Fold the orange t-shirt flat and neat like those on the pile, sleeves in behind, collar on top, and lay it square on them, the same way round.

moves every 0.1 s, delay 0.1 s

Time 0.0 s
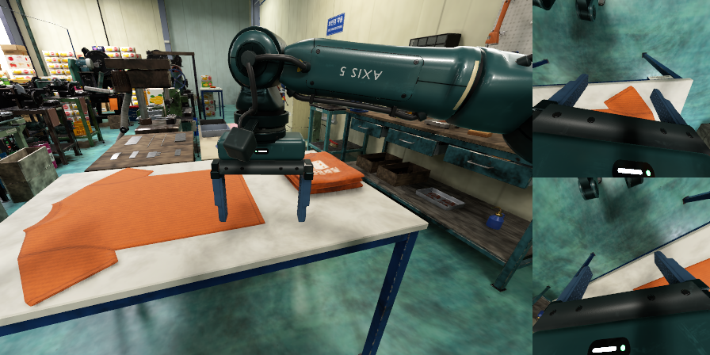C526 R503550322500600500400500500110e573507296 L402553298500600499400500499110e376516230 E500525

hold
E510510
E535533
E567564
E594590
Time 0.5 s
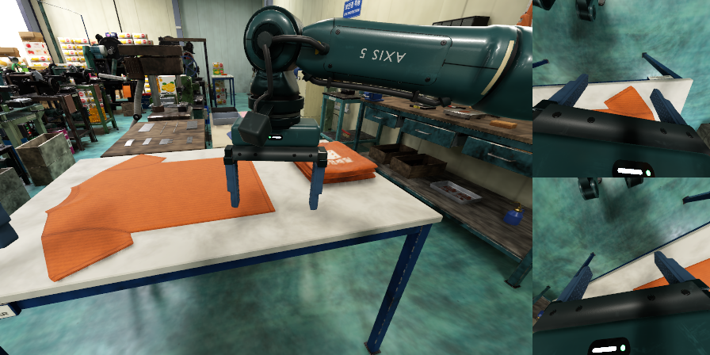C530 R511548322500600500400500508110e578505291 L409551306500600499400500508110e377514241 E505529

E606601
E598593
E571568
hold
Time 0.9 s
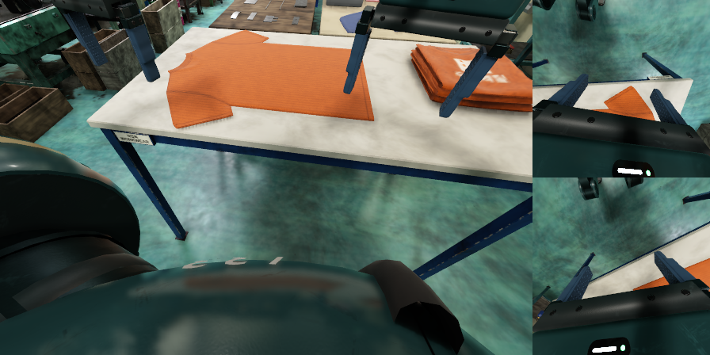C556 R554538314500600500415500553110e600495256 L456541346500600499414500552110e398503303 E532555

hold
hold
hold
hold
hold
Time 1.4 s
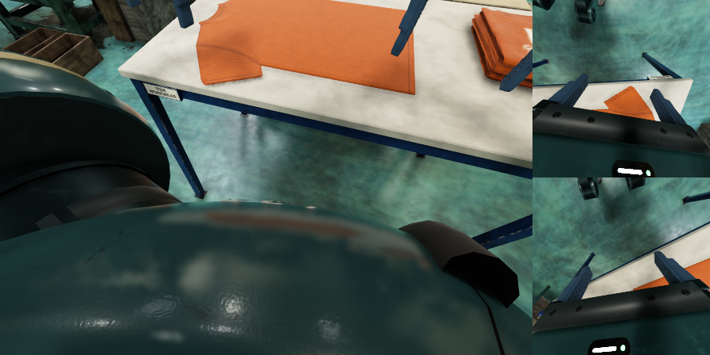C559 R559536312500600500418500557110e601494252 L462540350500600499418500557110e402502310 E535558

hold
B503501502
B511506508
B521512516
B532518524
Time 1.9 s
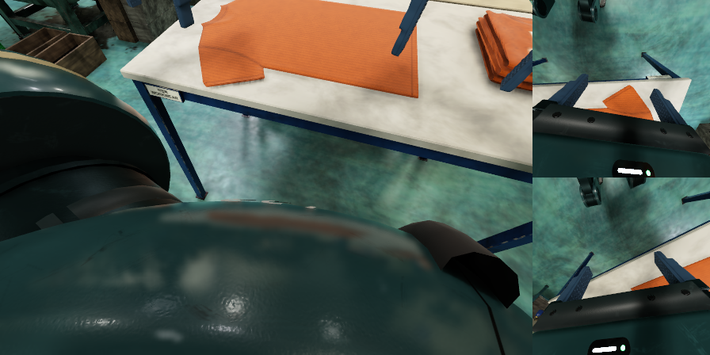C559 R559536312500600501418500557110e601494252 L462539350500600500418500557110e402502310 E535558

B541523530
B548527535
B552530538
B553531540
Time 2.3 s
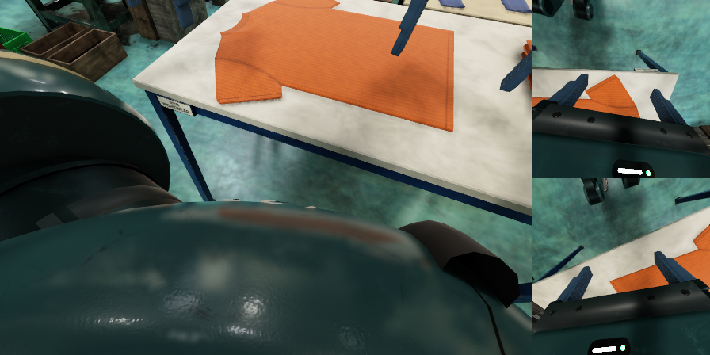C559 R559536312500600500418500557110e601494252 L462540350500600499418500557110e402502310 E535558

B552530539
B548528537
B543525532
B535520526
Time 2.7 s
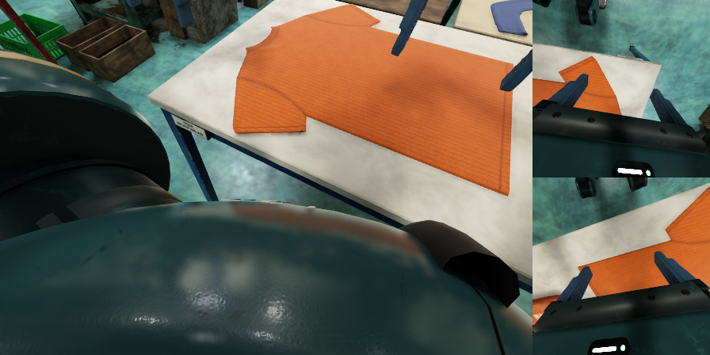C559 R559537312500600500418500557110e601494251 L462540350500600499418500557110e402502309 E535558

B526514520
B515508512
hold
hold
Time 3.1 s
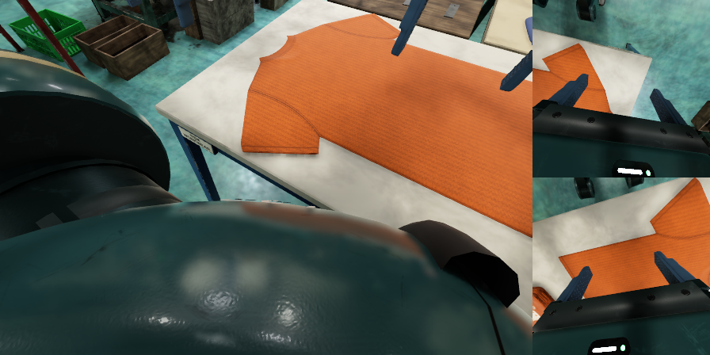C559 R559537312500600500418500557110e601494251 L462540350500600499418500557110e402502309 E535558

hold
hold
hold
hold
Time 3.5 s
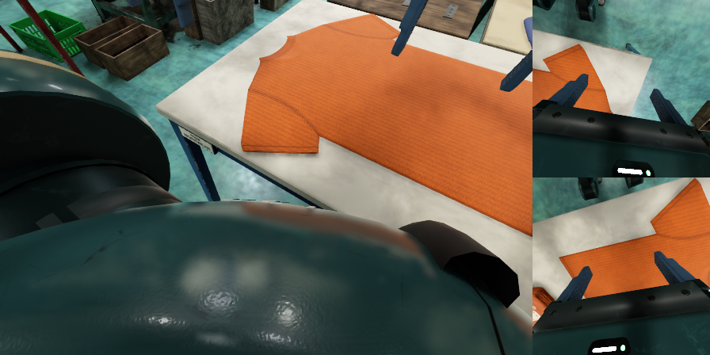C559 R559536312500600500418500557110e601494252 L462540350500600499418500557110e402502310 E535558

hold
E488494
E462480
E429463
E403450
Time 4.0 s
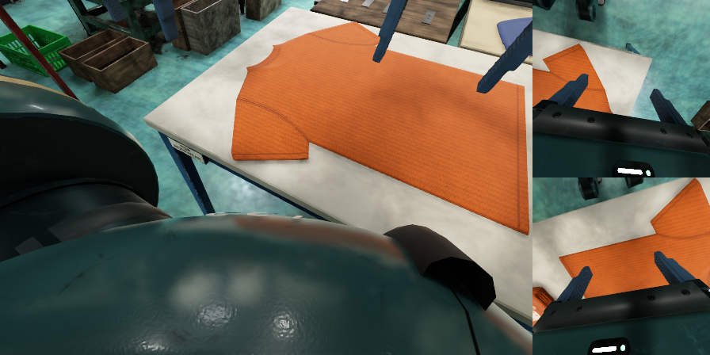C556 R551537316500600500413500550110e599494259 L452541345500600499413500549110e395503299 E530555

E394445
E404451
E432465
hold
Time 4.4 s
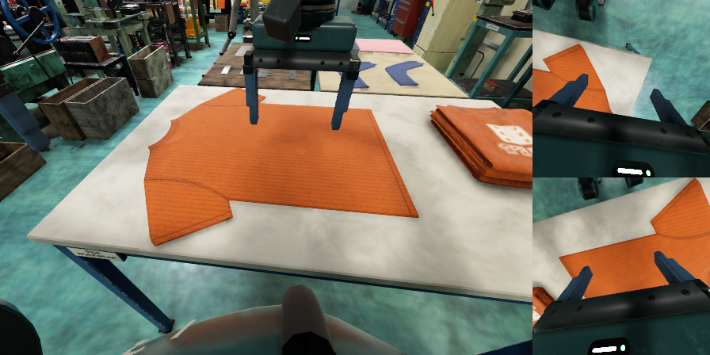C543 R511542324500600500400500508110e578499293 L409545308500600499400500508110e376508243 E505543

hold
hold
hold
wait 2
R501501500
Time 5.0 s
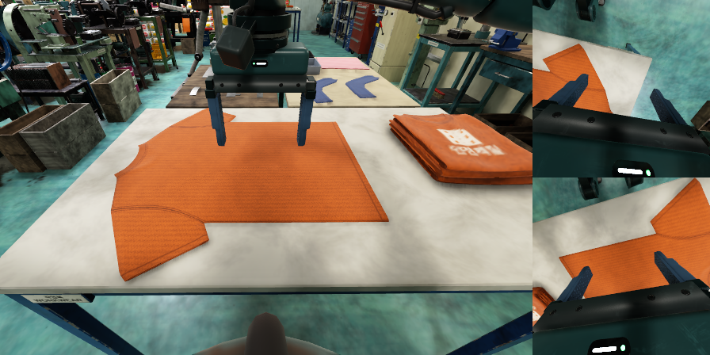C541 R503543324500600500400500500110e572500299 L402546299500600499400500499110e376509232 E500540

R504503501500503500500 L503503500500504500500
R509506501500507500495 L506506500500507500495
R512508501500508500500 L507508500500509500500
R513509502500509500497 L508508500500511500496
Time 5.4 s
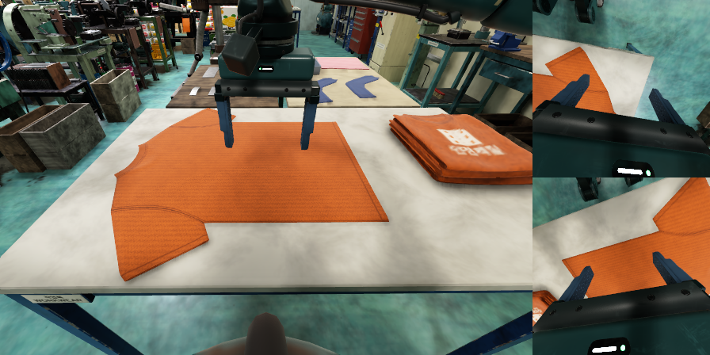C541 R506545324500600500400500508105e576501299 L404549299500600499400500508105e375510232 E500540

R514510503500510500500 L509509501500512500500
R516511503500511500496 L510510501500512500496
R517511502500512500500 L510511500500513500500
R517512502500512500496 L510511500500514500496
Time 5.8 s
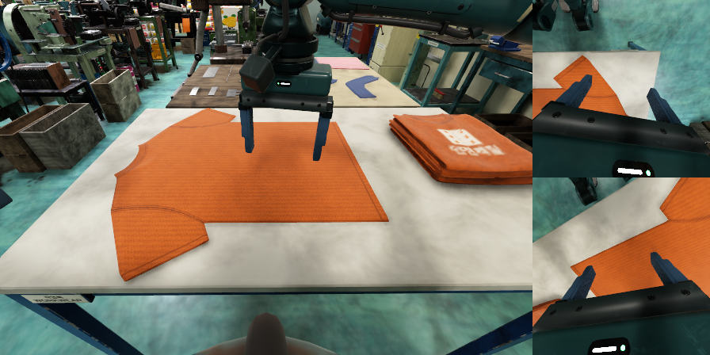C541 R513550325500600500403500525098e582503298 L408553300500600499404500527098e375511234 E500540

R518513503500513500500 L511512500500515500500
R519513503500514500495 L512512500500516500495
R520513503500514500500 L513512501500516500500
R521514503500514500496e516503494 L513513501500517500496
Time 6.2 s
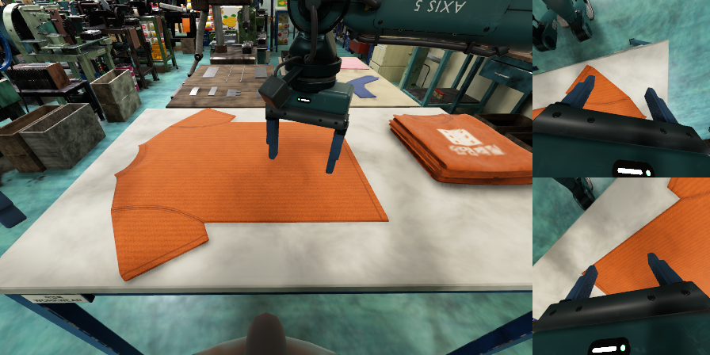C541 R520555326500600501409500542089e588505297 L413558300500600499412500547089e375511236 E500540

R521515503500515500500e516503494 L513514500500517500500
R521514503499515500495e516504494 L513514500500517500495
R522515504499515500500 L513513500500517500500
R522515504500515500495 L514514501500518499496
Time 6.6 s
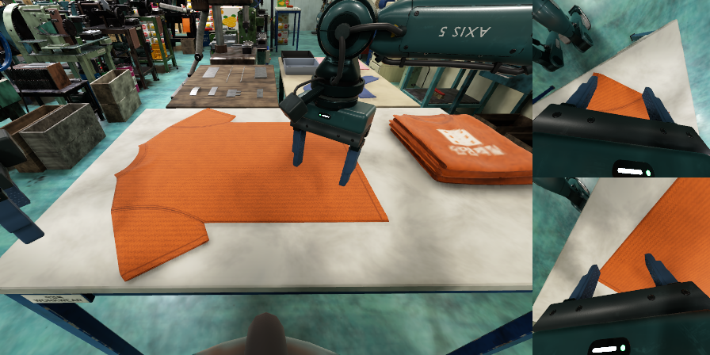C541 R531563328500600500423500564080e597507294 L419564300499600499430500571080e376509239 E500540

R522515503500516500500 L514514500500518499500
R522515503500516500496 L513514500501517500495
R522514503500515499500 L513514501501517500500
R521514503500515499495 L513513501500517500496
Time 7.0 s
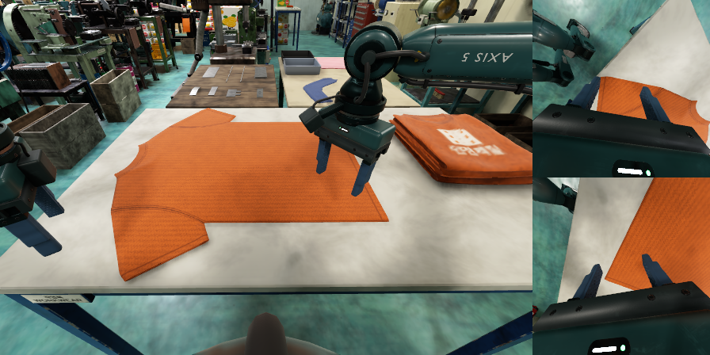C541 R540569330500600500439500579071e603510291 L425570300500600500449500586071e377508242 E500540

R521515504500515500500 L513513500500517500500
R521515503500514500496 L513513500500517500495
R520514503500514500500 L513513501500516499500
R519513503500514500496 L512513500500516499497
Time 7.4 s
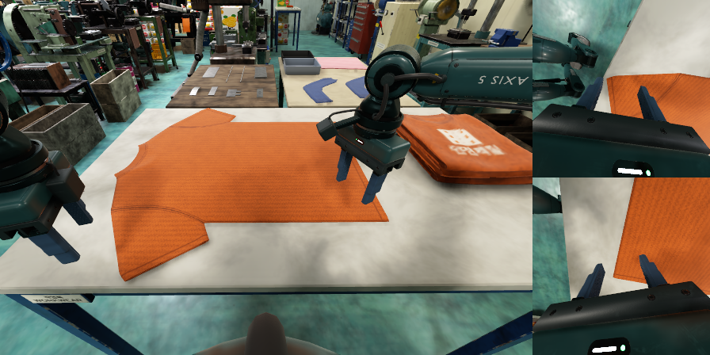C541 R549575331500600500459500591062e609513288 L431576300499600500473500596062e379506248 E500540

R518512503500513500500 L511512500500515500500
R518512503500512500497e509503493 L511511501501514500496
R517512503500512500500 L511510501500514500500
R516510502500511500497 L510510500500513500500
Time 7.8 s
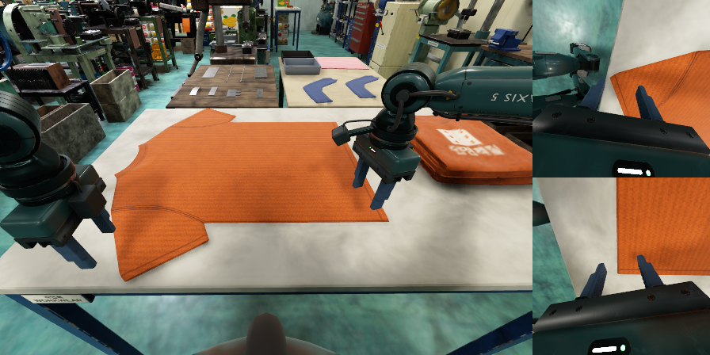C541 R557581332500600500478500597055e614516285 L436582300500600500496500600055e381504253 E500540

R515510502500510500500 L509509500500512500500
R513510502500510499500 L508508500500511500495
R512509502500509499500 L507508500500509499500
R510506502500507500500 L507507500500508499500
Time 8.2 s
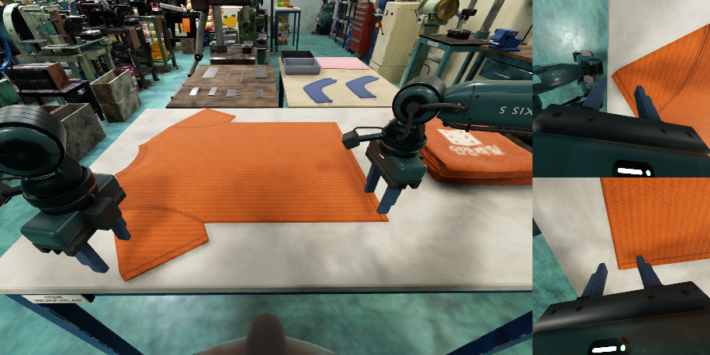C541 R564586333500600499494501600052e617518283 L440585301500600500514500599050e384503258 E500540

R506503501501504500500
R502501500501501500497
R500500500500500500497 L500500500
hold
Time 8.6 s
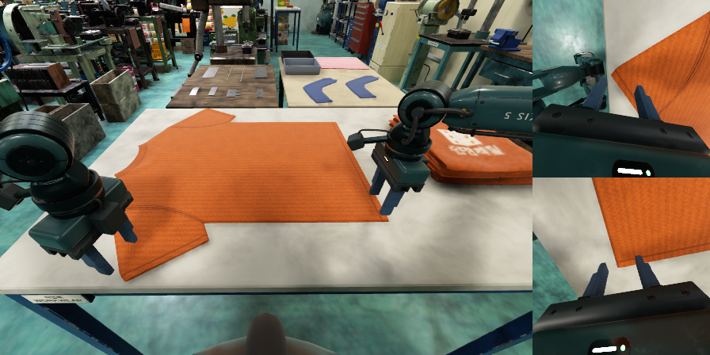C541 R566587334500600500499500600049e618519282 L441587301500600500519500598050e385503260 E500540

hold
hold
R500503500 L500504500
R500507500 L500507500
R500510500 L500509500
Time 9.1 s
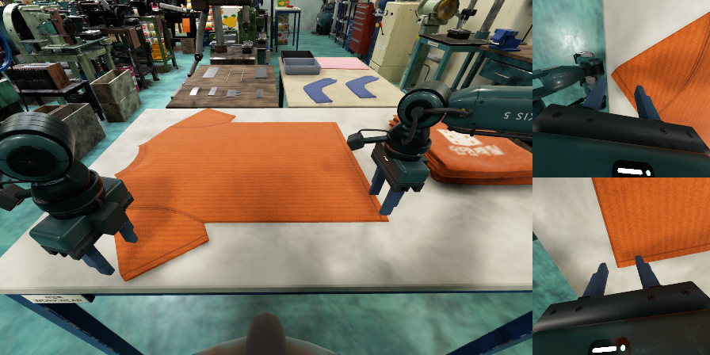C541 R566587334500600500499500600049e618519282 L441587301500600500519500598050e385503261 E500540

R501511500 L500511500
R501512501 L500512501
R501513501 L500512500
R501512500 L500512501
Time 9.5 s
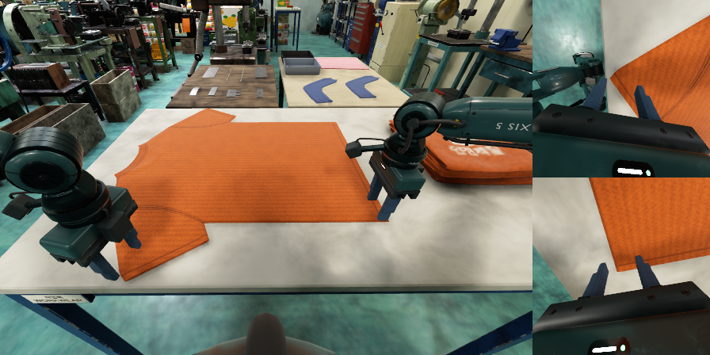C541 R566592334500600500499500600049e618521283 L441592301500600499519500598050e385504263 E500540

R501511500 L500512500
R501510501 L500510500
R500508501 L500507500
L500504501
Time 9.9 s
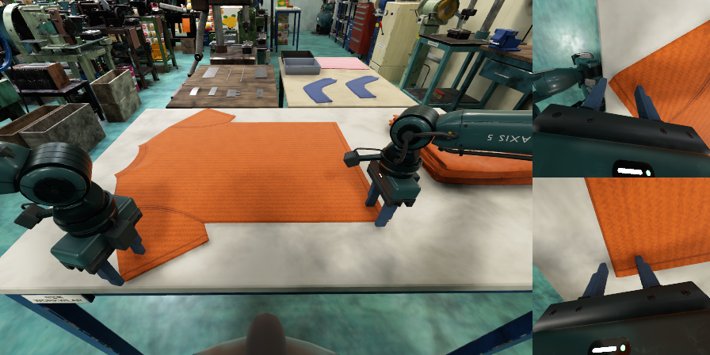C541 R567597334500600500499500600049e618524284 L441597301500600499519500598050e386505266 E500540

hold
hold
hold
R500502500 L500502500
R500503500 L500503500
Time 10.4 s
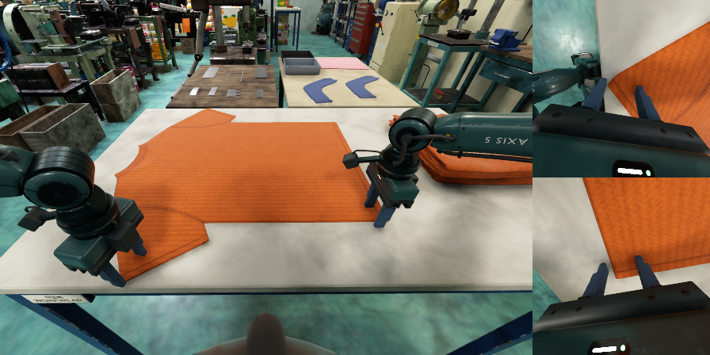C541 R567598334500600500499500600049e618524284 L441598301500600500519500598050e386505266 E500540

L500502500
hold
hold
R500502500499500500497 L500501501500500500496
R500502501499500500492 L500502502500500500490
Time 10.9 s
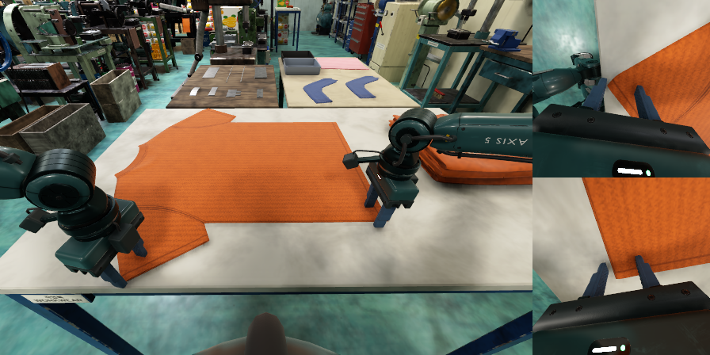C541 R567598335500600501499499600048e618524284 L441599301500600500519500598049e387506267 E500540

R500502502 L500501503
R500502502499500500496 L501501502500500500497
R500502502 L501501503
R500502502499500500495e498496501 L500501503500501500495
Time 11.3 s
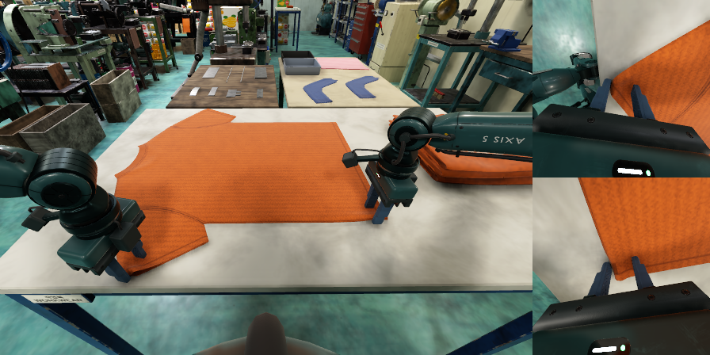C541 R566598336500600500499500600036e618524284 L441599302500600500519500598037e387506267 E500540

R501502503e498496501 L500501503
R501502502500500500496e499500501 L501501502500500500495
R500502502 L501501503
R500502502499500500495 L501501502499500500496
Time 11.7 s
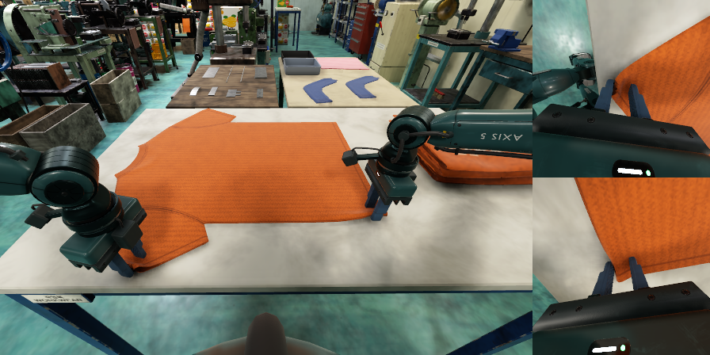C541 R567598337500600501499499600027e617523285 L441599303500600501520499598027e387505268 E500540

R500502503 L501501502
R500502502499500500496 L500501502500500500495
R500502502500500500500 L500501503
R500502502500500500496 L500501503500499500496
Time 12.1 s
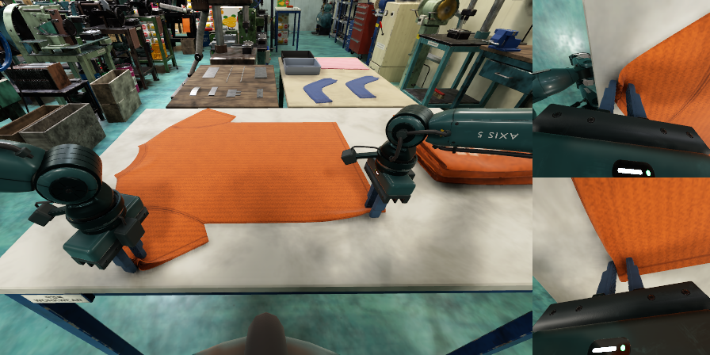C541 R566598338500600500499500600018e616523286 L442599304500600501520499598018e388505269 E500540

R500502503 L501501503
R500502503499500500493 L501501503499500500493
R501502503499500500493 L501501504499500500493
R501502503 L501501503
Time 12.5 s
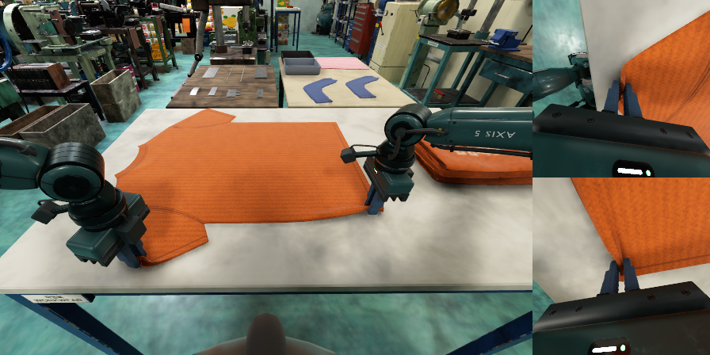C541 R566598339500600500499500600006e616523286 L442599305500600500519500598006e389505270 E500540

L500501502
hold
L500501501
hold
hold
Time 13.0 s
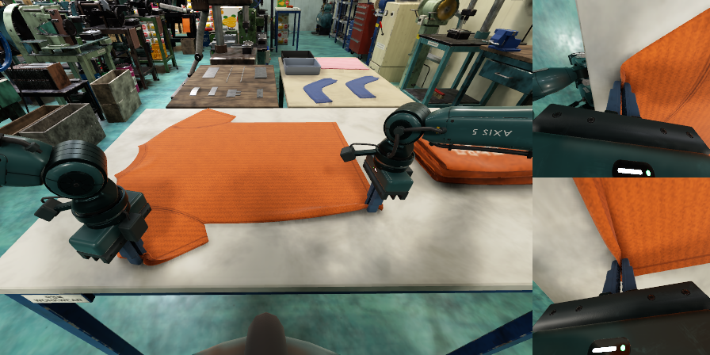C541 R567598340500600500499500600005e615523287 L442599306500600500519500598005e389505270 E500540

hold
R500499501 L500495501
R500496501 L500489501
R500494501499500500495 L500485502500499500500
R500493501 L501484502500498500500
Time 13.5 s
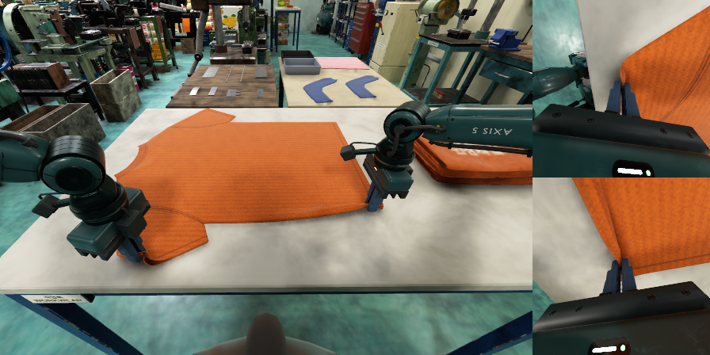C541 R567597340500600499499501600005e615523287 L442596307500600500519500598005e389504268 E500540

R500493501499500500500 L500483503499498500500
R500492501 L500481503
R500492502499500500500 L500480505499498500500
R500492503498500500500 L500480507
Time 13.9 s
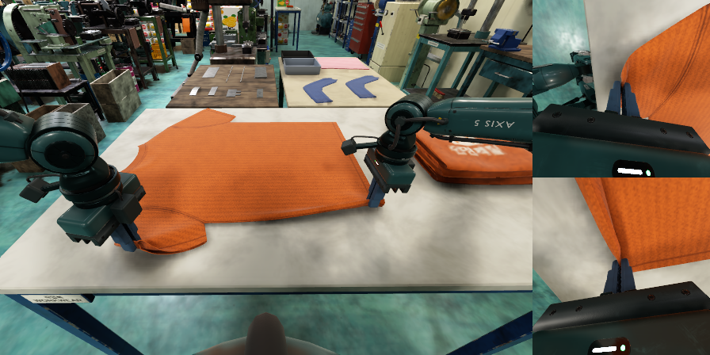C541 R567594340500600498499502600003e615522287 L442589308500600499517501599005e389502266 E500540

R500492504 L500479509499498500500
R500491505499500499500 L500478510499498500500
R500491505498500499500 L500479511499498500500
R500492505 L500479513499498500500
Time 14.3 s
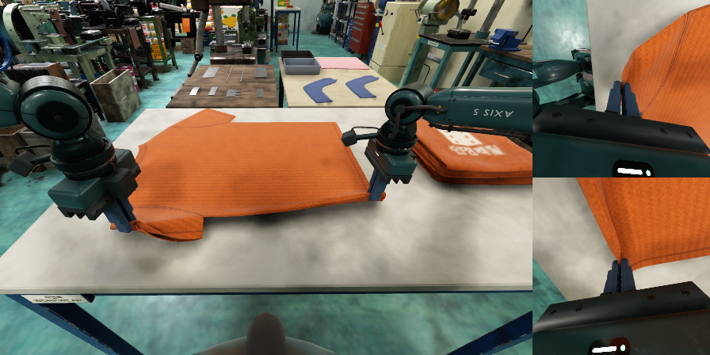C541 R566590342500600496499504600003e613521288 L442580312500600498514502599005e390499265 E500540

R500493506499500500500 L500480515499498501500
R500493507499500500500 L501481517499498501500
R500493508498500500500 L500482518499498500500
R500494508 L500484518499498500500
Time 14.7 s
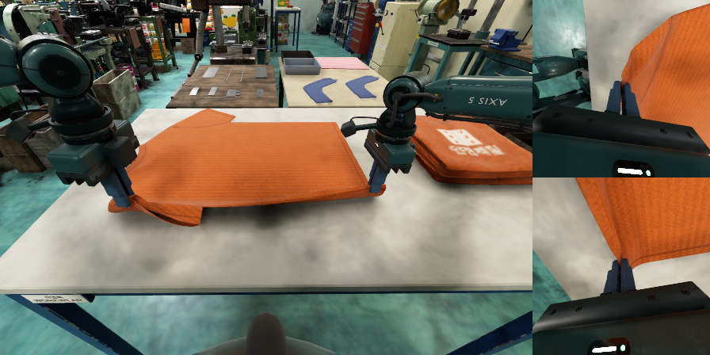C541 R566586345500600494499506600003e611520290 L442570318500600496510504599005e393496267 E500540

R500495508499500500500 L500485519499498500500
R500496508499500500500 L500486519499498500500
R500496508498500500500 L500488519500498500500e505504511
R500496507 L500490519500498500500e503509513
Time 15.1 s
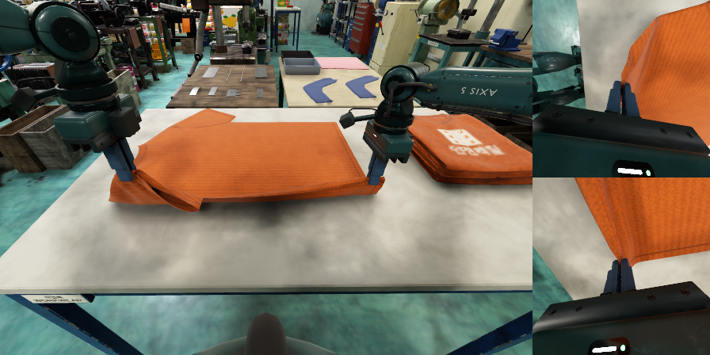C541 R566584349500600491499509600003e607520293 L442563328500600494507506600005e398495272 E500540

R500497507 L500491518e506505512
R500498507499500500500 L500492516500499500500
R500499506 L500494514500498500500
R500499505 L500496512
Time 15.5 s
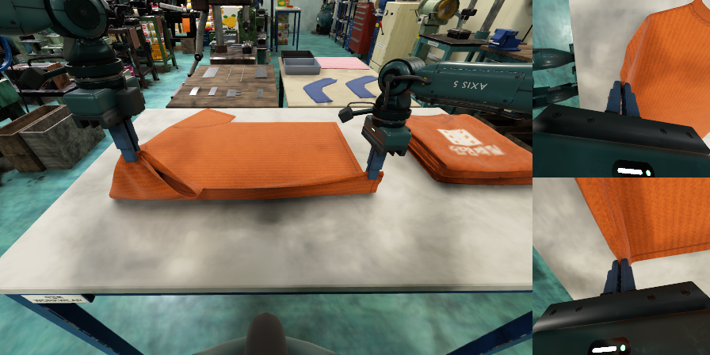C541 R566583352500599489499511599003e605520294 L442559335500600494505506600005e400496276 E500540

L500497507
hold
R500500500499500500500
hold
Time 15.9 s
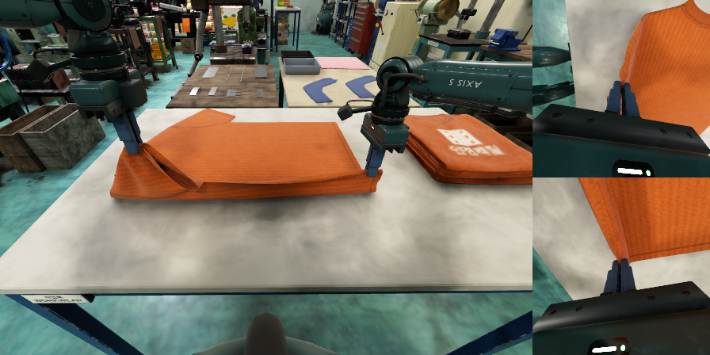C541 R566582353500599489499511599003e604520295 L442558338500600494504506600005e402496278 E500540

hold
hold
hold
hold
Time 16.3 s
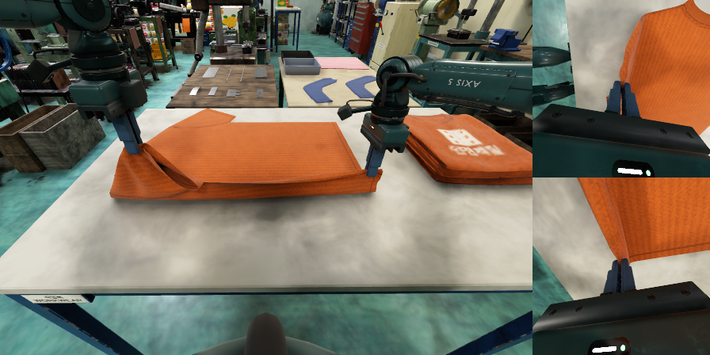C541 R566582353500599488499512599003e604520295 L442558338500600494504506600005e402496278 E500540

R500500499 L500500500499500500500
hold
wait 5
R501500499
R501500497 B502500500
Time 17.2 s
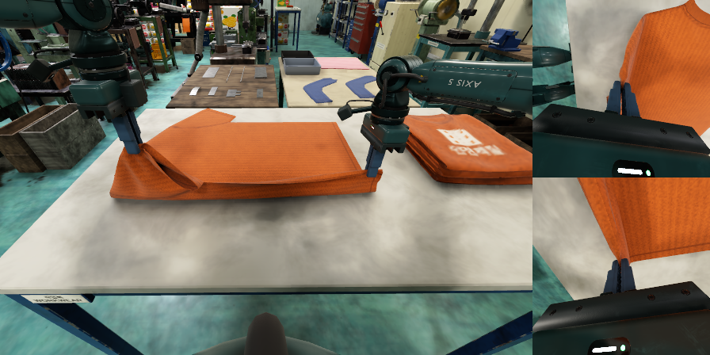C541 R566582353500599488499512599003e604520295 L442558338500600493504507600005e402496278 E500540

R500500495 B505500500
R500500494 B506500500
R501500492 B508500500
R501499490 B509500500
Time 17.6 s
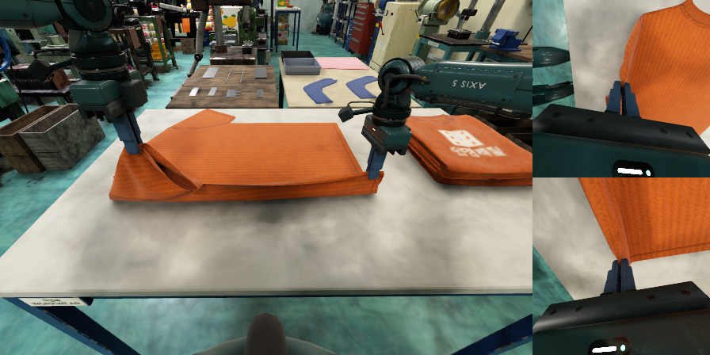C541 R567582351500599488499512599003e605520294 L442558338500600493504507600005e402496278 E500540

R501500490 B511501500
R501501488 B512501501
R501500487e507494492 B513501501
R501500486e507494492 B513500500
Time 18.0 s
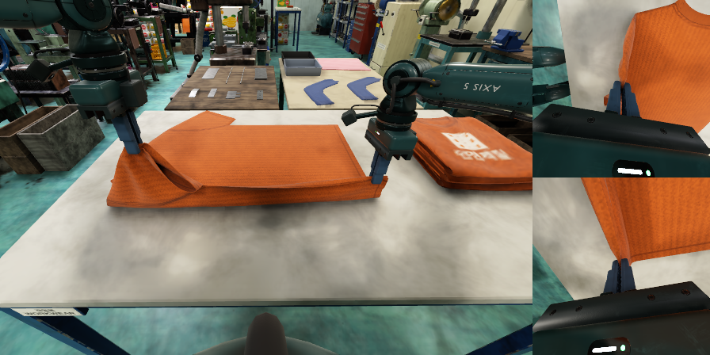C541 R567582345500599488499512599003e610518291 L442558338500600493504507600005e402496279 E500540

R501499485e509499492 B514500500
R501500485 B515500501
R501500485 B516501501
R501500484 B516501500
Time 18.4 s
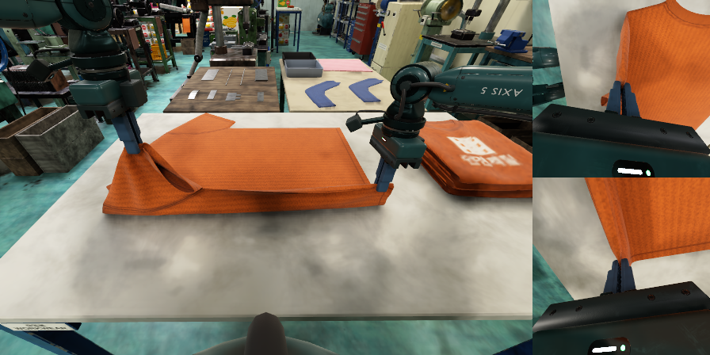C541 R567582339500599488499512599003e613518287 L442558338500600493504507600005e402496278 E500540

R501500483 B516501500
R501500484 B516501500
R501500485 B515500500
R501499485 B515500501
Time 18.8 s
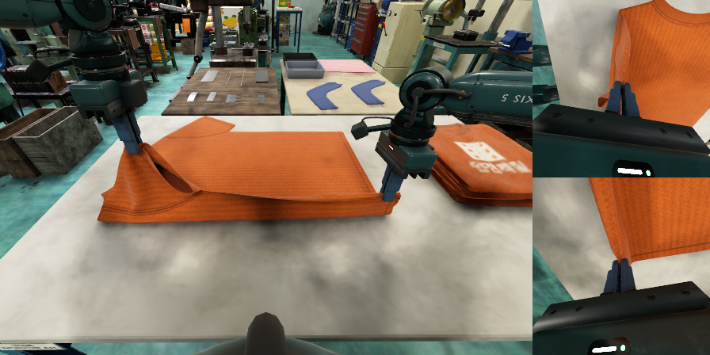C541 R568582331500599488499512599003e618518283 L442558338500600493504507600005e402496279 E500540

R502499485 B514501501
R501500487 B513501500
R501500488 B512500500
R501500489 L501500500 B511500500
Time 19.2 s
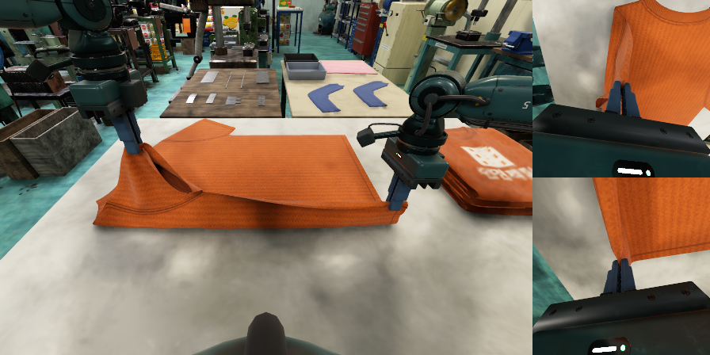C541 R568582325500599488499512599003e621519279 L442558338500600493504507600005e402496279 E500540

R501500490 B510501500
R500500492 B508501501
R500500494 B506500501
R501500495e501497497 B505500500
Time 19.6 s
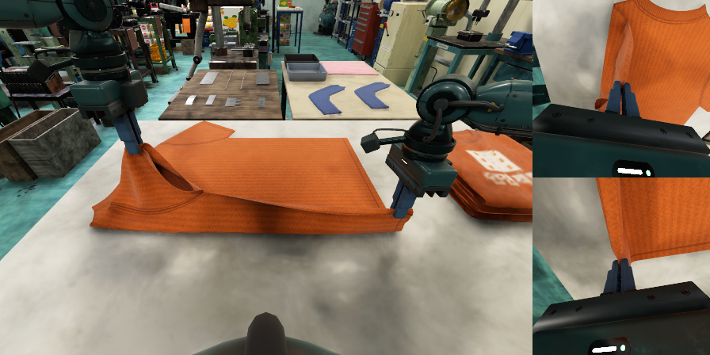C541 R569582321500599488499512599003e622519277 L442558338500600493504507600005e402496278 E500540

R501500496
B501500500
hold
hold
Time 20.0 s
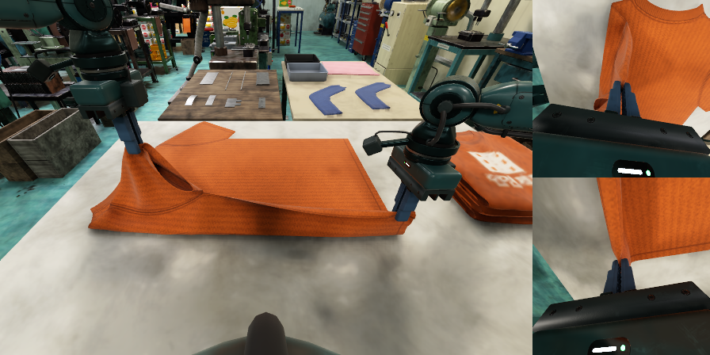C541 R569582320500599488499512599003e623518276 L442558338500600493504507600005e402496278 E500540

hold
hold
hold
hold
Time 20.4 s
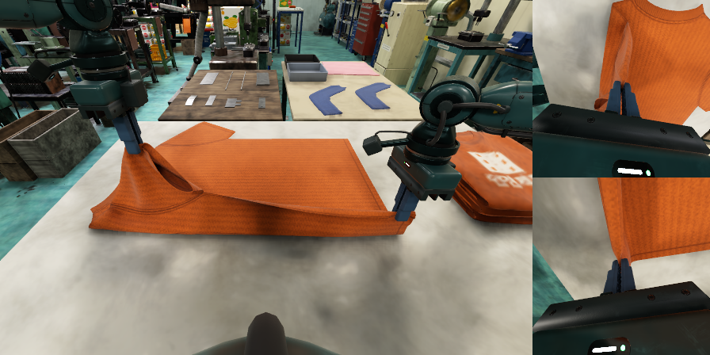C541 R569582320500599488499512599003e623518276 L442558338500600493504507600005e402496278 E500540

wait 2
R499500500 L499500500
R498500501 L497500499 B500500498
R496500502500499500500 L495500497500499500500 B500500495
R494500504500498500500 L493500496500498500500 B500499492
R492500505500498500500 L491500496500498500500 B500499490
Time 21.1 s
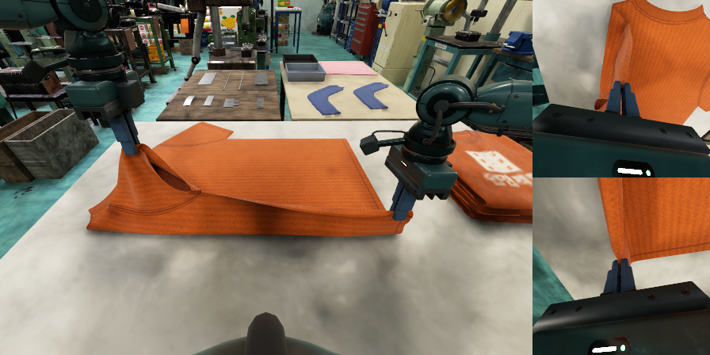C541 R568582321500599488498512599003e622518277 L440558337500600493503507600005e401496277 E500540

R490500505500497500500 L489500495500497500500 B500499488
R489500506500497500500 L487499493500497500500 B500499486
R487500507500497500500 L486499492500497500500 B500499484
R486500507500496501500 L485500492500496500500 B500499482
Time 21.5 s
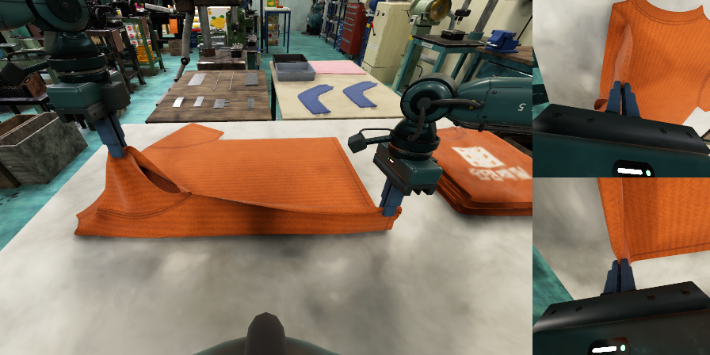C541 R562582324501599488493512599003e618517282 L434558334501600493498507600005e396497273 E500540

R484500507500496501500 L483500491500496500500 B500498480
R483500507500496500500 L482500490500496500500 B500498479
R483500508500496500500 L482500489500496501500 B500499479
R482500508500496500500 L481500488499495501500 B499499478
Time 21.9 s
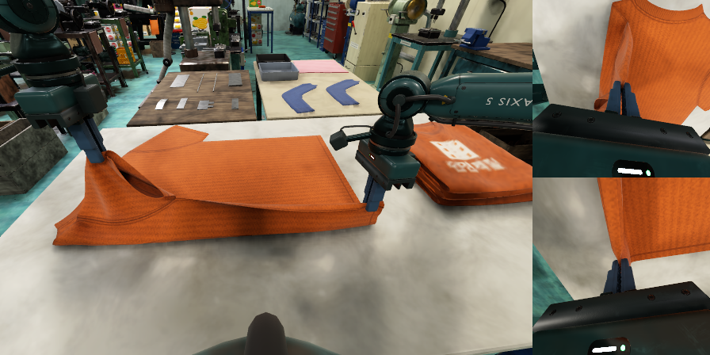C541 R555582327501599488487512598003e612516287 L426558329501600494491507599005e391499267 E500540

R481500508500495500500 L481500487499495500500 B499498477
R481500507500495500500 L481500487500496500500 B500498477
R481500507500496500500e483496511 L482500487500496500500 B500498478
R481500506500496500500e483495510 L482500487500495500500 B500498478
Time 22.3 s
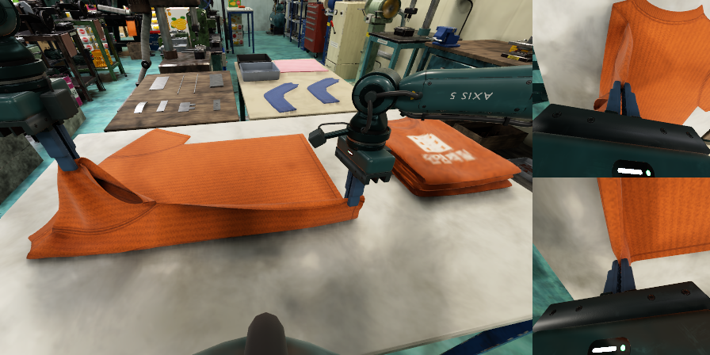C541 R547582330502599488481512597003e605516293 L419558324501600493485507599005e386501260 E500540

R482500506501496500500 L483499487500496500500 B500499479
R483500506501496500500 L484500488500496500500 B500499480
R484500505500496500500 L485501488500496500500 B500499481
R486500504500496500500 L487500489499497501500 B500498482
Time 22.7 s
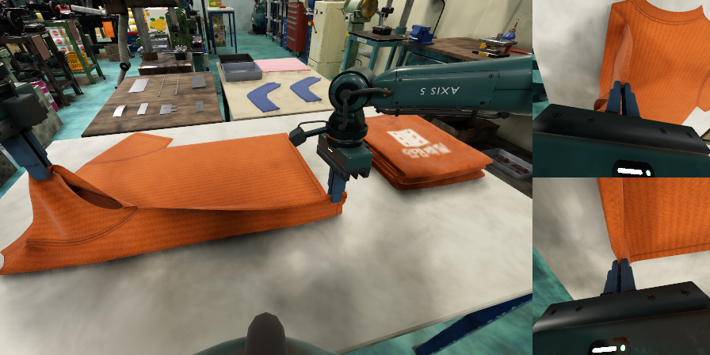C541 R539582332503599489475512596003e598515297 L412558318502600494479507597005e381505253 E500540

R487501503500497500500 L488499490499497501500 B500499484
R488500503500497500500 L490500491500497500500 B500499486
R490499502 L491500493 B500499489
R493500502500498500500 L493500494500498500500 B500499491
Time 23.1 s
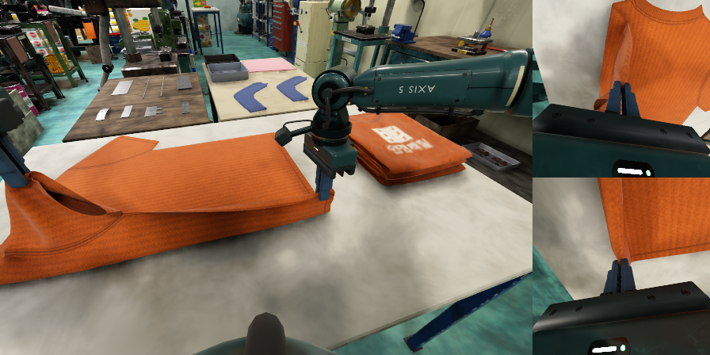C541 R533582334504599489470512595003e593515300 L407558314502600494475507596005e377510248 E500540

R495501501 L496500495 B500500493
R496500500 L497500497 B500500496
hold
hold
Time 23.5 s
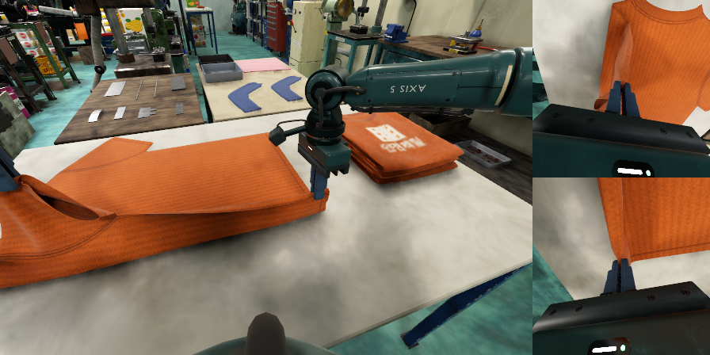C541 R532582334504599489469512594003e591515300 L405558312502600493473507596005e376512247 E500540

R500500500
hold
R499500502 L499501504500499500500
R499499505499500500500 L497503510499498500500
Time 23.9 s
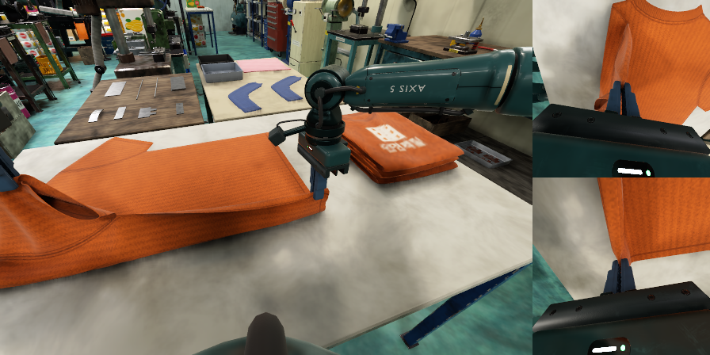C541 R531582334504599489469512594003e591515300 L405558313502600493473507596005e376512247 E500540

R498499507 L496505515499498500500
R497500509499500499500 L496506518499498500500
R496500510499500499500 L495508519499497500500
R496500511498500500500 L494510520499497500500
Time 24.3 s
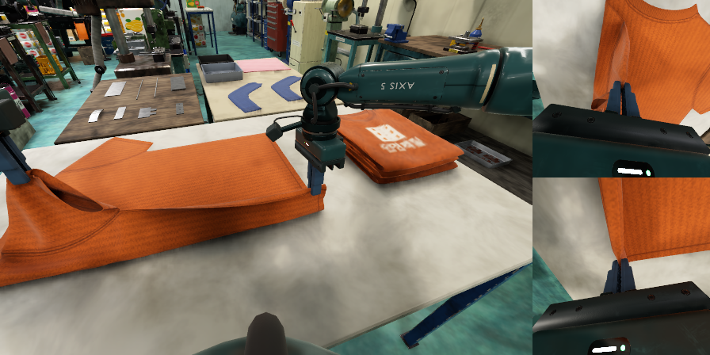C541 R530582338505599487469514594003e588516302 L403560319503600492470509595005e379508252 E500540

R496501511498500500500 L494511521499497500500
R496502511499500499500 L495513521499497500500
R496504512499500499500 L495515521499497500495
R497505512498500499500 L494517520499497500500
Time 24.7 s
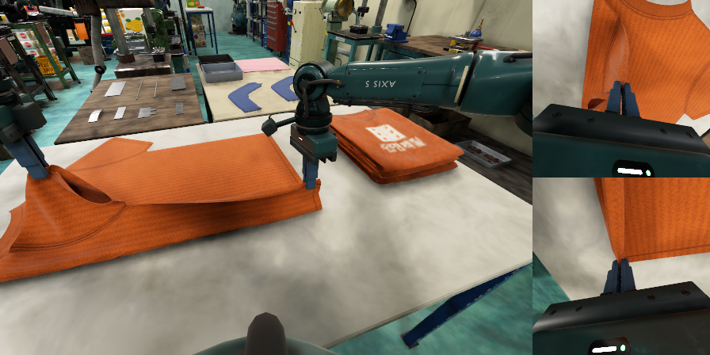C541 R528582343505599485469516594003e584518304 L400566329503599490465511593005e383506260 E500540

R497506511498500499500 L495518519499496500500
R496507510498500499500 L495520518499496500500
R497507509498500499500 L495521516499497500500
R497508509 L496521514499497500500
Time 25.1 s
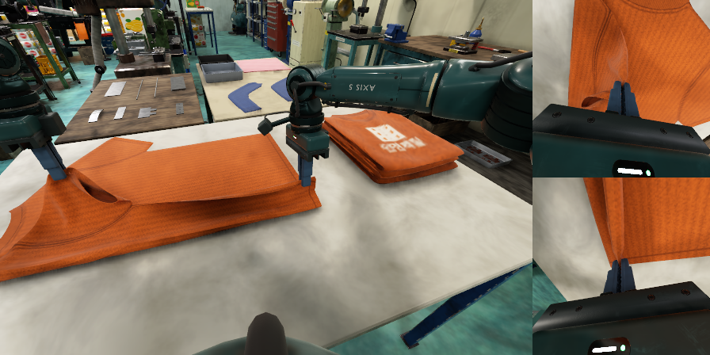C541 R527586348507598481469520593003e576522307 L398576338504599487460513591003e388509271 E500540

R497509508498500500500 L497521512499496500500
R498509506 L498522511499496500500
R498510505498500499500 L499522509499497500500
R499509504 L499521506499497500500
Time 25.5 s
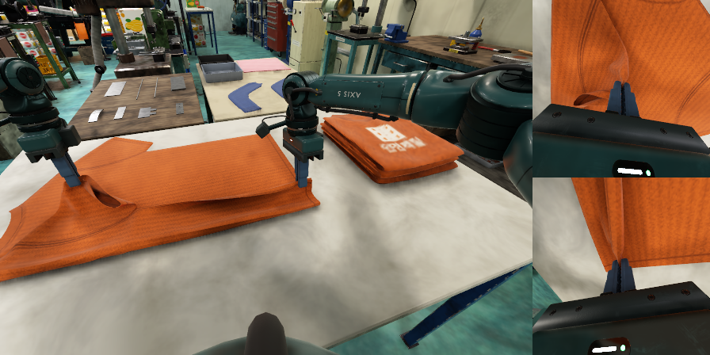C541 R526590351507597478470523592003e571526308 L397585342505599486455515588003e390513277 E500540

R499509502499500499500 L499519504499497500500
R499508502499500500500 L500518503499497500500
R500507501498500500500 L500516502499497500500
R500506500 L500514501499497500500
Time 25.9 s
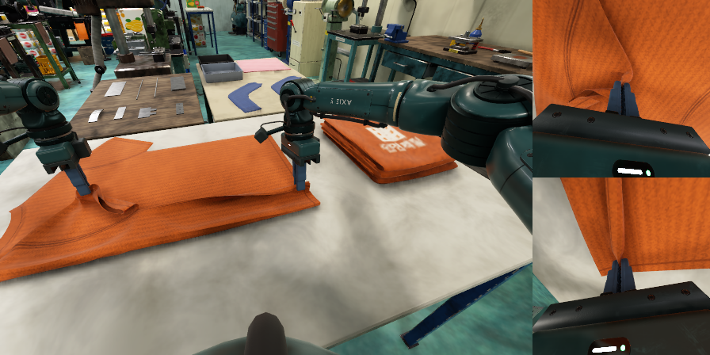C541 R525593352508597476470525592003e569528309 L396594344505599484451516586003e392516281 E500540

R499504500 L501509501
hold
hold
hold
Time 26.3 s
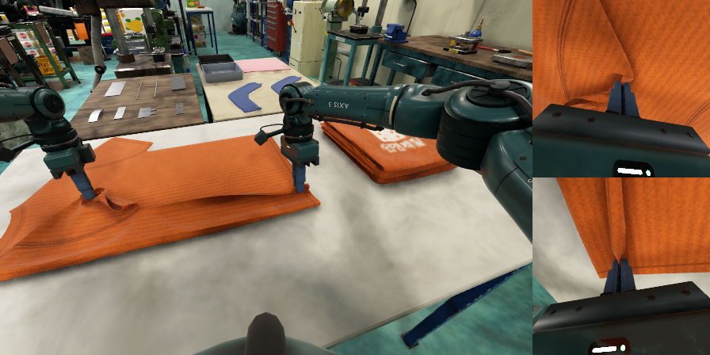C541 R525594352508597476470525592003e569529309 L397596344505599484450517585003e392517282 E500540

hold
hold
R500500501
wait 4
R500500500500500500512 L499500500500500500511
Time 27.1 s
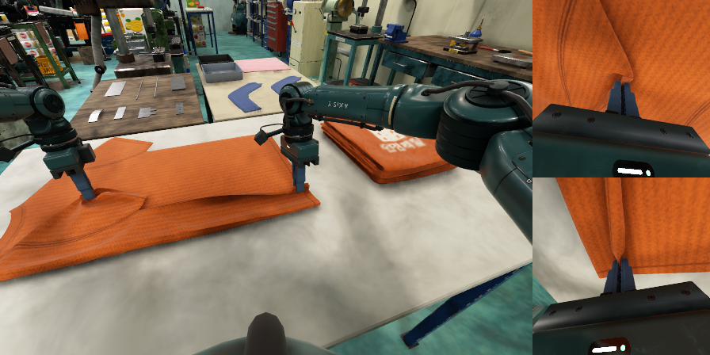C541 R525594352508597476470525592003e568529309 L397596344505599484450517585003e392517282 E500540

R499500503502500500500 L499500502501500501500
R498500505504500501514 L498500505503500501518
R498500506505500502500 L499500507504500501500
R499500506505500502509 L498500507505500501509
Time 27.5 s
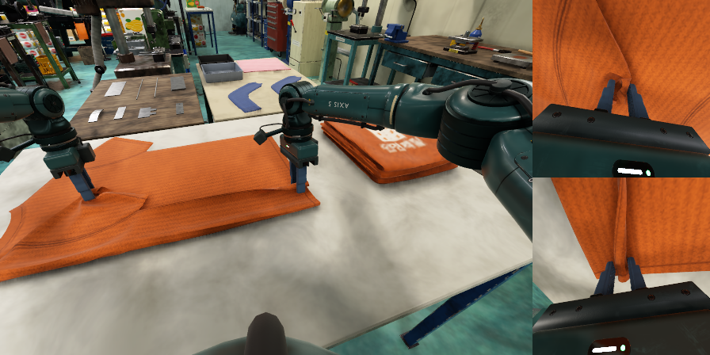C541 R525594354506598481469520593023e569529309 L396596346504599488450513586023e392517282 E500540

R498500506505500502500 L498500506505500502500
R498500506505500502509 L498500506504500502509
R498500506505500502500 L498500506504500501500
R498501506505500501509 L498500506505500501509
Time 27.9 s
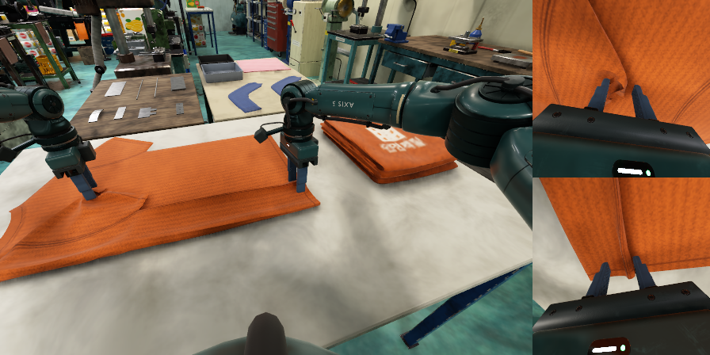C541 R524594357504599488469513594041e571528309 L395596348502600493450507586041e392517281 E500540

R498501506505500501500 L498500506505500501500
R498500505505500502500 L498500506504499501500
R499500503 L499500504
hold
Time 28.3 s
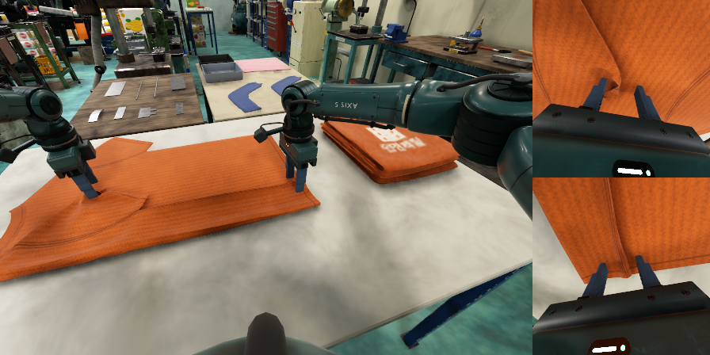C541 R523595359502600495469506595050e573527308 L394596351500600500449500586050e391516280 E500540

L500500500
R500500500
hold
R500499501 L499498503502500501500
R500498502 L498497506504500502500
R499496502 L497497508504500502500
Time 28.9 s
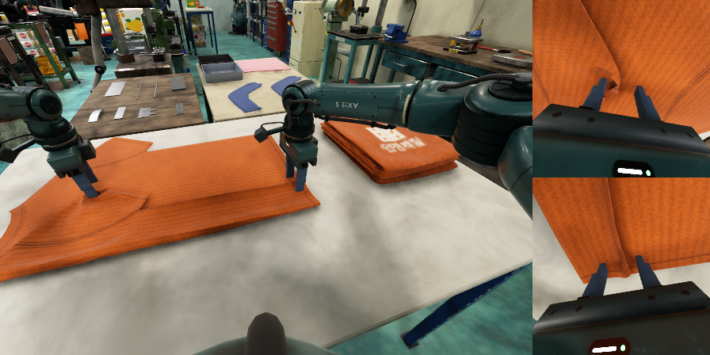C541 R523595359502600495469505595050e573527308 L394596351500600501449499586050e391516280 E500540

R499495502 L497498509504500501500
R500495501 L498498511506500501500
R500494501501500500500 L497498513507500502500
R500492501 L497498514507500503500
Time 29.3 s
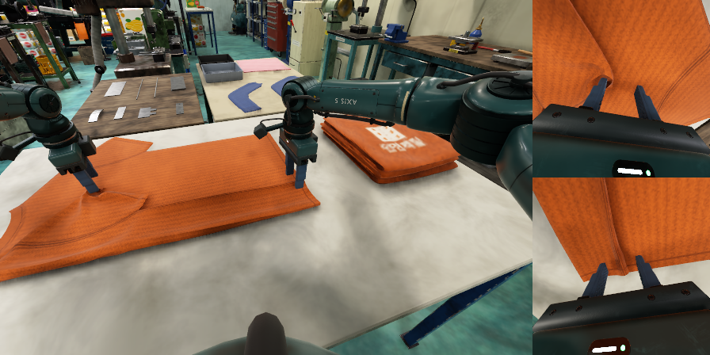C541 R523592360501600495469505595050e572526308 L393594356497599510449490586050e391516280 E500540

R500491501 L498498514507500502500
R500490501501500500500 L499498512507500502500
R499489500 L499496510506500502500
R499488495501500501500 L499491506503501501500
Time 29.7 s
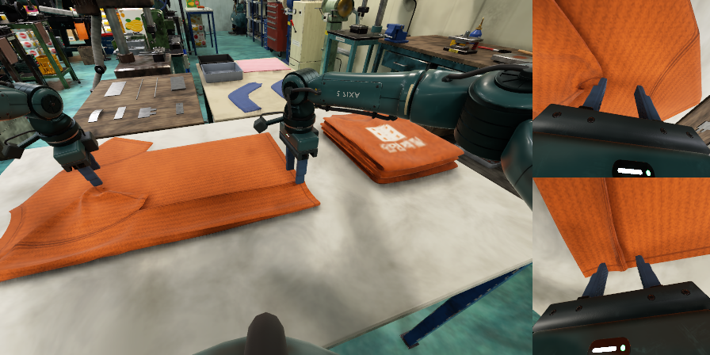C541 R523588360502600497469504595050e573524308 L392594362493598520450479584050e391515280 E500540

R499488490501500501497e508487496 L499485504502502501500
R499489486 L499480502501502501500
R499491483501500500500 L499479499500502501500
R498495484 L500482493499503501500
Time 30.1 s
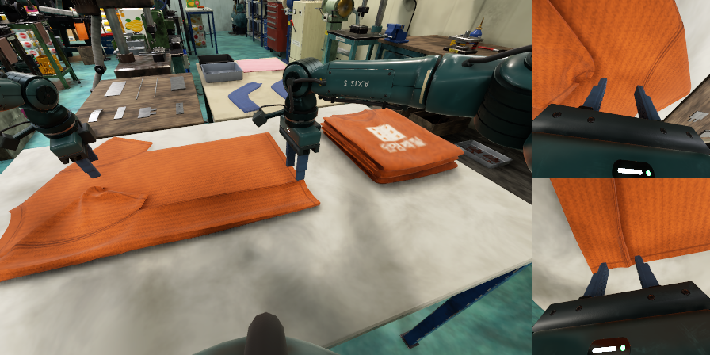C541 R522583356501600498468502595047e576520306 L391588363492597523452477585050e391514279 E500540

R497498486 L501486483498503500500
R497500487501500500500 L500488471496503499500
R496501487 L501489460495504499497
R496501488 L502491453494504499500
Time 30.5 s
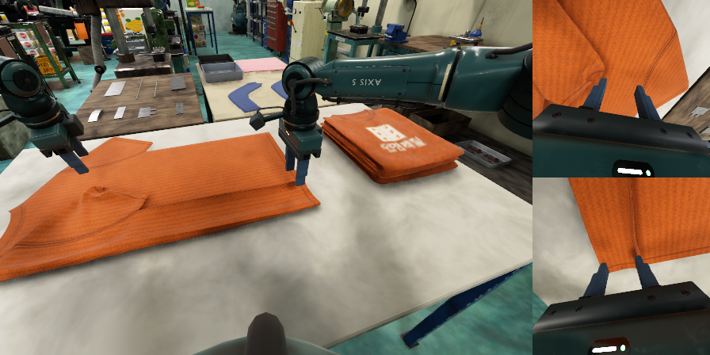C541 R521582350501600500468501595047e579517305 L392580356493598520456479587050e388510272 E500540

R496501489500500501500 L502492450493503499500
R497501490 L503495452493503499500
R497501490 L503497455494503499500
R497501491 L503500461495503499500
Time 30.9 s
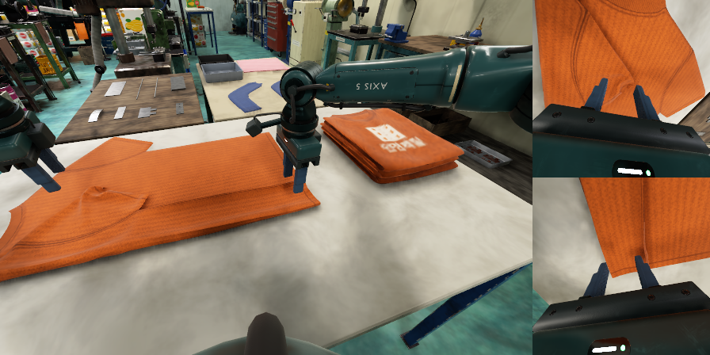C541 R519583344500600500469500595047e581516304 L393577333496599511461489592047e377513253 E500540

R498501492500500500497 L503502465495502499497
R498502493500500500497 L503504468496502499500
R498502493 L503505469497502499500
R498502493 L503507470497502499500
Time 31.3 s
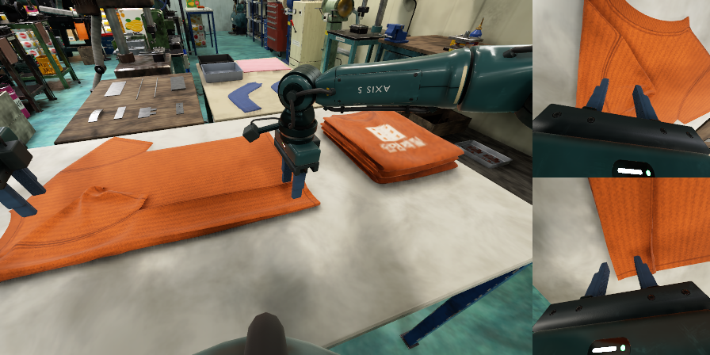C541 R518583341500600500468500595044e582516304 L395577319498600506464494593044e373519244 E500540

R498503494 L503509471497502500500
R499503494 L504511473497501500500
R499503494 L504513474497501499500
R499504495 L504515475
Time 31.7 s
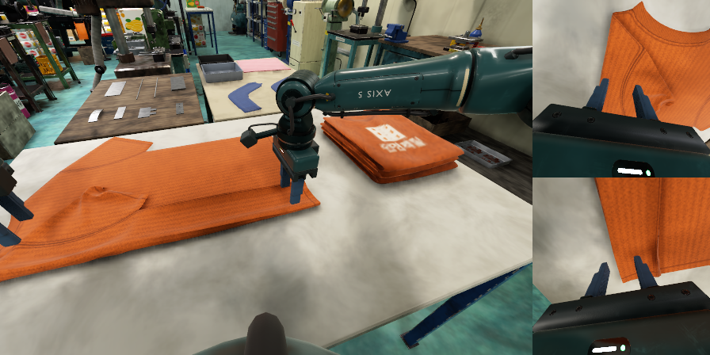C541 R518584338500600500469500595044e582515303 L397581307499600503467497594044e370537236 E500540

R499504496 L504515478498501500500e504537487
L502510486e502514490
hold
hold
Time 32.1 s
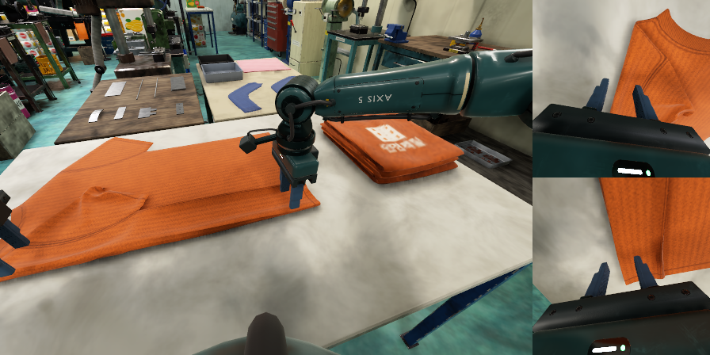C541 R517586337500600500469500595044e583516304 L398587298500600501468499595044e371554231 E500540

hold
hold
E502500
E519502
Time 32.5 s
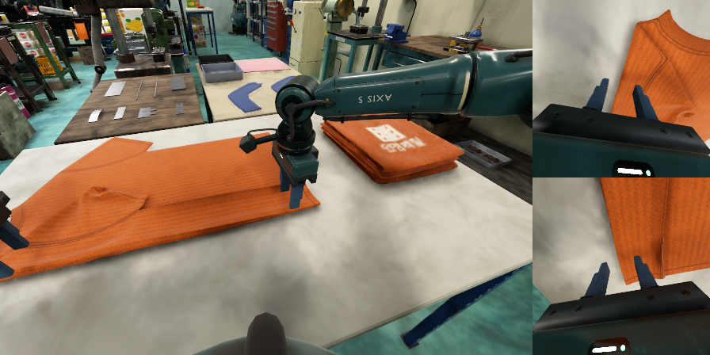C541 R518586336500600500469500595044e583516303 L399587298500600500468500595044e371554231 E500540

E547504
E574506
E584507
E573506
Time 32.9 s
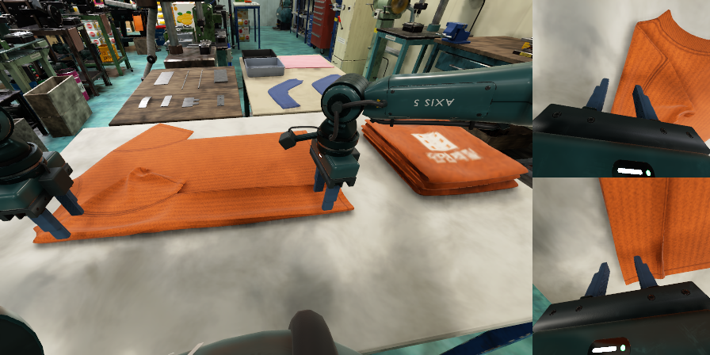C542 R545585330500600500494500600044e600515281 L420586323500600500494500600044e377553266 E515541

hold
hold
hold
hold
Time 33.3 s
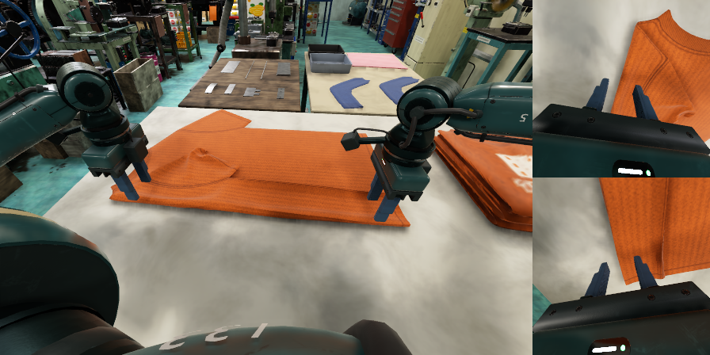C543 R561585322500600500510500600044e607515266 L436586335500600500509500600044e384553285 E524542

hold
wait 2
R500504500 L500504500
R500507500 L500508500
R500510500 L501510501
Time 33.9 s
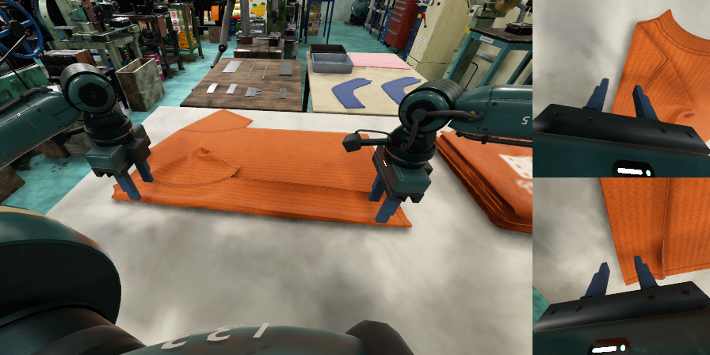C543 R561587322500600500510500600044e607516266 L436588335500600500510500600044e384554285 E524542

R500511500 L501511502
R500512500 L500512502
R500512500 L499513501
R500512500 L500513501
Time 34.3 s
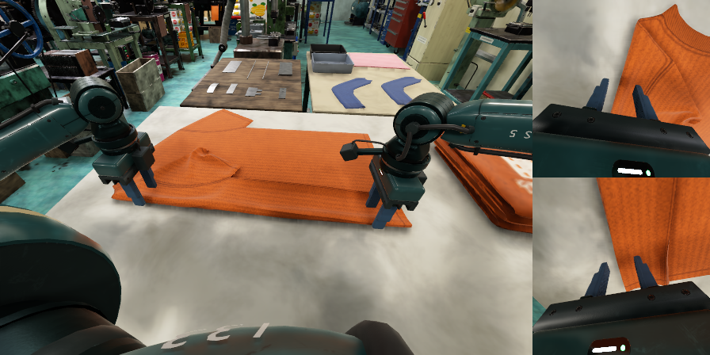C543 R561591322500600500510500600044e607518267 L436592335500600500510500600044e384554285 E524542

R500512500 L501512501
R500510500 L500510502
R500508501 L500508502
L500505500
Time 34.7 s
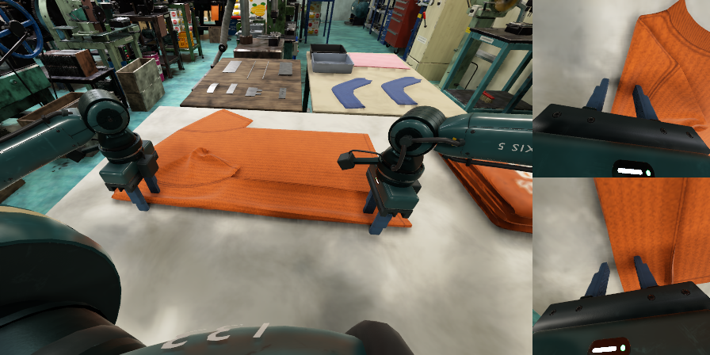C543 R561596323500600500510500600044e607521268 L436597336500600500510500600044e384556284 E524542

R500502500
hold
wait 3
L500501500
R500502500499500500495 L500502501500500500495
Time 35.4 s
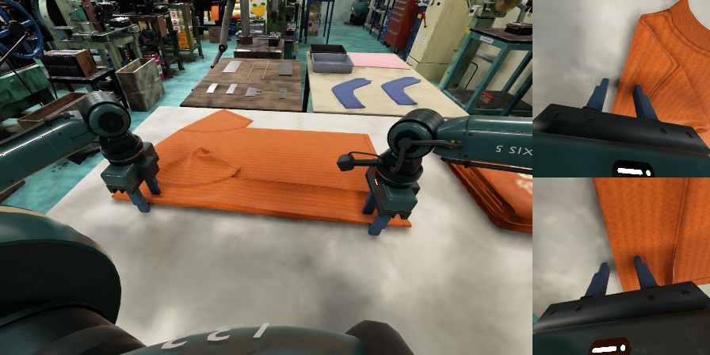C543 R561596323500600501510499600044e607521268 L436598336500600500510500600044e384556284 E524542

R500502501e498498501 L500502502
R500502502500500500494 L500501502500500500494
R500502502 L500501502
R501502502499500500495 L501501503500500500495
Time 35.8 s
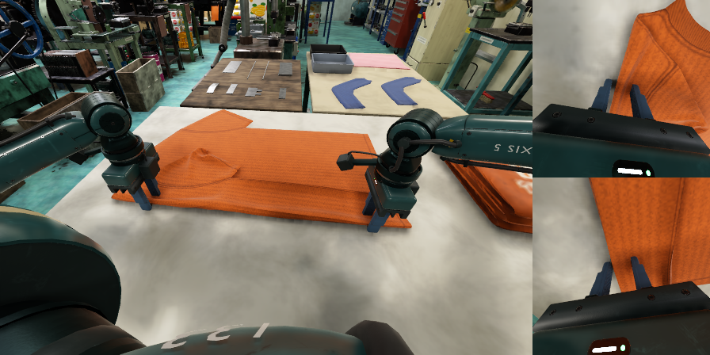C543 R561597324500600501510499600034e606520268 L437598337500600501510499600033e384556284 E524542

R501502503 L501501503
R500502503499500500495 L500501503499500500495
R500502503 L500501503
R500502502500500500495 L500501503500500500495
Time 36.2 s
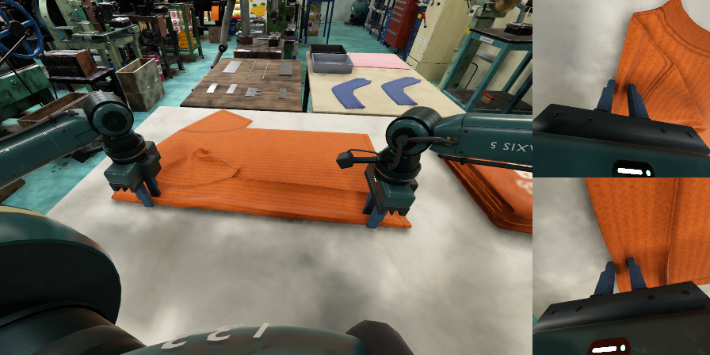C543 R561597325500600500510500600024e606521269 L437598338500600500510500600023e384553285 E524542

R501502502 L500501503
R501502502499500500494 L500501503500500500495
R500502503 L501501503
R500502503500500500493 L501501503499500500493
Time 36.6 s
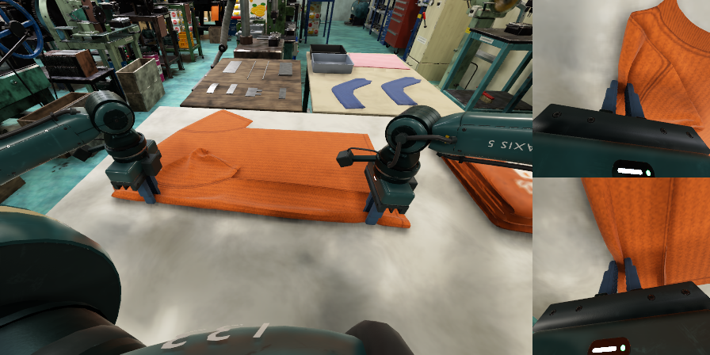C543 R561597326500600500510500599014e605521269 L437598339500600500510500600014e385552286 E524542

R501502504500500500493 L500501504500500500493
R501502504 L500501505500500500500
R500502503500500500495
hold
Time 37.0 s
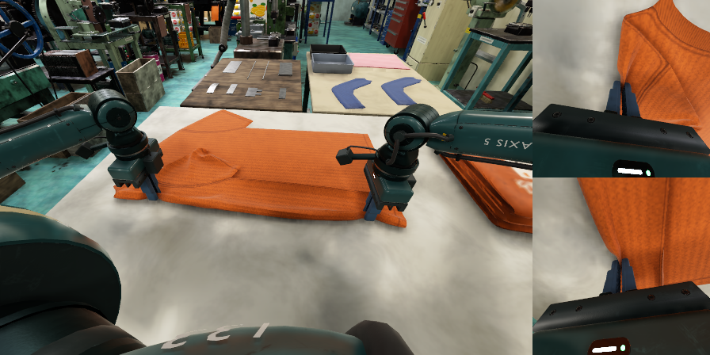C543 R561597327500600500510500599003e605521270 L437598341500600500510500600005e385549288 E524542

hold
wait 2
R500500500 L500499499
R500497499 L500496499
R500496497 L499496498500500500495
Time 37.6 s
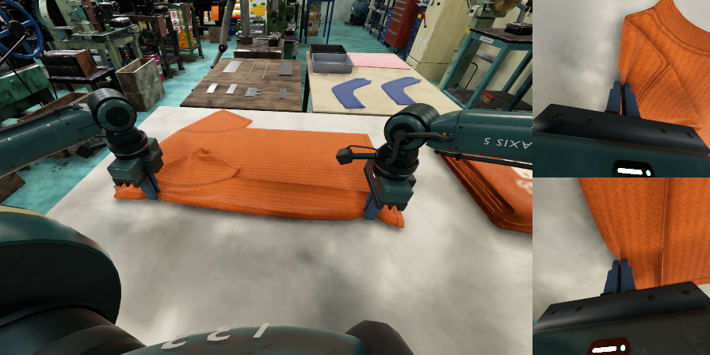C543 R561596327500600500510500599003e605521269 L437597340500600500510500600005e385549287 E524542

R500497496 L499496496
R499498495 L499498495
R499498495 L500499494
R499499493 L500500493
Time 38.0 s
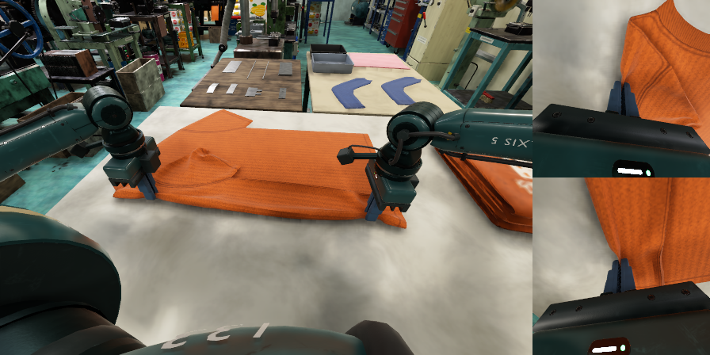C543 R561595325500600500510500600003e606520269 L437596339500600500510500600003e385552286 E524542

R499499491 L499500491
R499499489 L498500489
R499500487 L498500487
R499500486 L498500486e498509489
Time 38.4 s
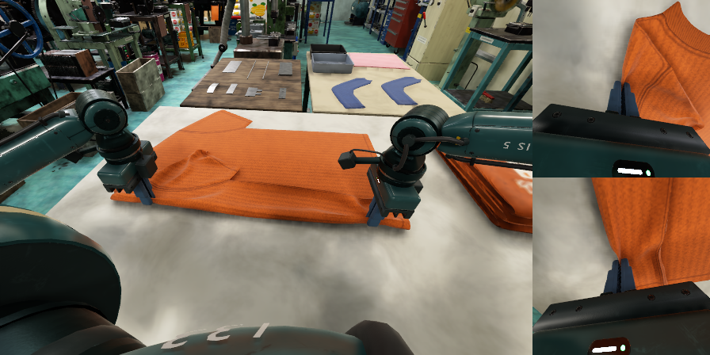C543 R560595320500600501510499599003e608519266 L436596334500600500510500600003e385559282 E524542

R499500485 L499500485e497502490
R499500483 L499500483e496501488
R498500481 L498500482e496503486
R498499480 L498500480e496504484
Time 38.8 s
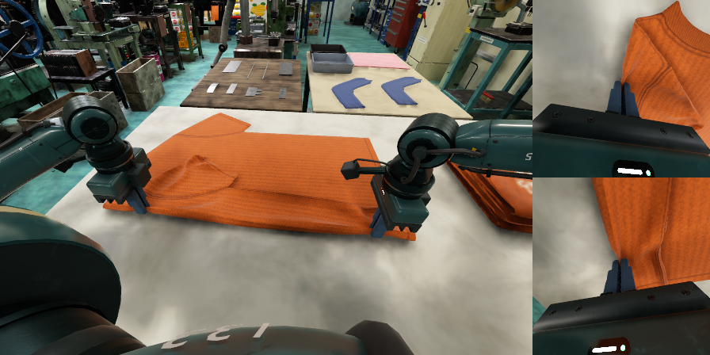C543 R560595314500600501510500599003e610518264 L436596327500600500510500600003e384560278 E524542

R498499481 L498500481e497503485
R499500488 L499500488e498501491
hold
hold
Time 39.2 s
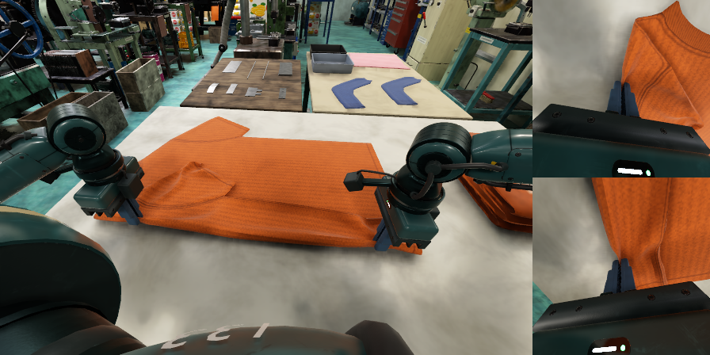C543 R559594307500600501510500599003e613516261 L435596321500600500509500600003e382562272 E524542

R500500500
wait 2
B494498500
B482494500
B469490500
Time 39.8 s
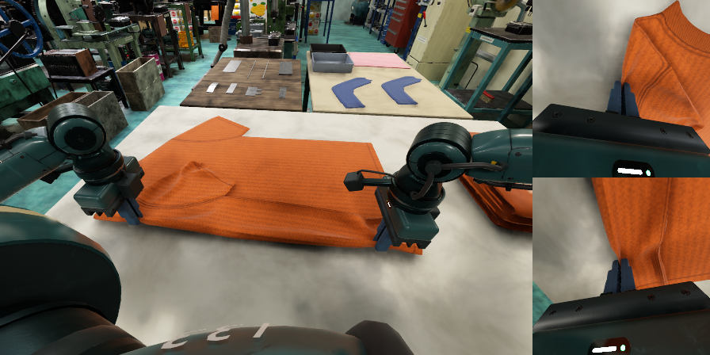C543 R559594307500600500510500599003e613516260 L435596321500600500509500600003e382562271 E524542

B458487500
B450484500
B445483500
B443482500
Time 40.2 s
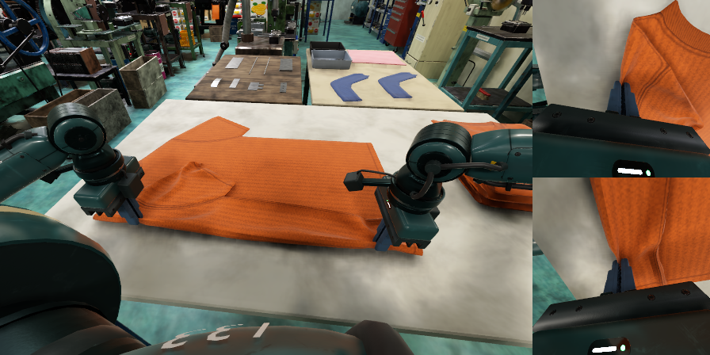C543 R559594307500600500510500599003e613516257 L435596321500600500509500600003e382562269 E524542

B444483500
B450484500
B458486500
B468490500
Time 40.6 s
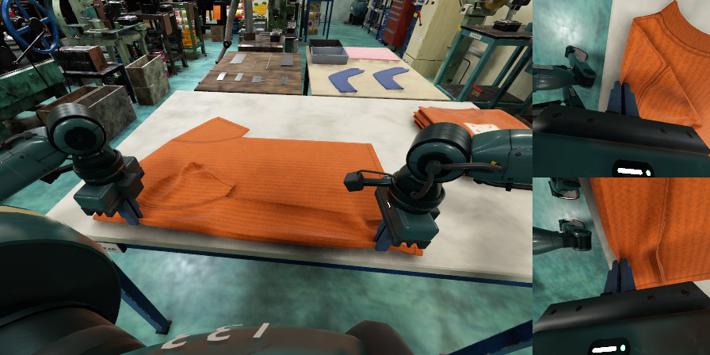C543 R559594308500600501510499599003e613516261 L435596321500600500510500600003e382562272 E524542

B481494500
B493498500
L500501501
hold
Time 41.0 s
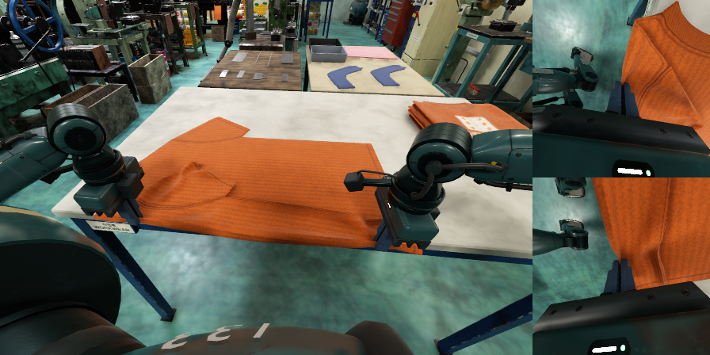C543 R559594308500600501510499599003e613516261 L435596321500600500510500600003e382562272 E524542

hold
hold
hold
R500500503 L500500502
R501500506 L501500504e498491504
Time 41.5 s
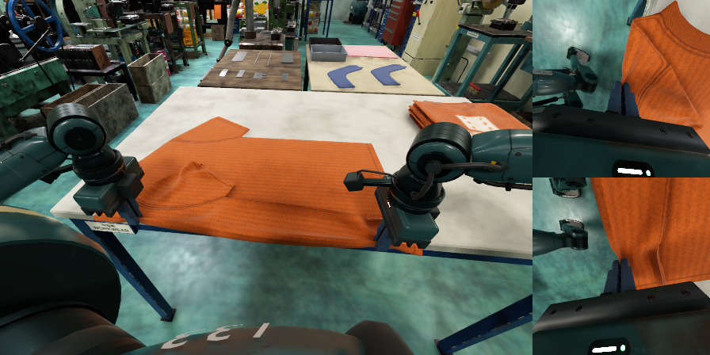C543 R559594307500600500510500599003e613516261 L435596321500600500510500600003e382562272 E524542

R501500507 L501500505e497488504
R501500506 L500500505e499491504
R501500507 L500500505e499493503
R500500506500500500516 L501500504500500500516e500495504
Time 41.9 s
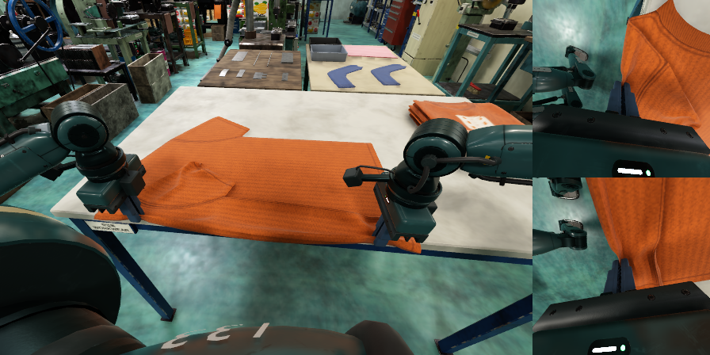C543 R560594310500600500510500600003e612517262 L435596323500600500509500600003e382558274 E524542

R500500500 L500500500
R500500495500500500522 L499500495500501500522
R499500494 L499499493
R499499494500500500513 L499499494500500500513
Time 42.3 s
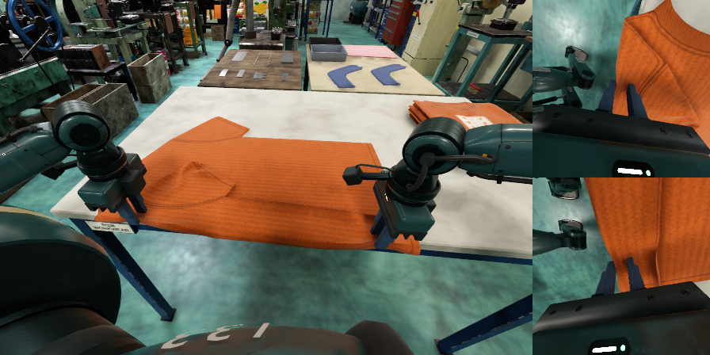C543 R560594310500600500510500600025e612517262 L435596323500600500510500599025e381558273 E524542

R500499495 L500500495
R500499496500500500506 L500499495500500500506
R500499497
R500498498500500500504 L500498498500500500504
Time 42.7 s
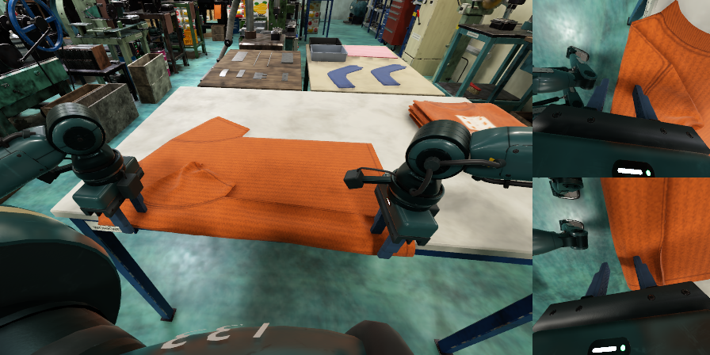C543 R559594308500600500510500600044e613516261 L435595320500600500510500599044e381559271 E524542

R500494499 L500494499
R499489500 L500490500
R500485500 L500485500e499491505
R500483500 L500483500e498487505
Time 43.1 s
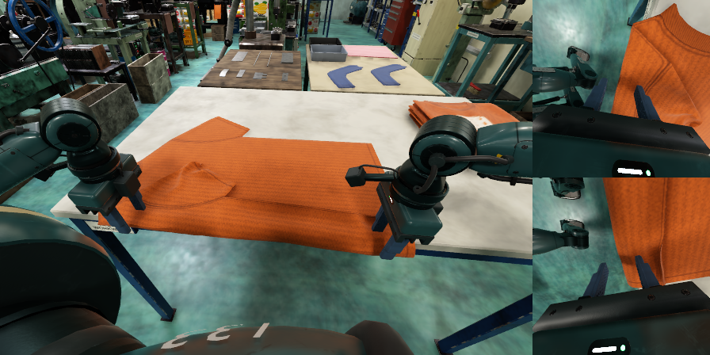C543 R559590308500600500510500600048e613514260 L435592320500600500510500599048e381558272 E524542

R501484503 L501484502e499489507
R502485506500500499503 L502485506499499500500e500489511
R504485510 L504485512e501485516
R505485514 L506485516500498500500
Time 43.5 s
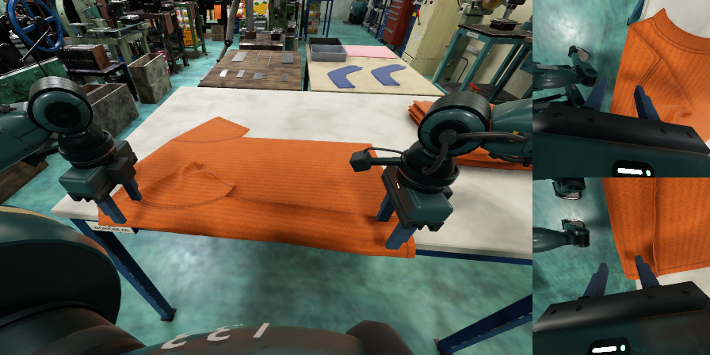C543 R560584309500600500510500600050e613512259 L435586321500600500509500600048e381554275 E524542

R506486518 L507485520
R507487519 L507486521500498500500
R505492512 L505492513
L502497504
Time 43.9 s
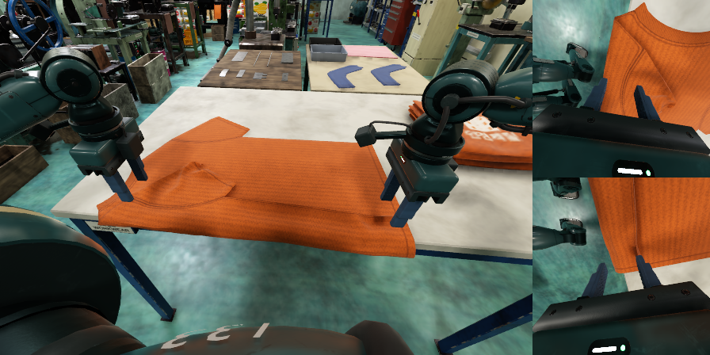C543 R563577317500600500510500600051e610511260 L438579330500600499506501600048e383544285 E524542

R500500500500500500500
hold
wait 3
R500500501
hold
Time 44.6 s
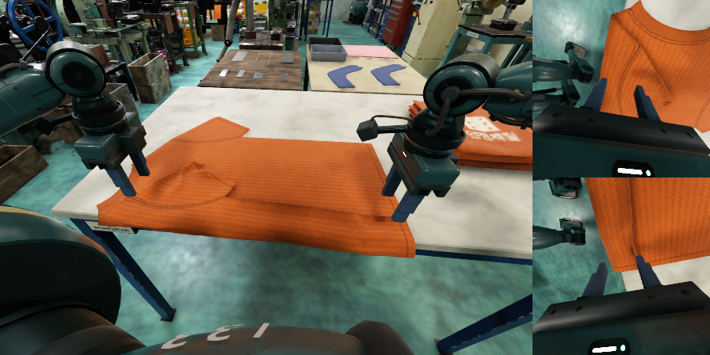C543 R563577317500600500510500600051e610511261 L439578331500600500506500600048e383544285 E524542

hold
hold
B504501500
B514505502
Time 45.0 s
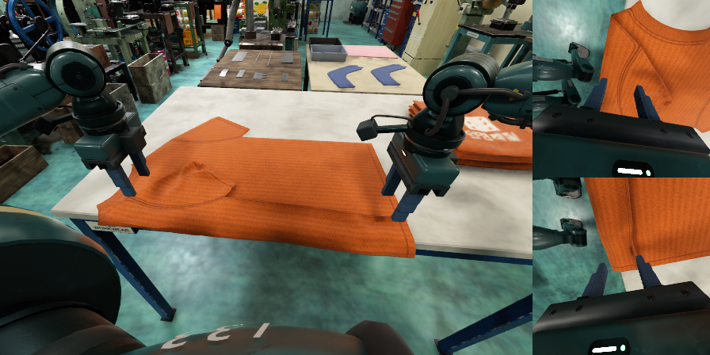C543 R563577317500600500510500600051e610511261 L439578331500600500506500600048e383544285 E524542

R500501501 B527509503
B539513504
B548516505
B553518506
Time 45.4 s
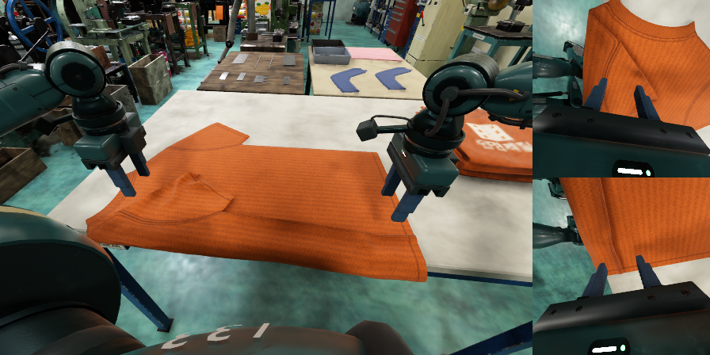C543 R563577317500600500510500600051e610511261 L439578331500600500506500600048e383544285 E524542

B554518507
B551517506
B545515505
B535512504
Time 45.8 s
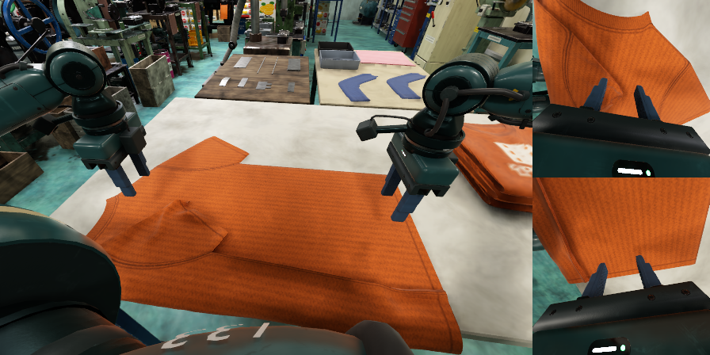C543 R563577317500600500510500600051e610511261 L439578331500600500506500600048e383544285 E524542

B522507503
hold
hold
hold
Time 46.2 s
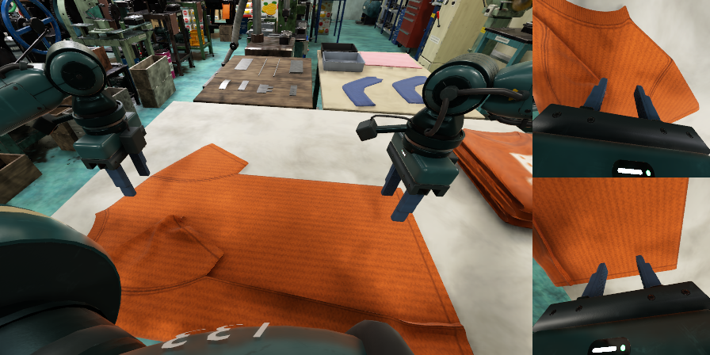C543 R563577317500600500510500600051e610511261 L438578331500600499506501600048e383544285 E524542

hold
hold
hold
R502501504 L503501508
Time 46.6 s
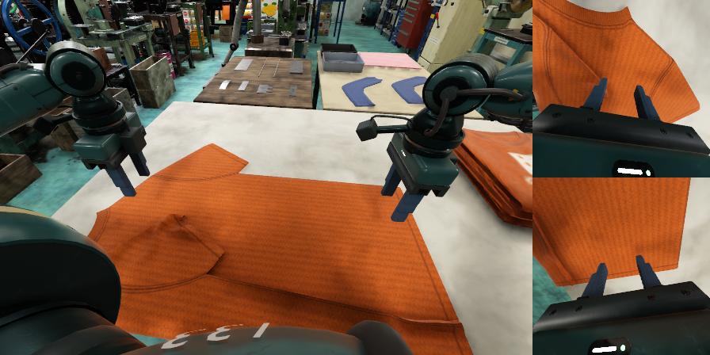C543 R563577317500600500510500600051e610511261 L439578331500600500506500600048e383544285 E524542

R505503508 L506503516500499500500
R507504510 L508504521
R507504511500501500500 L509503524500498500500
R508505512 L510504527
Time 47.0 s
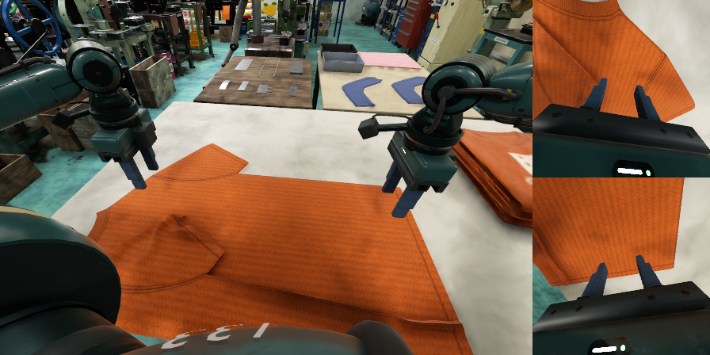C543 R565578321500600500510500600051e610512262 L441580338500600499505501600048e385538289 E524542

R509505513 L511504530500498500500
R509505515 L512504532501498500500
R509506515500501500497 L512505533501498499500
R510506515 L512505534500498499500
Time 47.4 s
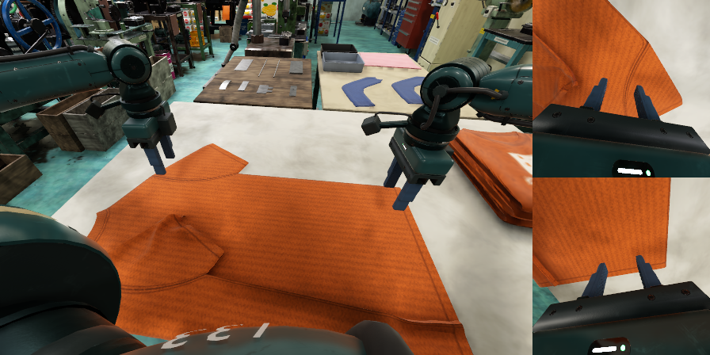C543 R569580327500600500511500599049e609515264 L446582352499600500502500600048e391527299 E524542

R510505516 L513506535500498500500
R510506517 L514506535501498500500
R511506517501501500500 L514505535501498499500
R510505516 L513505534501498499500e532485521
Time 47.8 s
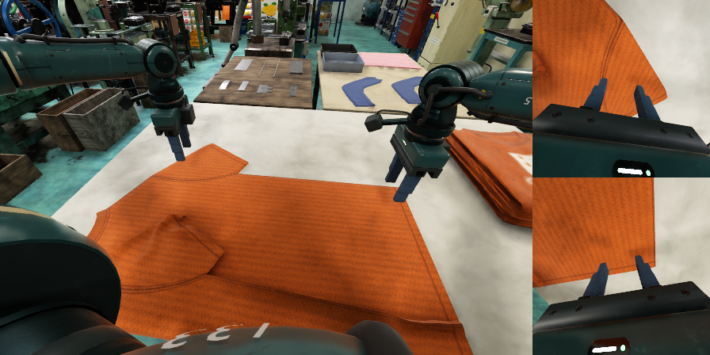C543 R574583335500600500512500599048e606519268 L452584369500600499498501600048e406517312 E524542

R510505515 L512505533500498500500e534487520
R510505515 L511504532500498500500e534492519
R509506514 L511505530501498500500e532497517
R508505513500501500500 L510504528501498500500e529502515
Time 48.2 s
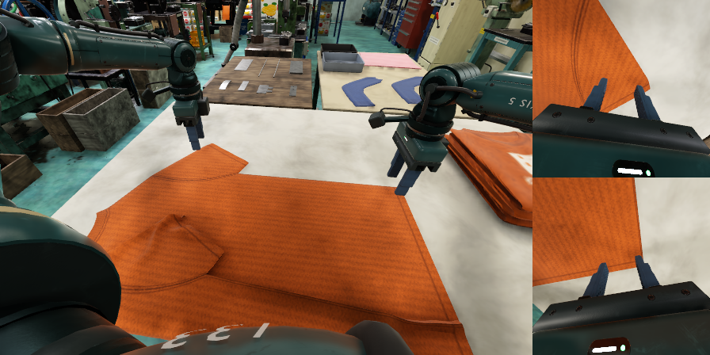C543 R578585341500600500512500599048e603521271 L456586382500600499495501600048e417514319 E524542

R507504512 L509504525
R506503510 L508503522501499499500
R505503508 L507503518501498500500
R503502505 L504501511
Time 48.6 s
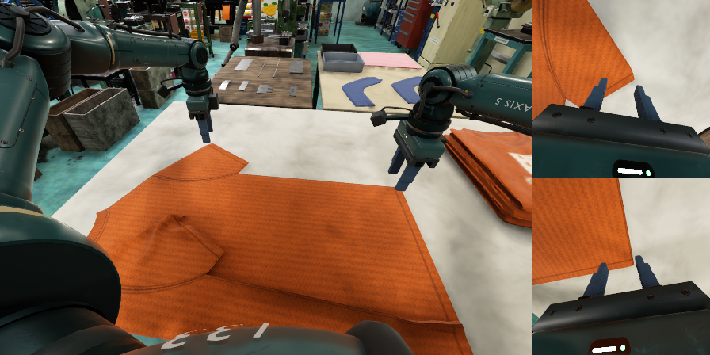C543 R581587346500600500513500599048e600524274 L460588393500600500493500600048e429516325 E524542

L501500504500500500500
hold
hold
hold
hold
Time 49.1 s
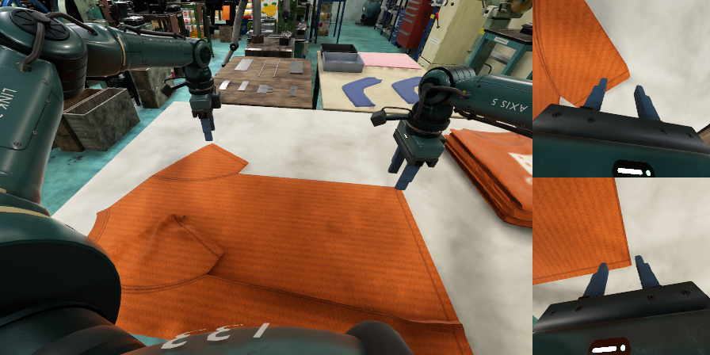C543 R582587347500600500513500599048e599525274 L461588395500600500493500600048e433518327 E524542

R500499499 L500500499
hold
hold
hold
R500503500 L499503500e502498500
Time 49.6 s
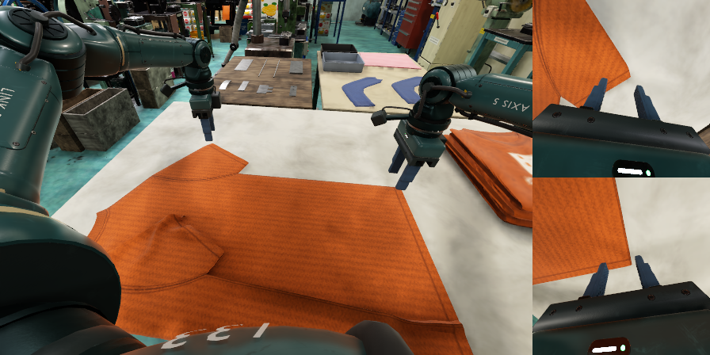C543 R582587347500600500513500599048e599525274 L461588394500600500493500600048e433517327 E524542

R500506500 L499506500e503497500
R501509500 L499508500e502499500
R501510500 L499510500e503501501
R501511501 L499512500e504500501
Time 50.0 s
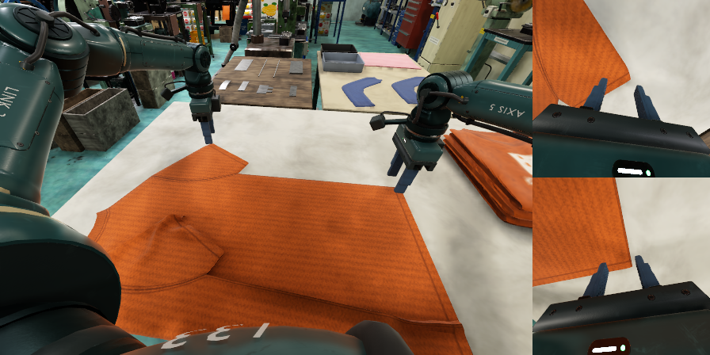C543 R582591347500600500513500599048e599527274 L460592394500600500492500600048e434517327 E524542

R501511501 L499511500e505499501
R501511500 L499511500e506499501
R501510500 L499510500e505499501
R501508501 L499508500e505499501
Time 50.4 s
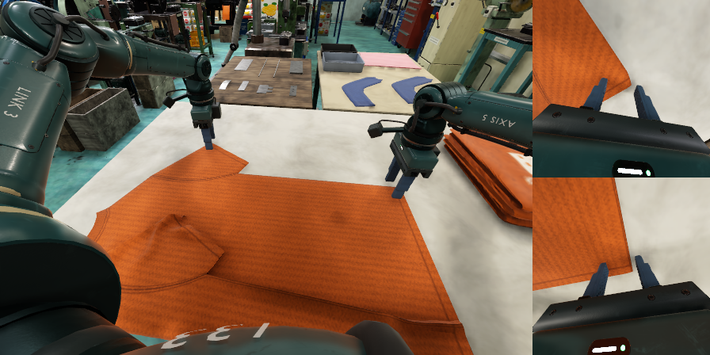C543 R582595347500600500513500599048e599529275 L460596394500600500492500600048e436517327 E524542

R500507501 L499507500e503500500
Le501500500
R500503500 L500501500
hold
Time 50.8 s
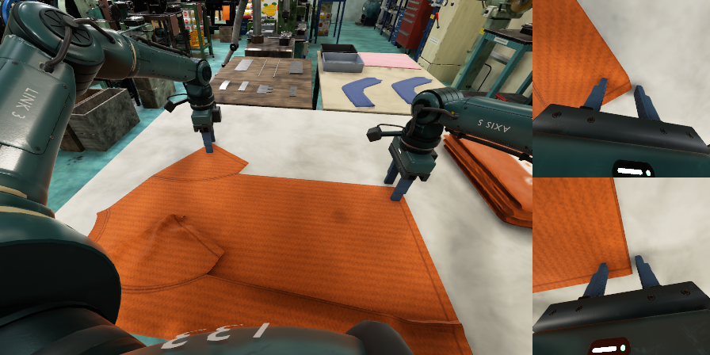C543 R582597347500600500513500599048e599530275 L460598394500600500493500600048e437517328 E524542

hold
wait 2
R500502499500500500495 L500501499500500500495
R500501498500500500490 L500502498500500500490
R500501497 L500501497
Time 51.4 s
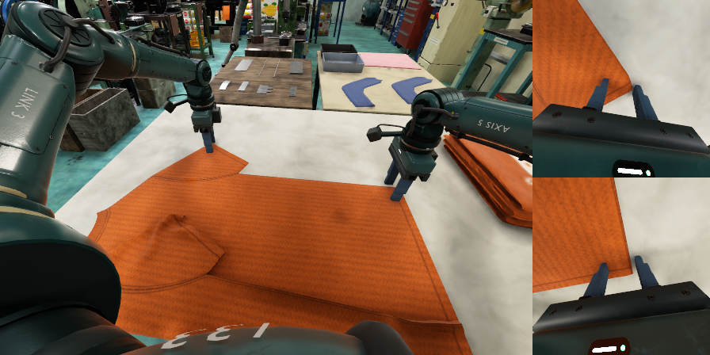C543 R582597347500600499513501599042e599530275 L460599394500600500493500600039e437517328 E524542

R500502497501500499495 L500501497500500500495
R500501497 L500501498
R500501497500500500495 L500501498500500500495
R500502497 L500501497
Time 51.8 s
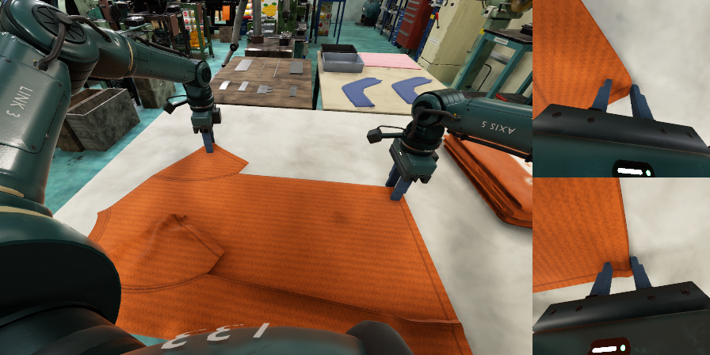C543 R582597345500600500513500599029e601529274 L460599393500600500493500600029e436516327 E524542

R499502498500500500495 L500501497500500500495
R499501498 L500501498
R500501498500500500495 L500501498500500500495
R500502497 L500501497
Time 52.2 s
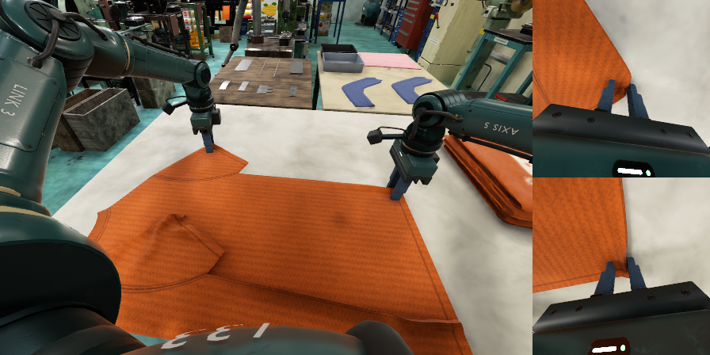C543 R582597344500600500513500599018e602529273 L460599391500600500493500600018e435515326 E524542

R500502497500500500495 L500501498500500500495
R500501497 L501501498
R500501497500500500493 L501501497500500500493
R499502496500500500493 L500501496500500500493
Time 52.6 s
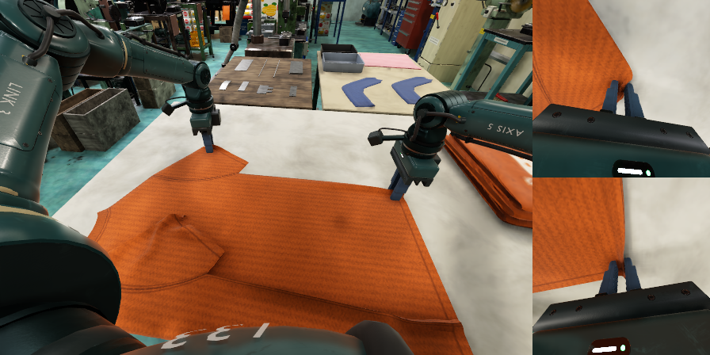C543 R582597343500600500513500599010e603528273 L460599390500600500493500600009e434514326 E524542

R499502496 L500501497
L500501498
hold
R500501500500500500490
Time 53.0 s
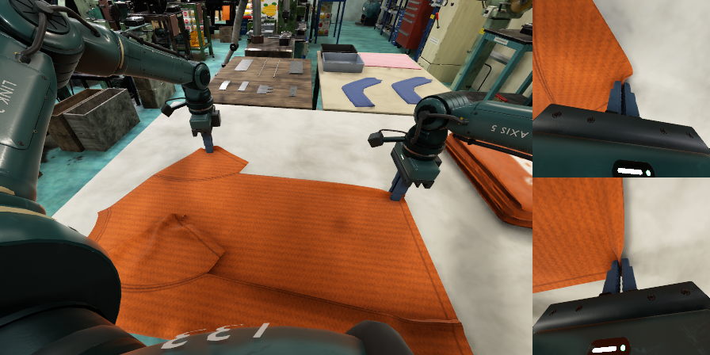C543 R582597342500600500513500599005e604528272 L460599389500600500493500600004e433513326 E524542

hold
hold
hold
R500498499 L500495500
R500494499501500500500 L500489499501501500500
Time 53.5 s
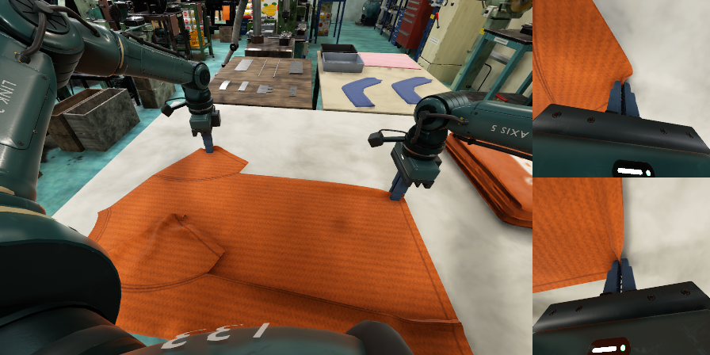C543 R582596342500600500513500599004e604528272 L460598389500600500493500600004e433513325 E524542

R500491499 L500484499
R499490499501500500500 L500483498501502500500
R499490499502500500500 L500482497
R500490498 L499480496500502500500e491493493
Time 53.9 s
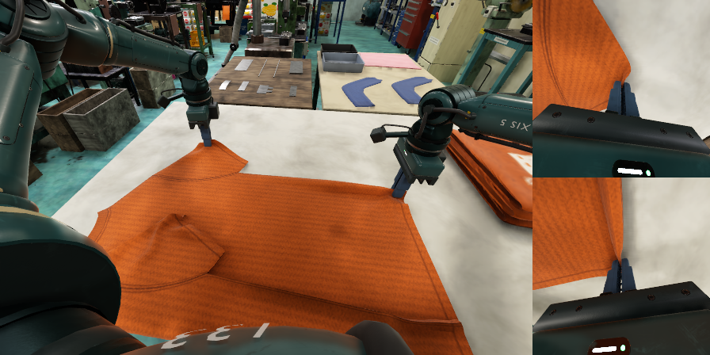C543 R581592341501600502513498599004e605525270 L460591388500600501495499600004e431509323 E524542

R500489497502500500500 L499479494501502500500e489493493
R500489496502500500500 L499479493501502500500
R499489494502500500500 L499478491501502500500
R499489493502500500500e505489493 L498478489501502500500
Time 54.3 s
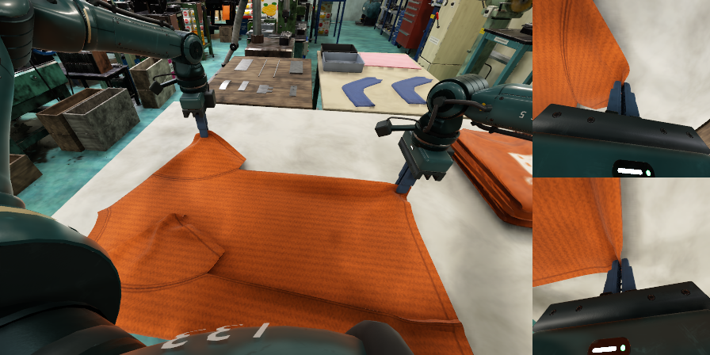C543 R581588340501600505513495599004e607523268 L459582385500600503498497600004e427506320 E524542

R499489493502500500500 L497478487501502500500
R499490491502500499500 L498478486501502500500
R499490490502500499500 L498479485501502500500
R499491489502501500500 L497480483501502500500
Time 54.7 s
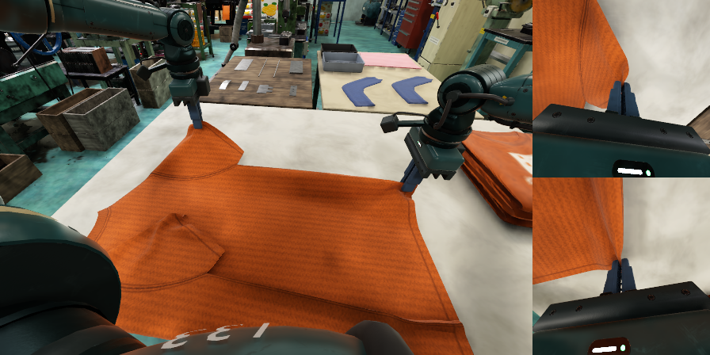C543 R581583335502600508513491599004e611517263 L458571379501600505501495600004e420499313 E524542

R499492489502500500500 L497482481501502500500
R498493489502500500500 L497483480500503500500
R498494489502500500500 L497484481
R498495488502500500500 L497486481501502501500
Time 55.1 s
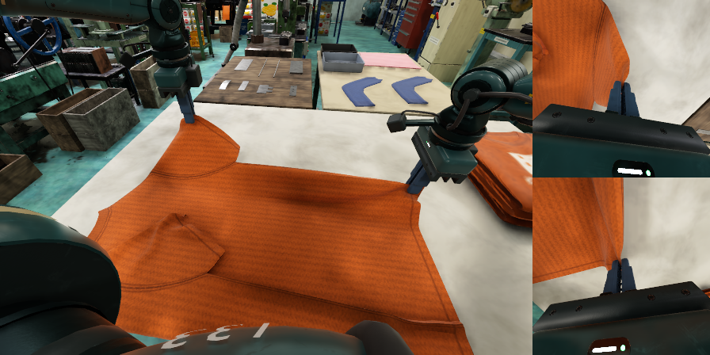C543 R580579330502599512513488598004e614515259 L457563370501600506505494600004e414496306 E524542

R499496488 L497488480e488493484
R499497489501500500500 L497489480501502500500e488495485
R499498490502500500500 L497491482
R499499491 L497493484500501500500
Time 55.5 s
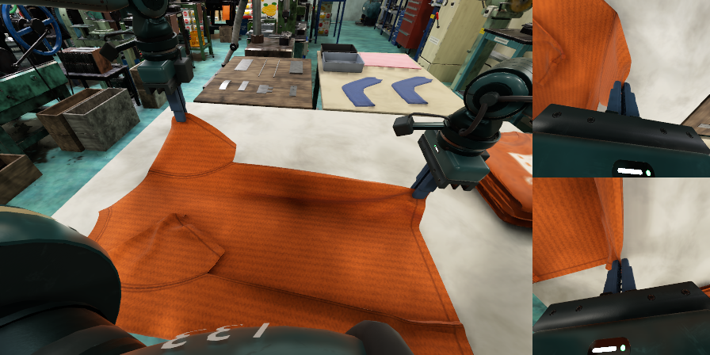C543 R579578326502599514513486598004e616514255 L456559363501600508507492599004e409494301 E524542

R499499492501500500500 L498494485500501500500
R499499493501500499500 L498495487500501500500
L499498493500501500500
R500500499 L500500498
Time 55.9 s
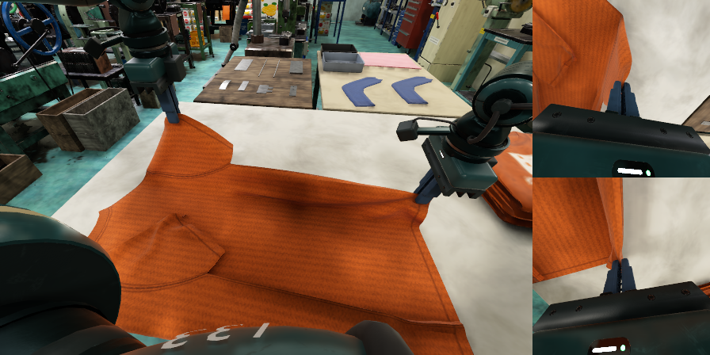C543 R579578323502599516513484598004e619513252 L455556356501600508509492599004e405495296 E524542

hold
hold
hold
hold
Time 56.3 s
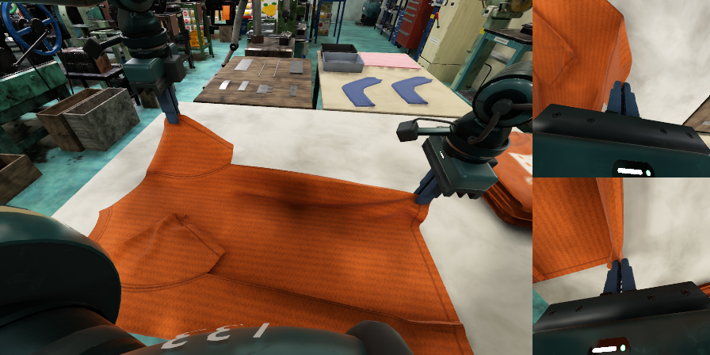C543 R579578323502599516513484598004e618513252 L455556356501600508509492599004e405495296 E524542

hold
hold
hold
hold
hold
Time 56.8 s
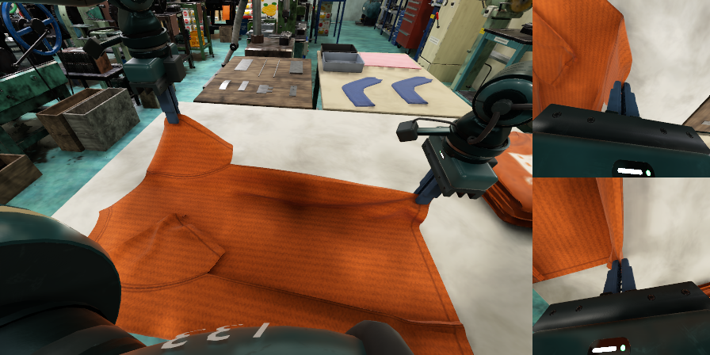C543 R579578323502599516513484598004e618513252 L455556356501600508509492599004e405495296 E524542

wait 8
B499500500
R500500502 B498499500
R501500504 B497499500
R501500505 B495498500
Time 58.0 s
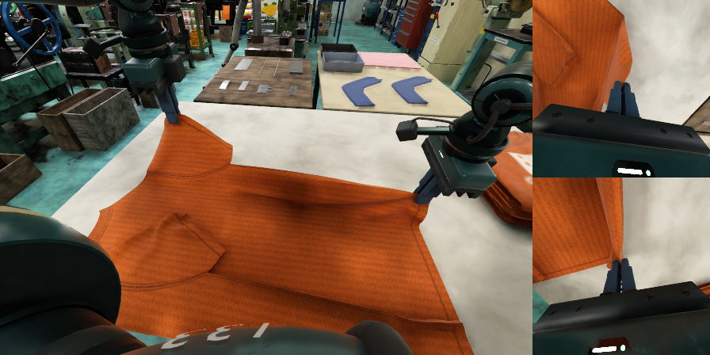C543 R579578323502599515513484598004e618513253 L455556356501600508509492599004e405495296 E524542

R501500506 B493498501
R501500507 B492498501
R501500509 B491497501
R502500511501501500500 B490496500
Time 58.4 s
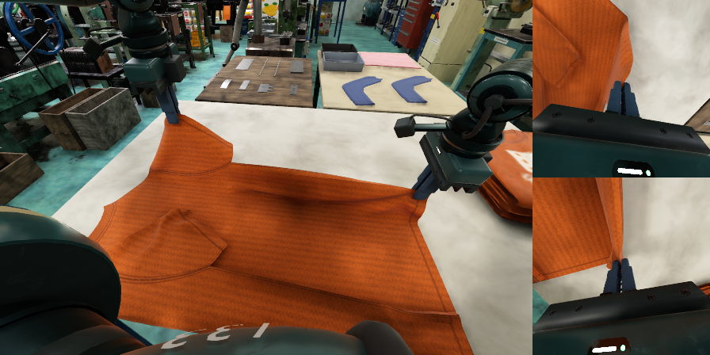C543 R580578326502599515513484598004e617513255 L455556356501600508509492599004e405495297 E524542

R502500512 B488496501
R502500513 B487496501
R502500514 B487496501
R503500514 B486496501
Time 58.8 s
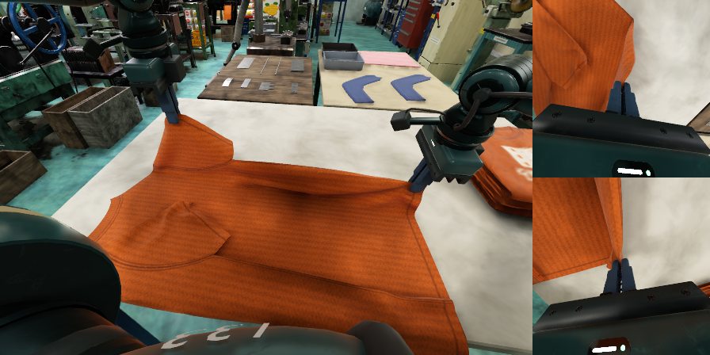C543 R581578332502599516514484598004e615514258 L455556356501600508509492599004e405495297 E524542

R502500515 B485495501
R502500515 B485495501
R503500515 B485495501
R503500516 B485495501
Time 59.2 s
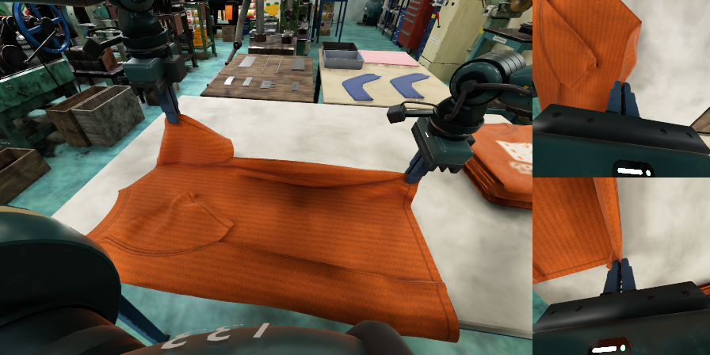C543 R582578339502599516514484598004e611516263 L455556356501600508509492599004e405495296 E524542

R502500515 B485495501
R503500514 B486495501
R503500514 B486495501
R502500514500501500500 B487496501
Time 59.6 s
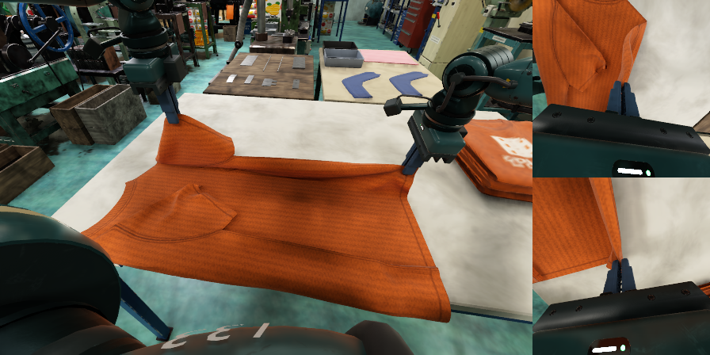C543 R583578345502599516514484598004e608518267 L455556356501600508509492599004e405495297 E524542

R502500512 B488496501
R502500511 B489497501
R502500510 B490497501
R501500509 B491497500
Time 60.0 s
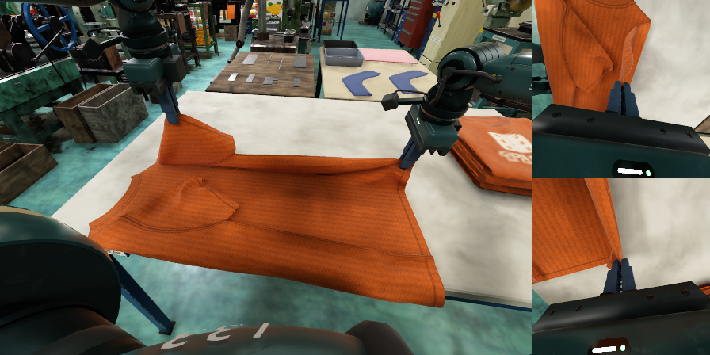C543 R584578351502599516515484598004e603520270 L455556356501600508509492599004e405495296 E524542

R501500508 B492497500
R501500506 B494498500
R500500504 B496499501
R501500503 B497499501
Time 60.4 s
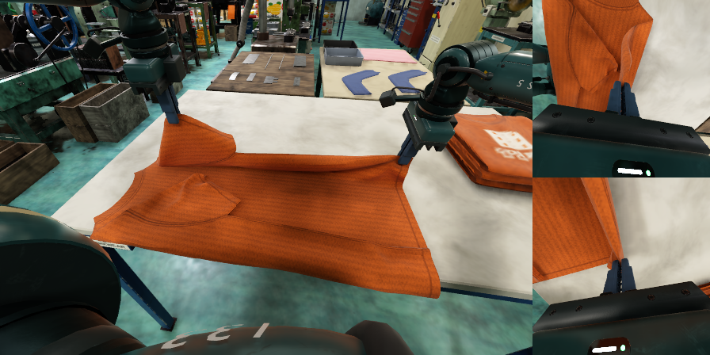C543 R584578353502599516515484598004e601521272 L455556356501600508509492599004e405495296 E524542

hold
hold
hold
hold
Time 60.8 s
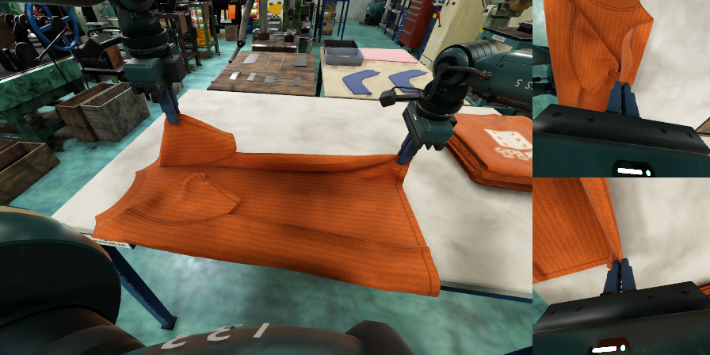C543 R584578354502599516515484598004e601521272 L455556356501600508509492599004e405495296 E524542

R500500499 L500500499
R499500497 L499502494501501500500
R499500494501500500500 L498504489501502500500
R499500492502500500500 L498506486501503500500
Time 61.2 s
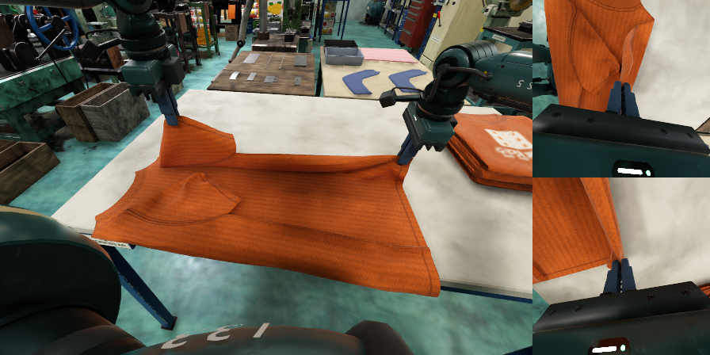C543 R584578353502599516515484598004e601521272 L455557355502600509510491599004e404495295 E524542

R499501490 L498508484501503500500
R498502490501500500500 L497509483501503501500
R498502489502500500500 L496510482501503501500
R499503488502500500500 L496512481501503500500
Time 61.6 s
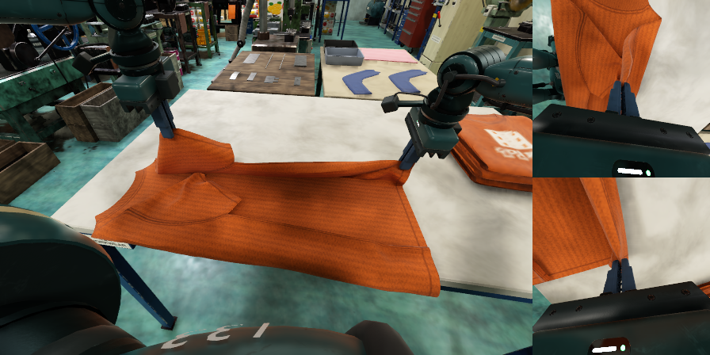C543 R583579348503598519515481597004e607519267 L454561346501599511515489598004e397500291 E524542

R498504488502500500500 L497514481502503500500
R498506489502500499500 L497516482502503501500
R498507489502500499500 L497517483501503501500
R498508489502500500500 L497518484501503500500
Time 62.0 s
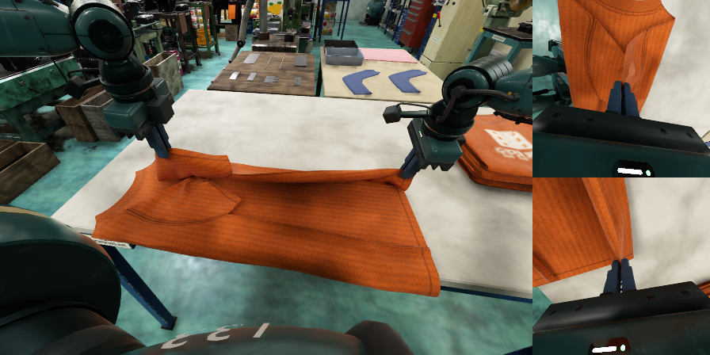C543 R582581343504598522514478597004e610518264 L453567339502599514520486597004e392506288 E524542

R499508490502500500500 L497519485502504500500e489518493
R498509491502500500500 L498520486502504501500
R499510492503500500500 L498521488501503501500
R499510493 L498521490501503500500
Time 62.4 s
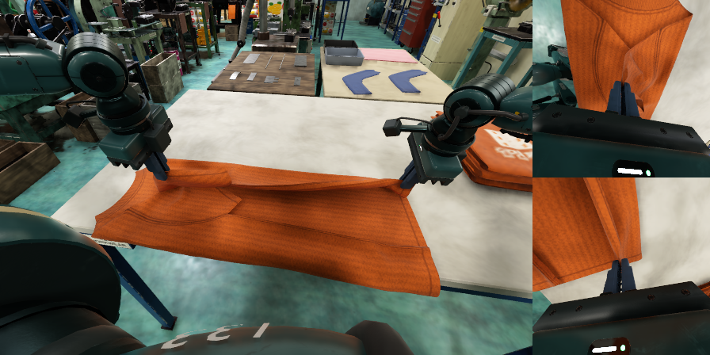C543 R582584339504597525514475596004e614519261 L452576333502599516525484595004e387513285 E524542

R499510494502500500500 L499520491501504500500
R499510496502500500500 L499519493502504501500
R499510497502500500500 L499519495502503501500
R499509498502500499500 L499517497501502500500
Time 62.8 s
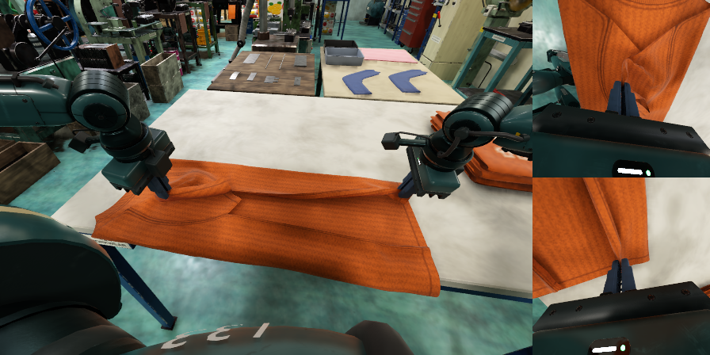C543 R581590337504596528514472595004e616521258 L452586329502598519531482593004e385516284 E524542

R500508499 L500516498501503500500
R500507500502500500500 L500514499501503500500
R500507500 L500511499501502500500
L501506500
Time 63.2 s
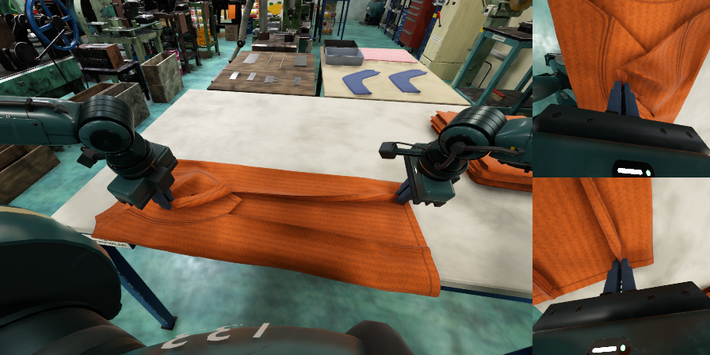C543 R581593336504595530514469594004e617522258 L452592328503598520535480592004e385517284 E524542

L500502500
hold
L500500500
R500500500500500500511 L500500500500500500510
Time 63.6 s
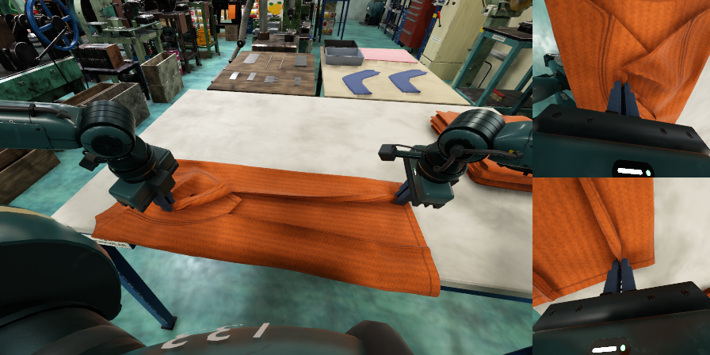C543 R581593336504595530514469594004e617522258 L452592328503598520535480592004e385517284 E524542

R500500499499500500500 L499500498
R499500496496500501516 L499500496498500501515
R499500494494500501500 L499500495496500501500
R499501493494500501509 L498500494496500500508
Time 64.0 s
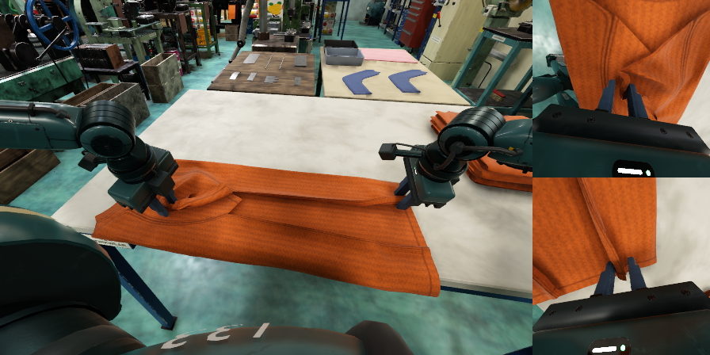C543 R581593335504596527514473595024e617522259 L451592327502598518535482592022e385517284 E524542

R499500493495500501500 L498499494497500500500
R499500493494500500509 L499499494497500501508
R499500493494500500500 L499500494496500501500
R499500493494500501509 L498501494496500500508
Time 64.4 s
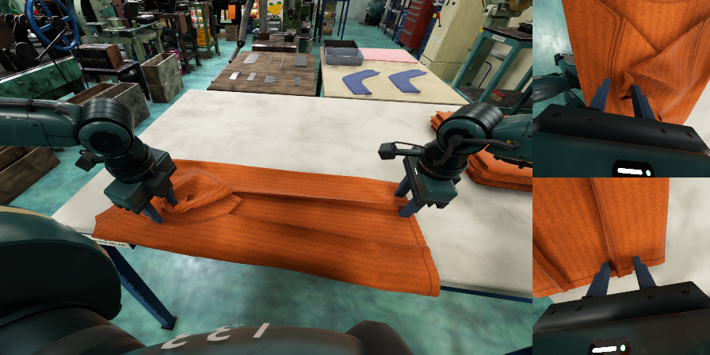C543 R581593332503599517515483597041e616522260 L451592324502599512535488593038e386517284 E524542

R499500493494500501500e497497502 L498500494496500500500
R499500493494500501500 L498499494496500501500
R499500495 L499500495
hold
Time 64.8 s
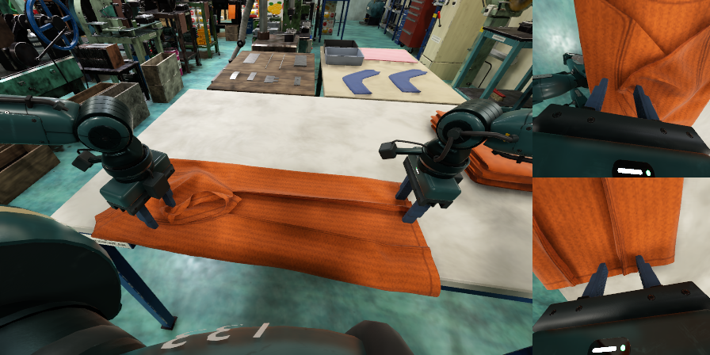C543 R580593329501600509515490598050e615521260 L450592322501600507535493593046e386516284 E524542

R500500500499500500500
hold
hold
hold
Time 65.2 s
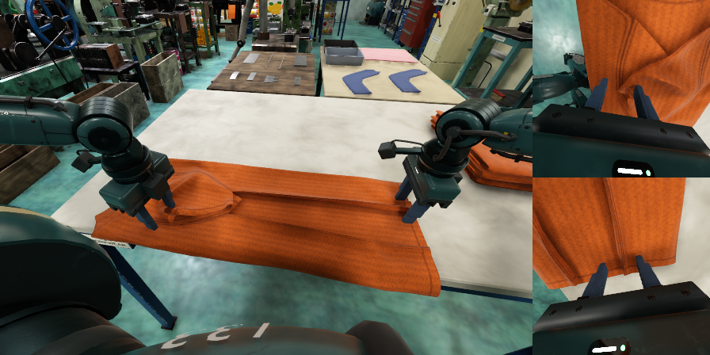C543 R580593329501600508515491599050e615521261 L450592321501600507535493593046e386516283 E524542

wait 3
R500499499 L499499498498500500500
R500497499 L498497495496500501500
R500495499499500500500 L497497493495500501500
R500494498498500500500 L498497493495500500500
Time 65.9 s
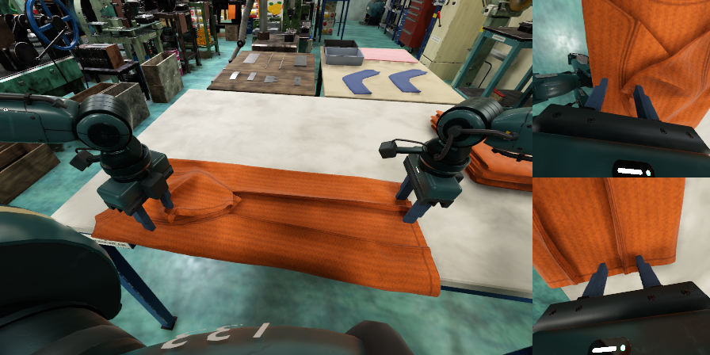C543 R580592328501600508515492599050e615521260 L449591319500600502535498594046e386515283 E524542

R500492498498500500500 L498496492496500501500
R500490497498499501500 L497496491496500501500
R499488496498498501500 L497495491497500500500
R499487496498497500500 L497494493497500500500
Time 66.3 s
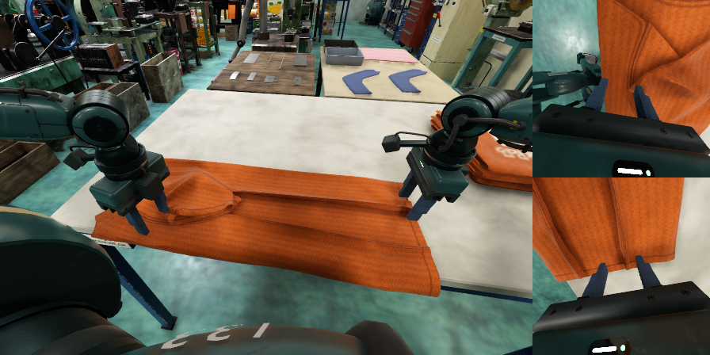C543 R580588327500600505514495599050e615520260 L448590316500600497535503594046e386514282 E524542

R498487495498496500500 L497493496498499500500
R497488495498495500503 L496492500500497500504
R495489494498493500500 L494491502500495501500
R492489493499491500503 L492489502500493501504
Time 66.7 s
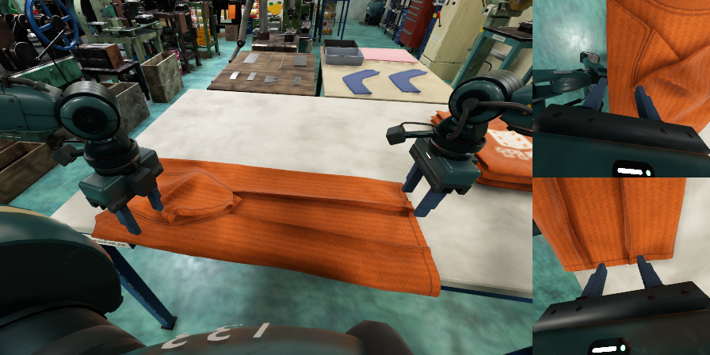C543 R578582325500600502505498600053e615517259 L446586315499600495531505595050e386510279 E524542

R490489492499490500500 L490487504501490500500
R488489491499489500503 L489486505501488500506
R487489491499487500500 L488485506500487500500
R487490491499487500500 L488485507501487500500
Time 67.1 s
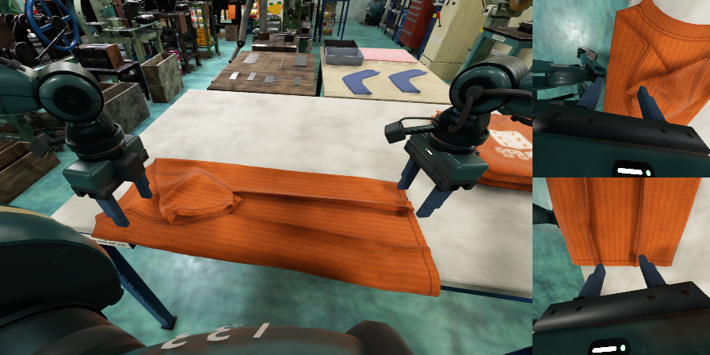C543 R574578321500600501490499600059e614515259 L442580317500600496516504599060e386506274 E524542

R491494494499492500500 L492490504501492501500
L497497502500497501500
hold
hold
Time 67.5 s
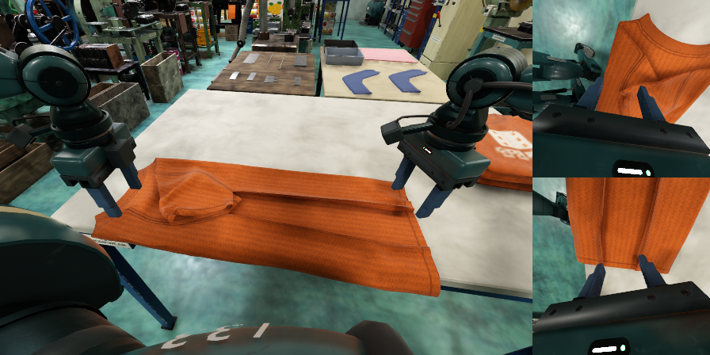C543 R571576319500600500480500598059e614514258 L439577318499600496506504600060e387503270 E524542

hold
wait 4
R500499500e500496500 L501499500e501495500
R500494500e500491500 L500494500e501490500
R500487500e500486500 L500487500e500486500
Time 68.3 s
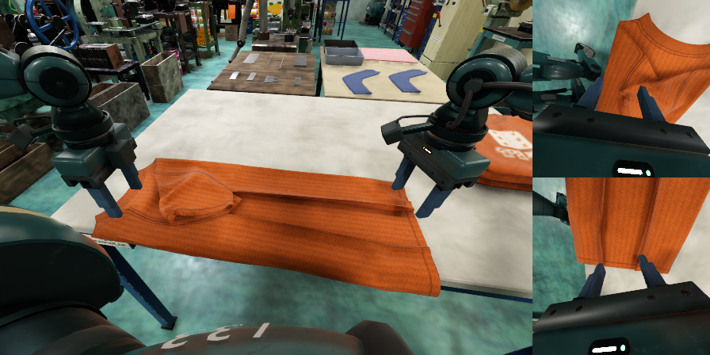C543 R571576319500600500481500598059e614513258 L439577318499600496506504600060e387502270 E524542

R500481500e500481500 L500481500e500482500
R501476500e500478499 L500477500e500479499
R501474500e500477499 L500474500e500478498
R500477500e500478499 L500476500e500479499
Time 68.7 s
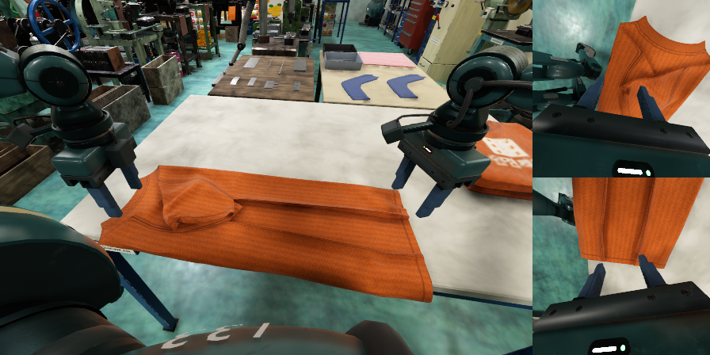C543 R571575319500600500480500598059e614513258 L439577318499600496506504600060e387502270 E524542

R500480500e500480500 L500480501e500480500
R500481500e500481500 L500481501e500481500
R500482500e500482500 L500482500e500481500
R500482500e500481500 L500482500e500481500
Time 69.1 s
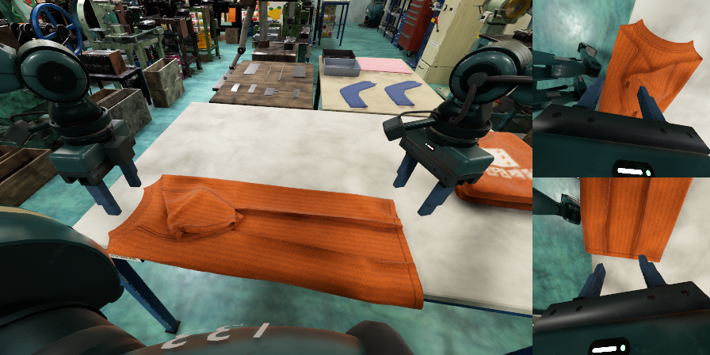C543 R571574319500600500480500598059e614513258 L439575319499600496506504600060e387502270 E524542

R499482500e500481500 L500482500e500481500
R499481500e500481500 L500481500e500481499
R500481500e500482500 L500481500e499482499
R500482500e501482500 L500481500e499482500
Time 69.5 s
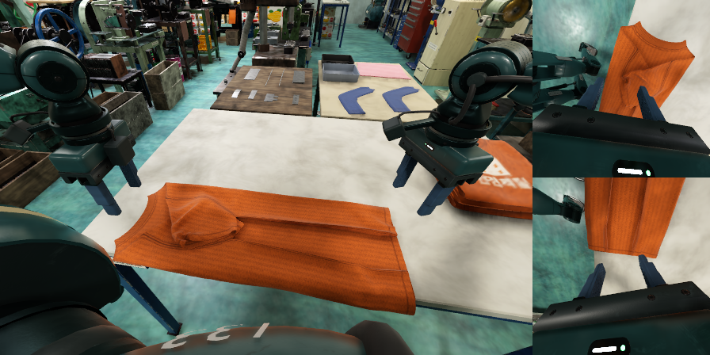C543 R571574319500600500481500598059e614513258 L439576319499600496506504600060e387502270 E524542

R500483500e501481500 L500482500e500481501
R500486500e501482500 L500486500e500481502
R500491500e501488500 L500492500e500487502
hold
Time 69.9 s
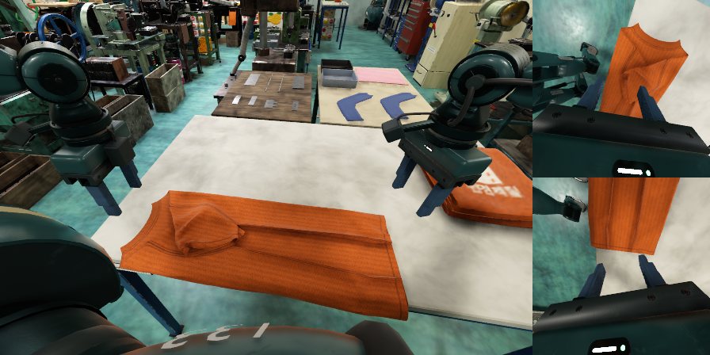C543 R571576319500600500480500598059e614513259 L439577319499600496506504600060e387502271 E524542

hold
hold
hold
hold
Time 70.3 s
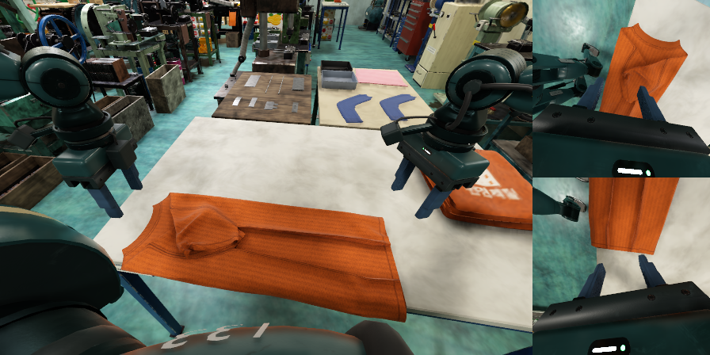C543 R571576319500600500480500598059e614514259 L439577319499600496506504600060e387502270 E524542

L500500500
B499503500
B499507499
B498510498
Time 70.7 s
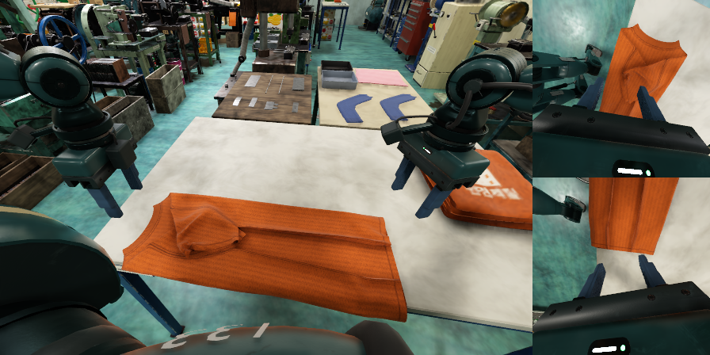C543 R571576319500600500481500598059e614514259 L439577319499600496506504600060e387502270 E524542

B498513498
B497517498
B497520498
B496522497
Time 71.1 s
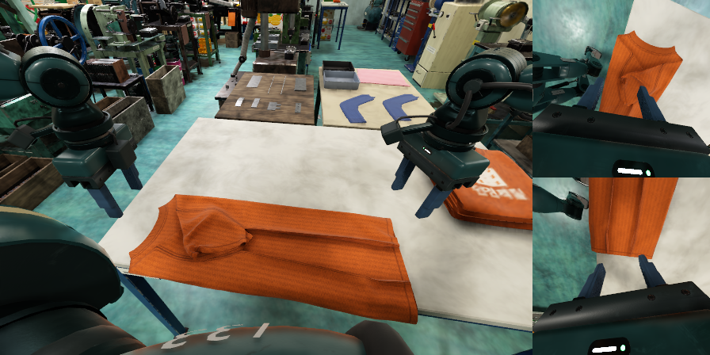C543 R571576319500600500480500598059e614514259 L439577319499600496506504600060e387502270 E524542

B496525497
B495528497
B495530496
B495532496
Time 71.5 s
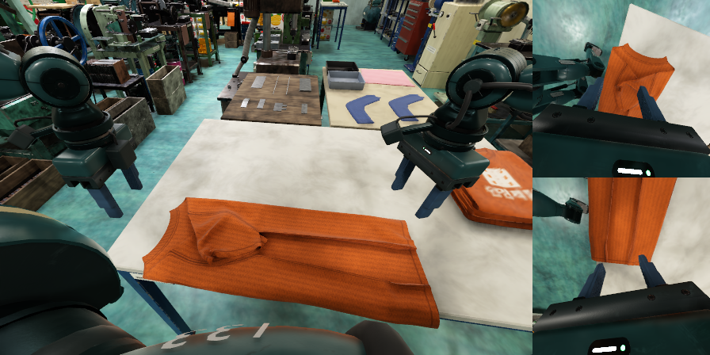C543 R571576319500600500480500598059e614514259 L439577319499600496506504600060e387502270 E524542

B494534496
B494535495
R500500500 B494536495
B494537495
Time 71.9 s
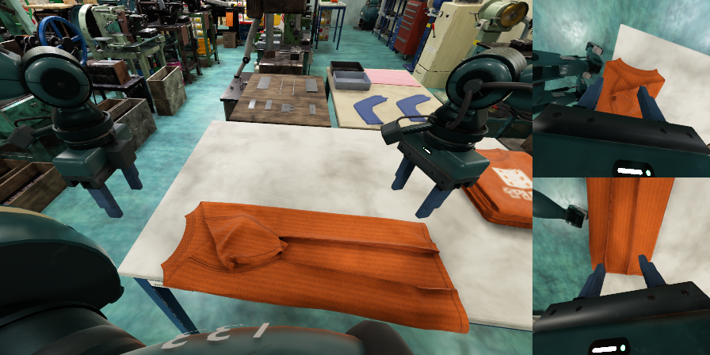C543 R571576319500600500480500598059e616514258 L439577319499600496506504600060e389502270 E524542

B493538495
B493538495
B494538496
B494537496
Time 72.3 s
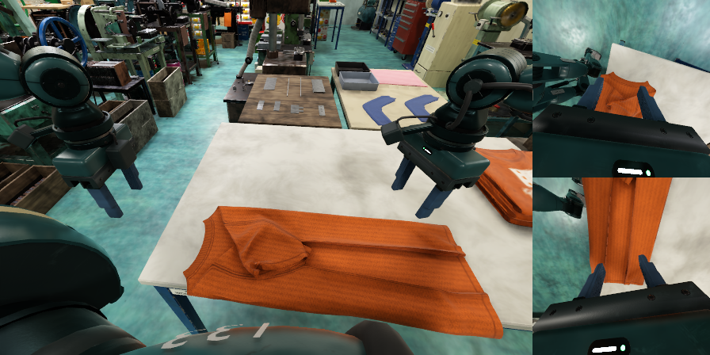C543 R571576319500600500481500598059e616514258 L439577319499600496506504600060e389502270 E524542

B494536495
B494535495
B494534496
B494533496
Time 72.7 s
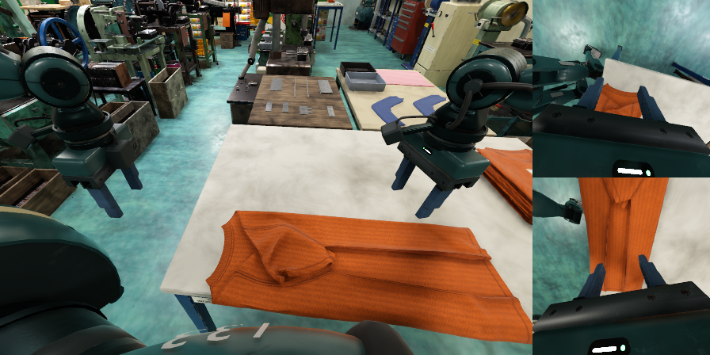C543 R571576319500600500481500598059e614514259 L439577319499600496506504600060e387502270 E524542

B495531496
B496528496
B496525497
B496523497
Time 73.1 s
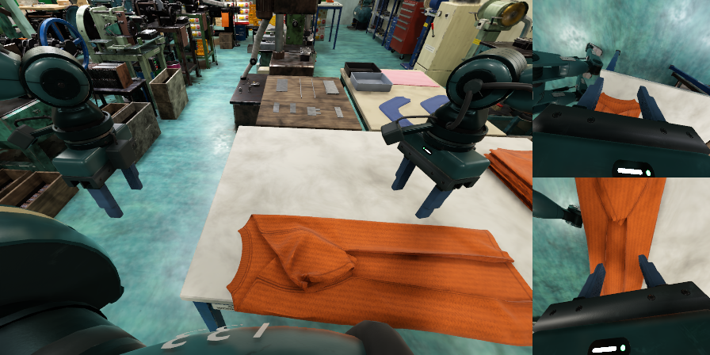C543 R571576319500600500481500598059e614514258 L439577319499600496506504600060e387502270 E524542

B496520497
B497517498
B498513499
B498510499
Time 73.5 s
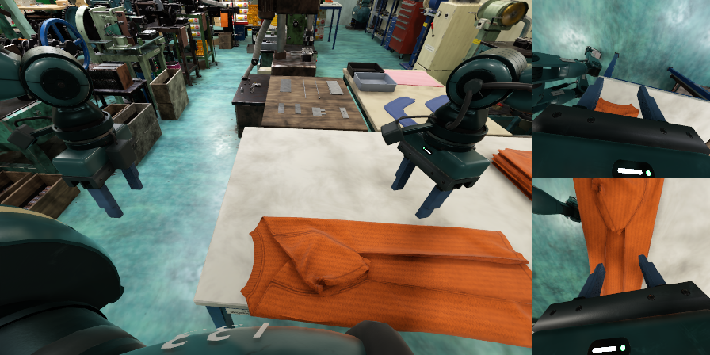C543 R571576319500600500481500598059e615514258 L439577319499600496506504600060e388502270 E524542

B499507499
hold
hold
hold
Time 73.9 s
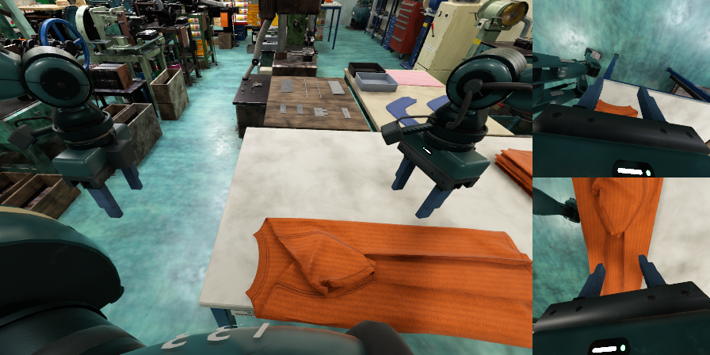C543 R571576319500600500481500598059e614514258 L439577319499600496506504600060e387502270 E524542

hold
hold
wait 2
E498502
E481510
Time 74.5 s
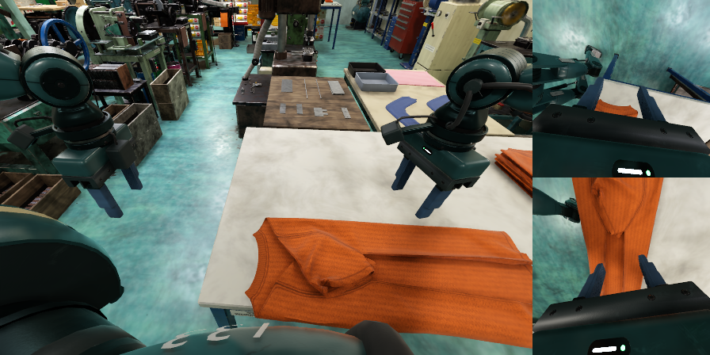C543 R571576319500600500480500598059e614514259 L439577319499600496506504600060e387502270 E524542

E457522
E439530
E442529
E462519
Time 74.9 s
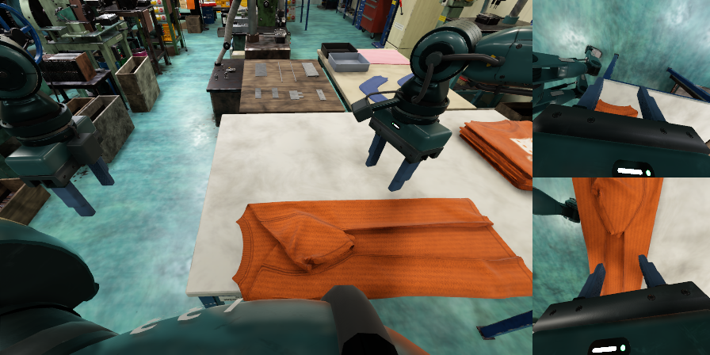C547 R557574329500600500467500594059e608512275 L427576309500600496492504600060e382501254 E516546

hold
hold
hold
hold
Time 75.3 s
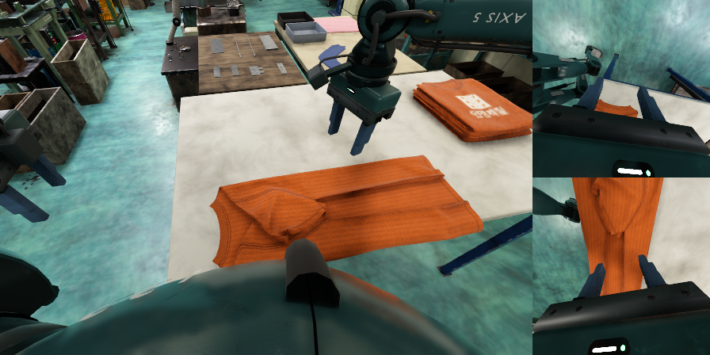C551 R544573336500600500455500589059e601511289 L417574299500600496479504598060e380499239 E508550

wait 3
L500501501500498499500
L500503503500495498500e497507502
L501506505501492497500e494513502
L502509508501488495500e492518503
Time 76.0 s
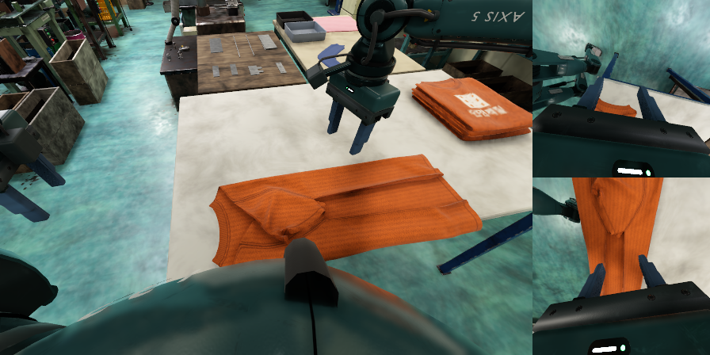C551 R543573336500600500454500589059e601510289 L417575300503600496474504596060e378502239 E508550

L503512510500485493500e490524505
L506515512499482492500e489529508
L509518515498479491500e489533511
L512521517497477491500e491536515
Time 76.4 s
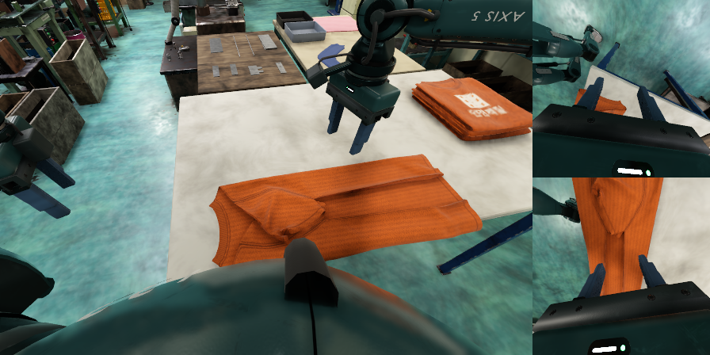C551 R543573336500600500454500589059e601510289 L419580304512599498454508589060e375511241 E508550

L517523519495477491500e493538520
L522525520493477491500e496540526
L527526521492477493500e500538532
L532526522491477494500e505536536
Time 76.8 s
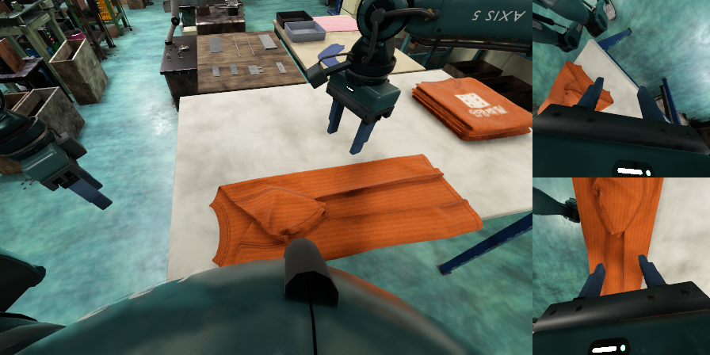C551 R543573336500600500454500589059e601510289 L426590312527596497428522566060e372528250 E508550

L537525522490478496500e509533540
L540524521489480499500e515526545
L541520521490482502500e520520547
L541519519491483504500e524516546
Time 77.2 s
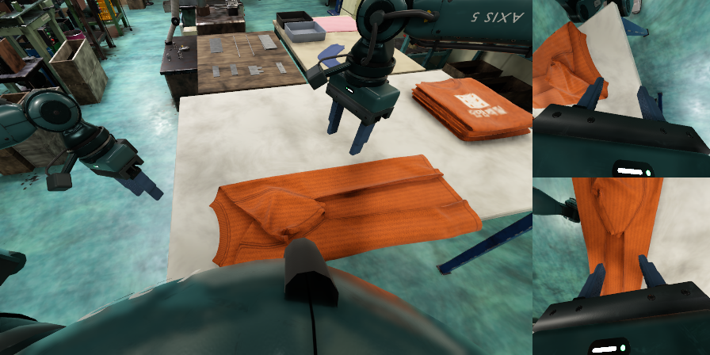C551 R543573336500600500454500589059e601510289 L442602322533594492413534535060e376542268 E508550

L540517518493484506500e527509545
L537514517495485509500e529502543
L532511516497486510500e530496539
L528508516499486511500e530491535
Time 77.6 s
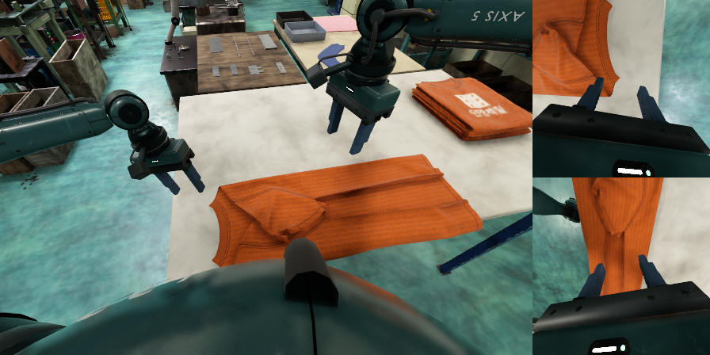C551 R543573336500600500454500589059e601510289 L460609330526596489404527509060e388547289 E508550

L523506515501487511500e529490530
L518504514503489510500e527488525
L514502513504491509500e524489520
L511501512504492508500e521490516
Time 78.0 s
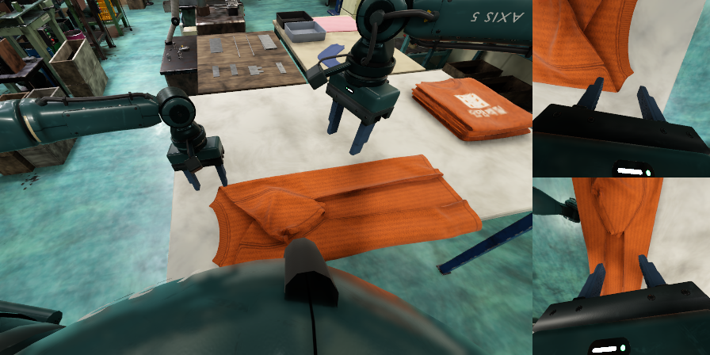C551 R543573336500600500454500589059e601511289 L470613337511599493401510490060e401542303 E508550

L508500510503493507500e518489513
L505499508503495505500e512492508
L503499505e508496505
L501500501501499501500
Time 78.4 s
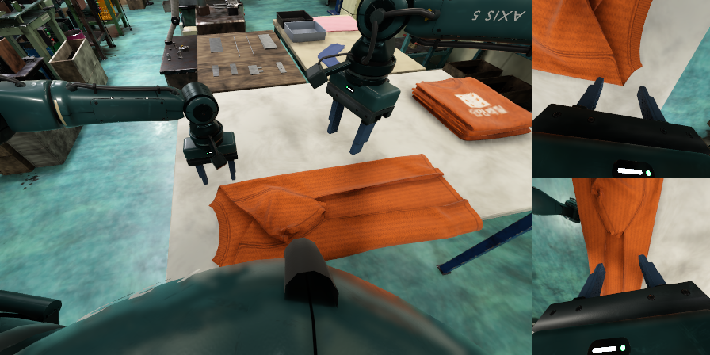C551 R543573336500600500454500589059e601511289 L474613342500600499402500480060e409538309 E508550

hold
hold
hold
R494504496500497500500 L500501500
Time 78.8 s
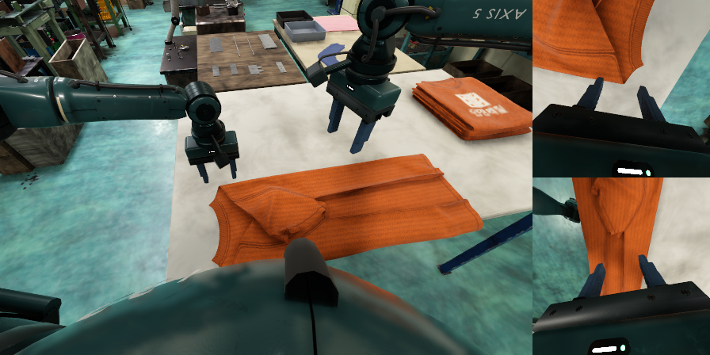C551 R543572336500600500454500589059e601510289 L474612342500600500402500479060e409537309 E508550

R489508492500493500503
R485511490500491500500 L500501500
R483512489500490500500 L500502500
R482513487500488500500
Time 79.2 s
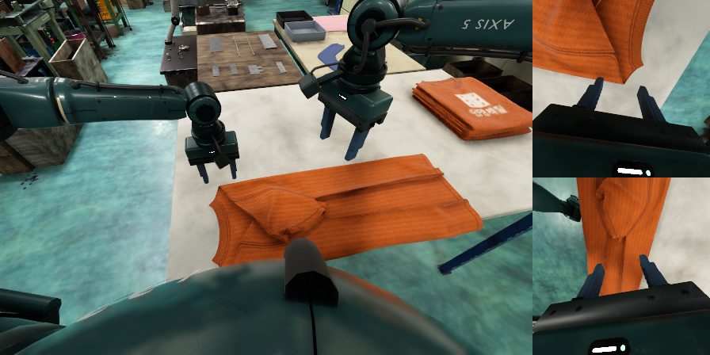C551 R538576333500600500445500584062e599512291 L474612342500600500402500479060e409537309 E508550

R481514486500488500500 L500502500
R479515485500487501500 L500502500
R477516485500486501503 L500502500500500500503
R476516484500486500500 L500502500
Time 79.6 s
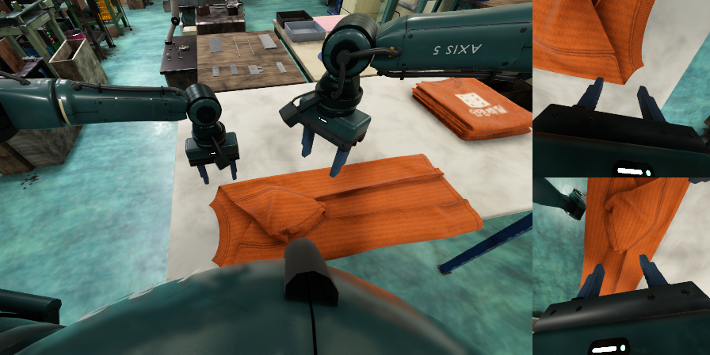C551 R531582327500600500432500573062e596514293 L474613342500600500402500479060e410538309 E508550

R475517483500485500503e484504509 L500502500
R475518483500484500500e483504509 L500502500
R475518483500484500500 L500502500
R475518482500484500500 L500502500
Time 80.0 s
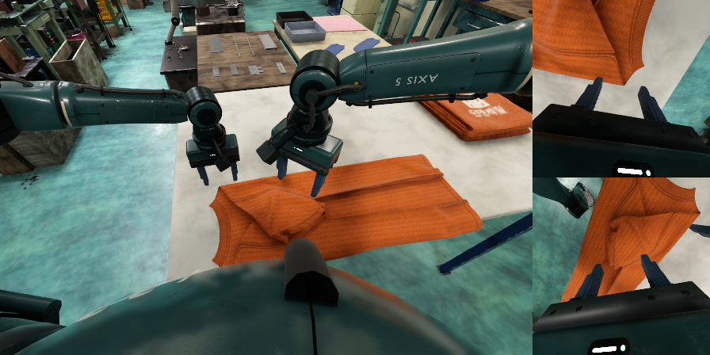C551 R520590320500600500417500555067e589517297 L474615342500600500402500479063e410538309 E508550

R474518482500484501503 L500502501
R475518482500485501500 L500502500500501499500
R475518482500485500500 L500502500
R475518483500484500500 L500502500500500500500
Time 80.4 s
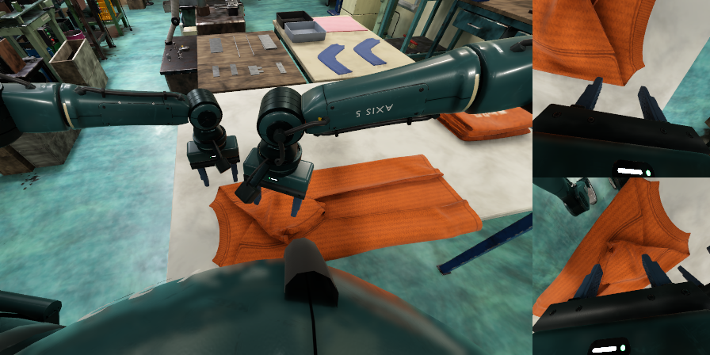C551 R508598312500600500406500533070e579521301 L474616342500600500402500480063e410539309 E508550

R475517484500485500503 L500502500500500500503
R476516484500486501500 L500502500
R477516484500486501500 L500502500
R479516485500486500500 L500502500
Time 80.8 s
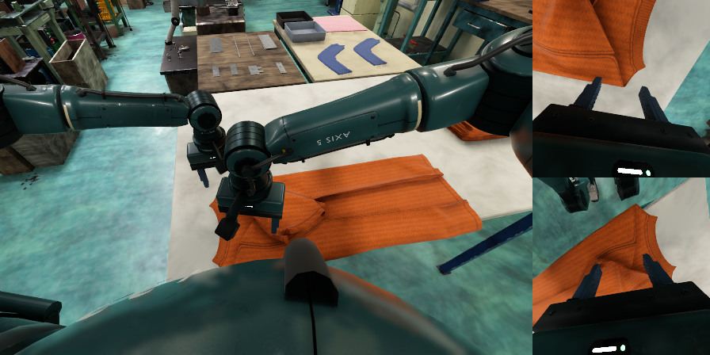C551 R496607304500600500400500508073e565528304 L474617342501600500402501480066e410539309 E508550

R480514486500487500500 L500502500
R482512487500489500500
R483512489500490501503 L500501500
R485511490500491501500 L500501500
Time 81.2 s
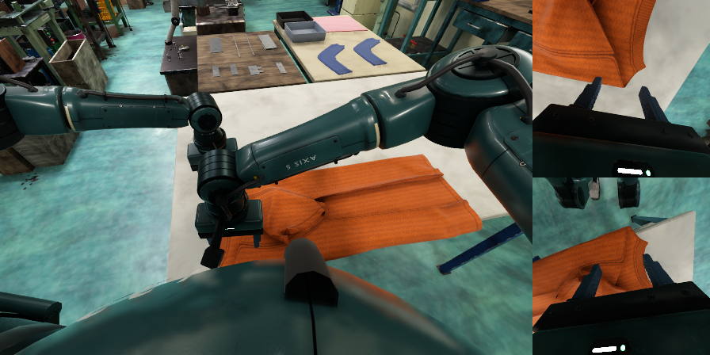C551 R488613298500600500401500488073e556533304 L474617342501600500402500480066e410540309 E508550

R488509491500492500500 L500501500
R493505495 L500501500
hold
hold
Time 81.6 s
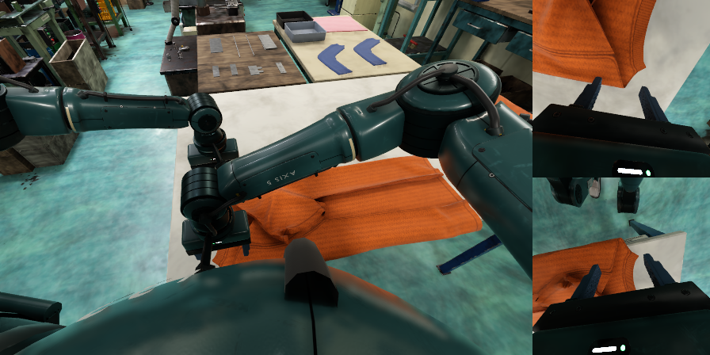C551 R483616295500600500402500479076e552534304 L474618342501600500402501480066e410540309 E508550

hold
hold
R500503500 L500503500
R501507499500500500497 L500507501
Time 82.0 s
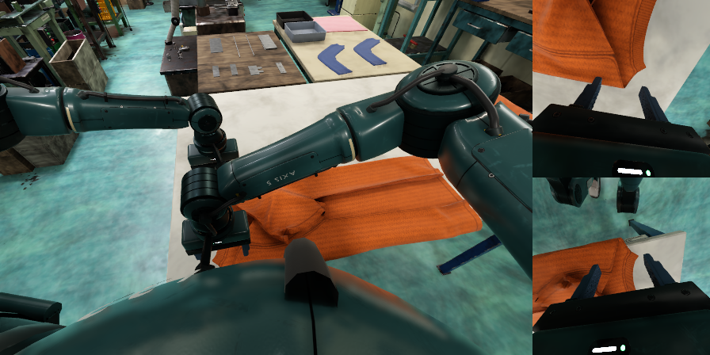C551 R483617295500600500402500480076e552535304 L474618342501600500402501480066e410540309 E508550

R501510499 L500510501
R500511499 L499512501500500500497
R500512498 L499513500
R501513498500500500496 L499513500
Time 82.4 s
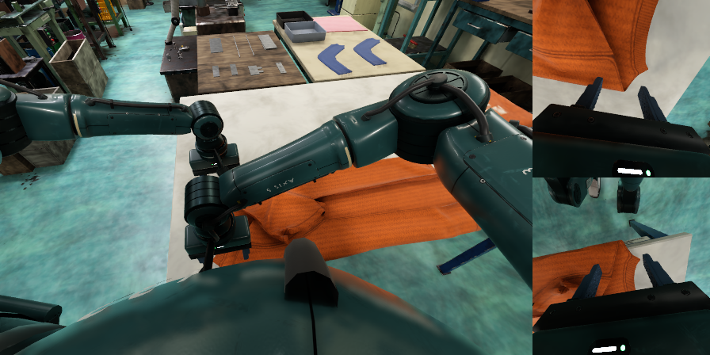C551 R483621294500600500402500480073e552537303 L474623343500600500402500480063e411542309 E508550

R501513499 L500513501
R500512499 L500513501
R500510498 L499510501
R501508499 L499508501
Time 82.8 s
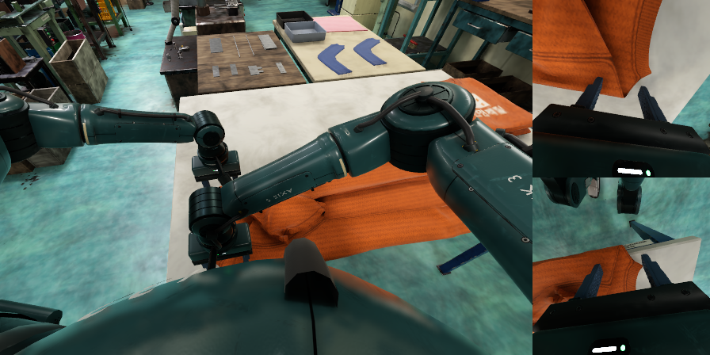C551 R484627294500600500402500480069e551540303 L474628343500600500402500480063e412545309 E508550

L500505500
R500501500500500500497
hold
hold
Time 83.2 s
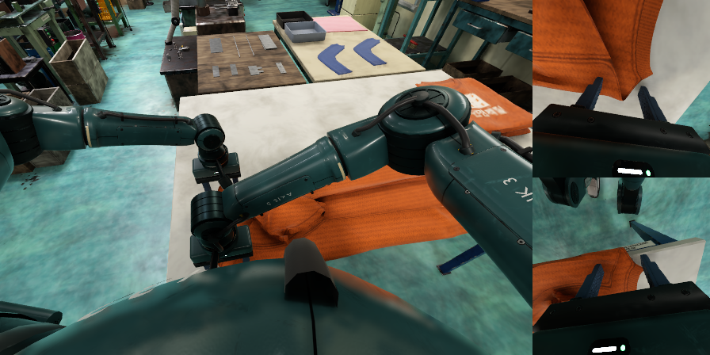C551 R484628294500600500402500480066e550541303 L474630343501600500402501480063e412546310 E508550

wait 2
R500502500500500499500 L501502500500500499500
R500503500501500498500 L501503500501500498500
hold
R500501500500500499500 L500502500500500499500
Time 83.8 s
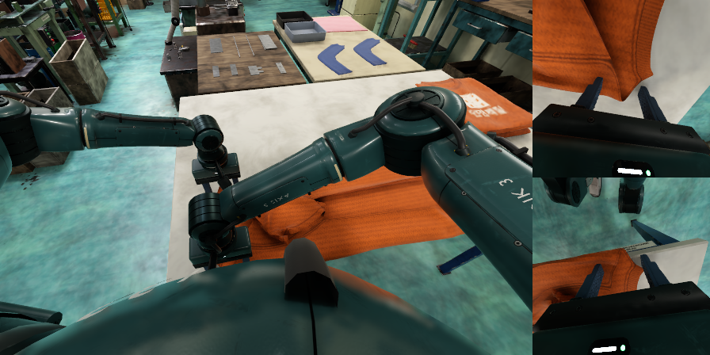C551 R484629294502600501402503480066e549541303 L474630343503600501402503480063e411547309 E508550

hold
R500501500
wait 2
R501501500500500501496 L501502500500500501495
R503502501500500501491 L502502501500500501490
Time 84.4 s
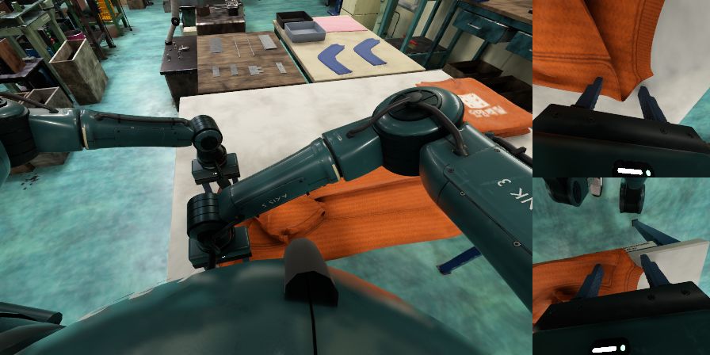C551 R484629294503600501402503480066e549541303 L474630343503600501402504480063e411547309 E508550

R504502501 L503502501
R503501501499500500494 L502502500499500500494
R503502501 L502502500
R503502501500500500494 L502502501500500501495
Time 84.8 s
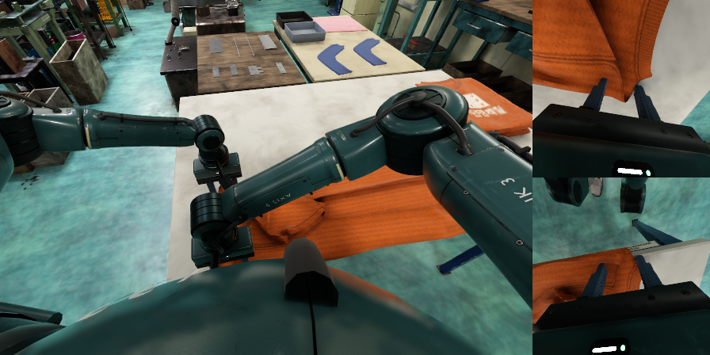C551 R485629294503600500402503479051e550541303 L475630343504600500402504480048e412547309 E508550

R503502501 L503502501
R503502501500500501495 L502502501500500501495
R504502501 L502502501
R503502501500500500495 L502502501499500500495
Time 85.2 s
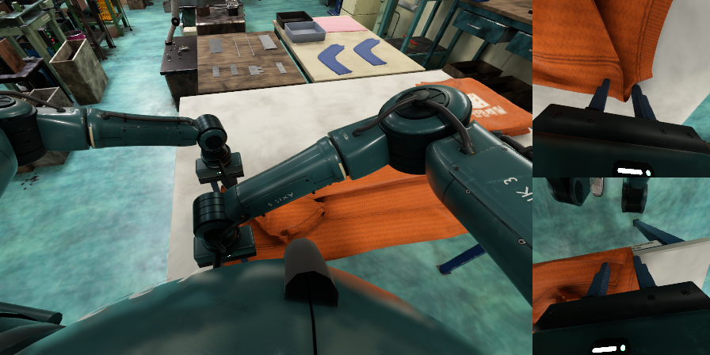C551 R487629294503600501402503480040e551541303 L476630344503600501402503480038e413547310 E508550

R504502501 L503502501
R503502501500500501494 L502503500500500501495
R504502502 L503502500
R503502501499500500495 L502502500500500500495
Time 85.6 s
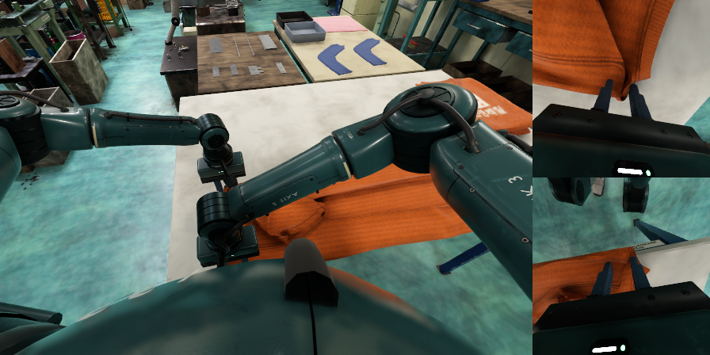C551 R488629294503600501402503480029e552541304 L478630344503600501402503480028e414547311 E508550

R504502501 L502503501
R503502501500500500494 L502503501500500500495
R504502501 L503502501
R503502501500500500495 L502503501500499501494
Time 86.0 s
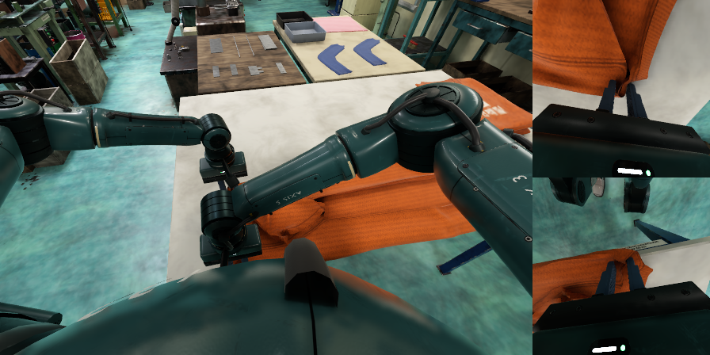C551 R489629295503600500402503480019e554540304 L479630344504600501402504480019e415547311 E508550

R504502501 L502503501
R504502501500500500493 L502503501499500501493
R504502502500500500493 L504503501499500500493
R504502502 L504503501500500500500
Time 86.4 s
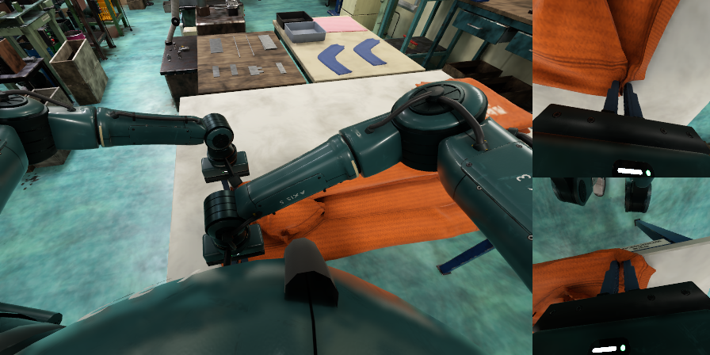C551 R490629295503600501402503480006e555540304 L480630344503600500402503480007e416548312 E508550

hold
hold
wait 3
R500500500500500500506
R499497500500500500513
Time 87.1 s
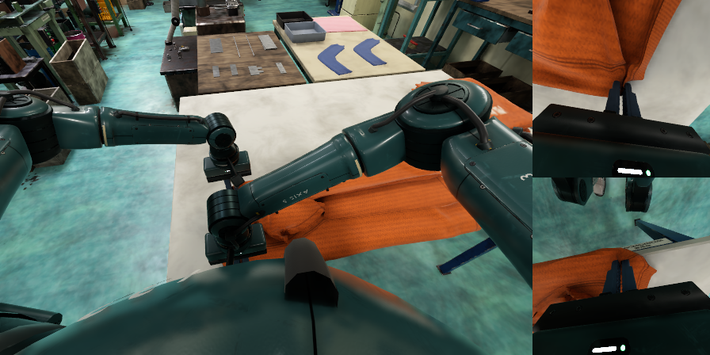C551 R491629295503600501402503480005e556540304 L481630345503600501402503480007e417548312 E508550

R498496500
R497496500500499499512
R496497500
R496497500500500499509
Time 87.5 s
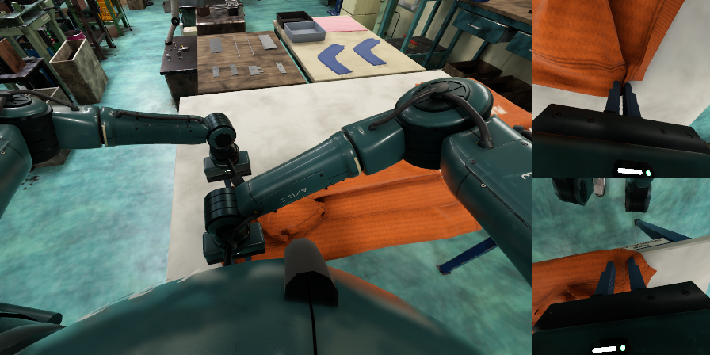C551 R490627295503600501402504479025e554539304 L481630345503600501402503480007e417548312 E508550

R496498500
R496498500500500499511
R495498499500500498500
R495498500501500498513
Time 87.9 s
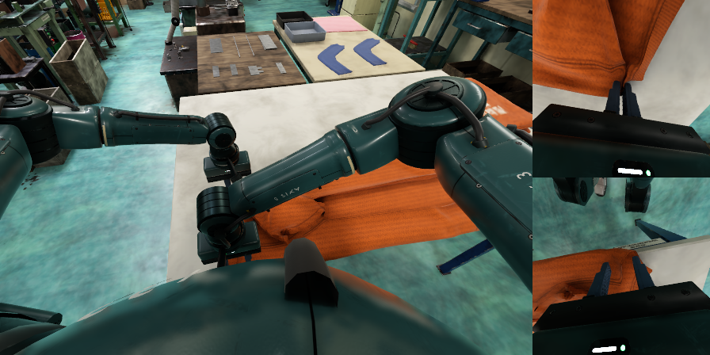C551 R488626295505600501402505479043e552539304 L481630345503600501402503480007e417548312 E508550

R495499500
R495499500500500499515
R495500499500500498500
R495500499
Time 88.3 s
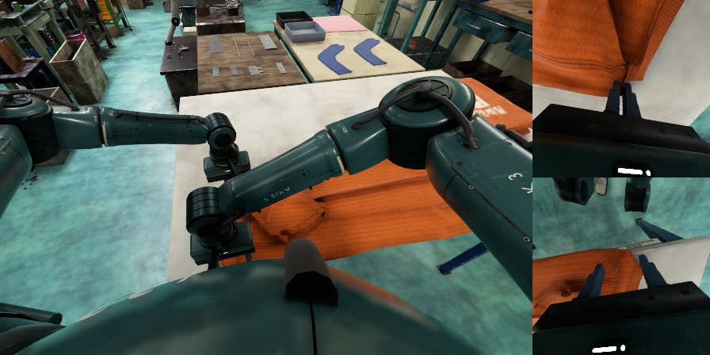C551 R486625295507600501402507479065e549539303 L481630345503600501402503480007e417548312 E508550

hold
hold
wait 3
R500501501
hold
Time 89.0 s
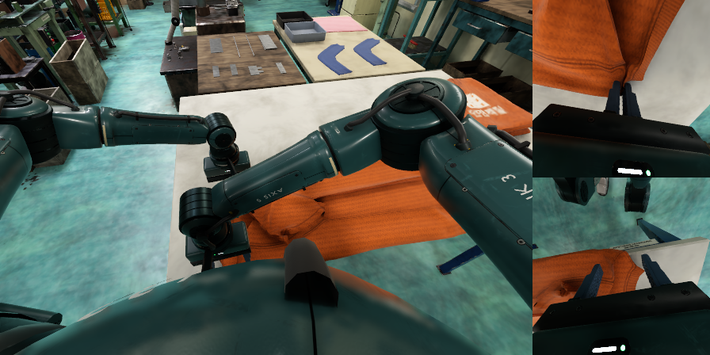C551 R485625294508600502403508479069e547539303 L481630345503600501402503480007e417548312 E508550

hold
hold
R500502501
R500505501
R500507501e503510500
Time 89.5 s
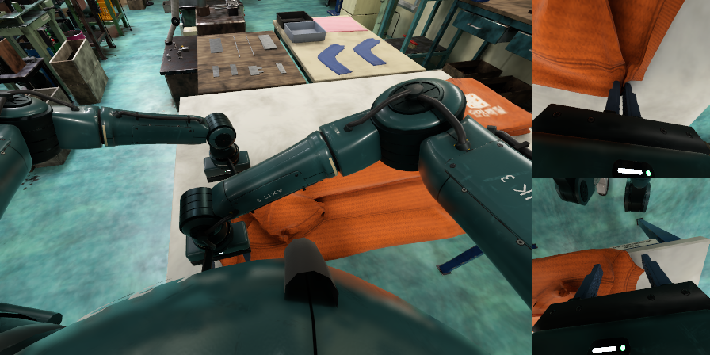C551 R485626295508600502403508479069e547539303 L481630345503600501402503480007e417548312 E508550

R501507502e503514500 Le502498501
R501506502e501510499
R501505501 L500503500
hold
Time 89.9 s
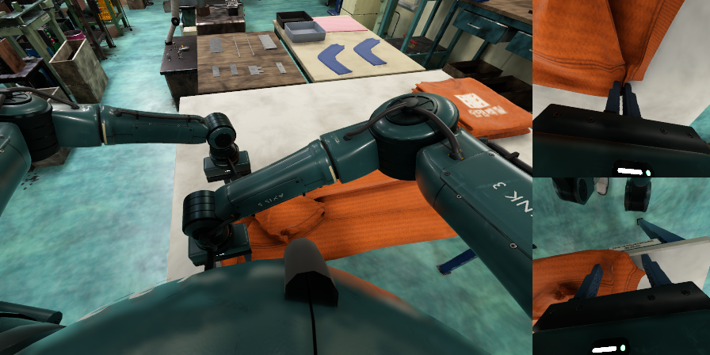C551 R485629295508600501403508479069e548544303 L481630345503600500402503479007e417547312 E508550

R500502500
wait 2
R502502501500500499495
R503502501500500498489
R504502501
R505503501501500498483
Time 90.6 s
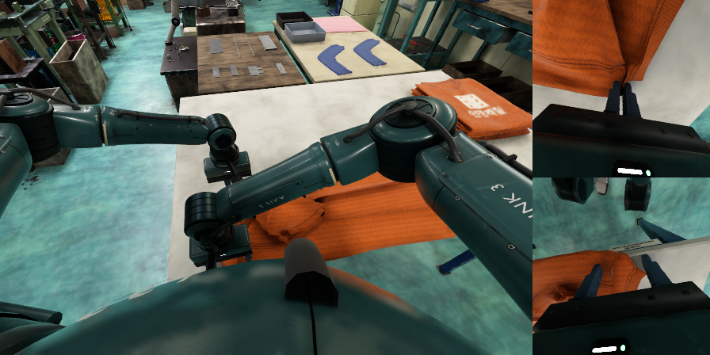C551 R485629295508600502403508479069e548544303 L481630345503600501402503480007e417547312 E508550

R506503502
R507503502500501497481
R507502502
R506502502500500497492
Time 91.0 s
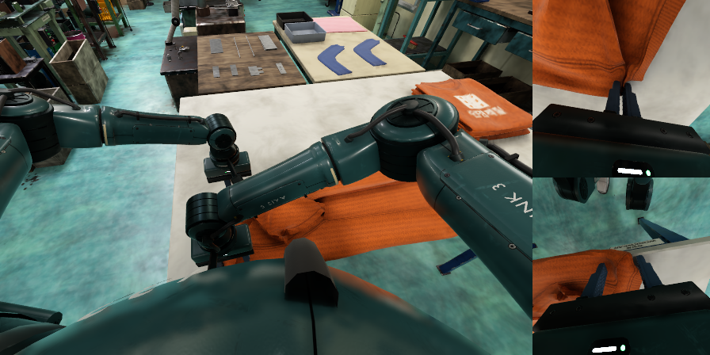C551 R487629295509600502403510480048e549544303 L481630345503600501402503480007e417547312 E508550

R506503501
R505503501501500498495
R506503501
R506503502500500498493
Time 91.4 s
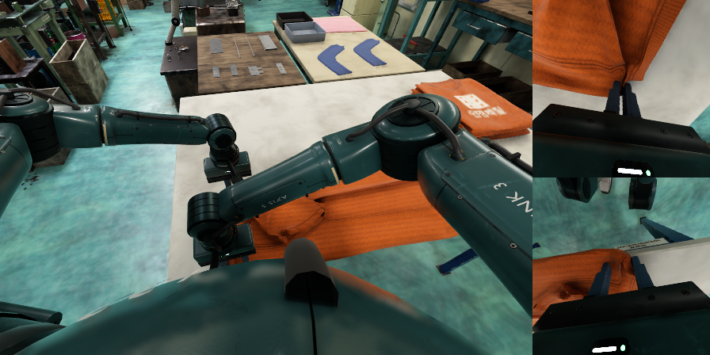C551 R488629296511599503403511479037e549543303 L481630345503600501402503480007e417547312 E508550

R507503502500500497500
R506503502500500497493
R506503502
R506503502500501498494
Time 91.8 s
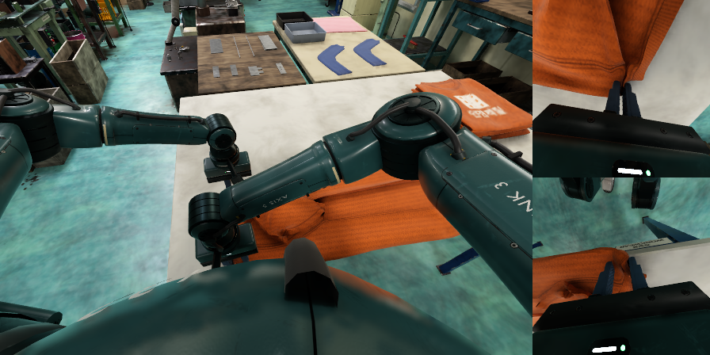C551 R489629296513599503403513479025e549543303 L481630345503600501402503480007e417547312 E508550

R506503502
R505503501500500499494
R505503501500500499500
R504504501500500499493
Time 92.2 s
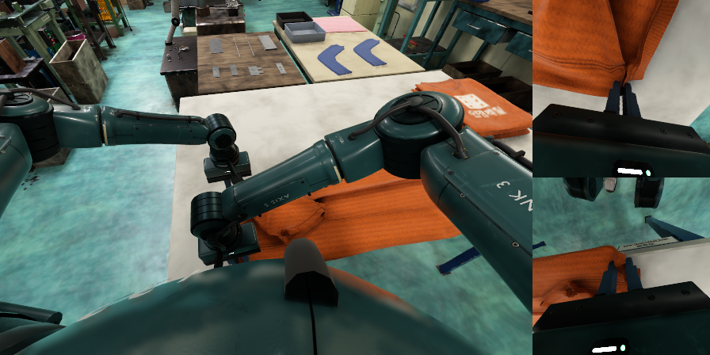C551 R491629296514599503403515480015e550543303 L481630345503600501402503480007e417547312 E508550

R505503501500500499493
R504503500500500500495
R503504500
hold
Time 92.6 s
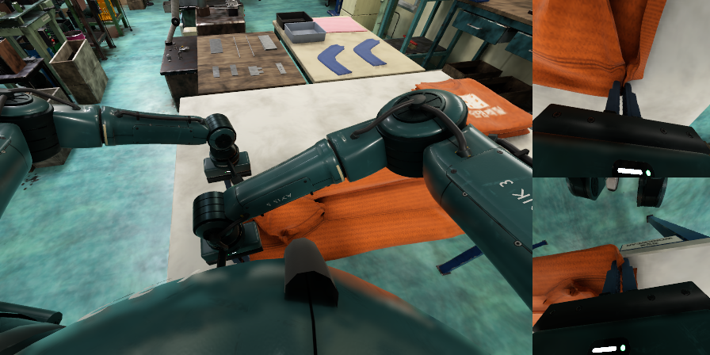C551 R492629297515599504403516480005e551542303 L481630345503600501402503479007e417547312 E508550

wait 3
R502499500 L501498500
R503494500499500501500 L502493500
R503490501 L503489501500500499500
R504487501 L505486502
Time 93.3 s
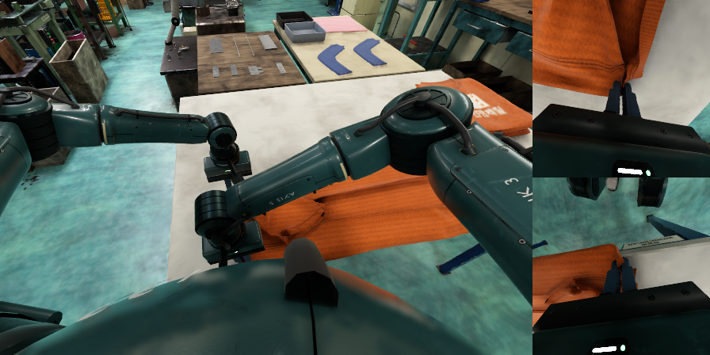C551 R493627297514599503403515480005e553540303 L481628344503600500402503480006e417546312 E508550

R506484501500500501500 L507485502
R508483501 L509483502500500499500
R512481503499500501500 L512481502501500498500
R514480503 L515480502
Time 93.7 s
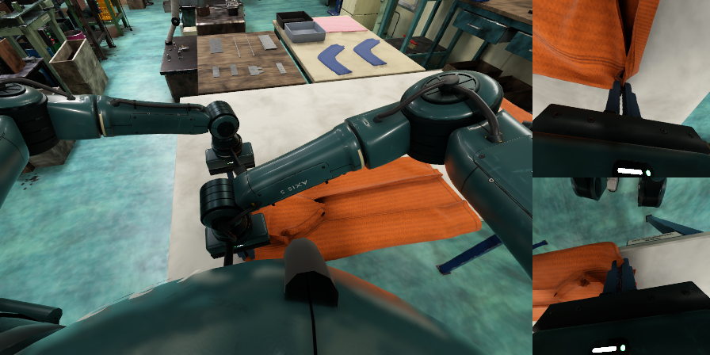C551 R496620297513599503403513479005e559535304 L485621345505600501402505479006e418543313 E508550

R517479503 L518479503500501499500
R518478504500500501500 L519478504500500498500
R520478504 L520478504500500498500
R520477504 L521477504
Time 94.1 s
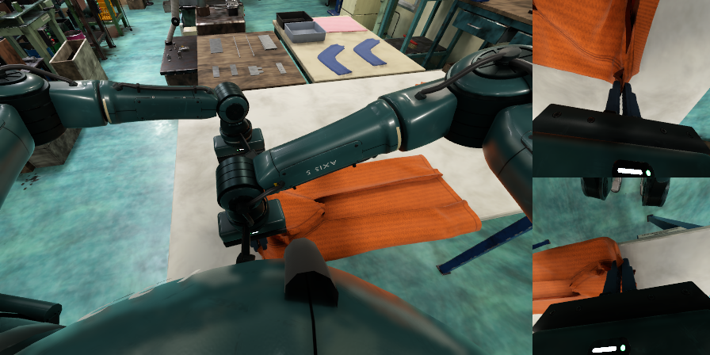C551 R504610299511599503403511479005e569528304 L493612347507600501402508480006e423540315 E508550

R520477504 L520477504501500499500
R519478504499500501500 L519478503e514487505
R519478504 L519478504
R519478504500500501500 L519478503
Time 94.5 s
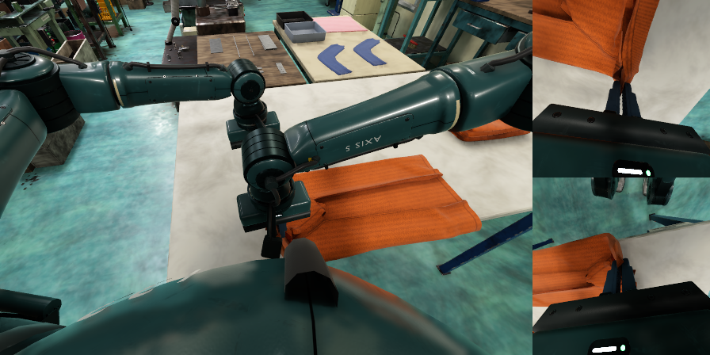C551 R513600301510599502403510479005e580522301 L502601349509600502402509480006e430534317 E508550

R519478504 L519478503
R518478504 L519478504
R519479504499500501500 L520478504
R519478504 L519478504
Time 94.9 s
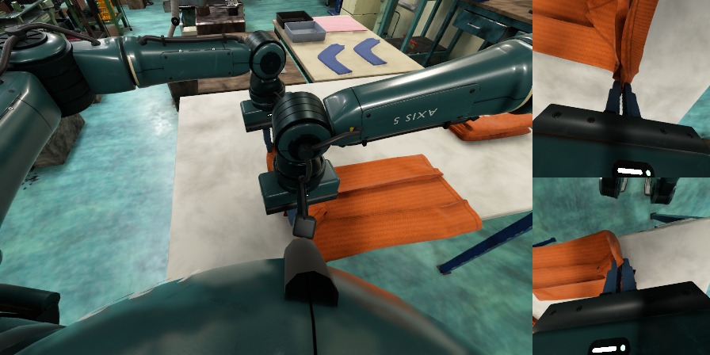C551 R521589302509600502403509479005e591517296 L510591350509600502402509480006e438530319 E508550

R520478504e522488487 L520477504499500501500
R520478504500500501500e521487485 L520477503
R520478504 L520478504
R521477505 L521478504500500501500
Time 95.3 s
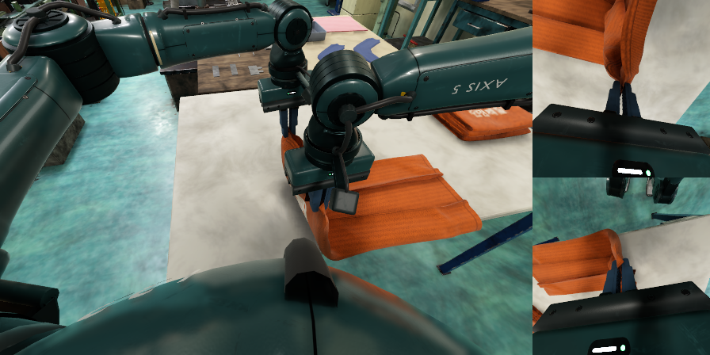C551 R529581304507600502402507479005e598513292 L518582352508600501402508480006e446527319 E508550

R521477505499501501500 L521477504
R520479504 L519478503500500501500
R512487503500500501500 L512487502500500501500
L504496501
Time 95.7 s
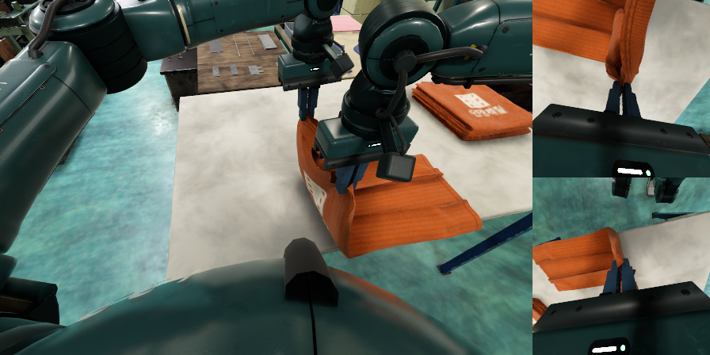C551 R539570306505600501402505480005e608510284 L528571354506600501402506479006e458522318 E508550

hold
hold
hold
hold
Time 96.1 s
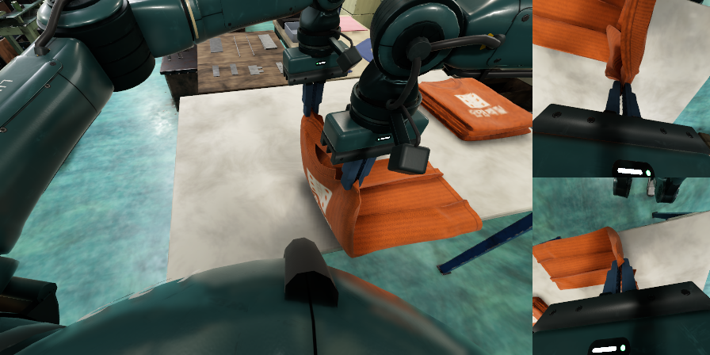C551 R539570306505600501402505479005e608510284 L528571354506600501402506479006e459522318 E508550

R500500500
hold
hold
hold
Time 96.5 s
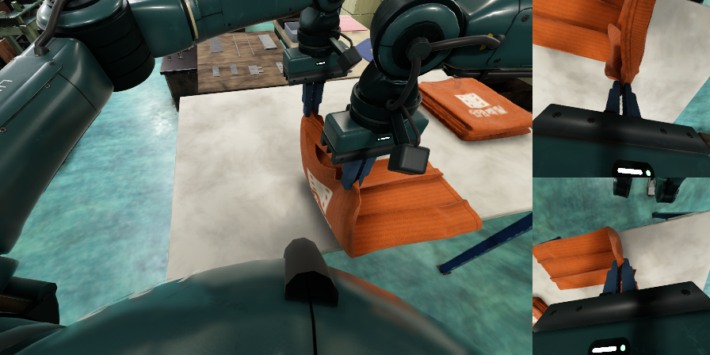C551 R539570306505600501402505479005e608510284 L528571354506600501402506479006e459522318 E508550

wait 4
B501498500
B502494500
B504488500
B506482499
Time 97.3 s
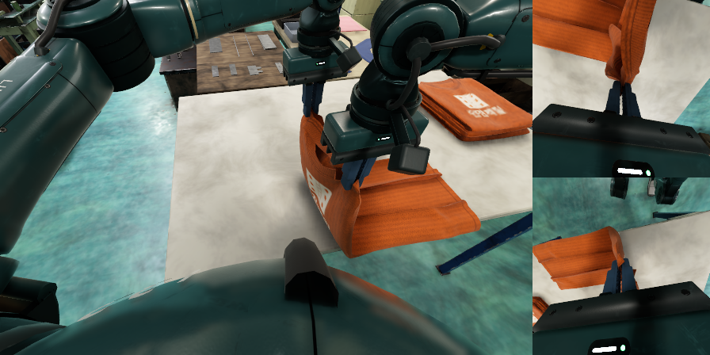C551 R539570306505600501402505479005e608510284 L528571354506600501402506479006e459522318 E508550

B509477499
B510472499
B511469500
B512467500
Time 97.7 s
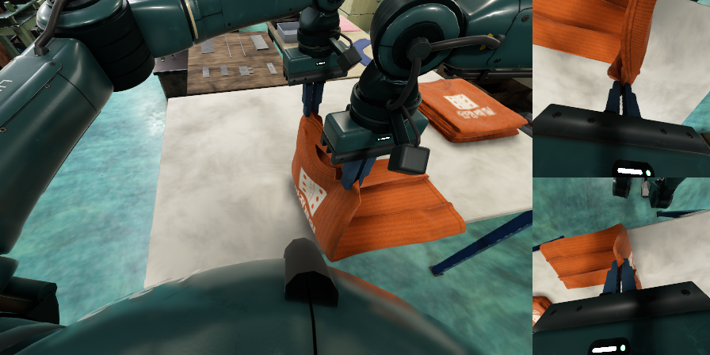C551 R539570306505600501402505479005e606510284 L528571354506600501402506479006e457522317 E508550

B513466499
R500500500 B512467499
B511469499
B510471499
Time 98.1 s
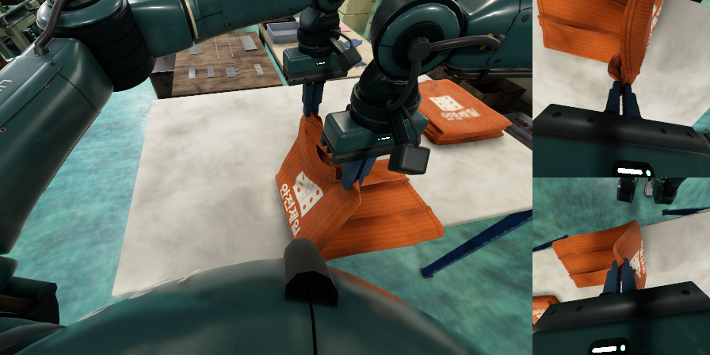C551 R539570306505600501402505479005e608510284 L528571354506600501402506479006e458522318 E508550

B509475499
B508480500
B506485500
B503491500
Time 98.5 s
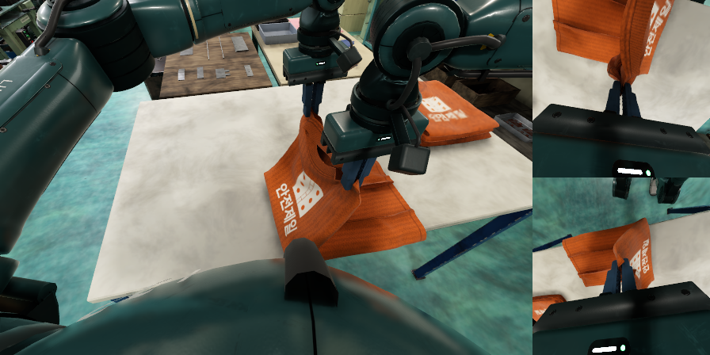C551 R539570306505600501402505479005e608510284 L528571354506600501402506479006e458522318 E508550

hold
hold
hold
hold
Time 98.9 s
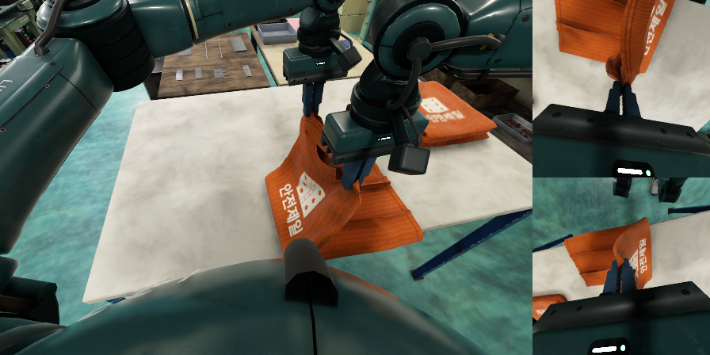C551 R539570306505600501402505479005e608510284 L528571354506600501402506479006e459522318 E508550

hold
hold
hold
R499500500 L499500500
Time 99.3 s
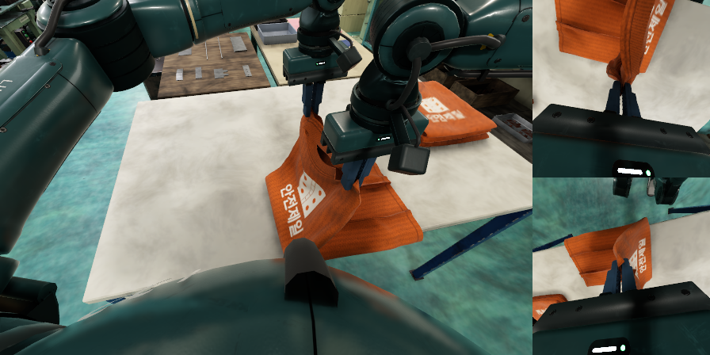C551 R539570306505600501402505479005e608510284 L528571354506600501402506479006e459522318 E508550

B500499500
R498500499 L498500500 B501498500
R497500499 L497500499 B501497500
R495500499 L495500499 B501496500
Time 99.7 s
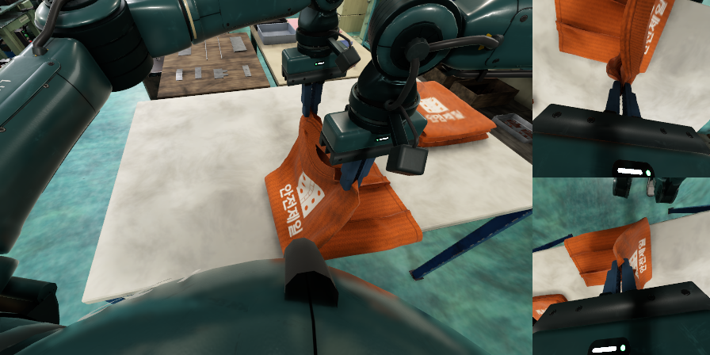C551 R538570306505600501402505479005e607510284 L527571354506600501402506479006e458522318 E508550

R494500499 L494500499 B502495500
R494500499 L494500499 B502494500
R493500499 L494500499 B502493500
R492500498 L492500498 B503492500
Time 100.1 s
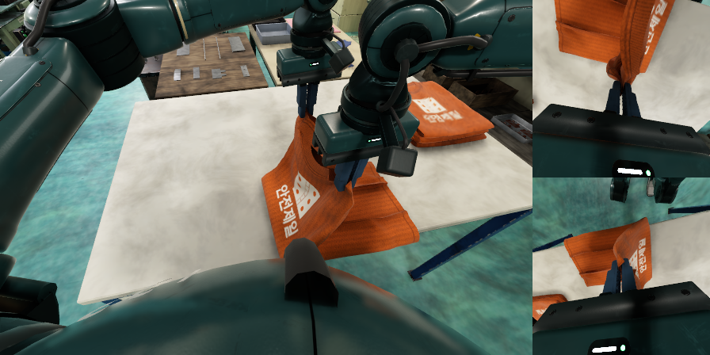C551 R535570305505600501402505479005e605509286 L524571353506600501402506479006e454522318 E508550

R491500498 L491500498 B503491500
R491500498 L490500499 B503490500
R490500498 L489500498 B503490500
R489500498 L489499497 B504489500
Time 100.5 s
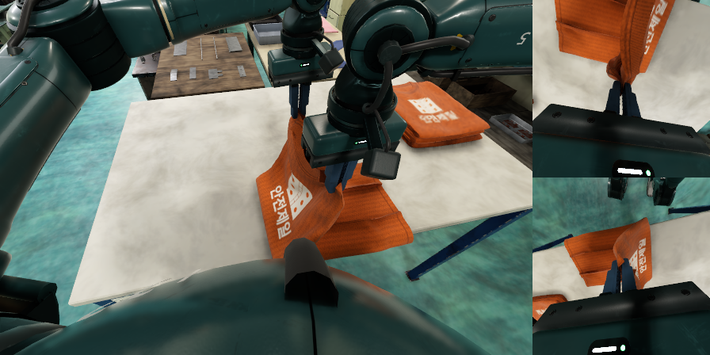C551 R531570304505600501402505479005e601509288 L520571352506600501402506479006e449522319 E508550

R488500497 L488500498 B504488500
R488500498 L488500498 B504488500
R487500498 L487500497 B504487500
R486499497 L486500497 B504486500
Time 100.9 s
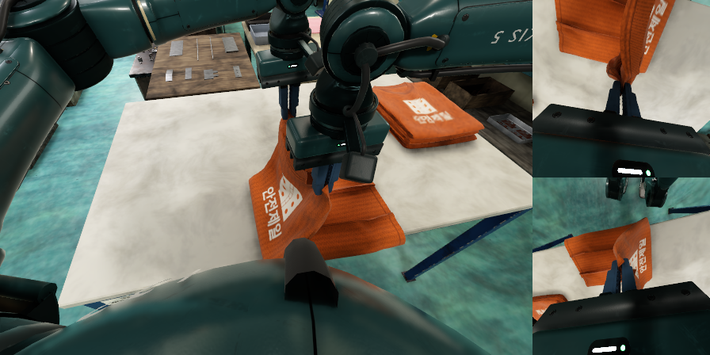C551 R526570303505600501402505480005e597508290 L515571351506600501402506479006e444522318 E508550

R486500497 L486500498 B505486500
R486500497 L486500497 B505486500
R485500497e486495504 L485500497e485497497 B505485500
R484500497 L485500497 B505485500
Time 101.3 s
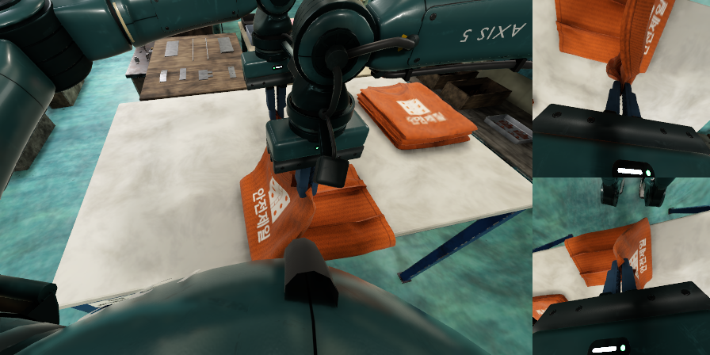C551 R520570302505600501402505479005e591508293 L509571350506600501402506479006e437523318 E508550

R484500497 L485499497 B505485500
R484500497 L484500498 B505484500
R484500497 L483500497 B505484500
R485500496 L484500496 B505484500
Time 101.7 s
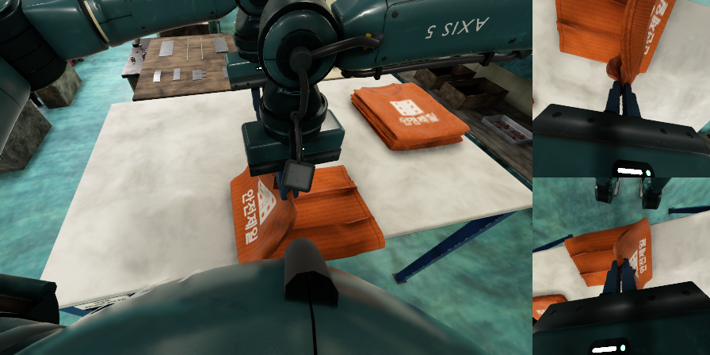C551 R513569301505600501402505480005e584506295 L502571349506600501402506479006e431522316 E508550

R484499497 L484500497 B505484500
R484499497 L484500497 B505484500
R484500497 L484500497 B505484500
R484500497 L484500497 B505484500
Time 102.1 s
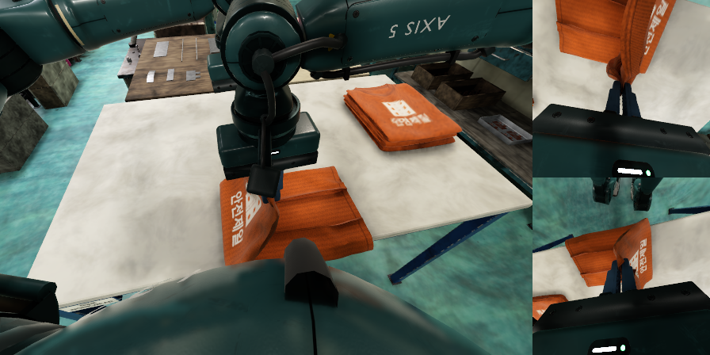C551 R505569299505600501402505479005e576506297 L494571347506600501402506479006e423523314 E508550

R485500497 L485500497 B505485501
R485500497 L485500497 B505485500
R485500497 L485500497 B505485500
R486500497 L486499497e488496494 B505486500
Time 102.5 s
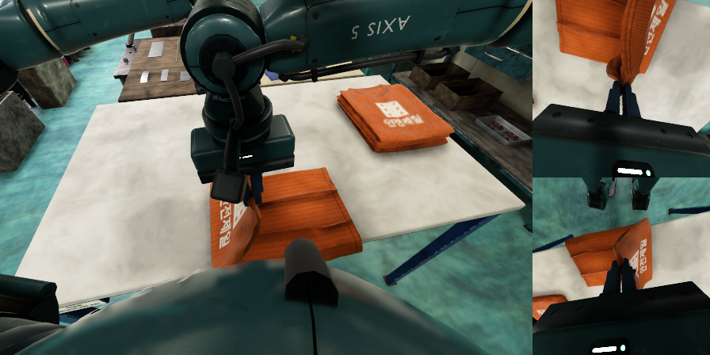C551 R498569298505600501402505479005e569506298 L487571346506600501402506479006e417523312 E508550

R486500497 L486500497e488497494 B505486500
R486500497 L486500498 B505487500
R487500498 L487500498 B504487500
R488500498 L488500498 B504488500
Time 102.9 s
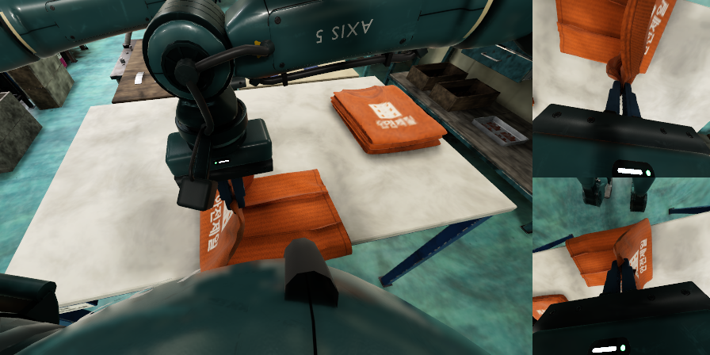C551 R492570297505600501402505479005e563506298 L481571345506600501402506479006e411523309 E508550

R488500497 L488500497 B504488500
R489500498 L489500498 B503489500
R490500499 L490500499 B503490500
R491499498 L490499498 B503491500
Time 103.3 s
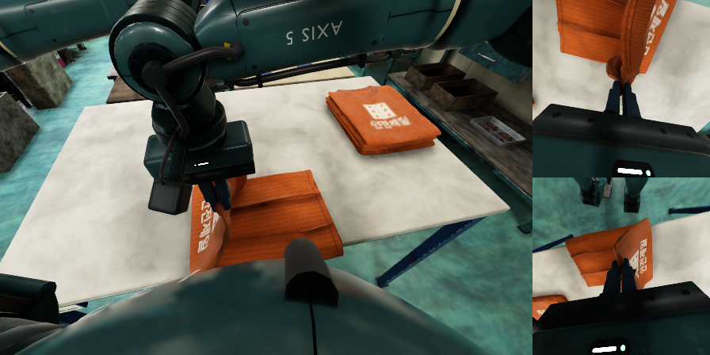C551 R487570296505600501402505479005e558506299 L476571344506600501402506479006e407524307 E508550

R491500498 L491500498 B503491500
R492500498 L492500499 B503492500
R493500498 L494500499 B502493500
R494500499e495497498 L494500499 B502494500
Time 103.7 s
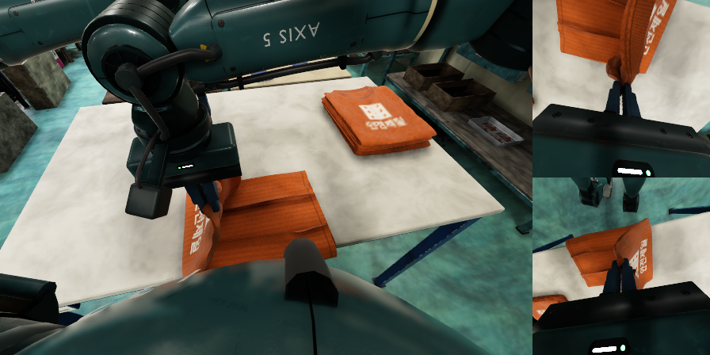C551 R483570295505600501402505480005e555506298 L472571343506600500402506479006e404524305 E508550

R495500499 L495500498 B502495500
R496500499 L496499499 B501496500
R497500500 L497500500 B501497500
R498499500
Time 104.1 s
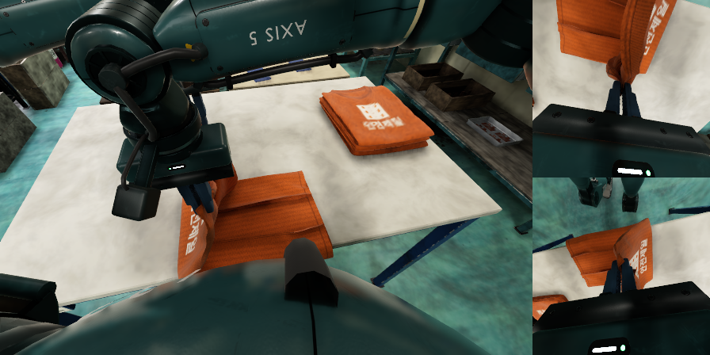C551 R482570294505600501402505479005e553505298 L471571343506600500402506479006e403525304 E508550

L499500500
hold
hold
hold
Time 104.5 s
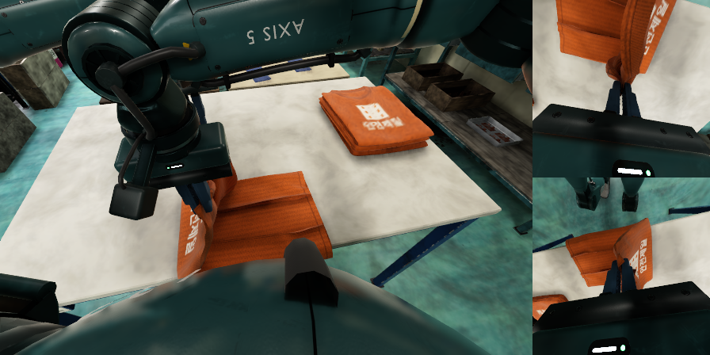C551 R481569295505600501402505479005e553505298 L470571343506600500402506479006e403525304 E508550

R500500500
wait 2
R509507501500500501500 L509507501500500502500
R517514502499499503500 L518514503500499503500
R520517503499499504500 L522517504500499504500
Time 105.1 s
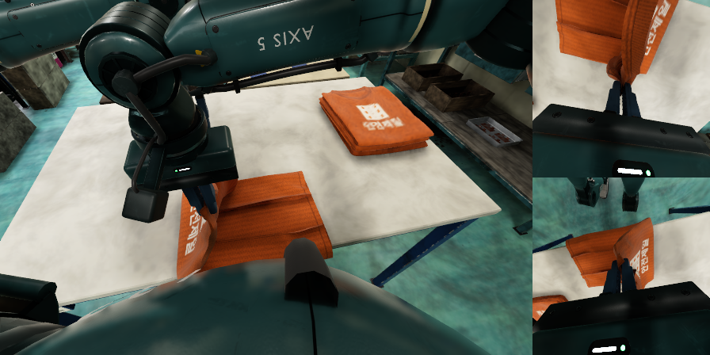C551 R485573295503600501402503479005e558507299 L474574343504600501402504479006e407525307 E508550

R520518503499500503500 L521518504499500504500
R519518503499500503500 L519518503499500503500
R519518503499500503500 L519518503500500503500
R519518503499500504500 L520518504500500503500
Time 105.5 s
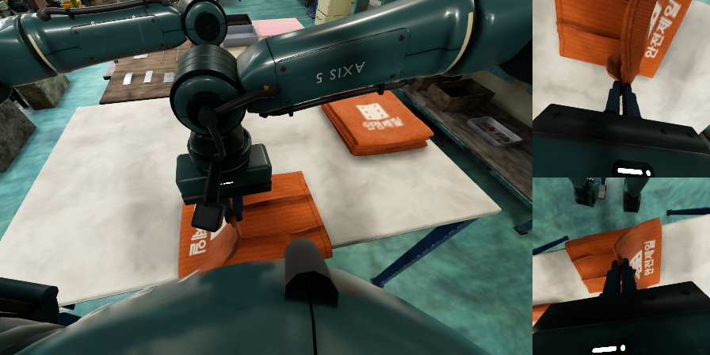C551 R493580296498600500402498479005e566511300 L482581345498600500402498479006e414527311 E508550

R518518503499500504500 L520518504499500504500
R518518503499500504500 L520519504499500504500
R518519503499500504500 L519519504499500503500
R518520504499500504500 L519520504499500504500
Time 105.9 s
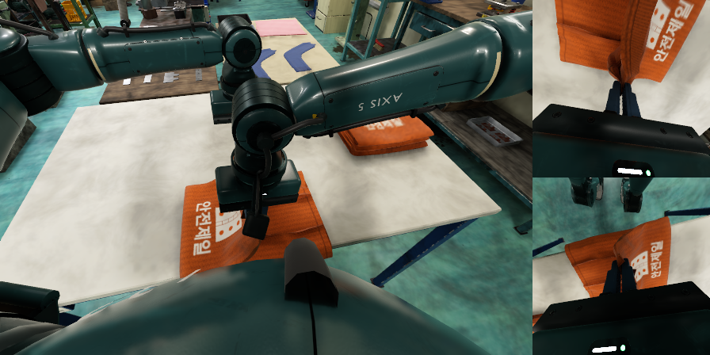C551 R502589298491600498403491479005e579518300 L492590347492600498403492479006e427531317 E508550

R519521504499500504500 L519521504500500504500e528506507
R520522503499500504500 L520522504500500504500e530506506
R519523503500500504500 L520523504499500504500
R518522504500500504500e522513493 L519523504499500504500
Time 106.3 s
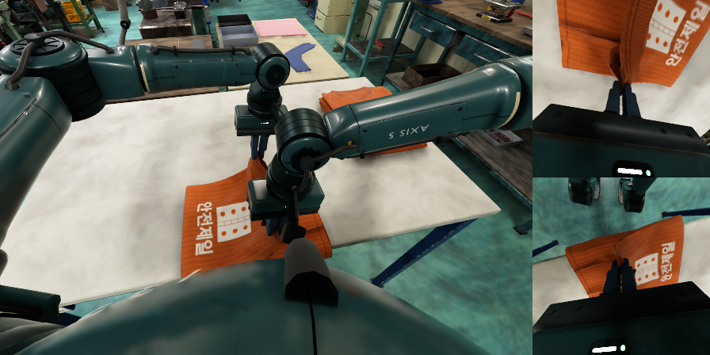C551 R509598299486599497403486479005e588523299 L499599348486599497403486479006e437533319 E508550

R517521504499500505500e521512492 L518521504499500504500
R516521503499500505500 L516521504500500504500
R515520502499500505500 L515520503500500504500
R513518502499500504500 L513518503499501504500
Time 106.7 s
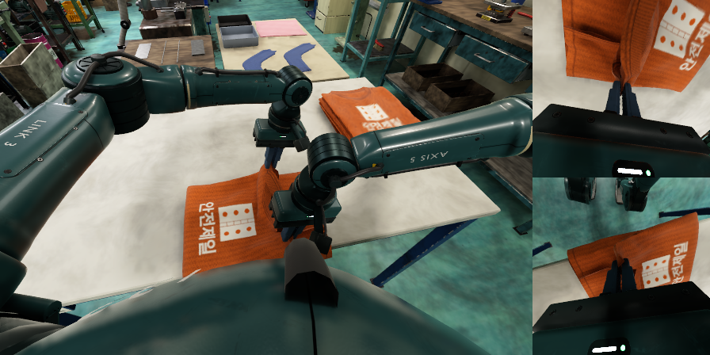C551 R517608301479598496405479479005e597530295 L507609350479598495405479479006e451539319 E508550

R511516503499500504500 L512517503499501504500
R510516503499500504500 L511516503500500504500
R510515502499501504500 L510515502500500504500
R509514502500501504500 L509514502499500504500
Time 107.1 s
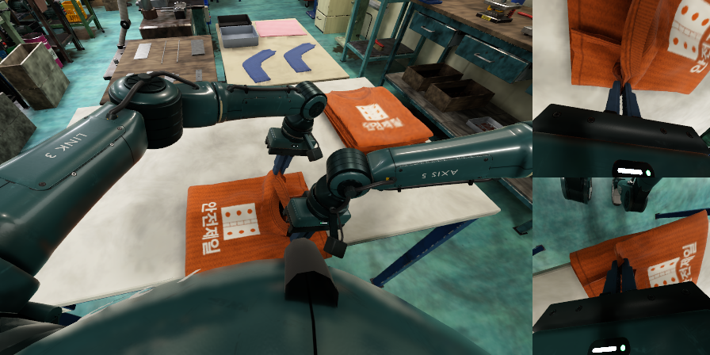C551 R522616302473596494406472479005e604536292 L512617351473596494406473480006e463544318 E508550

R508513502500500504500 L508514502499500504500
R507512502499500504500 L507513502500500503500
R506511501499500503500 L506511502500500503500
R503507501 L504506501
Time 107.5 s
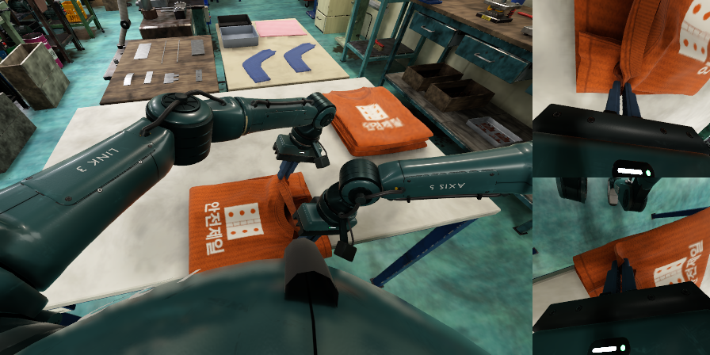C551 R525622303467594493408466480005e610541287 L516623352467594493408466480006e476550313 E508550

L501502500
hold
hold
hold
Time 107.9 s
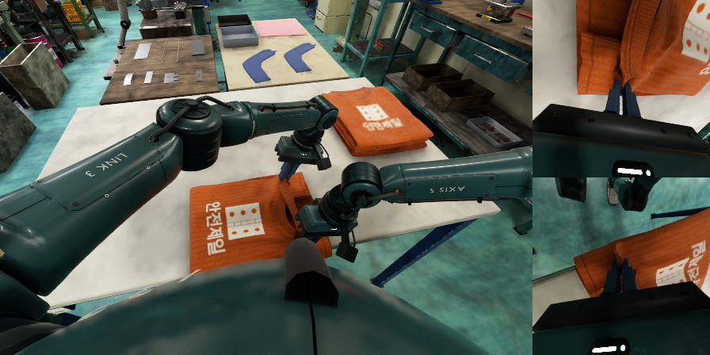C551 R526623303467594493408466480005e610542287 L516624352467594493408466480006e477551313 E508550

hold
hold
R499499500
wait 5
R503500501500500498512 L503500501500500498511
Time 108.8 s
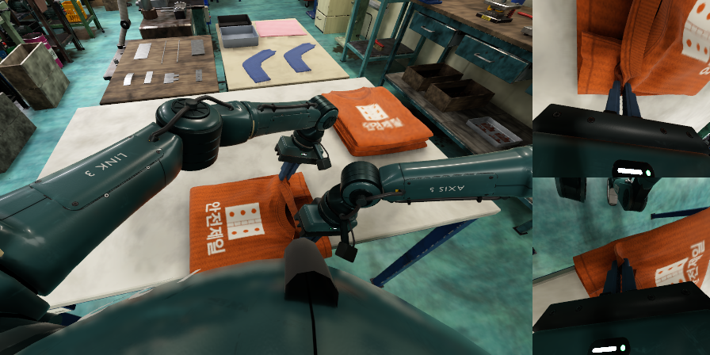C551 R525622303467594493408466480005e610542288 L516623352467594493408466480006e477550313 E508550

R506500501500500496521 L506500501501500496520
R507500501501500496500 L507501501501500495500
R507501501501500496515 L507500502501500495520
R507501502501500495500 L507500501501500495500
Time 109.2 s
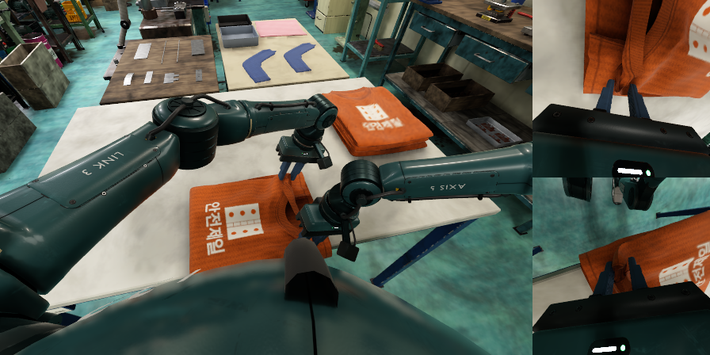C551 R528622304472596494406471480030e609540288 L519624353472596494406472480030e475550313 E508550

R507500502501500495510 L507500501501500496511
R506500501501500495500 L507500502501500496500
R506500501501500495511 L507500502501500495510
R506500502501500495500 L506500501501500495500
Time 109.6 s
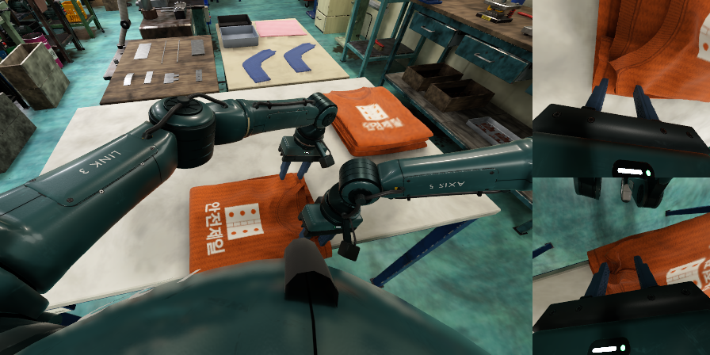C551 R531623304479598495404479479049e608539289 L522624353479598495405479479050e474550314 E508550

R507500502501500495511 L506500501501500495510
R507500502501500495500 L507500501501500495500
R506500501501500496500 L506500502501500495500
R504500501501500497500 L503500501
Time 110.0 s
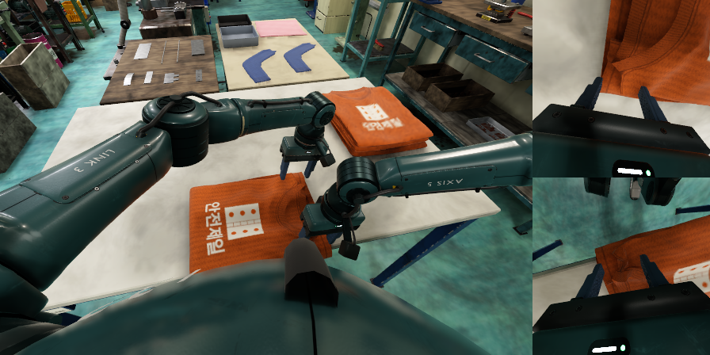C551 R534623305487599497403487479064e607537290 L525624354488599497403487479064e471550315 E508550

hold
L501500500
hold
hold
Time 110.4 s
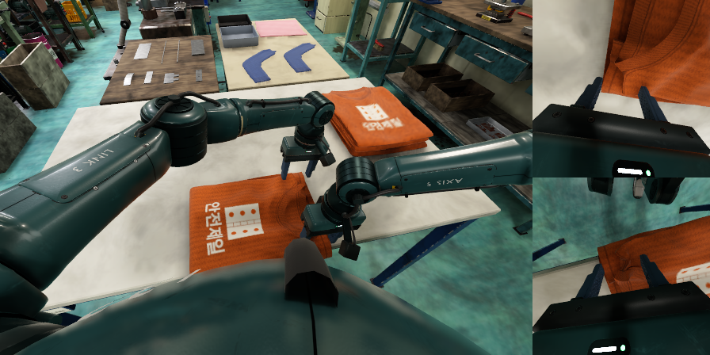C551 R535623305488599498403488479064e607536290 L525624354488599497403488479064e471550315 E508550

R500494500 L501494500
R501489500 L502488500500500499500
R502486500500500499500 L502486501
R502486501e500487499 L500486500501500499500e493489504
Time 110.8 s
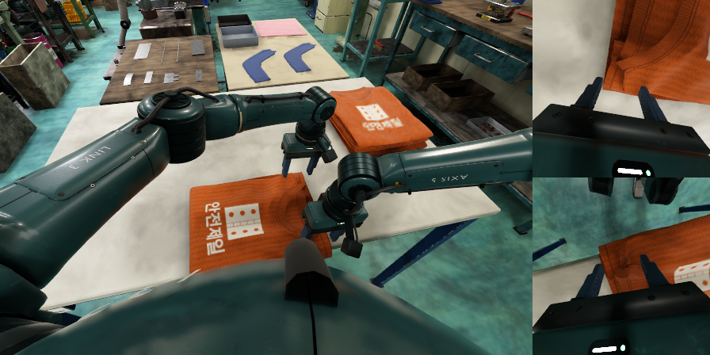C551 R535619305489599498403488479064e607535290 L526620354489599497403489479064e471549315 E508550

R503485502501502498500e501486499 L497484498501502498500
R503484503502505498503 L492483497501505498503
R503483504502508498500 L486483494503508499500
R503483506503510499500 L480483492504511499500
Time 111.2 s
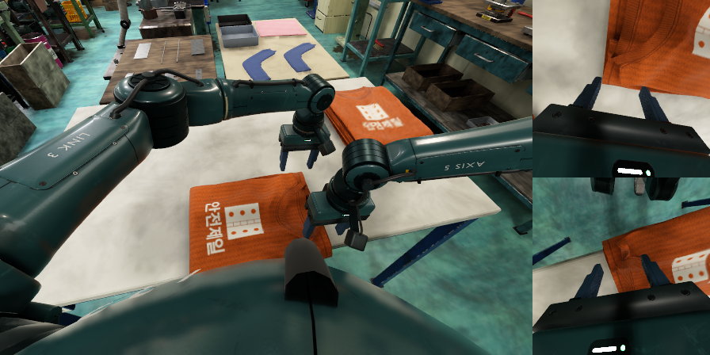C551 R536612306491600500402491484067e608530289 L524613353491600500402491484067e465544317 E508550

R504484508504513499500 L476482491504513499500
R504485509505515499503 L474483491504514500503
R504486510505514500500 L474485490505514500500
R504488510505514501500 L476487491505514501500e468486499
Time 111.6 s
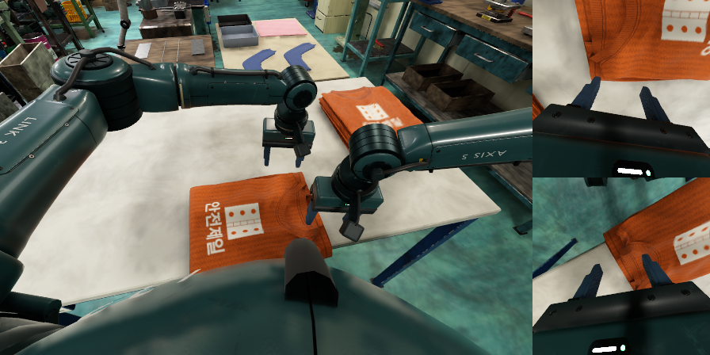C551 R538604310493599510400493506070e610525287 L511604349494599510400493506070e444537319 E508550

R504491509505514501500 L478489492504514502500e473486497
R505493510505513501500e504496496 L480490492504513502500
R506493511505512502500e505495495 L481491492505512502500
R506493512505512503503e505496495 L481490493505512503503
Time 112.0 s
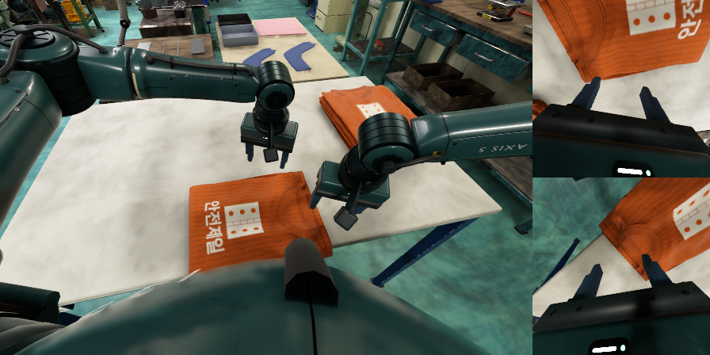C551 R540600315494598519404489526070e612522285 L502599345494598519404489526070e433530318 E508550

R506495512505513503500 L481493493505512504500
R506495514506513503504 L481492494505513504500
R507496514506513504500 L481494493505513504500
R507496514505513505500 L482494493506513505500
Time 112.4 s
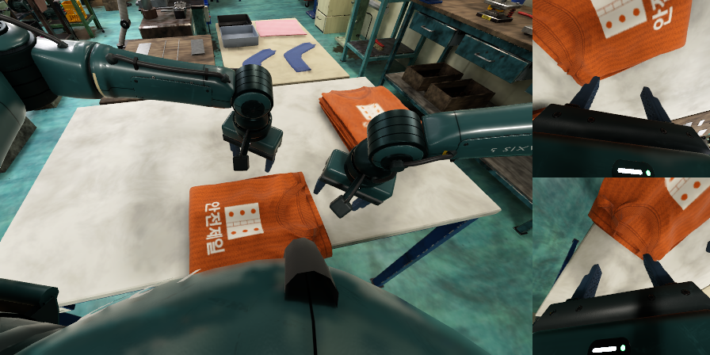C551 R543598320493596527411482541074e614522283 L495596342494596527411483541073e426528316 E508550

R507497515505513505500 L482495493506513506500
R507498515506513505500 L483497494505512506503
R504499510504508503500 L490498497503508503500
R502500503
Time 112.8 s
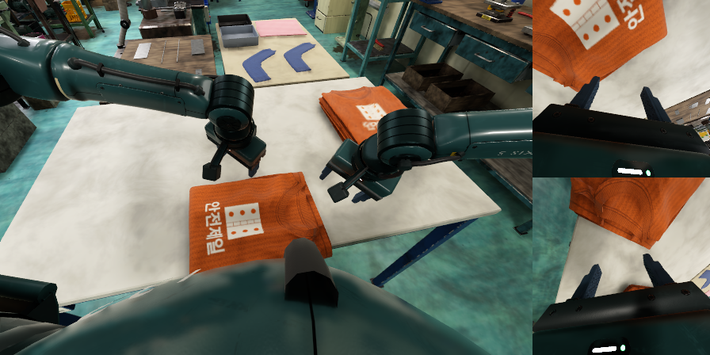C551 R546597327492593537422472556074e617524281 L487594340493593537422472556076e418525313 E508550

hold
hold
hold
hold
B497499503
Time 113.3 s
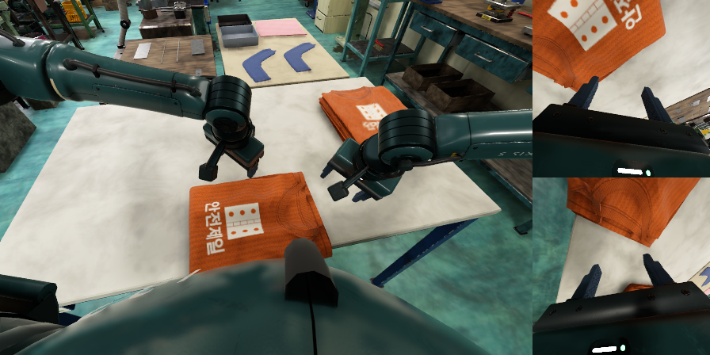C551 R546597326492593537422472556074e617524280 L487594339493593536422472556076e418525313 E508550

B489496510
B477491520
B465486531
B455482539
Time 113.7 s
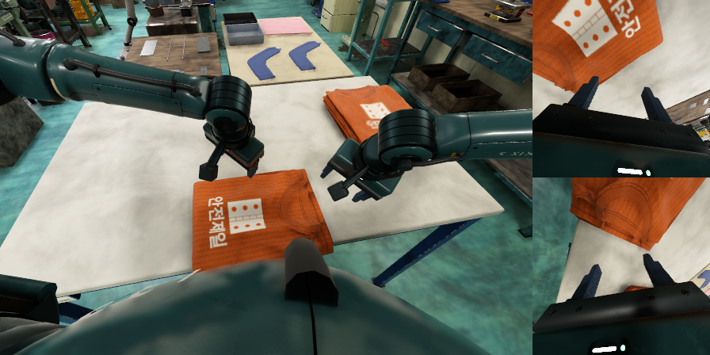C551 R546597326492593536422472556074e617524280 L487595339493593536422472556076e418525312 E508550

B448479545
B445477549
B444477550
L500500500 B446477549
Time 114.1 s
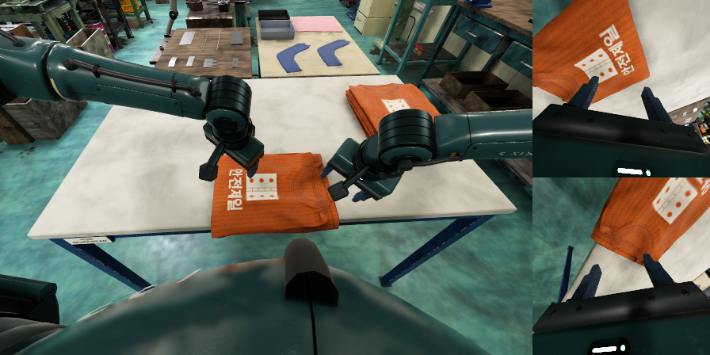C551 R546597326492593537422472556074e617524281 L487594339493593536422472556076e418525313 E508550

B450479545
L500500500500500501500 B457482538
B467487530
B478491521
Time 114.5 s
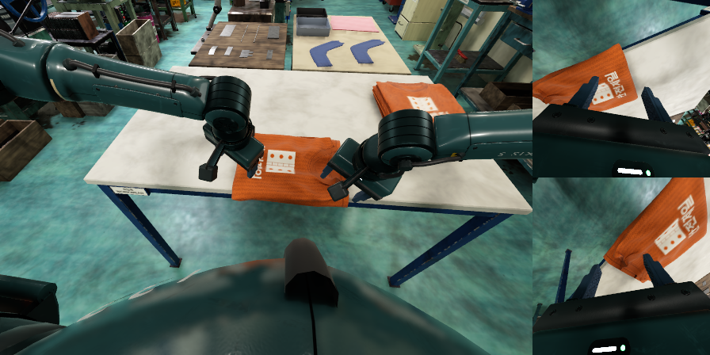C551 R546597327492593537422472556074e617524281 L487594340492593537422471556076e418525313 E508550

B490496510
hold
hold
L500501501
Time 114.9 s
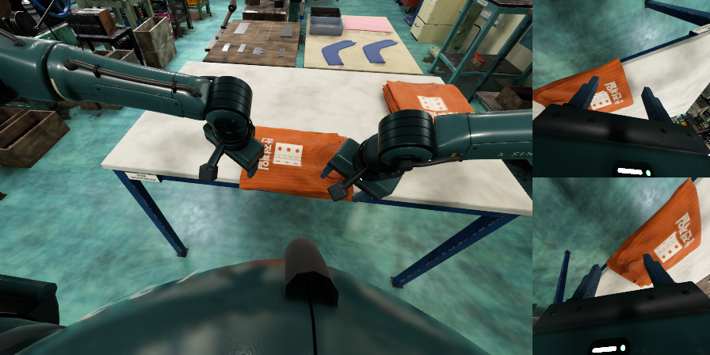C551 R546597326492593537422472556074e617524281 L487594339492593537422471556076e418525313 E508550

hold
hold
hold
hold
E491495
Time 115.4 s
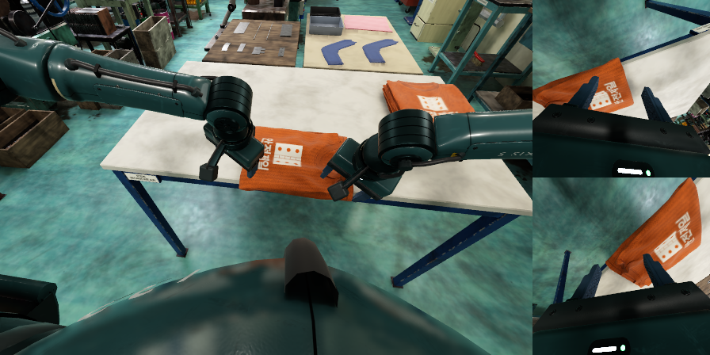C551 R546597326492593537422472556074e617524280 L487595339492593536422471556076e418525313 E508550

E476485
E465478
E470481
hold
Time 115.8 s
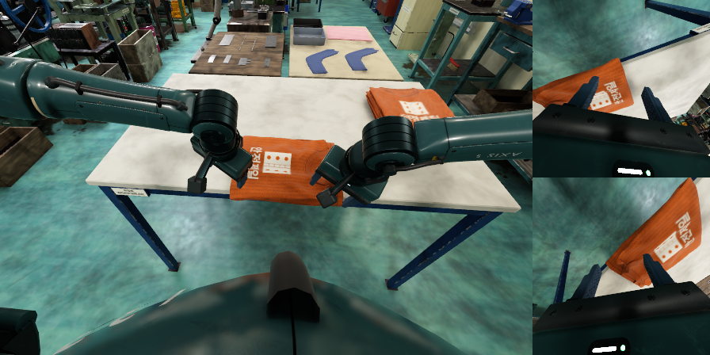C547 R536598329489593536417472548074e611526290 L476596336488593535417471548076e410527303 E502546

hold
hold
hold
hold
hold
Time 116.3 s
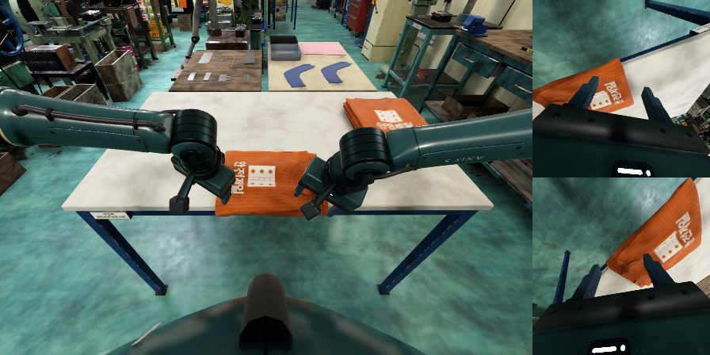C546 R532599330487593535415472544074e609526294 L472596335487593535415471544076e407527299 E500545

L499503500502501502500
L497506500505503504500
L497507499506504505500
L496508499506505505500
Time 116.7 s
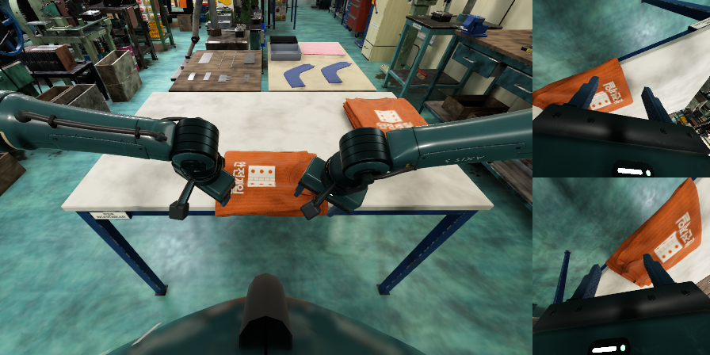C546 R532599330487593535415472544074e609526294 L471598334484590541418464546076e408528299 E500545

L496509500507505505500
L495510499508505506500
L496510499509506507500
L496511499509506507500
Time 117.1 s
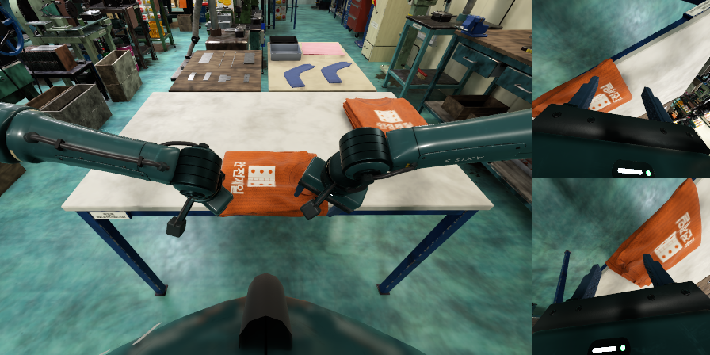C546 R532599330487593535415472544074e609526294 L469602334480584551425454547076e409529300 E500545

L495512499509506508500
L495512499510507508500
L495512499510507508500
L495512499510507509500
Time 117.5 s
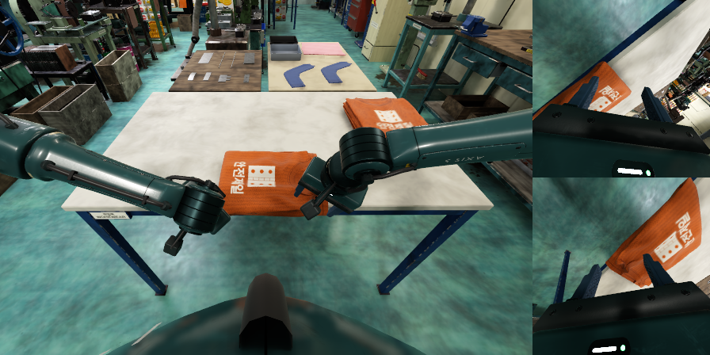C546 R532599330487593535415472544074e609526295 L467608334477571567438436546076e413534302 E500545

Re500500500 L495512499511507509500e513509506
L495513499511507508500
L495513499511508509500e508518503
L495512498511508509503e502524500
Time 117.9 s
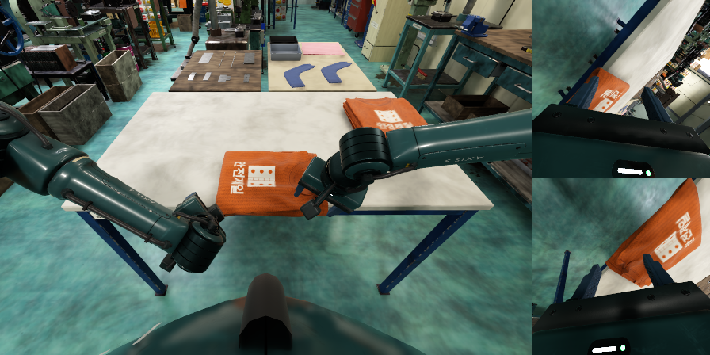C546 R532599330487593535415472544074e609526295 L464614333477555580453421540076e417539304 E500545

L495512498511507509500e500527498
L495513498511507509500e500527497
L496512498511507508500e500525496
L496511498510507508500e499524494
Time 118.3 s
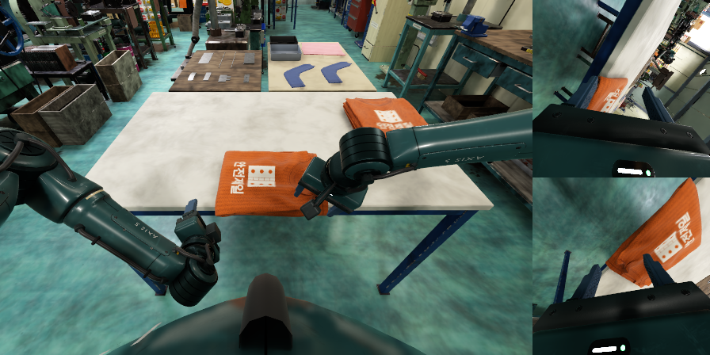C546 R532599330487593535415472544074e609526294 L463619332481538591468410530079e418551303 E500545

L497511498510507508500e498524493
L497512498510507508500e498523493
L496511498510507508500e497521492
L496510497509506507500e496519491
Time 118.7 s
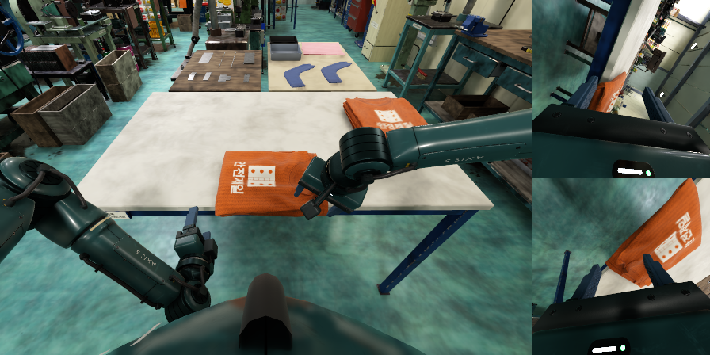C546 R532599330487593535415472544074e609526294 L461623331486523596481404520079e417559301 E500545

L497510497508506507500e496517491
L498509498508506507500e496517490
L498508498508505506500e495516490
L498508498507504505500e495515490
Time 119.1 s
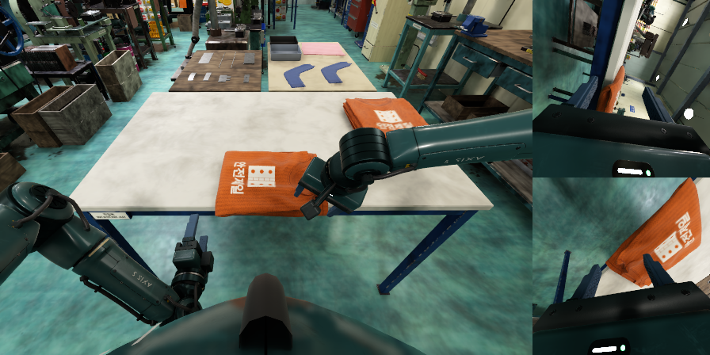C546 R532599330487593535415472544074e609526294 L460628330494507600494400507079e415569295 E500545

L498507498506504505500e496512491
L498506498505504504500e497508494
Le499505497
hold
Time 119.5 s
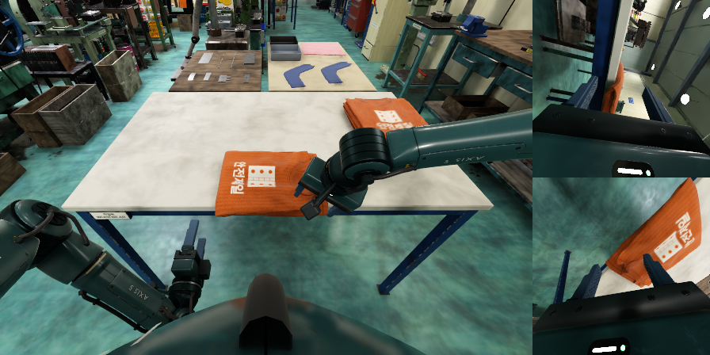C546 R532599330487593535415472544074e609526295 L459630329499500600499400500079e414573293 E500545

hold
L500500500500500501500
hold
hold
hold
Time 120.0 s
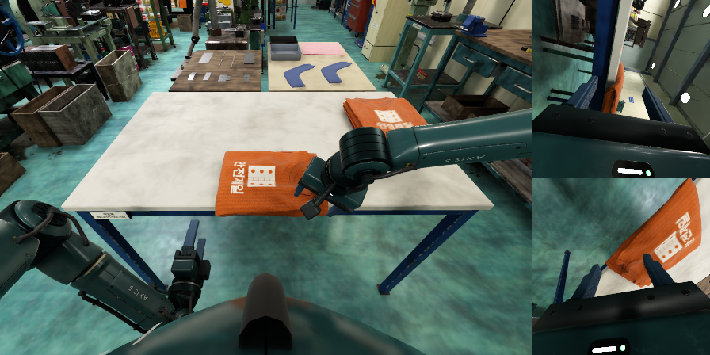C546 R532599330487593535415472544074e609526294 L459630329499500600500400500079e414573293 E500545

hold
L500500501
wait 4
R497502498499501502500
R493504496497501504500
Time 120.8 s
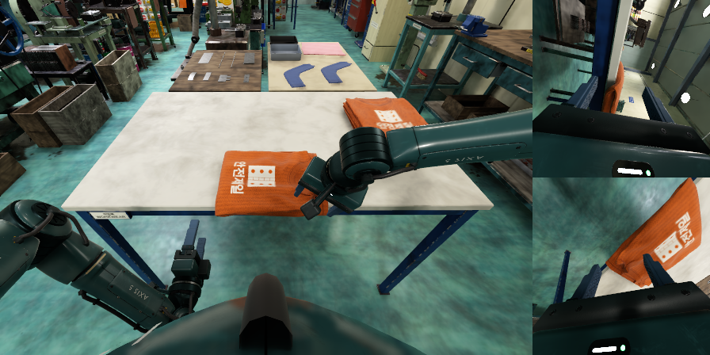C546 R532599330487593535415472544074e609526294 L459630330499500600500400500079e414573293 E500545

R488507494495502507500
R483510491494504511500e498507502
R479511488492505514500e500507501
R475511485490506516500e498510502
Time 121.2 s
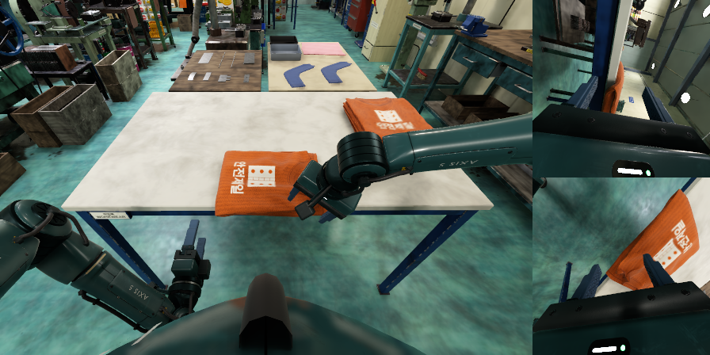C546 R525603327476593528422464551074e608530295 L459631330499500600500400500079e414573293 E500545

R471510484487508518500e499515502
R467509483485510521500e498518502
R465507482483512523500e499518501
R464504481481513525500e499521500
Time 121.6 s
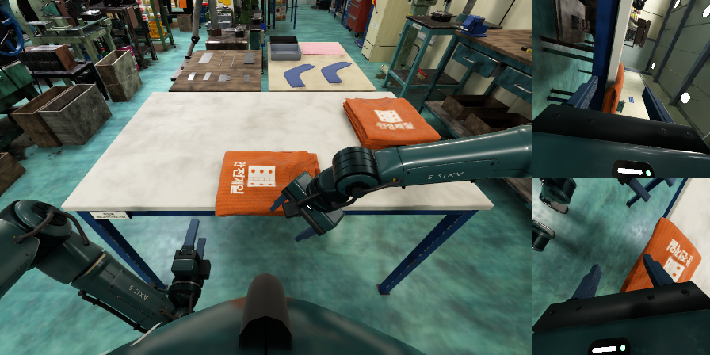C546 R512607319452587515442456569074e607537296 L459630330499500600500400500079e414573293 E500545

R463500483479515527500e500523499
R464496487477518528500e500525498
R466491491475519528500e498525498
R470488496474520529500e498524497
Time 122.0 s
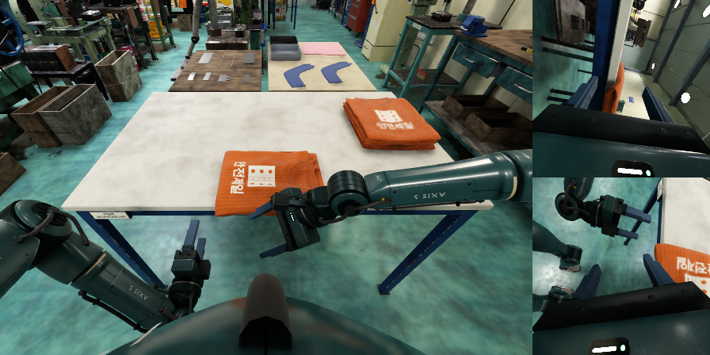C546 R498607313426567505474464590074e607545296 L460630330499500600500400500079e414573293 E500545

R476488502472522530500e498526495
R482488508471524530500e499529493
R490490515472525529500e499529491
R497491518472524529500e498528490
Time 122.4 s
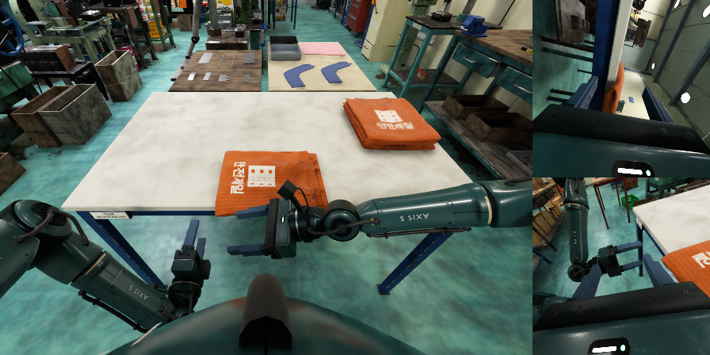C546 R486602315405528516519510598074e606559293 L459630330499500600500400500079e414573293 E500545

R506495522472525529500e498527489
R514501525473526528500e498527488
R522507525475527527500e498526487
R529512523477527526500e498524487
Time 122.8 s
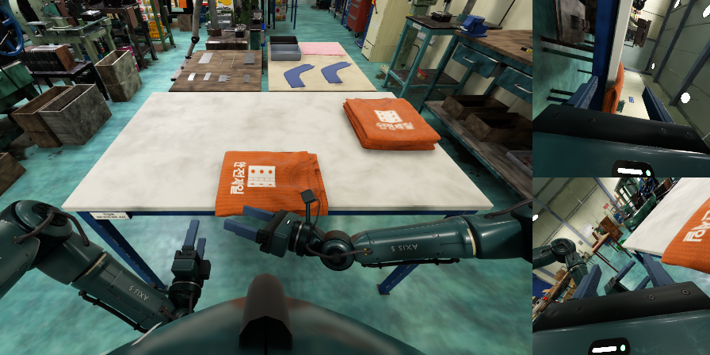C546 R490601325412500547538560570074e605571288 L460631330499500600500400500079e414573293 E500545

R534517520480526525500e498523486
R538520516482526523500e497522485
R540523511484526521500e497520485
R541525506486524519500e497518486
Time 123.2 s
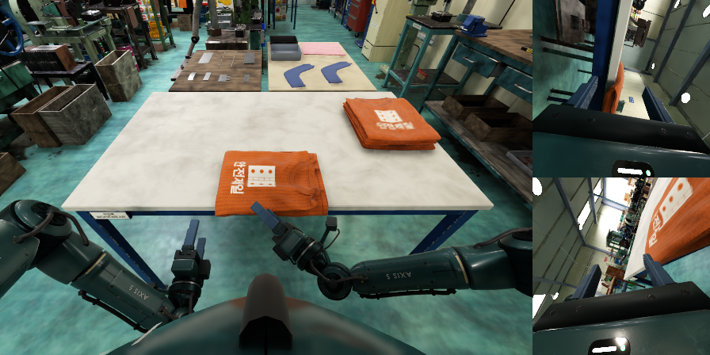C546 R506609333440491580530590532074e604580281 L459630330499500600500400500079e414573293 E500545

R541525501489523517500e498516486
R540523497491522514500e498515486
R537521494492520512500e498513488
R533519492494518510500e498511489
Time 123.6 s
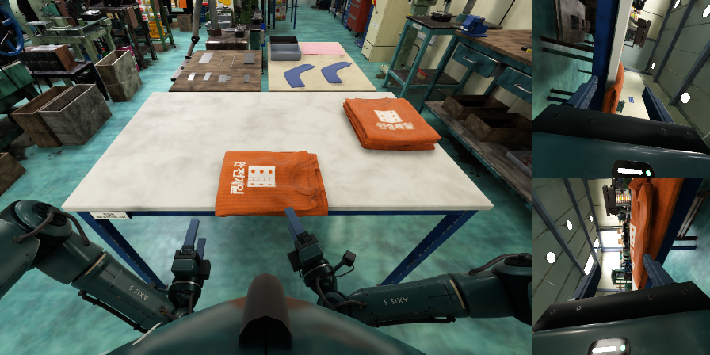C546 R524620333472495596513599509074e604587276 L459631330499500600500400500079e414573293 E500545

R528517491496515508500e498509490
R523513491497512506500e498507492
R518510492498510504500e499506494
R512507494499507503500e499505496
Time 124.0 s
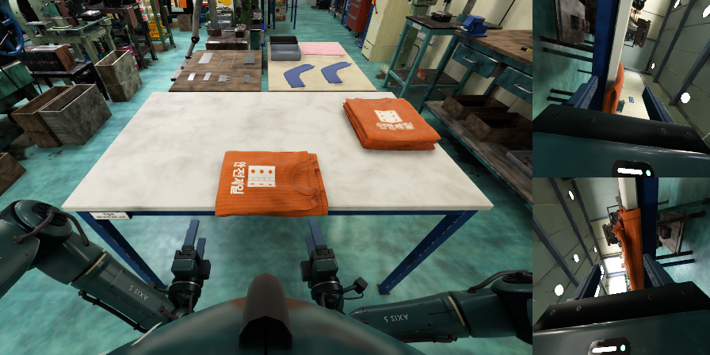C546 R535626329492499600503600502074e604589272 L459631330499500600500400500079e414573293 E500545

R507504497499504502500
hold
hold
hold
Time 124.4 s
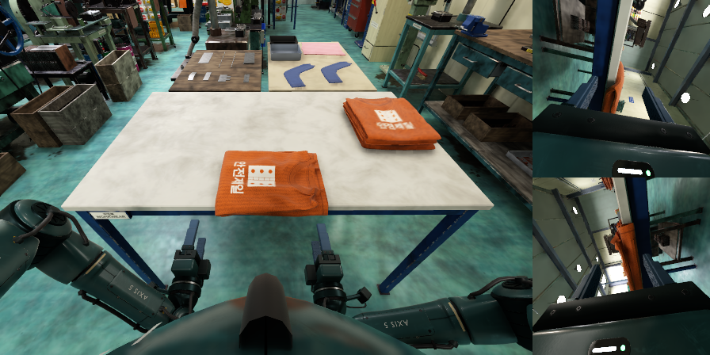C546 R538628328499500600500600500074e603590271 L459630330499500600500400500079e414573293 E500545

R496502504500500500503 L510501503e502506497
R493504507 L521502505e506512495
R493505509 L524502506e508513495
R494505509500500500505 L522501506e507512495
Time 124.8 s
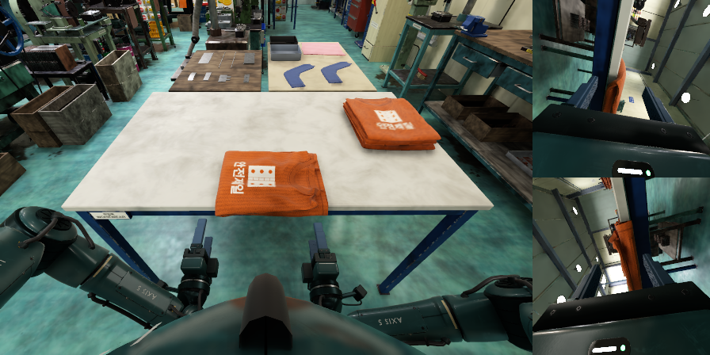C546 R536629330499500600500600500074e602591272 L465631331499500600500400500079e415576292 E500545

R494504510 L520501507e506512495
R495504510 L518501508e505511495
R495503510 L516501509e504510494
R496502511 L513501509e503509494
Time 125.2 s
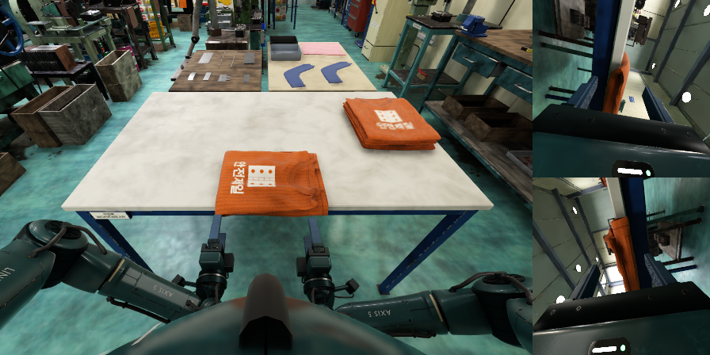C546 R534631334499500600500600500079e598592273 L474631335499500600500400500079e418581289 E500545

R497502512 L509501509e502507495
R498501512 L506500510e501504497
R499500512 L504500511e500502498
R500500512 L502500511e499502498
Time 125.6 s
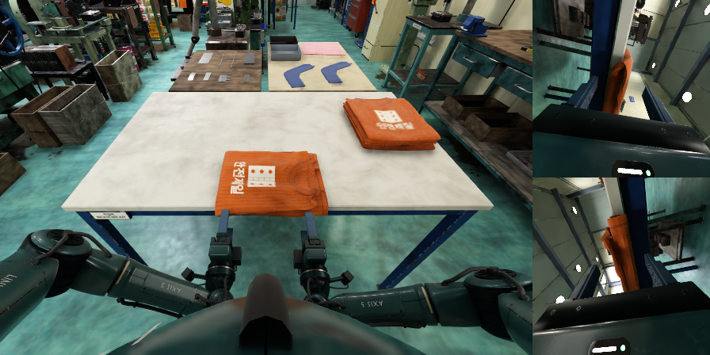C546 R533632340499500600500600500079e596592276 L478632340499500600500400500079e419585287 E500545

R500500512 L501500511
R500500513 L500500513
R500500514 L501500515
R500501515 L501500515
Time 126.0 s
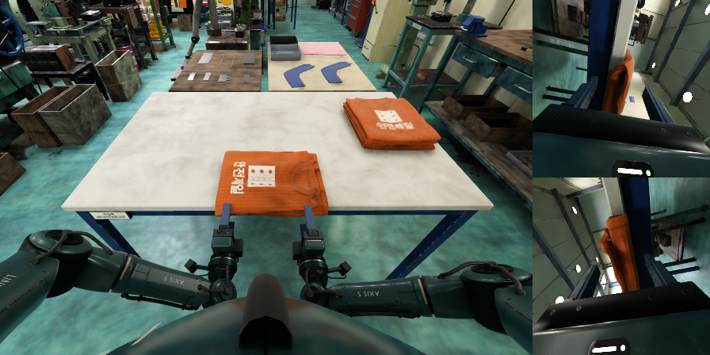C546 R533632346499500600500600500079e595591278 L478632346499500600500400500079e420584288 E500545

R500501515 L500500515
R500500514 L500500515
R500499509 L500499510
hold
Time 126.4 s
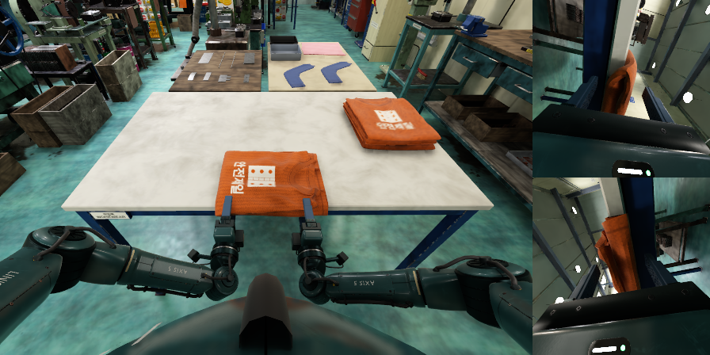C546 R533632352500500600500600500079e593591279 L478632351499500600500400500079e421584289 E500545

L500500500
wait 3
R500501500
hold
hold
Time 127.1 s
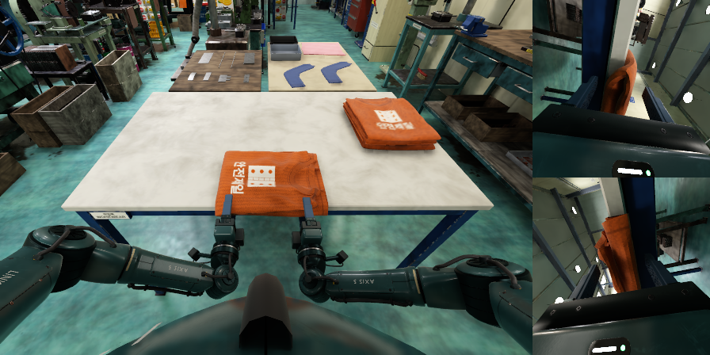C546 R533632352499500600500600500079e593591279 L478632351499500600500400500079e421584289 E500545

hold
R501496499500500500497 L500496499500500500497
R501491498 L500492498500500500493
R500490497500500499495 L500491497
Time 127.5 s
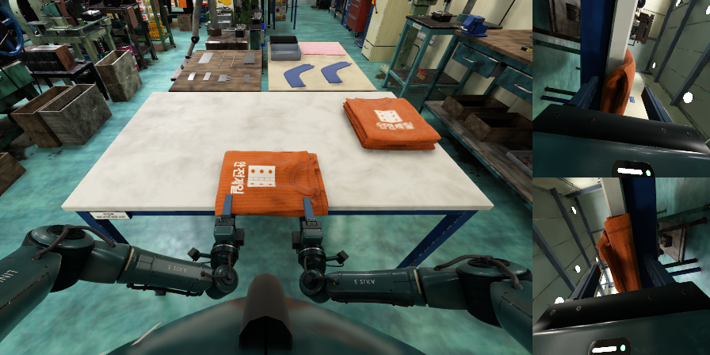C546 R533630351499500600500600500076e594590279 L478630351499500600500400500072e420583289 E500545

R500492496500500500492 L500492496500500499496e497495503
R500493496 L500494495
R500493496500500500494e503495502 L500494496500500500495
R500492498 L500494498
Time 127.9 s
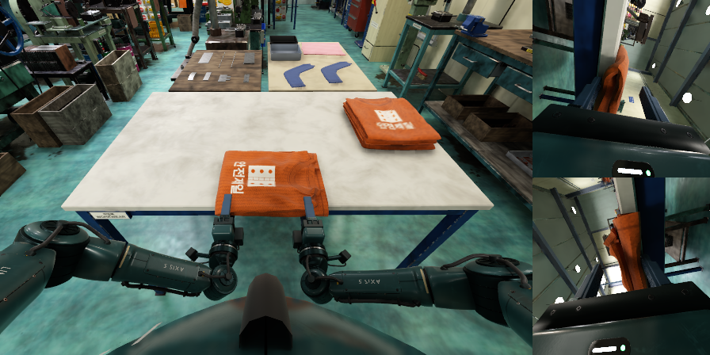C546 R533627350499500600500600500064e596590279 L478627349499500600500400500064e419581290 E500545

R500493500500500500496 L500494500500500500495
R500494501 L500494501
R500494502500500500496 L500494502500500500496
R500495502 L500494502
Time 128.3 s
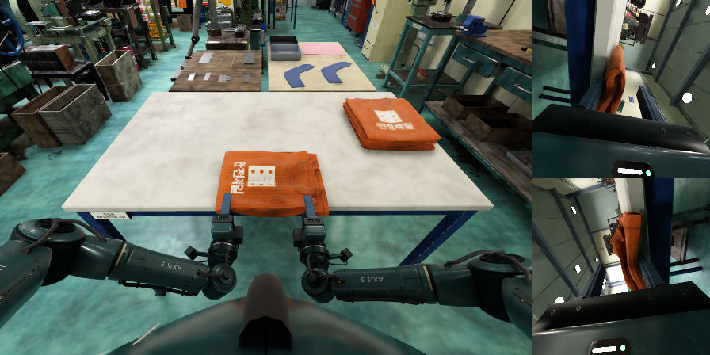C546 R533624350499500600500600500054e597588280 L478625349499500600500400500054e418580290 E500545

R500495502 L500495502
R500496503 L500495503
R500496504 L500496504
L500498503
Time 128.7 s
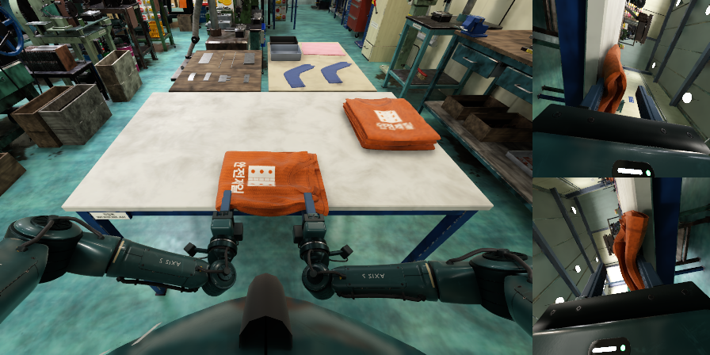C546 R533622351499501600500600499054e598587281 L478622351499500600500400500054e417579290 E500545

R500499501501500500497 L500499501500500500497
L500500500
hold
hold
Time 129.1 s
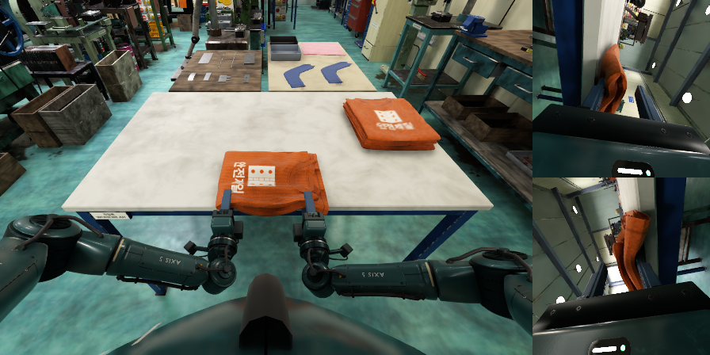C546 R533622351499500600500600500051e597587281 L478622351499500600500400500051e417579291 E500545

hold
R500500504 L500500503
R500500507 L500500507
R500500508 L500500509
R500500508500500500497 L500500507500500500497
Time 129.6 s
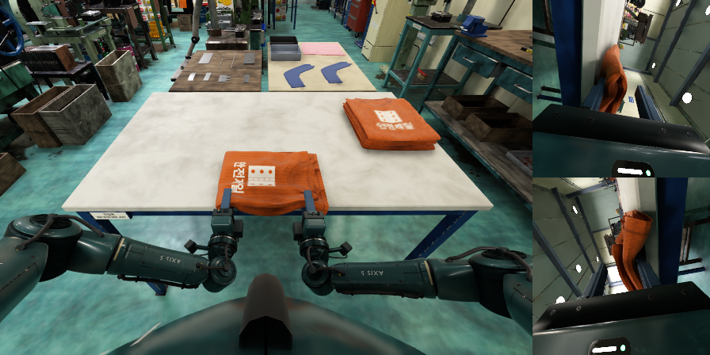C546 R533622353499500600500600500051e597587281 L478622353499500600500400500051e417578291 E500545

R500500506 L500500505
R500500503 L501500504
hold
R500500501
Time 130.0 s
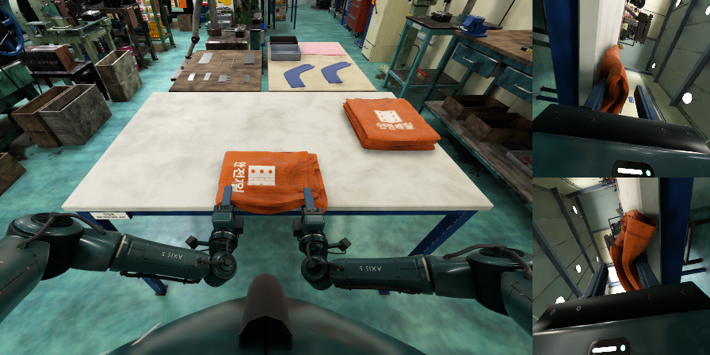C546 R533622355499500600500600500048e596587282 L478622355499500600500400500048e418578291 E500545

R500500500500500500497 L500500500500500500497
R500500500
R500501500500500500495 L500501500500500500495
R500502500
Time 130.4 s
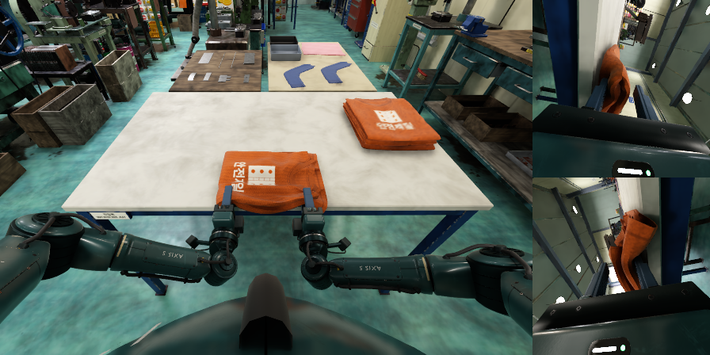C546 R533622355499500600500600500045e596587282 L478622355499500600500400500045e418578291 E500545

R500502500500500500494 L500502500500500500494
R500503500 L500503500
R500504500500500500492 L500504500500500500492
R500504500 L500504500
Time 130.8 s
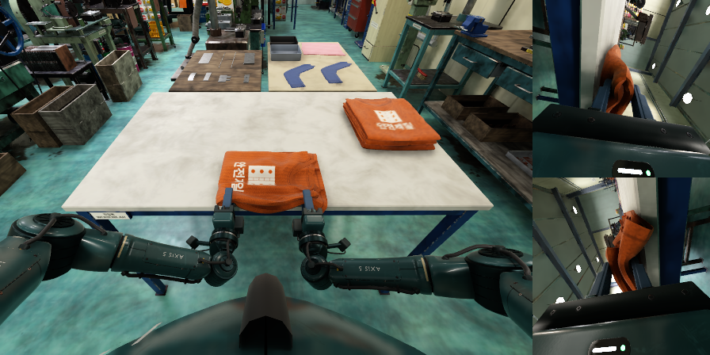C546 R533623356499500600500600500034e596587282 L478623355499500600500400500034e418579291 E500545

R500504500500500500490 L500504500500500500490
R500505500500500499490 L500505500500500500490
R500506500500500499491 L499505500500500500491
R500505500499500500492 L499505500500500500492
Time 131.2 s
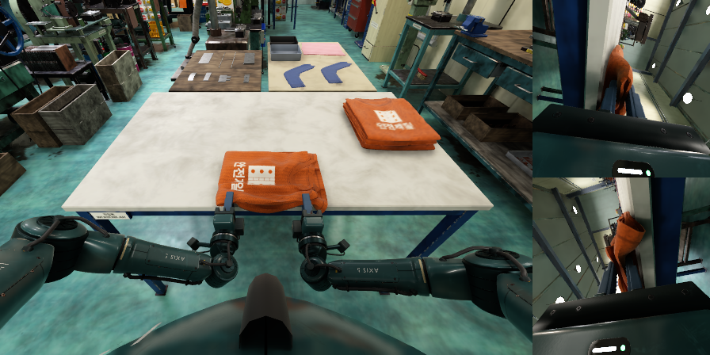C546 R533625356499499600501600501016e595588281 L479625355499500600500400500016e419580291 E500545

R500504499499500501492 L500505500500500500493
R500503500500500500495
hold
hold
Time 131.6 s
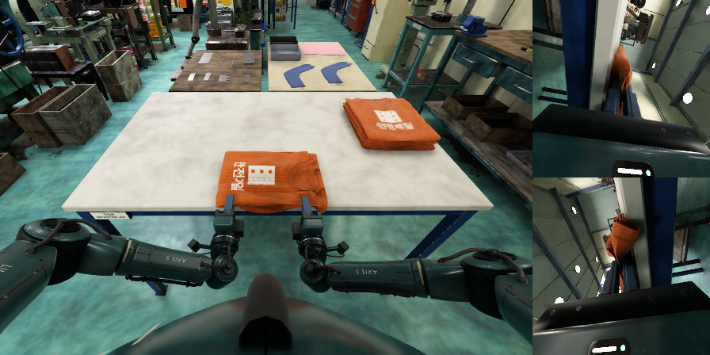C546 R533627355499500600500600500007e595589281 L478627355499500600500400500008e420581290 E500545

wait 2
E499500
E487498
E462495
E429490
E397485
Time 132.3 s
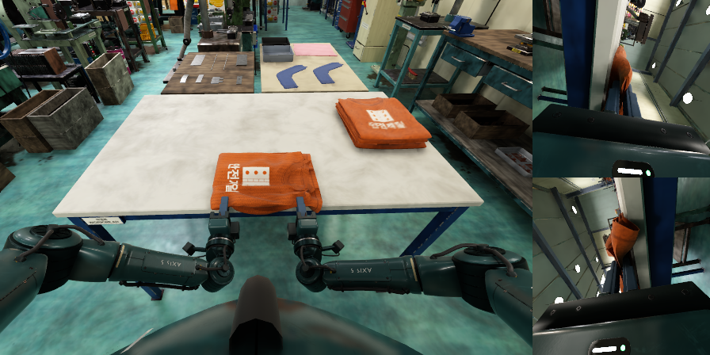C545 R521627357490500600500600500007e589589289 L467627352490500599500400500008e414581282 E495544

E373482
E358480
E354479
E361480
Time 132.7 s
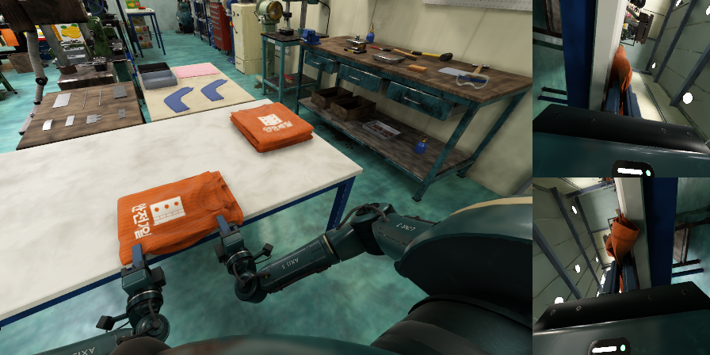C540 R450629346439500579500600500007e544591323 L407629312439500579500400500008e399583225 E463540

E379483
E408487
E443492
hold
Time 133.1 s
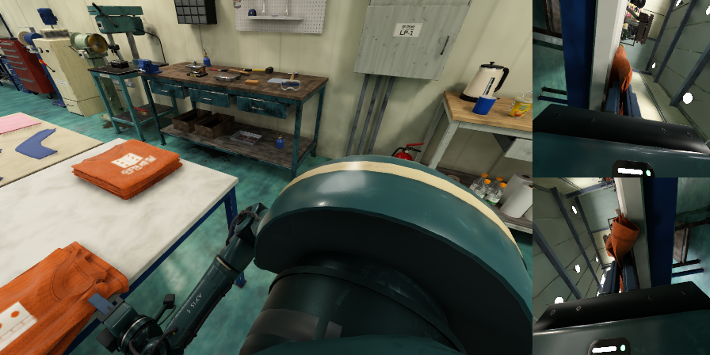C536 R399630303408500540500600500007e492592330 L378631253408500539500400500008e413585173 E434536

hold
hold
hold
hold
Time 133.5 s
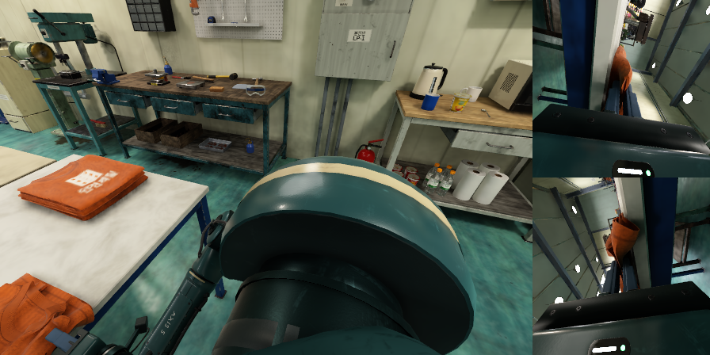C536 R394631296406500534500600500007e485593329 L376631245406500533500400500008e417585167 E430535

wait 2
E512500
E536501
E568503
E599504
E625505
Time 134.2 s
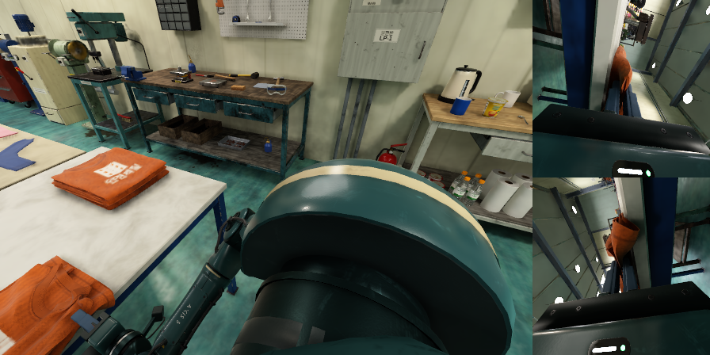C536 R405631310411500546500600500007e499592330 L380631262411500545500400500008e410585179 E438535

E641506
E647507
E640506
E623505
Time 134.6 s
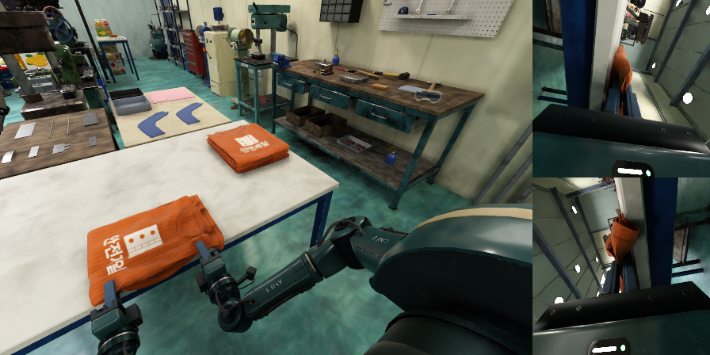C538 R478630354458500591500600500007e565592312 L428630331458500591500400500008e402584248 E476537

E595504
E561503
hold
hold
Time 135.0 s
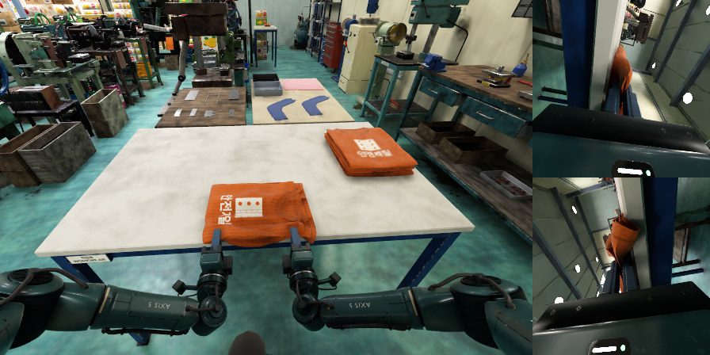C539 R530629355497500600500600500007e593591282 L476630353497500600500400500008e418584287 E499538

hold
hold
hold
hold
R500494500498500500500 L499494501498500500500e497493504
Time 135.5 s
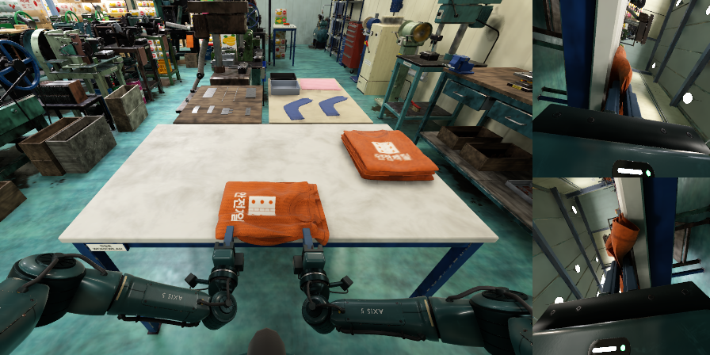C539 R533629354500500600500600500007e595591279 L479630354499500600500400500008e420584289 E500538

R501488501496500500500 L499488501496500500500
R501485503494500500500e510488506 L500485502495500500500
R500484504494500500500e509487507 L500484503494500500500
R500482504494500500500 L500482505493500500500
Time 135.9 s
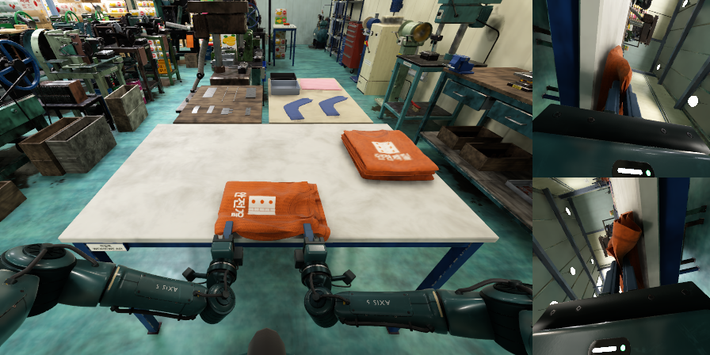C539 R533624355500507600500600493007e598588281 L479624354499507600500400507008e417580291 E500538

R501481505493500500500 L500481505493500500500
R500479507492500500500 L500479507493500500500
R500478509491500500500 L500477509491500500500
R500475512490500500500 L500474510490500500500e491475507
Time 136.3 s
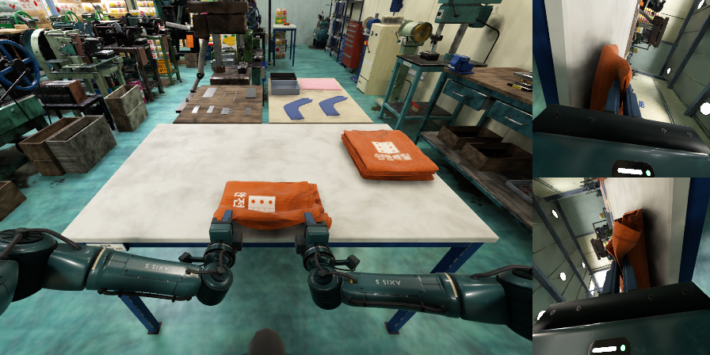C539 R533614358500520598500598480007e602581284 L478614358499520598500402520008e412571293 E500538

R501473513490500500500 L500473512490500500500e493473508
R500472514489500500500 L500472514490500500500
R499472515489500500500e502475514 L500471514489500499500
R500473514489500500500 L501472514489500499500
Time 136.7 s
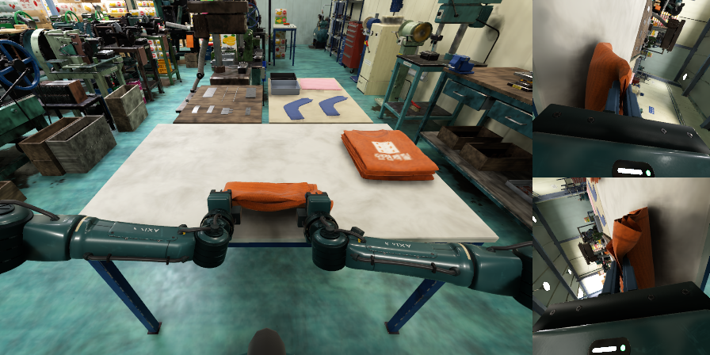C539 R533601364500535594500594465007e604571289 L478602364499535593500407535008e409559296 E500538

R500474513489500500500 L500473513490500500500
R500475512490500500500 L500474512490500500500
R500476512491500499500 L500475512491500500500
R500476512491500500500 L500476512491501500500e502478504
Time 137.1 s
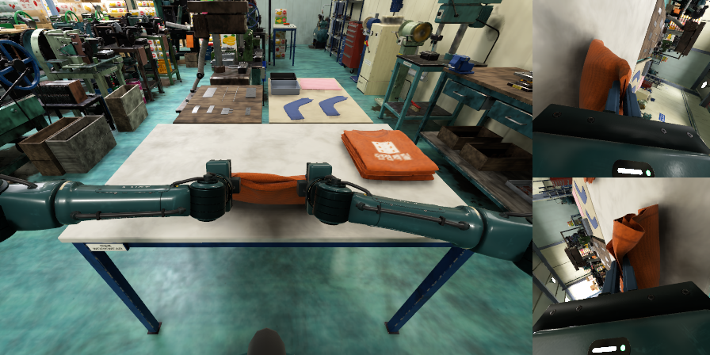C539 R533590370500549587501587451007e603562294 L478590369499549587500413549008e408550298 E500538

R500476513491500500500 L500477512491500500500e502476504
R500477512491500500500 L500477512491500500500
R501478511491500500500 L500477511491500500500
R500478511492500500500 L500477510492500500500
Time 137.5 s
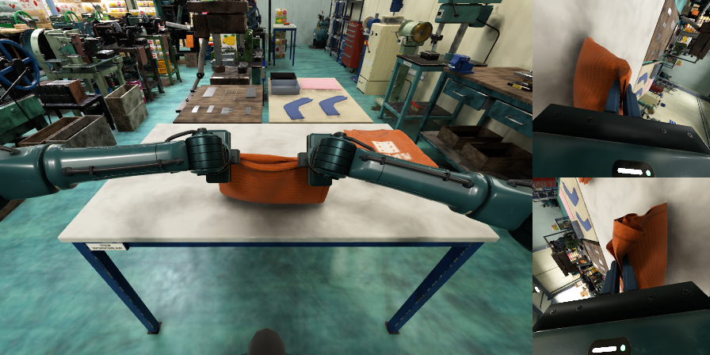C539 R533579375499560580500580440007e600554298 L478579375499561579500421561008e410540300 E500538

R500479509492500500500e493481507 L500478509493500500500
R500479507492500500500 L500479507493500500500
R500480506493500500500 L500480505493500500500
R500481504494500499500 L500481504494500499500
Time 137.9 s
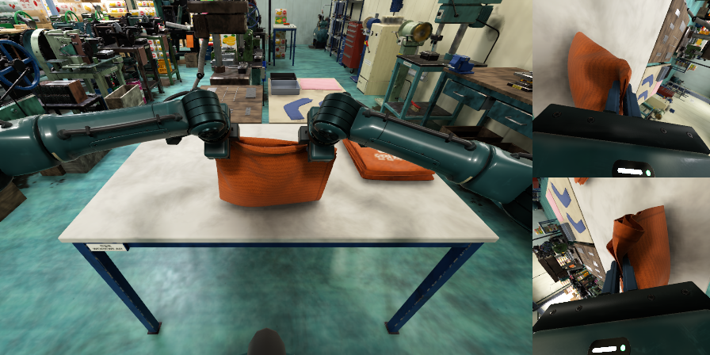C539 R533570379499569572500572431007e597547301 L478570378499569572500428569008e413534301 E500538

R500481503495500499500 L500481503495500500500
R500482503495500500500 L500481502495500500500
R500482503495500500500 L501482503495500500500
R500483503495500500500 L500483503495500500500
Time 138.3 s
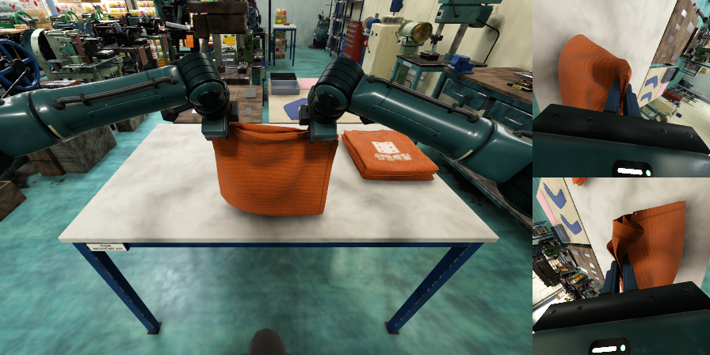C539 R533563380499574567501567426007e594543302 L478563379500574567499433574008e415531301 E500538

R500483502495500500500 L500483502495500500500
R500483502495500500500 L499483502496500500500
R501484502496500500500 L500484501497500500500
R500485501497500500500 L500485501496500500500
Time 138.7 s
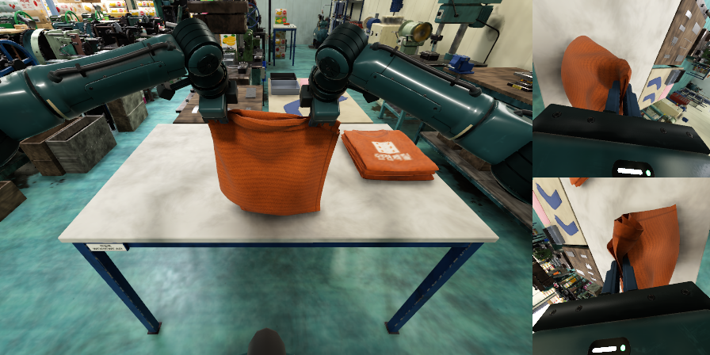C539 R533555381499579561501561421007e590537304 L478555380500579561499439579008e419526302 E500538

R500485501497500500500 L500485501496500500500
R501486501497501500500 L500485501497500500500
R500487500497500500500 L501487500498500500500
R500492500 L500492500
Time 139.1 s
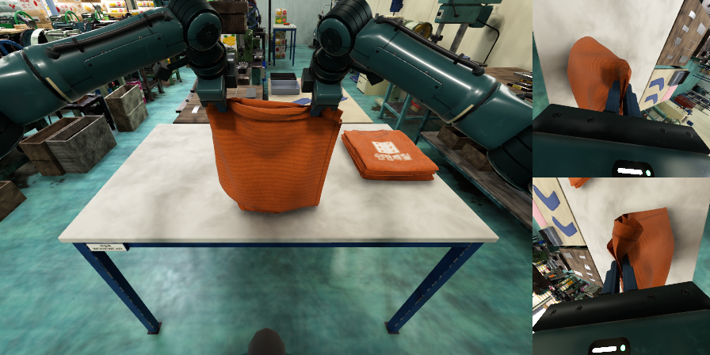C539 R533549381499581558500558419007e587533305 L478549381500582558499442582008e422523303 E500538

hold
hold
hold
hold
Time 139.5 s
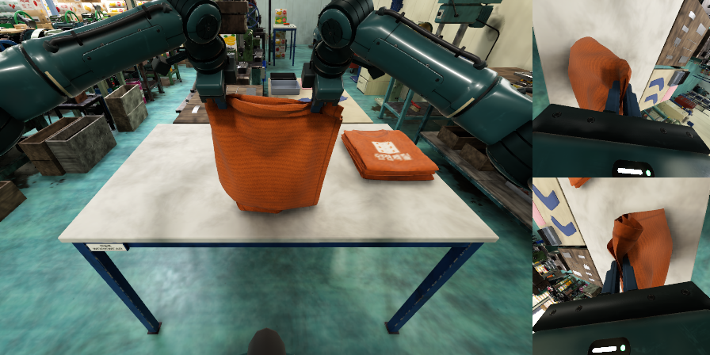C539 R533548381499582557501557418007e586532305 L478548381500582557499443582008e422522303 E500538

hold
hold
hold
hold
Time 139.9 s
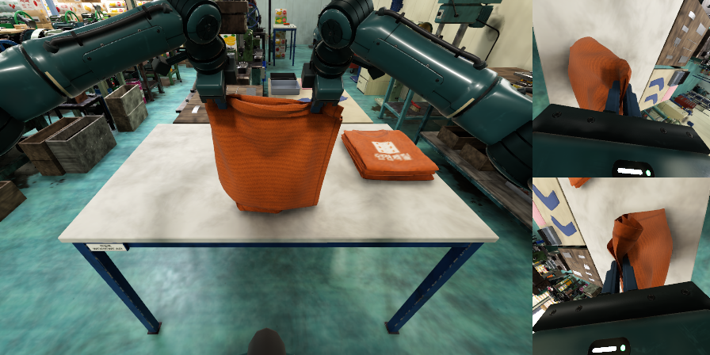C539 R533548381499582558501558418007e587532305 L478548381500582557499443582008e422522303 E500538

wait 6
R500497500 L500497500e500494499
R500491500e500489500 L500492500e499489499
R499484499e500481500 L500484499e499483500
R500478499e500476500 L500477499e500478500
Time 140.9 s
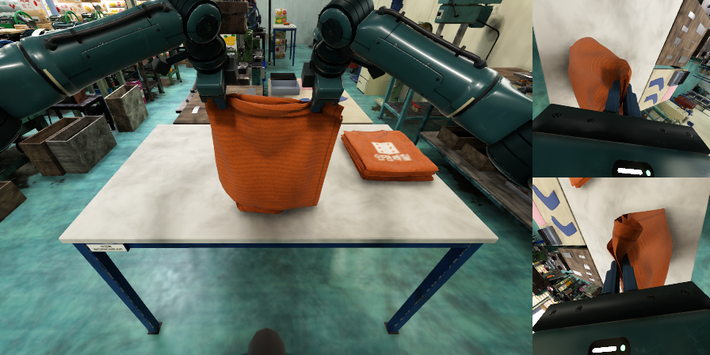C539 R533548381499582557501557418007e587530305 L478548381500582557499443582008e422520303 E500538

R500474499e498475500 L500473500e501476500
R500473500e498476500 L500473500e501476500
R500475500e498476500 L500475500e501477500
R500479500e499479500 L500479500e500479500
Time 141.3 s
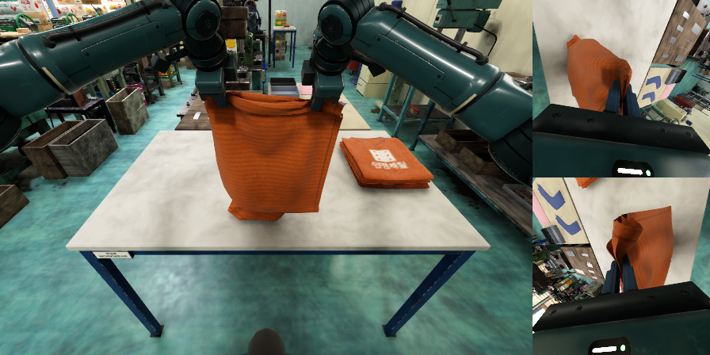C539 R533546381499582558501558418007e586529305 L478546381500582557499443582008e423520303 E500538

R500480500e499480500 L500480500e500479500
R500480500e499480500 L500481500e500480500
R500483500e500482500 L500483500e499482500
R500490500e501485500 L500489499e498485500
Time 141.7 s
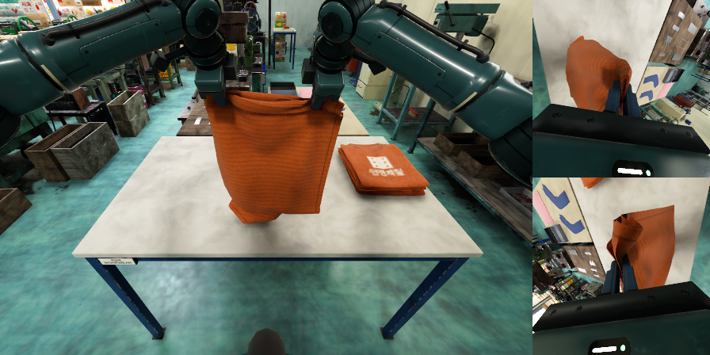C539 R533546381499582558501558418007e586531305 L478546381499582557499443582008e423521302 E500538

hold
hold
hold
hold
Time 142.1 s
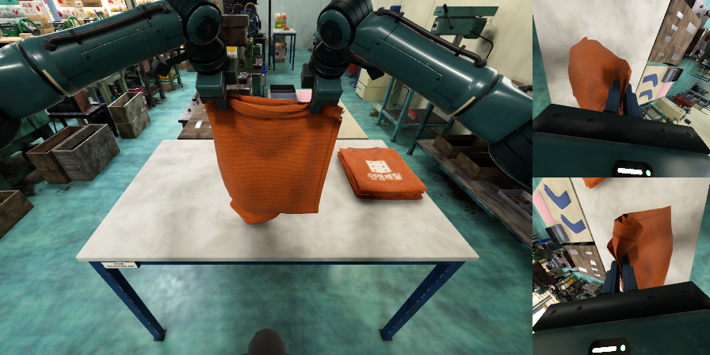C539 R533548381499582557501557418007e587531305 L478548381500582557499443582008e422521302 E500538

R500498499
hold
hold
hold
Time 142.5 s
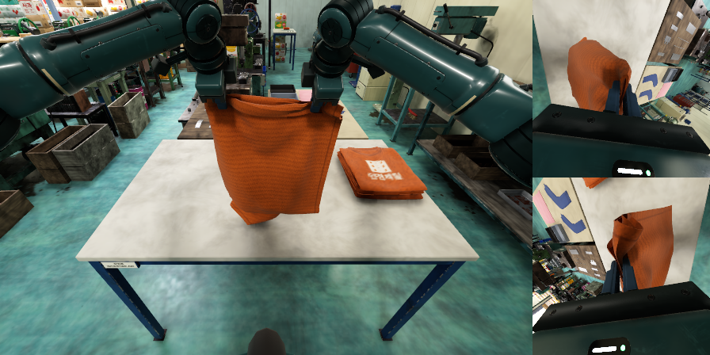C539 R533547381499582558501558418007e587531305 L478548381500582557499443582008e422521302 E500538

hold
hold
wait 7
R500497505501501500500 L500497505501501500500
R500495509502501500500 L500495510502501500500
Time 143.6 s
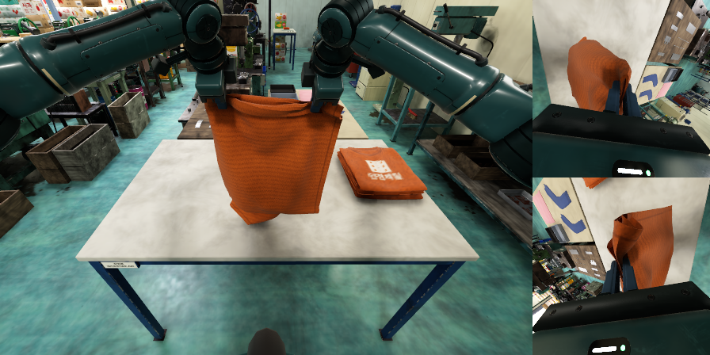C539 R533547382500581558500558419007e586531305 L478547382500581558500442581008e422521303 E500538

R500495511503500499500 L500494511503500500500
R500495511503500500500 L500494511504500500500
R500494511503500500500 L500494511504500500500
R500493511503500500500 L500494511503500500500
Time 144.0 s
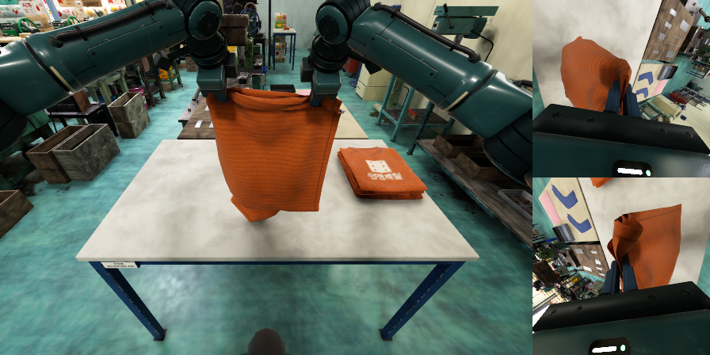C539 R533545387500579562500562421007e584530306 L478545387500578562500438578008e425521303 E500538

R500494511503500500500 L500494511503500500500
R500494510503500500500 L500494510503500500500
R500494510504500500500 L500494510503500500500
R500494511504500500500 L500494511504500500500
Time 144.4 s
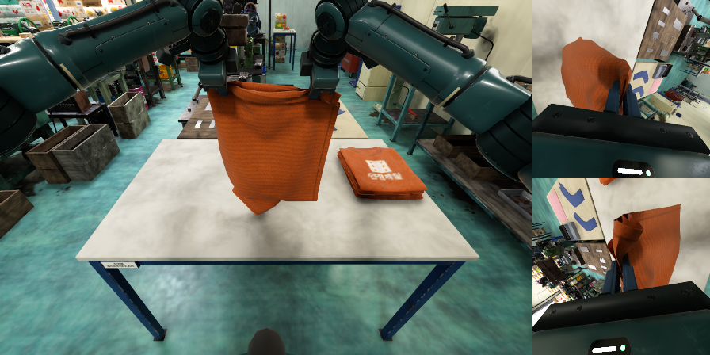C539 R533542392500575566500566425007e582529306 L478542392500576565500435576008e427521304 E500538

R500494511503500500500 L500494511504500500500
R499494511503500500500 L500495511503500500500
R499494511503500500500 L500494511503500500500
R500494510503500500500 L499494510503500500500
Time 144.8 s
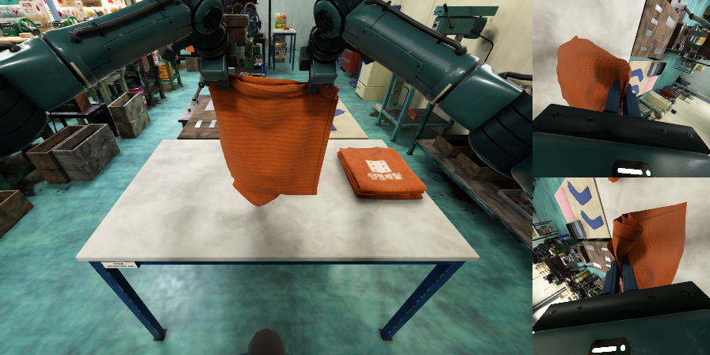C539 R533540396500573569500569427007e580529307 L478540396500573569500431573008e429520304 E500538

R500496506502500500500 L500496506
L500499501501500500500
hold
L500500500
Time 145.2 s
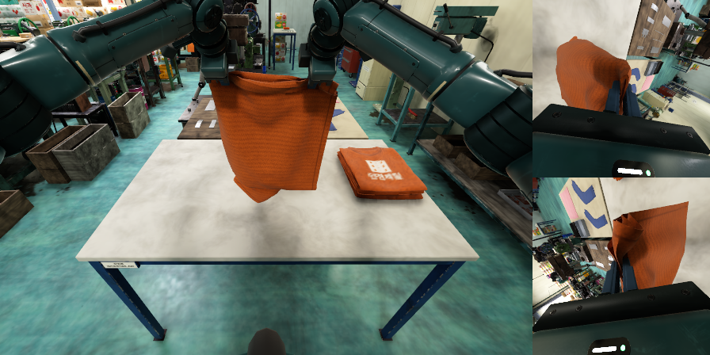C539 R533538398500571570500570429007e578528307 L478539398500571571500429571008e430520305 E500538

hold
hold
B503501500
B510505500
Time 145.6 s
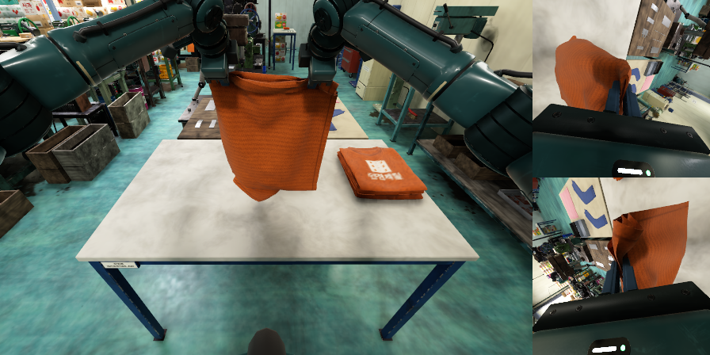C539 R533538398500571571500571429007e578528307 L478539398500571571500429571008e430520305 E500538

R500501501 B520509500
B529513500
B538517501
B545520501
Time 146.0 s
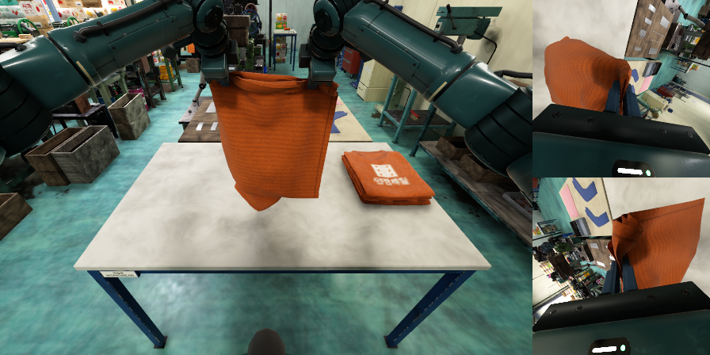C539 R533539398500571571500571429007e579528305 L478539398500571571500429571008e431520303 E500538

B551522501
B555525501
B558526501
B559527500
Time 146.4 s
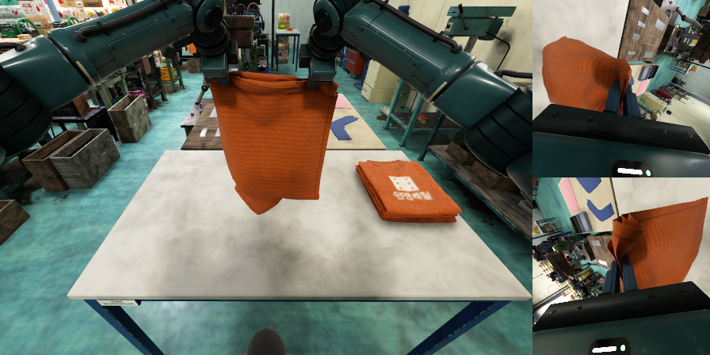C539 R533539398500571570500570429007e580528304 L478539398500571570500430571008e432520301 E500538

B559526500
B557526501
B554524501
B549522501
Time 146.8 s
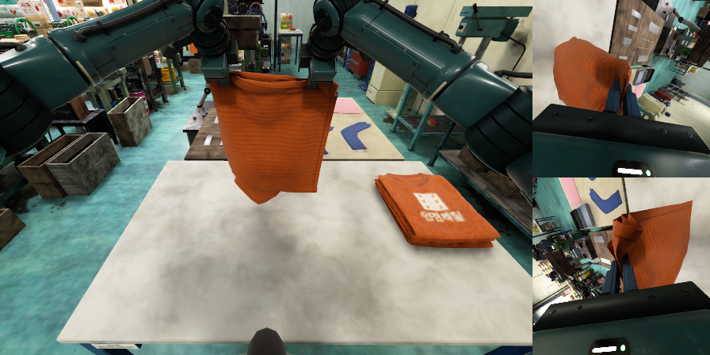C539 R533539398500571570500570429007e580528303 L478539398500571570500430571008e432520301 E500538

B543519501
B535516500
B527512500
B518508500
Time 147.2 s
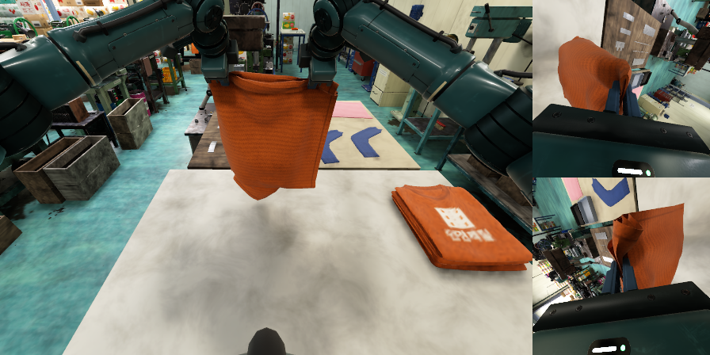C539 R533539398500571570500570429007e578528306 L478539398500571570500430571008e431520304 E500538

B508504500
hold
hold
hold
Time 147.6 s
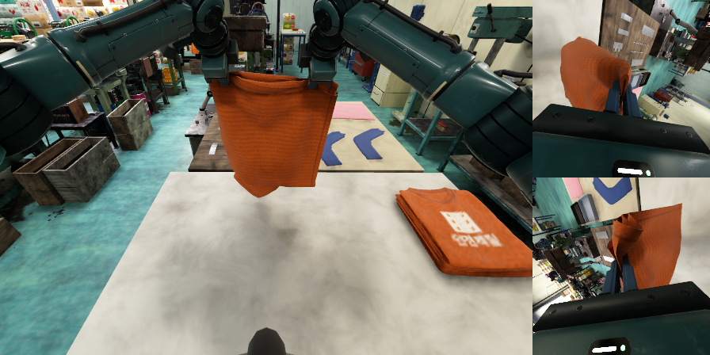C539 R533539398500571570500570429007e578528307 L478539398500571571500429571008e430520305 E500538

hold
hold
hold
hold
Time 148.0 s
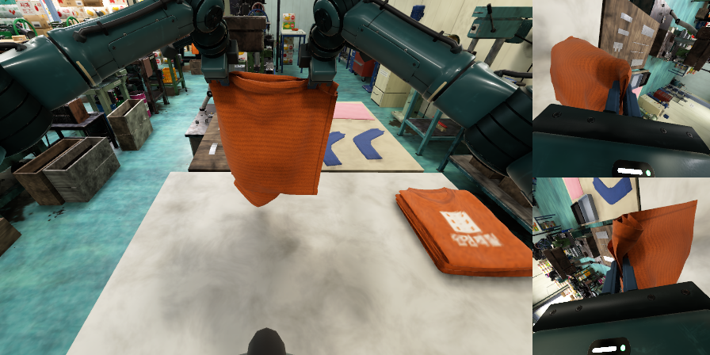C539 R533539398500571570500570429007e578528307 L478539398500571570500430571008e431520305 E500538

hold
hold
hold
hold
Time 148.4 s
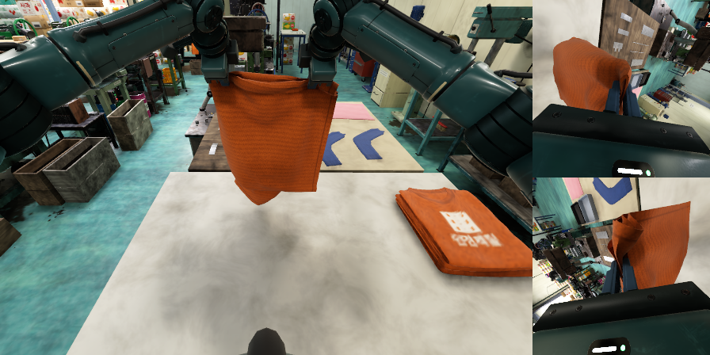C539 R533539398500571570500570429007e578528307 L478539398500571570500430571008e431520305 E500538

hold
hold
hold
hold
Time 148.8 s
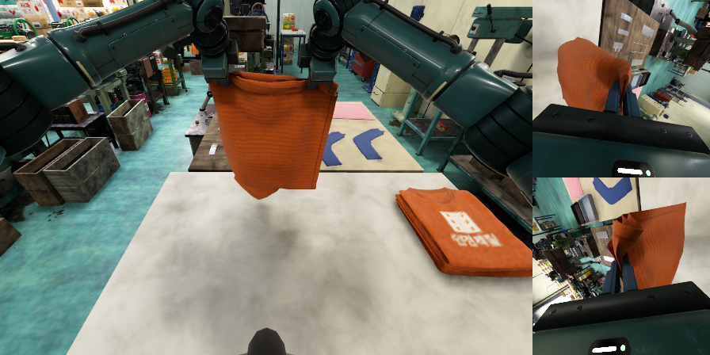C539 R533539398500571570500570429007e578528307 L478539398500571570500430571008e431520305 E500538

hold
hold
hold
hold
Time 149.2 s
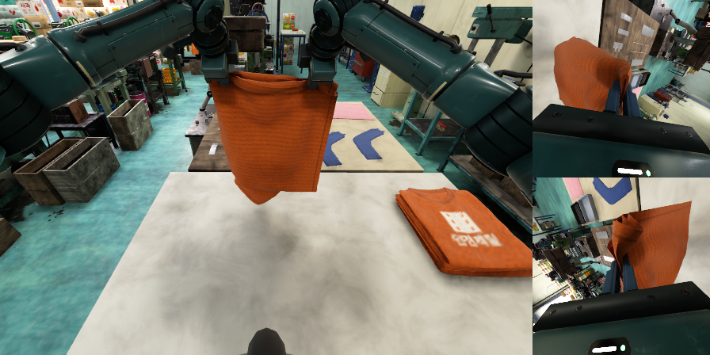C539 R533539398500571570500570429007e578528307 L478539398500571570500430571008e431520305 E500538

hold
hold
hold
hold
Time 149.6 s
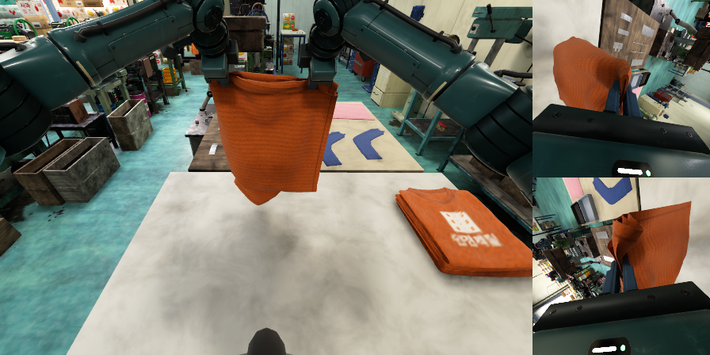C539 R533539398500571570500570429007e578528307 L478539398500571570500430571008e431520305 E500538

hold
hold
hold
hold
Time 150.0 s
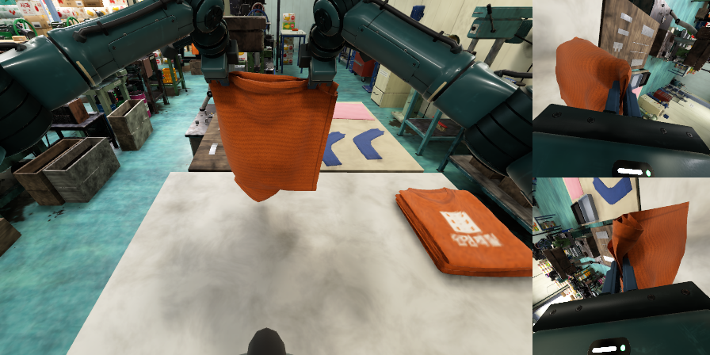C539 R533539398500571570500570429007e578528307 L478539398500571570500430571008e431520305 E500538

hold
hold
hold
hold
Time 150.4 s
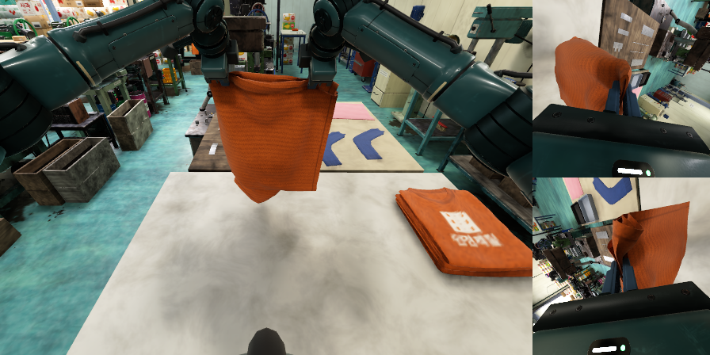C539 R533539398500571570500570429007e578528307 L478539398500571570500430571008e431520305 E500538

hold
hold
hold
R500510494 L500510494
R500520487 L500521488
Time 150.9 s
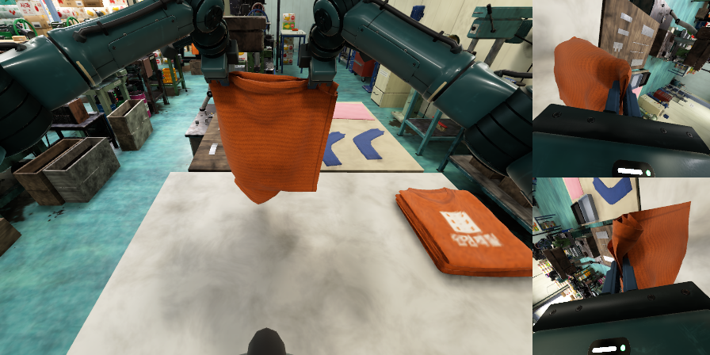C539 R533539398500571571500571429007e578528307 L478540398500571571500429571008e431520305 E500538

R500524485 L500524486
R500523484 L500523485
R500522482501500500500 L500522483
R500521481 L500522482500500500500
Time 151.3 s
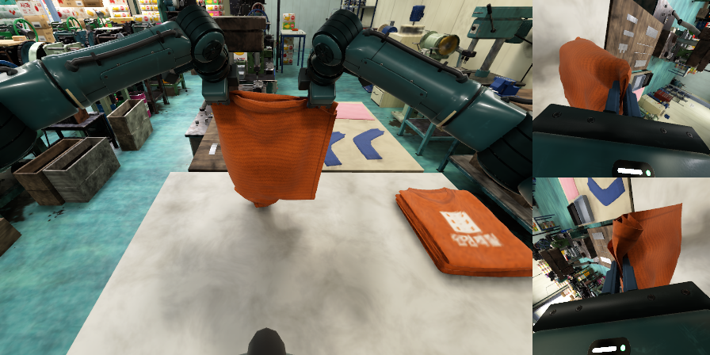C539 R533550391500571571500571429007e585534306 L478550391500571571500429571008e424525304 E500538

R500521480 L500521481501500500500
R500520480501500500500 L500521479501500500500
R500519479 L500519479501500500500e485505494
R500519478501500500500 L500519478501500500500
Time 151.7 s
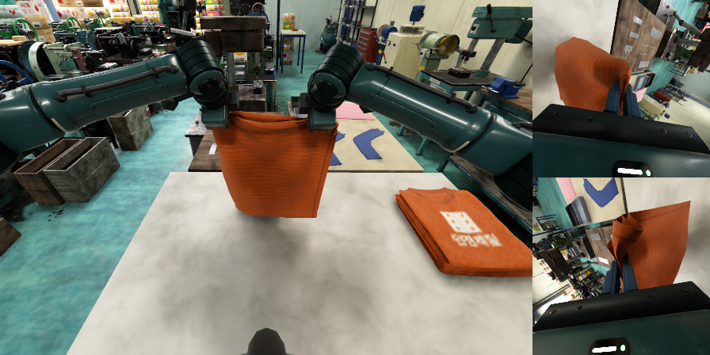C539 R533559382500569572500572431007e592540303 L478560382500570572500428570008e417530302 E500538

R500519478502500500500 L500519478501500500500
R500520477 L499520478501500500500
R501520478501501500500e512507493 L499520478502500500500
R500519478502500500500 L500520478502500500500
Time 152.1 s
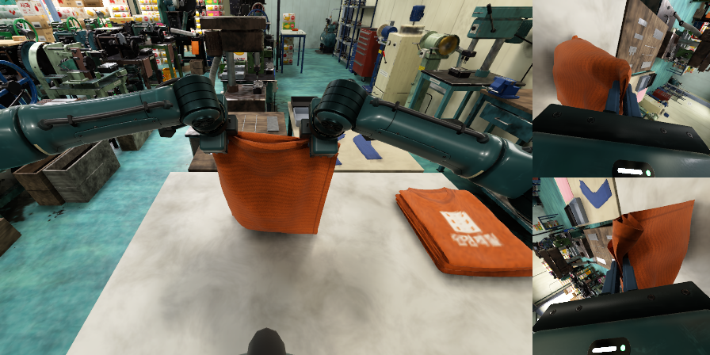C539 R533568372500568574500574432007e598546300 L478568372500568573500427568008e411533299 E500538

R499519478 L500519479
R500519479501500500500 L500520479501500500500
R500519480502500500500 L500520479502500500500
R500519479 L500520479
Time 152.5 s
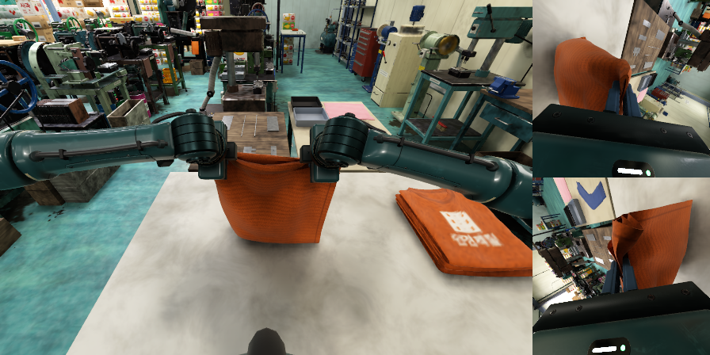C539 R533577362500565576500576435007e603551296 L478578362501566575500425566008e406539297 E500538

R500520479501500500500 L500519479501500501500
R500520479502501500500 L500520479502500501500
R500519479502500500500 L500520480502500500500
R500519479502500500500 L499520480502499500500e497509498
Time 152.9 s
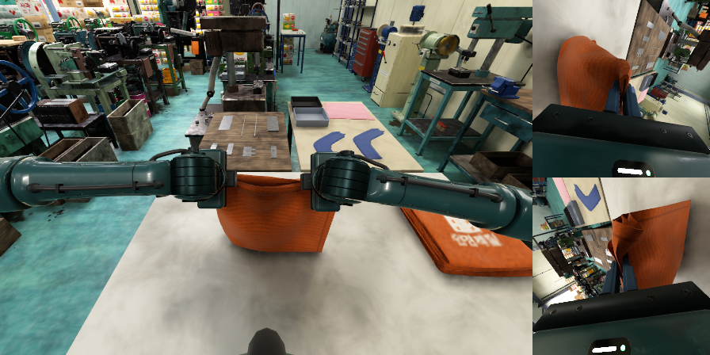C539 R533586352500564577500577436007e606556293 L478587352500564577500423564008e404544296 E500538

R500519479502500500500 L500520479502500500500e498509498
R500519479502500500500 L500519479502500500500e499512498
R500519479502500500500 L500520479502500500500e500514498
R500519479502500500500 L500520480502500500500e501515498
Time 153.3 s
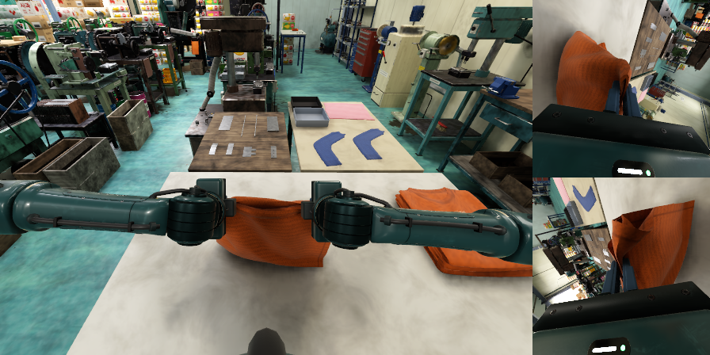C539 R533595343500561579500579439007e607562291 L478596343500561579500421561008e404549295 E500538

R500519479502500500500 L500519480502500500500e500514498
R500519479502500500500 L500519479502500500500e503513499
R500519480503500500500 L500519479502500500500
R500518481 L500518481502500500500
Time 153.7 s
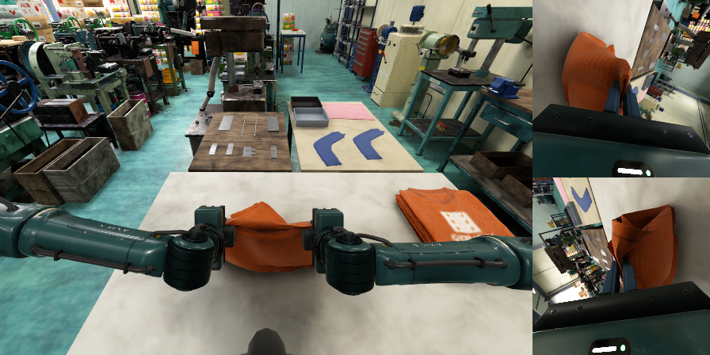C539 R533603335500559581500581441007e608566288 L478603335500559581500419559008e404554294 E500538

R500510488501500500500 L500511488
R500503496
L500501500
hold
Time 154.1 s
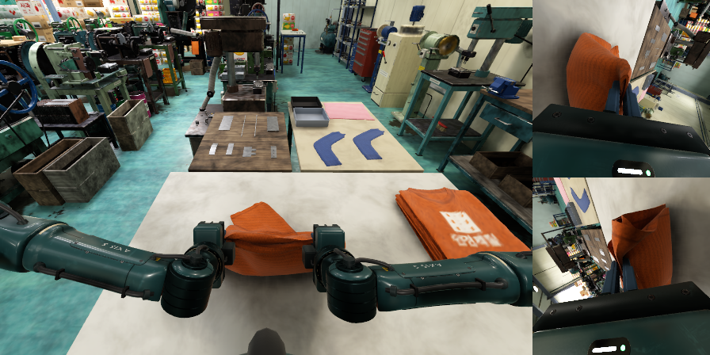C539 R533607330500558582500582442007e608570286 L478607330500558582500418558008e405558294 E500538

hold
R500499501501500500500 B499500500
R500500502 L500499502
R500500502 L500499502 B498500500
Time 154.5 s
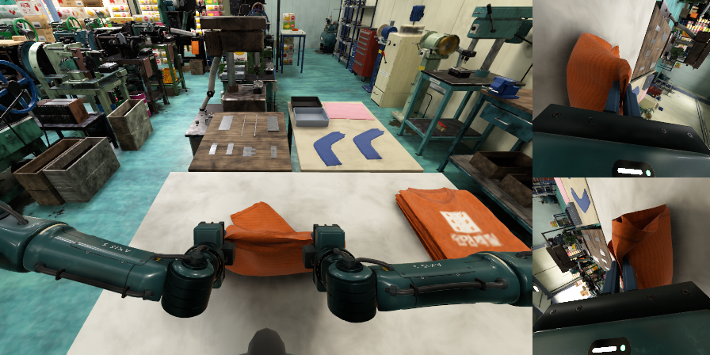C539 R533607331500557582500582443007e608570286 L478607331500558582500418558008e405558294 E500538

R500500503 L499500503 B497500500
R500499504 L499500504 B496500500
R500499505 L500500505501500500500 B495500500
R500500506 L500500506 B494500500
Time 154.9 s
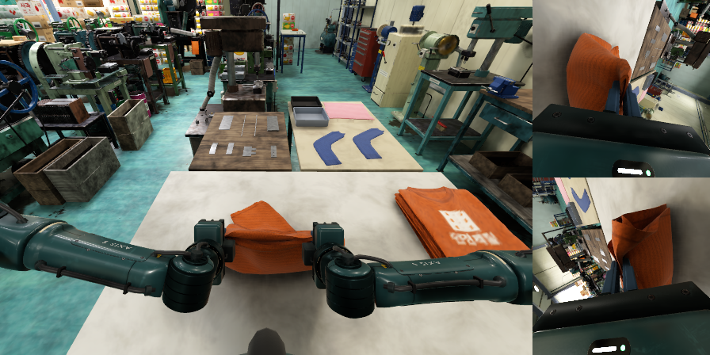C539 R533607333500557582500582443007e608570287 L478607333500557582500418557008e405558294 E500538

R500500506 L500500506 B494500500
R500500507 L500499507 B493500500
R499500508 L500499509 B492500500
R499500509 L500499509 B490500500
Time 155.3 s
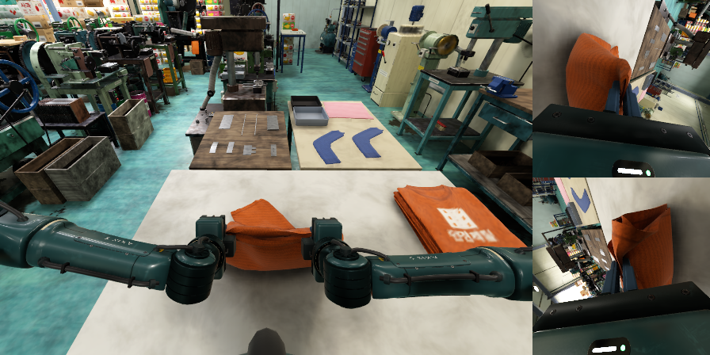C539 R533607336500557582500582443007e607569287 L478607336500557582500418557008e405557294 E500538

R500499510 L500500510 B490500500
R500499511 L500500511 B489500500
R500500512 L500500511 B489500499
R500500512e498495504 L500500512 B488500499
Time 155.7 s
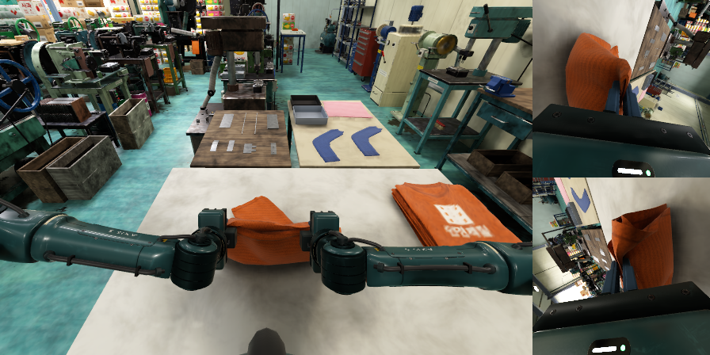C539 R533607340500557582500582443007e607569288 L478607340500557582500418557008e405557295 E500538

R500499512 L500499513 B487500500
R500500513 L500499513 B486500500
R500500514 L500499514 B486500500
R500500515 L500500515e503495503 B486500500
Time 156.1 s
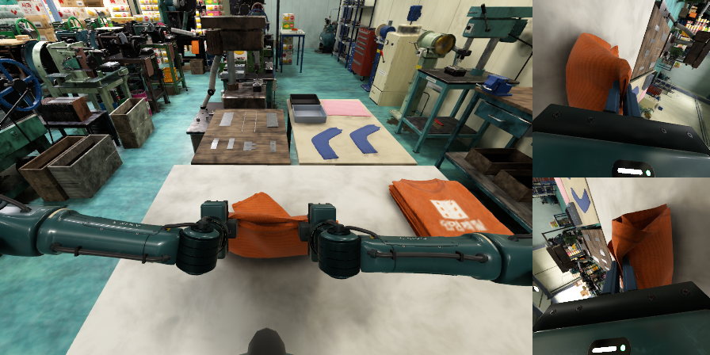C539 R533607346500557582500582443007e607567290 L478607346500557582500418557008e405556295 E500538

R500500516 L500500515 B485500500
R500500516 L500500515 B485500500
R500499515 L499499515 B484500500
R499499516 L499499516 B484500500
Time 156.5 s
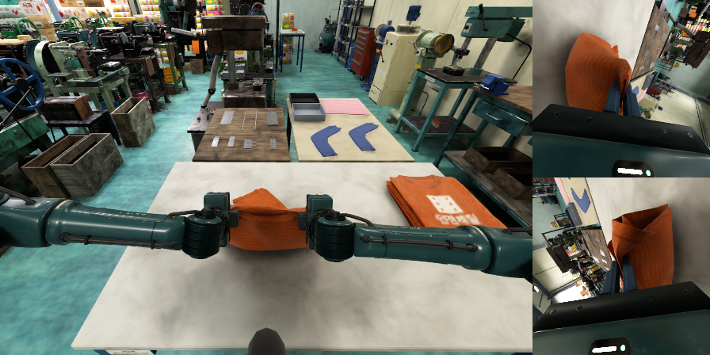C539 R533607354500557582500582443007e605566291 L478607354500557582500418557008e407554296 E500538

R499500516 L500499517 B484500500
R500500516 L500500517 B484500500
R501500517 L500500517 B483500499
R500500517 L500499516 B483500499
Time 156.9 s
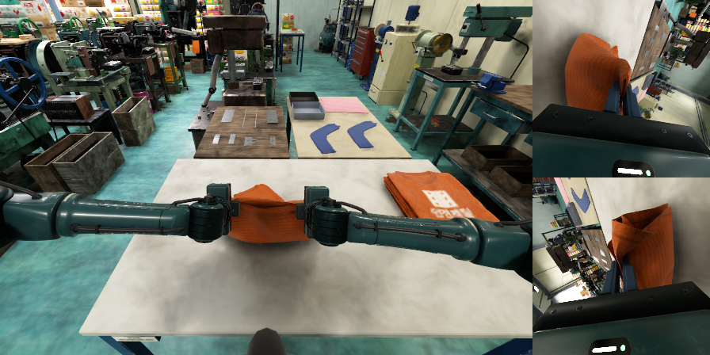C539 R533607360500557582500582443007e603566293 L478607360500557582500418557008e408554297 E500538

R499500517 L500499516 B483500500
R499499517 L500500517 B483500500
R500499517e495495505 L499500517500499500500e506496504 B483500500
R500500516 L500499516 B484500500
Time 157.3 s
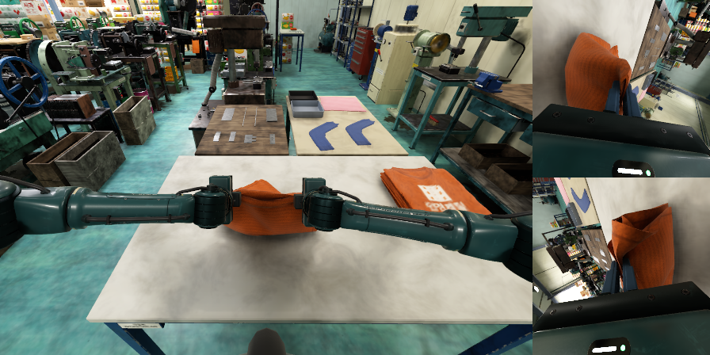C539 R532607369500557582500582443007e601565294 L478607369500558582500418558008e411553298 E500538

R500500516 L500499516 B484500500
R500500516 L500500517 B484500500
R500499516 L500500516 B484500500
R500500515 L499500515 B484500500
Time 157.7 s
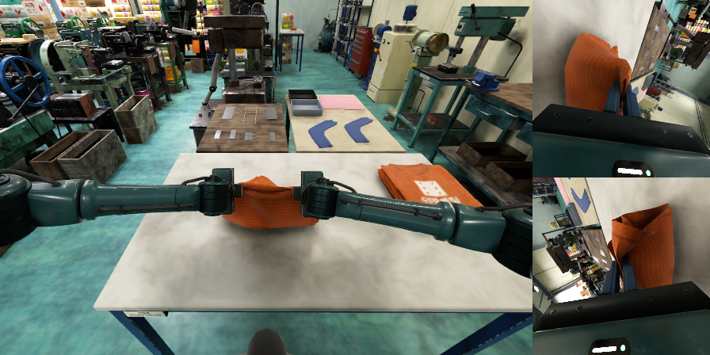C539 R532607376500557582500582443007e598564297 L478607376499558582500418558008e413553300 E500538

R500500515 L499500515 B485500500
R499500515 L500499514 B485500499
R500500515 L500500514 B486500499
R500500514 L500499514 B486500500
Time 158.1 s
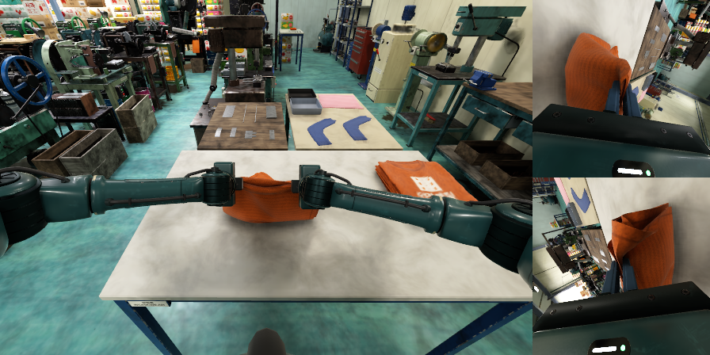C539 R532607382500557582500582443007e595564298 L478607382499558582500418558008e415553301 E500538

R500499513 L500499513 B487500500
R500499512 L500500512 B488500500
R500500512 L500500512 B489500500
R499501511 L500500511 B489500500
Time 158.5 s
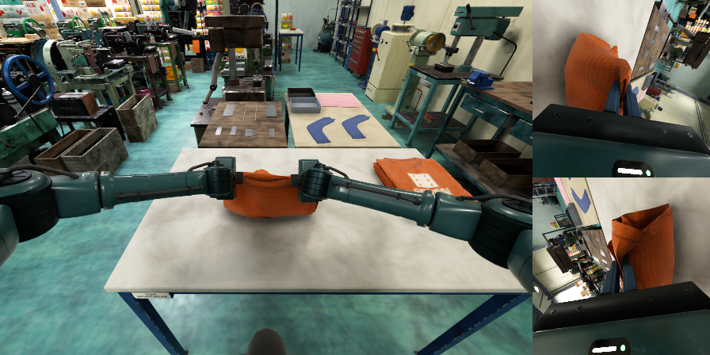C539 R532607389500557582500582443007e591563300 L478607389499558582500418558008e419553302 E500538

R500500510 L500500510e506497503 B489500500
R500499509 L499499509 B490500500
R500499508 L500499508 B491500500
R500500508 L500500508 B492500500
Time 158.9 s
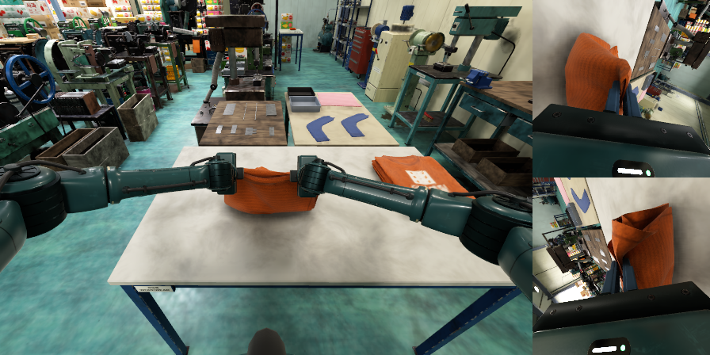C539 R532606393500557582500582443007e589563301 L477607393499558582500418558008e421552304 E500538

R500500507 L500500507 B493500500
R500500506e496495503 L500500506 B494500500
R500500505e496495503 L500500505 B495500500
R500500504e497498502 L500500504 B496500500
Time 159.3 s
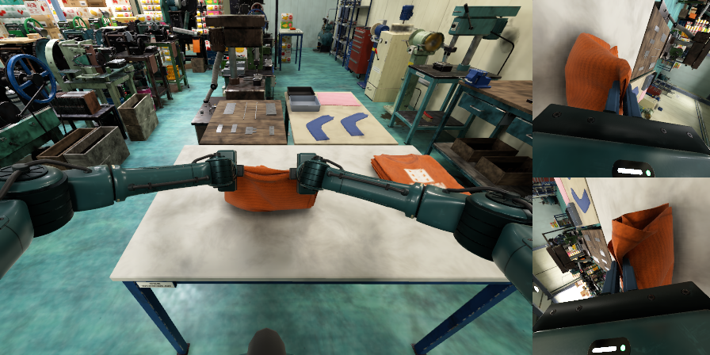C539 R532607396500557582500582443007e588562302 L477607396499558582500418558008e423552304 E500538

R500500503e498501501 L500500503 B497500500
R500500503 L500499502
L500499502 B499500500
hold
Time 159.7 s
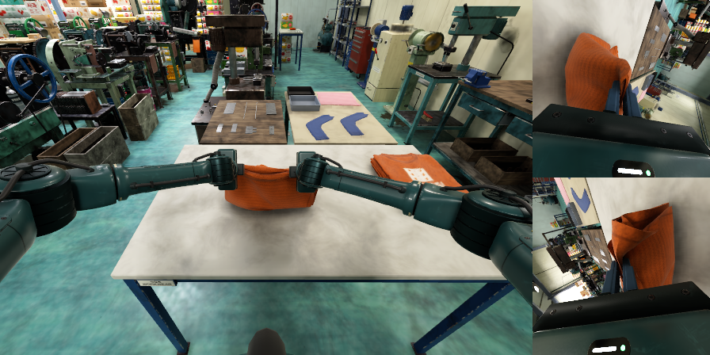C539 R532606397500557582500582443007e586562302 L477607397499558582500418558008e424552304 E500538

hold
hold
L500500500
hold
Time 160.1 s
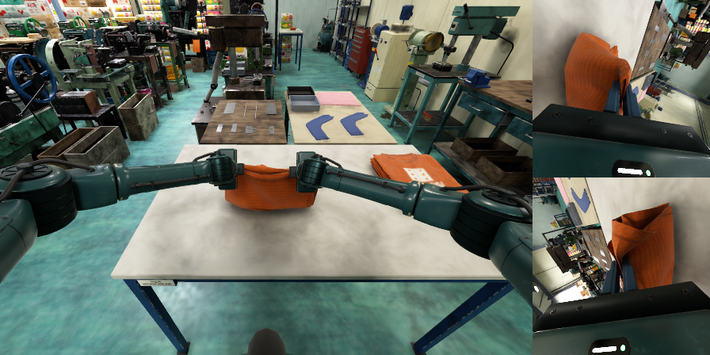C539 R532607397500557582500582443007e586562302 L477607397500558582500418558008e424552304 E500538

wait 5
R500508490502500500500 L500508490501500500500
R500516480503500500500 L500517481503500500500
R500519477503500500500 L500520477504500500500
R499518478504500500500 L500519477504500500500
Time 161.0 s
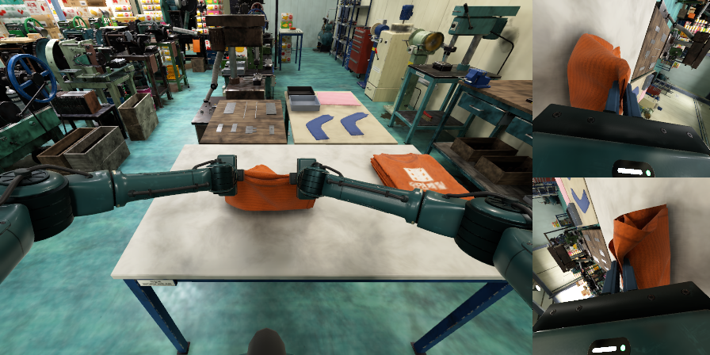C539 R532611391500555583500583445007e590566299 L478612391500555583500417555008e421557302 E500538

R500519477504500500500 L500520477504500500500
R500519476504500500500 L500520477504500500500
R500519477505500500500 L499520477504500500500
R499519477505500500500 L500520477504500500500e495514493
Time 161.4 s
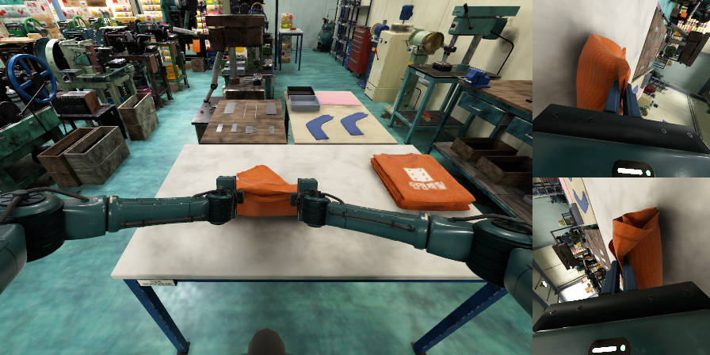C539 R532620381500550587500587450007e593573294 L478620381500550586500414550008e417564299 E500538

R500519476505500500500 L500519476505500500500e497514493
R500519476505500500500 L500519476505500500500
R500519476505500500500 L500520476505500500500
R500519476505500500500e503513489 L500520476505500500500
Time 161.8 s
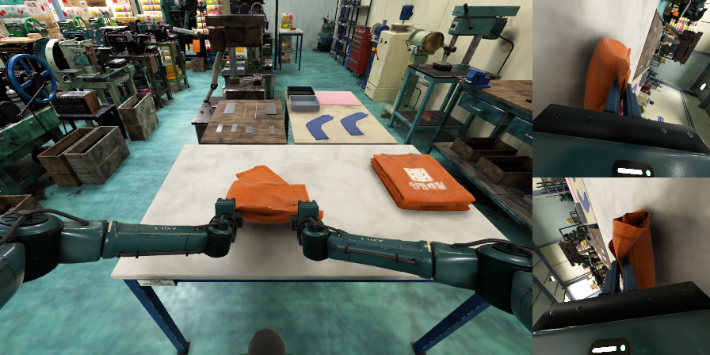C539 R532628372500545590500590455007e595579290 L478628372500545589500411545008e416569296 E500538

R501520475506500500500 L500520476506500500500
R500520475507500500500 L499521475506500500500
R500521473507500500500 L500522473507500500500e504519490
R500521473507500500500 L500522473507499500500
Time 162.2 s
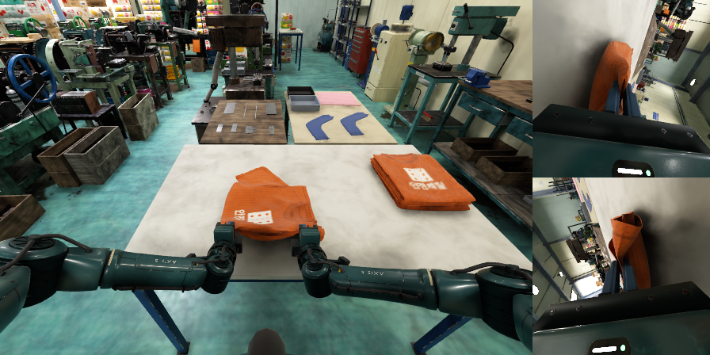C539 R532638359500535594500594465007e596588283 L478638359500536593500407536008e416579290 E500538

R500521473508500500500 L500522474507499500500
R500520474508500500500 L500521474508500501500
R499518476507500500500 L500518476507500501500
R500515479506500500500e493511491 L500515479506500500500
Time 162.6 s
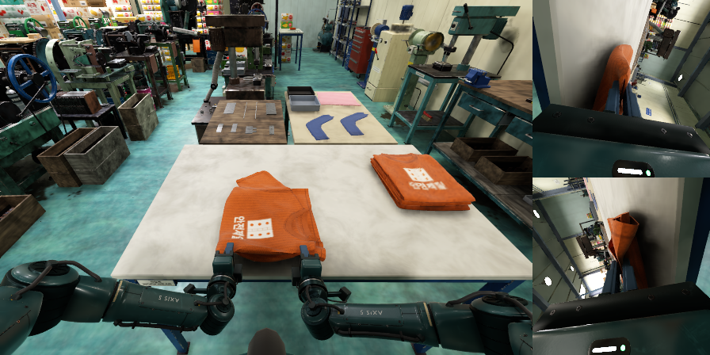C539 R532646349499526597500597474007e594594277 L478647348500526596500404526008e418587286 E500538

R500513481506500500500e494509493 L499513482506500500500
R500510483506500500500 L499511483506500500500
R500509485505500500500 L500509485505500500500
R500508486505500500500 L500509486504500500500e508508495
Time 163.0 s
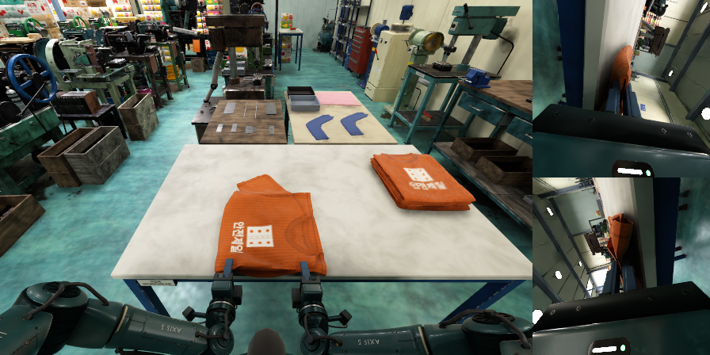C539 R532652339499516599500599484007e591599272 L478653339500516599500401516008e422594280 E500538

R500507488504500500500 L500507488504500500500
R500505490504500500500 L501505490504500500500
R500502494 L500503494
hold
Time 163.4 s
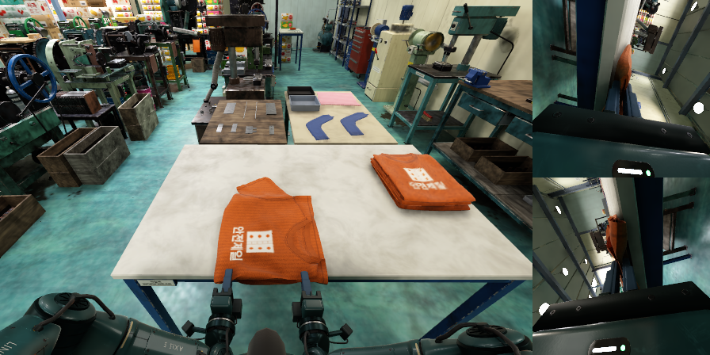C539 R532655334499510599500599490007e589602270 L478656334500511599500401511008e424597279 E500538

hold
hold
hold
R500499500500500500509 L500498500501500500508
R500498500501500500518 L500497501501500500517
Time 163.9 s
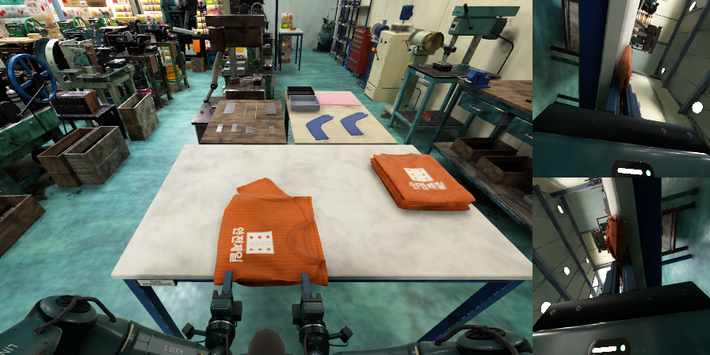C539 R532655334499510599500599490008e589602270 L478656334500511599500401511008e424597279 E500538

R500497500502500500500 L499498500501500500500
R500498500502500500513 L499498500502500500516
R500499500 L500498499
R500499499502500500515 L501499499502500500515
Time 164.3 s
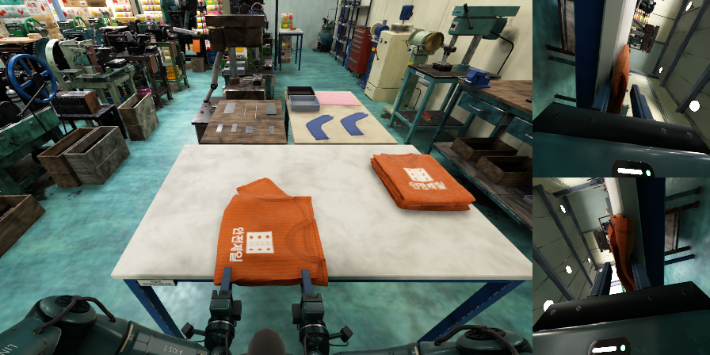C539 R532654334499508600500600492035e589602270 L478654334500508600500400508035e424597278 E500538

R500501498 L500501499
R500503497502500500516 L500502498502500500516
R500505497503500500500 L500504496503500500500
R500506495503500500509 L500506494502500500510
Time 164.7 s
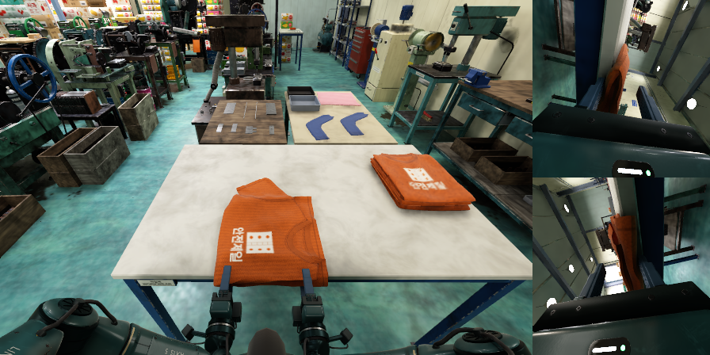C539 R532655333499505600500600495060e588602269 L478655333500505600500400505060e425598278 E500538

R500505489502500500500 L500505490501500500500
R500504483502501500503 L500504485500500500503
R500503482502501500500 L500503480
R500502483502500500500 L499502479
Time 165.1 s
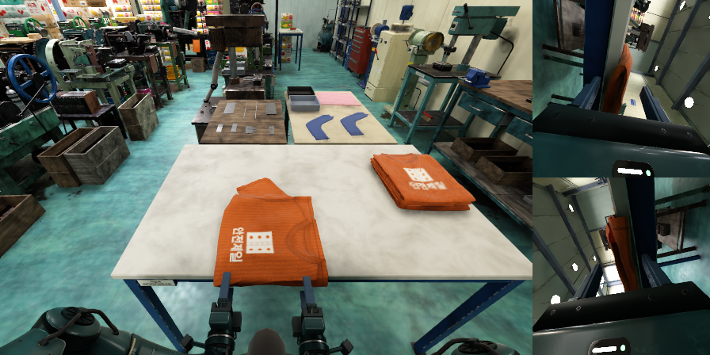C539 R532657327500501600500600499069e586605265 L478657326500504600500400504070e426600274 E500538

R500500488 L498501482
R500499494 L497500486
L498499492
Re502503493 L499499498
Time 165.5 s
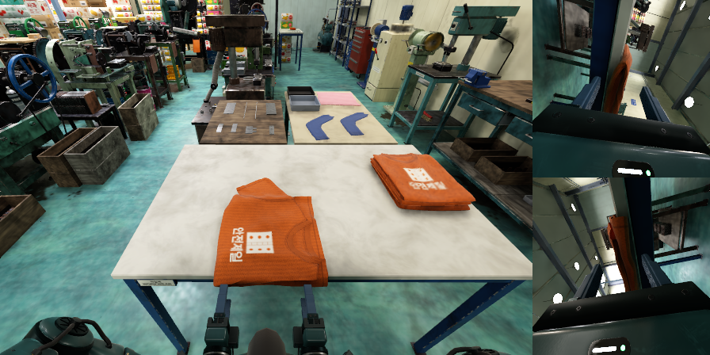C539 R532657323500500600500600500069e586606264 L477657320500504600500400504070e424601272 E500538

R500500500500500500492e503505488 L499500500500500500496e501498503
R500499499e503504489 L497499497499500500500e496498500
R500498499500500500480e503502492 L492496493497500500494e486498493
R500497498e503501495 L487495491496500500500e479496492
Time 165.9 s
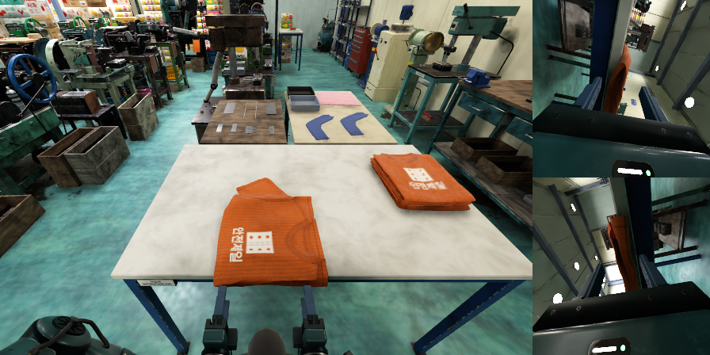C539 R532657323500500600500600500057e587607260 L476657319500506600500400506062e423601272 E500538

R500495499 L485493492496500500500
R500496500 L488494495
hold
L499500500500500500500
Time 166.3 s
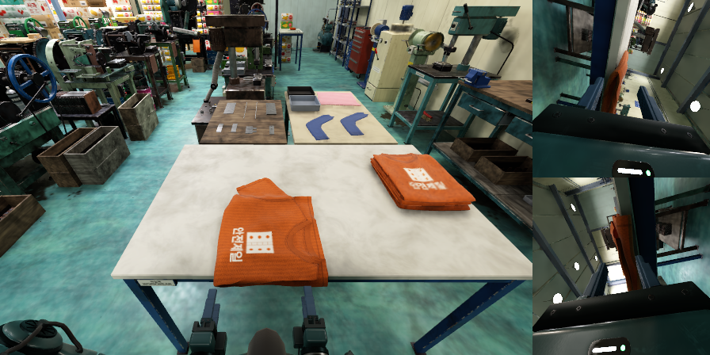C539 R532655323500500600500600500049e589607259 L470654316500510599500401510060e415598270 E500538

L500500500
R500500500500500500497
R500496501
R499491503500500500496
R499490505
R499492506
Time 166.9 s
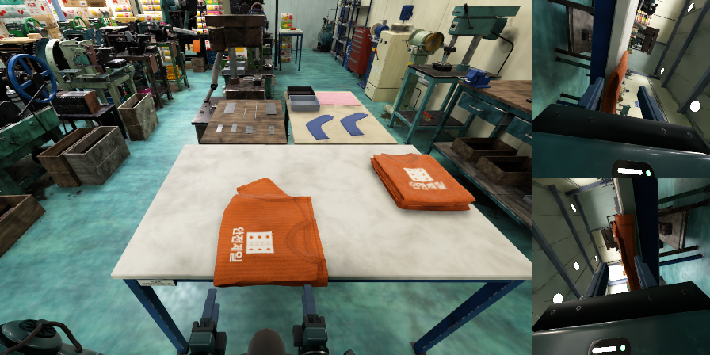C539 R532653324500500600500600500045e590606260 L470654316500510599500401510060e415598270 E500538

R499495507
R500499508500500500497
R500501508
R500501507
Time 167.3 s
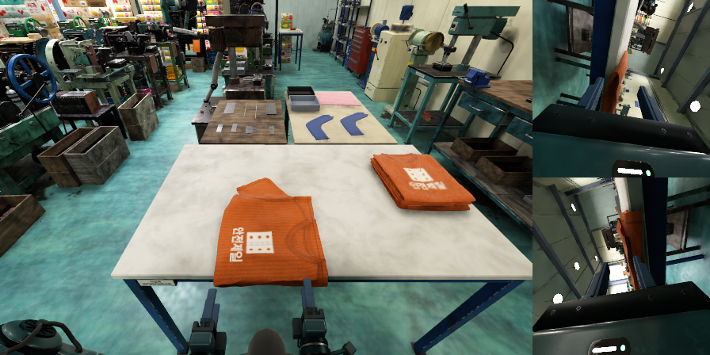C539 R532651327500500600500600500042e590606261 L470654316500510599500401510060e415598270 E500538

R500501505
R500503503
R500504502
R500504501
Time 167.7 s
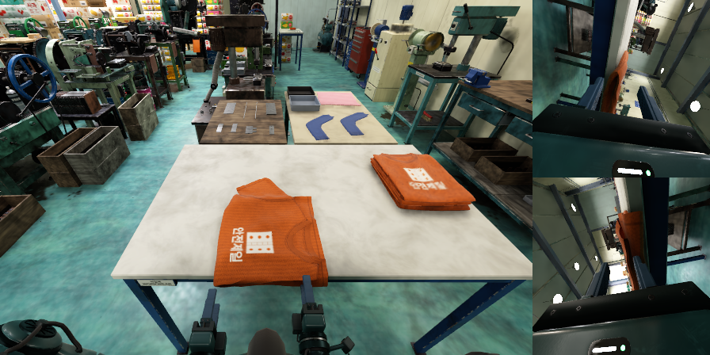C539 R532652329500500600500600500042e589606262 L470654316500510599500401510060e415598270 E500538

R500503502
R500501504
R500500506
R500499507
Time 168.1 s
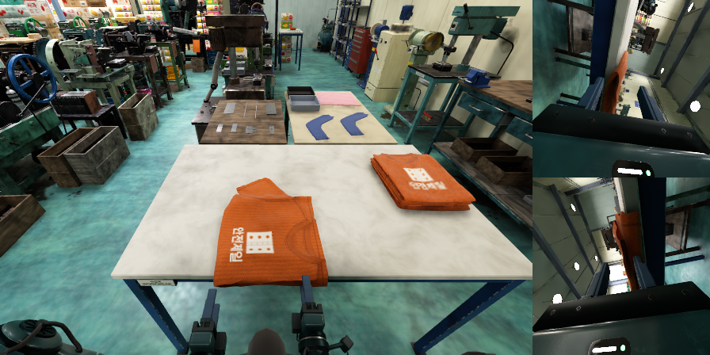C539 R532653330500500600500600500042e588606262 L470654316500510599500401510060e415598270 E500538

R500499507
R500499506
R500498504
R500496502500500500497
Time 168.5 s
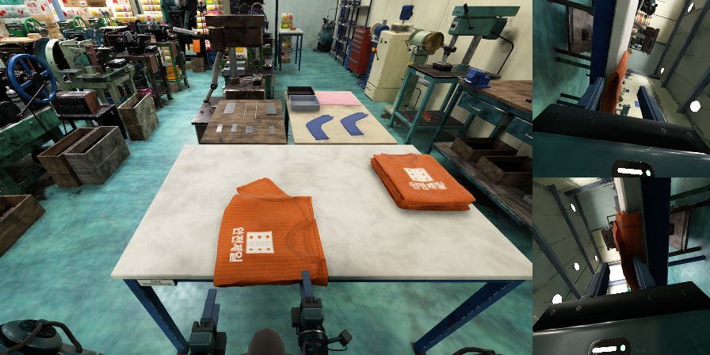C539 R532653333500500600500600500042e588606263 L470654316500510599500401510060e415598270 E500538

R500494501
R500492501
R500493501
hold
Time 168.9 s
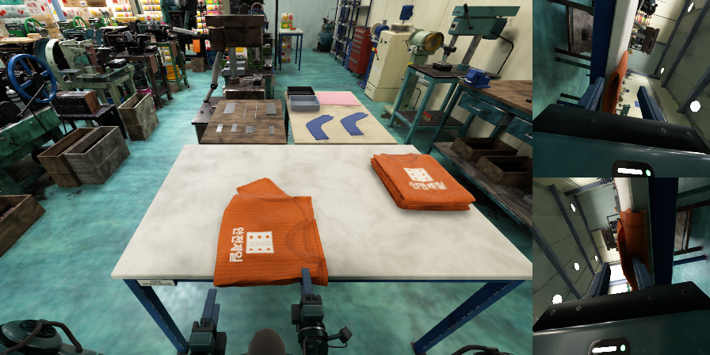C539 R532650333500500600500600500039e589605263 L470654316500510599500401510060e415598270 E500538

hold
hold
hold
R500500505
R500500511
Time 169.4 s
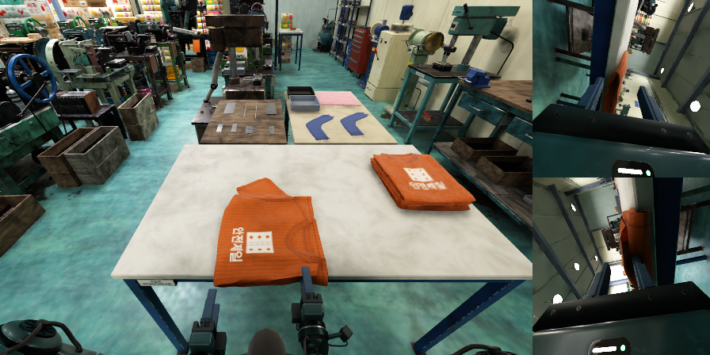C539 R532650334500500600500600500039e590605264 L470654316500510599500401510060e415598270 E500538

R500500511
R500500507500500500496
R500501503
R500502501500500500494
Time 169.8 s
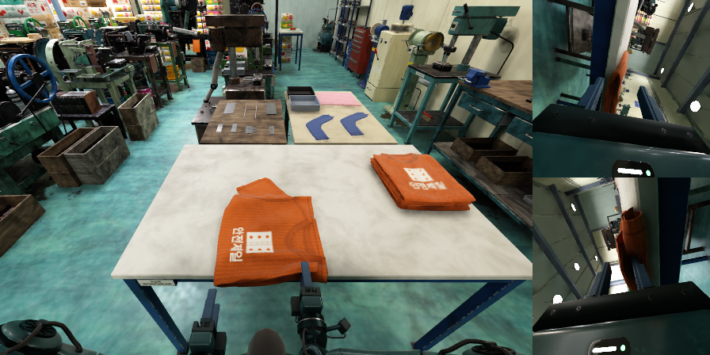C539 R532650338500500600500600500035e589604265 L470654316500510599500401510060e415598270 E500538

R500502500
R500503500500500500493
R500504500
R500504500500500500491
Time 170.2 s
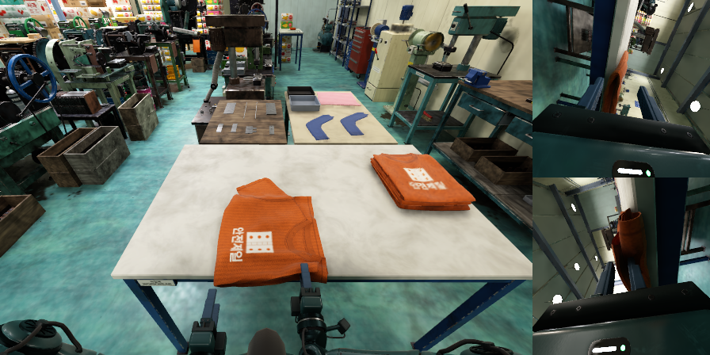C539 R532651338500500600500600500023e588605265 L470654316500510599500401510060e415598270 E500538

R500504500
R500504500500500500493
R500505499500500500493e497500503
R500505500
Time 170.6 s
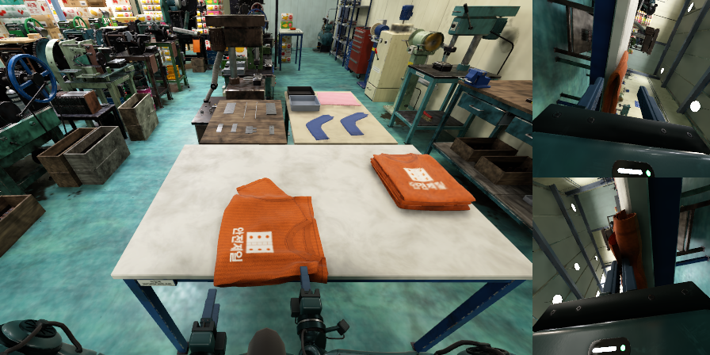C539 R532653338500500600500600500005e587605265 L470654316500510599500401510060e415598270 E500538

R500503501500500500495
R500501500
hold
hold
hold
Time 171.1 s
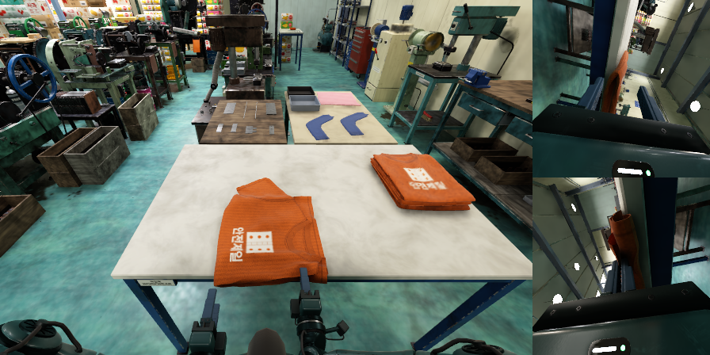C539 R532653338500500600500600500003e586605266 L470654316500510599500401510060e415598270 E500538

hold
L494491502495501503500
L488482504490501506500
L486479504489501506500
L486479504490502506500
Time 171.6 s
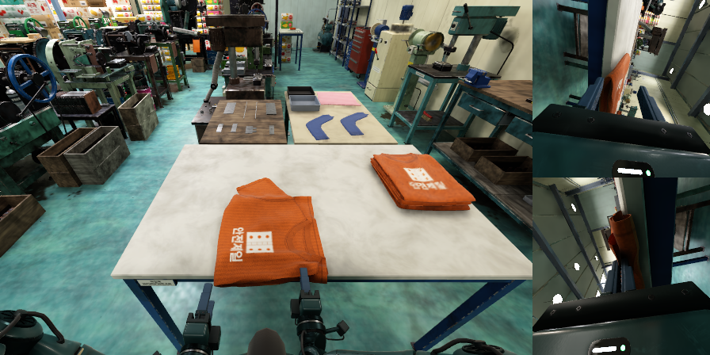C539 R532653338500500600500600500003e586605266 L467649317500520598506402520060e409594272 E500538

L486479505490502507500e477473506
L486479504489502507500e479472506
L487479504489501506500
L486479504490501506500
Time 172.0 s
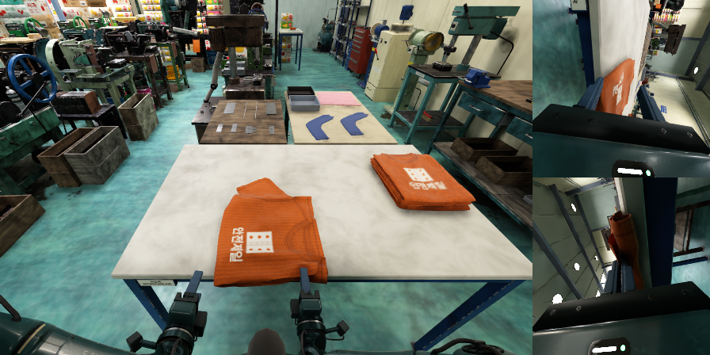C539 R532653338500500600500600500003e586605266 L460639319499538592517409538060e396579274 E500538

L486479504490502506500
L486479504489502506500
L486478504489501507500
L485479505490501507500
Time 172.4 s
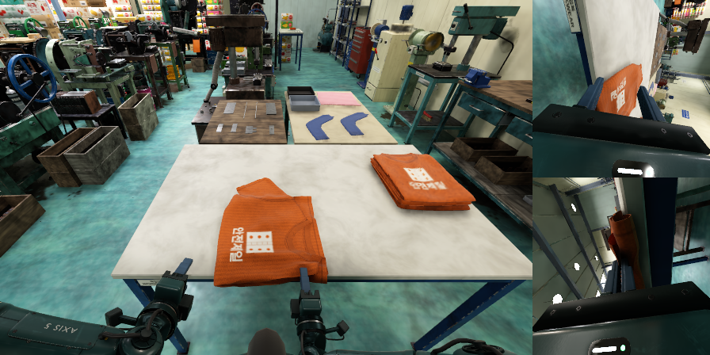C539 R532653338500500600500600500003e586605266 L454630321497551586526417550060e389569273 E500538

L485483514490502507500e490472500
L485486523489501506500
L485487527489501506500
L484487527489502507497
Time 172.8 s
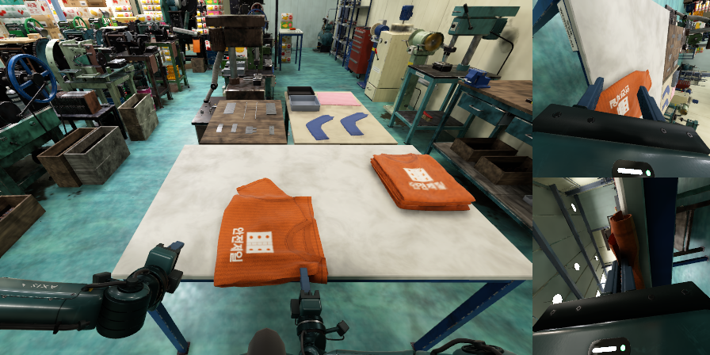C539 R532654338500500600500600500003e586605266 L447623328493564576535430562060e384558273 E500538

L484487527489502507497
L484487527489501506500
L485486527489501506500
L485487526489501506500
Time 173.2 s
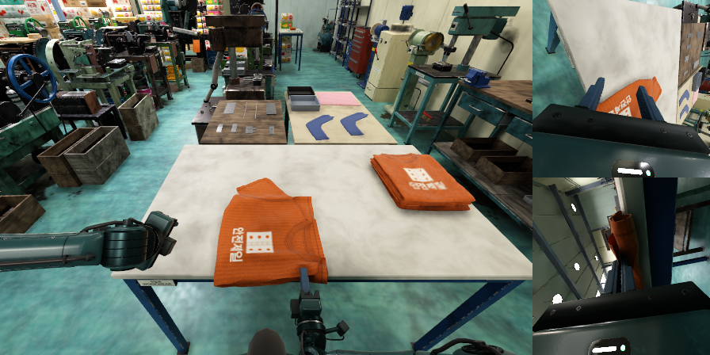C539 R532654338500500600500600500003e586605266 L440617340488575565543445572057e383548274 E500538

L485487527489501507500e508483513
L485486527489502507500e509482514
L485486526489502506500
L484486526490501506500
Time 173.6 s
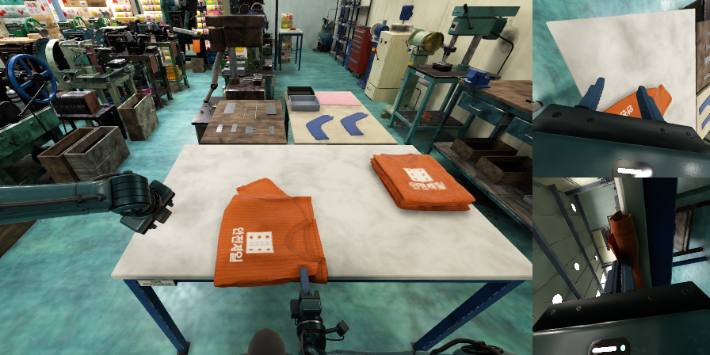C539 R532654338500500600500600500003e586605266 L433611353481584552550463578057e387541280 E500538

L484486526490501507500
L484486526489502507500
L485486527489502507500
L485486527490501507497
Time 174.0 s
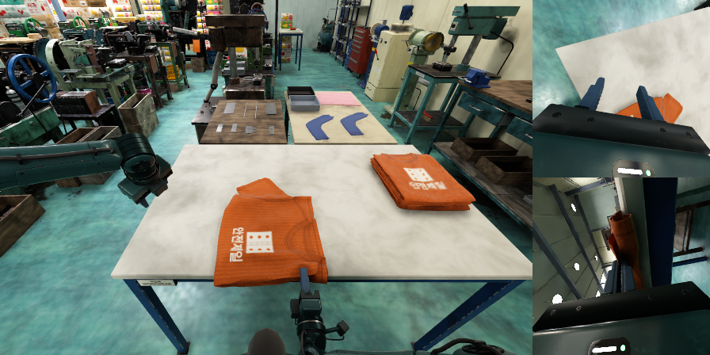C539 R532653338500500600500600500003e586605266 L425604366472589536555484582057e395535289 E500538

L484486526490501507500
L485486524490502506500
L491491515494501503500
hold
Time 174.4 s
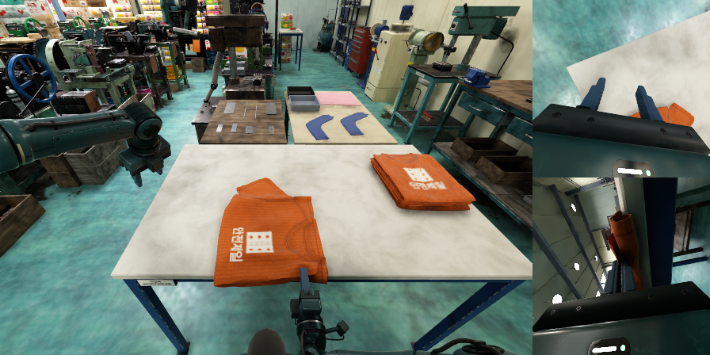C539 R532654338500500600500600500003e586605265 L419599375466591524557500582054e405534296 E500538

L499500500500500501500
hold
hold
hold
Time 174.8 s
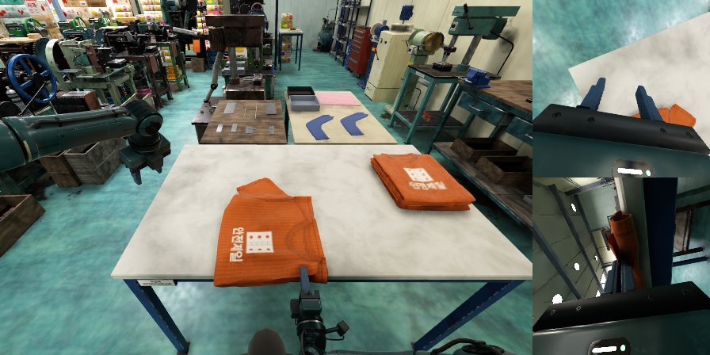C539 R532653338500500600500600500003e586605266 L419599376465591524557500582054e405534296 E500538

hold
hold
L500500499
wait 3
L500501500
L500503500
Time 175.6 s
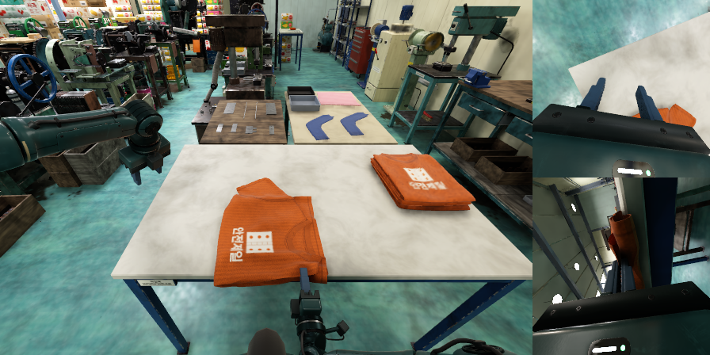C539 R532653338500500600500600500003e586605266 L419599375465591524557500582054e405534296 E500538

R500499500e504503500 L500505500e500502500
Re507506501 L500508500e500506500
Re508508502 L500510500e500510500
Re508509502 L500511500e500512500
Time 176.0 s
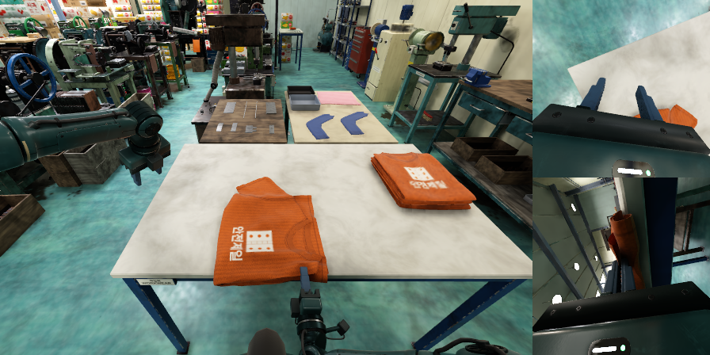C539 R532651338500500600500600500003e588605266 L419599375465591524557500582054e405534296 E500538

Re509510501 L500514500e500514500
Re510511501 L500516500e500516500
Re510512502 L500518500e500518500
Re510513502 L500519500e500520500
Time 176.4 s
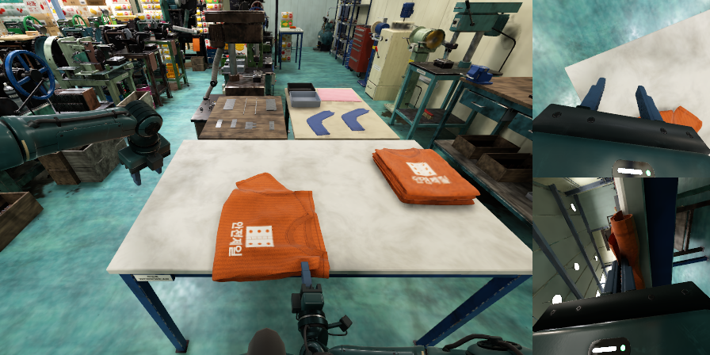C539 R532645338500500600500600500003e591602266 L419599375465591524557500582054e405533296 E500538

R500499501e510514502 L500520500e500520500
Re510514502 L500521500e500520500
Re509514502 L500521501e500521500
Re508514502 L500521500e500521500
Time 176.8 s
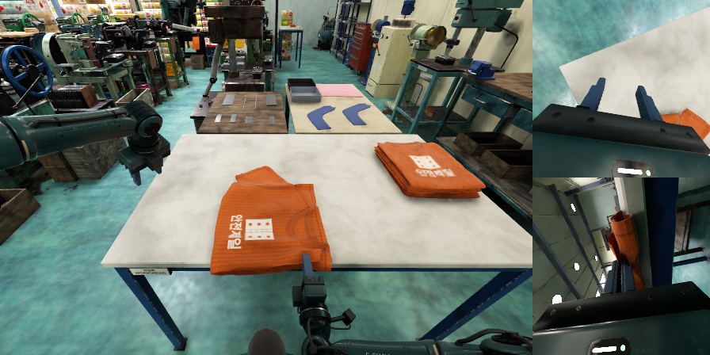C539 R532636338500500600500600500003e596600267 L419599375465591524557500582054e405533296 E500538

R500500500e508514502 L500520500e500520500
Re507514502 L500520500e500520500
Re507514502 L500519500e500519500
Re506514502 L500517500e499518499
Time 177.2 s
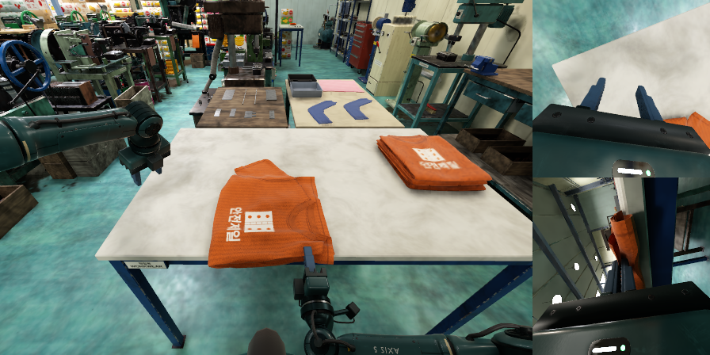C539 R532627338500500600500600500003e599597268 L419599375465591524557500582054e405534296 E500538

R500501500e506512502 L500515500e499517499
Re505510502 L500514500e500514500
Re504508502 L500512500e500511500
Re503507501 L500509500e500509500
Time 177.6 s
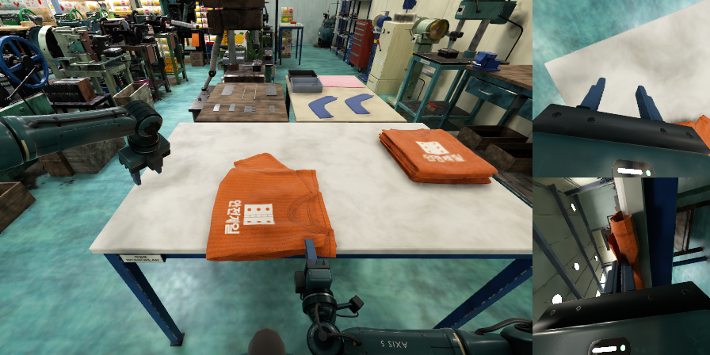C539 R532619338500500600500600500003e601595269 L419599375465591524557500582054e405533296 E500538

R501501501 L500507500e500507500
L500505500
R500501500
hold
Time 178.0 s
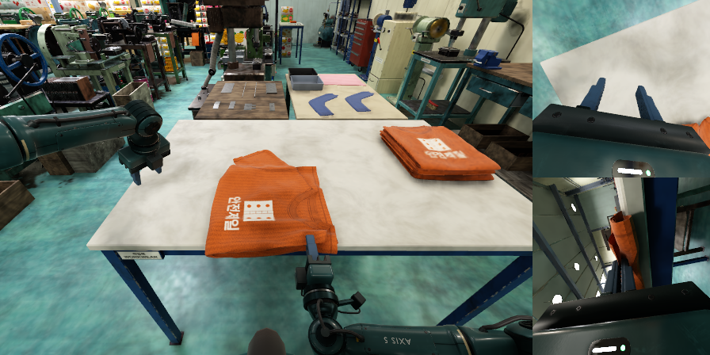C539 R532616338500500600500600500003e602594270 L419599375465591524557500582054e405533296 E500538

hold
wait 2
B500501499
R499500501500499500500 B500501498
B500502497
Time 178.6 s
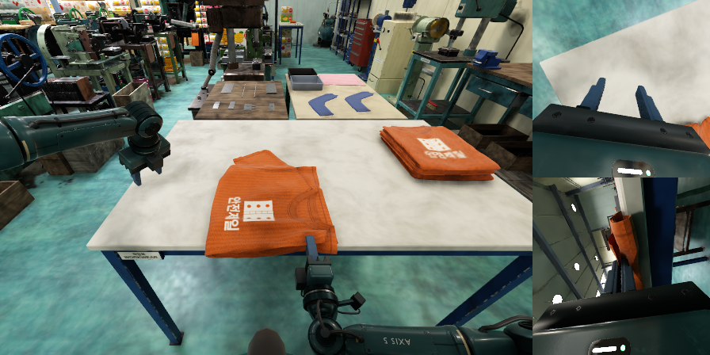C539 R532616338500500600500600500003e602594270 L419599375465591524557500582054e405534296 E500538

B500502496
R499500501500499500500 B500503495
R498500501 B500503494
R498501501500498500500 B500504493
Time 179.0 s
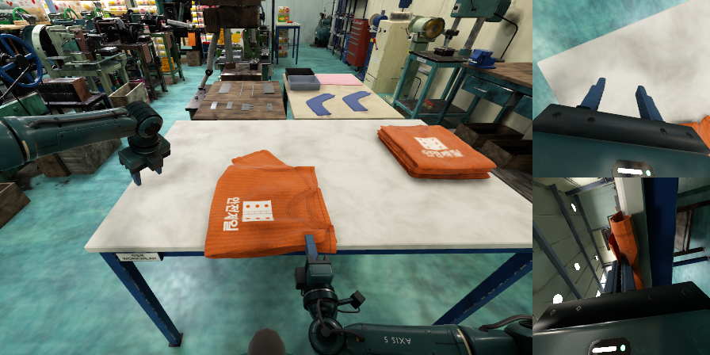C539 R531616338498499600500600501003e602594270 L419599375465591524557500582054e405534296 E500538

R497501502 B500505492
R497500502499498500500 B500505491
R497500502499498500500 B501505490
R498500502500498500500 B501506489
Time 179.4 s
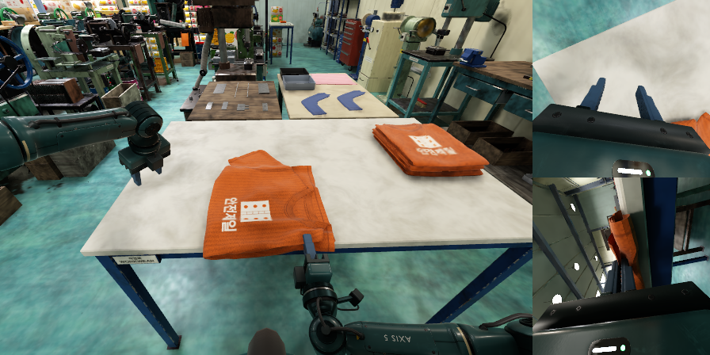C539 R530616339495500600500600500003e602594271 L419599375465591524557500582054e405534296 E500538

R497500502500497500500 B500507489
R496500502500497500500 L500500500 B500507488
R496500502500497500500 B500508487
R496501502500497500500 B500508486
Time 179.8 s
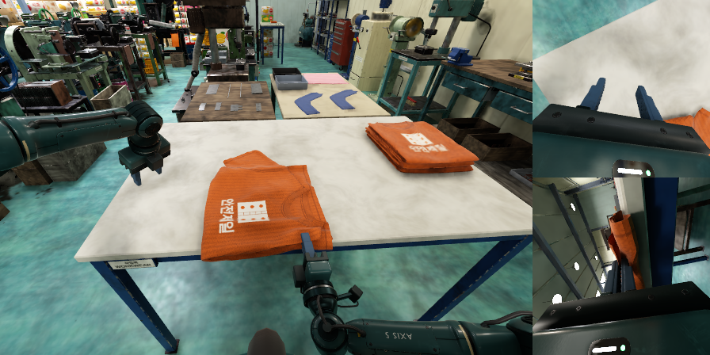C539 R528616340491500600500600500003e603593271 L419599375465591524557500582054e405534296 E500538

R495500502500497500500 B500508485
R495500502500497500500 B501509484
R495500503500497500500 B501510483
R495500503500496500500 B500510483
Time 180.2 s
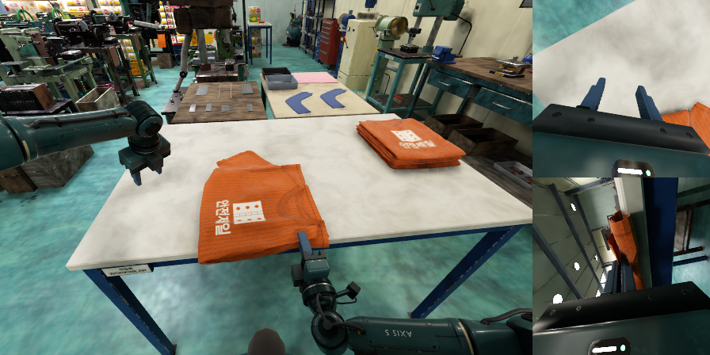C539 R526616341486500599500600500003e603592272 L419599375465591524557500582054e405533296 E500538

R495500502500496500500 B500510482
R495500502500496500500 B501510482
R494501503500496500500 B501511481
R494501503500496500500 B500512480
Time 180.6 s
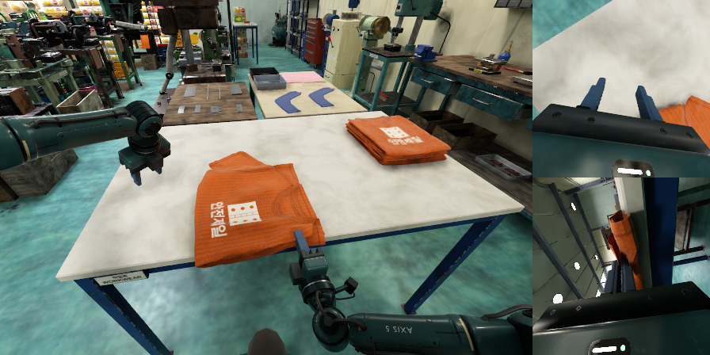C539 R524616342481500598500600500003e604591273 L419599375465591524557500582054e405533295 E500538

R494500502500496500500 B500512479
R493499502500496500500 B501512479
R493500503500495500500 B501512479
R493500503500495500500 B501512478
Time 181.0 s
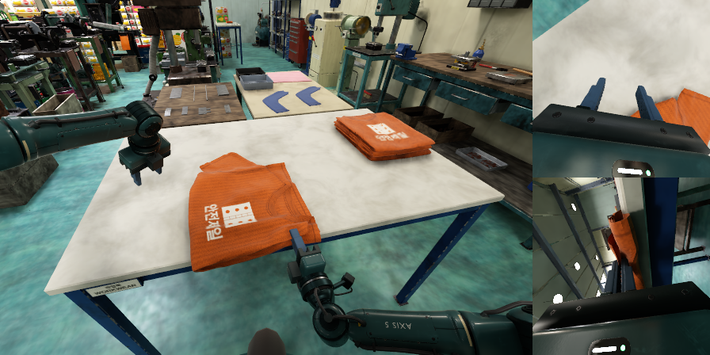C539 R521616343475500597500600500003e604590274 L419599375465591524557500582054e405533295 E500538

R494500502500495500500 B500513478
R493501502499495500500 B500513477
R492500502500496500500 B501513477
R493500502500496500500 B501513477
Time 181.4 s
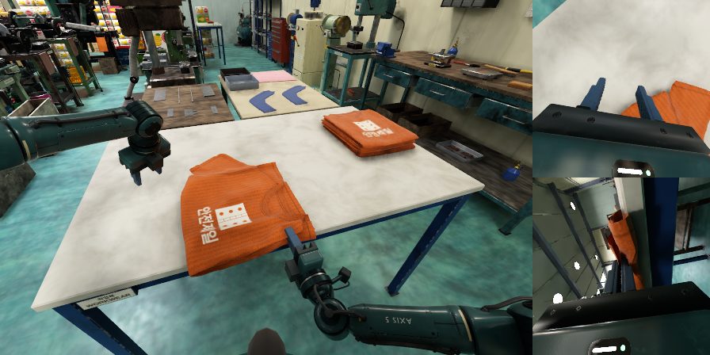C539 R518616344468500595500600500003e604589275 L419599375465591524557500582054e405534295 E500538

R493501502500495500500 B501514477
R492500501500495500500 B501514476
R492500501500495500500 B500514475
R492500502500495500500e500495507 B500514475
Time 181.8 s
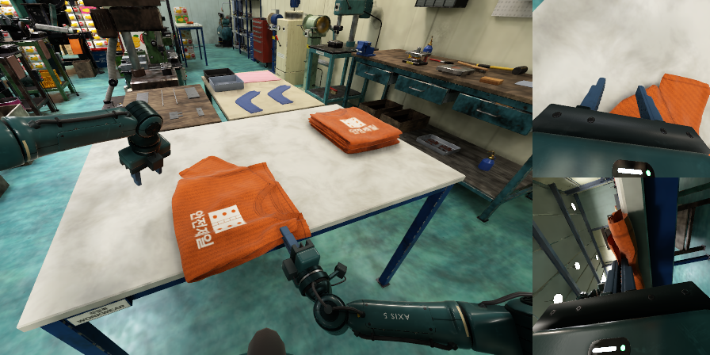C539 R515616345461500592500600500003e604589277 L419599375465591524557500582054e405534295 E500538

R492500501500495500500 B501514476
R492500501500494499500 B501514476
R492500501500494500500 B501514476
R492500501500495500500 B501514475
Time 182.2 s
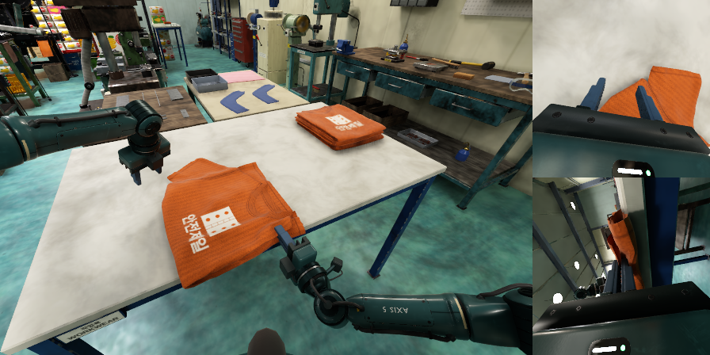C539 R512616345453500588500600500003e603586279 L419599375465591524557500582054e405533295 E500538

R492500501500495500500 B501514475
R492500501500495500500 B500514476
R492500500500495500500 B500514476
R492500500500495500500 B501513476
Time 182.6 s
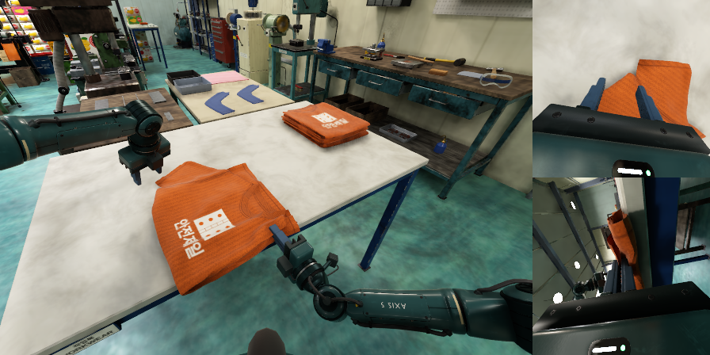C539 R508616346447499585500600501003e603586280 L419599375465591524557500582054e405533295 E500538

R493500500500495500500 B501513476
R493500500500495500500 B501514476
R492500499500495500500 B501514477
R492501499500495499500 B500513477
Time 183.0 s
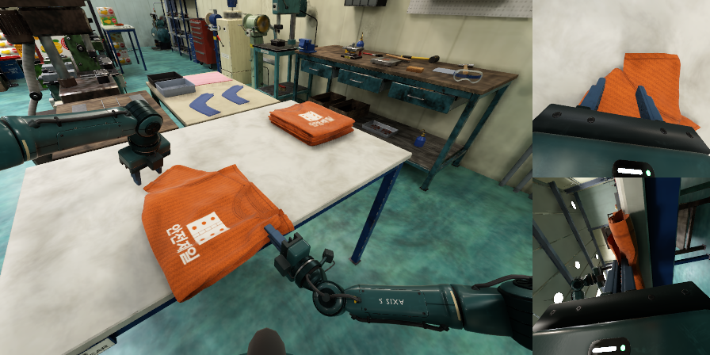C539 R505616346440499580500600501003e602585281 L419599375465591524557500582054e405533295 E500538

R493501500500496500500 B500513477
R493500499500496500500 B501513478
R493500500499495500500 B501512478
R493500500499495500500 B501512478
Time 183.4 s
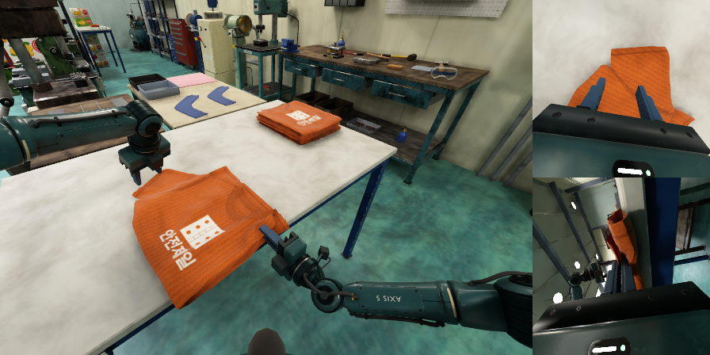C539 R501616345435500576500600500003e601584282 L419599375465591524557500582054e405533295 E500538

R493500499500496500500 B500512479
R493500498500496500500 B500512480
R494500498500496500500 B500511480
R494500499500496500500 B501511481
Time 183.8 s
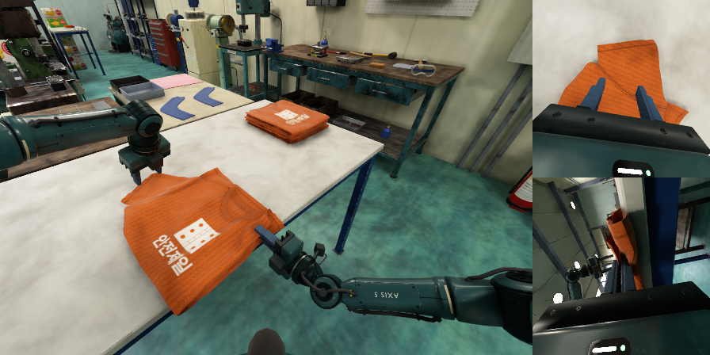C539 R498616345430500572500600500003e601584284 L419599375465591524557500582054e405533295 E500538

R494500499500496500500 B501511482
R494500499500496500500 B501510482
R495500499500496500500 B500510483
R495500499500497500500 B500510483
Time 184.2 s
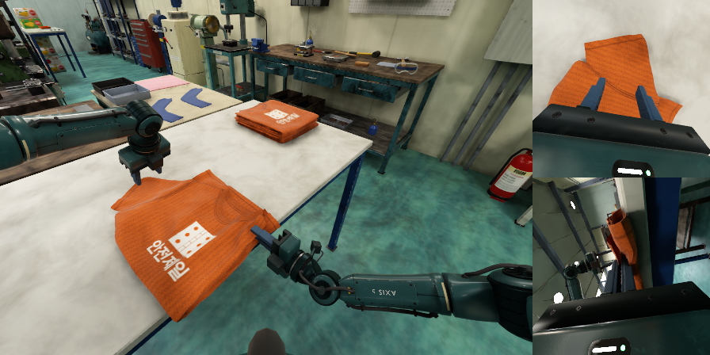C539 R496616344425500567499600500003e599583284 L419599375465591524557500582054e405533296 E500538

R495500499500497499500 B500509484
R495500499500497499500 B501508485
R496500499500497500500 B501508486
R496500498500497500500 B500508487
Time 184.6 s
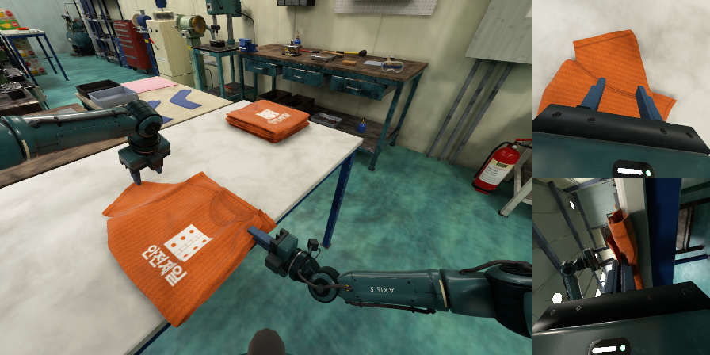C539 R493616344423500563500600500003e598582285 L419599375465591524557500582054e405533296 E500538

R496500498500497500500 B500507488
R496500499 B500506488
R496501499500498500500 B500506489
R497500499500498500500 B500506490
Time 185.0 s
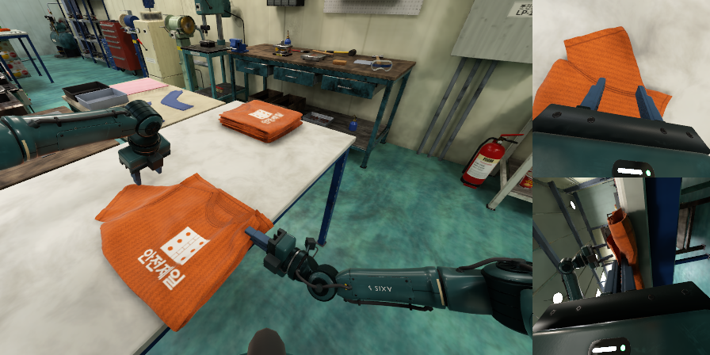C539 R492616343420500561500600500003e598582286 L419599375465591524557500582054e405533296 E500538

R497500499500498500500 B500505491
R498500499500498500500 B500505492
R498500500 B500504493
R498500500500499500500 B500503494
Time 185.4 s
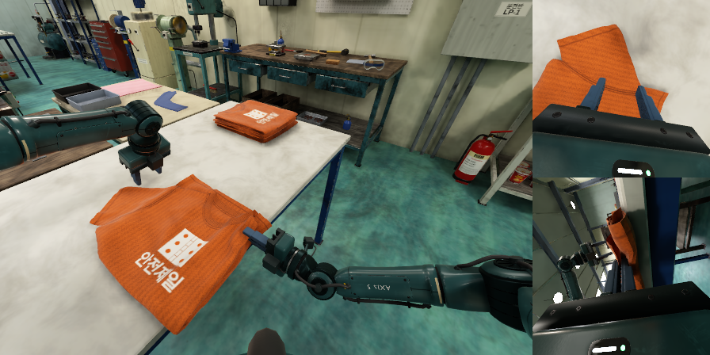C539 R491616343419500559500600500003e597581287 L419599375465591524557500582054e405533296 E500538

R499500499500499500500 B501503495
R499500499500499500500 B501503496
R498500500500499500500 B500502497
R499500500
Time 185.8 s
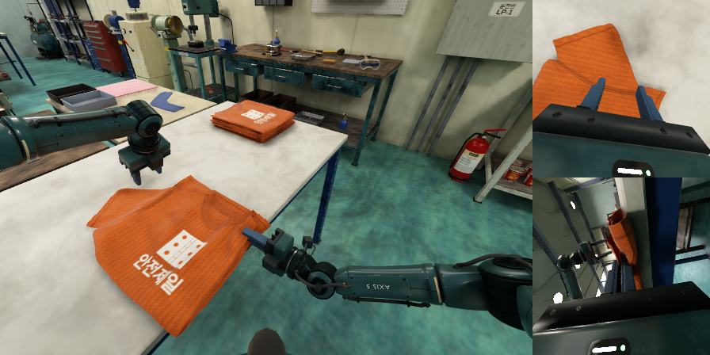C539 R490616342418500557500600500003e597581287 L419599375465591524557500582054e405533296 E500538

hold
hold
hold
E508501
E532505
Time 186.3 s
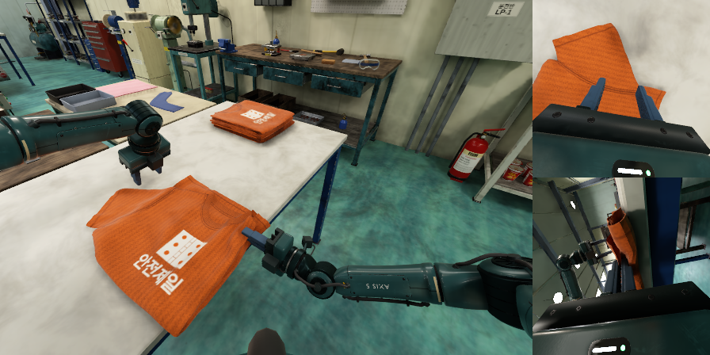C539 R490616342418500557500600500003e597581287 L419599375465591524557500582054e405533296 E500538

E562510
E583513
E585513
E563510
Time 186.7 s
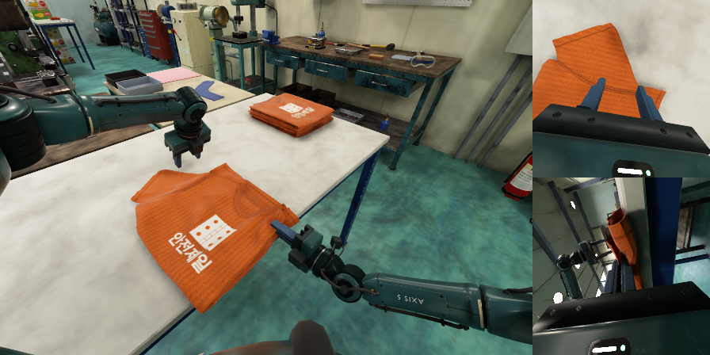C541 R521615343436500577500600500003e610580261 L461598393473591532576500565054e427532320 E515540

hold
hold
hold
hold
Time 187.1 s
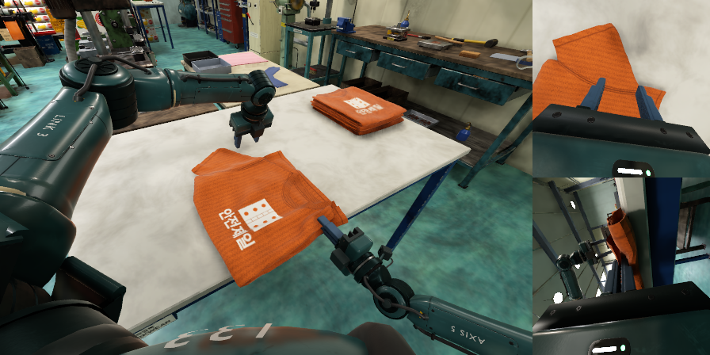C543 R540615339449500586500600500003e614579244 L489597398478591536586500551054e443532332 E525542

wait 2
L499501501
L496507508
L493513515500501501500
L492516517
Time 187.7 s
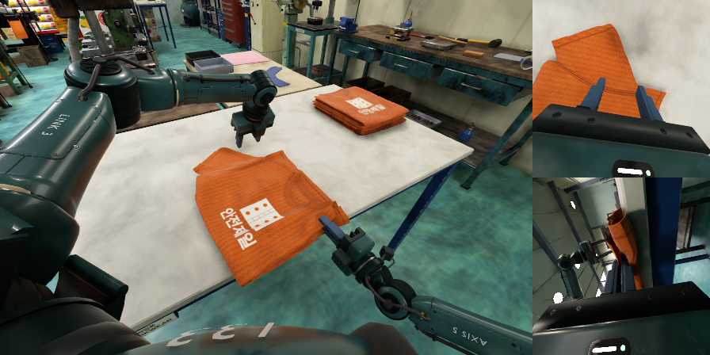C543 R540614339450500586500600500003e614579244 L488599401478591536586501551054e445534333 E525542

L492515516499501501500
L492514515499501501500
L494514514
L494513512500500501500
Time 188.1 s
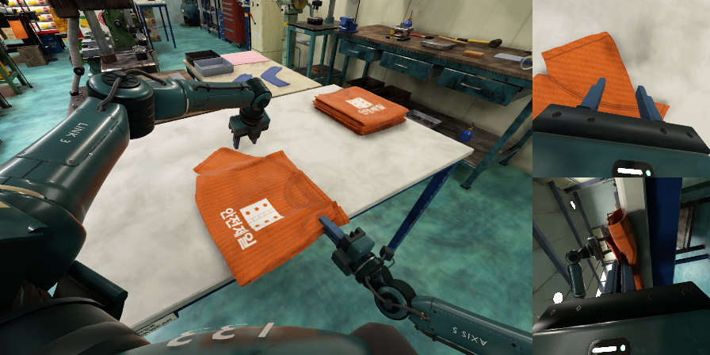C543 R540614339450500586500600500003e614579244 L485605407477591535587503549054e448537333 E525542

L495512510500500502500
L496512507
L498511505
L498510503500500500500
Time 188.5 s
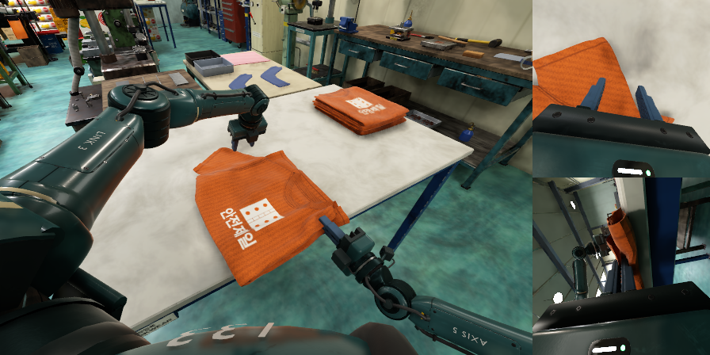C543 R540614339450500586500600500003e614579244 L483611411476591535587504549054e453542333 E525542

L499510501
L500510501
L500509502
L499508501
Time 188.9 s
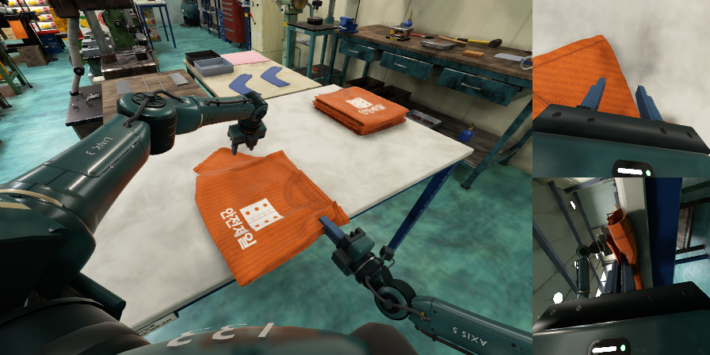C543 R540614339450500586500600500003e614579244 L483615412476591535587504549054e455545333 E525542

L499508500
L500507500
L501506501
hold
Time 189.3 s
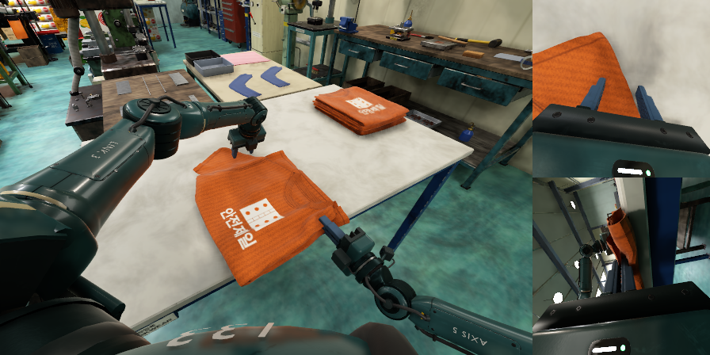C543 R540614339450500586500600500003e614579244 L482619412476591535587504549054e456547333 E525542

L500501500
hold
hold
L499502500
L499503500
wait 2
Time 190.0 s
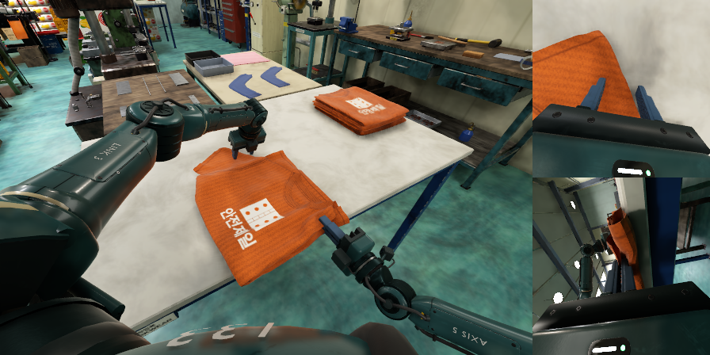C543 R540614339450500586500600500003e614579244 L482620413476590535587504549054e457548333 E525542

hold
L499503499500500500496
L498503498500500500491
L497503498
L497503499499500500494
L497503498
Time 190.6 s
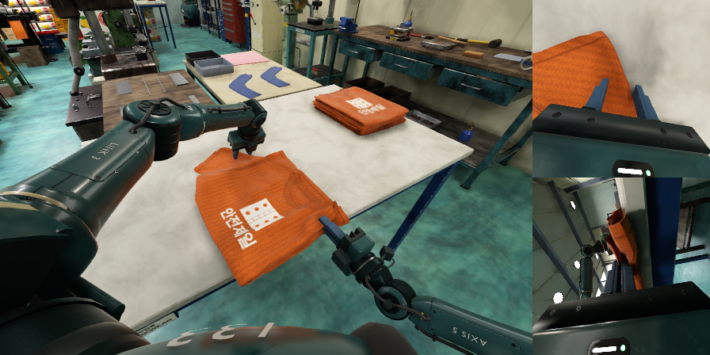C543 R540614339450500586500600500003e614580244 L481620412475590535587505549041e455548333 E525542

L498503498500500499495
L497503498
L497503499500500500495
L497503499
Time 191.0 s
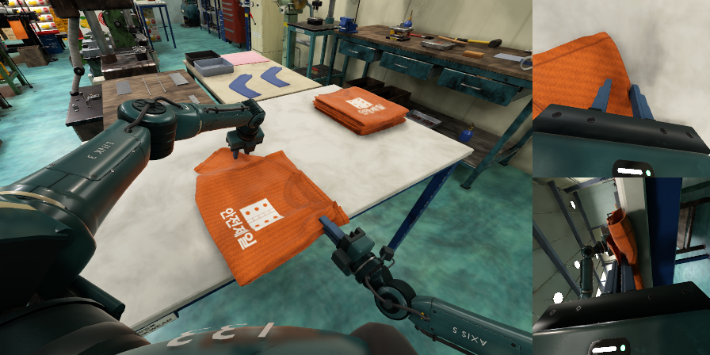C543 R540614339450500586500600500003e614580244 L481620412476590535587504549034e453547333 E525542

L498503498500500500495
L497503498
L497503499500500499495
L496503499
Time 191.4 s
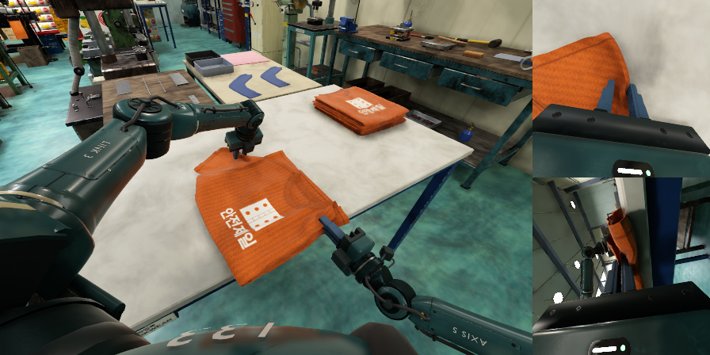C543 R540614339450500586500600500003e614580244 L479620411475590535587504549020e451547333 E525542

L497503498499500500495
L497503498
L498503499500500500493
L496503498500500500493
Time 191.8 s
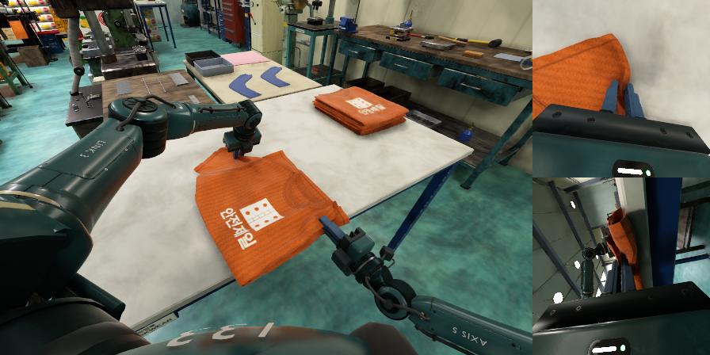C543 R540614339450500586500600500003e614579244 L478620410476591535587504549014e450546333 E525542

L496503498e496496500
L497503498499500500495
hold
hold
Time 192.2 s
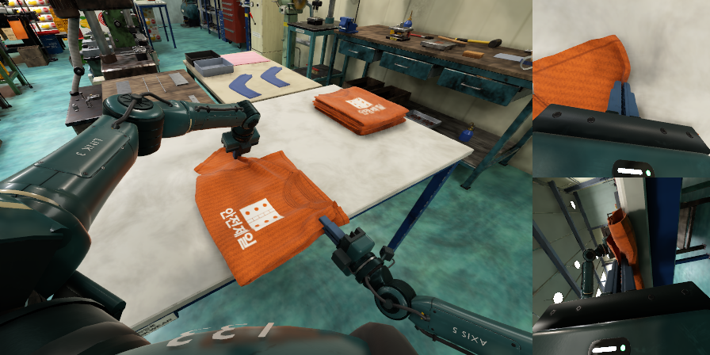C543 R540615339450500586500600500003e614580244 L477620410476590535587504549003e449545333 E525542

L499503500500500500500
hold
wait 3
R499494500502500497500 L499498499
R498487499503500494500 L499493498
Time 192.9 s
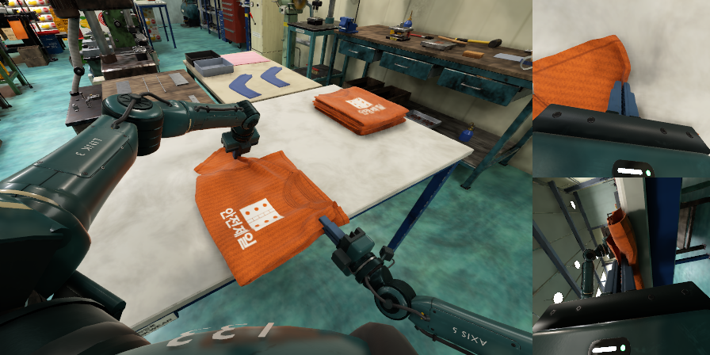C543 R540614339450500586500600501003e614580244 L477620410476590535587504549003e448545333 E525542

R498483498504500492500 L499489499
R497483498505500492500 L499487499
R496483498505500492500 L498487498
R494483497505500491500 L497487498499500501500
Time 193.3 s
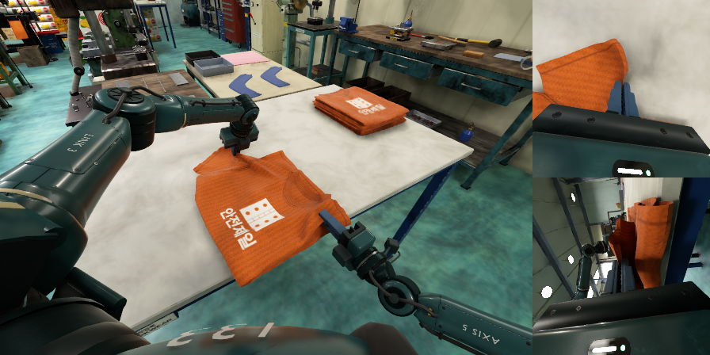C543 R539607338450500586512599507003e616578243 L476615409476590535587504549003e446543333 E525542

R494481496506501489500 L498487498
R494481496507501489500e505488505 L498487498
R493480495507500489500 L497485498
R491478495507500487500 L496484498
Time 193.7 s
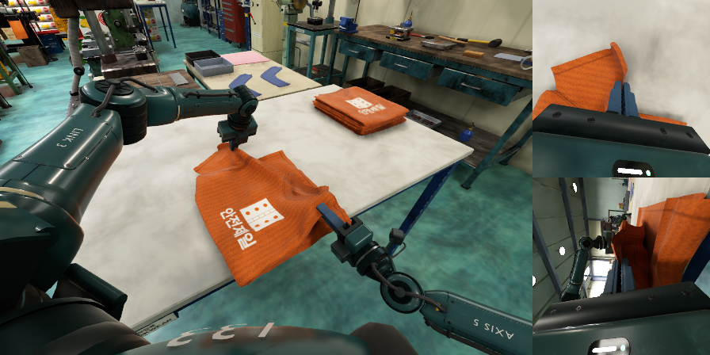C543 R536597335450500587529594517003e618572244 L475608408475591534587505549003e443539332 E525542

R490478493508500486500 L495484496501500500500
R488477492509500485500 L495484496
R487476492509500484500 L494484496
R486476492509500484500e500475516 L494484497501500499500
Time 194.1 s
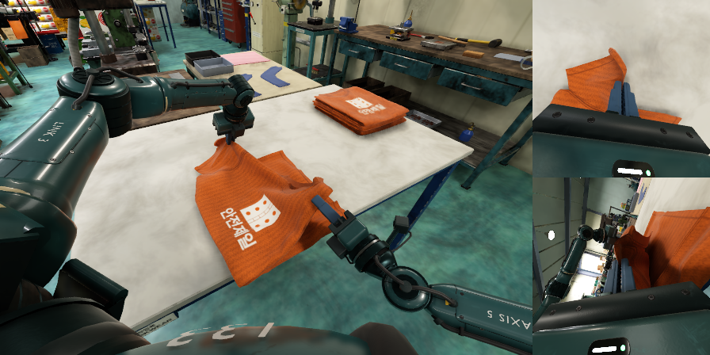C543 R530587332450500587550582529003e619565249 L473600406475590535587505549003e438535331 E525542

R485478491509500485500 L494486496
R485480491509500485500 L494487496
R487483492508500486500 L494488496501500500500e490490496
R487484492508500486500 L494489496502500499500
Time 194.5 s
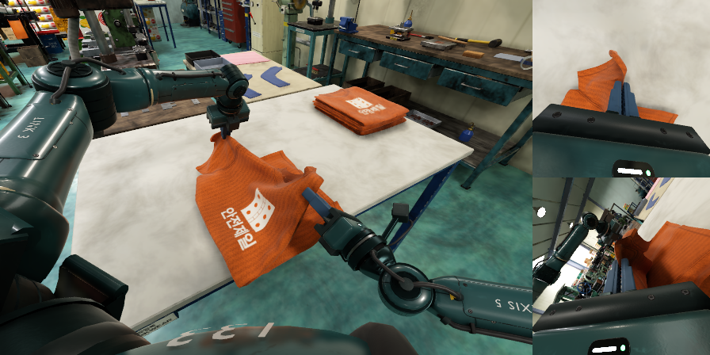C543 R524578328450500587567564538003e618555255 L470594405476590537587503549003e433531330 E525542

R486484491508500486500 L494490496502500498500
R485485491507500487500 L494491496
R486487492507501487500 L494491496502500498500
R486488492507501487500e488482516 L494491496503500497500
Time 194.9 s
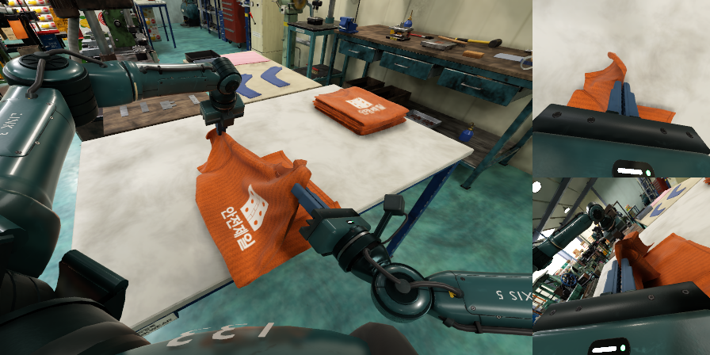C543 R518571324451500587578544544003e614548261 L467590403478589539587500549003e427529328 E525542

R485488491507500488500e488482515 L493492496503500497500
R485489491507500488500e487485514 L493493496502500497500
R485491491507500488500e485487514 L494494496502500497500
R486492492506500489500e485487513 L494495496503500497500
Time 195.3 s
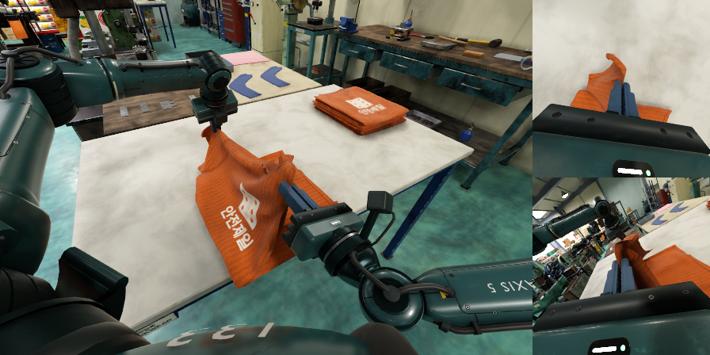C543 R511567320451500587585524548003e608541268 L465587401482589543587494549003e421528325 E525542

R492495495503500494500 L496497497
R498498499501500498500
hold
hold
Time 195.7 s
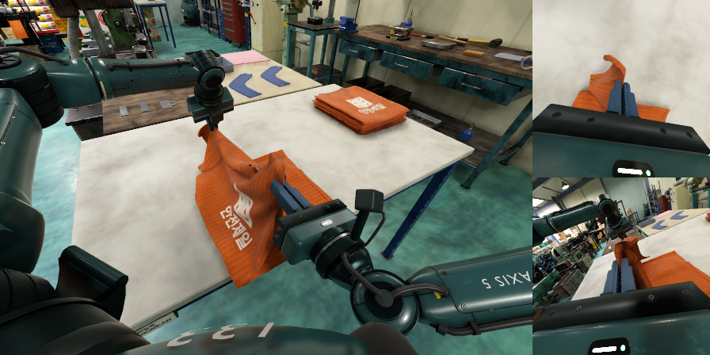C543 R509565319451500587586517548003e606538270 L464585400483588544587491549003e418528324 E525542

hold
hold
hold
hold
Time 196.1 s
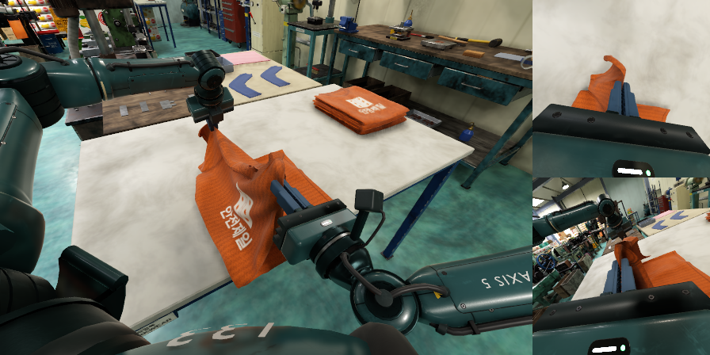C543 R509565319451500587586517548003e606538270 L464585400483588544587492549003e419528324 E525542

B499501500
B495504500
B487510500
B477517500
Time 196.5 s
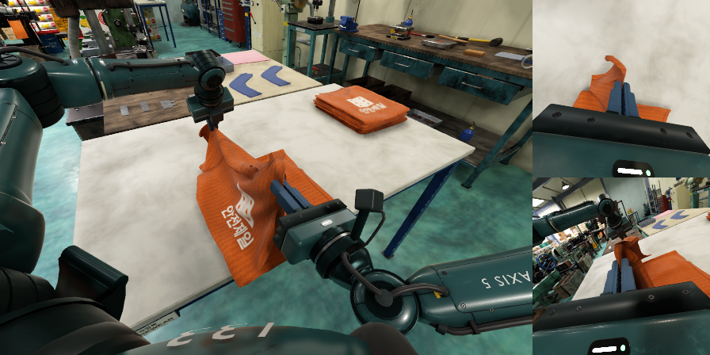C543 R509565319451500587586518548003e606538270 L463586400483588544587492549003e419528324 E525542

B469523500
B463527500
L499500500 B459530500
B456532500
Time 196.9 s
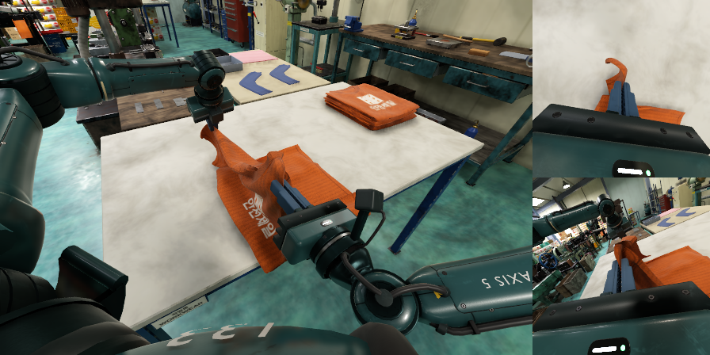C543 R509565319451500587586517548003e606538270 L463586400483588544587492549003e418528324 E525542

B455533500
B456533500
B460530500
B465526500
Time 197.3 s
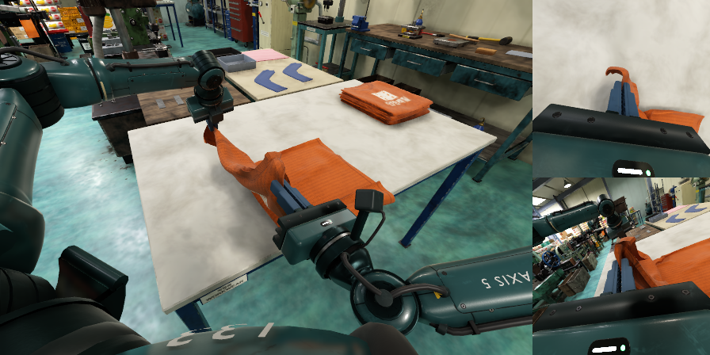C543 R509565319451500587586517548003e609538271 L463586400484588544587491549003e421528325 E525542

B471522500
B478516500
B487510500
hold
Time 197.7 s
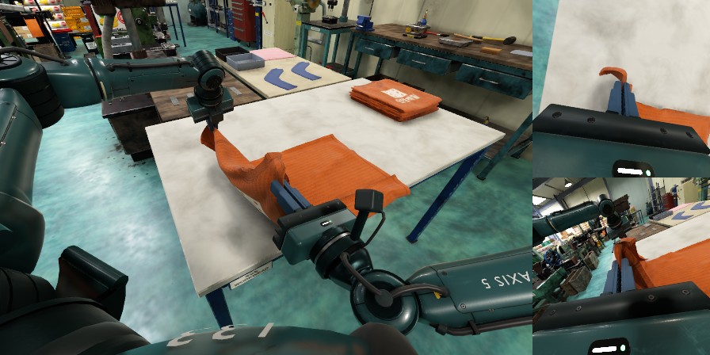C543 R509565319451500587586517548003e606538270 L464585400484588545587491549003e419528324 E525542

hold
hold
hold
hold
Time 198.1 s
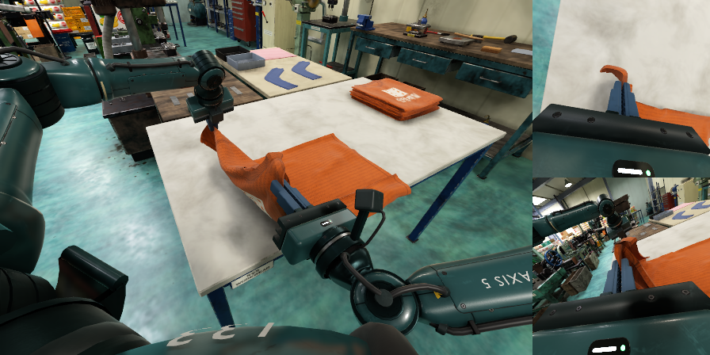C543 R509565319451500587586517548003e606538270 L463586400483588544587492549003e419528324 E525542

hold
hold
hold
hold
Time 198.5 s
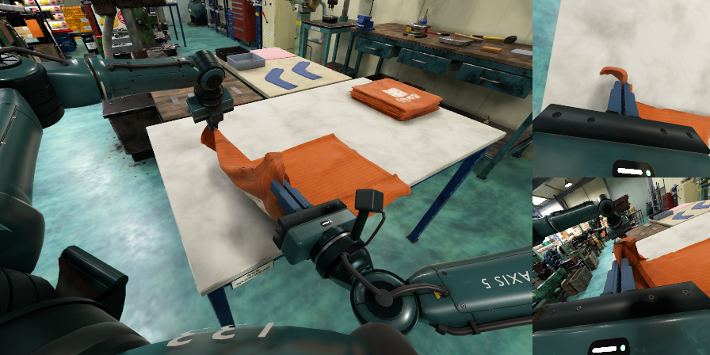C543 R509565319451500587586517548003e606538270 L463586400483588544587492549003e419528324 E525542

hold
R501500500 L501500500
R502500501 L502500501 B499501500
R504500502 L503500502 B497503499
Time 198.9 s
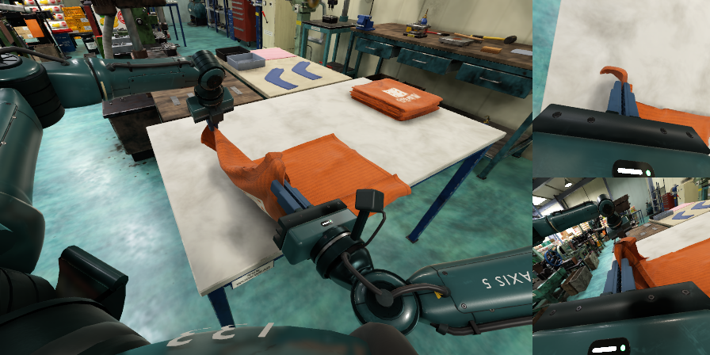C543 R509565319451500587586517548003e606538270 L464586400483588544587492549003e419528324 E525542

R505500502 L504500502 B496504499
R505500502 L504500502 B495505499
R506500503 L506500502 B494506498
R507500504500499500500 L507500502500499500500 B493506498
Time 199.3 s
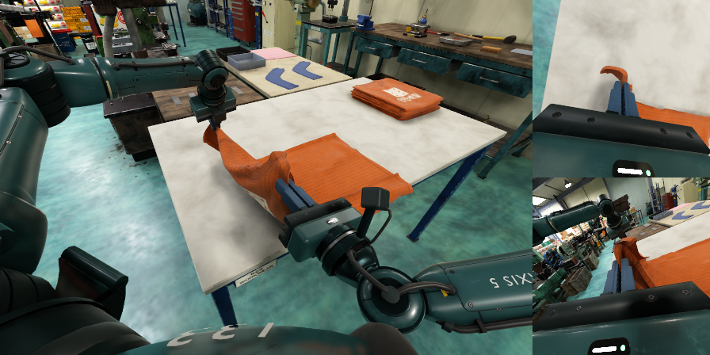C543 R512565320451500587586517548003e608538268 L466586401483588544587492549003e421528325 E525542

R508500504 L507500503 B492507498
R510500504 L508500504 B491508498
R510499505 L508500504 B491509497
R510500505 L508500504 B491509497
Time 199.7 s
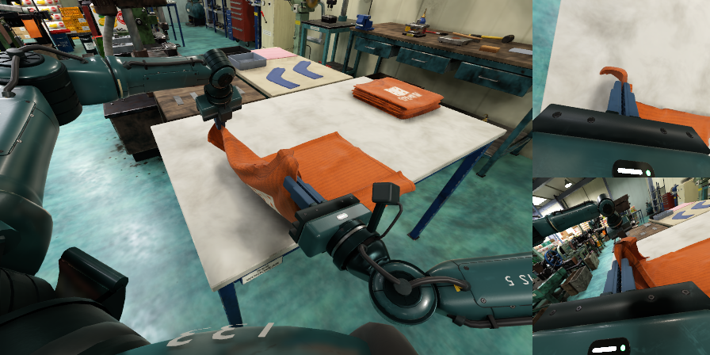C543 R515565322450500587585518549003e612537266 L469586403483588544586492550003e424528327 E525542

R511500505500499500500 L510500505 B490510497
R512500506 L510500505500499500500 B489510497
R511500506 L510499504 B489510497
R512500506 L511499505 B488511497
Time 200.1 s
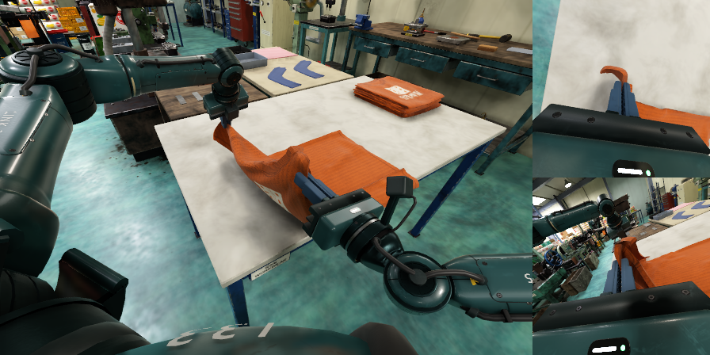C543 R520565325449500586585518550003e616537262 L473586405482588544586492551003e429528328 E525542

R513500506500499500500 L511500506 B488511497
R512500506 L510500505501499500500 B488511497
R513499507 L511500505 B488511497
R513499507e506498492 L511500506 B488511497
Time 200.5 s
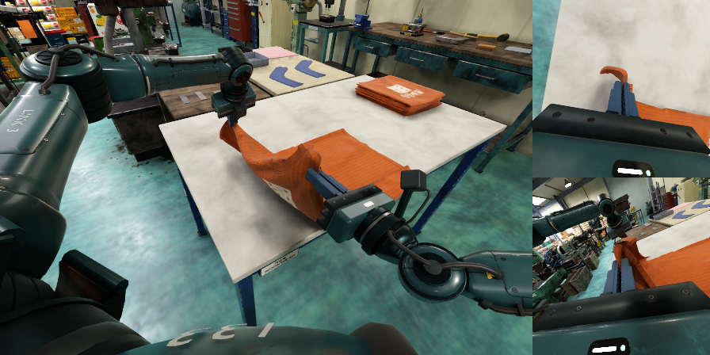C543 R526565328448500586584518551003e620536258 L478586407482588544585492552003e435529330 E525542

R512500506501499499500e506497492 L511500505 B489511497
R511501506 L511500505500499499500 B489511497
R512500506 L510500505 B489510497
R511499505 L509499505 B490510497
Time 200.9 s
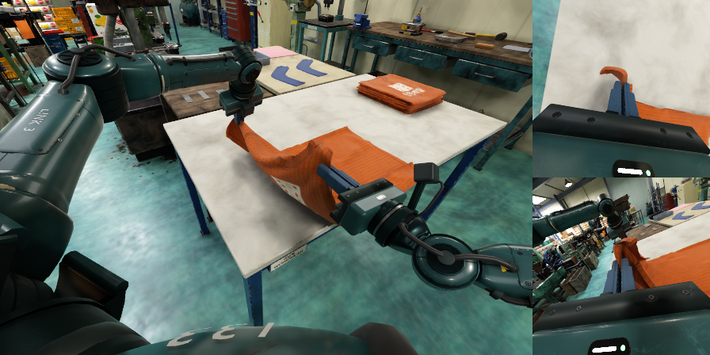C543 R531564330448500585584517551003e622535254 L483585410482588544585491552003e440529332 E525542

R510500505500499500500 L509500504 B490510497
R509501506 L509501504500500500500 B491509498
R509500505 L508500504 B491508498
R509500504 L507499504500499500500 B492507498
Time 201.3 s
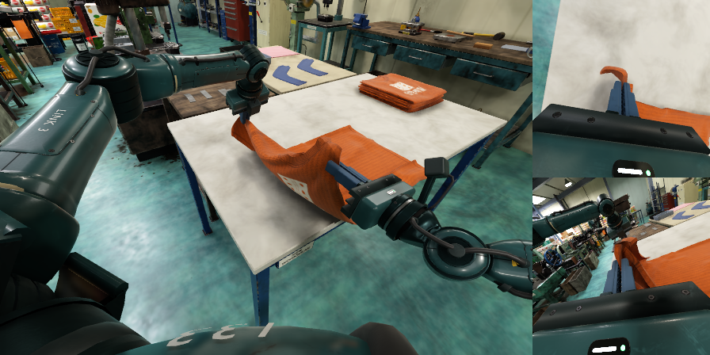C543 R536564333447500585584517552003e624536250 L487585412482588544585491553003e446530332 E525542

R508500503 L506500503 B493506498
R507500503 L505500503 B494506498
R505500503500499500500 L505500503 B495505498
R503500502 L504500502 B496504499
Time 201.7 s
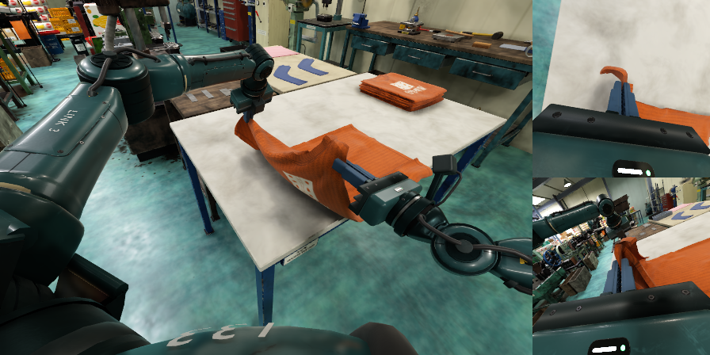C543 R539565334447500585584517552003e626537248 L489585413481588543584491553003e449530333 E525542

R504499502 L503500501 B497503500
L502500501 B498502500
R501500501
hold
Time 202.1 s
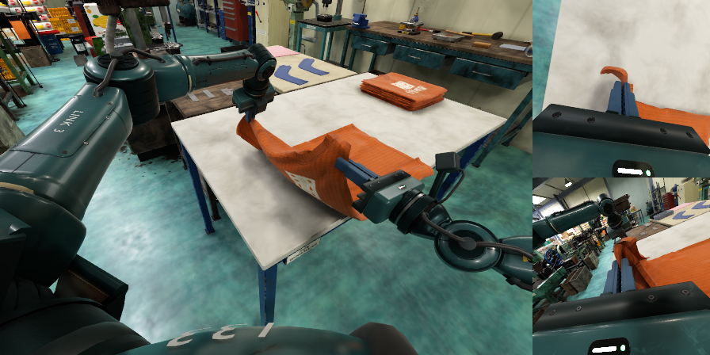C543 R540564335446501584583517553003e626537247 L490585414482588543584491553003e451531333 E525542

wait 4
L500500500
hold
R499500499501500499500 L499500500
R495502496504500494500 L496501500501500499500
R490504493507500489500 L494502501502500498500
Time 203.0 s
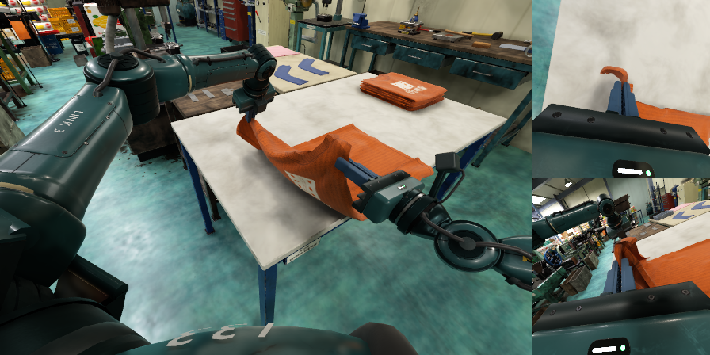C543 R540565335446500584583515553003e625537248 L490585414482588544584491553003e450531333 E525542

R488506492509500487500 L492503501502500497500
R488507492509500486500 L493503501
R488507492508500486500 L493503500501500498500
R488508492508500487500 L493504500501500498500
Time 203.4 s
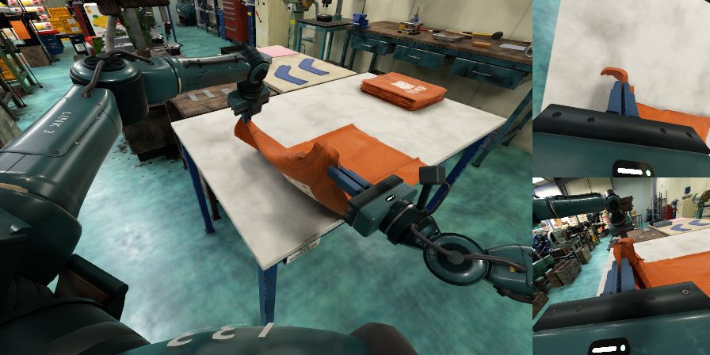C543 R535567331446500584584491553003e623535252 L487587414484588546584487553003e445531332 E525542

R488509492508500487500e490496513 L492505500502500497500
R489510493509500487500e489496514 L493505500502500497500
R489510493509500487500e490497513 L493505500501500498500
R488510492508500486500e490500512 L493506499501500498500
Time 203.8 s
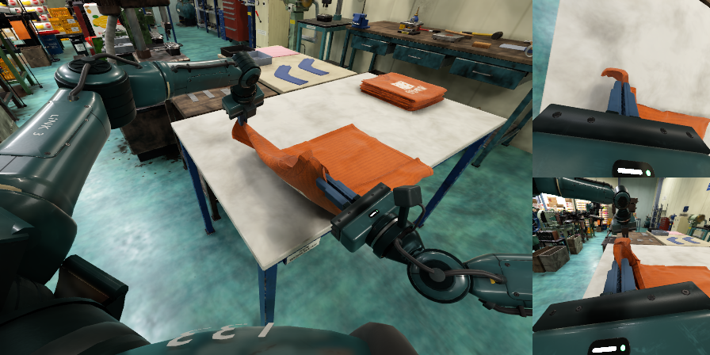C543 R530571328446500584581470551003e619534257 L484589414488587548583483553003e441532332 E525542

R488510492508500486500 L493506499502500498500
R488512492508500487500e493509509 L493506499502500498500
R489513492509500487500e495516507 L493506499501500498500
R489513492509499486500e494518505 L493507499501500497500
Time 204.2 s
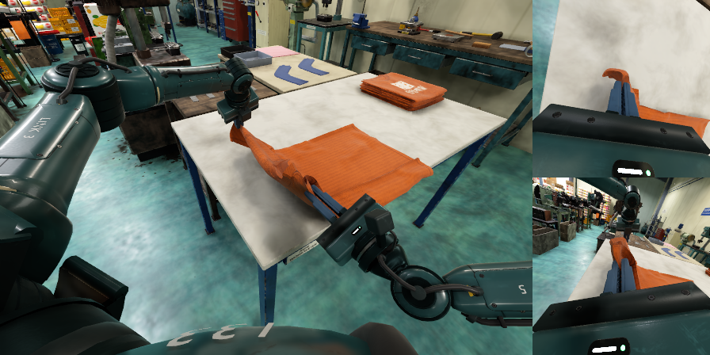C543 R525576325447500585572448546003e615535262 L481591413490586550583479552003e436533331 E525542

R488515492509500486500e494518506 L493508498501500497500
R488517491509500486500e491516508 L493508498502500497500
R489518491509500486500e490518507 L493509498502500497500
R489518492509500486500e493523503 L493510498501500497500
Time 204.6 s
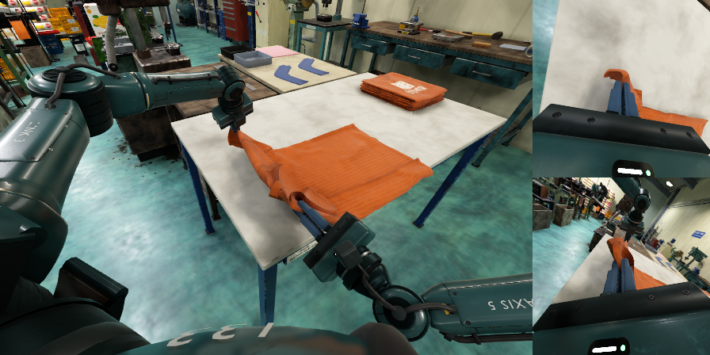C543 R520583321446500584559428537003e612543264 L478595413494586551582475552003e431535330 E525542

R489518493509500486500e494524501 L493510498501500498500
R489519493509500486500e493524501 L494510498501500498500
R489519493508500487500e493525499 L494510498501500497500
R490517493507500488500e494522498 L493510498
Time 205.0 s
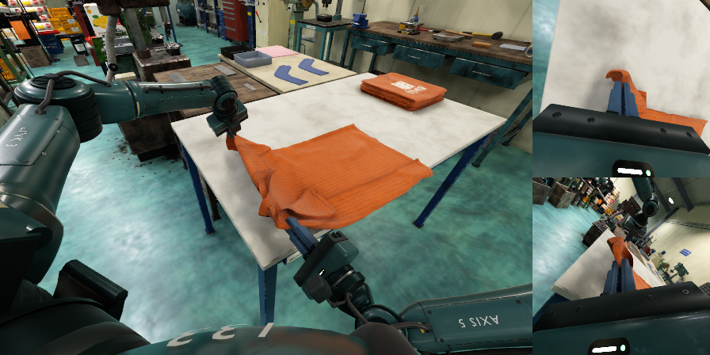C543 R515591318446500584541413526003e609554266 L475599412497585553581471551003e427537328 E525542

R491516493507500488500 L493510498500500498500
R491516494507500489500 L494510498500501498500
R492516495507500489500e492515500 L494510498501501498500
R492515495507500490500e495519496 L494510497501500498500
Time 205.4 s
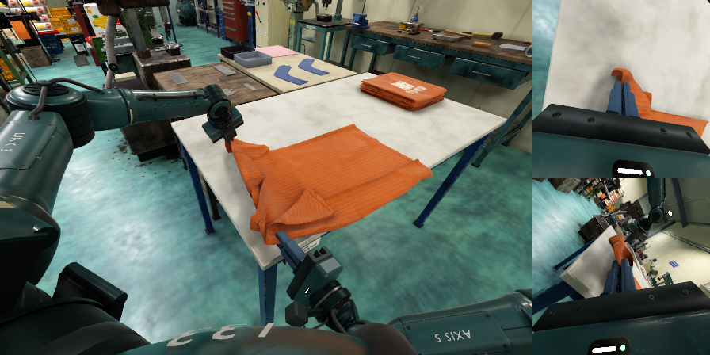C543 R511599315447500585525404516003e605561266 L472604411500585553580468551003e423539327 E525542

R493515495506500490500e494515498 L495510497
R494514495505500491500 L495509498500500499500
R496508497 L497505499
R499502499501500499500
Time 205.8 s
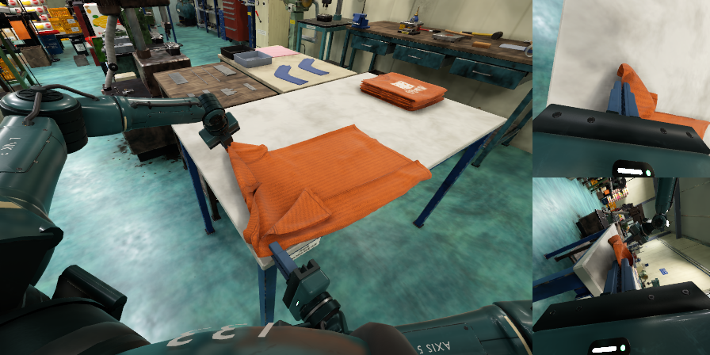C543 R508605313446500584510401506003e602568265 L470608409502584554579466551003e421540326 E525542

hold
hold
hold
hold
hold
L500500500
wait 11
R498502499502500496500 L498500500503500494500
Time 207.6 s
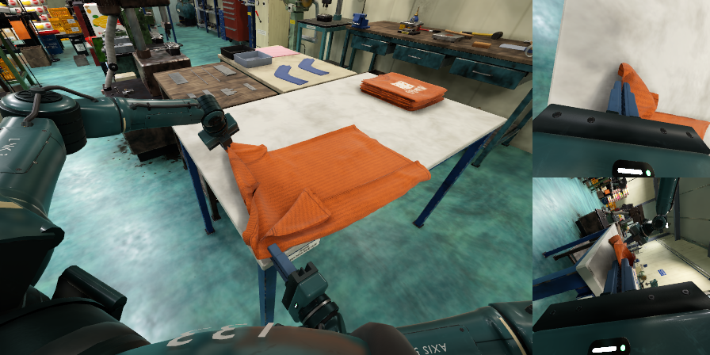C543 R507606313446500584509401506003e601569265 L470609409502584554579466551003e421541325 E525542

R496504498504500493500 L496500500507500488500
R496505497504500493500 L494501500507501487500
R497505497504500494500 L495501499507501488500
R497505498504500495500 L496501499506501488500
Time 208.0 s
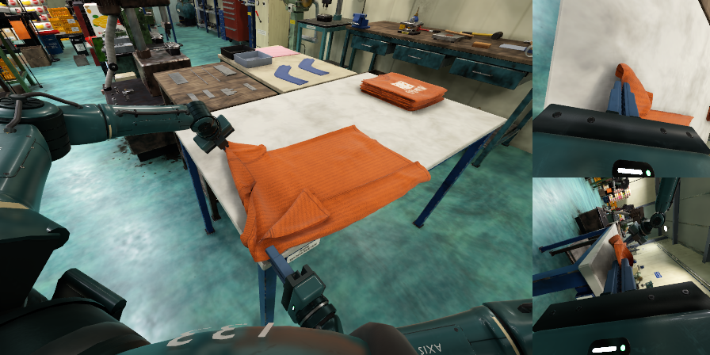C543 R506608312446500584500400500003e599569267 L468609409515578560573450546002e412543320 E525542

R497505498503500496500 L496501500506501489500
R498504498502500497500 L496501500505500490500
R498504499501500498500 L496502500504500492500
R499504499 L497503500504501493500
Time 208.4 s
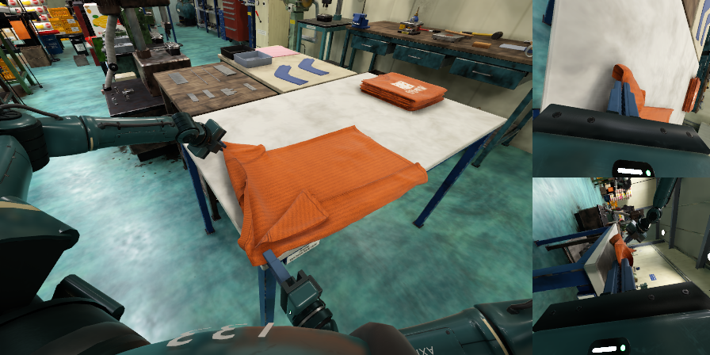C543 R505610311447500584495400497003e598570267 L466609409527571566565437542002e408544317 E525542

R499504499500500499500 L497504500504501493500
R499504499 L498504500503501493500
R499504499 L497505501503501494500
R500504499 L497507500502501495500
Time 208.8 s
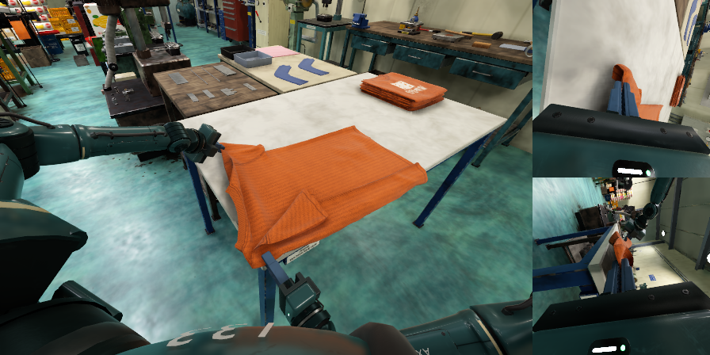C543 R504612311446500584494400496003e597572267 L465611409536563569557427537002e405547315 E525542

R500504499 L498506500502501496500
L499504500501501498500
hold
hold
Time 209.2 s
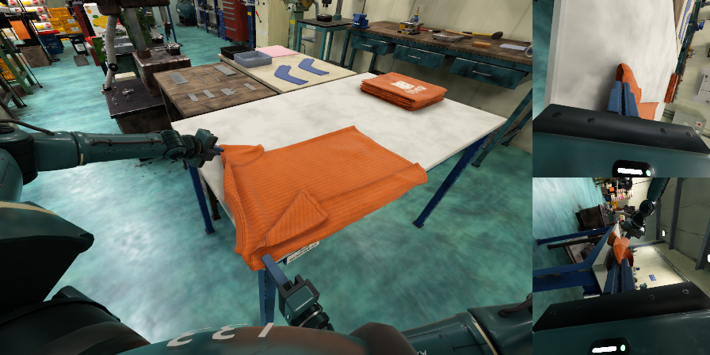C543 R504613311446500584494400496003e596572267 L465614408540560570554423534002e404548314 E525542

hold
hold
hold
L500500501
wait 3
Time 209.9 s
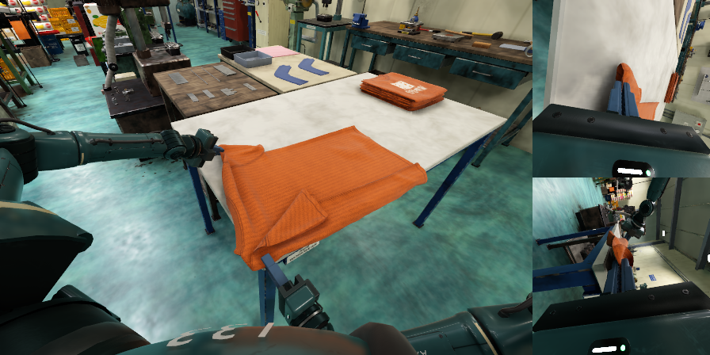C543 R504613311446500584494400496003e596572267 L465614409540560570555424534002e405548314 E525542

R500499500500500500510 L500499500500500500510
R501498499500500500512 L500499500499500501513
L499499500499500502500
R501499499500500500506 L500499500499500502507
R501499498 L499498499498500502500
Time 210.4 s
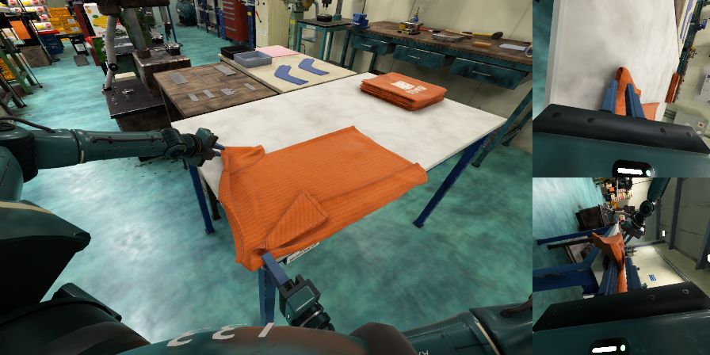C543 R504612311446500584494400496019e597572266 L465613409539561569556425535020e405547315 E525542

R501498498 L499497499498500503504
R501498497 L498497498498500503500
R502499497500500500503 L497495498498500503500
R504499495 L496493497498500504500
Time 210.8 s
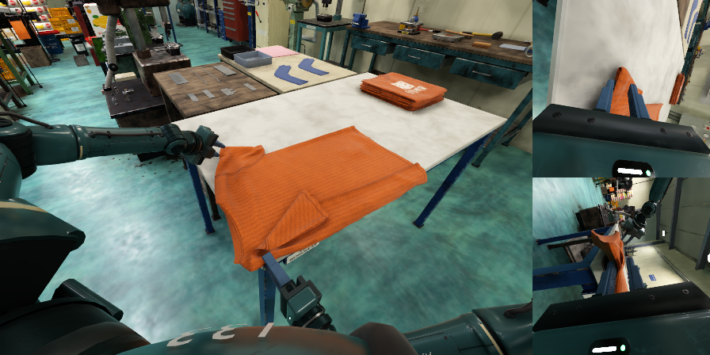C543 R505612310446500584494400496020e598572266 L464612408536564567559428537026e405545315 E525542

R505499493 L495492496497500505504
R507499491500500501500 L494490494496500506500
R508499490e506498497 L494488493496500506500
R508500490 L494486493496500507500
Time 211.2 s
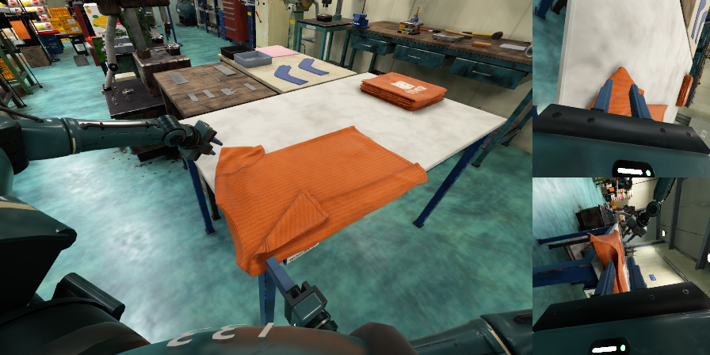C543 R507611307446500584495400497023e600572265 L462608406531570564564434540030e403542314 E525542

R509499492499500501500 L495485493495500507505
R511498494 L496483493495500507500e499489500
R512498496500500501500e514499489 L496482493495500507500
R515497499499500502500e519502482 L497481493494501506500
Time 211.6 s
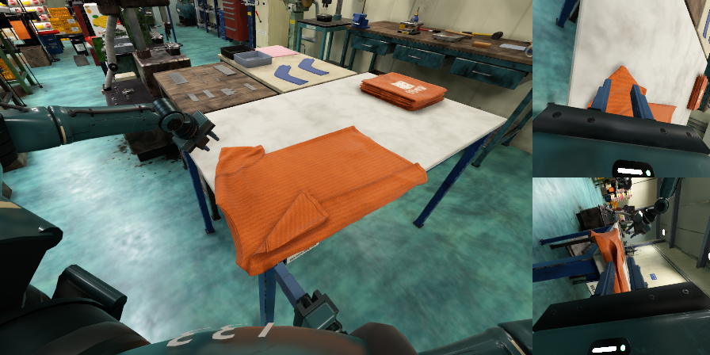C543 R511611303446500584496400498023e603570263 L459602403523577559570444544035e402539313 E525542

R517496501e521501479 L498479493494501506505
R518496504e520499480 L499478494494501506500
R518497506500500501500e518498481 L501480494494501506503
R517497508e514495486 L502481495495501505500
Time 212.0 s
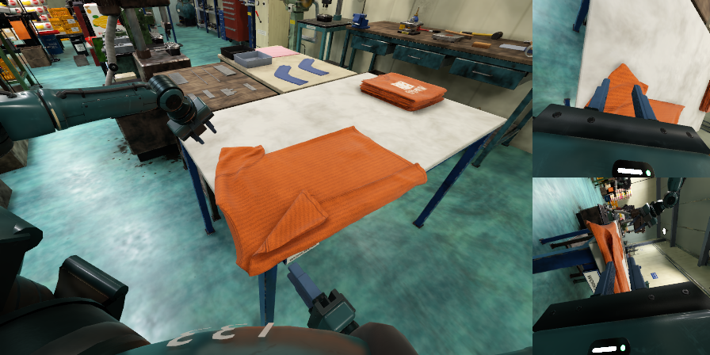C543 R519609304446500584498400499023e612570254 L458592400516584552576455548040e402536313 E525542

R517498510499500501500e512494488 L503482495496500505500
R517499511e511494489 L502483495496500505500
R518498512500500501500e511494489 L503483496496500504505
R519498512e510494490 L503483496496500504500
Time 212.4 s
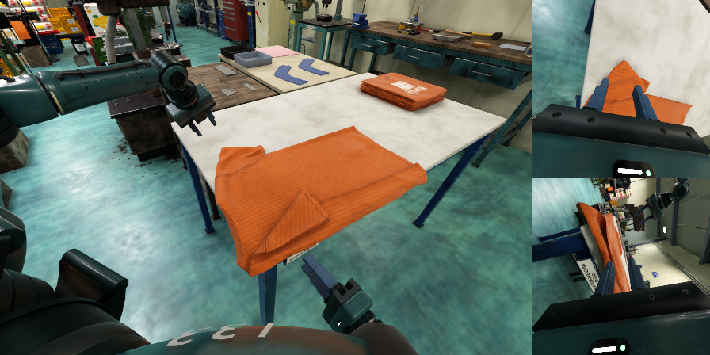C543 R527608308446500584499400500023e619568247 L459583398509589545579466550047e406532316 E525542

R519499512e510494489 L503484495496501504500
R520499513e509493490 L504484495497501503500
R520499512 L503486496497500502500
R512499508 L502492497
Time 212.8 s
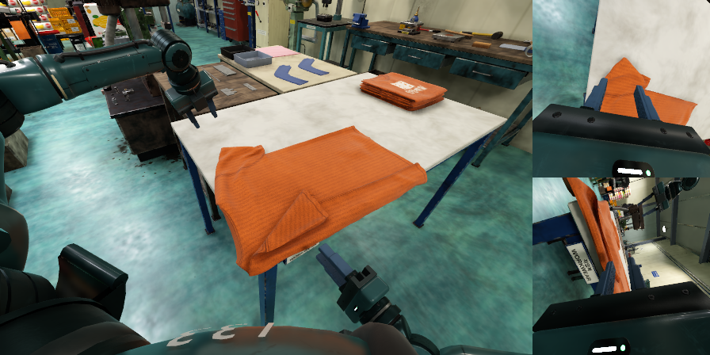C543 R536607314446500584500400500023e623564243 L461576395505591540581473552048e408529317 E525542

R504500503 L501497499500500501503
hold
R500500500 L499500500500500500500
hold
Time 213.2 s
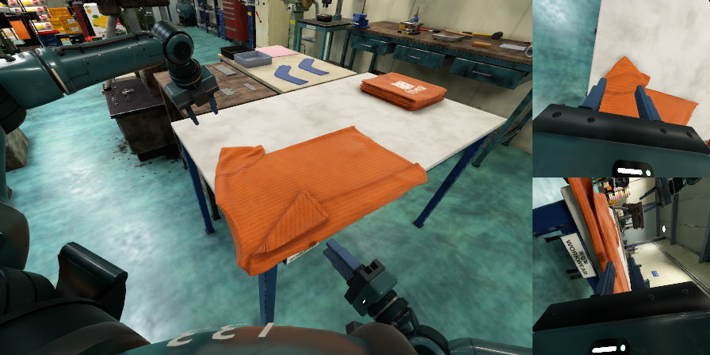C543 R538607315446500584500400500023e623564243 L461574395504592539582474552051e408528317 E525542

hold
hold
R502499507496500498508
R504498514493500496516
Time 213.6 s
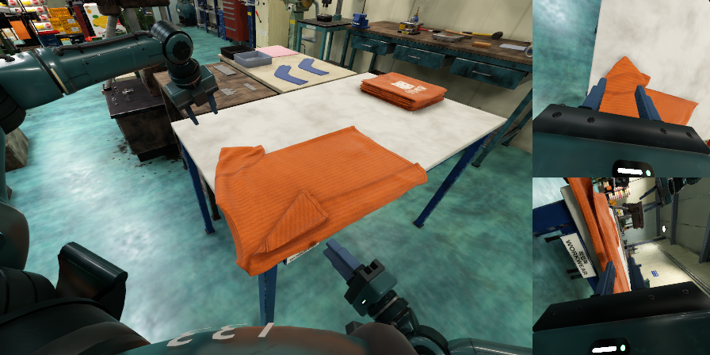C543 R538607316446501584499400501023e623564243 L461574395504592539581474552051e408528317 E525542

R503497517493499495500
R502498516493499496512
R501499516493500496500
R500500516493500495508
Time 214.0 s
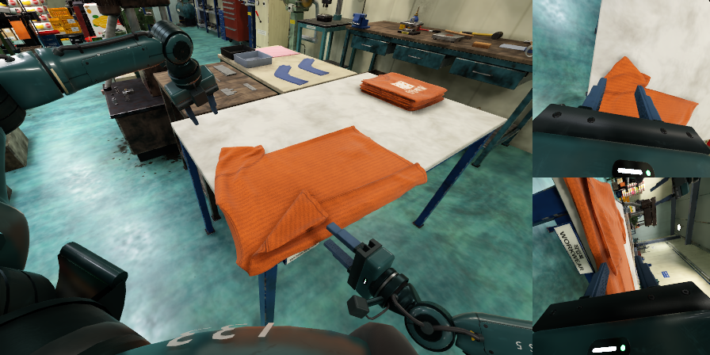C543 R540606323446513583493401511046e624558246 L461574395504592539581474552051e408528317 E525542

R498501516493500495500
R497502516494500496506
R496502515494500496500
R496503513495500497500
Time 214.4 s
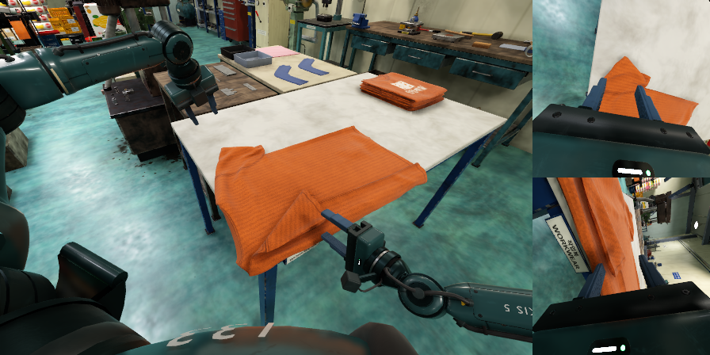C543 R539607330448525581486403521060e621552252 L461574395504592539581474552051e408528317 E525542

R496502509497500498503
R497501507498501498504
R498500506
R497499505
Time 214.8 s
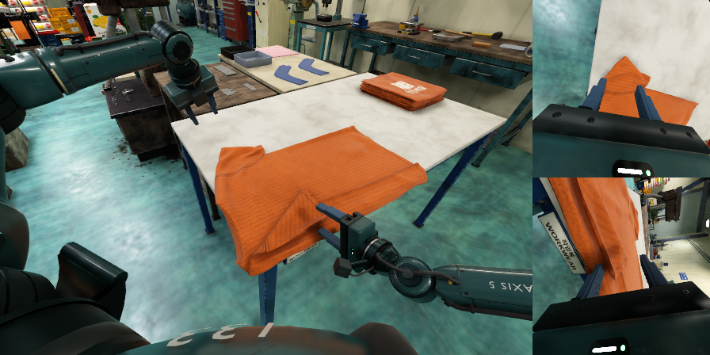C543 R537607334449531580483405526064e618548258 L461574395504592539581474552051e408528317 E525542

R497499505
R496500506
R495500507
R495500507
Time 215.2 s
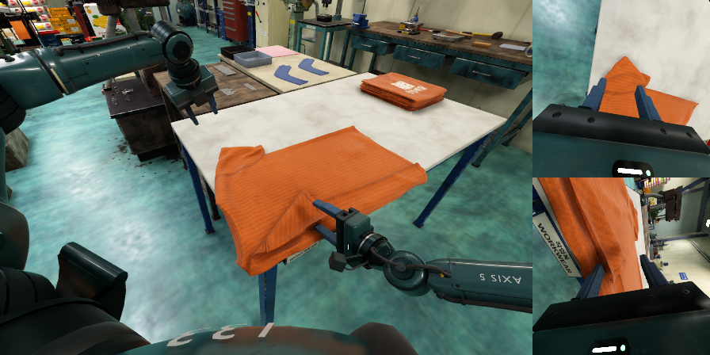C543 R536607337449531581483405526064e616548260 L461574395504592539581474552051e408528317 E525542

R495499507
R495500507
hold
hold
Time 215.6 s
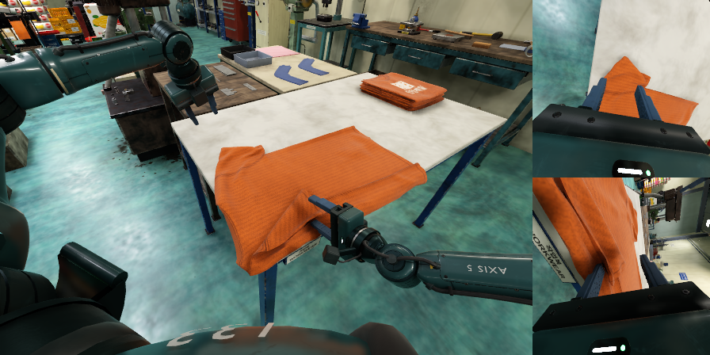C543 R533607340449531581483405526064e613548262 L461574395504592539581474552051e408528317 E525542

hold
hold
R498496503
R496493506
R495494507
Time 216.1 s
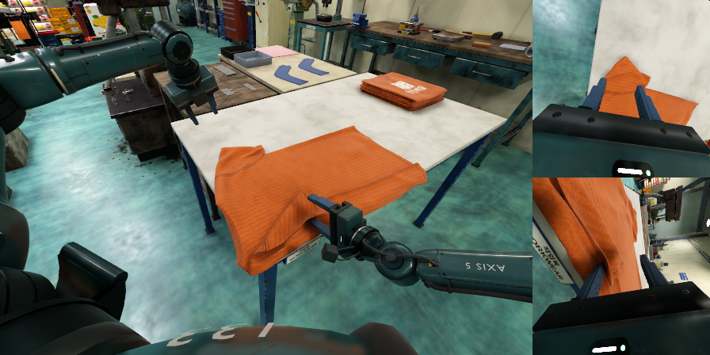C543 R533606341449530581483405526064e613547263 L461574395504592539581474552051e408528317 E525542

R495495508
R494495509501499501500
R492495508
R492492508
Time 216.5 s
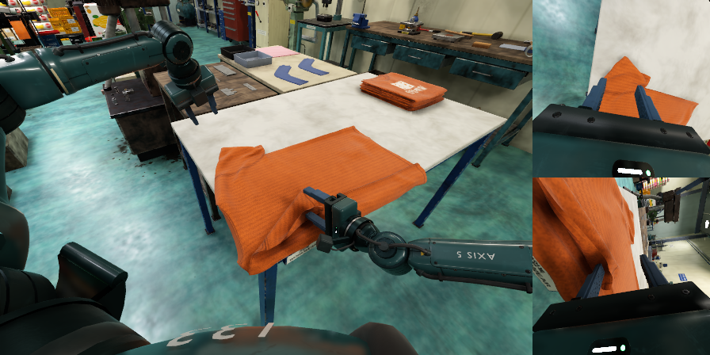C543 R530604344448530580484404525064e611546265 L461574395504592539581474552051e408528317 E525542

R491489510
R489488510
R488488511
R486489513
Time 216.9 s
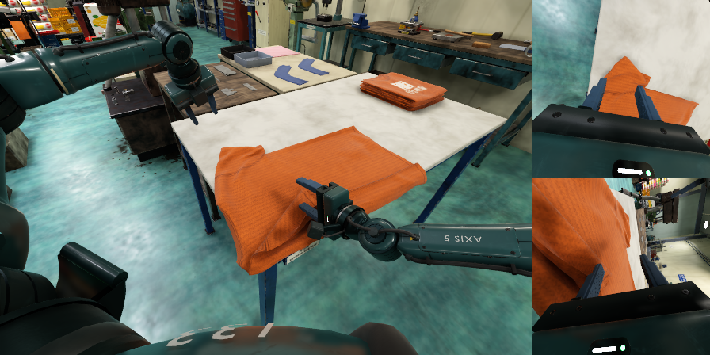C543 R526599348448529580484404525064e607543269 L461574395504592539581474552051e408528317 E525542

R483491514498500499500
R482493515497501498500
R481496515497500497500
R482500515497500498500
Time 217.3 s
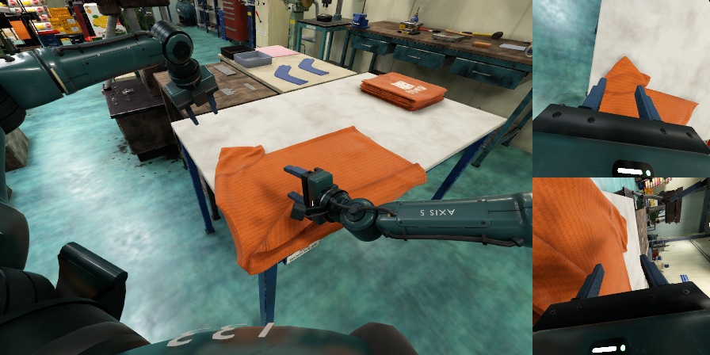C543 R517595356449533579482406528064e596536276 L461574395504592539581474552051e408528317 E525542

R484502514497500498500
R484505513497500498500
R484505513497500498500
R484505512496500498500
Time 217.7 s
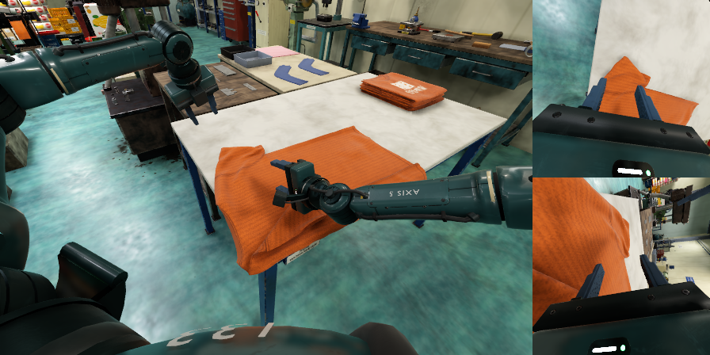C543 R509596362450539578479408532064e586534281 L461574395504592539581474552051e408528317 E525542

R485503513496500497500
R485503513496500497500
R484501514496500497500
R484500514495500497500
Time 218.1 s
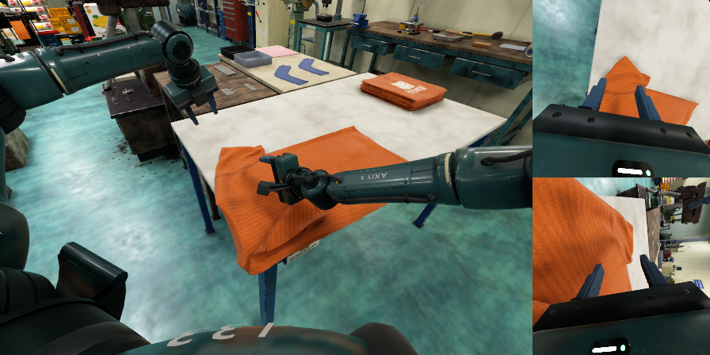C543 R503598367452544575476410537064e577531283 L461574395504592539581474552051e408528317 E525542

R484499513495501497500
R490499507
hold
R501500500 L501500500
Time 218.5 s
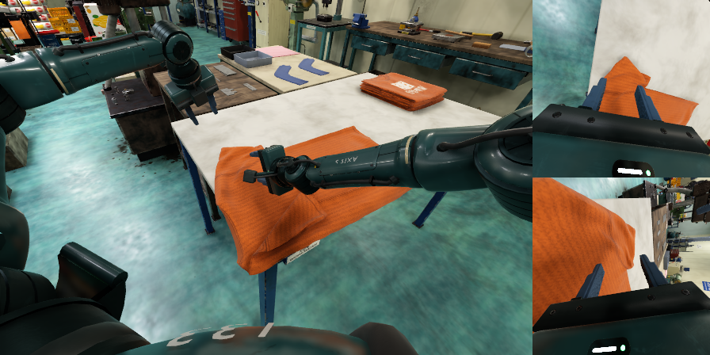C543 R498597371454550573473413542064e564527285 L461574395504592539581474552051e408528317 E525542

hold
R502500500
R512498499496500498500 L502501498498496498500
R523495498493500497500 L504501495497492497500
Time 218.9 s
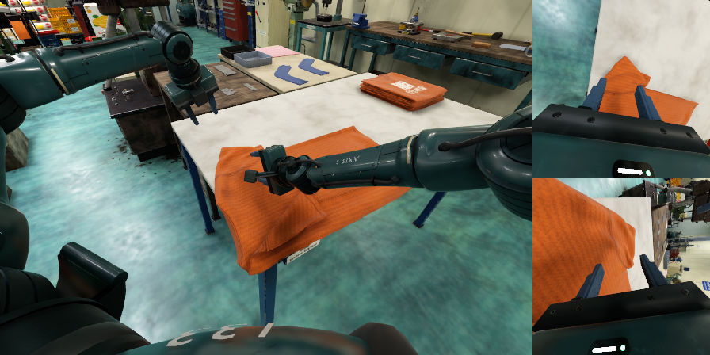C543 R500597371454552572472415544064e564525284 L461574395504592538580474554051e409528317 E525542

R528493497492501497500 L504501493496490497500
R529494496492501497500 L505502492496490497500
R529495495492501496500 L506502491496490496500e502496501
R530495495492502496500 L506502490496489496500
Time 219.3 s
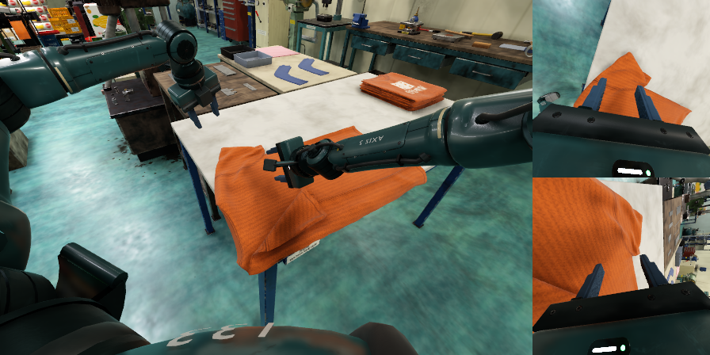C543 R513594369458563566469422554064e567515282 L464575391504594534569473567051e409528318 E525542

R530495494492502497500 L506502490496489496500
R529496493492501498497 L507504489496489497500
R529496492492502498497 L508504488496488497500
R530495491493502497500e509487493 L508503488496488496500
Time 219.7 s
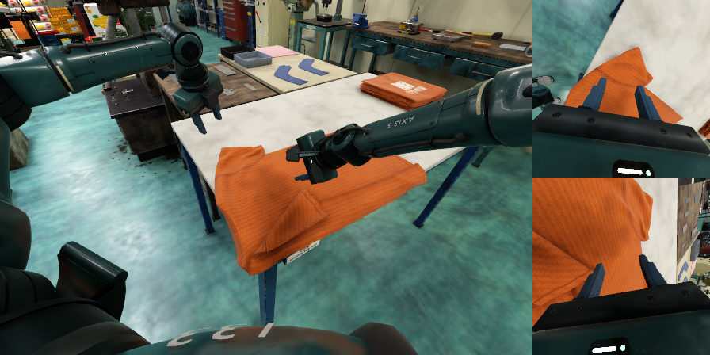C543 R526592366462572559468430564061e570508279 L467577386503596529554474580051e410527318 E525542

R529495490493502497500e514489492 L509503487495488496500
R531496489492503498500e517491492 L511504487495487497500
R532496488492503498500e518491491 L513504486496486497500
R533496487492503498500e519492490 L515505484496485497500
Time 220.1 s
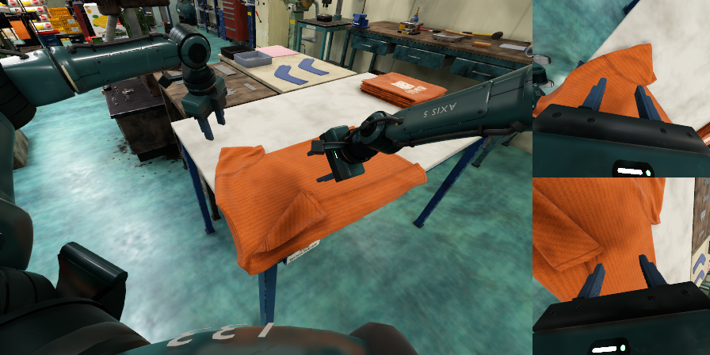C543 R540590361467579552468439573061e577503275 L471578380503597523535477591051e412527319 E525542

R533496486493503498500e520493490 L517505484495484497500
R534496485493504499500e521493489 L519506484495484496500
R534496484492504499500e520494488 L521506484496484497500
R533496483492504498497e520495487 L522506483496484497500
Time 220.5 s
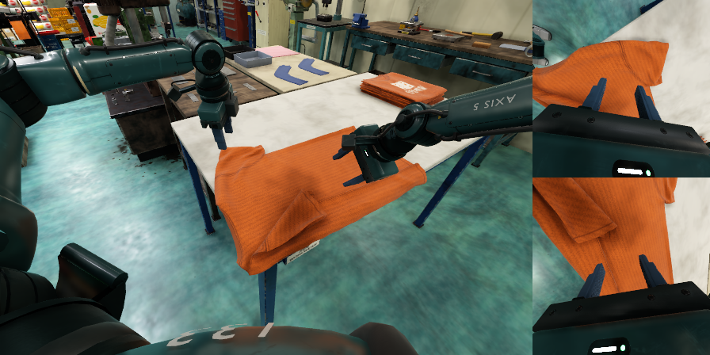C543 R555588355472585544472449581061e586500270 L480581373502598518510482598051e415527322 E525542

R533497483493505498500e520495487 L522507483495484497500
R532497482493505499500e519495487 L523507483496484497500
R530498482494505499500e518496487 L523508483496484498500
R529498482494505499500e517498487 L523508483496484498500
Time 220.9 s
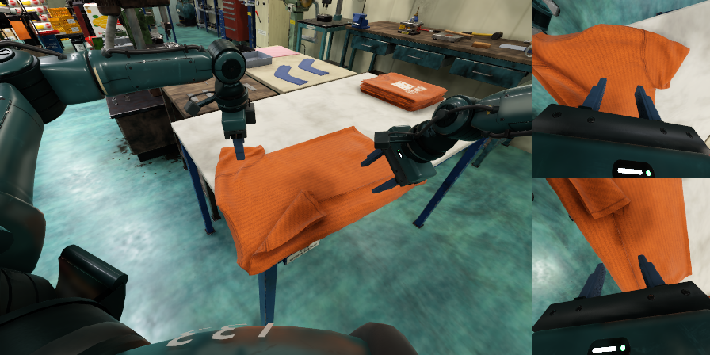C543 R568587348476589538477457587058e593499266 L489584366503599513488487598051e419527324 E525542

R526499482494505499500e516498487 L523508484496485498500
R524499482495504499500e515498487 L522508485496486498500
R521500482495504499500e514499487 L522508485496486498500
R520500483495505498500e513499488 L522509485497487498500
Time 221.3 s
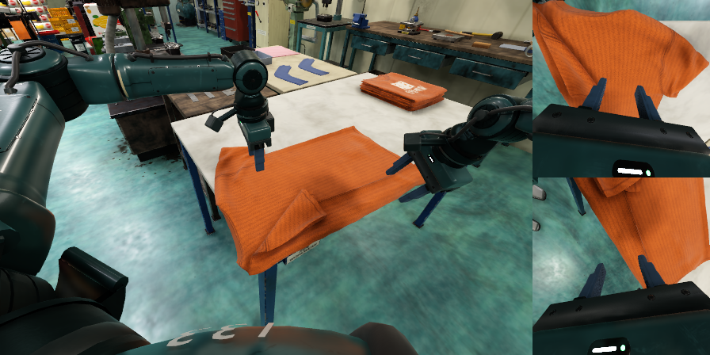C543 R579586339480593532482465592058e601497259 L499587359503600508465494594051e426527327 E525542

R520500483496505498500e513499488 L522510486497487499500
R520500483496504499500e512499487 L522511486497487499500
R519501483496504498500e512500487 L523511486497488499500
R518500483497505498500e512500486 L524511487497488499500
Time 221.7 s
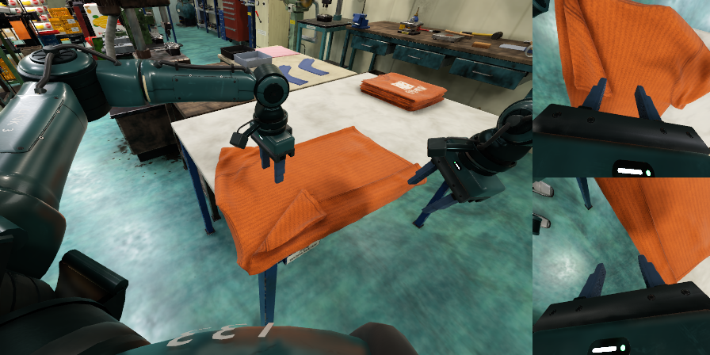C543 R588586332484595527488471595058e607497254 L509592353503600504447498585051e434528330 E525542

R518500484498505498500e511500486 L524512487497488499500
R518501484497504497500e511501486 L524513487497488499500
R516500484498504497500e511501486 L524513488497489499500
R516499484498505498497e511500485 L524514488497489499500
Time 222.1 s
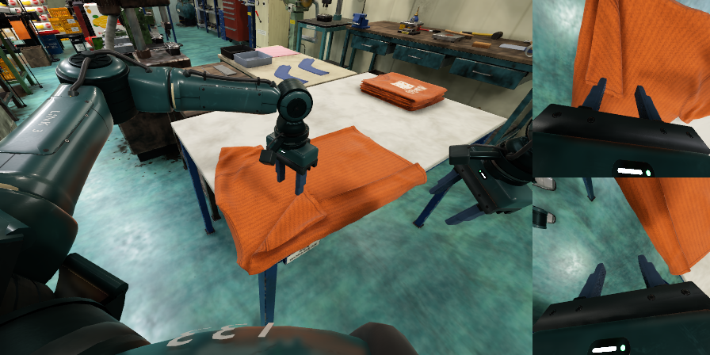C543 R596586324490596524494475597058e612497247 L520597347504600501432502573051e443530332 E525542

R515500483498505498500e510501485 L525515487497489499500
R514501484499505497500e510501485 L526515488498489499500
R513501484499505497500e510502484 L526515488498490500500
R511499485500504498500e509502485 L524513489498491500500
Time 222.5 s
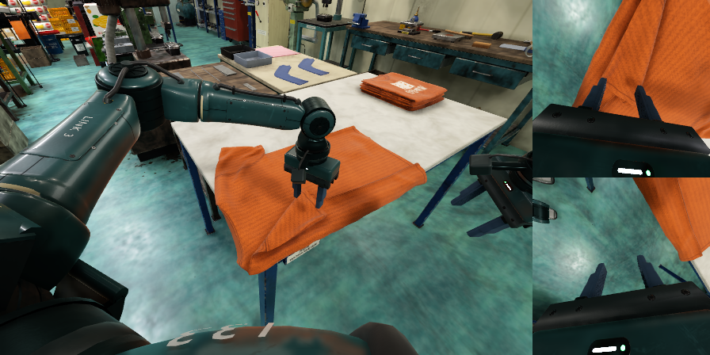C543 R603587317495597523501477597055e617498241 L531604342505600497421506561051e453534333 E525542

R507500491500503499500e505501490 L515509493499494499500
L505503498500498499500
R499500500
hold
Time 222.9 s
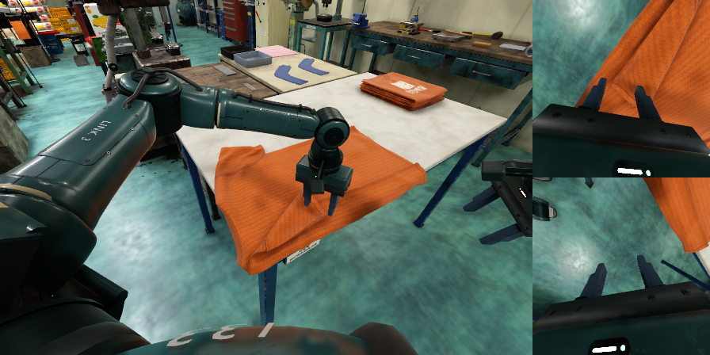C543 R605586314497597523504477597055e619498236 L537607339506600496417507555051e460536333 E525542

hold
R500500500 L499503501
L499506501499500499500
L500508500499500498500
L500510500499500498500
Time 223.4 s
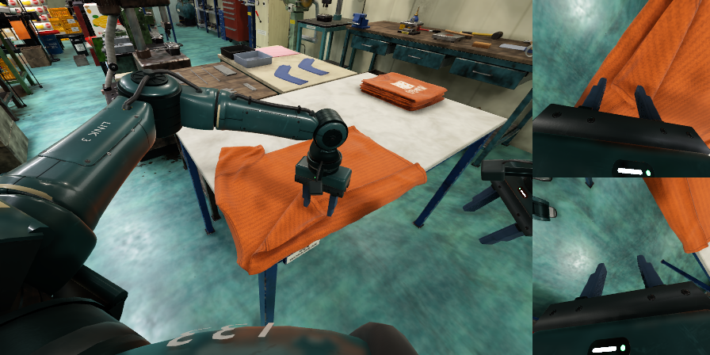C543 R605586314497597523504477597055e619498236 L536608339507600496417508555051e459537333 E525542

L500511500499500499500
L500511501499500498500
L500511500499500498500e498504500
L499510500499500498500e498503500
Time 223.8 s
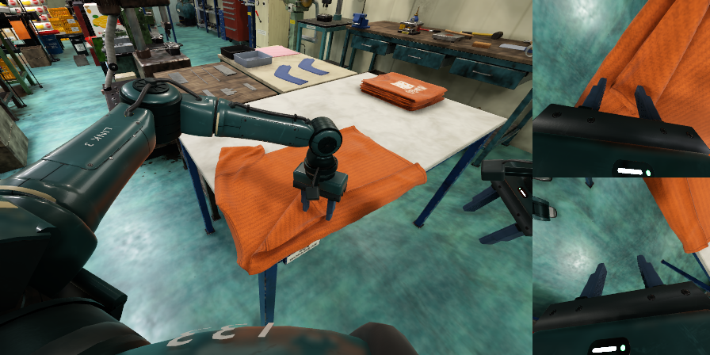C543 R605586314497597523504477597055e619498236 L536613339510599494417511555051e458540333 E525542

L500509500
L500508500499500499500
hold
hold
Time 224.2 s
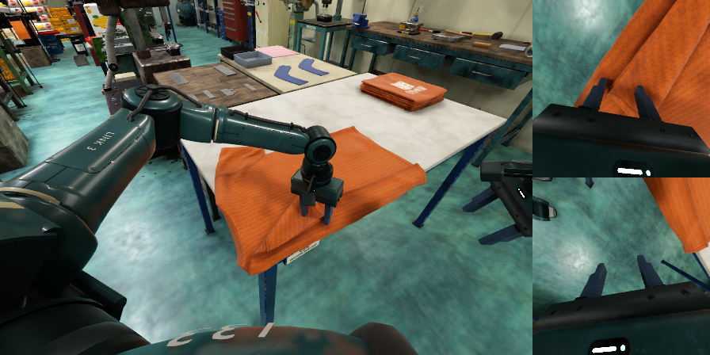C543 R605587314497597523504477597055e619498237 L536617339511599493417513555051e458542333 E525542

L500500500
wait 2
L499500501500500500496
L498501501500500500492
L498501501
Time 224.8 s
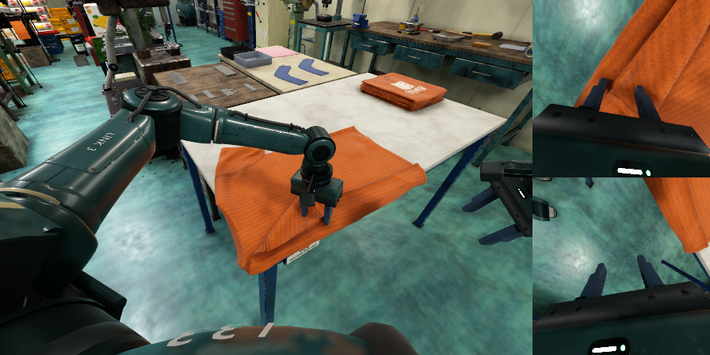C543 R605587314497597523504477597055e619498237 L536617340511599493417513555047e458542333 E525542

L498501501500500500494
L497500502
L497500502500500500496
L498500502
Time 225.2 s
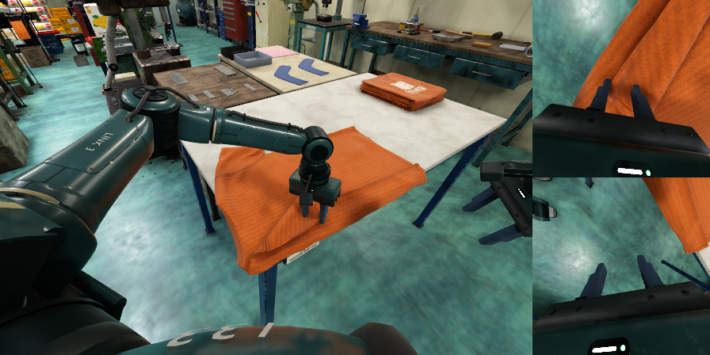C543 R605587314497597523504477597055e619498237 L535618340511599493417513555037e457542333 E525542

L499501501500500500495
L498501501
L498500501500500500495
L498500501
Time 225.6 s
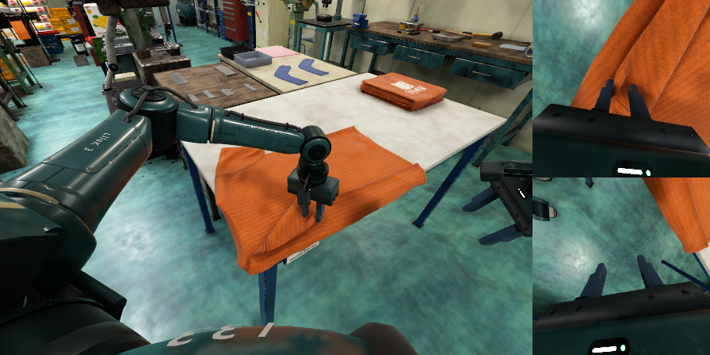C543 R605587314497597523504477597055e619498236 L534618341511599493417513554024e456542333 E525542

L498501502500500500495
L498501502
L498500502499500500496
L497500501
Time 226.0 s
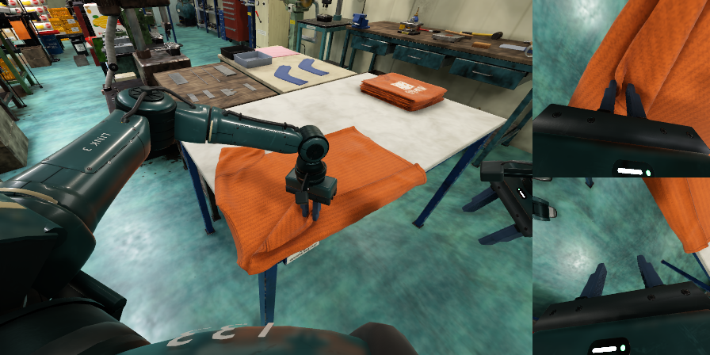C543 R605587314497597523504477597055e619498237 L533618342511599493417513554014e455543333 E525542

L497501501500500500493
L497501502501500500493
L497501502
L498500502500500500495
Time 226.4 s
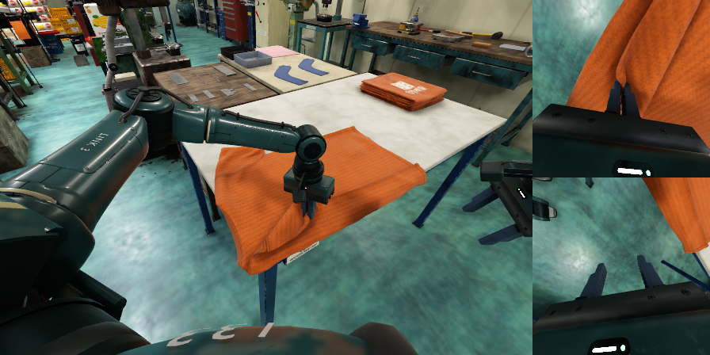C543 R605587314497597523504477597055e619498236 L532618342511599493417513555004e454543333 E525542

hold
hold
hold
L499496500
L497491501501500502500
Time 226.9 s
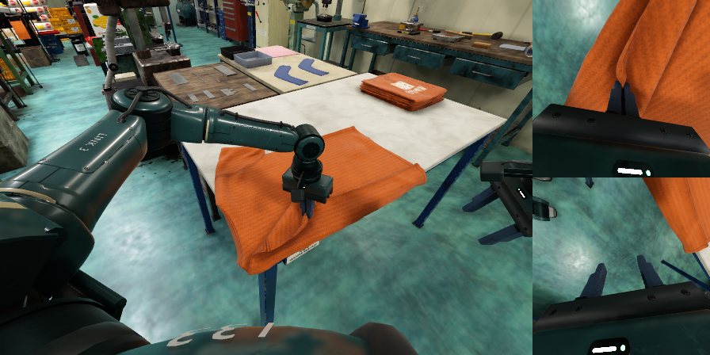C543 R605587314497597523504477597055e619498236 L531618343511599493417513555003e453542333 E525542

L496487503502500503500
L496486503502500503500
L496488503502500502500
L497490502501500502500
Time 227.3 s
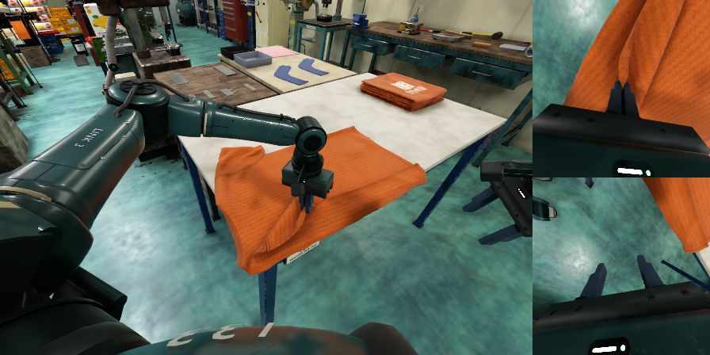C543 R605587314497597523504477597055e619498236 L529612344507600495417509555003e453539333 E525542

L498494501
L499498500500500501500
hold
hold
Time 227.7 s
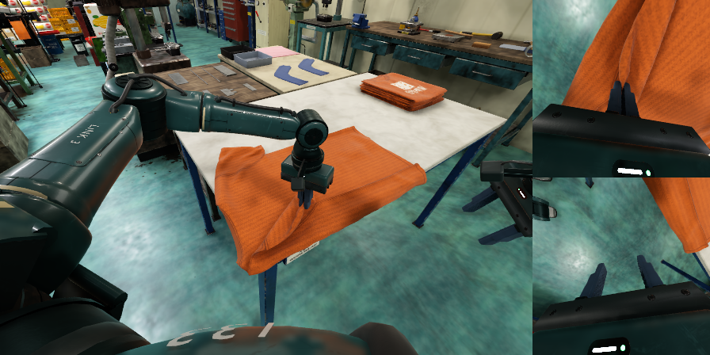C543 R605587314497597523504477597055e619498236 L529610344506600496417507555003e453538333 E525542

L494493505499500498500
L487487510498500497500e483493499
L483489512498500496500
L482494512498500496500
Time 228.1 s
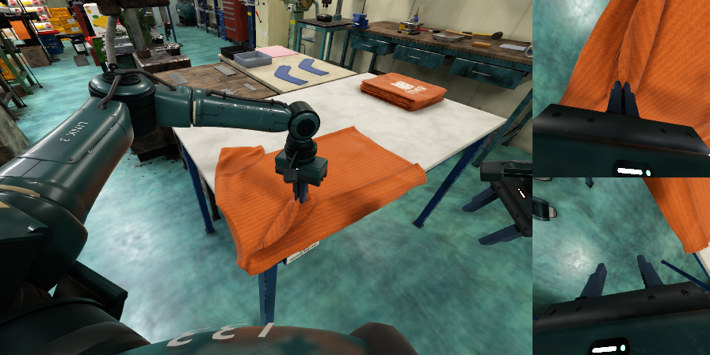C543 R605587314497597523504477597055e619498236 L525607347509599494417511555003e449536333 E525542

L481499513497500496500
L480503513496500495500
L481505513496500494500
L483506512496500494500
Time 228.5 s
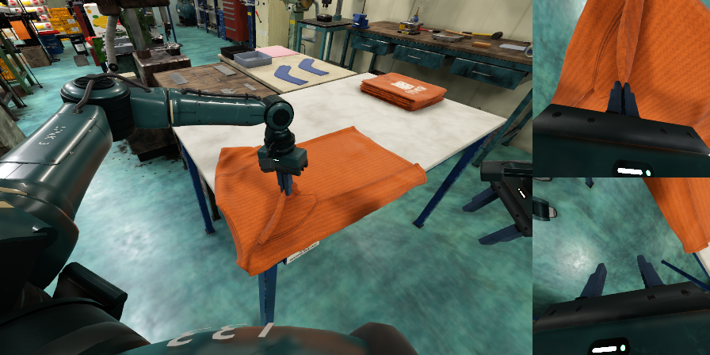C543 R605587314497597523504477597055e619498236 L515607353517598488418521554003e437539331 E525542

L487508510497500495500
L490509507497500495500
L491510505497500495500
L492510506497500496500
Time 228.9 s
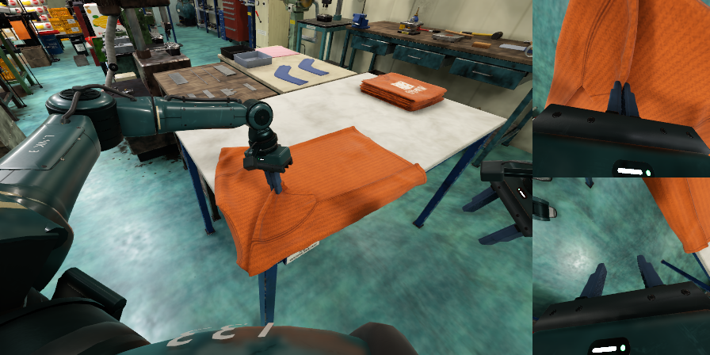C543 R605587314497597523504477597055e619498236 L510611357525595484420530553003e432543330 E525542

L494509505498500497500
L495508504499500497500
L495506503
L496503503500500500510
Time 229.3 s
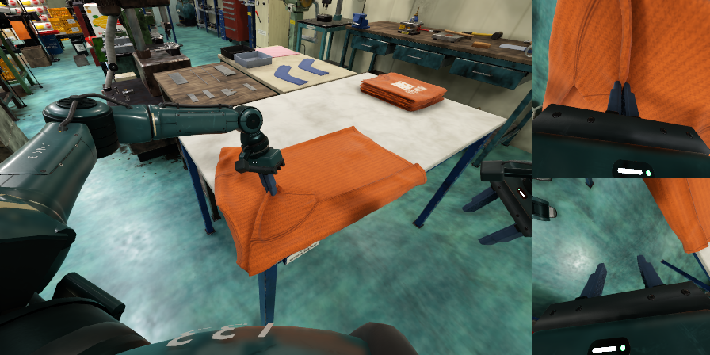C543 R605587314497597523504477597055e619498236 L508614358529594481422534552003e430545329 E525542

L496502502500500501509
L496501502501500502516e501495501
L495500503
L496498503501500502519
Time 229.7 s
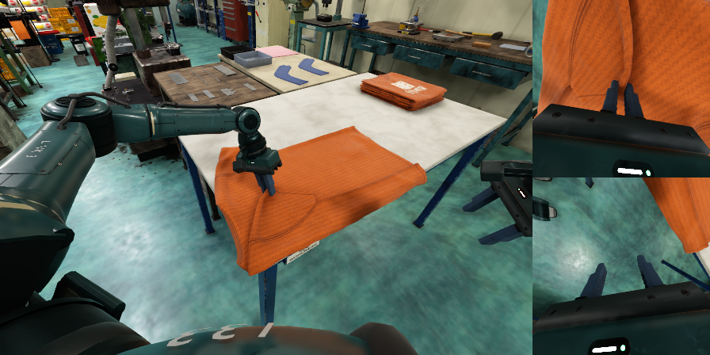C543 R605587314497597523504477597055e619498236 L506615359527595482421532553017e430544329 E525542

L495499503
L496499503501500502509
L496498503502500502500
L496498502502500502506
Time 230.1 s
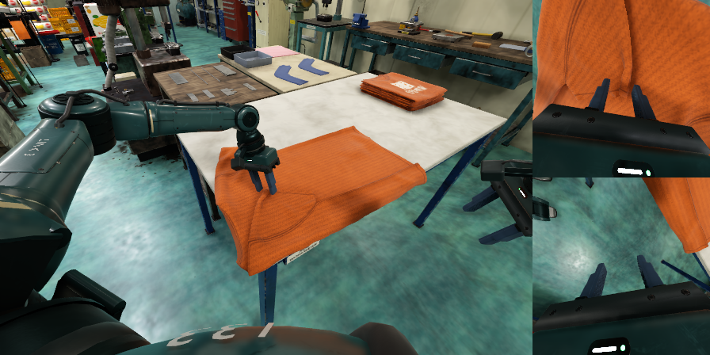C543 R605586314497597523504477597055e619498236 L504614361524596484420529553039e430543329 E525542

L495497503501500502500
L495496504501500502503
L495493504502500503500
L493489504503500504500
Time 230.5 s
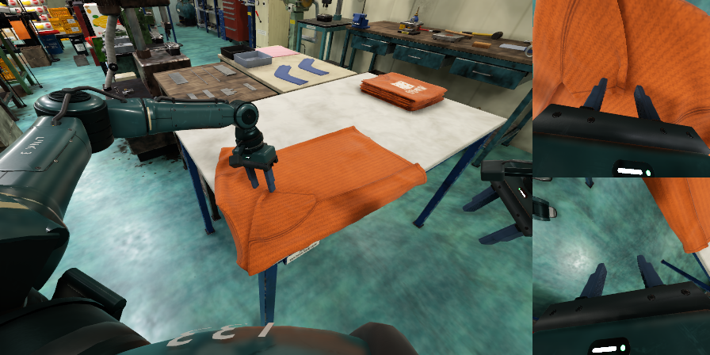C543 R605586314497597523504477597055e619498236 L502612362521597486419525553048e429542329 E525542

L492484505503500505500
L492481505503500505500
L492481505503500505500
L492481505503500504500
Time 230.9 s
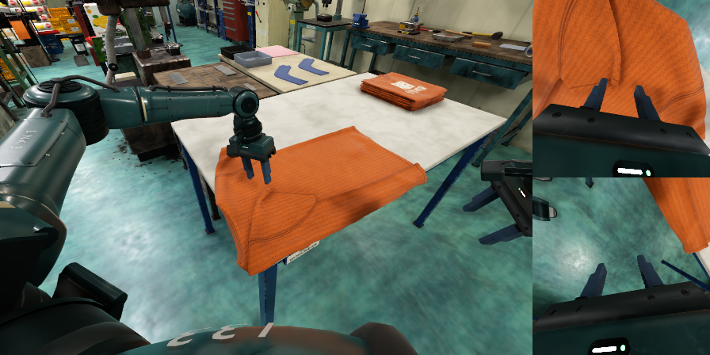C543 R605587314497597523504477597055e619498236 L499605364514599491418517555048e429538329 E525542

L492481505502500504500
L492480505502500504500
L493479505503500504500e499488499
L493480505502500503500e500486499
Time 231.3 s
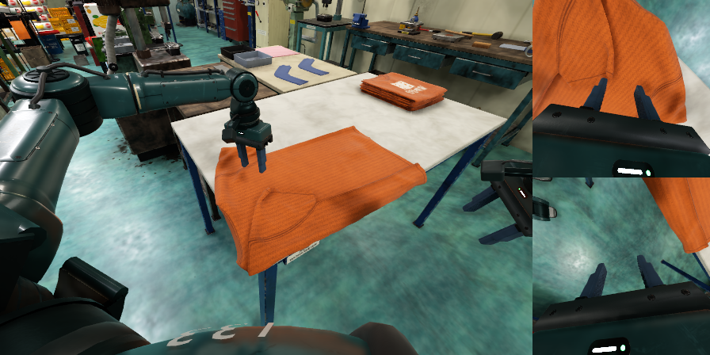C543 R605587314497597523504477597055e619498236 L495596367508600495417510555048e428534328 E525542

L496488503501500502500e500492499
hold
L500500500
hold
hold
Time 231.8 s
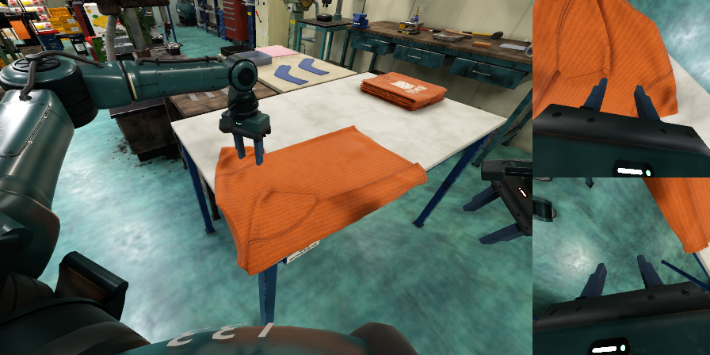C543 R605586314497597523504477597055e619498236 L493592368506600496417507555048e428530328 E525542

L500500500 B502498502
B506494505
B510489508
B514485512
B518482515
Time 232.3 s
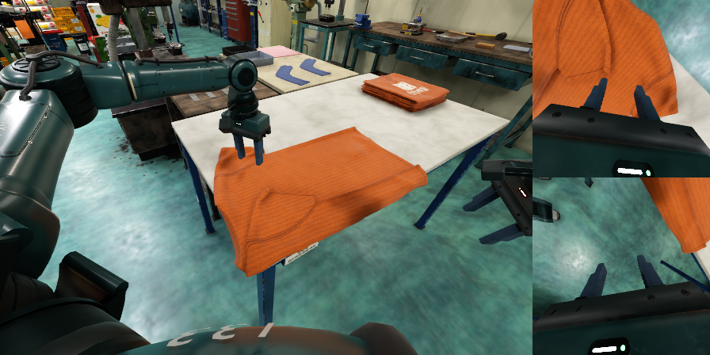C543 R605586314497597523504477597055e619498236 L493592368506600496417507555048e428530328 E525542

B522478518
B525475520
B527472523
B530470525
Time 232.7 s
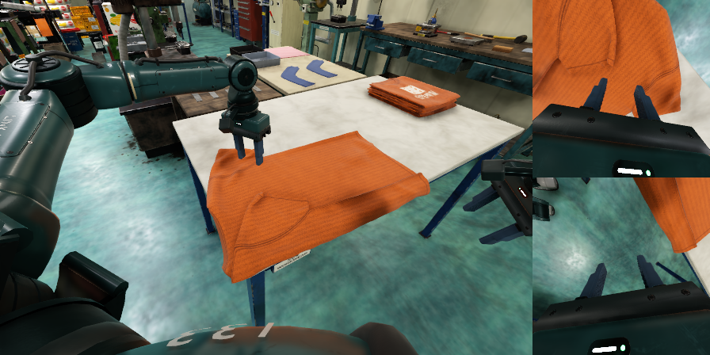C543 R605586314497597523504477597055e619498236 L493592368506600496417507555048e428530328 E525542

B532468527
B534466528
B535465529
B536465529
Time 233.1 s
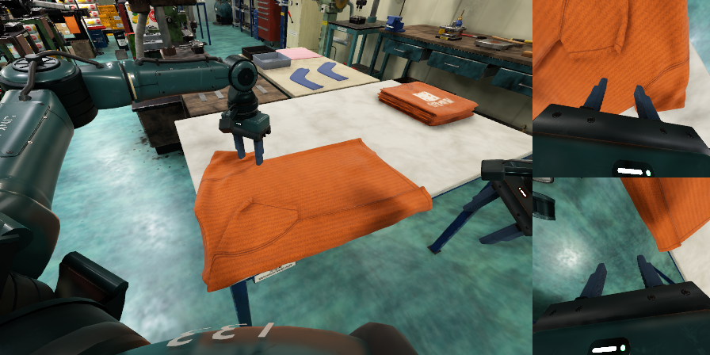C543 R605586314497597523504477597055e619498236 L493592368506600496417507555048e428530328 E525542

B536465529
B535464530
B534465529
B534467528
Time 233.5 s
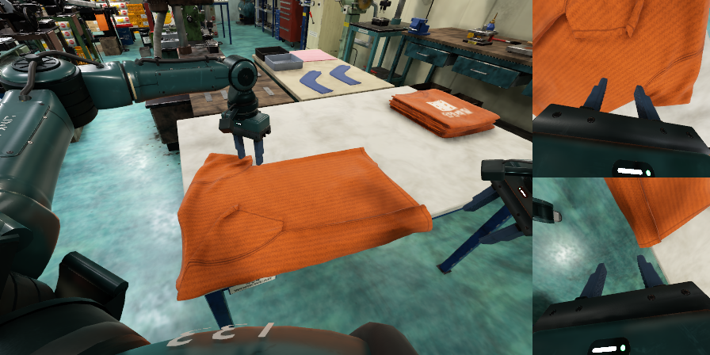C543 R605586314497597523504477597055e621498238 L493592368506600496417507555048e429530328 E525542

B532468526
B530470525
B527473522
B524476520
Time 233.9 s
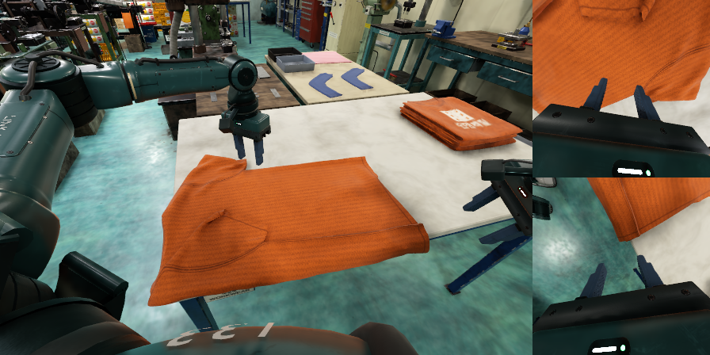C543 R605586314497597523504477597055e619498236 L493592368506600496417507555048e427530328 E525542

B520479517
B517483514
B513486511
B509490508
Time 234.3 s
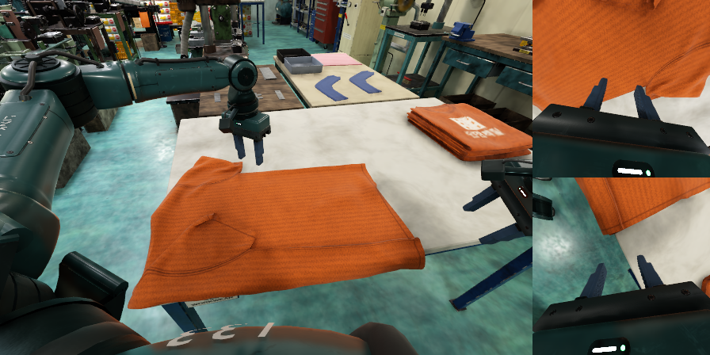C543 R605586314497597523504477597055e620498237 L493592368505600496417507555048e428530328 E525542

B505495505
B504497504
B509494511
B521488523
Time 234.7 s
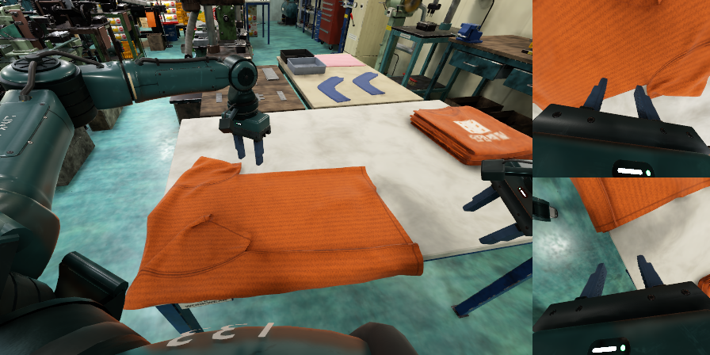C543 R605586314497597523504477597055e619498236 L493592368506600496417507555048e428530328 E525542

B534482536
B543476547
B549473554
B551472556
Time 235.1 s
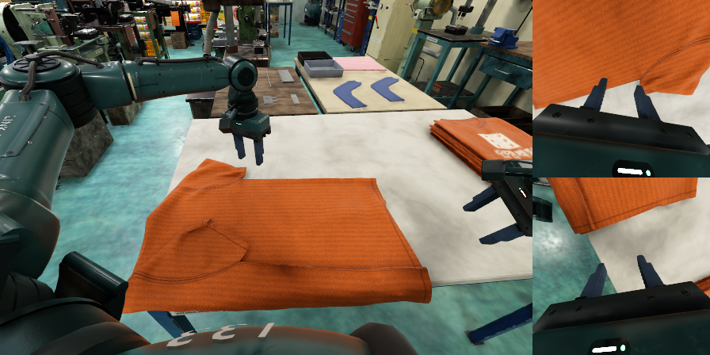C543 R605586314497597523504477597055e619498236 L493592368506600496417507555048e428530328 E525542

B550473554
B545476549
B537480541
B527485531
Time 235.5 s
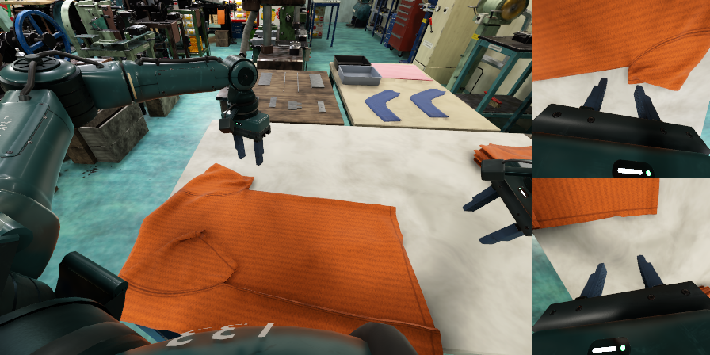C543 R605586314497597523504477597055e620498239 L493592368505600496417507555048e427530328 E525542

B515492517
hold
hold
hold
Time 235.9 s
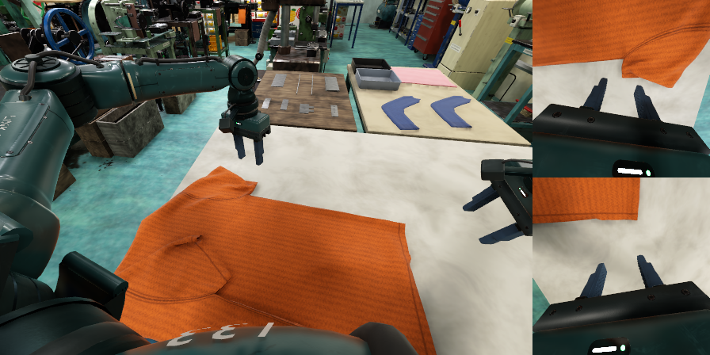C543 R605586314497597523504477597055e619498236 L493592368506600496417507555048e428530328 E525542

hold
hold
hold
E499501
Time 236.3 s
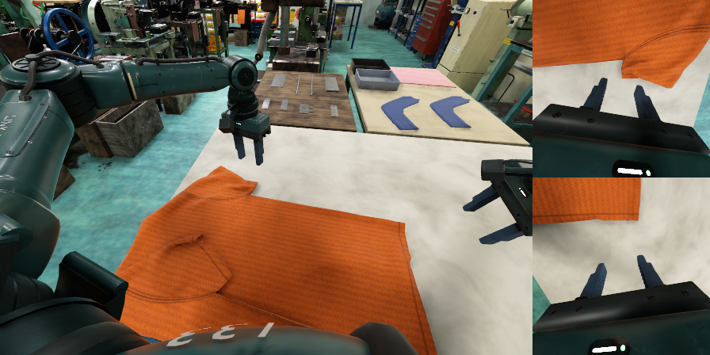C543 R605586314497597523504477597055e619498236 L493592368506600496417507555048e428530328 E525542

E485508
E462521
E443530
E443530
hold
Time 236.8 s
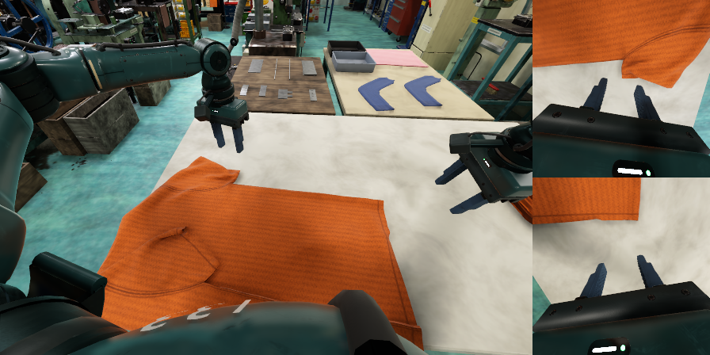C548 R590584330494597522488477597055e616496256 L471590365506600497409507541048e412528315 E516547

hold
hold
hold
hold
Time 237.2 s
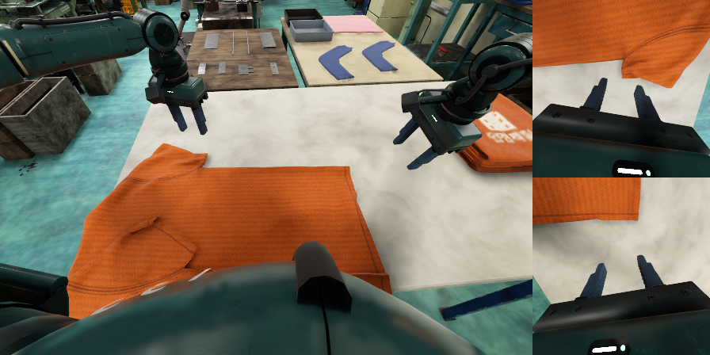C551 R580583339491597522479477595055e613495267 L458589362506600498406507532048e405527307 E510550

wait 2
R497503502499501500500 L495502502500504500500
R493506505497502499500e496506510 L490505505500507500503
R490508507496502499500e496511514 L487506507500509500500
R489508507496502499500e495513515 L486506507500511500500
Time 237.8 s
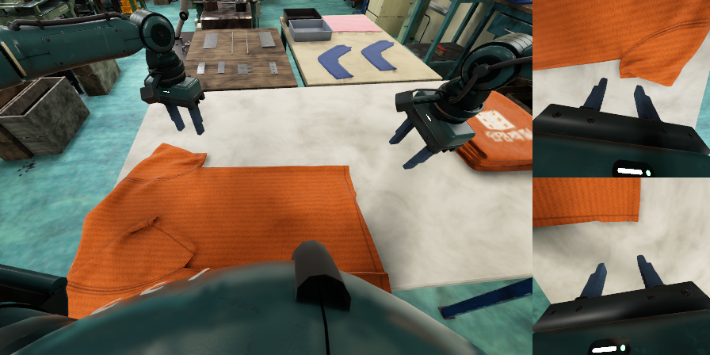C551 R578585340492598520480479596055e612496270 L456590363506600497407507537051e404528307 E510550

R488509507496503499500e494514516 L484507507500513499500
R487510508495503499500e493516518 L482509508499514499500
R486511509495503499500e491517519 L481509510499514500500
R486512510495503499500e489518519 L481509510500515500500
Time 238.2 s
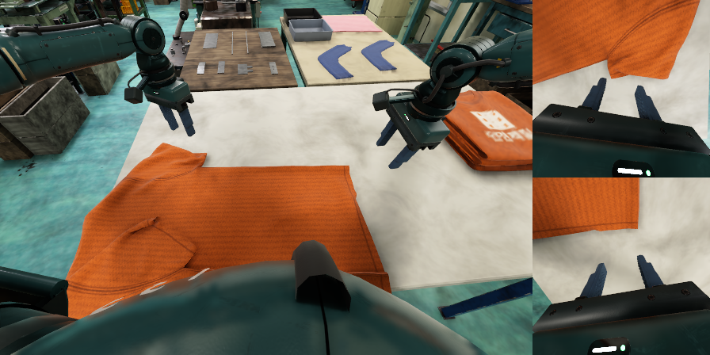C551 R572589343495599512484487598055e608505279 L448593367507600495418508557051e404531307 E510550

R486512510494503499500e487518519 L481509509500516500500
R485512510494504498500e487520518 L480509510500516500500
R485512510495504498500e486521518 L480509510500515500500
R485511509495503499500e485519516 L480509510500515500503
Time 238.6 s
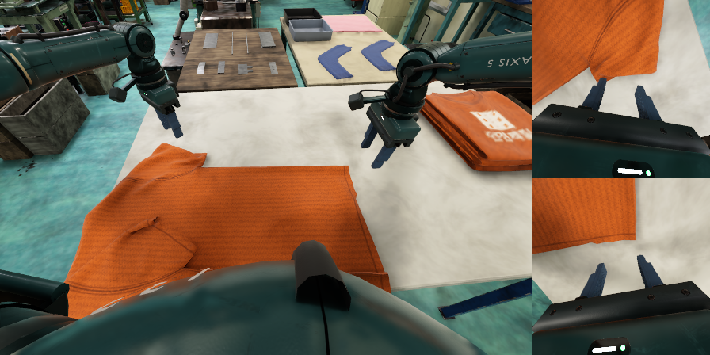C551 R567594347497600504489496599055e604511286 L440597371506600493432509573051e404532307 E510550

R486510509495503499500e483517515 L481508510500515500500
R487511509495503499500e481514514 L482508509500514500500
R488510508495503499500 L484508508500513500500
R489508507496502499500 L485507507500512500500
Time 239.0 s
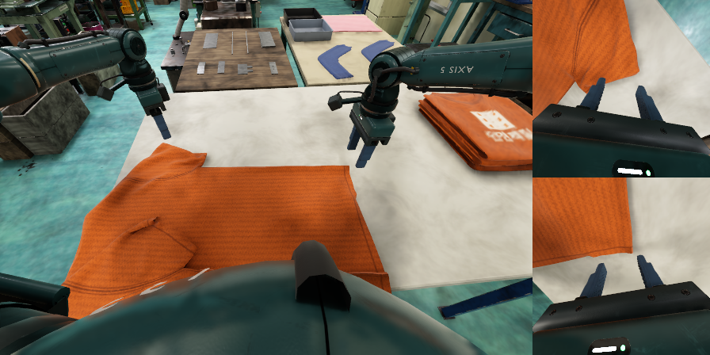C551 R560599352499600495494505600055e593520294 L430601375504599491452510587054e407535309 E510550

R490507506497502499500 L487506506500510500500
R492507505497502499500 L489505505500508500500
R496504503 L494503503
R499501501 L498501501500501500500
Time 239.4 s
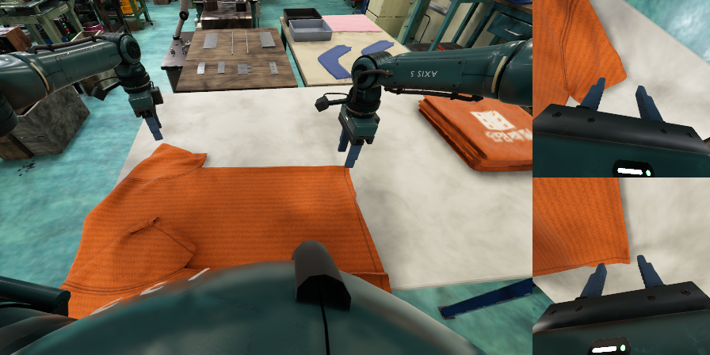C551 R556602354500599490497510599055e588524297 L425604378504599490464511593054e409537310 E510550

hold
hold
hold
hold
R500503500 L500503500
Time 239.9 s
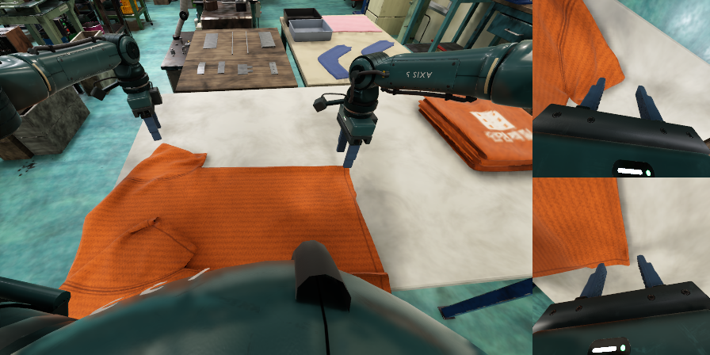C551 R556602354500599490497510599055e588524297 L425604378504599490465511593054e409537310 E510550

R500506499 L501506499
R500509499 L501508499
R500510499 L501509498
R499511499 L502511498
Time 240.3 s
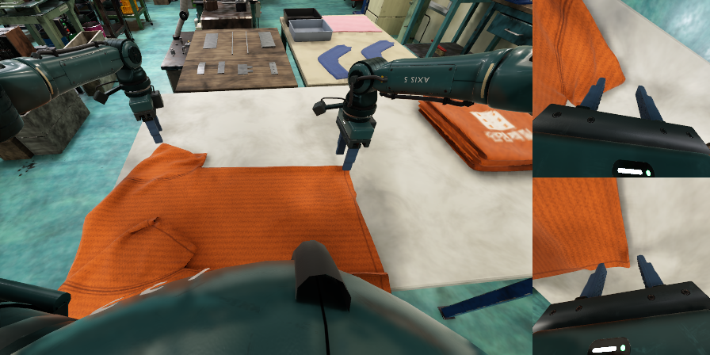C551 R556605354500599490498510599055e588525297 L425607378504599490465511593054e409538310 E510550

R499512499 L501512498
R500512499 L501512498
R500511499 L502511498
R500511499 L502510498
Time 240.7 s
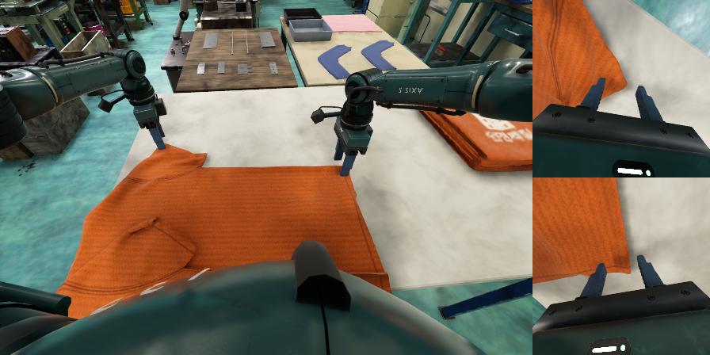C551 R556611354500599490498510599055e587529298 L426612377504599490465511593054e409541310 E510550

R499510499 L501510498
R500509499 L501509498
R500507500 L501507499
R500505500 L500504499
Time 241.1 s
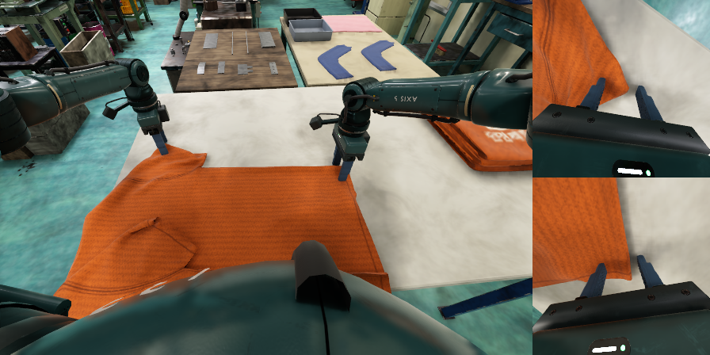C551 R555614354500600490498510599054e587531298 L426616376504599490465511593054e409543310 E510550

hold
hold
hold
hold
R500503498499500500495 L501501499500500500494
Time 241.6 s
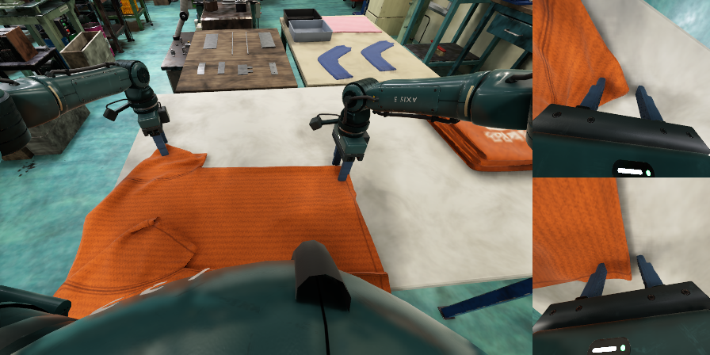C551 R555614354501600491498509600054e587531298 L426616376504599490465510593054e409543310 E510550

R500502497499500500490 L501501498500500500489
R500502496 L501501497
R500502495499500500494 L502501497499500500493
R500502495 L501501497
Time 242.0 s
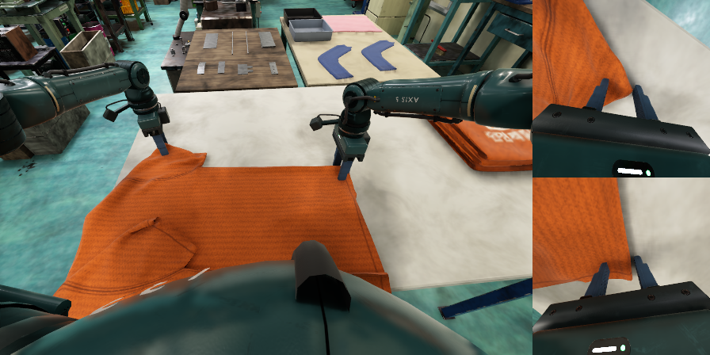C551 R555615353501600491498509600039e588530298 L427616375503599490465510593039e408542309 E510550

R500501495499500500495 L501501497500500499495
R500501495 L501501497
R500501496499500500494 L501500497500500500495
R501501496 L502500497
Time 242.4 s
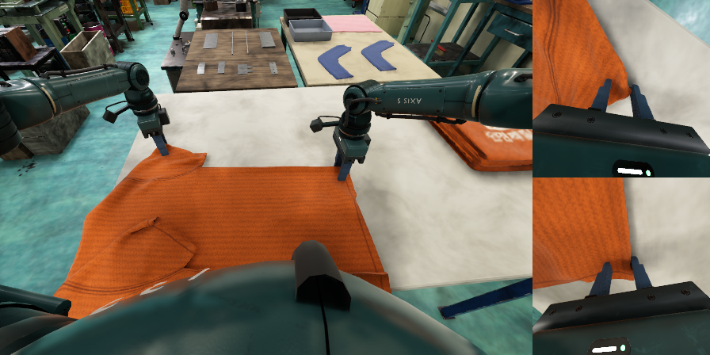C551 R555615351500600491498509600028e589529297 L427616373504599490465510593029e406542308 E510550

R501501496499500500495 L501500498500500500494
R501501496 L501500498
R500501497499500500495 L501501498500500500495
R500501496 L501501497
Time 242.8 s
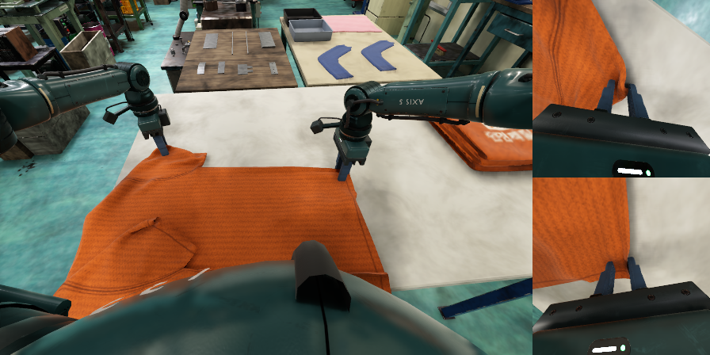C551 R555615350500600490498510599020e589529297 L428616372504599490465510593019e405542308 E510550

R500501496500500500494 L500501497500500500495
R500501497 L500500498
R500500498500500500493 L501501498500500500493
R500500497500500500493 L502501497500500500493e499497501
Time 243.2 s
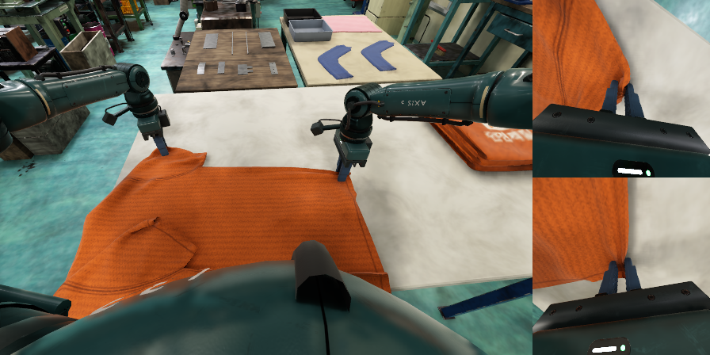C551 R555615348500599490498510599005e590528296 L428616371504599491465510593006e404542307 E510550

R501501496 L501501496
hold
L500501499
L500501500499500500490
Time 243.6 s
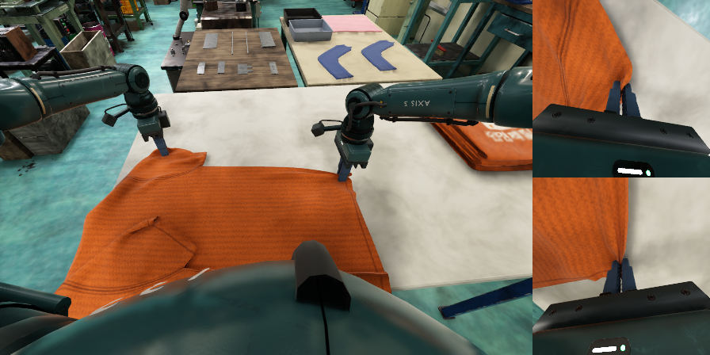C551 R556614347500600490498510599004e591528296 L429616370504599491465510593006e403541306 E510550

R500500500 L500500500
R500497500 L500497500
R500493500 L500493500
R500491501 L500491500
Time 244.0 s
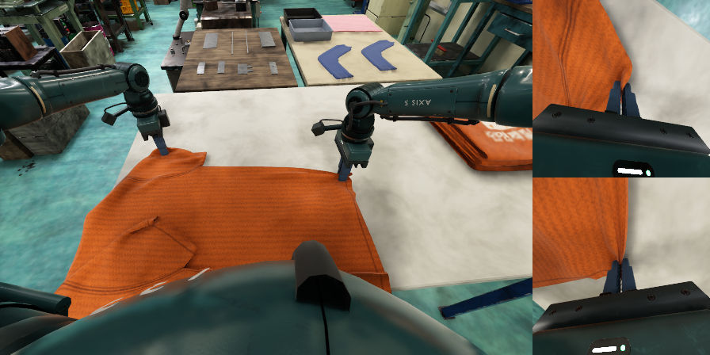C551 R556613347500599490498510599004e592527296 L429615370504599490465511593005e403540306 E510550

R500491501 L500491500
R500495500
hold
hold
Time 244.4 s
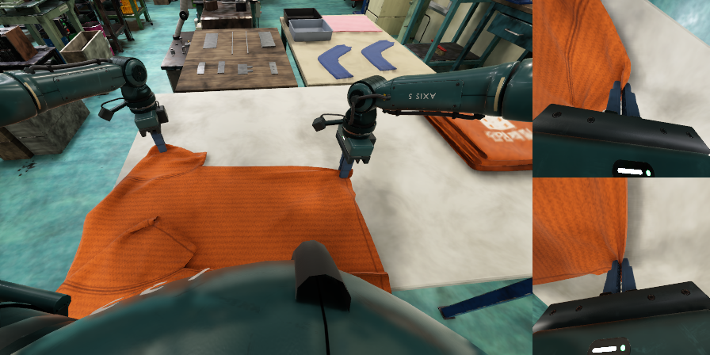C551 R556611347500600490498510599004e592525295 L428612370504599490465511593005e403539306 E510550

R500500500
hold
hold
hold
R499500500 L500500499
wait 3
R500500503501499500500 L501500503501500501500
R500500506502499500500 L501500505503500501500
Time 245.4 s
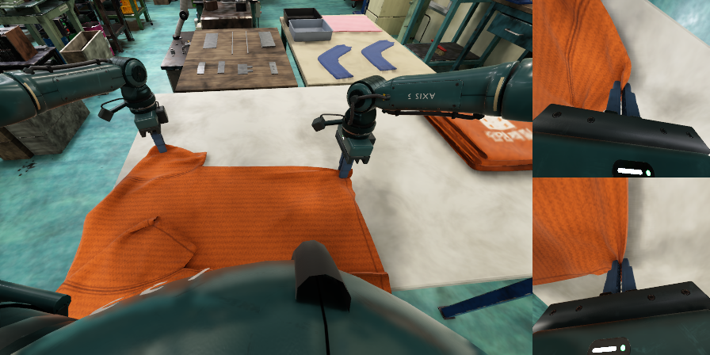C551 R555611347500600490498510599004e592525295 L428612370504599490465511593005e403539306 E510550

R500501508503499500500 L501500507504500501500
R500501510504499501500 L500500508504500501500
R501500512504499501500e498498500 L501500509504500502500
R501500512505499500500 L501500509504500502500
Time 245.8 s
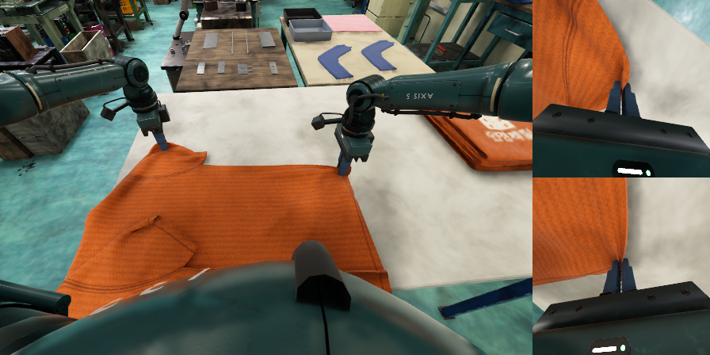C551 R555611351500600495496505600004e591526296 L429612373502600495465505594005e403539307 E510550

R500500513505499500500 L501500510505501502500
R500501513505499500500 L501500510505501502500
R500501514506499500500 L501500511505500502500
R500501514506498501500 L501500511505500501500
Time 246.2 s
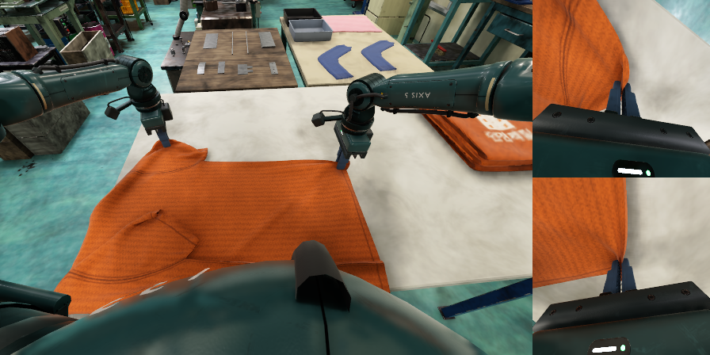C551 R556611356500600502494498600004e590526296 L429613377499600502466498594005e404539307 E510550

R500500513505498501500 L501500510505500501500
R500500512505499500500 L501500509505500502500
R500501511505499500500 L501500509505501502500
R500501510504499500500 L501500508505501502500
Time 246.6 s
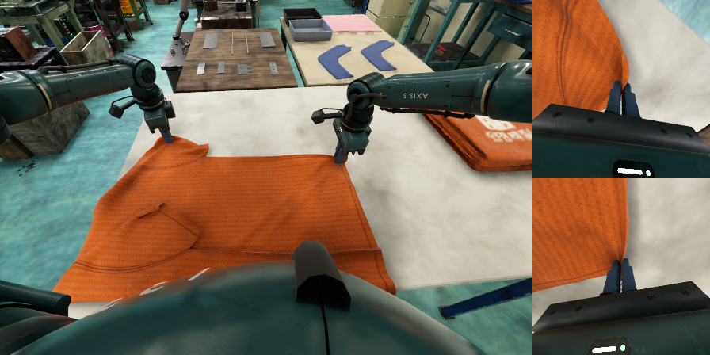C551 R555611362499600510492490599004e589527297 L430613381497600509466491594005e405539308 E510550

R500500509504499500500 L501500507504500501500
R500500508 L500500506503500501500
R501500504502500500500 L500500503
R500500501
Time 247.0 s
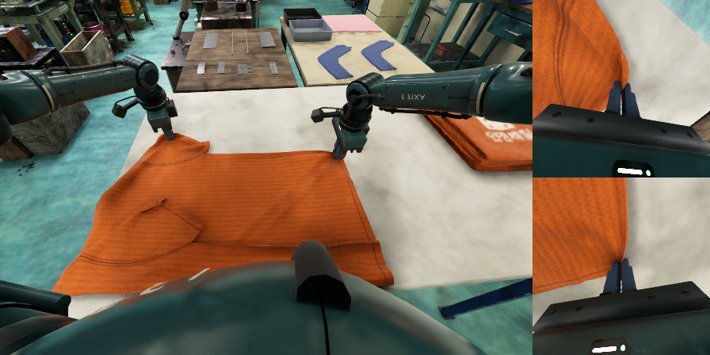C551 R556612366499599515491485598004e588528297 L430613384495599515467484593005e406540308 E510550

R500500500500500500500
hold
hold
hold
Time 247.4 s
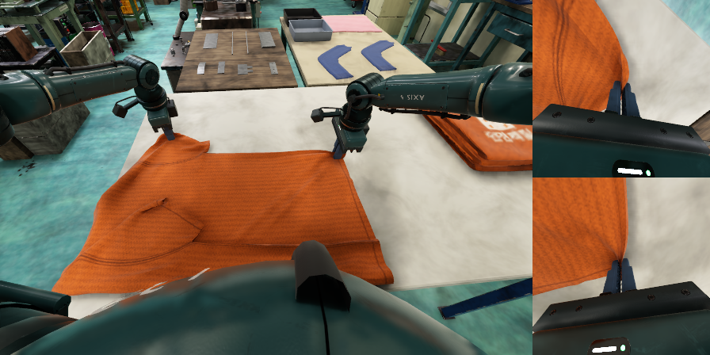C551 R555612367499599516491484598004e588528297 L430613385495599515467484593005e406540308 E510550

R500500503501500500500
R500500506502500500500
R500500508503500501500
R500500510503500501500
R500500510503500500500
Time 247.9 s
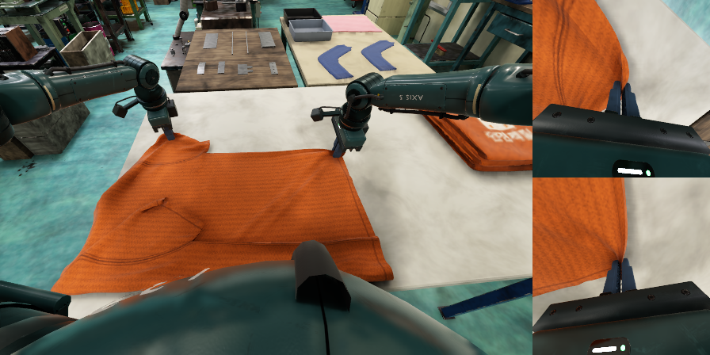C551 R556612369498598519491481598004e588529297 L430613385495599515467484593005e406540308 E510550

R500500510504500500500
R500500509
R500500507502500500500
R500500504502500500500
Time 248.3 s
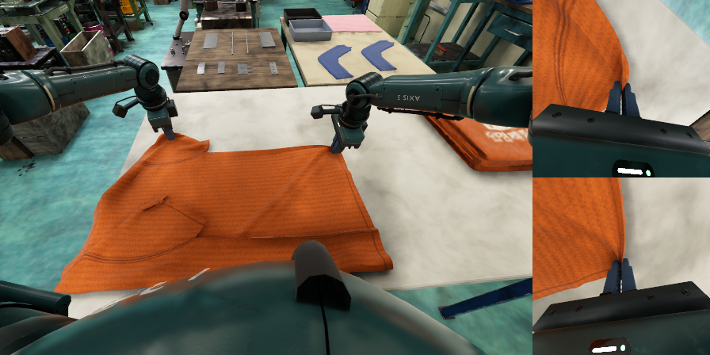C551 R555612373498597523491477597004e586531298 L430613385495599515467484593005e406540308 E510550

hold
hold
hold
R500497500499500500500 L500491498498501499500
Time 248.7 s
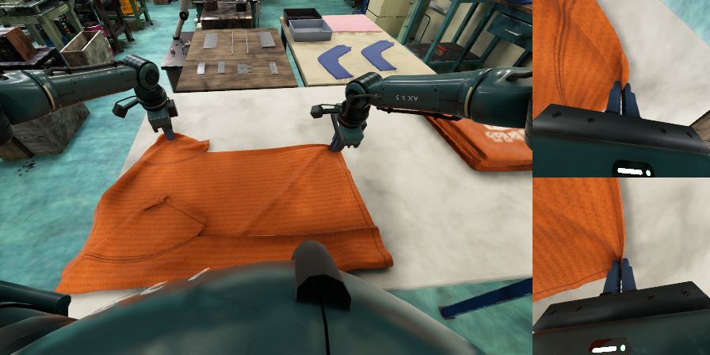C551 R555612374498597524491476597004e586531298 L430613385495599515467484593005e406540308 E510550

R500493499 L500481496497502499500
R500492498499500500500 L500477495497503499500e497487499
R501493498498500500500 L500479493497503499500
R501494498498500500500 L501480492497503499500
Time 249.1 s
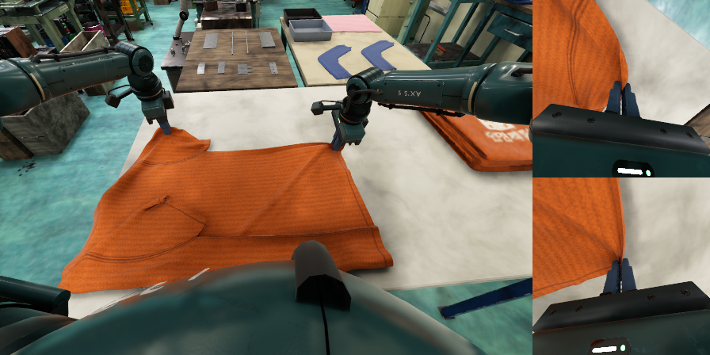C551 R556609373498598522491478597004e587529298 L430604382497599511471489595005e404535308 E510550

R500494498 L500481491498504500500
R500494498499500500500 L501481490498504500500
R500494497 L500482488498503499500
R501495497499500500500 L500482486498504499500
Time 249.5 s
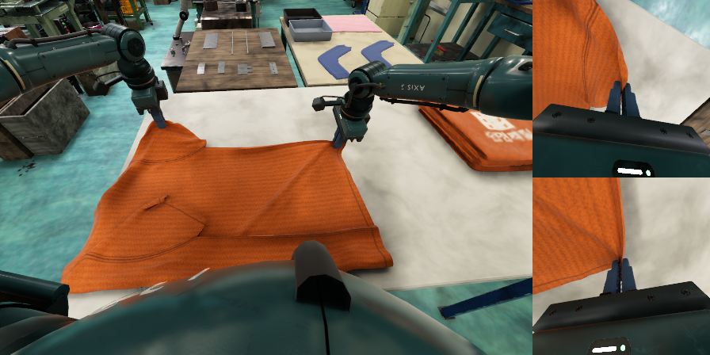C551 R556606372498598521491479597004e587527297 L430595378498600508476492597005e401532305 E510550

R501495497 L500484485498504500500
R500496497499500500500 L501485485498504500500
R500496497 L501487484499504500500
R500496497 L501488484500504500500
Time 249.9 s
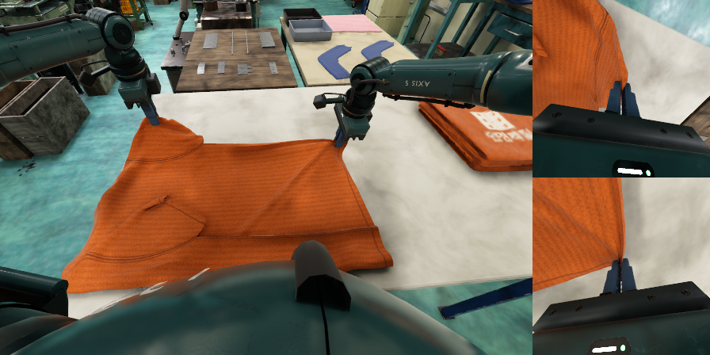C551 R556604371498598519491481598004e588526297 L431589371499600506482494598005e396530301 E510550

R501496497 L501490485500503500500
R501497497 L501492486499503500500
R500498497 L501492485499503500500
R500498497 L501493485500503500500e492496491
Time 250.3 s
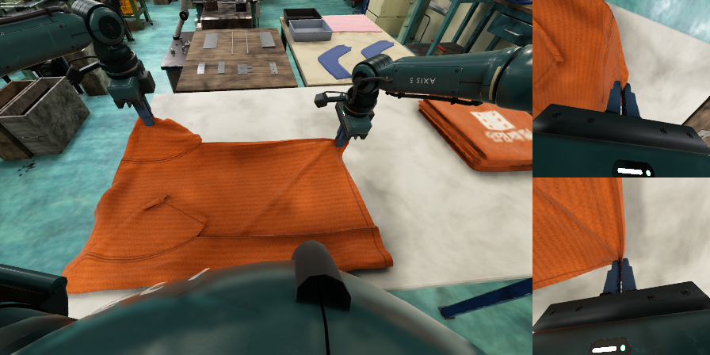C551 R556603370498598519491481598004e589525296 L431585365499600505486495599005e393529298 E510550

R500498497 L501495486500503500500e493497492
L501498492e496498495
L500500497
hold
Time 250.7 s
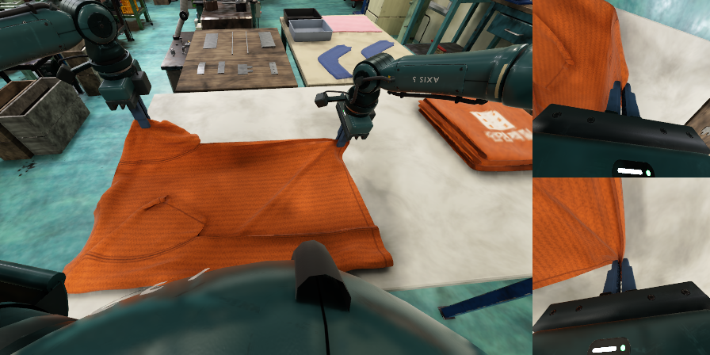C551 R556602369498598519491481598004e590524296 L431583360499600505489495599005e390527294 E510550

hold
hold
B495499500
B483496500
B469492500
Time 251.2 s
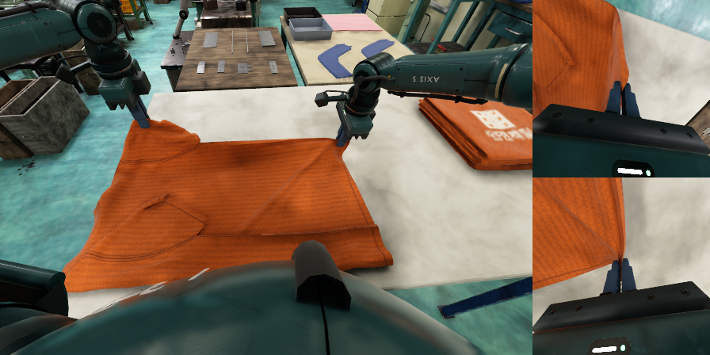C551 R556602369498598519491481598004e590523296 L431583360499600505489495599005e390527294 E510550

B460490500
B460490500
B469492500
B485496501
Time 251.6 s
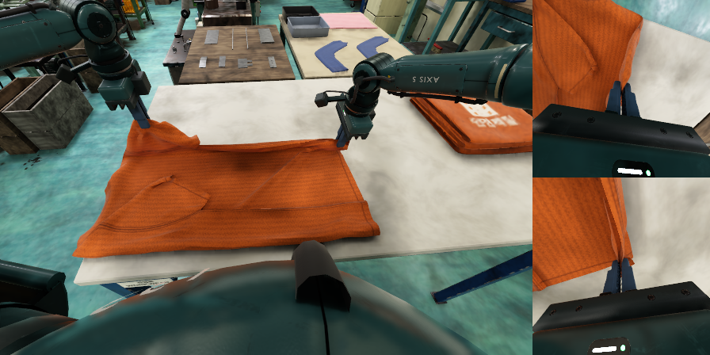C550 R556602369498598519491480598004e590524296 L431583360499600506488494599005e390527295 E510550

hold
hold
hold
hold
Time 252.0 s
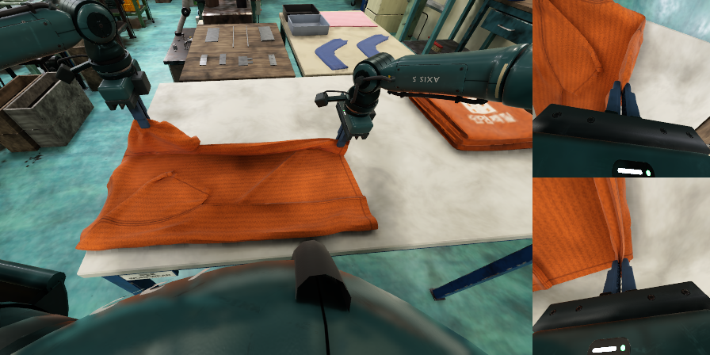C551 R556602369498598519491481598004e590524296 L431583360499600505489495599005e390527294 E510550

hold
hold
hold
R501501499501500500500 L501502491502503500500
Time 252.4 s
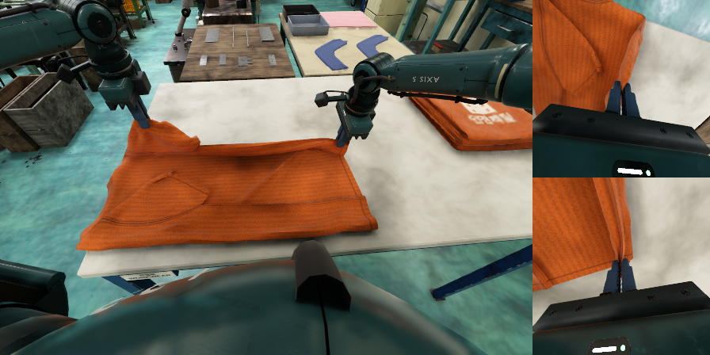C551 R556602369498598519491481598004e590524296 L431583360499600505489495599005e390527294 E510550

R502502499503500500500 L502504483505506500500
R502502499504500500500 L501506481506506500500
R502502499504500500500 L501507481505505500500
R501503499504500501500 L502509482504505500500
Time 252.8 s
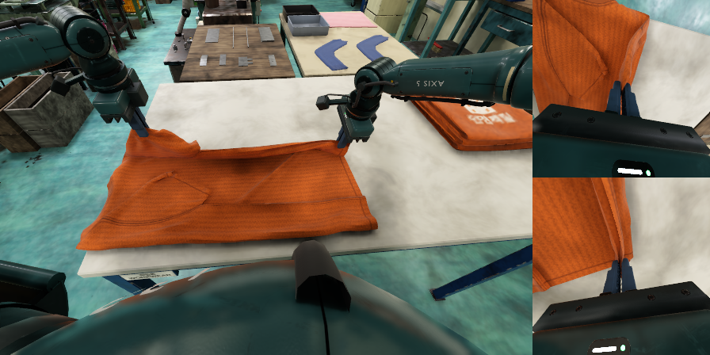C551 R557603368498597524491476597004e592523295 L432585354500599512496488599004e386529289 E510550

R500503498504500501500 L502510483505505500500
R501503498503500500500 L501512482505505500500
R501502499504500500500 L500514482504504500500
R500503499504500500500 L500517482504504500500
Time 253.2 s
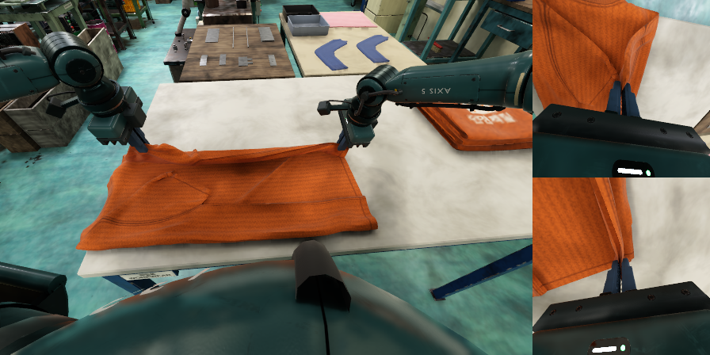C551 R557604368497595530491470595004e595522293 L433591345501598520504480598004e380532279 E510550

R500503498504500500500e506503498 L501518482505504500500
R500503497503500501500e508504497 L501517485505504500500
R500503497503500501500e507503497 L501517487504504500500
R500503499503500501500e505503498 L501515489503503500500
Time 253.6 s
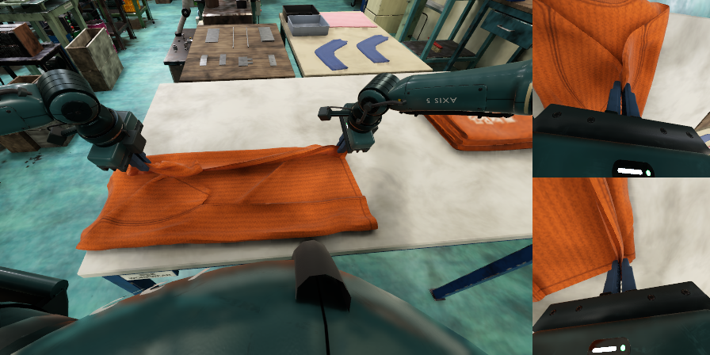C551 R557606367497594535491465593004e598523292 L433598338503596527510473596004e377535272 E510550

R500503498503500500500 L500514490503502499500
R500503498503500500500 L500513492503503499500
R500503499502500500500 L500512493503503500500
R500504499502500500500 L500511494503502500500
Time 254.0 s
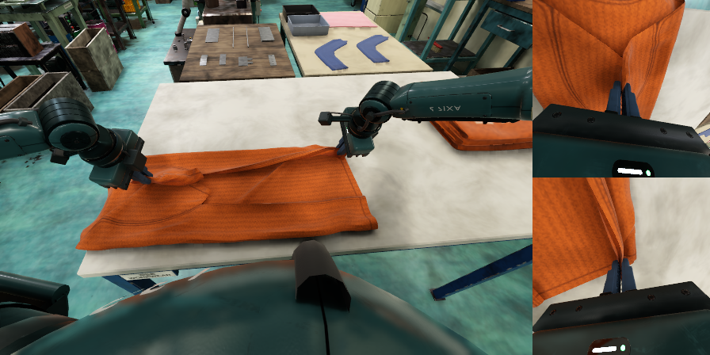C551 R557607366496592539491461592004e599523292 L433604334505595531513468594004e375536268 E510550

R500504498e505505498 L500510496503501500500
R500502499501500500500 L500506498502501500500
hold
R500500500
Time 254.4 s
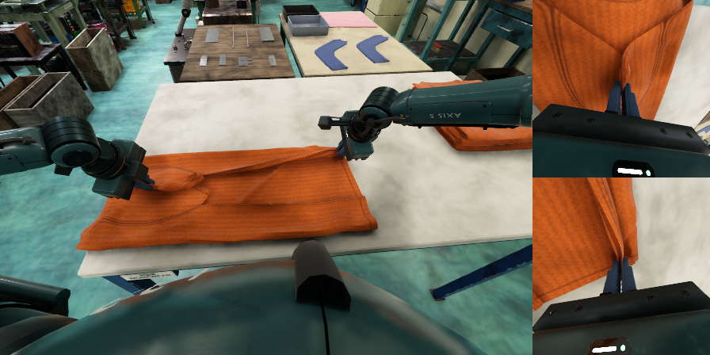C551 R557608366496591540491459591004e600524291 L433607332505594534514466593004e375536267 E510550

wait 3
R501500501
L500499501
hold
hold
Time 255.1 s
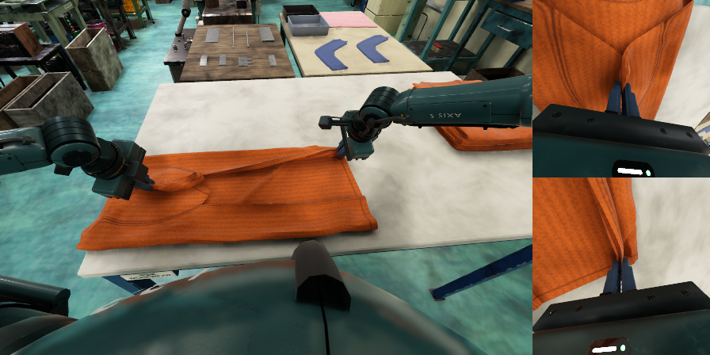C551 R557608366496591540491459591004e600524291 L433607333505594534514466593004e375536267 E510550

hold
R501502500504500500500 L500504498
R500504499508500501500e509504495 L501507496
R500504497508500501500e511506494 L500506495
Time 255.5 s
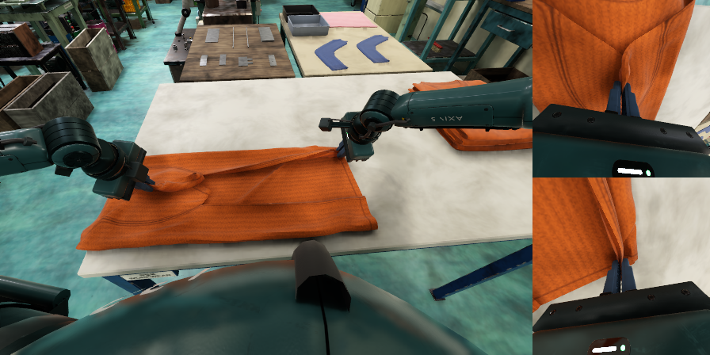C551 R557609366496589546491454588004e602525290 L433609332505594534514466593004e375537267 E510550

R500503496506500501500e509506495 L500505495
R499502497505500501500e506505497 L500504495
R500501497503500501504 L500502495500500500510
R500500496 L500500495499500500504
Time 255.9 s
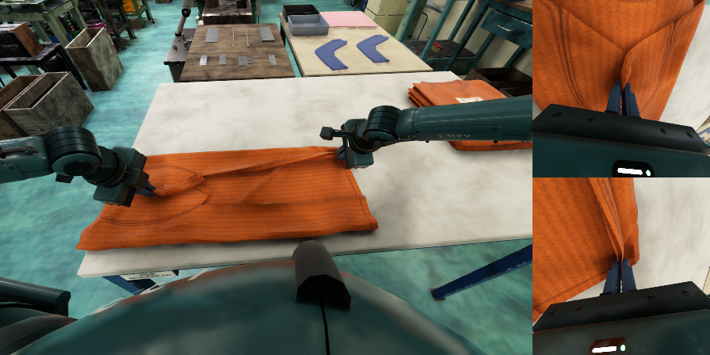C551 R557610365495585552492448585005e605527289 L433610330505594534514466593004e375537266 E510550

R500499495500500500513 L499499495499500500511
R501497496 L499498496498500500500
R501497495500500500516 L499498495497500500519
R501498495 L499498495497500501500
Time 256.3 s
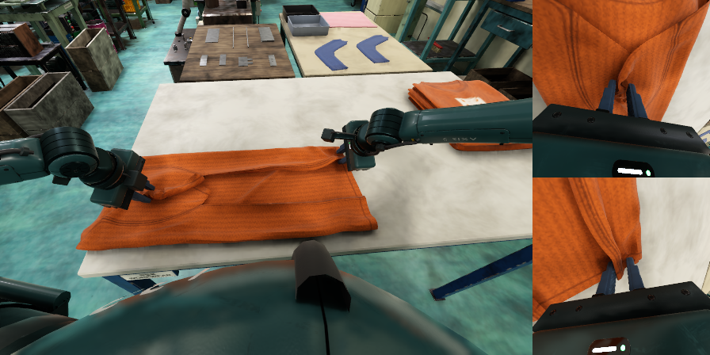C551 R558609362495585553492447585028e607526287 L433610327505595531514469594029e374537264 E510550

R501497495499500500514 L499498495498500501514
R500497495 L500498495497500500500
R500497495499500499510 L499498494497500500509
R501497494498500499500 L499498494497500501500
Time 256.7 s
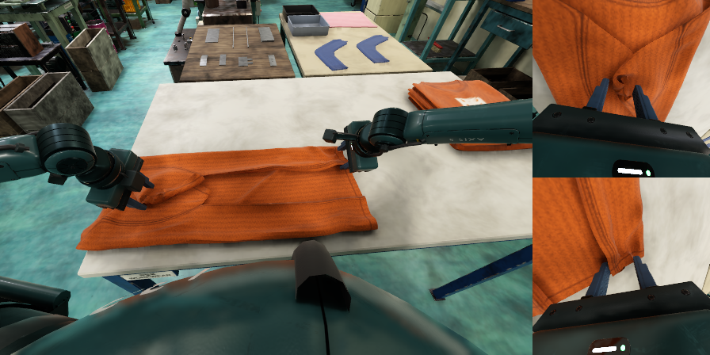C551 R558608360495585552492448585047e608525287 L433609325504596527514472595047e374537264 E510550

R501497493497500500500 L499498494496500501503
R501496491497500500500 L499496494496500501500
R501494488497500500504 L499493493495500500500
R501492488496500499500 L499491493494500500500
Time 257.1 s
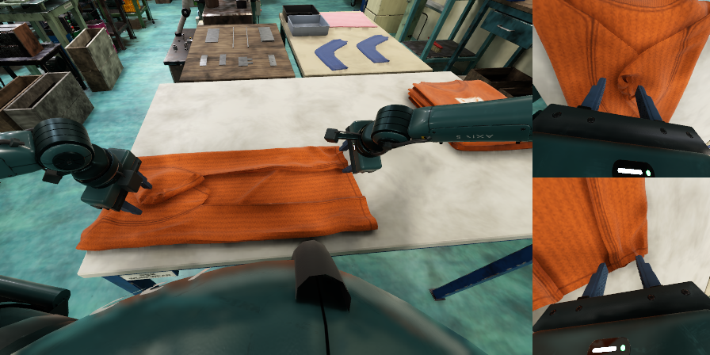C551 R558606357495587548492451587054e609523285 L432607322503598522514478597053e374536264 E510550

R501491489495500499500 L499489494494500501500
R501490491494500500500 L501487497495500501500
R501488493494500500500 L504486500496499501500
R501486495495500499500 L507485502496497501500
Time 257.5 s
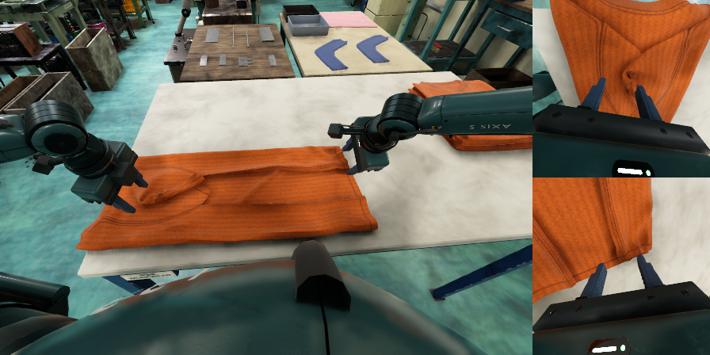C551 R559602352496591541492459591054e610520284 L432602320502599514514486598053e374536264 E510550

R500484496495500499500 L510483503496496501500
R500483496494500500500 L514480504496495500500
R501481497494500500500 L517479505496494500500
R501479498494500499500 L519477508497493500500e511490524
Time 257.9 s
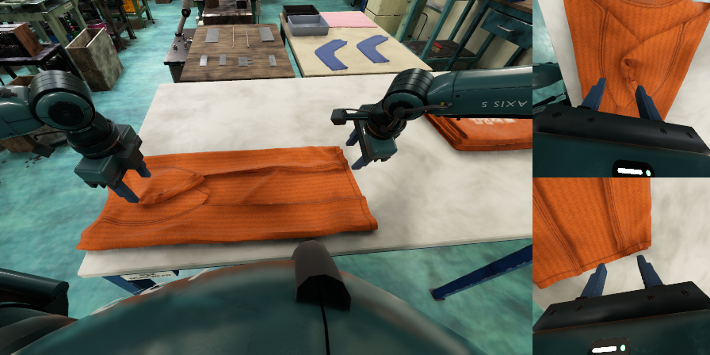C551 R559595350496594533491466594054e610516282 L438594322501600508508492599053e376534271 E510550

R500479499494500499500 L518478509498493500500e513488524
R499487499 L511486506499495500500
hold
L500500500
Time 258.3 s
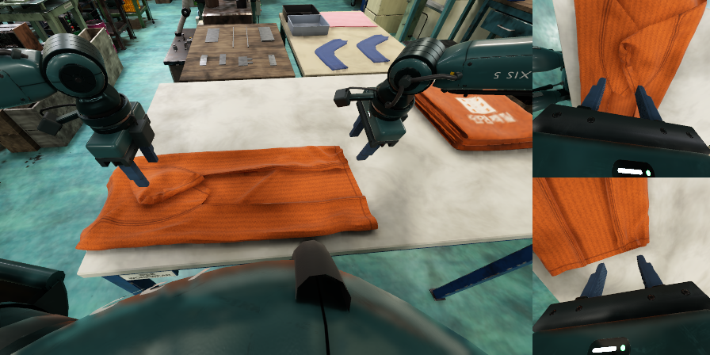C551 R559587349497596527491473596054e609513282 L444586325500600505499495600053e381530280 E510550

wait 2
L500500500
L499501503499497500500
L496502509499490500500
L494503512499485500497
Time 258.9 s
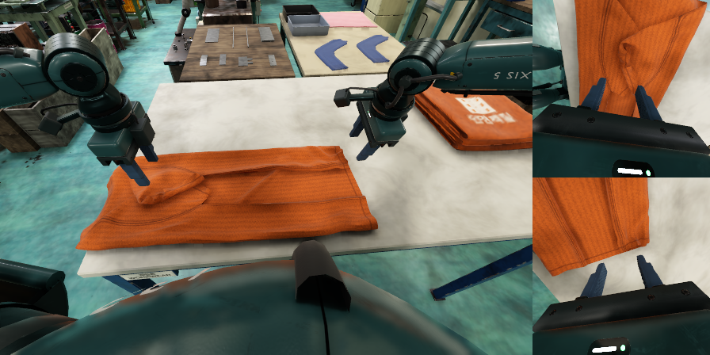C551 R559588349497596527491472596054e609513282 L443586327500600504492496600053e381530281 E510550

L493503513499483500500
L493503513499483500500
L494503512499484499500
L495504512499484499497
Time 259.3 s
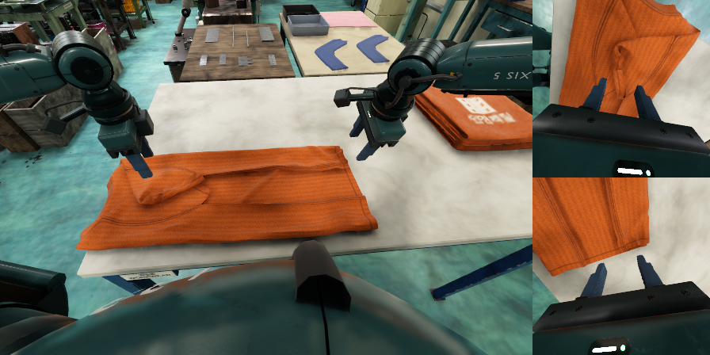C551 R559588349497596527491472596054e609513282 L440588332499600503470497595050e382530283 E510550

L495505511499484499500
L495505511499484500500
L495505510499484500500
L496506510499485499497
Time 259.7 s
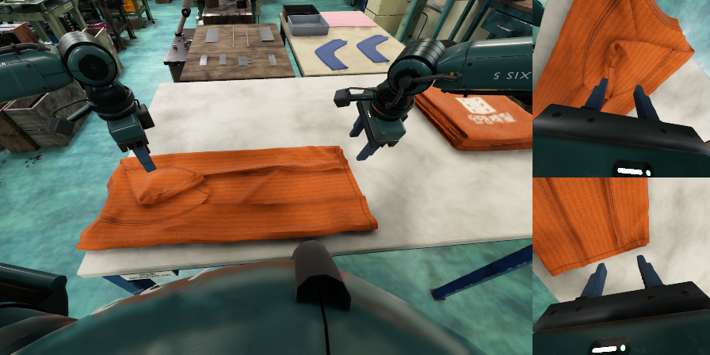C551 R559588349497596527491472596054e609513282 L438590337499600501447499585047e383531285 E510550

L496506509500485499500
L497506509500484500500
L497506508500484500500
L497506508500485500497e503498504
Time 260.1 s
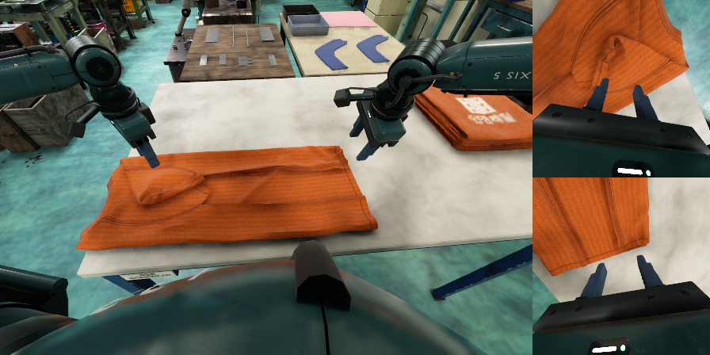C551 R559588349497596528491472596054e609513282 L436593341500600500428500569044e384532286 E510550

L498507508500485500500e502497503
L498508508500484500500
L498509507500483500500
R500499500 L498509507500483500500
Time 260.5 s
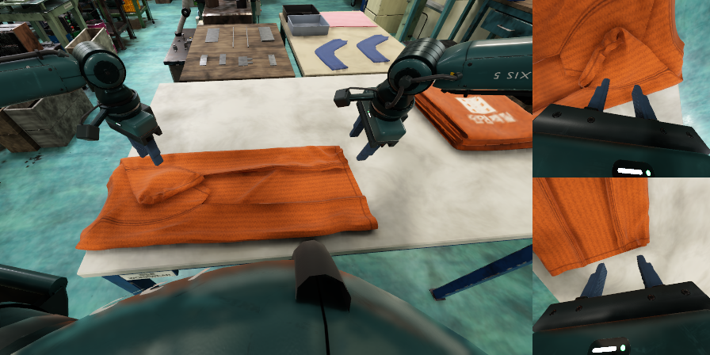C551 R559587349497596527491472596054e609513282 L435596345500600500412500547041e386532288 E510550

L498509507500483500500
L498510507500483500497
L499511507500484499500
L499511505500485499497
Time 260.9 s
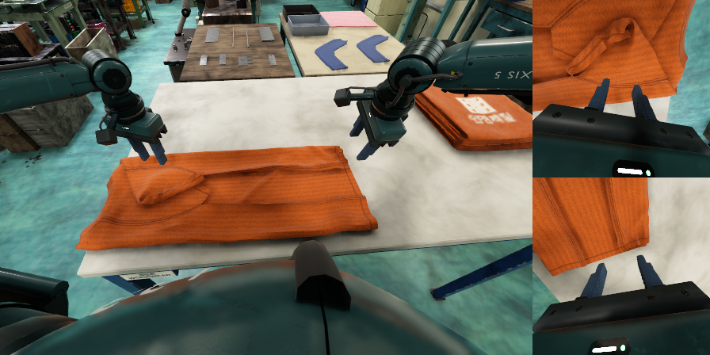C551 R559587349497596527491472596054e609513282 L434601348500600500402500522038e387533290 E510550

L499511504500486500500
L499511504500487500500
L499511502500489500500
L500511500500491500500
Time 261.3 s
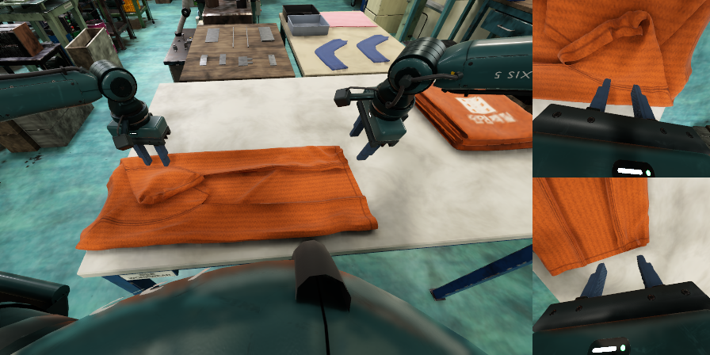C551 R559587349497596527491472596054e609513282 L434605349500600500400500504037e388534291 E510550

L502511497500492500497
L504511494500493500497
L505509492500495500500
L506507490500497500500
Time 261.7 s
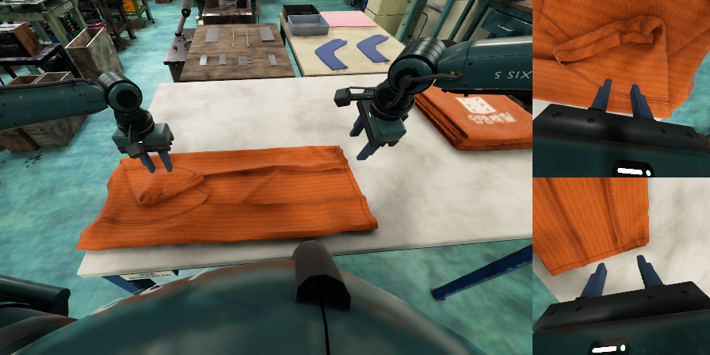C551 R559587349497596527491472596054e609513282 L435610347500600500400500492034e388536292 E510550

L507503489
L507501487e498497498
L508500486
L510500485
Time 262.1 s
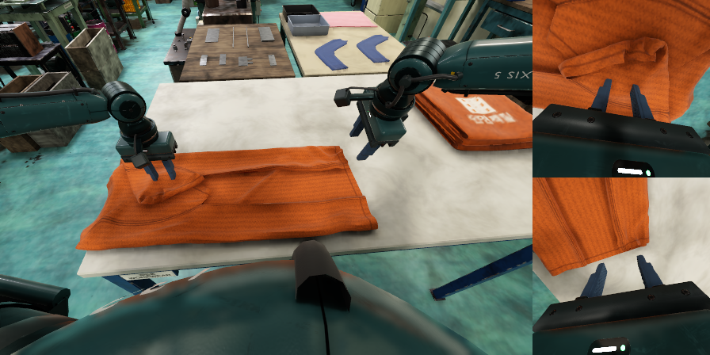C551 R559587349497596527491472596054e609513282 L439612341500600500400500490034e387536290 E510550

L510501484
L510501484
L509500484
L509500484
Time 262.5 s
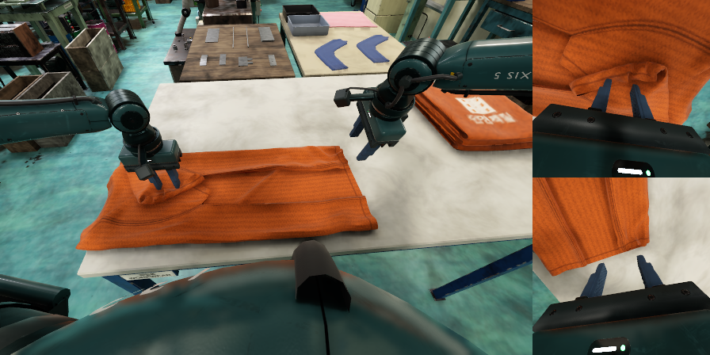C551 R559588349497596527491472596054e609513282 L443612334500600500400500491034e386536289 E510550

L509500484
L508500484
L508501484
L508501484
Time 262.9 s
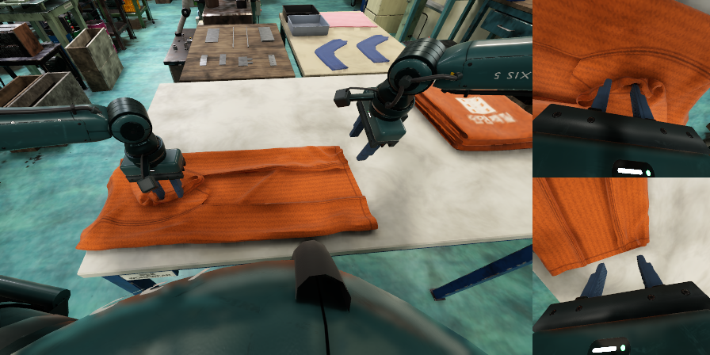C551 R559588349497596527491472596054e609513282 L446612328500600500400500491034e385536288 E510550

L508500484
L509500486
L509500488
L510498488500500500503
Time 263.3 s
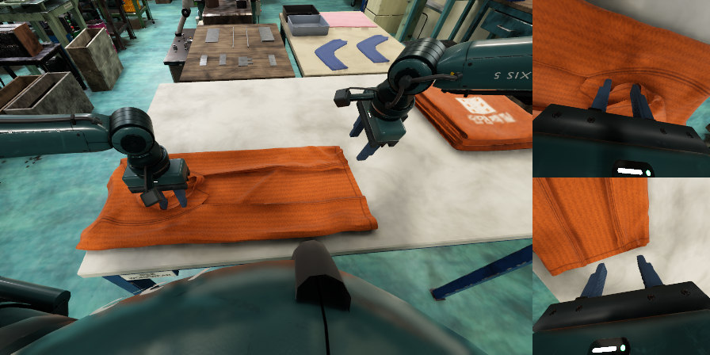C551 R559588349497596527491472596054e609513282 L451612321500600500400500491034e385537288 E510550

L512494489
L514490491500500500503
L515485494e507493510
L517483497500500500503e510492513
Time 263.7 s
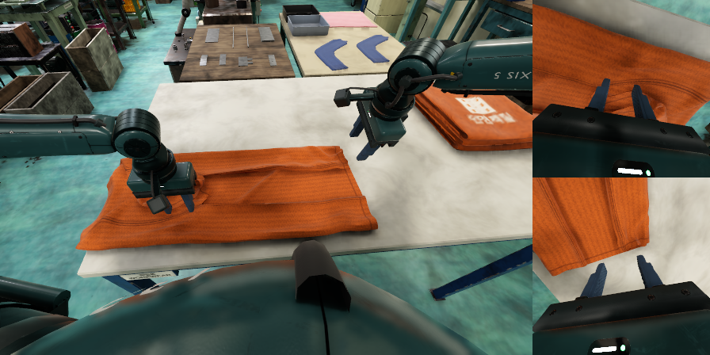C551 R559588349497596527491472596054e609513282 L457608317500600500400500490039e388536291 E510550

L520482501e513491515
L523481505499500500504
L526479508
L528477510500500500503
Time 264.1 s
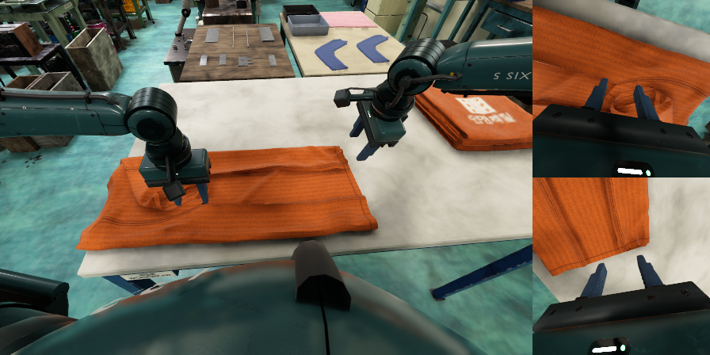C551 R559588349497596527491472596054e609513282 L467599319500600500400500490046e395532300 E510550

L530475514
L525480512
L512491505
hold
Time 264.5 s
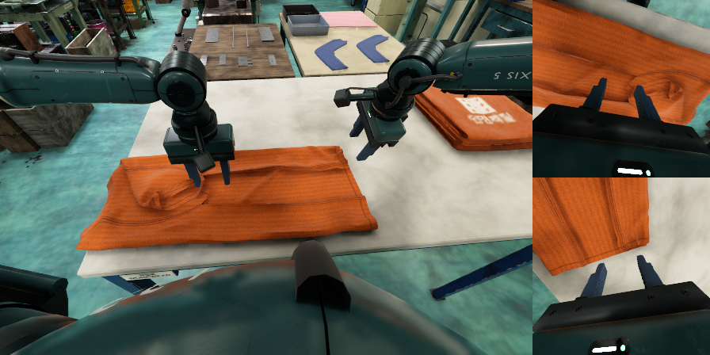C551 R559588349497596527491472596054e609513282 L477591323499600500400499490049e403528306 E510550

hold
hold
hold
L500501501
hold
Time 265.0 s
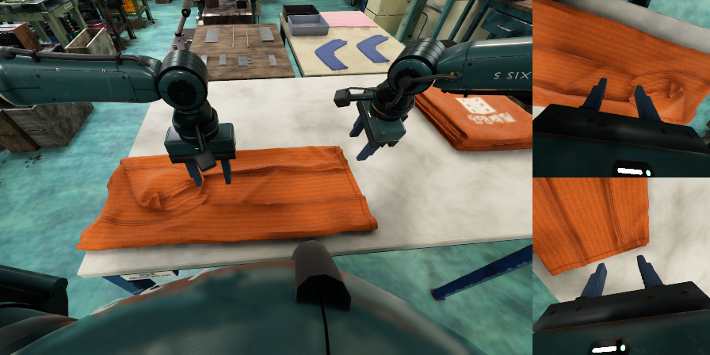C551 R559588349497596527491472596054e609513282 L477591323500600500400500490049e403528306 E510550

hold
hold
L483501511500500500495
L466502522500500500490
L461503525
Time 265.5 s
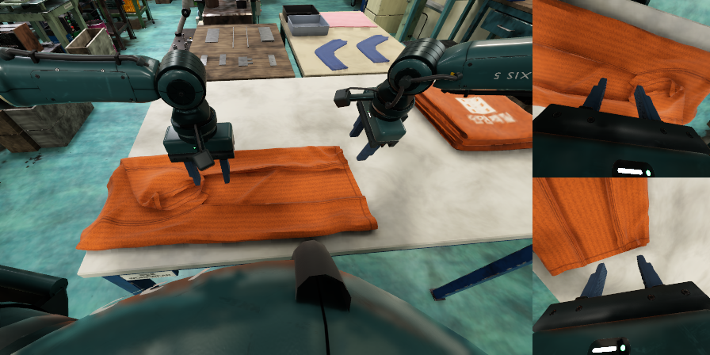C551 R559588349497596527491472596054e609513282 L473591325500600500400500490046e401529305 E510550

L463504524500500500495
L467506523e487501487
L469507522500500500495
L471507520
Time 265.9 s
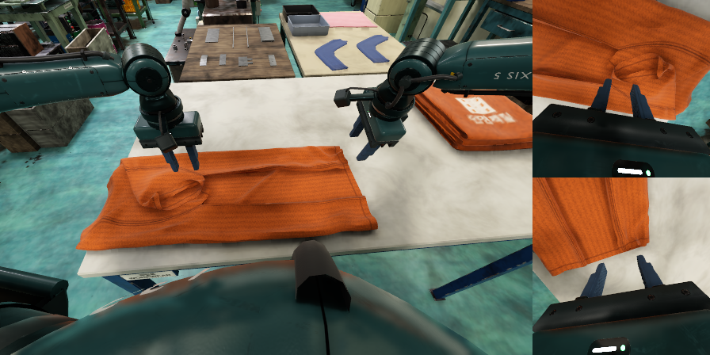C551 R559588349497596528491472596054e609513282 L457594336500600500400500490034e393531297 E510550

L474508518501500500495
L476510518
L477512518500500500494
L479515517
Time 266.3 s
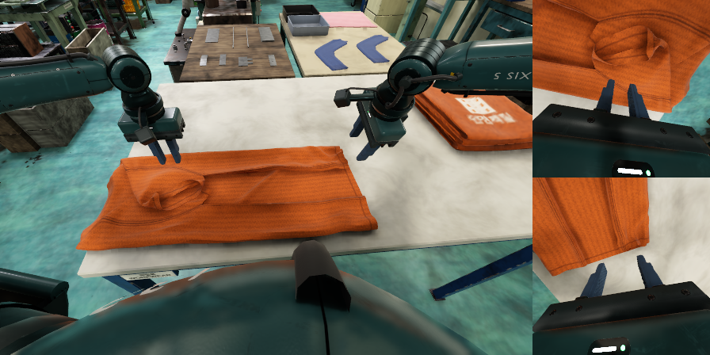C551 R559588349497596528491472596054e609513282 L444598345501600500400501490020e389533294 E510550

L481517516500500501497
L484517512
L489516507
L493515502501500500500
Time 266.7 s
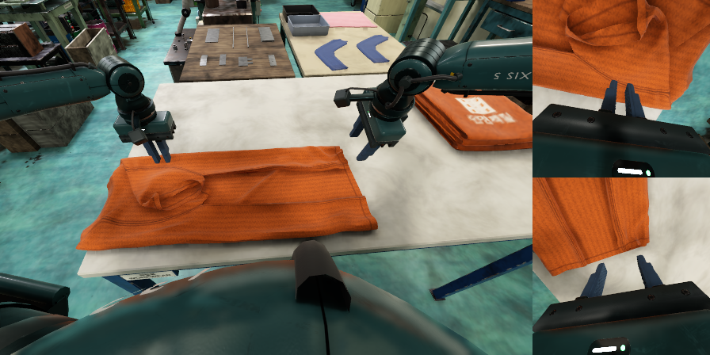C551 R559588349497596527491472596054e609513282 L436605351500600499400500491015e390536294 E510550

L496513496
L498511492
L499508489e495499494
L499505487e495498494
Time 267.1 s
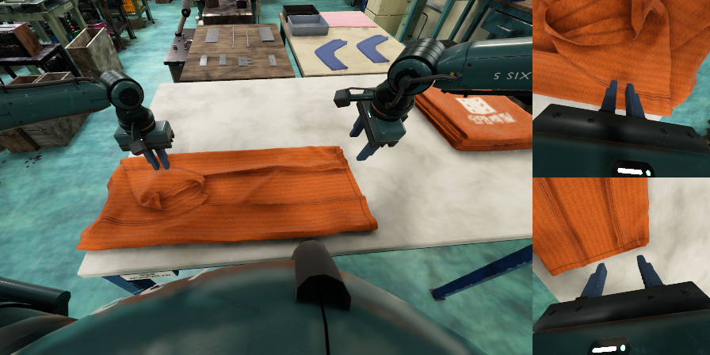C551 R559588349497596527491472596054e609513282 L434610350500600500400500491015e389537293 E510550

L499502486499500500500
L499501484
L500500482499500500500
L501500480498500500500
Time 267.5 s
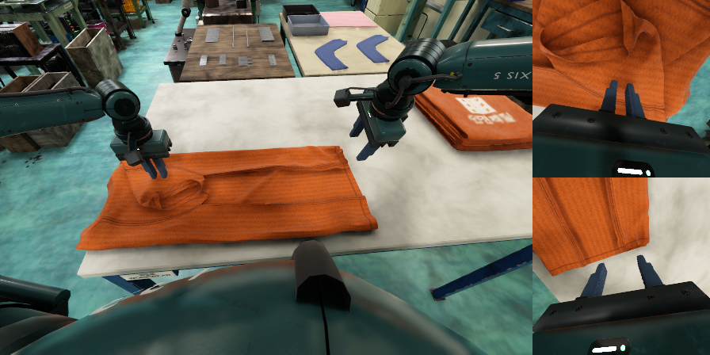C551 R559588349497596527491472596054e609513282 L434612343500600499400500491015e386536289 E510550

L501500480497500499500
L500500481497500499500
L500500481498500500500
L499501481497500500500
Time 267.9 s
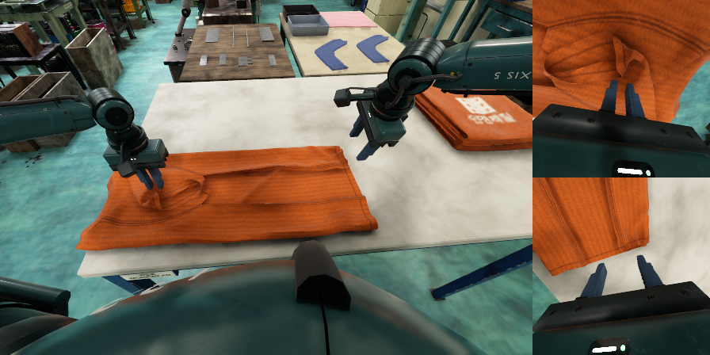C551 R559588349497596527491472596054e609513282 L434612335501600496400500491015e383537285 E510550

L499501481496500500500
L499501480496500500500
L499501480496500499500
L499501480496500499500
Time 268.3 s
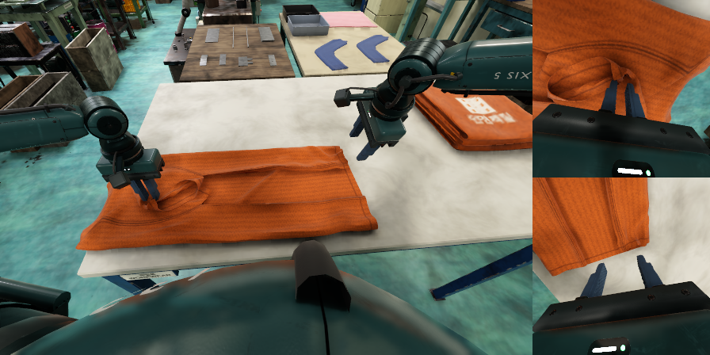C551 R559588349497596527491472596054e609513282 L434612326501600491400500491015e381537281 E510550

L499501481496500500500
L498501483496500500500
L499500484496500500500
L499500486
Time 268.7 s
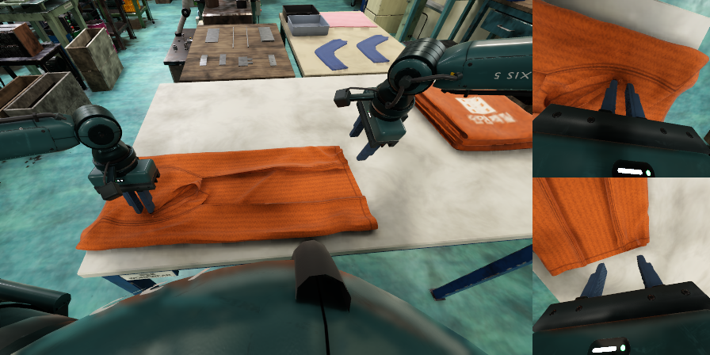C551 R559588349497596527491472596054e609513282 L433612317501599485400500491015e378537276 E510550

L500500488499500500500
L503495491
L506489493499500500504
L509484495
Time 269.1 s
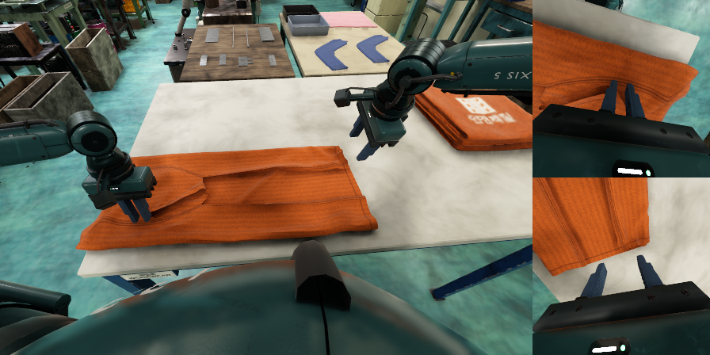C551 R559588349497596527491472596054e609513282 L434611312501599483400500490015e378537274 E510550

L512481497500500500508
L514481501
L517483504501500500506e506494514
L522484508e509493520
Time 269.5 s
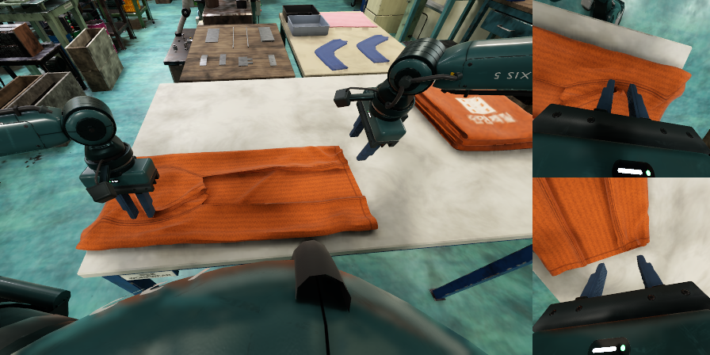C551 R559588349497596527491472596054e609513282 L439604311501599483400500490024e378536276 E510550

L526485511502500500507e513493523
L529485515504500500500e516493526
L533485518504500500508
L536485521504500500500
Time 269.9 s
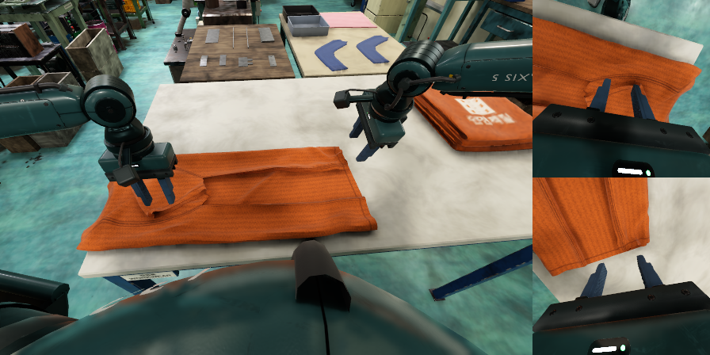C551 R559588349497596527491472596054e609513282 L450597316501599487400500490037e384533286 E510550

L536486522505500500500
L523492514
L508497505
hold
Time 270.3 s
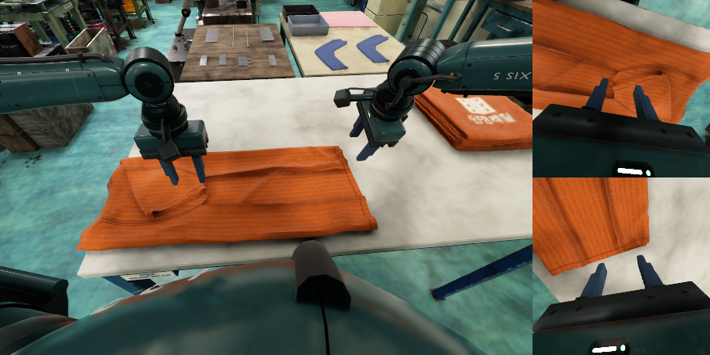C551 R559588349497596527491472596054e609513282 L464591324500600493400500490045e394530299 E510550

hold
B501500499
B506495495
B515487488
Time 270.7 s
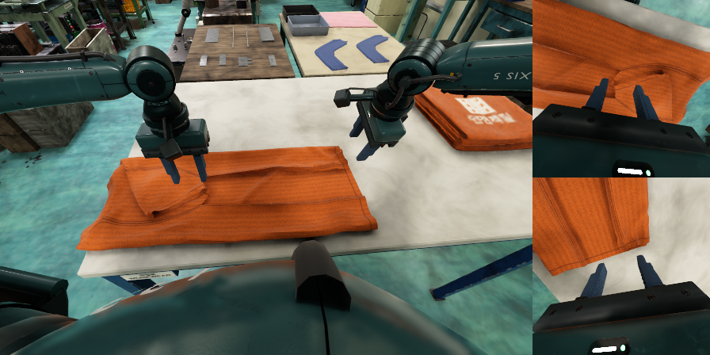C551 R559588349497596528491472596054e610513282 L464591325501600493400500490045e395530300 E510550

B524479482
B528474478
B527475478
B521481483
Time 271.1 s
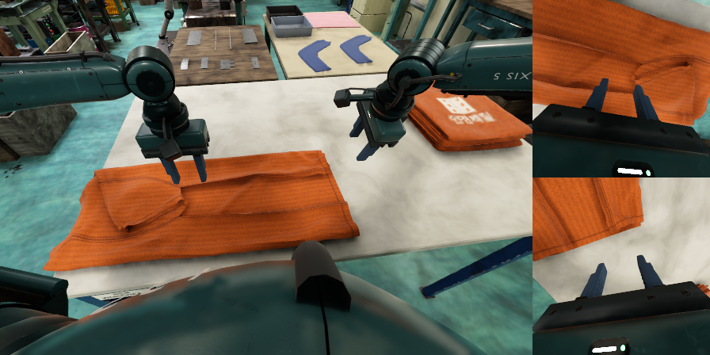C551 R559588349497596527491472596054e609513282 L464591324501600493400500490045e394530298 E510550

L499500499 B512489491
hold
hold
hold
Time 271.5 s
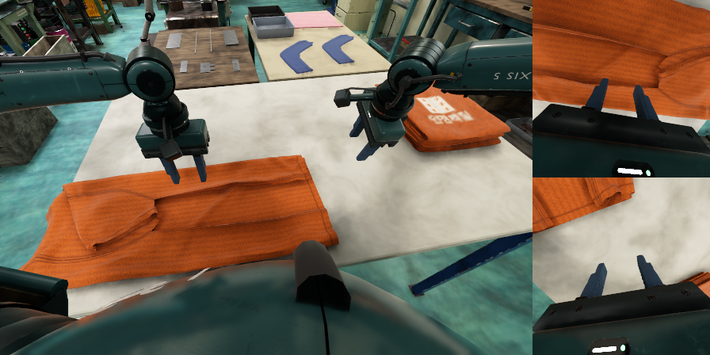C551 R559588349497596527491472596054e609513282 L464591324501600493400500490045e394530298 E510550

hold
hold
hold
hold
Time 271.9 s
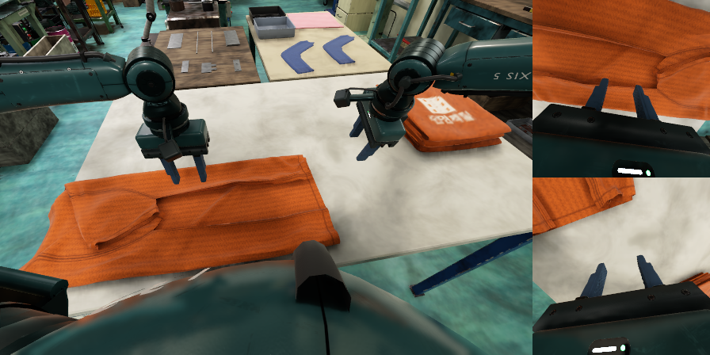C551 R559588349497596527491472596054e609513282 L464591324501600493400500490045e394530299 E510550

R498501497500496500500 L506501503
R496502493500492499500 L511502506501500501500
R496503492500490499500 L515502507
R495504491499489499500 L516503508501499501500
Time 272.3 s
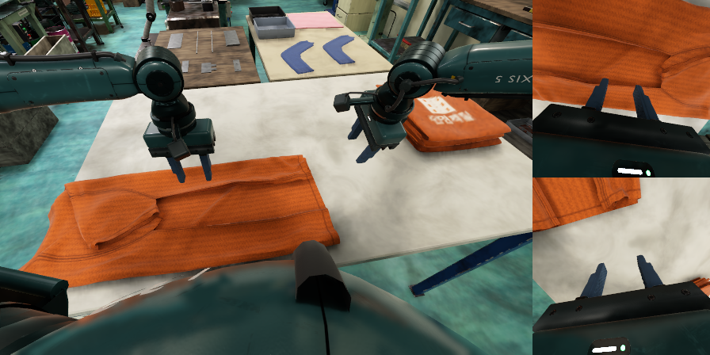C551 R558588347496596527483472595054e610513282 L467592326500600494400499490045e396530301 E510550

R494504489499487499500 L518503509501499501500
R494504488500486498500 L519503510502499501503
R494504488500485498500 L521503511502499501500
R493505487499484499500 L522504511501499501500
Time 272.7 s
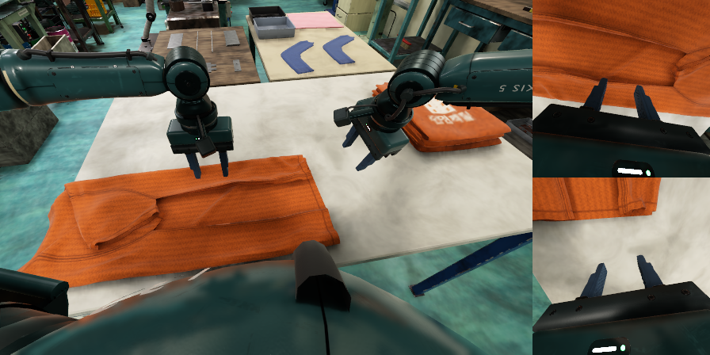C551 R555590342493596526463474589054e611514281 L475593330498600496401498489048e404530307 E510550

R492505486499484499500 L523504512502500501500
R492505486499483498500 L524504512502500502500
R493505486499482498500 L524504512502499502500
R493505485499482498500e501500499 L525504513502499501503e527498511
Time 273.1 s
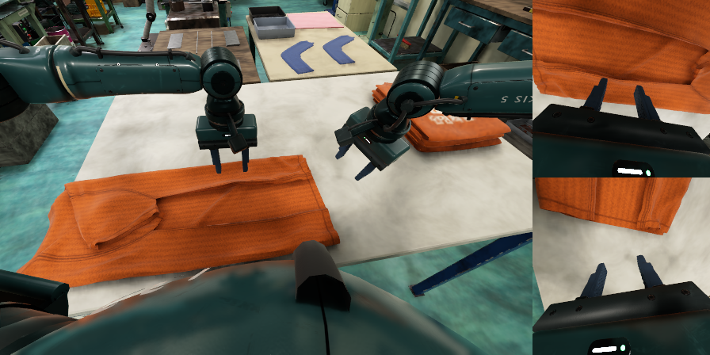C551 R552592336489597522441476577054e613515280 L486595336496600498401495488048e415531314 E510550

R492505484499482498500e501499499 L526504513502499501500
R492505484499482498500e502501499 L526504513502499501500
R492506485499481498500e501502500 L526505513502499501500
R492506485500481498500 L526505513502499502500
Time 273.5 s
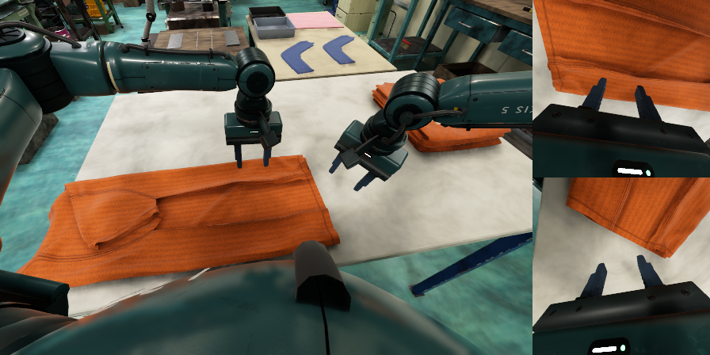C551 R548595329487598517418480554054e613516280 L499597342493600501401494486051e431531319 E510550

R492506484499482498500 L525504513
R493505485499482499500 L525504513502500501503
R492505485499482499500 L525504513503499501500
R493505485500483498500 L524504512502499502500
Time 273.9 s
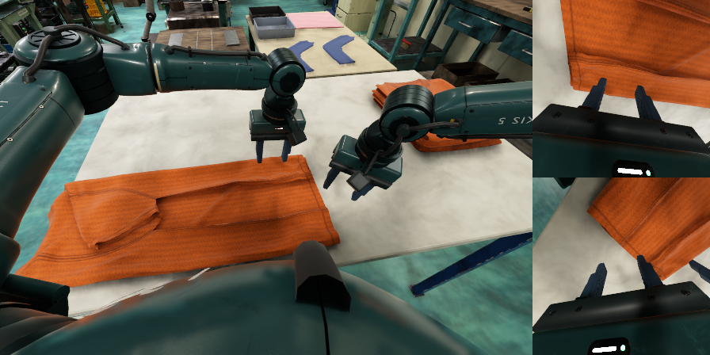C551 R545597322485598511406482529054e613517280 L510599348491600504402491485054e445533321 E510550

R493505486500484498500 L523504512502499502500
R494505487499484498500 L522504512
R494504487499485499500 L521503511502500501500
R494504487499486499500e496498503 L520503510502500501500
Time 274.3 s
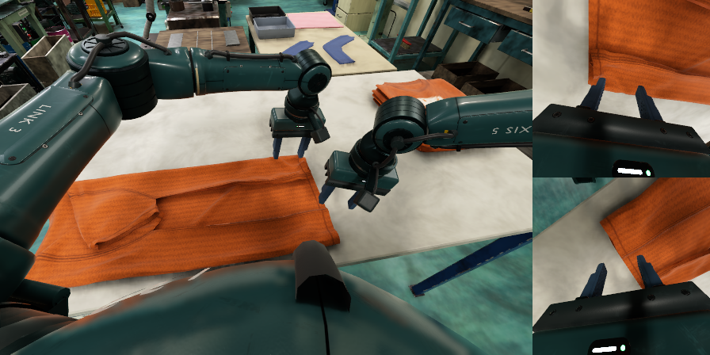C551 R542599316486599508401485508054e612518281 L519601353488599505402489484054e455534321 E510550

R495504489499487498500 L518503509
R495503490500488499500 L516503509502499500500
R496503491500490499500 L515503508502499501500
R497503493500491499500 L513502506
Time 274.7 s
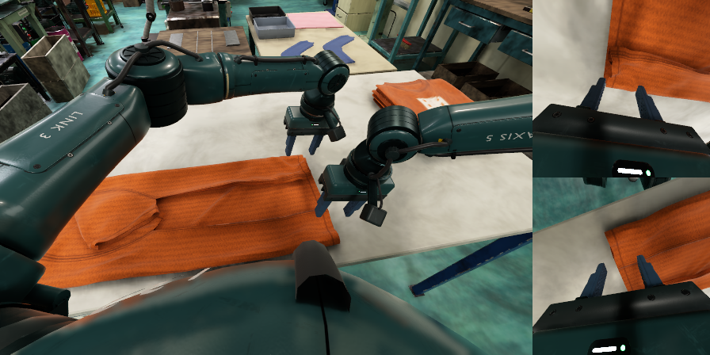C551 R540601311486599504401487489054e611518282 L527602357487599507402488482054e466536320 E510550

R498502496 L507501503
L502500501
hold
hold
hold
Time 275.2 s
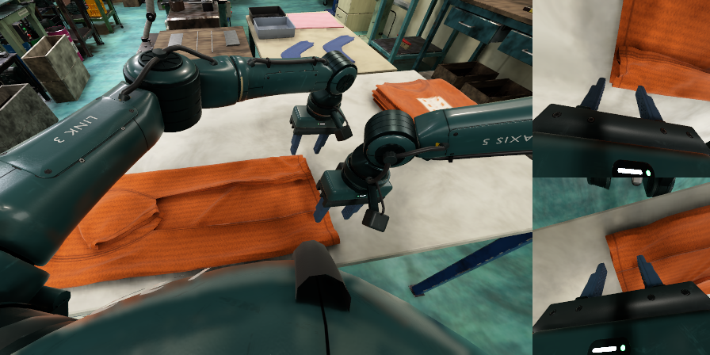C551 R539602310487599504402488483054e610519283 L529602358486599508402488482054e471537318 E510550

hold
hold
R499500499
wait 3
R500503500 L500503500
R500506500 L500506500
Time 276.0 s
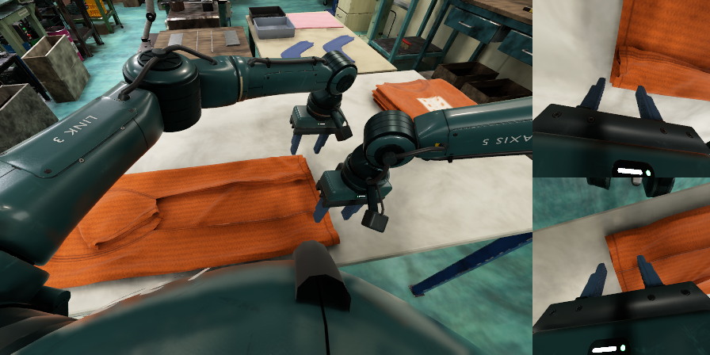C551 R539602310487599504402488483054e610519283 L529602358486599508402488482054e471537318 E510550

R500509500 L500509500
R499510500 L500511500
R499511499 L500512500
R500512499 L500512500
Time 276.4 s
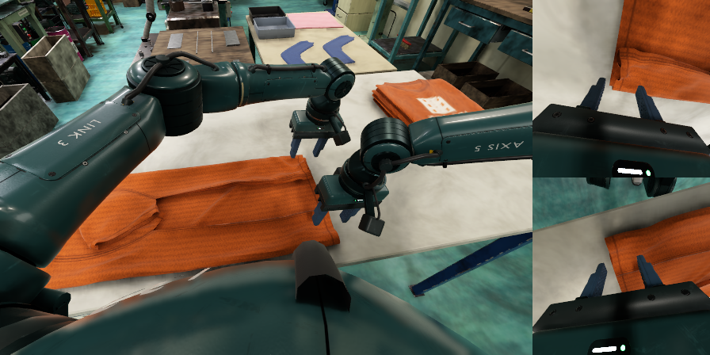C551 R538606310487599503402488483054e609521284 L529607358486599508402488482054e472540318 E510550

R500512500 L500512500e502503499
R499512500 L500512500
R499511500 L500511500
R499510499 L500511501
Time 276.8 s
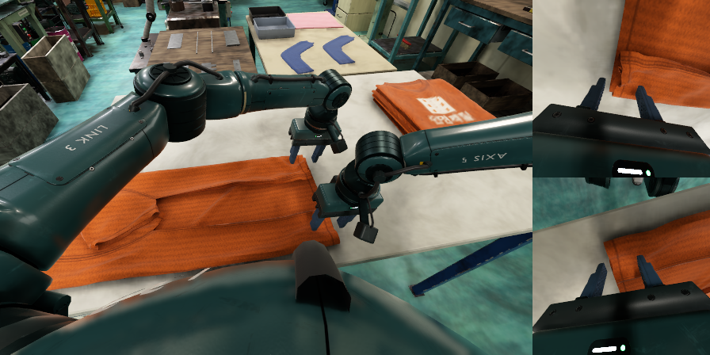C551 R538611310487599504402488483054e609524285 L529611358486599508402488482054e472541318 E510550

R499509499 L500509501
R500507500 L500508500
R500504500
L500501500
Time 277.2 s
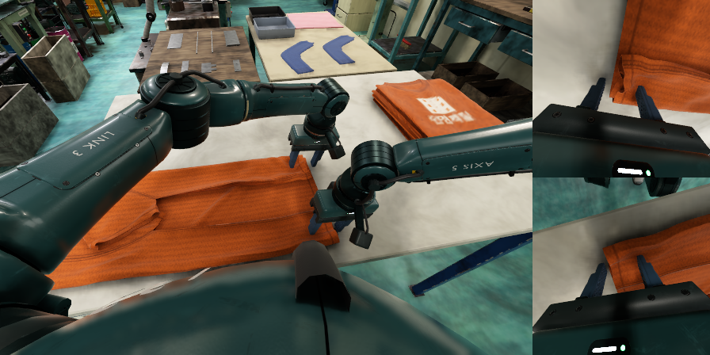C551 R538614310487599504402488483054e608526286 L529616358486599508402488483054e473544317 E510550

hold
hold
R499502500499499501497 L499501500500500500497
R498502500499499501492 L498501500500500500493
R496502499500500501500 L497501500
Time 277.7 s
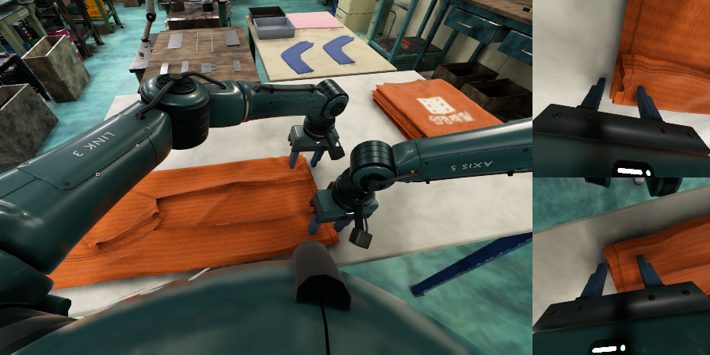C551 R538615310488599503402489482052e608526287 L529616358487599508402488483051e473544318 E510550

R495502499500500501495 L496501500500500501495
R495502499500500501500 L496501500
R496501499500500501494 L496501500500500500494
R496501499 L496501500
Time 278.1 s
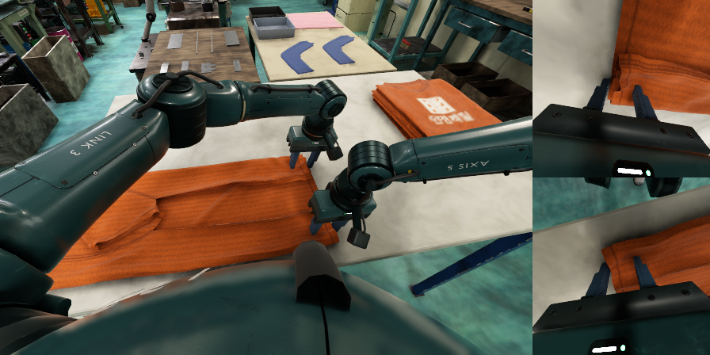C551 R537615309488599503402489482042e607526287 L528616358486599508402488483042e472544318 E510550

R496501500500500501496 L497500500500500501495
R496501500 L497500500
R497501500500500501494 L497500500500500500496
R497501500 L497500500
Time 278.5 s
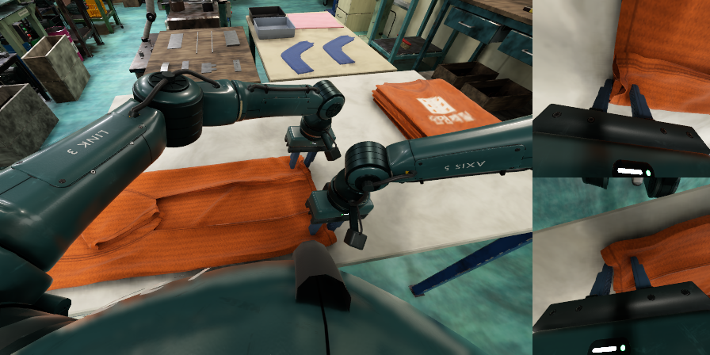C551 R535615309487599503402488482029e606526288 L527616358486599508402488482028e470544318 E510550

R497501500500500500495 L498500500500500500495
R497501499 L498501499
R498501499500500500496 L497501499500500500495
R498501499 L497501500
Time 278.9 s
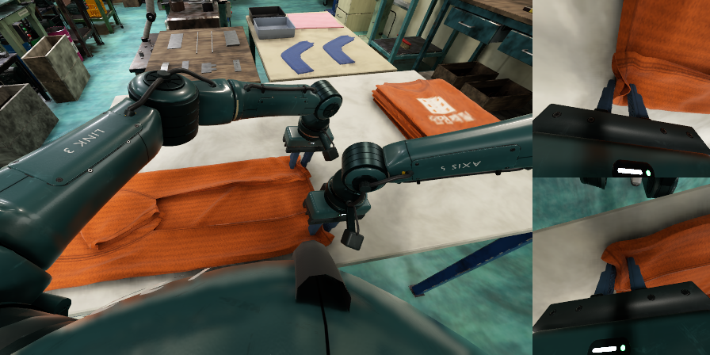C551 R534615309487599503402488482019e605526288 L526616357486599508402488482019e468543319 E510550

R498501500500500500495 L498501500500500500495
R497501500 L497501500
R498501500500500499493 L497501500500500500493
R497501499500500499493 L497501500500500500493
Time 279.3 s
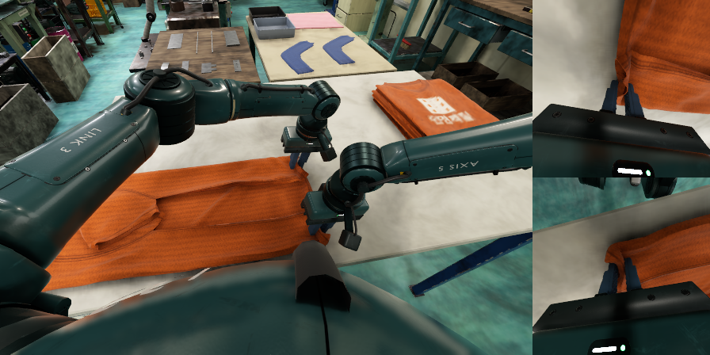C551 R533615309487599503402487482010e604526289 L524616357486599508402488482010e467543319 E510550

R497502499 L496501499
hold
R499502500
hold
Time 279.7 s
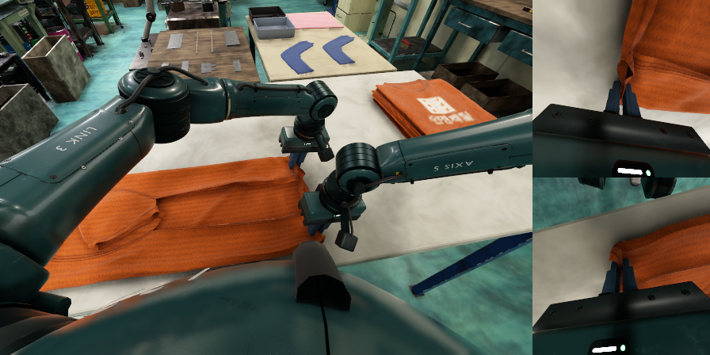C551 R532615309487599503402488482006e603526290 L523616357486599508402488482007e466543320 E510550

R500501500
R499497500 L499497500
R499493500 L498492500
R499488500e499490499 L498488500
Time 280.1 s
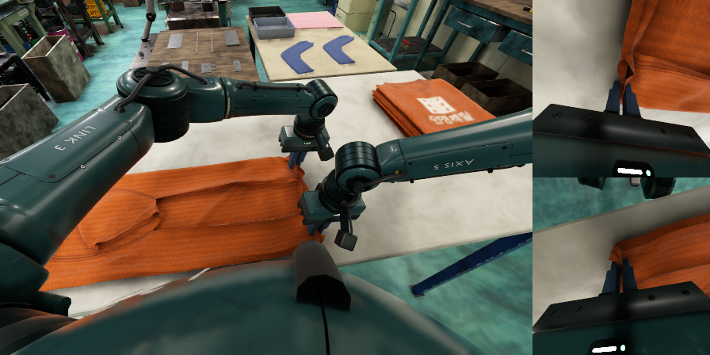C551 R532613308487599503402488482006e603526289 L523614357486599508402488482006e465542320 E510550

R498485500 L498486500
R498485499 L499485500
R498486499 L499485499
R499487500 L498487499e496489501
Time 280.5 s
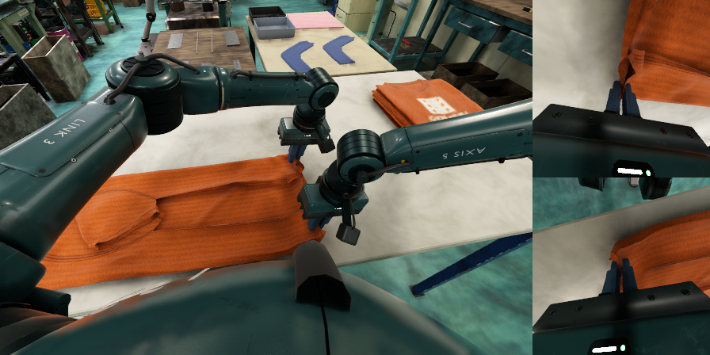C551 R531608308487599503402488482006e603522289 L522609357486599508402488483006e463540320 E510550

R499490500 L498490500
R499494500 L499494500
L500498500
R500500500
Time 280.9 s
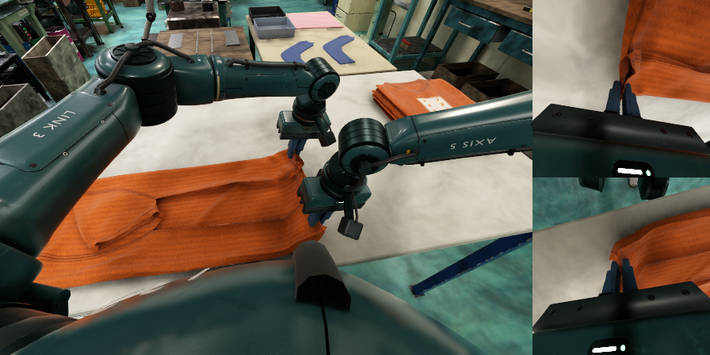C551 R530604308487599503402488482006e604520288 L522605357486599508402488482006e462536321 E510550

hold
hold
R495488499500500503500 L495487499500500502500
R490475499501501505500 L490474498501500505500
R487471498501501505500 L487470498501500505500
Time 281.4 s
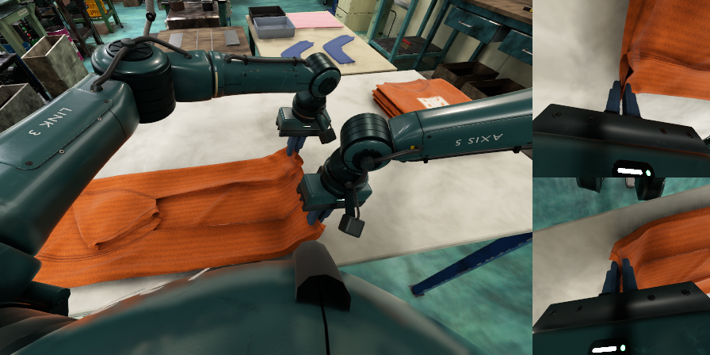C551 R529600308484599504403485482006e604519287 L520601356484598508403486482006e462535320 E510550

R486472497501500505500 L486472498501501504500
R486474498e496486498 L485473498501501504500
R485475498500500502500e492485500 L485474497
R483475497 L484475497
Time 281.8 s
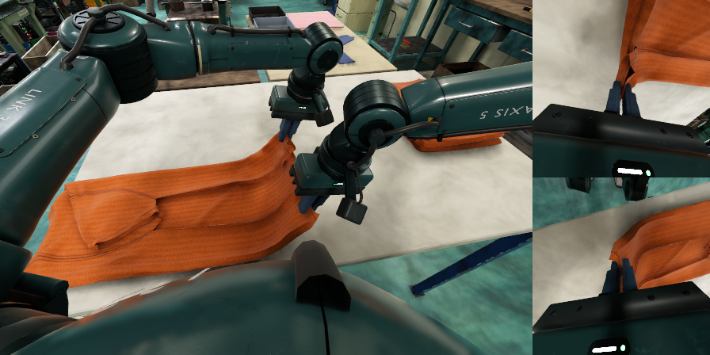C551 R522586307478598505404480482006e603512286 L513587355478597510404480483006e456526321 E510550

R482476497500500500500 L482476497e481484499
R481477497 L480477496e479484498
R480477497500500499500 L480477496e478486497
R479478496 L479478496500500499500
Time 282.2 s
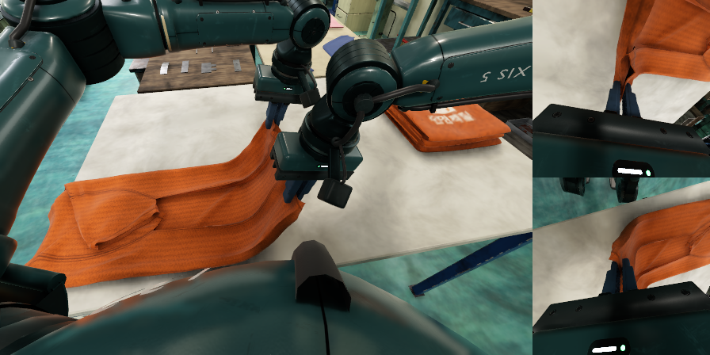C551 R513576305479598505404480483006e596506288 L505576354478597510403480483006e447519320 E510550

R478480496500500499500 L478479496
R478482496500500498500 L478482496500500498500
R478484497 L478484496
R478486496501500499500 L478486496500499498500
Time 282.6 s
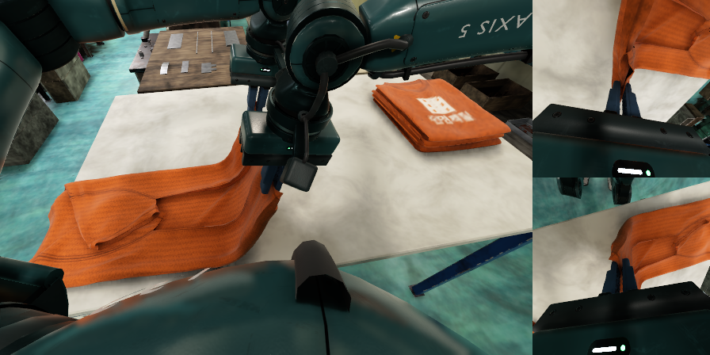C551 R505568303481598505403482482006e589502289 L496569352481598511403483483006e438516319 E510550

R478487496501500498500 L479486496500500498500
R477488496501500497500 L477487496500500498500
R477489496501500497500 L477489496501500497500
R477490496500500496500e470489499 L477490496501500496500e472496489
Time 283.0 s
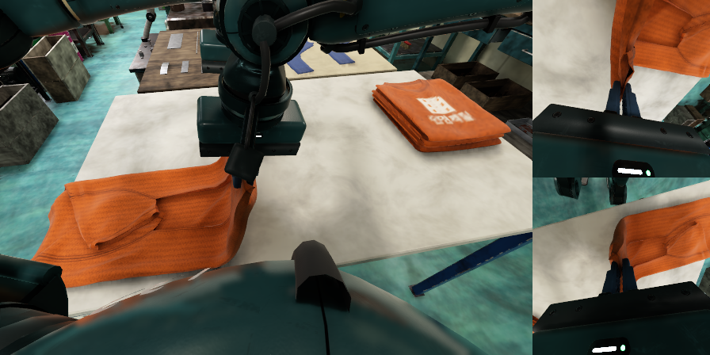C551 R493562301485599507402487482006e575497291 L485562350485598512402487483006e424515314 E510550

R476491496500500496500 L476491496501500496500
R476492496501500495500 L476493496501500495500
R478494496501500496500 L478494496500500495500
R486497497501500498500 L486496497
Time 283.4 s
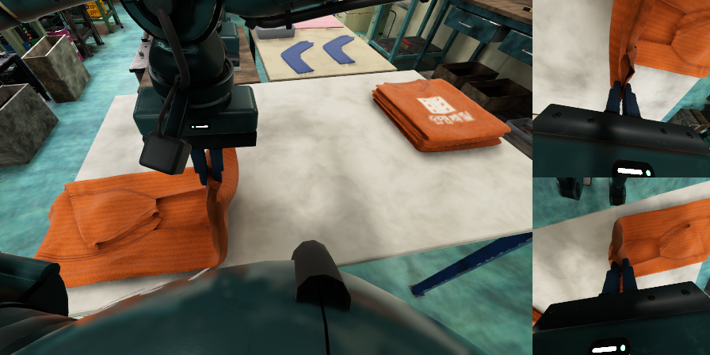C551 R483558299492599507402494482006e561493290 L474559348492599513402495482006e411515309 E510550

hold
hold
R501500501500500500500
hold
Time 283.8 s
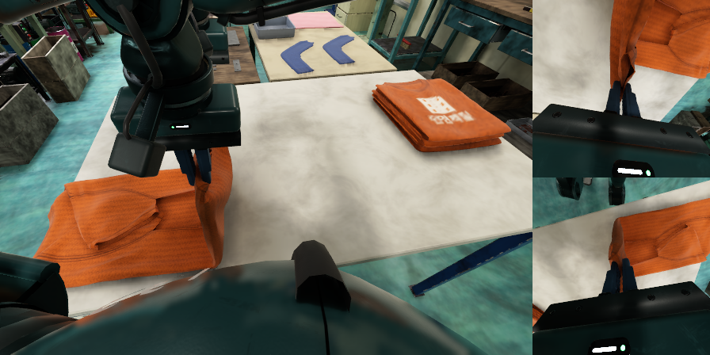C551 R482558299493599508402494482006e560493290 L473558348492599512402495482006e410515308 E510550

R500500500
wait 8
B499501500
B498506500
L499500500 B495513500
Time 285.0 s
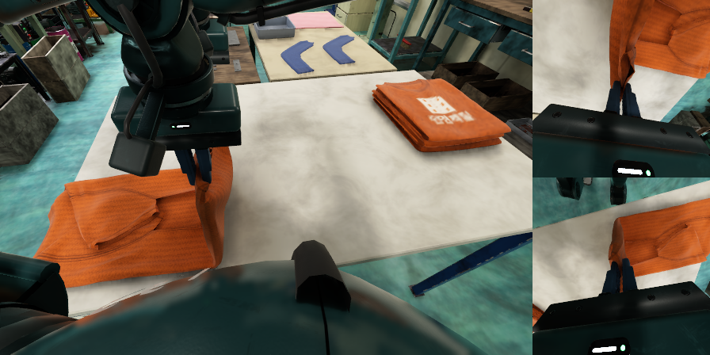C551 R482558299493599508402494482006e560493290 L473559348492599512402495482006e410515308 E510550

B493521500
B491526499
B489530499
B489530500
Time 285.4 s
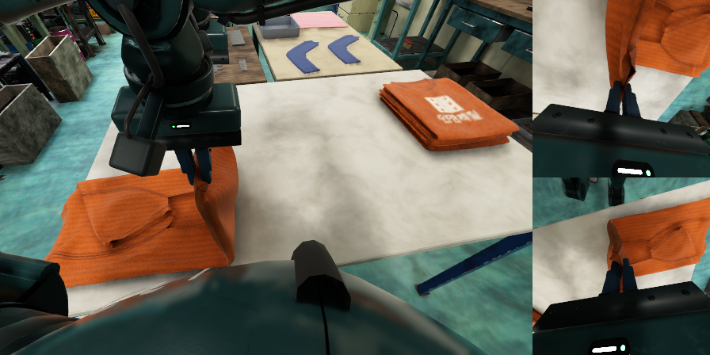C551 R482558299493599508402494482006e560493290 L473559348492599512402495482006e410515308 E510550

B490528500
B491525499
B493519499
B496511500
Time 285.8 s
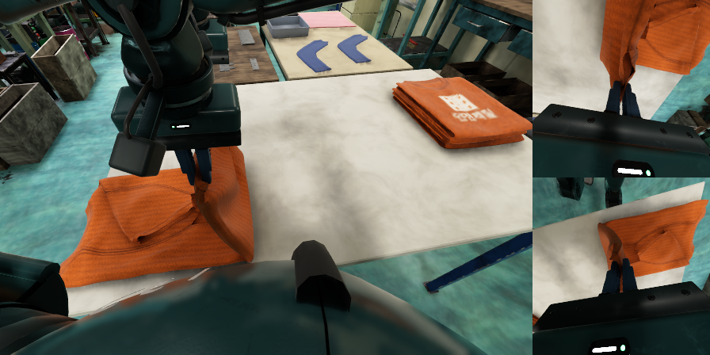C551 R482558299493599508402494482006e560493290 L473559348492599512402495482006e410515308 E510550

hold
B500500500
B500500500
B499502500
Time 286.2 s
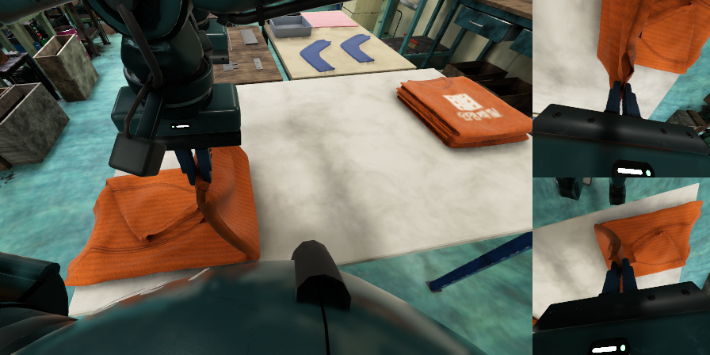C551 R482558299493599508402494482006e560493290 L473559348492599512402495482006e410515308 E510550

B498504500
B498505500
B498505500
B498505500
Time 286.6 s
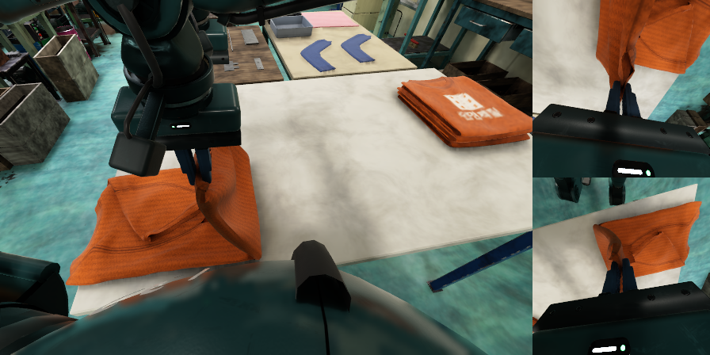C551 R482558299493599508402494482006e560493290 L473559348492599512402495482006e410515308 E510550

B498506500
B498507500
B497508500
B497508500
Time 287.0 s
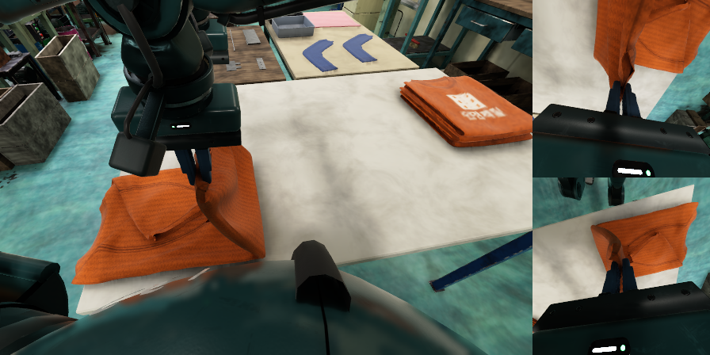C551 R482558299493599508402494482006e559493290 L473559348492599512402495482006e410515308 E510550

B497508499
B497509499
B497510500
B497510500
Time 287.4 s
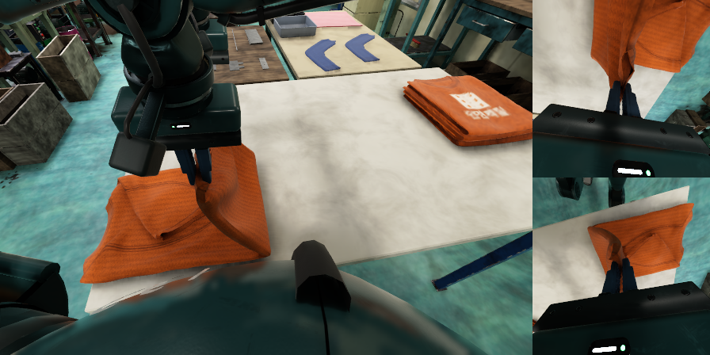C551 R482558299493599508402494482006e559493290 L473559348492599512402495482006e409515308 E510550

B496509500
B496509500
B496510500
B497510500
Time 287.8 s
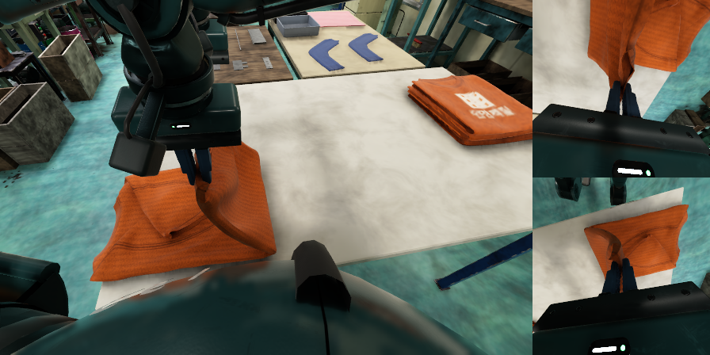C551 R482558299493599508402494482006e559493290 L473558348492599512402495482006e410515308 E510550

B497510500
B497510500
B496509500
B496509500
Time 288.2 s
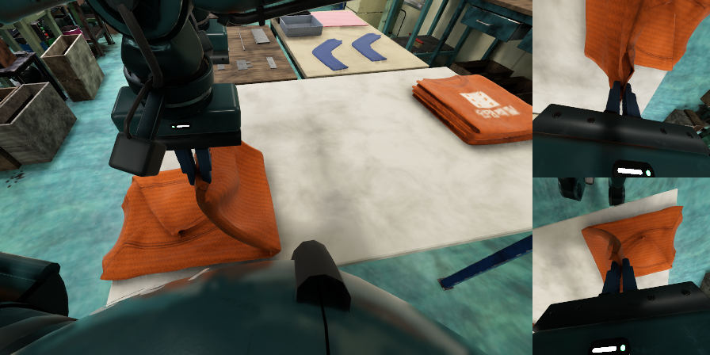C551 R482558299493599508402494482006e560493290 L473559348492599512402495482006e410515308 E510550

B497509500
B498508499
B497507499
B497507500
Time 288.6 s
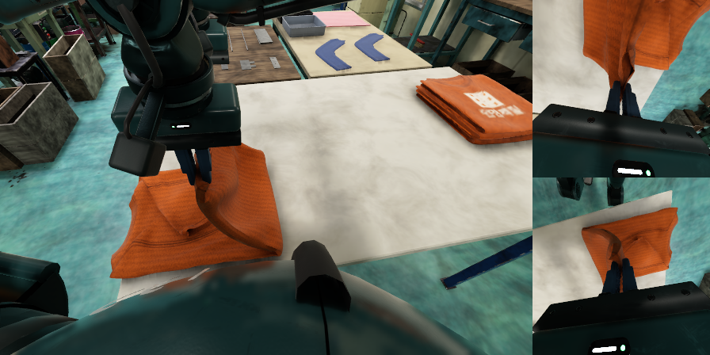C551 R482558299493599508402494482006e559493290 L473559348492599512402495482006e410515308 E510550

B498506500
B498506500
B498505500
B498504500
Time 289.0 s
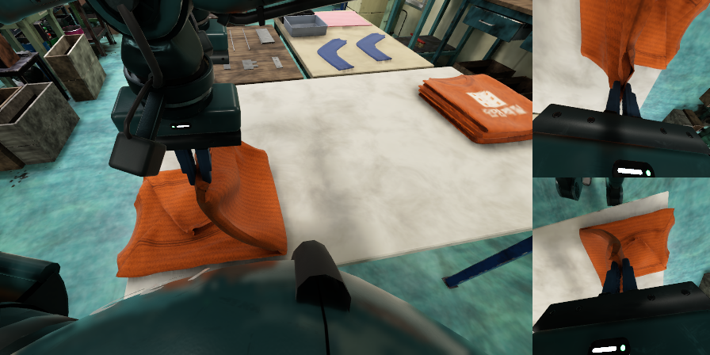C551 R482558299493599508402494482006e559493290 L473559348492599512402495482006e410515308 E510550

B499503500
B499503500
hold
hold
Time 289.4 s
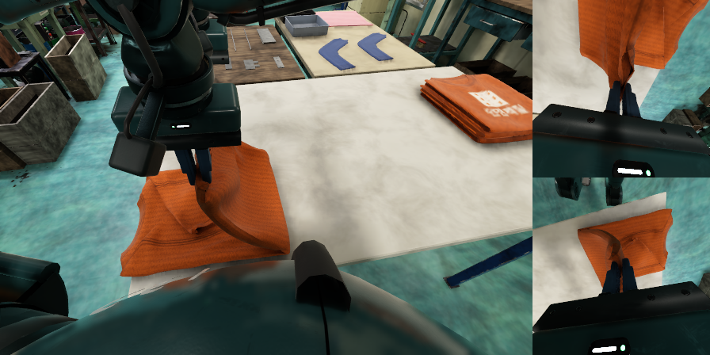C551 R482558299493599508402494482006e560493290 L473559348492599512402495482006e410515308 E510550

hold
hold
hold
hold
hold
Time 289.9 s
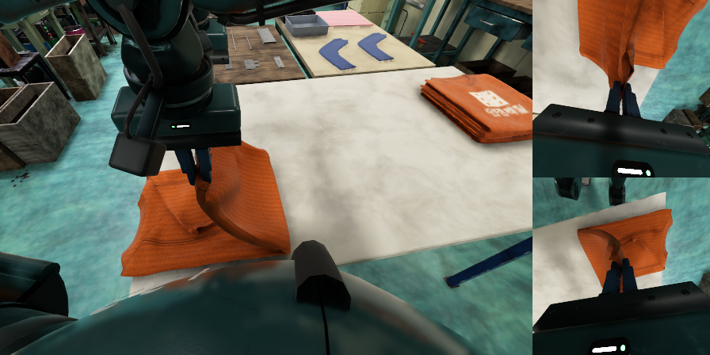C551 R482558299493599508402494482006e560493290 L473559348492599512402495482006e410515308 E510550

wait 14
R502500500 L502500500 B499501500
B499502500
R501500500 L501500500
hold
hold
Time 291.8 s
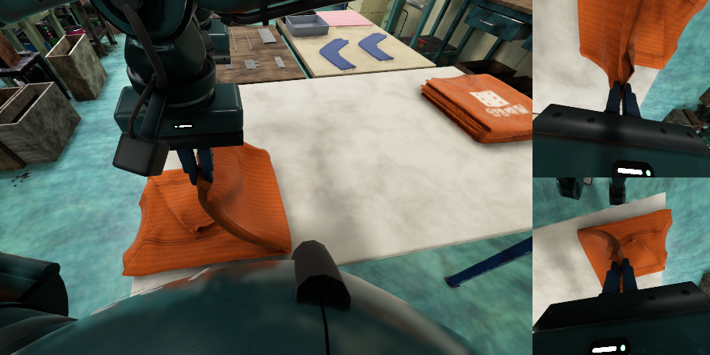C551 R483558299493599508402494482006e560493290 L474559348492599512402495482006e411515308 E510550

hold
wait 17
R501500501 L501500501
R502500503 L502500503 B497501500
R503500505 L504500505 B495502500
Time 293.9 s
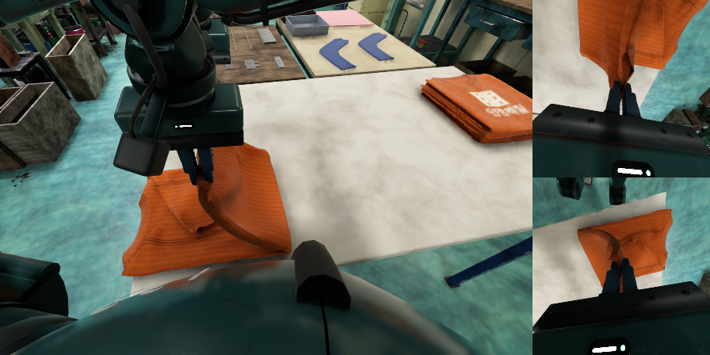C551 R483558300493599508402494482006e561493290 L474559348492599512402495482006e411515309 E510550

R504500506 L504499506 B493504500
R506500508 L506500508 B491504501
R507500510 L507500510 B489505501
R508499511 L508500510 B488505501
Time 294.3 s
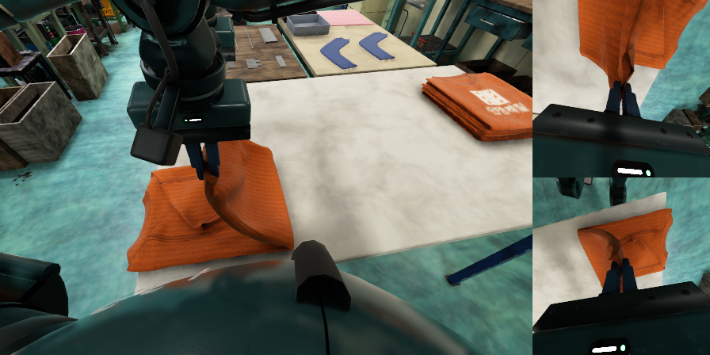C551 R485558302493599508402494482006e562494290 L476559351492599512402495482006e414515310 E510550

R508500511 L508500511 B488506500
R508500512 L508500513 B487506500
R508500513 L509500513 B486506501
R509500512 L509500512 B486506501
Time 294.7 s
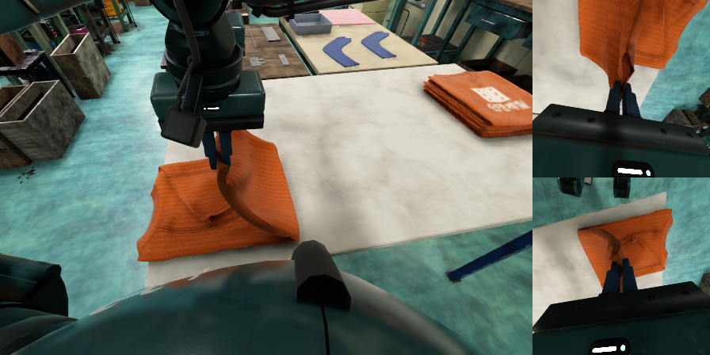C551 R489558308493599508402494482006e566496291 L480559357492599512402494482006e420515312 E510550

R509500512 L509499512 B487506501
R508500512 L509500512 B488506500
R507500511 L508500510 B489505500
R506500509 L506500509 B490504500
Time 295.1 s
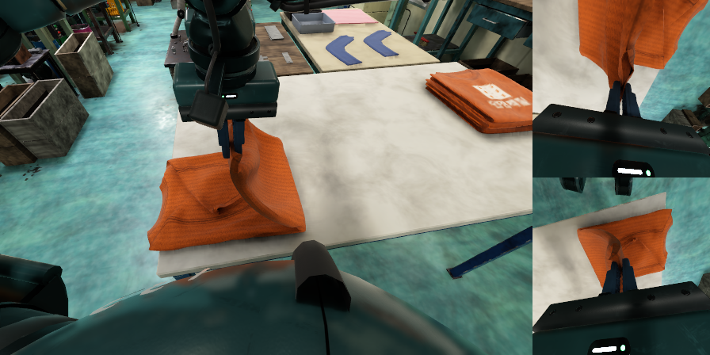C551 R492558313493599508402494482006e569497292 L484559362492599512402494482006e425515315 E510550

R505500507500501500500 L505500507 B492504501
R504500506 L504500506 B494503501
R503500504 L503500505 B496502500
L502500502500501500500
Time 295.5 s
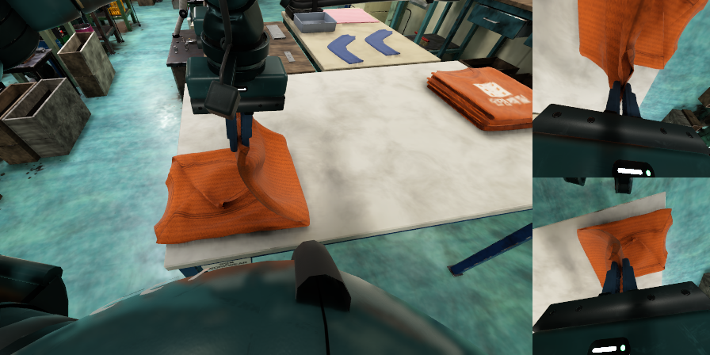C551 R494558317493599508402494483006e570498292 L486559365492599512402495482006e429515316 E510550

R502500499 L501500499 B499501500
R502500499 L502500499 B499502500
R503500500 L503500500 B499503500
R504500501 L505500501 B499504501
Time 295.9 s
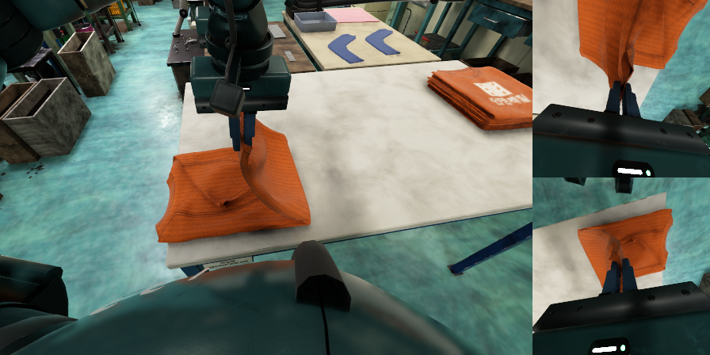C551 R495558317493599508402494483006e571498292 L487559365492599512402495483006e429515317 E510550

R506500501 L507500502 B498506501
R508500501 L508500501 B497507500
R510500501e508497497 L509500501 B497508500
R511500502 L511500502 B497510501
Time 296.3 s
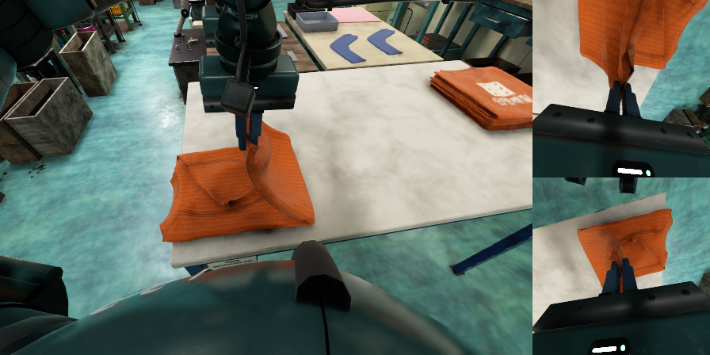C551 R499558317493599508402494483006e574498291 L490559366492599512402495483006e433515317 E510550

R512499503 L513500502e512496501 B496511501
R513500502 L513500502 B496512501
R514500501 L515499502 B496513501
R515500502 L516500502 B495513501
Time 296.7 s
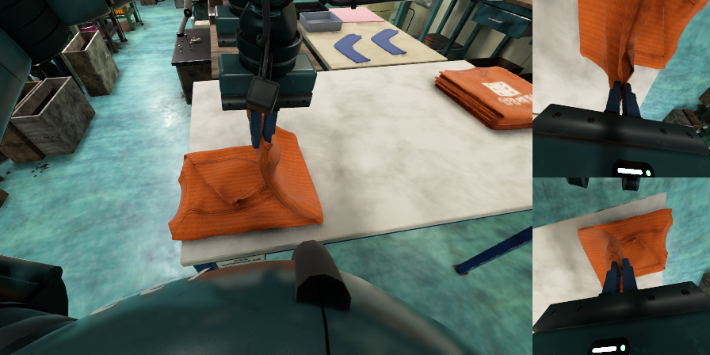C551 R504558318493599508402494483006e579498290 L496558367492599512402494483006e438514318 E510550

R516500503 L516500503 B495514501
R516500502 L517499502 B495515501
R516500503500501500500 L517500502 B495515501
R517500503 L517501503500501500500 B495515501
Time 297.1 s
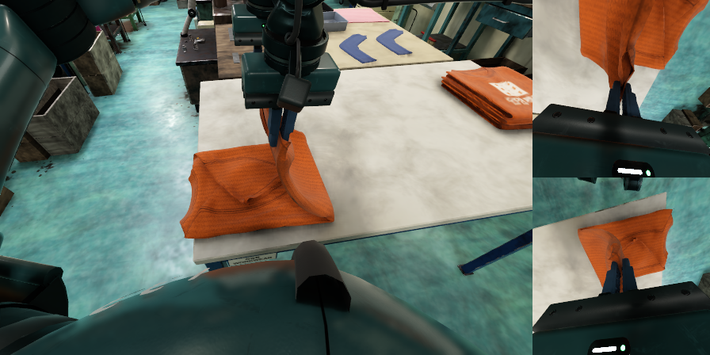C551 R510558319493599508402494483006e584499289 L502558368492599512402494483006e445514319 E510550

R518500502 L518500503 B495515501
R517500503 L517499503 B494515501
R516500503 L516500503 B494515501
R516500502 L517500502 B495515501
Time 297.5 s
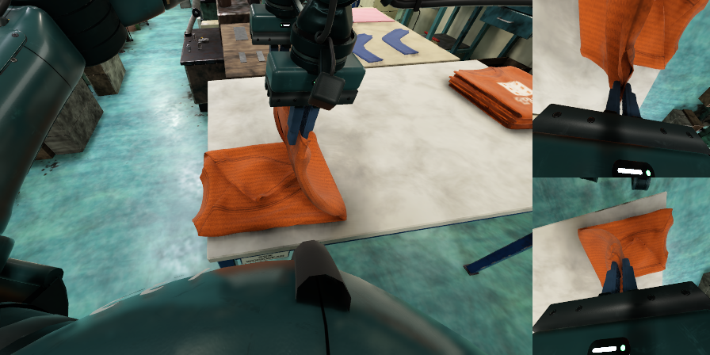C551 R518558320493599508401494484006e591500287 L510559369492599512401494484006e454515319 E510550

R516500502e511498493 L517500502 B496514501
R516500502 L516500502 B496513501
R514499502 L514500502 B495513501
R513500502 L513500502 B495512500
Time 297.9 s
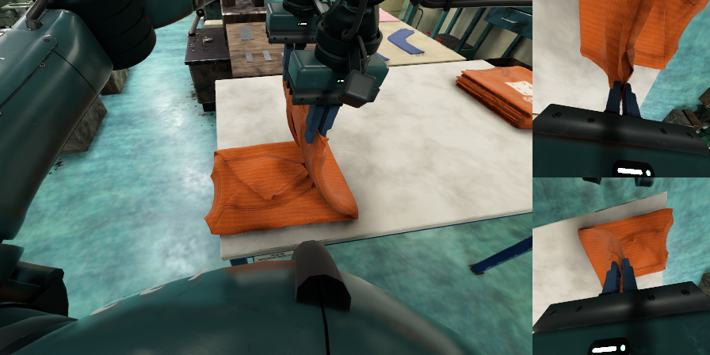C551 R526558321493599508401494484006e597500284 L518558370492599512401494484006e464515317 E510550

R512500502500501499500 L512500502 B496511500
R511500502 L512500502 B497510501
R510500501500500500500 L510500501501501500500 B497509501
R508500501 L508500501 B497507501
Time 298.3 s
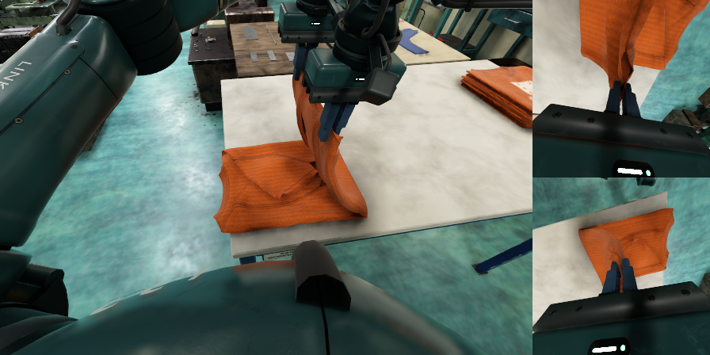C551 R531558322493599508401495485006e601501282 L523559371492599512401494484006e471516316 E510550

R507500501 L507500501 B498506500
R506500501 L506500501 B499505500
R504500501 L504500501 B499503500
B499502500
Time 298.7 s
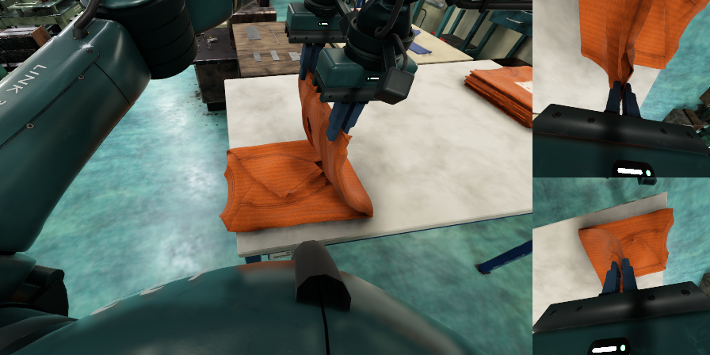C551 R534558322493599508401494484006e603502282 L526559371492599513401494485006e474516315 E510550

hold
hold
R500500500 L500500501
hold
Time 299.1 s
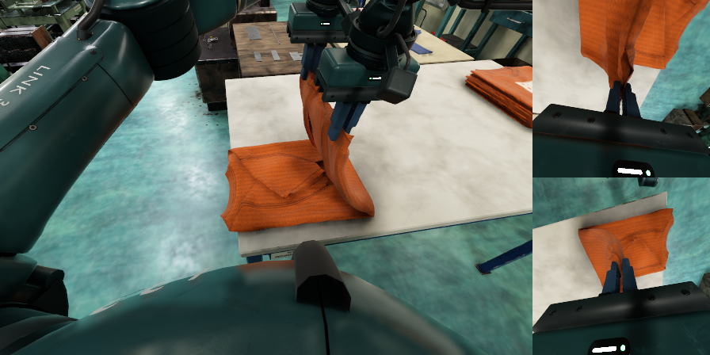C551 R534558323493599508401494484006e603502281 L527559371492599513401494485006e475516315 E510550

hold
hold
R490505499501500497500 L491505499501499497500
R480510497501499493500 L481510498501499493500
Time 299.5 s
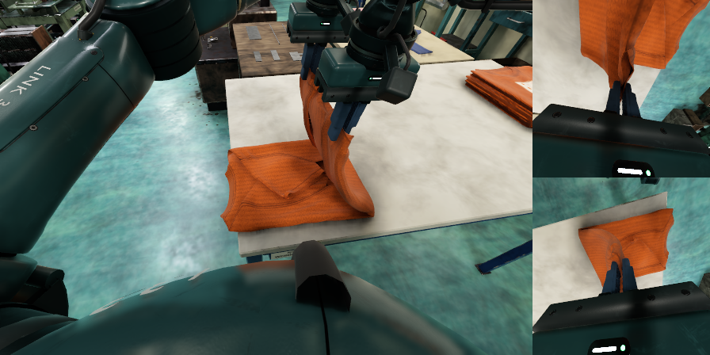C551 R532559322495600508401496485006e600501283 L525559371494599514401496484006e470517316 E510550

R476513497501499492500 L475512498501500492500
R478513498501500493500 L478513498501500493500
R480514497501500494500 L481514497500500494500
R479515497501500495500 L480514497500500494500
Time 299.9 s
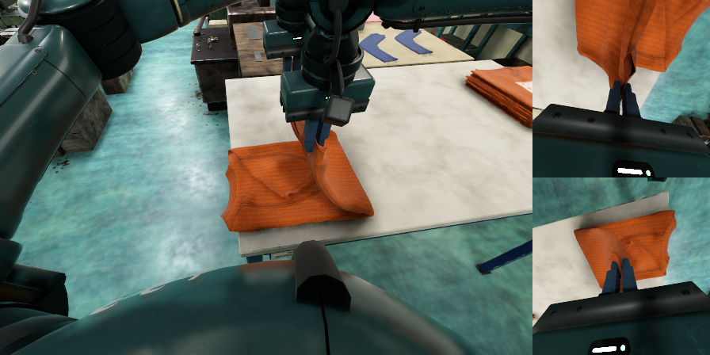C551 R523565321506599510402508484006e588500289 L516565370505599515401507484006e451521320 E510550

R479515498501500495500 L480515497500500494500
R480515498501500495500 L481516498501500495500
R481517497501500496500e474502508 L481518498501500496500e472508498
R482519497501500497500e475503507 L481518498500500496490
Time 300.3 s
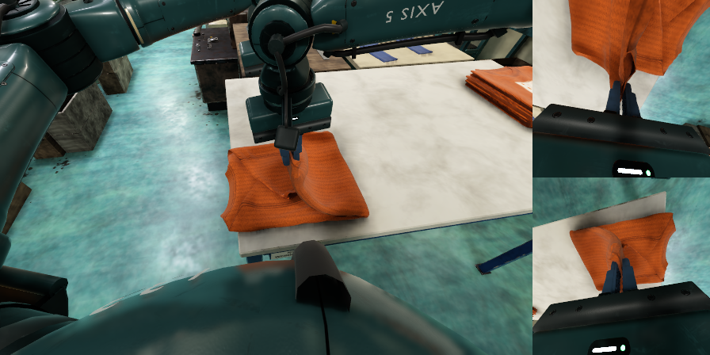C551 R515571320513599511402515484006e579501292 L508572369512598517402514485006e439525320 E510550

R482520498500500497500 L482519498500500497500
R482520498500500497500 L482521498500500497500
R482521498501500497500 L483522498500500497500
R483522498501500498500 L483522498501500497500
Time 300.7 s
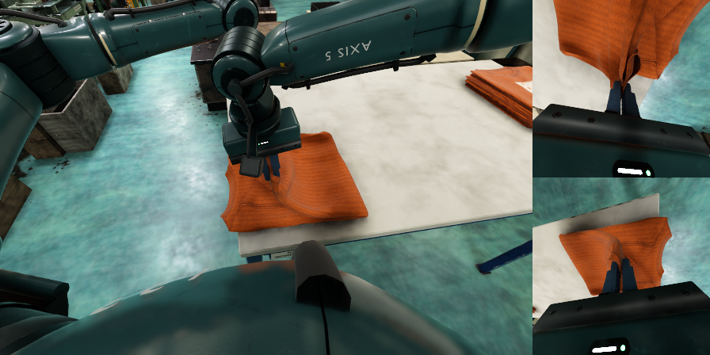C551 R507580319518598511403520484006e567504295 L500581368517597516403519484005e428529319 E510550

R484522498500500498500 L484522498
R486521498500500498500 L486521498500499498500
R487520498 L487520499500499498500
R488520498501499499500 L488520499500500498500
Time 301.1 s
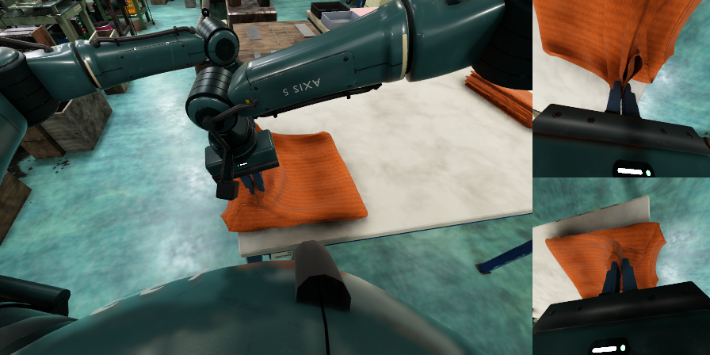C551 R500590319521597512404523485006e557510298 L493591367520596517404523484005e420535316 E510550

R488520498 L489520499
R488519499500500499500 L489520499501500499500
R490519499 L490519499e492505496
R491518499501500499500 L491519500500500498500
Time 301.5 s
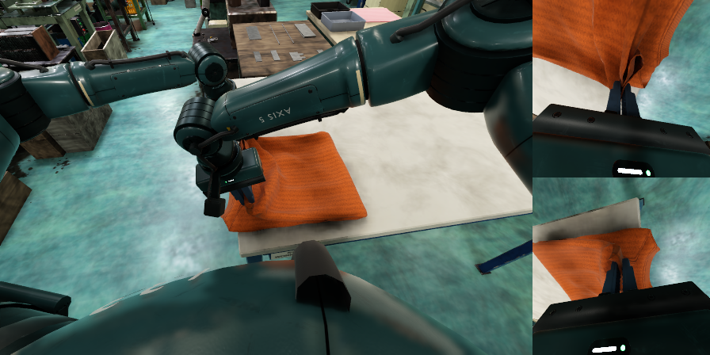C551 R494600318523597512404525484006e549517299 L488601366522596518404524484005e414540313 E510550

R492518499 L492518500
R492517499500500499500e493520502 L492517499
R495510499e498516502 L496511500
hold
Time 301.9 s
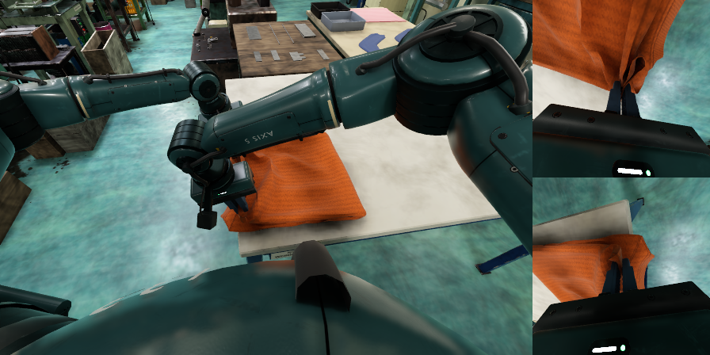C551 R491606317524596512405526484006e545522299 L485607366523596518405526485005e412542312 E510550

R500500500
hold
R500501500 L500500500
R499504500 L499504500500500499500
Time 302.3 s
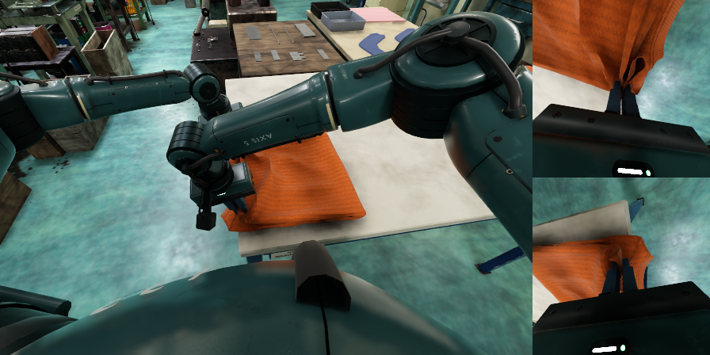C551 R491606318524596513405526484006e545523299 L485607366523596518405526485005e412543312 E510550

R498507500500500499500e498510501 L498507499500500498500
R498507500e498512501 L497507500
R498505499500500499505e499511501 L496505500501500500510
R497501499500500500500 L496502499500500500504
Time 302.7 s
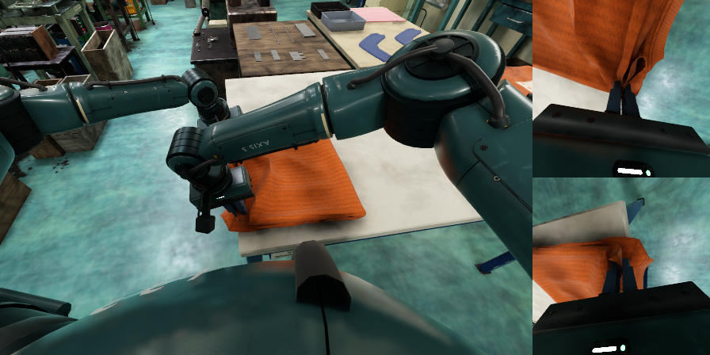C551 R490609318525596512405527484006e544526300 L484610366524595518405527485005e411544311 E510550

R495499499500500501510 L496499499500500501515
R495499499500500502500 L495499499500500502500
R495498499500500503512 L495499499499500503528
R495498499500500503500 L495499499499500503500
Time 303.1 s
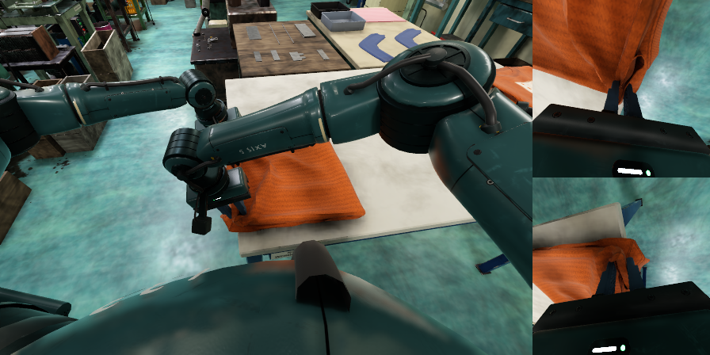C551 R488609317523597512404525484029e544528300 L481610366522596518404524485019e411544311 E510550

R494499500500500503517 L495498499500500503527
R494499500499500504500 L494498499500500503500
R494498499499500504513 L494499499499500504517
R494498499499500504500 L493499499499500504500
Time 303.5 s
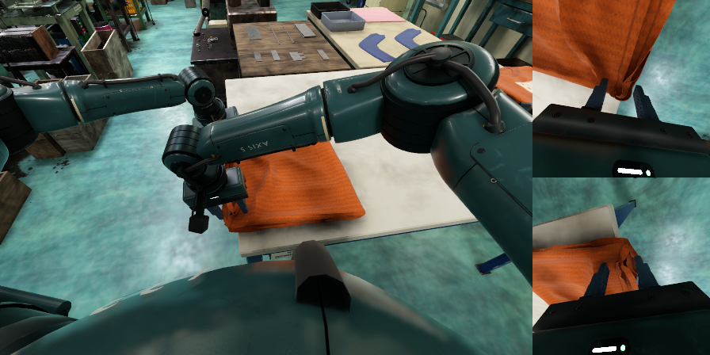C551 R486608317518598512403519484054e545529300 L479609365517597517403519484054e411543311 E510550

R493498499499500504504 L493497499499500504504
R491496498499500505500 L491496499499500505500
R490494498499500506500 L491494499499500506500
R491492499499500507500 L491492498499500507500
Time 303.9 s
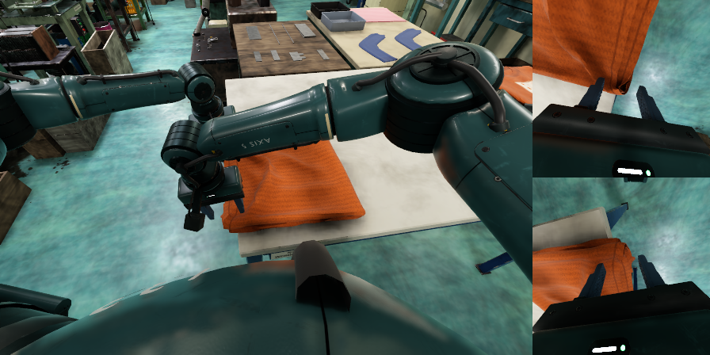C551 R482607316511599510402513484058e546529300 L476608365510598516402513484058e411541311 E510550

R493490499499500507500 L493490498499500507500
R496487499499500506500 L496488499499500506500
R498485500499500506503 L499485500499500506503
R500482500499500505500 L500482500499500506500e508487505
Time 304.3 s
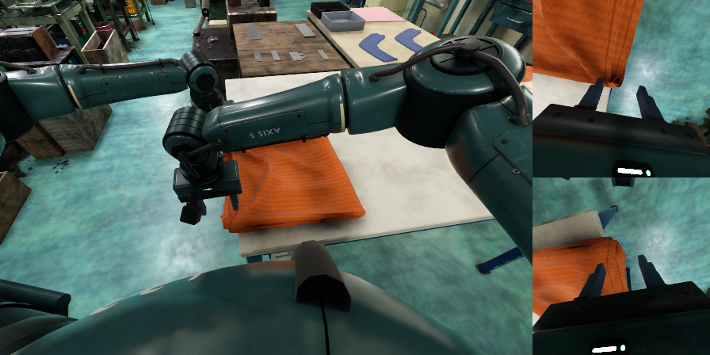C551 R480602316501600509401503484058e550528301 L473603364501599514401503484058e412538312 E510550

R501479500499500505500 L500479500499500505500e507486503
R501476500500500504500 L500476500499500504500e505487502
R500473501500500504500 L500473499499500504500e507486503
R500470500499500504500 L500470500500500504500
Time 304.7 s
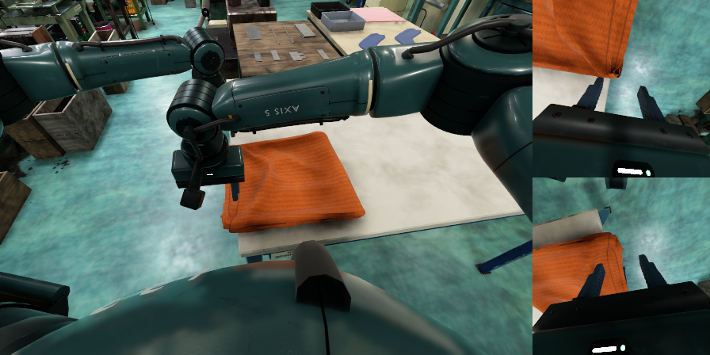C551 R480590316493599508401495484061e556522301 L473591364493599513401495484061e416531314 E510550

R500470500499500503500 L500470500500500503500
R500482500 L500481500499500502500
R500495500
hold
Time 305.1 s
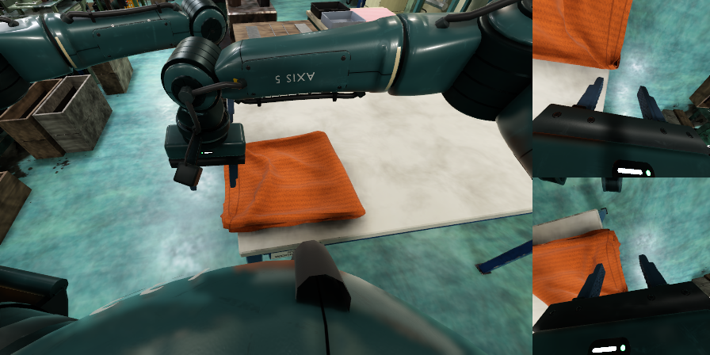C551 R480582316490599507402492484061e559519300 L473582364489599512402491484061e417527314 E510550

hold
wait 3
L501500500
hold
hold
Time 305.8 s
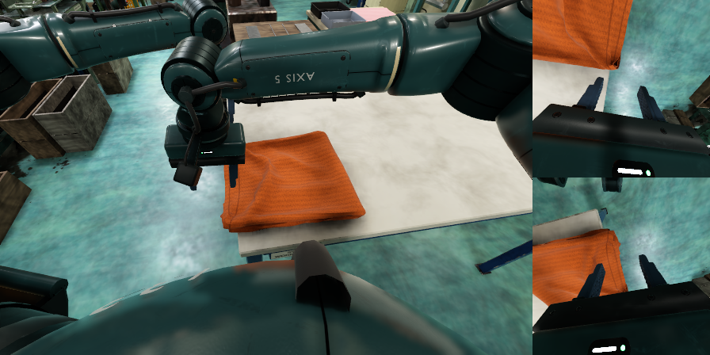C551 R480582316491599507402492484061e558519300 L473583364489599512402491484061e417527314 E510550

hold
B499501499
B496506494
B493513488
B489520482
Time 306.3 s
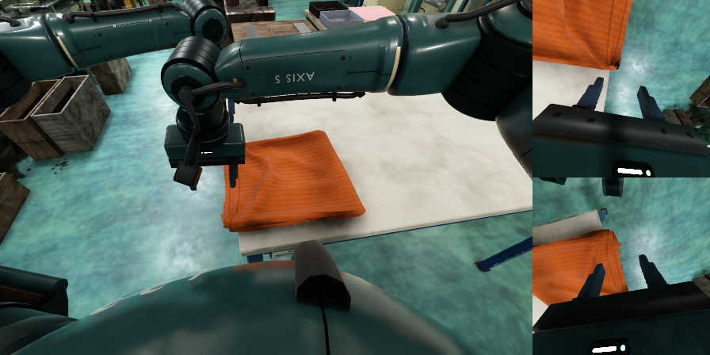C551 R480582316490599507402492484061e558519300 L473583364489599512402491484061e417527314 E510550

B486525477
B484529472
B482532469
B481533468
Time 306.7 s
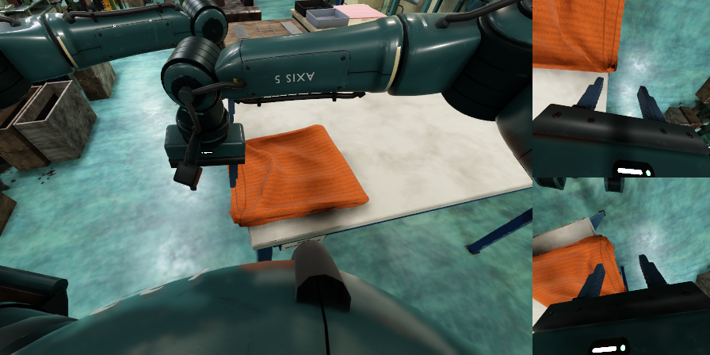C551 R480582316490599507402492484061e558519300 L473583364489599512402491484061e417527314 E510550

B481534468
B482533469
B483530471
B485526474
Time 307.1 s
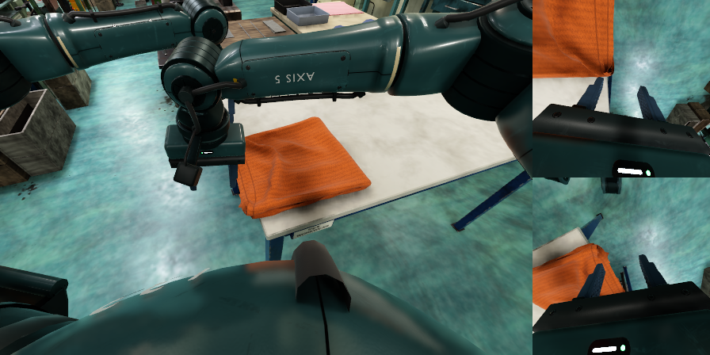C551 R480582316491599507402492484061e560519302 L473583364489599512402491484061e418527314 E510550

B488522479
B491517484
B494510491
B498503496
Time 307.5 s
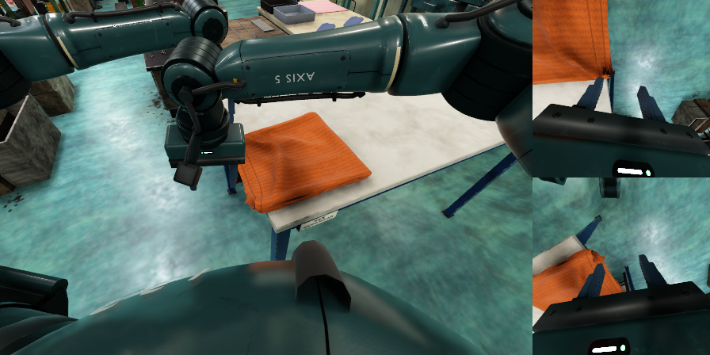C551 R480582316491599507402492484061e559519301 L473583364489599512402491484061e418527314 E510550

B500501499
B500503498
B499506495
B498508493
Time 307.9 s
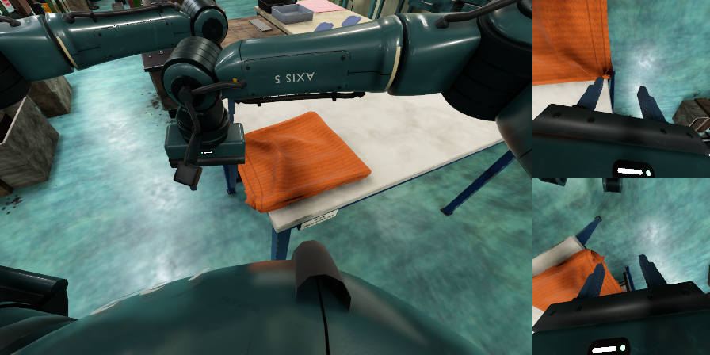C551 R480582316490599507402492484061e559519300 L473583364489599512402491484061e417527314 E510550

B498510491
B498512489
B497515487
B497517485
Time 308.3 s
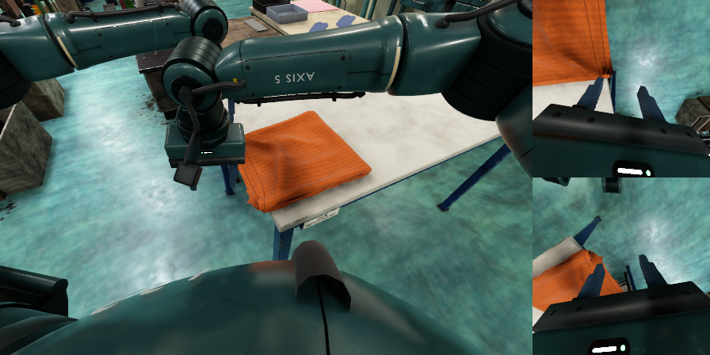C551 R480582316490599507402492484061e559519301 L473583364489599512402491484061e418527314 E510550

B497518483
B497520482
B496522481
B496524479
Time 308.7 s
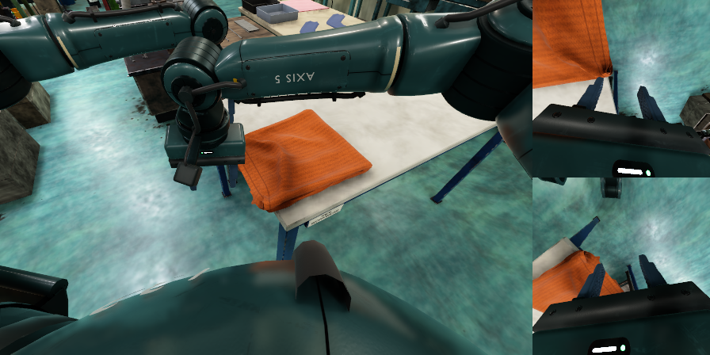C551 R480582316490599507402492484061e558519300 L473583364489599512402491484061e417527314 E510550

B496526477
B496528475
B496529474
B495530473
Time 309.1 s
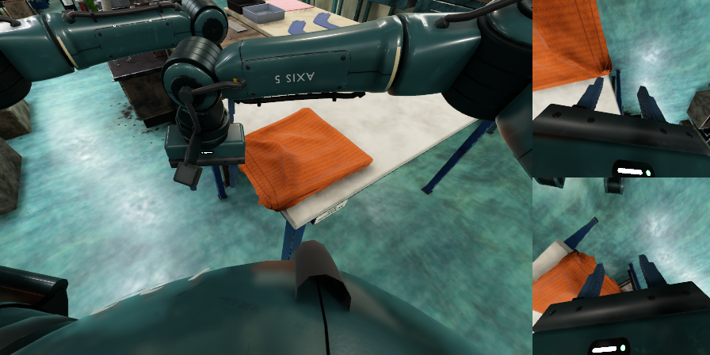C551 R480582316490599507402492484061e559519301 L473583364489599512402491484061e418527313 E510550

B495532472
B495533471
B495534470
B495535468
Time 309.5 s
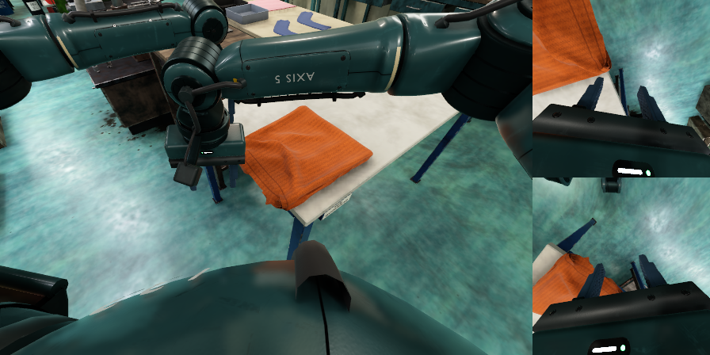C551 R480582316490599507402492484061e560519301 L473583364489599512402491484061e418527313 E510550

B495536467
B494537467
B494538467
B494539466
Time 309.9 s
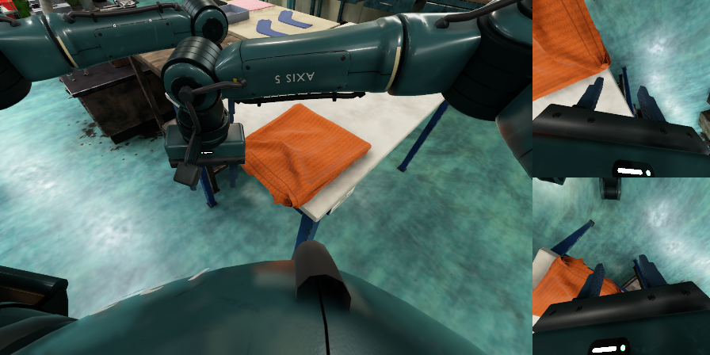C551 R480582316490599507402492484061e558519300 L473583364489599512402491484061e417527314 E510550

B494539465
B494539465
B494539465
B495540465
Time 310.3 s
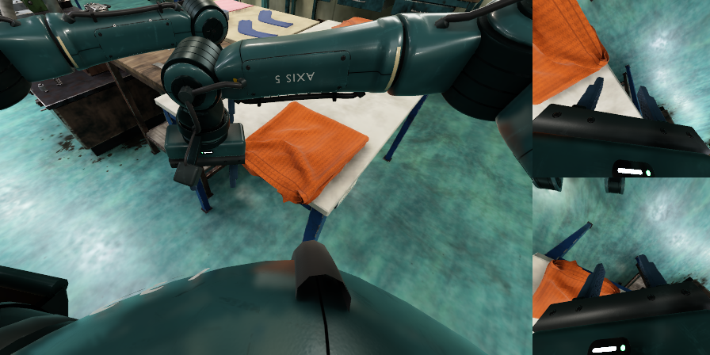C551 R480582316490599507402492484061e558519300 L473583364489599512402491484061e417527314 E510550

B495540465
B494539465
B494539465
B494539465
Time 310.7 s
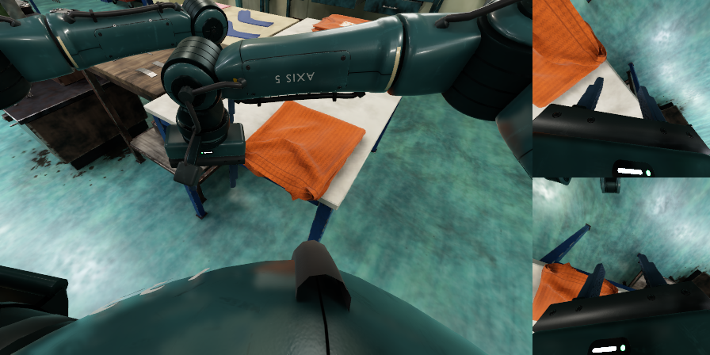C551 R480582316490599507402492484061e560519301 L473583364489599512402491484061e418527313 E510550

B494538466
B494537467
B495537468
B495536468
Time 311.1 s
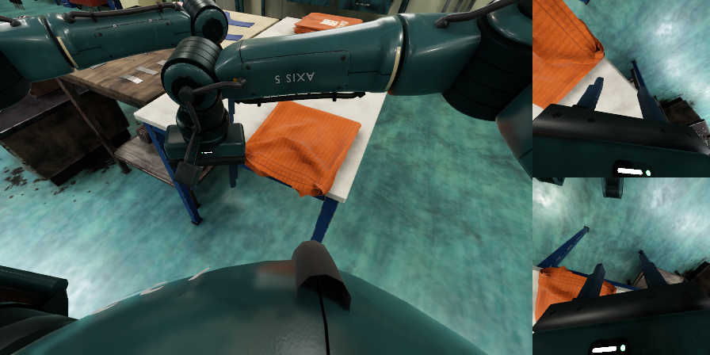C551 R480582316490599507402492484061e560519301 L473583364489599512402491484061e418527313 E510550

B495535469
B495534470
B495532471
B495531472
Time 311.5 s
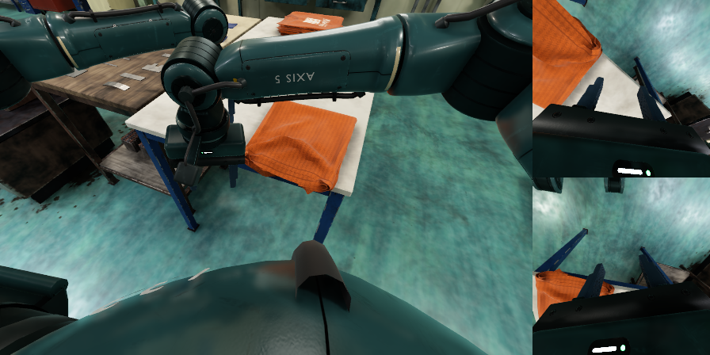C551 R480582316491599507402492484061e559519300 L473583364489599512402491484061e417527314 E510550

B495530474
B495528475
B496527476
B496525478
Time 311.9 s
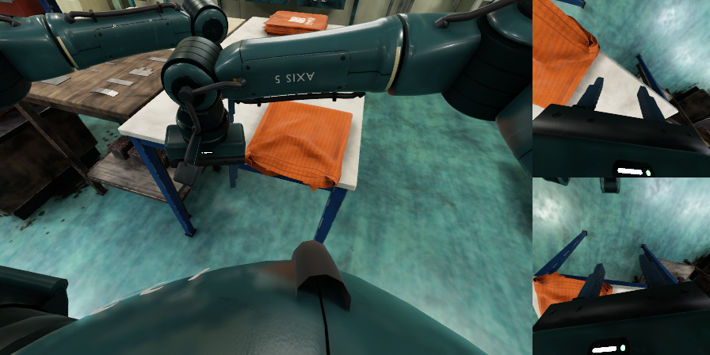C551 R480582316490599507402492484061e558519300 L473583364489599512402491484061e417527315 E510550

B496523479
B497521481
B497519483
B497517485
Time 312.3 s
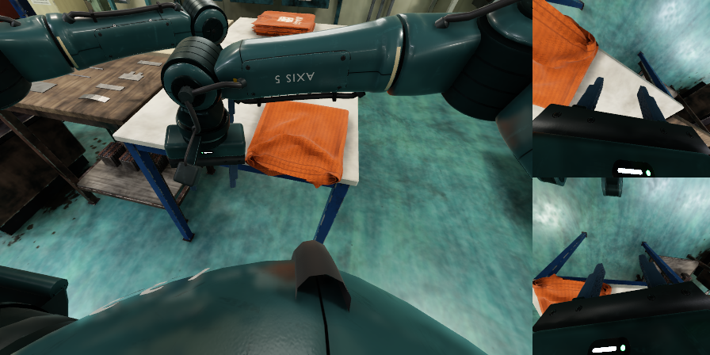C551 R480582316491599507402492484061e559519300 L473583364489599512402491484061e417527314 E510550

B497516486
B498514488
B498511490
B499509492
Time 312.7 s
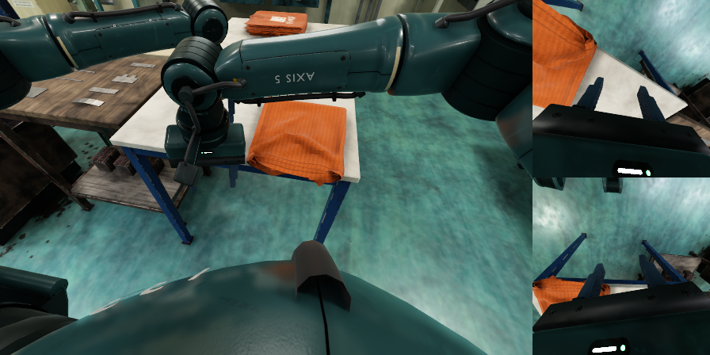C551 R480582316491599507402492484061e559519301 L473583364489599512402491484061e418527314 E510550

B499507494
B499504496
B499502498
hold
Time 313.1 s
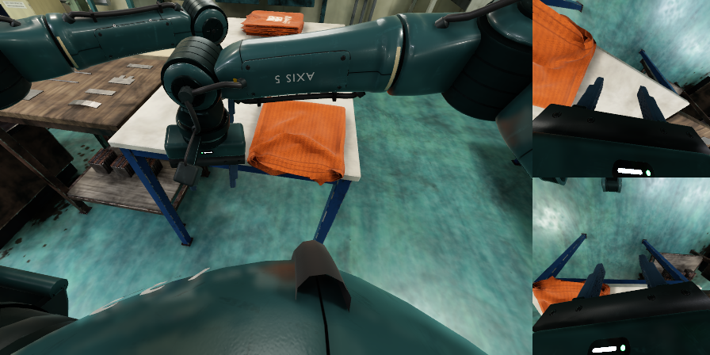C551 R480582316491599507402492484061e559519300 L473583364489599512402491484061e417527314 E510550

hold
E498499
E485489
E468475
E458467
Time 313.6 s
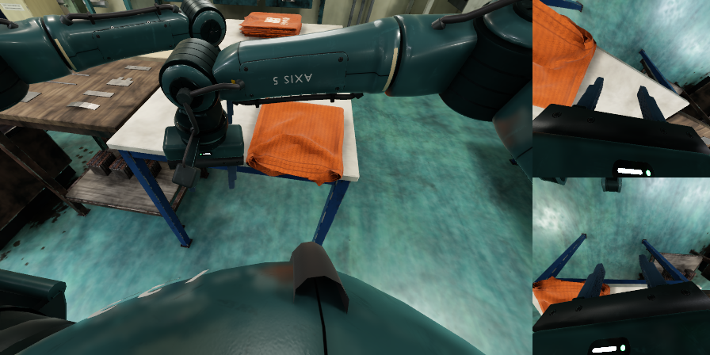C550 R478582315490599507402492482061e557519301 L471583364489599512402491483061e416527313 E509549

E465473
hold
hold
hold
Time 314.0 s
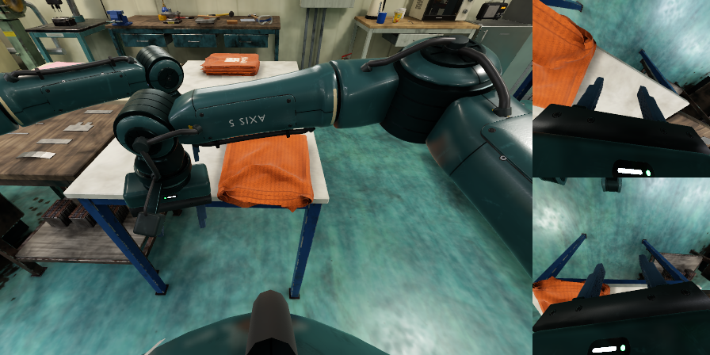C543 R466585309489599505406492467061e546522307 L451585355488599510406491468061e404530297 E500542

hold
hold
hold
R504500501
R509500502501499500500 L500500500500501500500
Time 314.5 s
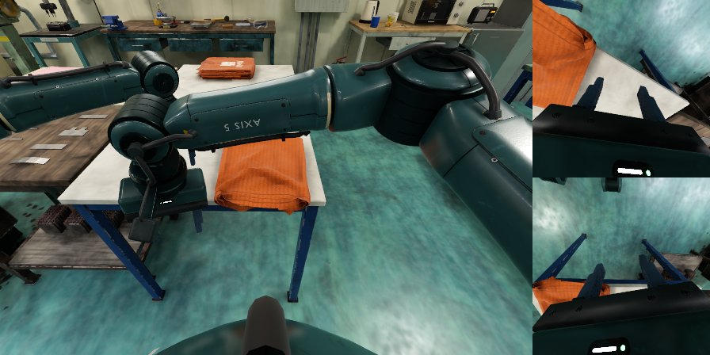C543 R465585308489599505406492467061e545522307 L450586355487599510406491467061e404530296 E500542

R512500503502499500500 L501500500500505500500
R512500503502499500500 L501499499500509500500
R513500504502499500500 L501499499501511500500
R514500504502499500497 L502500499502512500497
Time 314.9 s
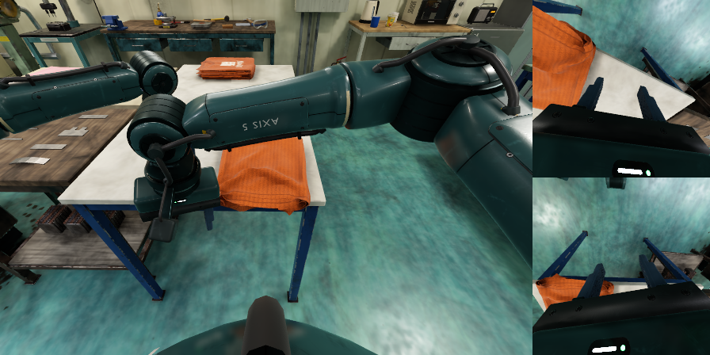C543 R471585310489599508407493465061e551521308 L450585355489599512403492479061e403530295 E500542

R515500504502499500500 L502500499502512500500
R516500504502499500500 L501499499502511500500
R516500504502499500500 L501499499502511501500
R517500505503499499500 L502500499503512501500
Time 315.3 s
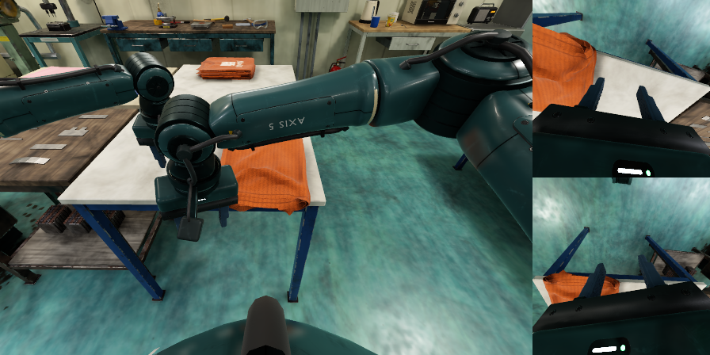C543 R477585311489599511407493463058e556520308 L451585354491598516401492494058e401531294 E500542

R518500505503499499500 L501500499503512501500
R519499505503499500500 L501500498503512501500
R519500505503498500500 L502500498503512502500
R519500505502498500500 L501500498504512502500
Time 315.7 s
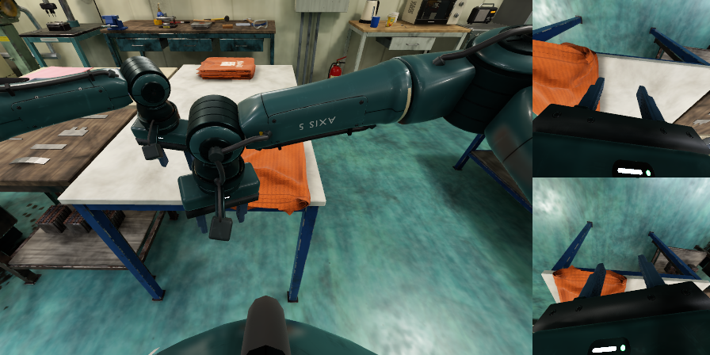C543 R486585314489598516408496461058e566519308 L452585353493597523402489515058e398531292 E500542

R520500505502499500500 L501501498505512502500e492497493
R521500505503499500497 L501501498506513503500
R521500505503499500500 L501500498507513504500
R521500506503499500500 L501501498508513504500
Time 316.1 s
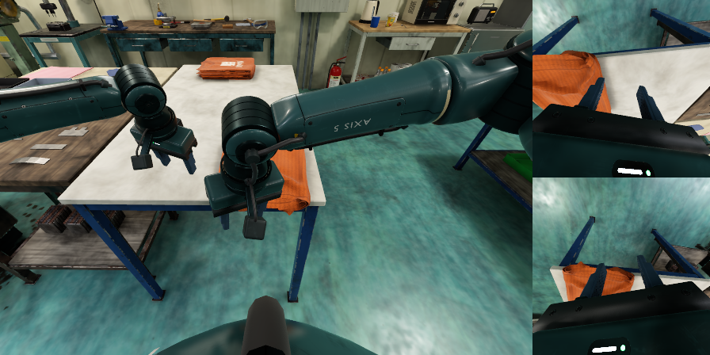C543 R495585316488597520409497459055e576518307 L452585353494594533407483532058e395531289 E500542

R521500506503498499500 L501502497508513504500
R522499506503498499500 L501502497509512504500
R522499505503499500500 L501502497510512505500
R522500505503499500500e521497492 L501502497510512506497
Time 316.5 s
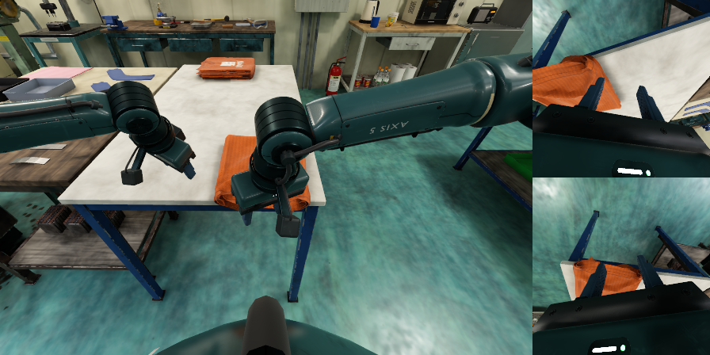C543 R505584319488596524410499457055e586518304 L453586351495588547417471547058e391532285 E500542

R521500506503498500500 L501501497510512506500
R521500506503498500500 L501501497510511507500
R522500506503499500500 L502502497510511507500
R521500506503499500497 L502502497510511507500
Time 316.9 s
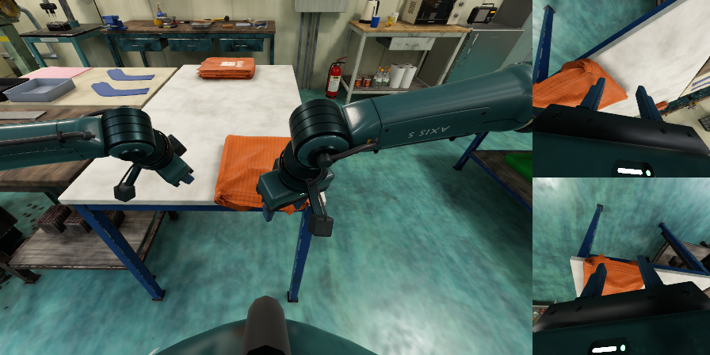C543 R515584321487595528411501454055e595518300 L453587350497579561430455555055e388533282 E500542

R520500505504498500497 L502503496510510508500
R521499505503498499500 L501503496510509508500
R521499506503499499500 L502502497510509508500
R520500505503499500500 L503502497510509509497e499502499
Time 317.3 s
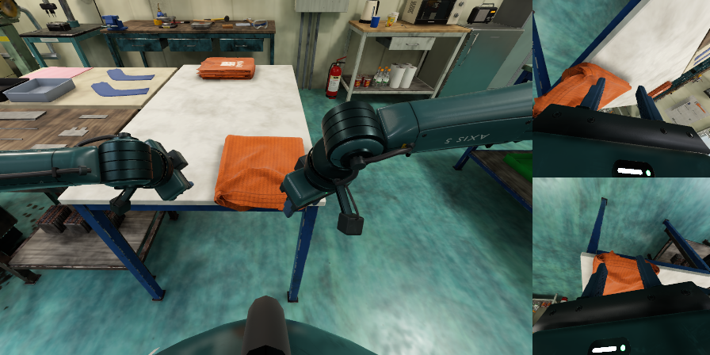C543 R524584324487594533412504452052e604519295 L454588348498568573445438556055e387536281 E500542

R519500505503499500500 L503503496510508509500
R518500505503499500500 L504502496511507509500
R518500505503499500500 L504503496511507509500
R518500504502499500500 L504503497511507509500
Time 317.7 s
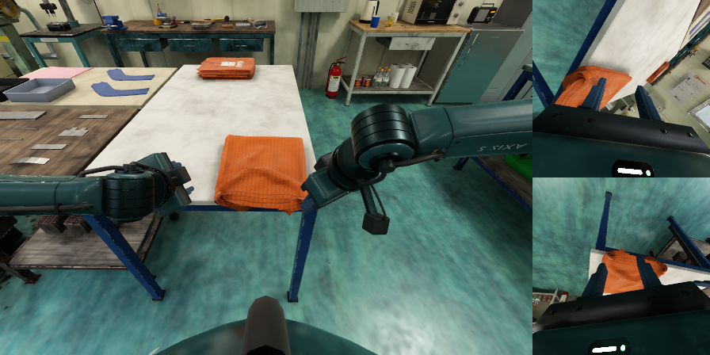C543 R533584326486592537413506451052e612521289 L456589347498555583461423550052e387538281 E500542

R517500504502499500500 L504503496510506510500
R516500505502499500500 L505503496511506510500
R515500504502499500500e510499488 L505504496511505510500
R514500503502499500500e510499488 L505504496511504510500e508507509
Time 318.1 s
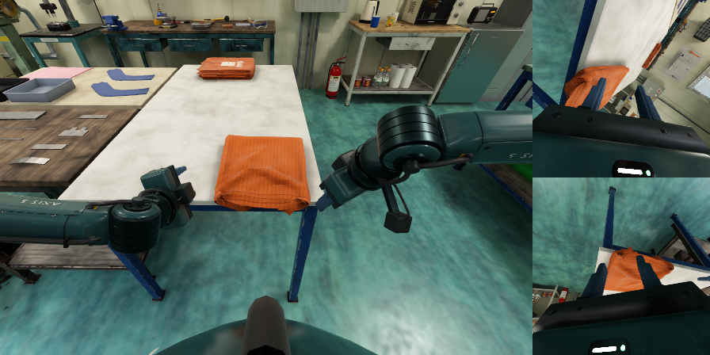C543 R539584327485591539414507450052e617523285 L458590345499542591476412541052e388541282 E500542

R513499503502499500500e510503489 L506504496512504510500
R512499503502499500500 L506504496512504510500
R511500503502499500500 L506504496511504510500
R509500503 L506504496511503509500
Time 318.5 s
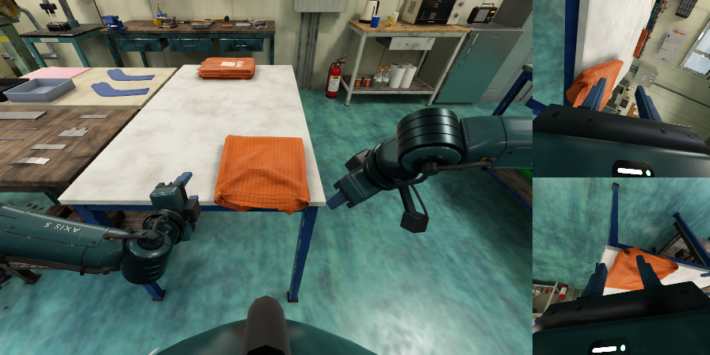C543 R545584329484590542415509449052e622523280 L460592343500525597493404525052e392545286 E500542

R506500502501500499500 L504502497507501505500
L501501499502500502500
R500500500500500500500
hold
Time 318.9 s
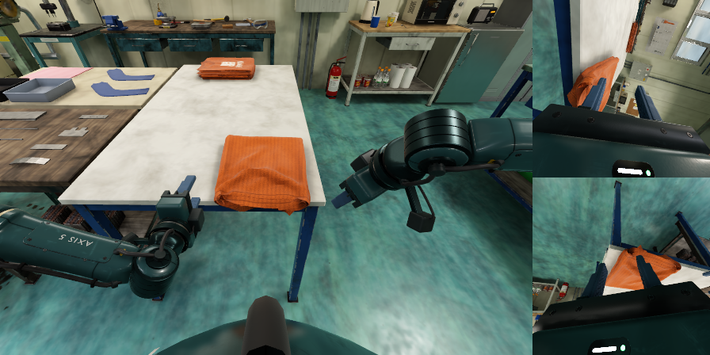C543 R547584329485589542415510448052e624524278 L462593342500517599500401517052e395548288 E500542

R500500500
R498500499500500501500
R494502498499501503500
R489504496497502506500
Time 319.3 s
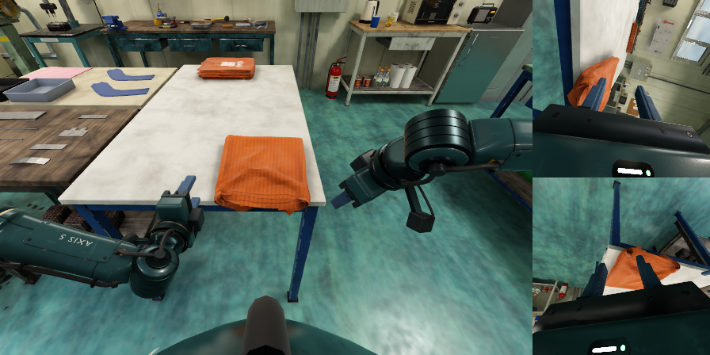C543 R545584329483589542414508449052e624524278 L462593342500517598500402517052e394548288 E500542

R483505494495503510500
R477505491493504514500e498502503
R472505489491506517500e497501504
R468505486489508520500e496505505
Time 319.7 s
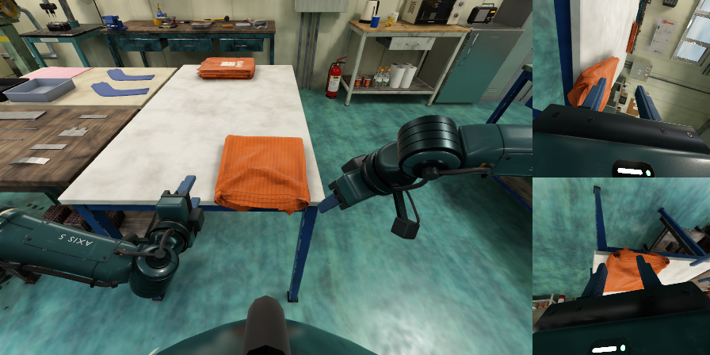C543 R537586326470589536412489454052e623525279 L462593342500517598500402517052e394548288 E500542

R464504484486509523500e496510506
R460500482483510525500e498509506
R458496482480512527500e496511507
R457492482477514529500e496513507
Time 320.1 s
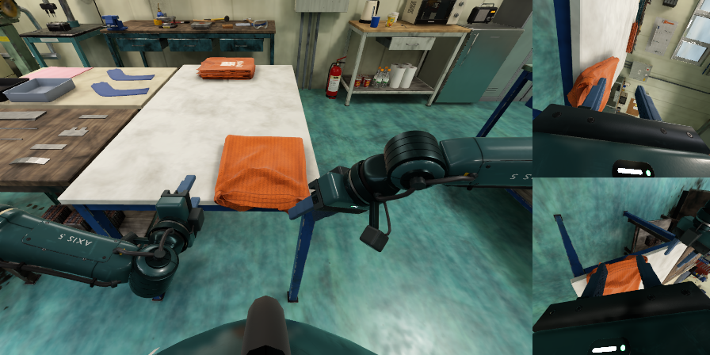C543 R521587319444580523418449474052e621528282 L462593342500517598500402517052e394548288 E500542

R457487484474516530500e494514508
R459482486471517531500e496515507
R462477489467518533500e494515507
R466474494464518534500
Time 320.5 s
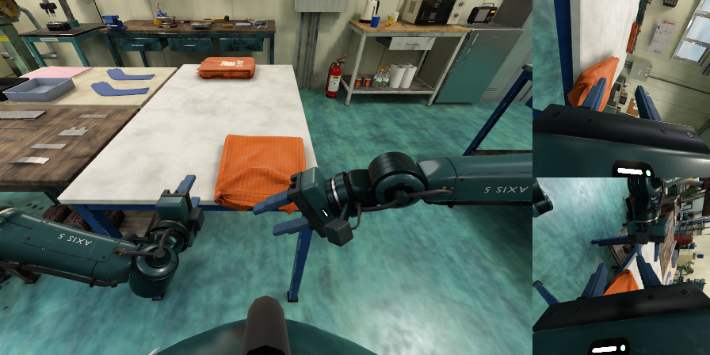C543 R502581312416554512449416521052e619534285 L462593342500517598500402517052e394548288 E500542

R472473501462519533500
R479472508460519533500
R486472513459519534500e494524504
R494476520459519535500e494522504
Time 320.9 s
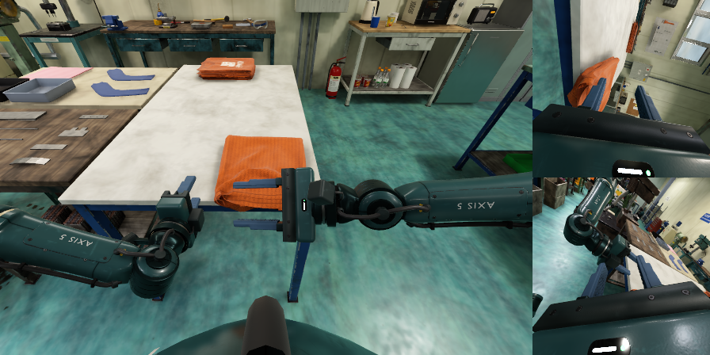C543 R490568314403510521512442581052e615544289 L462593342500517598500402517052e394548288 E500542

R501482525459518535500e492522504
R508489529460518534500e492522503
R515496531461518534500e492521502
R521503531463519534500e492521501
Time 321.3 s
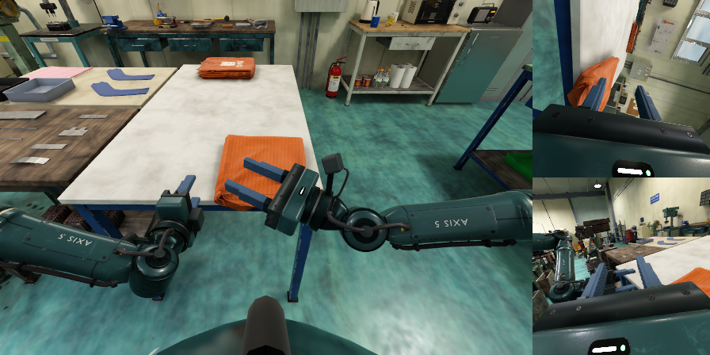C543 R492562325413484547546505588052e612551290 L462593342500517598500402517052e394548288 E500542

R526510529466519533500e492521500
R529517525469519531500e493521499
R531522522472519530500e493520498
R532525517475519528500e492518498
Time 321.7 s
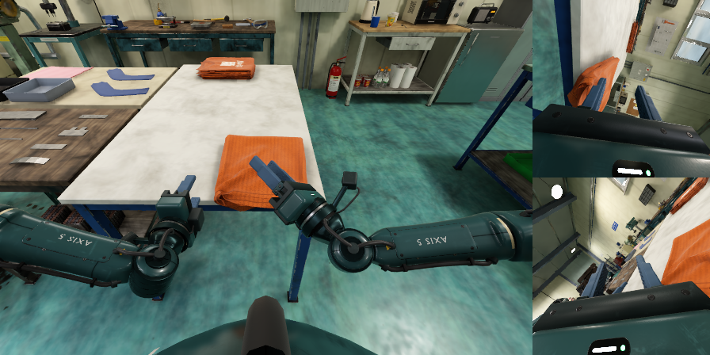C543 R504568337441480578548569554052e609560290 L462593342500517598500402517052e394548288 E500542

R532527511478519526500e493517498
R530529507481519523500e493517498
R528527503484518520500e493515498
R526525500487516517500e495512497
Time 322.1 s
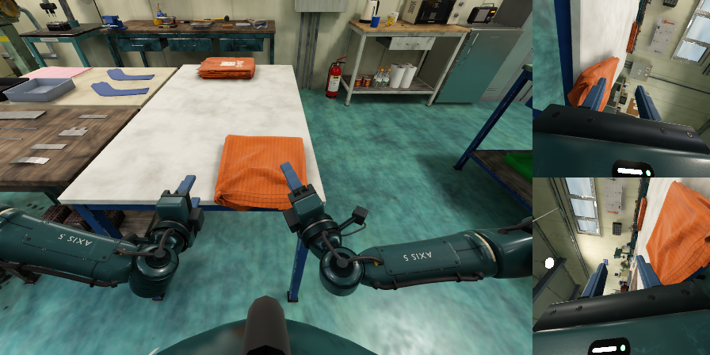C543 R519581342476493597523597512052e606569289 L462593342500517598500402517052e394548288 E500542

R523523497489514515500e495511497
R519520496491513512500e495510498
R516516496493511509500e496508498
R512512496496508507500e497505498
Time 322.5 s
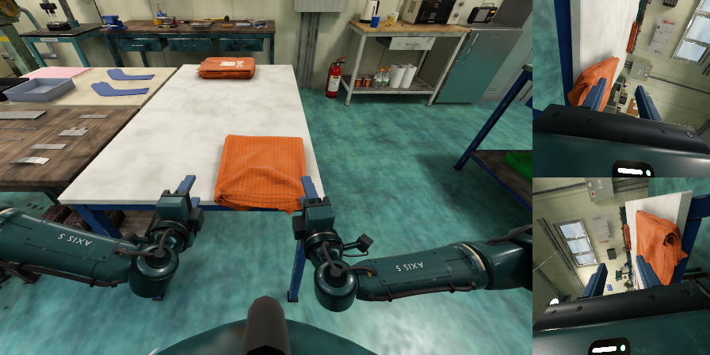C543 R528590340495504600505600496052e604573287 L462592342500517598500402517052e394548288 E500542

R508508497497506504500e498504499
R504504499498503502500e499502500
R501501500
hold
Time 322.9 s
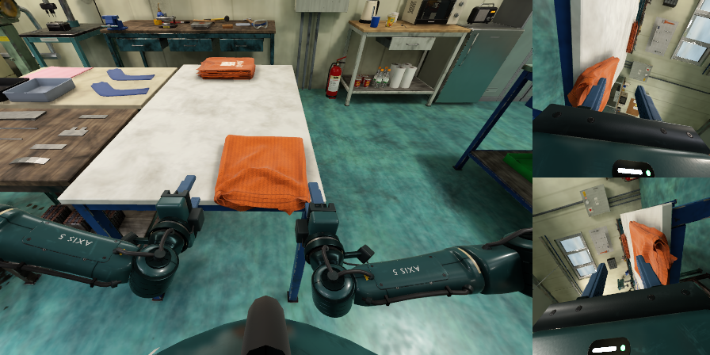C543 R530592339500507600500600493052e604574287 L462593342500517598500402517052e394548288 E500542

hold
R500501500 L500501500
R500505500e500505500 L500505500e500504501
R500512500e500513500 L500513500e500512501
R500519500e500520500 L500520500e500519500
R500525500e499523499 L500525500e501523500
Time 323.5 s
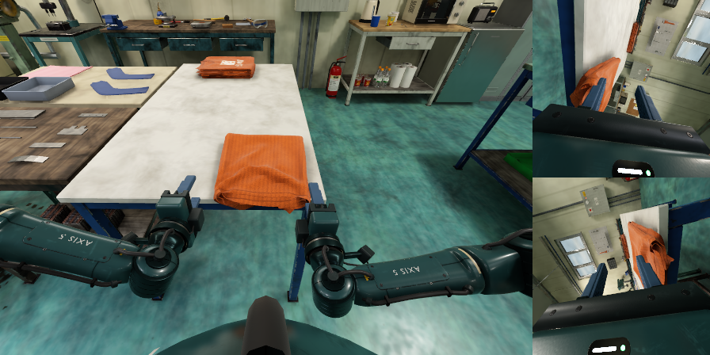C543 R530593339500507600500600493052e604574287 L462593342500517598500402517052e395548288 E500542

R500526500e499523499 L500525500e501523500
R500523500e499522500 L500523500e501522500
R500522500e500522500 L500522500e500522500
R500522500e500522500 L500522500e500522500
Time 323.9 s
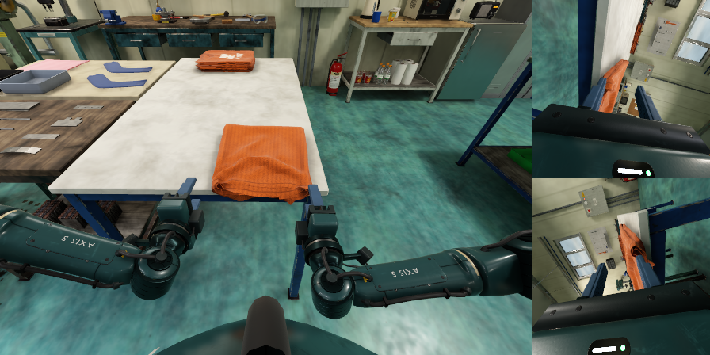C543 R530594340500507600500600493052e604576287 L462594342500517598500402517052e395550288 E500542

R500521500e500522500 L500521500e500522500
R500520500e500521500 L500520500e500521500
R500517500e500519501 L500517500e499519499
R500511500e500514502 L500510500e498513499
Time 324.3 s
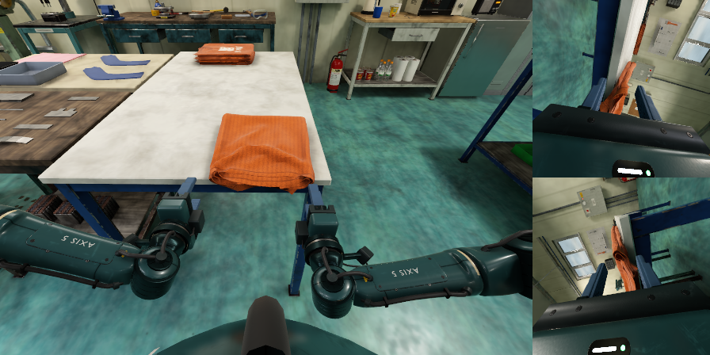C543 R530594340500507600500600493052e604576287 L462594342500517598500402517052e395550288 E500542

hold
L500500500
hold
hold
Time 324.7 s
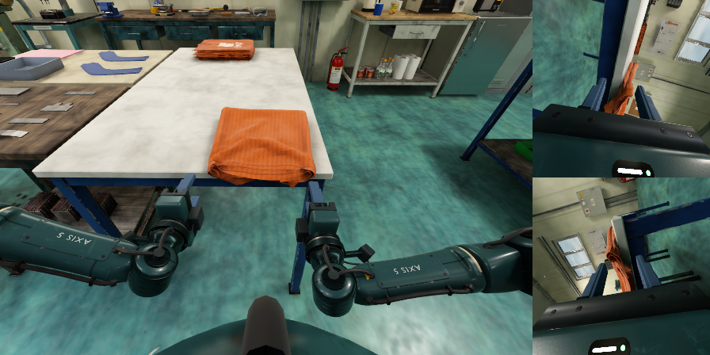C543 R530592340500507600500600493052e604574287 L462592342500517598500402517052e394548288 E500542

hold
R499499503501500500506 L506500502501500500507
R498497506501501500513 L512499505503500500515
R498496507 L513498506504500500500
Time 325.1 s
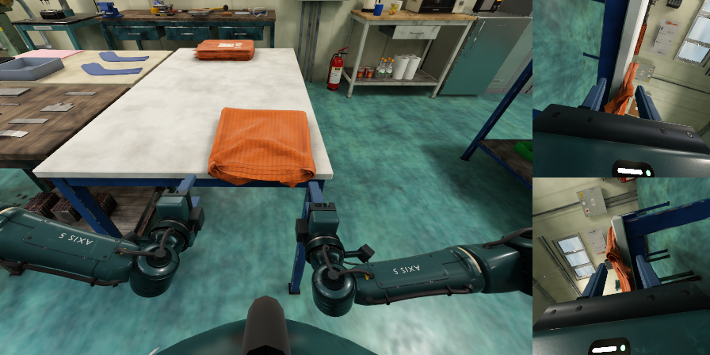C543 R530592340500507600500600493056e604574287 L463592343500517599500401517052e395548289 E500542

R498496507501500500505 L512498506503500500510
R499497508 L511498506503500500500
R499498509 L510499507503500500503
R499499509 L509499507
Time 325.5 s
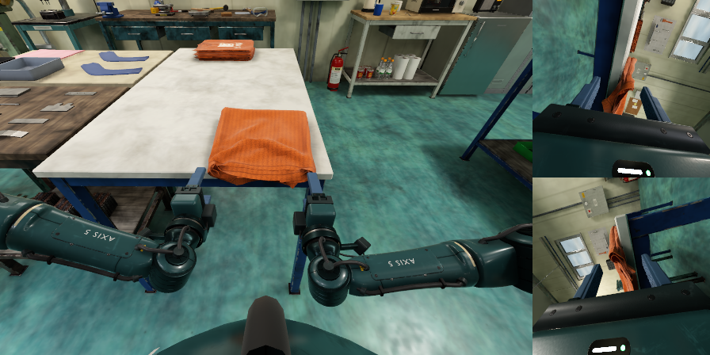C543 R530590344501505600500600495070e602573289 L469591346500511599500401511074e402551293 E500542

R499499509 L508499508502500500500
R500499511 L508499509502501500500
R500500514500500500503 L507500511502500500500e509499506
R500500515 L507499513502500500500e508498506
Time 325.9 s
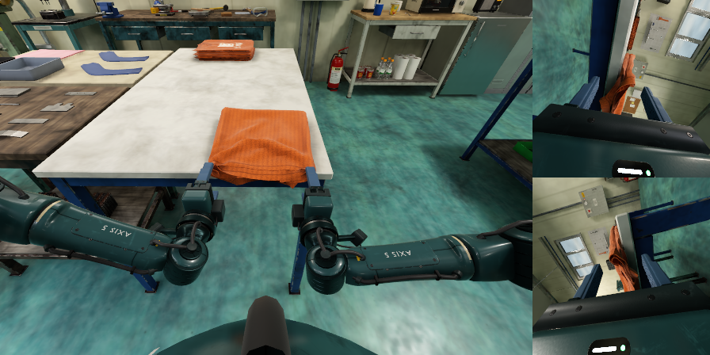C543 R529590348501505600500600495070e602573289 L472591349501508600500400508074e404552295 E500542

R500499514 L506499513e507500504
R500498511 L504499511501500500500e505500503
R500498508 L503499507e504498503
R500498505 L502497504
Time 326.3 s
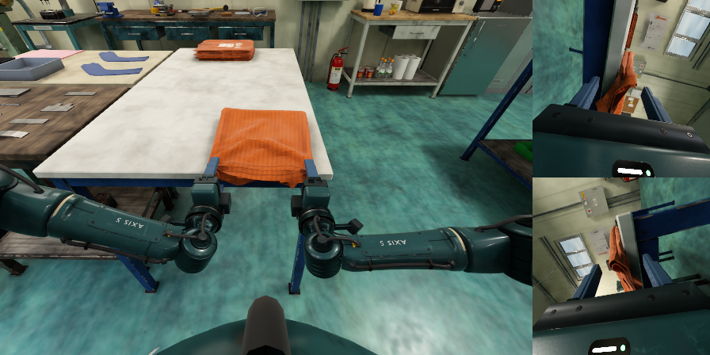C543 R529589354501505600500600495073e601571291 L475591355501506600500400506074e408552298 E500542

R500496502500499500496 L501495501501500500497
R500493500 L500494500
R501492499500500499495 L500493500500500500496
R501493500 L500492500
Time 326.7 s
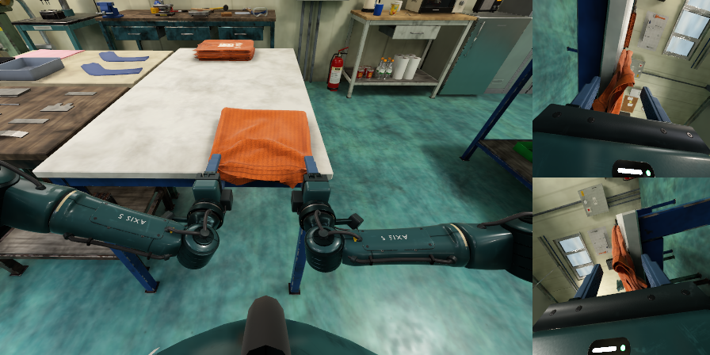C543 R529587355500505600500600495066e602570291 L475588356501505600500400505068e408550298 E500542

R501493500 L500492500
R501494500 L499493500
R501494501500500500496 L499494500500500499495
R500495501 L499495500
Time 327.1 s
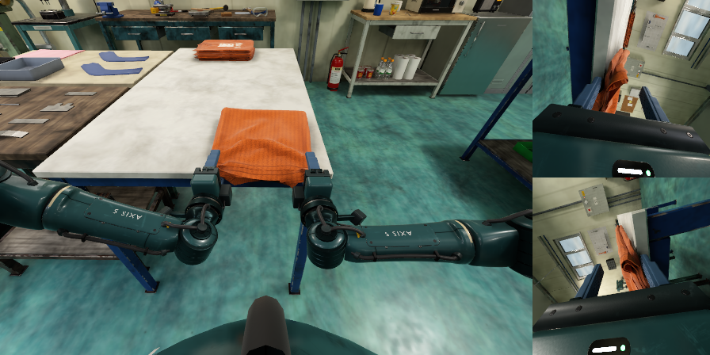C543 R530584355501505600501600495066e603569291 L475585355501505600500400505068e407549297 E500542

R500496500 L499495501499500500497
R501496500499500500500 L499496501
R501496501 L499497500499500500500
Re500496502 L499498500
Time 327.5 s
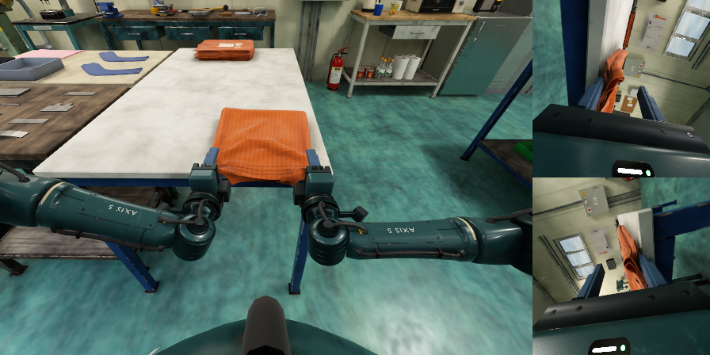C543 R530582355500506600501600494062e603568291 L474583356501506600500400506060e406547297 E500542

R500500500499500501497
hold
R500500500500500500500
hold
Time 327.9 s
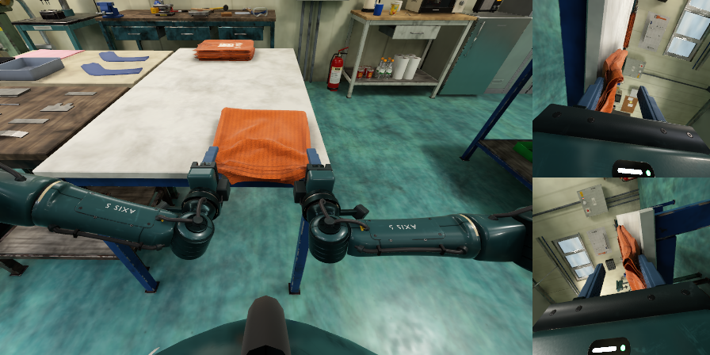C543 R530582355500507600500600493059e603567292 L474583356501507600500400507060e405547297 E500542

hold
R501500503 L499500503499500500500
R501501506499500500500 L498501507499500500497
R501501506 L498500508499500500497
R501500505499500500497 L499500506
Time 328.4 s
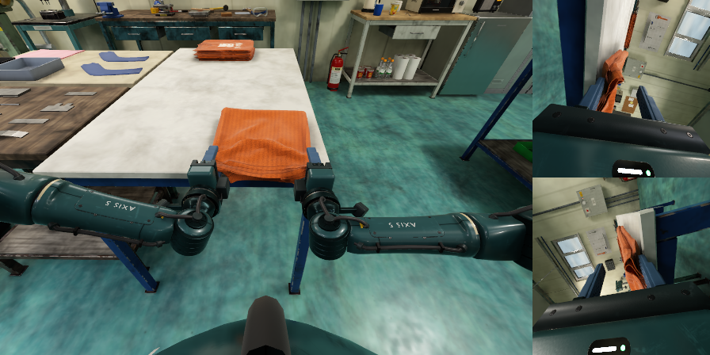C543 R530582357500508600500600492059e603566292 L474583358501508600500400508057e405547297 E500542

R501500505499500500500 L499500506499500500500
R501501506499500500500 L499501506
R501501505499500500500 L499500505499500500500
R501500505 L499500505e500494501
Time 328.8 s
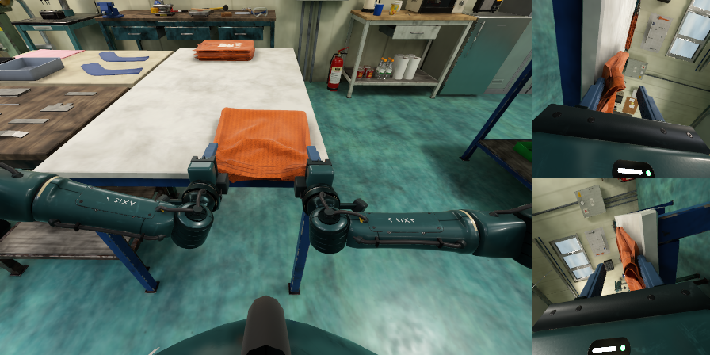C543 R531582360500509600500600491056e603566292 L473583360500509600500400509057e405546297 E500542

R501500505499500500500 L499500505e500495501
R500500504 L499501504499500500500
R500500502
hold
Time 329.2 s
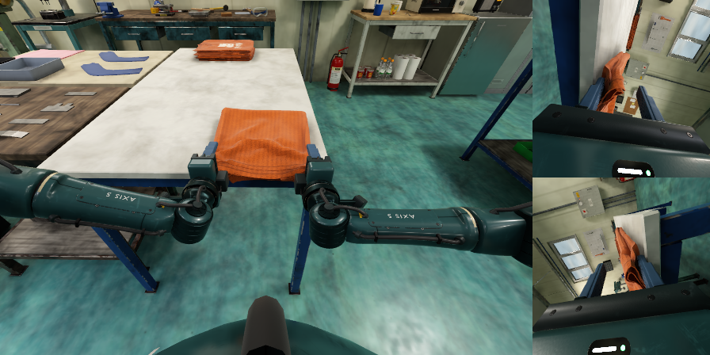C543 R531582361500510599500599490056e603565292 L473583362501511599500401511057e405545297 E500542

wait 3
R500499501 L500499502
R500499503499500500500 L500498504499500500497
R500498503 L500497504
R500498503499500500497 L500497504
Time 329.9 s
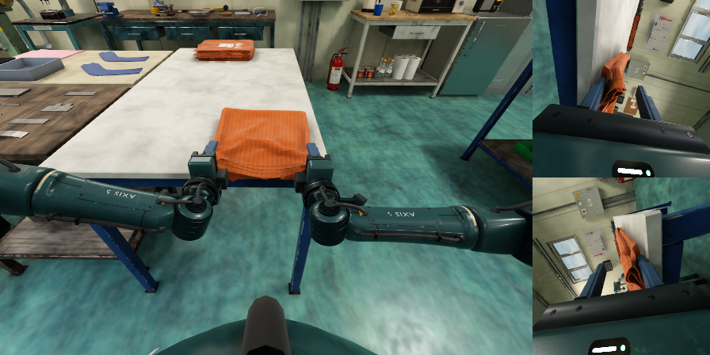C543 R531582362501511599500599489056e603565292 L473583363501512599500401512054e405545297 E500542

L500499503
R500499501 L500500502499500500500
R500500501
R500500500500500500495 L500501500500500500495
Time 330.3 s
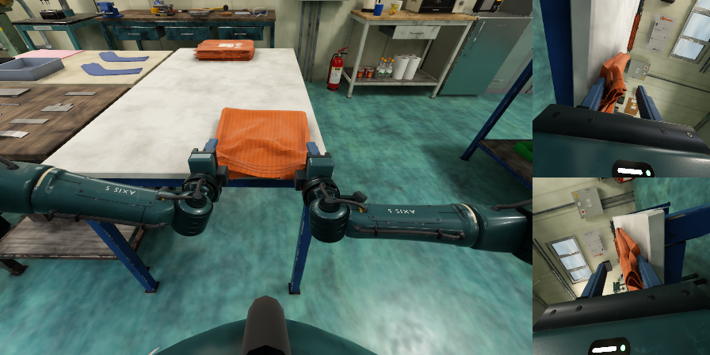C543 R531582363500512599500599488053e603565293 L473582364501512599500401512054e405544297 E500542

R500501500
R500502500500500500496 L500502499500500500495
R500503500 L500502499
R499503499500500500494 L500503500500500500494
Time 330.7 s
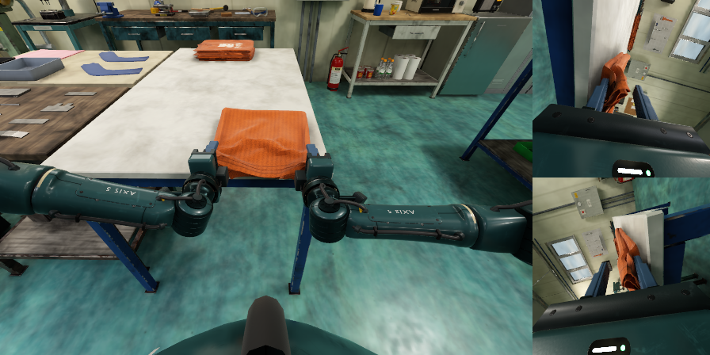C543 R531582363501512599500599488044e603565293 L472583364501512599500401512044e405544297 E500542

R500503499 L500503500
R500503500500500500492 L500504500500500500493
R500504500 L500504500
R500504499500500500492 L500504500500500500490
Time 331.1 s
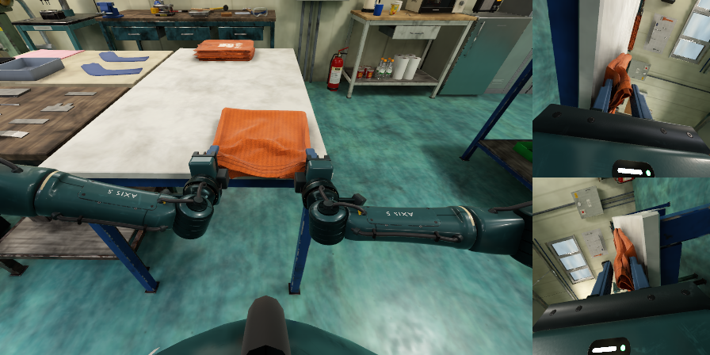C543 R531583363501512599500599488030e603566292 L473585364501512599500401512031e405545297 E500542

R500504499 L500504499500500500490
R500505499500500500490 L500504499500500500490
R500505500500500500490 L500504500
R500505500500500500493 L499505500500500500491
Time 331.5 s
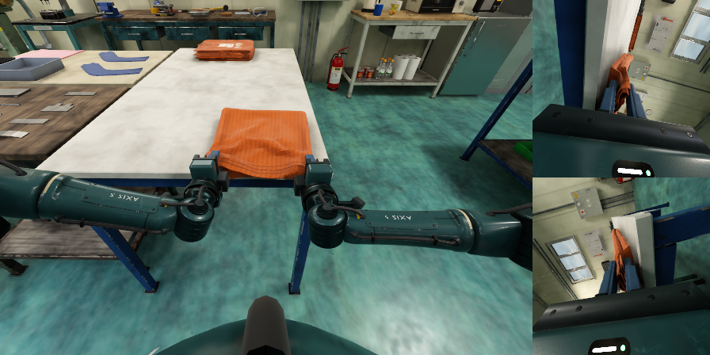C543 R531586362501512599500599488012e603567292 L473587364501512599500401512013e406547297 E500542

R500504499500500500494 L499505499500500500494
R500503499 L500503499
R500502500
L500501500
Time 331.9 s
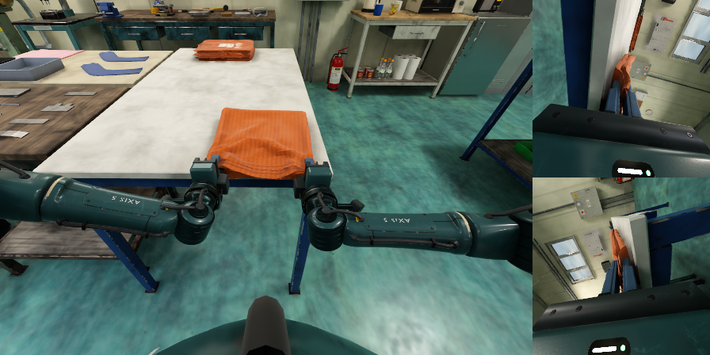C543 R531587362501512599500599488007e603568292 L472588364501512599500401512007e406547297 E500542

hold
hold
hold
R500495501496500500500 L500495501497500500500
R500490502493500500500e502487505 L500490502493500500500
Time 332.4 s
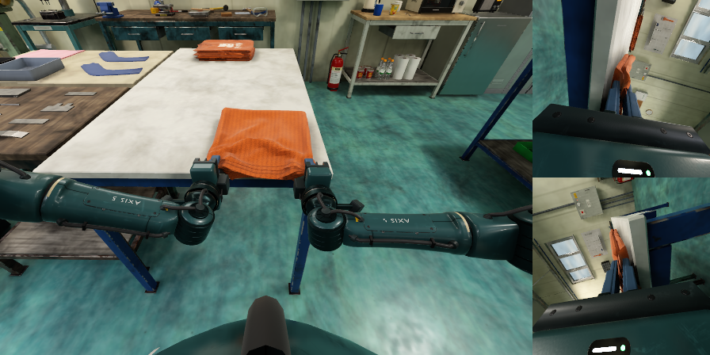C543 R531587362501512599500599488007e603568292 L472588364501512599500401512007e406548297 E500542

R501488502492500500500 L500487502492500500500
R501488502491500500500 L500488502492501500500e497482499
R500487503491500500500 L500486503491501500500
R500486503492500500500 L500486503491500500500
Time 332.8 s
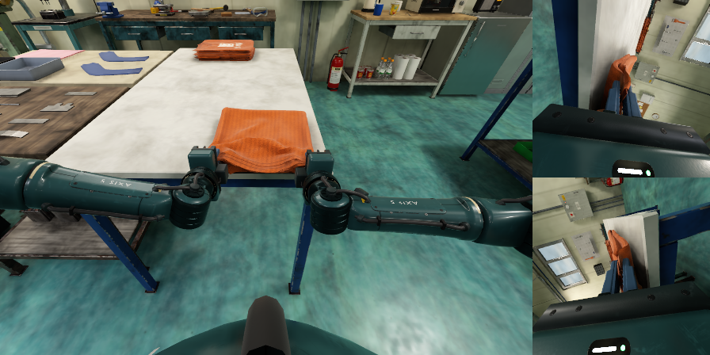C543 R531582363501524597500597476007e604562294 L472583364501523597500403523007e404541296 E500542

R501486503492500500500 L500486503491500500500
R501486504491500500500 L500485503491500501500
R500485504491500500500 L500484503491500500500
R500485504491500500500 L499484504491500500500
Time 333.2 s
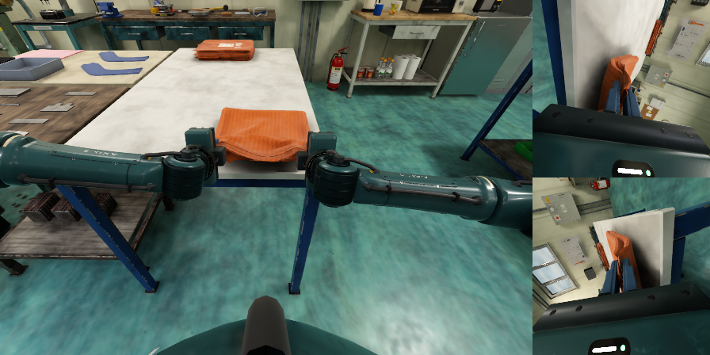C543 R531576365501536593500593464007e604556295 L472577366501537593500407537007e403533295 E500542

R501484504490500500500 L499484505491500500500
R501482505490500500500 L500482505490500500500
R500481506490500500500 L500481505490500500500
R500481507490500500500 L500480506490500500500
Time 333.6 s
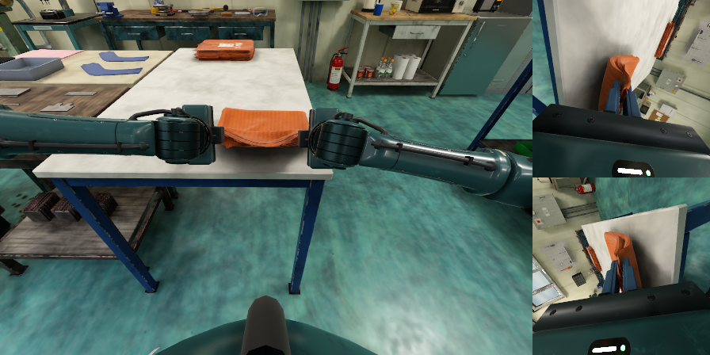C543 R532568367500551586500586449007e602548298 L472568368501551586500414551007e403524294 E500542

R501481507490500499500 L500480507490500500500e506480499
R501480507490500499500 L500479506490500500500
R500479506490500500500 L499479506490500500500
R501479506490501500500e491481506 L499479506490500500500
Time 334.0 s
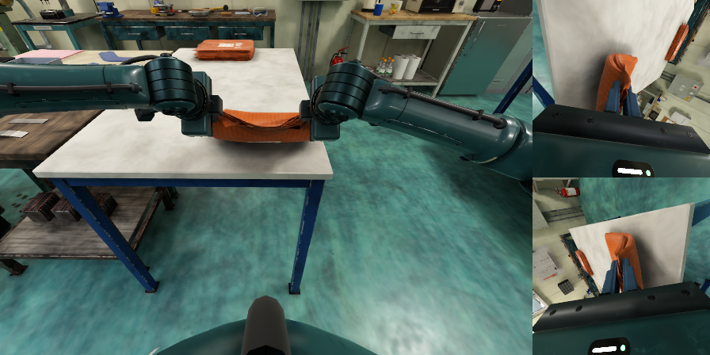C543 R532559370501564577500577436007e599541301 L472559371501564577500423564007e405517294 E500542

R500479505490500500500e490480505 L500479504490500500500e505493501
R500479504490500500500 L500479503490500500500e510489502
R500479503491500500500 L500480503491500501500e511486501
R501479502492500500500 L501479502492500501500e511489502
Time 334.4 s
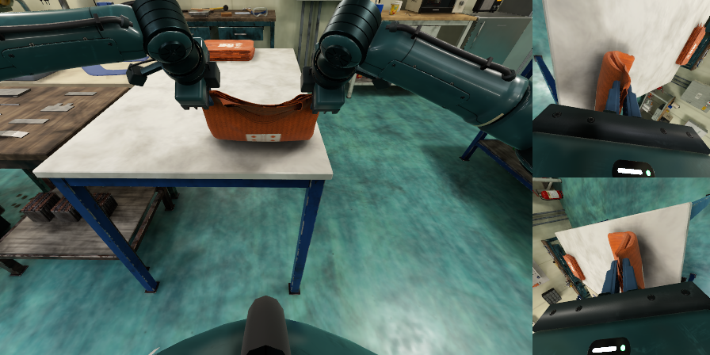C543 R532551372501574568500568426007e595534303 L472551373501574567500433574007e408513294 E500542

R500480501492500500500 L500480501492500500500e511490502
R500480501492500500500 L500480501492500500500
R500480501492500500500 L500480501492500500500
R500480501492500500500 L500480502492500500500
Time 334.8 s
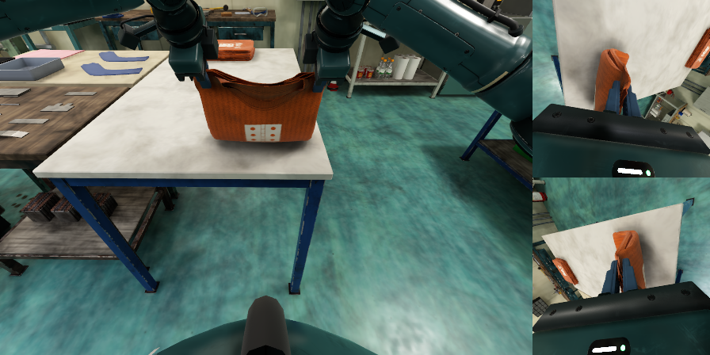C543 R532540372500583556500556417007e588526305 L472541374500583556501444583007e415508296 E500542

R500480501493501500500 L500480501493500500500
R500480501493501500500 L500480500493500500500
R500480501493500500500 L500479500493500500500
R500481500494500500500 L500481501494500500500
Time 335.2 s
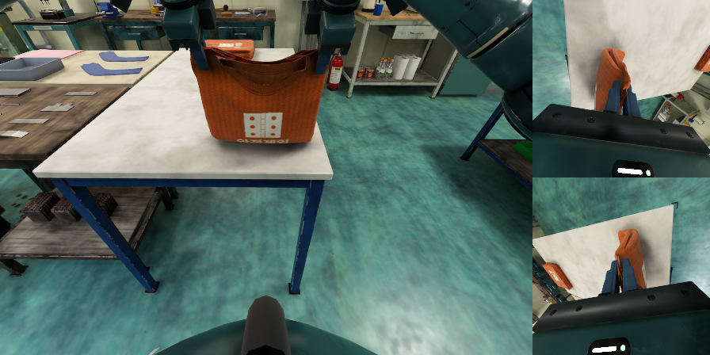C543 R532532373501588548499548412007e583521306 L472533374501588548500452588007e420505297 E500542

R500489500 L500489500
R500496500499500500500 L500496500499500501500
hold
hold
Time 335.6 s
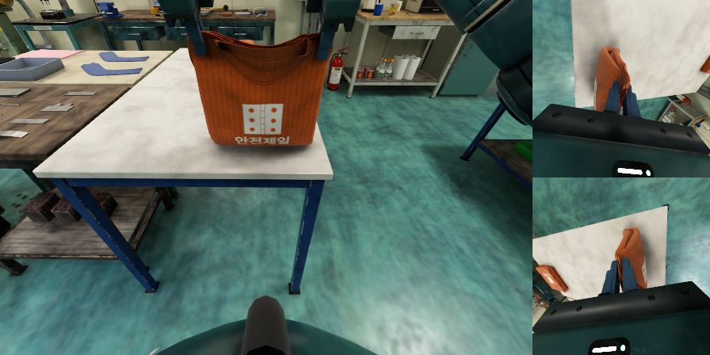C543 R532527373500591542500542409007e578517306 L472528374500591542501458591007e425503298 E500542

hold
hold
hold
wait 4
R500497500 L500497500e500495499
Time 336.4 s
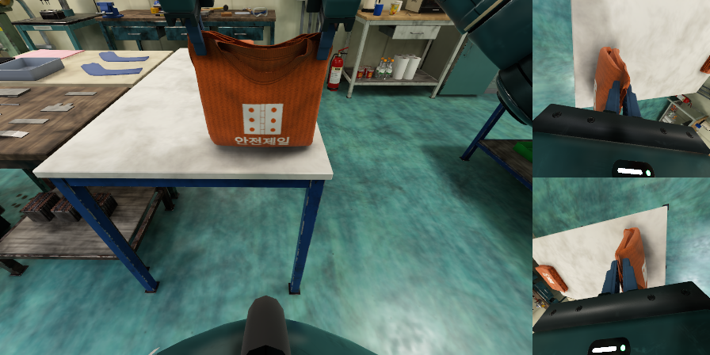C543 R532527373500591543500543409007e578517306 L472528374500591542501458591007e425503298 E500542

R500491500e500490500 L500492500e500490499
R500484500e500483500 L500484499e500484499
R500479500e499479500 L500478499e501480500
R500474499e498476500 L500474500e502477500
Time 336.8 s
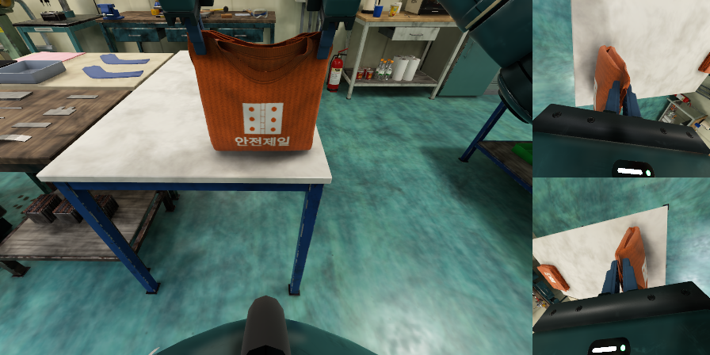C543 R532527373500591543500543409007e578517305 L472527374500591542501458591007e425503297 E500542

R500474499e498476500 L500475500e502477500
R500477500e499477500 L500477500e501478500
R500480500e500479500 L500480500e500479500
R500480500e500480500 L500481500e499480500
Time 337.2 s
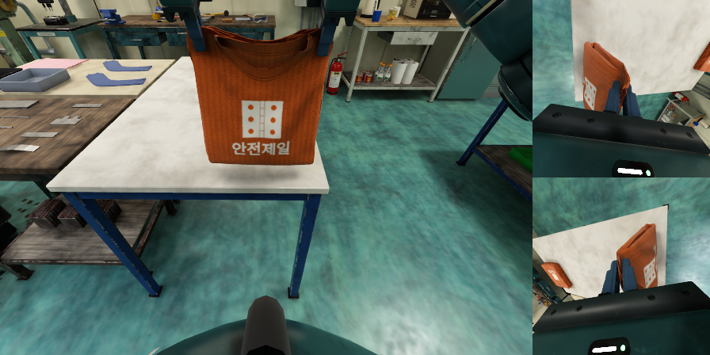C543 R532526373500591542500542409007e578515305 L472526374500591542501458591007e426502297 E500542

R501480500e500480500 L500479500e500480500
R500479500e500479500 L500479500e500480500
R500479500e500479500 L500479500e500479500
R500479500e500479500 L500480500e499479500
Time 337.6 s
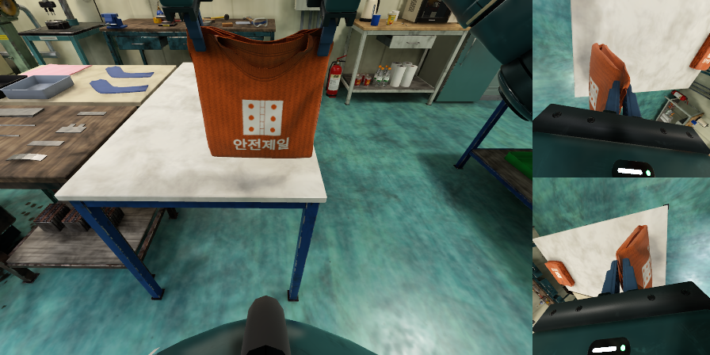C543 R532526373500591542500542409007e578517305 L472526374500591542501458591007e426503297 E500542

R500482500e501480500 L500482500e498480500
R500487500e503484500 L500487499e497483500
R500493500 L500493499e498490500
hold
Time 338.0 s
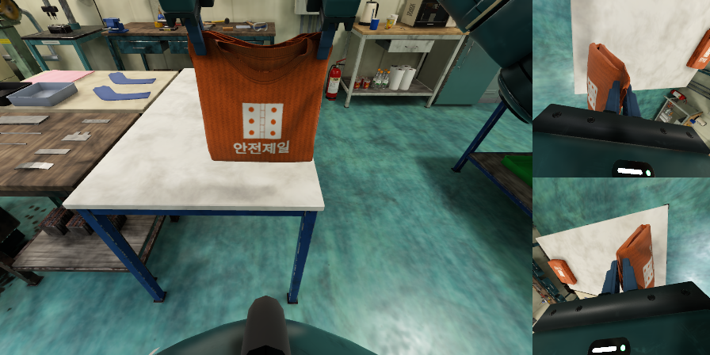C543 R532528373500590543500543410007e579516306 L472528374500591543501457590007e425502297 E500542

R500500500
hold
R500499499
L500499500
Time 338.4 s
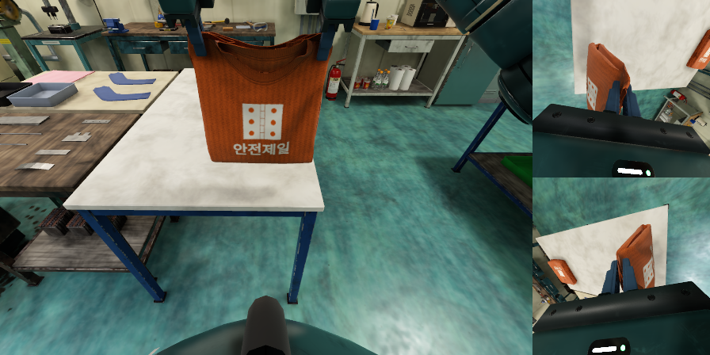C543 R532528373500591543500543409007e579516305 L472528374500591542501458591007e425502297 E500542

hold
R500500498 L500500498
R500500493 L500500493
R500499489 L499499489
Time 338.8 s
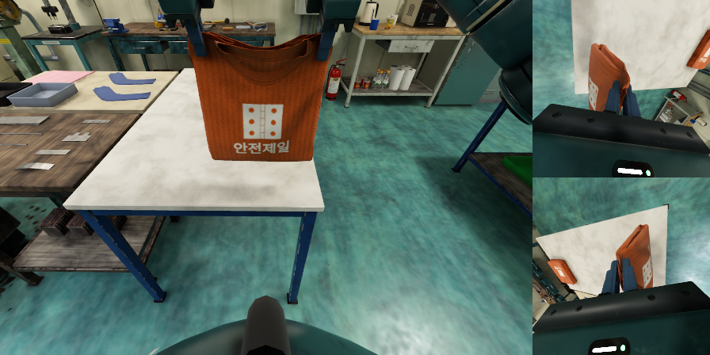C543 R532528372500591543500543409007e579517305 L472528374500591542501458591007e424502297 E500542

R500499487 L499499487
R500499485e510496496 L500499485
R501500483e514491493 L500500483
R501499482e514490492 L500500481
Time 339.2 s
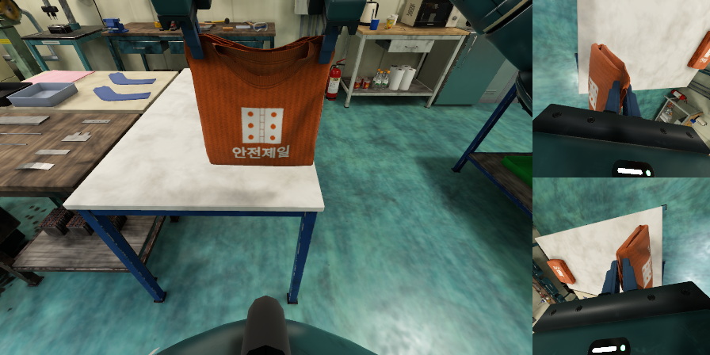C543 R532527365500590543500543410007e584515303 L472528367500590543501457590007e419502295 E500542

R500499481e513490492 L500499481
R499500480e512490492 L500499480
R500500480e511491492 L499500479
R500499479e510493493 L499500479
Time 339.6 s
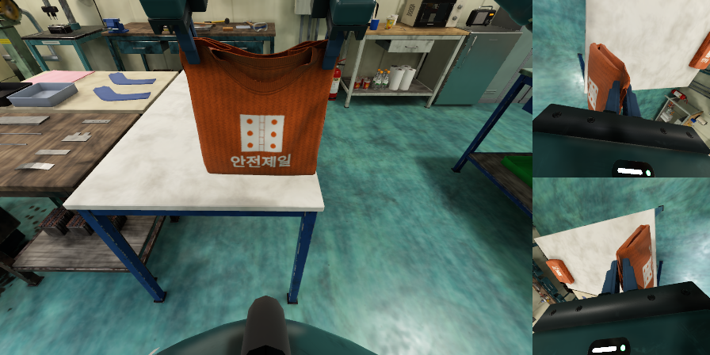C543 R532527356500590543500543410007e590511300 L472528358500590543501457590007e414501291 E500542

R500499479e510491492 L500500479
R501500480e511491491 L500500479
R500500480 L500500480
R500500480 L500499481
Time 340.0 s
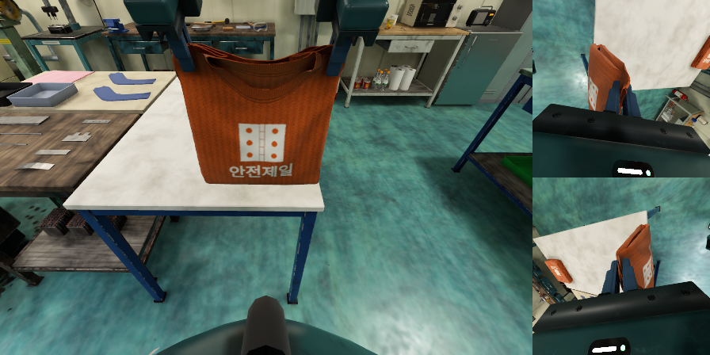C543 R532527347500590543499543410007e595508297 L472528349500590543501457590007e409500288 E500542

R500499481e507491492 L500500482
R500499483e507488490 L500500483
R500499484e505493493 L500500484
R500500486 L500500486
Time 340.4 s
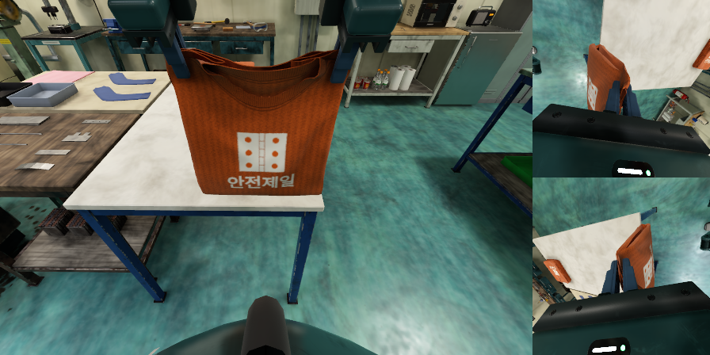C543 R532527340500590543500543410007e597505294 L472528342500590543501457590007e407500287 E500542

R500500488 L499500488
R500500491 L499500490
hold
hold
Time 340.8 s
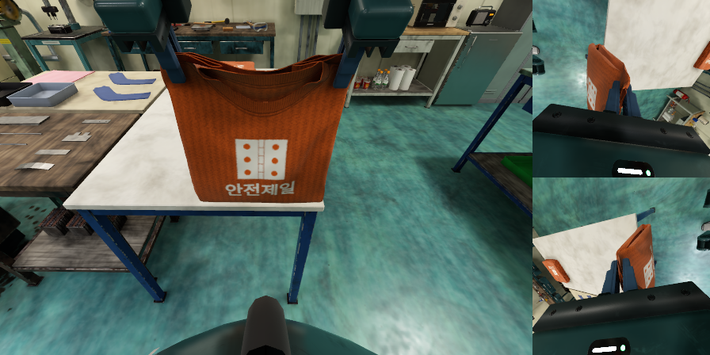C543 R532527335500590543500543410007e599505293 L472528337500590543501457590007e405500285 E500542

hold
hold
hold
hold
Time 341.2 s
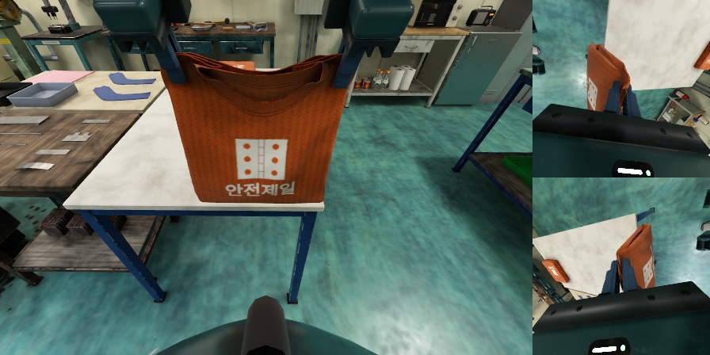C543 R532527335500591542500542409007e599505292 L472528337500591542501458591007e405500285 E500542

hold
hold
hold
hold
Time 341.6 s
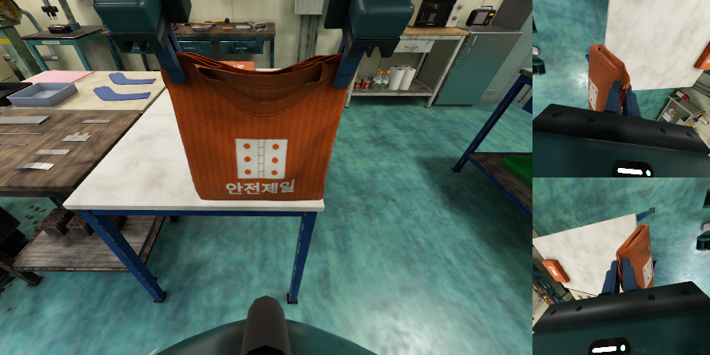C543 R532527336500591542500542409007e599505293 L472528337500591542501458591007e405500285 E500542

B501498502
B501496504
B501494505
B502493506
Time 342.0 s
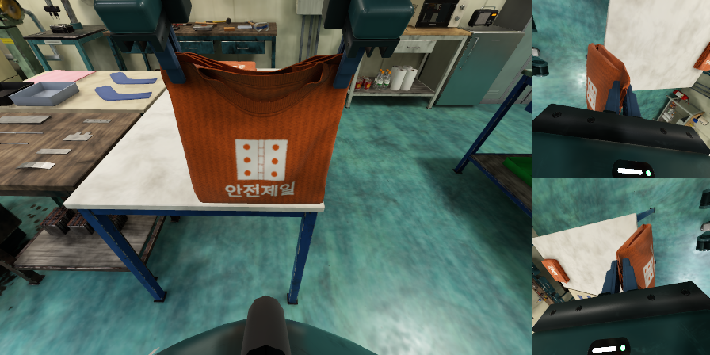C543 R532527335500591542500542409007e599505292 L472528337500591542501458591007e405500285 E500542

B503492507
B503490508
B503488510
R501499499 B503487511
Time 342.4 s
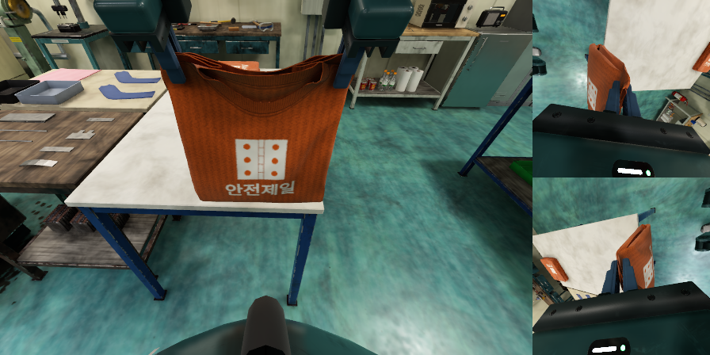C543 R532527335500591542500542409007e598505292 L472528337500591542501458591007e405500285 E500542

B504486512
B505485514
B505483515
B505481516
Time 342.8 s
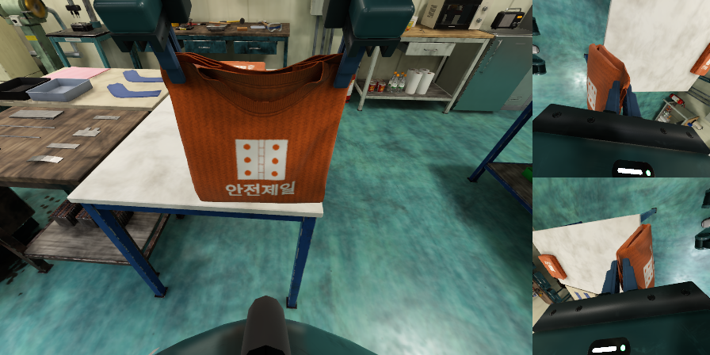C543 R532527335500591542500542409007e599505292 L472528337500591542501458591007e405500285 E500542

B505480517
B506479519
B507478520
B507476521
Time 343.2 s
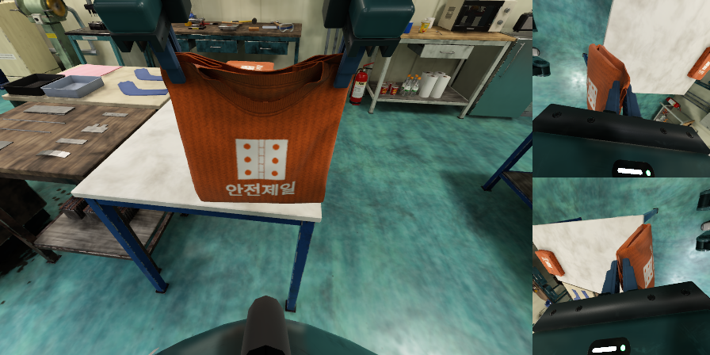C543 R532527335500591542500542409007e599505292 L472528337500591542501458591007e405500285 E500542

B507475522
B508474523
B508473523
B508472524
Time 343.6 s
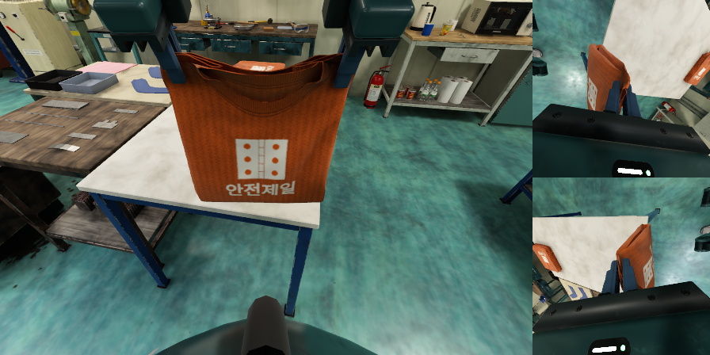C543 R532527335500591542500542409007e599505292 L472528337500591542501458591007e405500285 E500542

B508471526
B509469527
B510468527
B510468528
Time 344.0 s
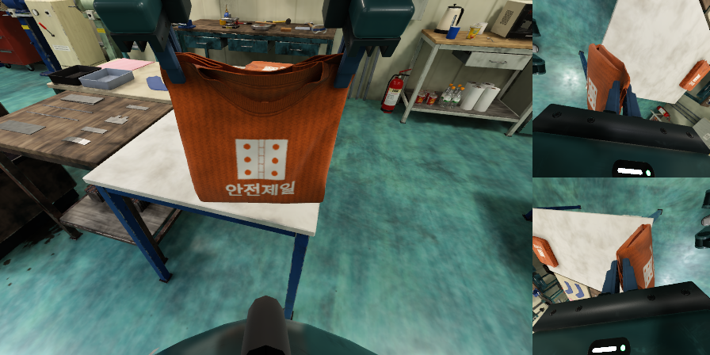C543 R532527335500591542500542409007e598505291 L472528337500591542501458591007e404500286 E500542

B510467529
B510466530
B510465531
B511465531
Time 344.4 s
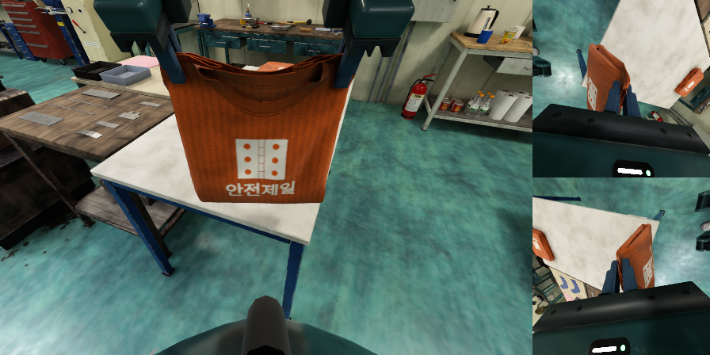C543 R532527335500591542499542409007e599505292 L472528337500591542501458591007e405500285 E500542

B511464531
B511463532
B511463533
B511463533
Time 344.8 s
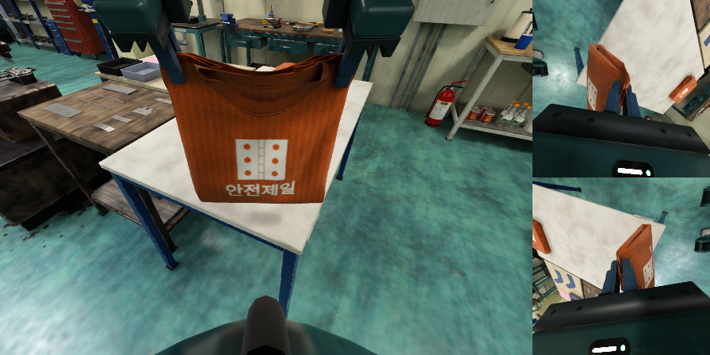C543 R532527335500591542499542409007e599505293 L472528337500591542501458591007e405500285 E500542

B512462534
B512461534
B512461534
B512461534
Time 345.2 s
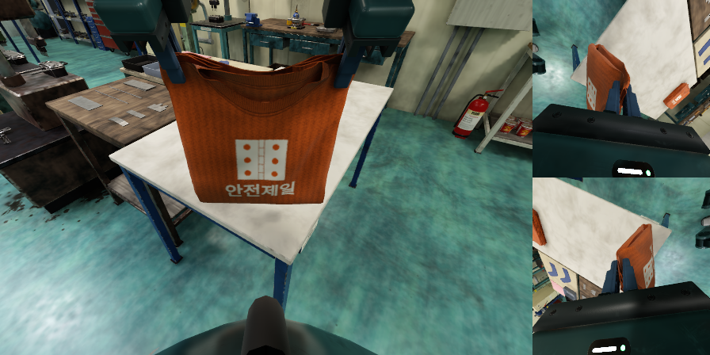C543 R532527335500591542499542409007e597505291 L472528337500591542501458591007e404500286 E500542

B512460535
B512460535
B512460535
B512461535
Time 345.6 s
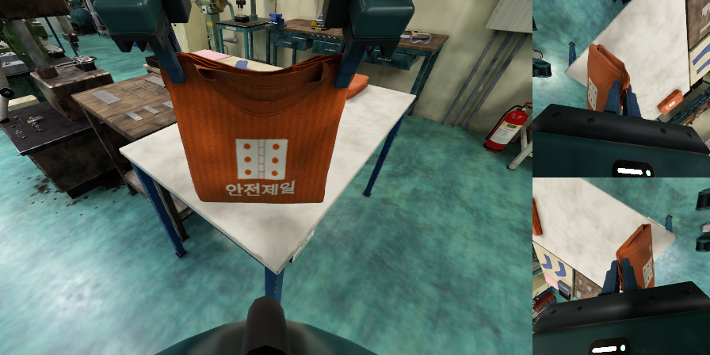C543 R532527335500591542499542409007e599505293 L472528337500591542501458591007e405500285 E500542

B512461535
B512460535
R500500500 B512460534
B512461534
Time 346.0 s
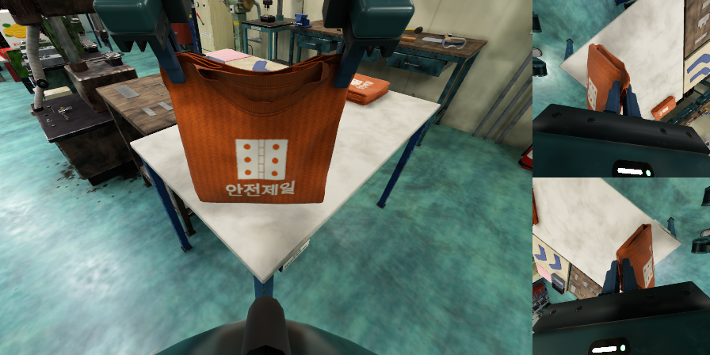C543 R532527335500591542499542409007e597505291 L472528337500591542501458591007e404500286 E500542

B512461534
B512461534
B511462534
B511462534
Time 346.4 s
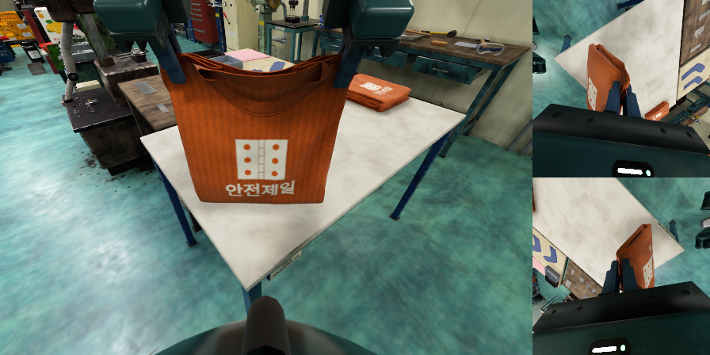C543 R532527335500591542499542409007e597505291 L472528337500591542501458591007e404500286 E500542

B511463533
B511463532
B511464532
B511464531
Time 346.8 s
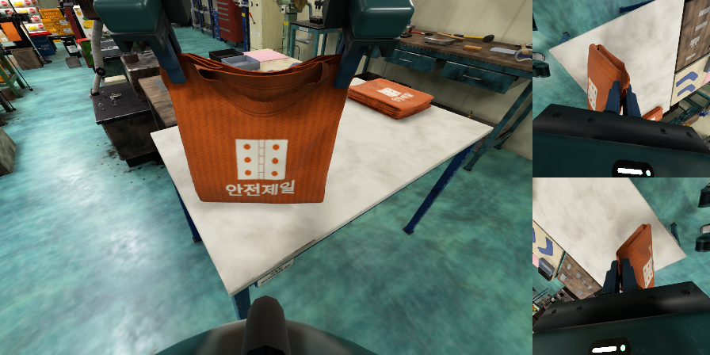C543 R532527335500591542499542409007e597505291 L472528337500591542501458591007e404500286 E500542

B511465530
B510466530
B510467530
B510467529
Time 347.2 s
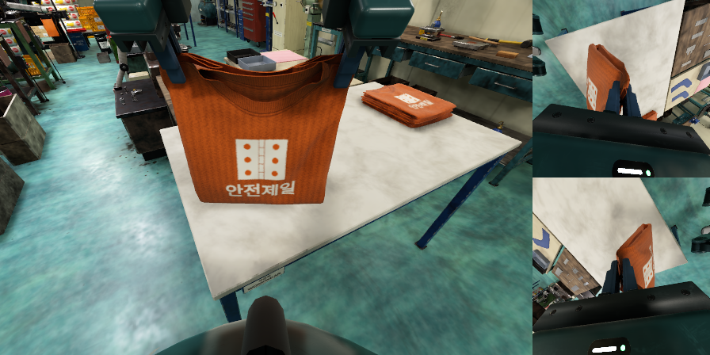C543 R532527335500591542499542409007e599505293 L472528337500591542501458591007e405500285 E500542

B510468528
B509469527
B508471526
B508472525
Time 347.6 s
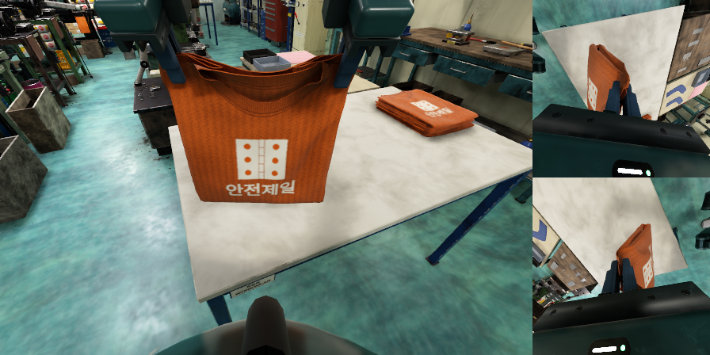C543 R532527335500591542499542409007e598505292 L472528337500591542501458591007e405500285 E500542

B508472524
B508473523
B508475522
B507476521
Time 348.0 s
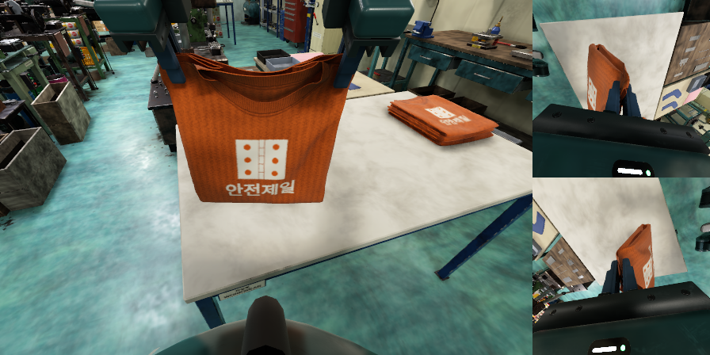C543 R532527335500591542499542409007e598505293 L472528337500591542501458591007e405500285 E500542

B506477520
B506478519
B506480518
B506481516
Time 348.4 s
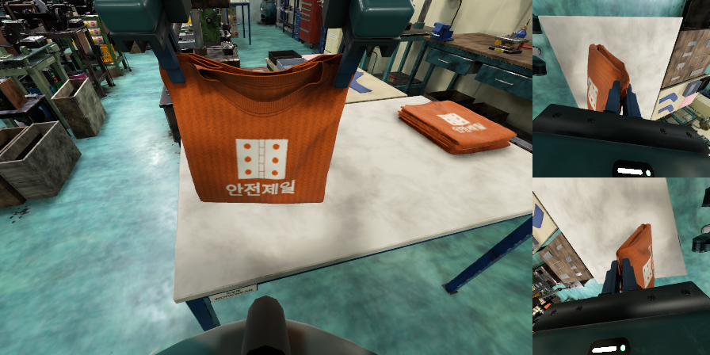C543 R532527335500591542499542409007e598505293 L472528337500591542501458591007e405500285 E500542

B505483515
B504484514
B504485513
B504486512
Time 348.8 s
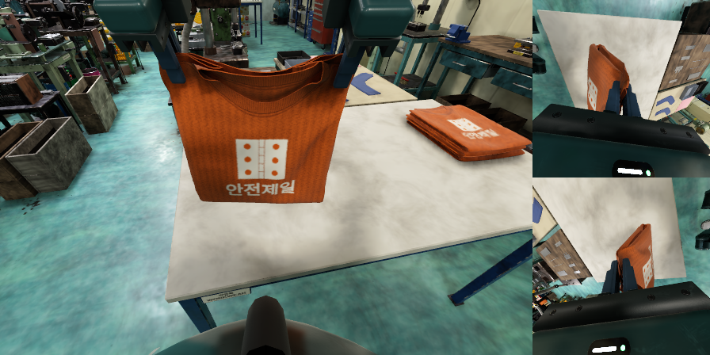C543 R532527335500591542499542409007e598505292 L472528337500591542501458591007e405500285 E500542

B503488510
B503490509
B503492508
B502493506
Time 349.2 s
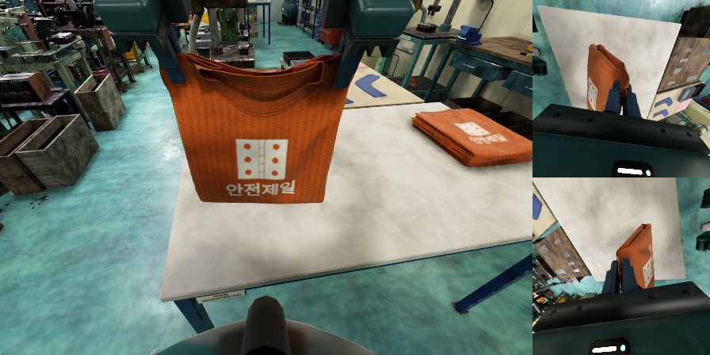C543 R532527335500591542499542409007e598505292 L472528337500591542501458591007e405500285 E500542

B501494505
B501495504
hold
B501499501
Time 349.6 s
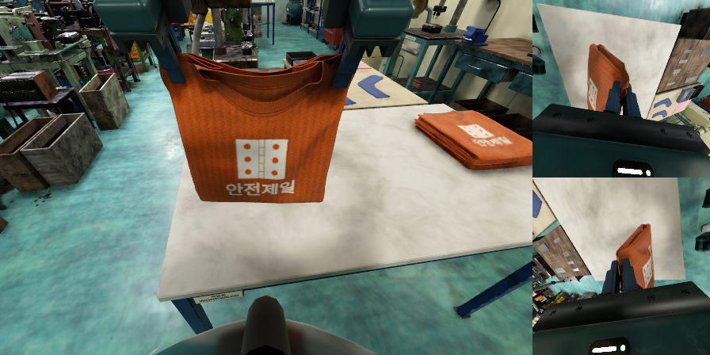C543 R532527335500591542499542409007e598505292 L472528337500591542501458591007e405500285 E500542

hold
B501498500
B501495500
B502493501
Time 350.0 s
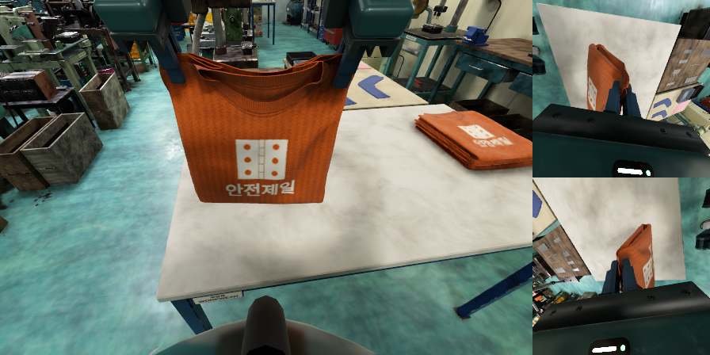C543 R532527335500591542500542409007e599505292 L472528337500591542501458591007e405500285 E500542

B502492501
B503490500
B504488500
B505487501
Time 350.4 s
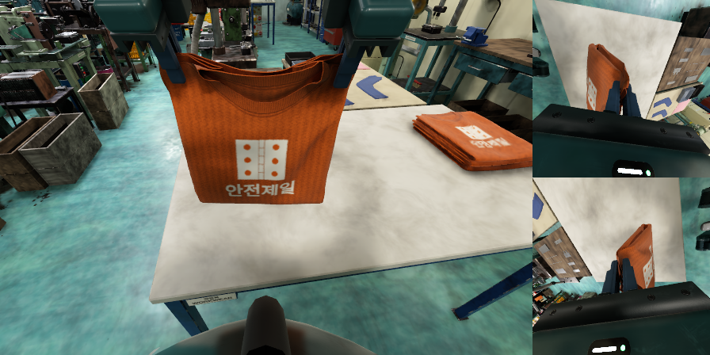C543 R532527335500591542500542409007e598505292 L472528337500591542501458591007e405500285 E500542

B505485501
B505483501
B506482501
L501499500 B507480501
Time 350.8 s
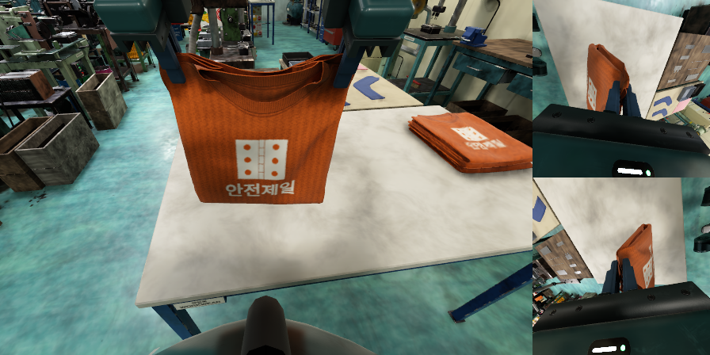C543 R532527335500591542499542409007e598505292 L472528337500591542501458591007e404500285 E500542

B507478502
B508477502
B508475501
B509474501
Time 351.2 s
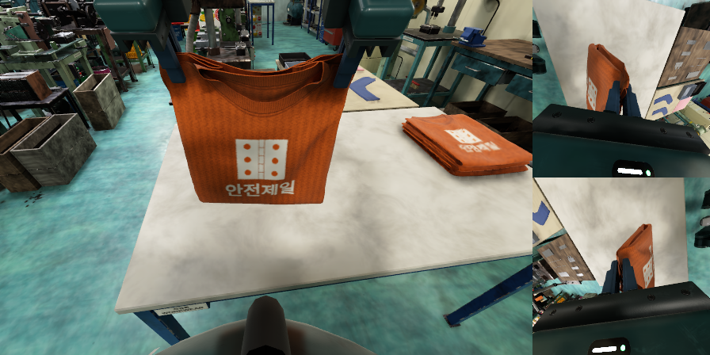C543 R532527335500591542499542409007e597505292 L472528337500591542501458591007e404500285 E500542

B509472502
B509471502
B510470502
B511469502
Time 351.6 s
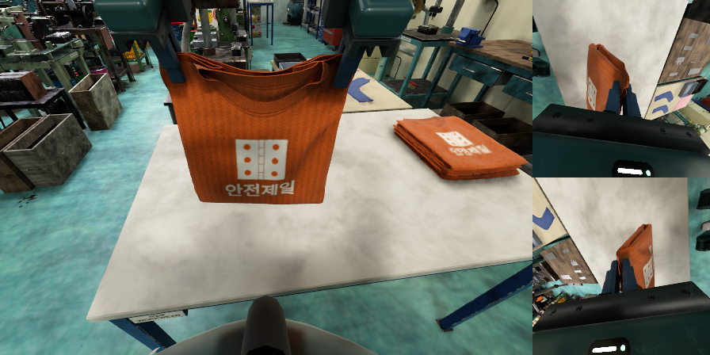C543 R532527335500591542499542409007e599505293 L472528337500591542501458591007e405500285 E500542

B511468502
B511466502
B511465502
B511465502
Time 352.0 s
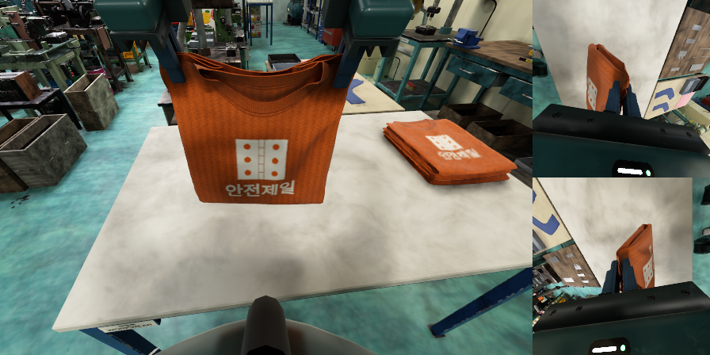C543 R532527335500591542499542409007e597505292 L472528337500591542501458591007e403500284 E500542

B512464502
B513463502
B513462503
B512462503
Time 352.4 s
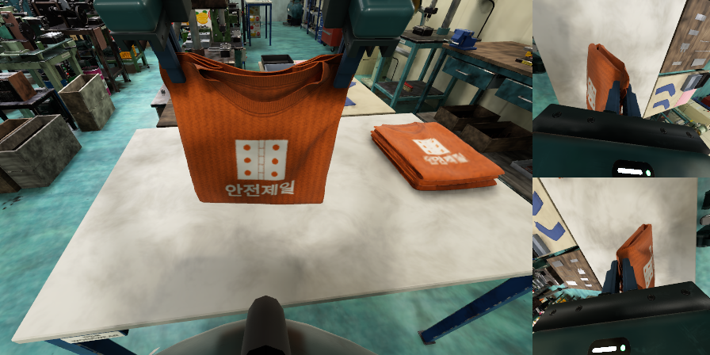C543 R532527335500591542499542409007e597505292 L472528337500591542501458591007e403500284 E500542

B512462502
B513461502
B513460502
B513460503
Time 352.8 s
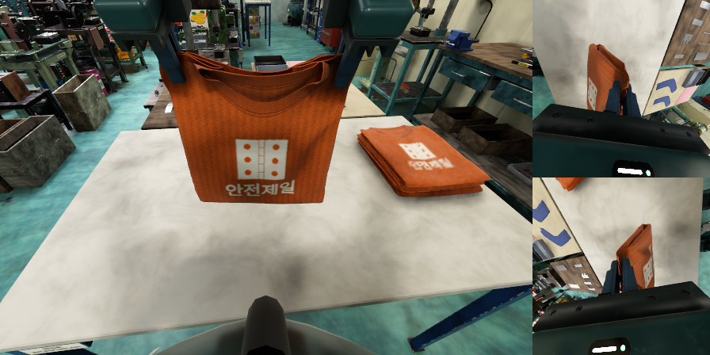C543 R532527335500591542499542409007e597505292 L472528337500591542501458591007e403500284 E500542

B513461503
B513461502
B513460502
B513460502
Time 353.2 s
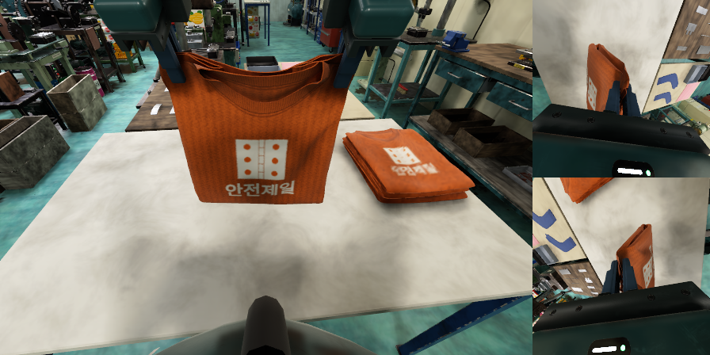C543 R532527335500591542499542409007e597505292 L472528337500591542501458591007e403500284 E500542

B513461503
B513461503
B513461502
B513462502
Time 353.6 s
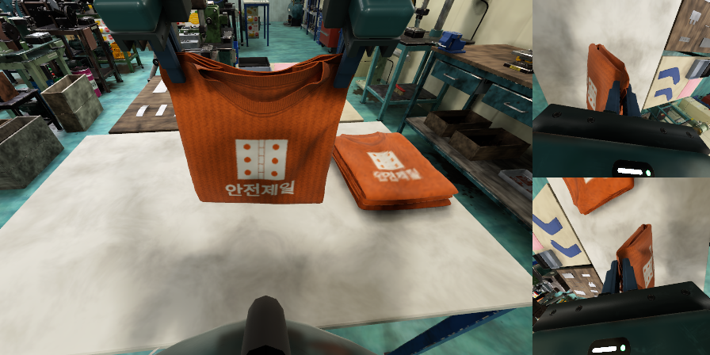C543 R532527335500591542499542409007e597505292 L472528337500591542501458591007e403500284 E500542

B513463502
B512463502
B512464502
B512465502
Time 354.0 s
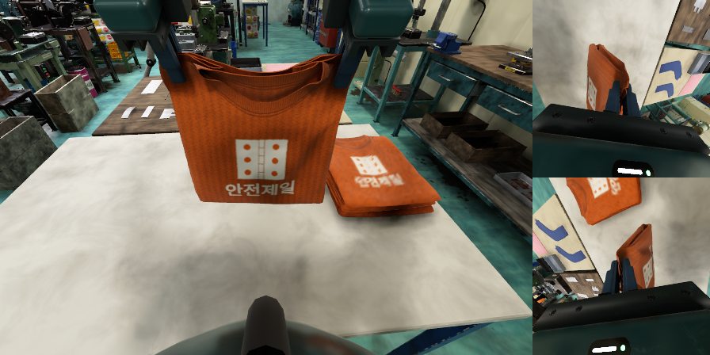C543 R532527335500591542499542409007e599505293 L472528337500591542501458591007e405500285 E500542

B511466502
B511466503
B511467502
B510469502
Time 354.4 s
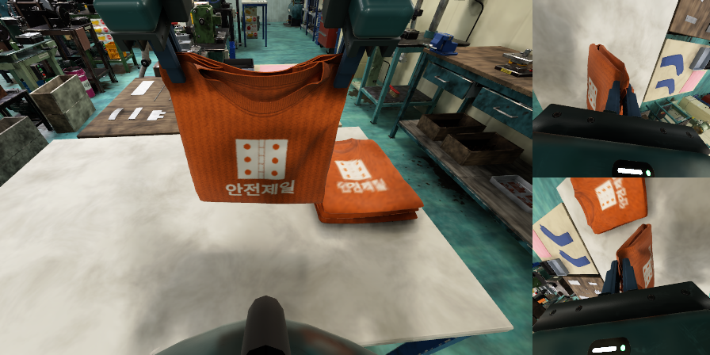C543 R532527335500591542499542409007e597505292 L472528337500591542501458591007e403500284 E500542

B510470502
B510471502
B509473501
B508474501
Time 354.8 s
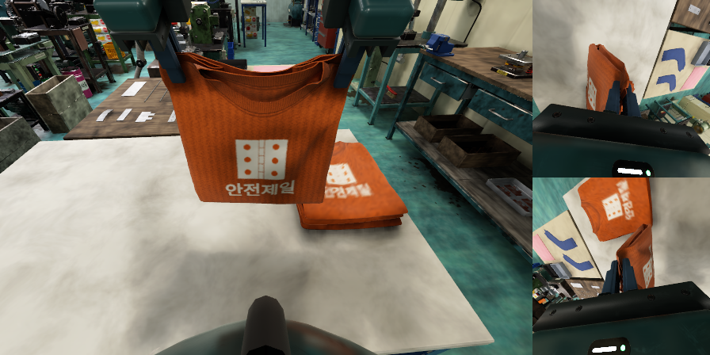C543 R532527335500591542499542409007e598505292 L472528337500591542501458591007e405500285 E500542

B508475502
B508477502
B507479501
B506480501
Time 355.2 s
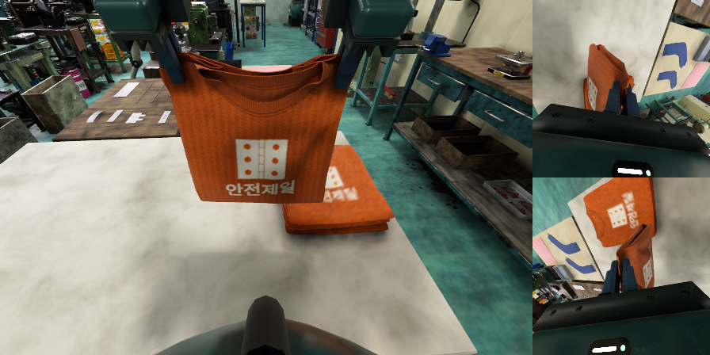C543 R532527335500591542499542409007e599505292 L472528337500591542501458591007e405500285 E500542

B506481501
B506483501
B505485501
B504487501
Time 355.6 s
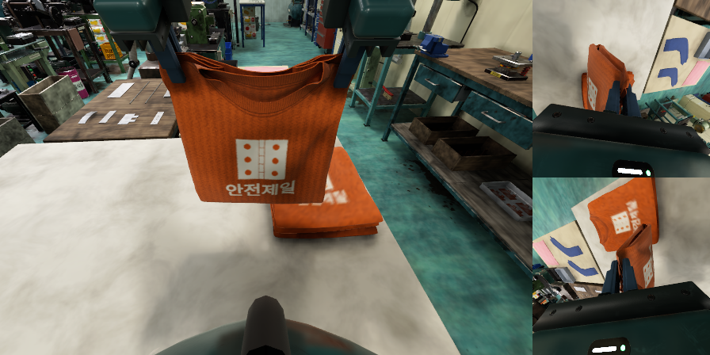C543 R532527335500591542499542409007e598505292 L472528337500591542501458591007e404500285 E500542

B504489501
B503490501
B503492500
B502494500
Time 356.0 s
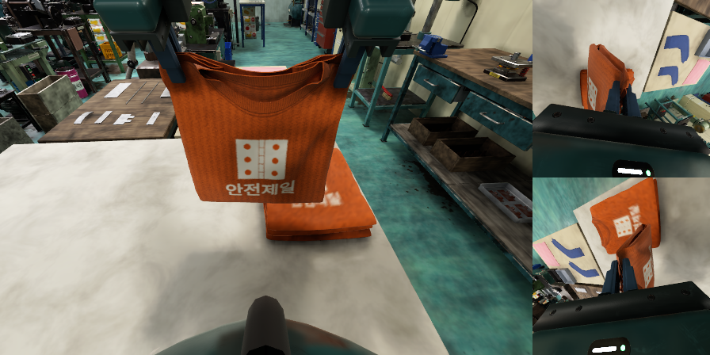C543 R532527335500591542499542409007e599505292 L472528337500591542501458591007e405500285 E500542

B501496500
hold
hold
hold
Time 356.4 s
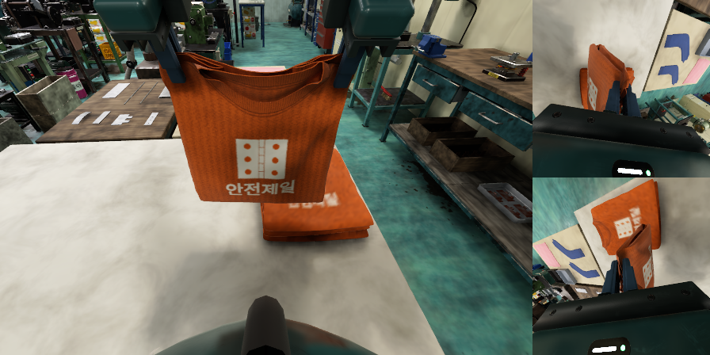C543 R532527335500591542499542409007e599505293 L472528337500591542501458591007e405500285 E500542

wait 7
R501500500 L501500499
R503500499 L503500499
R505501499 L505501498
R507502499 L507501498500499500500
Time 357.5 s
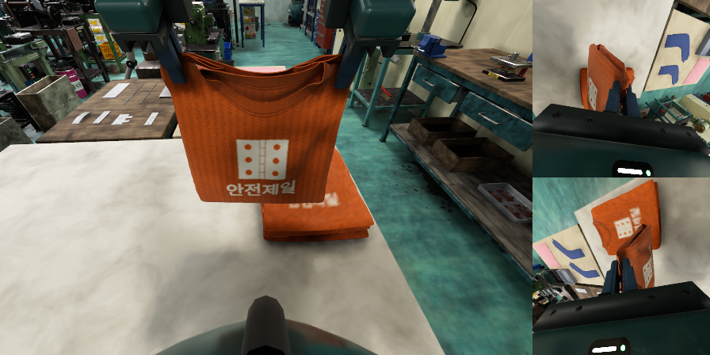C543 R532527335500591542500542409007e600505292 L473528337500591542501458591007e406499285 E500542

R509502498499499500500 L509502497
R511502498 L511502496499499500500
R513502497 L513502495
R515502497500499500500 L514503495499499500500
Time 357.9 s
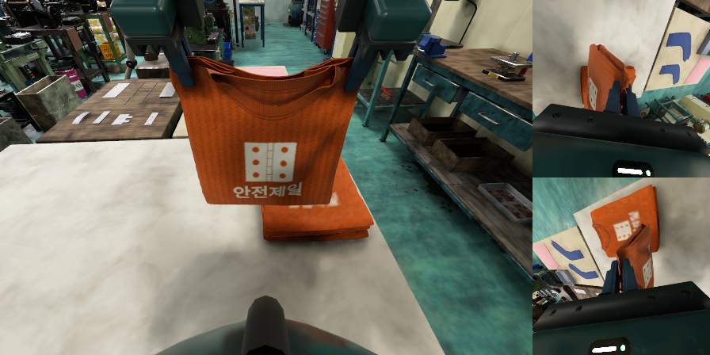C543 R537528334500591541500541409007e604507290 L477529335500591542500458591007e409498287 E500542

R515503497499498500500 L515503495
R516503497 L516503494499499500500
R517503497499499499500 L517503494499498499500
R518503497 L518503494
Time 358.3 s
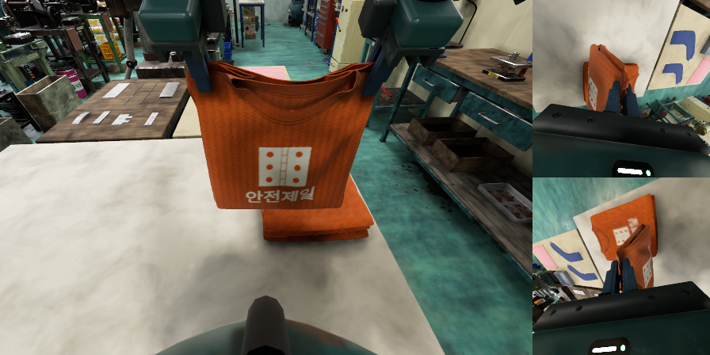C543 R544530333499591541502541409007e610510287 L484530333499591540499459591007e415497289 E500542

R518504497499499500500 L519504493499499500500
R518504496499499500500 L519504493499499500500e516493503
R518503496499498500500 L518503494
R518503497 L517503494500499500500
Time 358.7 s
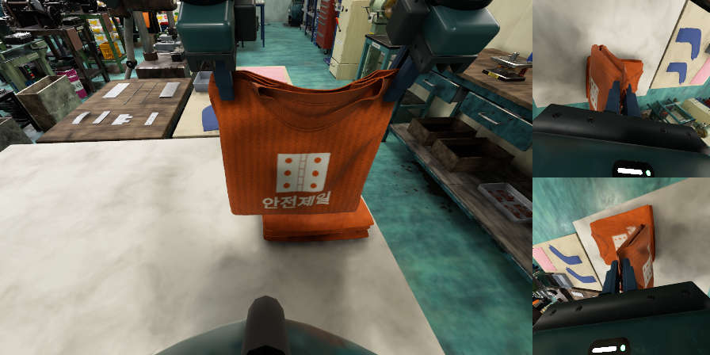C543 R552532332499592539503539408007e616513283 L492532330499592540497460592007e421495291 E500542

R517504497499499500500 L517504494499498500500
R516503497 L517503494
R516502497499499500500 L515503494499499500500
R515503497e510503488 L514503494
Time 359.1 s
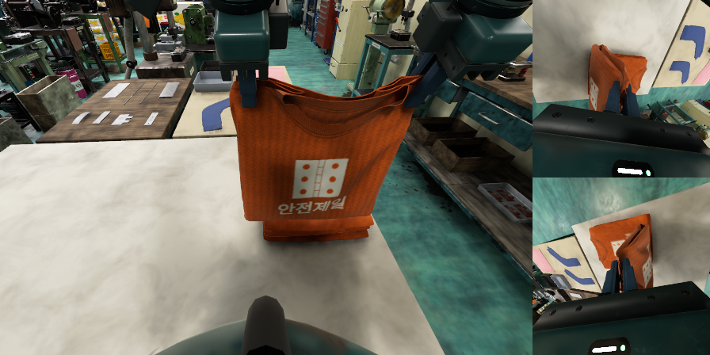C543 R559533330498592538505539408007e621516278 L500533327498592539495461592007e428494293 E500542

R513503497499499499500 L513502495499499499500
R511502498 L511502496
R509502498 L509502497500499500500
R508501498500499500500 L508501498
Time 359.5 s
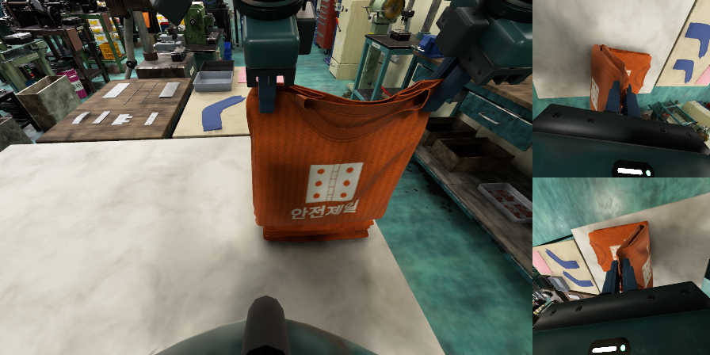C543 R565534329498593537506537407007e624517274 L505535325498593538494462592007e433493294 E500542

R506500499 L506501498
R503500500 L503500499
R501500500
hold
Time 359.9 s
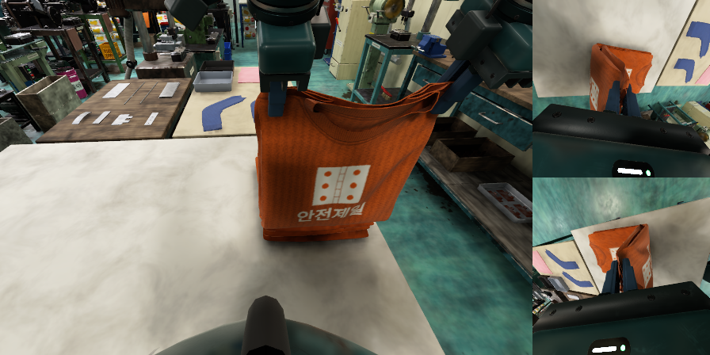C543 R567534329497593537507538408007e625518273 L507535325497593538493462592007e435493294 E500542

hold
hold
hold
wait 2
R499504500 L499503500499500500500
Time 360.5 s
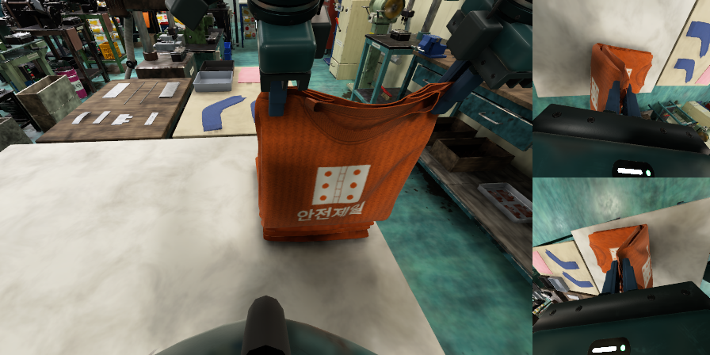C543 R567534329497593537507538408007e625518273 L507535325497593538494462592007e434493294 E500542

R499508500499500500500 L498508500
R499510501 L498510501499500500500
R499510502499500500500 L499510501499499500500
R499510502498500500500 L499510502499499500500
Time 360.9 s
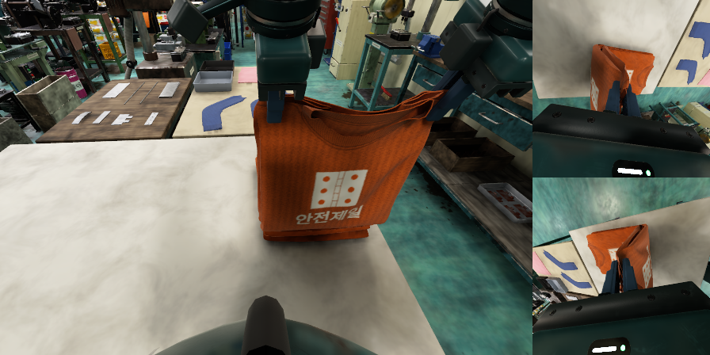C543 R567538329497593536507536407007e625520274 L507539325497593536493464593007e434495295 E500542

R499510502 L499510502498500500500e498502501
R499510502499500500500 L499510503
R499511503499500500500 L499510503499500500500
R499511505499500500500 L500510506
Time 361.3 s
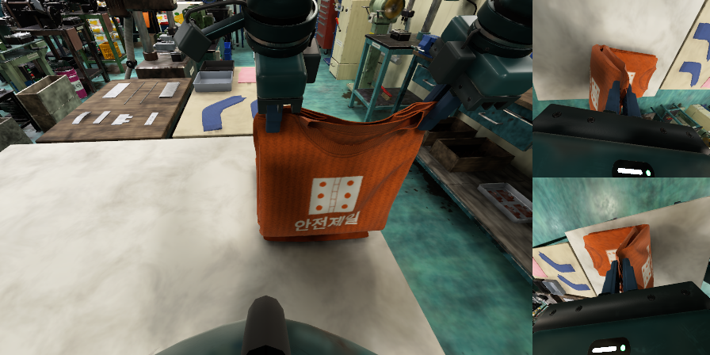C543 R566543331497594534506534406007e625521274 L506543326497594534493466594007e433497296 E500542

R499510508498499500500 L500511509498500499500
R499511511 L499511511
R499511514499500500500 L498511514499500500500
R499512516498500499500 L499511516499500500500
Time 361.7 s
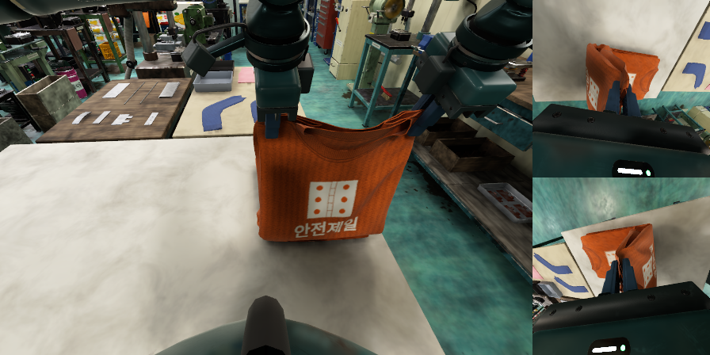C543 R566548335497595532507532406007e624523277 L506548331498595532493468594007e433500299 E500542

R499512516 L499512516498500500500
R499512516499500500500 L499513516
R499513515499500500500 L499513516499500500500
R499514516499500500500 L499514516
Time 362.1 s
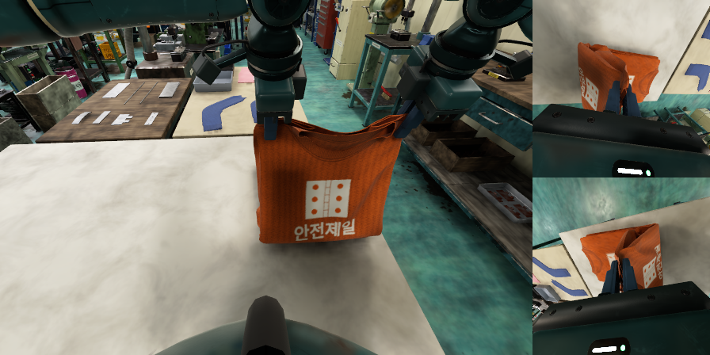C543 R565554343498595530507530405007e621525281 L505554338498595530493470595007e434505301 E500542

R499515517499500500500e494502508 L499514516499500499500
R499515516499500500500e494500507 L499514517498500499500
R499515516499500500500e493502508 L499515517
R498515517e492505510 L499516517e505507504
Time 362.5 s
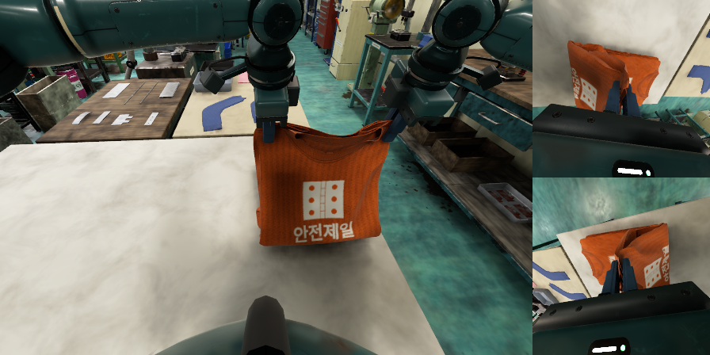C543 R565560349498596528507528404007e619525283 L505560345498596528493472596007e435508303 E500542

R498515517 L499515517500499500500
R499515517500500500500 L499515517
R499516517 L499515517500500500500
R499516517 L499515517
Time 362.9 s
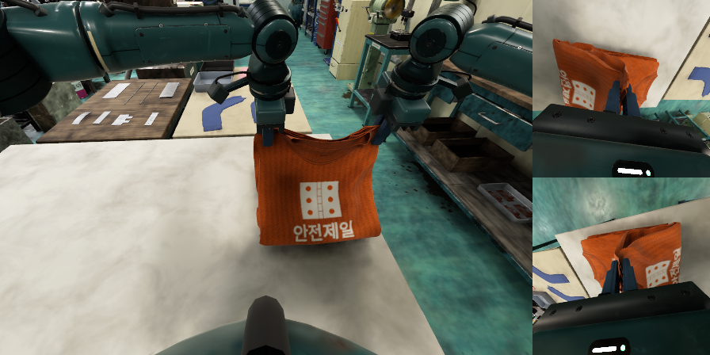C543 R564568358498596527507528404007e615529289 L504568354498596528493472596007e438514305 E500542

R499516516 L499515517
R499515516 L498516517
R499515516 L498516517
R498515516 L499515517
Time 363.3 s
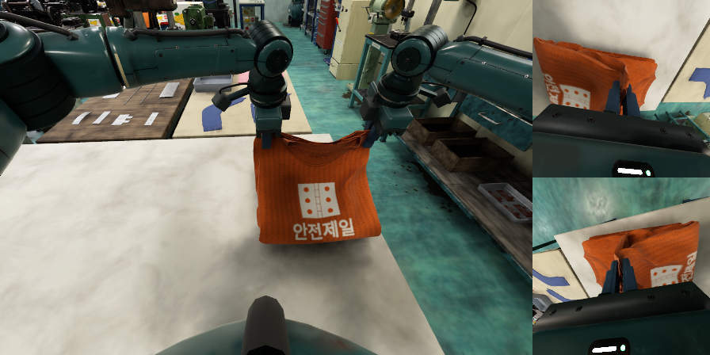C543 R564574364498596527507528404007e612531291 L504574360498596528493472596007e439518307 E500542

R498515516 L499514516
R499515515 L499514515
R499514515 L499515515
R499514514501500500500 L499514515501500500500
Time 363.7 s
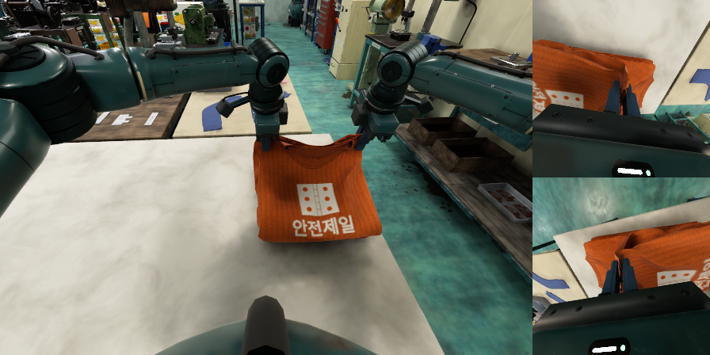C543 R563581371498596527507528404007e608534295 L503581367498596528493472596007e443523308 E500542

R499513514502500500500 L499513514502500500500
R499513514502499500500 L499513514503500500500
R499513514502499500500 L499513514e507505500
R499513513503500500500 L499513514502499500500
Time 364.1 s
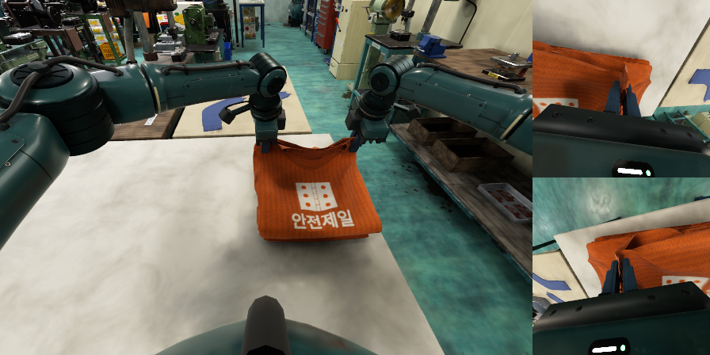C543 R563587378498595530507530405007e604537298 L503587374498595530494470595007e446527309 E500542

R499513513 L499512513503499500500
R499512513502500500500e493503503 L499512512503500500500
R499512512502500500500e492503505 L499512513502500500500
R499512512503500501500e494505503 L499512513502500500500
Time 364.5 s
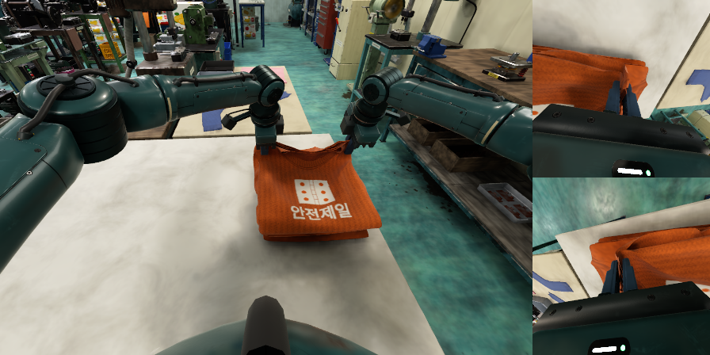C543 R563592384498594533507533406007e601540300 L502593379498594533493466594007e449530309 E500542

R499512512503500501500 L499512512502500500500
R499511512503500500500 L499511512503500500500
R499511511 L500512511503500500500
R500506507501500500500 L499506507
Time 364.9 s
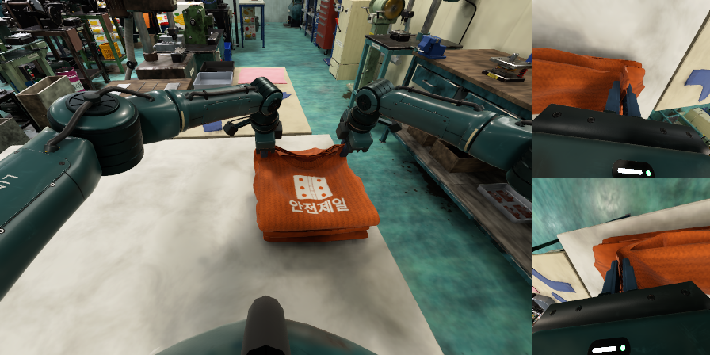C543 R562599390497593537507537407007e596544302 L502599385498593537493463593007e454536309 E500542

R500501502501500500500
L500499500
R500500500
hold
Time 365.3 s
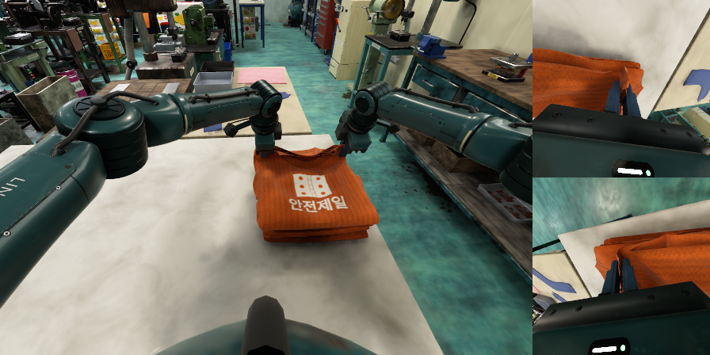C543 R562599390497593537507537407007e596544302 L502600386498593537493462592007e454537309 E500542

hold
hold
R500504504501500500500 L500504504501500500500
R500508508502500500500 L500508508502500500500
R500509509503500500500 L500509509503500501500
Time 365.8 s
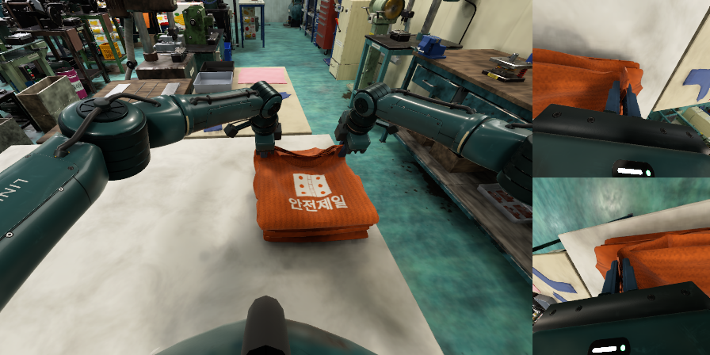C543 R562601392497592539507539408007e595545303 L502601388498592539494461592007e456538309 E500542

R500507508 L499506508
R500505507502500500500 L500505507502499500500
R500504506502500500500 L500505507502499500500
R500503505502500500500 L500504506502500500500
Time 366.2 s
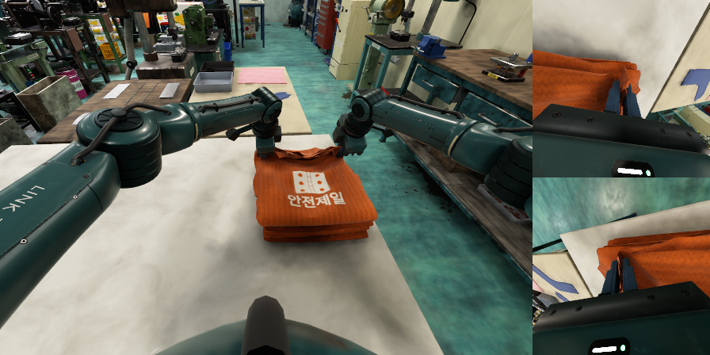C543 R562603395497591541507541409007e593547304 L502604391497591542493458591007e459541309 E500542

R500502504 L500502504
R500502503 L499501502
hold
hold
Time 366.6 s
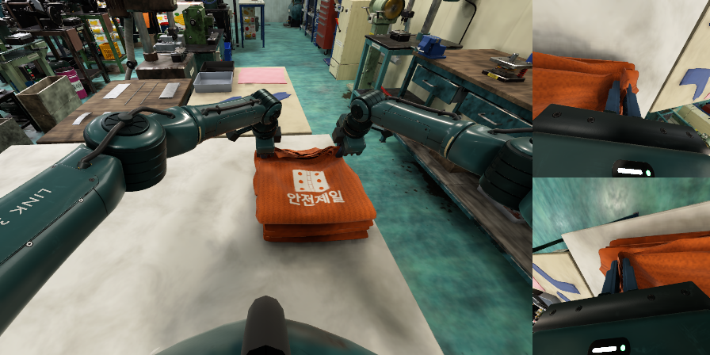C543 R562604396497591542507542410007e592547304 L502604392497591542494457590007e460541309 E500542

hold
R500500502 L500500502
R500500503500500500509 L500500503500500500509
R500499503 L500499503
R500499503500500500514 L500499503500500500513
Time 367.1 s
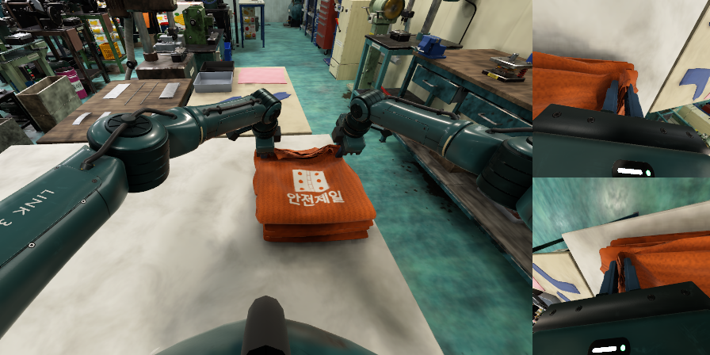C543 R562604397497591542507542409016e591547304 L502604393497591542493458590016e461542308 E500542

R500498503 L500498502
R500498503501500500512 L500498503500500500512
R499498504 L500497504501500500500
R499498504501500500514 L500498504502500500514
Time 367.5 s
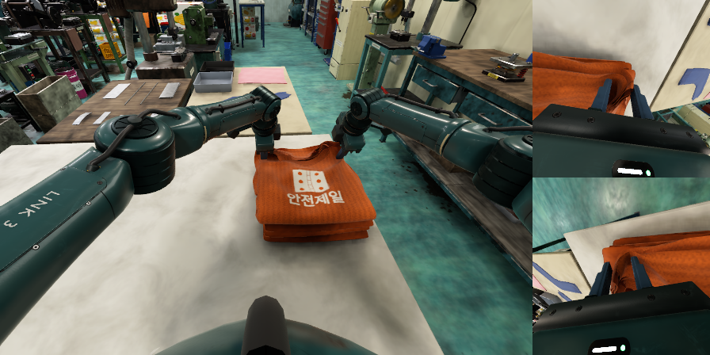C543 R562603398497590543507543410037e590547305 L502603394497591542494458590037e463542308 E500542

R499497505502500500500 L499497505
R500497505502500500512 L499497506502500500513
R500497505502500500500 L500497505502500500500
R500496505502500500508 L500496505503500501508
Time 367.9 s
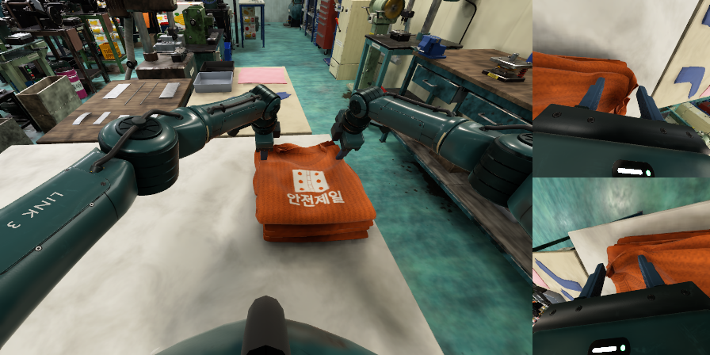C543 R562602400497589545507545411058e588547305 L501602396497589545494455589059e464542308 E500542

R500496505503500500500 L500496506503500501500
R500497505503500501504 L500496505503500500505
R500497505503500501500 L500497505503500500500
R499496505504500500504 L499496505504500500503
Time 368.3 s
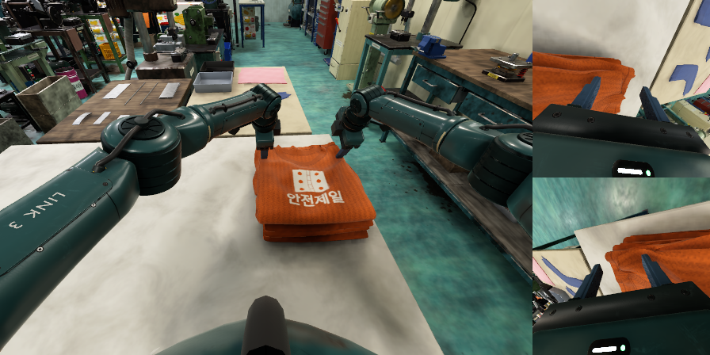C543 R562600403496587549506549413069e588546305 L501600399496587549494451587070e465542308 E500542

R499496505506500500500 L500496505505500500500
R500496505506500500500 L499495506506500501500
R500496505507500501500 L500495505507500501500
R500496505507500501500 L499496504507500500500
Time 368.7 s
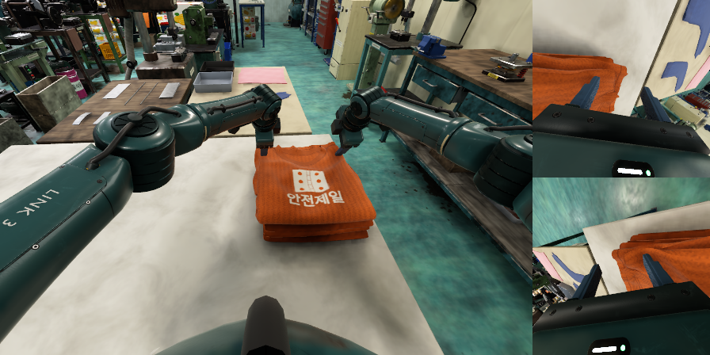C543 R561598405496583556506556417073e590547305 L501598401496583556495444583073e463541308 E500542

R500497503504500500500 L499497503
L500499501501500500503
hold
hold
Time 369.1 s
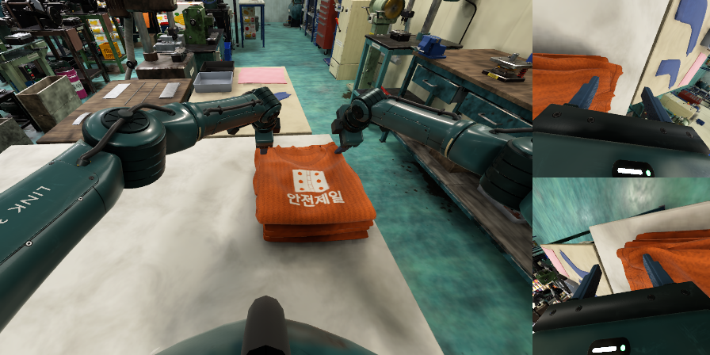C543 R561597406496580560506560420073e592547304 L501598402496580560494440580076e460540309 E500542

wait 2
R500495500500500500503 L500495499
R500490499 L500490499
R500486498499500500500 L500486498499500500500
R500485497498500500500 L501486496498500500503
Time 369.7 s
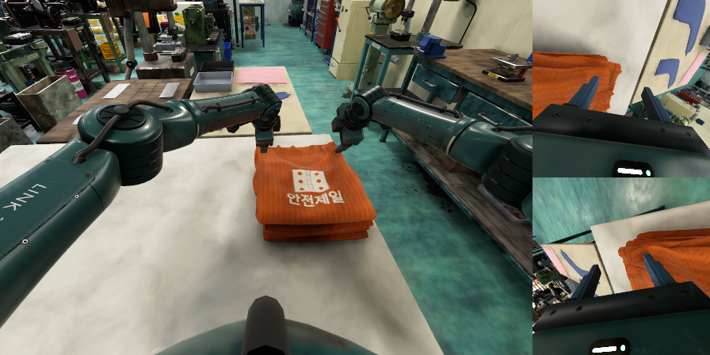C543 R561594406496580560506560420076e593545304 L501595401496580560494440580076e459538309 E500542

R500484496498500500500 L501484496498500500500
R501482495498500500503e503486501 L500482495498500500500
R502479492497500500500e505485499 L500479491496500499500e494485500
R503477487495500500500 L499476487495500499500e492480500
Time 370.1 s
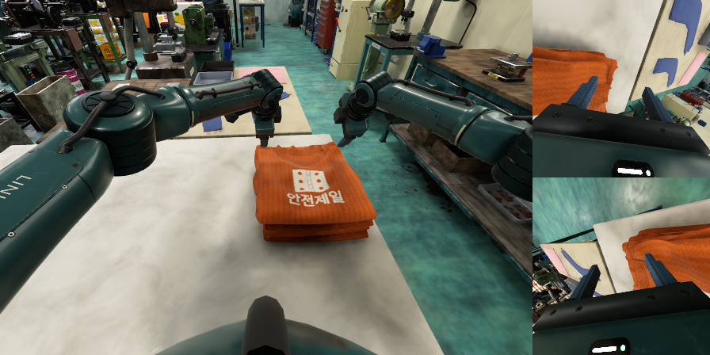C543 R561587404496582558506558419079e593541304 L501588400496582558495442581079e457534309 E500542

R504474481493500500500 L498473481494500500500e488477499
R506471477492500499504 L497472476493500500504
R507470474492500499500 L497470472492500499500
R508471471491500499500 L497470470491500499500
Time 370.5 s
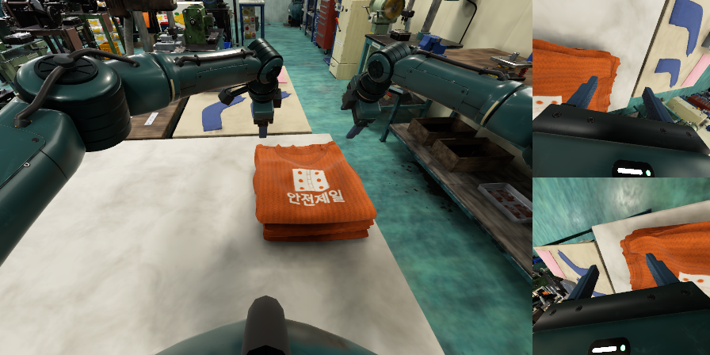C543 R563574394496587548506548413083e599532301 L500574390497587549494451587083e450522308 E500542

R508473471491500499500 L497472470491500500500
R507475472492500499503 L497474471491500500504
R507477474493500500500 L497477473492500499500
R506479475493500500500 L497480474493500499500e489484494
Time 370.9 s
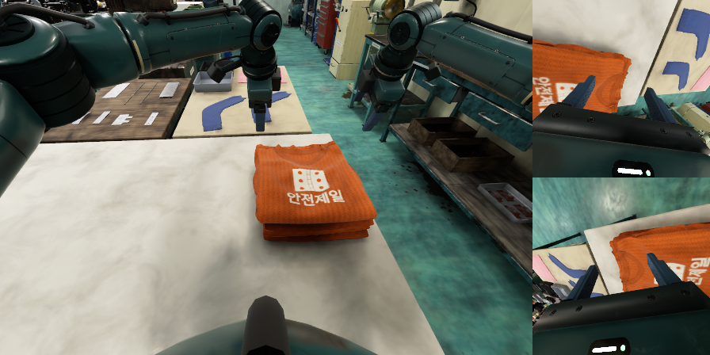C543 R567562382497593537507538408086e604527297 L499562377497593537493463592087e444514306 E500542

R506481475493500499500 L498481474494500500500
R506482476494500499500e508487491 L498482475494500500500
R507483476494500500500e508490492 L498483475494500500500
R506484476494500500503e508493492 L497484475494500500503
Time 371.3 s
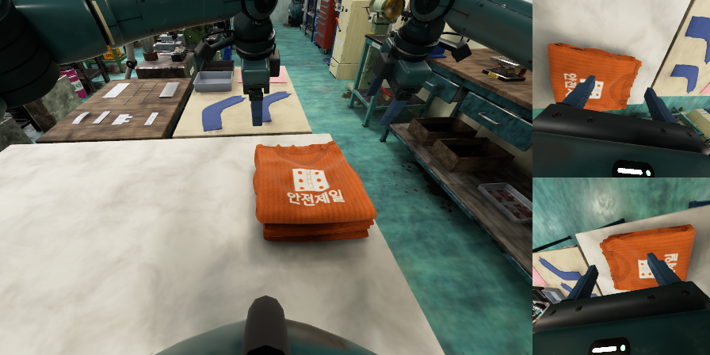C543 R569554372498595530507530405086e607523294 L498554367498595530493470595087e440509304 E500542

R506486475494500500500e508493492 L498486474494500500500
R505488477495500499500 L498488476495500499500
R504493486 L498493486497500499500
R501498496499500500500 L499498496
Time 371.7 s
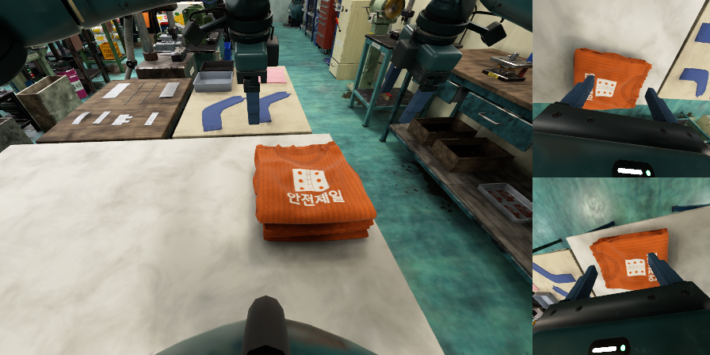C543 R572548361499598522508522403089e611520290 L497547355499598522493478597090e436505302 E500542

hold
hold
hold
hold
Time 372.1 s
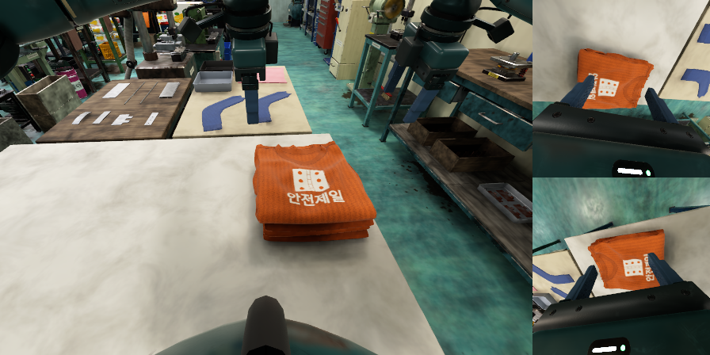C543 R572548360498598521507521403089e611520290 L497547355499598521493479597090e436505302 E500542

R500500500
L500500500
hold
hold
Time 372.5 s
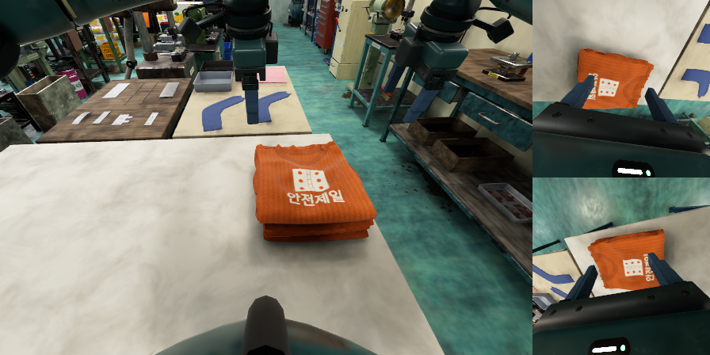C543 R572548360498598521507521403089e611520290 L497547355499598521493479597090e436505302 E500542

hold
hold
hold
hold
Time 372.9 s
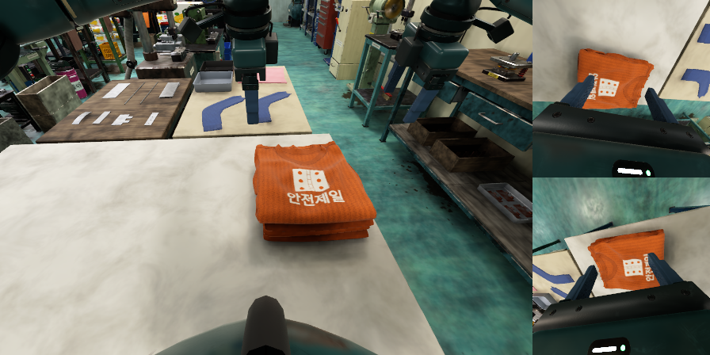C543 R572548360498598521507521403089e611520290 L497547355499598521493479597090e436505302 E500542

done
